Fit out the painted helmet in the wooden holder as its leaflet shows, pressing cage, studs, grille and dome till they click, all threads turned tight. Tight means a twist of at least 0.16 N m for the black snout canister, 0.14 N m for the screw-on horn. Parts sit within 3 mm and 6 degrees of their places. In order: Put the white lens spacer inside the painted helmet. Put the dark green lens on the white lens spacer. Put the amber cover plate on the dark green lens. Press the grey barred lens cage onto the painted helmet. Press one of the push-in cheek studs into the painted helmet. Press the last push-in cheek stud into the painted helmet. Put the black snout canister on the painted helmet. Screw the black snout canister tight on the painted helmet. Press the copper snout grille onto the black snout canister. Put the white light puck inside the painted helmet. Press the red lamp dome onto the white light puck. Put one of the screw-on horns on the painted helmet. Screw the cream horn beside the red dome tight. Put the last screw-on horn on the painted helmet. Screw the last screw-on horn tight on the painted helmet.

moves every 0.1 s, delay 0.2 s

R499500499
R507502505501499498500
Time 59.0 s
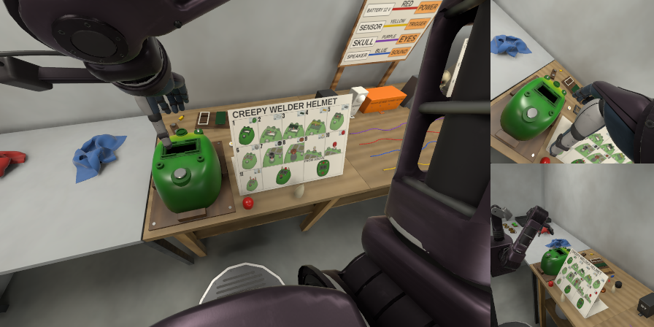C552 R468549310500600500476500597081t513490603i518589604m503590605r489590602l476588586e540488288

R520506515502498495500
R532509525502497492500
R539511531503496490500
R542512533504496489500e529510508
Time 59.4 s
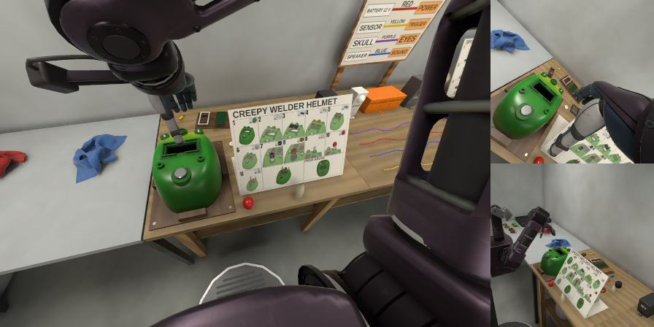C552 R473550314504600502475499597081t513490603i518589604m503590605r489590602l476588586e543489289

R543512532504496489500e529510506
R542512531504495489500e528511506
R542512532504495489500e527512506
R537511529503496490500
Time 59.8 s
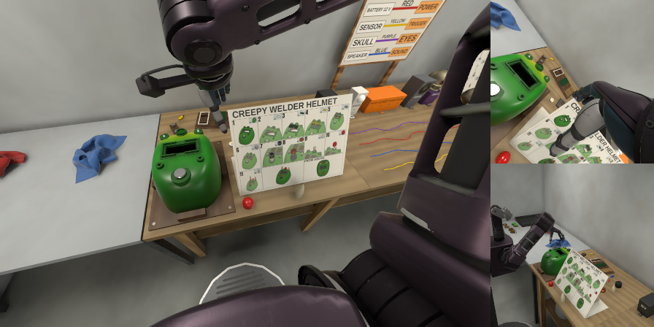C552 R491555327518598507469499595081t513490603i518589604m503590605r489590602l476588586e554493293

R530508523503497492500
R519505515502498494500
R510503507
R503501502
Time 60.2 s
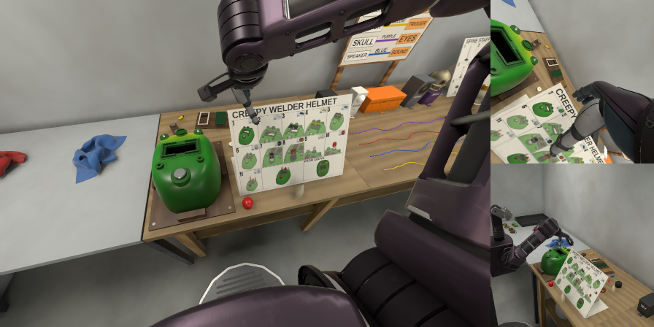C552 R505559338530595512463500593081t513490603i518589604m503590605r489590602l476588586e564498295

hold
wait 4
R498499499
hold
hold
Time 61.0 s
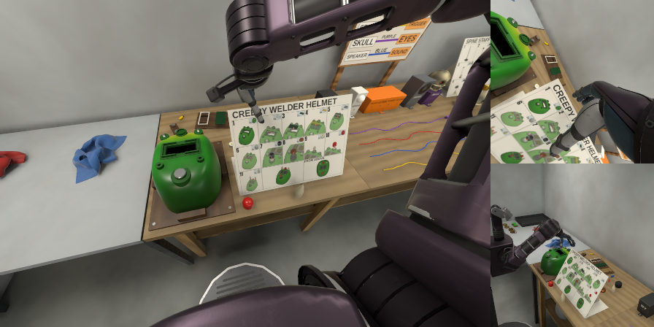C552 R507560339531594512463500593081t513490603i518589604m503590605r489590602l476588586e565499295

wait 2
Ri499500500m500493500r500498500
Ri497500500m500474495r500479500l501492504
Ri496500500m501456478r501454487l503466504
Ri496500500m502458461r502451465l506448486
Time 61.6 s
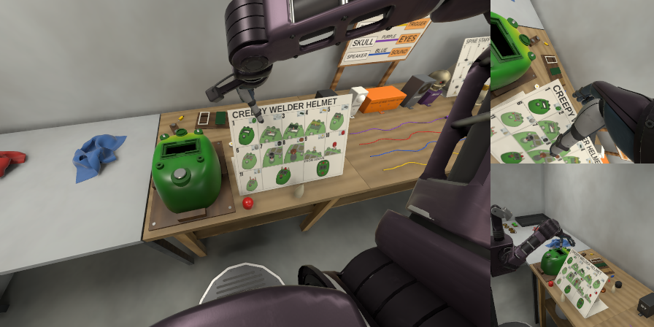C552 R507560339531594512463500593081t513490603i518589604m503589605r489590602l476588586e565499295

Rm501476465r502469455l505458464
Rr501491471l502481464
Rr500499488l500498478
Rm500500498r500500496l500500494
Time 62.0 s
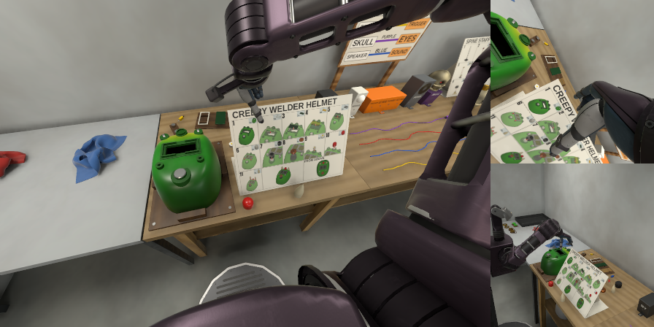C552 R507560339531594512463500593061t513490603i513589604m505538569r491535569l482535572e565499295

R499499499m500500499r500500498l501500498
R499494499r500500498l501500498e499494498
R499486499r500500499e499486498
R499478499e500479499
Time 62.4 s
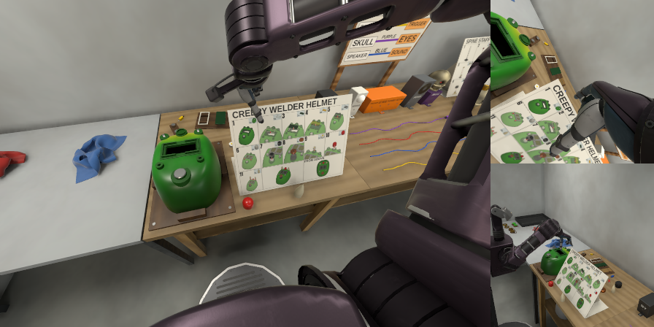C552 R507560339531594512463500593061t513489603i513589604m505537563r491534556l482532552e565499295

R499473498e501476499
R499472499e501476499
R499475499e500477500
R499476499e500477500
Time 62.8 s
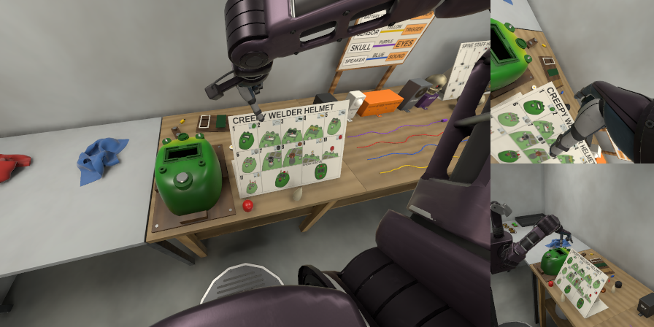C552 R507558339531594512463500593061t513489603i513589604m505537563r491534555l482533550e565498294

R499477499e500477500
R499480499e500478501
R499487499e499482502
Re499491502
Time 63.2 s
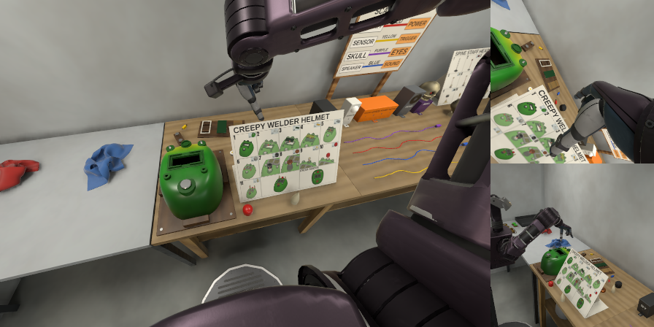C552 R507558339531594512463500593061t513489603i513589604m505537563r491534555l482533550e565498294

hold
hold
hold
hold
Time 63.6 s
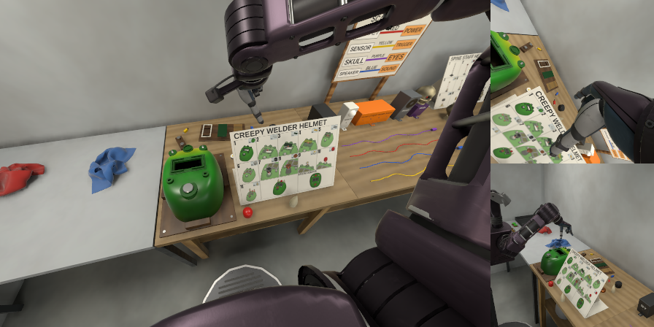C552 R507560339531594512463500593061t513489603i513589604m505537563r491534555l482533550e565499295

B500500501
B501498507
B503495516
B505491526
R500500501 B506488534
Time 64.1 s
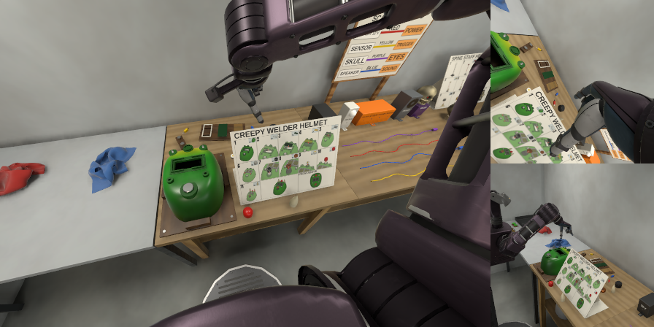C552 R507559339531594512463500593061t513489603i513589604m505537563r491534555l482533550e565499295

B508485544
B509483552
B511480559
B512478565
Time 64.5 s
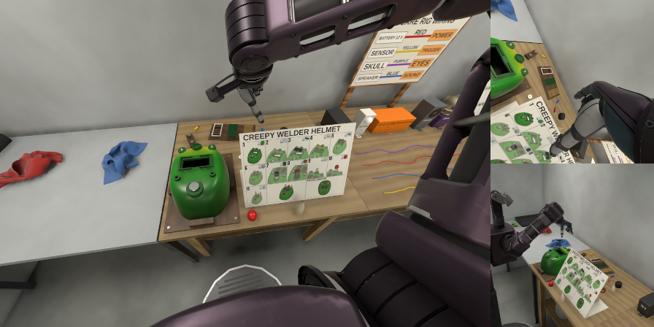C552 R507559339531594512463500593061t513489603i513589604m505537563r491534555l482533550e565499295

B514477570
B515475576
B515474580
B515473582
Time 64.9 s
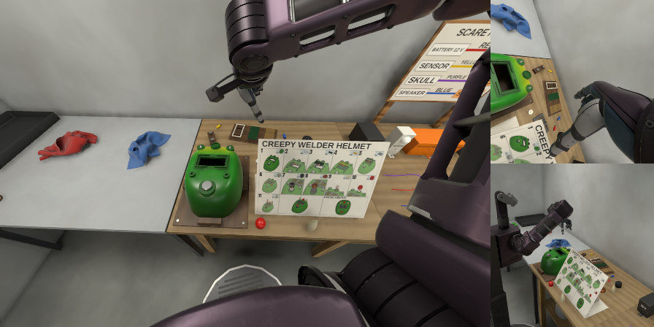C552 R507559339531594512463500593061t513489603i513589604m505537563r491534555l482533550e565499295

B516473583
B517472585
B516473583
B516473582
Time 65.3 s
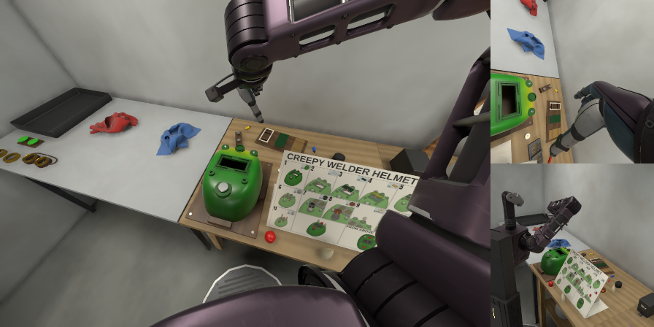C552 R507559339531594512463500593061t513489603i513589604m505537563r491534555l482533550e565499295

B515474579
B514476574
B513478568
B512479564
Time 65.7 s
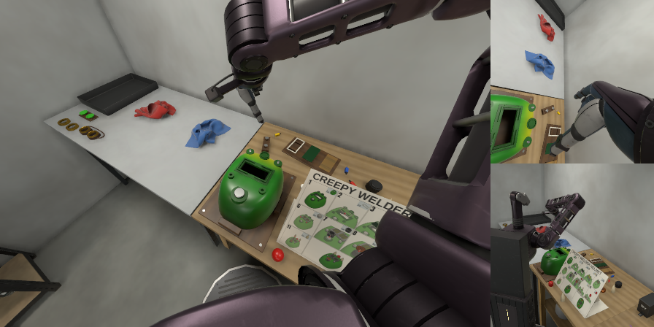C552 R507559339531594512463500593061t513489603i513589604m505537563r491534555l482533550e565499295

B510481556
B509484549
B507486540
B505489531
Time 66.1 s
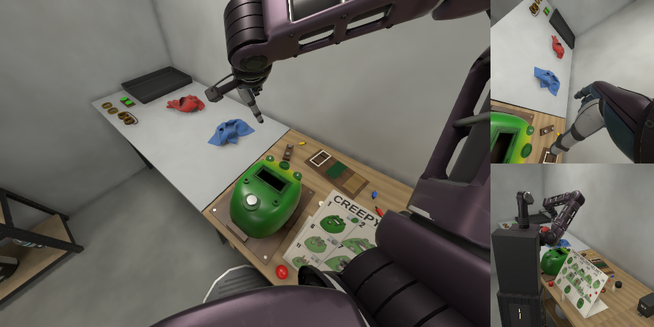C552 R507560339531594512463500593061t513489603i513589604m505537563r491534555l482533550e565499294

B504492522
B502496512
hold
hold
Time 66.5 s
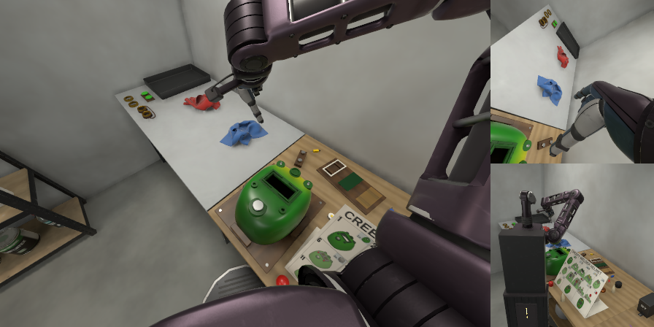C552 R507560339531594512463500593061t513489603i513589604m505537563r491534555l482533550e565499295

hold
hold
hold
hold
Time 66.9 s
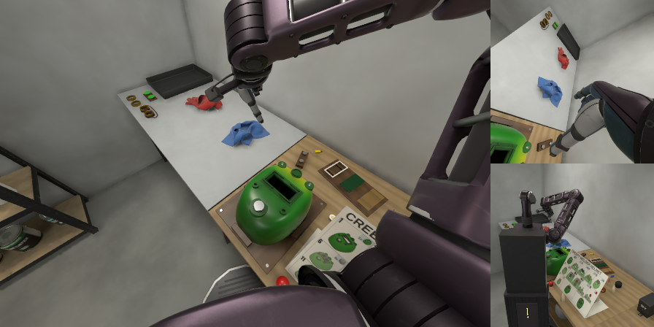C552 R507559339531594512463500593061t513489603i513589604m505537563r491534555l482533550e565499295

hold
R510513502t500504501i500493501
R521527505t500512501i500491501
R530539507t500508501i500492501
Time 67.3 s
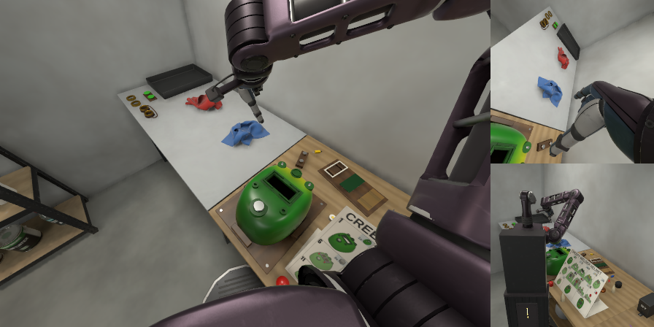C552 R507559339531594512463500593061t513489603i513589604m505537563r491534555l482533550e565499295

R533543508500499500500t500505500i500494500
R534545508i500497500e533538509
R534544508t500514501i500486501m500500499r500500499l500500499e536545508
R536544509t500503500i500499500m500500499r500500501l500501500e537549504
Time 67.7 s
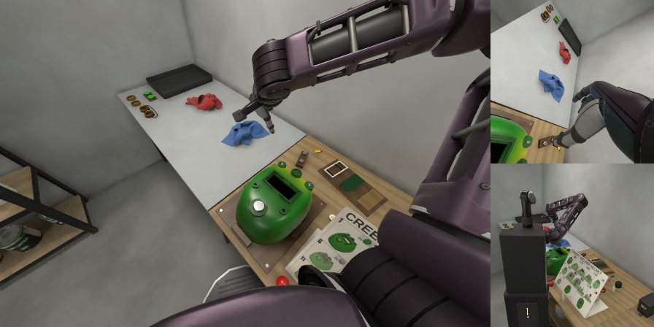C552 R518573342531594512463500593046t513499605i513578605m505537563r491534555l482533550e574507298

R537542509501499499500i500503500m500499500r500500501l500500501e536551498
R540540510m500500501l500500501e540554489
R543535510500498500500e539553480
R547531511500497500500e537547472
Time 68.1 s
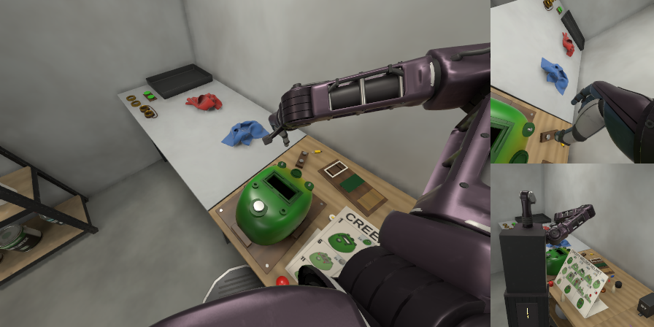C552 R532591346531594513462500592038t513504605i513574606m505537562r492534556l482533550e589526299

R549527512501497500500e531540469
R550524512501497500500
R550524512500497500500
R550524513500497500500
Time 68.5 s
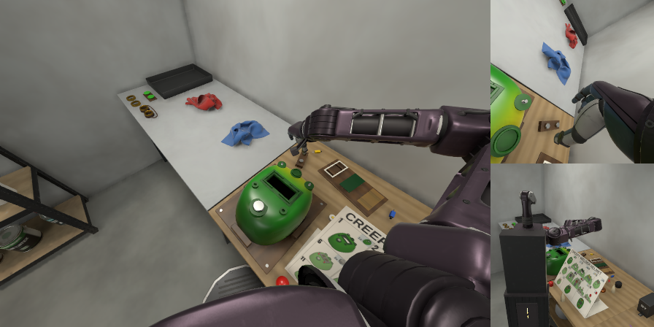C552 R551604351531594514459500591042t513502604i513577606m505537563r492534556l482533550e603545290

R550525513501497500500
R550525513501497500500
R550525513501497499500
R550524513500497499500
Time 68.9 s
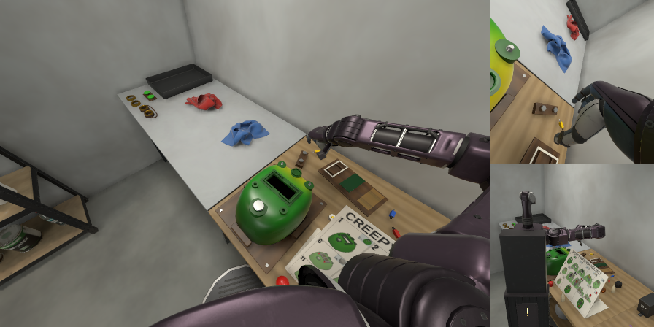C552 R571614357530594515455500589042t513502604i513577606m505537563r492534556l482533550e609551280

R549524513500497500500
R548524512500497500500
R543523511501497500500
R531521508
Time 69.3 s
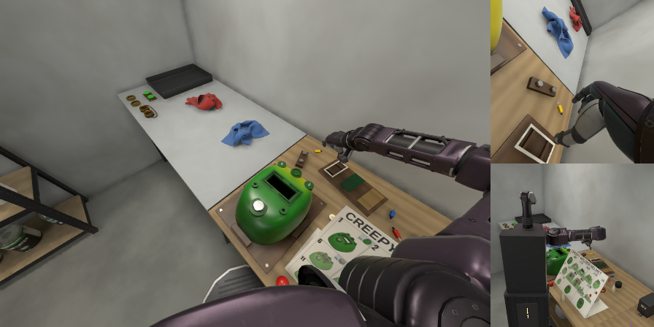C552 R592624362530594516451501587042t513502604i513577606m505537563r492534556l482533551e610554278

R516516505
R505509501e497508502
R500502499500500499500e500505500
R500500498e500503499
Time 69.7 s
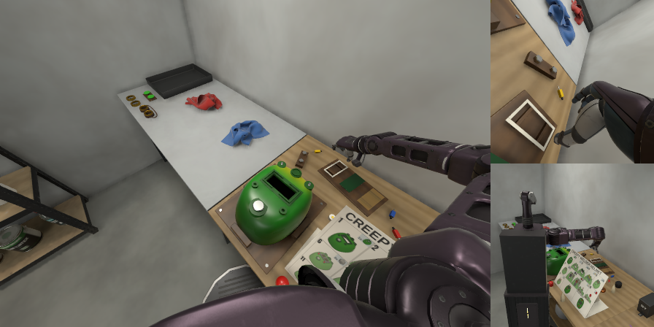C552 R605633366529594517449500586042t513502604i513577606m505537563r492534556l482533550e607556283

hold
hold
hold
R498499499
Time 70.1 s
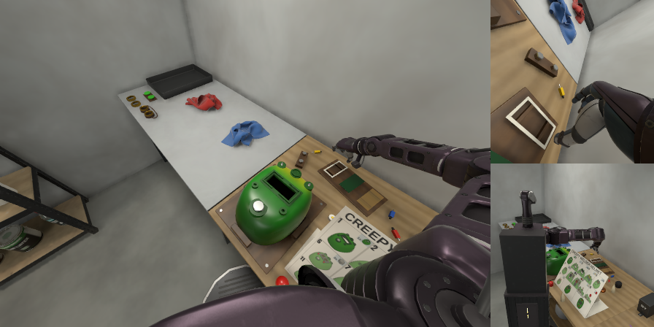C552 R606635366530594517449500586042t513502604i513577606m505537563r492534556l482533550e608558283

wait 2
R498499499
R498501498
R500511496
R502523493
R502530491500499500500
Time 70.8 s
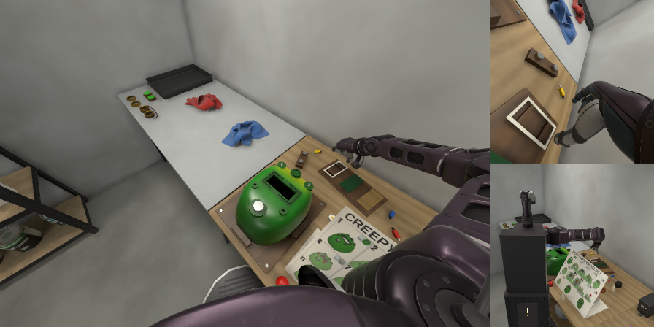C552 R606635366529594518449500586042t513502604i513577606m505537563r492534556l482533551e608558283

R502531491
R501526493
R500520496
R498516498
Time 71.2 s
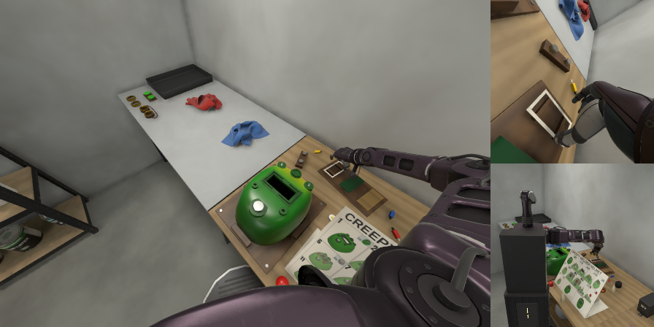C552 R607648363529594517448500585042t513502604i513577606m505537563r492534556l482533550e606563284

R499513498
R498508499
hold
hold
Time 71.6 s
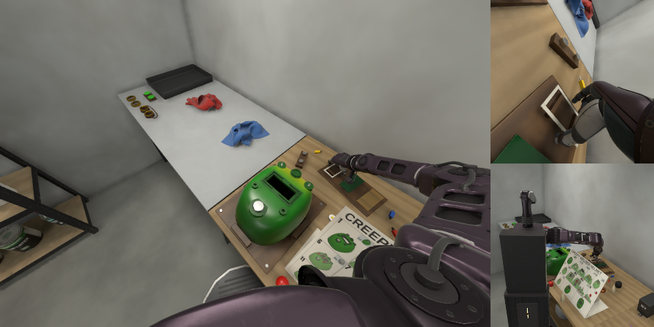C552 R608654362529594518448500585042t513502604i513577606m505537563r492534556l482533550e605569285

Rt500505500i500495500
R499498499i500489500
Rt500505500
Rt500504500i500496500
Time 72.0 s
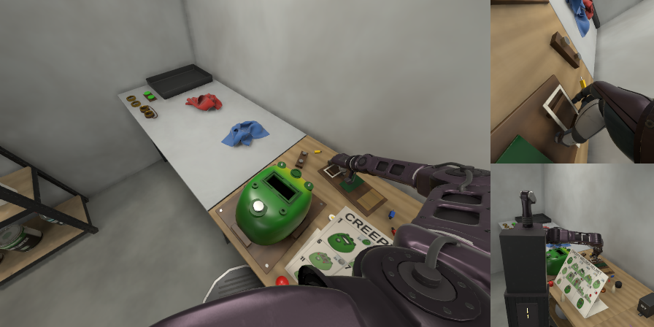C552 R607655362529594518448500585038t513505604i513574606m505537563r492534556l482533550e604570285

Rt500501500
Rt500503500i500497500m500500498r500500498l500500498
Rt500502500i500496500m500500497
Rt500503500i500495499r500500497
Rt500504500m500500497l501501498
R498496499r500501498
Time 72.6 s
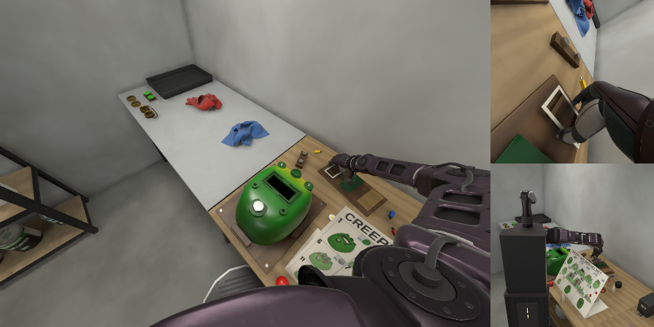C552 R607655362529594518448500585033t513507604i512568606m505537561r492534554l482533549e604570285

R498494499i501496500
R498491499
R498489500
hold
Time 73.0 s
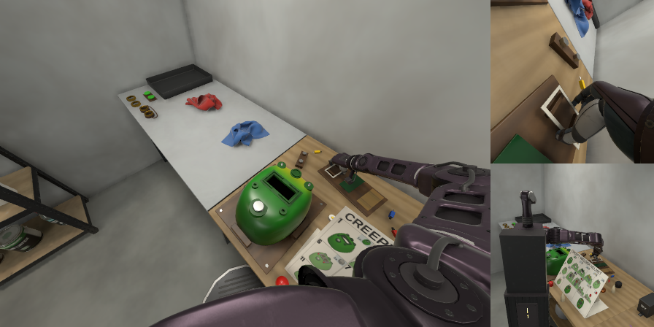C552 R607654362529594518448500585032t513507604i512567605m505537558r492535552l482534547e605569285

R498496499
hold
hold
hold
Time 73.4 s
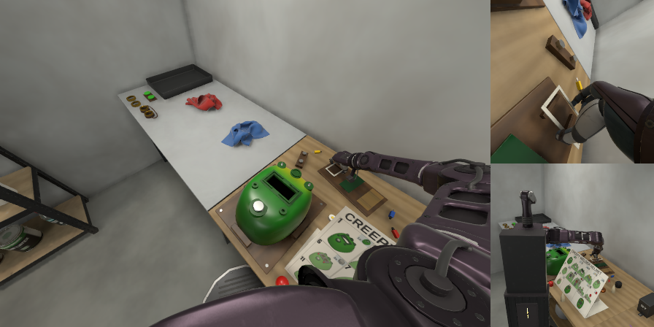C552 R607651362529594518448500585032t513507604i513567605m505537558r492535552l482534547e605566285

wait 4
R489485499500495500500
R479471500500490500500
R468463500500485500500
R461463500500482500500
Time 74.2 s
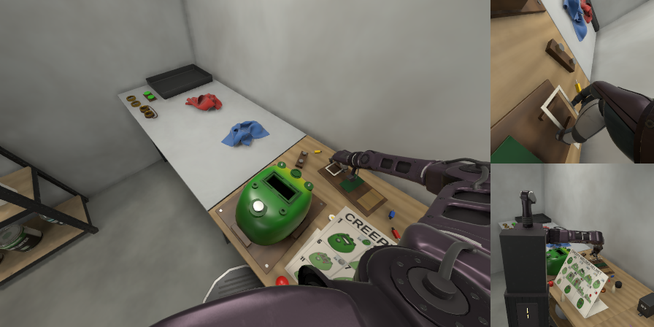C552 R605648362528594519444500583032t513507604i513567605m505537558r492535552l482534547e606565284

R457463501500480500500
R456463502500479500500e502489500
R456463502500479500500
R456463502500479500500
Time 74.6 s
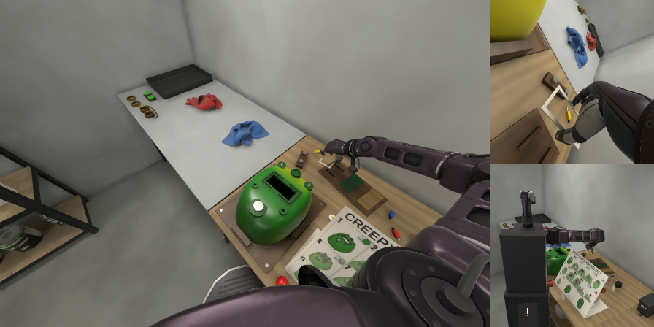C552 R590633363523594525426500567032t513507604i513567605m505537558r492535552l482534547e608560281

R457464501500479501500
R457464501500479501500t502505500i500496500
R458465500500479500500
R459467497500479500500
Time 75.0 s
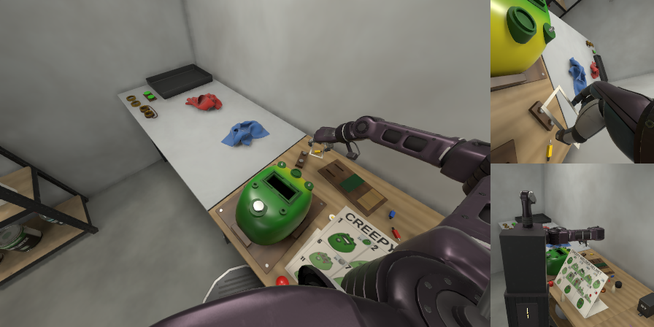C552 R573618364515594531409500542032t513507604i513567605m505537558r492535552l482534547e608556282

R463474490500479500500t500504500
R468481483499479500500
R474489475499479500500
R477494469500480501500
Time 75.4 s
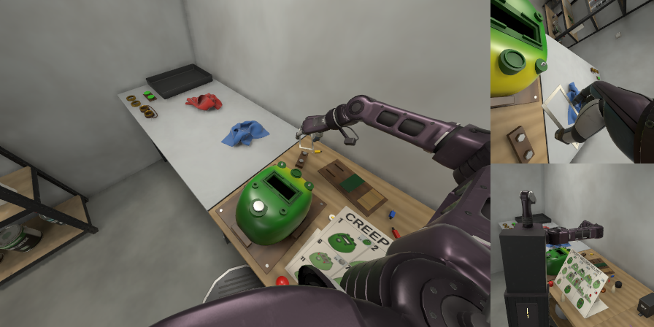C552 R558607362505594535401500514032t514507605i513567605m505537558r492535552l482534547e606554286

R479498464500480501500
R480499462499479500500e505498493
R480500462499479500500e504498494
R480500463500479500500t498504500e504499495
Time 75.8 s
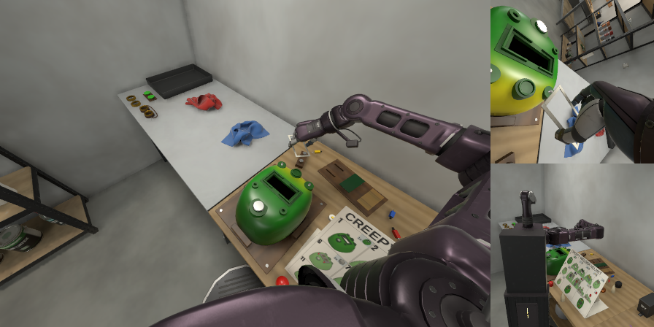C552 R548604349495594535401500486032t514507605i513567605m505537558r492535552l482534547e607554285

R481501463500480500500e503501496
R481500463499479500500e501501498
R482501465499479500500e499501501
R483503469499480500500e498501504
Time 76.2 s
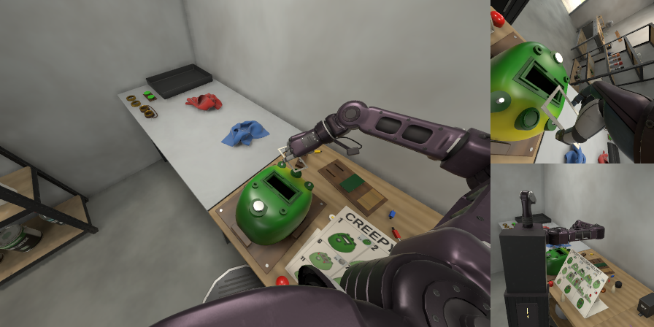C552 R540604334486594532409501458032t512507604i513567605m505537558r492535552l482534547e608553283

R485510474500485500500e499501503
R487516478500490500500t501504500
R492519487500495500500
R497518495
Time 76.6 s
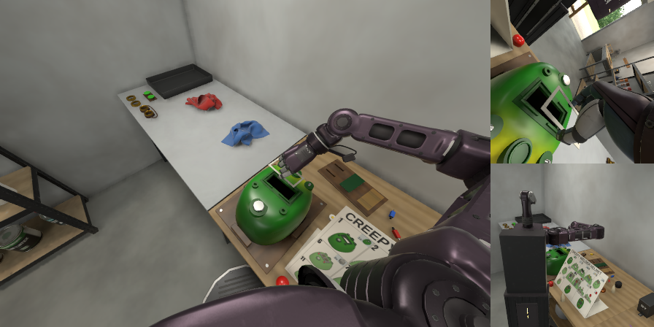C552 R534607322479594527422501437032t512507604i513567605m505537558r492535552l482534547e608553284

R500512499
R499505500
hold
hold
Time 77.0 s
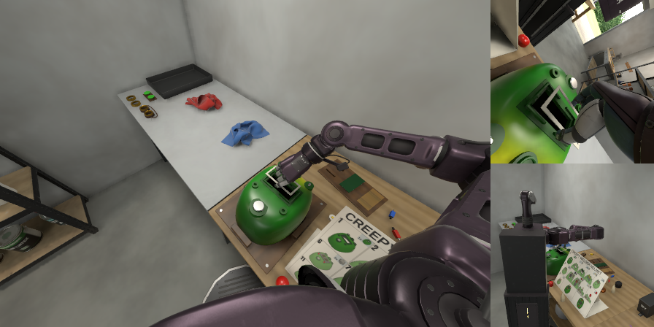C552 R533613320478594526424500435032t513507605i513567605m505537558r492535552l482534547e607555284

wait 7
R500500500
hold
hold
hold
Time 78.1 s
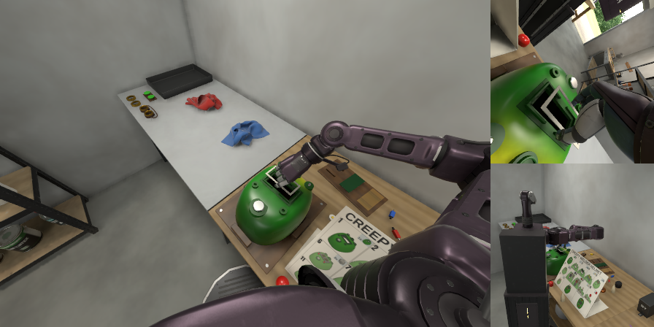C552 R533613320478594526424500435032t513507605i513567605m505537558r492535552l482534547e607555285

R499504496500499500500
R499509494
R500511494
R500510497
R499506499
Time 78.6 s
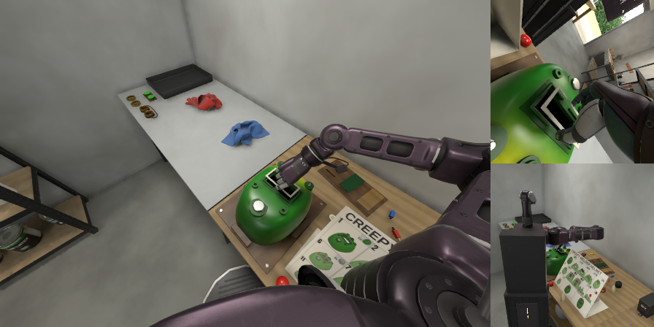C552 R533615319477594526425500434032t513507605i513567605m505537558r492535552l482534547e607556284

hold
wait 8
R499500499500499500500
R498502499
R498504500
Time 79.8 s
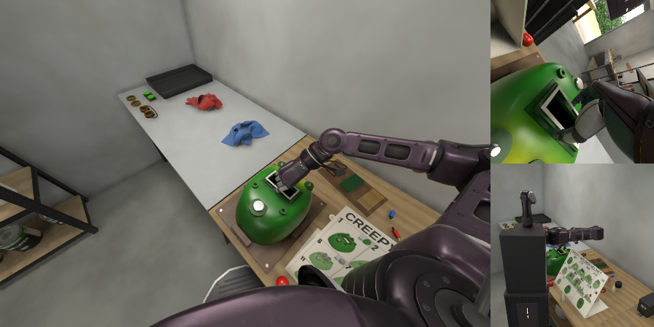C552 R533618319477594526425500434032t513507605i513567605m505537558r492535552l482534547e607556285

R499504500
Rt501503500i500497500
Rt500501500i500499500
Rt500499500i500501500
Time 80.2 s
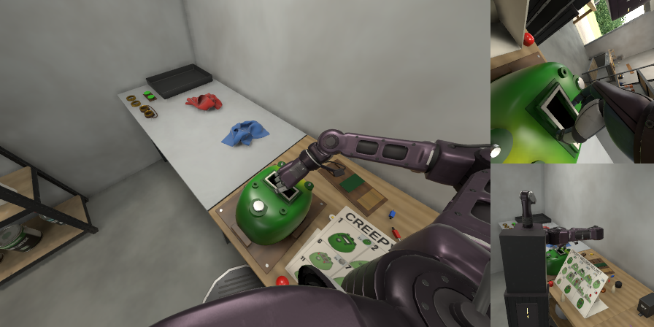C552 R533619319477594526425500433032t513507605i513567605m505537558r492535552l482534547e606557285

Rt500497500i500503500
Rt500496500i500504500
hold
Rt501500500i501503500
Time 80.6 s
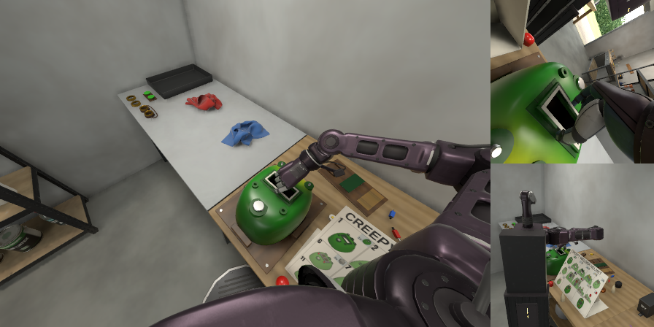C552 R533619319477594526425500434034t513505604i512568605m505537558r492535552l482534547e607557285

Rt500501500i501503500
hold
hold
R501485502499501500500t500498500i501507500m500500502r500500501l500500501
R504471506499504499500i500505500m500500503r500500502
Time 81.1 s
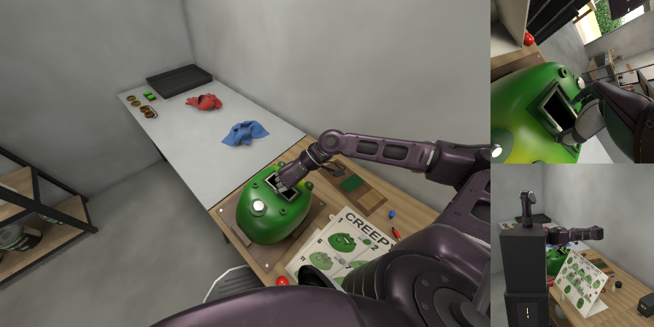C552 R533619319477594526425500434038t513504604i513572605m505537558r492535552l482534547e607557285

R512469514496509499500i500502500m500500503l500499502
R519477521494515498500m500500502r500500502l500499502
R524482527493518498500
R524484528493518498500
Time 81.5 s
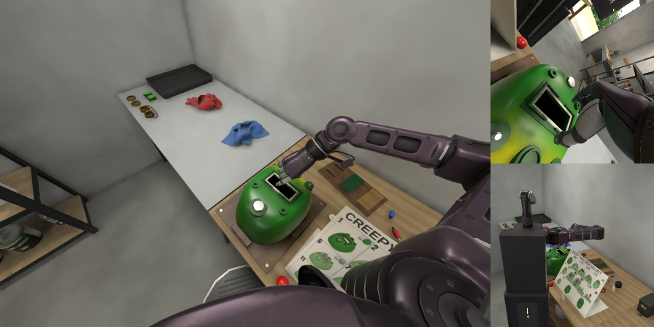C552 R537609323480595524420498440042t513502605i513577605m505537561r492535554l482533549e608555283

R525484529493518498500r500499501
R524484529493518497500
R524485528493518497500
R524484529493518497500
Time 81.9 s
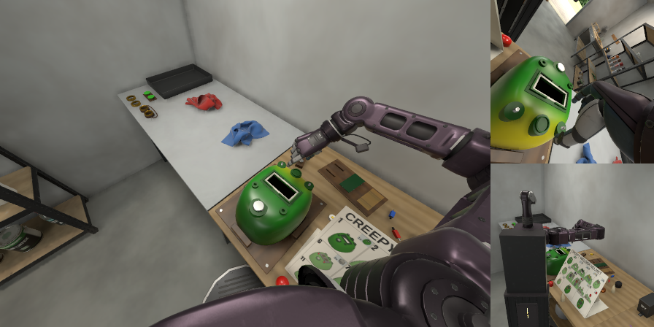C552 R547603334488598518407496463042t513502604i513577605m505537562r492534555l482533550e608553282

R525484529493518497500
R525484529493519497500
R525486527493519498500
R526489524493518498500
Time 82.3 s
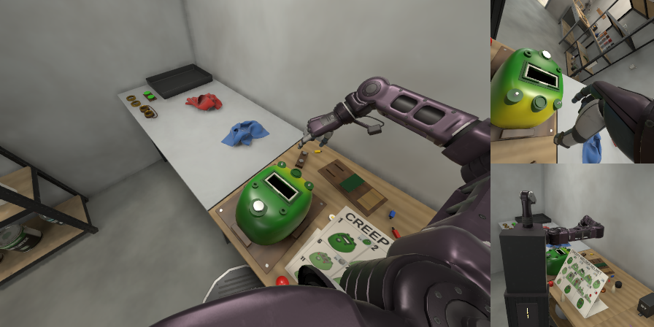C552 R558597346495599510401496488042t513502604i513577605m505537562r492534556l482533550e606552285

R528496518494518498500
R530503512496519498500
R534513503498519498500
R537522496500519499500
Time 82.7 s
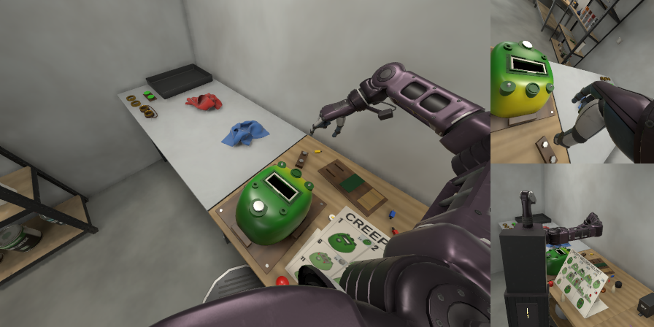C552 R569594354499600501401499514042t513502604i513577605m505537562r492534556l482533550e604551289

R539528491500520499500
R539531488500520500500e514503475
R539532487500520500500
R539532488501520499500
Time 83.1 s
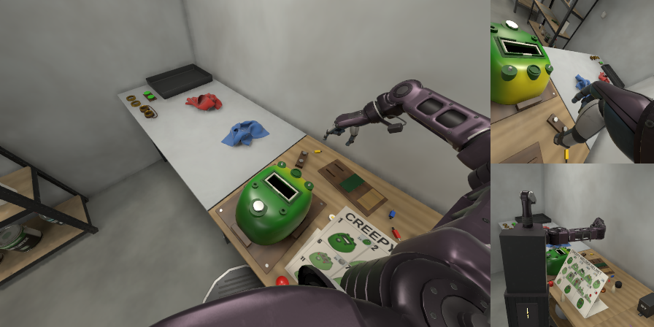C552 R584603353500600500408500540042t513502604i513577605m505537562r492534556l482533550e608553282

R539532488501520499500
R539531488500520500500
R539531488500519500500
R538530489500519499500
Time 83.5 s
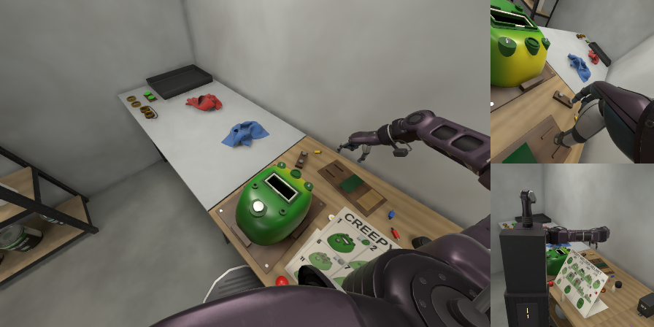C552 R600617349500600500423500564042t513502604i513577605m505537562r492534556l482533550e612555273

R533527490500518499500
R526524492500516499500
R517521494501510500500
R510517497
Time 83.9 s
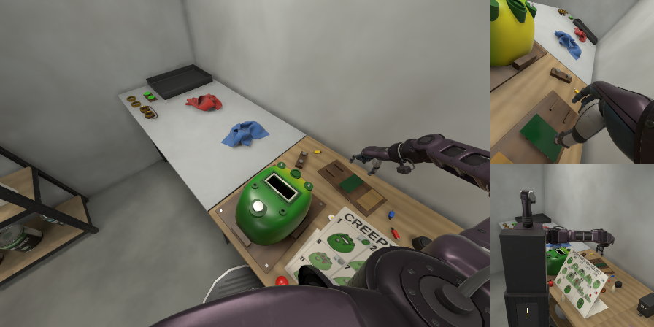C552 R614628345500600499440500580042t513502604i513577605m505537562r492534556l482533550e613556270

R504510499
R500504500500500499500
hold
hold
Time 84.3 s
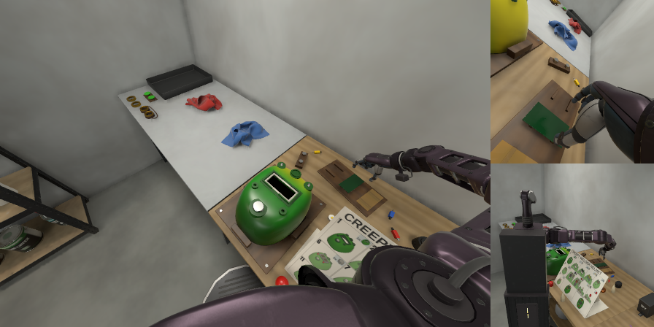C552 R619635343500600500447499585042t513502604i513577605m505537562r492534556l482533550e613558271

hold
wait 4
R498511499
R498524499
R498532500
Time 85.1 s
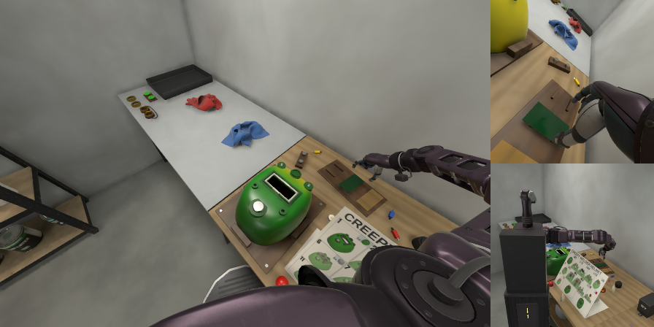C552 R619635344500600500447500585042t513502604i513577605m505537562r492534556l482533550e613558272

R498530502
R498526501
R499522499
R499518498
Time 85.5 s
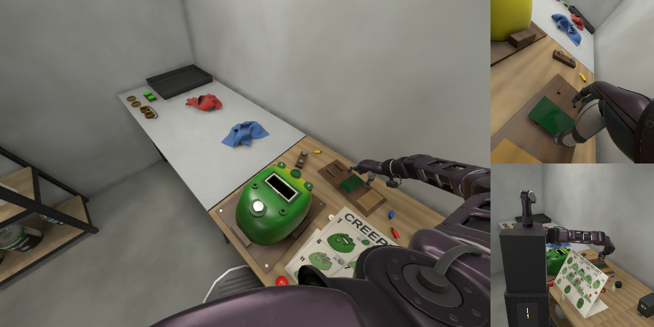C552 R619646344500600500447500585042t513502604i513577605m505537562r492534556l482533550e610564277

R499514499
hold
R499502500
hold
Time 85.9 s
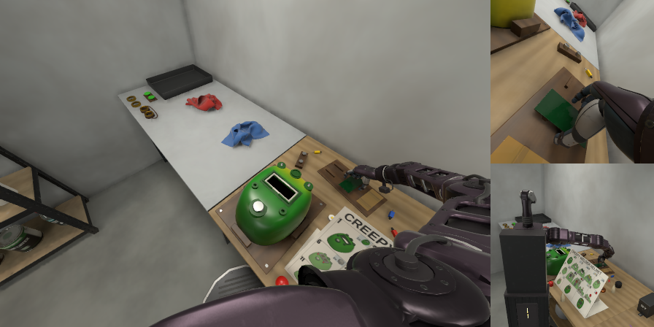C552 R619654344500600500447500585042t513502604i513577605m505537562r492534556l482533550e607571278

Rt500511500i500489500
Rt500504500i500496500r500500499
Rt500502500i500497500r500501500
Rt500502500i500496500
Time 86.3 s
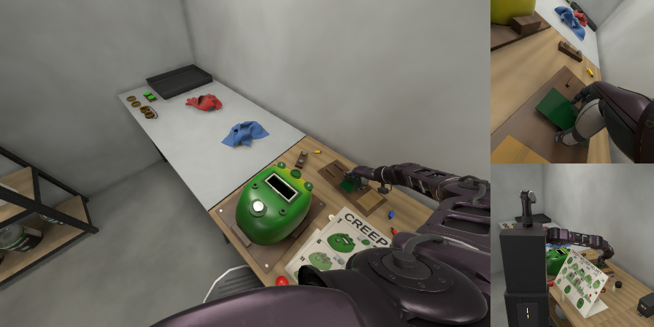C552 R619655344500600500447500585034t513507605i513571606m505537562r492533556l482533550e607572279

hold
Rt500503500
Rr500500499
Rm500500498r500500498l500500499
Rt500504500i500496500l500500498
Rm500500497r500500498
R499498499r500500498l500501498
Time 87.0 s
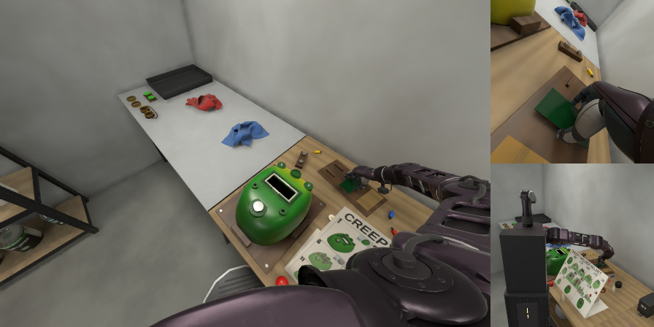C552 R619655344500600500447500585032t513508605i513569606m505537561r492534554l482533549e607572279

R499496499
R499493499
R498490499
R499490499
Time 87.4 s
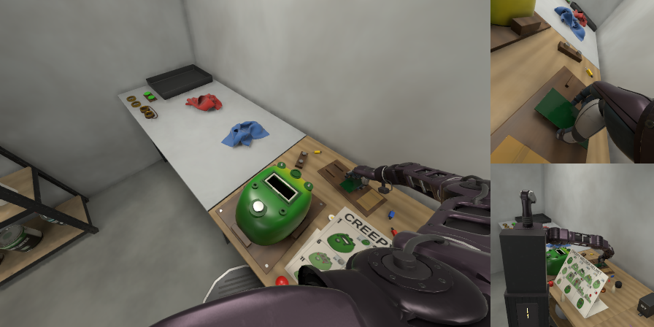C552 R619654344500600500447500585032t513508605i513568606m505537559r492534552l482534547e607571278

hold
R499498500
hold
hold
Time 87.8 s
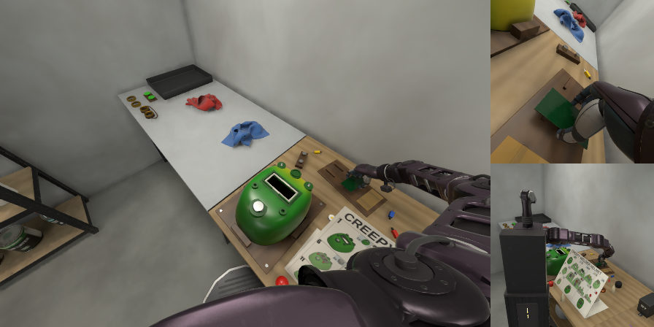C552 R619651343500600500447500585032t513508605i513568606m505537559r492534552l482534547e609569277

hold
R491487502500496500500e503497495
R482474505500491500500
R472467507500486500500
R464466509500483500500
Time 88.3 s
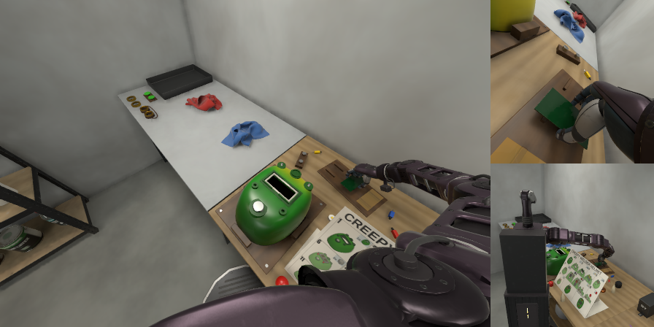C552 R618650344500600500446500584032t513508605i513568606m505537559r492534552l482534547e609568276

R460468511500481500500
R460468511500480500500
R459468511499480501500
R460467511499481500500
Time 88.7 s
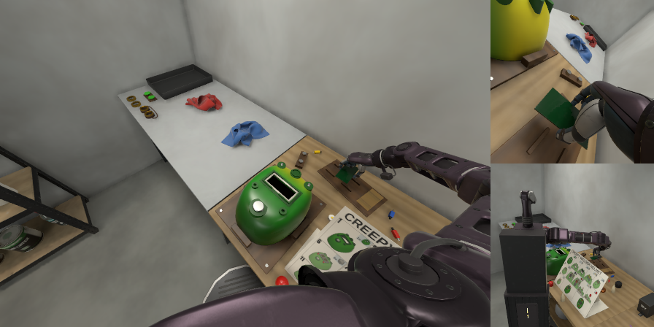C552 R605637347501600501429500570032t513508605i513568606m505537559r492534552l482534547e611563275

R459467511500480500500
R460467511500480500500
R460469510500481501500
R460469509500481501500e487497524
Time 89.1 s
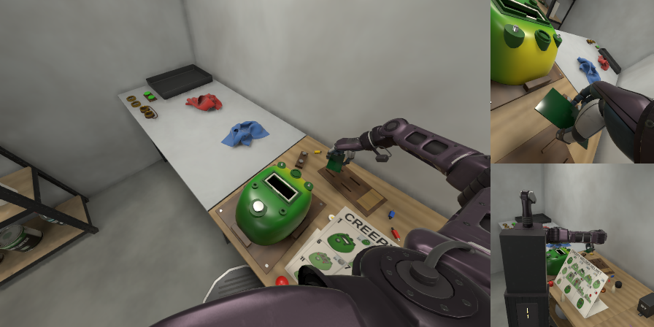C552 R589624352501600500412500548032t513508605i513568606m505537559r492534552l482534547e609562280

R460472504500480500500
R462476498500480500500
R465484490500481500500
R469490483500481500500
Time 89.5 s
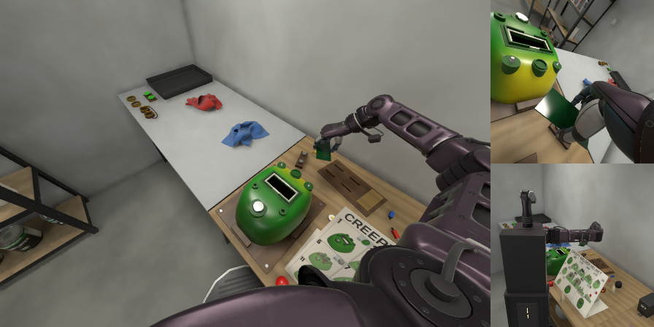C552 R574612355500600500403500522032t513508605i513568606m505537559r492534552l482534547e604561288

R471495476500480500500
R472498472499480501500
R472499470499481501500
R471499469500481500500e500497501
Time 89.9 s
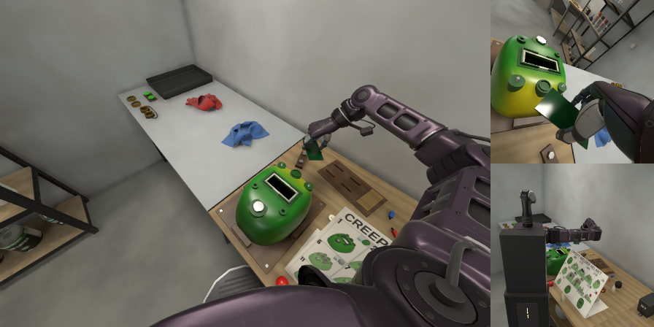C552 R561607350501600501400501495032t513508605i513568606m505537559r492534552l482534547e602561290

R471499469500481500500e499493503
R471500469500480500500e498493504
R472500470499481500500e496496506
R472500471499480501500e494494509
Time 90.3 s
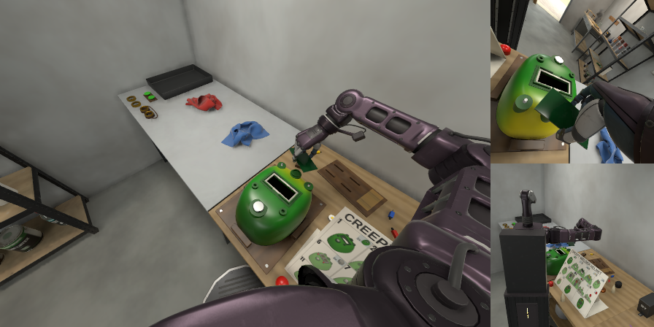C552 R550607338500600501405501468032t513508605i513568606m505537559r492534552l482534547e603560290

R474501472499480501500e493492510
R477503475500481500500e492492511
R481510480500487500500
R485517484500492500500
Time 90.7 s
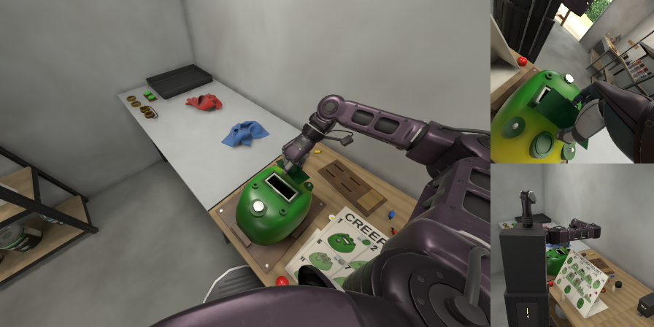C552 R539607326500600500418500443032t513508605i513568606m505537559r492534552l482534547e601557293

R491519490
R496517495
R499510499
R499504500
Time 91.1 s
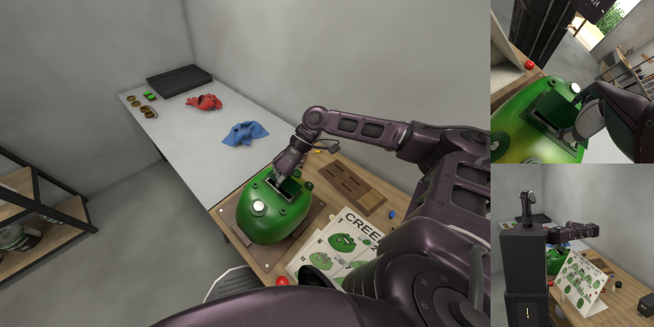C552 R533613319500600500426500433032t513508605i513568606m505537559r492534552l482534547e598557296

hold
hold
hold
hold
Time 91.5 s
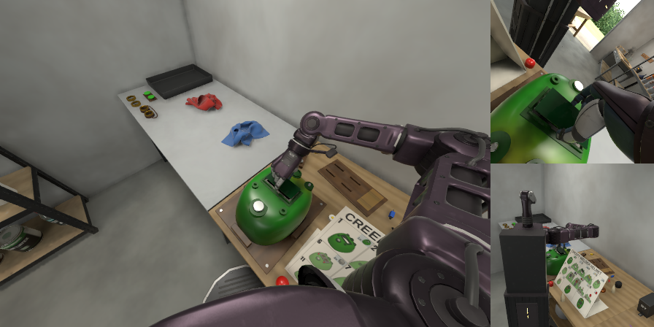C552 R533615319500600500426500433032t513508605i513568606m505537559r492534552l482534547e598558296

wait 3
R499502499
R498504499
R498505499
R499504499
R499503499
R499503499
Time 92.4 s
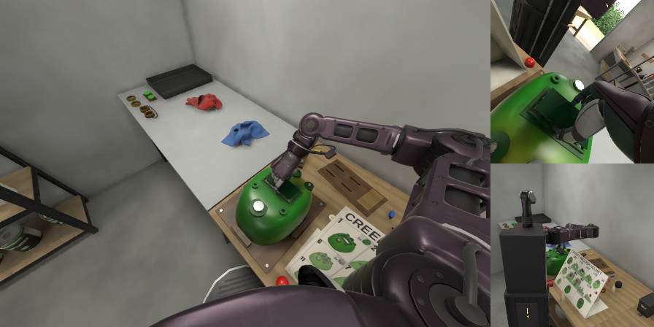C552 R533617319500600500426500433032t513508605i513568606m505537559r492534552l482534547e598559297

R499504499
R499504500
hold
Rt499503500i500497500
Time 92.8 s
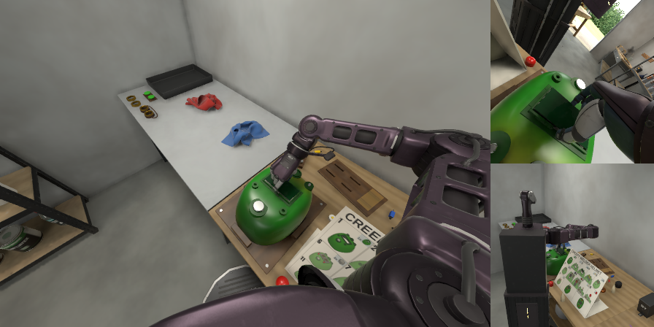C552 R533618319500600500426500433032t513508605i513568606m505537559r492534552l482534547e597560297

Rt500501500i500499500
Rt500499500i500501500
Rt500497500i500503500
Rt500497500i500504500
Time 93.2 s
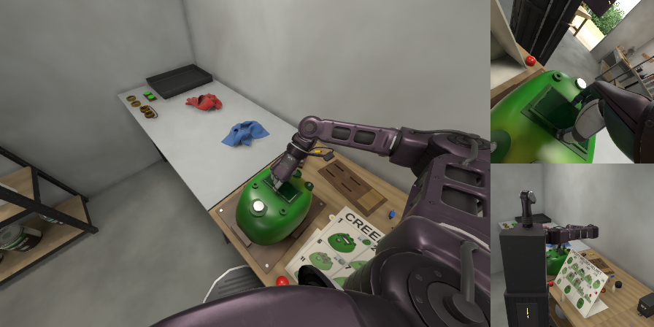C552 R533619319500600500426500433032t512508605i513568606m505537559r492534552l482534547e597560297

hold
Rt500499500
hold
Ri500501500m500500502r500500502l500500501
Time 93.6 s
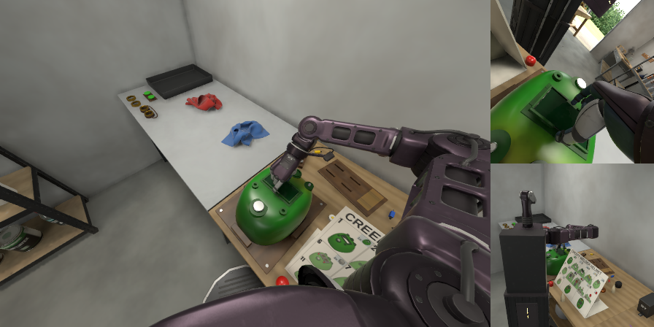C552 R533619319500600500426500433038t512504605i513573606m505537559r492534552l482534547e597560297

Rm500500503l500499502
Ri500501500
Rm500500502r500500502l501499502
R501492500t500498500i500503500
R503480501500501500500
R509476504500506500500
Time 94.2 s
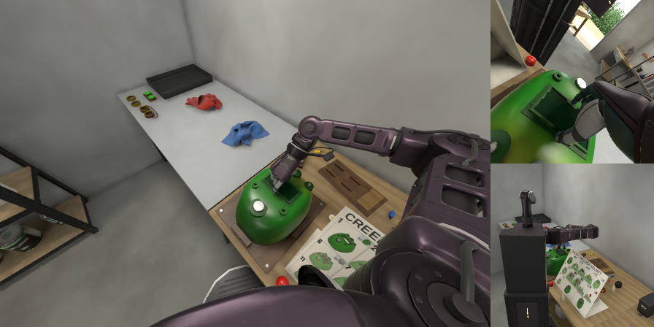C552 R533619319500600500426500433038t512504605i513574606m505537562r492534555l482533549e597560297

R516484507500512500500
R522493511500517500500
R525498513500519500500
R526500513500519500500
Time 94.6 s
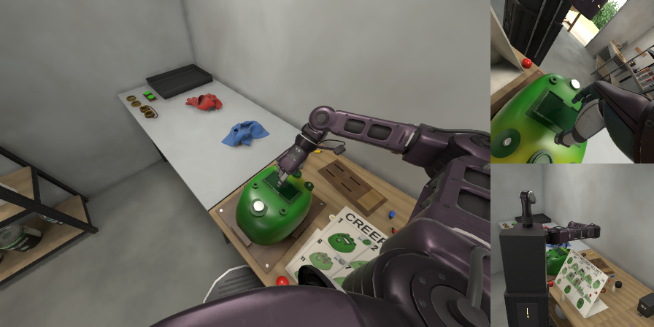C552 R538612322500600500419500441041t512503605i513576606m505537562r492534555l482533550e600557294

R525500513500519500500
R525500513500519500500
R525499513500519499500
R526499513500518499500
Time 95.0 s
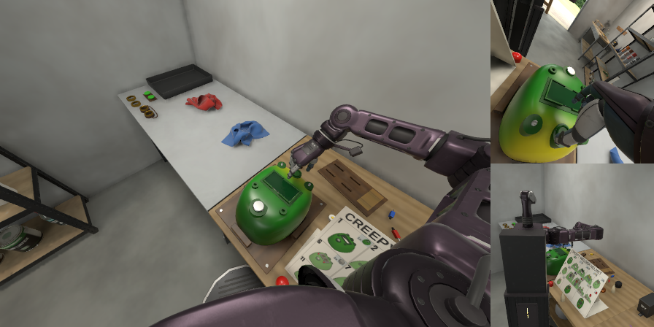C552 R548612327499600500406499465041t512503605i513576606m505537562r492534555l482533550e606557286

R525499513500518500500
R521500511500516500500
R516500508501512500500
R510500505501507499500
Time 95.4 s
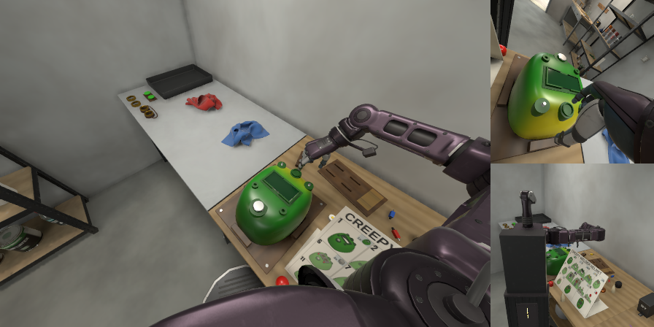C552 R559611333499600500401499490041t512503605i513576606m505537562r492534555l482533550e609556280

R504500502500504499500
hold
R499500500
hold
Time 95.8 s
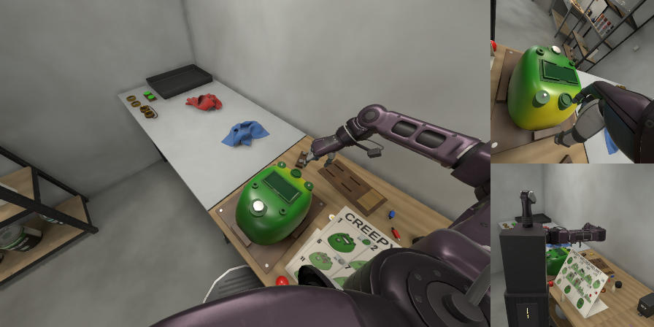C552 R562612335500600500400500500041t512503605i513576606m505537562r492534555l482533550e610556278

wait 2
B501501496
B504504483
B509507465
B513510449
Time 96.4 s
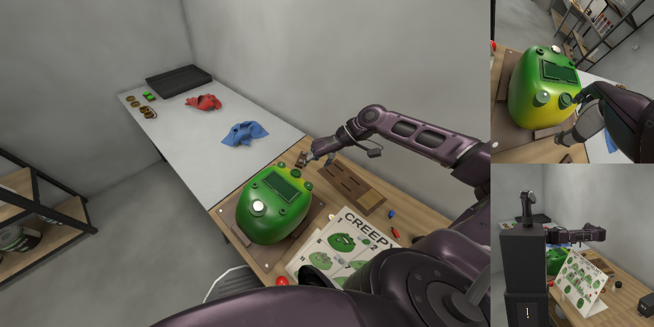C552 R562612335500600500400500499041t512503605i513576606m505537562r492534555l482533550e610556279

B516512439
B516513435
B515512439
B513510450
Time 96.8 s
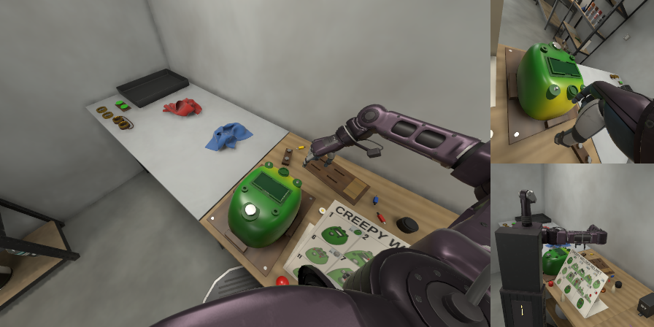C552 R562612335500600500400500499041t512503605i513576606m505537562r492534555l482533550e610556280

B509507466
B504503483
hold
hold
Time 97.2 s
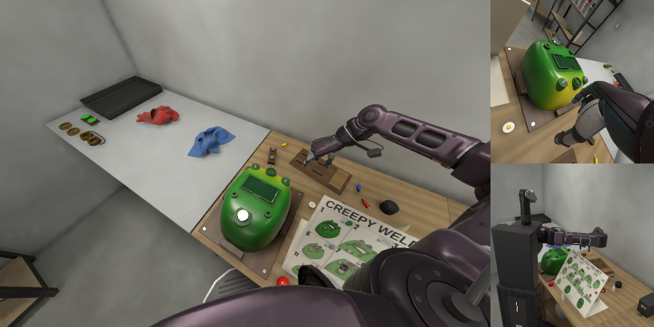C552 R563612335500600500400500500041t512503605i513576606m505537562r492534555l482533550e610556278

hold
hold
R505499515500505500500
R512500530500510500500
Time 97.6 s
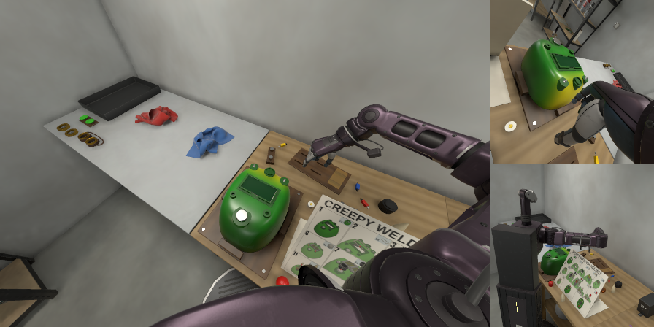C552 R562612335500600500400500499041t512503605i513576606m505537562r492534555l482533550e610556278

R517500543500513500500
R519500547500515500500
R521500549500516500500
R524502545501517499500
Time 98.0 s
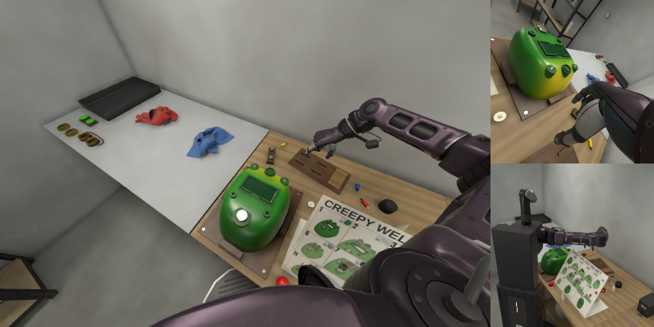C552 R568612348500600500401500513041t512503605i513576606m505537562r492534555l482533550e607557283

R530508532501518499500
R536515515501519499500
R541520496501517499500
R542523482501515499500
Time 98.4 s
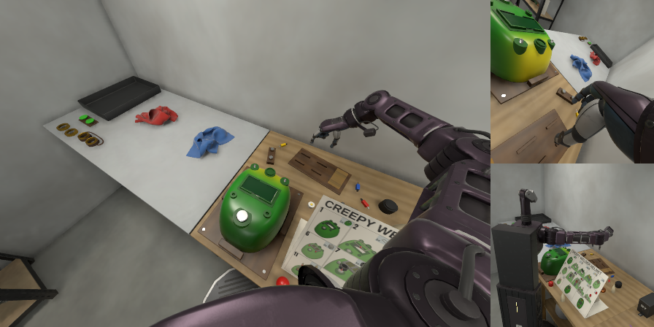C552 R578614363500600499407500536041t512503605i513576606m505537562r492534555l482533550e601559292

R542525475501515499500
R540525474500515500500
R536524476500514500500
R532523479500512500500
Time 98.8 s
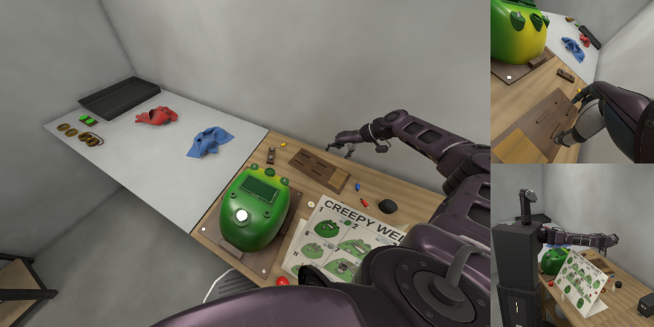C552 R595624357500600500417500555041t512503605i513576606m505537562r492534555l482533550e606561285

R522520485500508499500
R511516492
R502509497
hold
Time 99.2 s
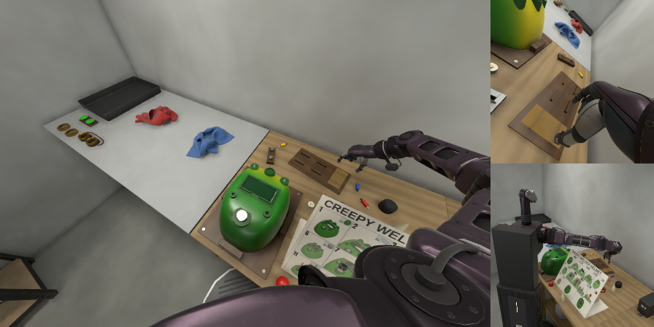C552 R607633350500600500425500567041t512503605i513576606m505537562r492534555l482533550e609561278

R499500499500500500500
R499499499
hold
hold
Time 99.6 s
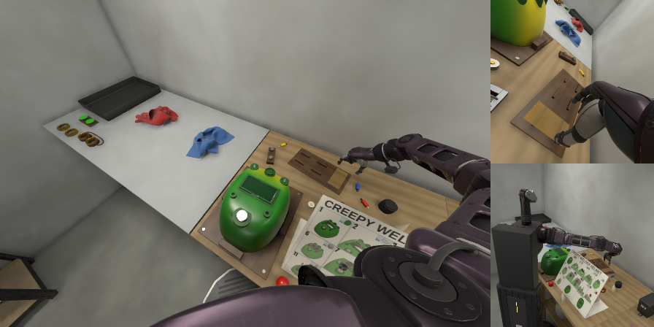C552 R607635349500600500426500567041t512503605i513576606m505537562r492534555l482533550e609562278

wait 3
R498512500
R497525501e492512513
R496532502500499500500
R496531502
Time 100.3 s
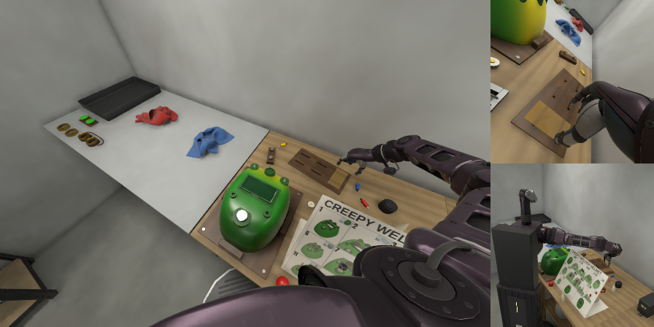C552 R607638350500600500426500567041t512503605i513576606m505537562r492534555l482533550e609563279

R497528500
R498522499e491523506
R499517499
R499514498
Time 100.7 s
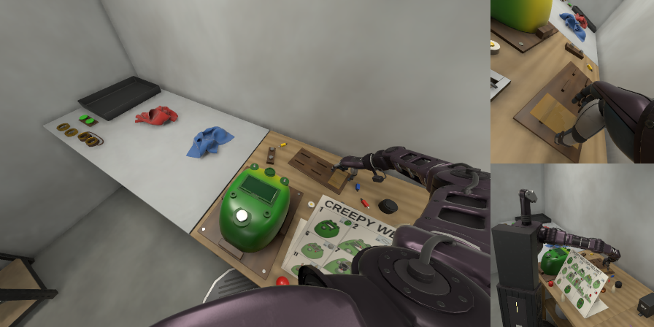C552 R606650350500600500425500566041t512503605i513576606m505537562r492534555l482533550e604570284

R499508500
hold
hold
Rt500505500i500496500
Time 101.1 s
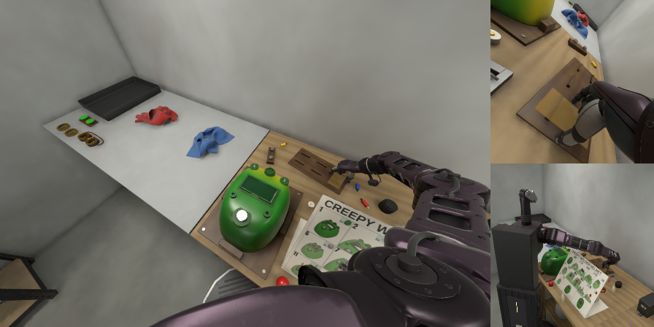C552 R606655350500600500425500566041t512503605i513576606m505537562r492534555l482533550e602576285

Rt500510500i500490500
R499499499t500501500i500499500
Rt501502500i500499500m500500498r500500498l500501499
Rt501502500i501499500l500500498
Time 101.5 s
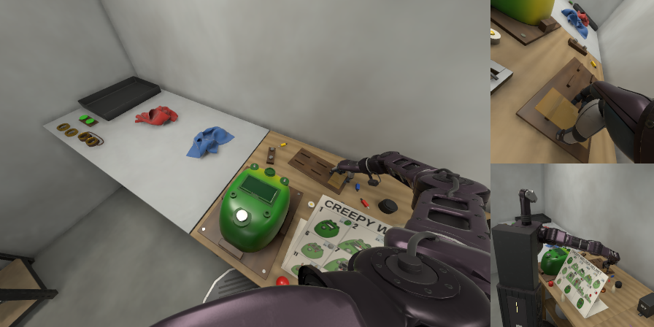C552 R606655350500600500425500566032t512508605i513570606m505537562r492534555l482533550e602576286

Ri500497500m500500497r500500497l500500498
Rm500500502r500500501l500500501
R499496499i500499500m500500502
R499494499t500503500i500498500m500500501r500500501l500500501
R499491499m500500498r500500498l500500499
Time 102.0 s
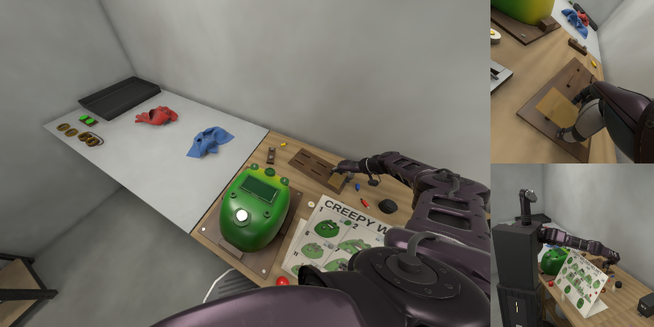C552 R606655350500600500425500566032t513509605i513570606m505537560r492534553l482533548e602576285

R499490499i500497500l500500498
R498492500m500500498
Rm500500498r500500499
Rt499503500
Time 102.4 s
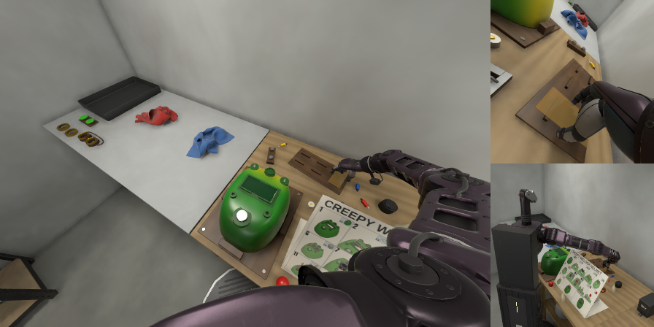C552 R606652350500600500425500566031t513509605i513570606m505537560r492534553l482533548e603574284

R499499499l500501499
hold
hold
hold
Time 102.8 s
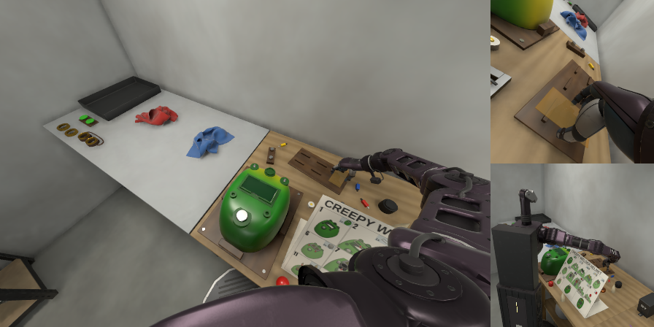C552 R606651350500600500425500566031t512510605i513570606m505537558r492534552l482533547e604573284

R490487498500496500500
R480476497500491500500
R468469495500485500500
R461471494500482500500t501503500
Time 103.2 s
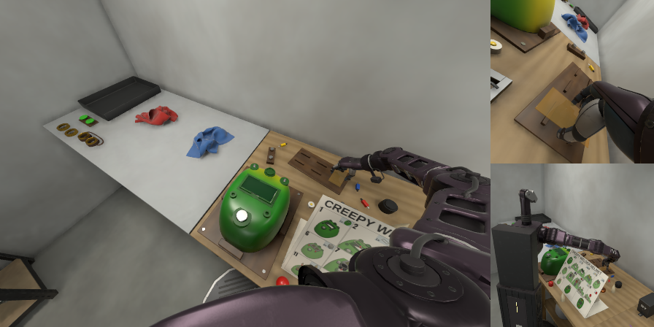C552 R604648350500600500423500563031t512510605i513570606m505537558r492534552l482534547e604572283

R457471494500480500500
R456472494500480500500
R456471494500480501500
R456472494500480501500
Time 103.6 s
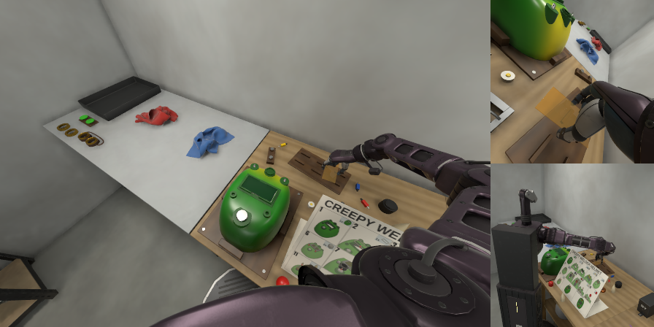C552 R589637348501600500409501542031t512510605i513570606m505537558r492534552l482534547e608565281

R456472494499479501500
R456472494499479500500
R457472494500480500500
R456471494500480500500
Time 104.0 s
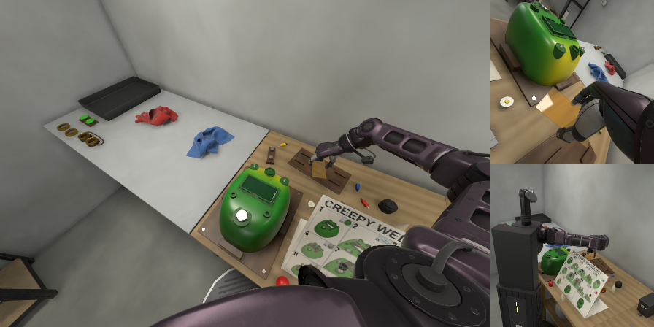C552 R571625345500600500401500515031t513510605i513570606m505537558r492534552l482534547e607562282

R457472494500480500500
R456472494499480500500
R456472494499480501500e483497523
R456472494500480501500e482489524
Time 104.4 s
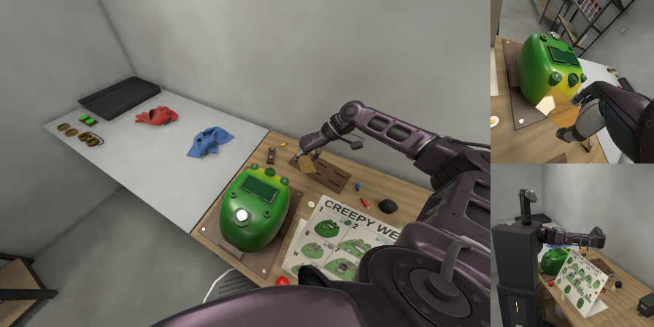C552 R554614343501600501401501487031t513510605i513570606m505537558r492534552l482534547e604562288

R456472494500480500500e479483526
R456472494500480500500e476479527
R457471494500480500500e473475528
R458472494500480500500
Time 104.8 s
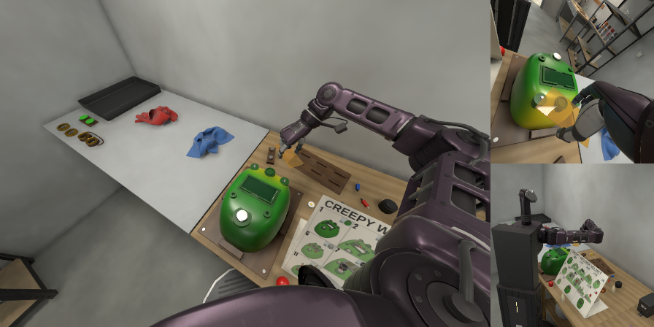C552 R537603341500600500408500460031t513510605i513570606m505537558r492534552l482534547e596559298

R464476494500483500500e472469520
R473483495499488500500e477472514
R484489497500493500500e486481507
R492494498500496501500
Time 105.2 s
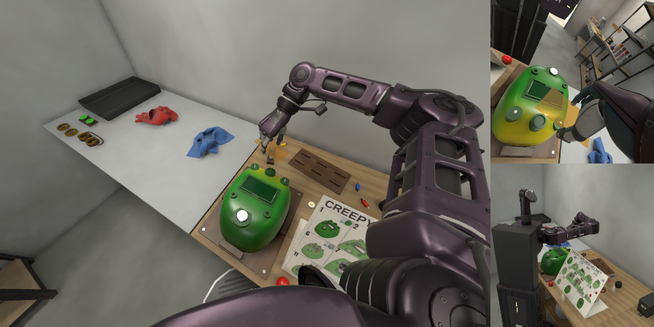C552 R522593339500600501422501438031t513510605i513570606m505537558r492534552l482534547e585548308

R496498499
R497498499500499500500
hold
hold
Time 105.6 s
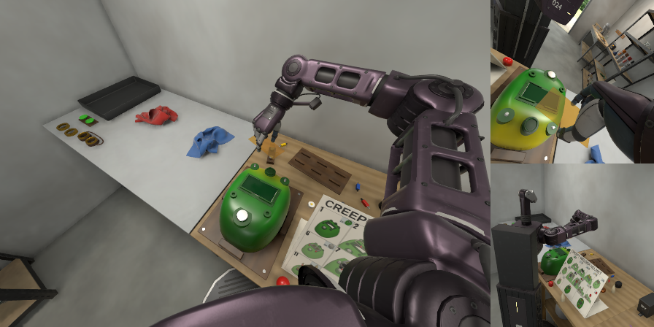C552 R518590338500600500425500434031t513510605i513570606m505537558r492534552l482534547e581543310

hold
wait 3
R499499498
hold
hold
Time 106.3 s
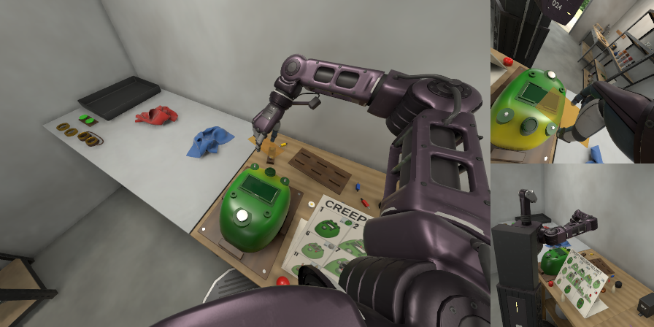C552 R518590338500600500425500434031t513510605i513570606m505537558r492534552l482534547e580543310

hold
B497498504
B488491516
B476481533
B465472548
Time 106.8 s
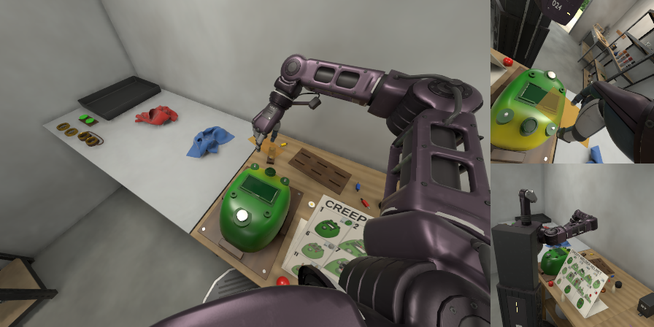C552 R518590338500600500425500434031t513510605i513570606m505537558r492534552l482534547e581543310

B458466558
B456464562
B459467559
B464471551
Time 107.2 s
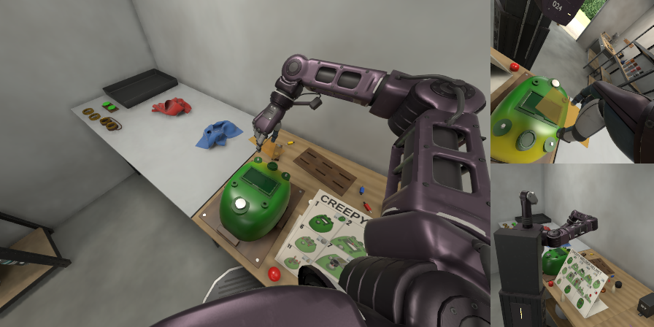C552 R519590338500600500425500434031t513510605i513570606m505537558r492534552l482534547e582543310

B474479536
B486489519
hold
hold
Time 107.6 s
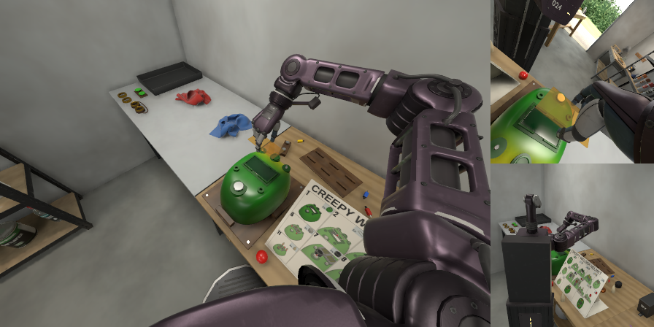C552 R518590338500600500425500434031t513510605i513570606m505537558r492534552l482534547e580543311

hold
R501500499
hold
hold
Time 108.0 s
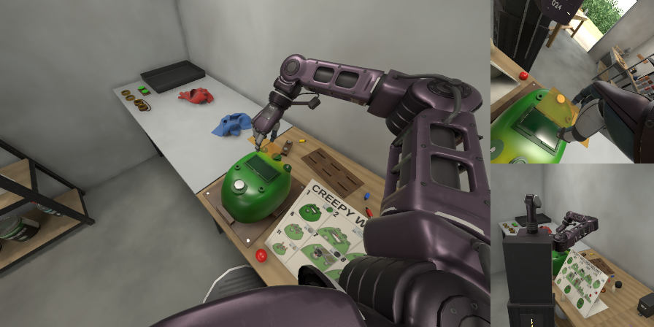C552 R518590338500600500425500434031t513510605i513570606m505537558r492534552l482534547e581543310

hold
hold
Rt499503500
hold
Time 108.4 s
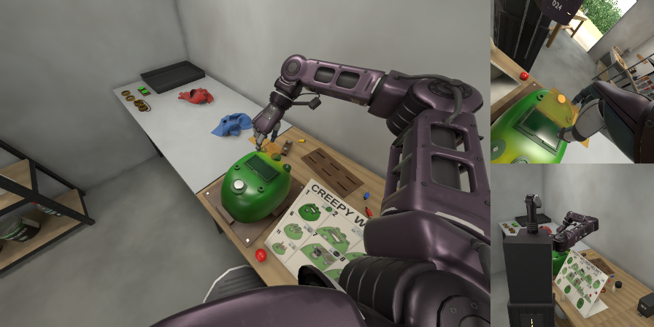C552 R518590338500600500425500434031t513510605i513570606m505537558r492534552l482534547e581543310

R499504499
R497517499500499500500e497501502
R496530500e495506504
R495537501500499500500e494512505
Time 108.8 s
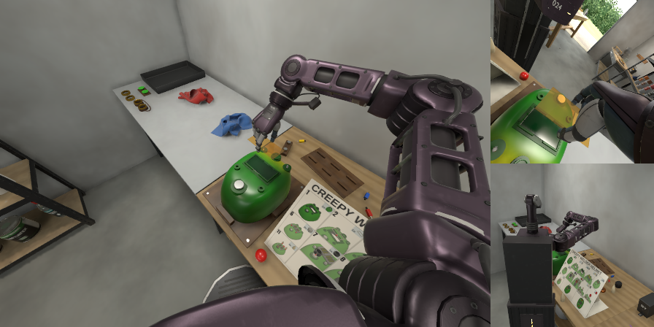C552 R518591338500600500425500434031t512510605i513570606m505537558r492534552l482534547e581543310

R495539501e494517505
R497536500e495515504
R499531499
R499522499
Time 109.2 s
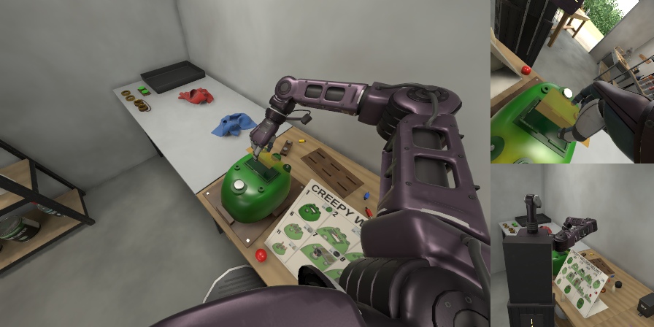C552 R517605339500600500426500433031t512510605i513570606m505537558r492534552l482534547e578547312

R499514499
hold
Rt501503500
hold
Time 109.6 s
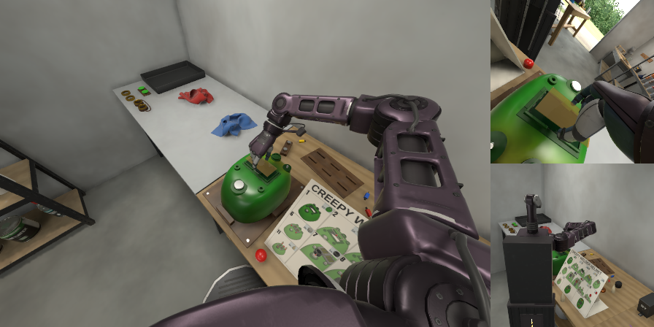C552 R517615339500600500426500433031t512510605i513570606m505537558r492534552l482534547e577552313

hold
hold
hold
hold
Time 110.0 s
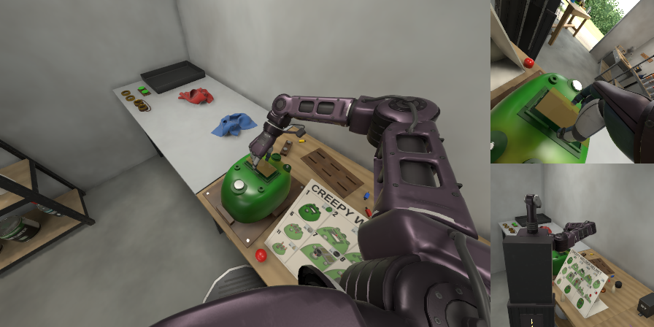C552 R517615339500600500426500433031t512510605i513570606m505537558r492534552l482534547e577552313

hold
hold
R501504498
R502507498
R502506498
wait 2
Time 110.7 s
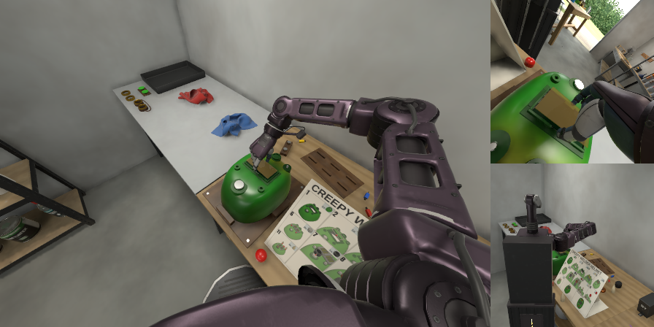C552 R517617339500600500426500433031t512510605i513570606m505537558r492534552l482534547e577553313

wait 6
R499500500
hold
R499501499
R499502499
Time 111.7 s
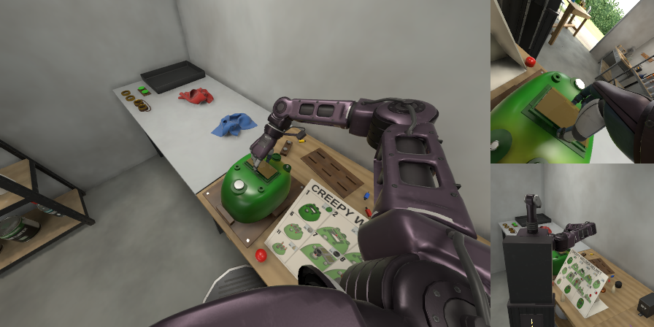C552 R517617339500600500426500433031t512510605i513570606m505537558r492534552l482534547e577553313

R499503499
R499503499
R499502499
Rt500502500
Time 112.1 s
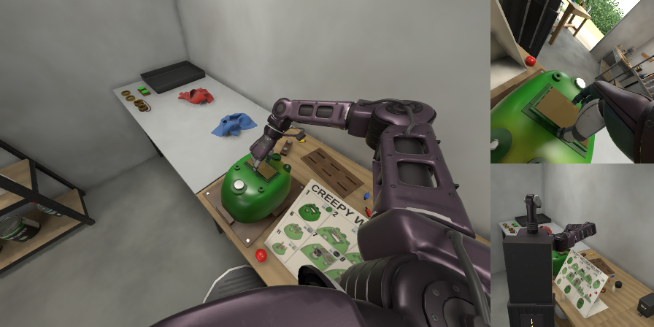C552 R517618339500600500426500433031t512510605i513570606m505537558r492534552l482534547e577554313

Rt500501500i500499500
Rt500499500i500501500
Rt500497500i500503500
Rt500497500
hold
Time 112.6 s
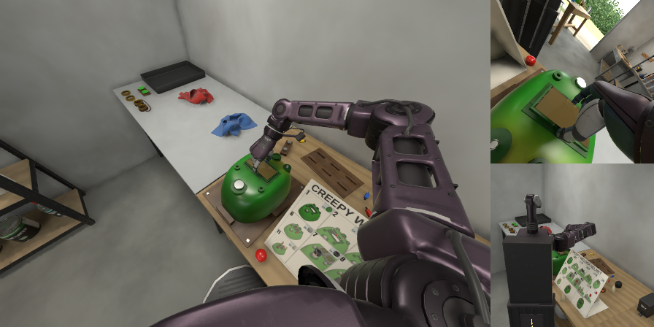C552 R517619339500600500426500433032t512509605i512571606m505537558r492534552l482534547e577554313

hold
hold
R500482499
R500464499t500492500i500507500m500500501r500500501l500500501
R499458498500497500500t500491500i500508500m500500502r500500502e502478498
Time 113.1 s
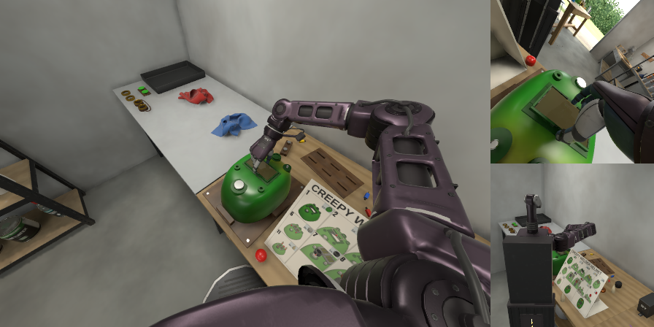C552 R517619339500600500426500433036t512507605i513573606m505537558r492534552l482534547e577554313

R499465498500493500500m500500503l500500501
R499478499500487500500m500500503r500500502l500500501e490483504
R499491500500483500500l501499502e485488507
R498499499500482500500e480483508
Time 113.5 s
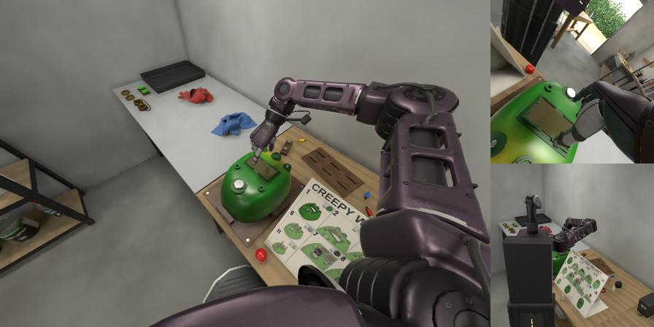C552 R517604339500600500429500429048t512498605i512581606m505536560r492534554l482534548e577546313

R498500499500484500500l500500501e479479506
R499499499500489499500l500500501
R500499499500494499500e490490502
hold
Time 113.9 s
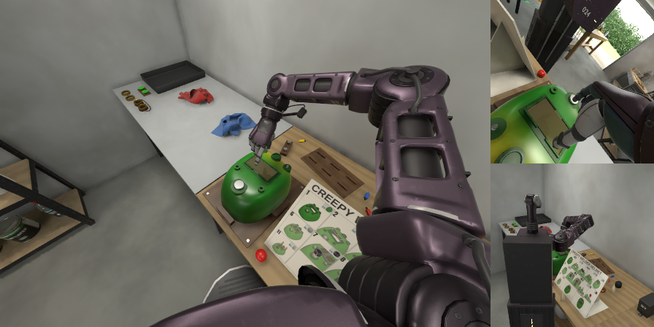C552 R517602339499600500449500414049t512497605i512581606m505537562r492534555l482533550e571540315

R500499499500499500500
hold
hold
R499500499
hold
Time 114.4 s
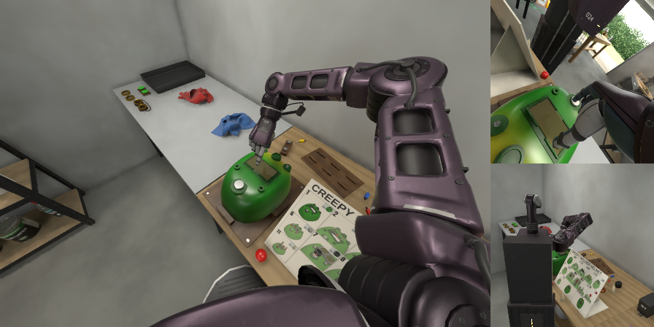C552 R517602339500600500452500412049t512498605i512581606m505537562r492534555l482533550e568537315

B500500499
B500500490
B500500473
B500499456
B500499443
B500499436
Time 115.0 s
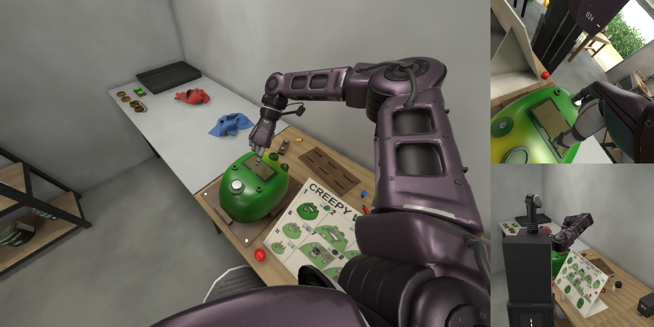C552 R518602339500600500452500412049t512498605i512581606m505537562r492534555l482533550e568537315

B500499438
B500499446
B500499462
B500499480
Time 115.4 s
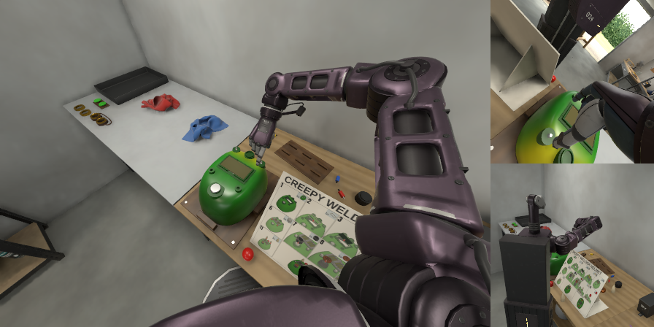C552 R517602339500600500452500412049t512498605i512581606m505537562r492534555l482533550e568537315

hold
hold
hold
hold
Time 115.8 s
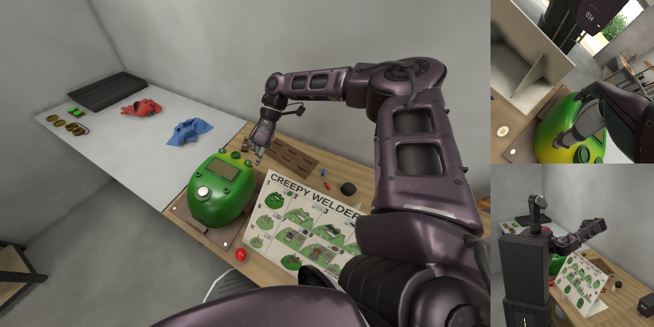C552 R517602339500600500452500412049t512498605i512581606m505537562r492534555l482533550e568537316

hold
R511512497
R523526496
R535535494
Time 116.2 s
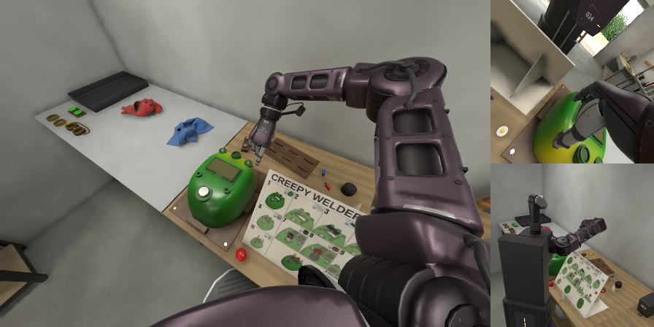C552 R517602339500600500452500412049t512497605i512581606m505537562r492534555l482533550e568537316

R540536494e523516491
R545533493e525513488
R548529492e526512486
R551524492e527512484
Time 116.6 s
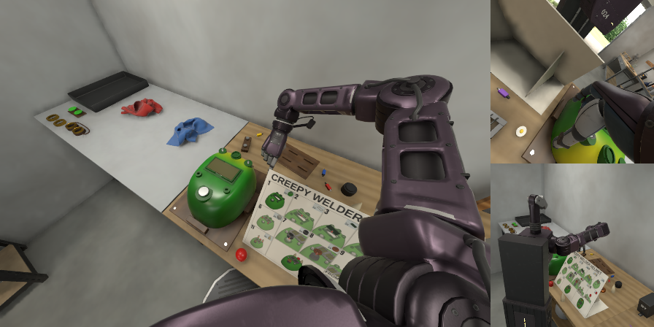C552 R530615337500600500452499412049t512497605i512581606m505537562r492534555l482533550e575544313

R551521492e525512484
R551520492e523510483
R545519493e517510487
R532518495e510509492
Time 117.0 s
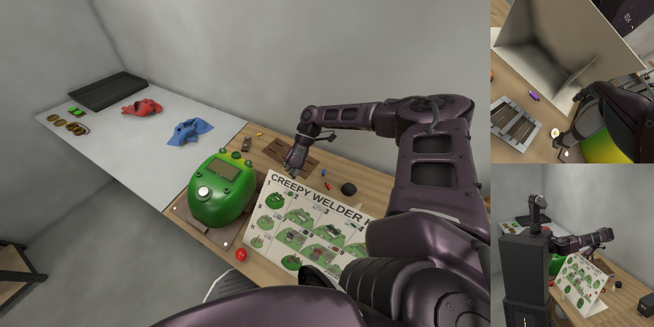C552 R550626335500600500452499412049t512497605i512581606m505537562r492534555l482533550e586549307

R517515497
R505509498
R500503499
hold
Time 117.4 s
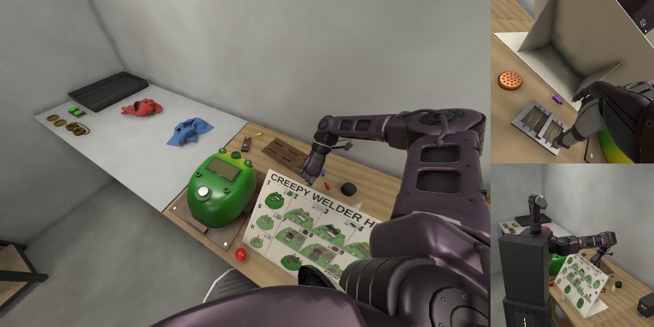C552 R564633333500600499452499412049t512498605i512581606m505537562r492534555l482533550e590553304

hold
hold
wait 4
R500512500501501500500
R500525499
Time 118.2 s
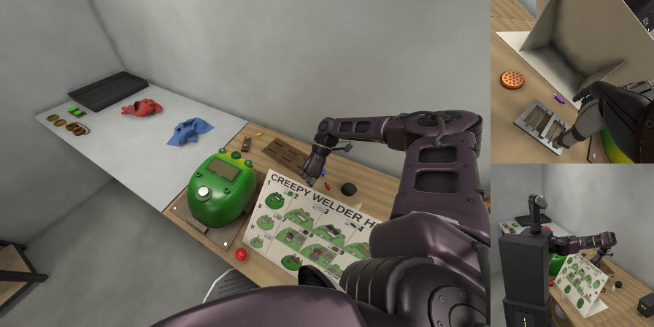C552 R564634333500600500452500412049t512498605i512581606m505537562r492534555l482533550e590553304

R500532499
R500531499500501500500
R499526499
R499521499
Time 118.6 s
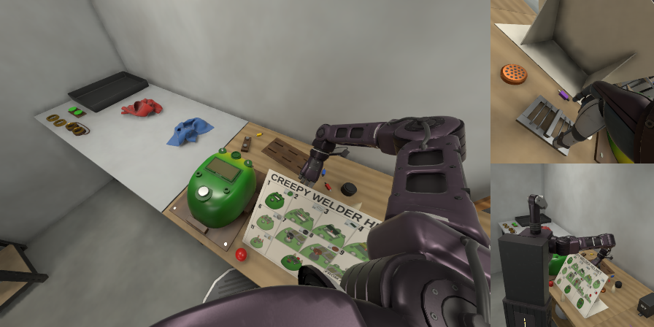C552 R565642333500600500451500413049t512498605i512581606m505537562r492534555l482533550e588558305

R499516499
R500513499
R500508499
hold
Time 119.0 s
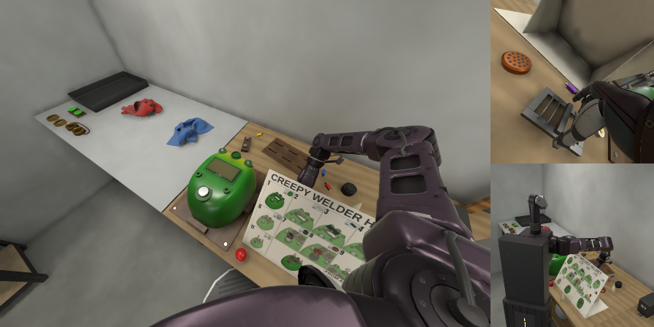C552 R565651333500600500451500413049t512498605i512581606m505537562r492534555l482533550e585564307

hold
Rt500504500i500496500
Rt500510500i500489500
Rt500510500
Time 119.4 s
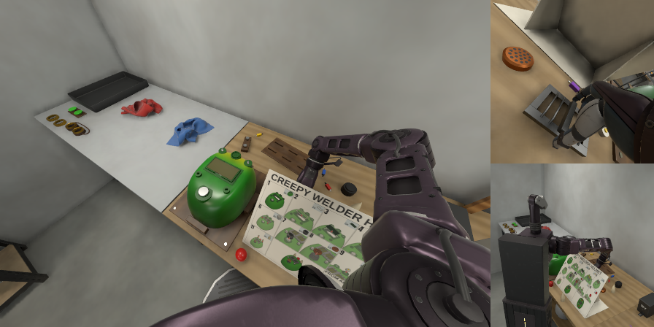C552 R565654333500600500451500413048t512498605i512581606m505537562r492534555l482533550e584566307

Rt500499500i500501500
Rt501503500i501497500m500500499r500500499l500500499
Rt501510500i501490500m500500497r500500497l500500498
Rt501514500i501486500
R499497499t500515499i500485499m500500497l501500498
R499494499m500500497r500500498l501500498
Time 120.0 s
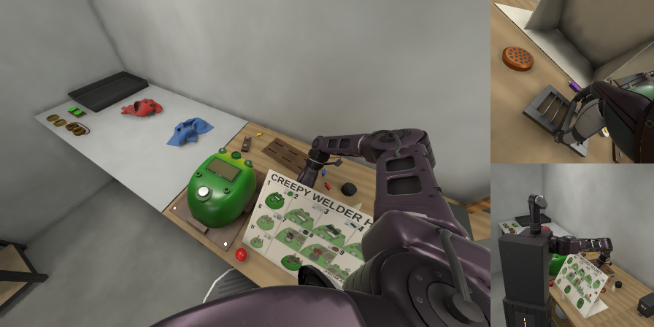C552 R565654333500600500451500413038t513505605i513573606m505537561r492534554l482533549e584566307

R499490499i501486499r500500498
R499489499m500500497r500500498l500500498
R500492499r499500498l500500498
hold
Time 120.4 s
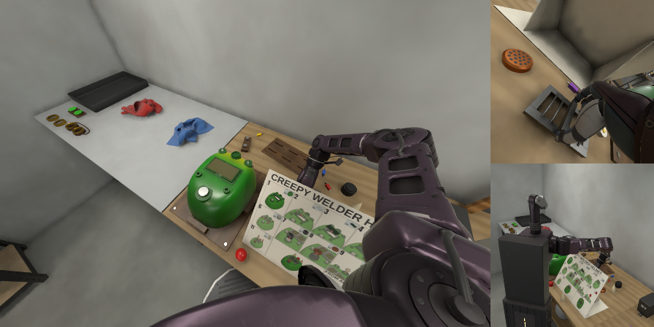C552 R565652333500600500451500413037t512505605i512573606m505537557r492534551l483533547e585565307

Rm500500498r500501498l500500498
hold
hold
R492483500m500501499r500501499l500501499
R484467500
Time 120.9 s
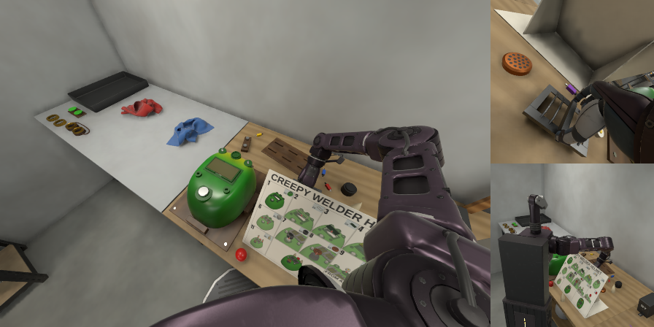C552 R565650333500600500451500413037t512505605i513573606m505537554r492535548l482533544e586564306

R476455500
R471453500e503474500
R468453501
R467453501
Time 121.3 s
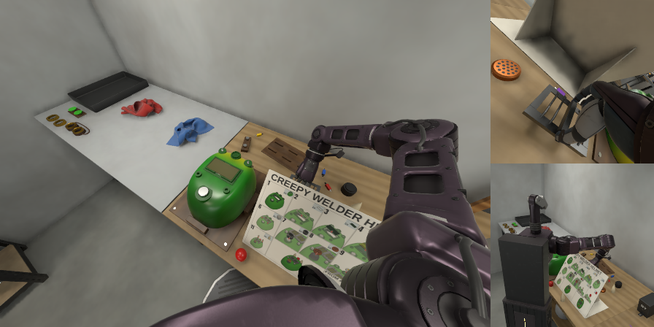C552 R559639333500600500451500413037t512505605i513573606m505538553r492535547l482534543e588558305

R465455501
R462457500e488480508
R456467501e480480512
R450476501500501500500
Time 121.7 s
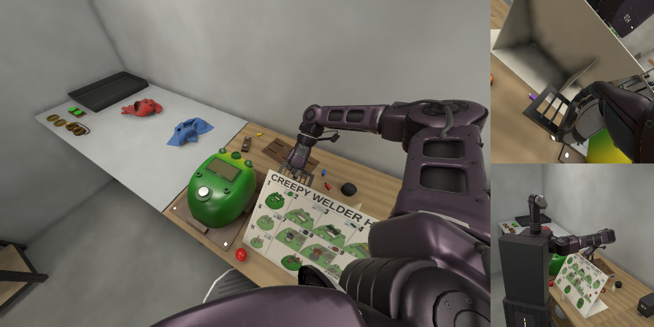C552 R547621334500600501451501413037t512505605i513573606m505538553r492535547l482534543e588548306

R445486502500502500500
R443492502
R443497502e462500518
R443497502500501501500e458498517
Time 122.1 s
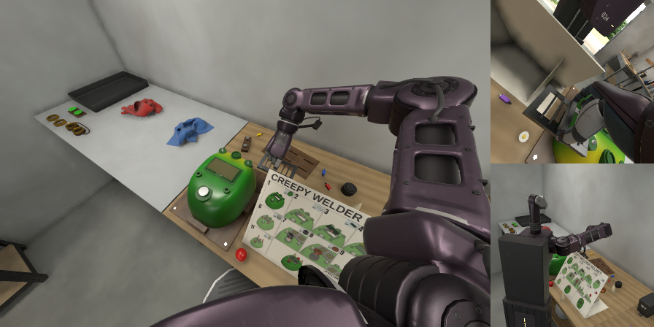C552 R527610335500600501450501413037t512505605i513573606m505538553r492535547l482534543e578542312

R443497501e458499514
R443497501500502500500e457503512
R444498501e456503509
R449499501e457505507
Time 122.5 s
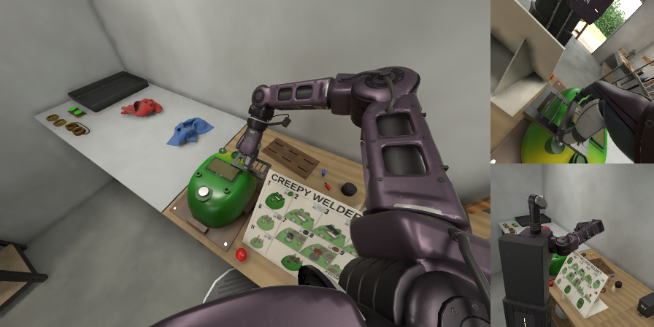C552 R505609336500600500449500414037t512505605i513573606m505538553r492535547l482534543e561542318

R464504501e468506504
R480507500
R493506499501501501500
hold
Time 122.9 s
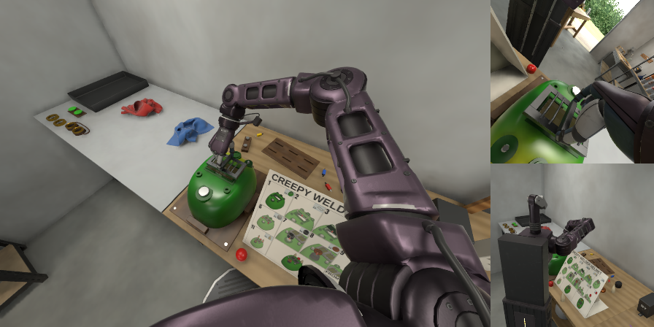C552 R485609336501600500448500415037t512505605i513573606m505538553r492535547l482534543e545544321

hold
hold
hold
hold
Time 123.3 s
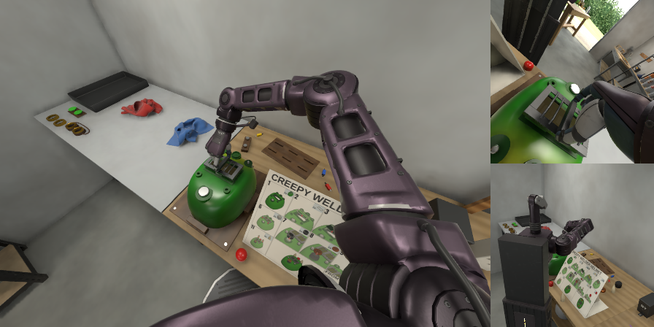C552 R483611336500600500447500415037t512505605i513573606m505538553r492535547l482534543e543545322

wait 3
R498503500
R497507500
R497506500
hold
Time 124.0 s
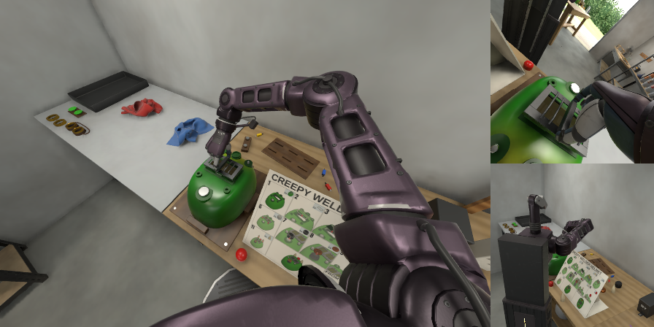C552 R483612337500600500447500415037t512505605i513573606m505538553r492535547l482534543e543545322

hold
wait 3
Rt502514499r499501499l500501500
hold
hold
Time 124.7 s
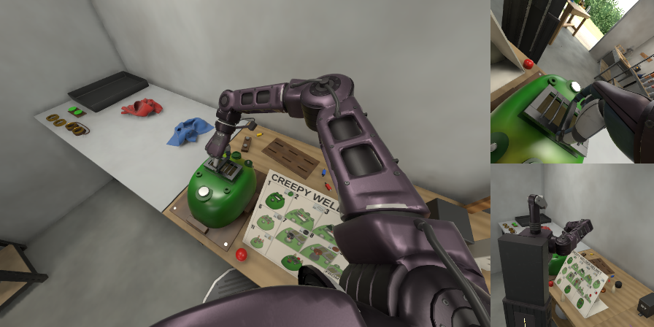C552 R483613337500600500447500415037t512505605i513573606m505538553r492535547l482534543e542546322

hold
R499500498
R499502498
R499505498
R499507499
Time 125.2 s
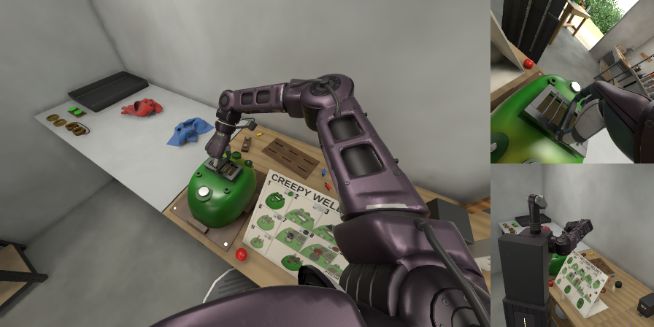C552 R483613337500600500447500415037t513505605i513573606m505538553r491536547l482535543e542546322

R499507499
R499506499
R500505499t500514499
R500506499
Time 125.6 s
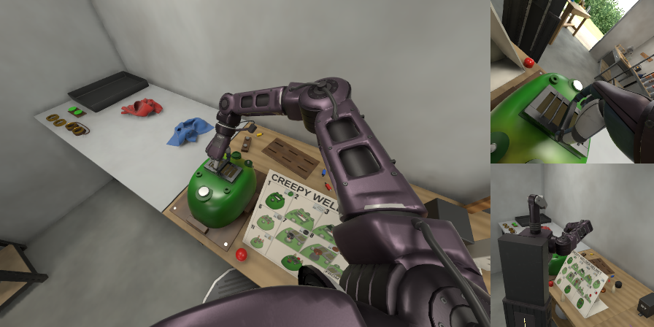C552 R483615337500600500447500415037t513505605i513573606m505538553r491536547l482535543e542548322

R500509499
R499511499
R500513499
R500513500
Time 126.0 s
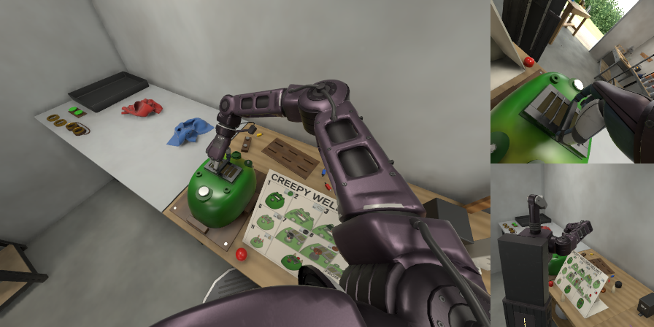C552 R482616337499600500447500415038t513505604i513572605m505538553r491536547l482535543e542549323

hold
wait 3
R500505500
R500499500
R500497500e499493500
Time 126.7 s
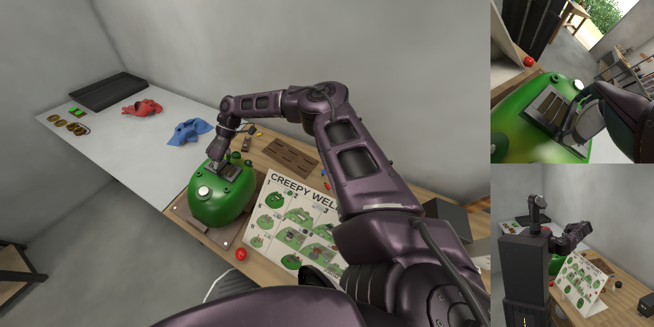C552 R482617337499600500447500415038t512504604i512572605m505538553r491536547l482535543e542550323

R500495500e498492500
Re499496500
hold
R499497498
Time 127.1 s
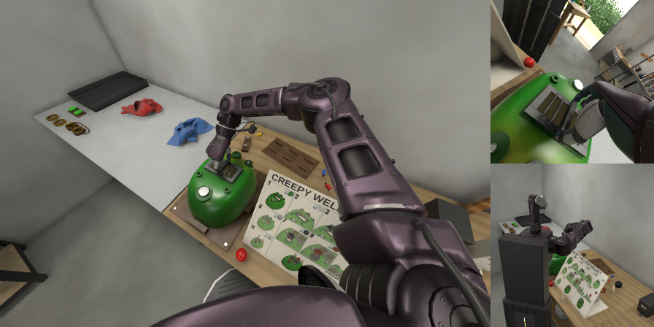C552 R483616337500600500447500415037t513505604i513573605m505538553r491536547l482535543e542548322

hold
hold
hold
hold
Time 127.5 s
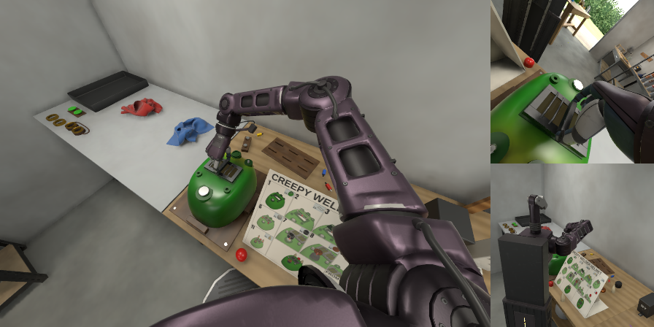C552 R483615337500600500447500415037t513505604i513573605m505538553r491536547l482535543e542547322

R499500499
R499502499t500510500i500489500
Rt500503500i500496500
Rt500499500i500501500
Rt500497500i500503500
Rt500495500i500505500
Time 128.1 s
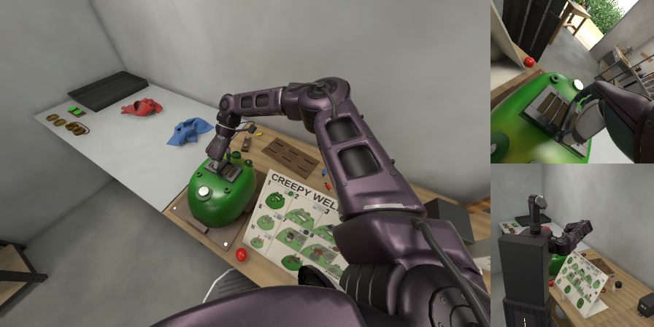C552 R483616337500600500447500415039t512504604i513573605m505538553r491536547l482535543e542548322

Rt500495500i500506500m500499504r500499503l501498502
Rt500497500i500504500m500498506l500499502
Rm500499506r500498506l500499505
R500497498t500507500i500494500m500500506r500498507l500499506
R501483499500501500500t500513500i500489500
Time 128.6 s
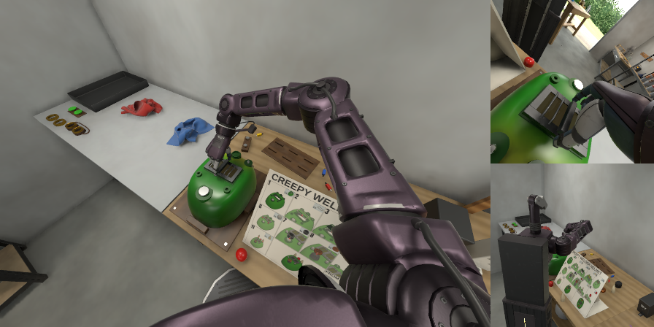C552 R483616337500600500447500415047t512498604i513580606m505536556r491535549l482534544e542548322

R503469499500502500500t500512500i500489500l501500502
R506469499500508500500t500499500i500498500
R510480499500515500500t500505500i500495500r500501499
R513487500499519500500t501511499i501489499m500500498r500500498l500500498
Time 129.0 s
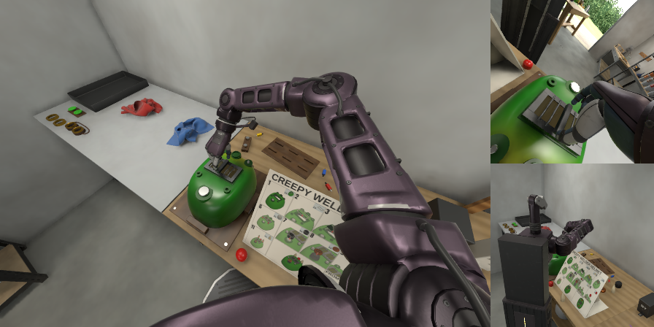C552 R483610337500600500446500416032t512508604i513570606m505536562r491533556l482533550e544545321

R514489501499520500500t500509500i500496500m500501500r501500500l500499500e531497495
R514489501500520500500t500503500i500497500m500500501r500500501l500500501e532500494
R514489501500520500500t500501500i500496500m500500501r500500501l500500501
R514489500500520500500t501507499i501489498m500500498r500501498l500501499
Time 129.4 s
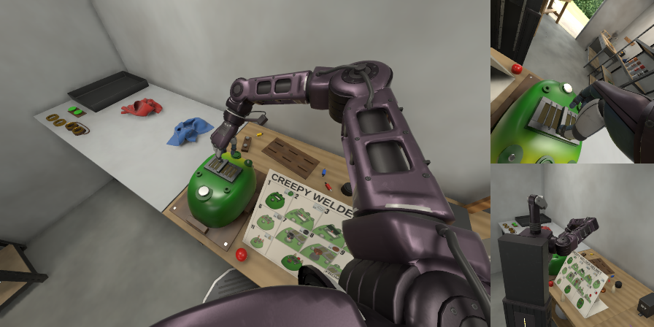C552 R488603337500600500428500431020t513516604i513562605m505537561r492533555l482533549e555541320

R514489500500520500500t500501500i499500500m500501500r500501500l501500500
R514489501500520500500t499498500i499504500m500500501r500500501
R515489501500519500500l500500501
R514489501500519500500t500498500i500502500
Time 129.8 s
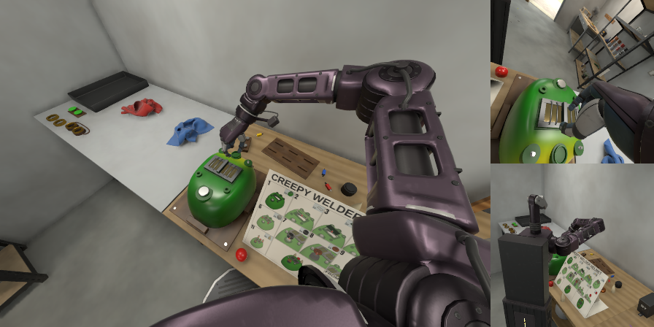C552 R494599338500600500411500454014t513520604i513557605m505537561r492534554l482533550e567538316

R514489500500520500500
R514489501500520500500
R514490501500519500500
R513490500500518500500
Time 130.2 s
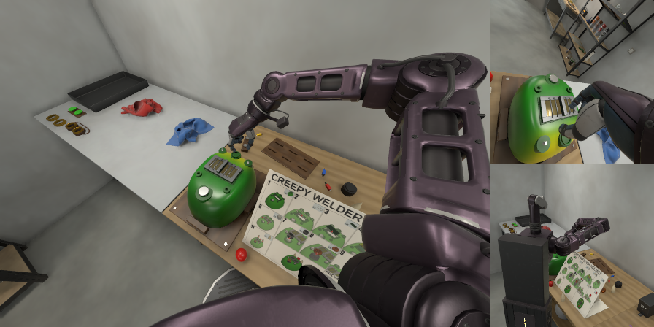C552 R500595339500600500402500480020t513517604i513562605m505537563r492534556l482533550e576534311

R511491500500516500500e516496488
R508493500500511499500e512501492
R505497500500506499500e507503496
R501498500500503500500e504502498
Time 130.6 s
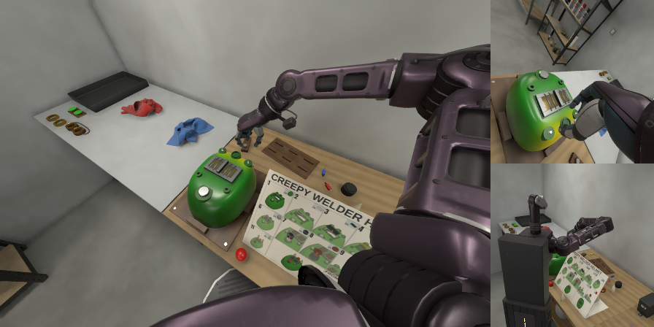C552 R506591340499600500400499505020t513517604i513562605m505537563r492534556l482533551e583531306

R500499500500502500500
hold
hold
hold
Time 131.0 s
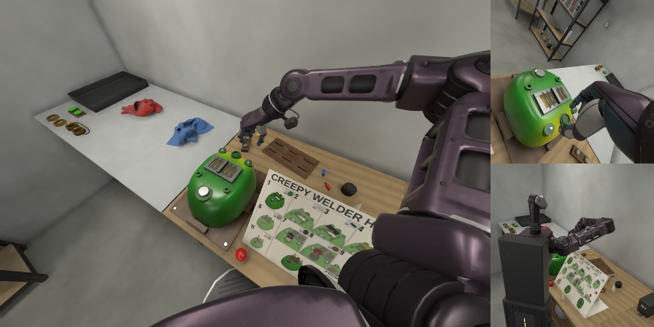C552 R507590340500600500401500512020t513517604i513562605m505537563r492534556l482533551e585531305

B503503500
B510511500
B521522499
B531531499
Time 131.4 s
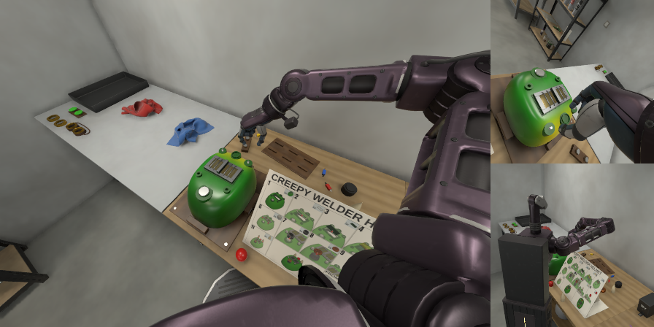C552 R507590340500600500401500512020t513517604i513562605m505537563r492534556l482533551e584531305

R495501502 B538538499
B540541499
B538539499
B532533499
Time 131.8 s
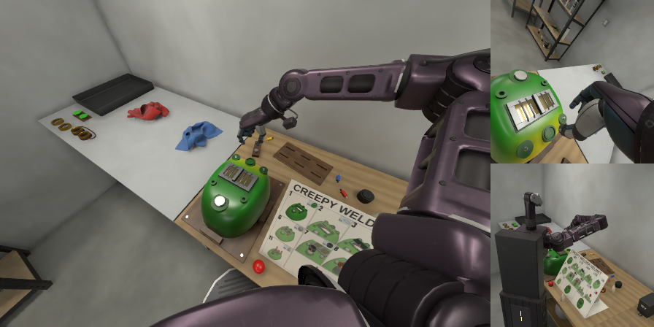C552 R507590340500600500401500512020t513517604i513562605m505537563r492534556l482533551e587531303

B523524499
B512512500
hold
hold
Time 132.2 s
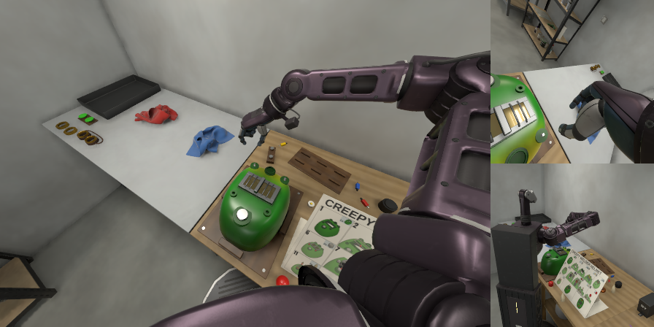C552 R508590339500600499401500512020t513517604i513562605m505537563r492534556l482533551e587531303

hold
hold
hold
hold
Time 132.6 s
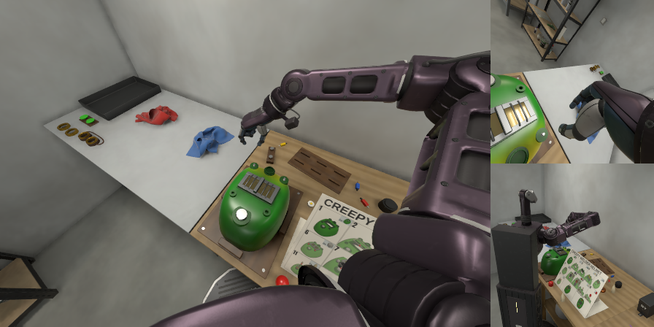C552 R507590340500600500401500512020t513517604i513562605m505537563r492534556l482533551e584531305

hold
R509490511500503500500
R517483523500507500500
R522487531500512500500
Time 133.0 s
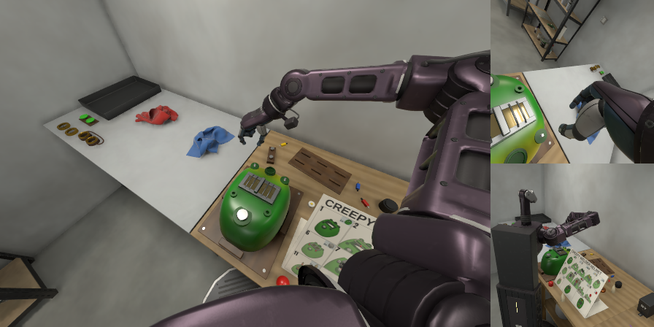C552 R507590340500600500401500512020t513517604i513562605m505537563r492534556l482533551e585531305

R522499531501515500500
R519513526501518500500
R515523520501519499500
R513531517500520499500e504514501
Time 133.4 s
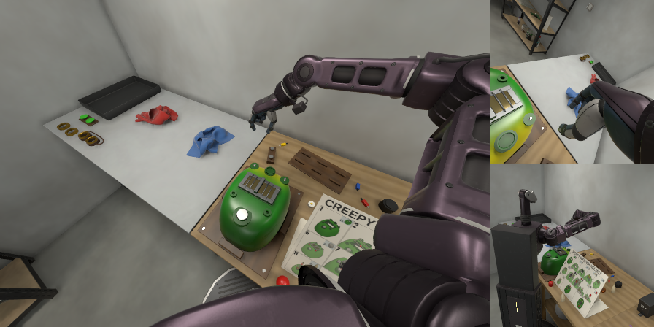C552 R516587352500600500404500529020t513517604i513562605m505537563r492534556l482533551e587532303

R512534517500520500500e503519503
R513536518501520500500e503521503
R513536517501520500500e500517504
R512536516501520500500e498517505
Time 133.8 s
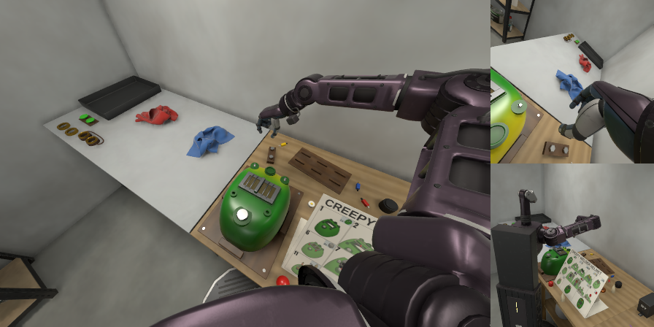C552 R522599360500600499416500554020t513517604i513562605m505537563r492534556l482533551e588537304

R511535517501520500500e496518506
R511535517500520500500e494519507
R512535517500520500500e493521507
R512535516501520500500e493523507
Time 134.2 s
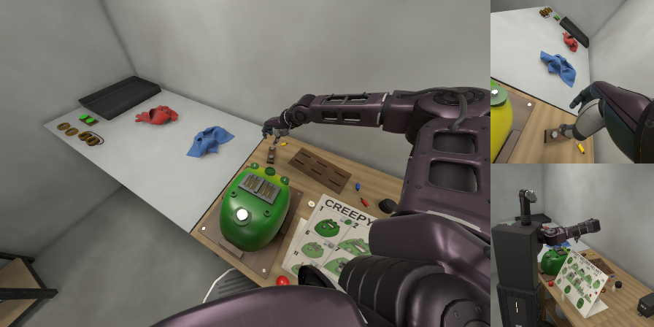C552 R527614367500600500434500575020t513517604i513562605m505537563r492534556l482533551e587544306

R512534516501520499500
R510531514501519499500
R508527511501516500500
R505523508501510500500
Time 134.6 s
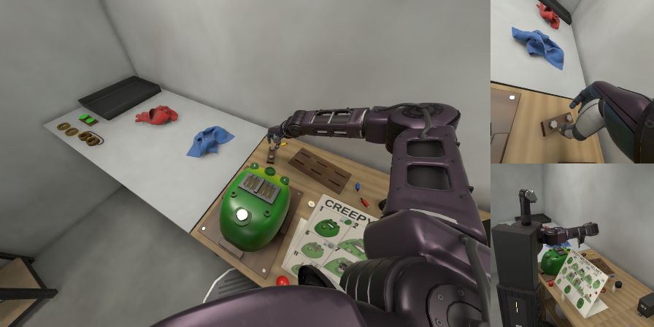C552 R532628374500600499457501590020t513517604i513562605m505537563r492534556l482533551e584553309

R503519505
R501511502
hold
hold
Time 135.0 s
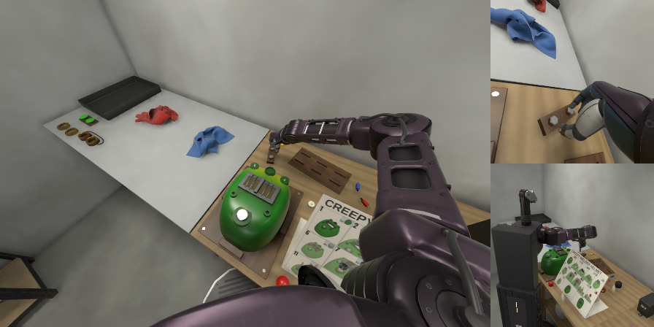C552 R535637377500600500468500595020t513517604i513562605m505537563r492534556l482533551e580559311

hold
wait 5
R498512500500502500500
R496525501500504500500
R496528500500504500500
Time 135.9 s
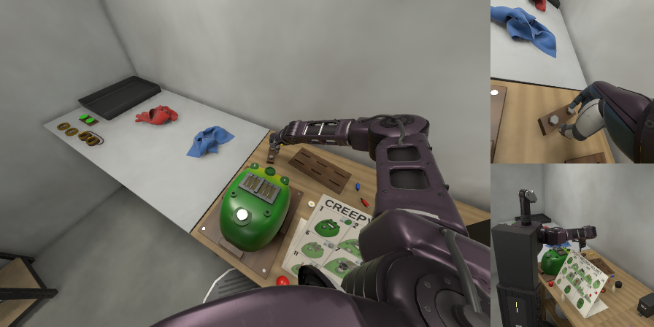C552 R535638378500600500468500595020t513517604i513562605m505537563r492534556l482533551e580560311

R498522500500503500500
R499517499
R499515498
R499508499
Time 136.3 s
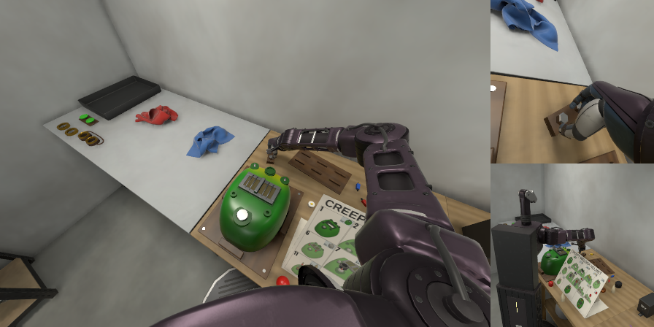C552 R534647378500600500473500596020t513517604i513562605m505537563r492534556l482533551e576567312

hold
hold
Rt500505500i500496500
hold
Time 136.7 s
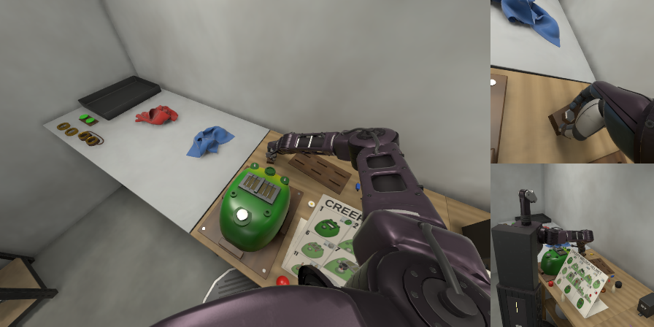C552 R534652378500600500473500596020t513517604i513562605m505537563r492534556l482533551e574570312

Ri500496500
Rt500504500i500496500
Ri500496500
Rt500503500i500496500
Rt500503500i500496500
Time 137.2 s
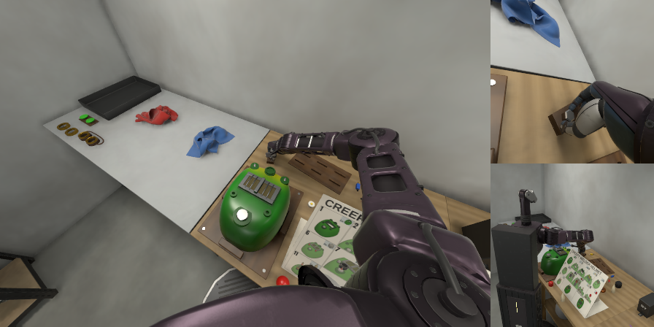C552 R534652378500600500473500596011t513522604i513557605m505536563r492534556l482533551e574570312

Rt500503500i500496500
Rt500499500i500499500
Rt500504499i500495498m500500499r500500499l500500499
Rt501510497i502490496m500500497r500500497l500500498
Rt501514496i502488496l501500498
Rm500500497r500500497l501500498
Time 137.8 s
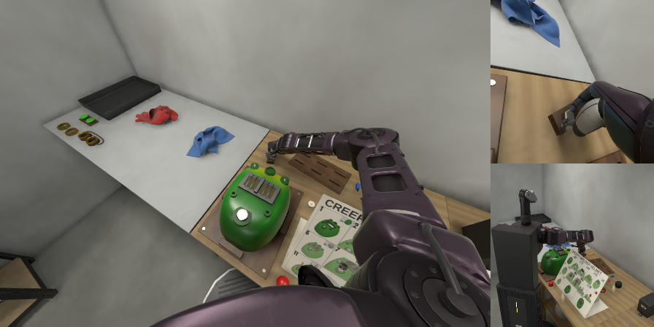C552 R534652378500600500473500596008t513524604i513553605m505537562r492534556l482533550e575569312

R499498499m500500497l501500498
R499495499r500500498
R500492499m500500497r500500498l500500498e501493502
R500490499
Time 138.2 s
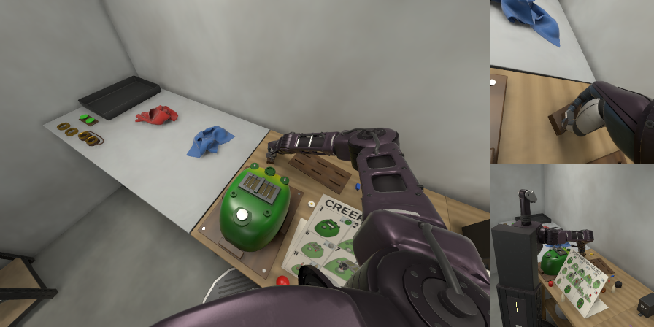C552 R534651378500600500473500596006t513526604i513552605m505537558r492534552l482533548e574569312

R499489499m500500498r500500498l500500498
R499488498m500500498r500500498
R499492498
Rm500501498r500501498l500501498
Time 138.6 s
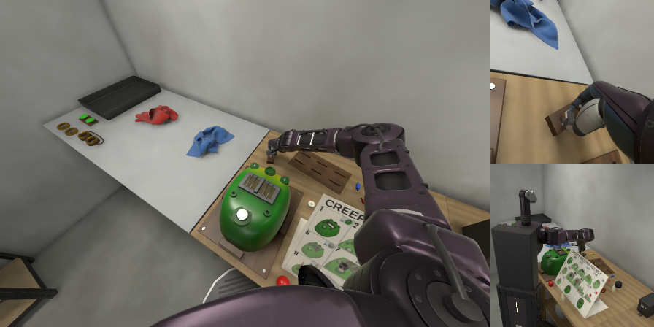C552 R534648378500600500473500596006t513526604i513552605m505537556r492534550l482533545e575566312

hold
hold
R495484492500497500500
R491469485500493500500r499501499l500501500
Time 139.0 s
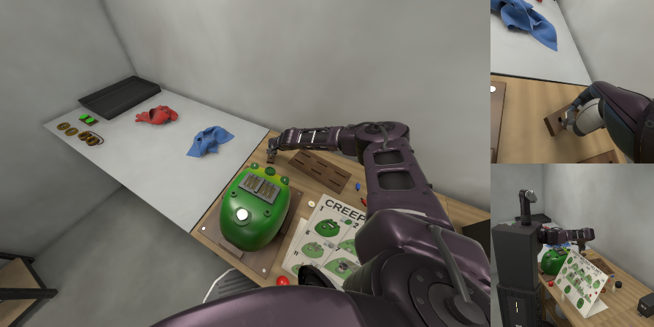C552 R534646378500600500473500596007t513526604i513552605m505538553r492534548l482534543e576565312

R486460476500490500500
R482459469500487500500
R480458466500486500500e518473490
R480458466500486500500
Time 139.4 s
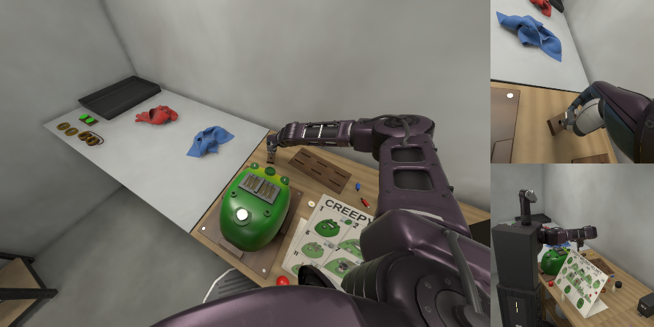C552 R530634372500600500464500593007t513526604i513552605m505538553r491535547l482535543e581560310

R479458466499485500500
R479458466499485500500
R479459465499485500500
R479461464500485500500
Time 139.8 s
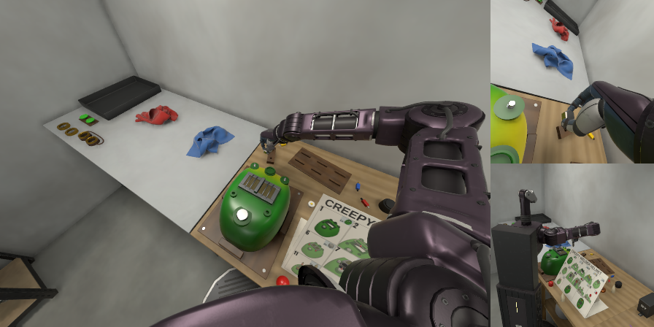C552 R522618359500600500446500584007t513526604i513552605m505538553r491535547l482535543e587550306

R477467462500484500500
R475475460499483499500e500486498
R474485458499481499500e496487501
R473492456499480500500
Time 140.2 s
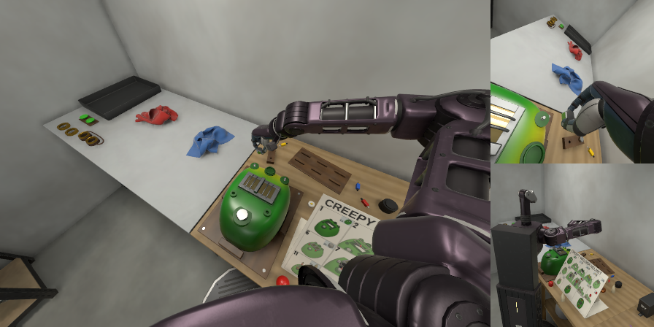C552 R514604344500600501430499571007t513526604i513552605m505538553r491535547l482535543e590543303

R473497455499480500500
R473499456499481500500
R475502458500481500500
R477504462500482501500
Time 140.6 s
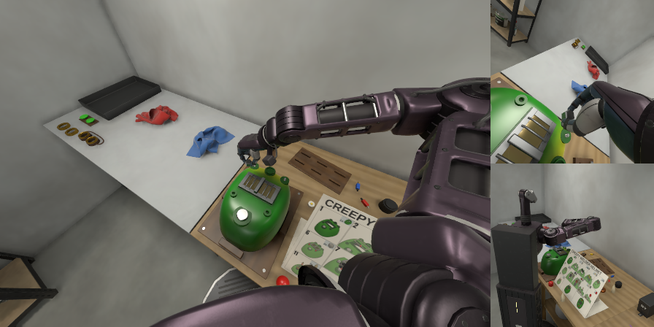C552 R504601327501600500413500550007t513526604i513552605m505538553r491535547l482535543e588540304

R482511470499486500500
R487517478499492500500
R493520488
R497517495e495509504
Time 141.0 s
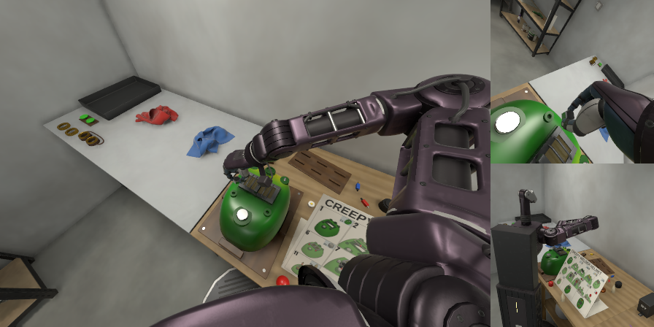C552 R496604314501600500405501530007t513526604i513552605m505538553r491535547l482535543e583540309

R499511499e497503502
Re501503500
hold
hold
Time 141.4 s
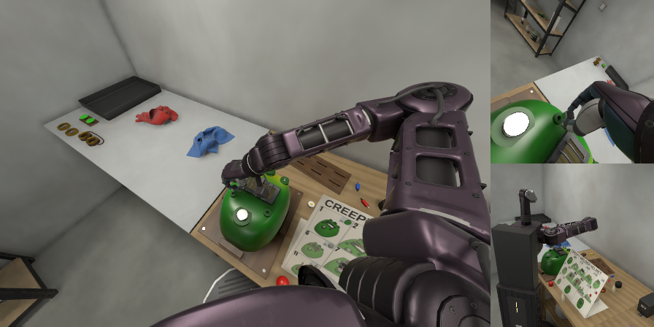C552 R494610312500600500404500529007t513526604i513552605m505538553r491535547l482535543e580544311

hold
hold
Rt502512496r500501500
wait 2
R496502500
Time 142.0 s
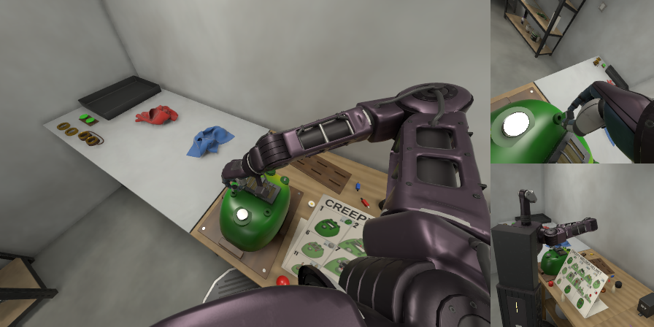C552 R494610312500600500404500529007t513526604i513553605m505538553r491535547l482535543e580545311

R494505501
R495507501
R498506500
R499506499
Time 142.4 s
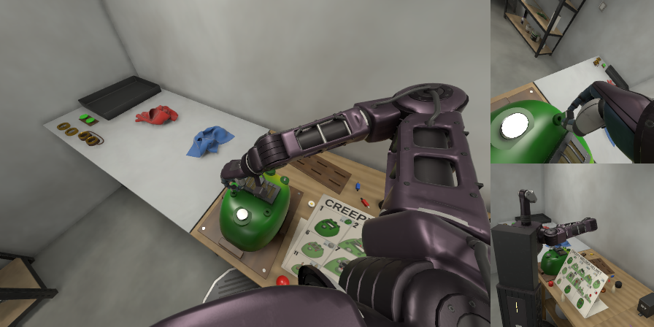C552 R493611312500600500404500529006t514526604i513553605m505538553r491536547l482535543e579545312

R499506499
R499506499
R499505499
R499506499
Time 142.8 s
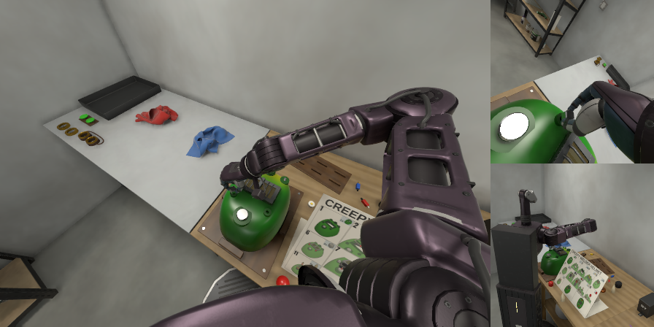C552 R493613312500600500404500529006t514526604i513553605m505538553r491536547l482535543e578547312

R499506499
hold
hold
hold
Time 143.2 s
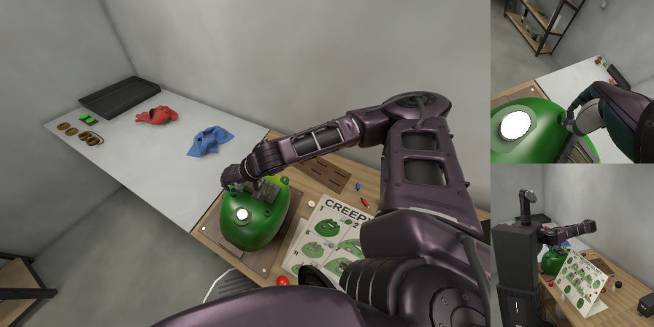C552 R493616312500600500404500529007t514526604i513553605m505538553r491536547l482535543e578549312

R499501500t502520492i503480492
R499503500t504531485i506470484m500500501r500500501
R499505499t504533483i507468482
R499507499t504534482i507468481m500500499r500500499
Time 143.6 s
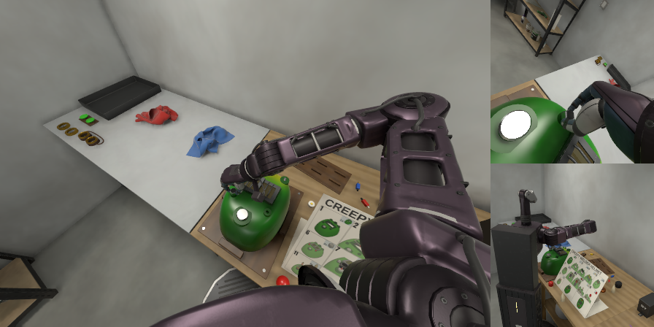C552 R493616312500600500404500529006t514526604i513552605m505538553r491536547l482535543e578550312

R500509500m500500499r500500499
R499510500
R499509500i507468482
R499509500
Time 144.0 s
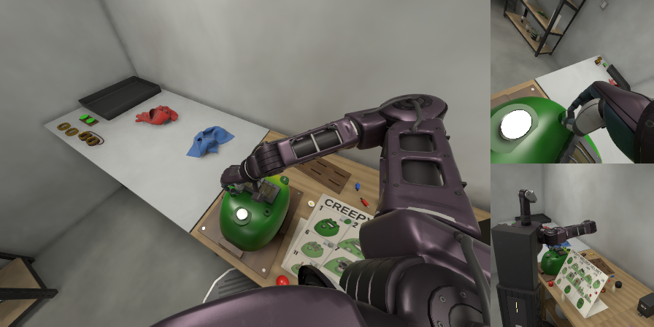C552 R493617312500600500404500529005t514527604i513552604m505538553r491536547l482535543e578551313

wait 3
R499504500t503529486i506471485
R499499500t502527488i505474487
R499497500t502524490i505476489
R499496500t501523491i504477490
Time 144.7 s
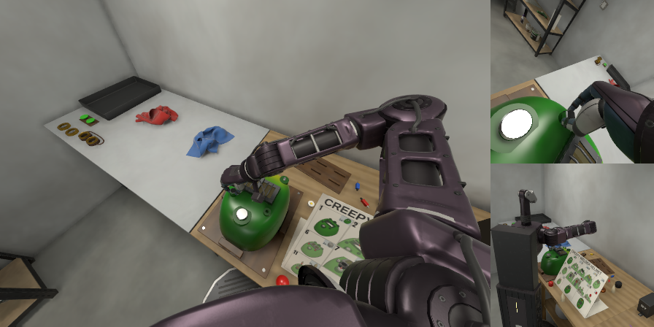C552 R493617313500600500404500529005t514527604i513552605m505538553r491536547l482535543e578551313

R499496499t501522492i504478491
Rt502521492i504479491
Rt501521492i503480491
hold
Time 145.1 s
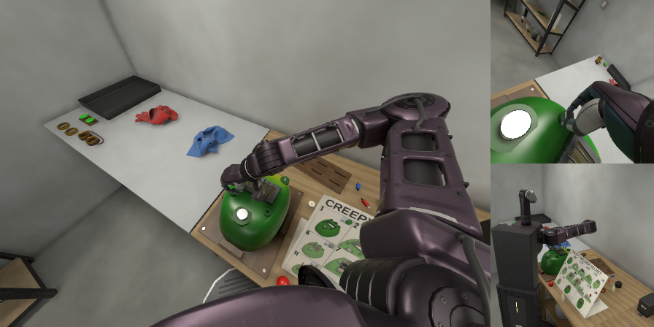C552 R493616312500600500404500529006t514526604i514552605m505538553r491536547l482535543e578550312

Rt501520492i503480492
Ri502481492
hold
hold
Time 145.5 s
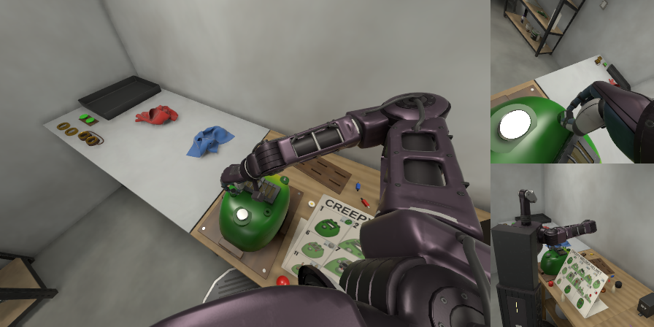C552 R493616312500600500404500529006t514526604i515552605m505538552r491536547l482535543e578550312

hold
hold
R499501499
R499502499500499500500t499515495i497484494
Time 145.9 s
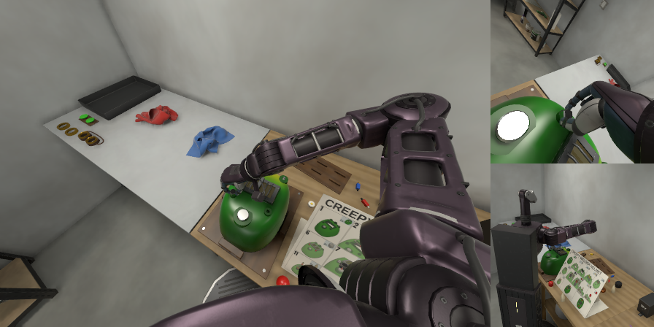C552 R493616312500600500404500529006t516526604i519552605m505538552r491536547l482535543e578550312

Rt499505499i498495499
Rt500499500i501501500
Rt501497500i504503500
Rt500495500i502504500
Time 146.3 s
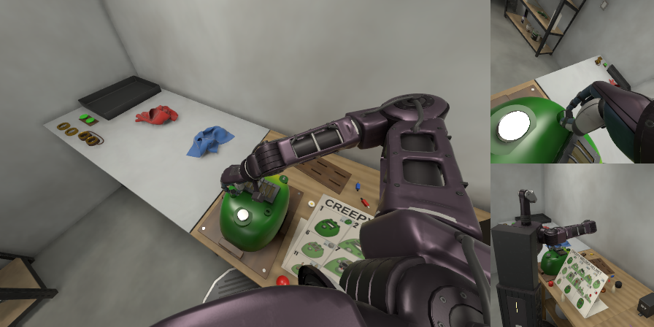C552 R493616312500600500404500528007t516525604i516552606m505538552r491536547l482535543e578550312

Rt498494500i499506500m500499504r500500503l501498502
Rt497496500i496504500m500500505r500499503l500499502
Rm500500506r500498506l500499505
R499497499t498500500i497501500m500500505r500499504l500499504
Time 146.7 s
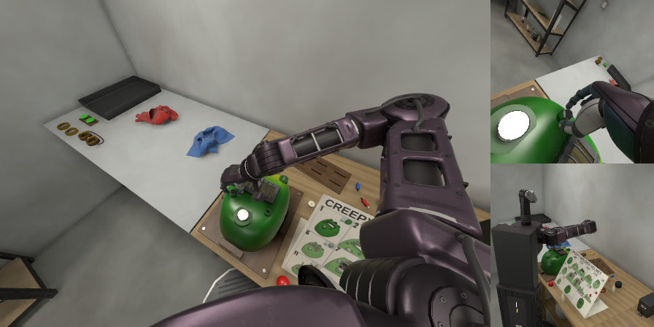C552 R493616312500600500404500528014t516520604i519557606m505537553r491536548l482535543e578550312

R499482499i497501500m500499504r500500503l500500503e502484498
R501465502t500498500i498503500m500500503r500500502e503470495
R507457512500502500500t500498500m500500502l501500501
R513460525500503500500
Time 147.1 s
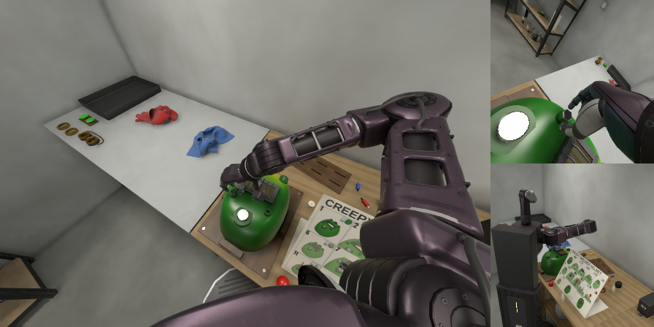C552 R493613312500600500404500528017t513519604i514559606m505537561r492534553l482533548e579548312

R521476538500505500500r500500501
R525491547500506500500l500500501
R527504550500509500500
R527510551500511499500
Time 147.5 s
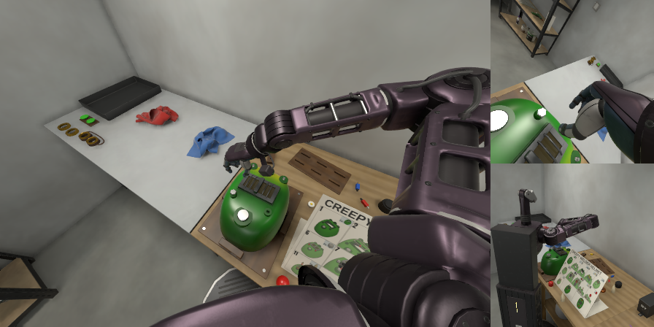C552 R498600322500600500405500532020t513517604i513562606m505537562r492534555l482533549e584538307

R525517547501515499500
R524523545501518499500
R524527544501521500500e497512504
R524528543501521500500e495510505
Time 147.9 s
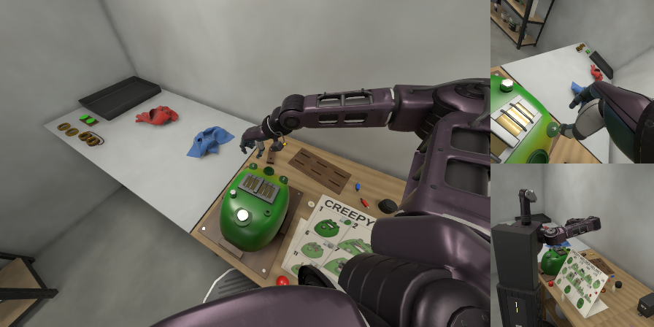C552 R509603342500600499411500546020t513517604i513562606m505537562r492534555l482533550e588541305

R524528544501521500500
R523529543500521499500
R523528543501521499500
R523528543501521499500
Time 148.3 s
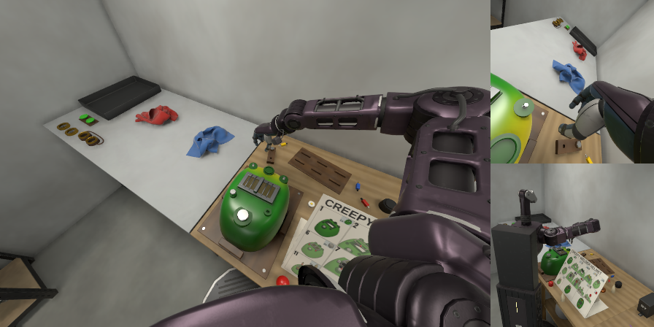C552 R519614360500600500428500569020t513517604i513562606m505537562r492534555l482533550e586545307

R523528544501521500500
R522528543501521500500
R520526538501520500500
R516523531501518499500
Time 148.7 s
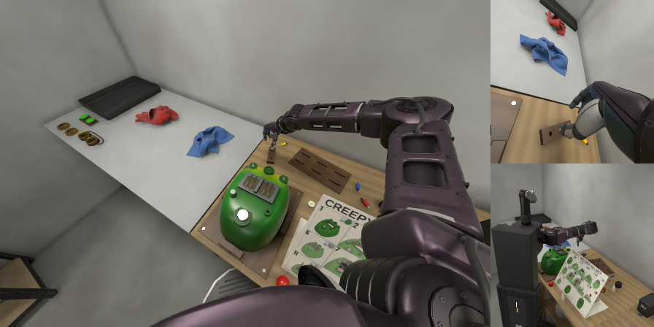C552 R529625377500600499450501587020t513517604i513562606m505537562r492534555l482533550e580552312

R510520521501511499500e479516508
R505517512e484513505
R502511505501501500500
hold
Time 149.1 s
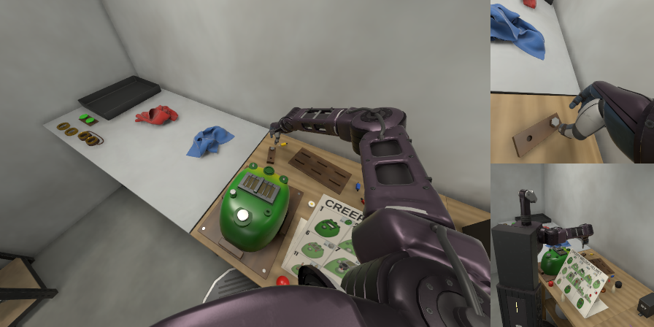C552 R536635390500600499472501596020t513517604i513562606m505537562r492534555l482533550e571560315

hold
hold
hold
hold
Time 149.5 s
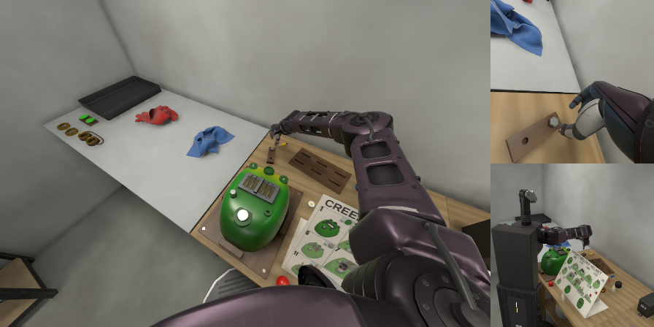C552 R537638392500600500473500596020t513517604i513562606m505537562r492534555l482533550e568562316

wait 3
R499512499500498500500
R499524499500497500500
R499528498500497500500
R499523499
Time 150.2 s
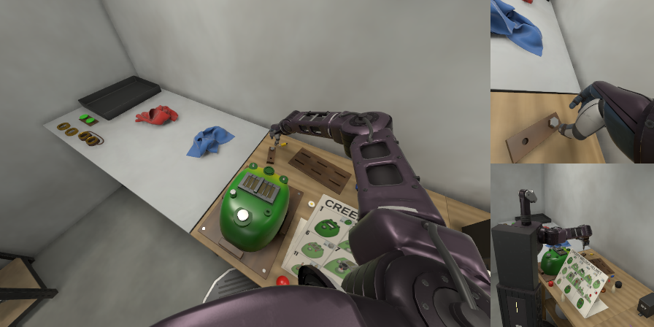C552 R537639392500600500472500596020t513517604i513562606m505537562r492534555l482533550e568564316

R499518499
R499514498
R499507498
R500502499
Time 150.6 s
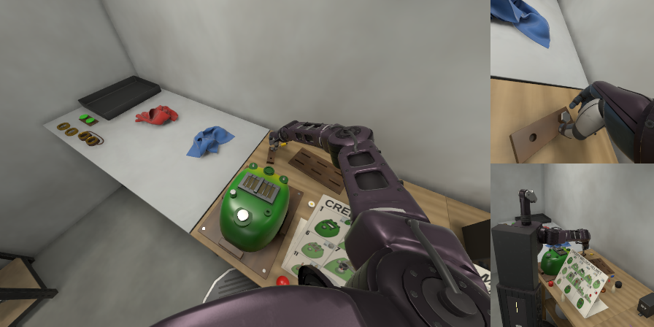C552 R537649392500600499469501595020t513517604i513562606m505537562r492534555l482533550e564572316

hold
Rt500505500i500494500
hold
Rt500505500i500494500
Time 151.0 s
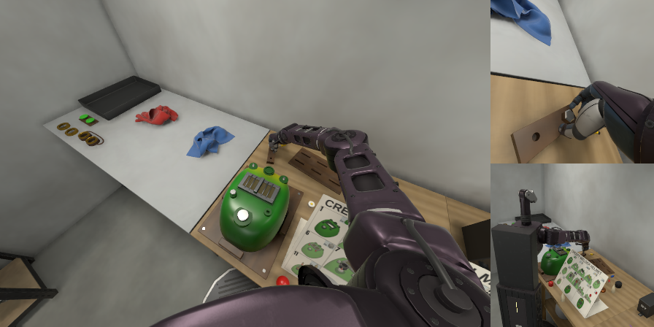C552 R537652392500600500469500595020t513517604i513562606m505537562r492534555l482533550e563574316

Rt500504500i500494500
Rt500504500i500494500
Rt499504500i500493500
Rt499500500i500497499
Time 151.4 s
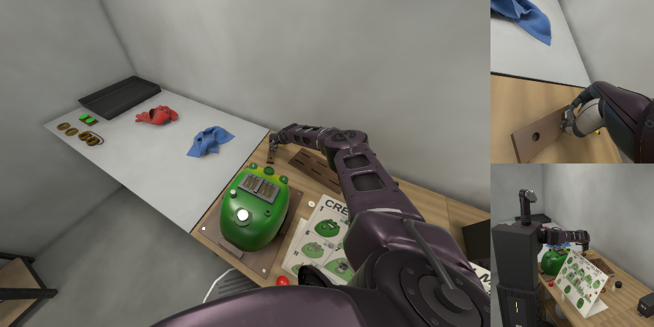C552 R537652392500600500469500595011t513522604i513555606m505537562r492534555l482533550e563574315

Rt500505498i501493497m500500499l500500499
Rt502511497i502489496m500500497r500500497l500500498
Rt502515495i502487495
Rt502514496m500500497l501500498
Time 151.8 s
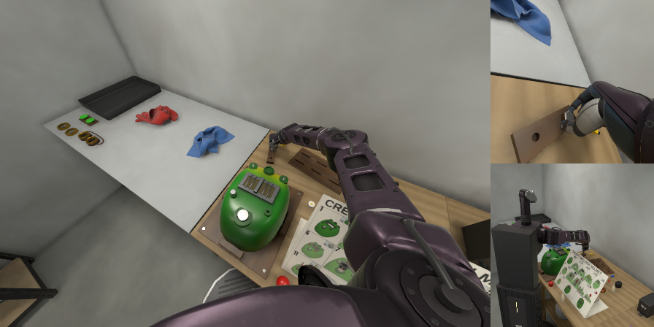C552 R537652392500600500469500595009t512523605i513551605m505537562r492534555l482533550e563574316

R499497499m500500497r500500498l501501498
R499495499r500500498
R499492499m500500497r500500498l500500498
R499490498
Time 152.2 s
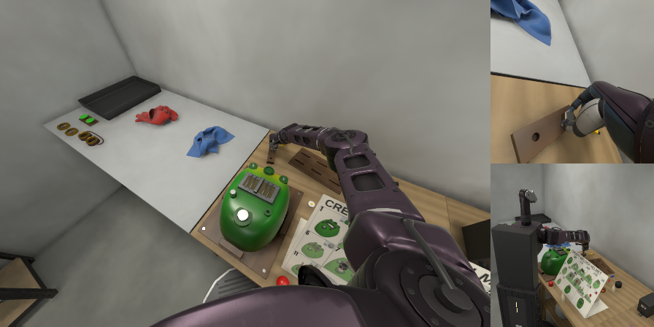C552 R537651392500600500469500595007t513524604i513551605m506537558r492534552l482533547e563574316

R499488498m500500498r500500498l500500498
R500488498m500500498r500500498
R499491499
Rm500500498r500501498l500501498
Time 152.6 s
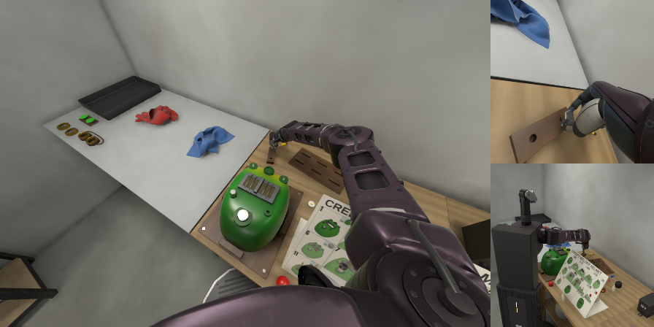C552 R537648392500600500469500595007t513524604i513550605m506537556r492534550l482534545e565571316

hold
hold
R495485490500501500500
R490471480500504500500m500501499r500501499
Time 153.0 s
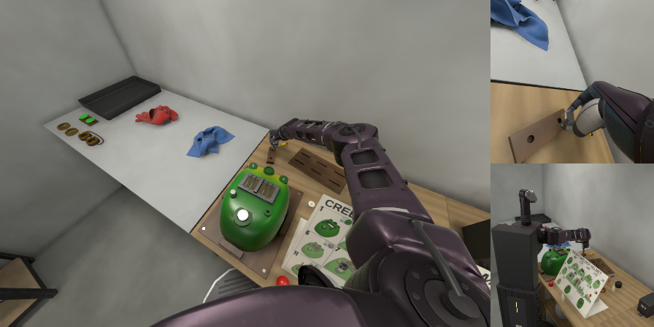C552 R536646392500600500469500595007t513524604i513550605m506537553r492535548l482535543e566569316

R484461470500506500500e527464494
R480460464500508500500e526472491
R478459461500509500500
R478460461500509500500
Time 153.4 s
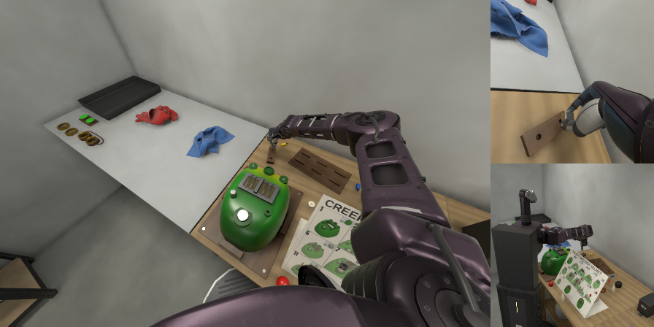C552 R533637386500600500473500596008t513524604i513550605m506538552r492536547l482535543e572560315

R478461461500509500500
R477460461499509500500
R477461460499509499500
R478461460499509499500e497476500
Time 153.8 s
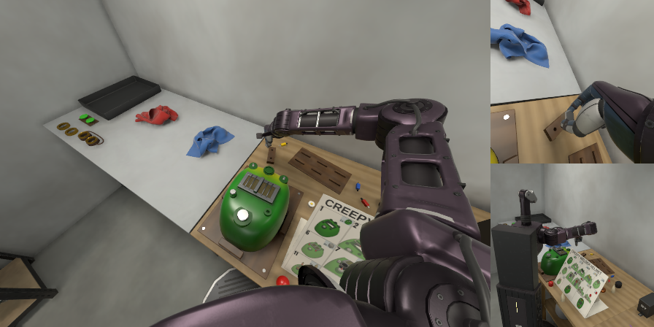C552 R525621371500600501486499599008t513524604i513550605m506538552r492536547l482535543e580551311

R478461460499509500500e492470501
R478461461499509500500e484461502
R478462462499509499500e478454501
R480465465499508499500e474451498
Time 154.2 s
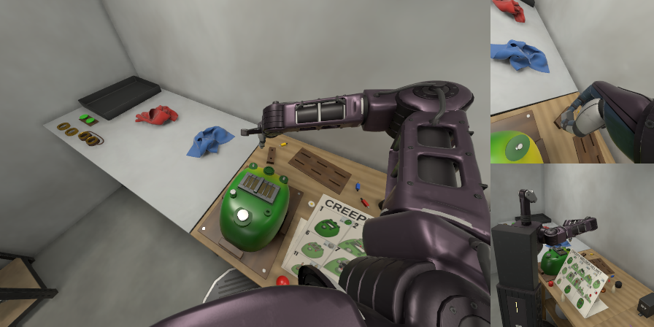C552 R516606355499600501498499600008t513524604i513550605m506538552r492536547l482535543e579542311

R485474473499506499500e478458495
R490483482499504500500e483468494
R495491490e489479495
R497495495500501500500e493486496
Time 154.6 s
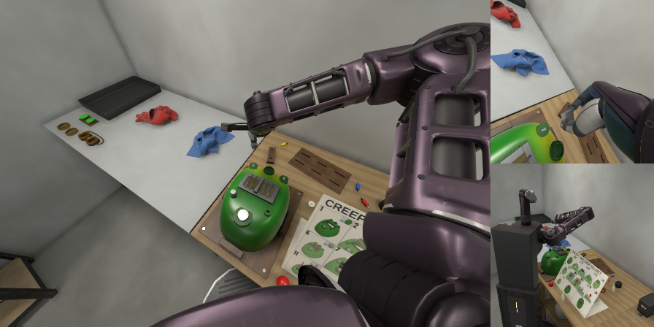C552 R509592342500600500509500600008t513524604i513550605m506538552r492536547l482535543e571525311

R498498498500501499500e496495499
Re498499500
R499499499
hold
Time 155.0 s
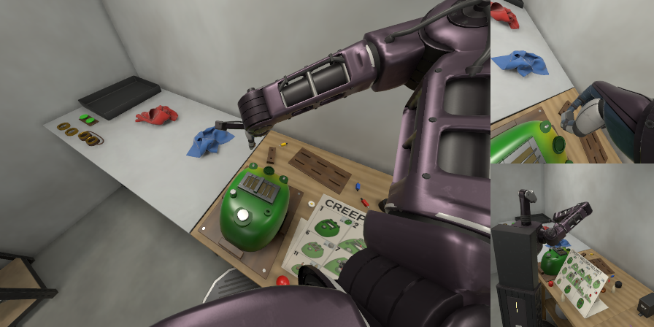C552 R508590340500600500511500599008t513524604i513550605m506538552r492536547l482535543e567518309

hold
B497497500
B489489500
B479478501
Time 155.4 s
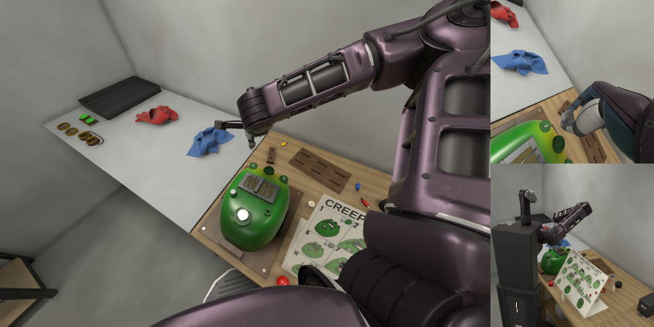C552 R508590340500600500512500599008t513524604i513550605m506538552r492536547l482535543e567518309

B469468501
B463461501
B460459501
B463462501
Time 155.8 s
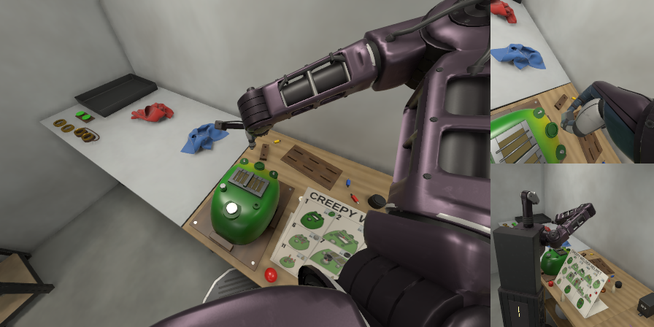C552 R508590339501600500512500599008t513524604i513550605m506538552r492536547l482535543e566518310

B469469501
B479478501
B490490501
hold
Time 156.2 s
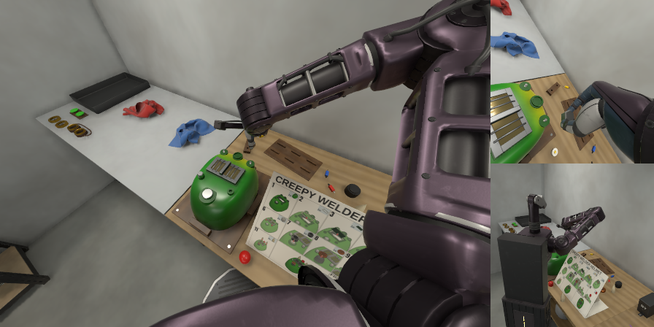C552 R507590340500600500512500599008t513524604i513550605m506538552r492536547l482535543e564518311

hold
hold
hold
hold
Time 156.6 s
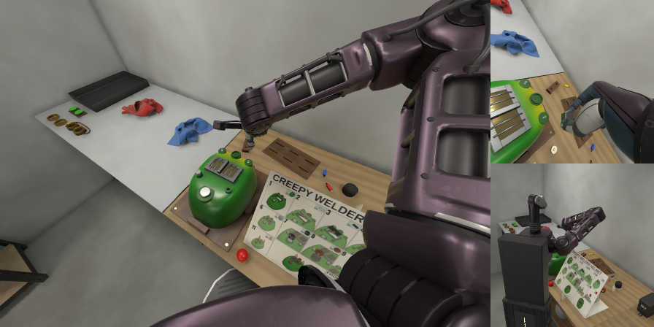C552 R508590340501600500512500599008t513524604i513550605m506538552r492536547l482535543e567518309

hold
hold
R488509487500506500500e477490503
R479519474500512500500e449481505
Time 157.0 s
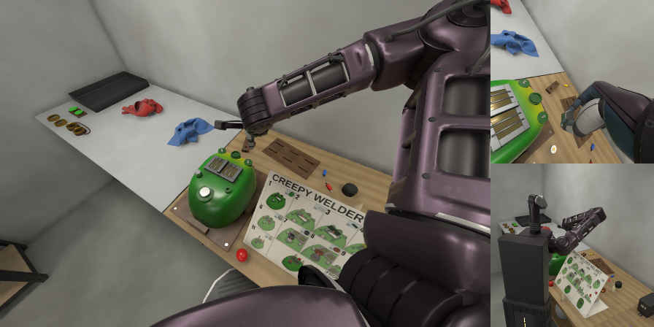C552 R508590340500600500512500599008t513524604i513550605m506538552r492536547l482535543e567518309

R470523464500517500500e427476502
R467520462500519500500e421481497
R468515461500521500500e428490494
R471510463500520500500e439497492
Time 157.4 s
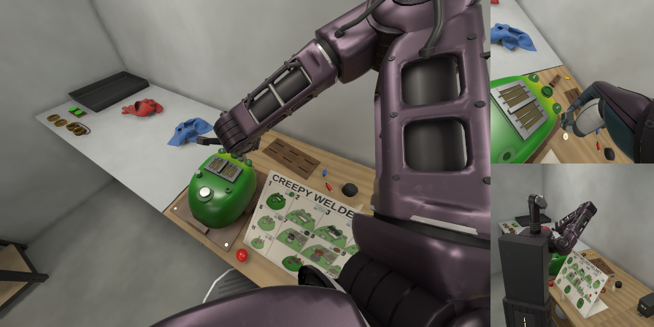C552 R499597330500600500529500596008t513524604i513550605m506538552r492536547l482535543e550512310

R478514471500515500500e452505494
R485521481500508500500
R493523491499504500500
R497519497
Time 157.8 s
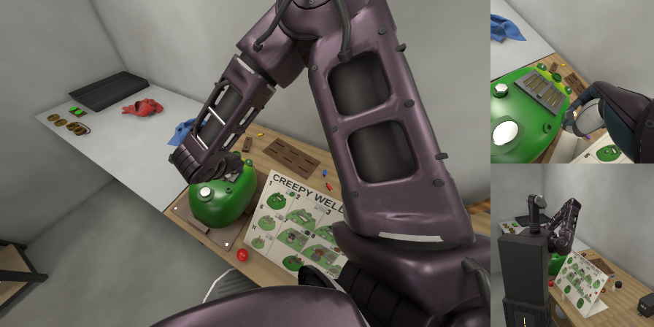C552 R489603317500600501551499586008t513524604i513550605m506538552r492536547l482535543e524510308

R499511499500500500500t501514496i502488496
R500504499
R500500499
hold
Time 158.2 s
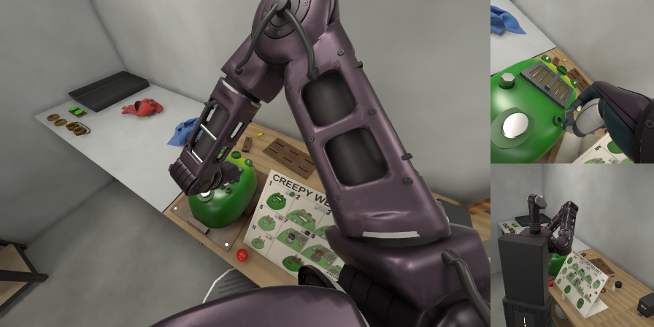C552 R488610315500600500552500585008t513524604i513551605m506538552r492536547l482535543e518516309

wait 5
R501503501
R502505502
R502506502
R501506500
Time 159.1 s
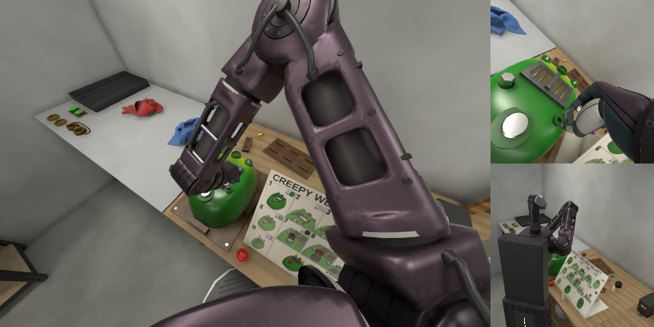C552 R488610316500600500552500585007t513524604i513551605m506538552r492536547l482535543e518516309

R500506499
R499506499
R499506499
R499506499e500508504
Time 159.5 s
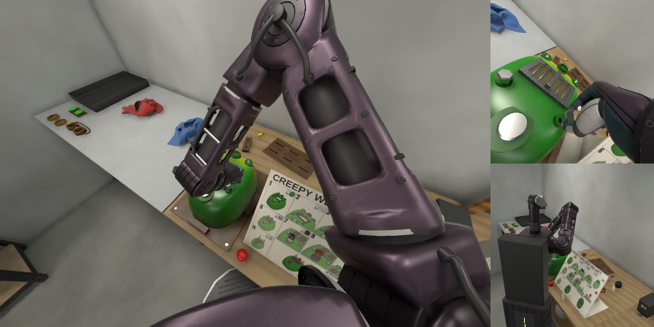C552 R489613316500600500552500585007t513524604i513551605m506538552r492536547l482535543e518518310

R500506499e501509505
R500505499
R500503499
hold
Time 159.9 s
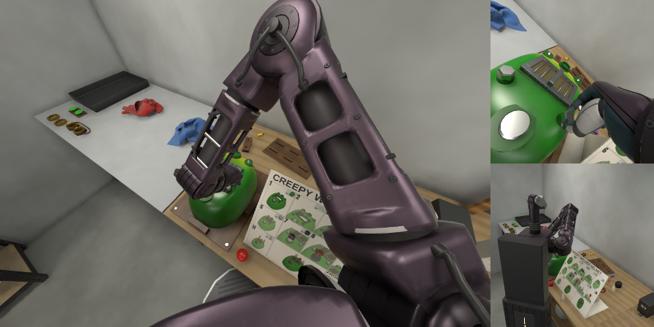C552 R489615316500600500552500585007t513524604i513551605m506538552r492536547l482535543e518521312

hold
R500501499t501518494i503484494m500500501r499500501
R500503500t503528487i505474487l500500501
R499505500t504535482i507467481
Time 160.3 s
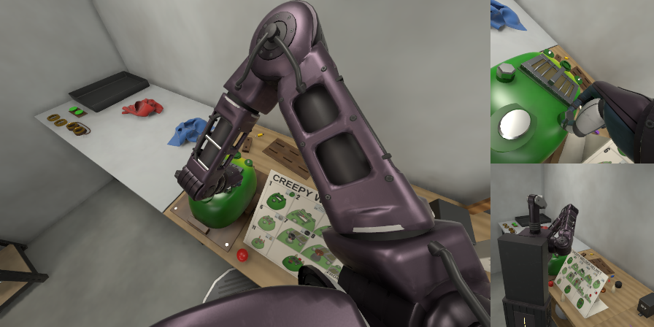C552 R489616316500600500552500585007t513524604i513551605m506538552r492536547l482535543e517522312

R499507499t505535482i507467480
R500509500
R500510500r500501499l500500499e502512505
Rt505533483i508466479
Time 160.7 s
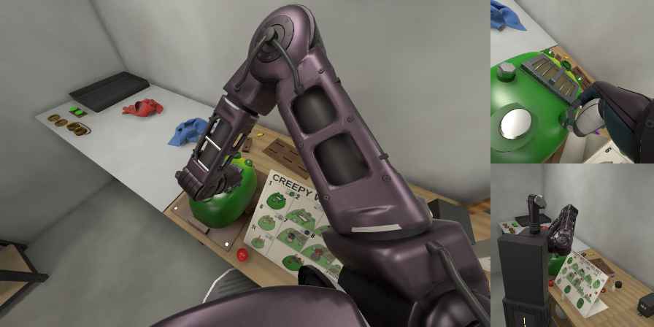C552 R489617317500600501552499585006t512526604i513551605m506538553r491536548l481535543e517523313

hold
hold
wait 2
R500504500t504530486i506470483
R500500500t504527489i506472486
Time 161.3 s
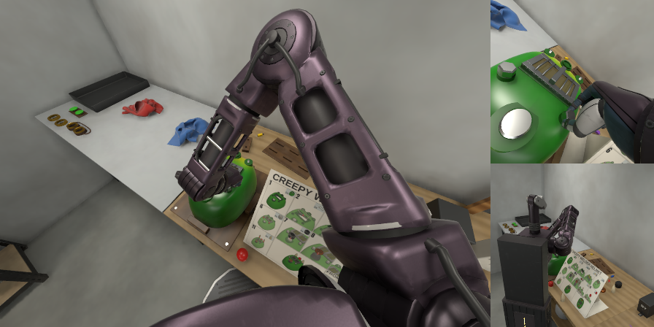C552 R489617317500600501552499585006t512526604i513550605m506538553r491536547l481535542e518524314

R500497500t503525490i505474487
R500496499t503523491i504476489
R500496499t503523491i504477489
Rt503522492i504478490
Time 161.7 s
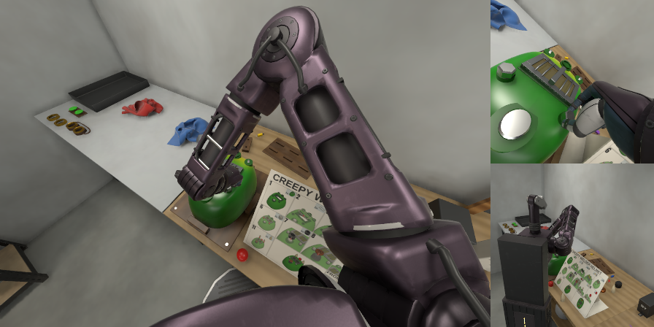C552 R489616316500600500552500585007t512525604i513550605m506538553r491536547l481535542e519524313

Rt502521492i503478490
Rt502521493
Ri504479491
Rt503521493
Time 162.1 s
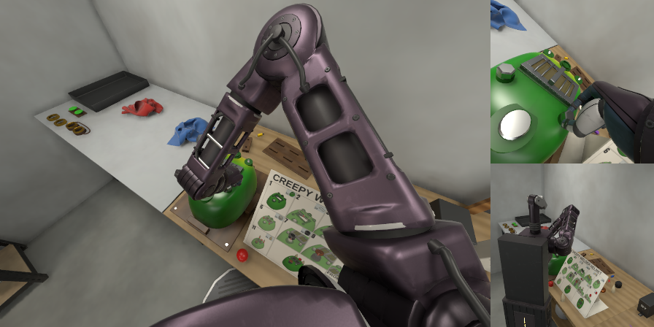C552 R489616316500600500552500585007t512525604i513551605m506538553r491536547l481535542e519523313

Ri504480491
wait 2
R499501499
R499502499t502515495i503484494
R499502499t501505499i501495499
Rt500499500i500501500
Rt500497500i499503500
Rt500495500i499505500
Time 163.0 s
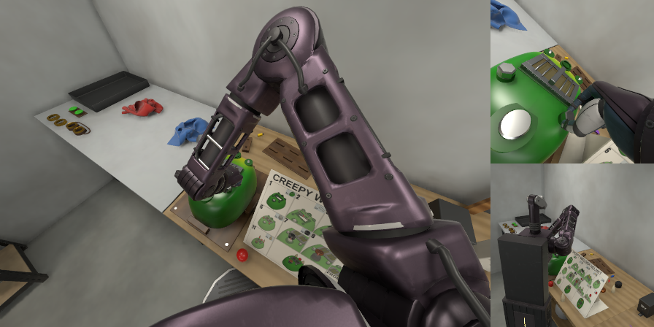C552 R489616316500600500552500585008t512524604i513551606m506538553r491536547l481535542e518524313

Rt501494500i500508500m500499504r500499503l501499503
R500500499t501497500i500506500m500500504
Ri500503500m500500504r500498505l501499505
R500497499t500501500m499500505r500500503l500499502
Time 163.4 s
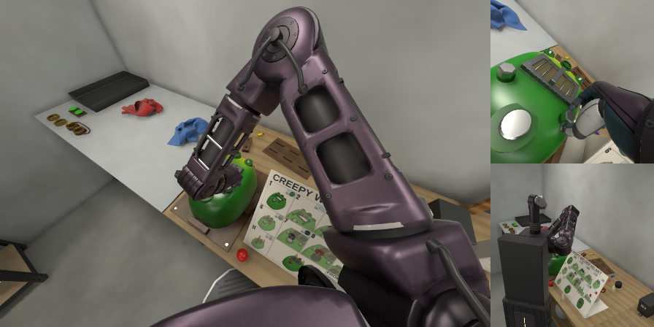C552 R489616316500600500552500585017t512518604i513558606m506537555r491536548l482534544e518524313

R500482499r500501503l500500501e500478490
R501466501m500500502r500500502l500500501e506463484
R508457508500501500500m500500501e521461485
R518460517500503500500m500500501l500500501e535470491
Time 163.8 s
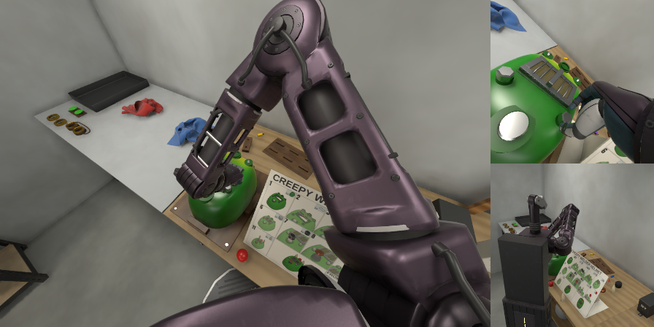C552 R489612316500600500552500585017t513519604i513560606m505537561r491535553l482533547e519521312

R530474528500505500500r500500501l500500501e542483498
R538489536500507500500m500500501l500500501e542494502
R541498540500507500500l501500501
R540499540500507499500r500499501l501500501
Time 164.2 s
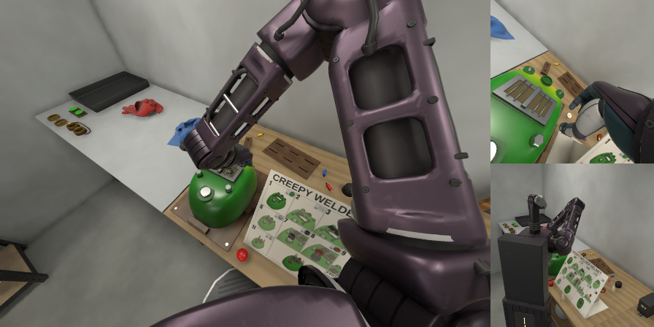C552 R498599325500600500556500583017t513519604i513560606m505537561r491535554l481533548e530509308

R540499540500507499500
R540500539501507500500
R540500539501507500500
R540500539501507499500
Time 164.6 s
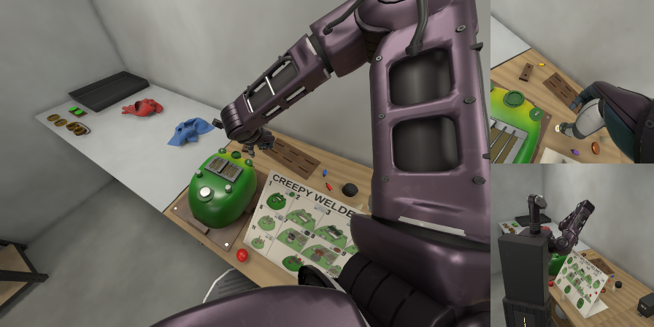C552 R514599341500600499564501577017t513519604i513560606m505537562r491534555l482533549e547510309

R540499540501507499500
R540499539501507500500
R540499539501507500500e524519503
R539500539501506500500e525526504
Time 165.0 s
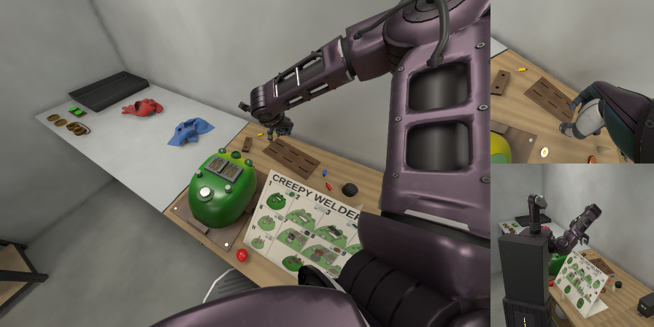C552 R531599358500600499571500570017t513519604i513560606m505537562r491534555l482533550e559515310

R541500539500507499500e522530505
R542501536500507499500e518528504
R544507523501508500500e519524501
R546514507502509500500
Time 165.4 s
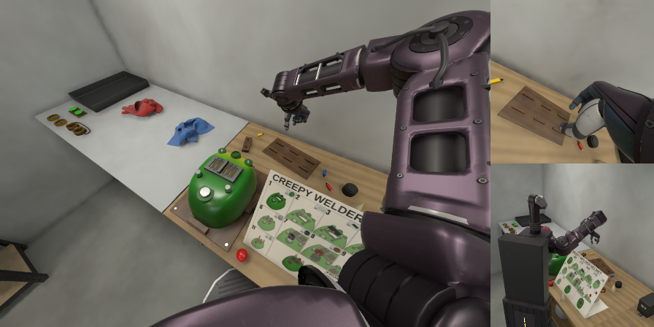C552 R547599374500600499578501563017t513519604i513560606m505537562r491534555l482533550e568524311

R545521489501509500500e530519490
R542524476501509500500e535519485
R539526469501508500500
R539526467500508499500
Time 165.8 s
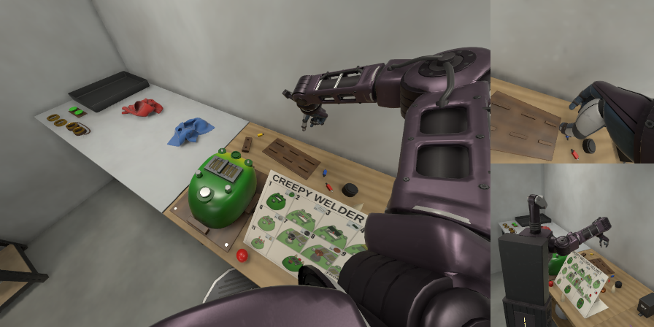C552 R566606375500600499585501553017t513519604i513560606m505537562r491534555l482533550e577533310

R538527467500508499500e532521479
R539527468500509500500
R539527468500509500500
R539526468500508500500e528522472
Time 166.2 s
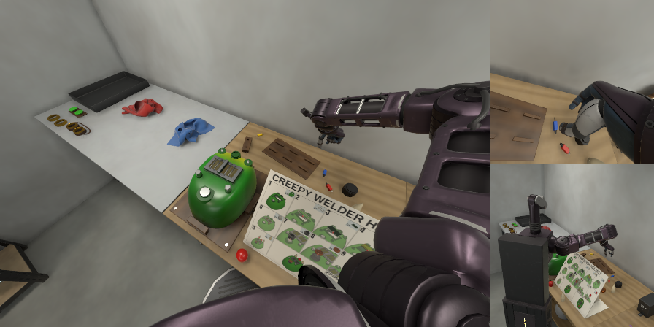C552 R582617363500600500590500543017t513519604i513560606m505537562r491534555l482533550e591540302

R538526468500508500500e527525470
R539526468500508500500e523523471
R537527470500509500500
R533525473500508499500
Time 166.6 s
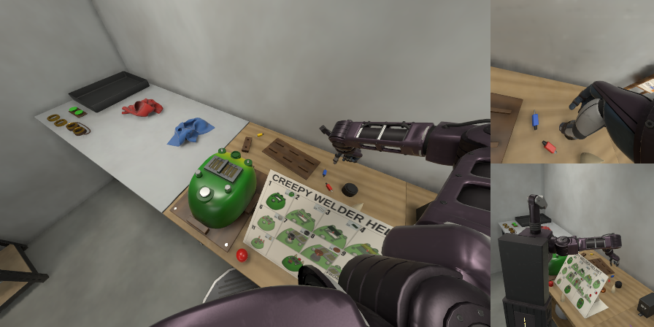C552 R598628350500600500595500532017t513519604i513560606m505537562r491534555l482533550e602549291

R523521481500505499500
R513517488
R504510495
Re500505497
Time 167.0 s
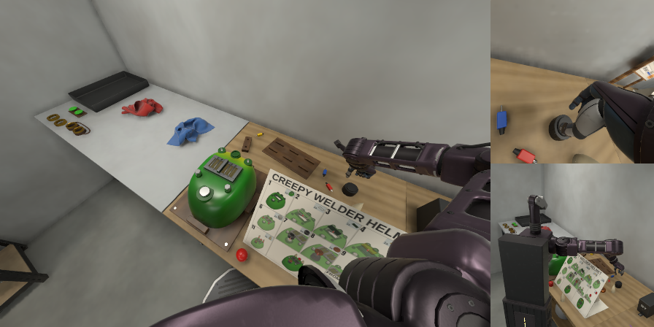C552 R610637341500600500597500524017t513519604i513560606m505537562r491534555l482533550e607554283

R499500500
hold
hold
Rt500499500i500501500m500500501
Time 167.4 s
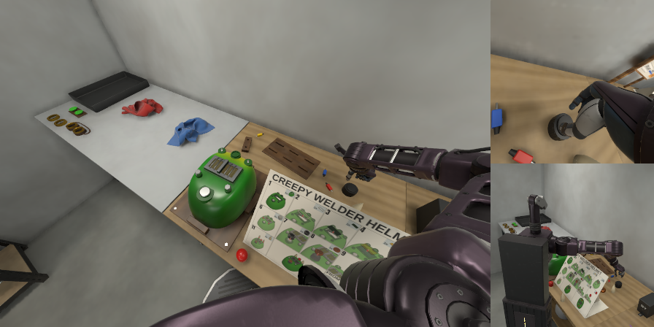C552 R611639340500600500597500524017t513519604i513560606m505537562r491534555l482533550e608556283

Rt500493501i501508501m499500510
Rt500483501i502517501m499512529
Rt500476499i504522499m499531539
Rt500478498i506520498m501548531
Rm501538513
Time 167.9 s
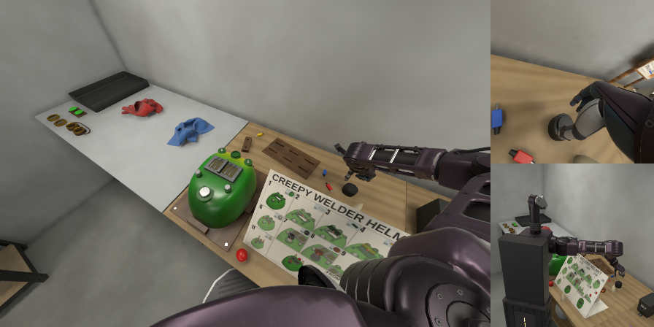C552 R611639340500600500597500524037t513508606i514573607m504541584r491534555l482533550e608556283

Rm501524502
hold
hold
hold
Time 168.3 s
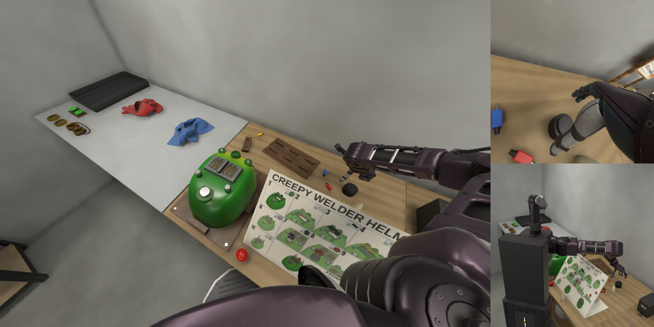C552 R611639340500600500597500524081t513490603i519589604m505587606r491534555l482533550e608556283

R502503493
R505506487
R506507485
R504505489
R502503494
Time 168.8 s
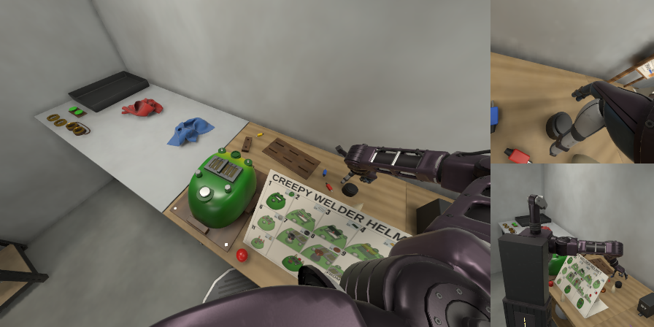C552 R612640338500600500597500524081t513490603i520589604m505590606r491534555l482533550e609556281

hold
hold
R499499499
hold
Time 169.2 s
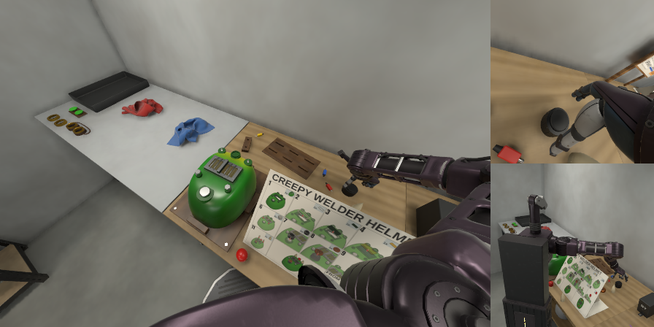C552 R613642335500600500597500524081t513490603i520589604m505590606r491534555l482533550e610557279

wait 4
R499499501
hold
hold
hold
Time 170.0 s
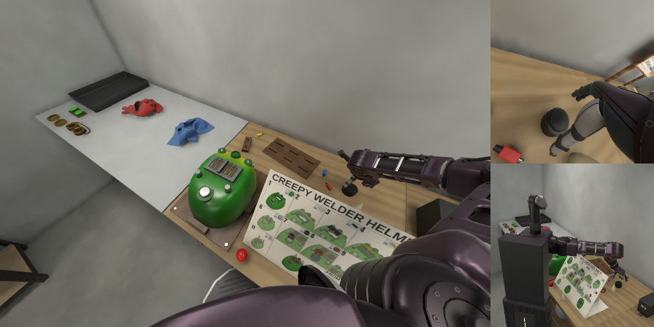C552 R613642335500600500597500524081t513490603i520589604m505590606r491534555l482533550e610557279

R499509499t500504501i500493501m500495499
R499517499e495509507
R499520500t500508501i500494501m500496500e495512507
R500518500i500497500m500494500
R499515500t500506501m500497500
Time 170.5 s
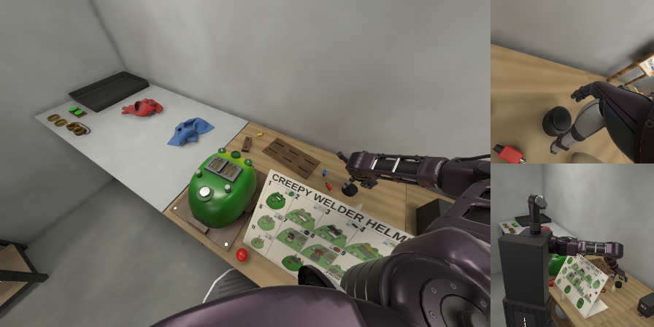C552 R613645335500600500597500524079t513493604i519583605m505585605r491534555l482533550e609558281

R499512499t500501500m500497500
R499507499t500507500i500497500m500497500
Rt500499500i501500500m500499500
R499500499
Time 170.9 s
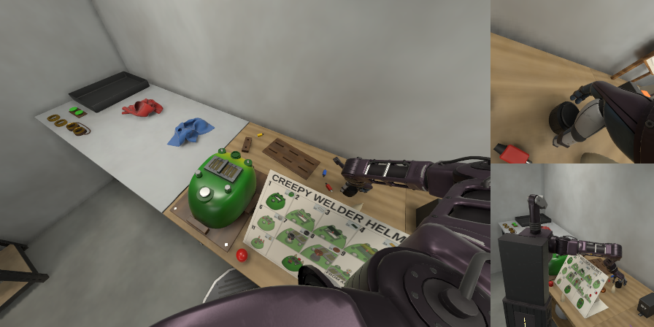C552 R613652335500600500597500524068t513499605i519580605m505581605r491534555l482533550e607562283

Rt500504499i500495500m500494500
Rt500509499i500489500m500488500
Rt500509500i500489500m500488500
Rt500502500i500498500m500496500
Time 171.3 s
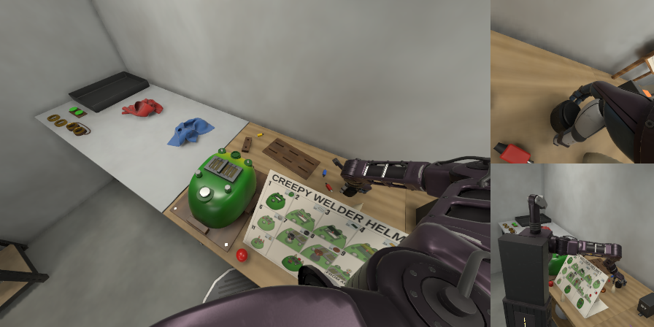C552 R613653335500600500597500524060t513503605i520576606m505576605r491534555l482533550e607562284

Rt500507500i500498500m500498500
Rt501516498i499495499m500494499r500500498l500500498
Rt501524496i499490499m500490498
Ri499490499m500489497r500500498
Rt501523496i499487499m500486497r500500498l501500498
R499497500r500500498
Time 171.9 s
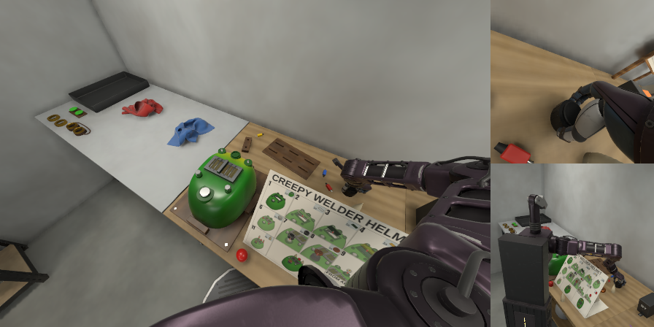C552 R613653335500600500597500524045t513511604i520569605m505569605r491534554l482533548e607562284

R499494500r500500498l501501498
R499490500
R500489499i499489498r500500498l500500498
R499492500
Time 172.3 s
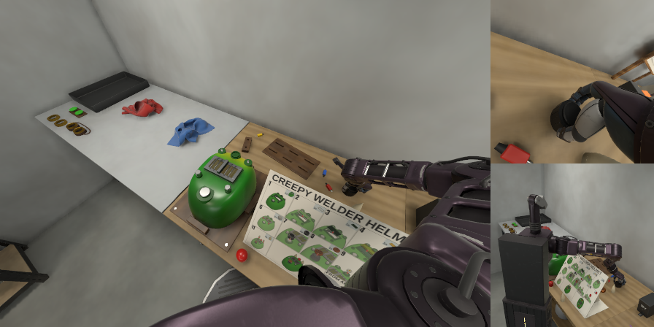C552 R613652335500600500597500524045t513510605i520568606m505568605r492534551l483534546e607562283

Rr500500498l500500498
hold
R500499499
R500499499r500501499l500501499
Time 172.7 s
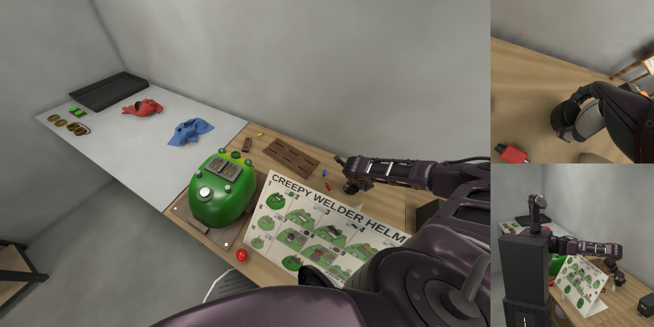C552 R613649335500600500597500524045t513510605i520568605m505568605r492534549l482534544e608561282

hold
hold
R493489504500496500500
R485480508500491500500r500501499
R477476513500486500500
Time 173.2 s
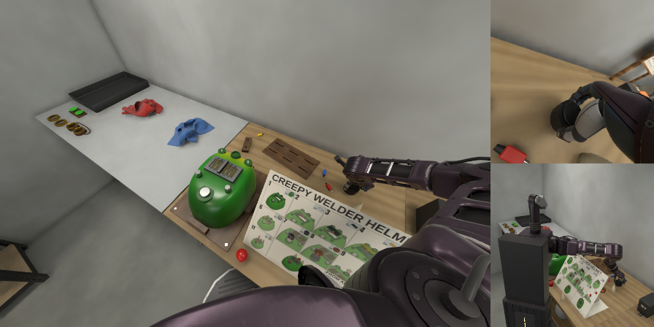C552 R613649335500600500597500524045t513510605i520568605m505568605r492535548l482535543e608561282

R473479516500482500500
R470480518500480500500
R470481518500479500500
R470481518500479500500
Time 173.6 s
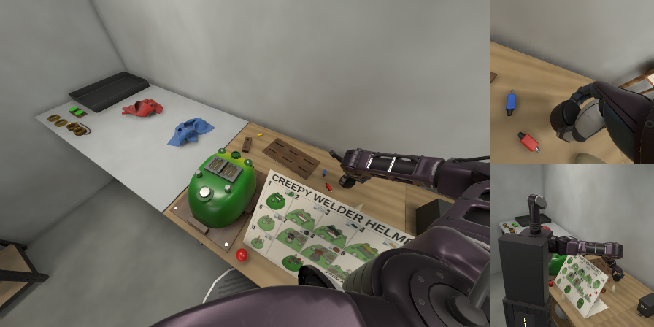C552 R606641340500600500591500540045t513510605i520568605m505568605r492535547l482535543e609559281

R470481518500480500500
R470480518500480500500
R470481517500480500500
R469481518501480501500e496493508
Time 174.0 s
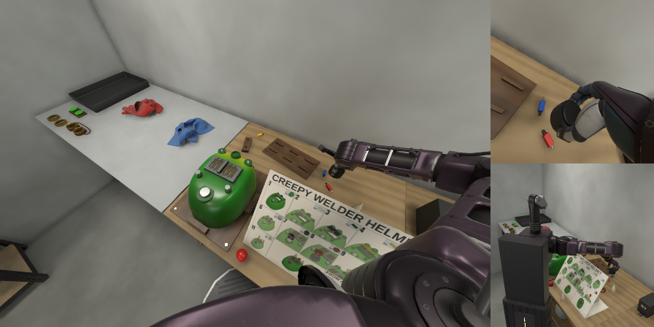C552 R594634348501600500576500565045t513510605i520568605m505568605r492535547l482535543e608557282

R470481518500480501500
R470480518500480500500
R470481517500480500500
R470480517501479500500
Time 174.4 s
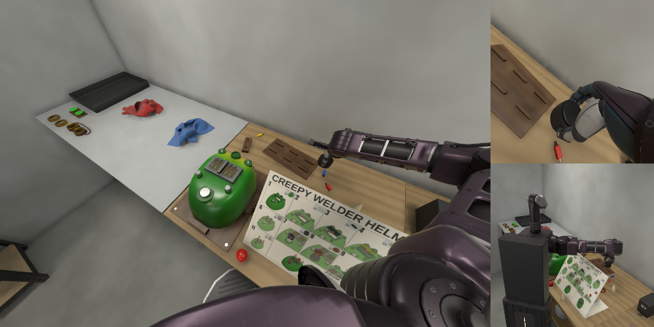C552 R582627355500600500555500584045t513510605i520568605m505568605r492535547l482535543e606556285

R470480518501479500500
R470480518500480500500
R469481518500480500500
R470480518500480501500
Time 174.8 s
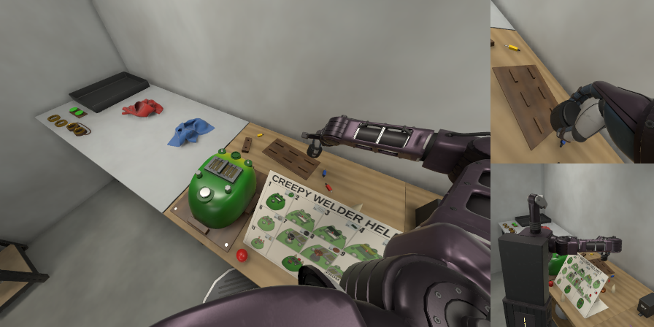C552 R570619362501600500529500596045t513510605i520568605m505568605r492536547l482535543e604554289

R470480517500480501500e487488514
R470480517500480500500
R470480517501480500500
R470482514500480500500
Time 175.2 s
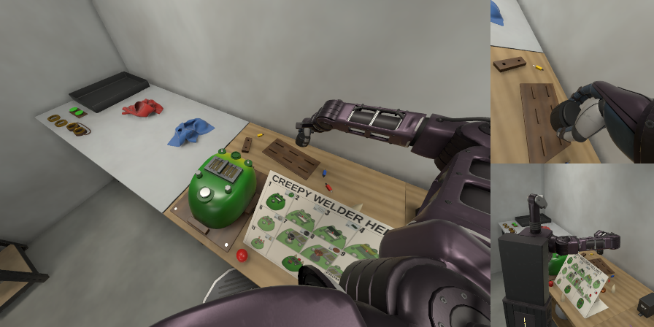C552 R558612370500600500501500600045t513510605i520568605m505568605r492536547l482535543e599550295

R470484510500480500500
R470486503500480500500
R469489496501479500500
R469493487501479500500
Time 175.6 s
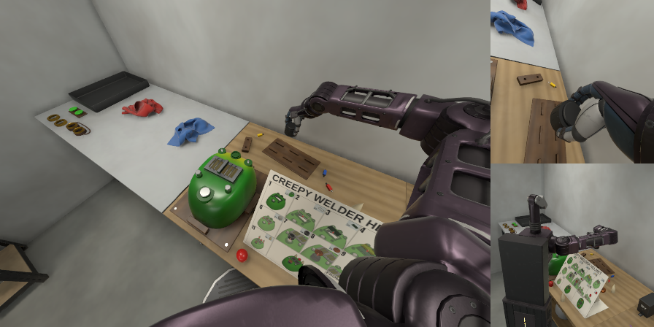C552 R546604376500600500473501596045t513510605i520568605m505568605r492536547l482535543e593547301

R469496479500479500500
R469498474500480500500
R470499473500480500500e500499500
R469499472500480501500e498496501
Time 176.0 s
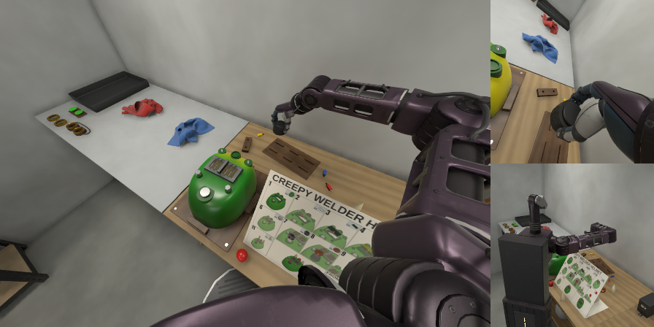C552 R534601372501600500446500584045t513510605i520568605m505568605r492536547l482535543e591546303

R469499472499480501500e496498503
R469499471499480500500
R469499471500480500500
R469500472500480500500
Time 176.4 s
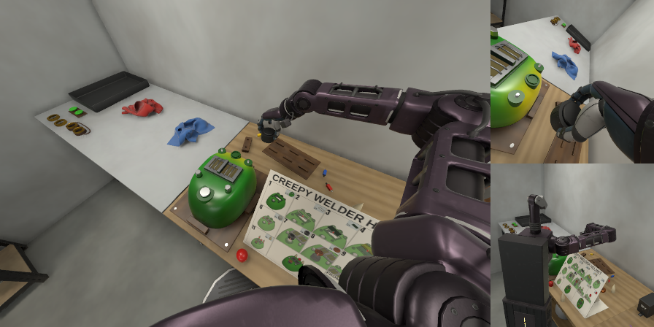C552 R522601361500600501425500566045t513510605i520568605m505568605r492536547l482535543e590545304

R469500472500480500500
R469500472499480500500
R469499472500479500500e487498509
R469499472500479500500
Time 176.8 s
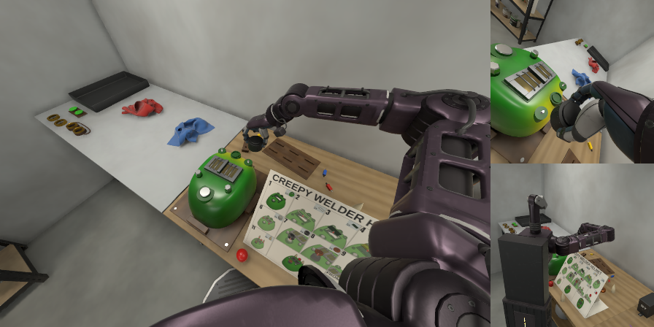C552 R510601350500600501410500543045t513510605i520568605m505568605r492536547l482535543e587546306

R469499472500480500500t502524495r500501500
R469499472499480501500
R469500471499480501500
R469500471500480500500
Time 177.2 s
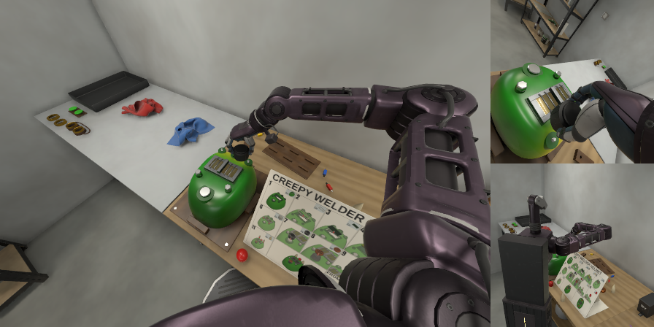C552 R498600339500600501401500515045t513510605i520568605m505568605r492536547l482535543e580545311

R469499472500480500500
R469500472500480500500e472502512
R470500472500480500500e471501511
R472501474500480500500e470503510
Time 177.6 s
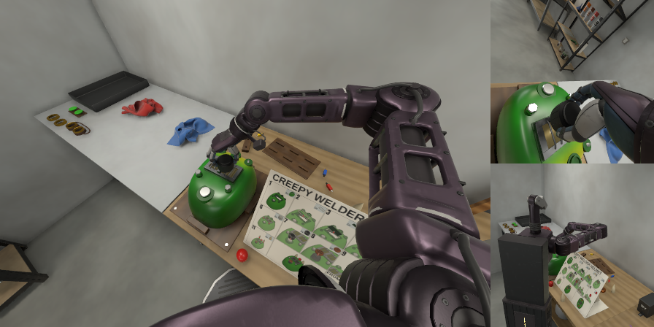C552 R486600328500600500401500487045t513510605i520568605m505568605r492536547l482535543e571547316

R475503476500480500500e473506508
R478509480500485500500
R482516484500491500500
R489519490500496501500
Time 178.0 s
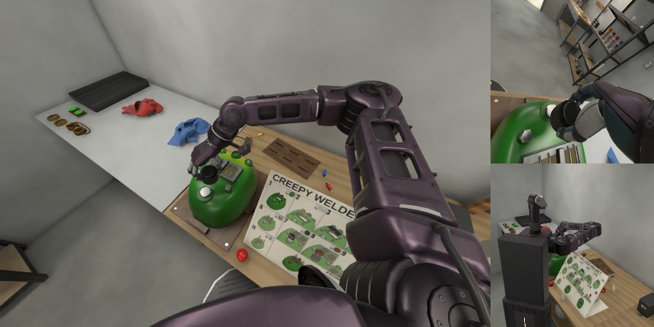C552 R474601318500600500408500460045t513510605i520568605m505568605r492536547l482535543e559548320

R496518495
R499511499500500500500
R500504499
hold
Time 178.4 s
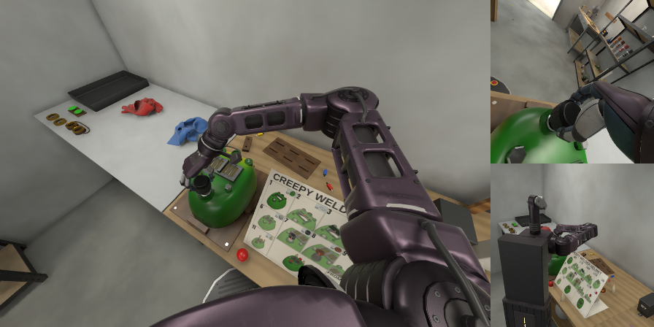C552 R470607313499600500412500452045t513510605i520568605m505568605r492536547l482535543e554552321

hold
hold
hold
hold
hold
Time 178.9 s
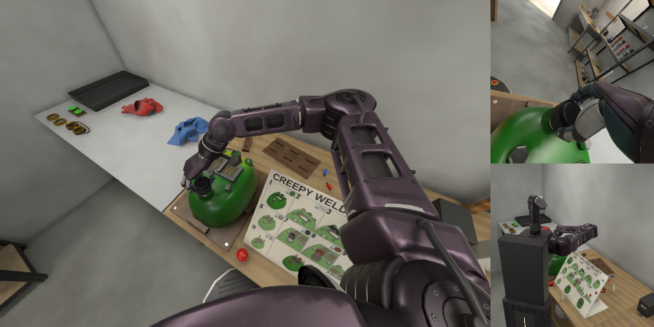C552 R470608313500600500412500452045t513510605i520568605m505568605r492536547l482535543e554553321

hold
R500502499
R501505499
R500506499
R499506499
R499506498
R499506498
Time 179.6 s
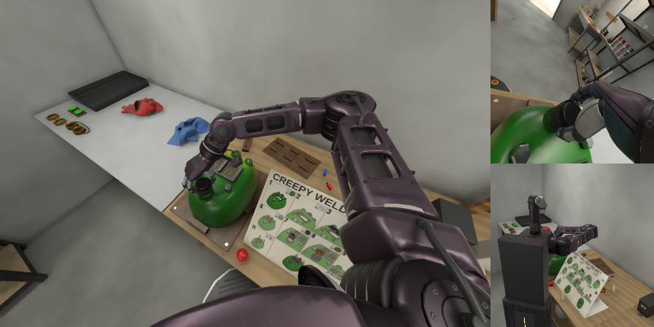C552 R470610314500600500412500452045t513510605i520568605m505568605r492536547l482535543e554553321

R500506499
R499506499
R499504499
hold
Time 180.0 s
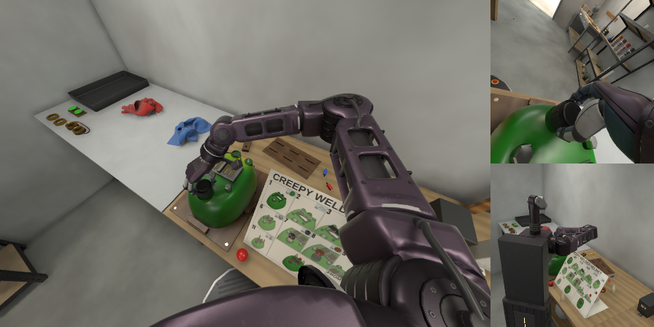C552 R470613313500600500412500452045t513510605i520568605m505568605r492536547l482535543e554555321

hold
R499501499500515500500
R499501499500531500500
R499501499500540500500
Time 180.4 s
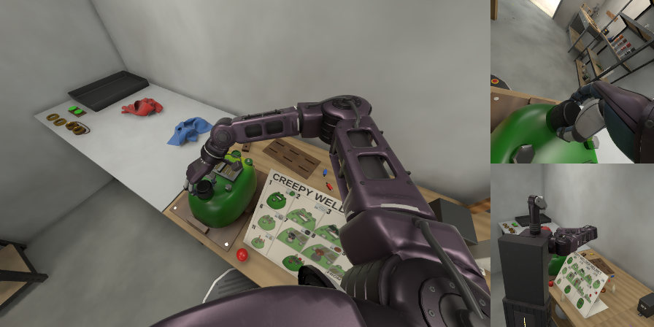C552 R470614314500600500412500452045t513510604i520568605m505568605r492536547l482535543e554556321

R499501498500542500500e507494499
R499501498500543500500
R499501499500547500500
R499501499500552500500
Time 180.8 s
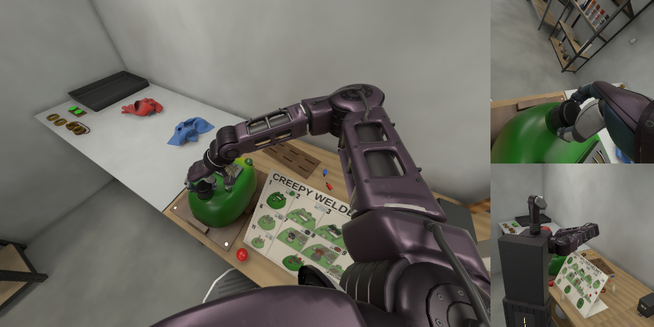C552 R470614314501600500400501498045t512510604i520568605m505568605r492536547l482535543e556551321

R498501499500556500500e469513504
R498501499501557500500e452486506
R497501499501556500500e434451502
R498501499500555500500e424430491
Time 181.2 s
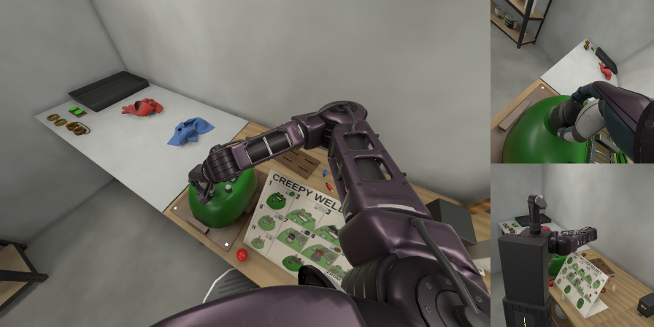C552 R470614313501600499422501563045t512510604i520568605m505568605r492536547l482535543e551558321

R499501500501556499500e421431479
R500501501501556498500e430450472
R500500501501557499500t505524495i498489499e441469471
R500500501500558499500e452482473
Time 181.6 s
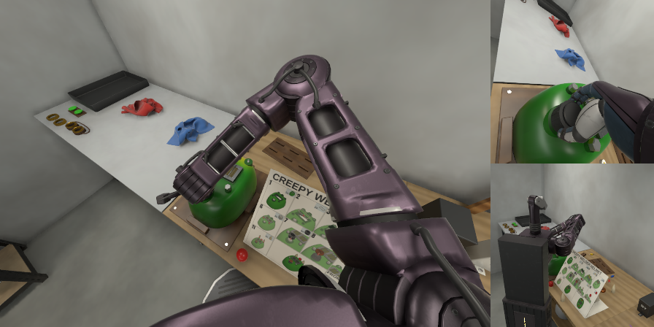C552 R470614313499600499487501599045t511510604i520567605m505568605r492536547l482535543e524536319

R500501501500557499500e461491477
R500501500500557499500e467496479
R500501500500546500500e477499485
R499500500500525500500
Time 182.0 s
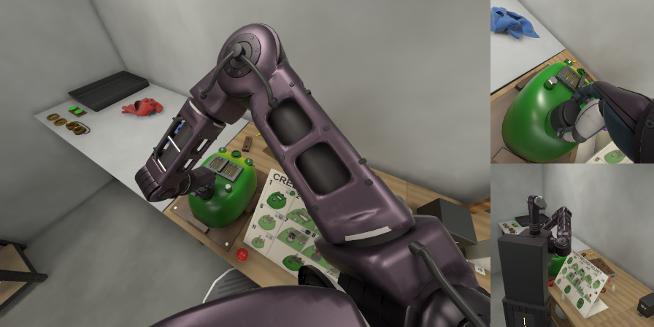C552 R470614314500600500561500579045t513510604i520567605m505568605r492536547l482535543e505527308

hold
hold
Rt502518497i499492499m500491498
Rt501506500i500497500m500497500
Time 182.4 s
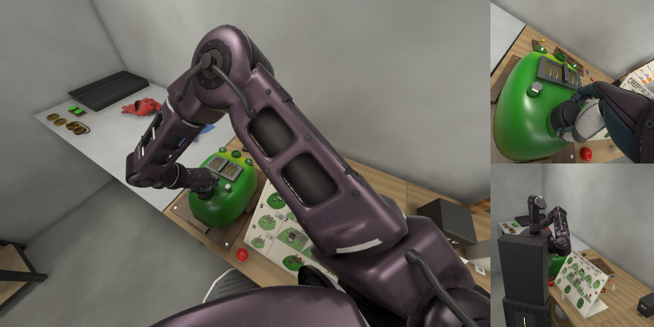C552 R470614314500600500588500548045t513510604i520567605m505568605r492536547l482535543e499526304

R500500499t500499500i500501500m500501500
Rt500497500i500503500m500503500
Rt500496500i500505500m500505500
Rt500494500i500507500m500507500r500498502l500500502
Rt500496500i500504500m500503500r500499503l500499503
Rt500499500r500498506l500498505
Rm501499500l500499502
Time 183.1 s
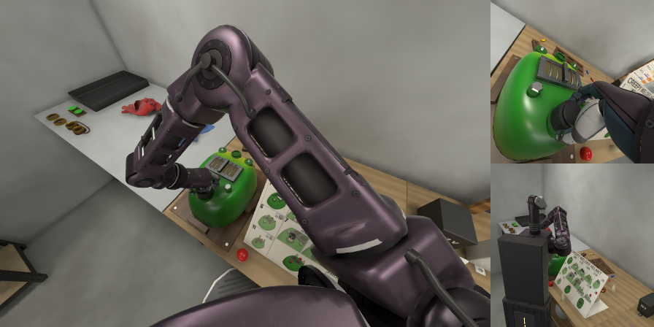C552 R470614314500600500588500548056t513505604i520573605m505574605r492536548l482535543e499526304

Rr500500503l500500501
R500499498500497500500r500500502l500500501
R500500498500479500500e509500506
R501500499500459500500e519501513
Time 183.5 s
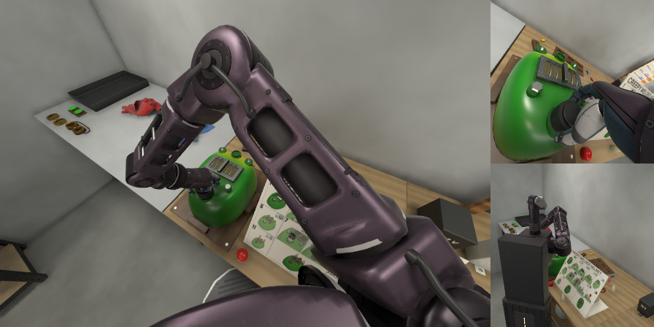C552 R470614314500600500588500548058t513504604i520575605m505575605r492534553l482533547e499526304

R501500500500448500500r500500501l501500502e528504518
R500500499500445500500e534507521
R500500499500446500500e538510521
R499499499500446501500l500500501e536498514
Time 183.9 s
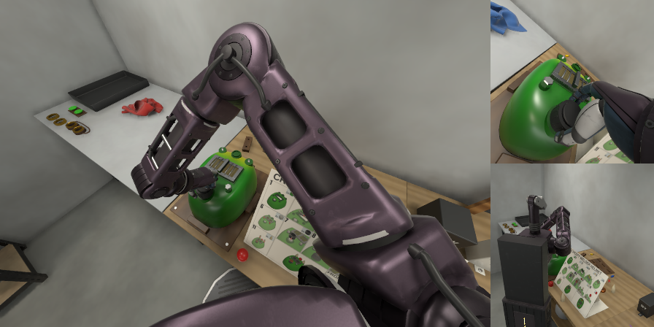C552 R470614314501600500556500583058t513504604i520575605m506574605r492534555l482533548e506526309

R499500499500445501500
R500500499500445501500e551506515
R500500499500445500500e564523519
R501500501500446501500t500501500
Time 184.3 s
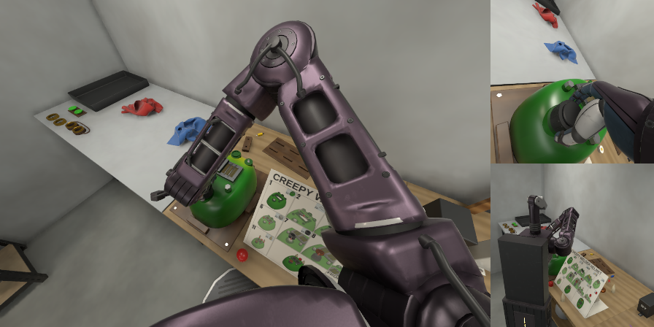C552 R470614314501600500484500599058t513504604i520575605m506574605r492534555l482533550e519527315

R500500501500446501500t500507500i500497500m500497500
R499499500500448501500t500503500m500498500
R499498500500466501500t500509500i500496500m500495499r500500499l500500499
Rt499499500i500499500m500499500r499500500l500499500
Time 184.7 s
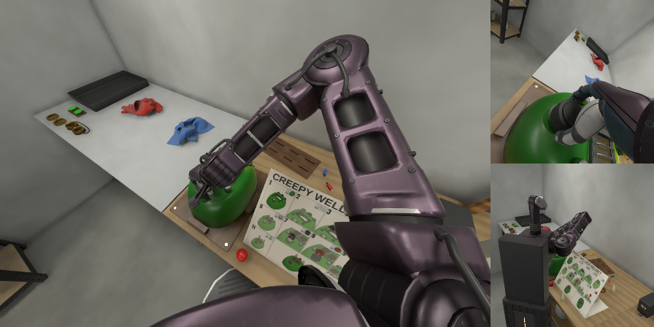C552 R470614313501600500420500560056t513506604i520574605m506574605r492534555l482533550e540531319

R499500500500498500500m500501500
R499500500t499499500i500495500m499500500r500500501l500500501
hold
Ri500499500
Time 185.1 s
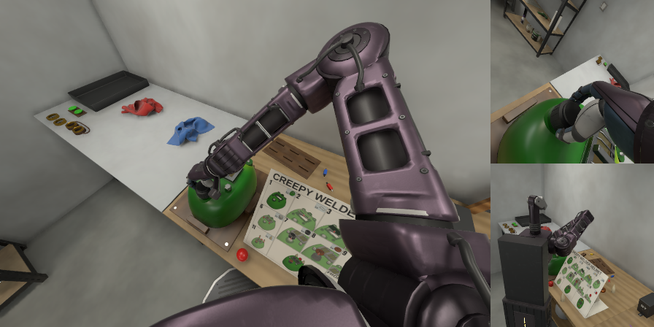C552 R470614314500600500406500533051t513508605i520571605m506572605r491534555l482532550e544528318

Rt501509500i500497500m500496500r500500499l500500499
Rt501517498i499493499m500492499r500500497l501500498
Rt501523496i499489499m500490498
Ri499488499r500500497l501500498
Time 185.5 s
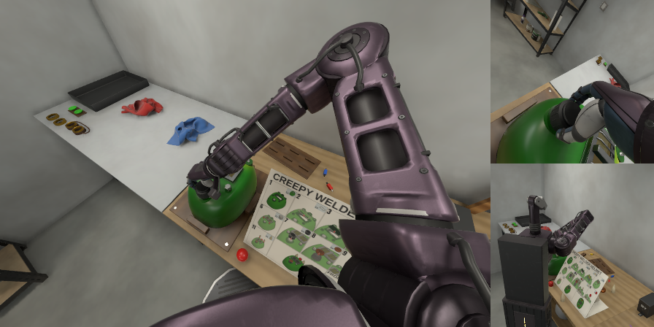C552 R470614314500600500406500533048t513509605i520570605m505570605r492534555l482533550e544528318

Rt502523495i499486498m500488497l501500498
Rm500488498r500500498
Rr500500498l500500498
R499500499500504500500m500489498r500500498l500500498
R499500499500522500500e496509503
R499500499500542500500r500500498l500500498
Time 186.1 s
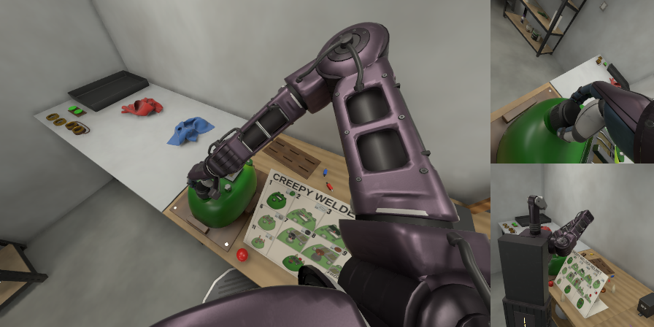C552 R470614314500600500406500533045t512511604i520568605m505568605r492534551l483533547e544528318

R499500499500554500500e473517505
R499500499500557500500
R499500499500557499500e448498494
R499501498500557499500r500501499l500501499e437479483
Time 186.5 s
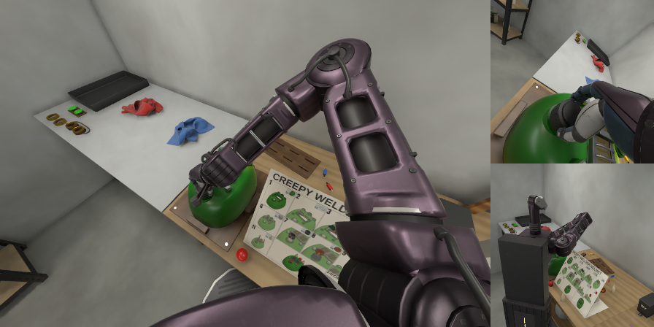C552 R470614314500600500431500573045t512510604i521568605m505568605r492534549l482533544e539534320

R499500499500557499500e438478477
R499500499500558499500e448484477
R500500499500557499500e455490477
R500500499500557499500r499501499l500501500e461491477
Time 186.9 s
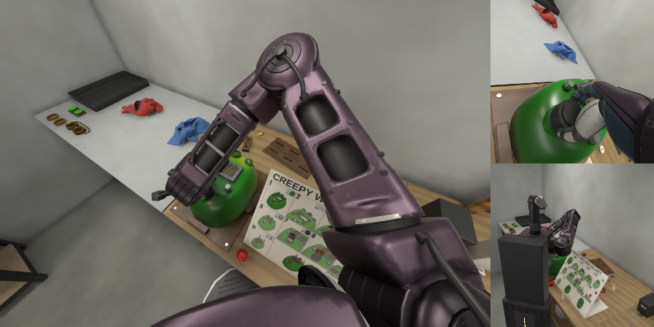C552 R470614314500600500504500600045t512510604i520568605m505568605r492534548l482534543e517530315

R500500499500557500500e467495479
R499500499500554500500e474499483
R499500498500534500500
R499500498500514500500
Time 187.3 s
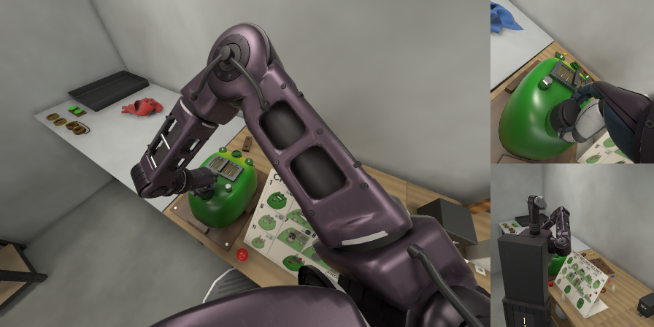C552 R471614314500600500574500567045t512510604i521568605m505568605r491535547l482535543e502526306

hold
R500500499
hold
Rt501512499i499494500m500495499
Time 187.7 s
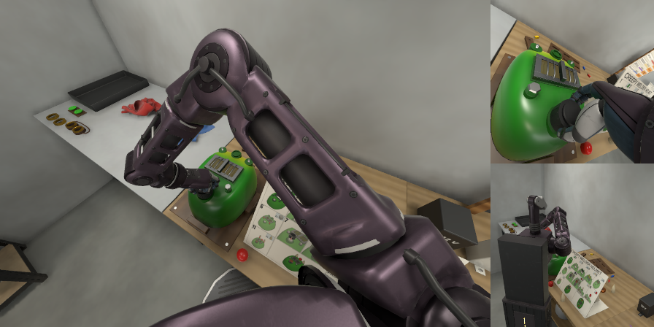C552 R470614314500600500591500541045t512510604i521568605m505568605r491535547l482535543e498527304

Rt499500500i500499500m500499500
Rt500498500i500502500m500502500
Rt500496500i500504500m500504500
Rt500493500i500507500m500507500r500500501l500500501
Rt500495500i500505500m500505500r500498503l500499503
Rt500498500i499502500m500502500r500499505
Ri499499500l501499504
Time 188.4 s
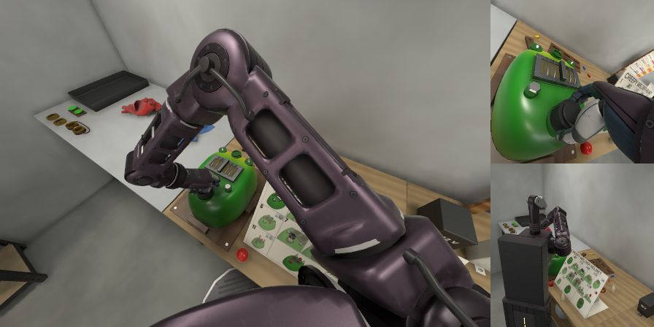C552 R470614314500600500591500542055t512505604i521573605m505573605r491535547l482535543e498527304

R500499499r500500502l500500503
Rr500500502
R500499499500489500500l500500501
R500500500500468500500r500500502l501500501e511498507
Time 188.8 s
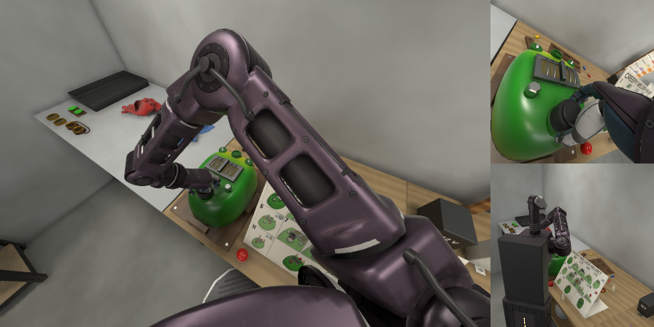C552 R470614314500600500591500542059t512503604i520575605m505575605r491534552l482533548e498527304

R501500499500452500500e521501514
R501500499500446500500r500500502e529505519
R500500499500445500500l500499501e535508521
R499500499500445500500e539508521
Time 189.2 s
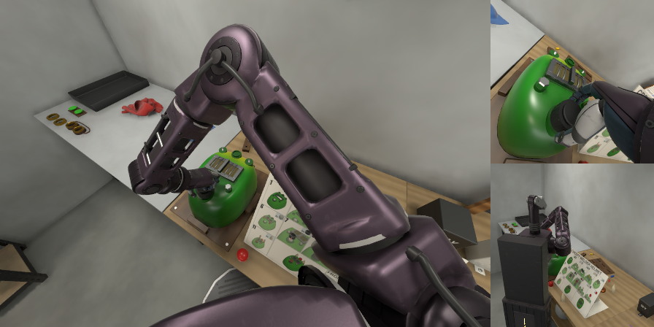C552 R470614314501600500569500572059t512503604i520575605m505575605r491534554l482534549e503526307

R499500499500446501500
R500500499500445501500
R500499499500445501500e552507515
R500499499500445500500e558514515
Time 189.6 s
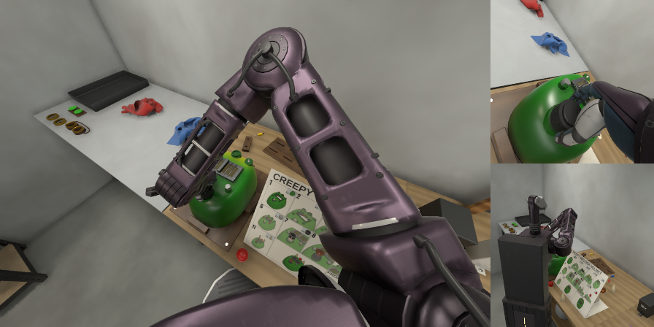C552 R470614314501600500500500600059t512503604i520575605m505575605r491534555l482533550e517529314

R501500501500445501500t501503500i500499500m500498500
R500501501500446501500t501511500i500495500m500495500r500500499l501500499e538492500
R500500500500457501500t500505500i500498500m500498500r501500500l501500500
R499499499500477500500t500512499i500493500m500493499r500500498l500500499
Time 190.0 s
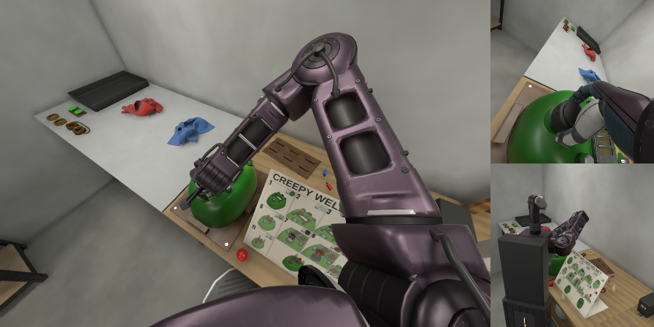C552 R470614313501600500430501572058t512504604i520574605m505575605r491534556l482533550e537531319

R499499500500493500500t499496500i500501500m501500500r500500501l500500501
Ri500501500m500501500r500500501
Rt500508500i500497500m500497500r500500501l500501500
Rt501519498i500491500m500492499r500500498l500500498
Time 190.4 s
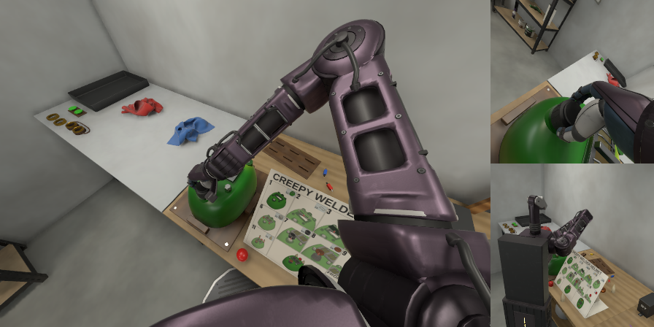C552 R470614313500600501408500539048t513510604i520571605m505571605r492534555l482533549e542528318

Rt502525495i499488499m500488498l501500498
Rr500500497l501500498
Rt502523495i499487498m500488498l501500498
Rr500500498l500500498
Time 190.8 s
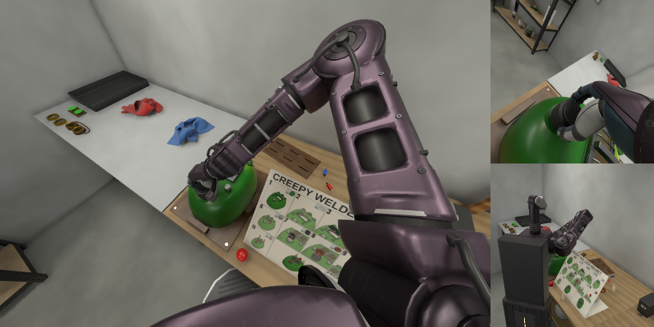C552 R470614314500600500408500539045t513512605i520570606m505570605r492534554l482533549e542528318

Rr500500498l500500498
Ri498488499r500500498l500500498
R499500499500511500500
R499500499500531500500r500500498l500501498e491512504
R499500499500548500500
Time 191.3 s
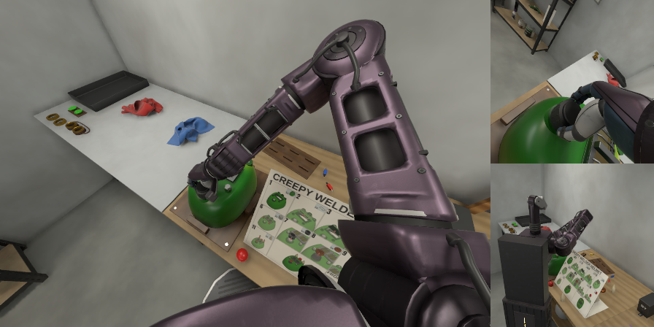C552 R470614314500600500409500540045t513512605i520569605m505569605r492533551l482533545e542528318

R499500499500554500500e466514502
R499501499500554500500r500501499l500501499e456505497
R499501499500554499500e444488487
R499500499500555499500e445486483
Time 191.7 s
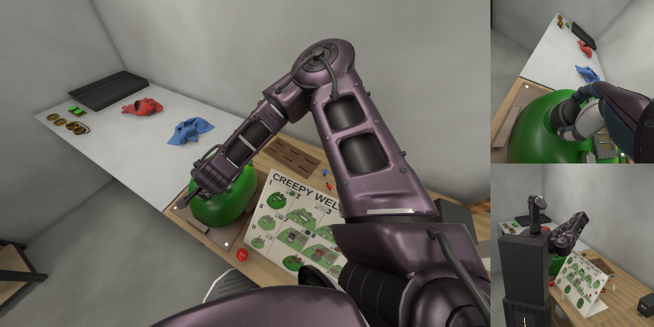C552 R470614314500600500451500587045t513512605i520569605m505569605r492534549l482534544e535533319

R499500499500555499500r499501499e451490481
R500500499500554499500e457491480
R500500499500554499500e460490478
R500500499500554499500e465493479
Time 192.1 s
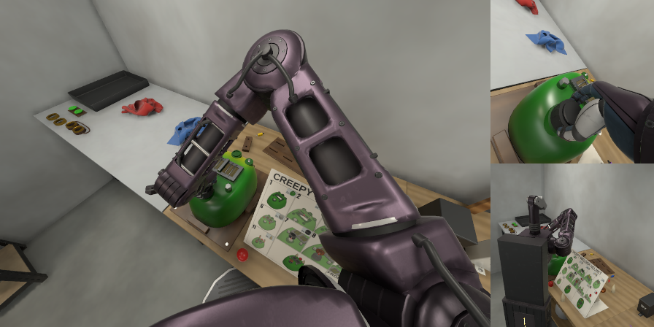C552 R470614314500600500524500597045t513512605i520569605m505569605r492535548l482535543e515529314

R500500499500554500500e471497481
R500500499500543500500e480500487
R500500499500523500500
R500500499500507500500
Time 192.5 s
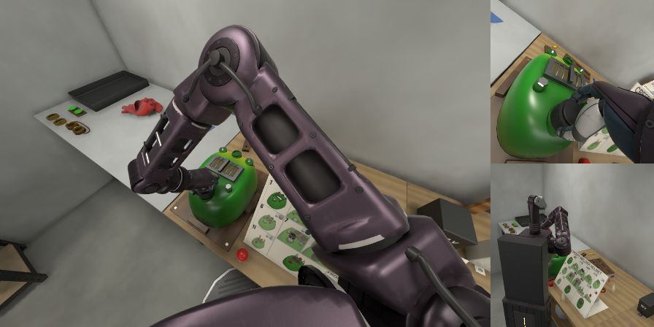C552 R470614314500600500583500555045t513512605i520569605m505569605r491535548l482535543e501526306

hold
hold
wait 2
R501501498
hold
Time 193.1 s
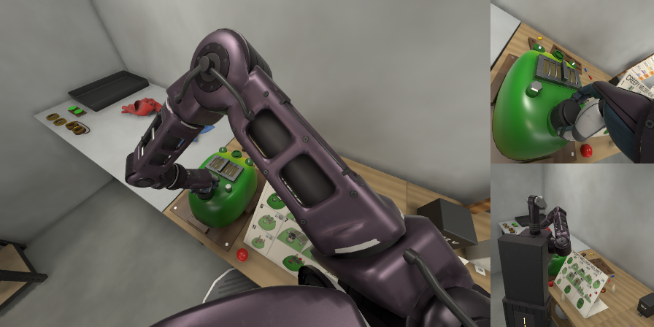C552 R470615314500600500589500545045t513512605i520569606m505569605r491535548l482535543e499527304

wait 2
Rt500512498i499494499m500494499
Rt500501500i500500501m500499500
R500500499t500498500i500502500m500502500
Rt500496500i500504500m500504500
R500500499t500492500i500506500m500507500r500500501l500500501
Ri500505500m500505500r500500503l500499503
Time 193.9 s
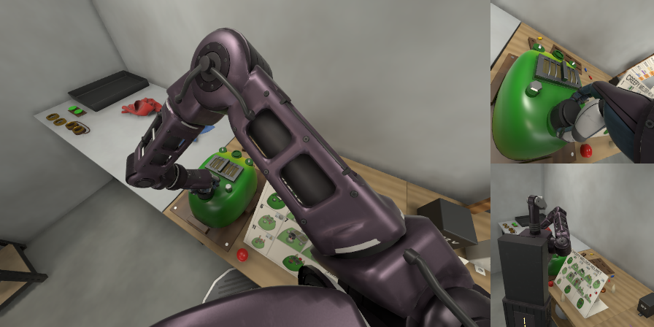C552 R470615314500600500589500545049t513509605i520571606m505571605r491535548l482535543e499527304

Rt499497500i500501500m500501500r500499503
Rr500499506l500499504
Ri500498500r500499504
Rt500501500r500500504l500500502
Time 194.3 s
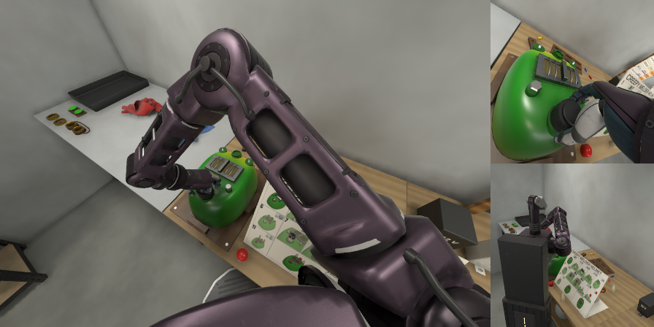C552 R470615313500600500589500545060t513503605i520576606m505576605r491534551l482534546e499527304

R501500499500489500500l500500501e505499503
R501500499500468500500l501500501e514499509
R501500499500452500500e522501514
R500500499500446500500e529504518
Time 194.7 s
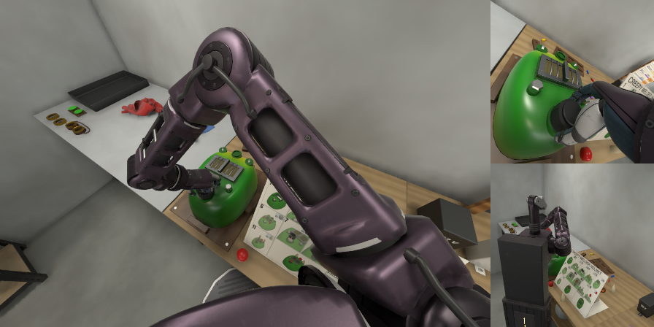C552 R471615313500600500584500554058t513504605i520574606m505575605r491534555l481534549e499527305

R500500499500445500500l500500501e535509521
R500499500500445501500e540506520
R499500500500445501500l500499501
R500500499500446501500
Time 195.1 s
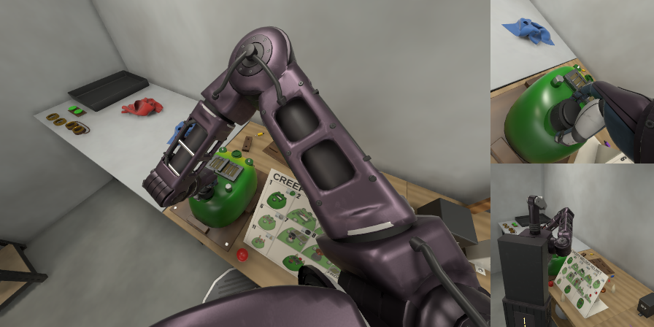C552 R471615313501600500524500597058t513504605i520574606m505575605r491534556l482533549e510528311

R500500498500445500500e553509515
R500499499500445500500
R500500501500446501500t500502500i500501500m500499500
R500500501500446501500t500510500i499497500m500495500r500500499l500500499
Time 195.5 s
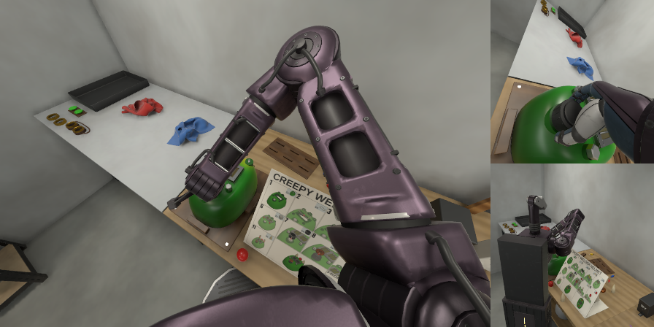C552 R471615313501600500450501587058t513504605i520574606m505575605r491534556l482533550e527529318

R500500500500457501500t500503500i499500500m500498500r500500499l501500500
R499499500500478501500t500511499i500494499m500494499r500500498l500500499
R499499500500494500500t500497500i500499500m500499500r500500501l500500501
Rm500501500r500500501
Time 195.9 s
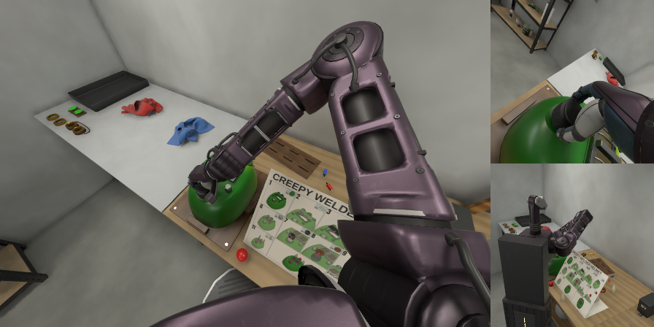C552 R470615313500600500407500538051t513509605i519573606m505572605r491534555l482533550e542528318

Rt500503500i500498500m500498500
Rt500514498i500493499m500493499r500500498l501501498
Rt501523496i499489499m500489498l501500498
Rt501523496i499488499m500489498r500500497l501500498
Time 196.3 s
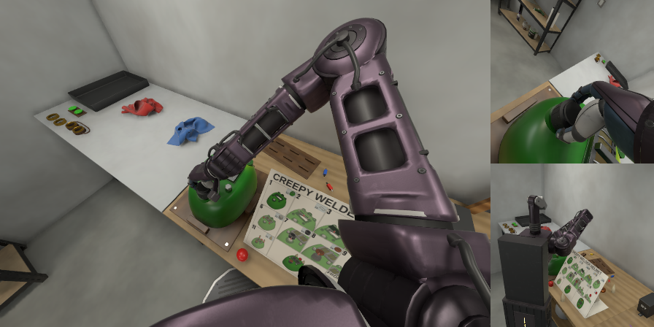C552 R471615313500600500407500536049t513510605i520571605m505571605r491534556l482533550e542527318

Rt501523496i499487499m500488498l500500498
Rr500500498
Rt502523495r500500498l500500498
Rr500500498
R499500499500511500500r500500498l501501498e497503501
R499500499500531500500
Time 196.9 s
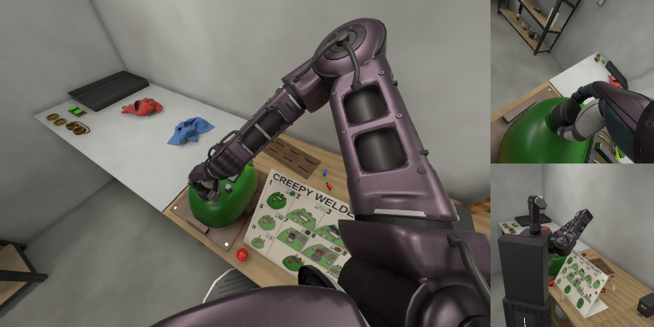C552 R471615313500600500407500537045t513512605i520569605m506570605r492534552l482533547e542527318

R499501499500547500500r500501498l500501498e480516505
R499501499500553500500
R499501499500555500500
R499501499500554499500r500501499l500501499e452501493
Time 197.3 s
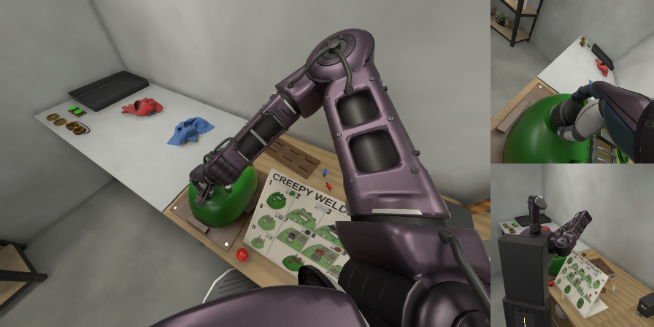C552 R470615313500600500426500567045t513512605i520569605m506570605r492534549l482534545e539531319

R500501499500554499500e443486483
R500500499501554499500e446482479
R500500499500554499500e453486478
R500501500500554500500r500501499e459489478
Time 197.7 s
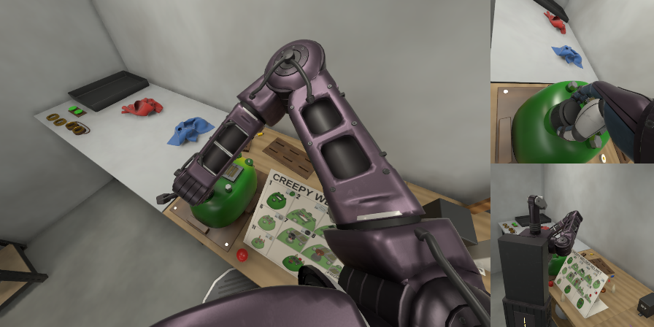C552 R470615313500600500492500600045t513512605i520569605m506570605r492535548l482535543e521532317

R500501500500554500500e465493479
R500500499500555499500e471497481
R500500499500543500500e480500487
R500500499500523500500
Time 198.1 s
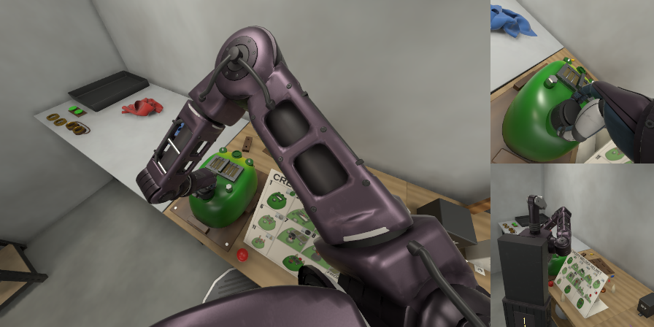C552 R471615314500600500563500578045t513511605i520569605m506570605r492536547l482535543e504527308

hold
hold
Rt501518497i499491499m499491498
Rt500506500i500497500m500497500
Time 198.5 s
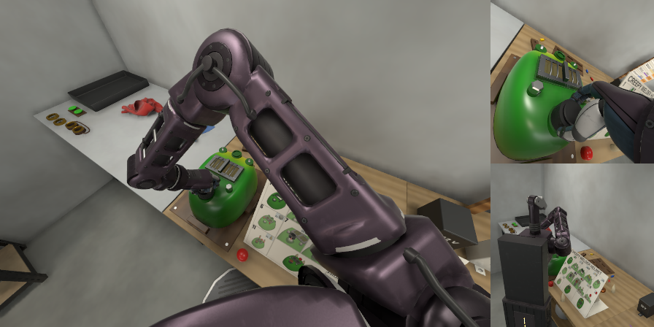C552 R471615314500600500588500547045t513512604i520569605m506570605r492536547l482535543e499527305

Rt500499500i500501500m500501500
Rt500497500i500503500m500503500
Rt500496500i500505500m500505500
Rt500492500i499506500m500506500r500498502l500498502
Rt500495500i499502500m500502500r500498505l500499502
Rr500500504l500498505
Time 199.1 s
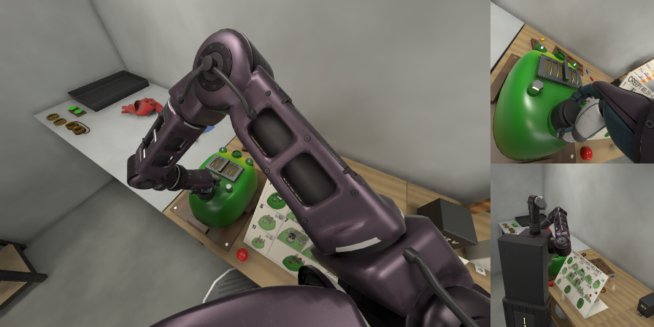C552 R471615314500600500588500548052t513508605i521572606m506573605r492536547l482535543e499527305

Ri500499500r500500503
Rt500501500m500499500l500500503
R501500500500496500500r500500502l501500501
R501500500500479500500r500500502l501500501e508499505
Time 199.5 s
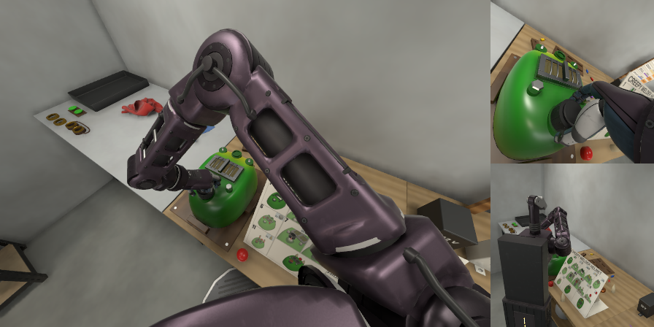C552 R471615314500600500588500548059t513503605i520575606m506575605r492535552l482533548e499527305

R501500500500459500500l500500501e519500512
R500499499500448500500r500500502l500500501e527505518
R500500499500445500500l500500501e534507521
R500500499500446500500r500499501e537507520
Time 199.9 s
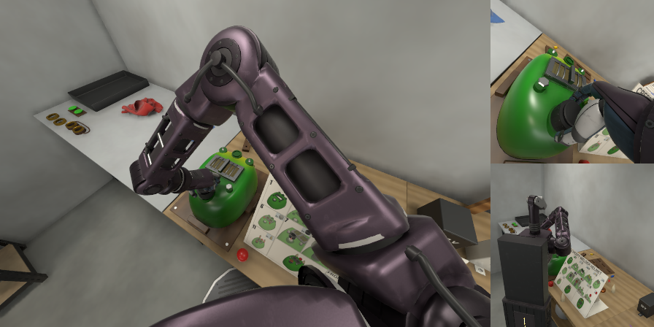C552 R471615314501600500571500570058t513504605i520575606m506575605r492534554l482533549e503527307

R500500499500446501500
R499499499500445501500
R500499498500444500500e550504514
R500500499500445500500e562519517
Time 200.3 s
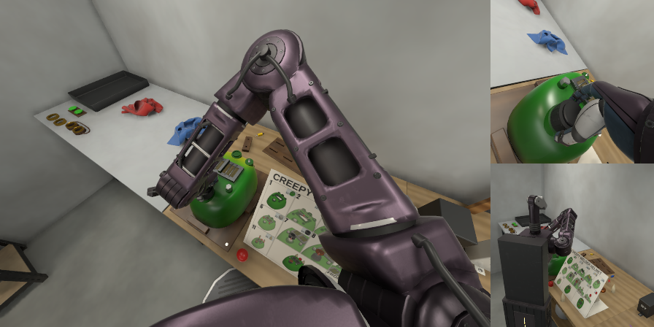C552 R471615314501600500503500600058t513504605i520575606m506575605r492534555l482533550e516529314

R500500500500445501500i500501500
R500500501500446501500t500506500i500498500m500497500
R500500500500448501500t500502500i500497500
R499499500500466501500t500508500i500496500m500496500r500500499l500500499
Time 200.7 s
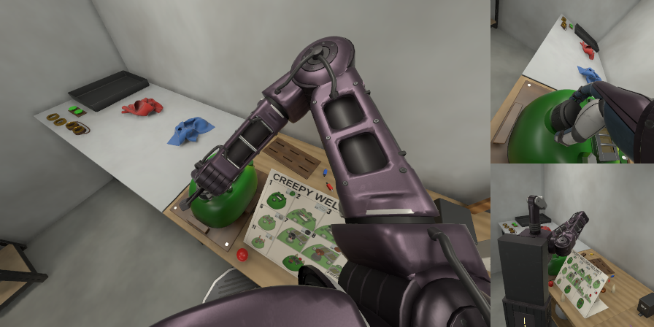C552 R470615313501600500433500574058t513504605i520575606m506575605r492533555l482533550e537533319

Rt499500500i500501500m500499500r499500500l501500500
Rt499498500i500500499
Rt499499500i500496500m500495500r500500501l500500501
Rt500499500
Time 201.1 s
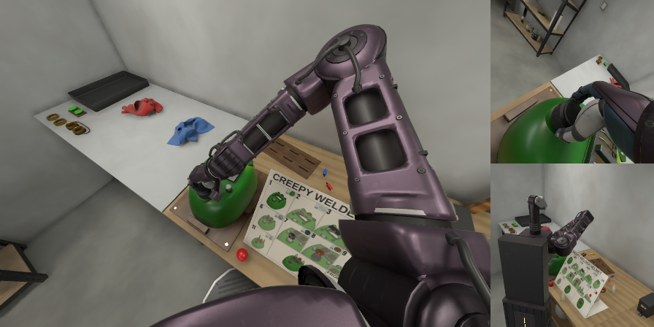C552 R471615313500600501406499533050t513509605i520572606m506571605r492533555l482533550e543529318

Rt500499500i500495500m500495500
Ri500500499m500499500
Rt501509500i500497500m500496499r500500499l500500499
Rt501518498i499493500m499492498r500500497l500500498
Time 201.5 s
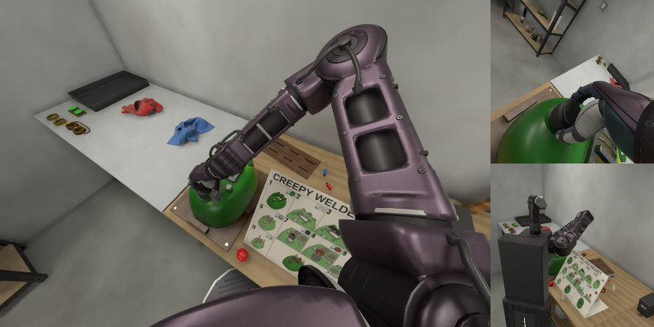C552 R471615313499600500406499533049t512507605i520569605m506568606r492533556l482533550e544529318

Rt501524496i499489499m499489497l501500498
Rt501522496r500500497l501500498
Rt502523496i499487498m500486497l501500498
Rr500500498
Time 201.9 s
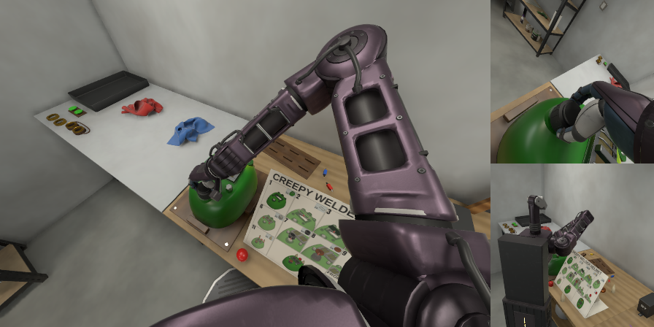C552 R471615313499600500406499533046t512509605i520568605m505568605r492533553l482533548e544529318

R499500500500503499500m500487497r500500498l500500498
R499500499500521499500e496508503
R499500499500542500500t501524496r500500498l500500498e487517505
R499500499500554500500
R499500499500556500500e464516502
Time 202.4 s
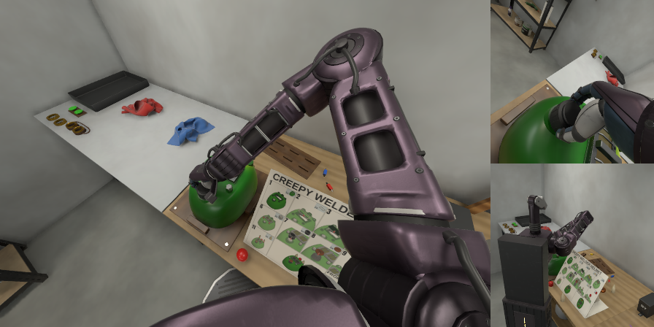C552 R471615314500600500413500550045t513509605i520567605m506567605r492533550l482533546e543530319

R499501498500556499500r500501499l500501499e448501494
R499500498500557499500e436482483
R499500499501557499500e440480480
R499500499501557499500r499501499l500501499e447487478
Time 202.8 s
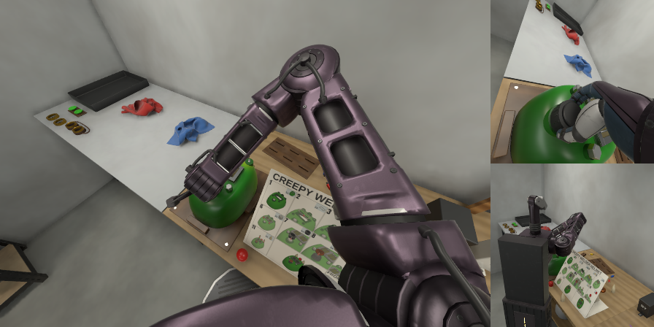C552 R471615314500600499472501596045t512509605i520567605m506567605r492534549l482534544e530535319

R500500499500557499500e455490478
R500500499500557500500e461491478
R499500498500557500500e467494479
R499500498500552500500t504524495r500501499e474498483
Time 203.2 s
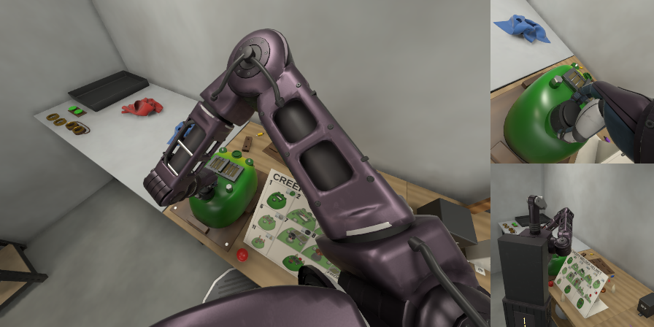C552 R471615314500600500549500587045t511509605i520567605m506567605r491535548l482535543e509529311

R498500498500534500500
hold
hold
hold
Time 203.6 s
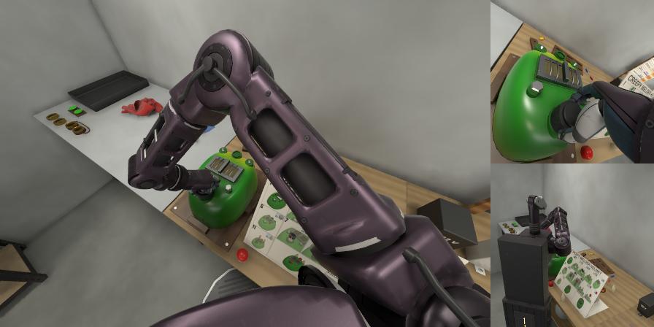C552 R471615314500600500589500545045t510509604i520566605m506567605r491535547l482535543e499527305

Rt503512499i499494499m499494499
Rt500501500i500501500m500500501
Rt500498500i500502500m500502500
Rt500496500i500504500m500504500
Rt501494500i500507500m500507499r500500501l500500501
Rt502496500r500497503l500499503
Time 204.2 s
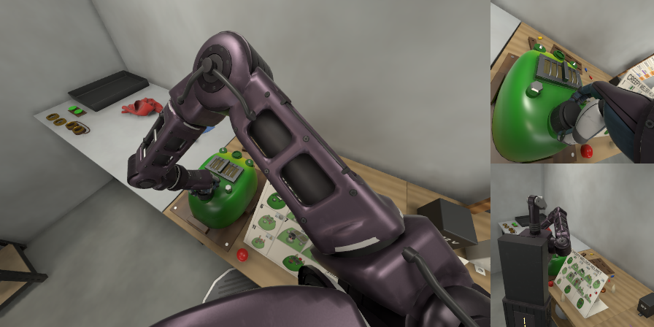C552 R471615313500600500589500545050t510507604i520568605m506569606r491536547l482535543e499528305

Rt502499500m500503500r500499505
Rt501501500r500499503l501499504
Rr500500502
Rr500500502l501499503e498498498
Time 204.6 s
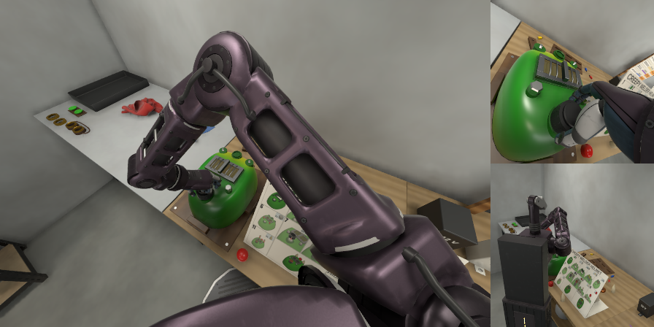C552 R471615313500600500589500545060t512503604i521575605m506575605r491534551l482534546e499528305

R499499499500490500500i499500500e501498500
R499499499500473500500t501501500r500500502e509499506
R500500499500459500500r500500502l500500501e518501512
R501500499500453500500e524503515
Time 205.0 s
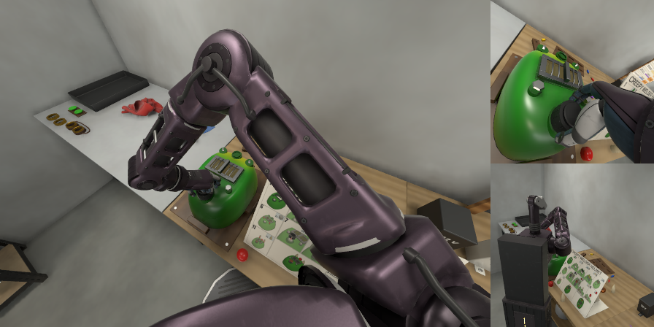C552 R470615313500600500585500553059t512503604i520575605m506575605r492534553l482533549e499527305

R500500499500452500500r500500501e528506517
R500499499500452500500e533509519
R500500499500452500500e537509519
R500500500500452501500
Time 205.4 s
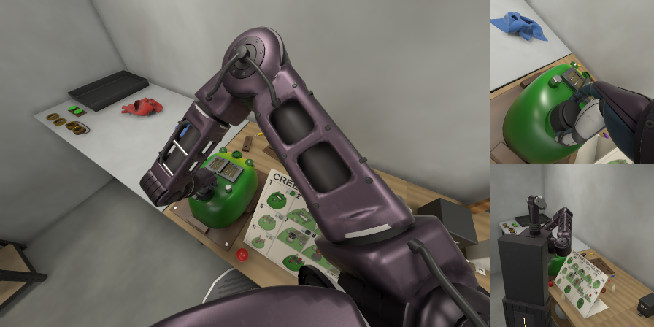C552 R470615313501600500536500593058t513504604i520575605m506575605r492534555l482533550e508528310

R499500500500452501500t500504500i500498500m499498500
R500499499500453501500t500512500i500494500m499495499r500500499l500500499e545505512
R500499499500463500500t500505500i500497500m500498499r500501500l501500500e541513511
R500500500500480500500t500499500m500499500r500500501l501500500
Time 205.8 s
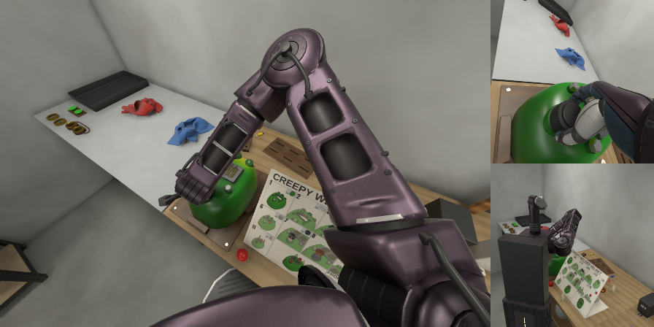C552 R470615313501600500470500595055t513506604i520574605m505574605r492534555l482533550e522530316

Rt499496500i500501500r500500501l500500501
R498500500500500501500t498497500
R499500499t499505500i500495500m500495500
R500500499500500500500t500505500e504505502
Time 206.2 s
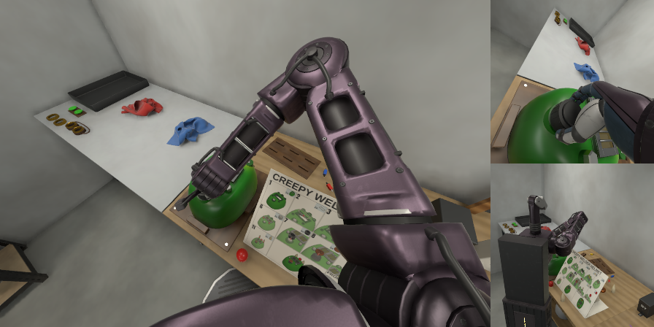C552 R470615313501600500446500584052t513507604i520572605m505572605r492534556l482533550e532533319

Rt500505500i500495500m500495500e504506502
Rt500505500i500498500m500498500l500500499
Rt501514499i500494500m500495499r500500498l500500498
Rt501523496i499490499m500491498l501500498
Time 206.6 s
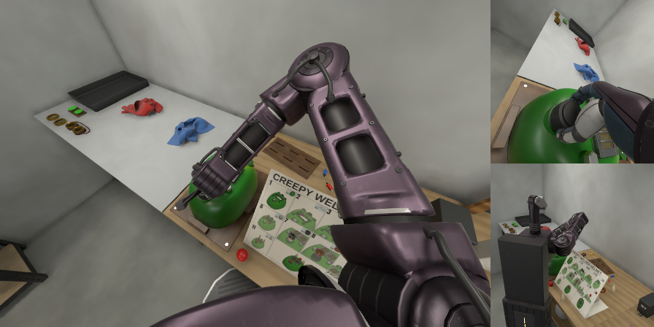C552 R470615313500600500446500584048t513508604i520569605m505569605r492534556l482533551e534534320

Rt501524496i499488499m500490498r500500497l501500498
Rt501524495i499487498m500488497l501500498
Rr500500498
Rr500500498l500500498
R499500499500507500500r500500498l500500498
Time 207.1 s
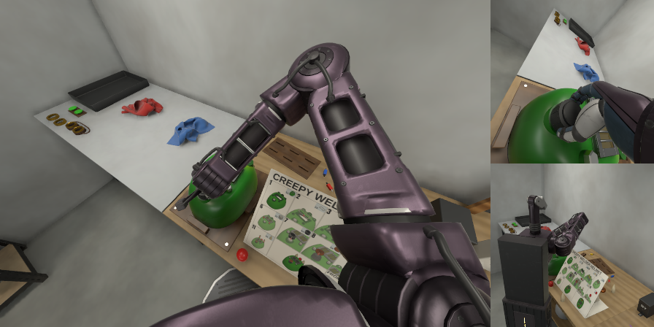C552 R470615313500600500446500584045t512510604i520568605m505568605r492534553l483533548e534534320

R499500499500519500500
R499500499500528500500t503524496r500500498l500501498e476501497
R500500499500530500500e468491492
R500500499501527499500t508524496r500501498e467485489
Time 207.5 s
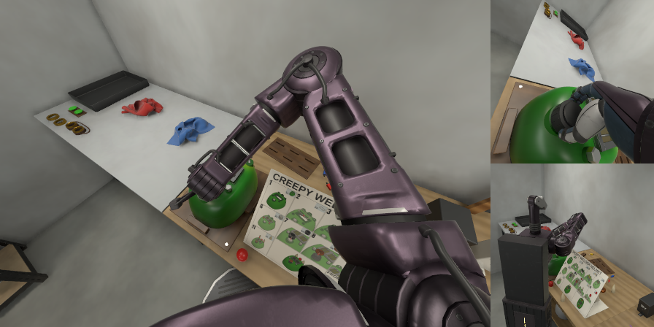C552 R470615313500600500461500592045t509510604i521567605m506569605r492533550l482533545e532536320

R500500499501522499500e472485489
R500499499500515500500t511524496i497489499l500501499e482490492
hold
Rt514524496m498486498r500501499
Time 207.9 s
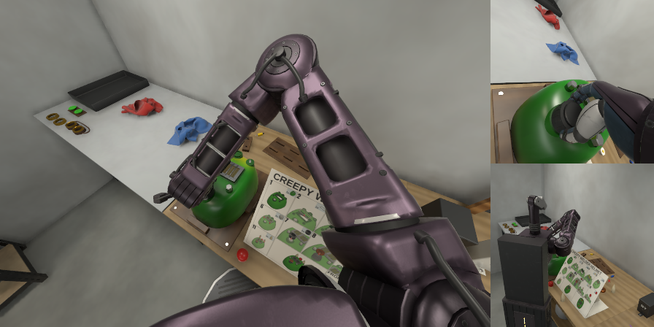C552 R470615313500600500493500600045t507511604i521567605m507569605r492534548l482534544e520531316

hold
Rt516524495i497488498m497486497
R501500499
hold
Rt516524495r499501499
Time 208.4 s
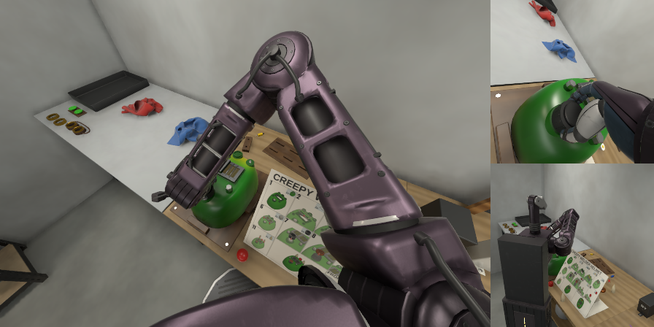C552 R470615313500600500496500600045t508511604i521567605m506570605r492535547l482535543e518530315

Rt512518497i497490499m499490498
Rt504506500i499497500m500496500r501500500
Rt499499500i500501500m500501500r501499501
Rt499497500i500503500m500503500
Rt500495500i500505500m500505500
Rt502491500i499507500m500508500r500499502l500499501
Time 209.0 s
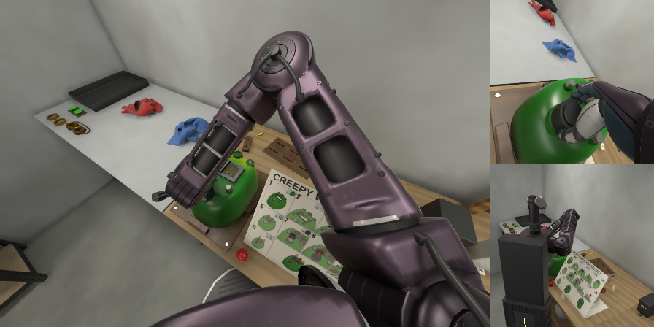C552 R470616313500600500496500600048t509510604i522569605m505571605r492535547l482535543e518530315

Rt503494500i498505500m500503500r499499505l500498504
Rt503498500i498502500l500499504
R500497499t502497500i499503500m500501500
R502484501500499500500m500502500r500500502e504481494
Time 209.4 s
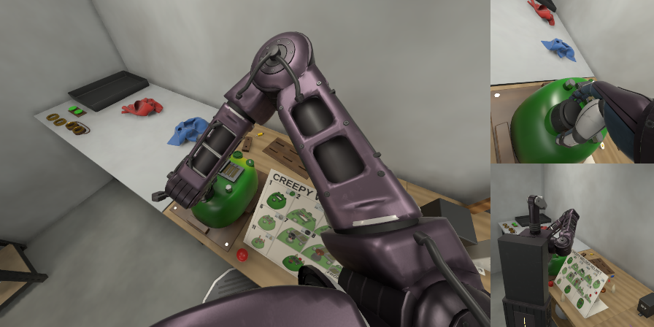C552 R470616313500600500497500600062t511502604i521576605m505577605r492534551l482533546e518530315

R505470505500497500500t501498500l500500501e514469492
R514469513500490500500r500500502l500500501
R523476521500484500500r500500502l500500501
R529483527500480500500l500500501
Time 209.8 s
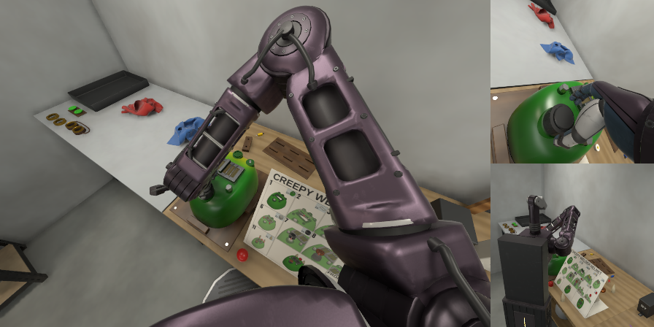C552 R472608315500600500494500600066t512500604i520578605m505578605r492534554l482533548e521524314

R529484528500479500500e562493499
R528484527500479500500l501500501e567503498
R528484527501480500500l501499501e568513496
R529485527501480500500e565519493
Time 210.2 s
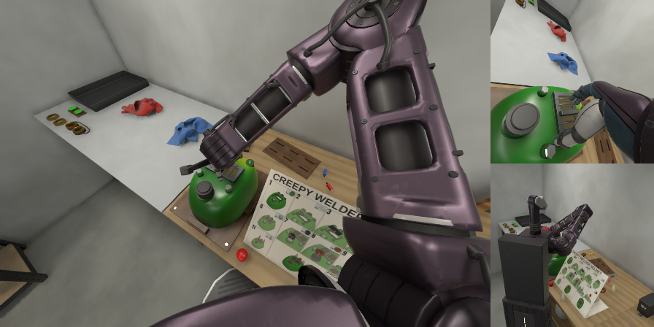C552 R483601326500600500467500594066t512500604i520578605m505578605r492534555l481533549e542518314

R529485527500480499500e558519489
R528484528500480499500e551517486
R528484528500480500500e540513485
R528484528500479500500e532507485
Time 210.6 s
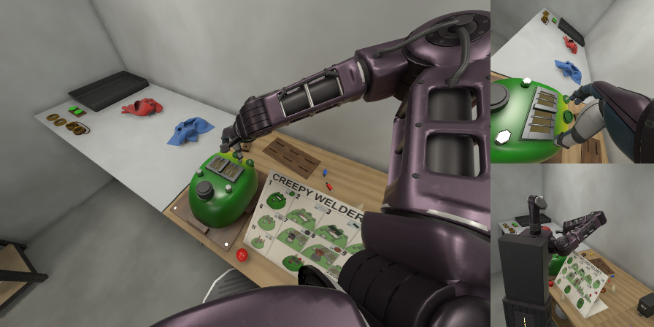C552 R495595337500600500442500582066t512500604i520578605m505578605r492534555l482533550e568524311

R528484528501479500500
R528484527501479500500
R529484528501479500500
R528485526500480499500
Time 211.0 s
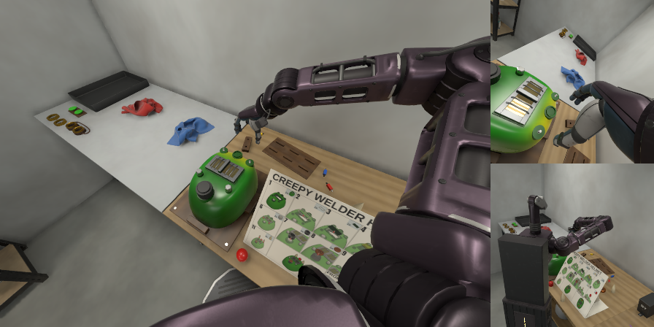C552 R506588349500600500422500562066t512500604i520578605m505578605r492534555l482533550e581528306

R528487524500480499500
R528491518501479500500
R529497510501479500500
R532508497501479500500
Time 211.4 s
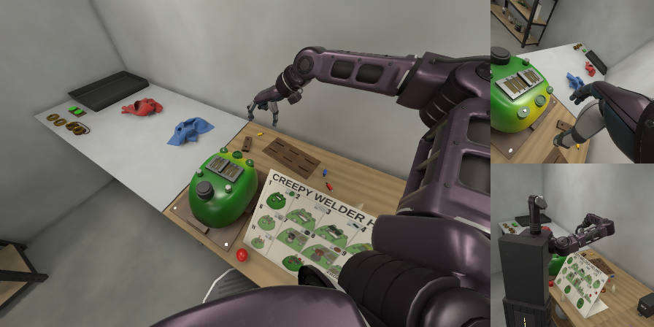C552 R518583359500600500408500538066t512500604i520578605m505578605r492534555l482533550e586534305

R535518485500479500500
R537526475500479499500e521516485
R536529470500480499500e522515482
R536532468500480499500e521513481
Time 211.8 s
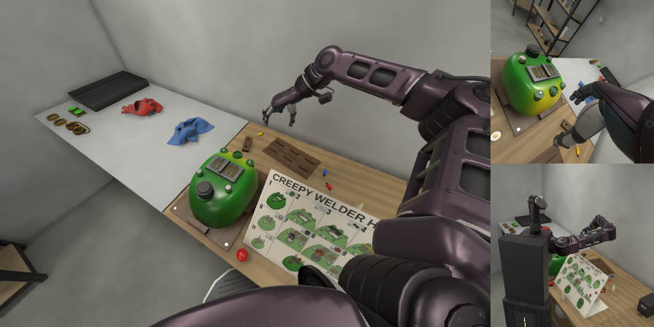C552 R532587358499600500401499510066t512500604i520578605m505578605r492534555l482533550e590541303

R536532467500479500500e520513480
R536532467500479500500e518514481
R536532468500480500500e516513481
R537533468500480499500
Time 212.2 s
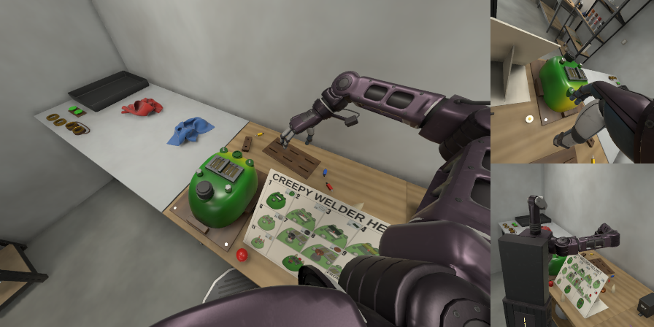C552 R547600345499600501402499481066t512500604i520578605m505578605r492534555l482533550e599546295

R536532468500479499500
R536532467499479499500
R536532468499480499500
R537532468500480499500
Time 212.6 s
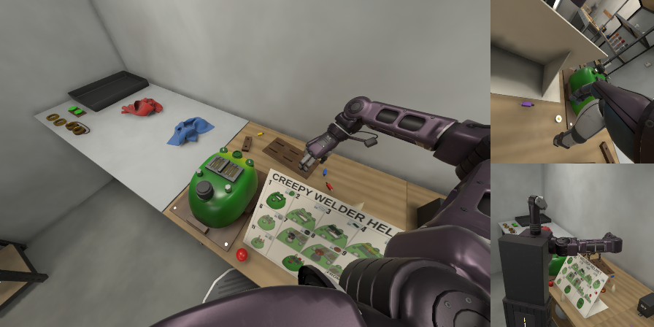C552 R562613332499600501411500455066t512500604i520578605m505578605r492534555l482533550e605551288

R536532469500480500500
R536532468500480500500
R536532468500480499500
R532528472500480499500
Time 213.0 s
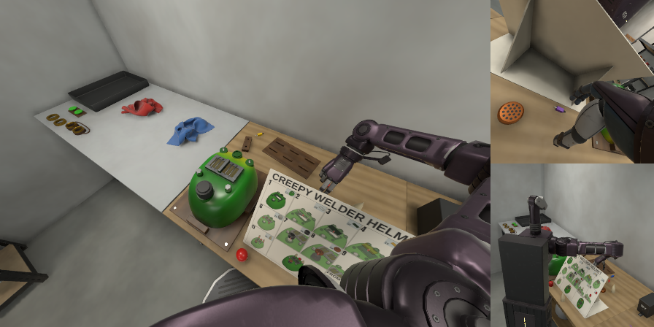C552 R577626320499600500427499432066t512500604i520578605m505578605r492534555l482533550e608555281

R526525477500482499500e501500499
R517521485500489500500
R510518491
R504511496
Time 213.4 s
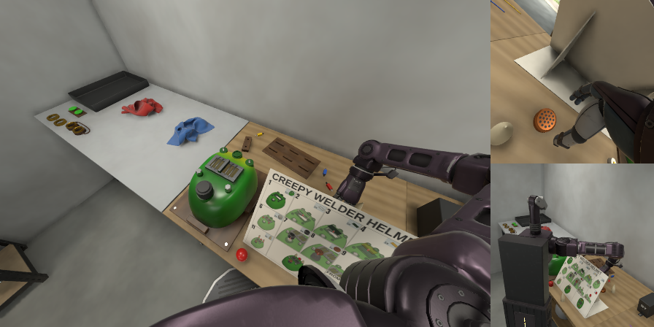C552 R589638309499600500447500415066t512500604i520578605m505578605r492534555l482533550e610556279

hold
hold
hold
hold
hold
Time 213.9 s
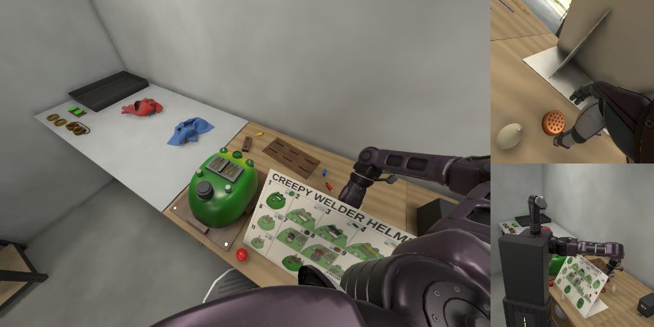C552 R591642308499600500448500415066t512500604i520578605m505578605r492534555l482532550e609557279

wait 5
R498499500
hold
hold
hold
R499512499
R498524499
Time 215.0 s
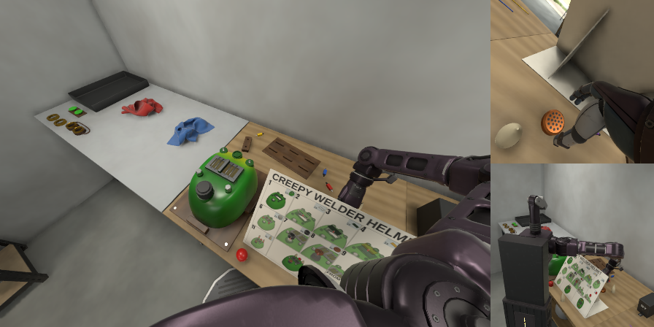C552 R591642308499600500448500415066t512500604i520578605m505578605r492534555l482533550e609557279

R498527499e492513513
R499522500e494512508
R499518499
R499514499
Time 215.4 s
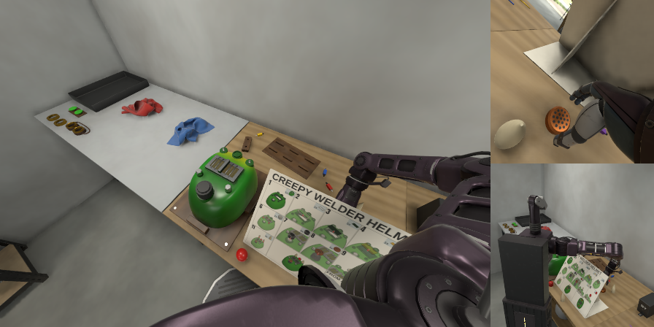C552 R590649308499600500448499415066t512500604i520578605m505578605r492534555l482532550e607559283

R499508499
hold
hold
Rt500506500i500495500m500494500
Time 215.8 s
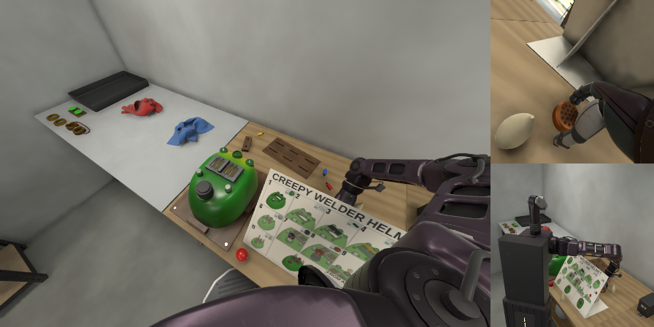C552 R590655308499600500448499415066t512500604i520578605m505578605r492534555l482532550e605562286

Rt500512500i500489500m500488500
Rt500512500i500489500m500488500
Rt500501500i499500500m500499500
Rt500506500i500499500m500498499r500500499
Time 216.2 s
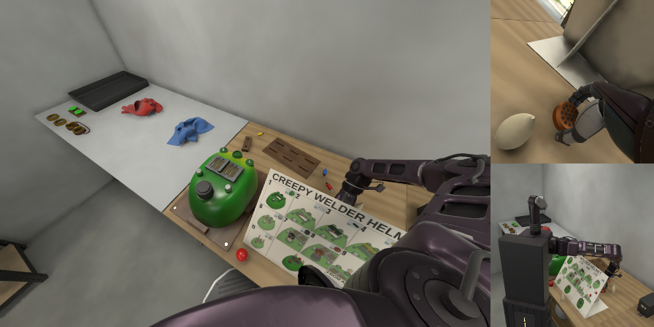C552 R590655308499600500448500415050t513508605i520571606m505570606r492534555l482532550e605562286

Rt501513499i499495500m500495499r500500498l500500498
R499499500t501519497i500491499m500491498r500500497
R499497500m500491498l501500498
R499494500t501518497i499489499m500489498r500500498l501501498
R499491499r500500498
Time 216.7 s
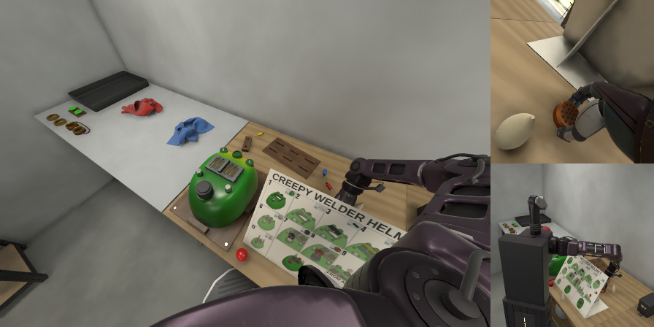C552 R590655308499600500448500415045t513511605i520569606m505569605r492534554l482533548e605562286

R499489499r500500498l500500498
R499492500i499490499r500500498l500500498
hold
Rr500500498l500501498
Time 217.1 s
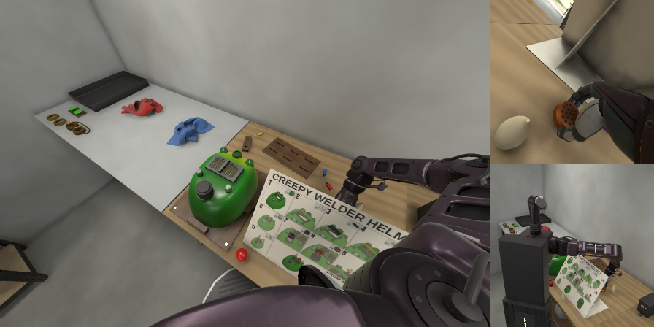C552 R590652308499600500448500415044t513511605i520569605m505568605r492534551l483533546e607561284

hold
hold
R489486505500501499500r500501499l500501499
R477473511
R465466517500502500500
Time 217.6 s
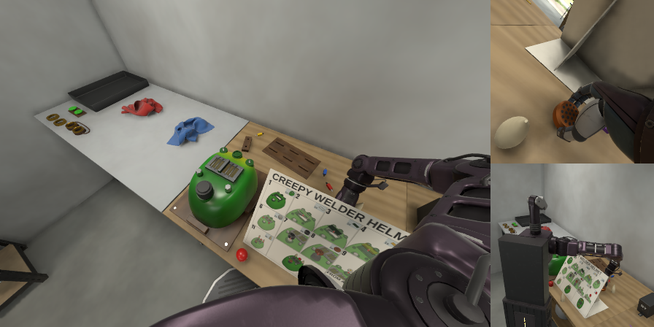C552 R590651308499600500448500415044t513511605i520569605m505568605r492533549l482534544e607561284

R458467520500503500500
R455467523500503500500r499501499
R454467524500503500500e487491521
R454468523499503501500e484489524
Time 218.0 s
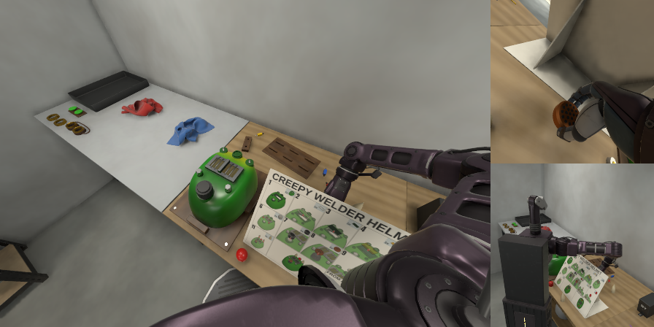C552 R578639314500600500446500416044t513511605i520569605m505568605r492534548l482535543e606558285

R454468522500503501500e483488524
R454468522500503500500
R454467523500503500500
R453467523500503500500
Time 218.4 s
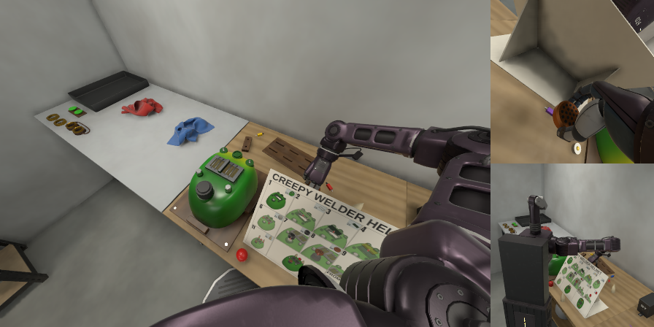C552 R560626323500600500442500418044t513511605i520569605m505568605r491535547l482535543e600553294

R454468521500503501500e472483525
R452471516500503501500e471481523
R448474510501503500500e471482520
R444482498501504500500e473488517
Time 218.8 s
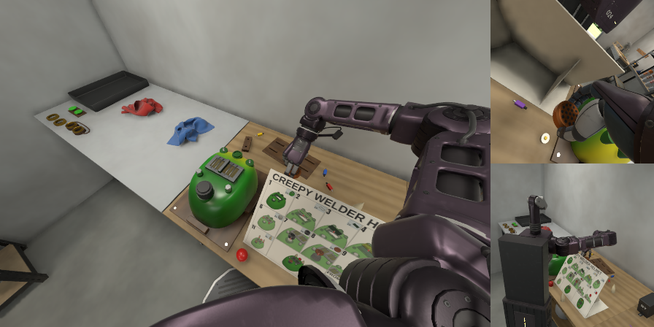C552 R542613333500600500439500421044t513511605i520569605m505568605r491535547l482535543e590548304

R443489487500504500500
R443494480500504501500
R444496478500503501500
R443497476500503501500
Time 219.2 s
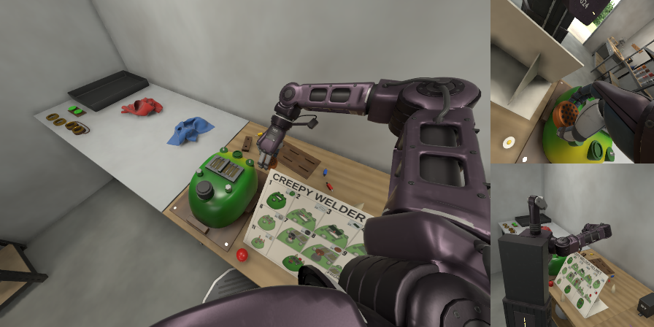C552 R520605333500600500435500424044t513511605i520569605m505568605r491535547l482535543e579542311

R443497476500503501500e468495513
R444498476500504501500e465494512
R444497476500504501500e460493511
R444498476500504500500e459495509
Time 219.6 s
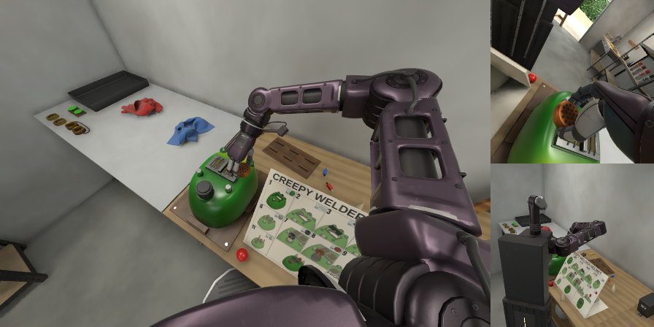C552 R497604325500600500432500427044t513511605i520569605m505568605r491535547l482535543e567541316

R449499479500504500500e460497507
R463504485e471499504
R478508490
R491507495501500501500
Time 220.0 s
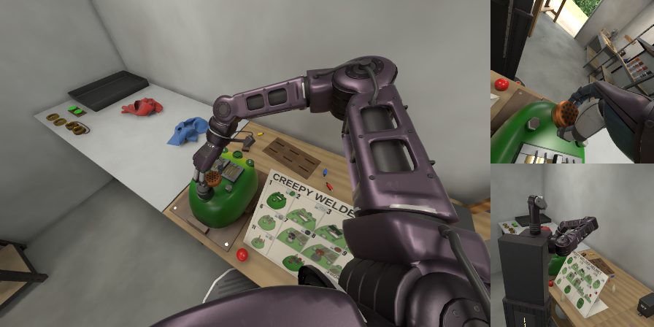C552 R478603317501600500429500430044t513511605i520569605m505568605r491535547l482535543e551538320

R497503498
hold
hold
hold
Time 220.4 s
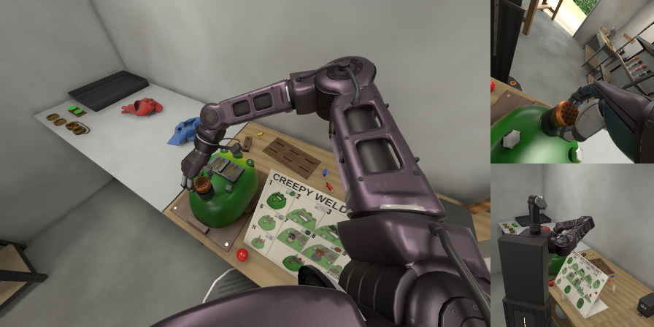C552 R470606314500600500427500431044t513511605i520569605m505568605r491535547l482535543e546539321

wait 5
R500501500t500522496i499489499m500489498r500501500
R500503500t501529493i498485498m500485496
R500504500t502530492i498484497
R499504500t503531491i498483497m500483495
R499504499
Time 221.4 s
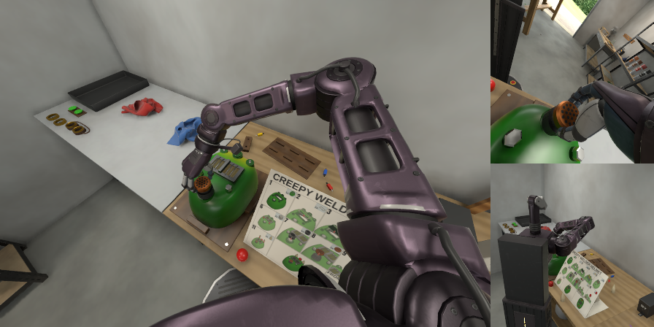C552 R470607314500600500428500431044t512512605i520568606m505568605r491536547l482535543e546540321

R499505499
R499506498
R499506499t502524495i499488498m500487497
Rt501508499i500496499m500496499
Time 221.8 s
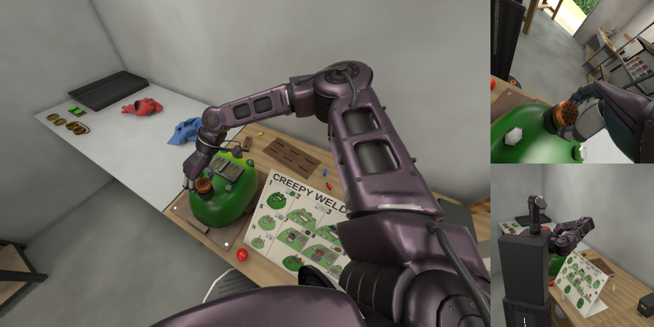C552 R470609314500600500428500431043t512512604i520568605m506568605r491536547l482535543e546541321

Rt500499500i500501500m500501500
Rt500497500i500503500m500503500
Rt500495500i499505500m500505500
Rt500494500i499506500m500506500r500500501l500499503
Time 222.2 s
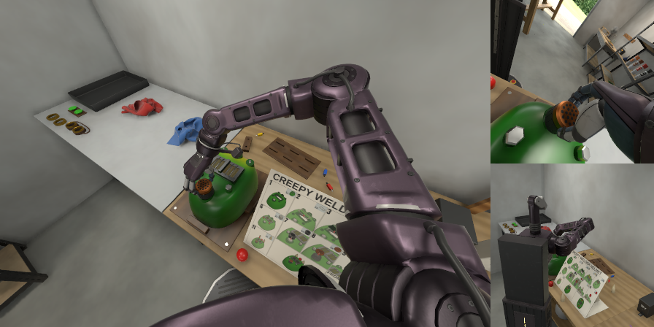C552 R470610314500600500428500431046t512510604i520569605m506569605r491536547l482535543e546542321

Rt500496500i500502500m500502500r500498505
Rt500499500i500499500r500499504l500498505
R500499498l500500503
R500496497t500501500r500499503l500500502
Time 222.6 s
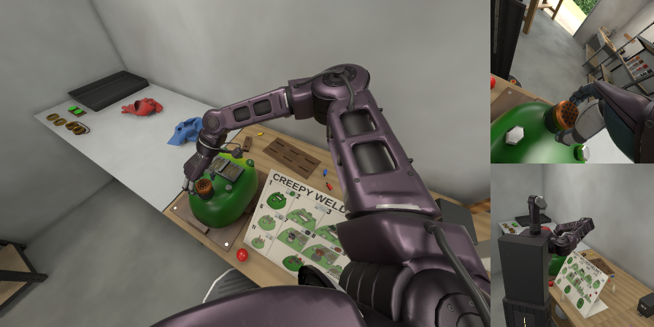C552 R470610314500600500428500431057t512505604i520575605m506574605r491535549l482534545e546542321

R500492497t500506500i500494500m500494500r500499504l501500503
R500491498t500512500i500488500m500488500l501499502
R499491499t500512500i500488500m500488500
Rt500502500i500499500m500499500
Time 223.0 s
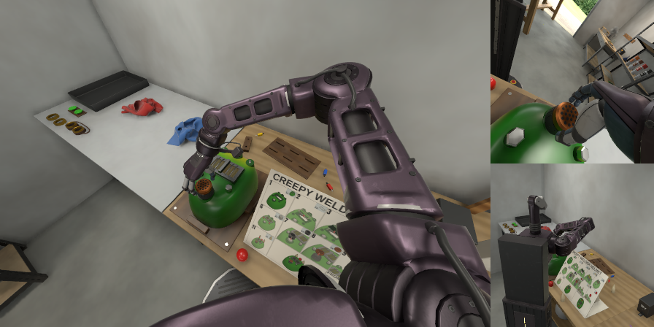C552 R471609314500600500428500431053t512506604i520572605m506572605r491534554l482533549e546541321

Rt501504499i500500499m499498498r500500499l500500499
Ri500501500m499499499r500500498l500500498
Rt501508499i500495500m500494499
Rt500507499i500495500r500500498l501501498
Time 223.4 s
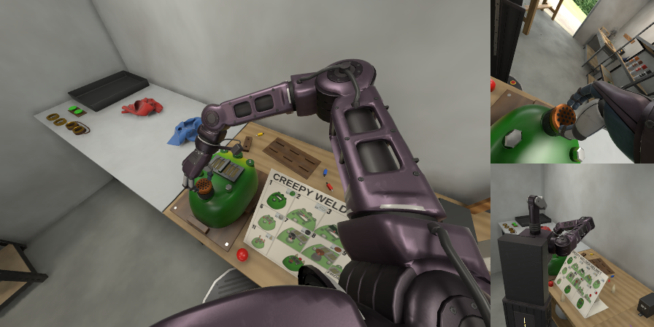C552 R471606314500600500428500431037t512515604i520564605m505565605r491534555l482533550e547540321

Rt500499501i500498500m500499501r500500502l500500502
Rt500509498i499495499m500496499r500500501l500500501
Rt500497501i500501500m500501501r500500502l500500502
R500501498t500509498i500495499m500495499r500501500l501500500
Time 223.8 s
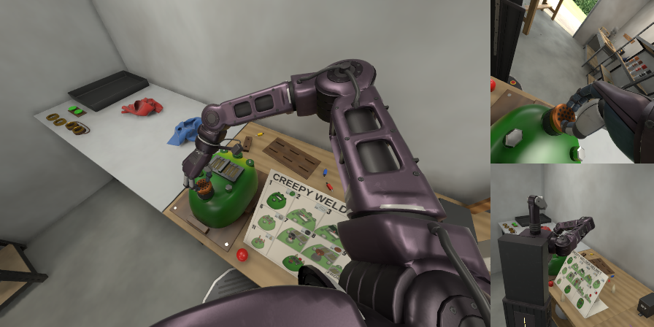C552 R471607314500600500428500431025t513522604i520560605m505560605r492533553l482533548e547540321

R499502498t500495501i501501501m500501501r500500501l500500501
R499504499
R499506499i500503501
R500508499t499494502
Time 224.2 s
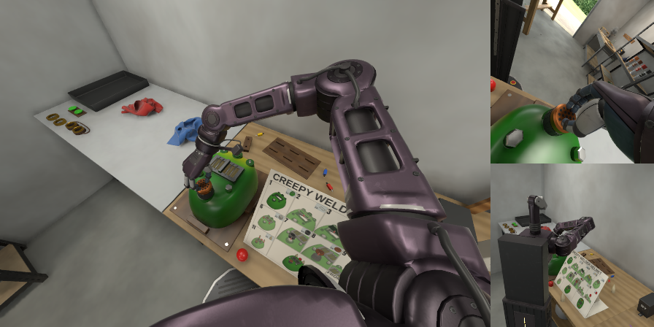C552 R471607314500600500427500431018t513526603i520557605m505557604r492534555l482533550e547540321

R500510500t499494502i500505501
R500512500t499493501m500503501
R499513500t499492501i500506501
Rt499491501
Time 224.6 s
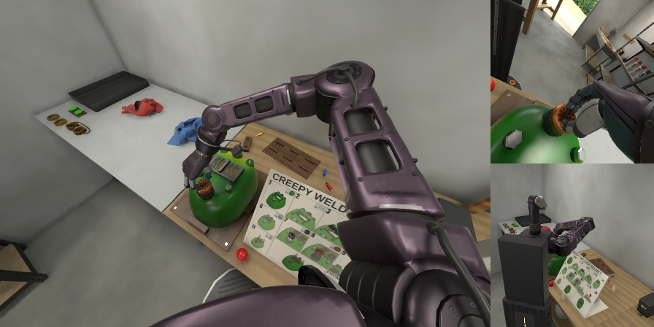C552 R470607314499600500427500431020t513524604i520556605m505558605r492533556l482533550e546541322

R500513501t500491502i501507502
R500513501t500490502i501508502m501504502
Rt500489502i501509502
Ri501510502
Rt499488502i501511502m500505502
Rt499487502
R500511501i501512502
R500507500t499486502i501513502e500500500
R500503500t499472500i500526500m501518501e499499500
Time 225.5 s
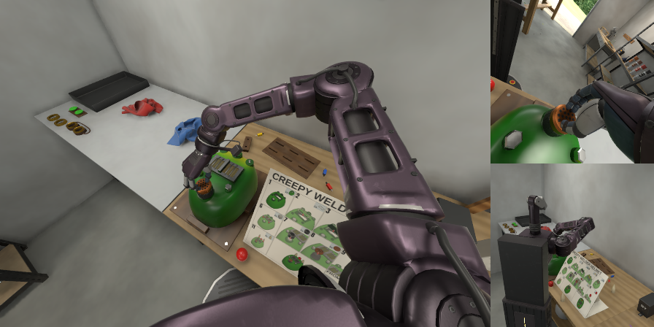C552 R470607314499600501427500431021t513523604i520556605m505558605r492533556l482533550e546541322

R500500500t500468498i500530498m500523500e500499500
R500498500t500476497i500510498m500523499e501499500
Rt500501499i500495500m500503499e502496499
Rt500511501i500491501m500494500
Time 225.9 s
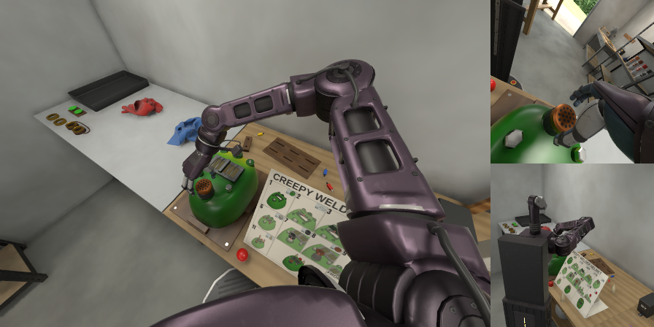C552 R471607314500600500428500431071t513496604i520582605m506577606r492533556l482533550e546540321

Rt500511501m500492500
Ri500497500
hold
hold
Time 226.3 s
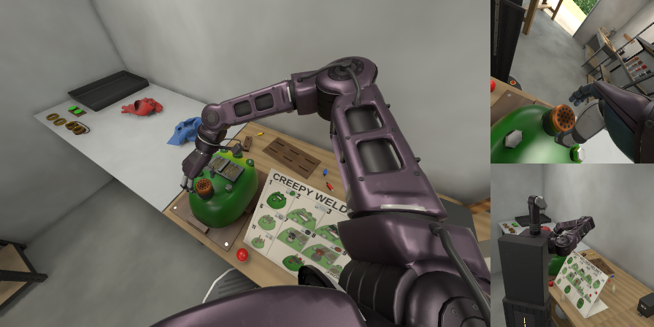C552 R471606314500600500427500431057t512504604i520574605m505574605r492533556l482533550e546539321

hold
R499501499
R499502499
R499504499
R499506499
R499507499
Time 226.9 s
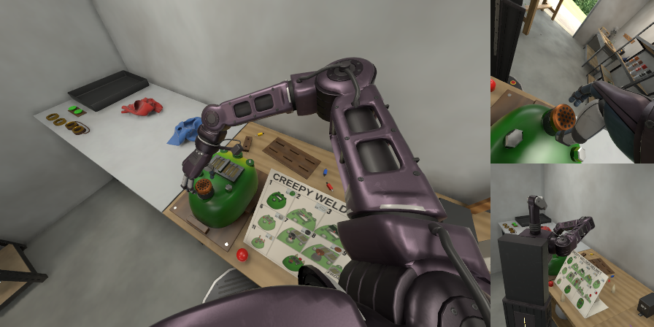C552 R471607314500600500428500431055t513506604i520573605m505573605r492533556l482533550e546540321

R499507499
R500505499
R500503499
hold
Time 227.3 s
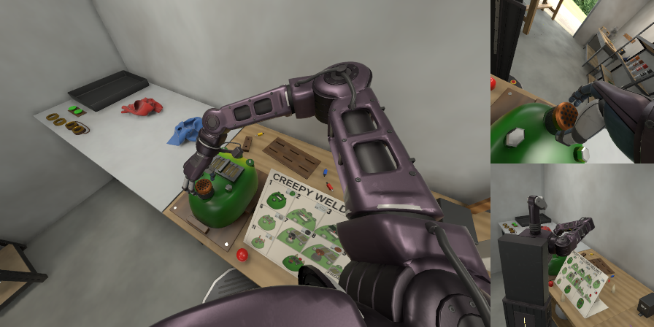C552 R471610314500600500428500431055t513506604i520573605m505573605r492533556l482533550e546541321

hold
Rt500506500i500494500m500495500
hold
Rt500505500i500495500m500495500
Rt500500501i500499500m500500501
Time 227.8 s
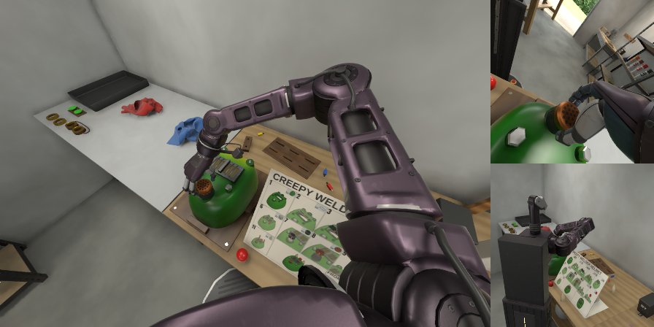C552 R471610314500600500428500431052t513507604i520571605m505572605r492533556l482533550e546542321

Rt501511499i499495500m500495499r500500499l501500499
Rt502523496i499489499m500489498r500500497l501500498
R499500499t502531492i499484498m499485496
Rl501500498
Rt502530492i498483497m500484496r500500498l501500498
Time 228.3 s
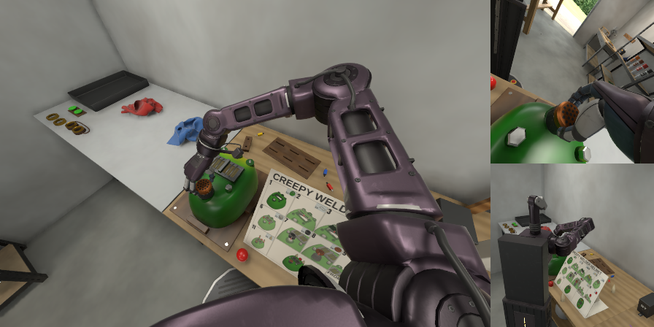C552 R471610314500600500428500431044t513512604i520568605m505569605r492533554l482533549e546542321

Rr500500498
Rr500500498l500500498
R499499499
R499498499r500500498l500500498
R499496499
hold
Rr500501498l500501499
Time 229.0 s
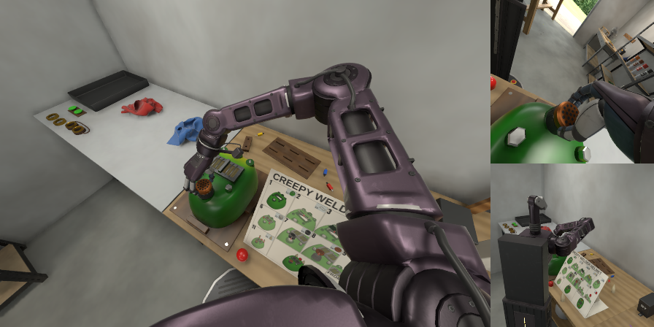C552 R471610314500600500428500431043t513512605i520568605m505568605r492533550l482533545e546542321

hold
Rt502529492i498485497m500486496l500501499
hold
hold
Ri499485498m500486497r500501499l500501499
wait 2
R499500498t502528493r499501500
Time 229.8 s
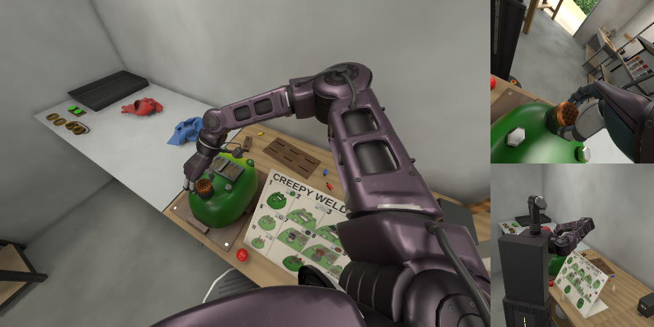C552 R471609314500600500428500431044t513512605i521568605m505569605r492535547l482535543e546541321

R499502498t501521496i498488499m500489498
Rt500507499i499496499m500496499r500501500
Rt500499500i500501500m500501500r501499500
Rt500497500i500503500m500503500
Rt500495500i500505500m500505500
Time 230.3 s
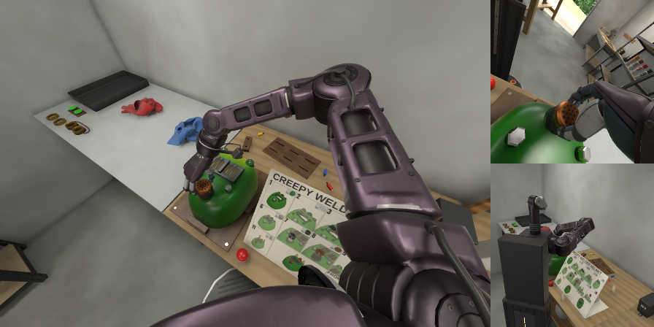C552 R471610313500600500427500431045t513511605i520568605m505569605r491536547l482535543e546542321

Rt500491500i500508500m500508500r500499503l500499503
Rt500494500i500504500m500504500
Rt500498500i499500500m500499500r499500506l500498505
R500497499t500504500i499494500m500494500r499500506l501499505
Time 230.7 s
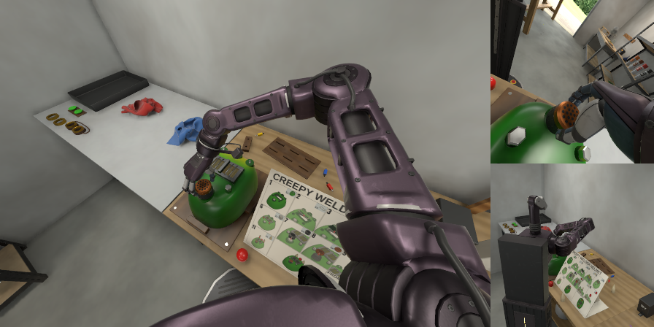C552 R471610314500600500428500431056t513506605i520574605m505575606r492534548l482535543e546542321

R503483501i500496500l501499504
R509470503500499500500t500504500i500496500m500495500e512483496
R526474509500497500500t500504500i500496500m500500499e525488495
R543488515500495500500t500504500i500495500m500501500e536498494
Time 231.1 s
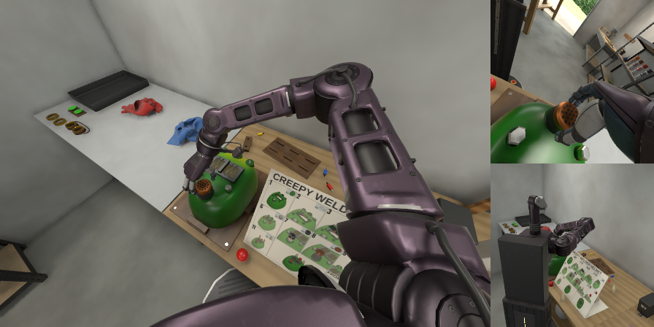C552 R471608314500600500428500431054t513506605i520572605m505572606r491534555l482533549e547541321

R553498520500494500500t500504500i500497500m500502500e542505492
R554501521500493500500m500497500e538507491
R554506521500493499500t501512499i499494500m500491499r500500499l500500499e535509490
R551513519500494499500t500503500i500498500m500499500r500500501l500500501e529511491
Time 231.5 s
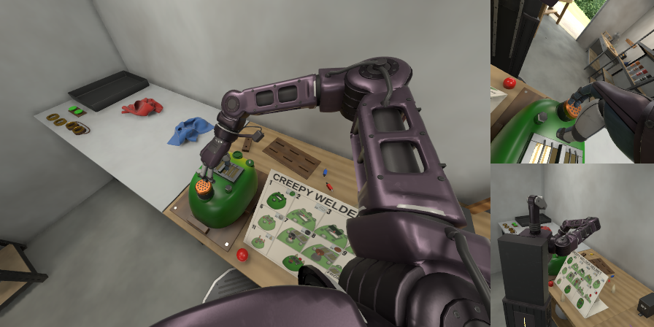C552 R486601320499600501432500427047t513510605i520567605m505572605r491534555l482533550e560539318

R547524518500495499500t500498500i500501500m500499500l500500501e524515492
R543533516500495499500t499495500r500500501e518518494
R540539516500495499500
R538541515500495499500
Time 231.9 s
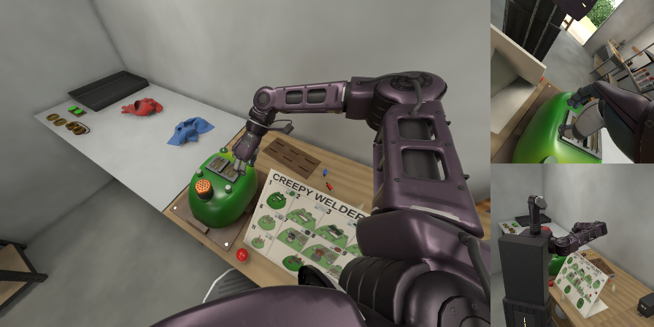C552 R507606328499600500438500422039t513515605i520565606m505568605r491534556l482533550e572543315

R538542514500496499500
R538541514500496499500
R536540513501496499500e500520499
R531538512501496500500e496520501
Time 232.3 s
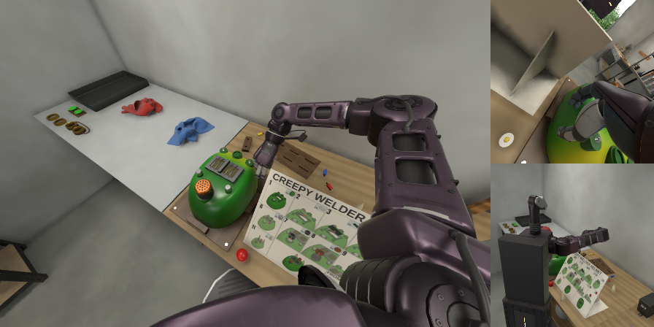C552 R523623335499600500443499418042t512512604i520566606m505567605r491534556l482533551e576553313

R521531508501497500500e495517501
R511522504
R504511501
hold
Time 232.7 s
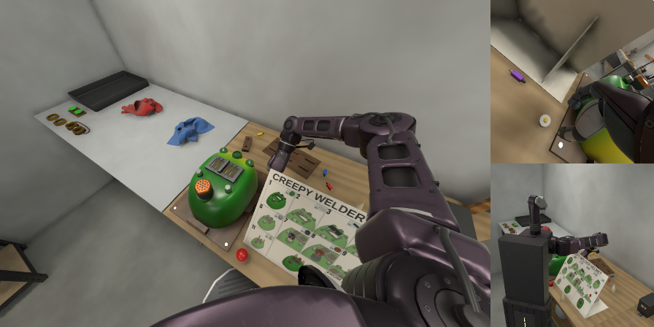C552 R536638340499600499447499415042t512512604i520566606m505567605r491534556l482533551e575561313

hold
hold
hold
hold
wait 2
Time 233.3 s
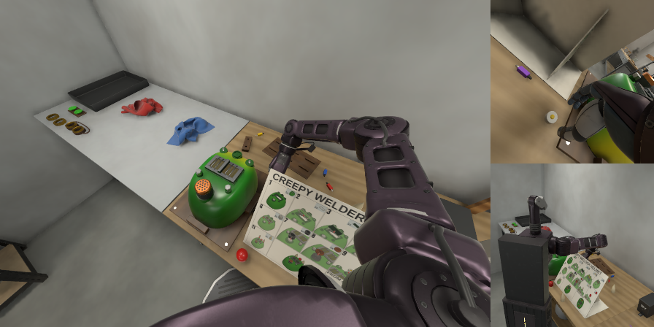C552 R537641340499600500448500415042t512512604i520566606m505567605r491534556l482533551e575563313

hold
R502511495
R504523492
R504526492
R502521495
R501518498
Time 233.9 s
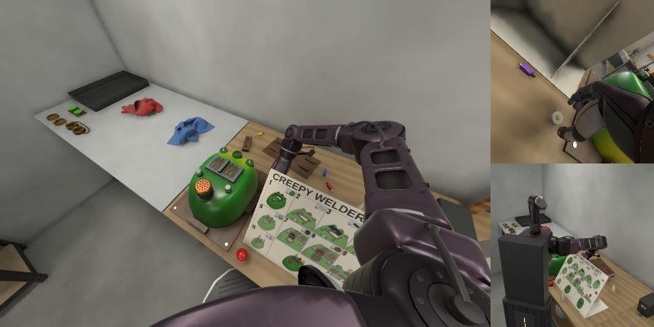C552 R538647338499600500448499415042t512512604i520566606m505567605r491534556l482533551e575566313

R500514499
R499508499
hold
hold
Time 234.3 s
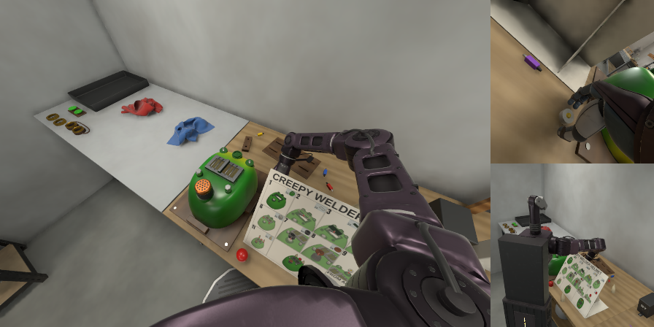C552 R538654338499600500448500415042t512512604i520566606m505567605r491534556l482533551e573571312

Rt500507500i500494500m500494500
Rt500513500i500488500m500488500
Rt500512500i500488500m500488500
Rt500502500i500498500m500499500r500500499l500500499
Rt501506499i500497499m500498499r500500498l500500498
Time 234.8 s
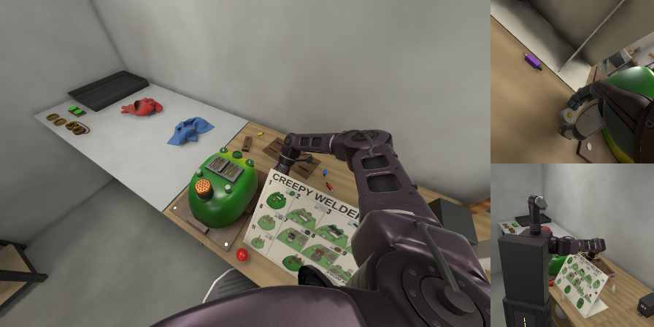C552 R538654338499600500448500415030t512518604i520561606m505561605r491534556l482533551e573571313

Rt501507498r500500497l501500498
Rt501507498i500495499m500496499l501500498
R499497499r500500498l501500498
R499495499i499495499r500500498l500500498
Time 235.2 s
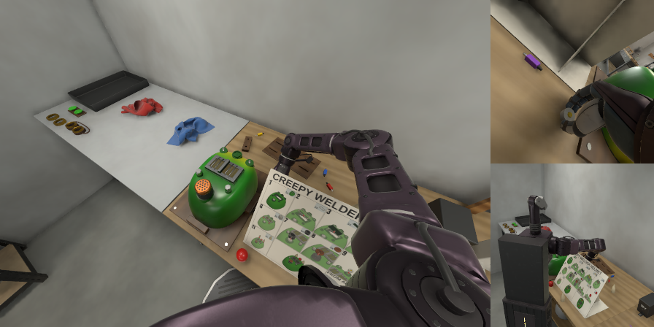C552 R538654338499600500448500415020t513524604i520556605m505557605r491534554l482533549e573571312

R499491499t500506499i499496499r500500498l500500498e502492501
R500489499r500500498l500500498
hold
R499497499r500501498l500501499
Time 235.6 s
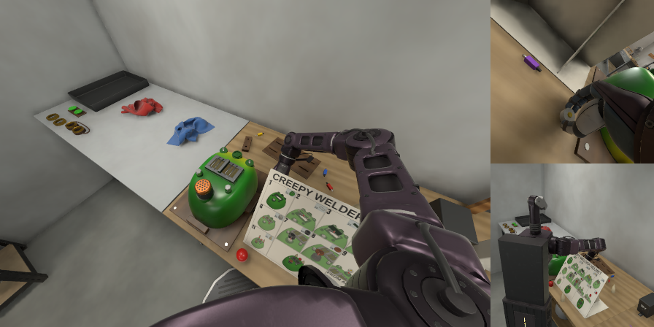C552 R538652338499600500448500415020t513523604i520555605m505556605r492534552l482533546e573570313

R499499499
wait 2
Rr500501499l500501499
R499497499
R495483501500503500500
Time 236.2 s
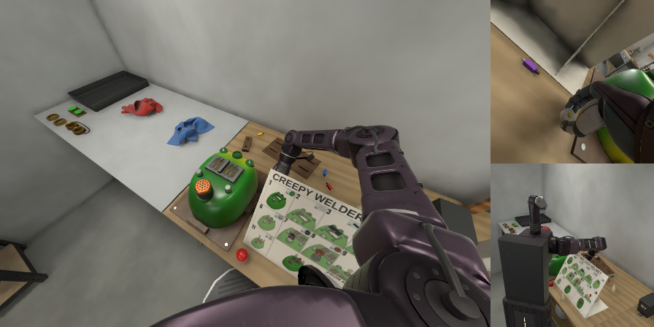C552 R538650338499600500448500415020t512523604i520555605m505556605r492534549l482534545e574568313

R489467503500507500500
R483454506500511500500e509474500
R478450507500514500500e508471499
R476448508500516500500e506471499
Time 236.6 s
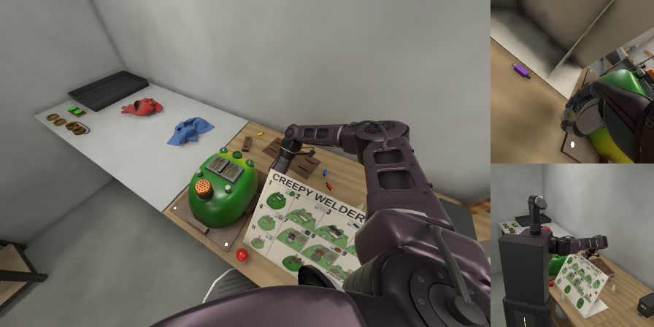C552 R536642339499600500443500418020t512523604i520555605m505556605r492535548l482535544e576565312

R476449508500516500500
R477449508499516500500
R476450508499516500500
R473452509500517500500e497476500
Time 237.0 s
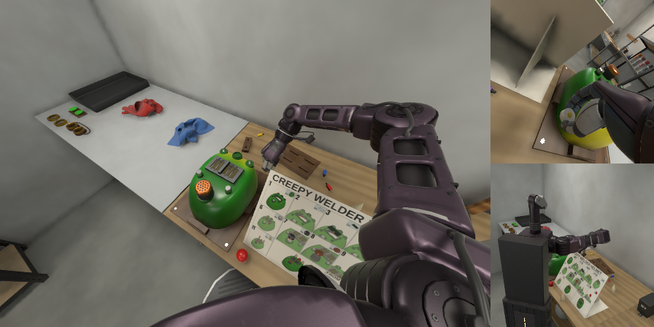C552 R527623342500600501426500432020t512523604i520555605m505556605r492535548l482535544e578554312

R469459510500518500500e492477502
R470474510500519500500
R473488509500519501500
R475501509500519501500
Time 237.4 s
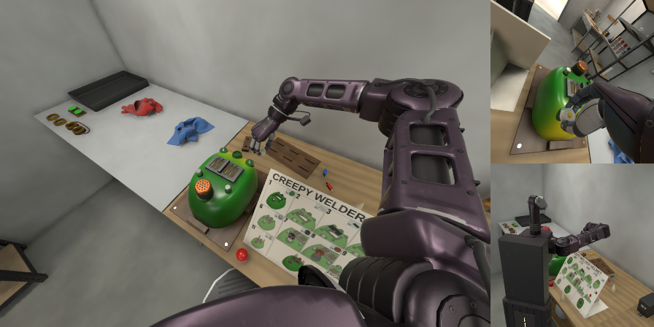C552 R516604347500600500412500452020t512523604i520555605m505556605r492535548l482535544e577544312

R474507509500519500500
R473511509500520500500
R473511508501519500500
R477511507501518500500
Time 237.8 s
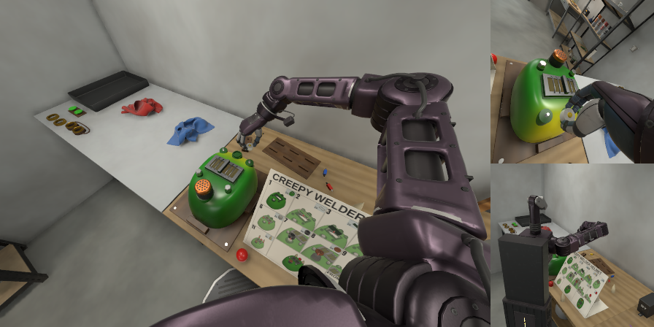C552 R505604351500600499403500477020t512523604i520555605m505556605r492535548l482535544e573542314

R480511506501516500500
R485512505501510501500
R489513503
R495509501
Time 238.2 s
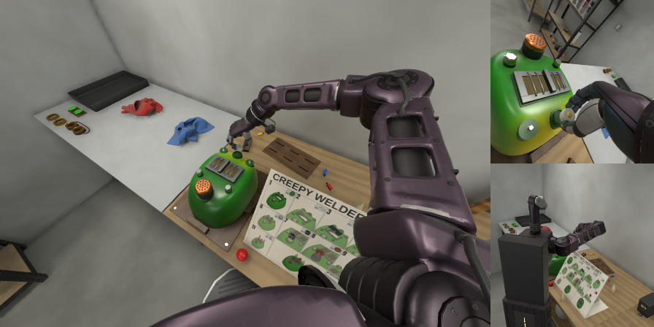C552 R497609354500600500400500501020t512523604i520555605m505556605r492535548l482535544e568542316

R498504499
hold
hold
hold
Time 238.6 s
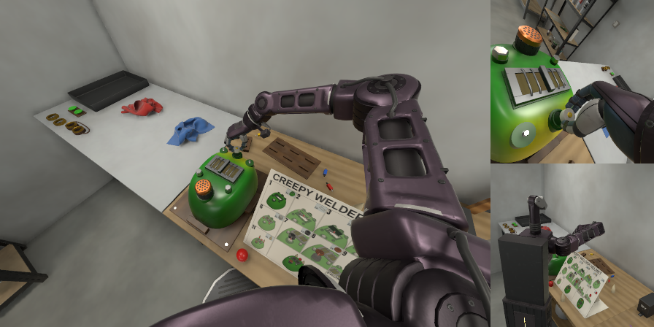C552 R495612355499600500400499502020t512523604i520555605m505556605r492535548l482535544e566544317

R499499499
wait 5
R500499498
hold
hold
hold
R499502497
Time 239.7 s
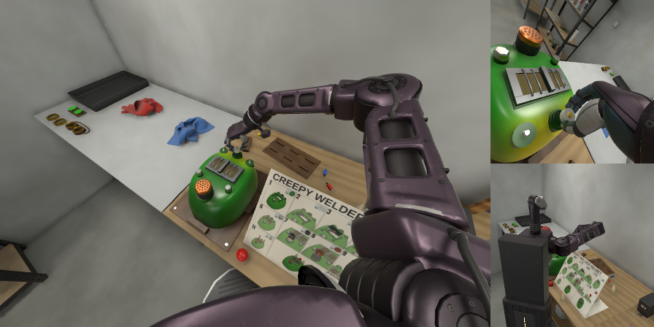C552 R495612354499600501400499502020t512523604i520555605m505556605r492535548l482535544e566544317

R499504496
R500505496
R500504498
R500505499
R499505499t502507498
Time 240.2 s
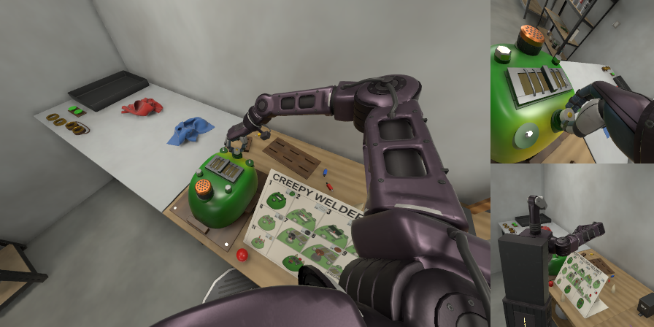C552 R495613354499600501400499502020t512523604i520555605m505556605r492535548l482535544e566545317

R499506499
R499505499
R499503499
Rt500505499i499497499
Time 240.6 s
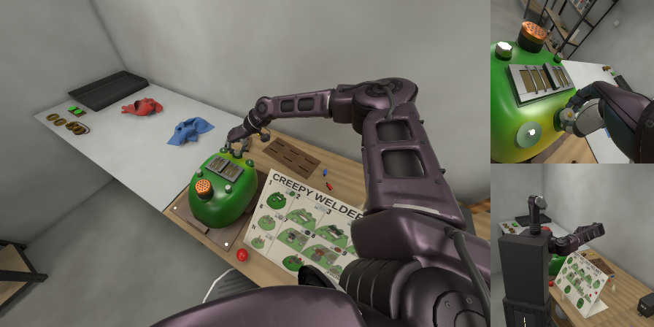C552 R495616354499600500400499502020t513523604i520555605m505556605r492535548l482535544e566546317

R500500498500500499500t500502500i500499500m500499500
Rt500499500i500501500m500501500
Rt500497500i500503500m500504500
Rt500495500i500505500m500506500
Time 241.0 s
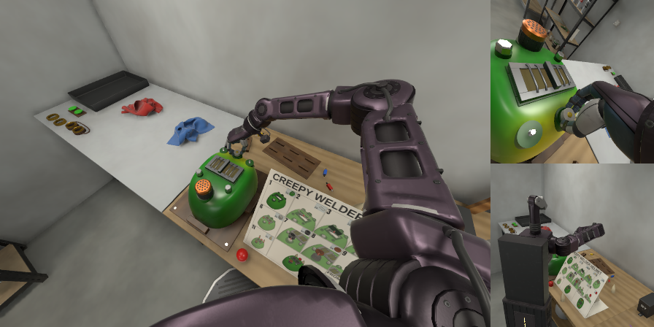C552 R495616354500600500400500502020t513523604i520556605m505556605r492535548l482535544e566547318

R499500499t500493500i500507500m500508501r500500502l500500501
Rt500495500i500505500m500508501l501498503
Rm500503501r500499505
Rm500499500l500499502
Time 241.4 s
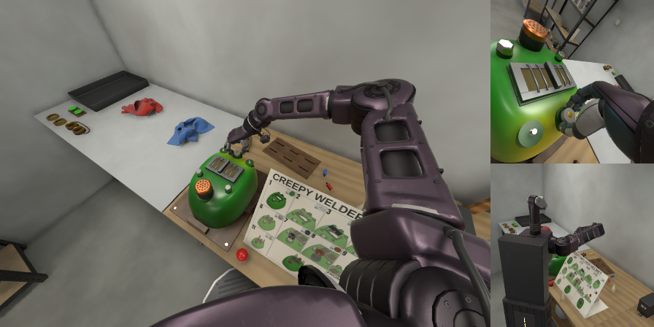C552 R495617354500600500400500502031t513518604i520561606m505562605r492535549l482535544e566547318

Rr500499504l500500501
Rm500499500r500500502l500500501
Rl500500501
Rr500500501l500500501
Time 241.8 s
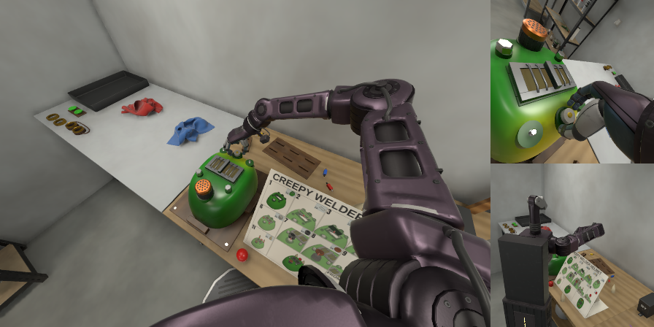C552 R495617354500600500400500502036t513515604i520564605m505564605r492534554l482533547e566547318

Rl500500501
R500492498t500490500i500510500m500510500l500500501
R502478496500499500500l500500501
R508469488500495500500l500500501
R517470478500489500500
R524476471500485500500
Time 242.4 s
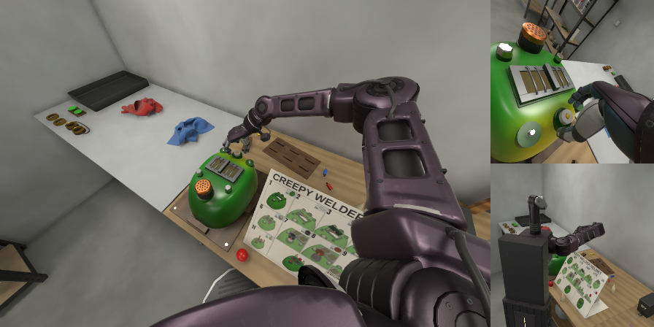C552 R495613353500600500400500502050t513508604i520571606m505571605r492534556l482533549e567545317

R524481471500484500500e526494486
R519486477499487500500e518493489
R511491484499492500500e511496493
R505495491499496500500
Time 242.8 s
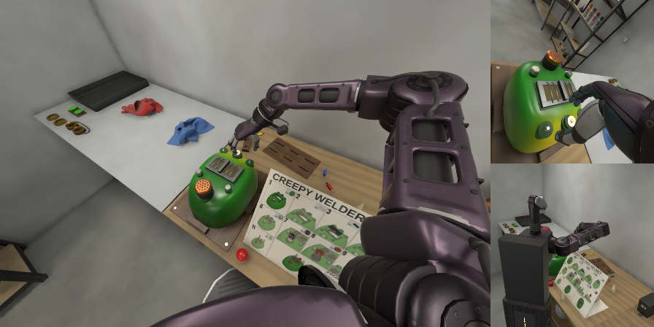C552 R504603344500600501401500484055t513505604i520574605m505574605r492534556l482533550e577541312

hold
hold
hold
hold
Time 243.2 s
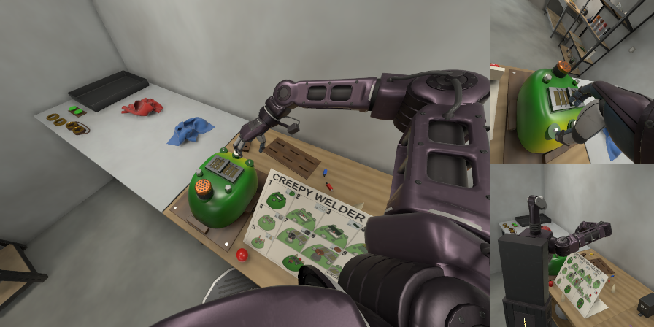C552 R507600340499600500403499477056t513505604i520574605m505574605r492534556l482533550e580539310

B499503499
B495510495
B490521489
B486533483
B482543477
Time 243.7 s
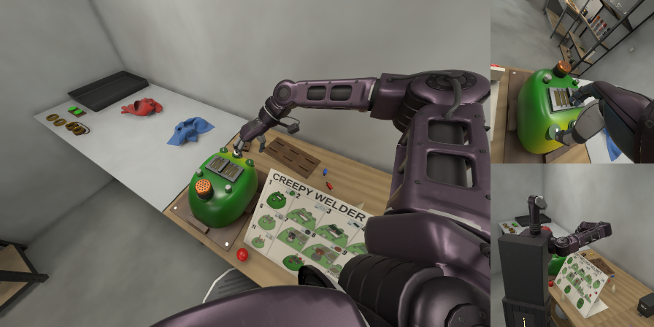C552 R507601339499600500403499477056t513505604i520574605m505574605r492534556l482533550e579539309

B478551473
B476557470
B475560469
B474562468
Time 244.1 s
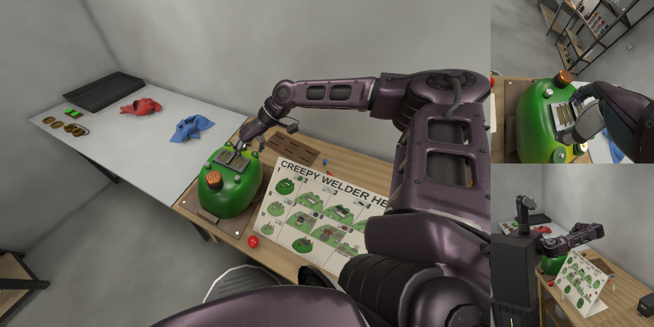C552 R506600339499600500403499477056t513505604i520574605m505574605r492534556l482533550e580539309

B474561468
B475557470
B478552473
B481544477
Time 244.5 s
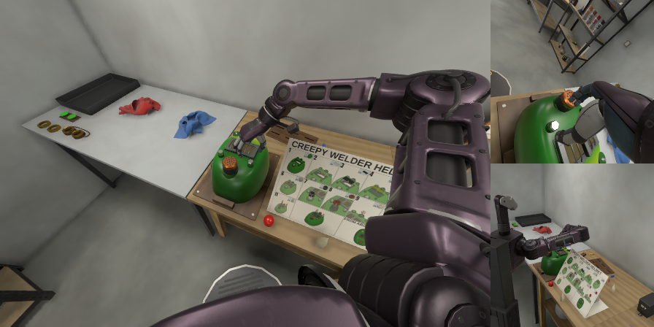C552 R507600340500600500403500477056t513505604i520574605m505574605r492534556l482533550e580540310

B485534482
B489524487
B495513493
hold
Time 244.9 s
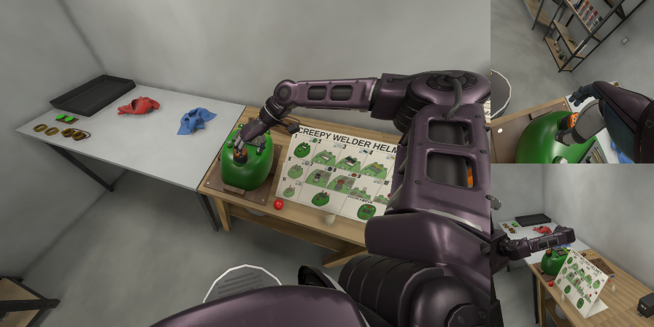C552 R508600340500600500403500477056t513505604i520574605m505574605r492534556l482533550e581540310

hold
hold
hold
hold
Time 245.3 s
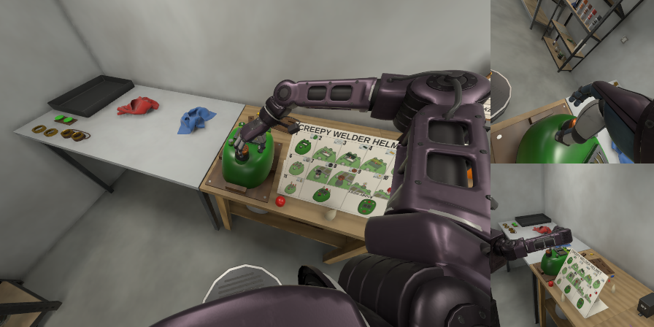C552 R507600340499600500403499477056t513505604i520574605m505574605r492534556l482533550e581540310

hold
hold
R501501498
R509509494500497500500
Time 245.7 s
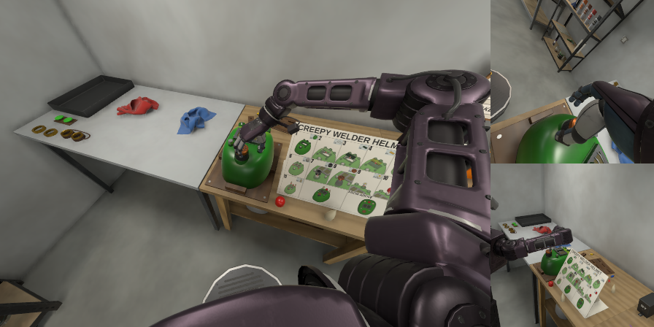C552 R507600340499600500403500477056t513505604i520574605m505574605r492534556l482533550e580540310

R518519488500493500500
R527528484500490500500
R530532482500488499500
R531534481500488499500e517517489
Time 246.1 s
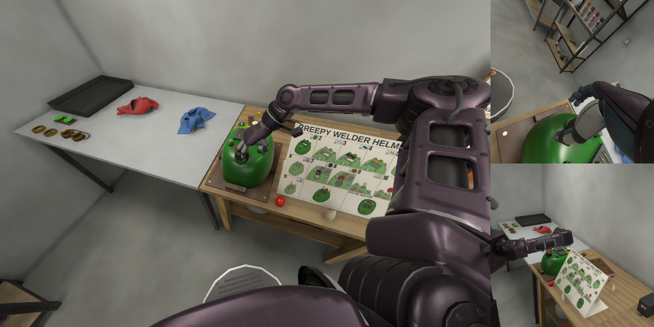C552 R511604338499600500404499473056t513505604i520574605m505574605r492534556l482533550e583542309

R529535481500488499500e514515490
R528538483500491500500e513516490
R525540485500495500500e510516491
R522539487500498500500
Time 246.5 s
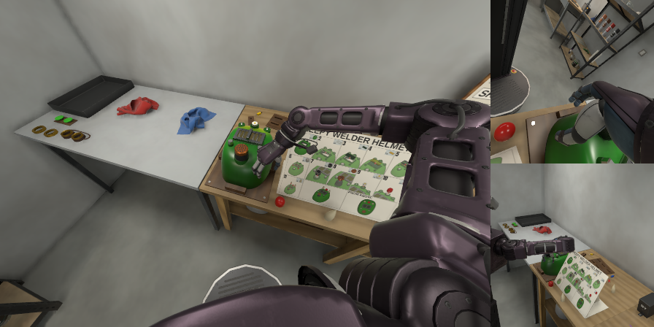C552 R523618331500600500410500457056t513505604i520574605m505574605r492534556l482533550e590549304

R517537489
R510528493500499499500
R504519497
R500509499
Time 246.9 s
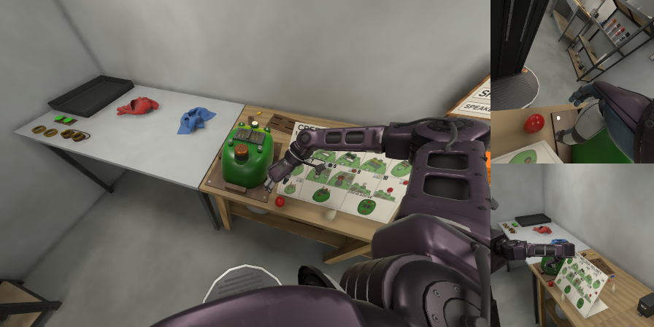C552 R532634326499600500412499453056t513505604i520574605m505574605r492534556l482533550e593556301

R500503499
hold
hold
hold
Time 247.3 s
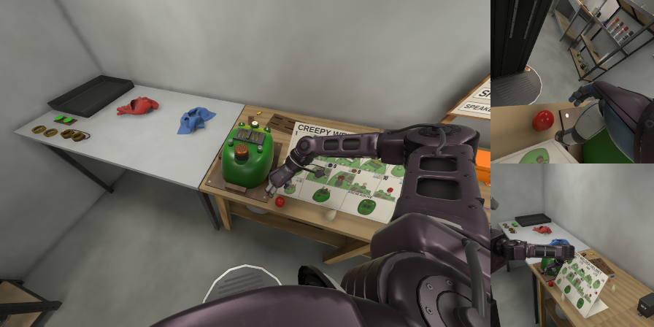C552 R534639325500600500412500452056t513505604i520574605m505574605r492534556l482533550e593558302

hold
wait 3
R506508493
R511517488
R511520489
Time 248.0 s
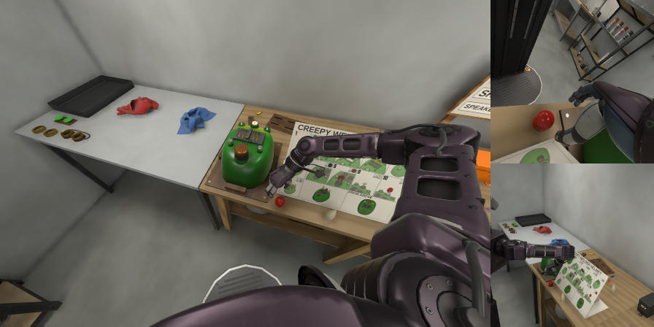C552 R534639325500600500412500452056t513505604i520574605m505574605r492534556l482533550e593558302

R506518494
R501518498
R499518499
R499516499
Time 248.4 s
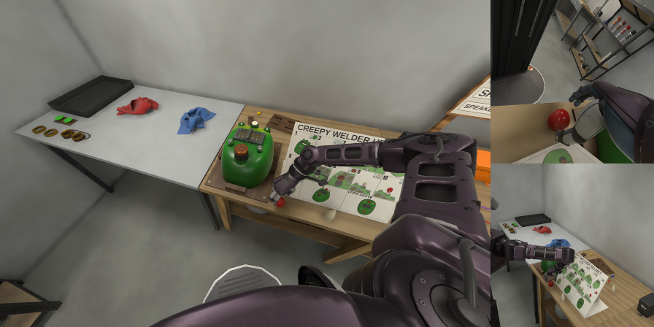C552 R538647321500600500412500452056t513505604i520574605m505574605r492534556l482533550e594562300

R499512499e495504504
R499507500
hold
hold
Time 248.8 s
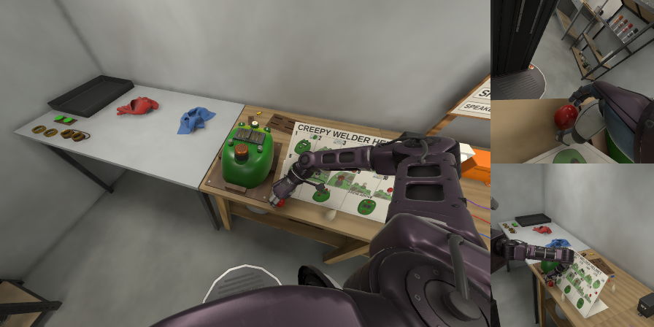C552 R538653321500600500412500452056t513505604i520574605m505574605r492534556l482533550e592565301

Rt500507500i500495500m500494500
Rt500513500i500489500m500488500
Rt500513500i500489500m500488500
Rt500511500i500488500m500489500
Rt500506499i500497499m500497499
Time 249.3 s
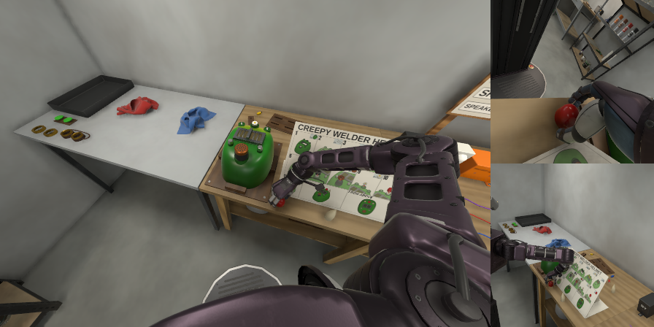C552 R538653321500600500412500452044t513511604i520568606m505568605r492534556l482533550e592565302

Rt501517496i499494498m500493497r500500498l501500498
Rt502528491i498489497m500488495
Rt502528491i498488497r500500497
Rt503528491i498485497m499484495l501500498
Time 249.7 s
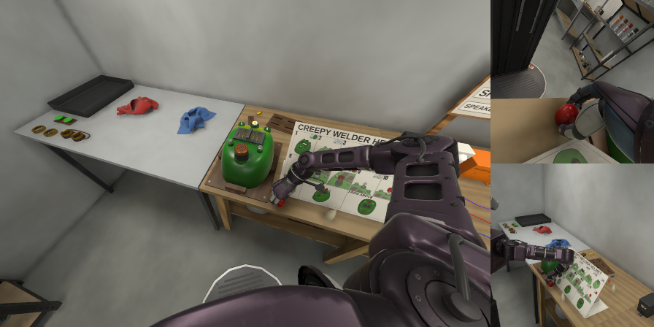C552 R538653321500600500412500452033t513517604i520562605m505563605r492534555l482533549e592565302

R499497499r500500498
R499494499t503528490r500500498l500500498
R500491499r500500498l500500498
R500490499
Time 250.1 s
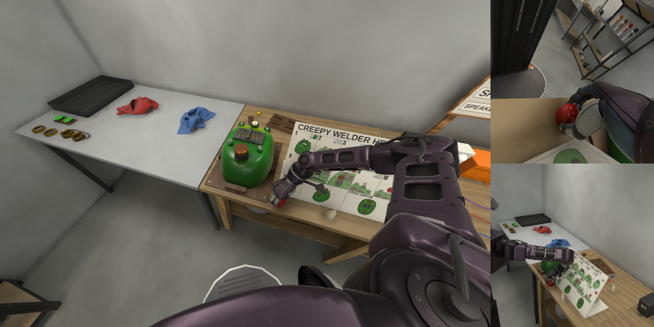C552 R538653321500600500412500452031t513518604i520562605m504562605r492534552l483533547e592565301

R499493499i499485496r500500498l500501498
R499496500
hold
Rt502528490r499501498l500501499
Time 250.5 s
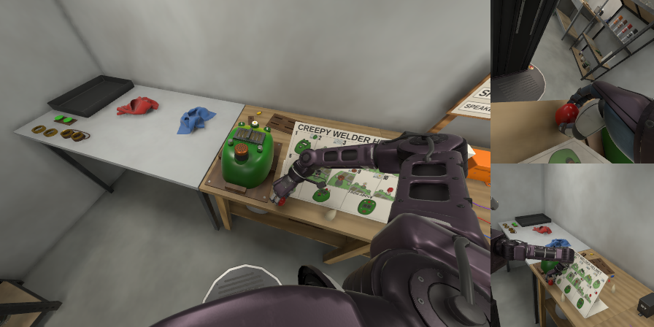C552 R538650321500600500412500452031t513518604i520562605m504562605r492534550l482533544e593563301

hold
hold
R497484506500504500500
R494468514500508500500
R490456522500513500500m501485495r500501499
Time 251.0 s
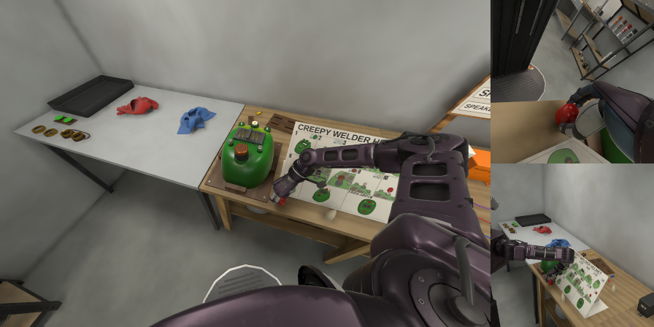C552 R538649322500600500412500452031t513518604i520562605m504562605r491535548l482535543e593563301

R488454527500516500500e503478499
R487453531500518500500e500477502
R487453532500519500500e498478502
R487453532500519500500e497479502
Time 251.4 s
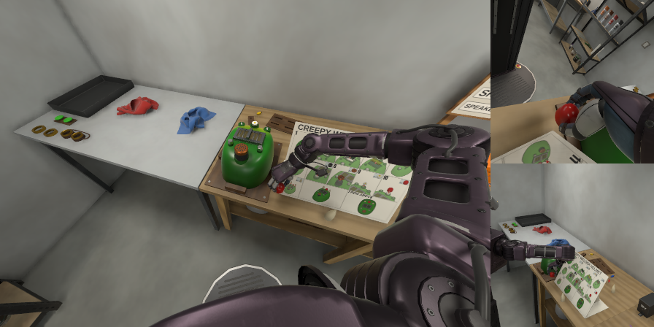C552 R535634330500600500406500467031t513518604i521562605m505562605r491535547l482535543e595556300

R487452532500518500500
R487452531500518500500
R487452531501518500500
R487453532501519500500e488476507
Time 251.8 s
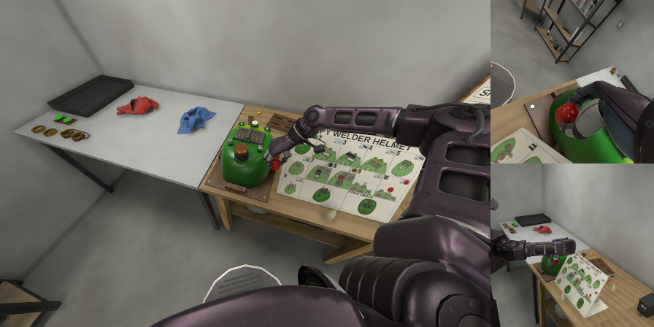C552 R530615343500600500400500493031t513518604i521562605m506562605r491535547l482535543e593547301

R486455533500519500500
R486463534500520500500
R486474534500520500500
R486484534501520500500
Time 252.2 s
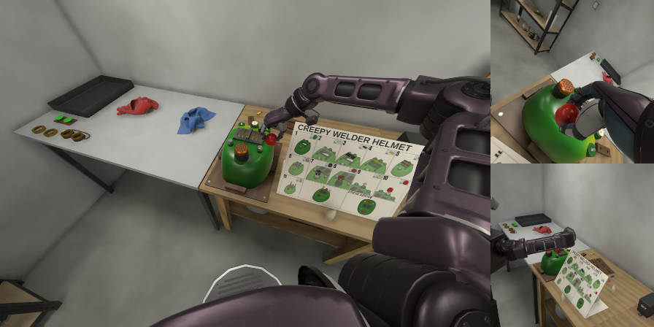C552 R525597356500600500402500519031t513518604i521562605m506562605r491535547l482535543e588539304

R487492532501520500500
R487497532501520500500
R486499533501520500500
R486500534501520499500
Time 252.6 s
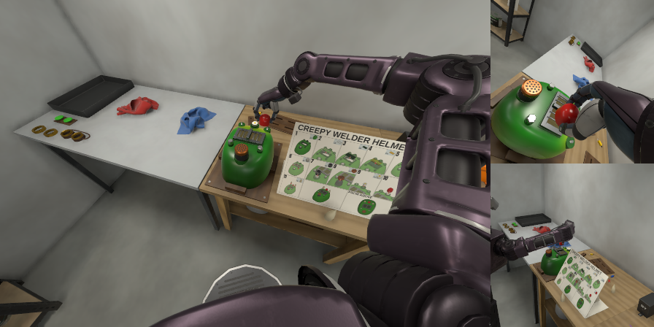C552 R519589370500600499411500545031t513518604i521561605m506562605r491535547l482535543e580534309

R486500534501520499500
R486500533501520500500
R487502532501520500500t504529490r500501500e467509513
R489505528501520500500e470513512
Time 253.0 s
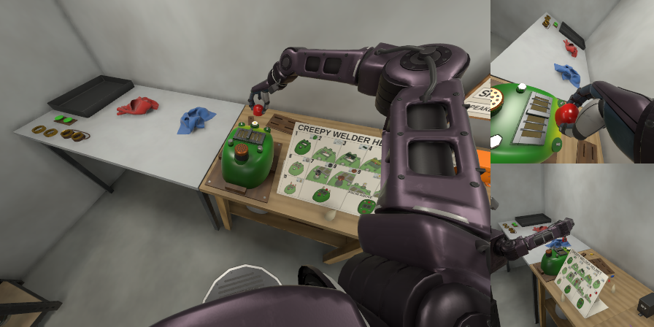C552 R514589384500600499427500568031t513518604i521561605m506562605r491535547l482535543e567533314

R491511524500518499500e472516509
R492520518501512499500e475518509
R493530513501506499500
R496537507
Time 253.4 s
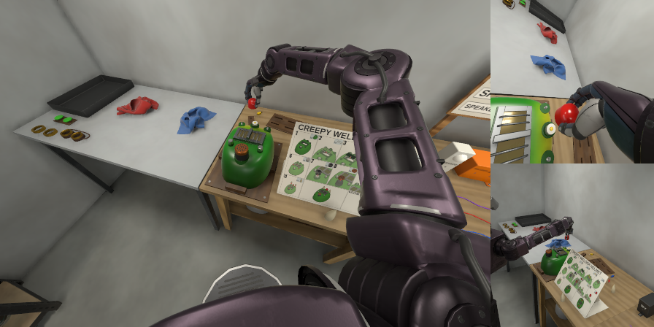C552 R510590396500600499448500585031t514518604i521562605m506562605r491536547l482535543e555537319

R499538503
R500530499
R500519498
R499508498
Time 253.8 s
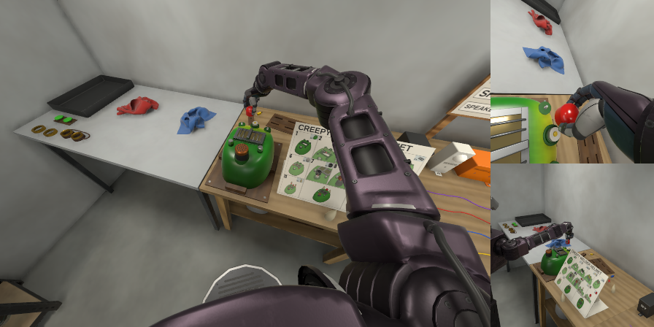C552 R508604400500600500452501588031t514518604i521562605m506562605r491536547l482535543e549546321

hold
hold
hold
hold
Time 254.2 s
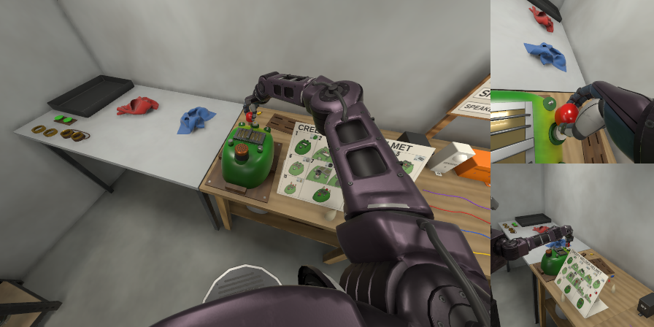C552 R508609400500600500452500588031t514518604i521562605m506562605r491536547l482535543e548549322

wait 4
R506500496
R513500494
R514502494
R510503495
R504502496
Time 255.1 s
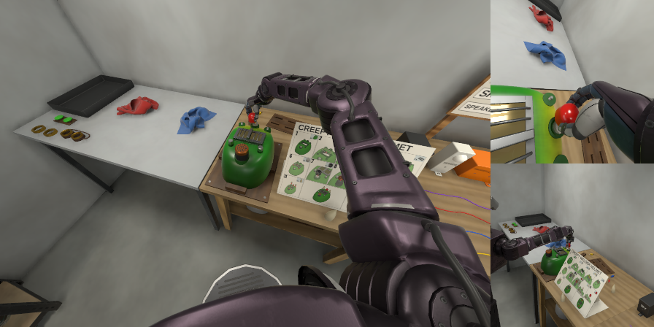C552 R512609399500600500452500588031t514518604i521562605m506562605r491536547l482535543e551549321

hold
hold
hold
hold
hold
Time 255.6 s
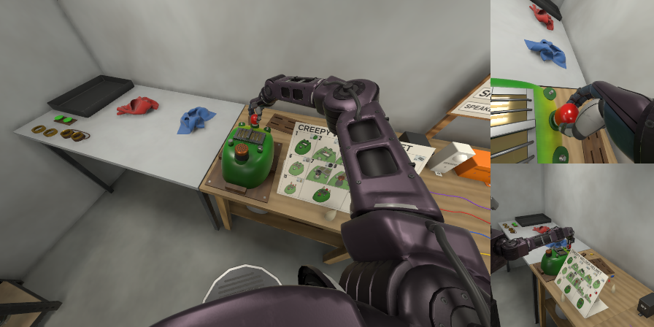C552 R513610398500600500452500588031t514518604i521562605m506562605r491536547l482535543e554548321

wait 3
Rt504538483i497480494m499480492
R499500499t504540480i497479493m499479491
R499502499t505541480
R499504499i497478493
R499506499
R499506499t504539481i497479493
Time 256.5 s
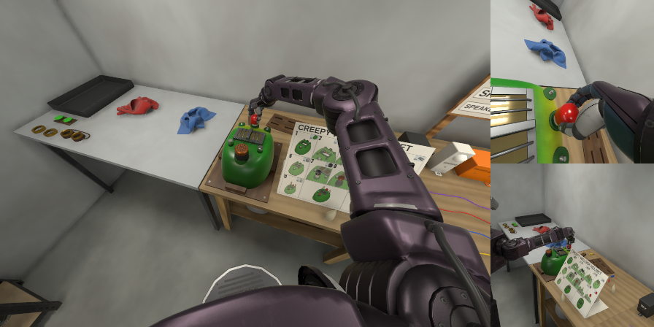C552 R513611398500600500452500588030t514519604i521562605m505562605r491536547l482535543e554549321

R499506498t504538483i497480494m499480492
R500506498t504536483m499481492
R500506498t504536484i497481494
R500506499t503535485i497481495m500481493
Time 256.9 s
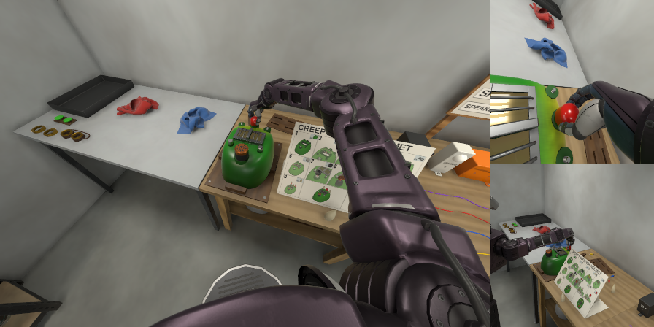C552 R513614398500600500452500588030t514519604i521562605m505562605r492536547l482535543e554550321

R499505499e497502501
R499505499e497502501
R499507499e497504501
R499510499e498507500
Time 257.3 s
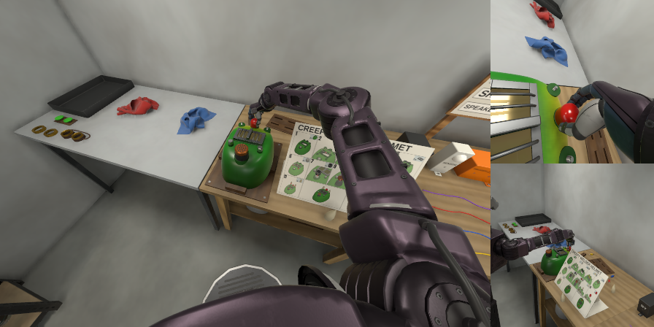C552 R513616398500600500452500588031t514518604i520562605m505562605r491536547l482535543e553552321

R499512499e499507499
R499514499e498507500
hold
Rt504538483i498480494m499481492
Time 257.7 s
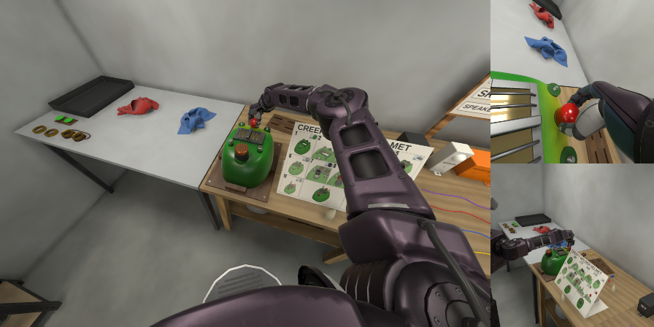C552 R513617399500600501452499588031t514518604i520562605m505562605r491536547l482535543e552553322

Rt504540482i498479494m499480492
Rt504540481m500479492
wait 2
R499505499
R499499499
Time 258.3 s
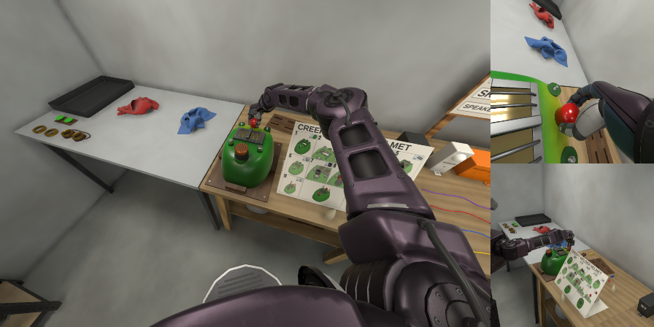C552 R513616399500600501453499588030t513518604i520561605m505561605r491536547l482535543e552553322

R499497499
R499495499t504539482i497480494m499480492
Rt504537483i497481494m499481492
Rt503536485i498482495m499482493
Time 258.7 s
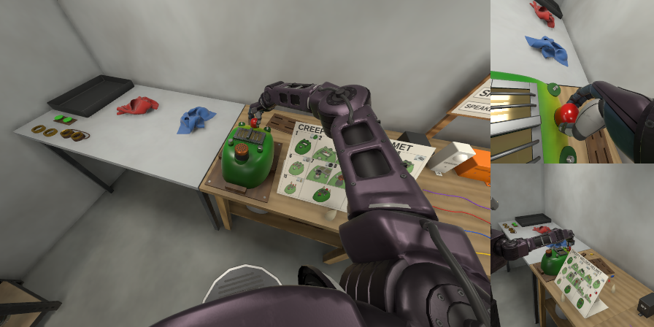C552 R513616398500600500452500588031t513518604i521561605m506561605r491536547l482535543e553551321

R499496498t503535486
Rt503534486
Ri497483495m500483493
Rt503533487
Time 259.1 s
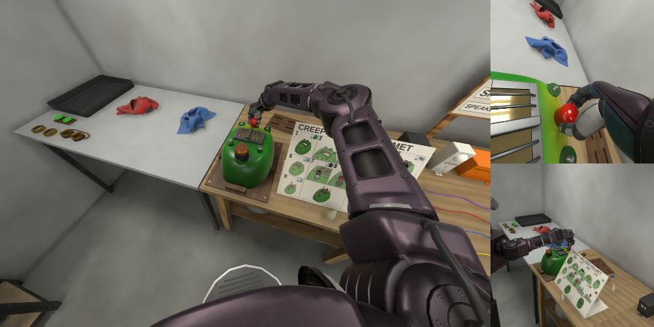C552 R513615398500600500452500588031t513518604i521561605m505561605r491536547l482535543e553551321

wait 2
R499499499
R499501499t502526492i498487497m500487496
Rt500509498i499496499m500495499
Rt500499500i500501500m500501500
Rt500497500i500503500m500503500
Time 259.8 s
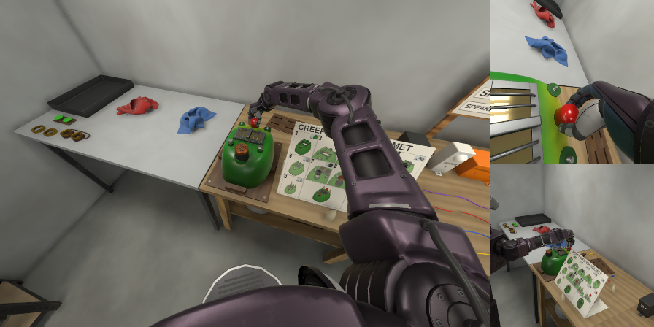C552 R513616398500600500452500588031t513517604i520561605m505561605r491536547l482535543e553551321

Rt500496500i500505500m500505500
Rt500493500i500507500m500507500r500498502l500500502
R500500498t500496500i500503500m501504500r500497503l500499502
Rt500499500i500499500m501500500r500500504l500498505
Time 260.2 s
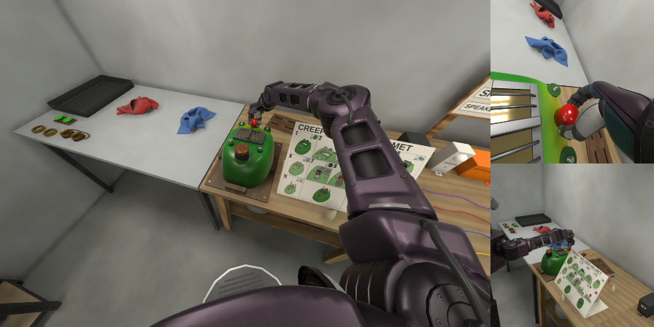C552 R513616398500600500452500588040t513513604i520566605m505566605r492536547l482535543e553551321

R500497498m500498500r500500503l500499503
R499484498m500498500r500500502
R499469499t500499500i500502500m500501500r500500502l501500501
R499457499r500500502
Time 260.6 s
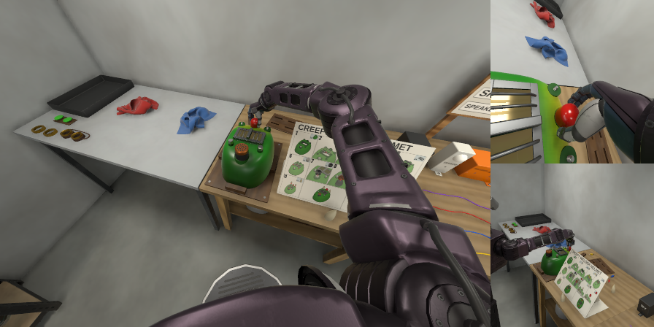C552 R513615398500600500452500588043t513511604i520567605m505567605r492534552l482533547e553551321

R500451498l500500501e504473497
R500448498r500500502l500500501e502471496
R499449498l500500501
R498454499l500500501
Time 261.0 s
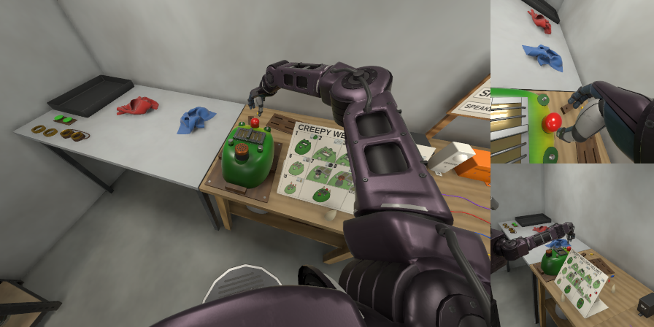C552 R513598398500600500452500588046t513510604i520569605m505569605r492534554l482533548e555543320

R499462499l500500501
R499475499
R499485499
Rr500499501
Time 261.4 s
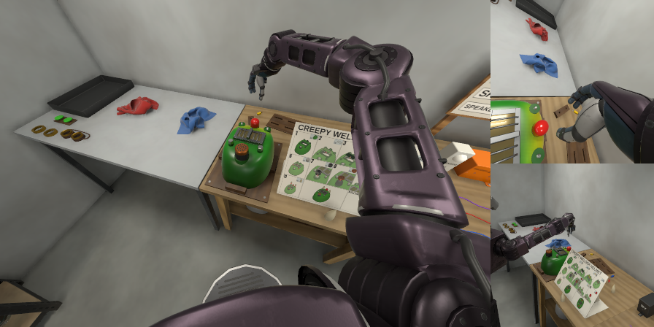C552 R513581398500600500452500588046t513510604i520569605m505569605r492534555l482533549e555534318

hold
hold
R500499498
R500496498
R500491499e500491500
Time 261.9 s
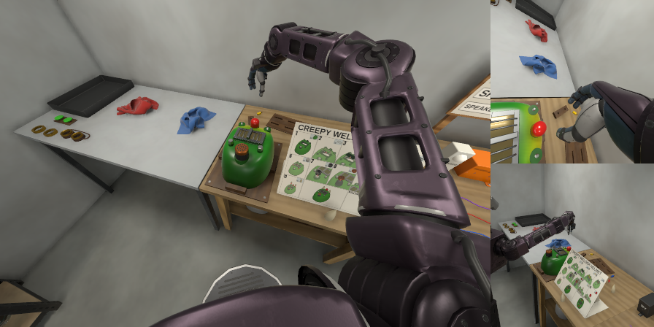C552 R513579398500600500452500588046t513510604i520569605m505569605r492533556l482533550e554533318

R499484499e499484500
R499479499e499479500
R499475498e499478500
R499472498e500477500
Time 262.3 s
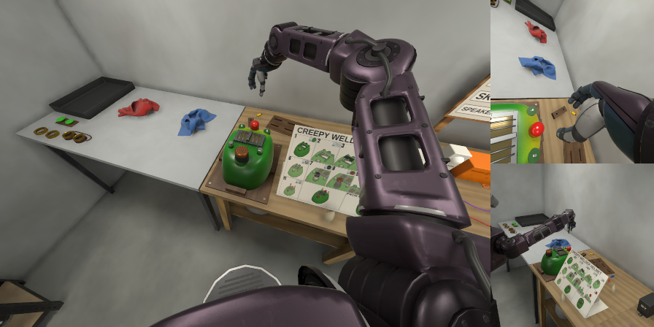C552 R513579398500600500452500588046t513510604i520569605m505569605r492533556l482533550e554533318

R499473498e500477500
R499476499e500478500
R499477499e500478500
R499476498e500477500
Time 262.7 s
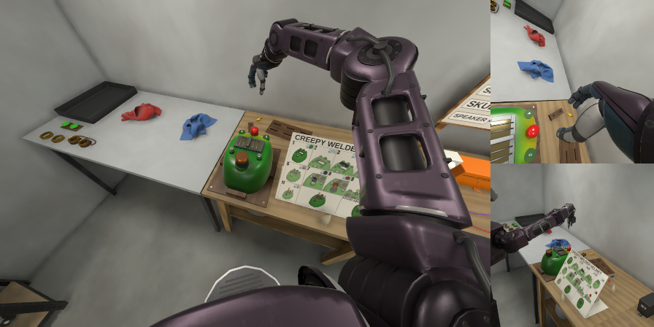C552 R513577398500600500452500588046t513510604i520569605m505569605r492533556l482533550e554533318

R499477498e500478500
R499478498e500479500
R499480499e500481501
R499478499e500479500
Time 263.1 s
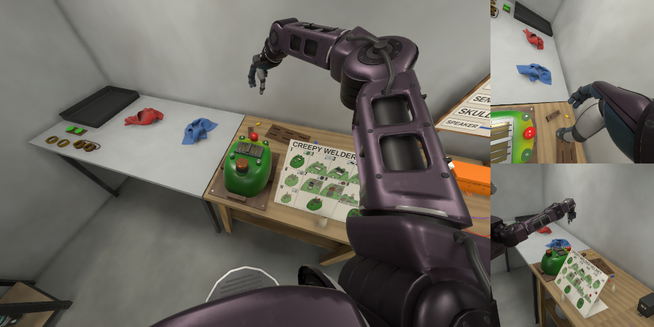C552 R513577398500600500452500588046t513510604i520569605m505569605r492533556l482533550e554533318

R500476499e500477500
R499476498e500477500
R499477498e500479500
R499478498e500479500
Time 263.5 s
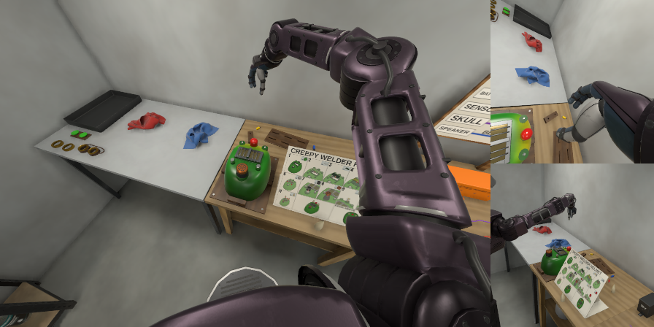C552 R513577398500600500452500588046t513510604i520569605m505569605r492533556l482533550e554533318

R499478498e500479500
R499479498e500480500
R499481499e500482500
R499484499e501482501
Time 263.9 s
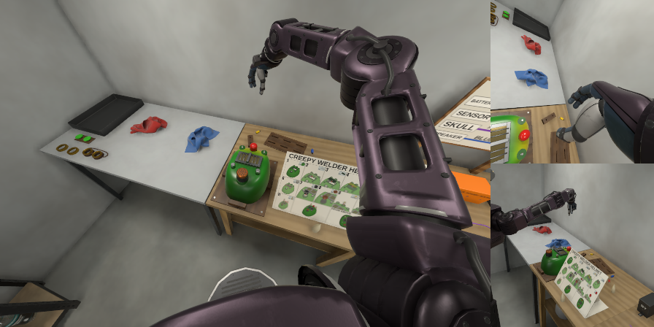C552 R513577398500600500452500588046t513510604i520569605m505569605r492533556l482533550e554533318

R499489498e501486501
R499495498e501493500
hold
hold
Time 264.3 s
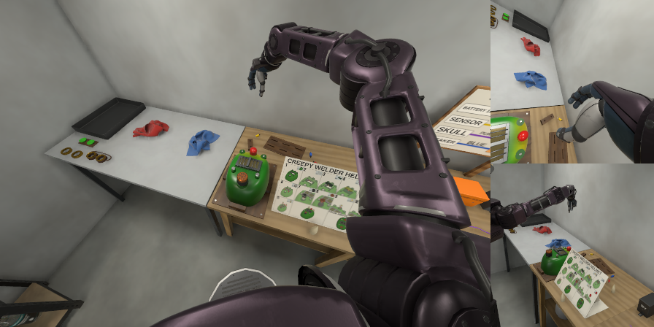C552 R513579398500600500452500588046t513510604i520569605m505569605r492533556l482533550e554533318

hold
R507509489500496500500
R515520478500493500500
R523530469500490501500
R526533465500489501500
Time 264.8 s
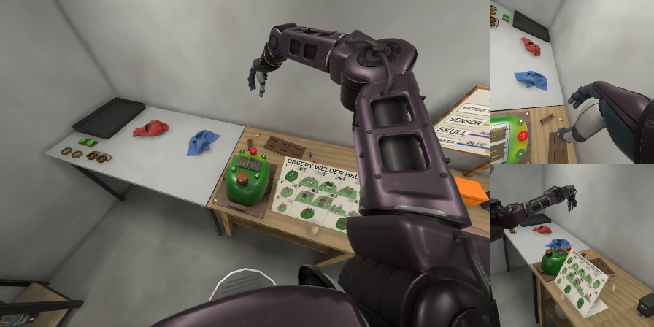C552 R514580397501600500451500587046t513510604i520569605m505569605r492533556l482533550e557533318

R526536464500489500500e543511484
R525536464499489500500e539514483
R525537464499488500500e537516481
R526537464499488500500
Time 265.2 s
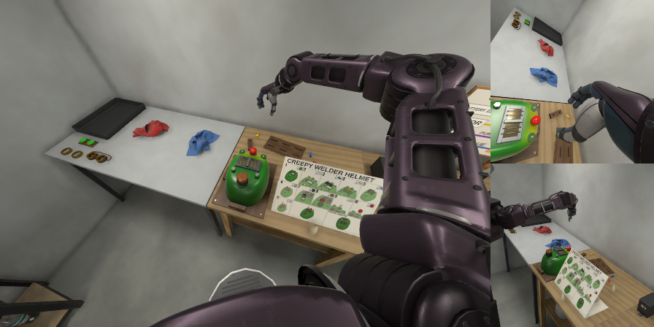C552 R524594385500600501439500579046t513510604i520569605m505569605r492533556l482533550e574536312

R526536464500488500500
R526536464500488500500
R526536464500488500500
R526536464499489500500
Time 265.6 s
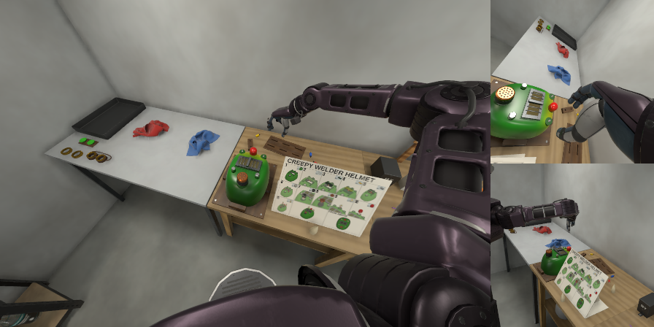C552 R535609371500600500427500568046t513510604i520569605m505569605r492533556l482533550e589543304

R525535465499489500500
R526535465499488500500
R526535465500488500500
R526536464500488500500e515512479
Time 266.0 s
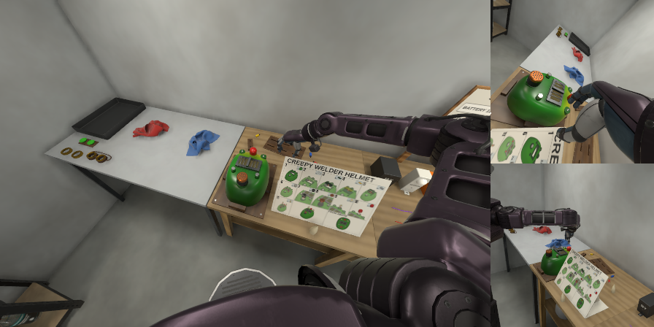C552 R546624357500600500417500556046t513510604i520569605m505569605r492533556l482533550e599552295

R527535463500488500500
R527535464500488500500
R527535464500488499500
R526535465500488499500
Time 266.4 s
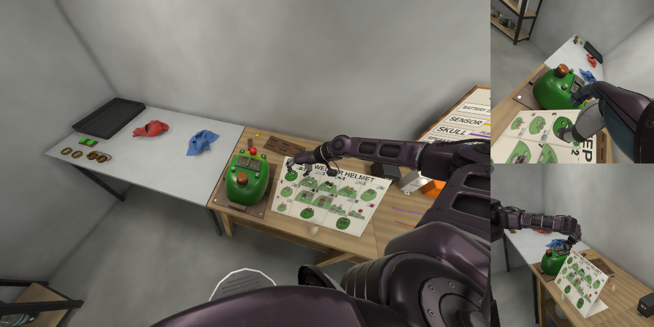C552 R556638343499600500409500541046t513510604i520569605m505569605r492533556l482533550e605557287

R526534465500488500500
R526534465500488500500
R527535465500488500500
R526535465500488499500
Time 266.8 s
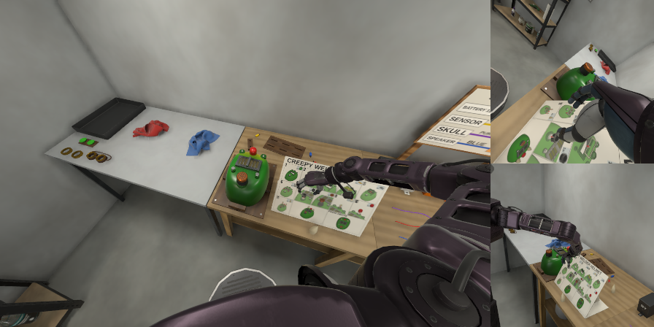C552 R568652329500600500403500526046t513510604i520569605m505569605r492533556l482533550e608563281

R525534466500488499500
R522531470500488500500e498521493
R515526480500492500500e497522493
R508520488
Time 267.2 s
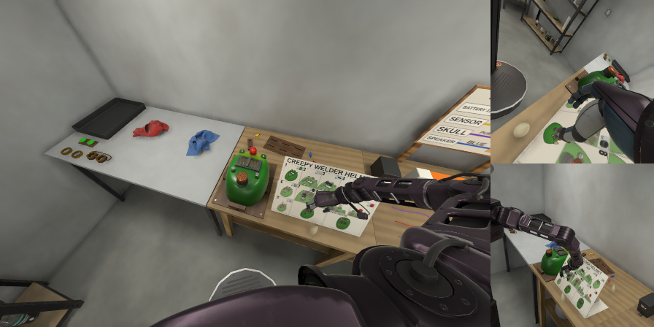C552 R579666315500600500400500509046t513510604i520569605m505569605r492533556l482533550e608568279

R502511495
hold
hold
hold
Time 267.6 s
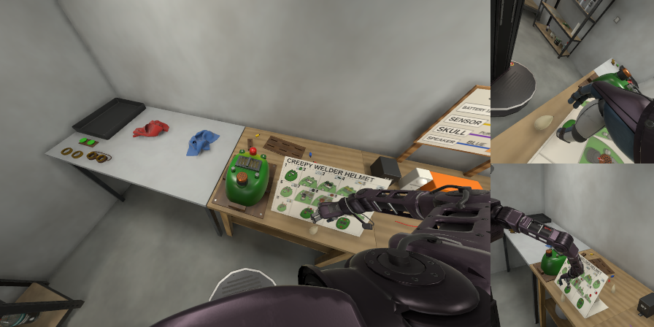C552 R583675309499600500400499502046t513510604i520569605m505569605r492533556l482533550e607575277

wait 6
R499500500
R499500501
hold
hold
hold
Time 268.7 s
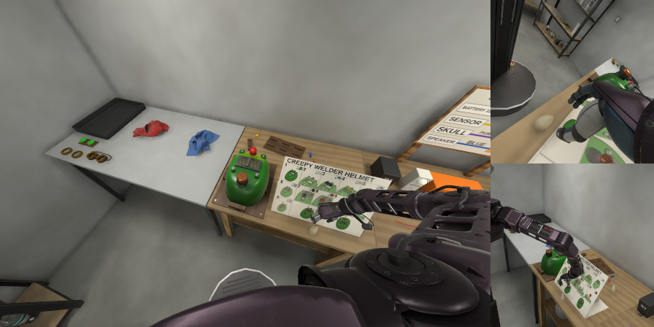C552 R583675309500600500400500502046t513510604i520569605m505569605r492533556l482533550e607575277

R497510495
R495519491e495517497
R495522492e493521496
R498519496e493520496
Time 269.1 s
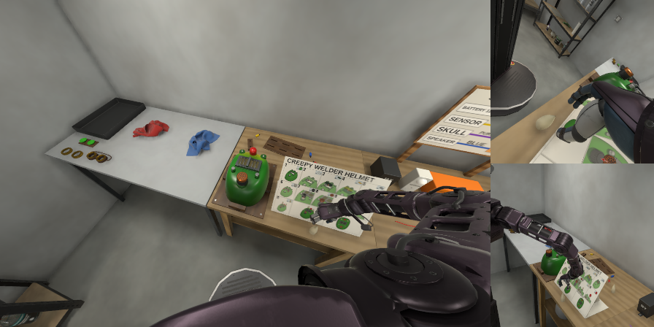C552 R583678308500600500400500502046t513510604i520569605m505569605r492533556l482533550e606576277

R499518499e492519496
R499517499e491519497
R499517499e490519498
R499516500e489519498
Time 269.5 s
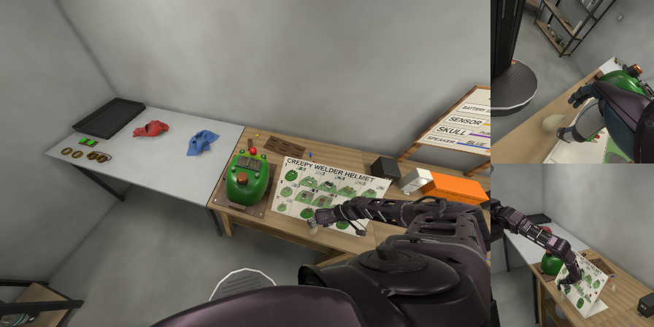C552 R582686307500600500400500502046t513510604i520569605m505569605r492533556l482533550e604585276

R499517500e488521497
R499517500e487521497
R499517500e486521498
R499516500e485520499
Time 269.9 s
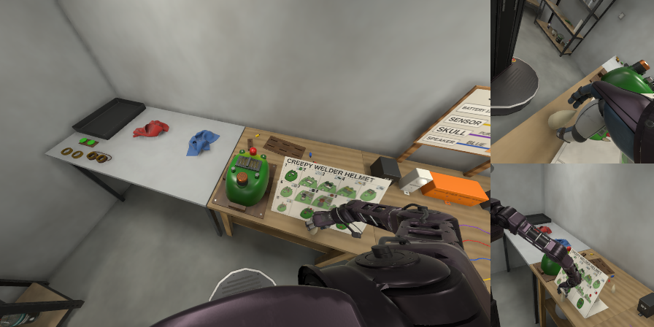C552 R582693307499600499400499502046t513510604i520569605m505569605r492533556l482533550e599593275

R499514500e484518499
R499511499
R499506499
hold
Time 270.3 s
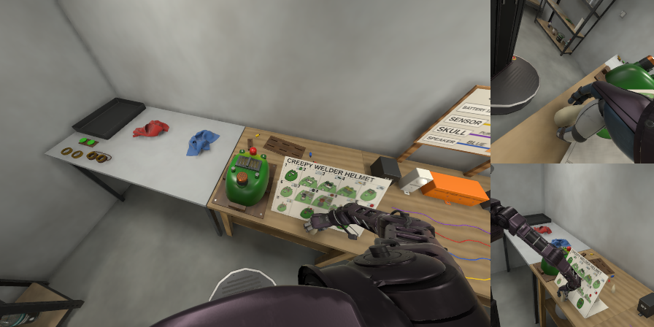C552 R582699307499600499400499502046t513510604i520569605m505569605r492533556l482533550e593601274

hold
Rt500506500i500494500m500494500
Rt500512500i500488500m500488500
Rt500512500i500488500m500488500
Rt500511500i500489500m500489500
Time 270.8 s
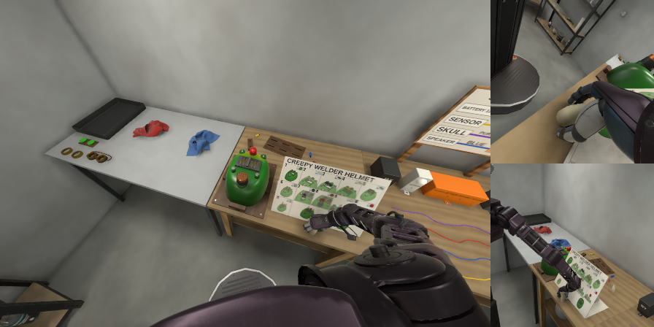C552 R582700307500600500400500502044t513511604i520568605m505567606r492533556l482533550e591603274

Rt499500500i500499500m500494500
Rt500508498i499495499m500496498r500500499
Rt502519494i498491497m500492496r500500497l501500498
Rt503524492i498489497m499491495
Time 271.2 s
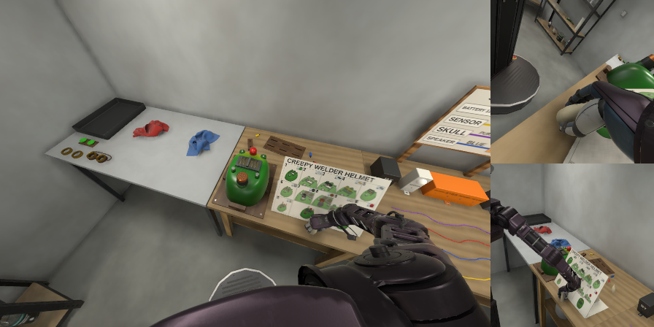C552 R582700307500600500400500502025t512518605i521557606m505556606r492533556l482533550e592603274

R499499500r500500497
R499497500t502524492i498487496m499488495l501500498
R499494500i498486496r500500498
R499491499t502524492r500500498l500500498
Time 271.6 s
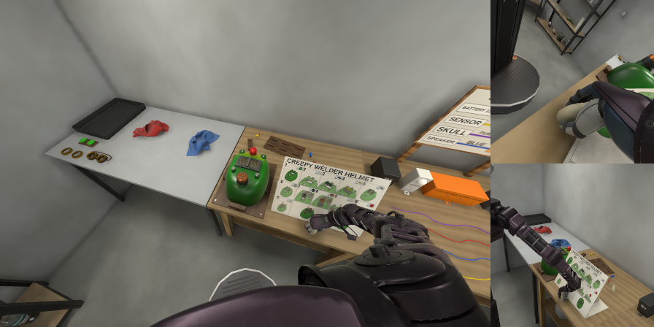C552 R582700307500600500400500502022t513521604i520557606m505556605r492533553l482533548e591603274

R499489499e510492494
R499492499t503526491m500487495r500500498l500500498
Ri499486495r500500498
R499499500t503527490i499485495r500501498l500501498
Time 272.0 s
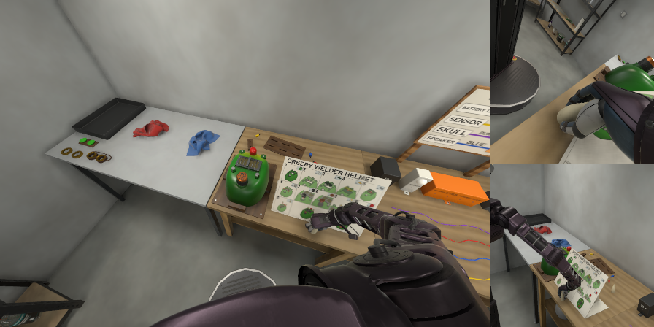C552 R582697307500600500400500502022t513521604i520556606m504556605r492533550l482533545e595600273

Ri498485495
hold
hold
R495484503r500501499l500501499
R490467506
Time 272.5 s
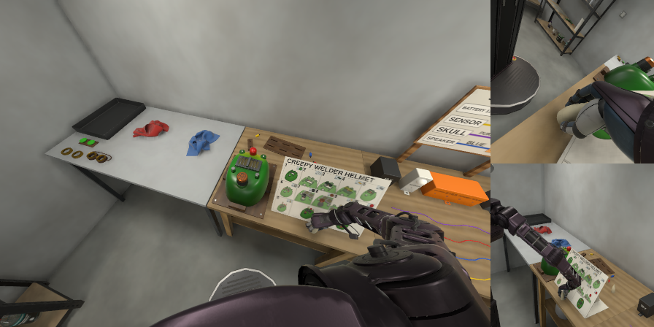C552 R582697307500600500400500502022t513521604i520556605m504555605r492534548l482534543e595599272

R484454509
R480452511
R478450514r499501499
R478450515
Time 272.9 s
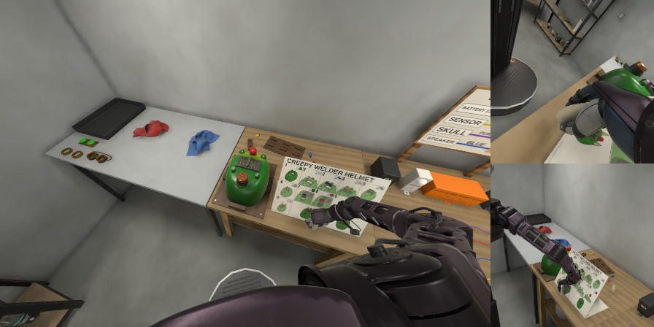C552 R579686309500600500400500502022t513521604i520556605m504555605r492535547l482535542e602590272

R477450515
R478451514
R478451513
R478451513
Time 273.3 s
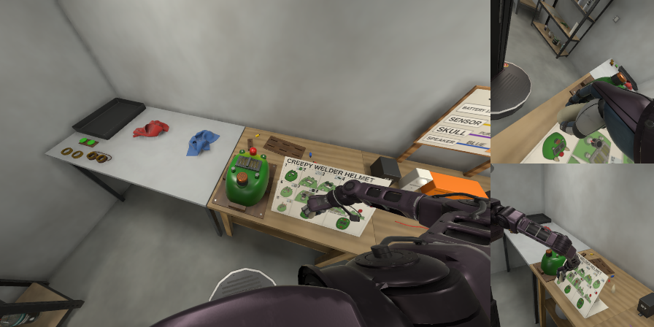C552 R570666315500600500400500502022t513521604i520556605m504555605r491536547l482535542e608576273

R478453514
R479455513
R484465510
R489476507
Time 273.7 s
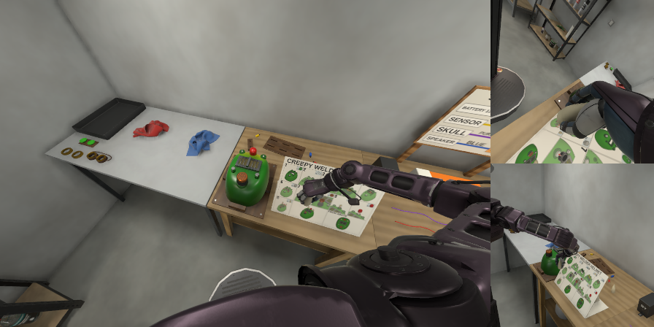C552 R562647320500600500400500502022t513521604i520556605m504555605r491536547l482535542e611567274

R493486504
R496493502
hold
hold
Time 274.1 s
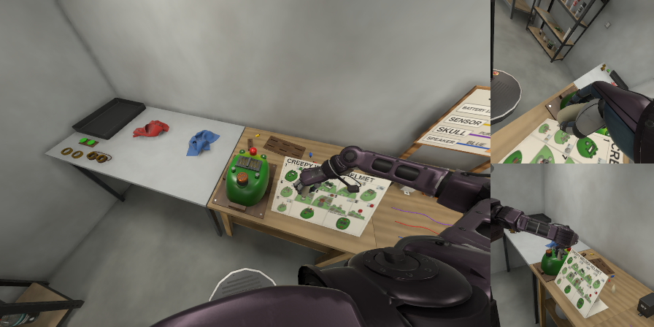C552 R557636324500600500400500502022t513521604i520556605m504555605r491536547l482535542e611565274

hold
hold
B501500501
B505497507
B513491519
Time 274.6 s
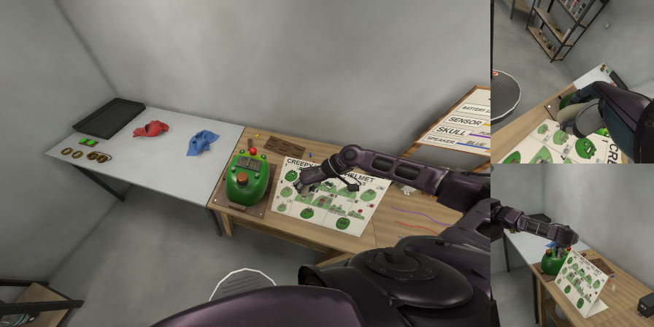C552 R557635324500600500400500502022t513521604i520556605m504555605r491536547l482535542e611565274

B523485534
B533479548
B541475558
B548471568
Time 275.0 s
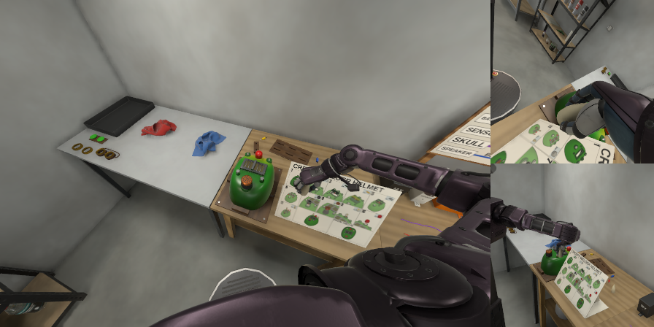C551 R557635325500600500400500502022t513521604i520556605m504555605r491536547l482535542e611565273

B552470574
B553469576
B553469576
B552470574
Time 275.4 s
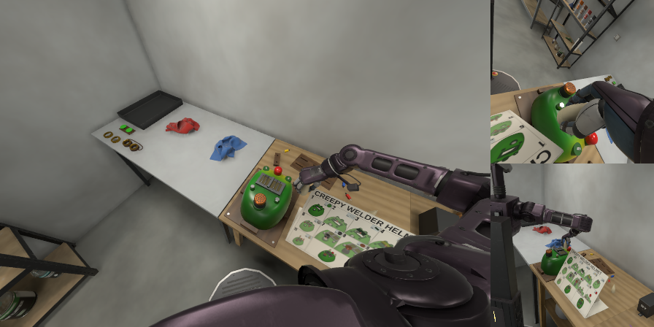C552 R557636324500600500400500502022t513521604i520556605m504555605r491536547l482535542e610565269

B548472569
B542475559
B534479548
B525484536
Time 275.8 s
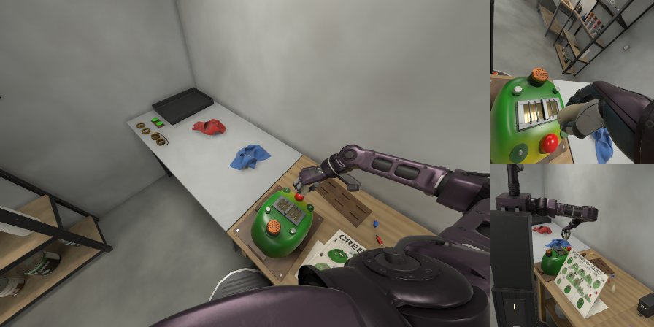C552 R557636323500600499400500502022t513521604i520556605m504555605r491536547l482535542e610565269

B515490523
hold
hold
hold
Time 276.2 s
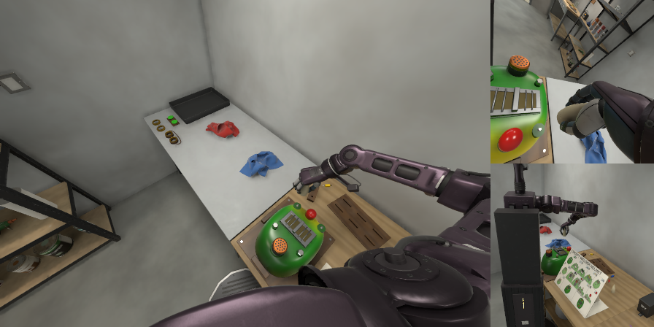C552 R557636323500600499400500502022t513521604i520556605m504555605r491536547l482535542e611564272

hold
hold
hold
hold
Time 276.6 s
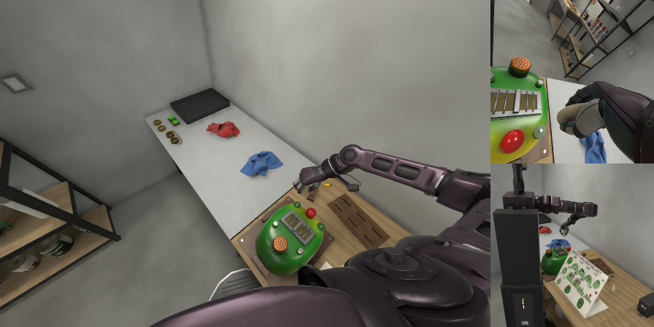C552 R557635324500600500400500502022t513521604i520556605m504555605r491536547l482535542e611565275

hold
R500517496
R501536495
R501546495
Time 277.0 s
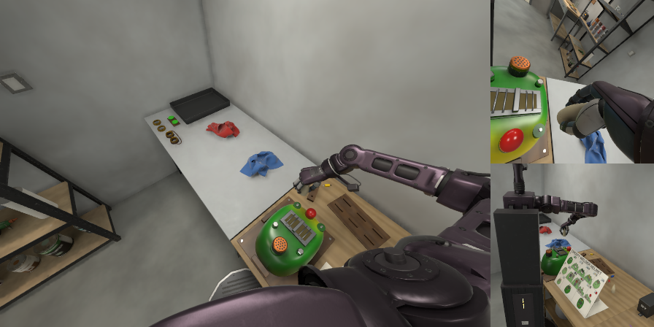C552 R557636324500600500400500502022t513521604i520556605m504555605r491536547l482535542e611565274

R501542496501500499500
R500532497
R499522498
R498511499
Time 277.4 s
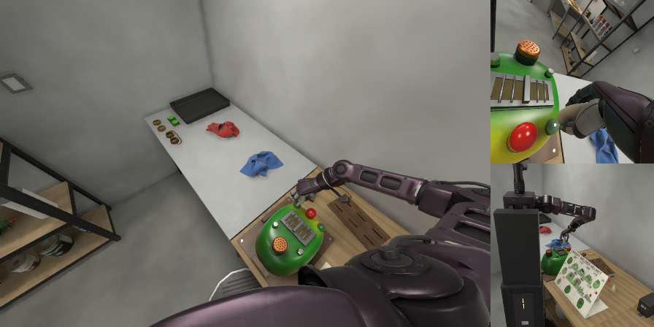C552 R558653322500600500400500502022t513521604i520556605m504555605r491536547l482535542e608573275

Rt502527490
R499500500
hold
hold
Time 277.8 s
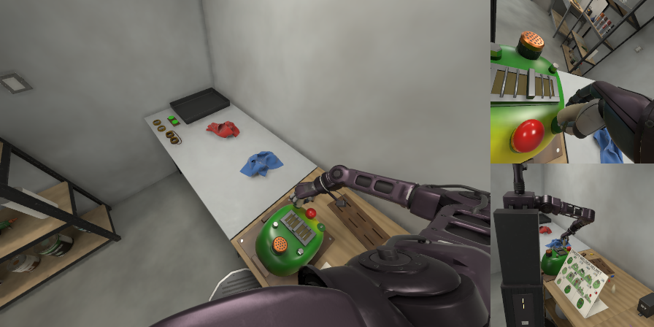C552 R558657322500600500400500502022t512521604i520556605m504555605r491536547l482535542e607576276

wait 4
R500501503
R501504505
R501505504
R500505502
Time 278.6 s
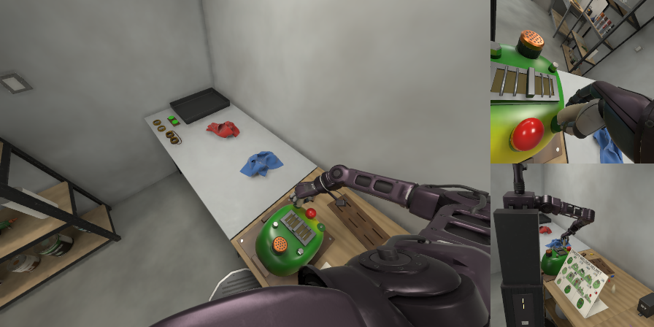C552 R558658323500600500400500502022t512521604i520556605m504555605r491536547l482535542e607577276

R499504500
hold
hold
hold
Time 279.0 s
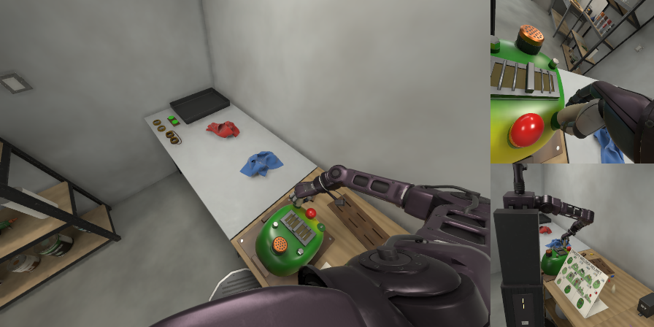C552 R558660324500600500400500502022t512521604i520556605m504555605r491536547l482535542e606578277

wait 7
R500502500
R500505500
R499507499
R499507499
hold
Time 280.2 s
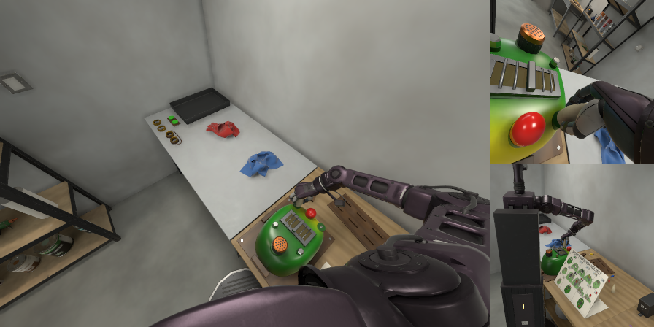C552 R559661324500600500400500502022t512521604i520556605m504555605r491536547l482535542e605579277

hold
R499500500
Rt504527490i498484495
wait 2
R499500500500512500500
R499500500500523500500
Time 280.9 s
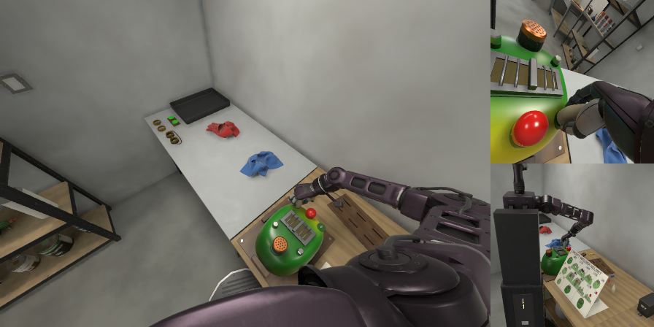C552 R559663324500600500400500502022t512521604i521556606m504555605r491536547l482535542e605580277

R499500500500530500500
R499500500500528500500
R499500500500518500500
hold
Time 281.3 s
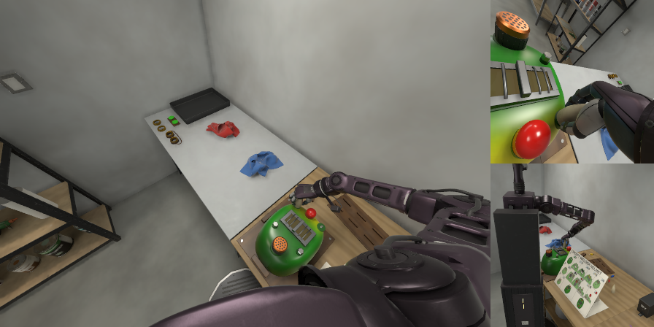C552 R559663324500600500404500528022t512521604i521555606m504555605r491536547l482535542e607578275

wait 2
Rt502514496i498492498m501494498
Rt499500500i500499500m500499500
R499499500t500498500i500502500m500502500
Rt500497500i500504500m499504500
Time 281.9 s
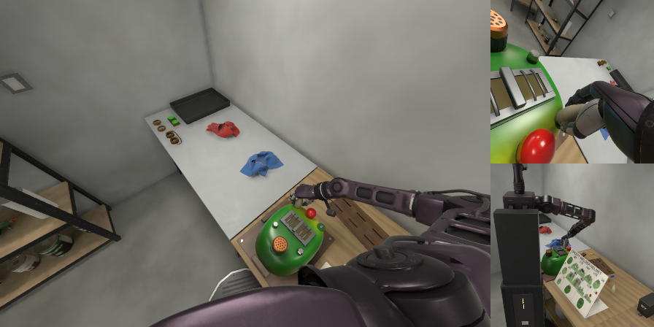C552 R559663324500600500409500542023t511520604i521556606m505556606r491536547l482535542e608576274

Rt501495500i500507500m500506500r500500501l500500501
Rt501496500i499506500r500498505l500499503
Rt501499500i499503500r500499504l501498505
Rl500499503
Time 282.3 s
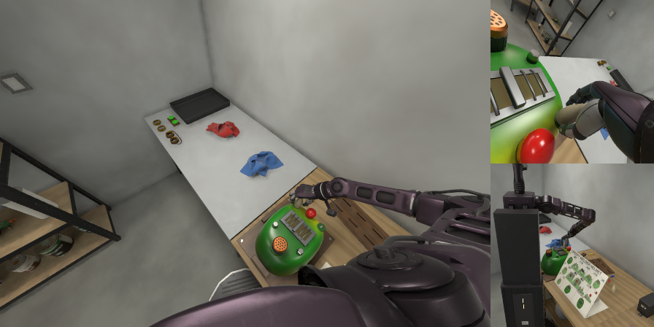C552 R559662324500600500409500542033t512516605i521561606m505561606r491535547l481535543e608576274

Rr500500502
R499500499i500499500l500500501
R500500499500489500500r500500502
R499500500500470500500l501500501
R498500500500454500500r500500502l501500501e486517516
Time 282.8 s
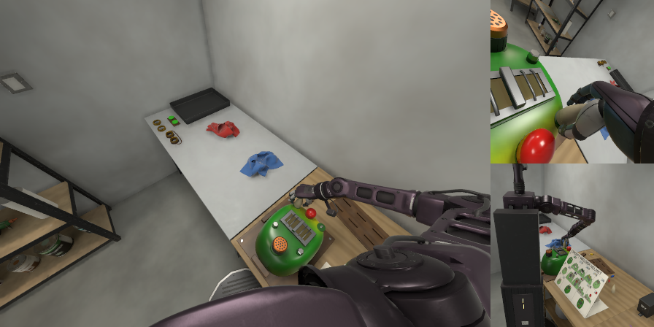C552 R559663324500600500409500542035t512516605i520563606m505563606r491534552l481534547e608576274

R498499500500447500500l500500501
R498499500500446500500r500500502l500500501
R498500500500446500500l500500501
R498500500500446499500e473506534
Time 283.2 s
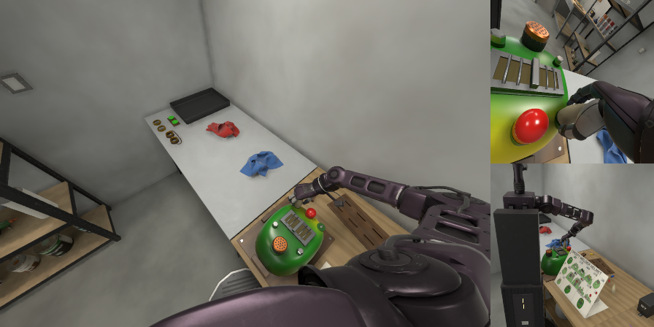C552 R559663324500600500401500489034t512516605i520562606m505563606r491534554l482533548e603581279

R499500499500446499500e473494538
R499499500500447499500l500500501e473485539
R499499500500446499500e471480540
R500499500500445498500e471476537
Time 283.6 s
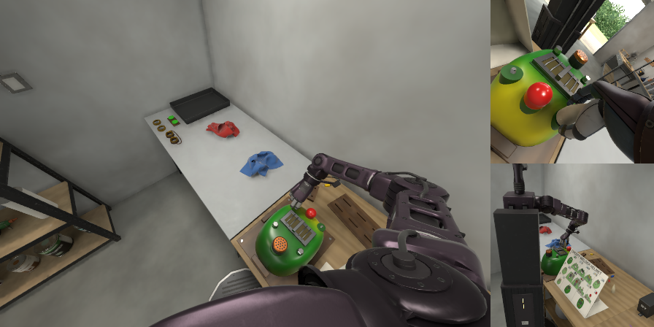C552 R558663323499600501434500425034t512516605i520562606m505563606r491534555l482533549e593584291

R500499499500447498500e471476533
R500499499500446499500t501504499i500497499m500497499e471475529
R501499499500446499500t501512498i499493499m500493498r500500499l501500499e476479521
R501499499500457499500t500505499i500497499m500497499r500499500l501500500
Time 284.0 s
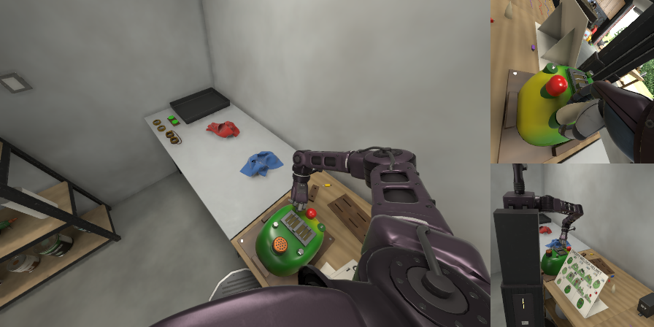C552 R558663323499600500503500400034t512516605i520562606m505563606r491534555l482533550e582576305

R500499499500477499500t501511498i499493499m500495499r500500498l501500499
Rt499497501i501500500m501502501r500500501l500499501
Rr500500501
Rt500507499i500496499m500497499r500500501l500499500
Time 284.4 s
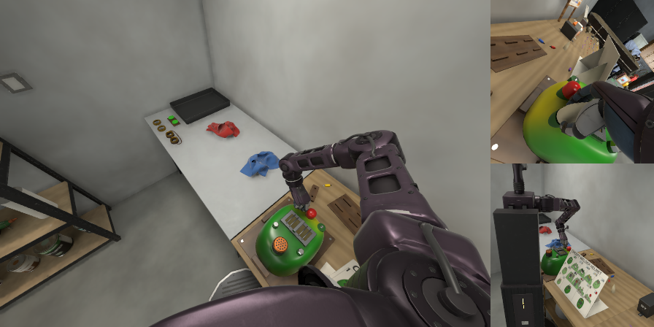C552 R559663323499600500556500417025t513521604i520559605m505558605r491534555l482533549e576571311

Rt501519495i499490498m500490497r500500497l500500498
Rt503527490i498487496m499486495l501500498
Rt503525491l501501498
Ri498486496r500500498l501501498
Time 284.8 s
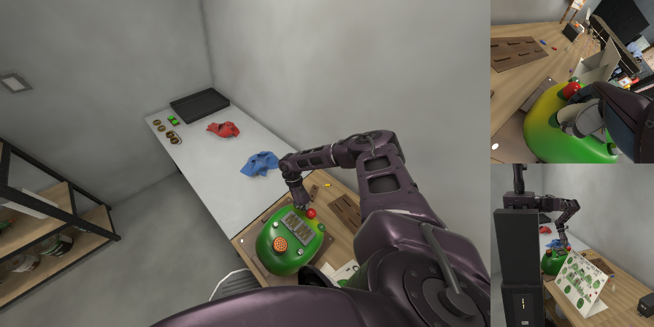C552 R559663323500600500557500418024t513522604i520558605m505558605r491534555l482532549e576571311

Rr500500498
Rr500500498l500500498
hold
R499500499500510500500i498487496r500500498l500500498
R499500499500529500500
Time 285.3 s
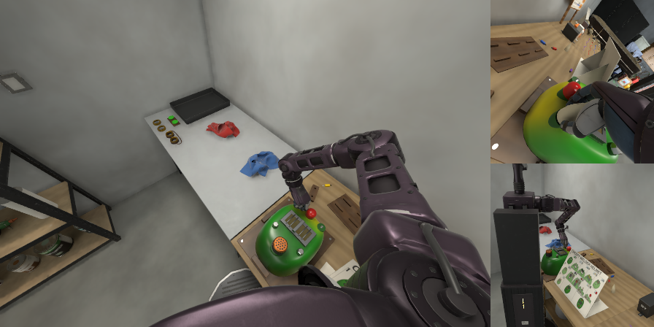C552 R559663323500600500557500418022t513522604i520557605m504557605r492534551l482533546e576571311

R499500499500544500500e512504491
R499500499501550500500t502525490r500501498l500501499
R499500499501551500500
R499500499500551500500e521502485
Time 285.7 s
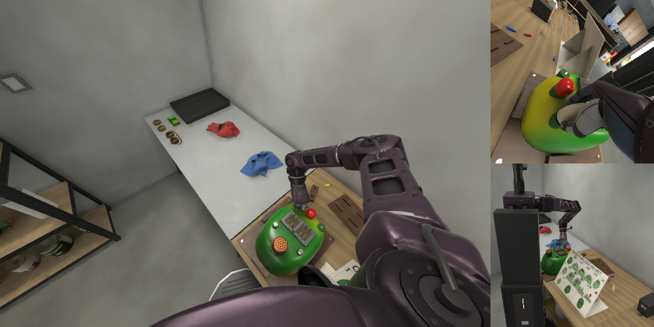C552 R559663323500600500517500401022t512523604i520557605m504557605r492534549l482533544e578572309

R499500499500550500500
R499500499500550500500
R499500499501550501500e528497477
R500500499501550501500t503525491r500501499l500501499
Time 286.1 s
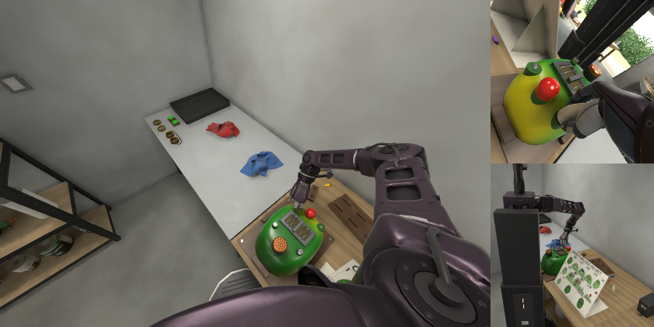C552 R558663323501600500449500414022t512523604i520557605m504557605r492535548l482534544e586573304

R500500500500550500500
R500500500500551500500e524492475
R500500500501551500500
R500500500501550500500
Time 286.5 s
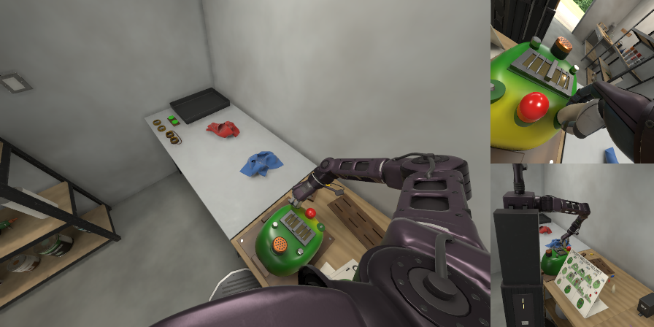C552 R559663324501600499405500468022t511523604i520557605m504557605r492535547l482535543e597571294

R500500500501539500500
R499500499500521500500
hold
hold
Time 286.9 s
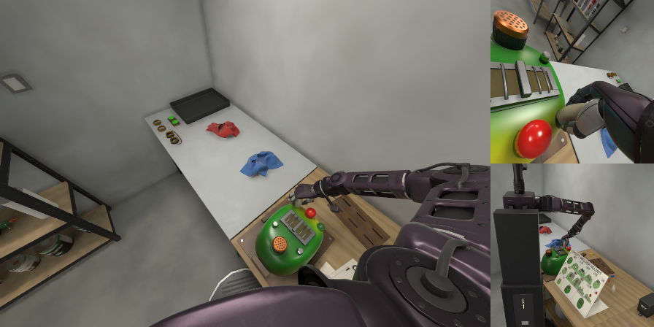C552 R559663324500600500404500528022t511523604i520557605m504557605r492536547l482535543e604568286

hold
Rt502513496i499493498m500494498
Rt500499500i500499500m500499500
Rt500498500i500502500m500502500
Rt500496500i500504500m500504500
Rt500497500i500504500m500504500
R499499500i500503500
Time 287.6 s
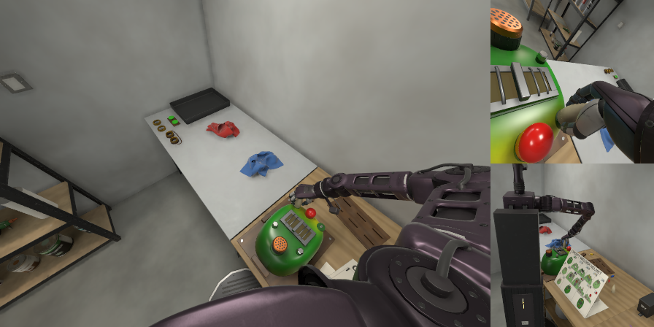C552 R559663324500600500405500530025t511520604i520558605m504558605r492536547l482535543e605567285

Rt501497500i500501500r500499502l500500501
Rt501498500m501501500r500499505l501498504
Rr500499505l500499503
Rt501500500l500499505
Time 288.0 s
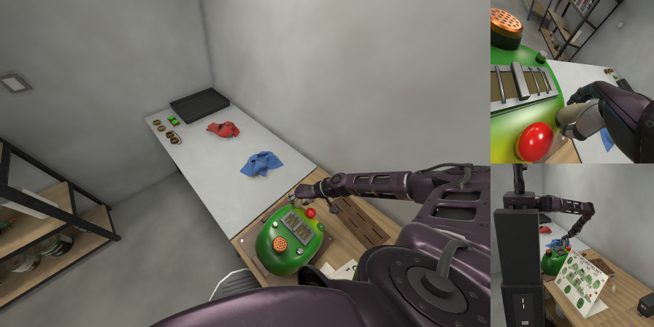C552 R559663324500600500405500530033t511517604i520562605m504562605r492535548l482535543e605567285

R499500499500489500500r500500502l500499503
R498500499500469500500r500500502
R498500500500453500500l500500501
R499500500500446500500r500500502l500500501
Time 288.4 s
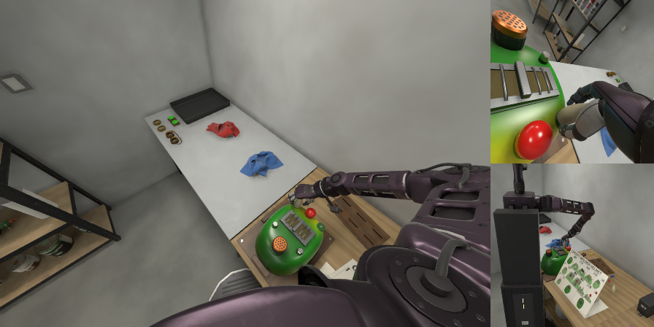C552 R559663324500600500402500520033t512516604i520562605m505562605r492534553l482533548e605568285

R499500500500445500500
R498499500500446500500l501500501e472507529
R499499499500446499500
R499499499500446499500
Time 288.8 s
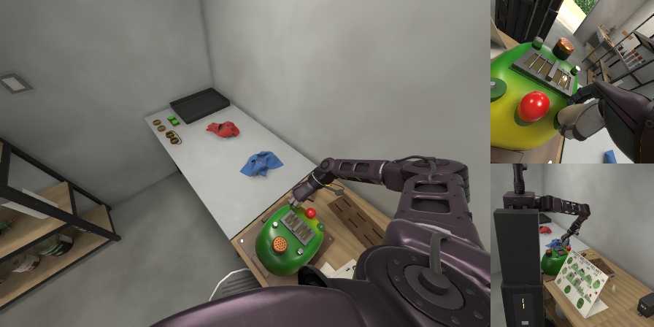C552 R558663323500600500414500449033t512516604i520562605m505562605r492534555l482533550e597573293

R499499499500445499500t500502500i500499500m500499500e472502523
R499499499500446499500t501511499i499495500m500495499r500500499l500500499
R499499500500456499500t500504500i499498500m500498500r500499500l500499500e478496517
R499500499500477499500t501513497i499494499m500494498r500500499l500500499
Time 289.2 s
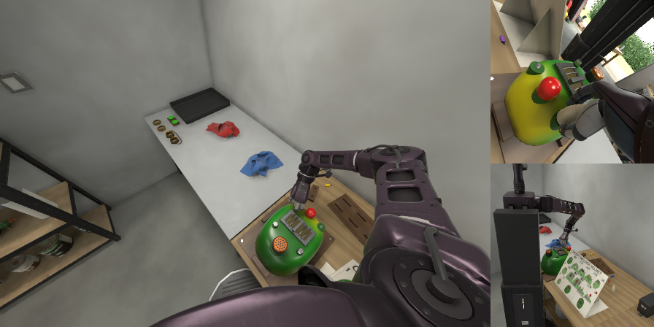C552 R558663323499600501472500404032t513517604i520562605m505562605r492534555l482533550e586574303

Rt499498500i501500500m500500501r500500501l500500501
Rt499497501m500501501
R500499499t500507499i500497500m500498500r499500500l500501500
Rt501519495i499492498m500492497r500500498l500500498
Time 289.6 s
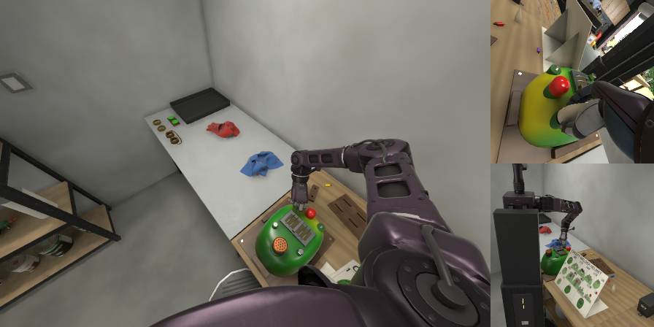C552 R559663323500600500501500400026t513520604i520559605m505559605r492534555l482533550e581573307

Rt502527490i498488496m500488495
Rt502525491r500500498l501500498
Ri498488497m499487496r500500498l501500498
Rt503524491r500500498
Rr500500498l500500498
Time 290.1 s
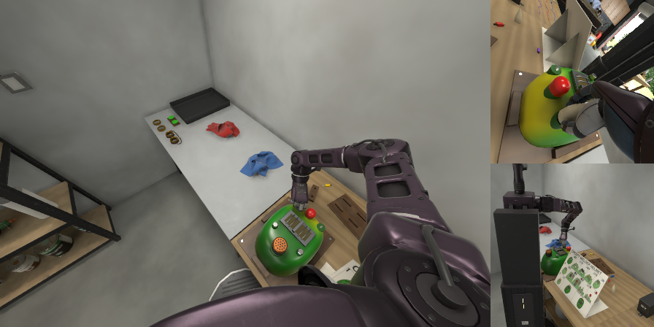C552 R559663323500600500501500400022t512523604i520558605m506558605r492534553l482533548e581573307

Rr500500498l500500498
R499500499500511500500
R499500499500530500500r500500498l500500498
R499500499500546500500e520500485
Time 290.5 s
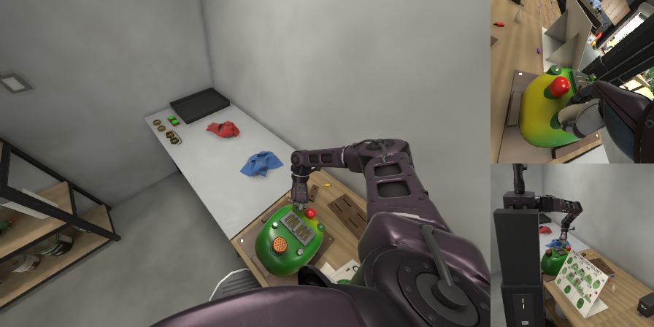C552 R559663323500600500501500400022t513523604i519557605m504558605r492534551l482533546e581573307

R500500499500552500500
R500500499500553500500r500501499l500501499
R500500499501553500500e529495475
R500500500501553500500
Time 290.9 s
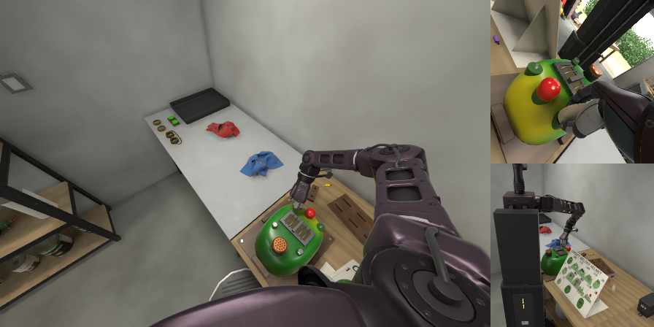C552 R558663323500600500449500414022t513523604i519558605m504558605r492534549l482533544e587574302

R500500500501553500500t502524491i499487496r499501499l500501499
R500500500500553500500
R500500500500553500500e521490475
R500500500501542500500
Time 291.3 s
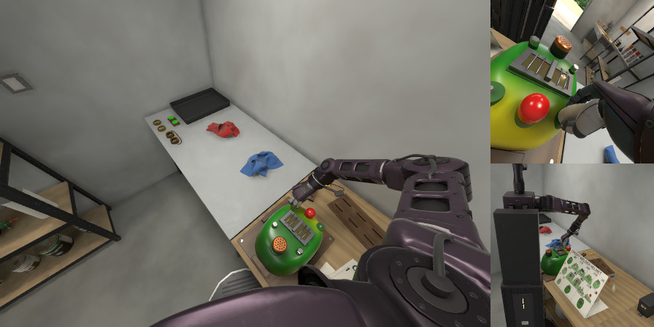C552 R558663324501600500405501470022t513523604i520558605m504558605r492535548l482534543e599571292

R500500500501522500500
hold
R499500500500501500500
hold
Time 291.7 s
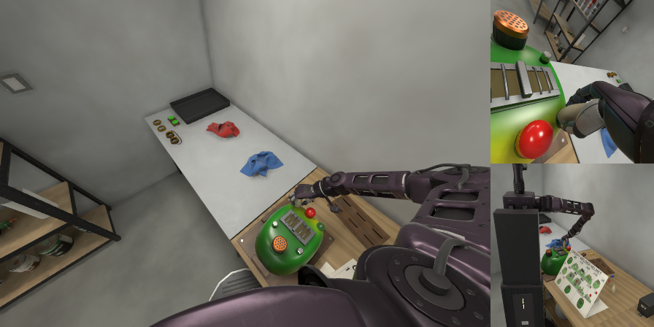C552 R559663324500600500403500526022t513523604i520557605m504558605r491535547l482535543e605568285

hold
Rt501518494i499491497m500490496r500501500
Rt500506498i499497499m500497499
Rt500499500i500501500m500501500r500499500
Rt500497500i500503500m500503500r500499500
Rt500496500i500504500m500504500
R499499500
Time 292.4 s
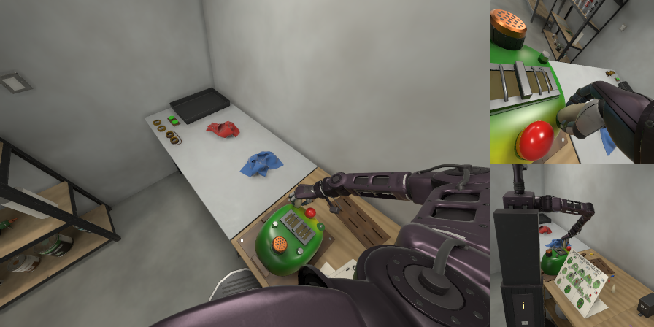C552 R559663324500600500404500527025t513522604i520558605m504559605r491536547l482535543e605568285

Rt500497500m500501500r500500501l500500501
Rr500500503l501498502
Rm501500500r500499503l500498504
Rr500499506l500499503
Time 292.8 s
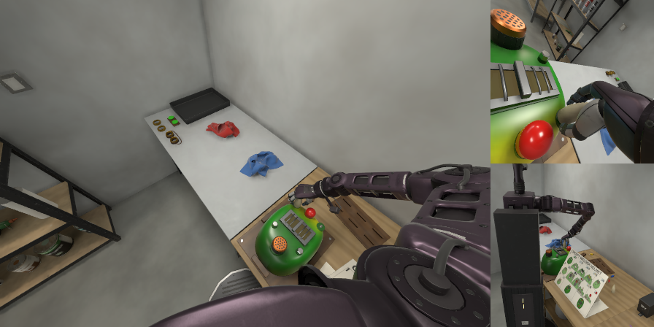C552 R559663324500600500404500527032t512518604i520562605m504563605r491535548l482535543e605568285

R498500500500496500500
R498500500500480500500l500501503
R498500500500462500500r500500502e487508516
R499500500500451500500l500500501
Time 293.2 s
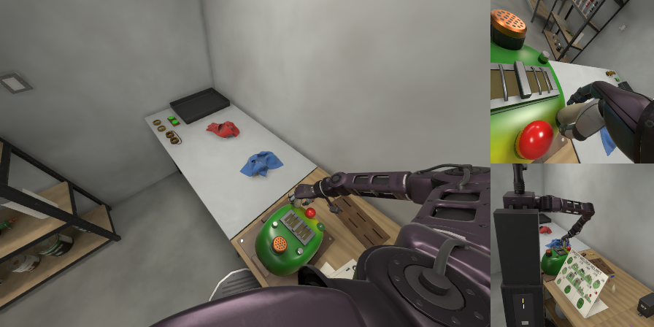C552 R559663324500600500403500525033t512517604i520562605m505563605r492534554l482533546e605568285

R498499500500448500500l501500501e477508526
R498499500500448500500
R499499500500448499500
R499500499500448499500l500499501e471504526
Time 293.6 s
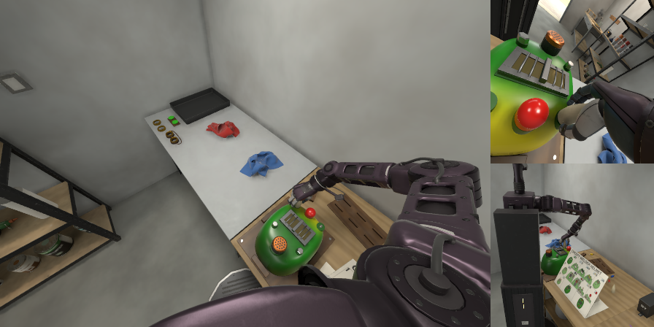C552 R558663324500600500406500466033t512517604i520562605m505563605r492534555l482534549e598572292

R499500499500449499500
R499499499500448499500
R499499499500448499500e475499519
R499499499500448499500
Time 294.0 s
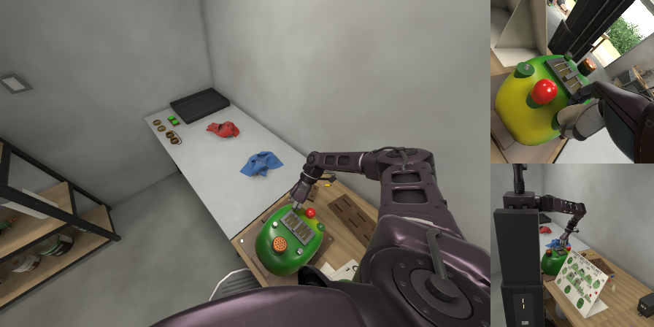C552 R558663324499600501451500413033t512517604i520562605m505563605r492534556l482533550e587574302

R499499499500448499500e478491517
R499500499500448499500t501506499i499498500m500496499r500500499e480489515
R499500499500452499500t500502501m500497500r500501500
R499499499500469500500t501508499i499496500m500496499r500500499l500500499
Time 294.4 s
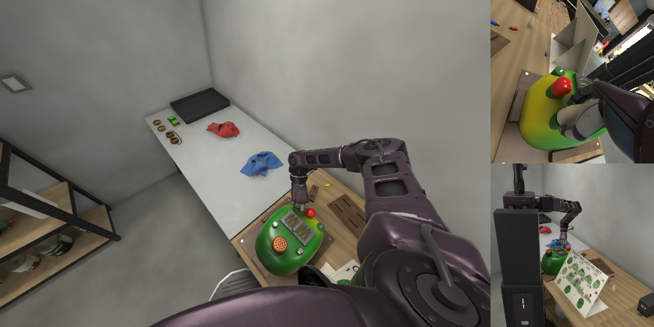C552 R558663323499600500512500401033t512517604i520562605m505563605r492534556l482533550e578573309

R500499499500487500500t501517496i499492499m500493498r500500498l501500498
Rt499499500i501500500m500501500r500500501l501500500
Rt500501500i501499500m500499500r500500501l500500501
Rt501512497i500495499m500495499r500500499l500501500
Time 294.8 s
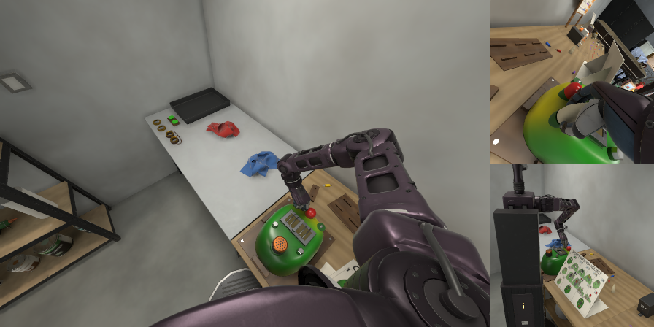C552 R559663324499600500562500422024t513522604i519559605m505558604r492534554l482533549e575570312

Rt502523493i499489498m499490497l500500498
Rt503526491i498489497m499489496r500500497l501500498
Ri498488497m500488496l501500498
Rt503525491r500500498l501500498
Rr500500498l500500498
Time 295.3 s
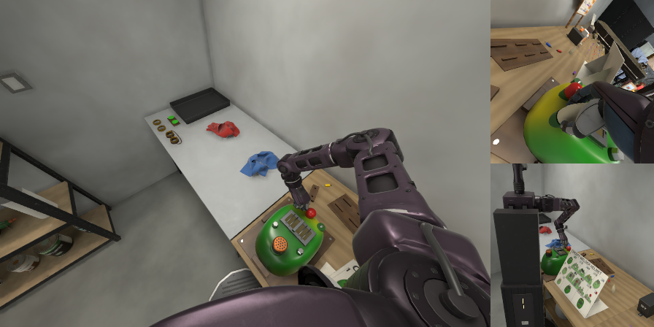C552 R559663324500600500562500422022t513523604i520558605m505557604r492534553l482533548e575570312

Rr500500498l500500498
R499500498500503500500
R499500498500520500500t503526490r500500498l500500498
R499500499500538500500e508504494
R500500499500549500500
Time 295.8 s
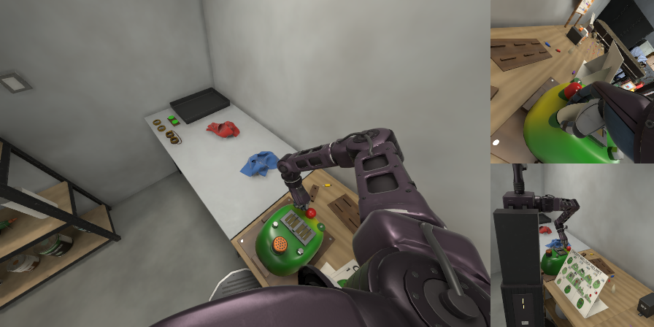C552 R559663323500600500560500420022t513522604i520557605m505557605r492534550l482533545e575570312

R499500499500551500500r500501499l500501499
R499500499501551500500e520504487
R499500499501551500500
R499500499500550500500
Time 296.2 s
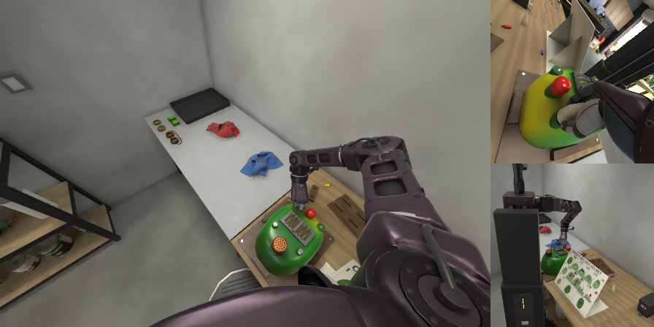C552 R558663323500600500498500400022t513523604i520558605m506557605r492534548l482534543e579573308

R499500499500551500500r499501499l500501500e526499480
R499500499500551500500
R499500499501551500500
R499500499501551501500e527494474
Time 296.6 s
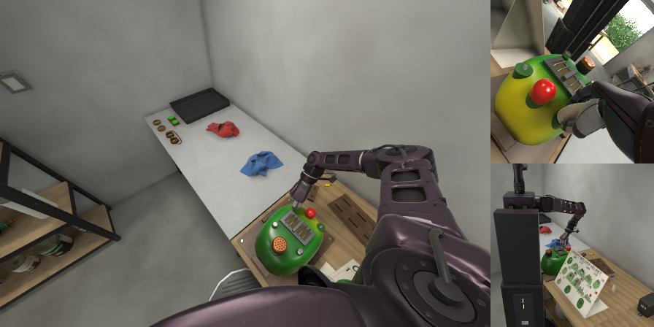C552 R558663324501600500434500425022t513523604i520558605m506557605r491535548l482535543e588572302

R499500499501551501500
R499501500500551500500
R500500500500547500500
R499500500500531500500
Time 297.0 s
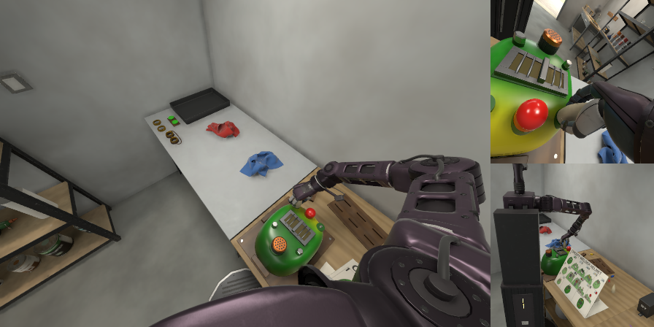C552 R558663324500600500401500487022t513523604i520558605m506557605r491535547l482535543e599570292

R499500500
hold
hold
Rt502513496i499493498m500494498
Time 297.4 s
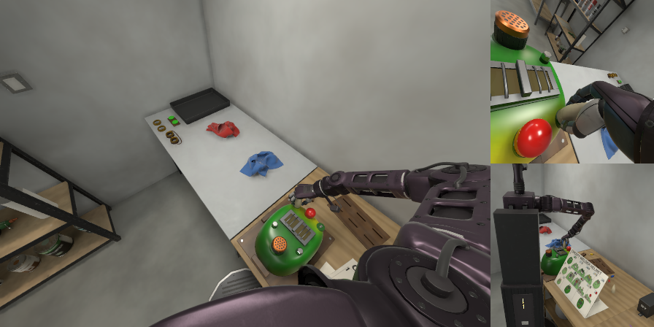C552 R559663324500600499403500523022t513523604i520558605m506557605r491535547l482535543e604568286

Rt499500500i500500501m500499500
Rt500498500i500502500m500502500
Rt500497500i500504500m500504500
Rt500497500i500504500m500504500
Ri500503500
Rt500497500i500501500r500500501l500500501
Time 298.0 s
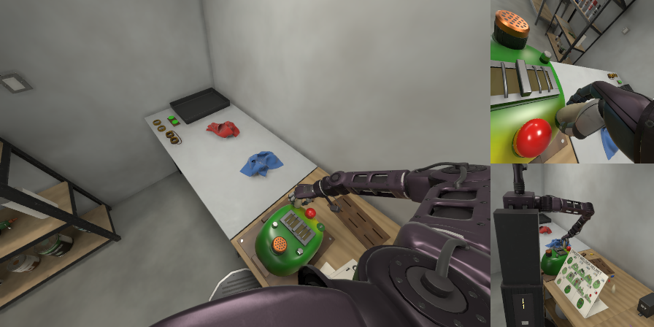C552 R559663324500600500403500523029t513519604i520561606m506560605r491535547l482535543e604568286

Rr501498503l501498503
Rr500499505l501498504
Rr500499503l500499502
R499499500500488500500r500500502l500500501
R498500500500467500500r500500502l500500501
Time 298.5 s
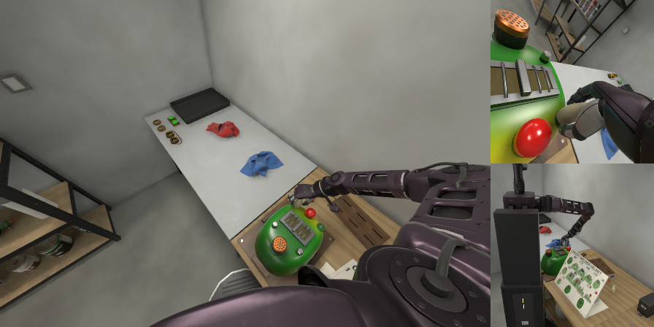C552 R558663324500600500403500523033t513516604i520563606m506562605r492534551l482533546e604568286

R498500500500450500500
R498500499500443500500r500500502l500500501e475511528
R499499500500442500500r500500502l500500501
R499499499500442499500l500500501
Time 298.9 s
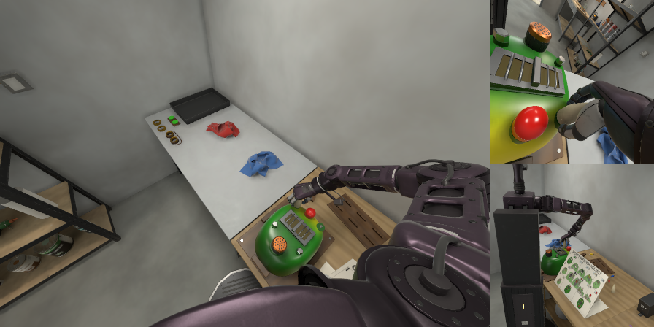C552 R558663324500600500400500495034t513516604i520563606m506562605r492534553l482533547e600571290

R499500499500442499500l500500501e468505528
R499500499500442499500l501500501
R499499499500442499500
R499499499500442499500l501500501e474498519
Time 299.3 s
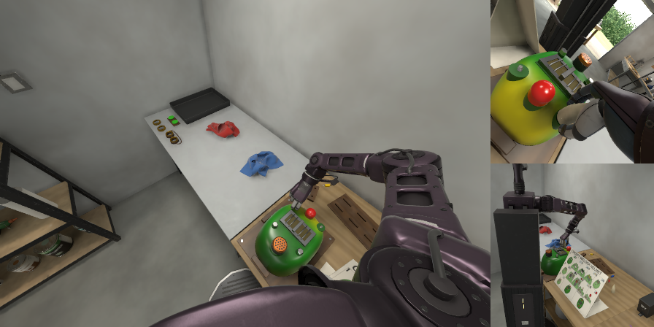C552 R558663323500600501442500419034t513516604i520563606m506562605r492534555l482533549e589574301

R499499499500442499500t500503500i500497500m500499500l500500501e475491519
R499500499500442499500t501511498i499493499m500495499r500500499l500500499e476488518
R499500499500454499500t500504500i500497500m500498500r500501500l500500501
R499499499500476500500t501513497i499493498m500493498r500500498l500500499
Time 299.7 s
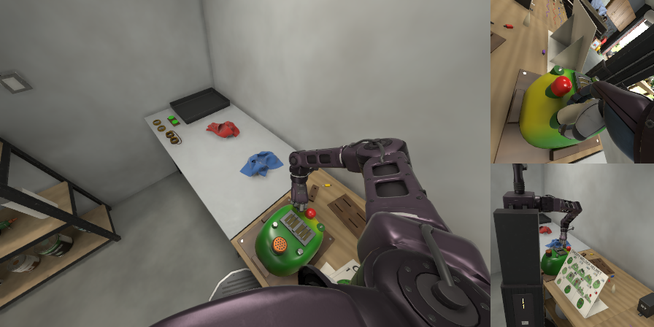C552 R558663323499600500519500402033t513517604i520562606m506562605r492534555l482533550e579573309

R500499499500493500500t498498501i500501500m500501501r500500501l500500501
Rt498497501
Rt499507498i500496499m500497499r500500501l501500500
Rt501519495i499490498m499491497r500500498l500500498
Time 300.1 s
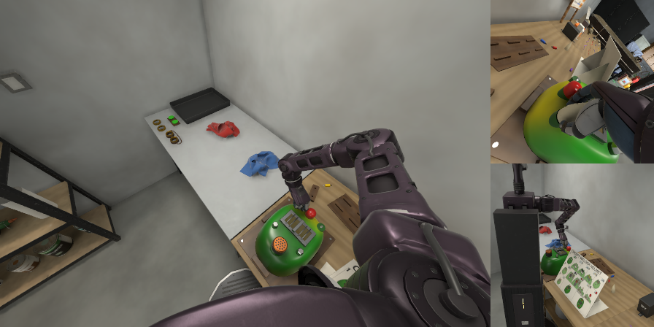C552 R558663323499600500557500418025t514521604i520559605m506559605r492534554l482533549e575570312

Rt503527490i499486496m499487495
Rt502525491r500500497l500500498
Ri498487496m500488496l501500498
Rr500500498
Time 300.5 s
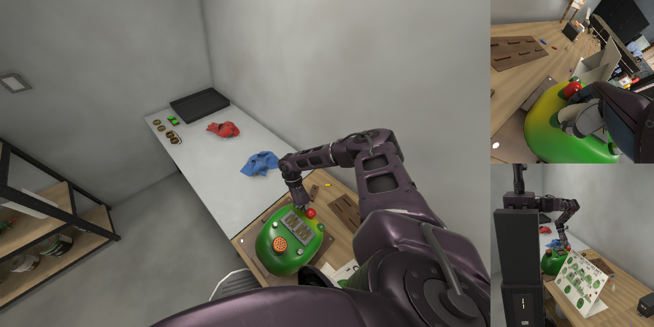C552 R558663323500600500557500418023t513522604i520558605m505558605r492534554l482533548e575570312

Rr500500498l501501498
Rr500500498
R499499499500510500500
R499500499500529500500r500500498l500500498
R499500499500544500500e512505491
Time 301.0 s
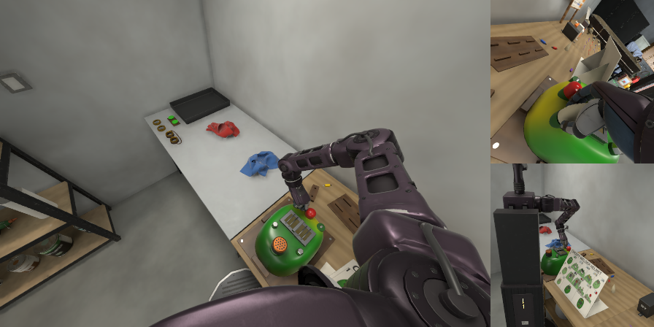C552 R558663323500600500556500417022t513522604i520557605m505557605r492534550l483534545e575570312

R499500499500550500500
R499500499500550500500t503525491r500501499l500501499
R499500499501551500500e522502486
R499500499501551500500
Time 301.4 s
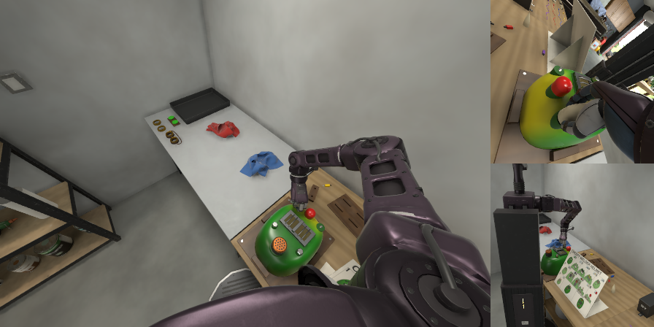C552 R558663323500600500500500400022t512522604i520557605m505558605r492534549l482534544e579573309

R499500500500551500500r499501499
R500500500500551500500
R500500500500550500500e527494476
R500500500501550500500
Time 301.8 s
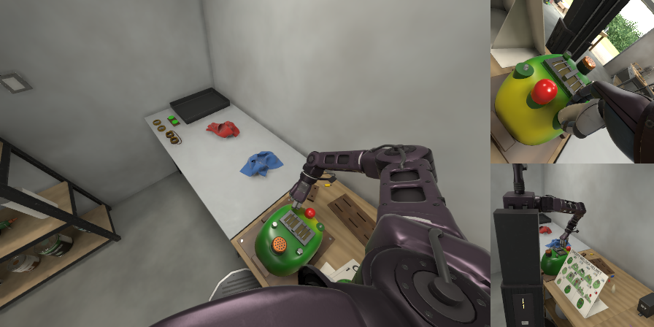C552 R558663324500600500434500425022t512523604i520557605m505558605r492535548l482535543e588573302

R500500500501551500500
R500500499501551500500
R500500499500550500500
R500500499500539501500
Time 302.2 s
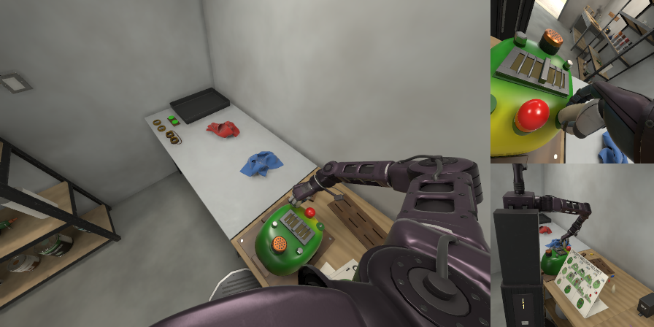C552 R558663324501600500401501486022t512523604i520557605m505558605r491535547l482535543e599570292

R500500499501521501500
R499500500501506500500
hold
hold
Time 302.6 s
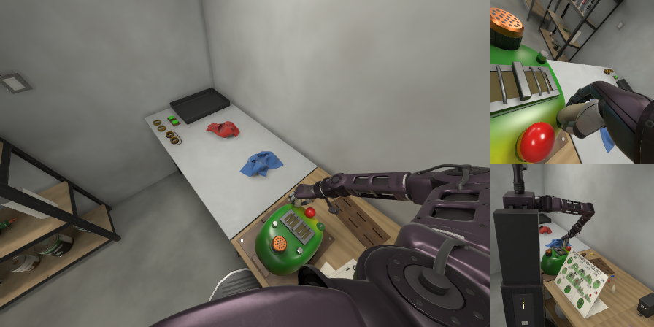C552 R559663324500600500405500531022t512523604i520557605m505558605r491535547l482535543e605568285

Rt503519494i499490497m500490496r500501499
Rt501506498i500497499m500497499r500501500
R499499499t500499500i500501500m500501500r500499500
Rt500497500i500503500m500503500r500499500
Rt500496500i499504500m500504500
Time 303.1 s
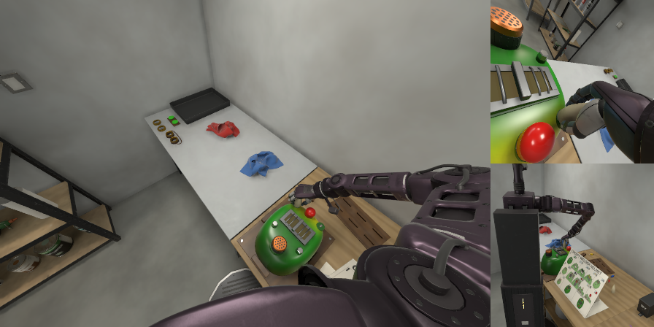C552 R558663324500600500405500530024t512522604i520558605m506559605r491536547l482535543e605568285

hold
Rt500496500i500501500m500501500r500500501l500500501
Rt500498500r500499503l500499503
hold
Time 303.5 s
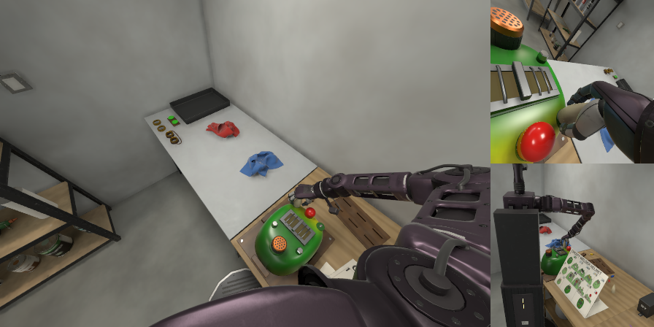C552 R558663324500600500405500530032t512518604i519562605m506563605r491535547l482535543e605568285

R498500500r500499505l500499504
R498500500500497500500
R498500500500480500500r500500503l501499503
R498499500500461499500r500500502
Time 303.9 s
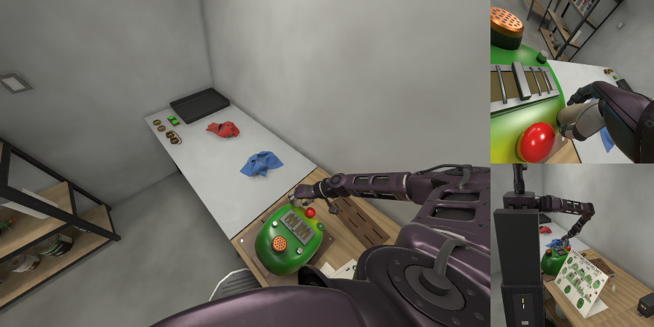C552 R558663324500600500405500530033t512516604i520562605m506562605r492533552l482534547e605568285

R499500500500451499500l500500501
R499500500500449500500r500500501l500500501
R499500500500449500500e474508528
R498499500500448499500
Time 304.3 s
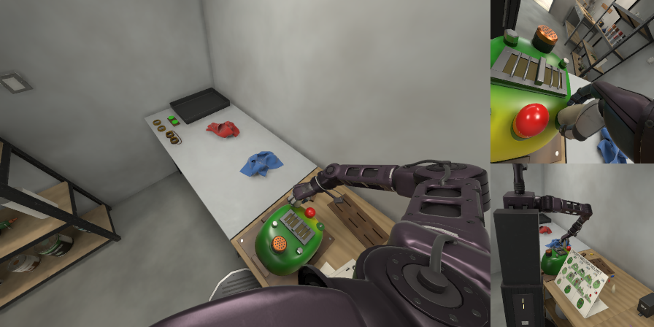C552 R558663324500600501402500478033t512516604i520562605m506562605r492533555l482533549e601571289

R499499500500448499500
R499499499499449499500
R499499498500448499500e473502522
R499500499500448499500
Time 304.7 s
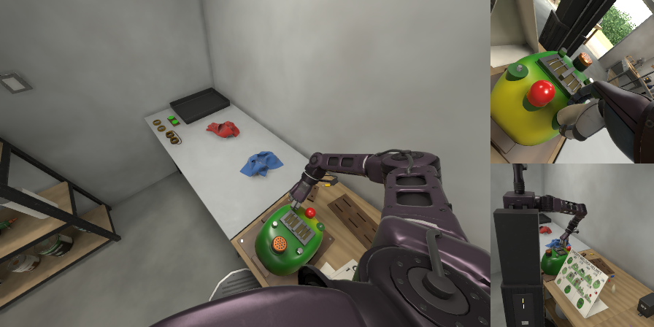C552 R558663324499600501441500419033t512516604i520562605m506562605r492533555l482533550e591574299

R499500499500448499500e474493521
R499500499500448499500
R499498499500448499500t501506499i500498500m500497499e481490514
R499499499500452499500t501502500m500498500
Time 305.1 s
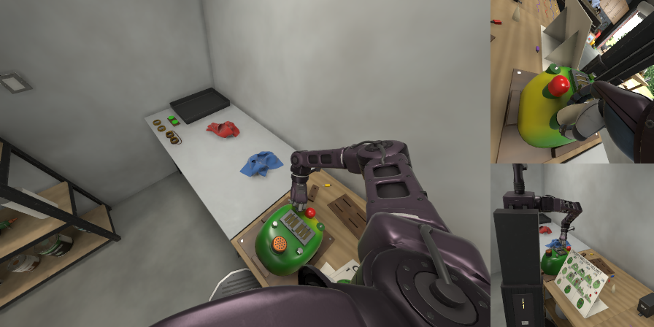C552 R558663324499600500508500400033t512516604i520562605m506562605r492533555l482533550e581574307

R500499499500469500500t501508499i500496500m500496499r500500499l500500499
R500500498500487500500t501517496i499492499m499491498r500500498l500500498
Rt502525492i499488497m499488496r500500497l501500498
Rt502523493l501501498
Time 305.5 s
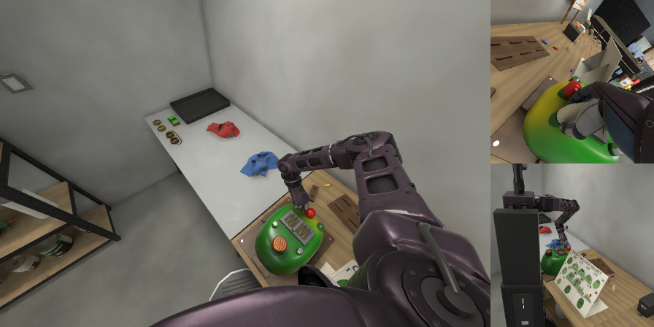C552 R558663324499600500559500419026t513521604i520559605m505559604r492533555l482533549e575572311

R499499499t502524492i499487497m500489497r500500498l501501498
Rr500500498l500500498
Rm500490496r500500498l500500498
Rr500500498l500500498
hold
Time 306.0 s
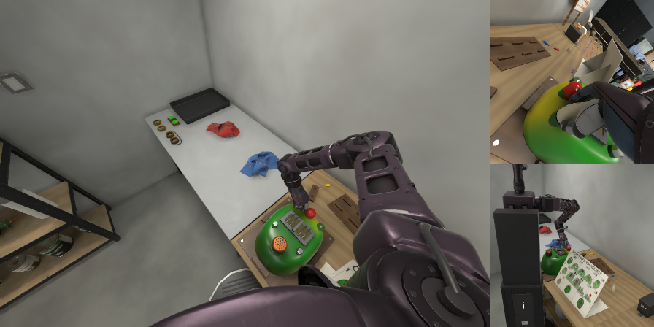C552 R558663324500600500559500420022t513523604i521558605m505557605r492533551l482534546e575571311

R499500499500503500500t502524491r500501498l500501498
R499500499500519500500
R500500499500538500500e509504494
R500500499500549500500
R499500499500550500500i497488496r500501499l500501499
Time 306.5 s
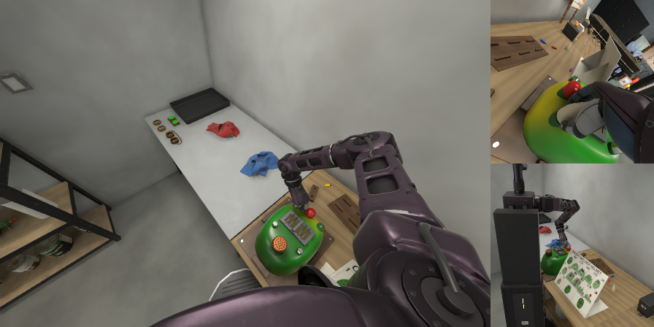C552 R558663324500600500552500414022t513523604i521558605m505557604r492534548l482534544e576572311

R499500499500551500500
R499500498500551500500e522501485
R499500498500550500500
R499500499500551500500
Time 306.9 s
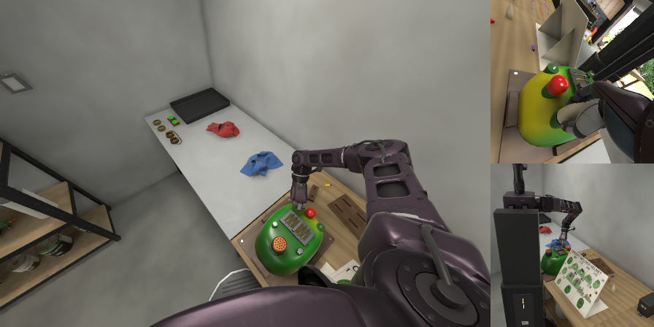C552 R558663324500600500485500401022t512523604i520558605m505557604r492535547l482535543e582574306

R499500499501551500500
R499500499501550500500e527494476
R499500499500550500500
R499500499500550501500
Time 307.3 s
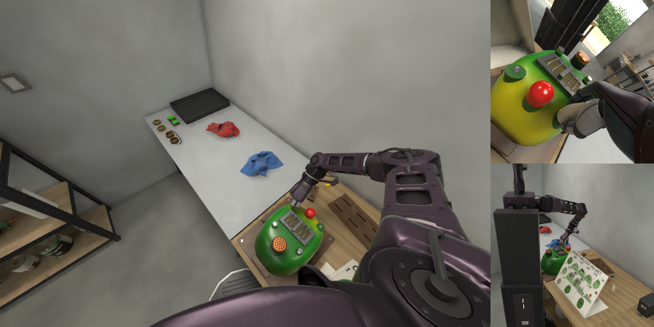C552 R558663324501600500424501435022t512523604i520558605m505557604r492535547l482535543e592573299

R499500499501551501500
R500500499501548500500
R499500500500530500500
R499500500500513500500
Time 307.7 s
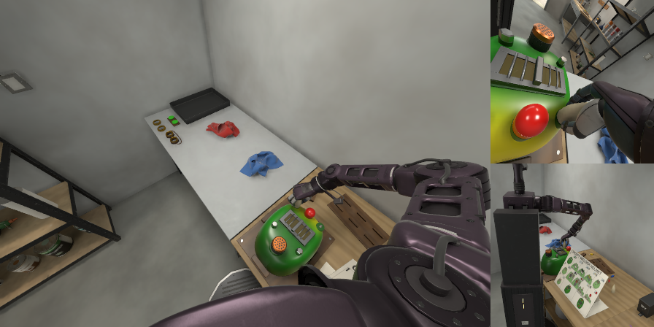C552 R558663324500600500400500500022t512523604i520558605m505557604r492535547l482535543e602570288

hold
hold
Rt504518494i499490497m500492497r500501500
Rt501506498i500497499m500497499
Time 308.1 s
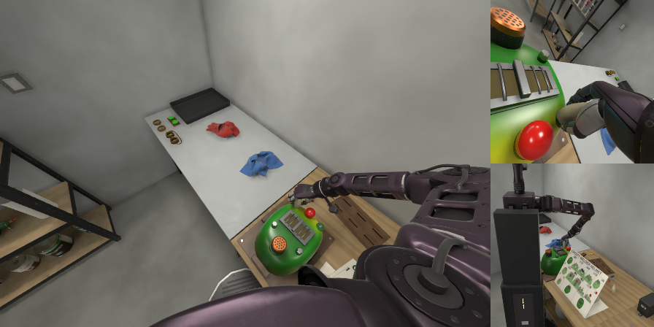C552 R558663324500600500404500528022t512523604i520558605m505557604r492535547l482535543e605569285

Rt500499500i500501500m500501500r500499500
Rt499497500i500503500m500503500r500499500
Rt500496500i499504500m500504500
hold
Rt500497500i500501500m500501500r500500501l500500501
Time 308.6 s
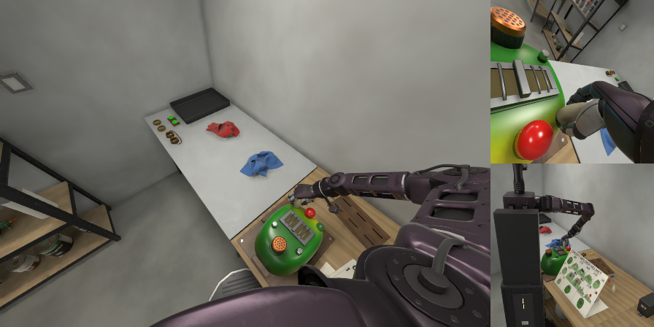C552 R558663324500600500404500527027t512520604i520561605m505559604r492535547l482535542e605569285

Rm500501500l500499503
R498499499500496500500r500499505l501497504
R498499499500480500500t501499500r500499504l500499503
R498500499500462500500m501500501l501498503
R499500500500451500500t501500501r500500502e481510522
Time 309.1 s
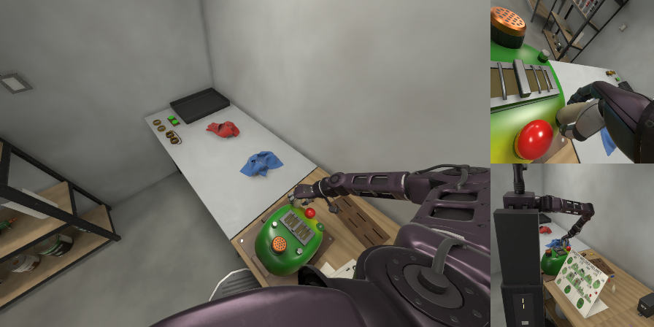C552 R558663324500600500403500526033t512517604i520562605m505562605r492534549l482534545e604569285

R498500501500448500500l501499502
R498499500500448500500r500500502
R498499499500448499500e472507528
R499499499500449499500r500500502l500500501
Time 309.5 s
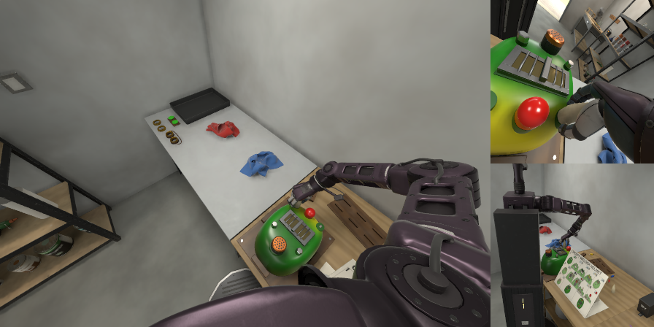C552 R558664324500600501406500466033t513516605i520562605m506562605r492534553l483532548e598573292

R499499500500448499500
R499500499500448499500l500501501e473502521
R499500499500448499500e473496521
R499499499500448499500e474492521
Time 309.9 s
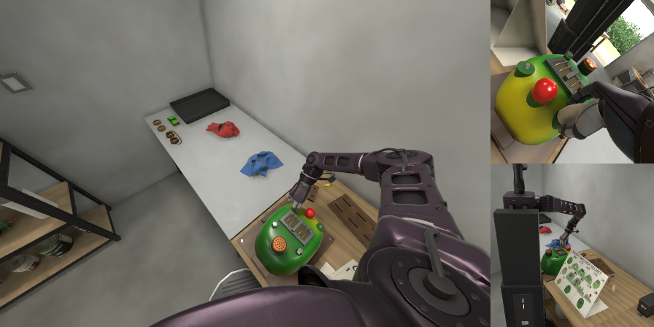C552 R558663324499600501451500413033t513517605i520562605m506562606r492534555l482532550e588575302

R499499499500448499500t500501500m500499500
R499499499500448499500t500508499i500497500m499496499l500500499
R499499499500452499500t500502500m500498500l500499500e485493510
R499499499500468499500t501510498i499496500m500495499r499500499l500500499
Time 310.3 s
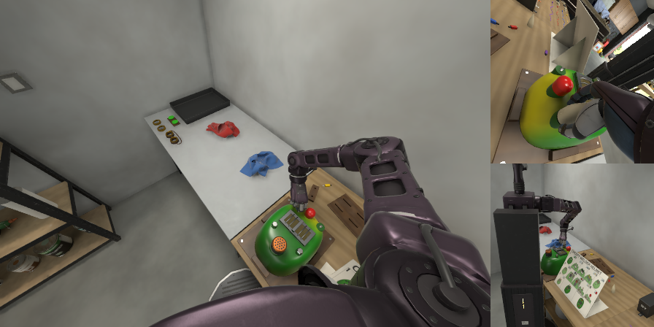C552 R558663324499600500521501402033t513517605i520562605m506562606r492534555l482533550e578573309

Rt499499500i500500501m500501500r499500500l500500501
R500500499500498500500t499498500
Rt499503499i500498499m500498499
Rt501515497i499493498m500492498r500500498l500500498
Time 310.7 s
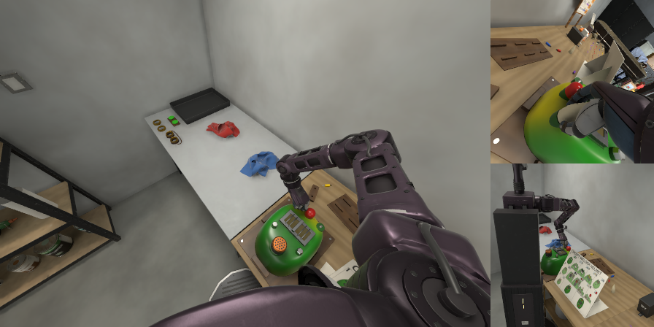C552 R558664324500600500562500422026t513521604i520560605m505559605r491534555l482533550e574571312

Rt502524492i499488496m500488496
Rt503526491i499488497m499488496r500500497l501500498
R499499498m499487496l501501498
Rr500500498
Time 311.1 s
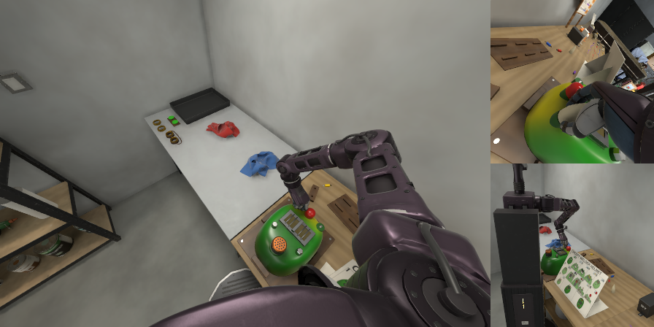C552 R558664324500600500562500422023t513522604i520558605m505558605r491534554l482533549e574571312

Ri498488497r500500498l500500498
Rm500488495r500500498l500500498
R499499499500503500500
R499500499500520500500t502526490r500501498l500501498
R499500499500538500500
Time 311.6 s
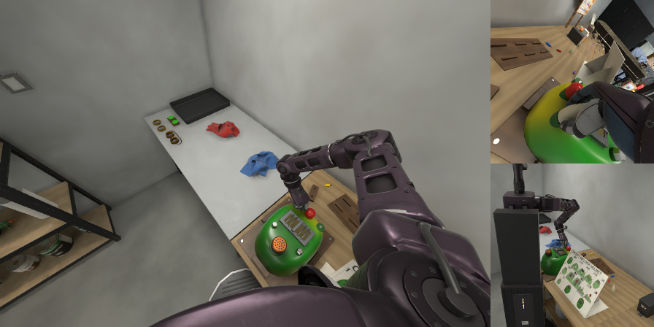C552 R558664324500600500562500422022t513522604i520557605m505557605r491534551l482533546e574571312

R499500499500548500500
R500500499500551500500r500501498l500501499e516504489
R499500499501551500500
R499500499501551500500
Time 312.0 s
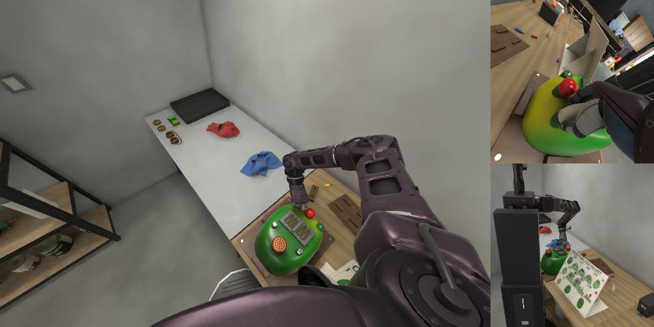C552 R558664324500600500524500403022t513523604i520557605m505558605r491534549l482534544e577573309

R499500499500551500500
R500500499500550500500e525498482
R500500500500550500500
R500499500500550500500
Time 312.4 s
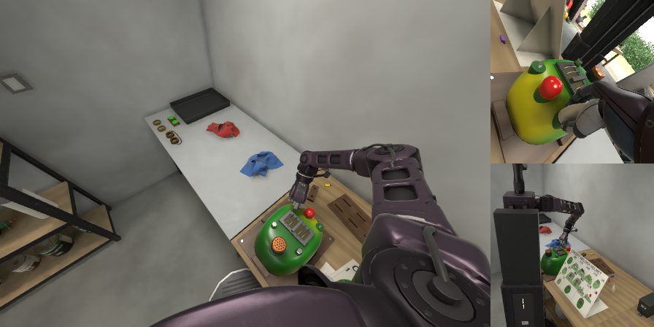C552 R558664324500600500454500411022t512523604i520557605m505558605r492535547l481535543e586574303

R500499500501550500500
R500500500501550500500e525491474
R499500500501550500500t504524491m500486495r500501499
R499500500501548500500
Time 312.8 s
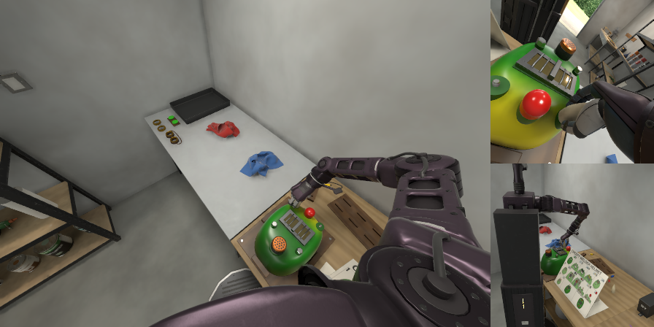C552 R558663324501600500408501462022t512523604i520558605m505558605r492535547l481535543e597572294

R499499499501531501500
hold
R499500500
hold
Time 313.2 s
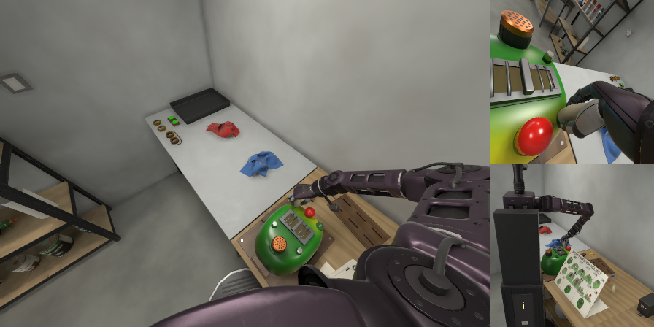C552 R558664324501600500402501519022t513523604i520558605m506558605r492536547l481535543e604569286

hold
Rt501513497i499494499m499493498
Rt499500500i500500501m500499500
R499499500t500498500i500502500m500502500
Rt500496500i500504500m501504500
Ri500504500m500504500
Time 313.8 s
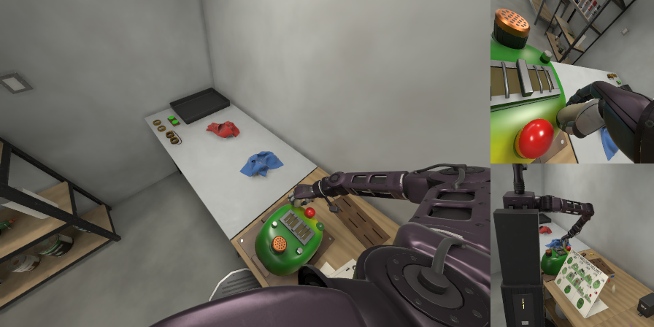C552 R558664324500600500403500523025t513521604i520559606m506559605r492536547l481535543e604569286

Rt500497500i500503500
Rt500497500i500501500m500501500r500500501l500500501
Rt500498500r500498505l501498503
Rm500499500r500499504l501497504
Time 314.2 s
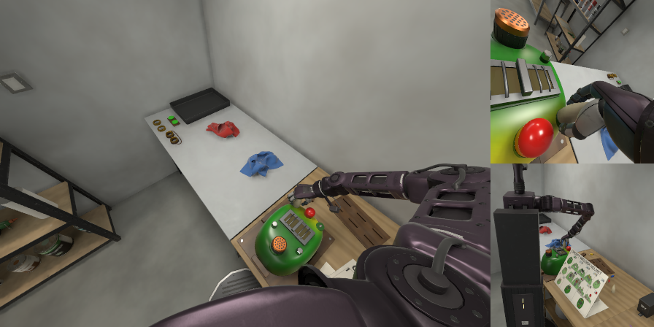C552 R558664324500600500403500523033t513518604i520563606m506563605r492536547l481535543e604569285

Rr500499505l501499504
R498500500500490499500r500499504l500500503
R498500499500471499500r500499504l500500502
R498500500500456500500r500500502
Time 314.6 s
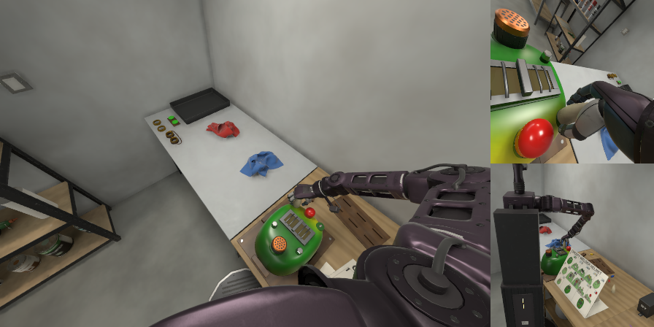C552 R558664324500600500402500522034t513516604i520563606m506562605r492534552l482533548e604569285

R499500500499450500500r500500501l500500501
R499500500499449500500e475509526
R499499499500449499500
R499499499500448499500
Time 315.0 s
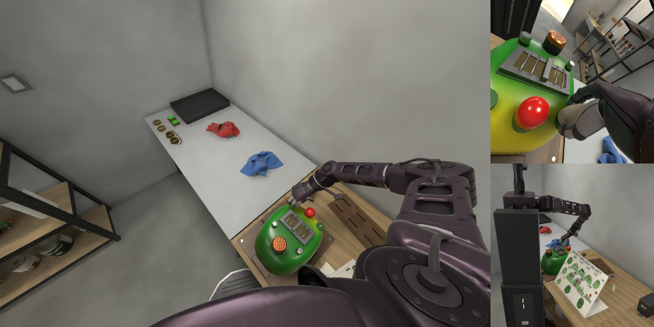C552 R558664324500600500407500464034t513516604i520563606m506562605r492534555l482533549e599573291

R499499499500448499500e471504525
R498500499500449499500t500503499i500496499m499498499
R499500499500449499500t500512498i499492498m499494498r500500499l500500499
R499500499500459499500t500504499i500497499m500498499r500501500l501500500e480497515
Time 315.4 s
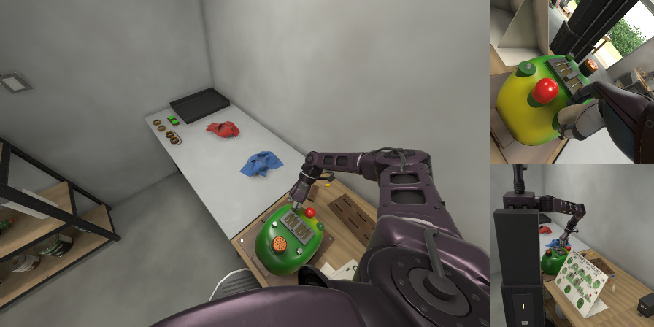C552 R558664324500600500454500411033t513516604i520563606m506562605r492534555l482533550e588575301

R499499499500478500500t500512498i499495499m500495499r500500498l501500499
R499499499t501519495i499491498m500492498r500500497l501500498
Ri499490498
Rt501521493i499489497m500491497r500500498l500500498
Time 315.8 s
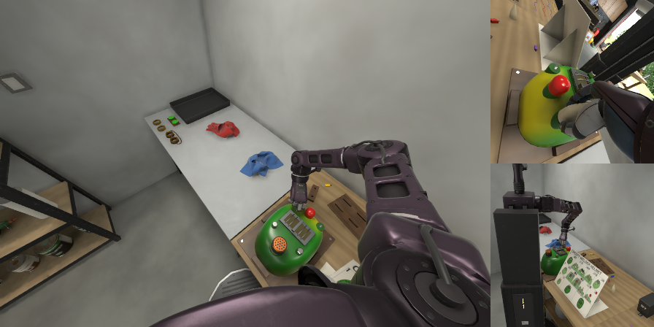C552 R558664324499600500497500400024t514521604i520558605m505558604r492534554l483533549e581574307

Rr500500498l500500498
Rt501524491i498487496m500488496r500500498
Rr500500498l500500498
hold
Rr500501498l500501498
R499500499500511500500
R499500499500531500500
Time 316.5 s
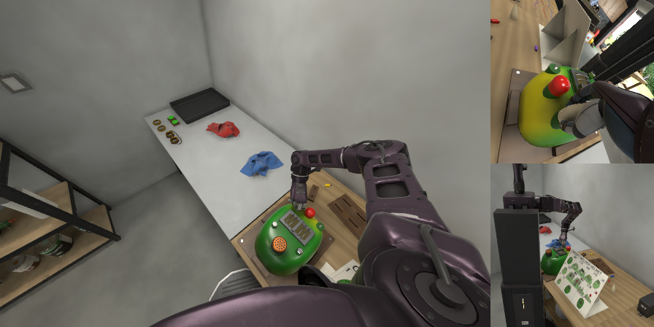C552 R558664324500600500497500400022t514522604i520557605m505557604r492534550l482533545e580574307

R499500499500546500500e521500484
R500500499500552500500r499501499l500501499
R500500499500553500500
R500500500500554500500e529494475
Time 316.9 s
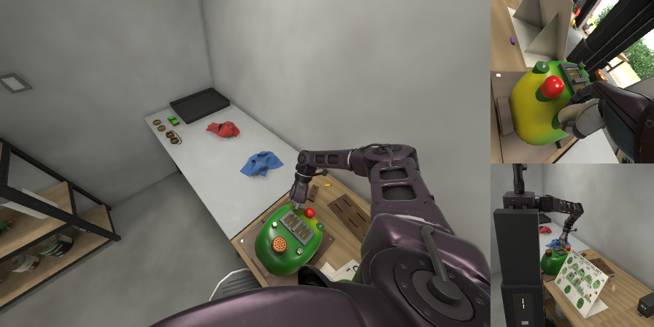C552 R558664324500600500463500407022t513522604i520557605m505557605r492534548l482534544e585575304

R500500500500554500500
R500500500500553500500
R500500500501553500500
R500500500501554500500e521488476
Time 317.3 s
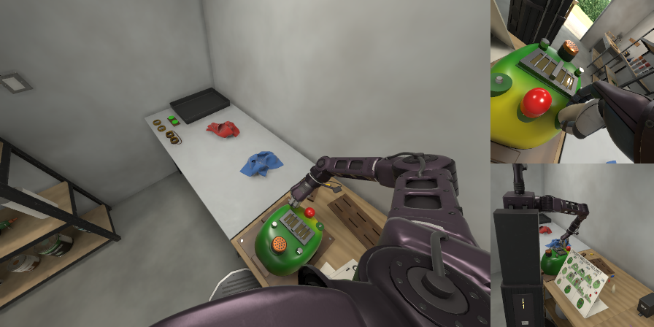C552 R558664324500600500410500457022t513522604i520557605m505557605r491535547l482535543e596573295

R500500500501542500500
R500500500500522500500
hold
R500500501500501500500
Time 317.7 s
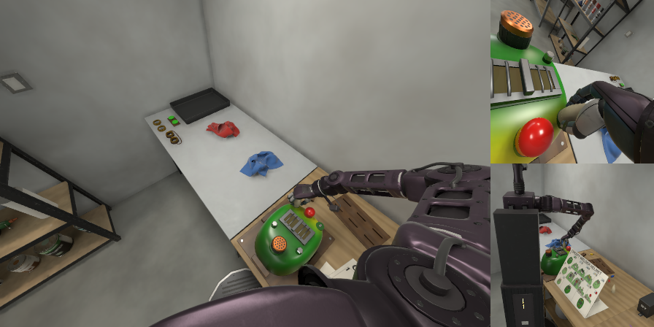C552 R558664324500600500403500525022t513522604i520557605m505558605r491535547l482535543e604569286

hold
Rt501518495i499490498m499490497r500501499
R499499500t500506498i500497499m500497499r500501500
Rt500499500i500501500m500501500r500499500
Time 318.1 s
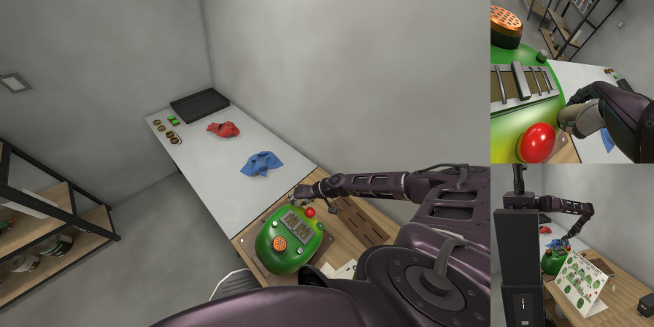C552 R558664324500600500405500530022t513522604i520557605m505558605r491535547l482535543e605568285

Rt500497500i500503500m501503500r500499500
Rt500496500i499504500m500504500
hold
Rt500497500i500501500m500501500r500500501l500500501
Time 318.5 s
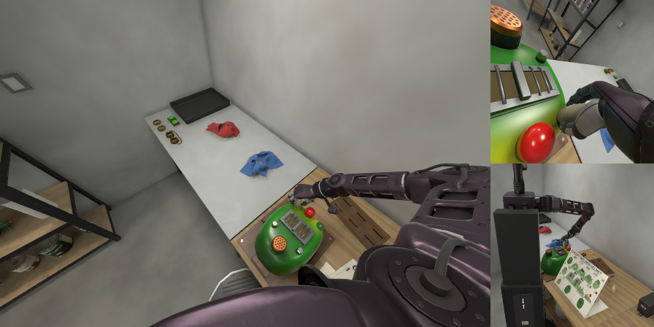C552 R558663324500600500405500530027t513520604i520559605m505559605r491535547l482535543e604568285

Rr500501504l500499503
Rr500499505l500498505
Ri500501500r500499503l500499503
R499500500500497500500r500500502
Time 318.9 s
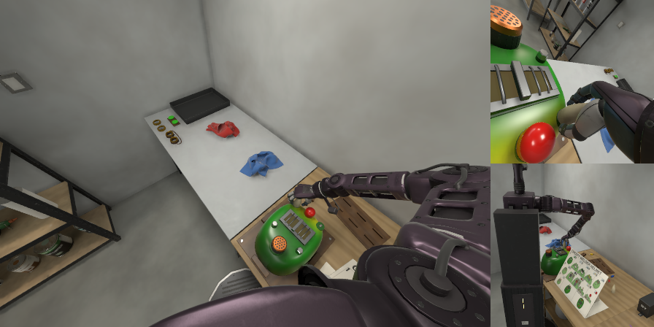C552 R558663324500600500405500530033t513517604i520561605m505562605r491535549l482535544e604568285

R498500500500480500500m500501500r500500502l501500501
R498500500500462500500
R498499500500451500500r500500502l500500501
R499500500500449500500r500500502l500500501
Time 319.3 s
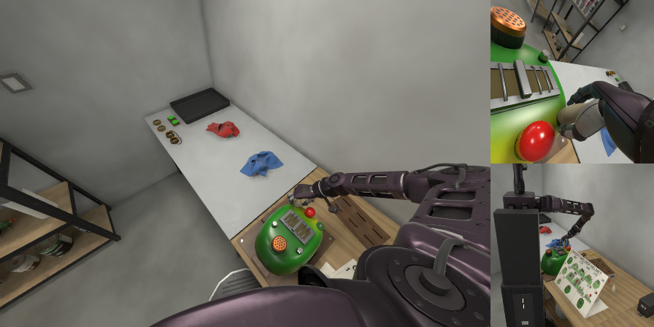C552 R558664324500600500402500521033t513516604i520562605m506562605r492534553l482534547e604569286

R499500500500448500500l500500501e474509527
R498499499500448499500l500500501
R498499500500449499500
R499499499500449499500e471504525
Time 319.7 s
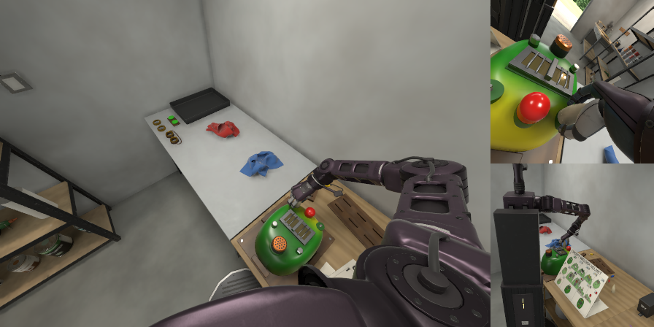C552 R558664324500600500408500461034t513516604i520562605m506563605r492534555l482533548e596574295

R499499499500448499500l501500501
R499499499500448499500
R499500499500448499500e474494520
R499500499500448499500
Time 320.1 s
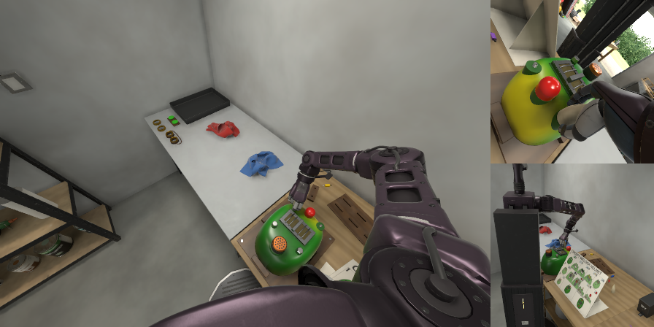C552 R558664324499600500464500407034t513516604i520562605m506563605r492534555l482533549e585575304

R499499500500448499500t500506500i500497500m500497500
R499499499500452499500t500503500l500499500e485493510
R499499499500469500500t500509499i500496500m500496499r500500499l500500499
Rt501518495i499492498m499491497r500500497l500500498
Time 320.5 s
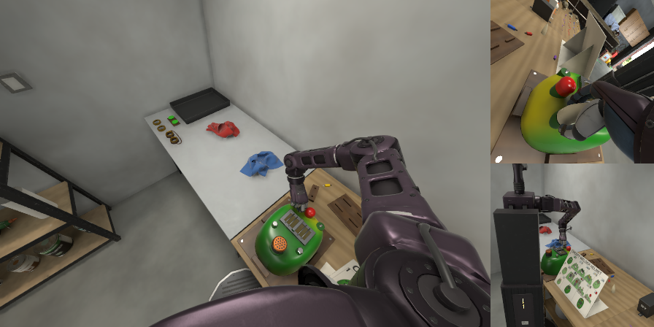C552 R558664324500600500535500406032t513517604i520562605m506562605r492534555l482533550e577573310

R500500499500498500500t501520494i499490498m499491497
Rt501520493i499490497m500491497l501500498
R500499498t502521493i499489497m500491497r500500498l501500498
Rt502523492i499487497m500489497r500500498
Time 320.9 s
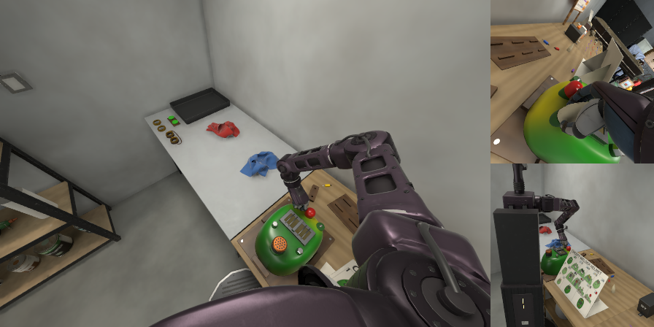C552 R558664324499600500559500420023t513522604i520559605m505558604r492534553l482533548e574572312

Rr500500498l500500498
Rr500500498l500500498
Rt502524491r500500498
R499500499501503500500
R499500499500521500500r500501498l500501499
R499500499500541500500t501521493i498489497m500491497
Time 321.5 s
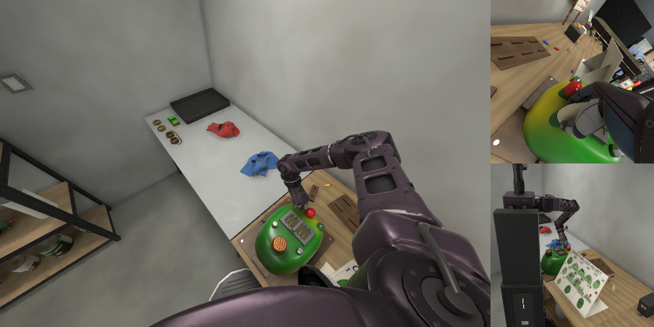C552 R558664324500600500559500419022t513522604i520558605m505557605r492534550l482533545e574572312

R499500499500552500500t501518495i498491498m500493498l500501499e515506490
R499500499500554500500t502520494i498489497m500491497r500501499l500501499
R499500499500554500500t503523492i498488496m500490496
R499500499500555500500t503525491m499489496e525501482
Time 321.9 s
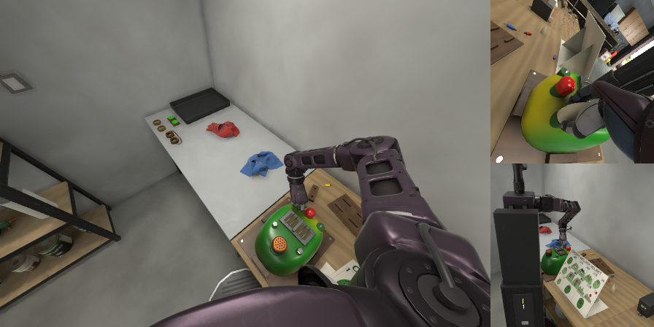C552 R558664324500600500517500401023t512522604i520558605m505557605r492535548l482534544e578573309

R499500499500555500500r499501499
R499500499500555500500
R500500499501555500500e530494475
R500500499501554500500
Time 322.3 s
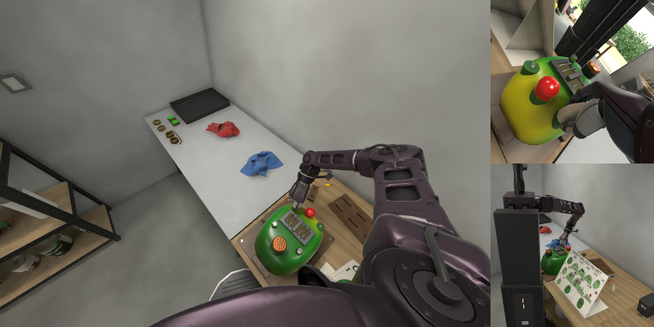C552 R558664324500600500444500417022t512522604i520557605m505557605r492536547l482535543e587574302

R500500500501555500500
R499500500500551501500
R499499500500533501500
R499500500
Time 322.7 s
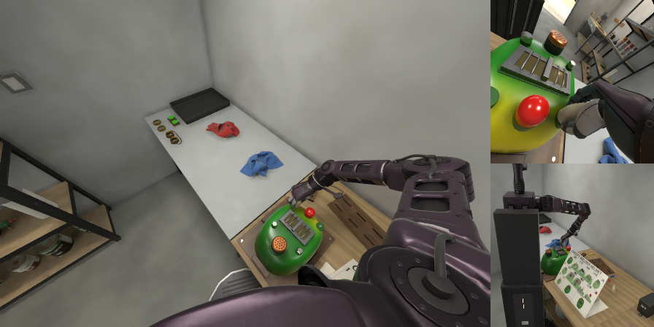C552 R558664324501600500402501480022t512522604i520558605m504557605r491536547l482535543e599571292

R499500500t504521493i498489497m501491496
Rt504516495i499491498m501493497
R499500500500500500500t504519494i499490498m500492497
Rt501510498i499495499m500496499
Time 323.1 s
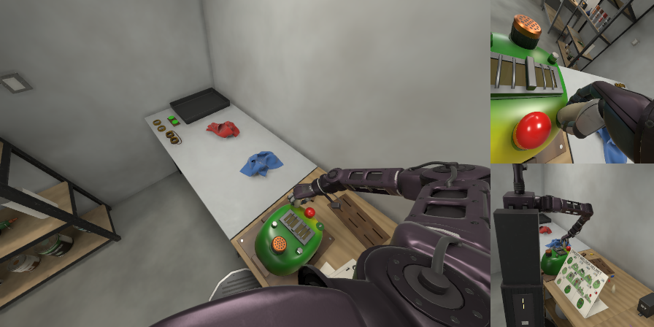C552 R558664324500600500400500509022t512522604i520558605m505557605r491536547l482535543e602570288

Rt499500500i499500500m499500500
Rt499498500i499502500m500502500
Rt499496500i500504500m500504500
hold
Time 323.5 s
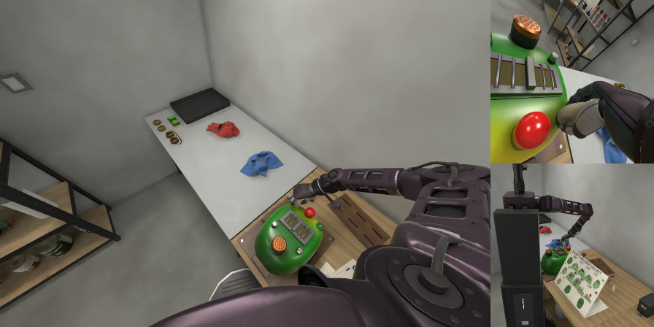C552 R558664324500600500400500509025t513521604i520559605m505558605r491536547l482535543e603570288

R499499499
Rt500498500i500499500r500499504l500498502
Ri500499500m500501500r500499503l501498503
Rr500498505l500499504
Ri500501500r500500503
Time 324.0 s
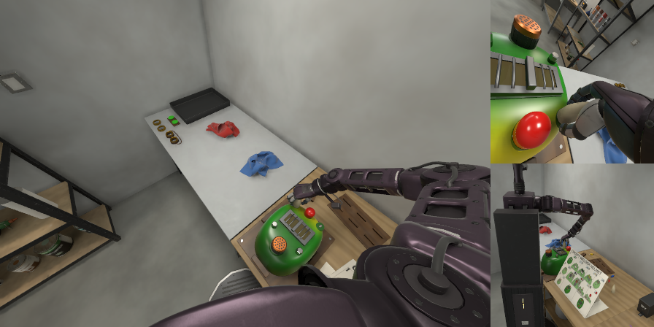C552 R558664324500600500400500509032t512517604i520562605m505561605r491536548l482535543e603570287

R499500500500489500500r500501503l500500502
R498500500501470500500r500500502e487504516
R498500500501455500500t501503500i500498500m500499500r500499503l501499503
R498499501500448499500t501512498i499494499m500495499r500499501l501500501
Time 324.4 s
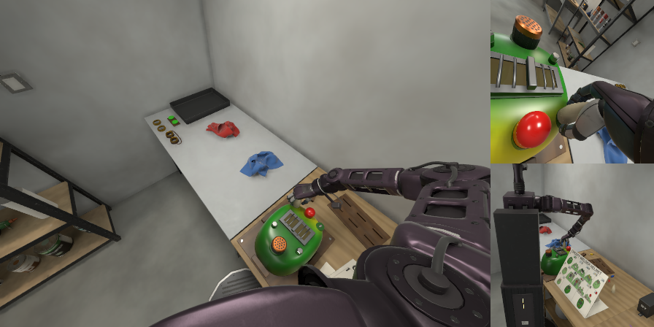C552 R558664324500600500400500504033t512517604i520562605m505562605r491535553l482533547e602570288

R499499500500458499500t501505500i500498500m500498500r500499501l500500501
R499499500500478499500t501512497i500494499m500494499r500500499l500500499
Rt499497501i501500500m501500501r500500501l500500501
R499499499500499500500t498496501m501501501
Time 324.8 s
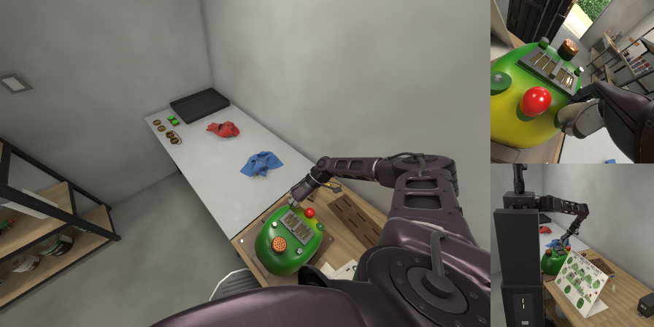C552 R558664324500600500416500445026t514521604i519560605m505560604r491534555l482533549e594573296

Rt499507498i499496499m500497499r501500500
R499500499t501519495i499490498m500491497r500500497l501500498
Rt503526490i498487496m499488495
Rt502524491
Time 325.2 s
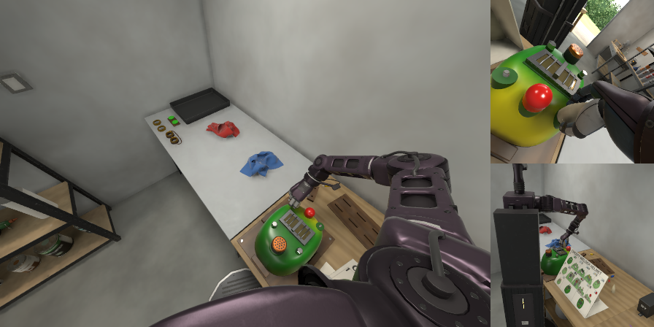C552 R558664324500600501420500440026t513521604i520560605m505559605r492534555l482533550e593574298

Rt502525491i498487497m500488496r500500498l501500498
Rr500500498
Rr500500498l500500498
hold
R499500499500507500500r500500498l500500498
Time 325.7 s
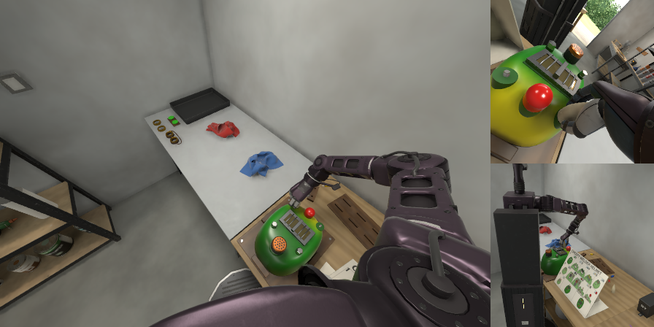C552 R558664324500600500420500440022t512523604i520558605m506558605r492534551l483533547e593574298

R499500499500520500500e509496493
R500500499500529500500
R500500499500531500500t503525491r500501498l500501499
R499500500500527500500
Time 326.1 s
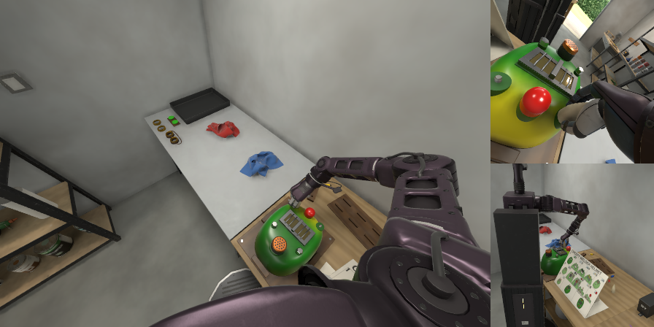C552 R558664324500600500411500455022t512523604i520558605m506558605r492534549l482533545e595573296

R499500500500522500500
R499500500500514500500t506525491r500501499l500501499
R499500500500507500500
R499500501t509525491m499487495
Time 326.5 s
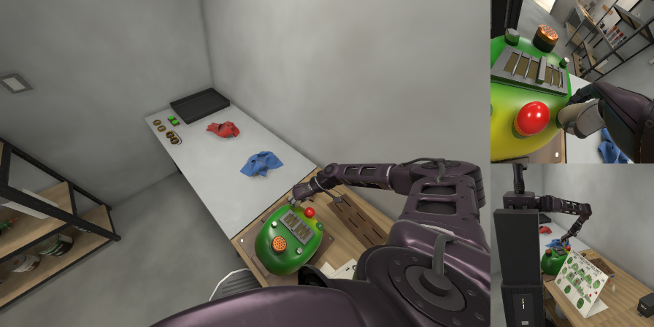C552 R558664324500600500401500488022t509523604i520557605m506558605r492534548l482534544e600571291

hold
hold
Rt504513497i499494499m499494498
Rt499500500i500499500m501500500
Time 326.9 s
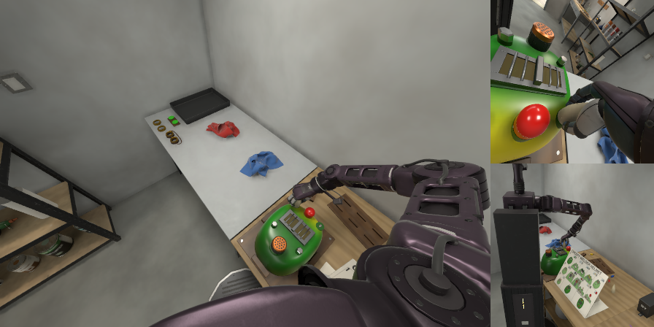C552 R558664324500600500400500491022t510523604i520558605m506558605r492535547l482535543e601571290

Rt499498500i500502500m500502500
Rt500496500i500504500m500504500
Rt500496500i500504500m500504500
Rm500502500
R499499499t501497500i499501500r500500501l500499502
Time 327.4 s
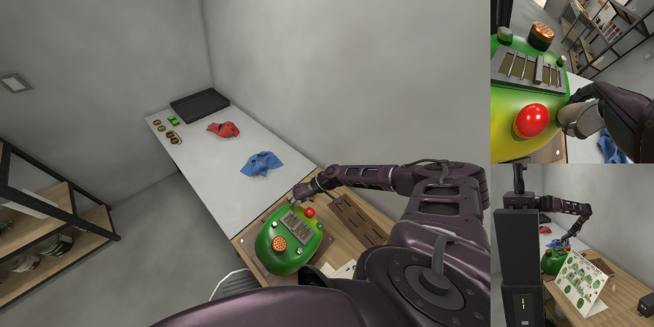C552 R558664324500600500400500491029t509520604i521561606m506562605r492535547l482535543e601571290

Rt503498500r500499505l500499504
Rm499499500r500499504
Rt502500500
R499500498500489500500r500500502l500500501
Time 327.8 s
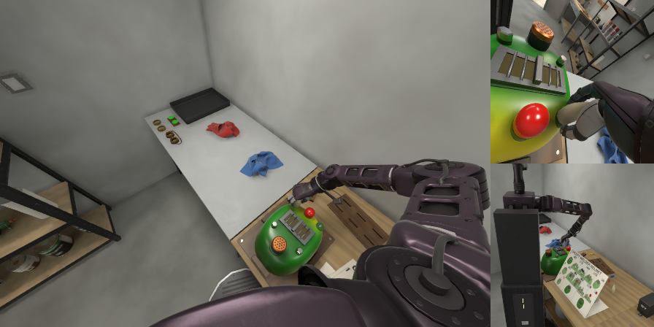C552 R558664324500600500400500491034t511516604i520563606m506563605r492534550l482534546e601571290

R498500498500470500500t501500500l500500501e486504516
R498500499500455500500t501503500i500498500m500499500r500500504l501499503
R498499501500450499500t502511499i499493499m500495499r500500502l501499502
R499499500500459499500t501504500i500497500m500498500r500500502l501500502
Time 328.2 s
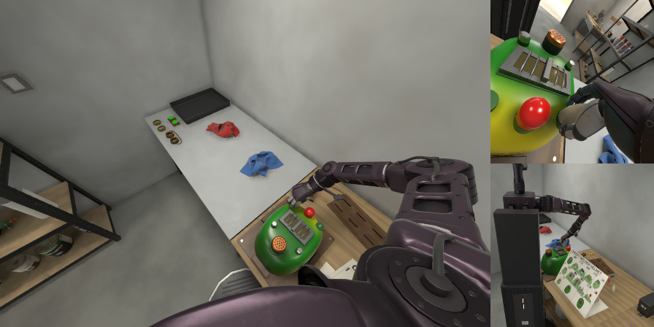C552 R557664324500600500406500466034t512516604i520563606m505562605r492534553l482534547e598572293

R499499500500478499500t501513497i499493498m500493498r500500499l500500499
R499499499500493500500t499498500i500501500m500501500r500500501l500500501
Rt498497500
Rt499507498i500496499m500496499r499500500l500500501
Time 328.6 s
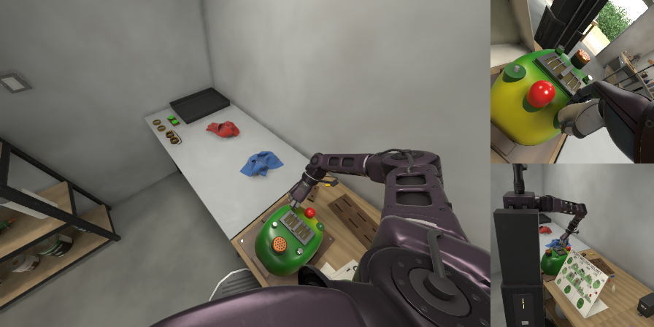C552 R558664324500600500430500428025t515522604i519559605m505559605r492534554l482533549e591574299

Rt500519495i499490498m500491497r500500498l500500498
Rt502526491i499487496m500487495
Ri499488497m500488496r500500498l501500498
Ri499488497r500500498l501501498
Rr500500498
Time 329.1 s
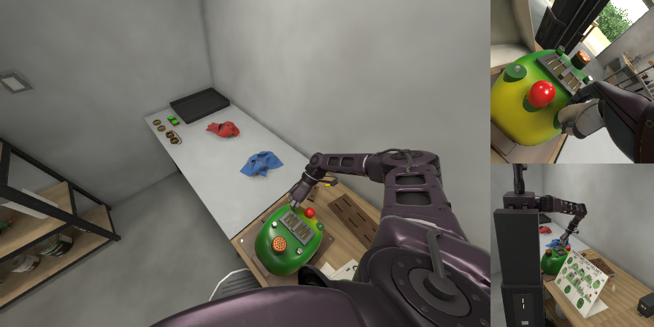C552 R558664324500600500431500428023t513522604i520558605m506558604r492534553l482533548e590574300

Rr500500498l500500498
hold
R499500499500504500500r500500498l500500498
R499500499500511500500e504497497
R499500499500516500500r500500498l500501498
R498500500500519500500
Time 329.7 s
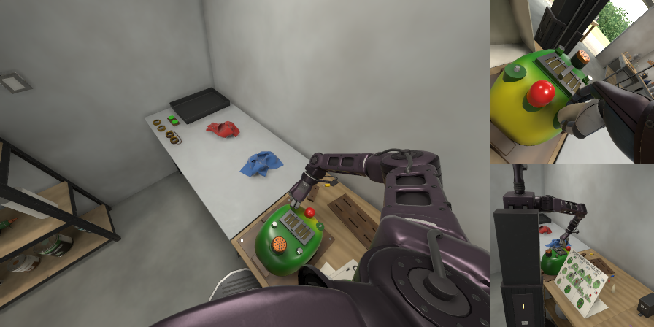C552 R558664324500600500429500429022t513523604i521558605m506558605r492534550l482533545e591574299

R498500501500519500500t505524491r500501498
R498500501500519500500
R498500502500519500500
R498500502500520500500t509524491i497489497m498487495r499501499l500501499
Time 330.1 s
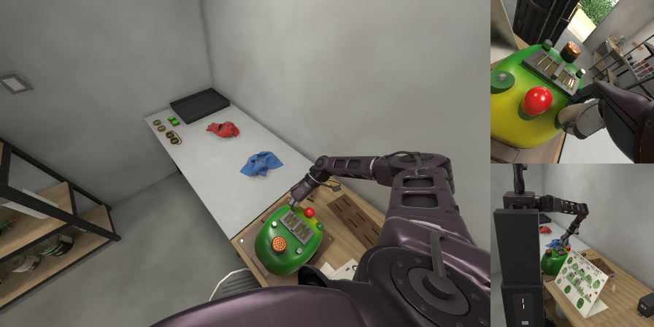C552 R558664324500600500415500448022t510523604i521556605m506558605r492534548l482534544e594573297

R498500502501520500500
R498500501501520500500
R499500502500516500500t511524491r500501500
R499500502
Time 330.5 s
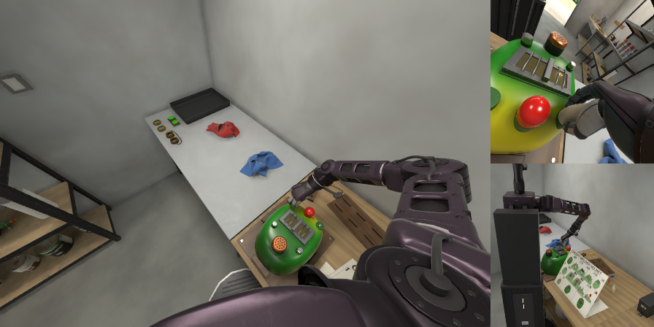C552 R558664324500600500404500472022t509523603i521556605m506558605r491535547l482535543e598572293

Rt513525491
hold
hold
Rt507513497i498494498m500493498
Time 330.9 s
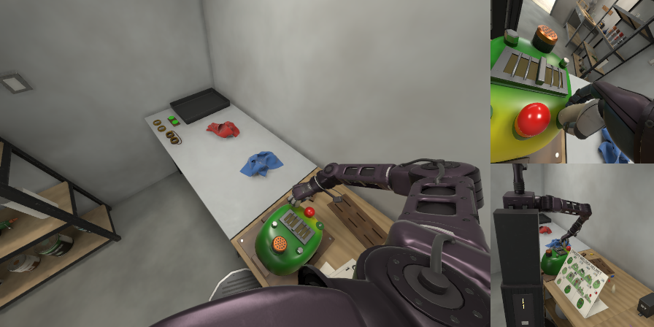C552 R558664324500600499401500485022t508523603i521556605m505558605r492536547l482535543e600572291

Rt499500500i500499500m501500500
Rt500498500i500502500m500502500
Rt500496500i500504500m500504500
Rt502494500i499505500m499505500r500500501l500500501
Rt503495500i499504500m500503500r500500503l501497503
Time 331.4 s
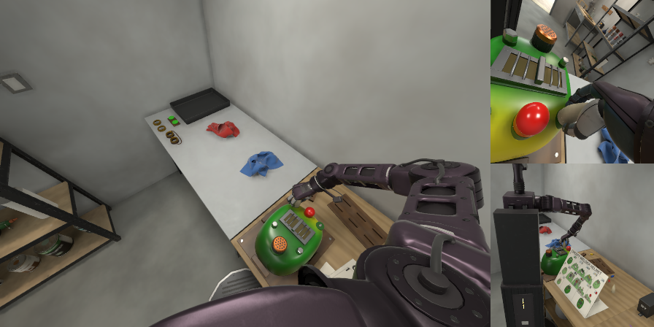C552 R558664325500600500401500485026t508521604i521559605m506560605r492536547l482535543e600572291

Ri499502500m500501500r500499503l500499503
Rt502499500m500499500r500498505l501498503
R499490499t502500501r500499503l500500504
R499472499r500501503e510480494
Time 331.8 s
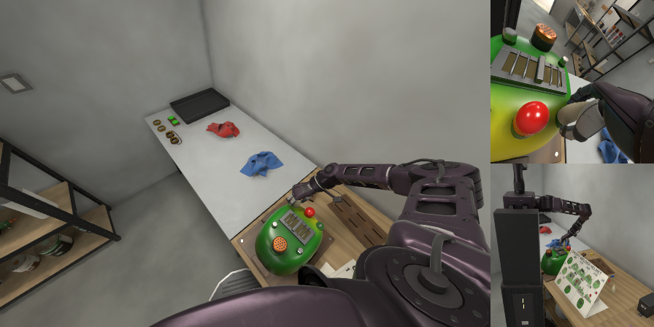C552 R558664325500600500401500486035t511515604i520563605m505564605r492535550l482533545e600572291

R497455500r500500502
R494446500l500500501
R490452501500504500500t500495500i500506500m500506500
R485466503500510500500r500499501l500500501
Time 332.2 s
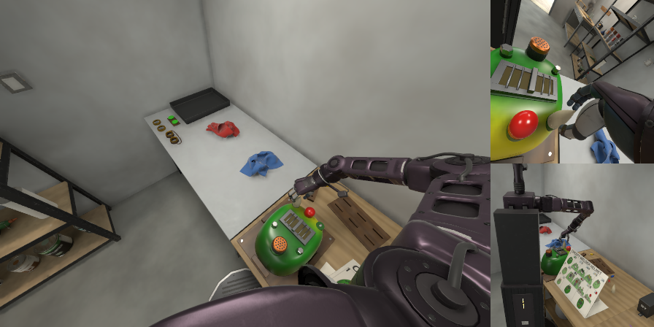C552 R557651325500600500401500486035t513515605i520563605m505563605r492535554l482533549e603565288

R480481505500516500500i500504500
R478490506500519500500t500498500
R477495507500520500500l501500500
R476498507500521500500e495495509
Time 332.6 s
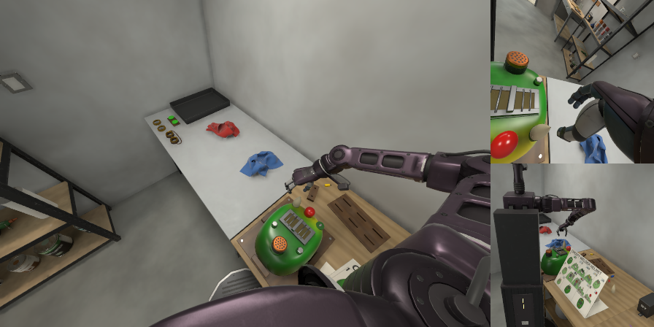C552 R551639326501600500400501501045t512511605i520568605m505568605r492534555l482533550e607559284

R474499507500521500500e492495513
R473499507500521500500e492499512
R472500506500521500500e492504511
R473500506500521501500
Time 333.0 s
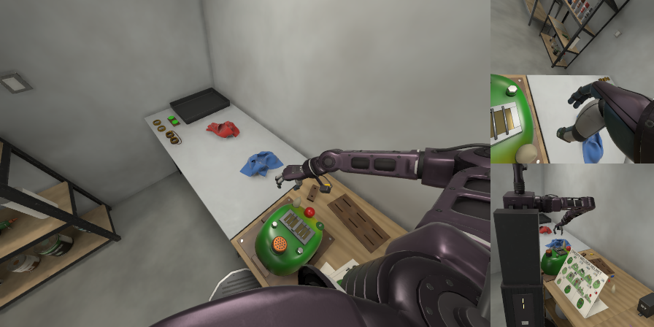C552 R542638329501600500404501530045t512510605i520568605m505569605r492534555l482533550e605558287

R473499506500521501500
R473499506500521500500
R473499507500521500500
R473500508501521500500
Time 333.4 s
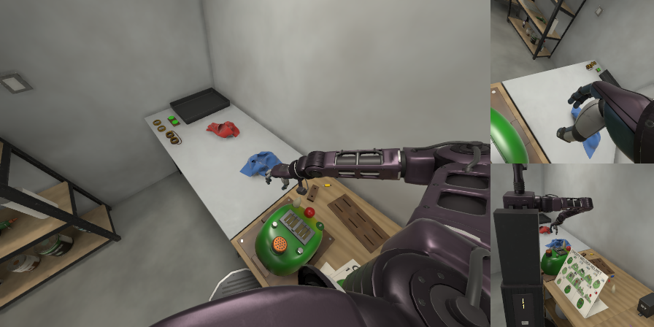C552 R531639332501600499417501555045t512510605i520568605m505569605r492534555l482533550e601560292

R473499508501521500500
R473499507501521500500
R474499507501521501500
R474500507500521500500
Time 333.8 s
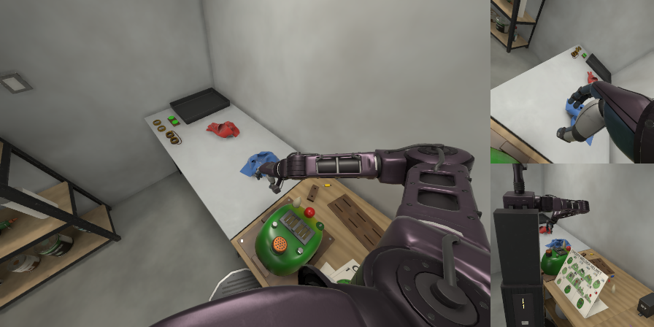C552 R521638335501600499436501577045t512510605i520568605m505569605r492534555l482533550e595567297

R475500506500519500500e473512518
R478500505500516500500
R484500503501511500500
R491500501500507500500e489502507
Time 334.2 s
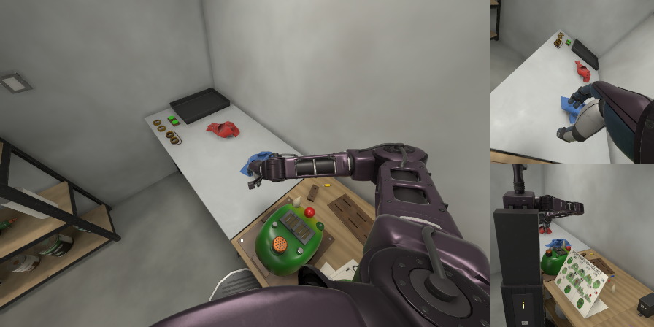C552 R511639338500600499460501592045t512510605i520568605m505569605r492534555l482533550e585574304

Re495496505
R498499500500501500500
hold
hold
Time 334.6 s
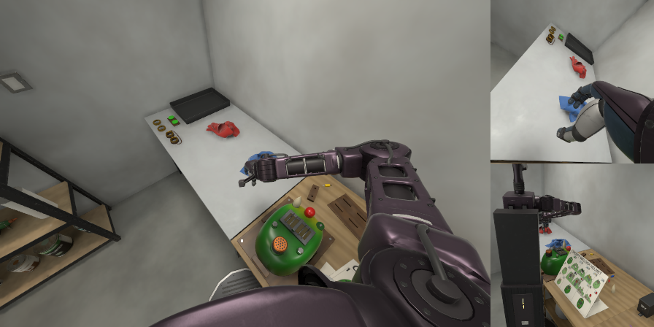C552 R508638339500600500468500595045t512510605i520568605m505569605r492534555l482533550e580575307

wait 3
R500500498
hold
R499500498
hold
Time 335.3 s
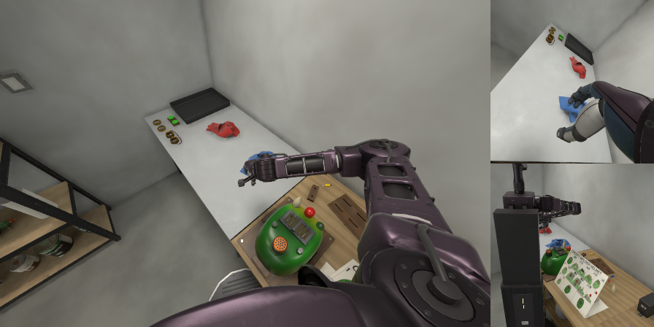C552 R508638339500600500468500595045t512510605i520568605m505569605r492534555l482533550e580574308

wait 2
B500499497
B500497487
B501493473
B501489459
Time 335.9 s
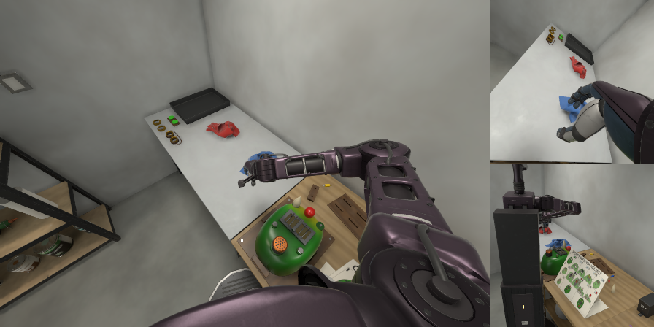C552 R508638339500600499468500595045t512510605i520568605m505569605r492534555l482533550e580574308

B501486447
B500483437
B500481429
B500480425
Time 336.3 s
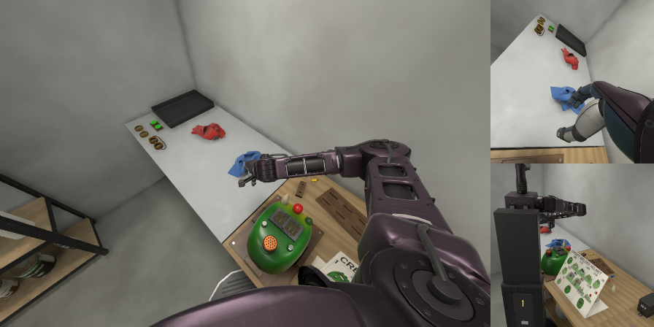C552 R508638339500600499468501595045t512510605i520568605m505569605r492534555l482533550e580574307

B501480423
B501480425
B501481427
B500483435
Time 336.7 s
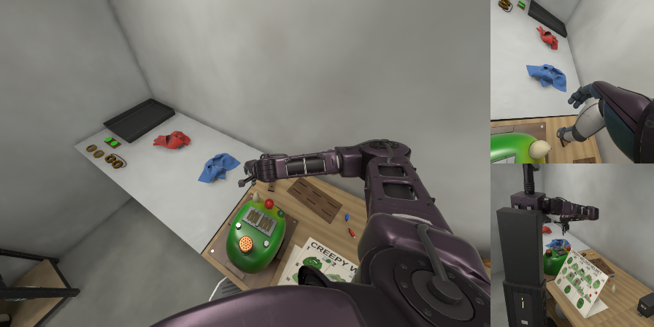C552 R508638339500600499468500595045t512510605i520568605m505569605r492534555l482533550e580574308

B500485445
B501489458
B501492470
B500496483
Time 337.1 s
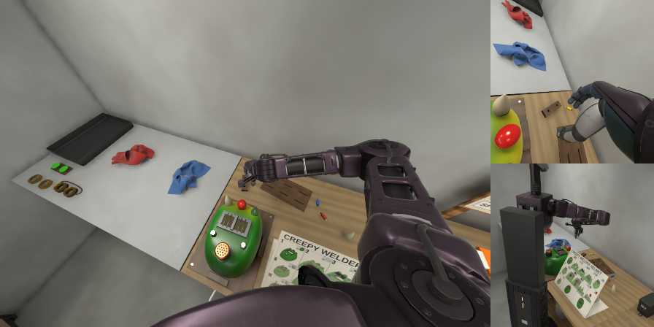C552 R507638339500600499468500595045t512510605i520568605m505569605r492534555l482533550e579574308

hold
hold
hold
hold
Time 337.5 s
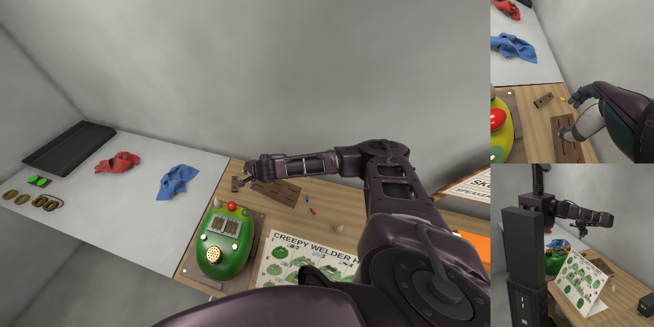C552 R507638339500600499468500595045t512510605i520568605m505569605r492534555l482533550e579574308

hold
R515505495500506500500
R530511490500513500500
R543516486500518500500
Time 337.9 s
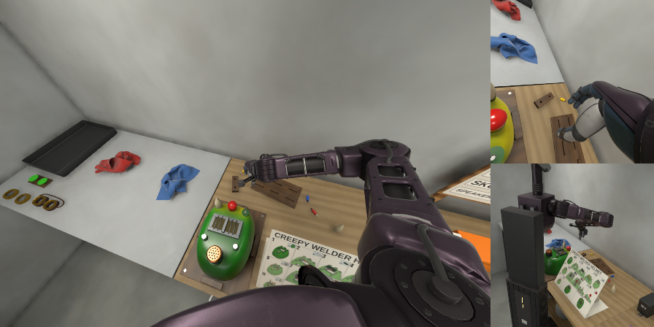C552 R508638339500600500468500595045t512510605i520568605m505569605r492534555l482533550e580574308

R548518484500519500500
R551519484500520499500
R550518485501520499500e523499477
R549518485501521500500
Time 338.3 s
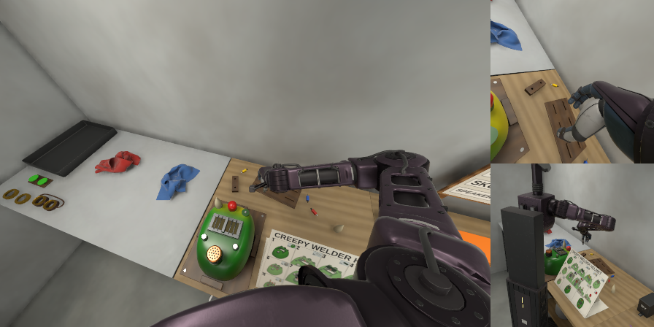C552 R523644334499600499489501599045t512510605i520568605m505569605r492534555l482533550e589577300

R549519485500521500500
R550519485500521499500
R550518485500520499500
R551518484500521499500
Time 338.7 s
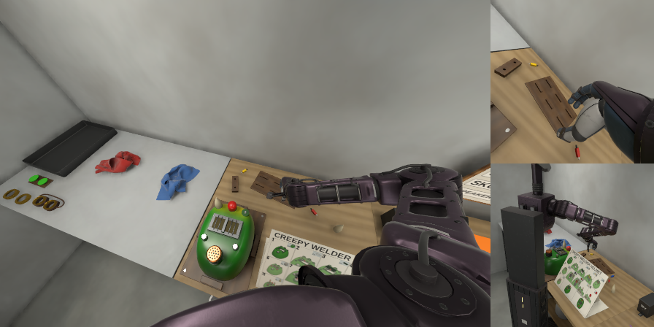C552 R543652329499600500518500598045t512510605i520568605m505569605r492534555l482533550e598577290

R550517485500521500500
R550516485500521500500
R550515485500520499500
R550515485500520499500
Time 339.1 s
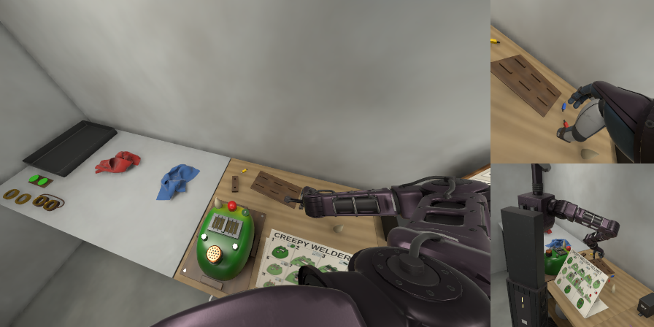C552 R564660323500600500546500589045t512510605i520568605m505569605r492534555l482533550e604575282

R550516485500521500500
R549515485500521500500e505493494
R549515486499520500500
R544514488500520499500
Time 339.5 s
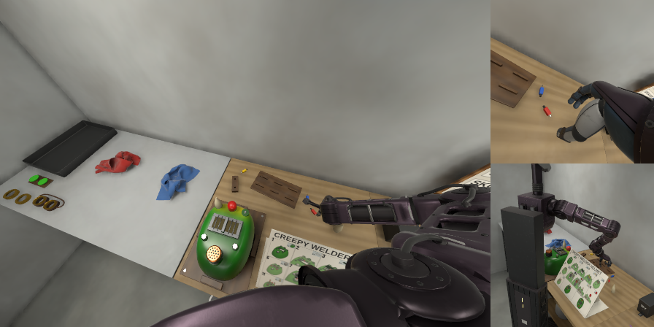C552 R585666317500600500569500572045t512510605i520568605m505569605r492534555l482533550e608573276

R536513489500518499500
R524513492500511499500
R514513495
R505509498
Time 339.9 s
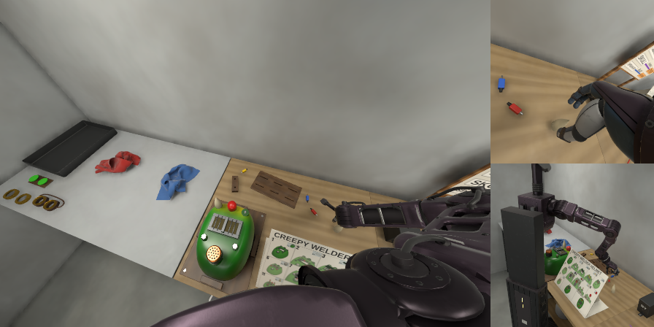C552 R603672312500600500586500551045t512510605i520568605m505569605r492534555l482533550e609571275

R501503499500500500500
R499500500
hold
hold
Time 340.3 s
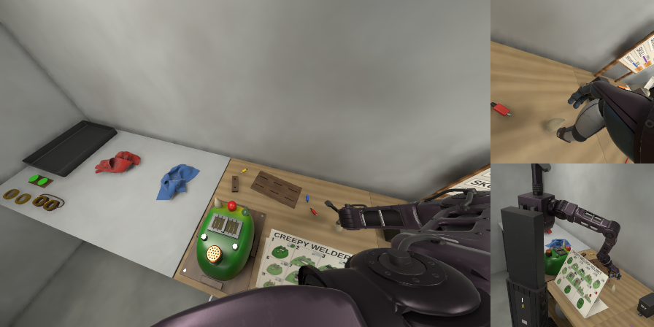C552 R607676310500600500588500548045t512510605i520568605m505569605r492534555l482533550e608573275

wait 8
R507508497
R515516495
R514519494
R507518497
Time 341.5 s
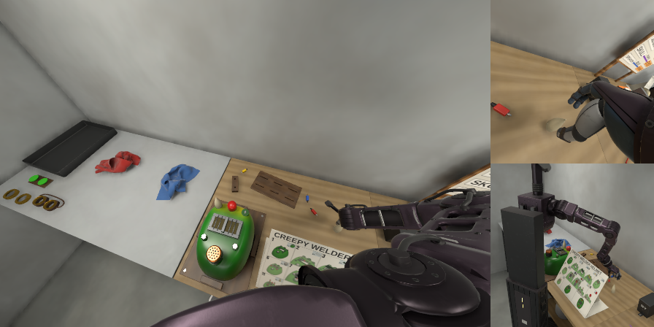C552 R608677310500600500588500548045t512510605i520568605m505569605r492534555l482533550e608574275

R501517499
R499517500
R499517500
R499517500
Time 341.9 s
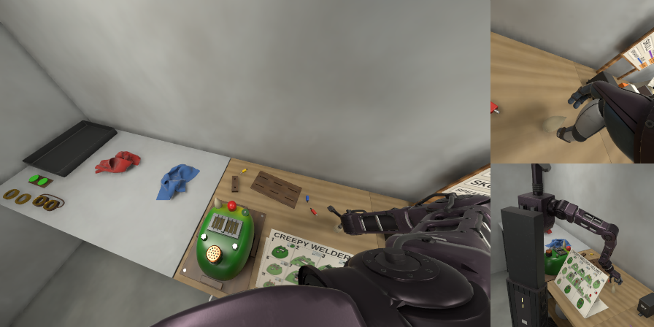C552 R612685309500600500588500548045t512510605i520568605m505569605r492534555l482533550e606579276

R499518499
R499518500
R499517500
R499517500
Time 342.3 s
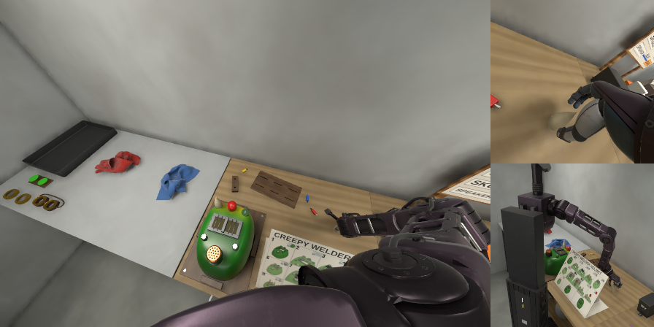C552 R612692309500600500588500548045t512510605i520568605m505569605r492534555l482533550e603585277

R499514500
R499511499
R499506499
hold
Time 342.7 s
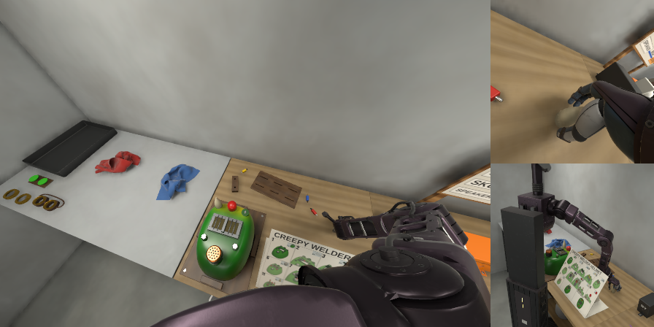C552 R612699309500600500588500548045t512510605i520568605m505569605r492534555l482533550e599592277

hold
Rt500506500i500494500m500494500
Rt500512500i500488500m500488500
Rt500512500i500488500m500488500
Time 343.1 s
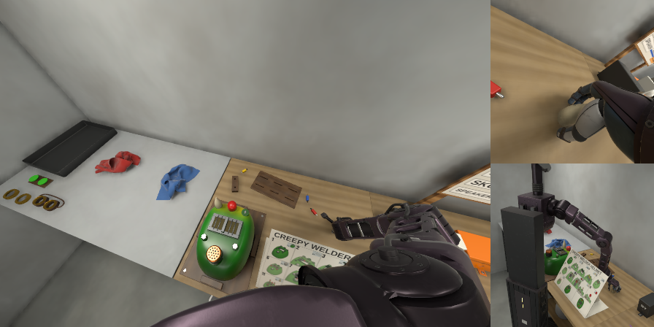C552 R612701309500600500588500548045t512510605i520568605m505568605r492534555l482533550e598593277

Rt500511500i500489500m500489500
Rt501506498i499497499m500498499
Rt502517495i499494498m500494497r500500498l500500498
Rt503526490i498489496m500490495
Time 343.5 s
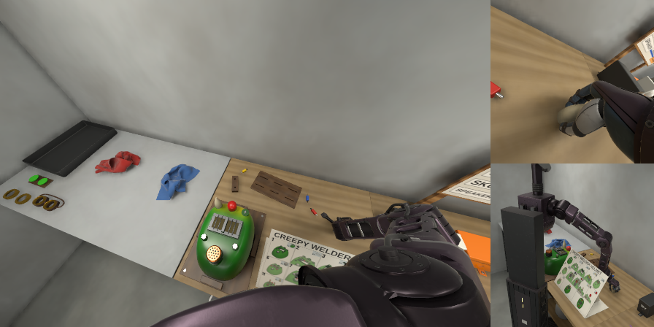C552 R612700309500600500588500548024t512520605i521556606m505557606r492534555l482533550e598593277

Ri498488496r500500497l500500498
R499499500t502526491i498485496m499486495l501500498
R499497500t502525491i498485495r500500498
R499494500r500500498l500500498e502494504
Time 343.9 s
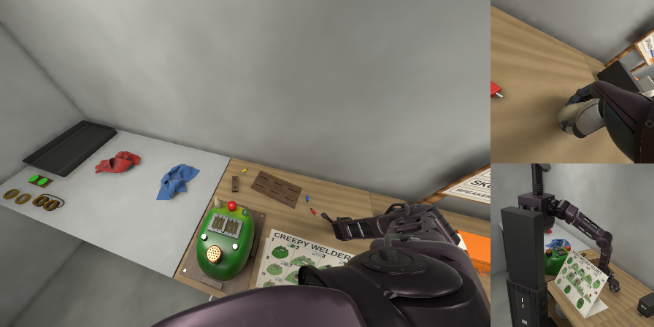C552 R612701309500600500588500548022t513522604i520557605m505558605r492534552l482533548e598593277

R500490500r500500498l500500498
R500489500
R499492500i498486496m500488495r500501498l500501498
hold
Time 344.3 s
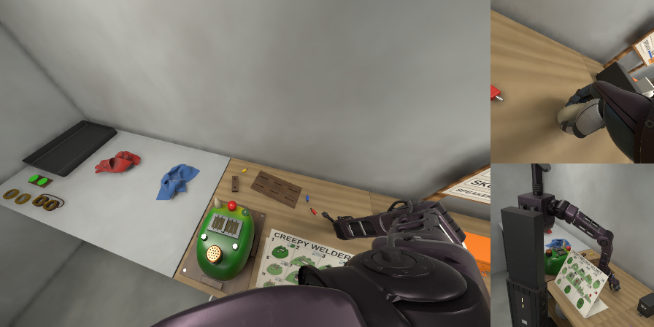C552 R612698309500600500588500548022t513522604i520556605m504557605r492533550l482533545e599591278

hold
hold
R492485504500496500500t502526490r500501499l500501499
R483470508500491500500
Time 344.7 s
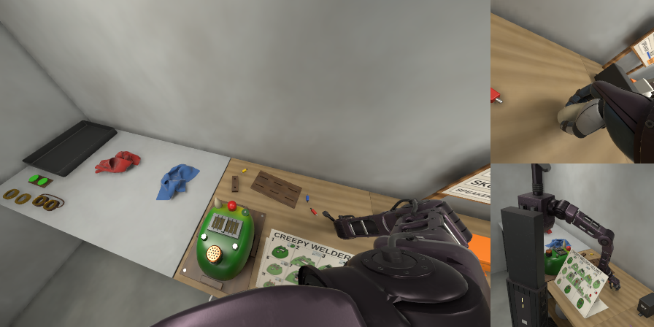C552 R612697309500600500588500548022t513522604i520557605m504557605r492534548l482534544e600589278

R475459514500486500500
R468457517500483500500
R465456520500481500500r499501499
R464457520500481500500
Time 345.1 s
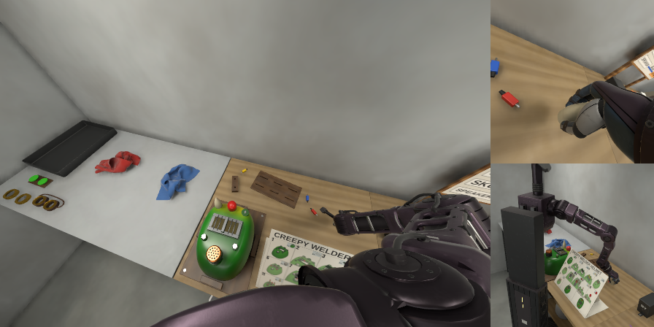C552 R605685313500600500581500559022t512522604i520557605m504557605r492535547l482535543e604582278

R464457520500480500500
R464457520500480500500
R464456520500480500500
R465457520500481501500
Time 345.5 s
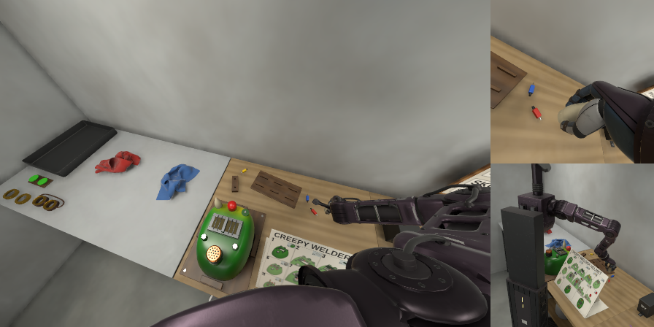C552 R591667321501600500562500579022t512522604i520557605m504557605r491536547l482535543e608572276

R465456520500481501500
R464456520500481500500
R464457520500481500500
R464458519500481500500
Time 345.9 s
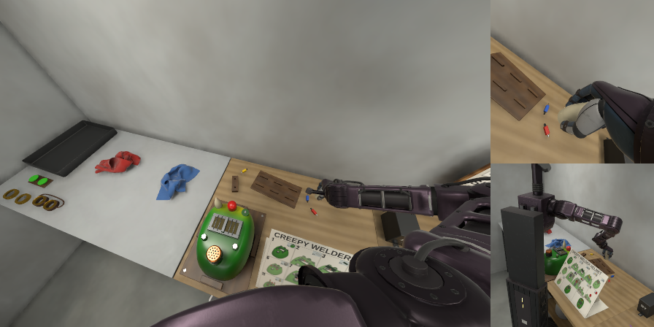C552 R577650329500600500539500592022t512522604i520557605m504557605r491536547l482535543e610565275

R463459517500480501500
R461462514500480500500
R461470507500480500500e496495511
R462481500500480500500
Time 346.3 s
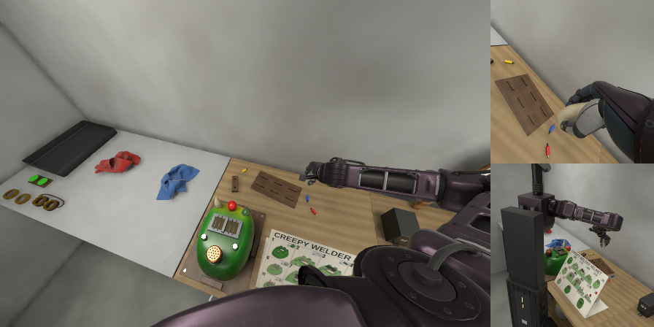C552 R562633336500600500513500599022t512522604i520557605m504557605r491536547l482535543e610562276

R462490492500480501500
R461496487500480501500
R461498485500480500500
R460499484500479500500
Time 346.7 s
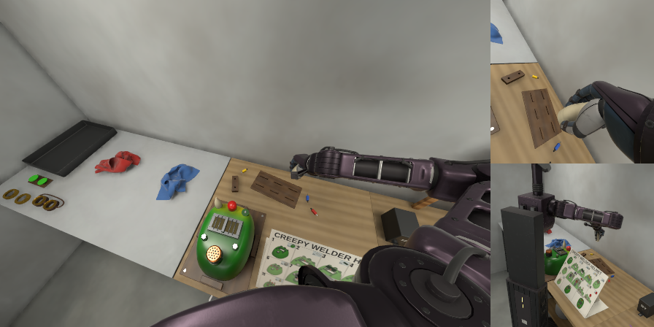C552 R547626335500600500485500599022t512522604i520557605m504557605r491536547l482535543e608561281

R460500484500480500500
R460500484500480500500
R460500483500480500500
R460500483500479500500e484504520
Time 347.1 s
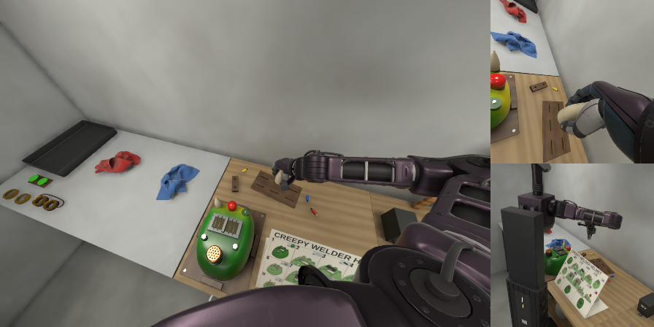C552 R532626329500600500458500591022t512522604i520557605m504557605r491536547l482535543e604564287

R460500483500480500500
R460500484500480500500
R462501484499480501500
R465504485499480501500
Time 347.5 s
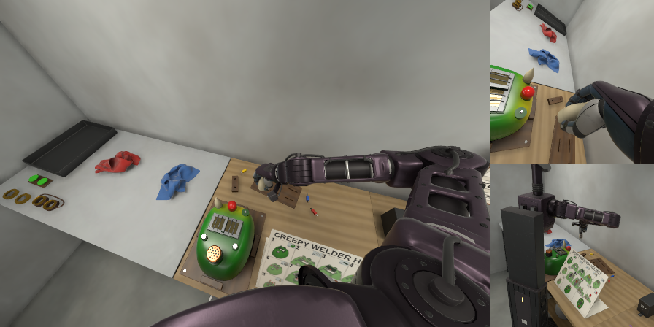C552 R516626323500600501434500575022t512522604i520557605m504557605r491536547l482535543e598567295

R470511487500483500500
R475519490500487500500
R483528493500493500500t502525491i498485495m501487495
R491535496
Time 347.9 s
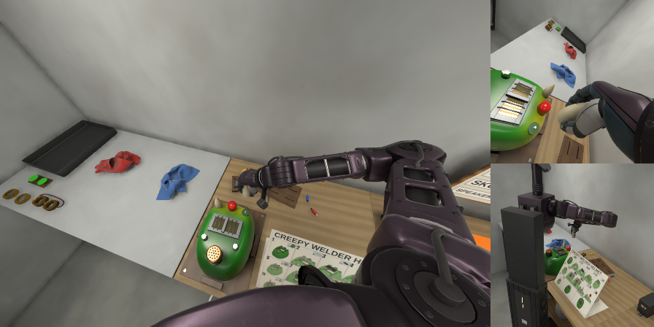C552 R503629317500600500417500556022t512522604i520557605m504557605r491536547l482535543e589570302

R497539497e493520497
R499539498
R499538499
R499536499
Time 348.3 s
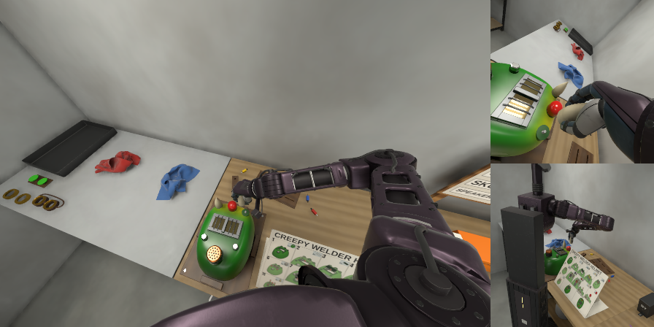C552 R499643316500600500415500552022t512522604i521556605m506557605r491536547l482535543e584578304

R499527499
R500516499
R499506500
hold
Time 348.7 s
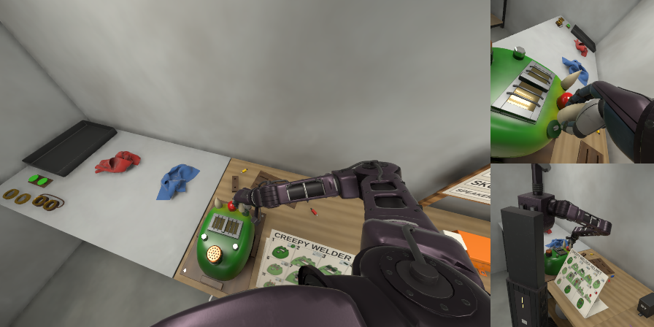C552 R499656316500600500415500552022t512522604i521556605m506557605r491536547l482535543e582586301

R499500499
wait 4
Rt504526491
hold
hold
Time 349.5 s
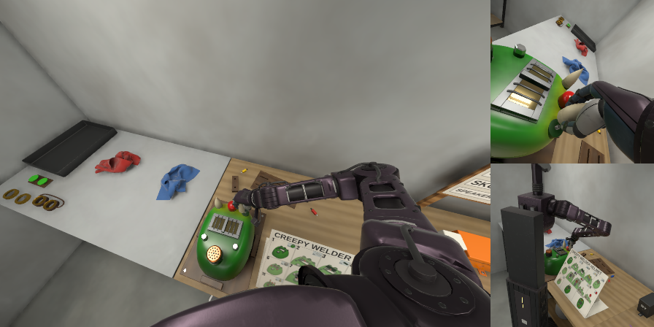C552 R499657316500600500415500552022t512522604i521556605m506557605r491536547l482535543e581587301

R505501499
R510502498
R509505497
R504507498
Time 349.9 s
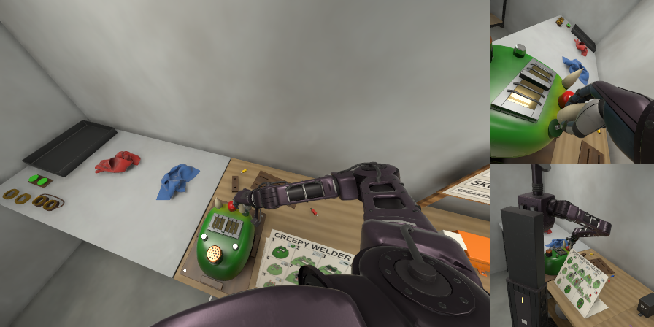C552 R500658316500600500415500552022t513522605i521556605m506557605r491536547l482535543e582587301

R500505499
hold
hold
hold
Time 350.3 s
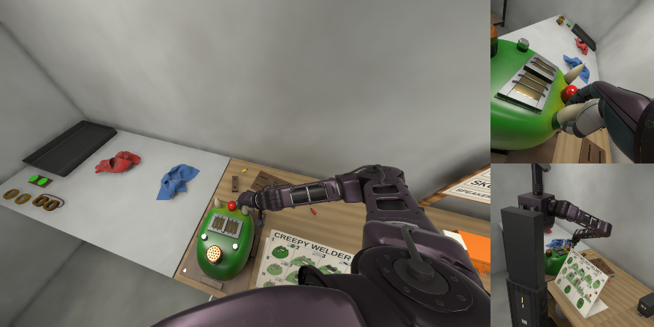C552 R503660315500600500415500552022t513522605i521556605m506557605r491536547l482535543e583587299

hold
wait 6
R499503500
R499506500
R499508499
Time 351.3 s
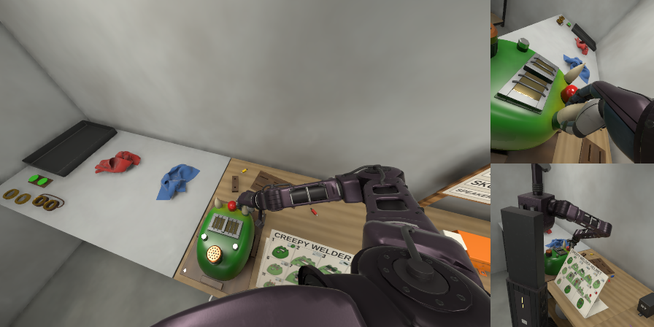C552 R503660315500600500415500552022t513522605i521556605m506557605r491536547l482535543e583587299

R499507499
R499504499
hold
Rt504527490i497486495
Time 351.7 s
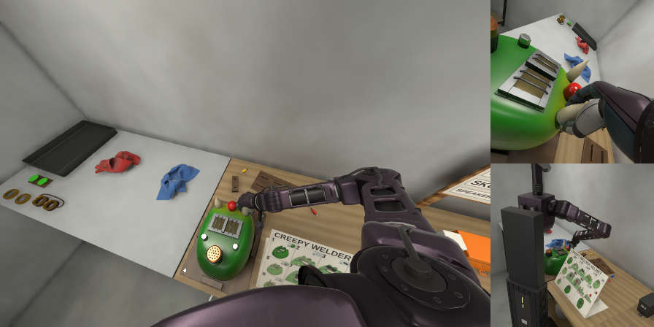C552 R503663315500600500415500552022t513521605i521556605m506556605r491536547l482535543e583589299

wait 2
R499501499500519500500e499513491
R499501500500539500500
R500501499500550500500
R500501499500547500500e482532485
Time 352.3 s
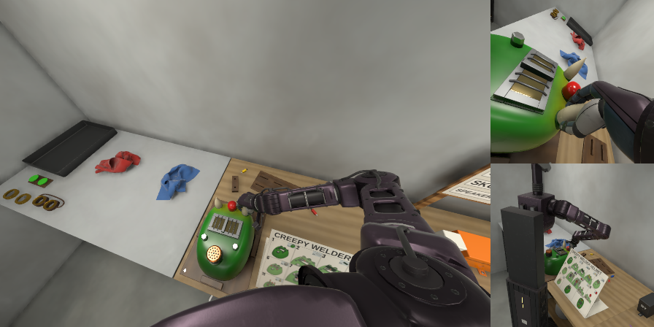C552 R503663315500600500424500565022t513521605i520556605m506556605r491536547l482535543e582590298

R500501499500532500500
hold
hold
hold
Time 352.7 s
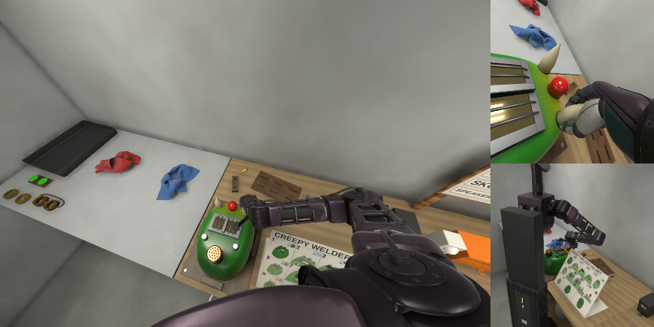C552 R503663315499600500467500595022t513521605i520556605m506556605r491536547l482535543e578602292

Rt502514496i499493498m499494497
R499500500t499500500i500499500m500499500
Rt500498500i500502500m500502500
Rt500496500i500504500m501504500
Rt500495500i499506500m500506500r500500501l500500501
Ri499505500r501497503l501497503
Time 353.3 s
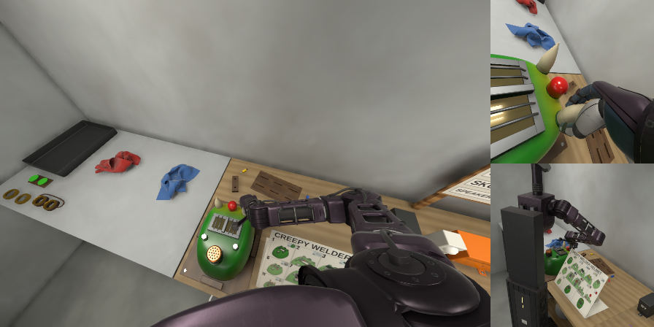C552 R503663315500600500468500595027t513518605i521557605m506558605r491536547l482535543e577602292

Rt500499500i500502500m499502500r500498505l500499503
Rr500499503l501498503
Rr500500502l500500504
Rt500501500r500500502
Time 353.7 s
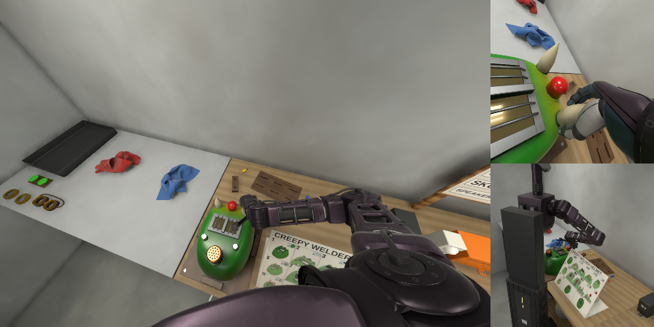C552 R503663315500600500468500595035t513515605i520562605m506563605r492534551l482533546e577602292

R500499499500489500500
R499500499500468500500r500500502l500500501
R500500500500452500500r500500502
R500500500500446500500l501500501e512460523
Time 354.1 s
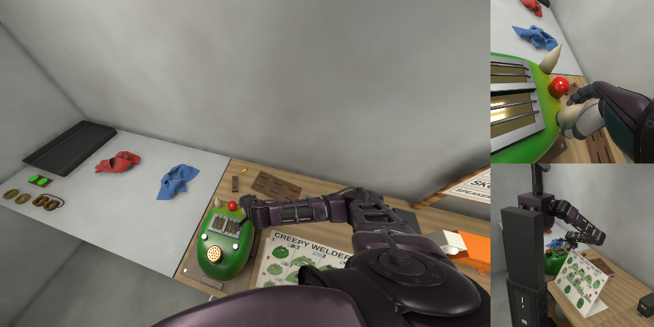C552 R503663315500600499458500591034t513516605i520562605m505563605r492534553l482533549e578602292

R499499500500447500500r500500502
R498499500500451501500r500500501
R497499500500456501500
R498498501500468501500
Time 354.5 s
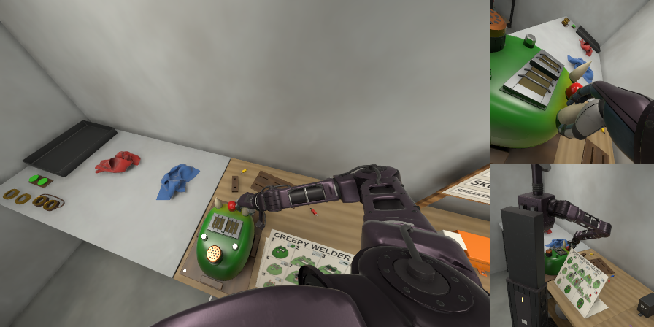C552 R503663315501600500409501540034t513516605i520562605m505563605r492534555l482533550e582588300

R499498502500481500500
R500499501500487499500
R500499499500489499500
R499500500500489499500
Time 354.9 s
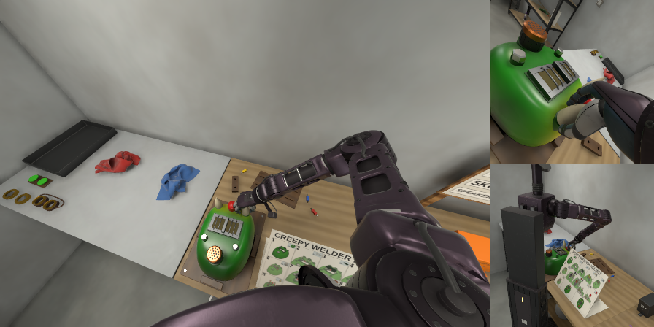C552 R503663315499600500400499502034t513516605i520562605m505562605r492534555l482533550e573572312

R498500500500489500500
R498499500500489500500e483489507
R499499499499489500500e492495503
R501500498500488499500
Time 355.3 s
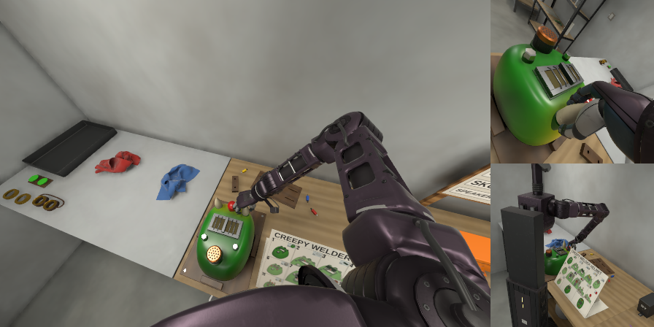C552 R502663315499600501401499486034t513516605i520562605m505563605r492534555l482533550e562564318

R502500498500487499500e493499502
R499500499500474500500e484499504
R498499499500457500500e479503504
R498499499500447500500e476510503
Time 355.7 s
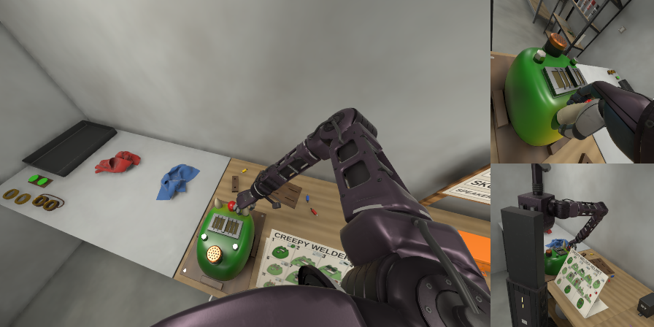C552 R503663315499600500405499469034t513516605i520562605m505563605r492534555l482533550e559563319

R499500499500445499500e479518500
R499500499500445499500e479523498
R500500499501444499500e477525497
R499500498501445500500
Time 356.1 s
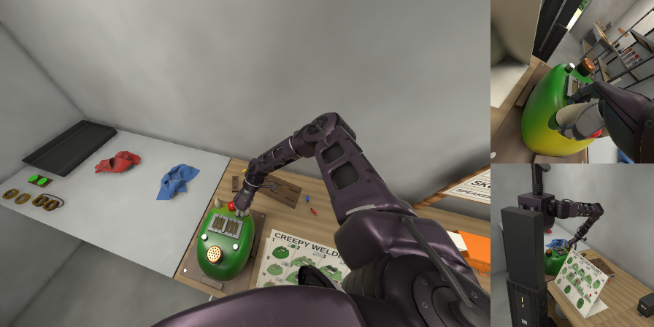C552 R503663315499600499449499414034t513516605i520562605m505563605r492534555l482533550e551566320

R499500498500445500500
R498500498500444500500
R498500498500444500500
R498499498500444500500
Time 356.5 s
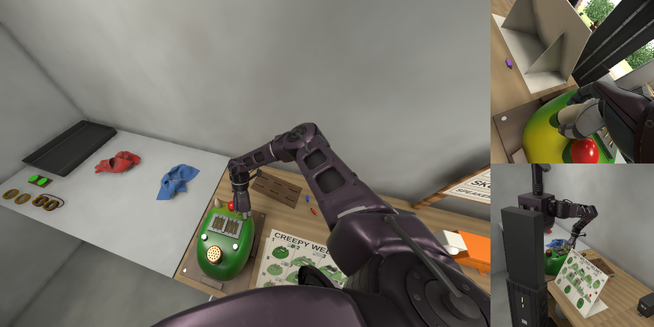C552 R503663315500600500523500403034t513516605i520562605m505563605r492534555l482533550e539573319

R499499498500444500500
R499500497500444500500
R499500497500444500500
R499499498500444500500
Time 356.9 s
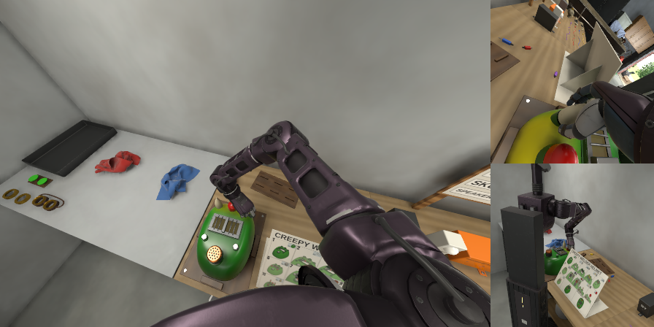C552 R503663315500600500585500447034t513516605i520562605m505563605r492534555l482533550e526571318

R499499498500444499500t500503500i499498500m500497500
R500500498500445499500t500507499i499497500e494495499
R500500498500447500500t500502500i500498500
R500500498500465500500
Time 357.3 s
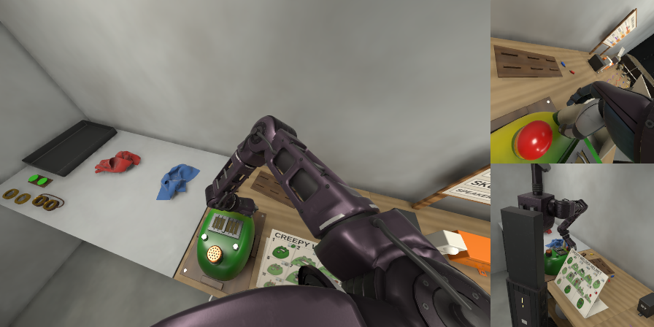C552 R503663315500600500597500522031t513517605i520561605m505561605r492534555l482533550e518566317

R500499499500485500500
hold
Rt500505500i500495500m500496500
R499500499t500506500
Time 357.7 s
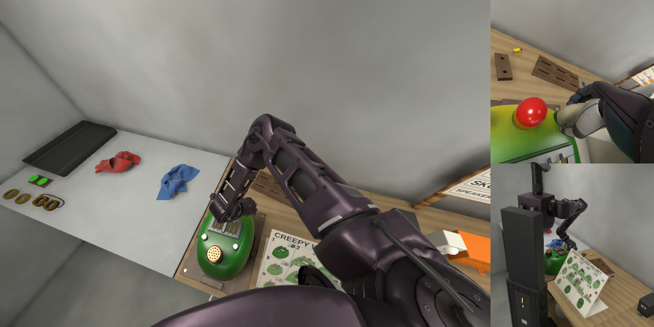C552 R503663315500600500580500560029t513518605i520560605m505560605r492534555l482533550e517565317

Rt500501500i500495500m500495500
Rt500506498i499497499m500498499
Rt501517495i498493498m500494498r500500498l500500498
R499500499t503526491i498488496m500490496
Rt503528490i498487496m499488495r500500497l500500498
Ri498486496l500500498
Rr500500498
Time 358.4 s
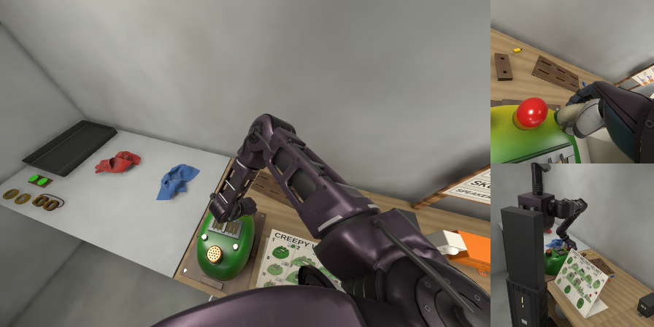C552 R503663315500600500580500560023t512522604i520557605m505557605r492534554l482533548e517565317

Rr500500498l501500498
R500500499500503500500r500500498
R500500499500521500500
R500500499500542500500r500500498l500500498
R500500499500555500500
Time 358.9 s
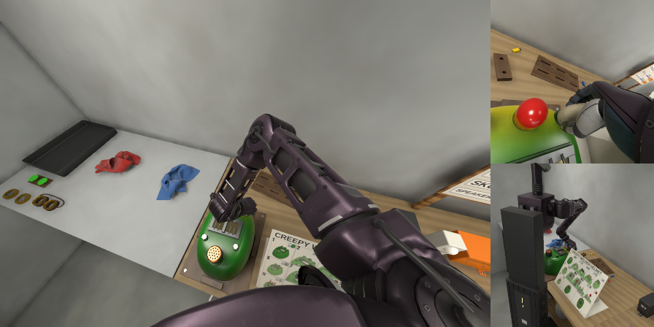C552 R503663315500600500582500557022t512522604i520557605m504557605r492533550l483533546e517565317

R499500499500558500500
R499500499500558500500
R499500499500559500500t504526490r500501499l500501499
R499500499500558500500
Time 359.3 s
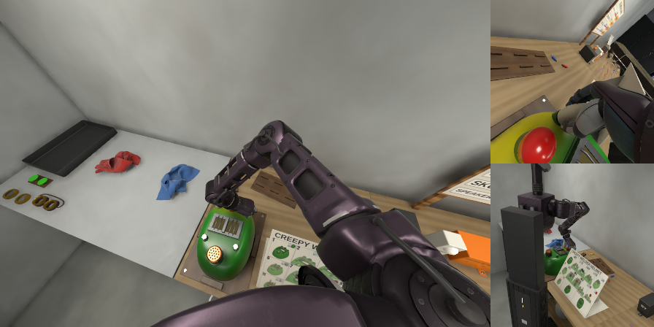C552 R503663315500600500599500485022t512522604i520557605m504557605r492533549l482533544e522570318

R499500499500558500500
R499500499500559500500
R499500499500558501500i498485495r499501499l500501499
R499500499501557501500
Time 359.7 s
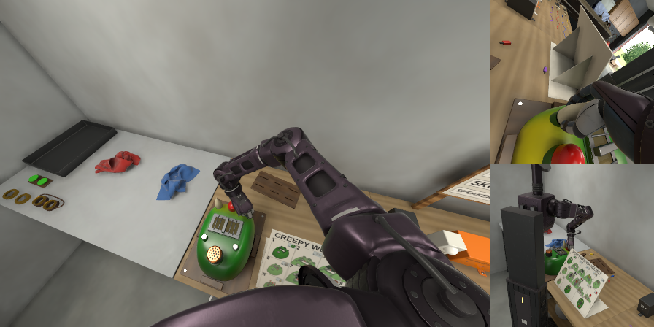C552 R503663315501600500556499417022t512522604i520557606m504557605r492534548l482534543e532575318

R499500499501558500500
R499500499500559500500
R499500500500558500500e546495493
R499500500500558501500
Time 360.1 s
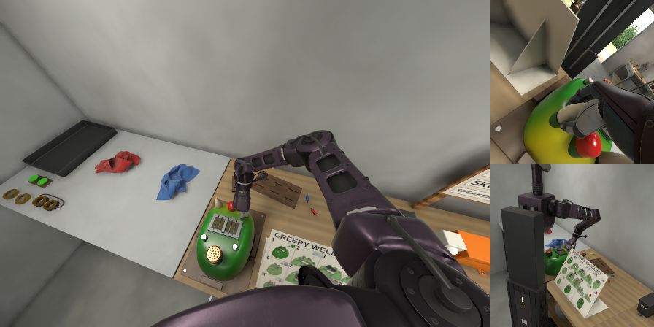C552 R503663315500600500478500402022t513522604i520557605m504556605r491535547l482535542e548577318

R499500500500556501500
R499500499500538501500
hold
R498500500500503500500
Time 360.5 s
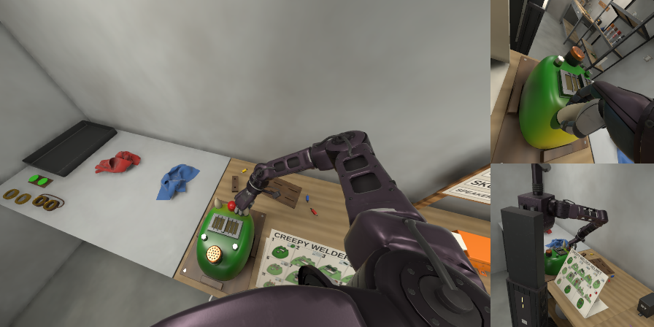C552 R503663315500600500416500446022t513522604i520557605m504556605r491535547l482535542e564574315

R498500500500500500500
hold
Rt501515496i499492498m500494498r500501500
Rt500501500i500499500m500499500r500501500
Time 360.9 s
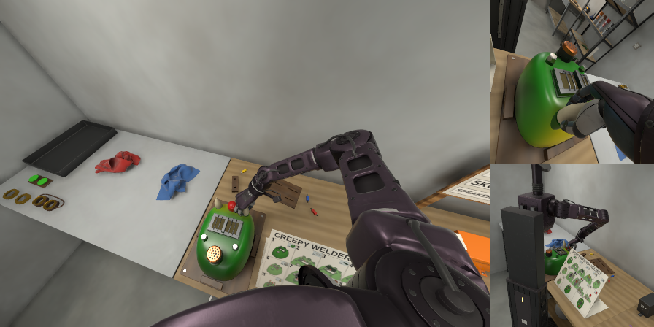C552 R503663315500600500412500453022t513522604i520557605m504556605r491535547l482535542e567573314

Rt500498500i500502500m500502500r500499500
Rt500497500i500504500m500504500r500499500
Rt500495500i500505500m500506500r500500501l500500501
Ri500504500m501504500r500500503l500499503
Rt500498500i500501500r500501504l501498505
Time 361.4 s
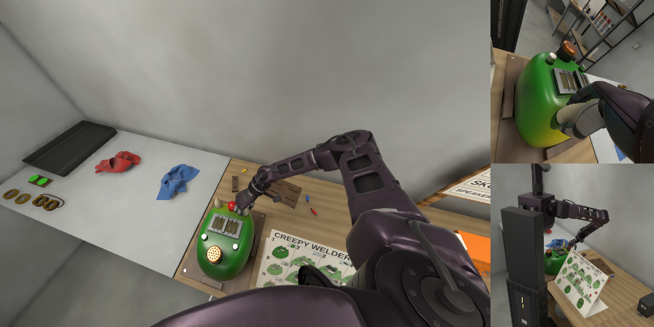C552 R503663315500600500412500452029t513518605i520560605m504559605r491535547l482535542e567573314

Rr500499505l500499503
Rt500501500r500500503l501498503
Rl501499502
R499499499500491500500r500500502l501499502
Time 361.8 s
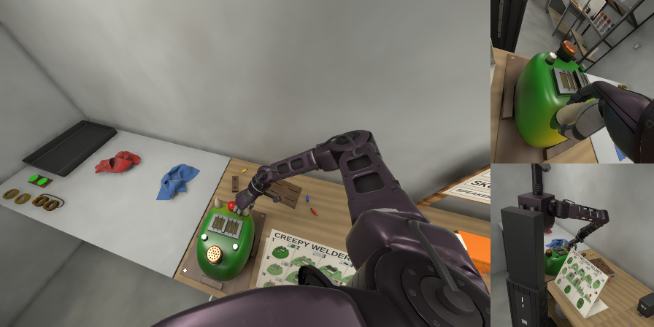C552 R503663315500600500412500452034t513516605i520563605m505562605r492534552l482533547e567573314

R499500499500471500500
R499500499500455500500l500500501
R499500499500448499500r500500501
R498499499500446499500
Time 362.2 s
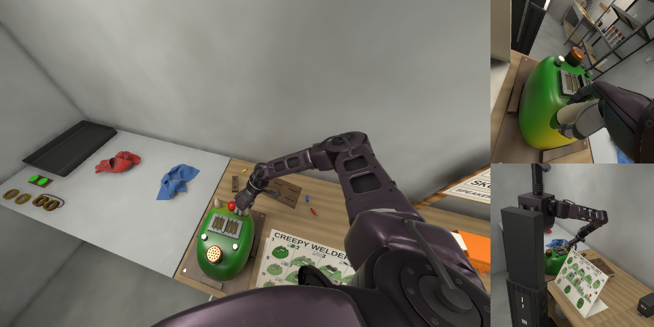C552 R502663315499600500427500432033t513516605i520562605m505562605r492534554l482532549e565575315

R498499499500446500500
R499499499500446500500e456498505
R500500499501446499500
R500500499501446499500
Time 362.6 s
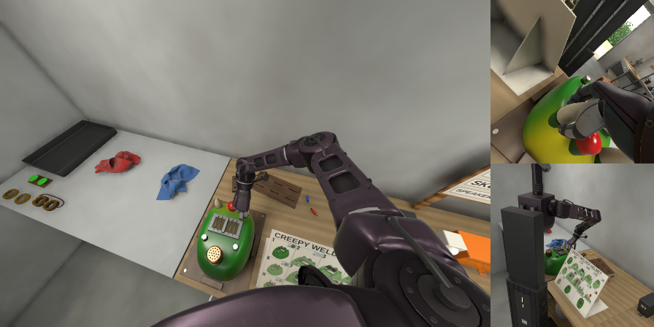C552 R503663315499600499492499400033t513516605i520562605m505562605r492534555l482532550e550577317

R499500498501446499500
R499499498501446500500
R499499499501447499500
R500499499500447499500
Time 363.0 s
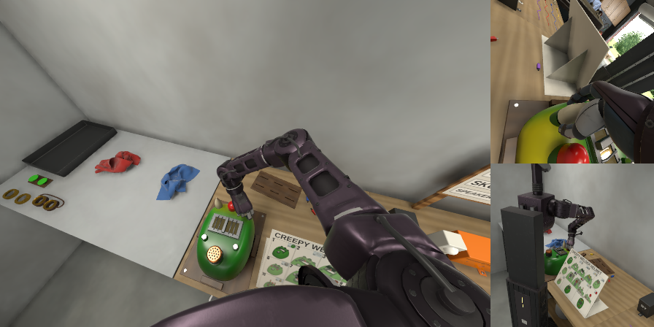C552 R503663315499600500562500421033t513516605i520562605m505562605r492534555l482532550e534576318

R500499499500447499500e476488499
R500500498500447500500
R499500499501447500500
R499499499501447500500t500503500i500498500m500499500
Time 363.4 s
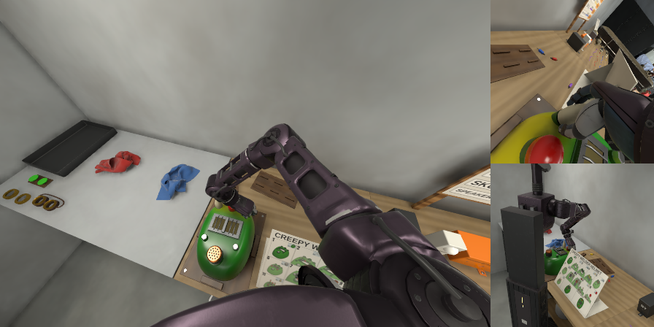C552 R503663315500600500599500484033t513516605i520562605m505562605r492534555l482532550e525572318

R500499499500448500500t501512498i499494499m500496499r500500499l500501499
R500499498500456500500t500505499i500497499m500498500r500499500l500501500
R500500498500477500500t500499500i501500500l500500501
R500500499500493500500m500500501r500500501
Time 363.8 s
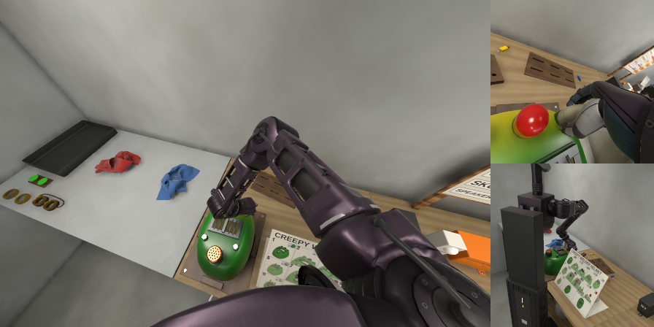C552 R503663315500600499583500555026t514521604i519559605m505560604r492534554l482533549e519567318

Rt498497500
Rt499504500i500495500m500495500
R499499499i499495500
Ri499495500m500497500
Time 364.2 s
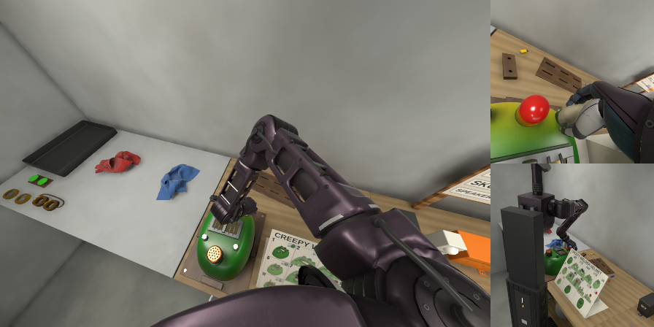C552 R503663315500600499576500565029t513519604i521560605m505560605r492534555l482532550e518565318

Rt501505499i499498499m500497499
Rt501515496i499493498m500492497r500500498l500501498
Rt502519494i499491497m500490496l501500498
Rr500500497l501500498
Rt502518494i499490497m499489496l501500498
Rr500500498
Ri498491498r500500498l500500498
R499500499501510500500
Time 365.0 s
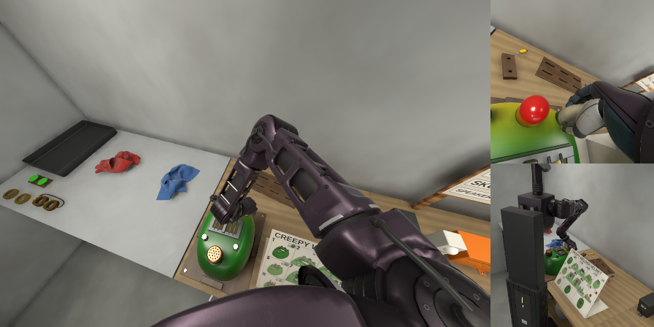C552 R503663315500600499576500565023t512522604i521556605m505558605r492534552l483533547e518565318

R499500499501532500500t502519494i498490497r500500498l500500498
R499500499500550500500
R499500499499558500500t502521494i498489497m500488496r500500498l500501498
R499500499500559500500t503523492i498488497m500487495r500501498
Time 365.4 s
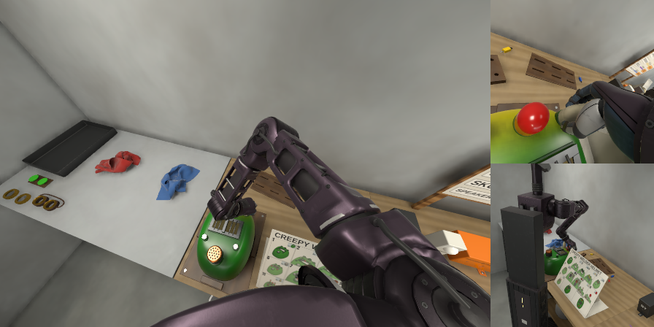C552 R503663315500600500591500542022t512522604i520556605m504558605r492534550l482533545e519567318

R499500499500559500500t503526491i498487496m500486494
R499500499500558500500l500501499
R499500499500558500500r500501499e522509501
R499500499500558500500
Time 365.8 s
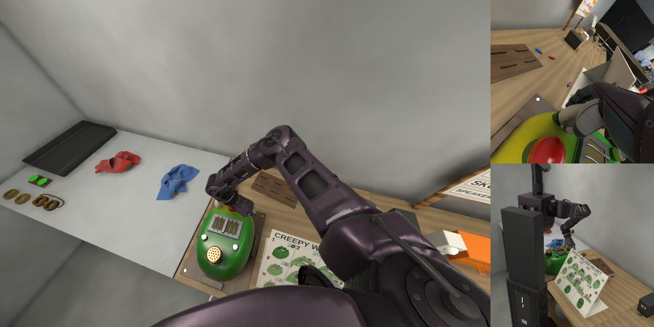C552 R503663315500600500592500462022t512523604i520556605m504558605r492534548l482534544e525573318

R498500499500557500500e527500502
R498500499500558501500
R498500500500558501500
R498500499500558500500
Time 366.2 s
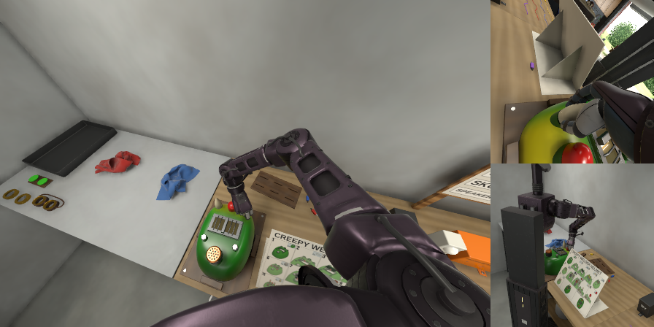C552 R503663315501600500535500406022t513523604i521557605m504558605r492535547l482535543e535576318

R498500500500559500500
R498500500500559500500
R498500500500559500500
R498500499500548501500
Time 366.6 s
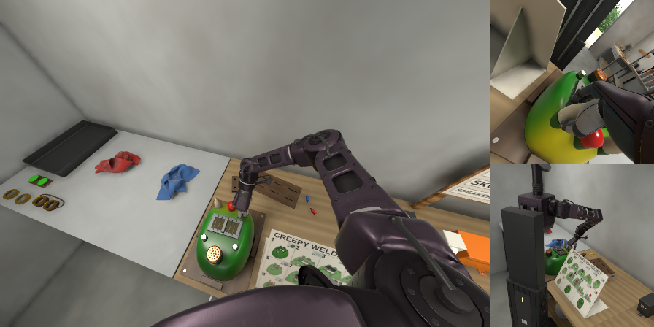C552 R502663315500600500456500410022t514522604i521557605m504557605r492535547l482535543e552576318

R498500499500527501500
R498500500t500525490i498486495r499501499
hold
hold
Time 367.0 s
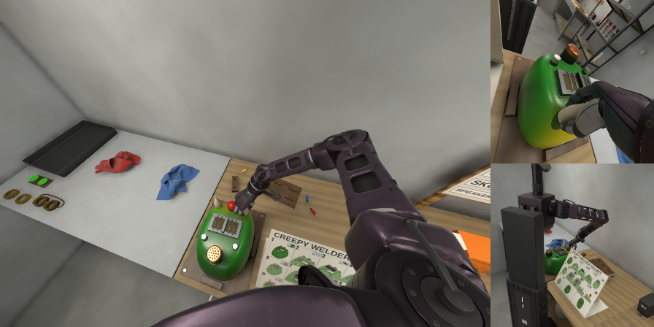C552 R502663315500600500415500447022t513522604i521556605m504557605r492535547l482535543e565574315

Rt500515496i498493498m500493498
Rt500502500i499500500m500499500
Rt500498500i500502500m500502500
Rt500497500i500504500m500504500
Rt500495500i500505500m500506500r500500501l500500501
Rt499496500i499505500m501503500r500500503l500499503
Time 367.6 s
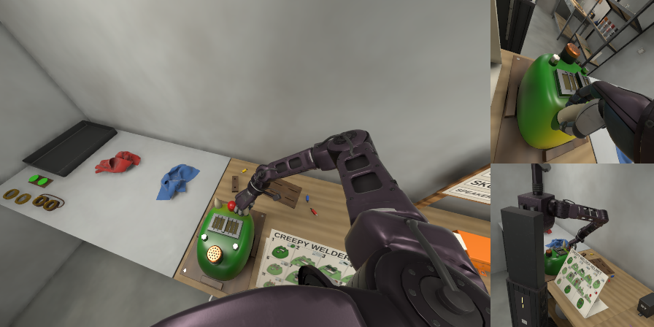C552 R503663315500600499415500447025t513520605i521557605m504558605r491536547l482535543e565574315

Rt499498500i499502500r500499503
Rr500498505l501499504
Rr500499503l500500503
R499499499t500501500r500501503
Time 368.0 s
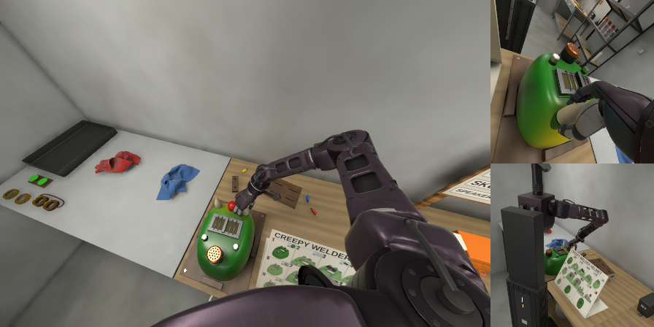C552 R503663315500600500416500446034t513515605i520563605m505562605r491536549l481534545e566574315

R499499499500491500500r500500502l500500501
R499500499501471500500l501500501
R499500499501455500500
R499500499500448499500r500500501
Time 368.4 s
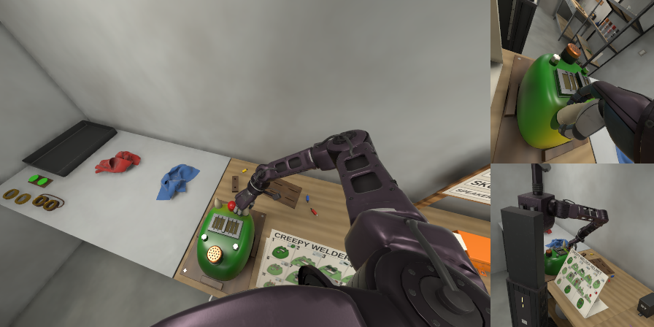C552 R503663315500600500418500443033t513516605i520562605m505562605r491535553l481534548e565574315

R498499499500446499500l500499501
R499500499500446499500
R499499498500446500500r500499501
R500499498500447499500
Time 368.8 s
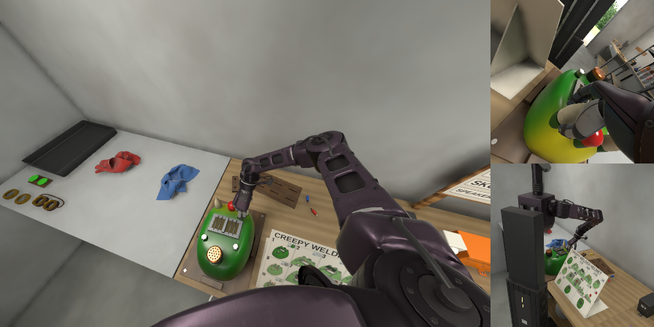C552 R503663315500600500471500404033t513516605i520562605m505562605r491534555l482533549e552577317

R500499499501446499500e461494501
R499500499501446499500
R499500499501446500500
R500500499500446499500
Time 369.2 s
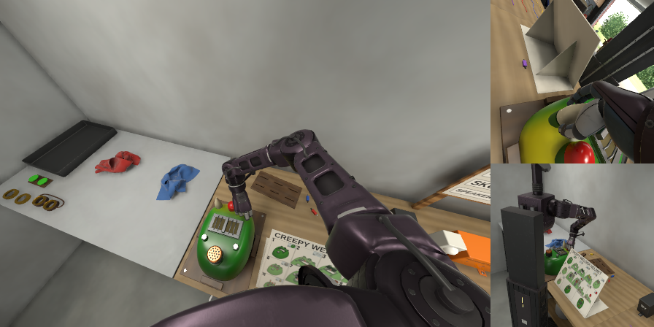C552 R503663315499600500543500410033t513516605i520562605m505562605r491534555l482533550e536576318

R500499499501446499500
R500499499501447500500
R500500498500447500500e480486499
R500500499500447500500
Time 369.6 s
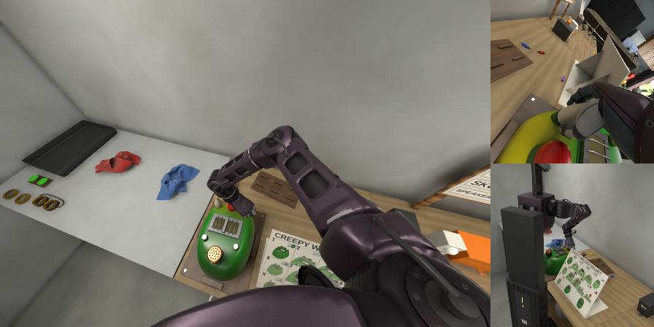C552 R503663315500600500593500464033t513516605i520562605m505562605r491533556l482533550e526573318

R499499499501447500500t500503500i500499500m500499500
R500499499501448500500t501511498i499495499m500495499r500500499l501500499
R500499498500457499500t500504500i500498500m500498500r500501500l501500500e500495501
R499499499500476500500t501512497i499494499m500494498r500501498l500500499
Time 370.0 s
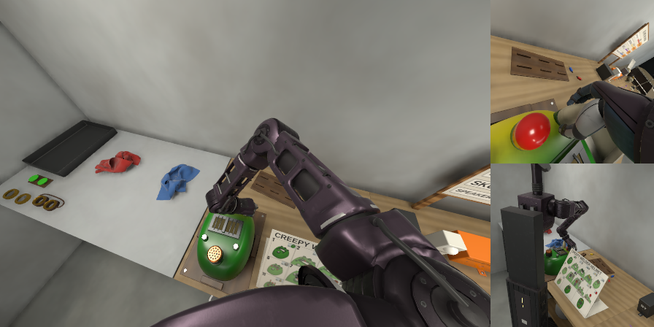C552 R503663315499600500593501538032t513517605i520562605m505562605r491533556l482533550e519567318

R500500499t499498500i500500501m500501500r500500501l500500501
Rt498497500
Rt499507499i500498500m500498500r500500501
Rt501518495i499492498m500492498r500500498l500500498
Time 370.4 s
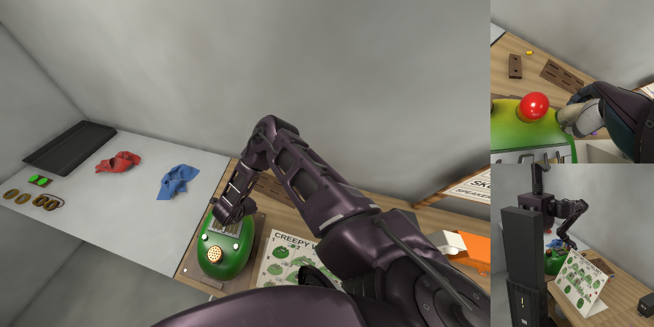C552 R503663315500600500571501571025t514521604i519559605m505559605r492534555l482533549e519566318

Rt503527491i499487496m500488496l501500498
Rr500500497l501500498
Rm499488496l501500498
Ri498488497r500500498
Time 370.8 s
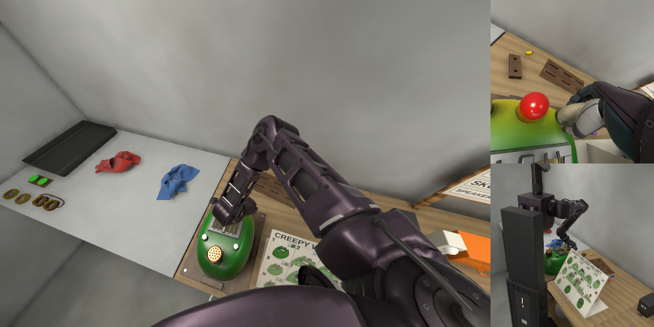C552 R503663315500600500571500570023t513523604i520558605m505558605r492534554l482533548e519566318

Rr500500498l500500498
Rr500500498l500500498
R500500500500510499500
R500500500500532499500t503525490r500500498l500501498
R500500500500550500500
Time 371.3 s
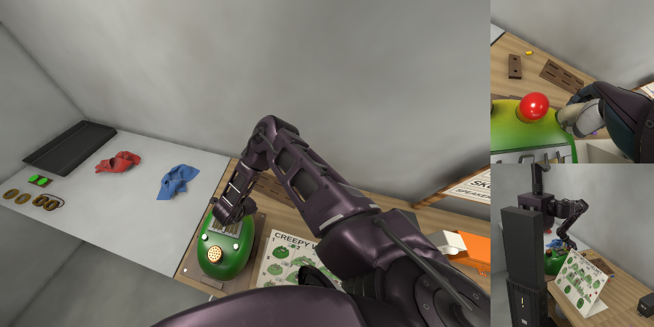C552 R503663315500600500571500570022t513523604i519558605m504557605r492534551l482533546e519566318

R500500499500558500500
R500500499500559500500r500501498l500501499e507509500
R500500499500560500500
R499500499500559500500
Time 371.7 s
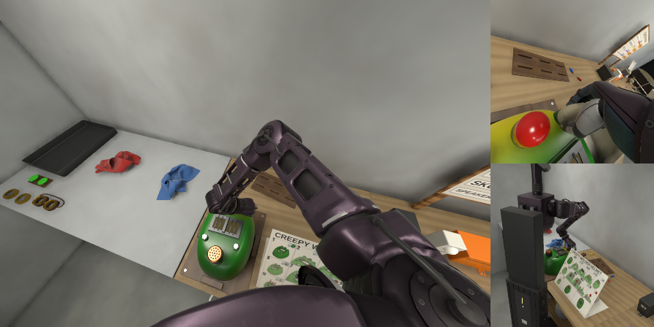C552 R503663315500600500598500520022t513523604i519558605m504557605r492534549l482534544e522570318

R499500499500559500500e521510501
R499500499500559500500
R499500499501558500500t502524491i499487496r500501499
R499500499501558500500
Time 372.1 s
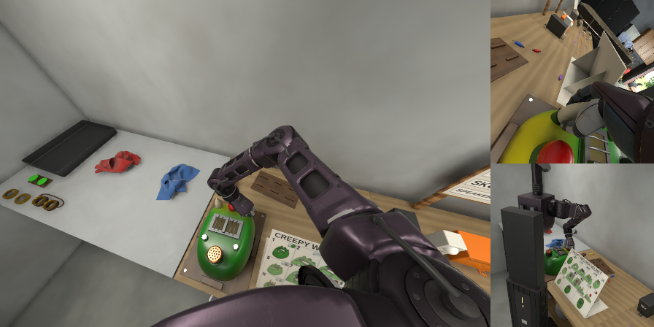C552 R503663315500600500581499441022t513523604i519558605m504557605r492535548l482534543e528574318

R499500499500558501500
R499500500500559501500
R499500500500558500500
R499500499500558500500
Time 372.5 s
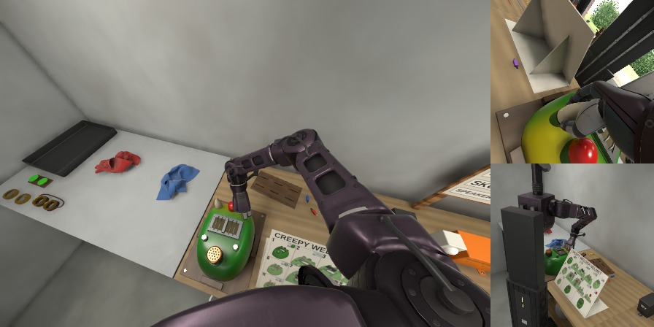C552 R503663315500600500512500401022t513523604i520558605m504557605r492535547l482535543e542577318

R499500499500558500500
R499500499500548501500
R499500499500527501500
R498500499500509500500
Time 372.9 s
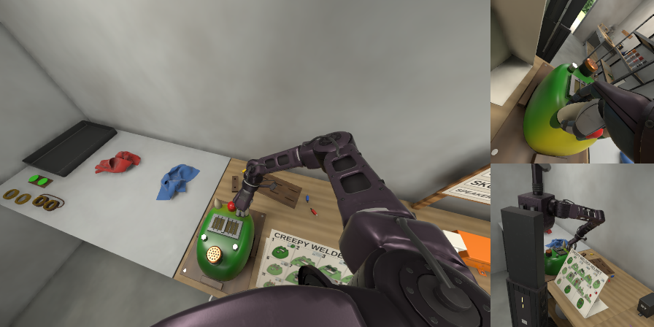C552 R502663315500600500436500423022t513523604i520558605m504557605r492535547l482535543e560576316

hold
hold
Rt501520493i498490497m500491496r500501500
Rt500508498i499496499m500497499
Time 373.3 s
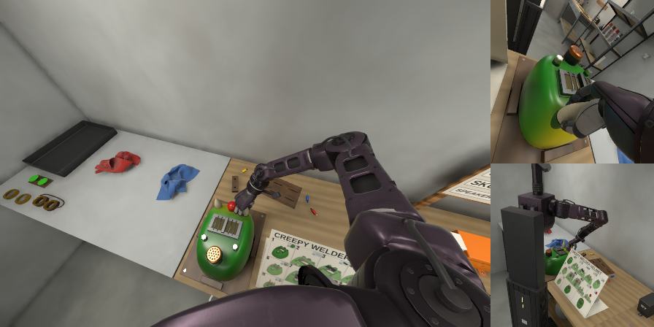C552 R503663315500600499419500441022t513523604i520558605m504557605r492535547l482535543e565575315

R499500500501499500500t500499500i500501500m500501500r500499500
R499500500t500497500i500503500m500503500r500499500
Rt500496500i500505500m500505500
hold
Rt500497500i500501500m500502500r500500501l500500501
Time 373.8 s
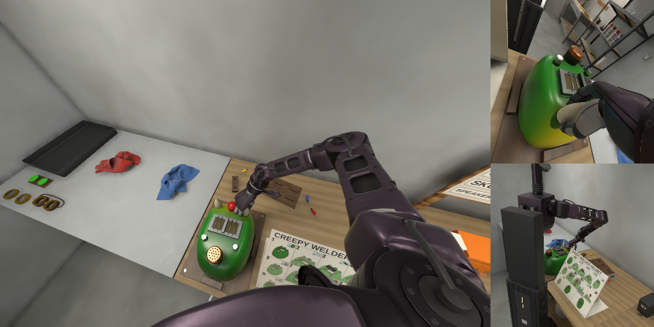C552 R503663315500600500419500441027t513520604i520561605m504559605r492535547l482535543e565575315

Rm501500500r500500503
Rr499501504l500499504
Rm501500500r500499505l500499503
R499499498500498500500r500500503
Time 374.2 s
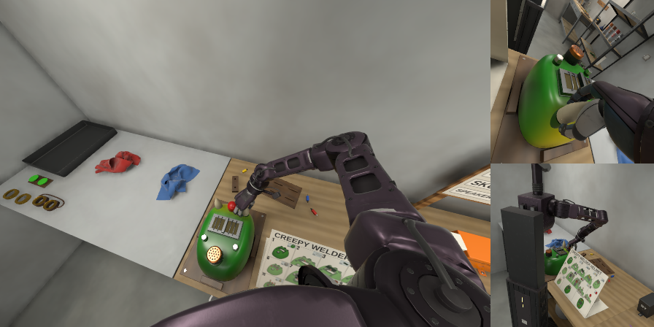C552 R503664315500600500420500441033t513517604i520563605m505562605r492535549l482534544e565575315

R499500498500480500500l501499503
R498500499500458500500r500500502
R498500499500445500500
R498499499500442499500l500500501
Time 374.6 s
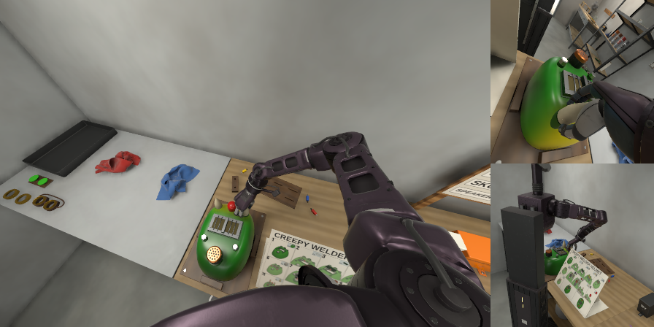C552 R502664315500600500431500428033t513517604i520562605m505562605r492535553l482533548e563575315

R499499499500441499500r500499501
R499499499500440499500
R499500498500441500500e453493503
R500500498501441500500
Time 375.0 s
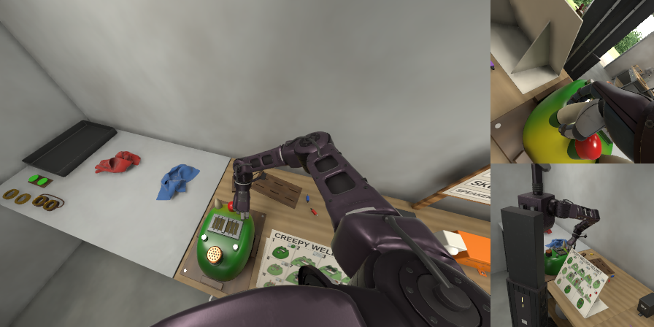C552 R503664315499600500504500400033t513517604i520562605m505562605r492534555l482533550e547578317

R500499499501441499500e461486500
R500499499501441499500
R500499499501442499500
R500499499500442499500
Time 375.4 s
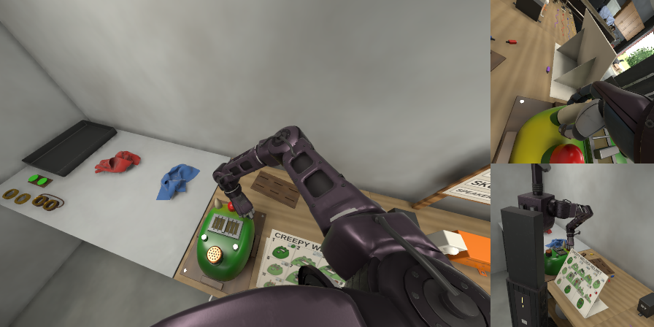C552 R503663315499600500576500435033t513517604i520562605m505562605r492534555l482533550e530574318

R500499499500442500500
R500500499500441500500t500502500i500497500m500498500
R500500499501442500500t500506500
R499499499501445500500t500502500i500498500e495492500
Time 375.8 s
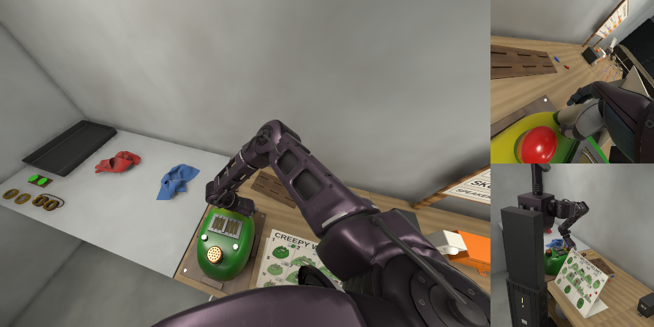C552 R503663315500600499599500510033t513517604i520562605m505562605r492534555l482533550e521569318

R499499498500463500500t500508499i499496500m500497500
R500499499500484500500t499499500i499500500m500500501
Ri500501500
Ri501500500m500496500
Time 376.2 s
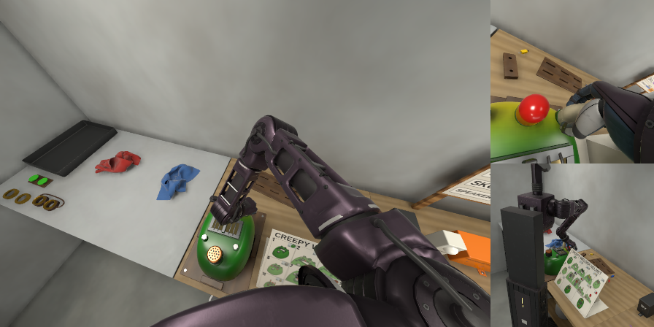C552 R503663315500600500574500567026t513520604i520559605m505559605r492534555l482533550e518566318

Rm500495500
Rm500495500
Rt500507499i499497499m500497499
Rt501513498i499494499m500495498r500500498l500500498
Rm500495497l501500498
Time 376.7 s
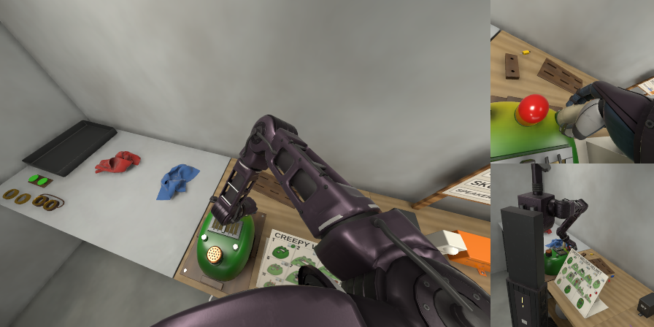C552 R503663315500600500574500568027t513518604i520559605m505557606r492534555l482533550e518565318

Rt501513497i499494499m499493497r500500497
Rt501515496i499493498m499491497l501500498
Rt501518495i499492498m499490497r500500498
Ri499492498r500500498l500500498
R500500499500502500500r500500498l500500498
R500500499500519500500r500500498
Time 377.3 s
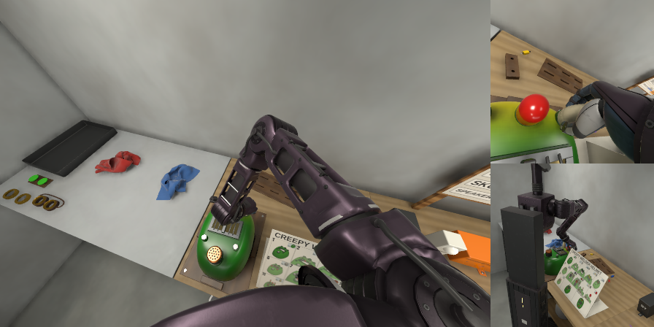C552 R503663315500600500574500568023t512521604i520557605m505557605r492534552l483533547e518565318

R500501499500539500500
R499501499500552500500r500501498l500501499
R499501499500555500500t502520494i499491498m500489496
R499501498500554500500t503523492i499490497m500488495l500501499e510512500
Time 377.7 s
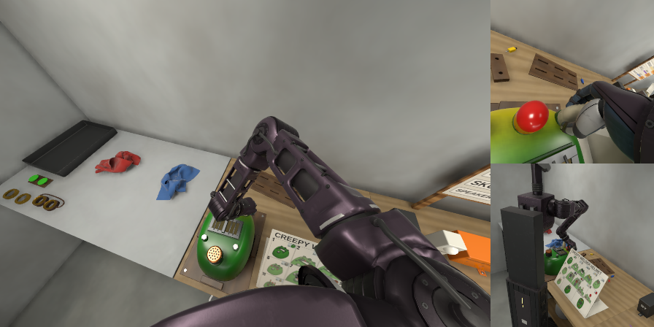C552 R503663315500600500588500547023t512521604i520556605m504557605r492533549l483533545e520567318

R499500498500554500500t503525491i499488496m500487494r499501499e509507501
R498500499500554500500l500501499
R498501499500555500500
R499501499500555500500m500486494r500501499
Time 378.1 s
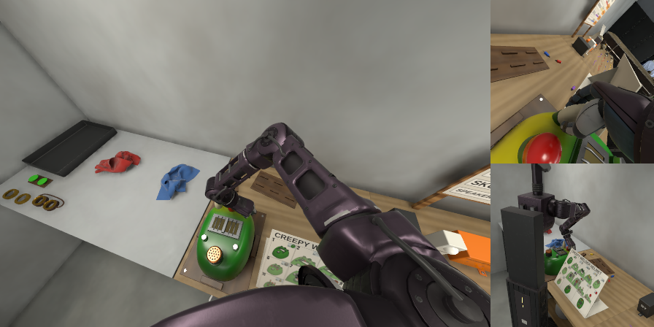C552 R503663315500600500596500474022t512522604i520556605m505557605r492535548l482534544e524572318

R499500499500555500500
R498500499500554501500
R498501500500555501500
R498501500500555500500
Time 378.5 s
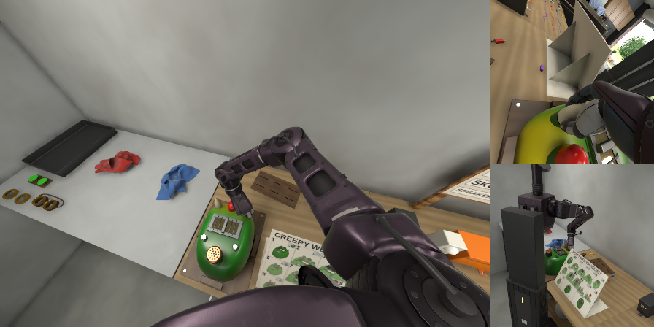C552 R503663315500600500551500414022t512522604i521556605m505557605r492536547l482535543e533575318

R499500500500554500500
R499500500500554500500
R499501500501555501500
R499501500501554501500
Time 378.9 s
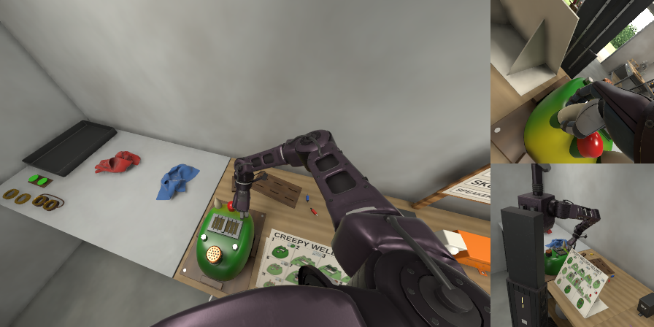C552 R502663315501600500478500402022t513522604i521557605m505557605r492536547l482535543e549577318

R499500500500551500500
R499500500500535500500
hold
R498500500500503501500t502522493i497489497m500488496
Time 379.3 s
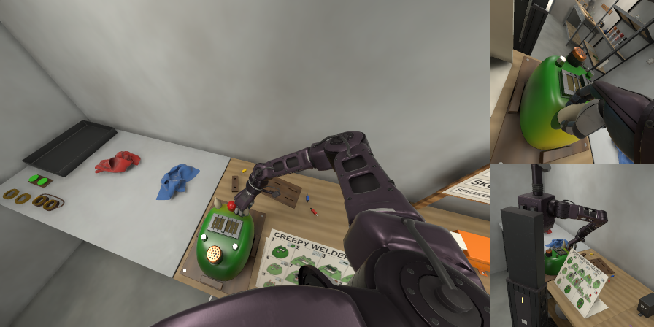C552 R502663315500600500417500444022t513522604i521556605m505557605r492536547l482535543e565574315

Rt502518495i498491498m500490497
Rt502521493i498489497m499489496
Rt501512497i499494498m499494498
Rt500501500i500499500m500499500
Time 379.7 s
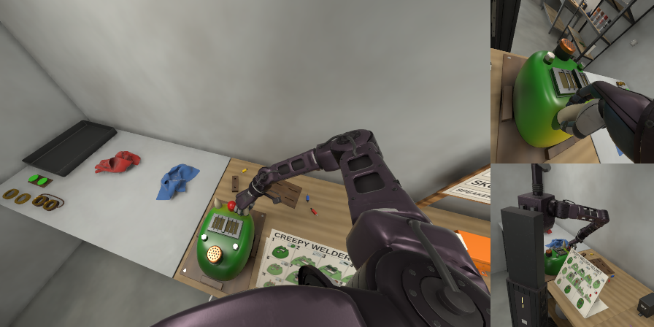C552 R502663315500600500410499456023t513521604i520557605m506557605r492536547l482535543e567573314

Rt500498500i500502500m501502500
R499500500t500497500i500504500m500504500
Rt500496500i500505500m500505500
hold
Ri500501500r500499502l500499502
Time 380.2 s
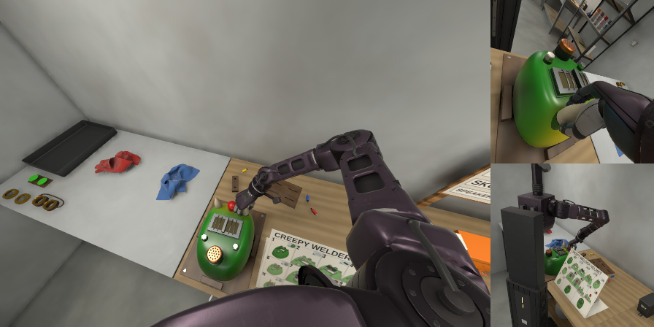C552 R502663315500600500410499456029t513518605i520560605m506560606r492536547l482535543e567573314

Rr500498505l500498504
Rt500501500r500500504l500499503
Rt500501500i500501500r500500502l500500502
R499500499500490499500r500500502l500500501
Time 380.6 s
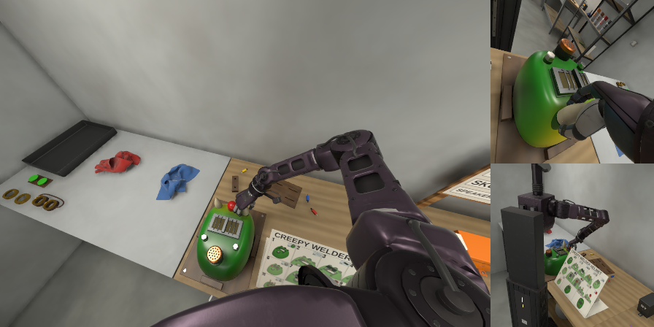C552 R502663315500600500410499456034t513515605i520562605m506563606r492534550l482533546e567573314

R499500499501470499500l500500501
R499500498500453500500l500500501
R498500498500446500500r500500502l501500501
R498500499500445500500l501500501
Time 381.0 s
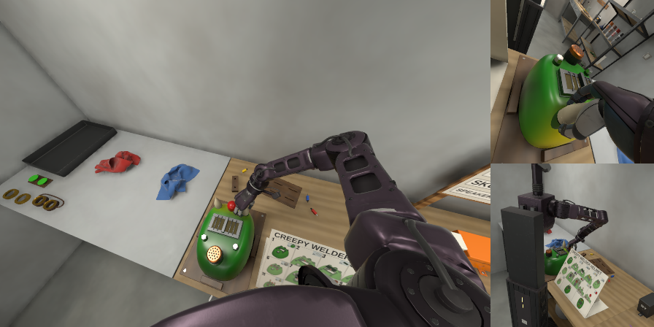C552 R502663315500600501425500434034t513516605i520563605m506563606r492534553l482533547e565575315

R498499499500444500500r500500502l500500501e453500507
R499499498500444499500l500500501
R499499498500444499500l500500501
R500500498501444499500
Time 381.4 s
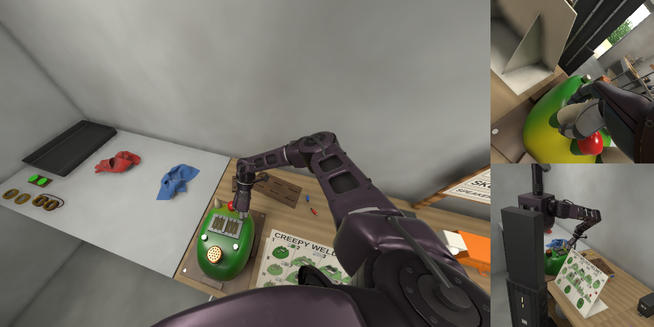C552 R502664315499600500491500400034t513516605i520563605m506563606r492534555l482533548e550578317

R500500499501445499500l500500501
R500500499501445499500
R500499499500445499500
R500499499500444499500
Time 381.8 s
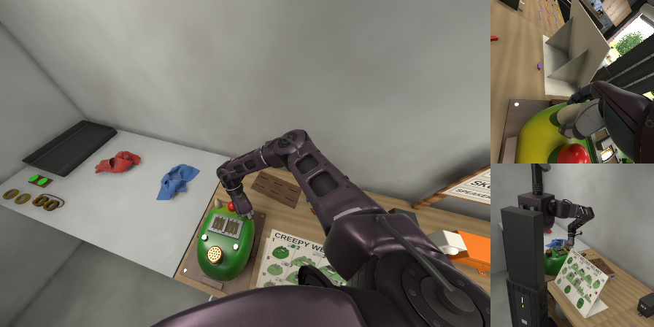C552 R503664315499600500563500422034t513516605i520563605m506563606r492534555l482533550e534577318

R499500498501444500500e478485500
R499499498501444500500
R500499499500446500500
R500499499500446499500t500503499i499499500m500498499
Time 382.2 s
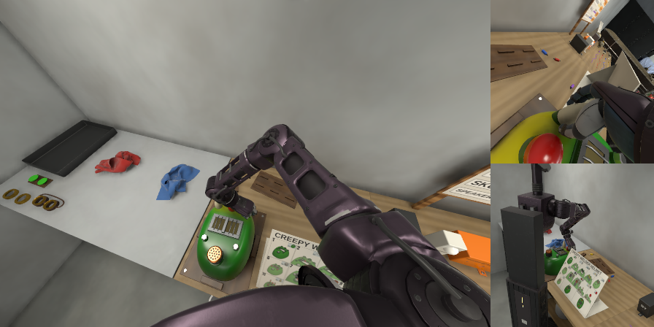C552 R503664315499600500599501489034t513516605i520563605m506563606r492534555l482533550e524572318

R500500499500446500500t501511498i499495499m499494498r500500499l501500499
R499500499501456500500t500504499i500499500m500497499r500499500l501500500e496493500
R499499498501476500500t501511498i500495500m500494499r500500499l500500499
Rt501519494i499491498m500491497r500500497l500500498
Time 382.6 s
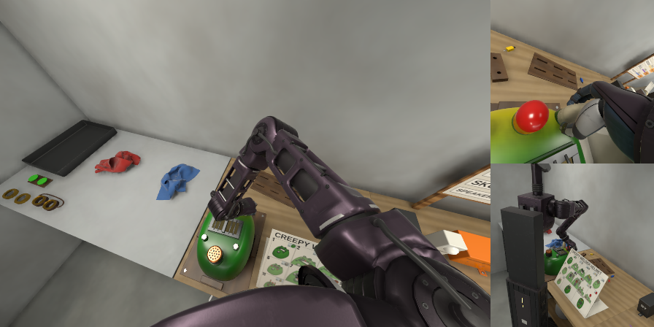C552 R503663315500600499580500560026t514521604i519560605m505559604r492534555l482533549e519567318

R500500500500499500500t501519494i499490498m500490497
Rt500521493i499490497m500490496l501500498
Rt501523492i499488497m499487496r500500498l501500498
Rt501524492r500500498
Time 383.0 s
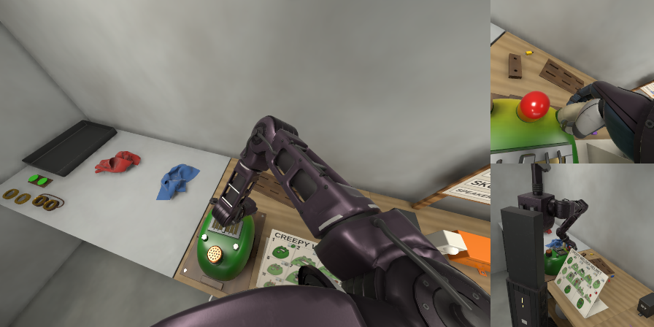C552 R503663315500600500571500570023t514523604i520559605m505558604r492534552l482533548e519566318

Rt501524491r500500498l500500498
hold
Rr500500498l500500498
R500500499500511500500
R500500500500532500500
R500501500500550500500
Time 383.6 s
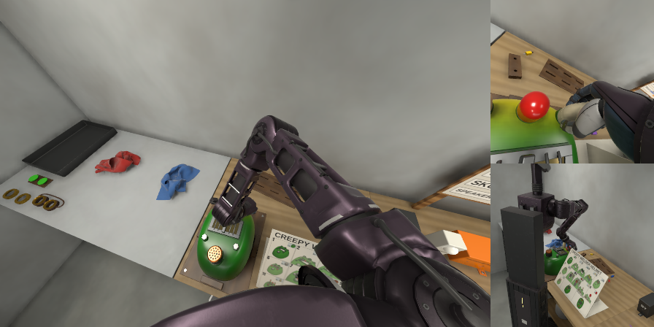C552 R503663315500600500571500570022t514523604i520558605m504557605r492534549l482533545e519566318

R499501499500557500500r500501499l500501499
R500500499500559500500e508510500
R499501499500560500500
R499501499500559500500e514509501
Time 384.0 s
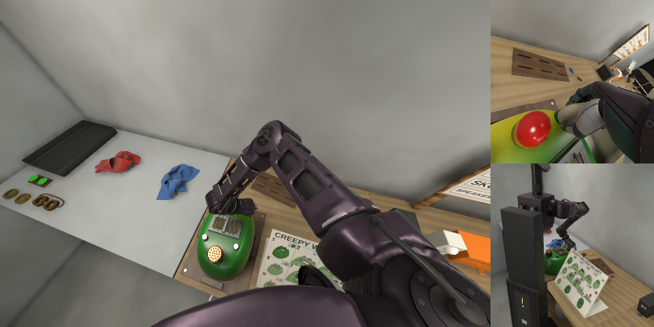C552 R503663315500600500598500520022t513523604i520558605m504557605r492534548l482534543e522570318

R499500499500559500500i498488497m501487495r499501499l500501500
R499500499500559501500
R499501499500560501500
R499501499500559500500
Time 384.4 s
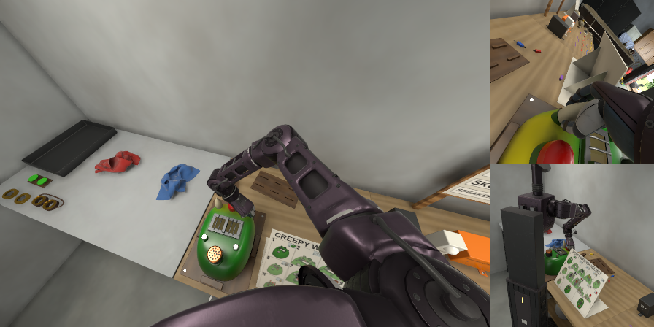C552 R503663315500600500582500442022t513523604i520558605m505558605r492535547l482534543e527573318

R499501499500559500500
R498501499500558500500
R498501499500558501500
R499501499500559501500
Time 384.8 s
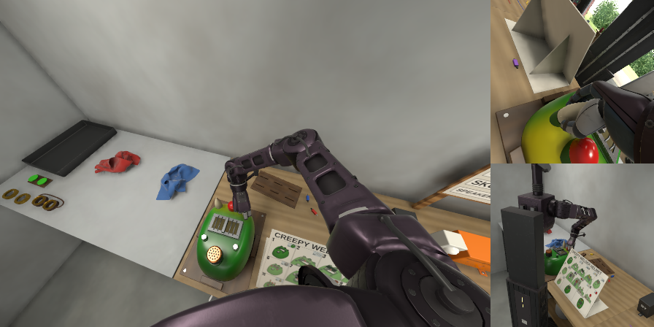C552 R503663315500600500512500401022t513523604i520558605m506558605r491535547l482535543e542576318

R499501499501559500500
R499500499500548500500
R498500499500527501500
hold
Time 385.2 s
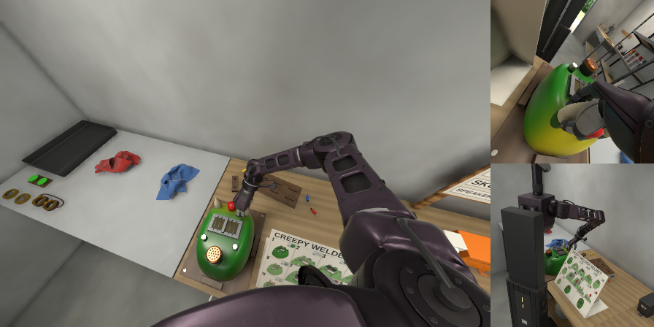C552 R502663315500600500436500423022t513523604i520558605m506558605r491535547l482535543e560576316

Rt503522492i498490497m499489495r500501500
Rt503524491i498488497m499487495
R498500499t502520493i498491497m499490496
Rt500508498i499496499m500496499
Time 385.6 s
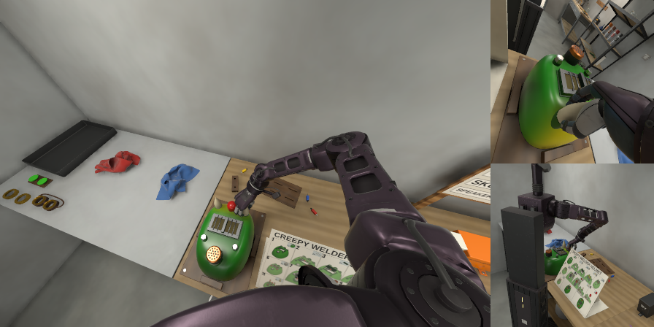C552 R502663315500600499419500441022t513523604i520558605m506557605r491536547l482535543e565575315

Rt499499500i500501500m501501500r500499500
Rt499497500i500503500m501503500
Rt499496500i500505500m500505500
Rm500504500
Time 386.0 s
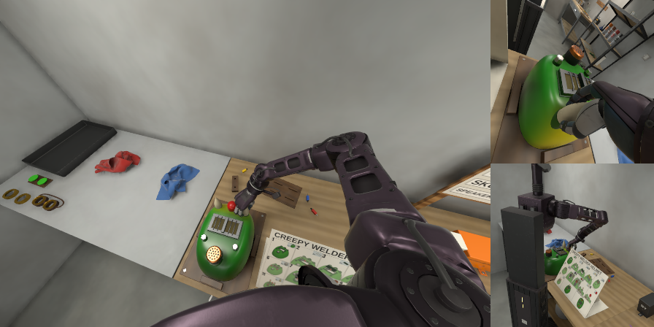C552 R502663315500600500419499441024t514521604i520558605m505558605r491536547l482535543e565575315

Ri500501500m500502500
Rt500498500r500499502l500500502
Rr500499505l501498504
Rl500499503
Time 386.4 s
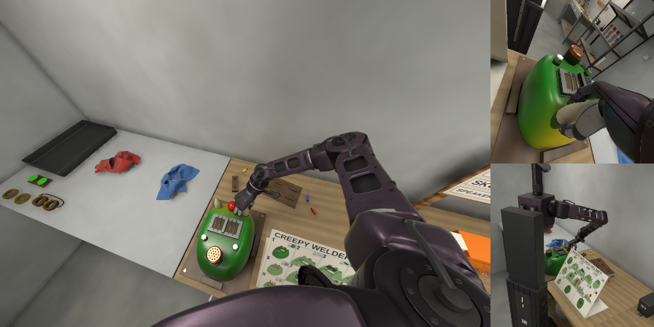C552 R502663315499600500420499440033t513517604i520563605m506562605r491535547l482535543e565575315

R499500499500498499500l500499504
R499500499500482499500r500500502l500499503
R499500498501463500500
R499500499500451500500r500500502
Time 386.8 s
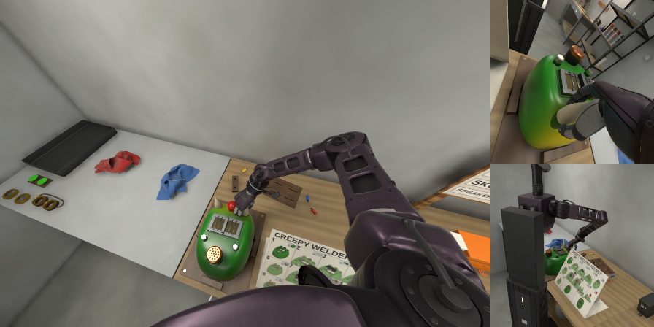C552 R502663315500600500422500438033t513516604i520562605m506562605r492534552l482534548e565575315

R499500499500447500500r500500502l501500501
R499499499500447500500
R499499498500447499500r500500501
R499499498501447499500
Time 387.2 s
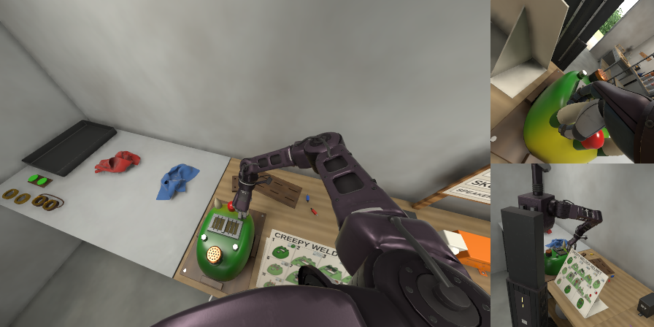C552 R502663315499600500468500405034t513516604i520562605m506562605r492534554l482533549e553577317

R499500499501447499500e457490502
R500500499501447500500
R500499499500447499500t500503500i500498500m499498500e465487499
R500499498500448499500t500506500i499497500
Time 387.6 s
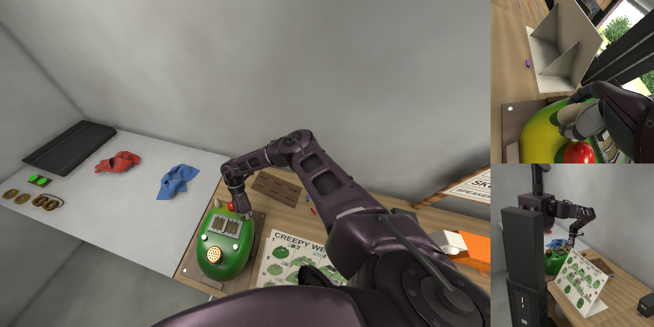C552 R502664315499600500548500412034t513516604i520562605m506562605r492534555l482533550e537577318

R500499499501450499500t500502500i500498500
R499500499501465500500t500507499i499496499m500496499
Rt501516496i499492498m500492498r500500498l500500498
R500500499t501518495i499491498m500492497
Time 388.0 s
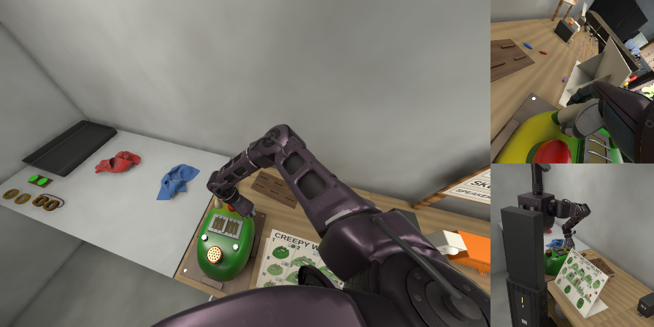C552 R503664315500600500593500464028t513519604i520560605m505560605r492534555l482533550e525573318

Rt501517495i499491498m500492497r500500498
Rt501521493i499489498m500490497r500500498l501500498
Rt501522492i499489497r500500498
Rt502524491i499487496m500488496r500500498l501500498
Rr500500498l500500498
hold
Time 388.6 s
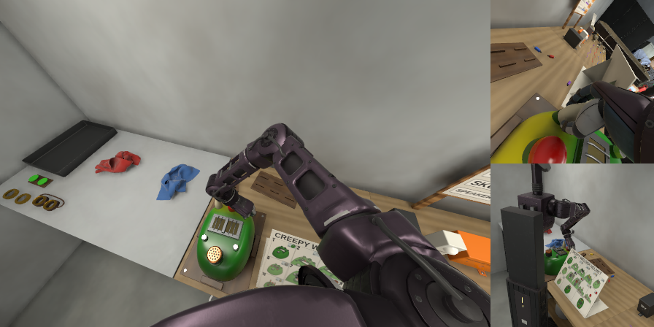C552 R503664315500600500595500470023t513522604i520558605m505558604r492534552l483533547e524572318

R500500499500502500500r500500498l500500498
R500500499500517500500
R500500499500535500500
R500500499500546500500t502522492i498489497m499490496r500501499l500501499
R499500499500548500500t503524491i498488497m499488496
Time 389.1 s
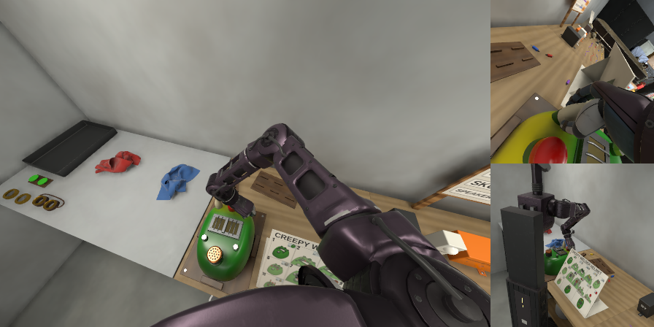C552 R503664315500600500593500462022t513522604i521557605m505557604r492534549l482533544e525572318

R499500499500549500500t503522492i498489497m500490496
R499500499500549500500t503524491i498487496m500488496r499501499l500501499e527504502
R499500499500549500500t503521493i498488497m500489497
R499500499500549500500t503524491i498487496m499488496
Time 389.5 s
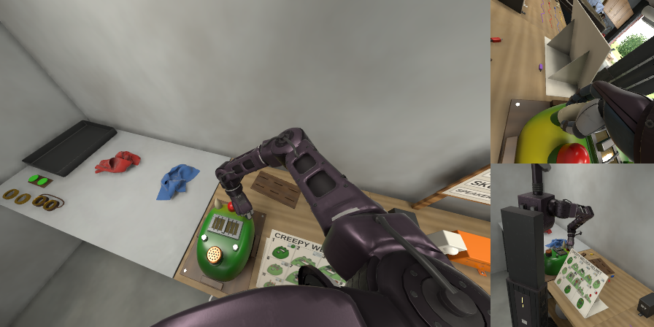C552 R503664315500600500550500413022t513523604i520558605m505558605r492534548l482534543e534576318

R499501499500549501500
R499501499500548501500
R499500499500543501500
R498500499500535500500
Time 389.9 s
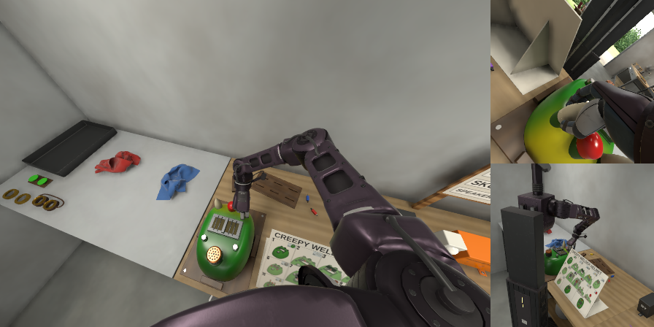C552 R503664315501600500484500401022t513523604i521557605m505557605r491535547l482535543e547576318

R497500500500525500500t507524491r500501499
R497500500500519500500
R497500500501511501500t511524491i497489497m500487495
hold
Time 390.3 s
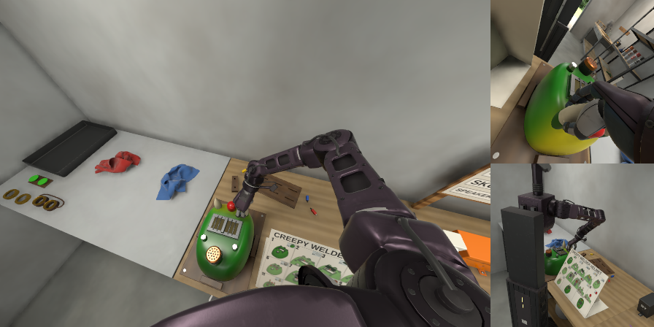C552 R502664315501600500438500421022t508523603i521556605m505558605r491535547l482535543e558575317

hold
R497500500500500500500t510521493i498491497m499489496
Rt504508498i499497499m499496499
Rt500499500i500501500m500501500
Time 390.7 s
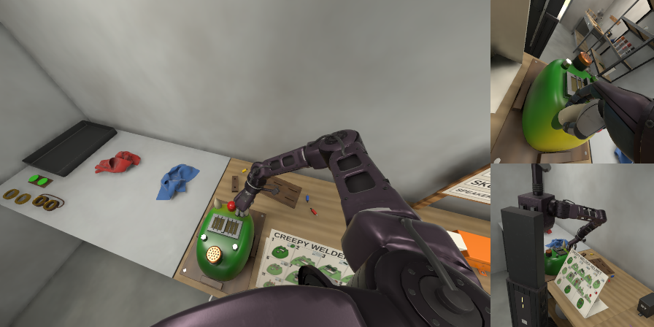C552 R503664315500600500431500428022t509522604i521556605m506558605r491536547l482535542e561575316

Rt500497500i500503500m500503500
R498500500t500496500i500505500m500505500
Rm500504500
Rt500497500i500502500m500501500r500500501l500500501
Rt502498500i499501500r500499503
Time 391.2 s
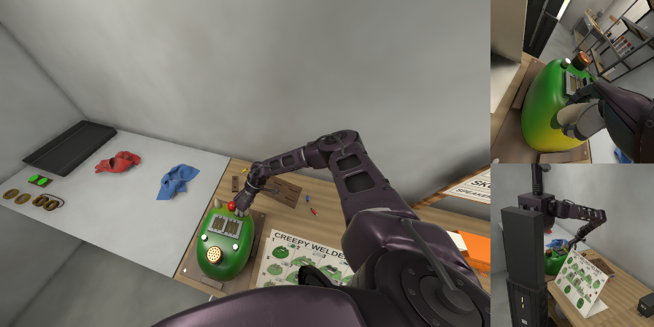C552 R502664315500600500430500428029t508519604i521559605m506561605r491536547l482535542e561575316

Rt503499500r500497504l500499503
Rt503500501r500499505l501498504
R499500499500497500500t502500501l501499505
R499500499500482500500r500500502
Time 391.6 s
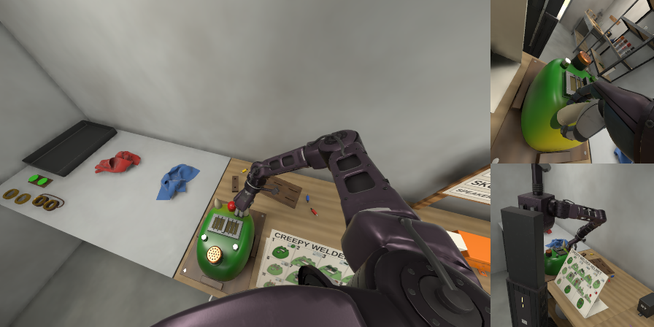C552 R502664315500600500431500428033t510516604i521562605m505562605r491534549l482534544e561575316

R499500499500463500500t501503500i500498500m500498500r500500503l500500503
R499500499501452500500t501507499i499498500m500497499l500500501
R498500499501451499500t501502500m500498500r500500502l500500501
R499499499500466499500t501508499i499497500m500496500r501500500
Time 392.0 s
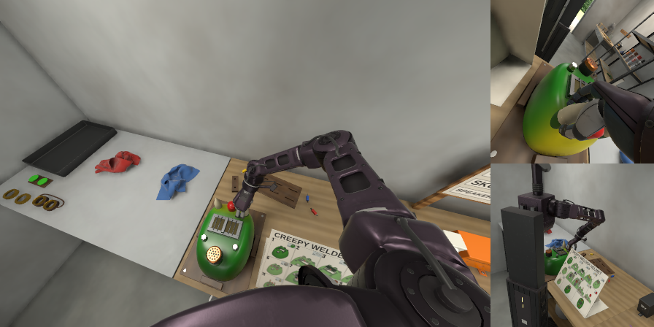C552 R502664315499600500450499413032t512517605i520561605m505562605r491534553l482533549e556576317

R499499499t500499500i500500501m500500501r500500501
hold
Rt500502500i500499500m500499500
Rt501514497i500493498m500493498r500500498l500500499
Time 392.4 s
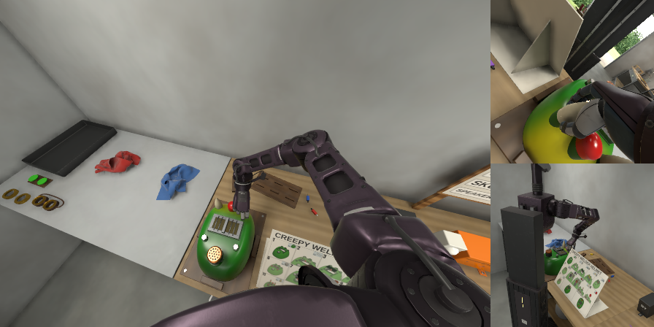C552 R503664315500600500495500400026t513520604i519560605m505559605r492534555l482533550e546577318

Rt502523493i499489497m499488496l500500498
Rt502526491i499487497m499487495r500500497l501500498
Rl501500498
Rt502525491i498487496m500487495r500500498l501500498
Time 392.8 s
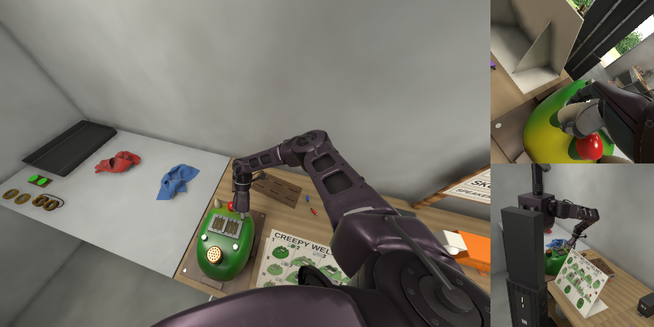C552 R502664315500600500495500400023t513522604i520558605m505558605r492534554l482533549e545577318

Rr500500498l500500498
Rr500500498l500500498
hold
R499499499500506500500r500500498l500500498
R499499499500514500500e509497500
R498499499500518500500
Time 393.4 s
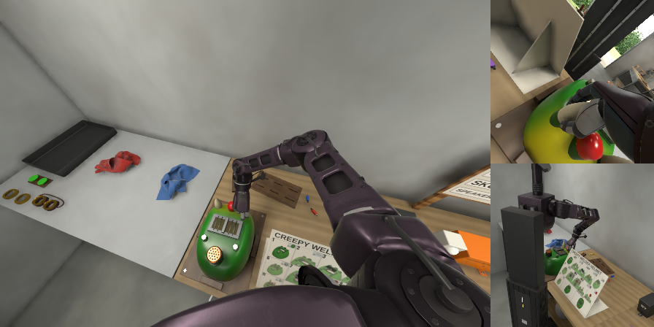C552 R502664315500600500495500400022t513522604i520558605m505557605r492534551l482533545e545577318

R497499499500519500500r500501498l500501499
R497499499500519500500
R497499500500520501500t508525491
R497499500500520501500
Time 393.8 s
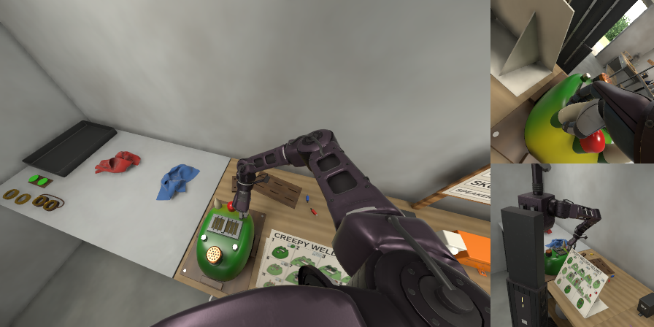C552 R502664315500600500474500403022t509523604i520557605m506557605r492534549l482534544e549576318

R497499500500519500500t511525491r500501499l500501499
R498499500500519500500
R498499500500519500500t513525491m499486494
R498499500500514500500t515525491r499501500
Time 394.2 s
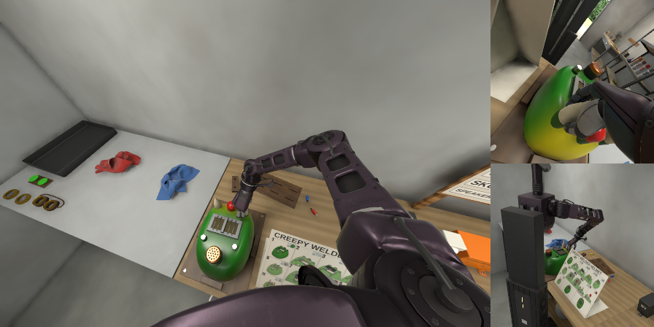C552 R502664315500600500450500414020t506524603i520556605m506557605r492535547l482535543e555576317

Rt517525490
Rt519525490
hold
Rt520526490
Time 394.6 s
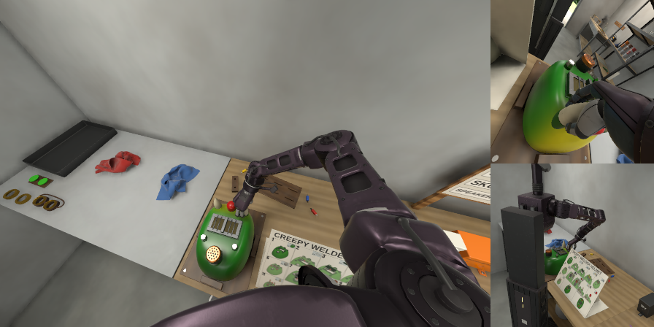C552 R502664315501600499435500424020t504524603i521555605m506557605r491536547l482535542e558575317

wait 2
Rt512515496i498494498m498491497
Rt501501500i500499500m500499500
Rt500498500i500502500m500502500
Rt500496500i500504500m501504500
Rt502493500i499506500m500507500r500500501l500500501
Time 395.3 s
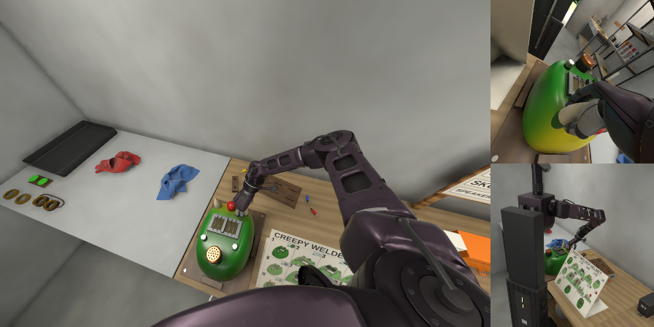C552 R502664315500600499435500424022t504522603i522557605m506558606r491536547l482535542e559575316

Rt505493501i499507500m499504500r500498503l500499503
R500500499t506496501i499502501r500498505l501498505
Rt505499501r500499503l500499503
R500493499t503501500r500500502l501498503
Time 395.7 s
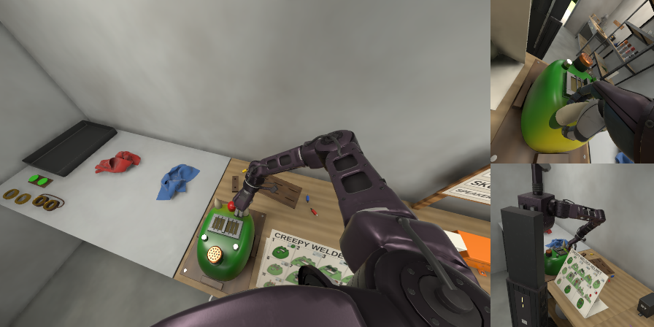C552 R502664315500600500435500424036t508515604i521564605m506564605r491535549l481534544e559575316

R499477499r500500502l501499502
R499461499l501499502
R499450499t501500500r500500502
R501451493t501490500i500511499m500510499r500500502l500500501
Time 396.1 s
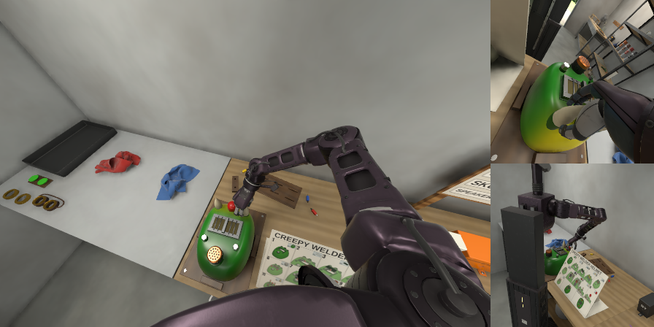C552 R502658315500600500435500424034t512516604i520562606m506563605r491534553l482532548e560573317

R503459481500500500500t501482500i500518499m500517499
R506472470t500484500m500515500
R508484463e517488494
R508492465e517498493
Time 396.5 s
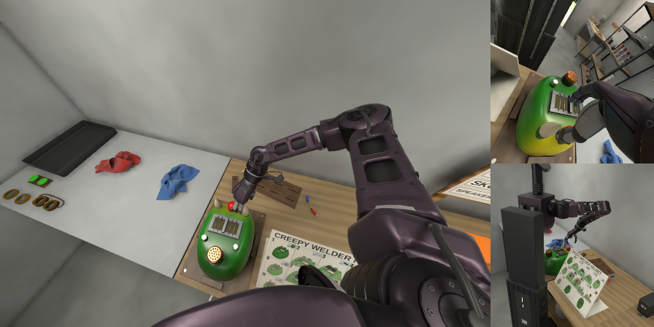C552 R503640311500600500434500424060t513504605i520576605m506576605r491534555l482532549e566559317

R505497474
R502498484
R500499493
hold
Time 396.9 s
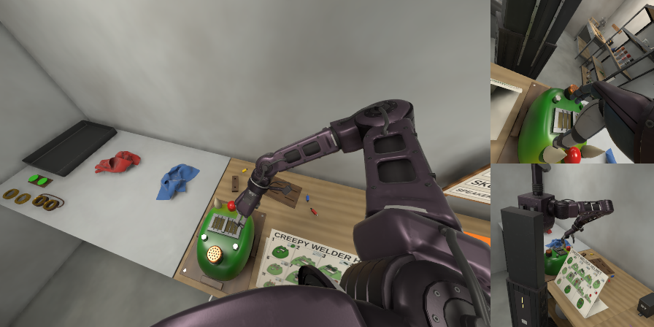C552 R506637299500600500435500424070t512498604i520580605m506581605r491534555l482532550e572555315

hold
hold
hold
hold
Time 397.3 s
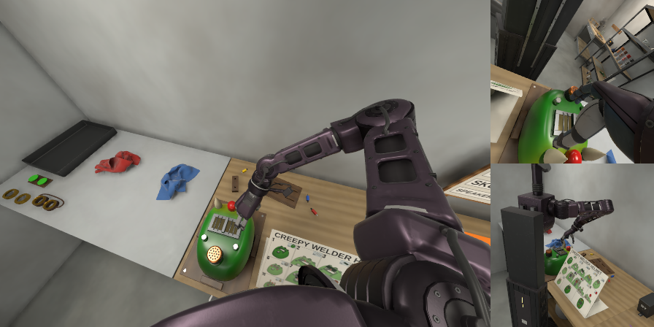C552 R506637298500600500435500424070t512498604i520580605m506581605r491534555l482532550e573555315

hold
hold
hold
hold
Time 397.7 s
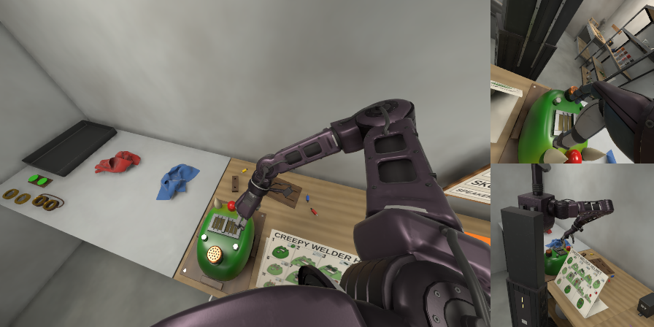C552 R506637299500600500435500424070t512498604i520580605m506581605r491534555l482532550e573555315

hold
hold
hold
hold
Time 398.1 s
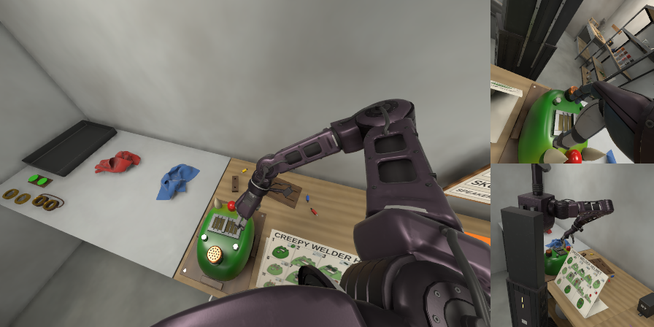C552 R506637299500600500435500424070t512498604i520580605m506581605r491534555l482532550e573555315

done
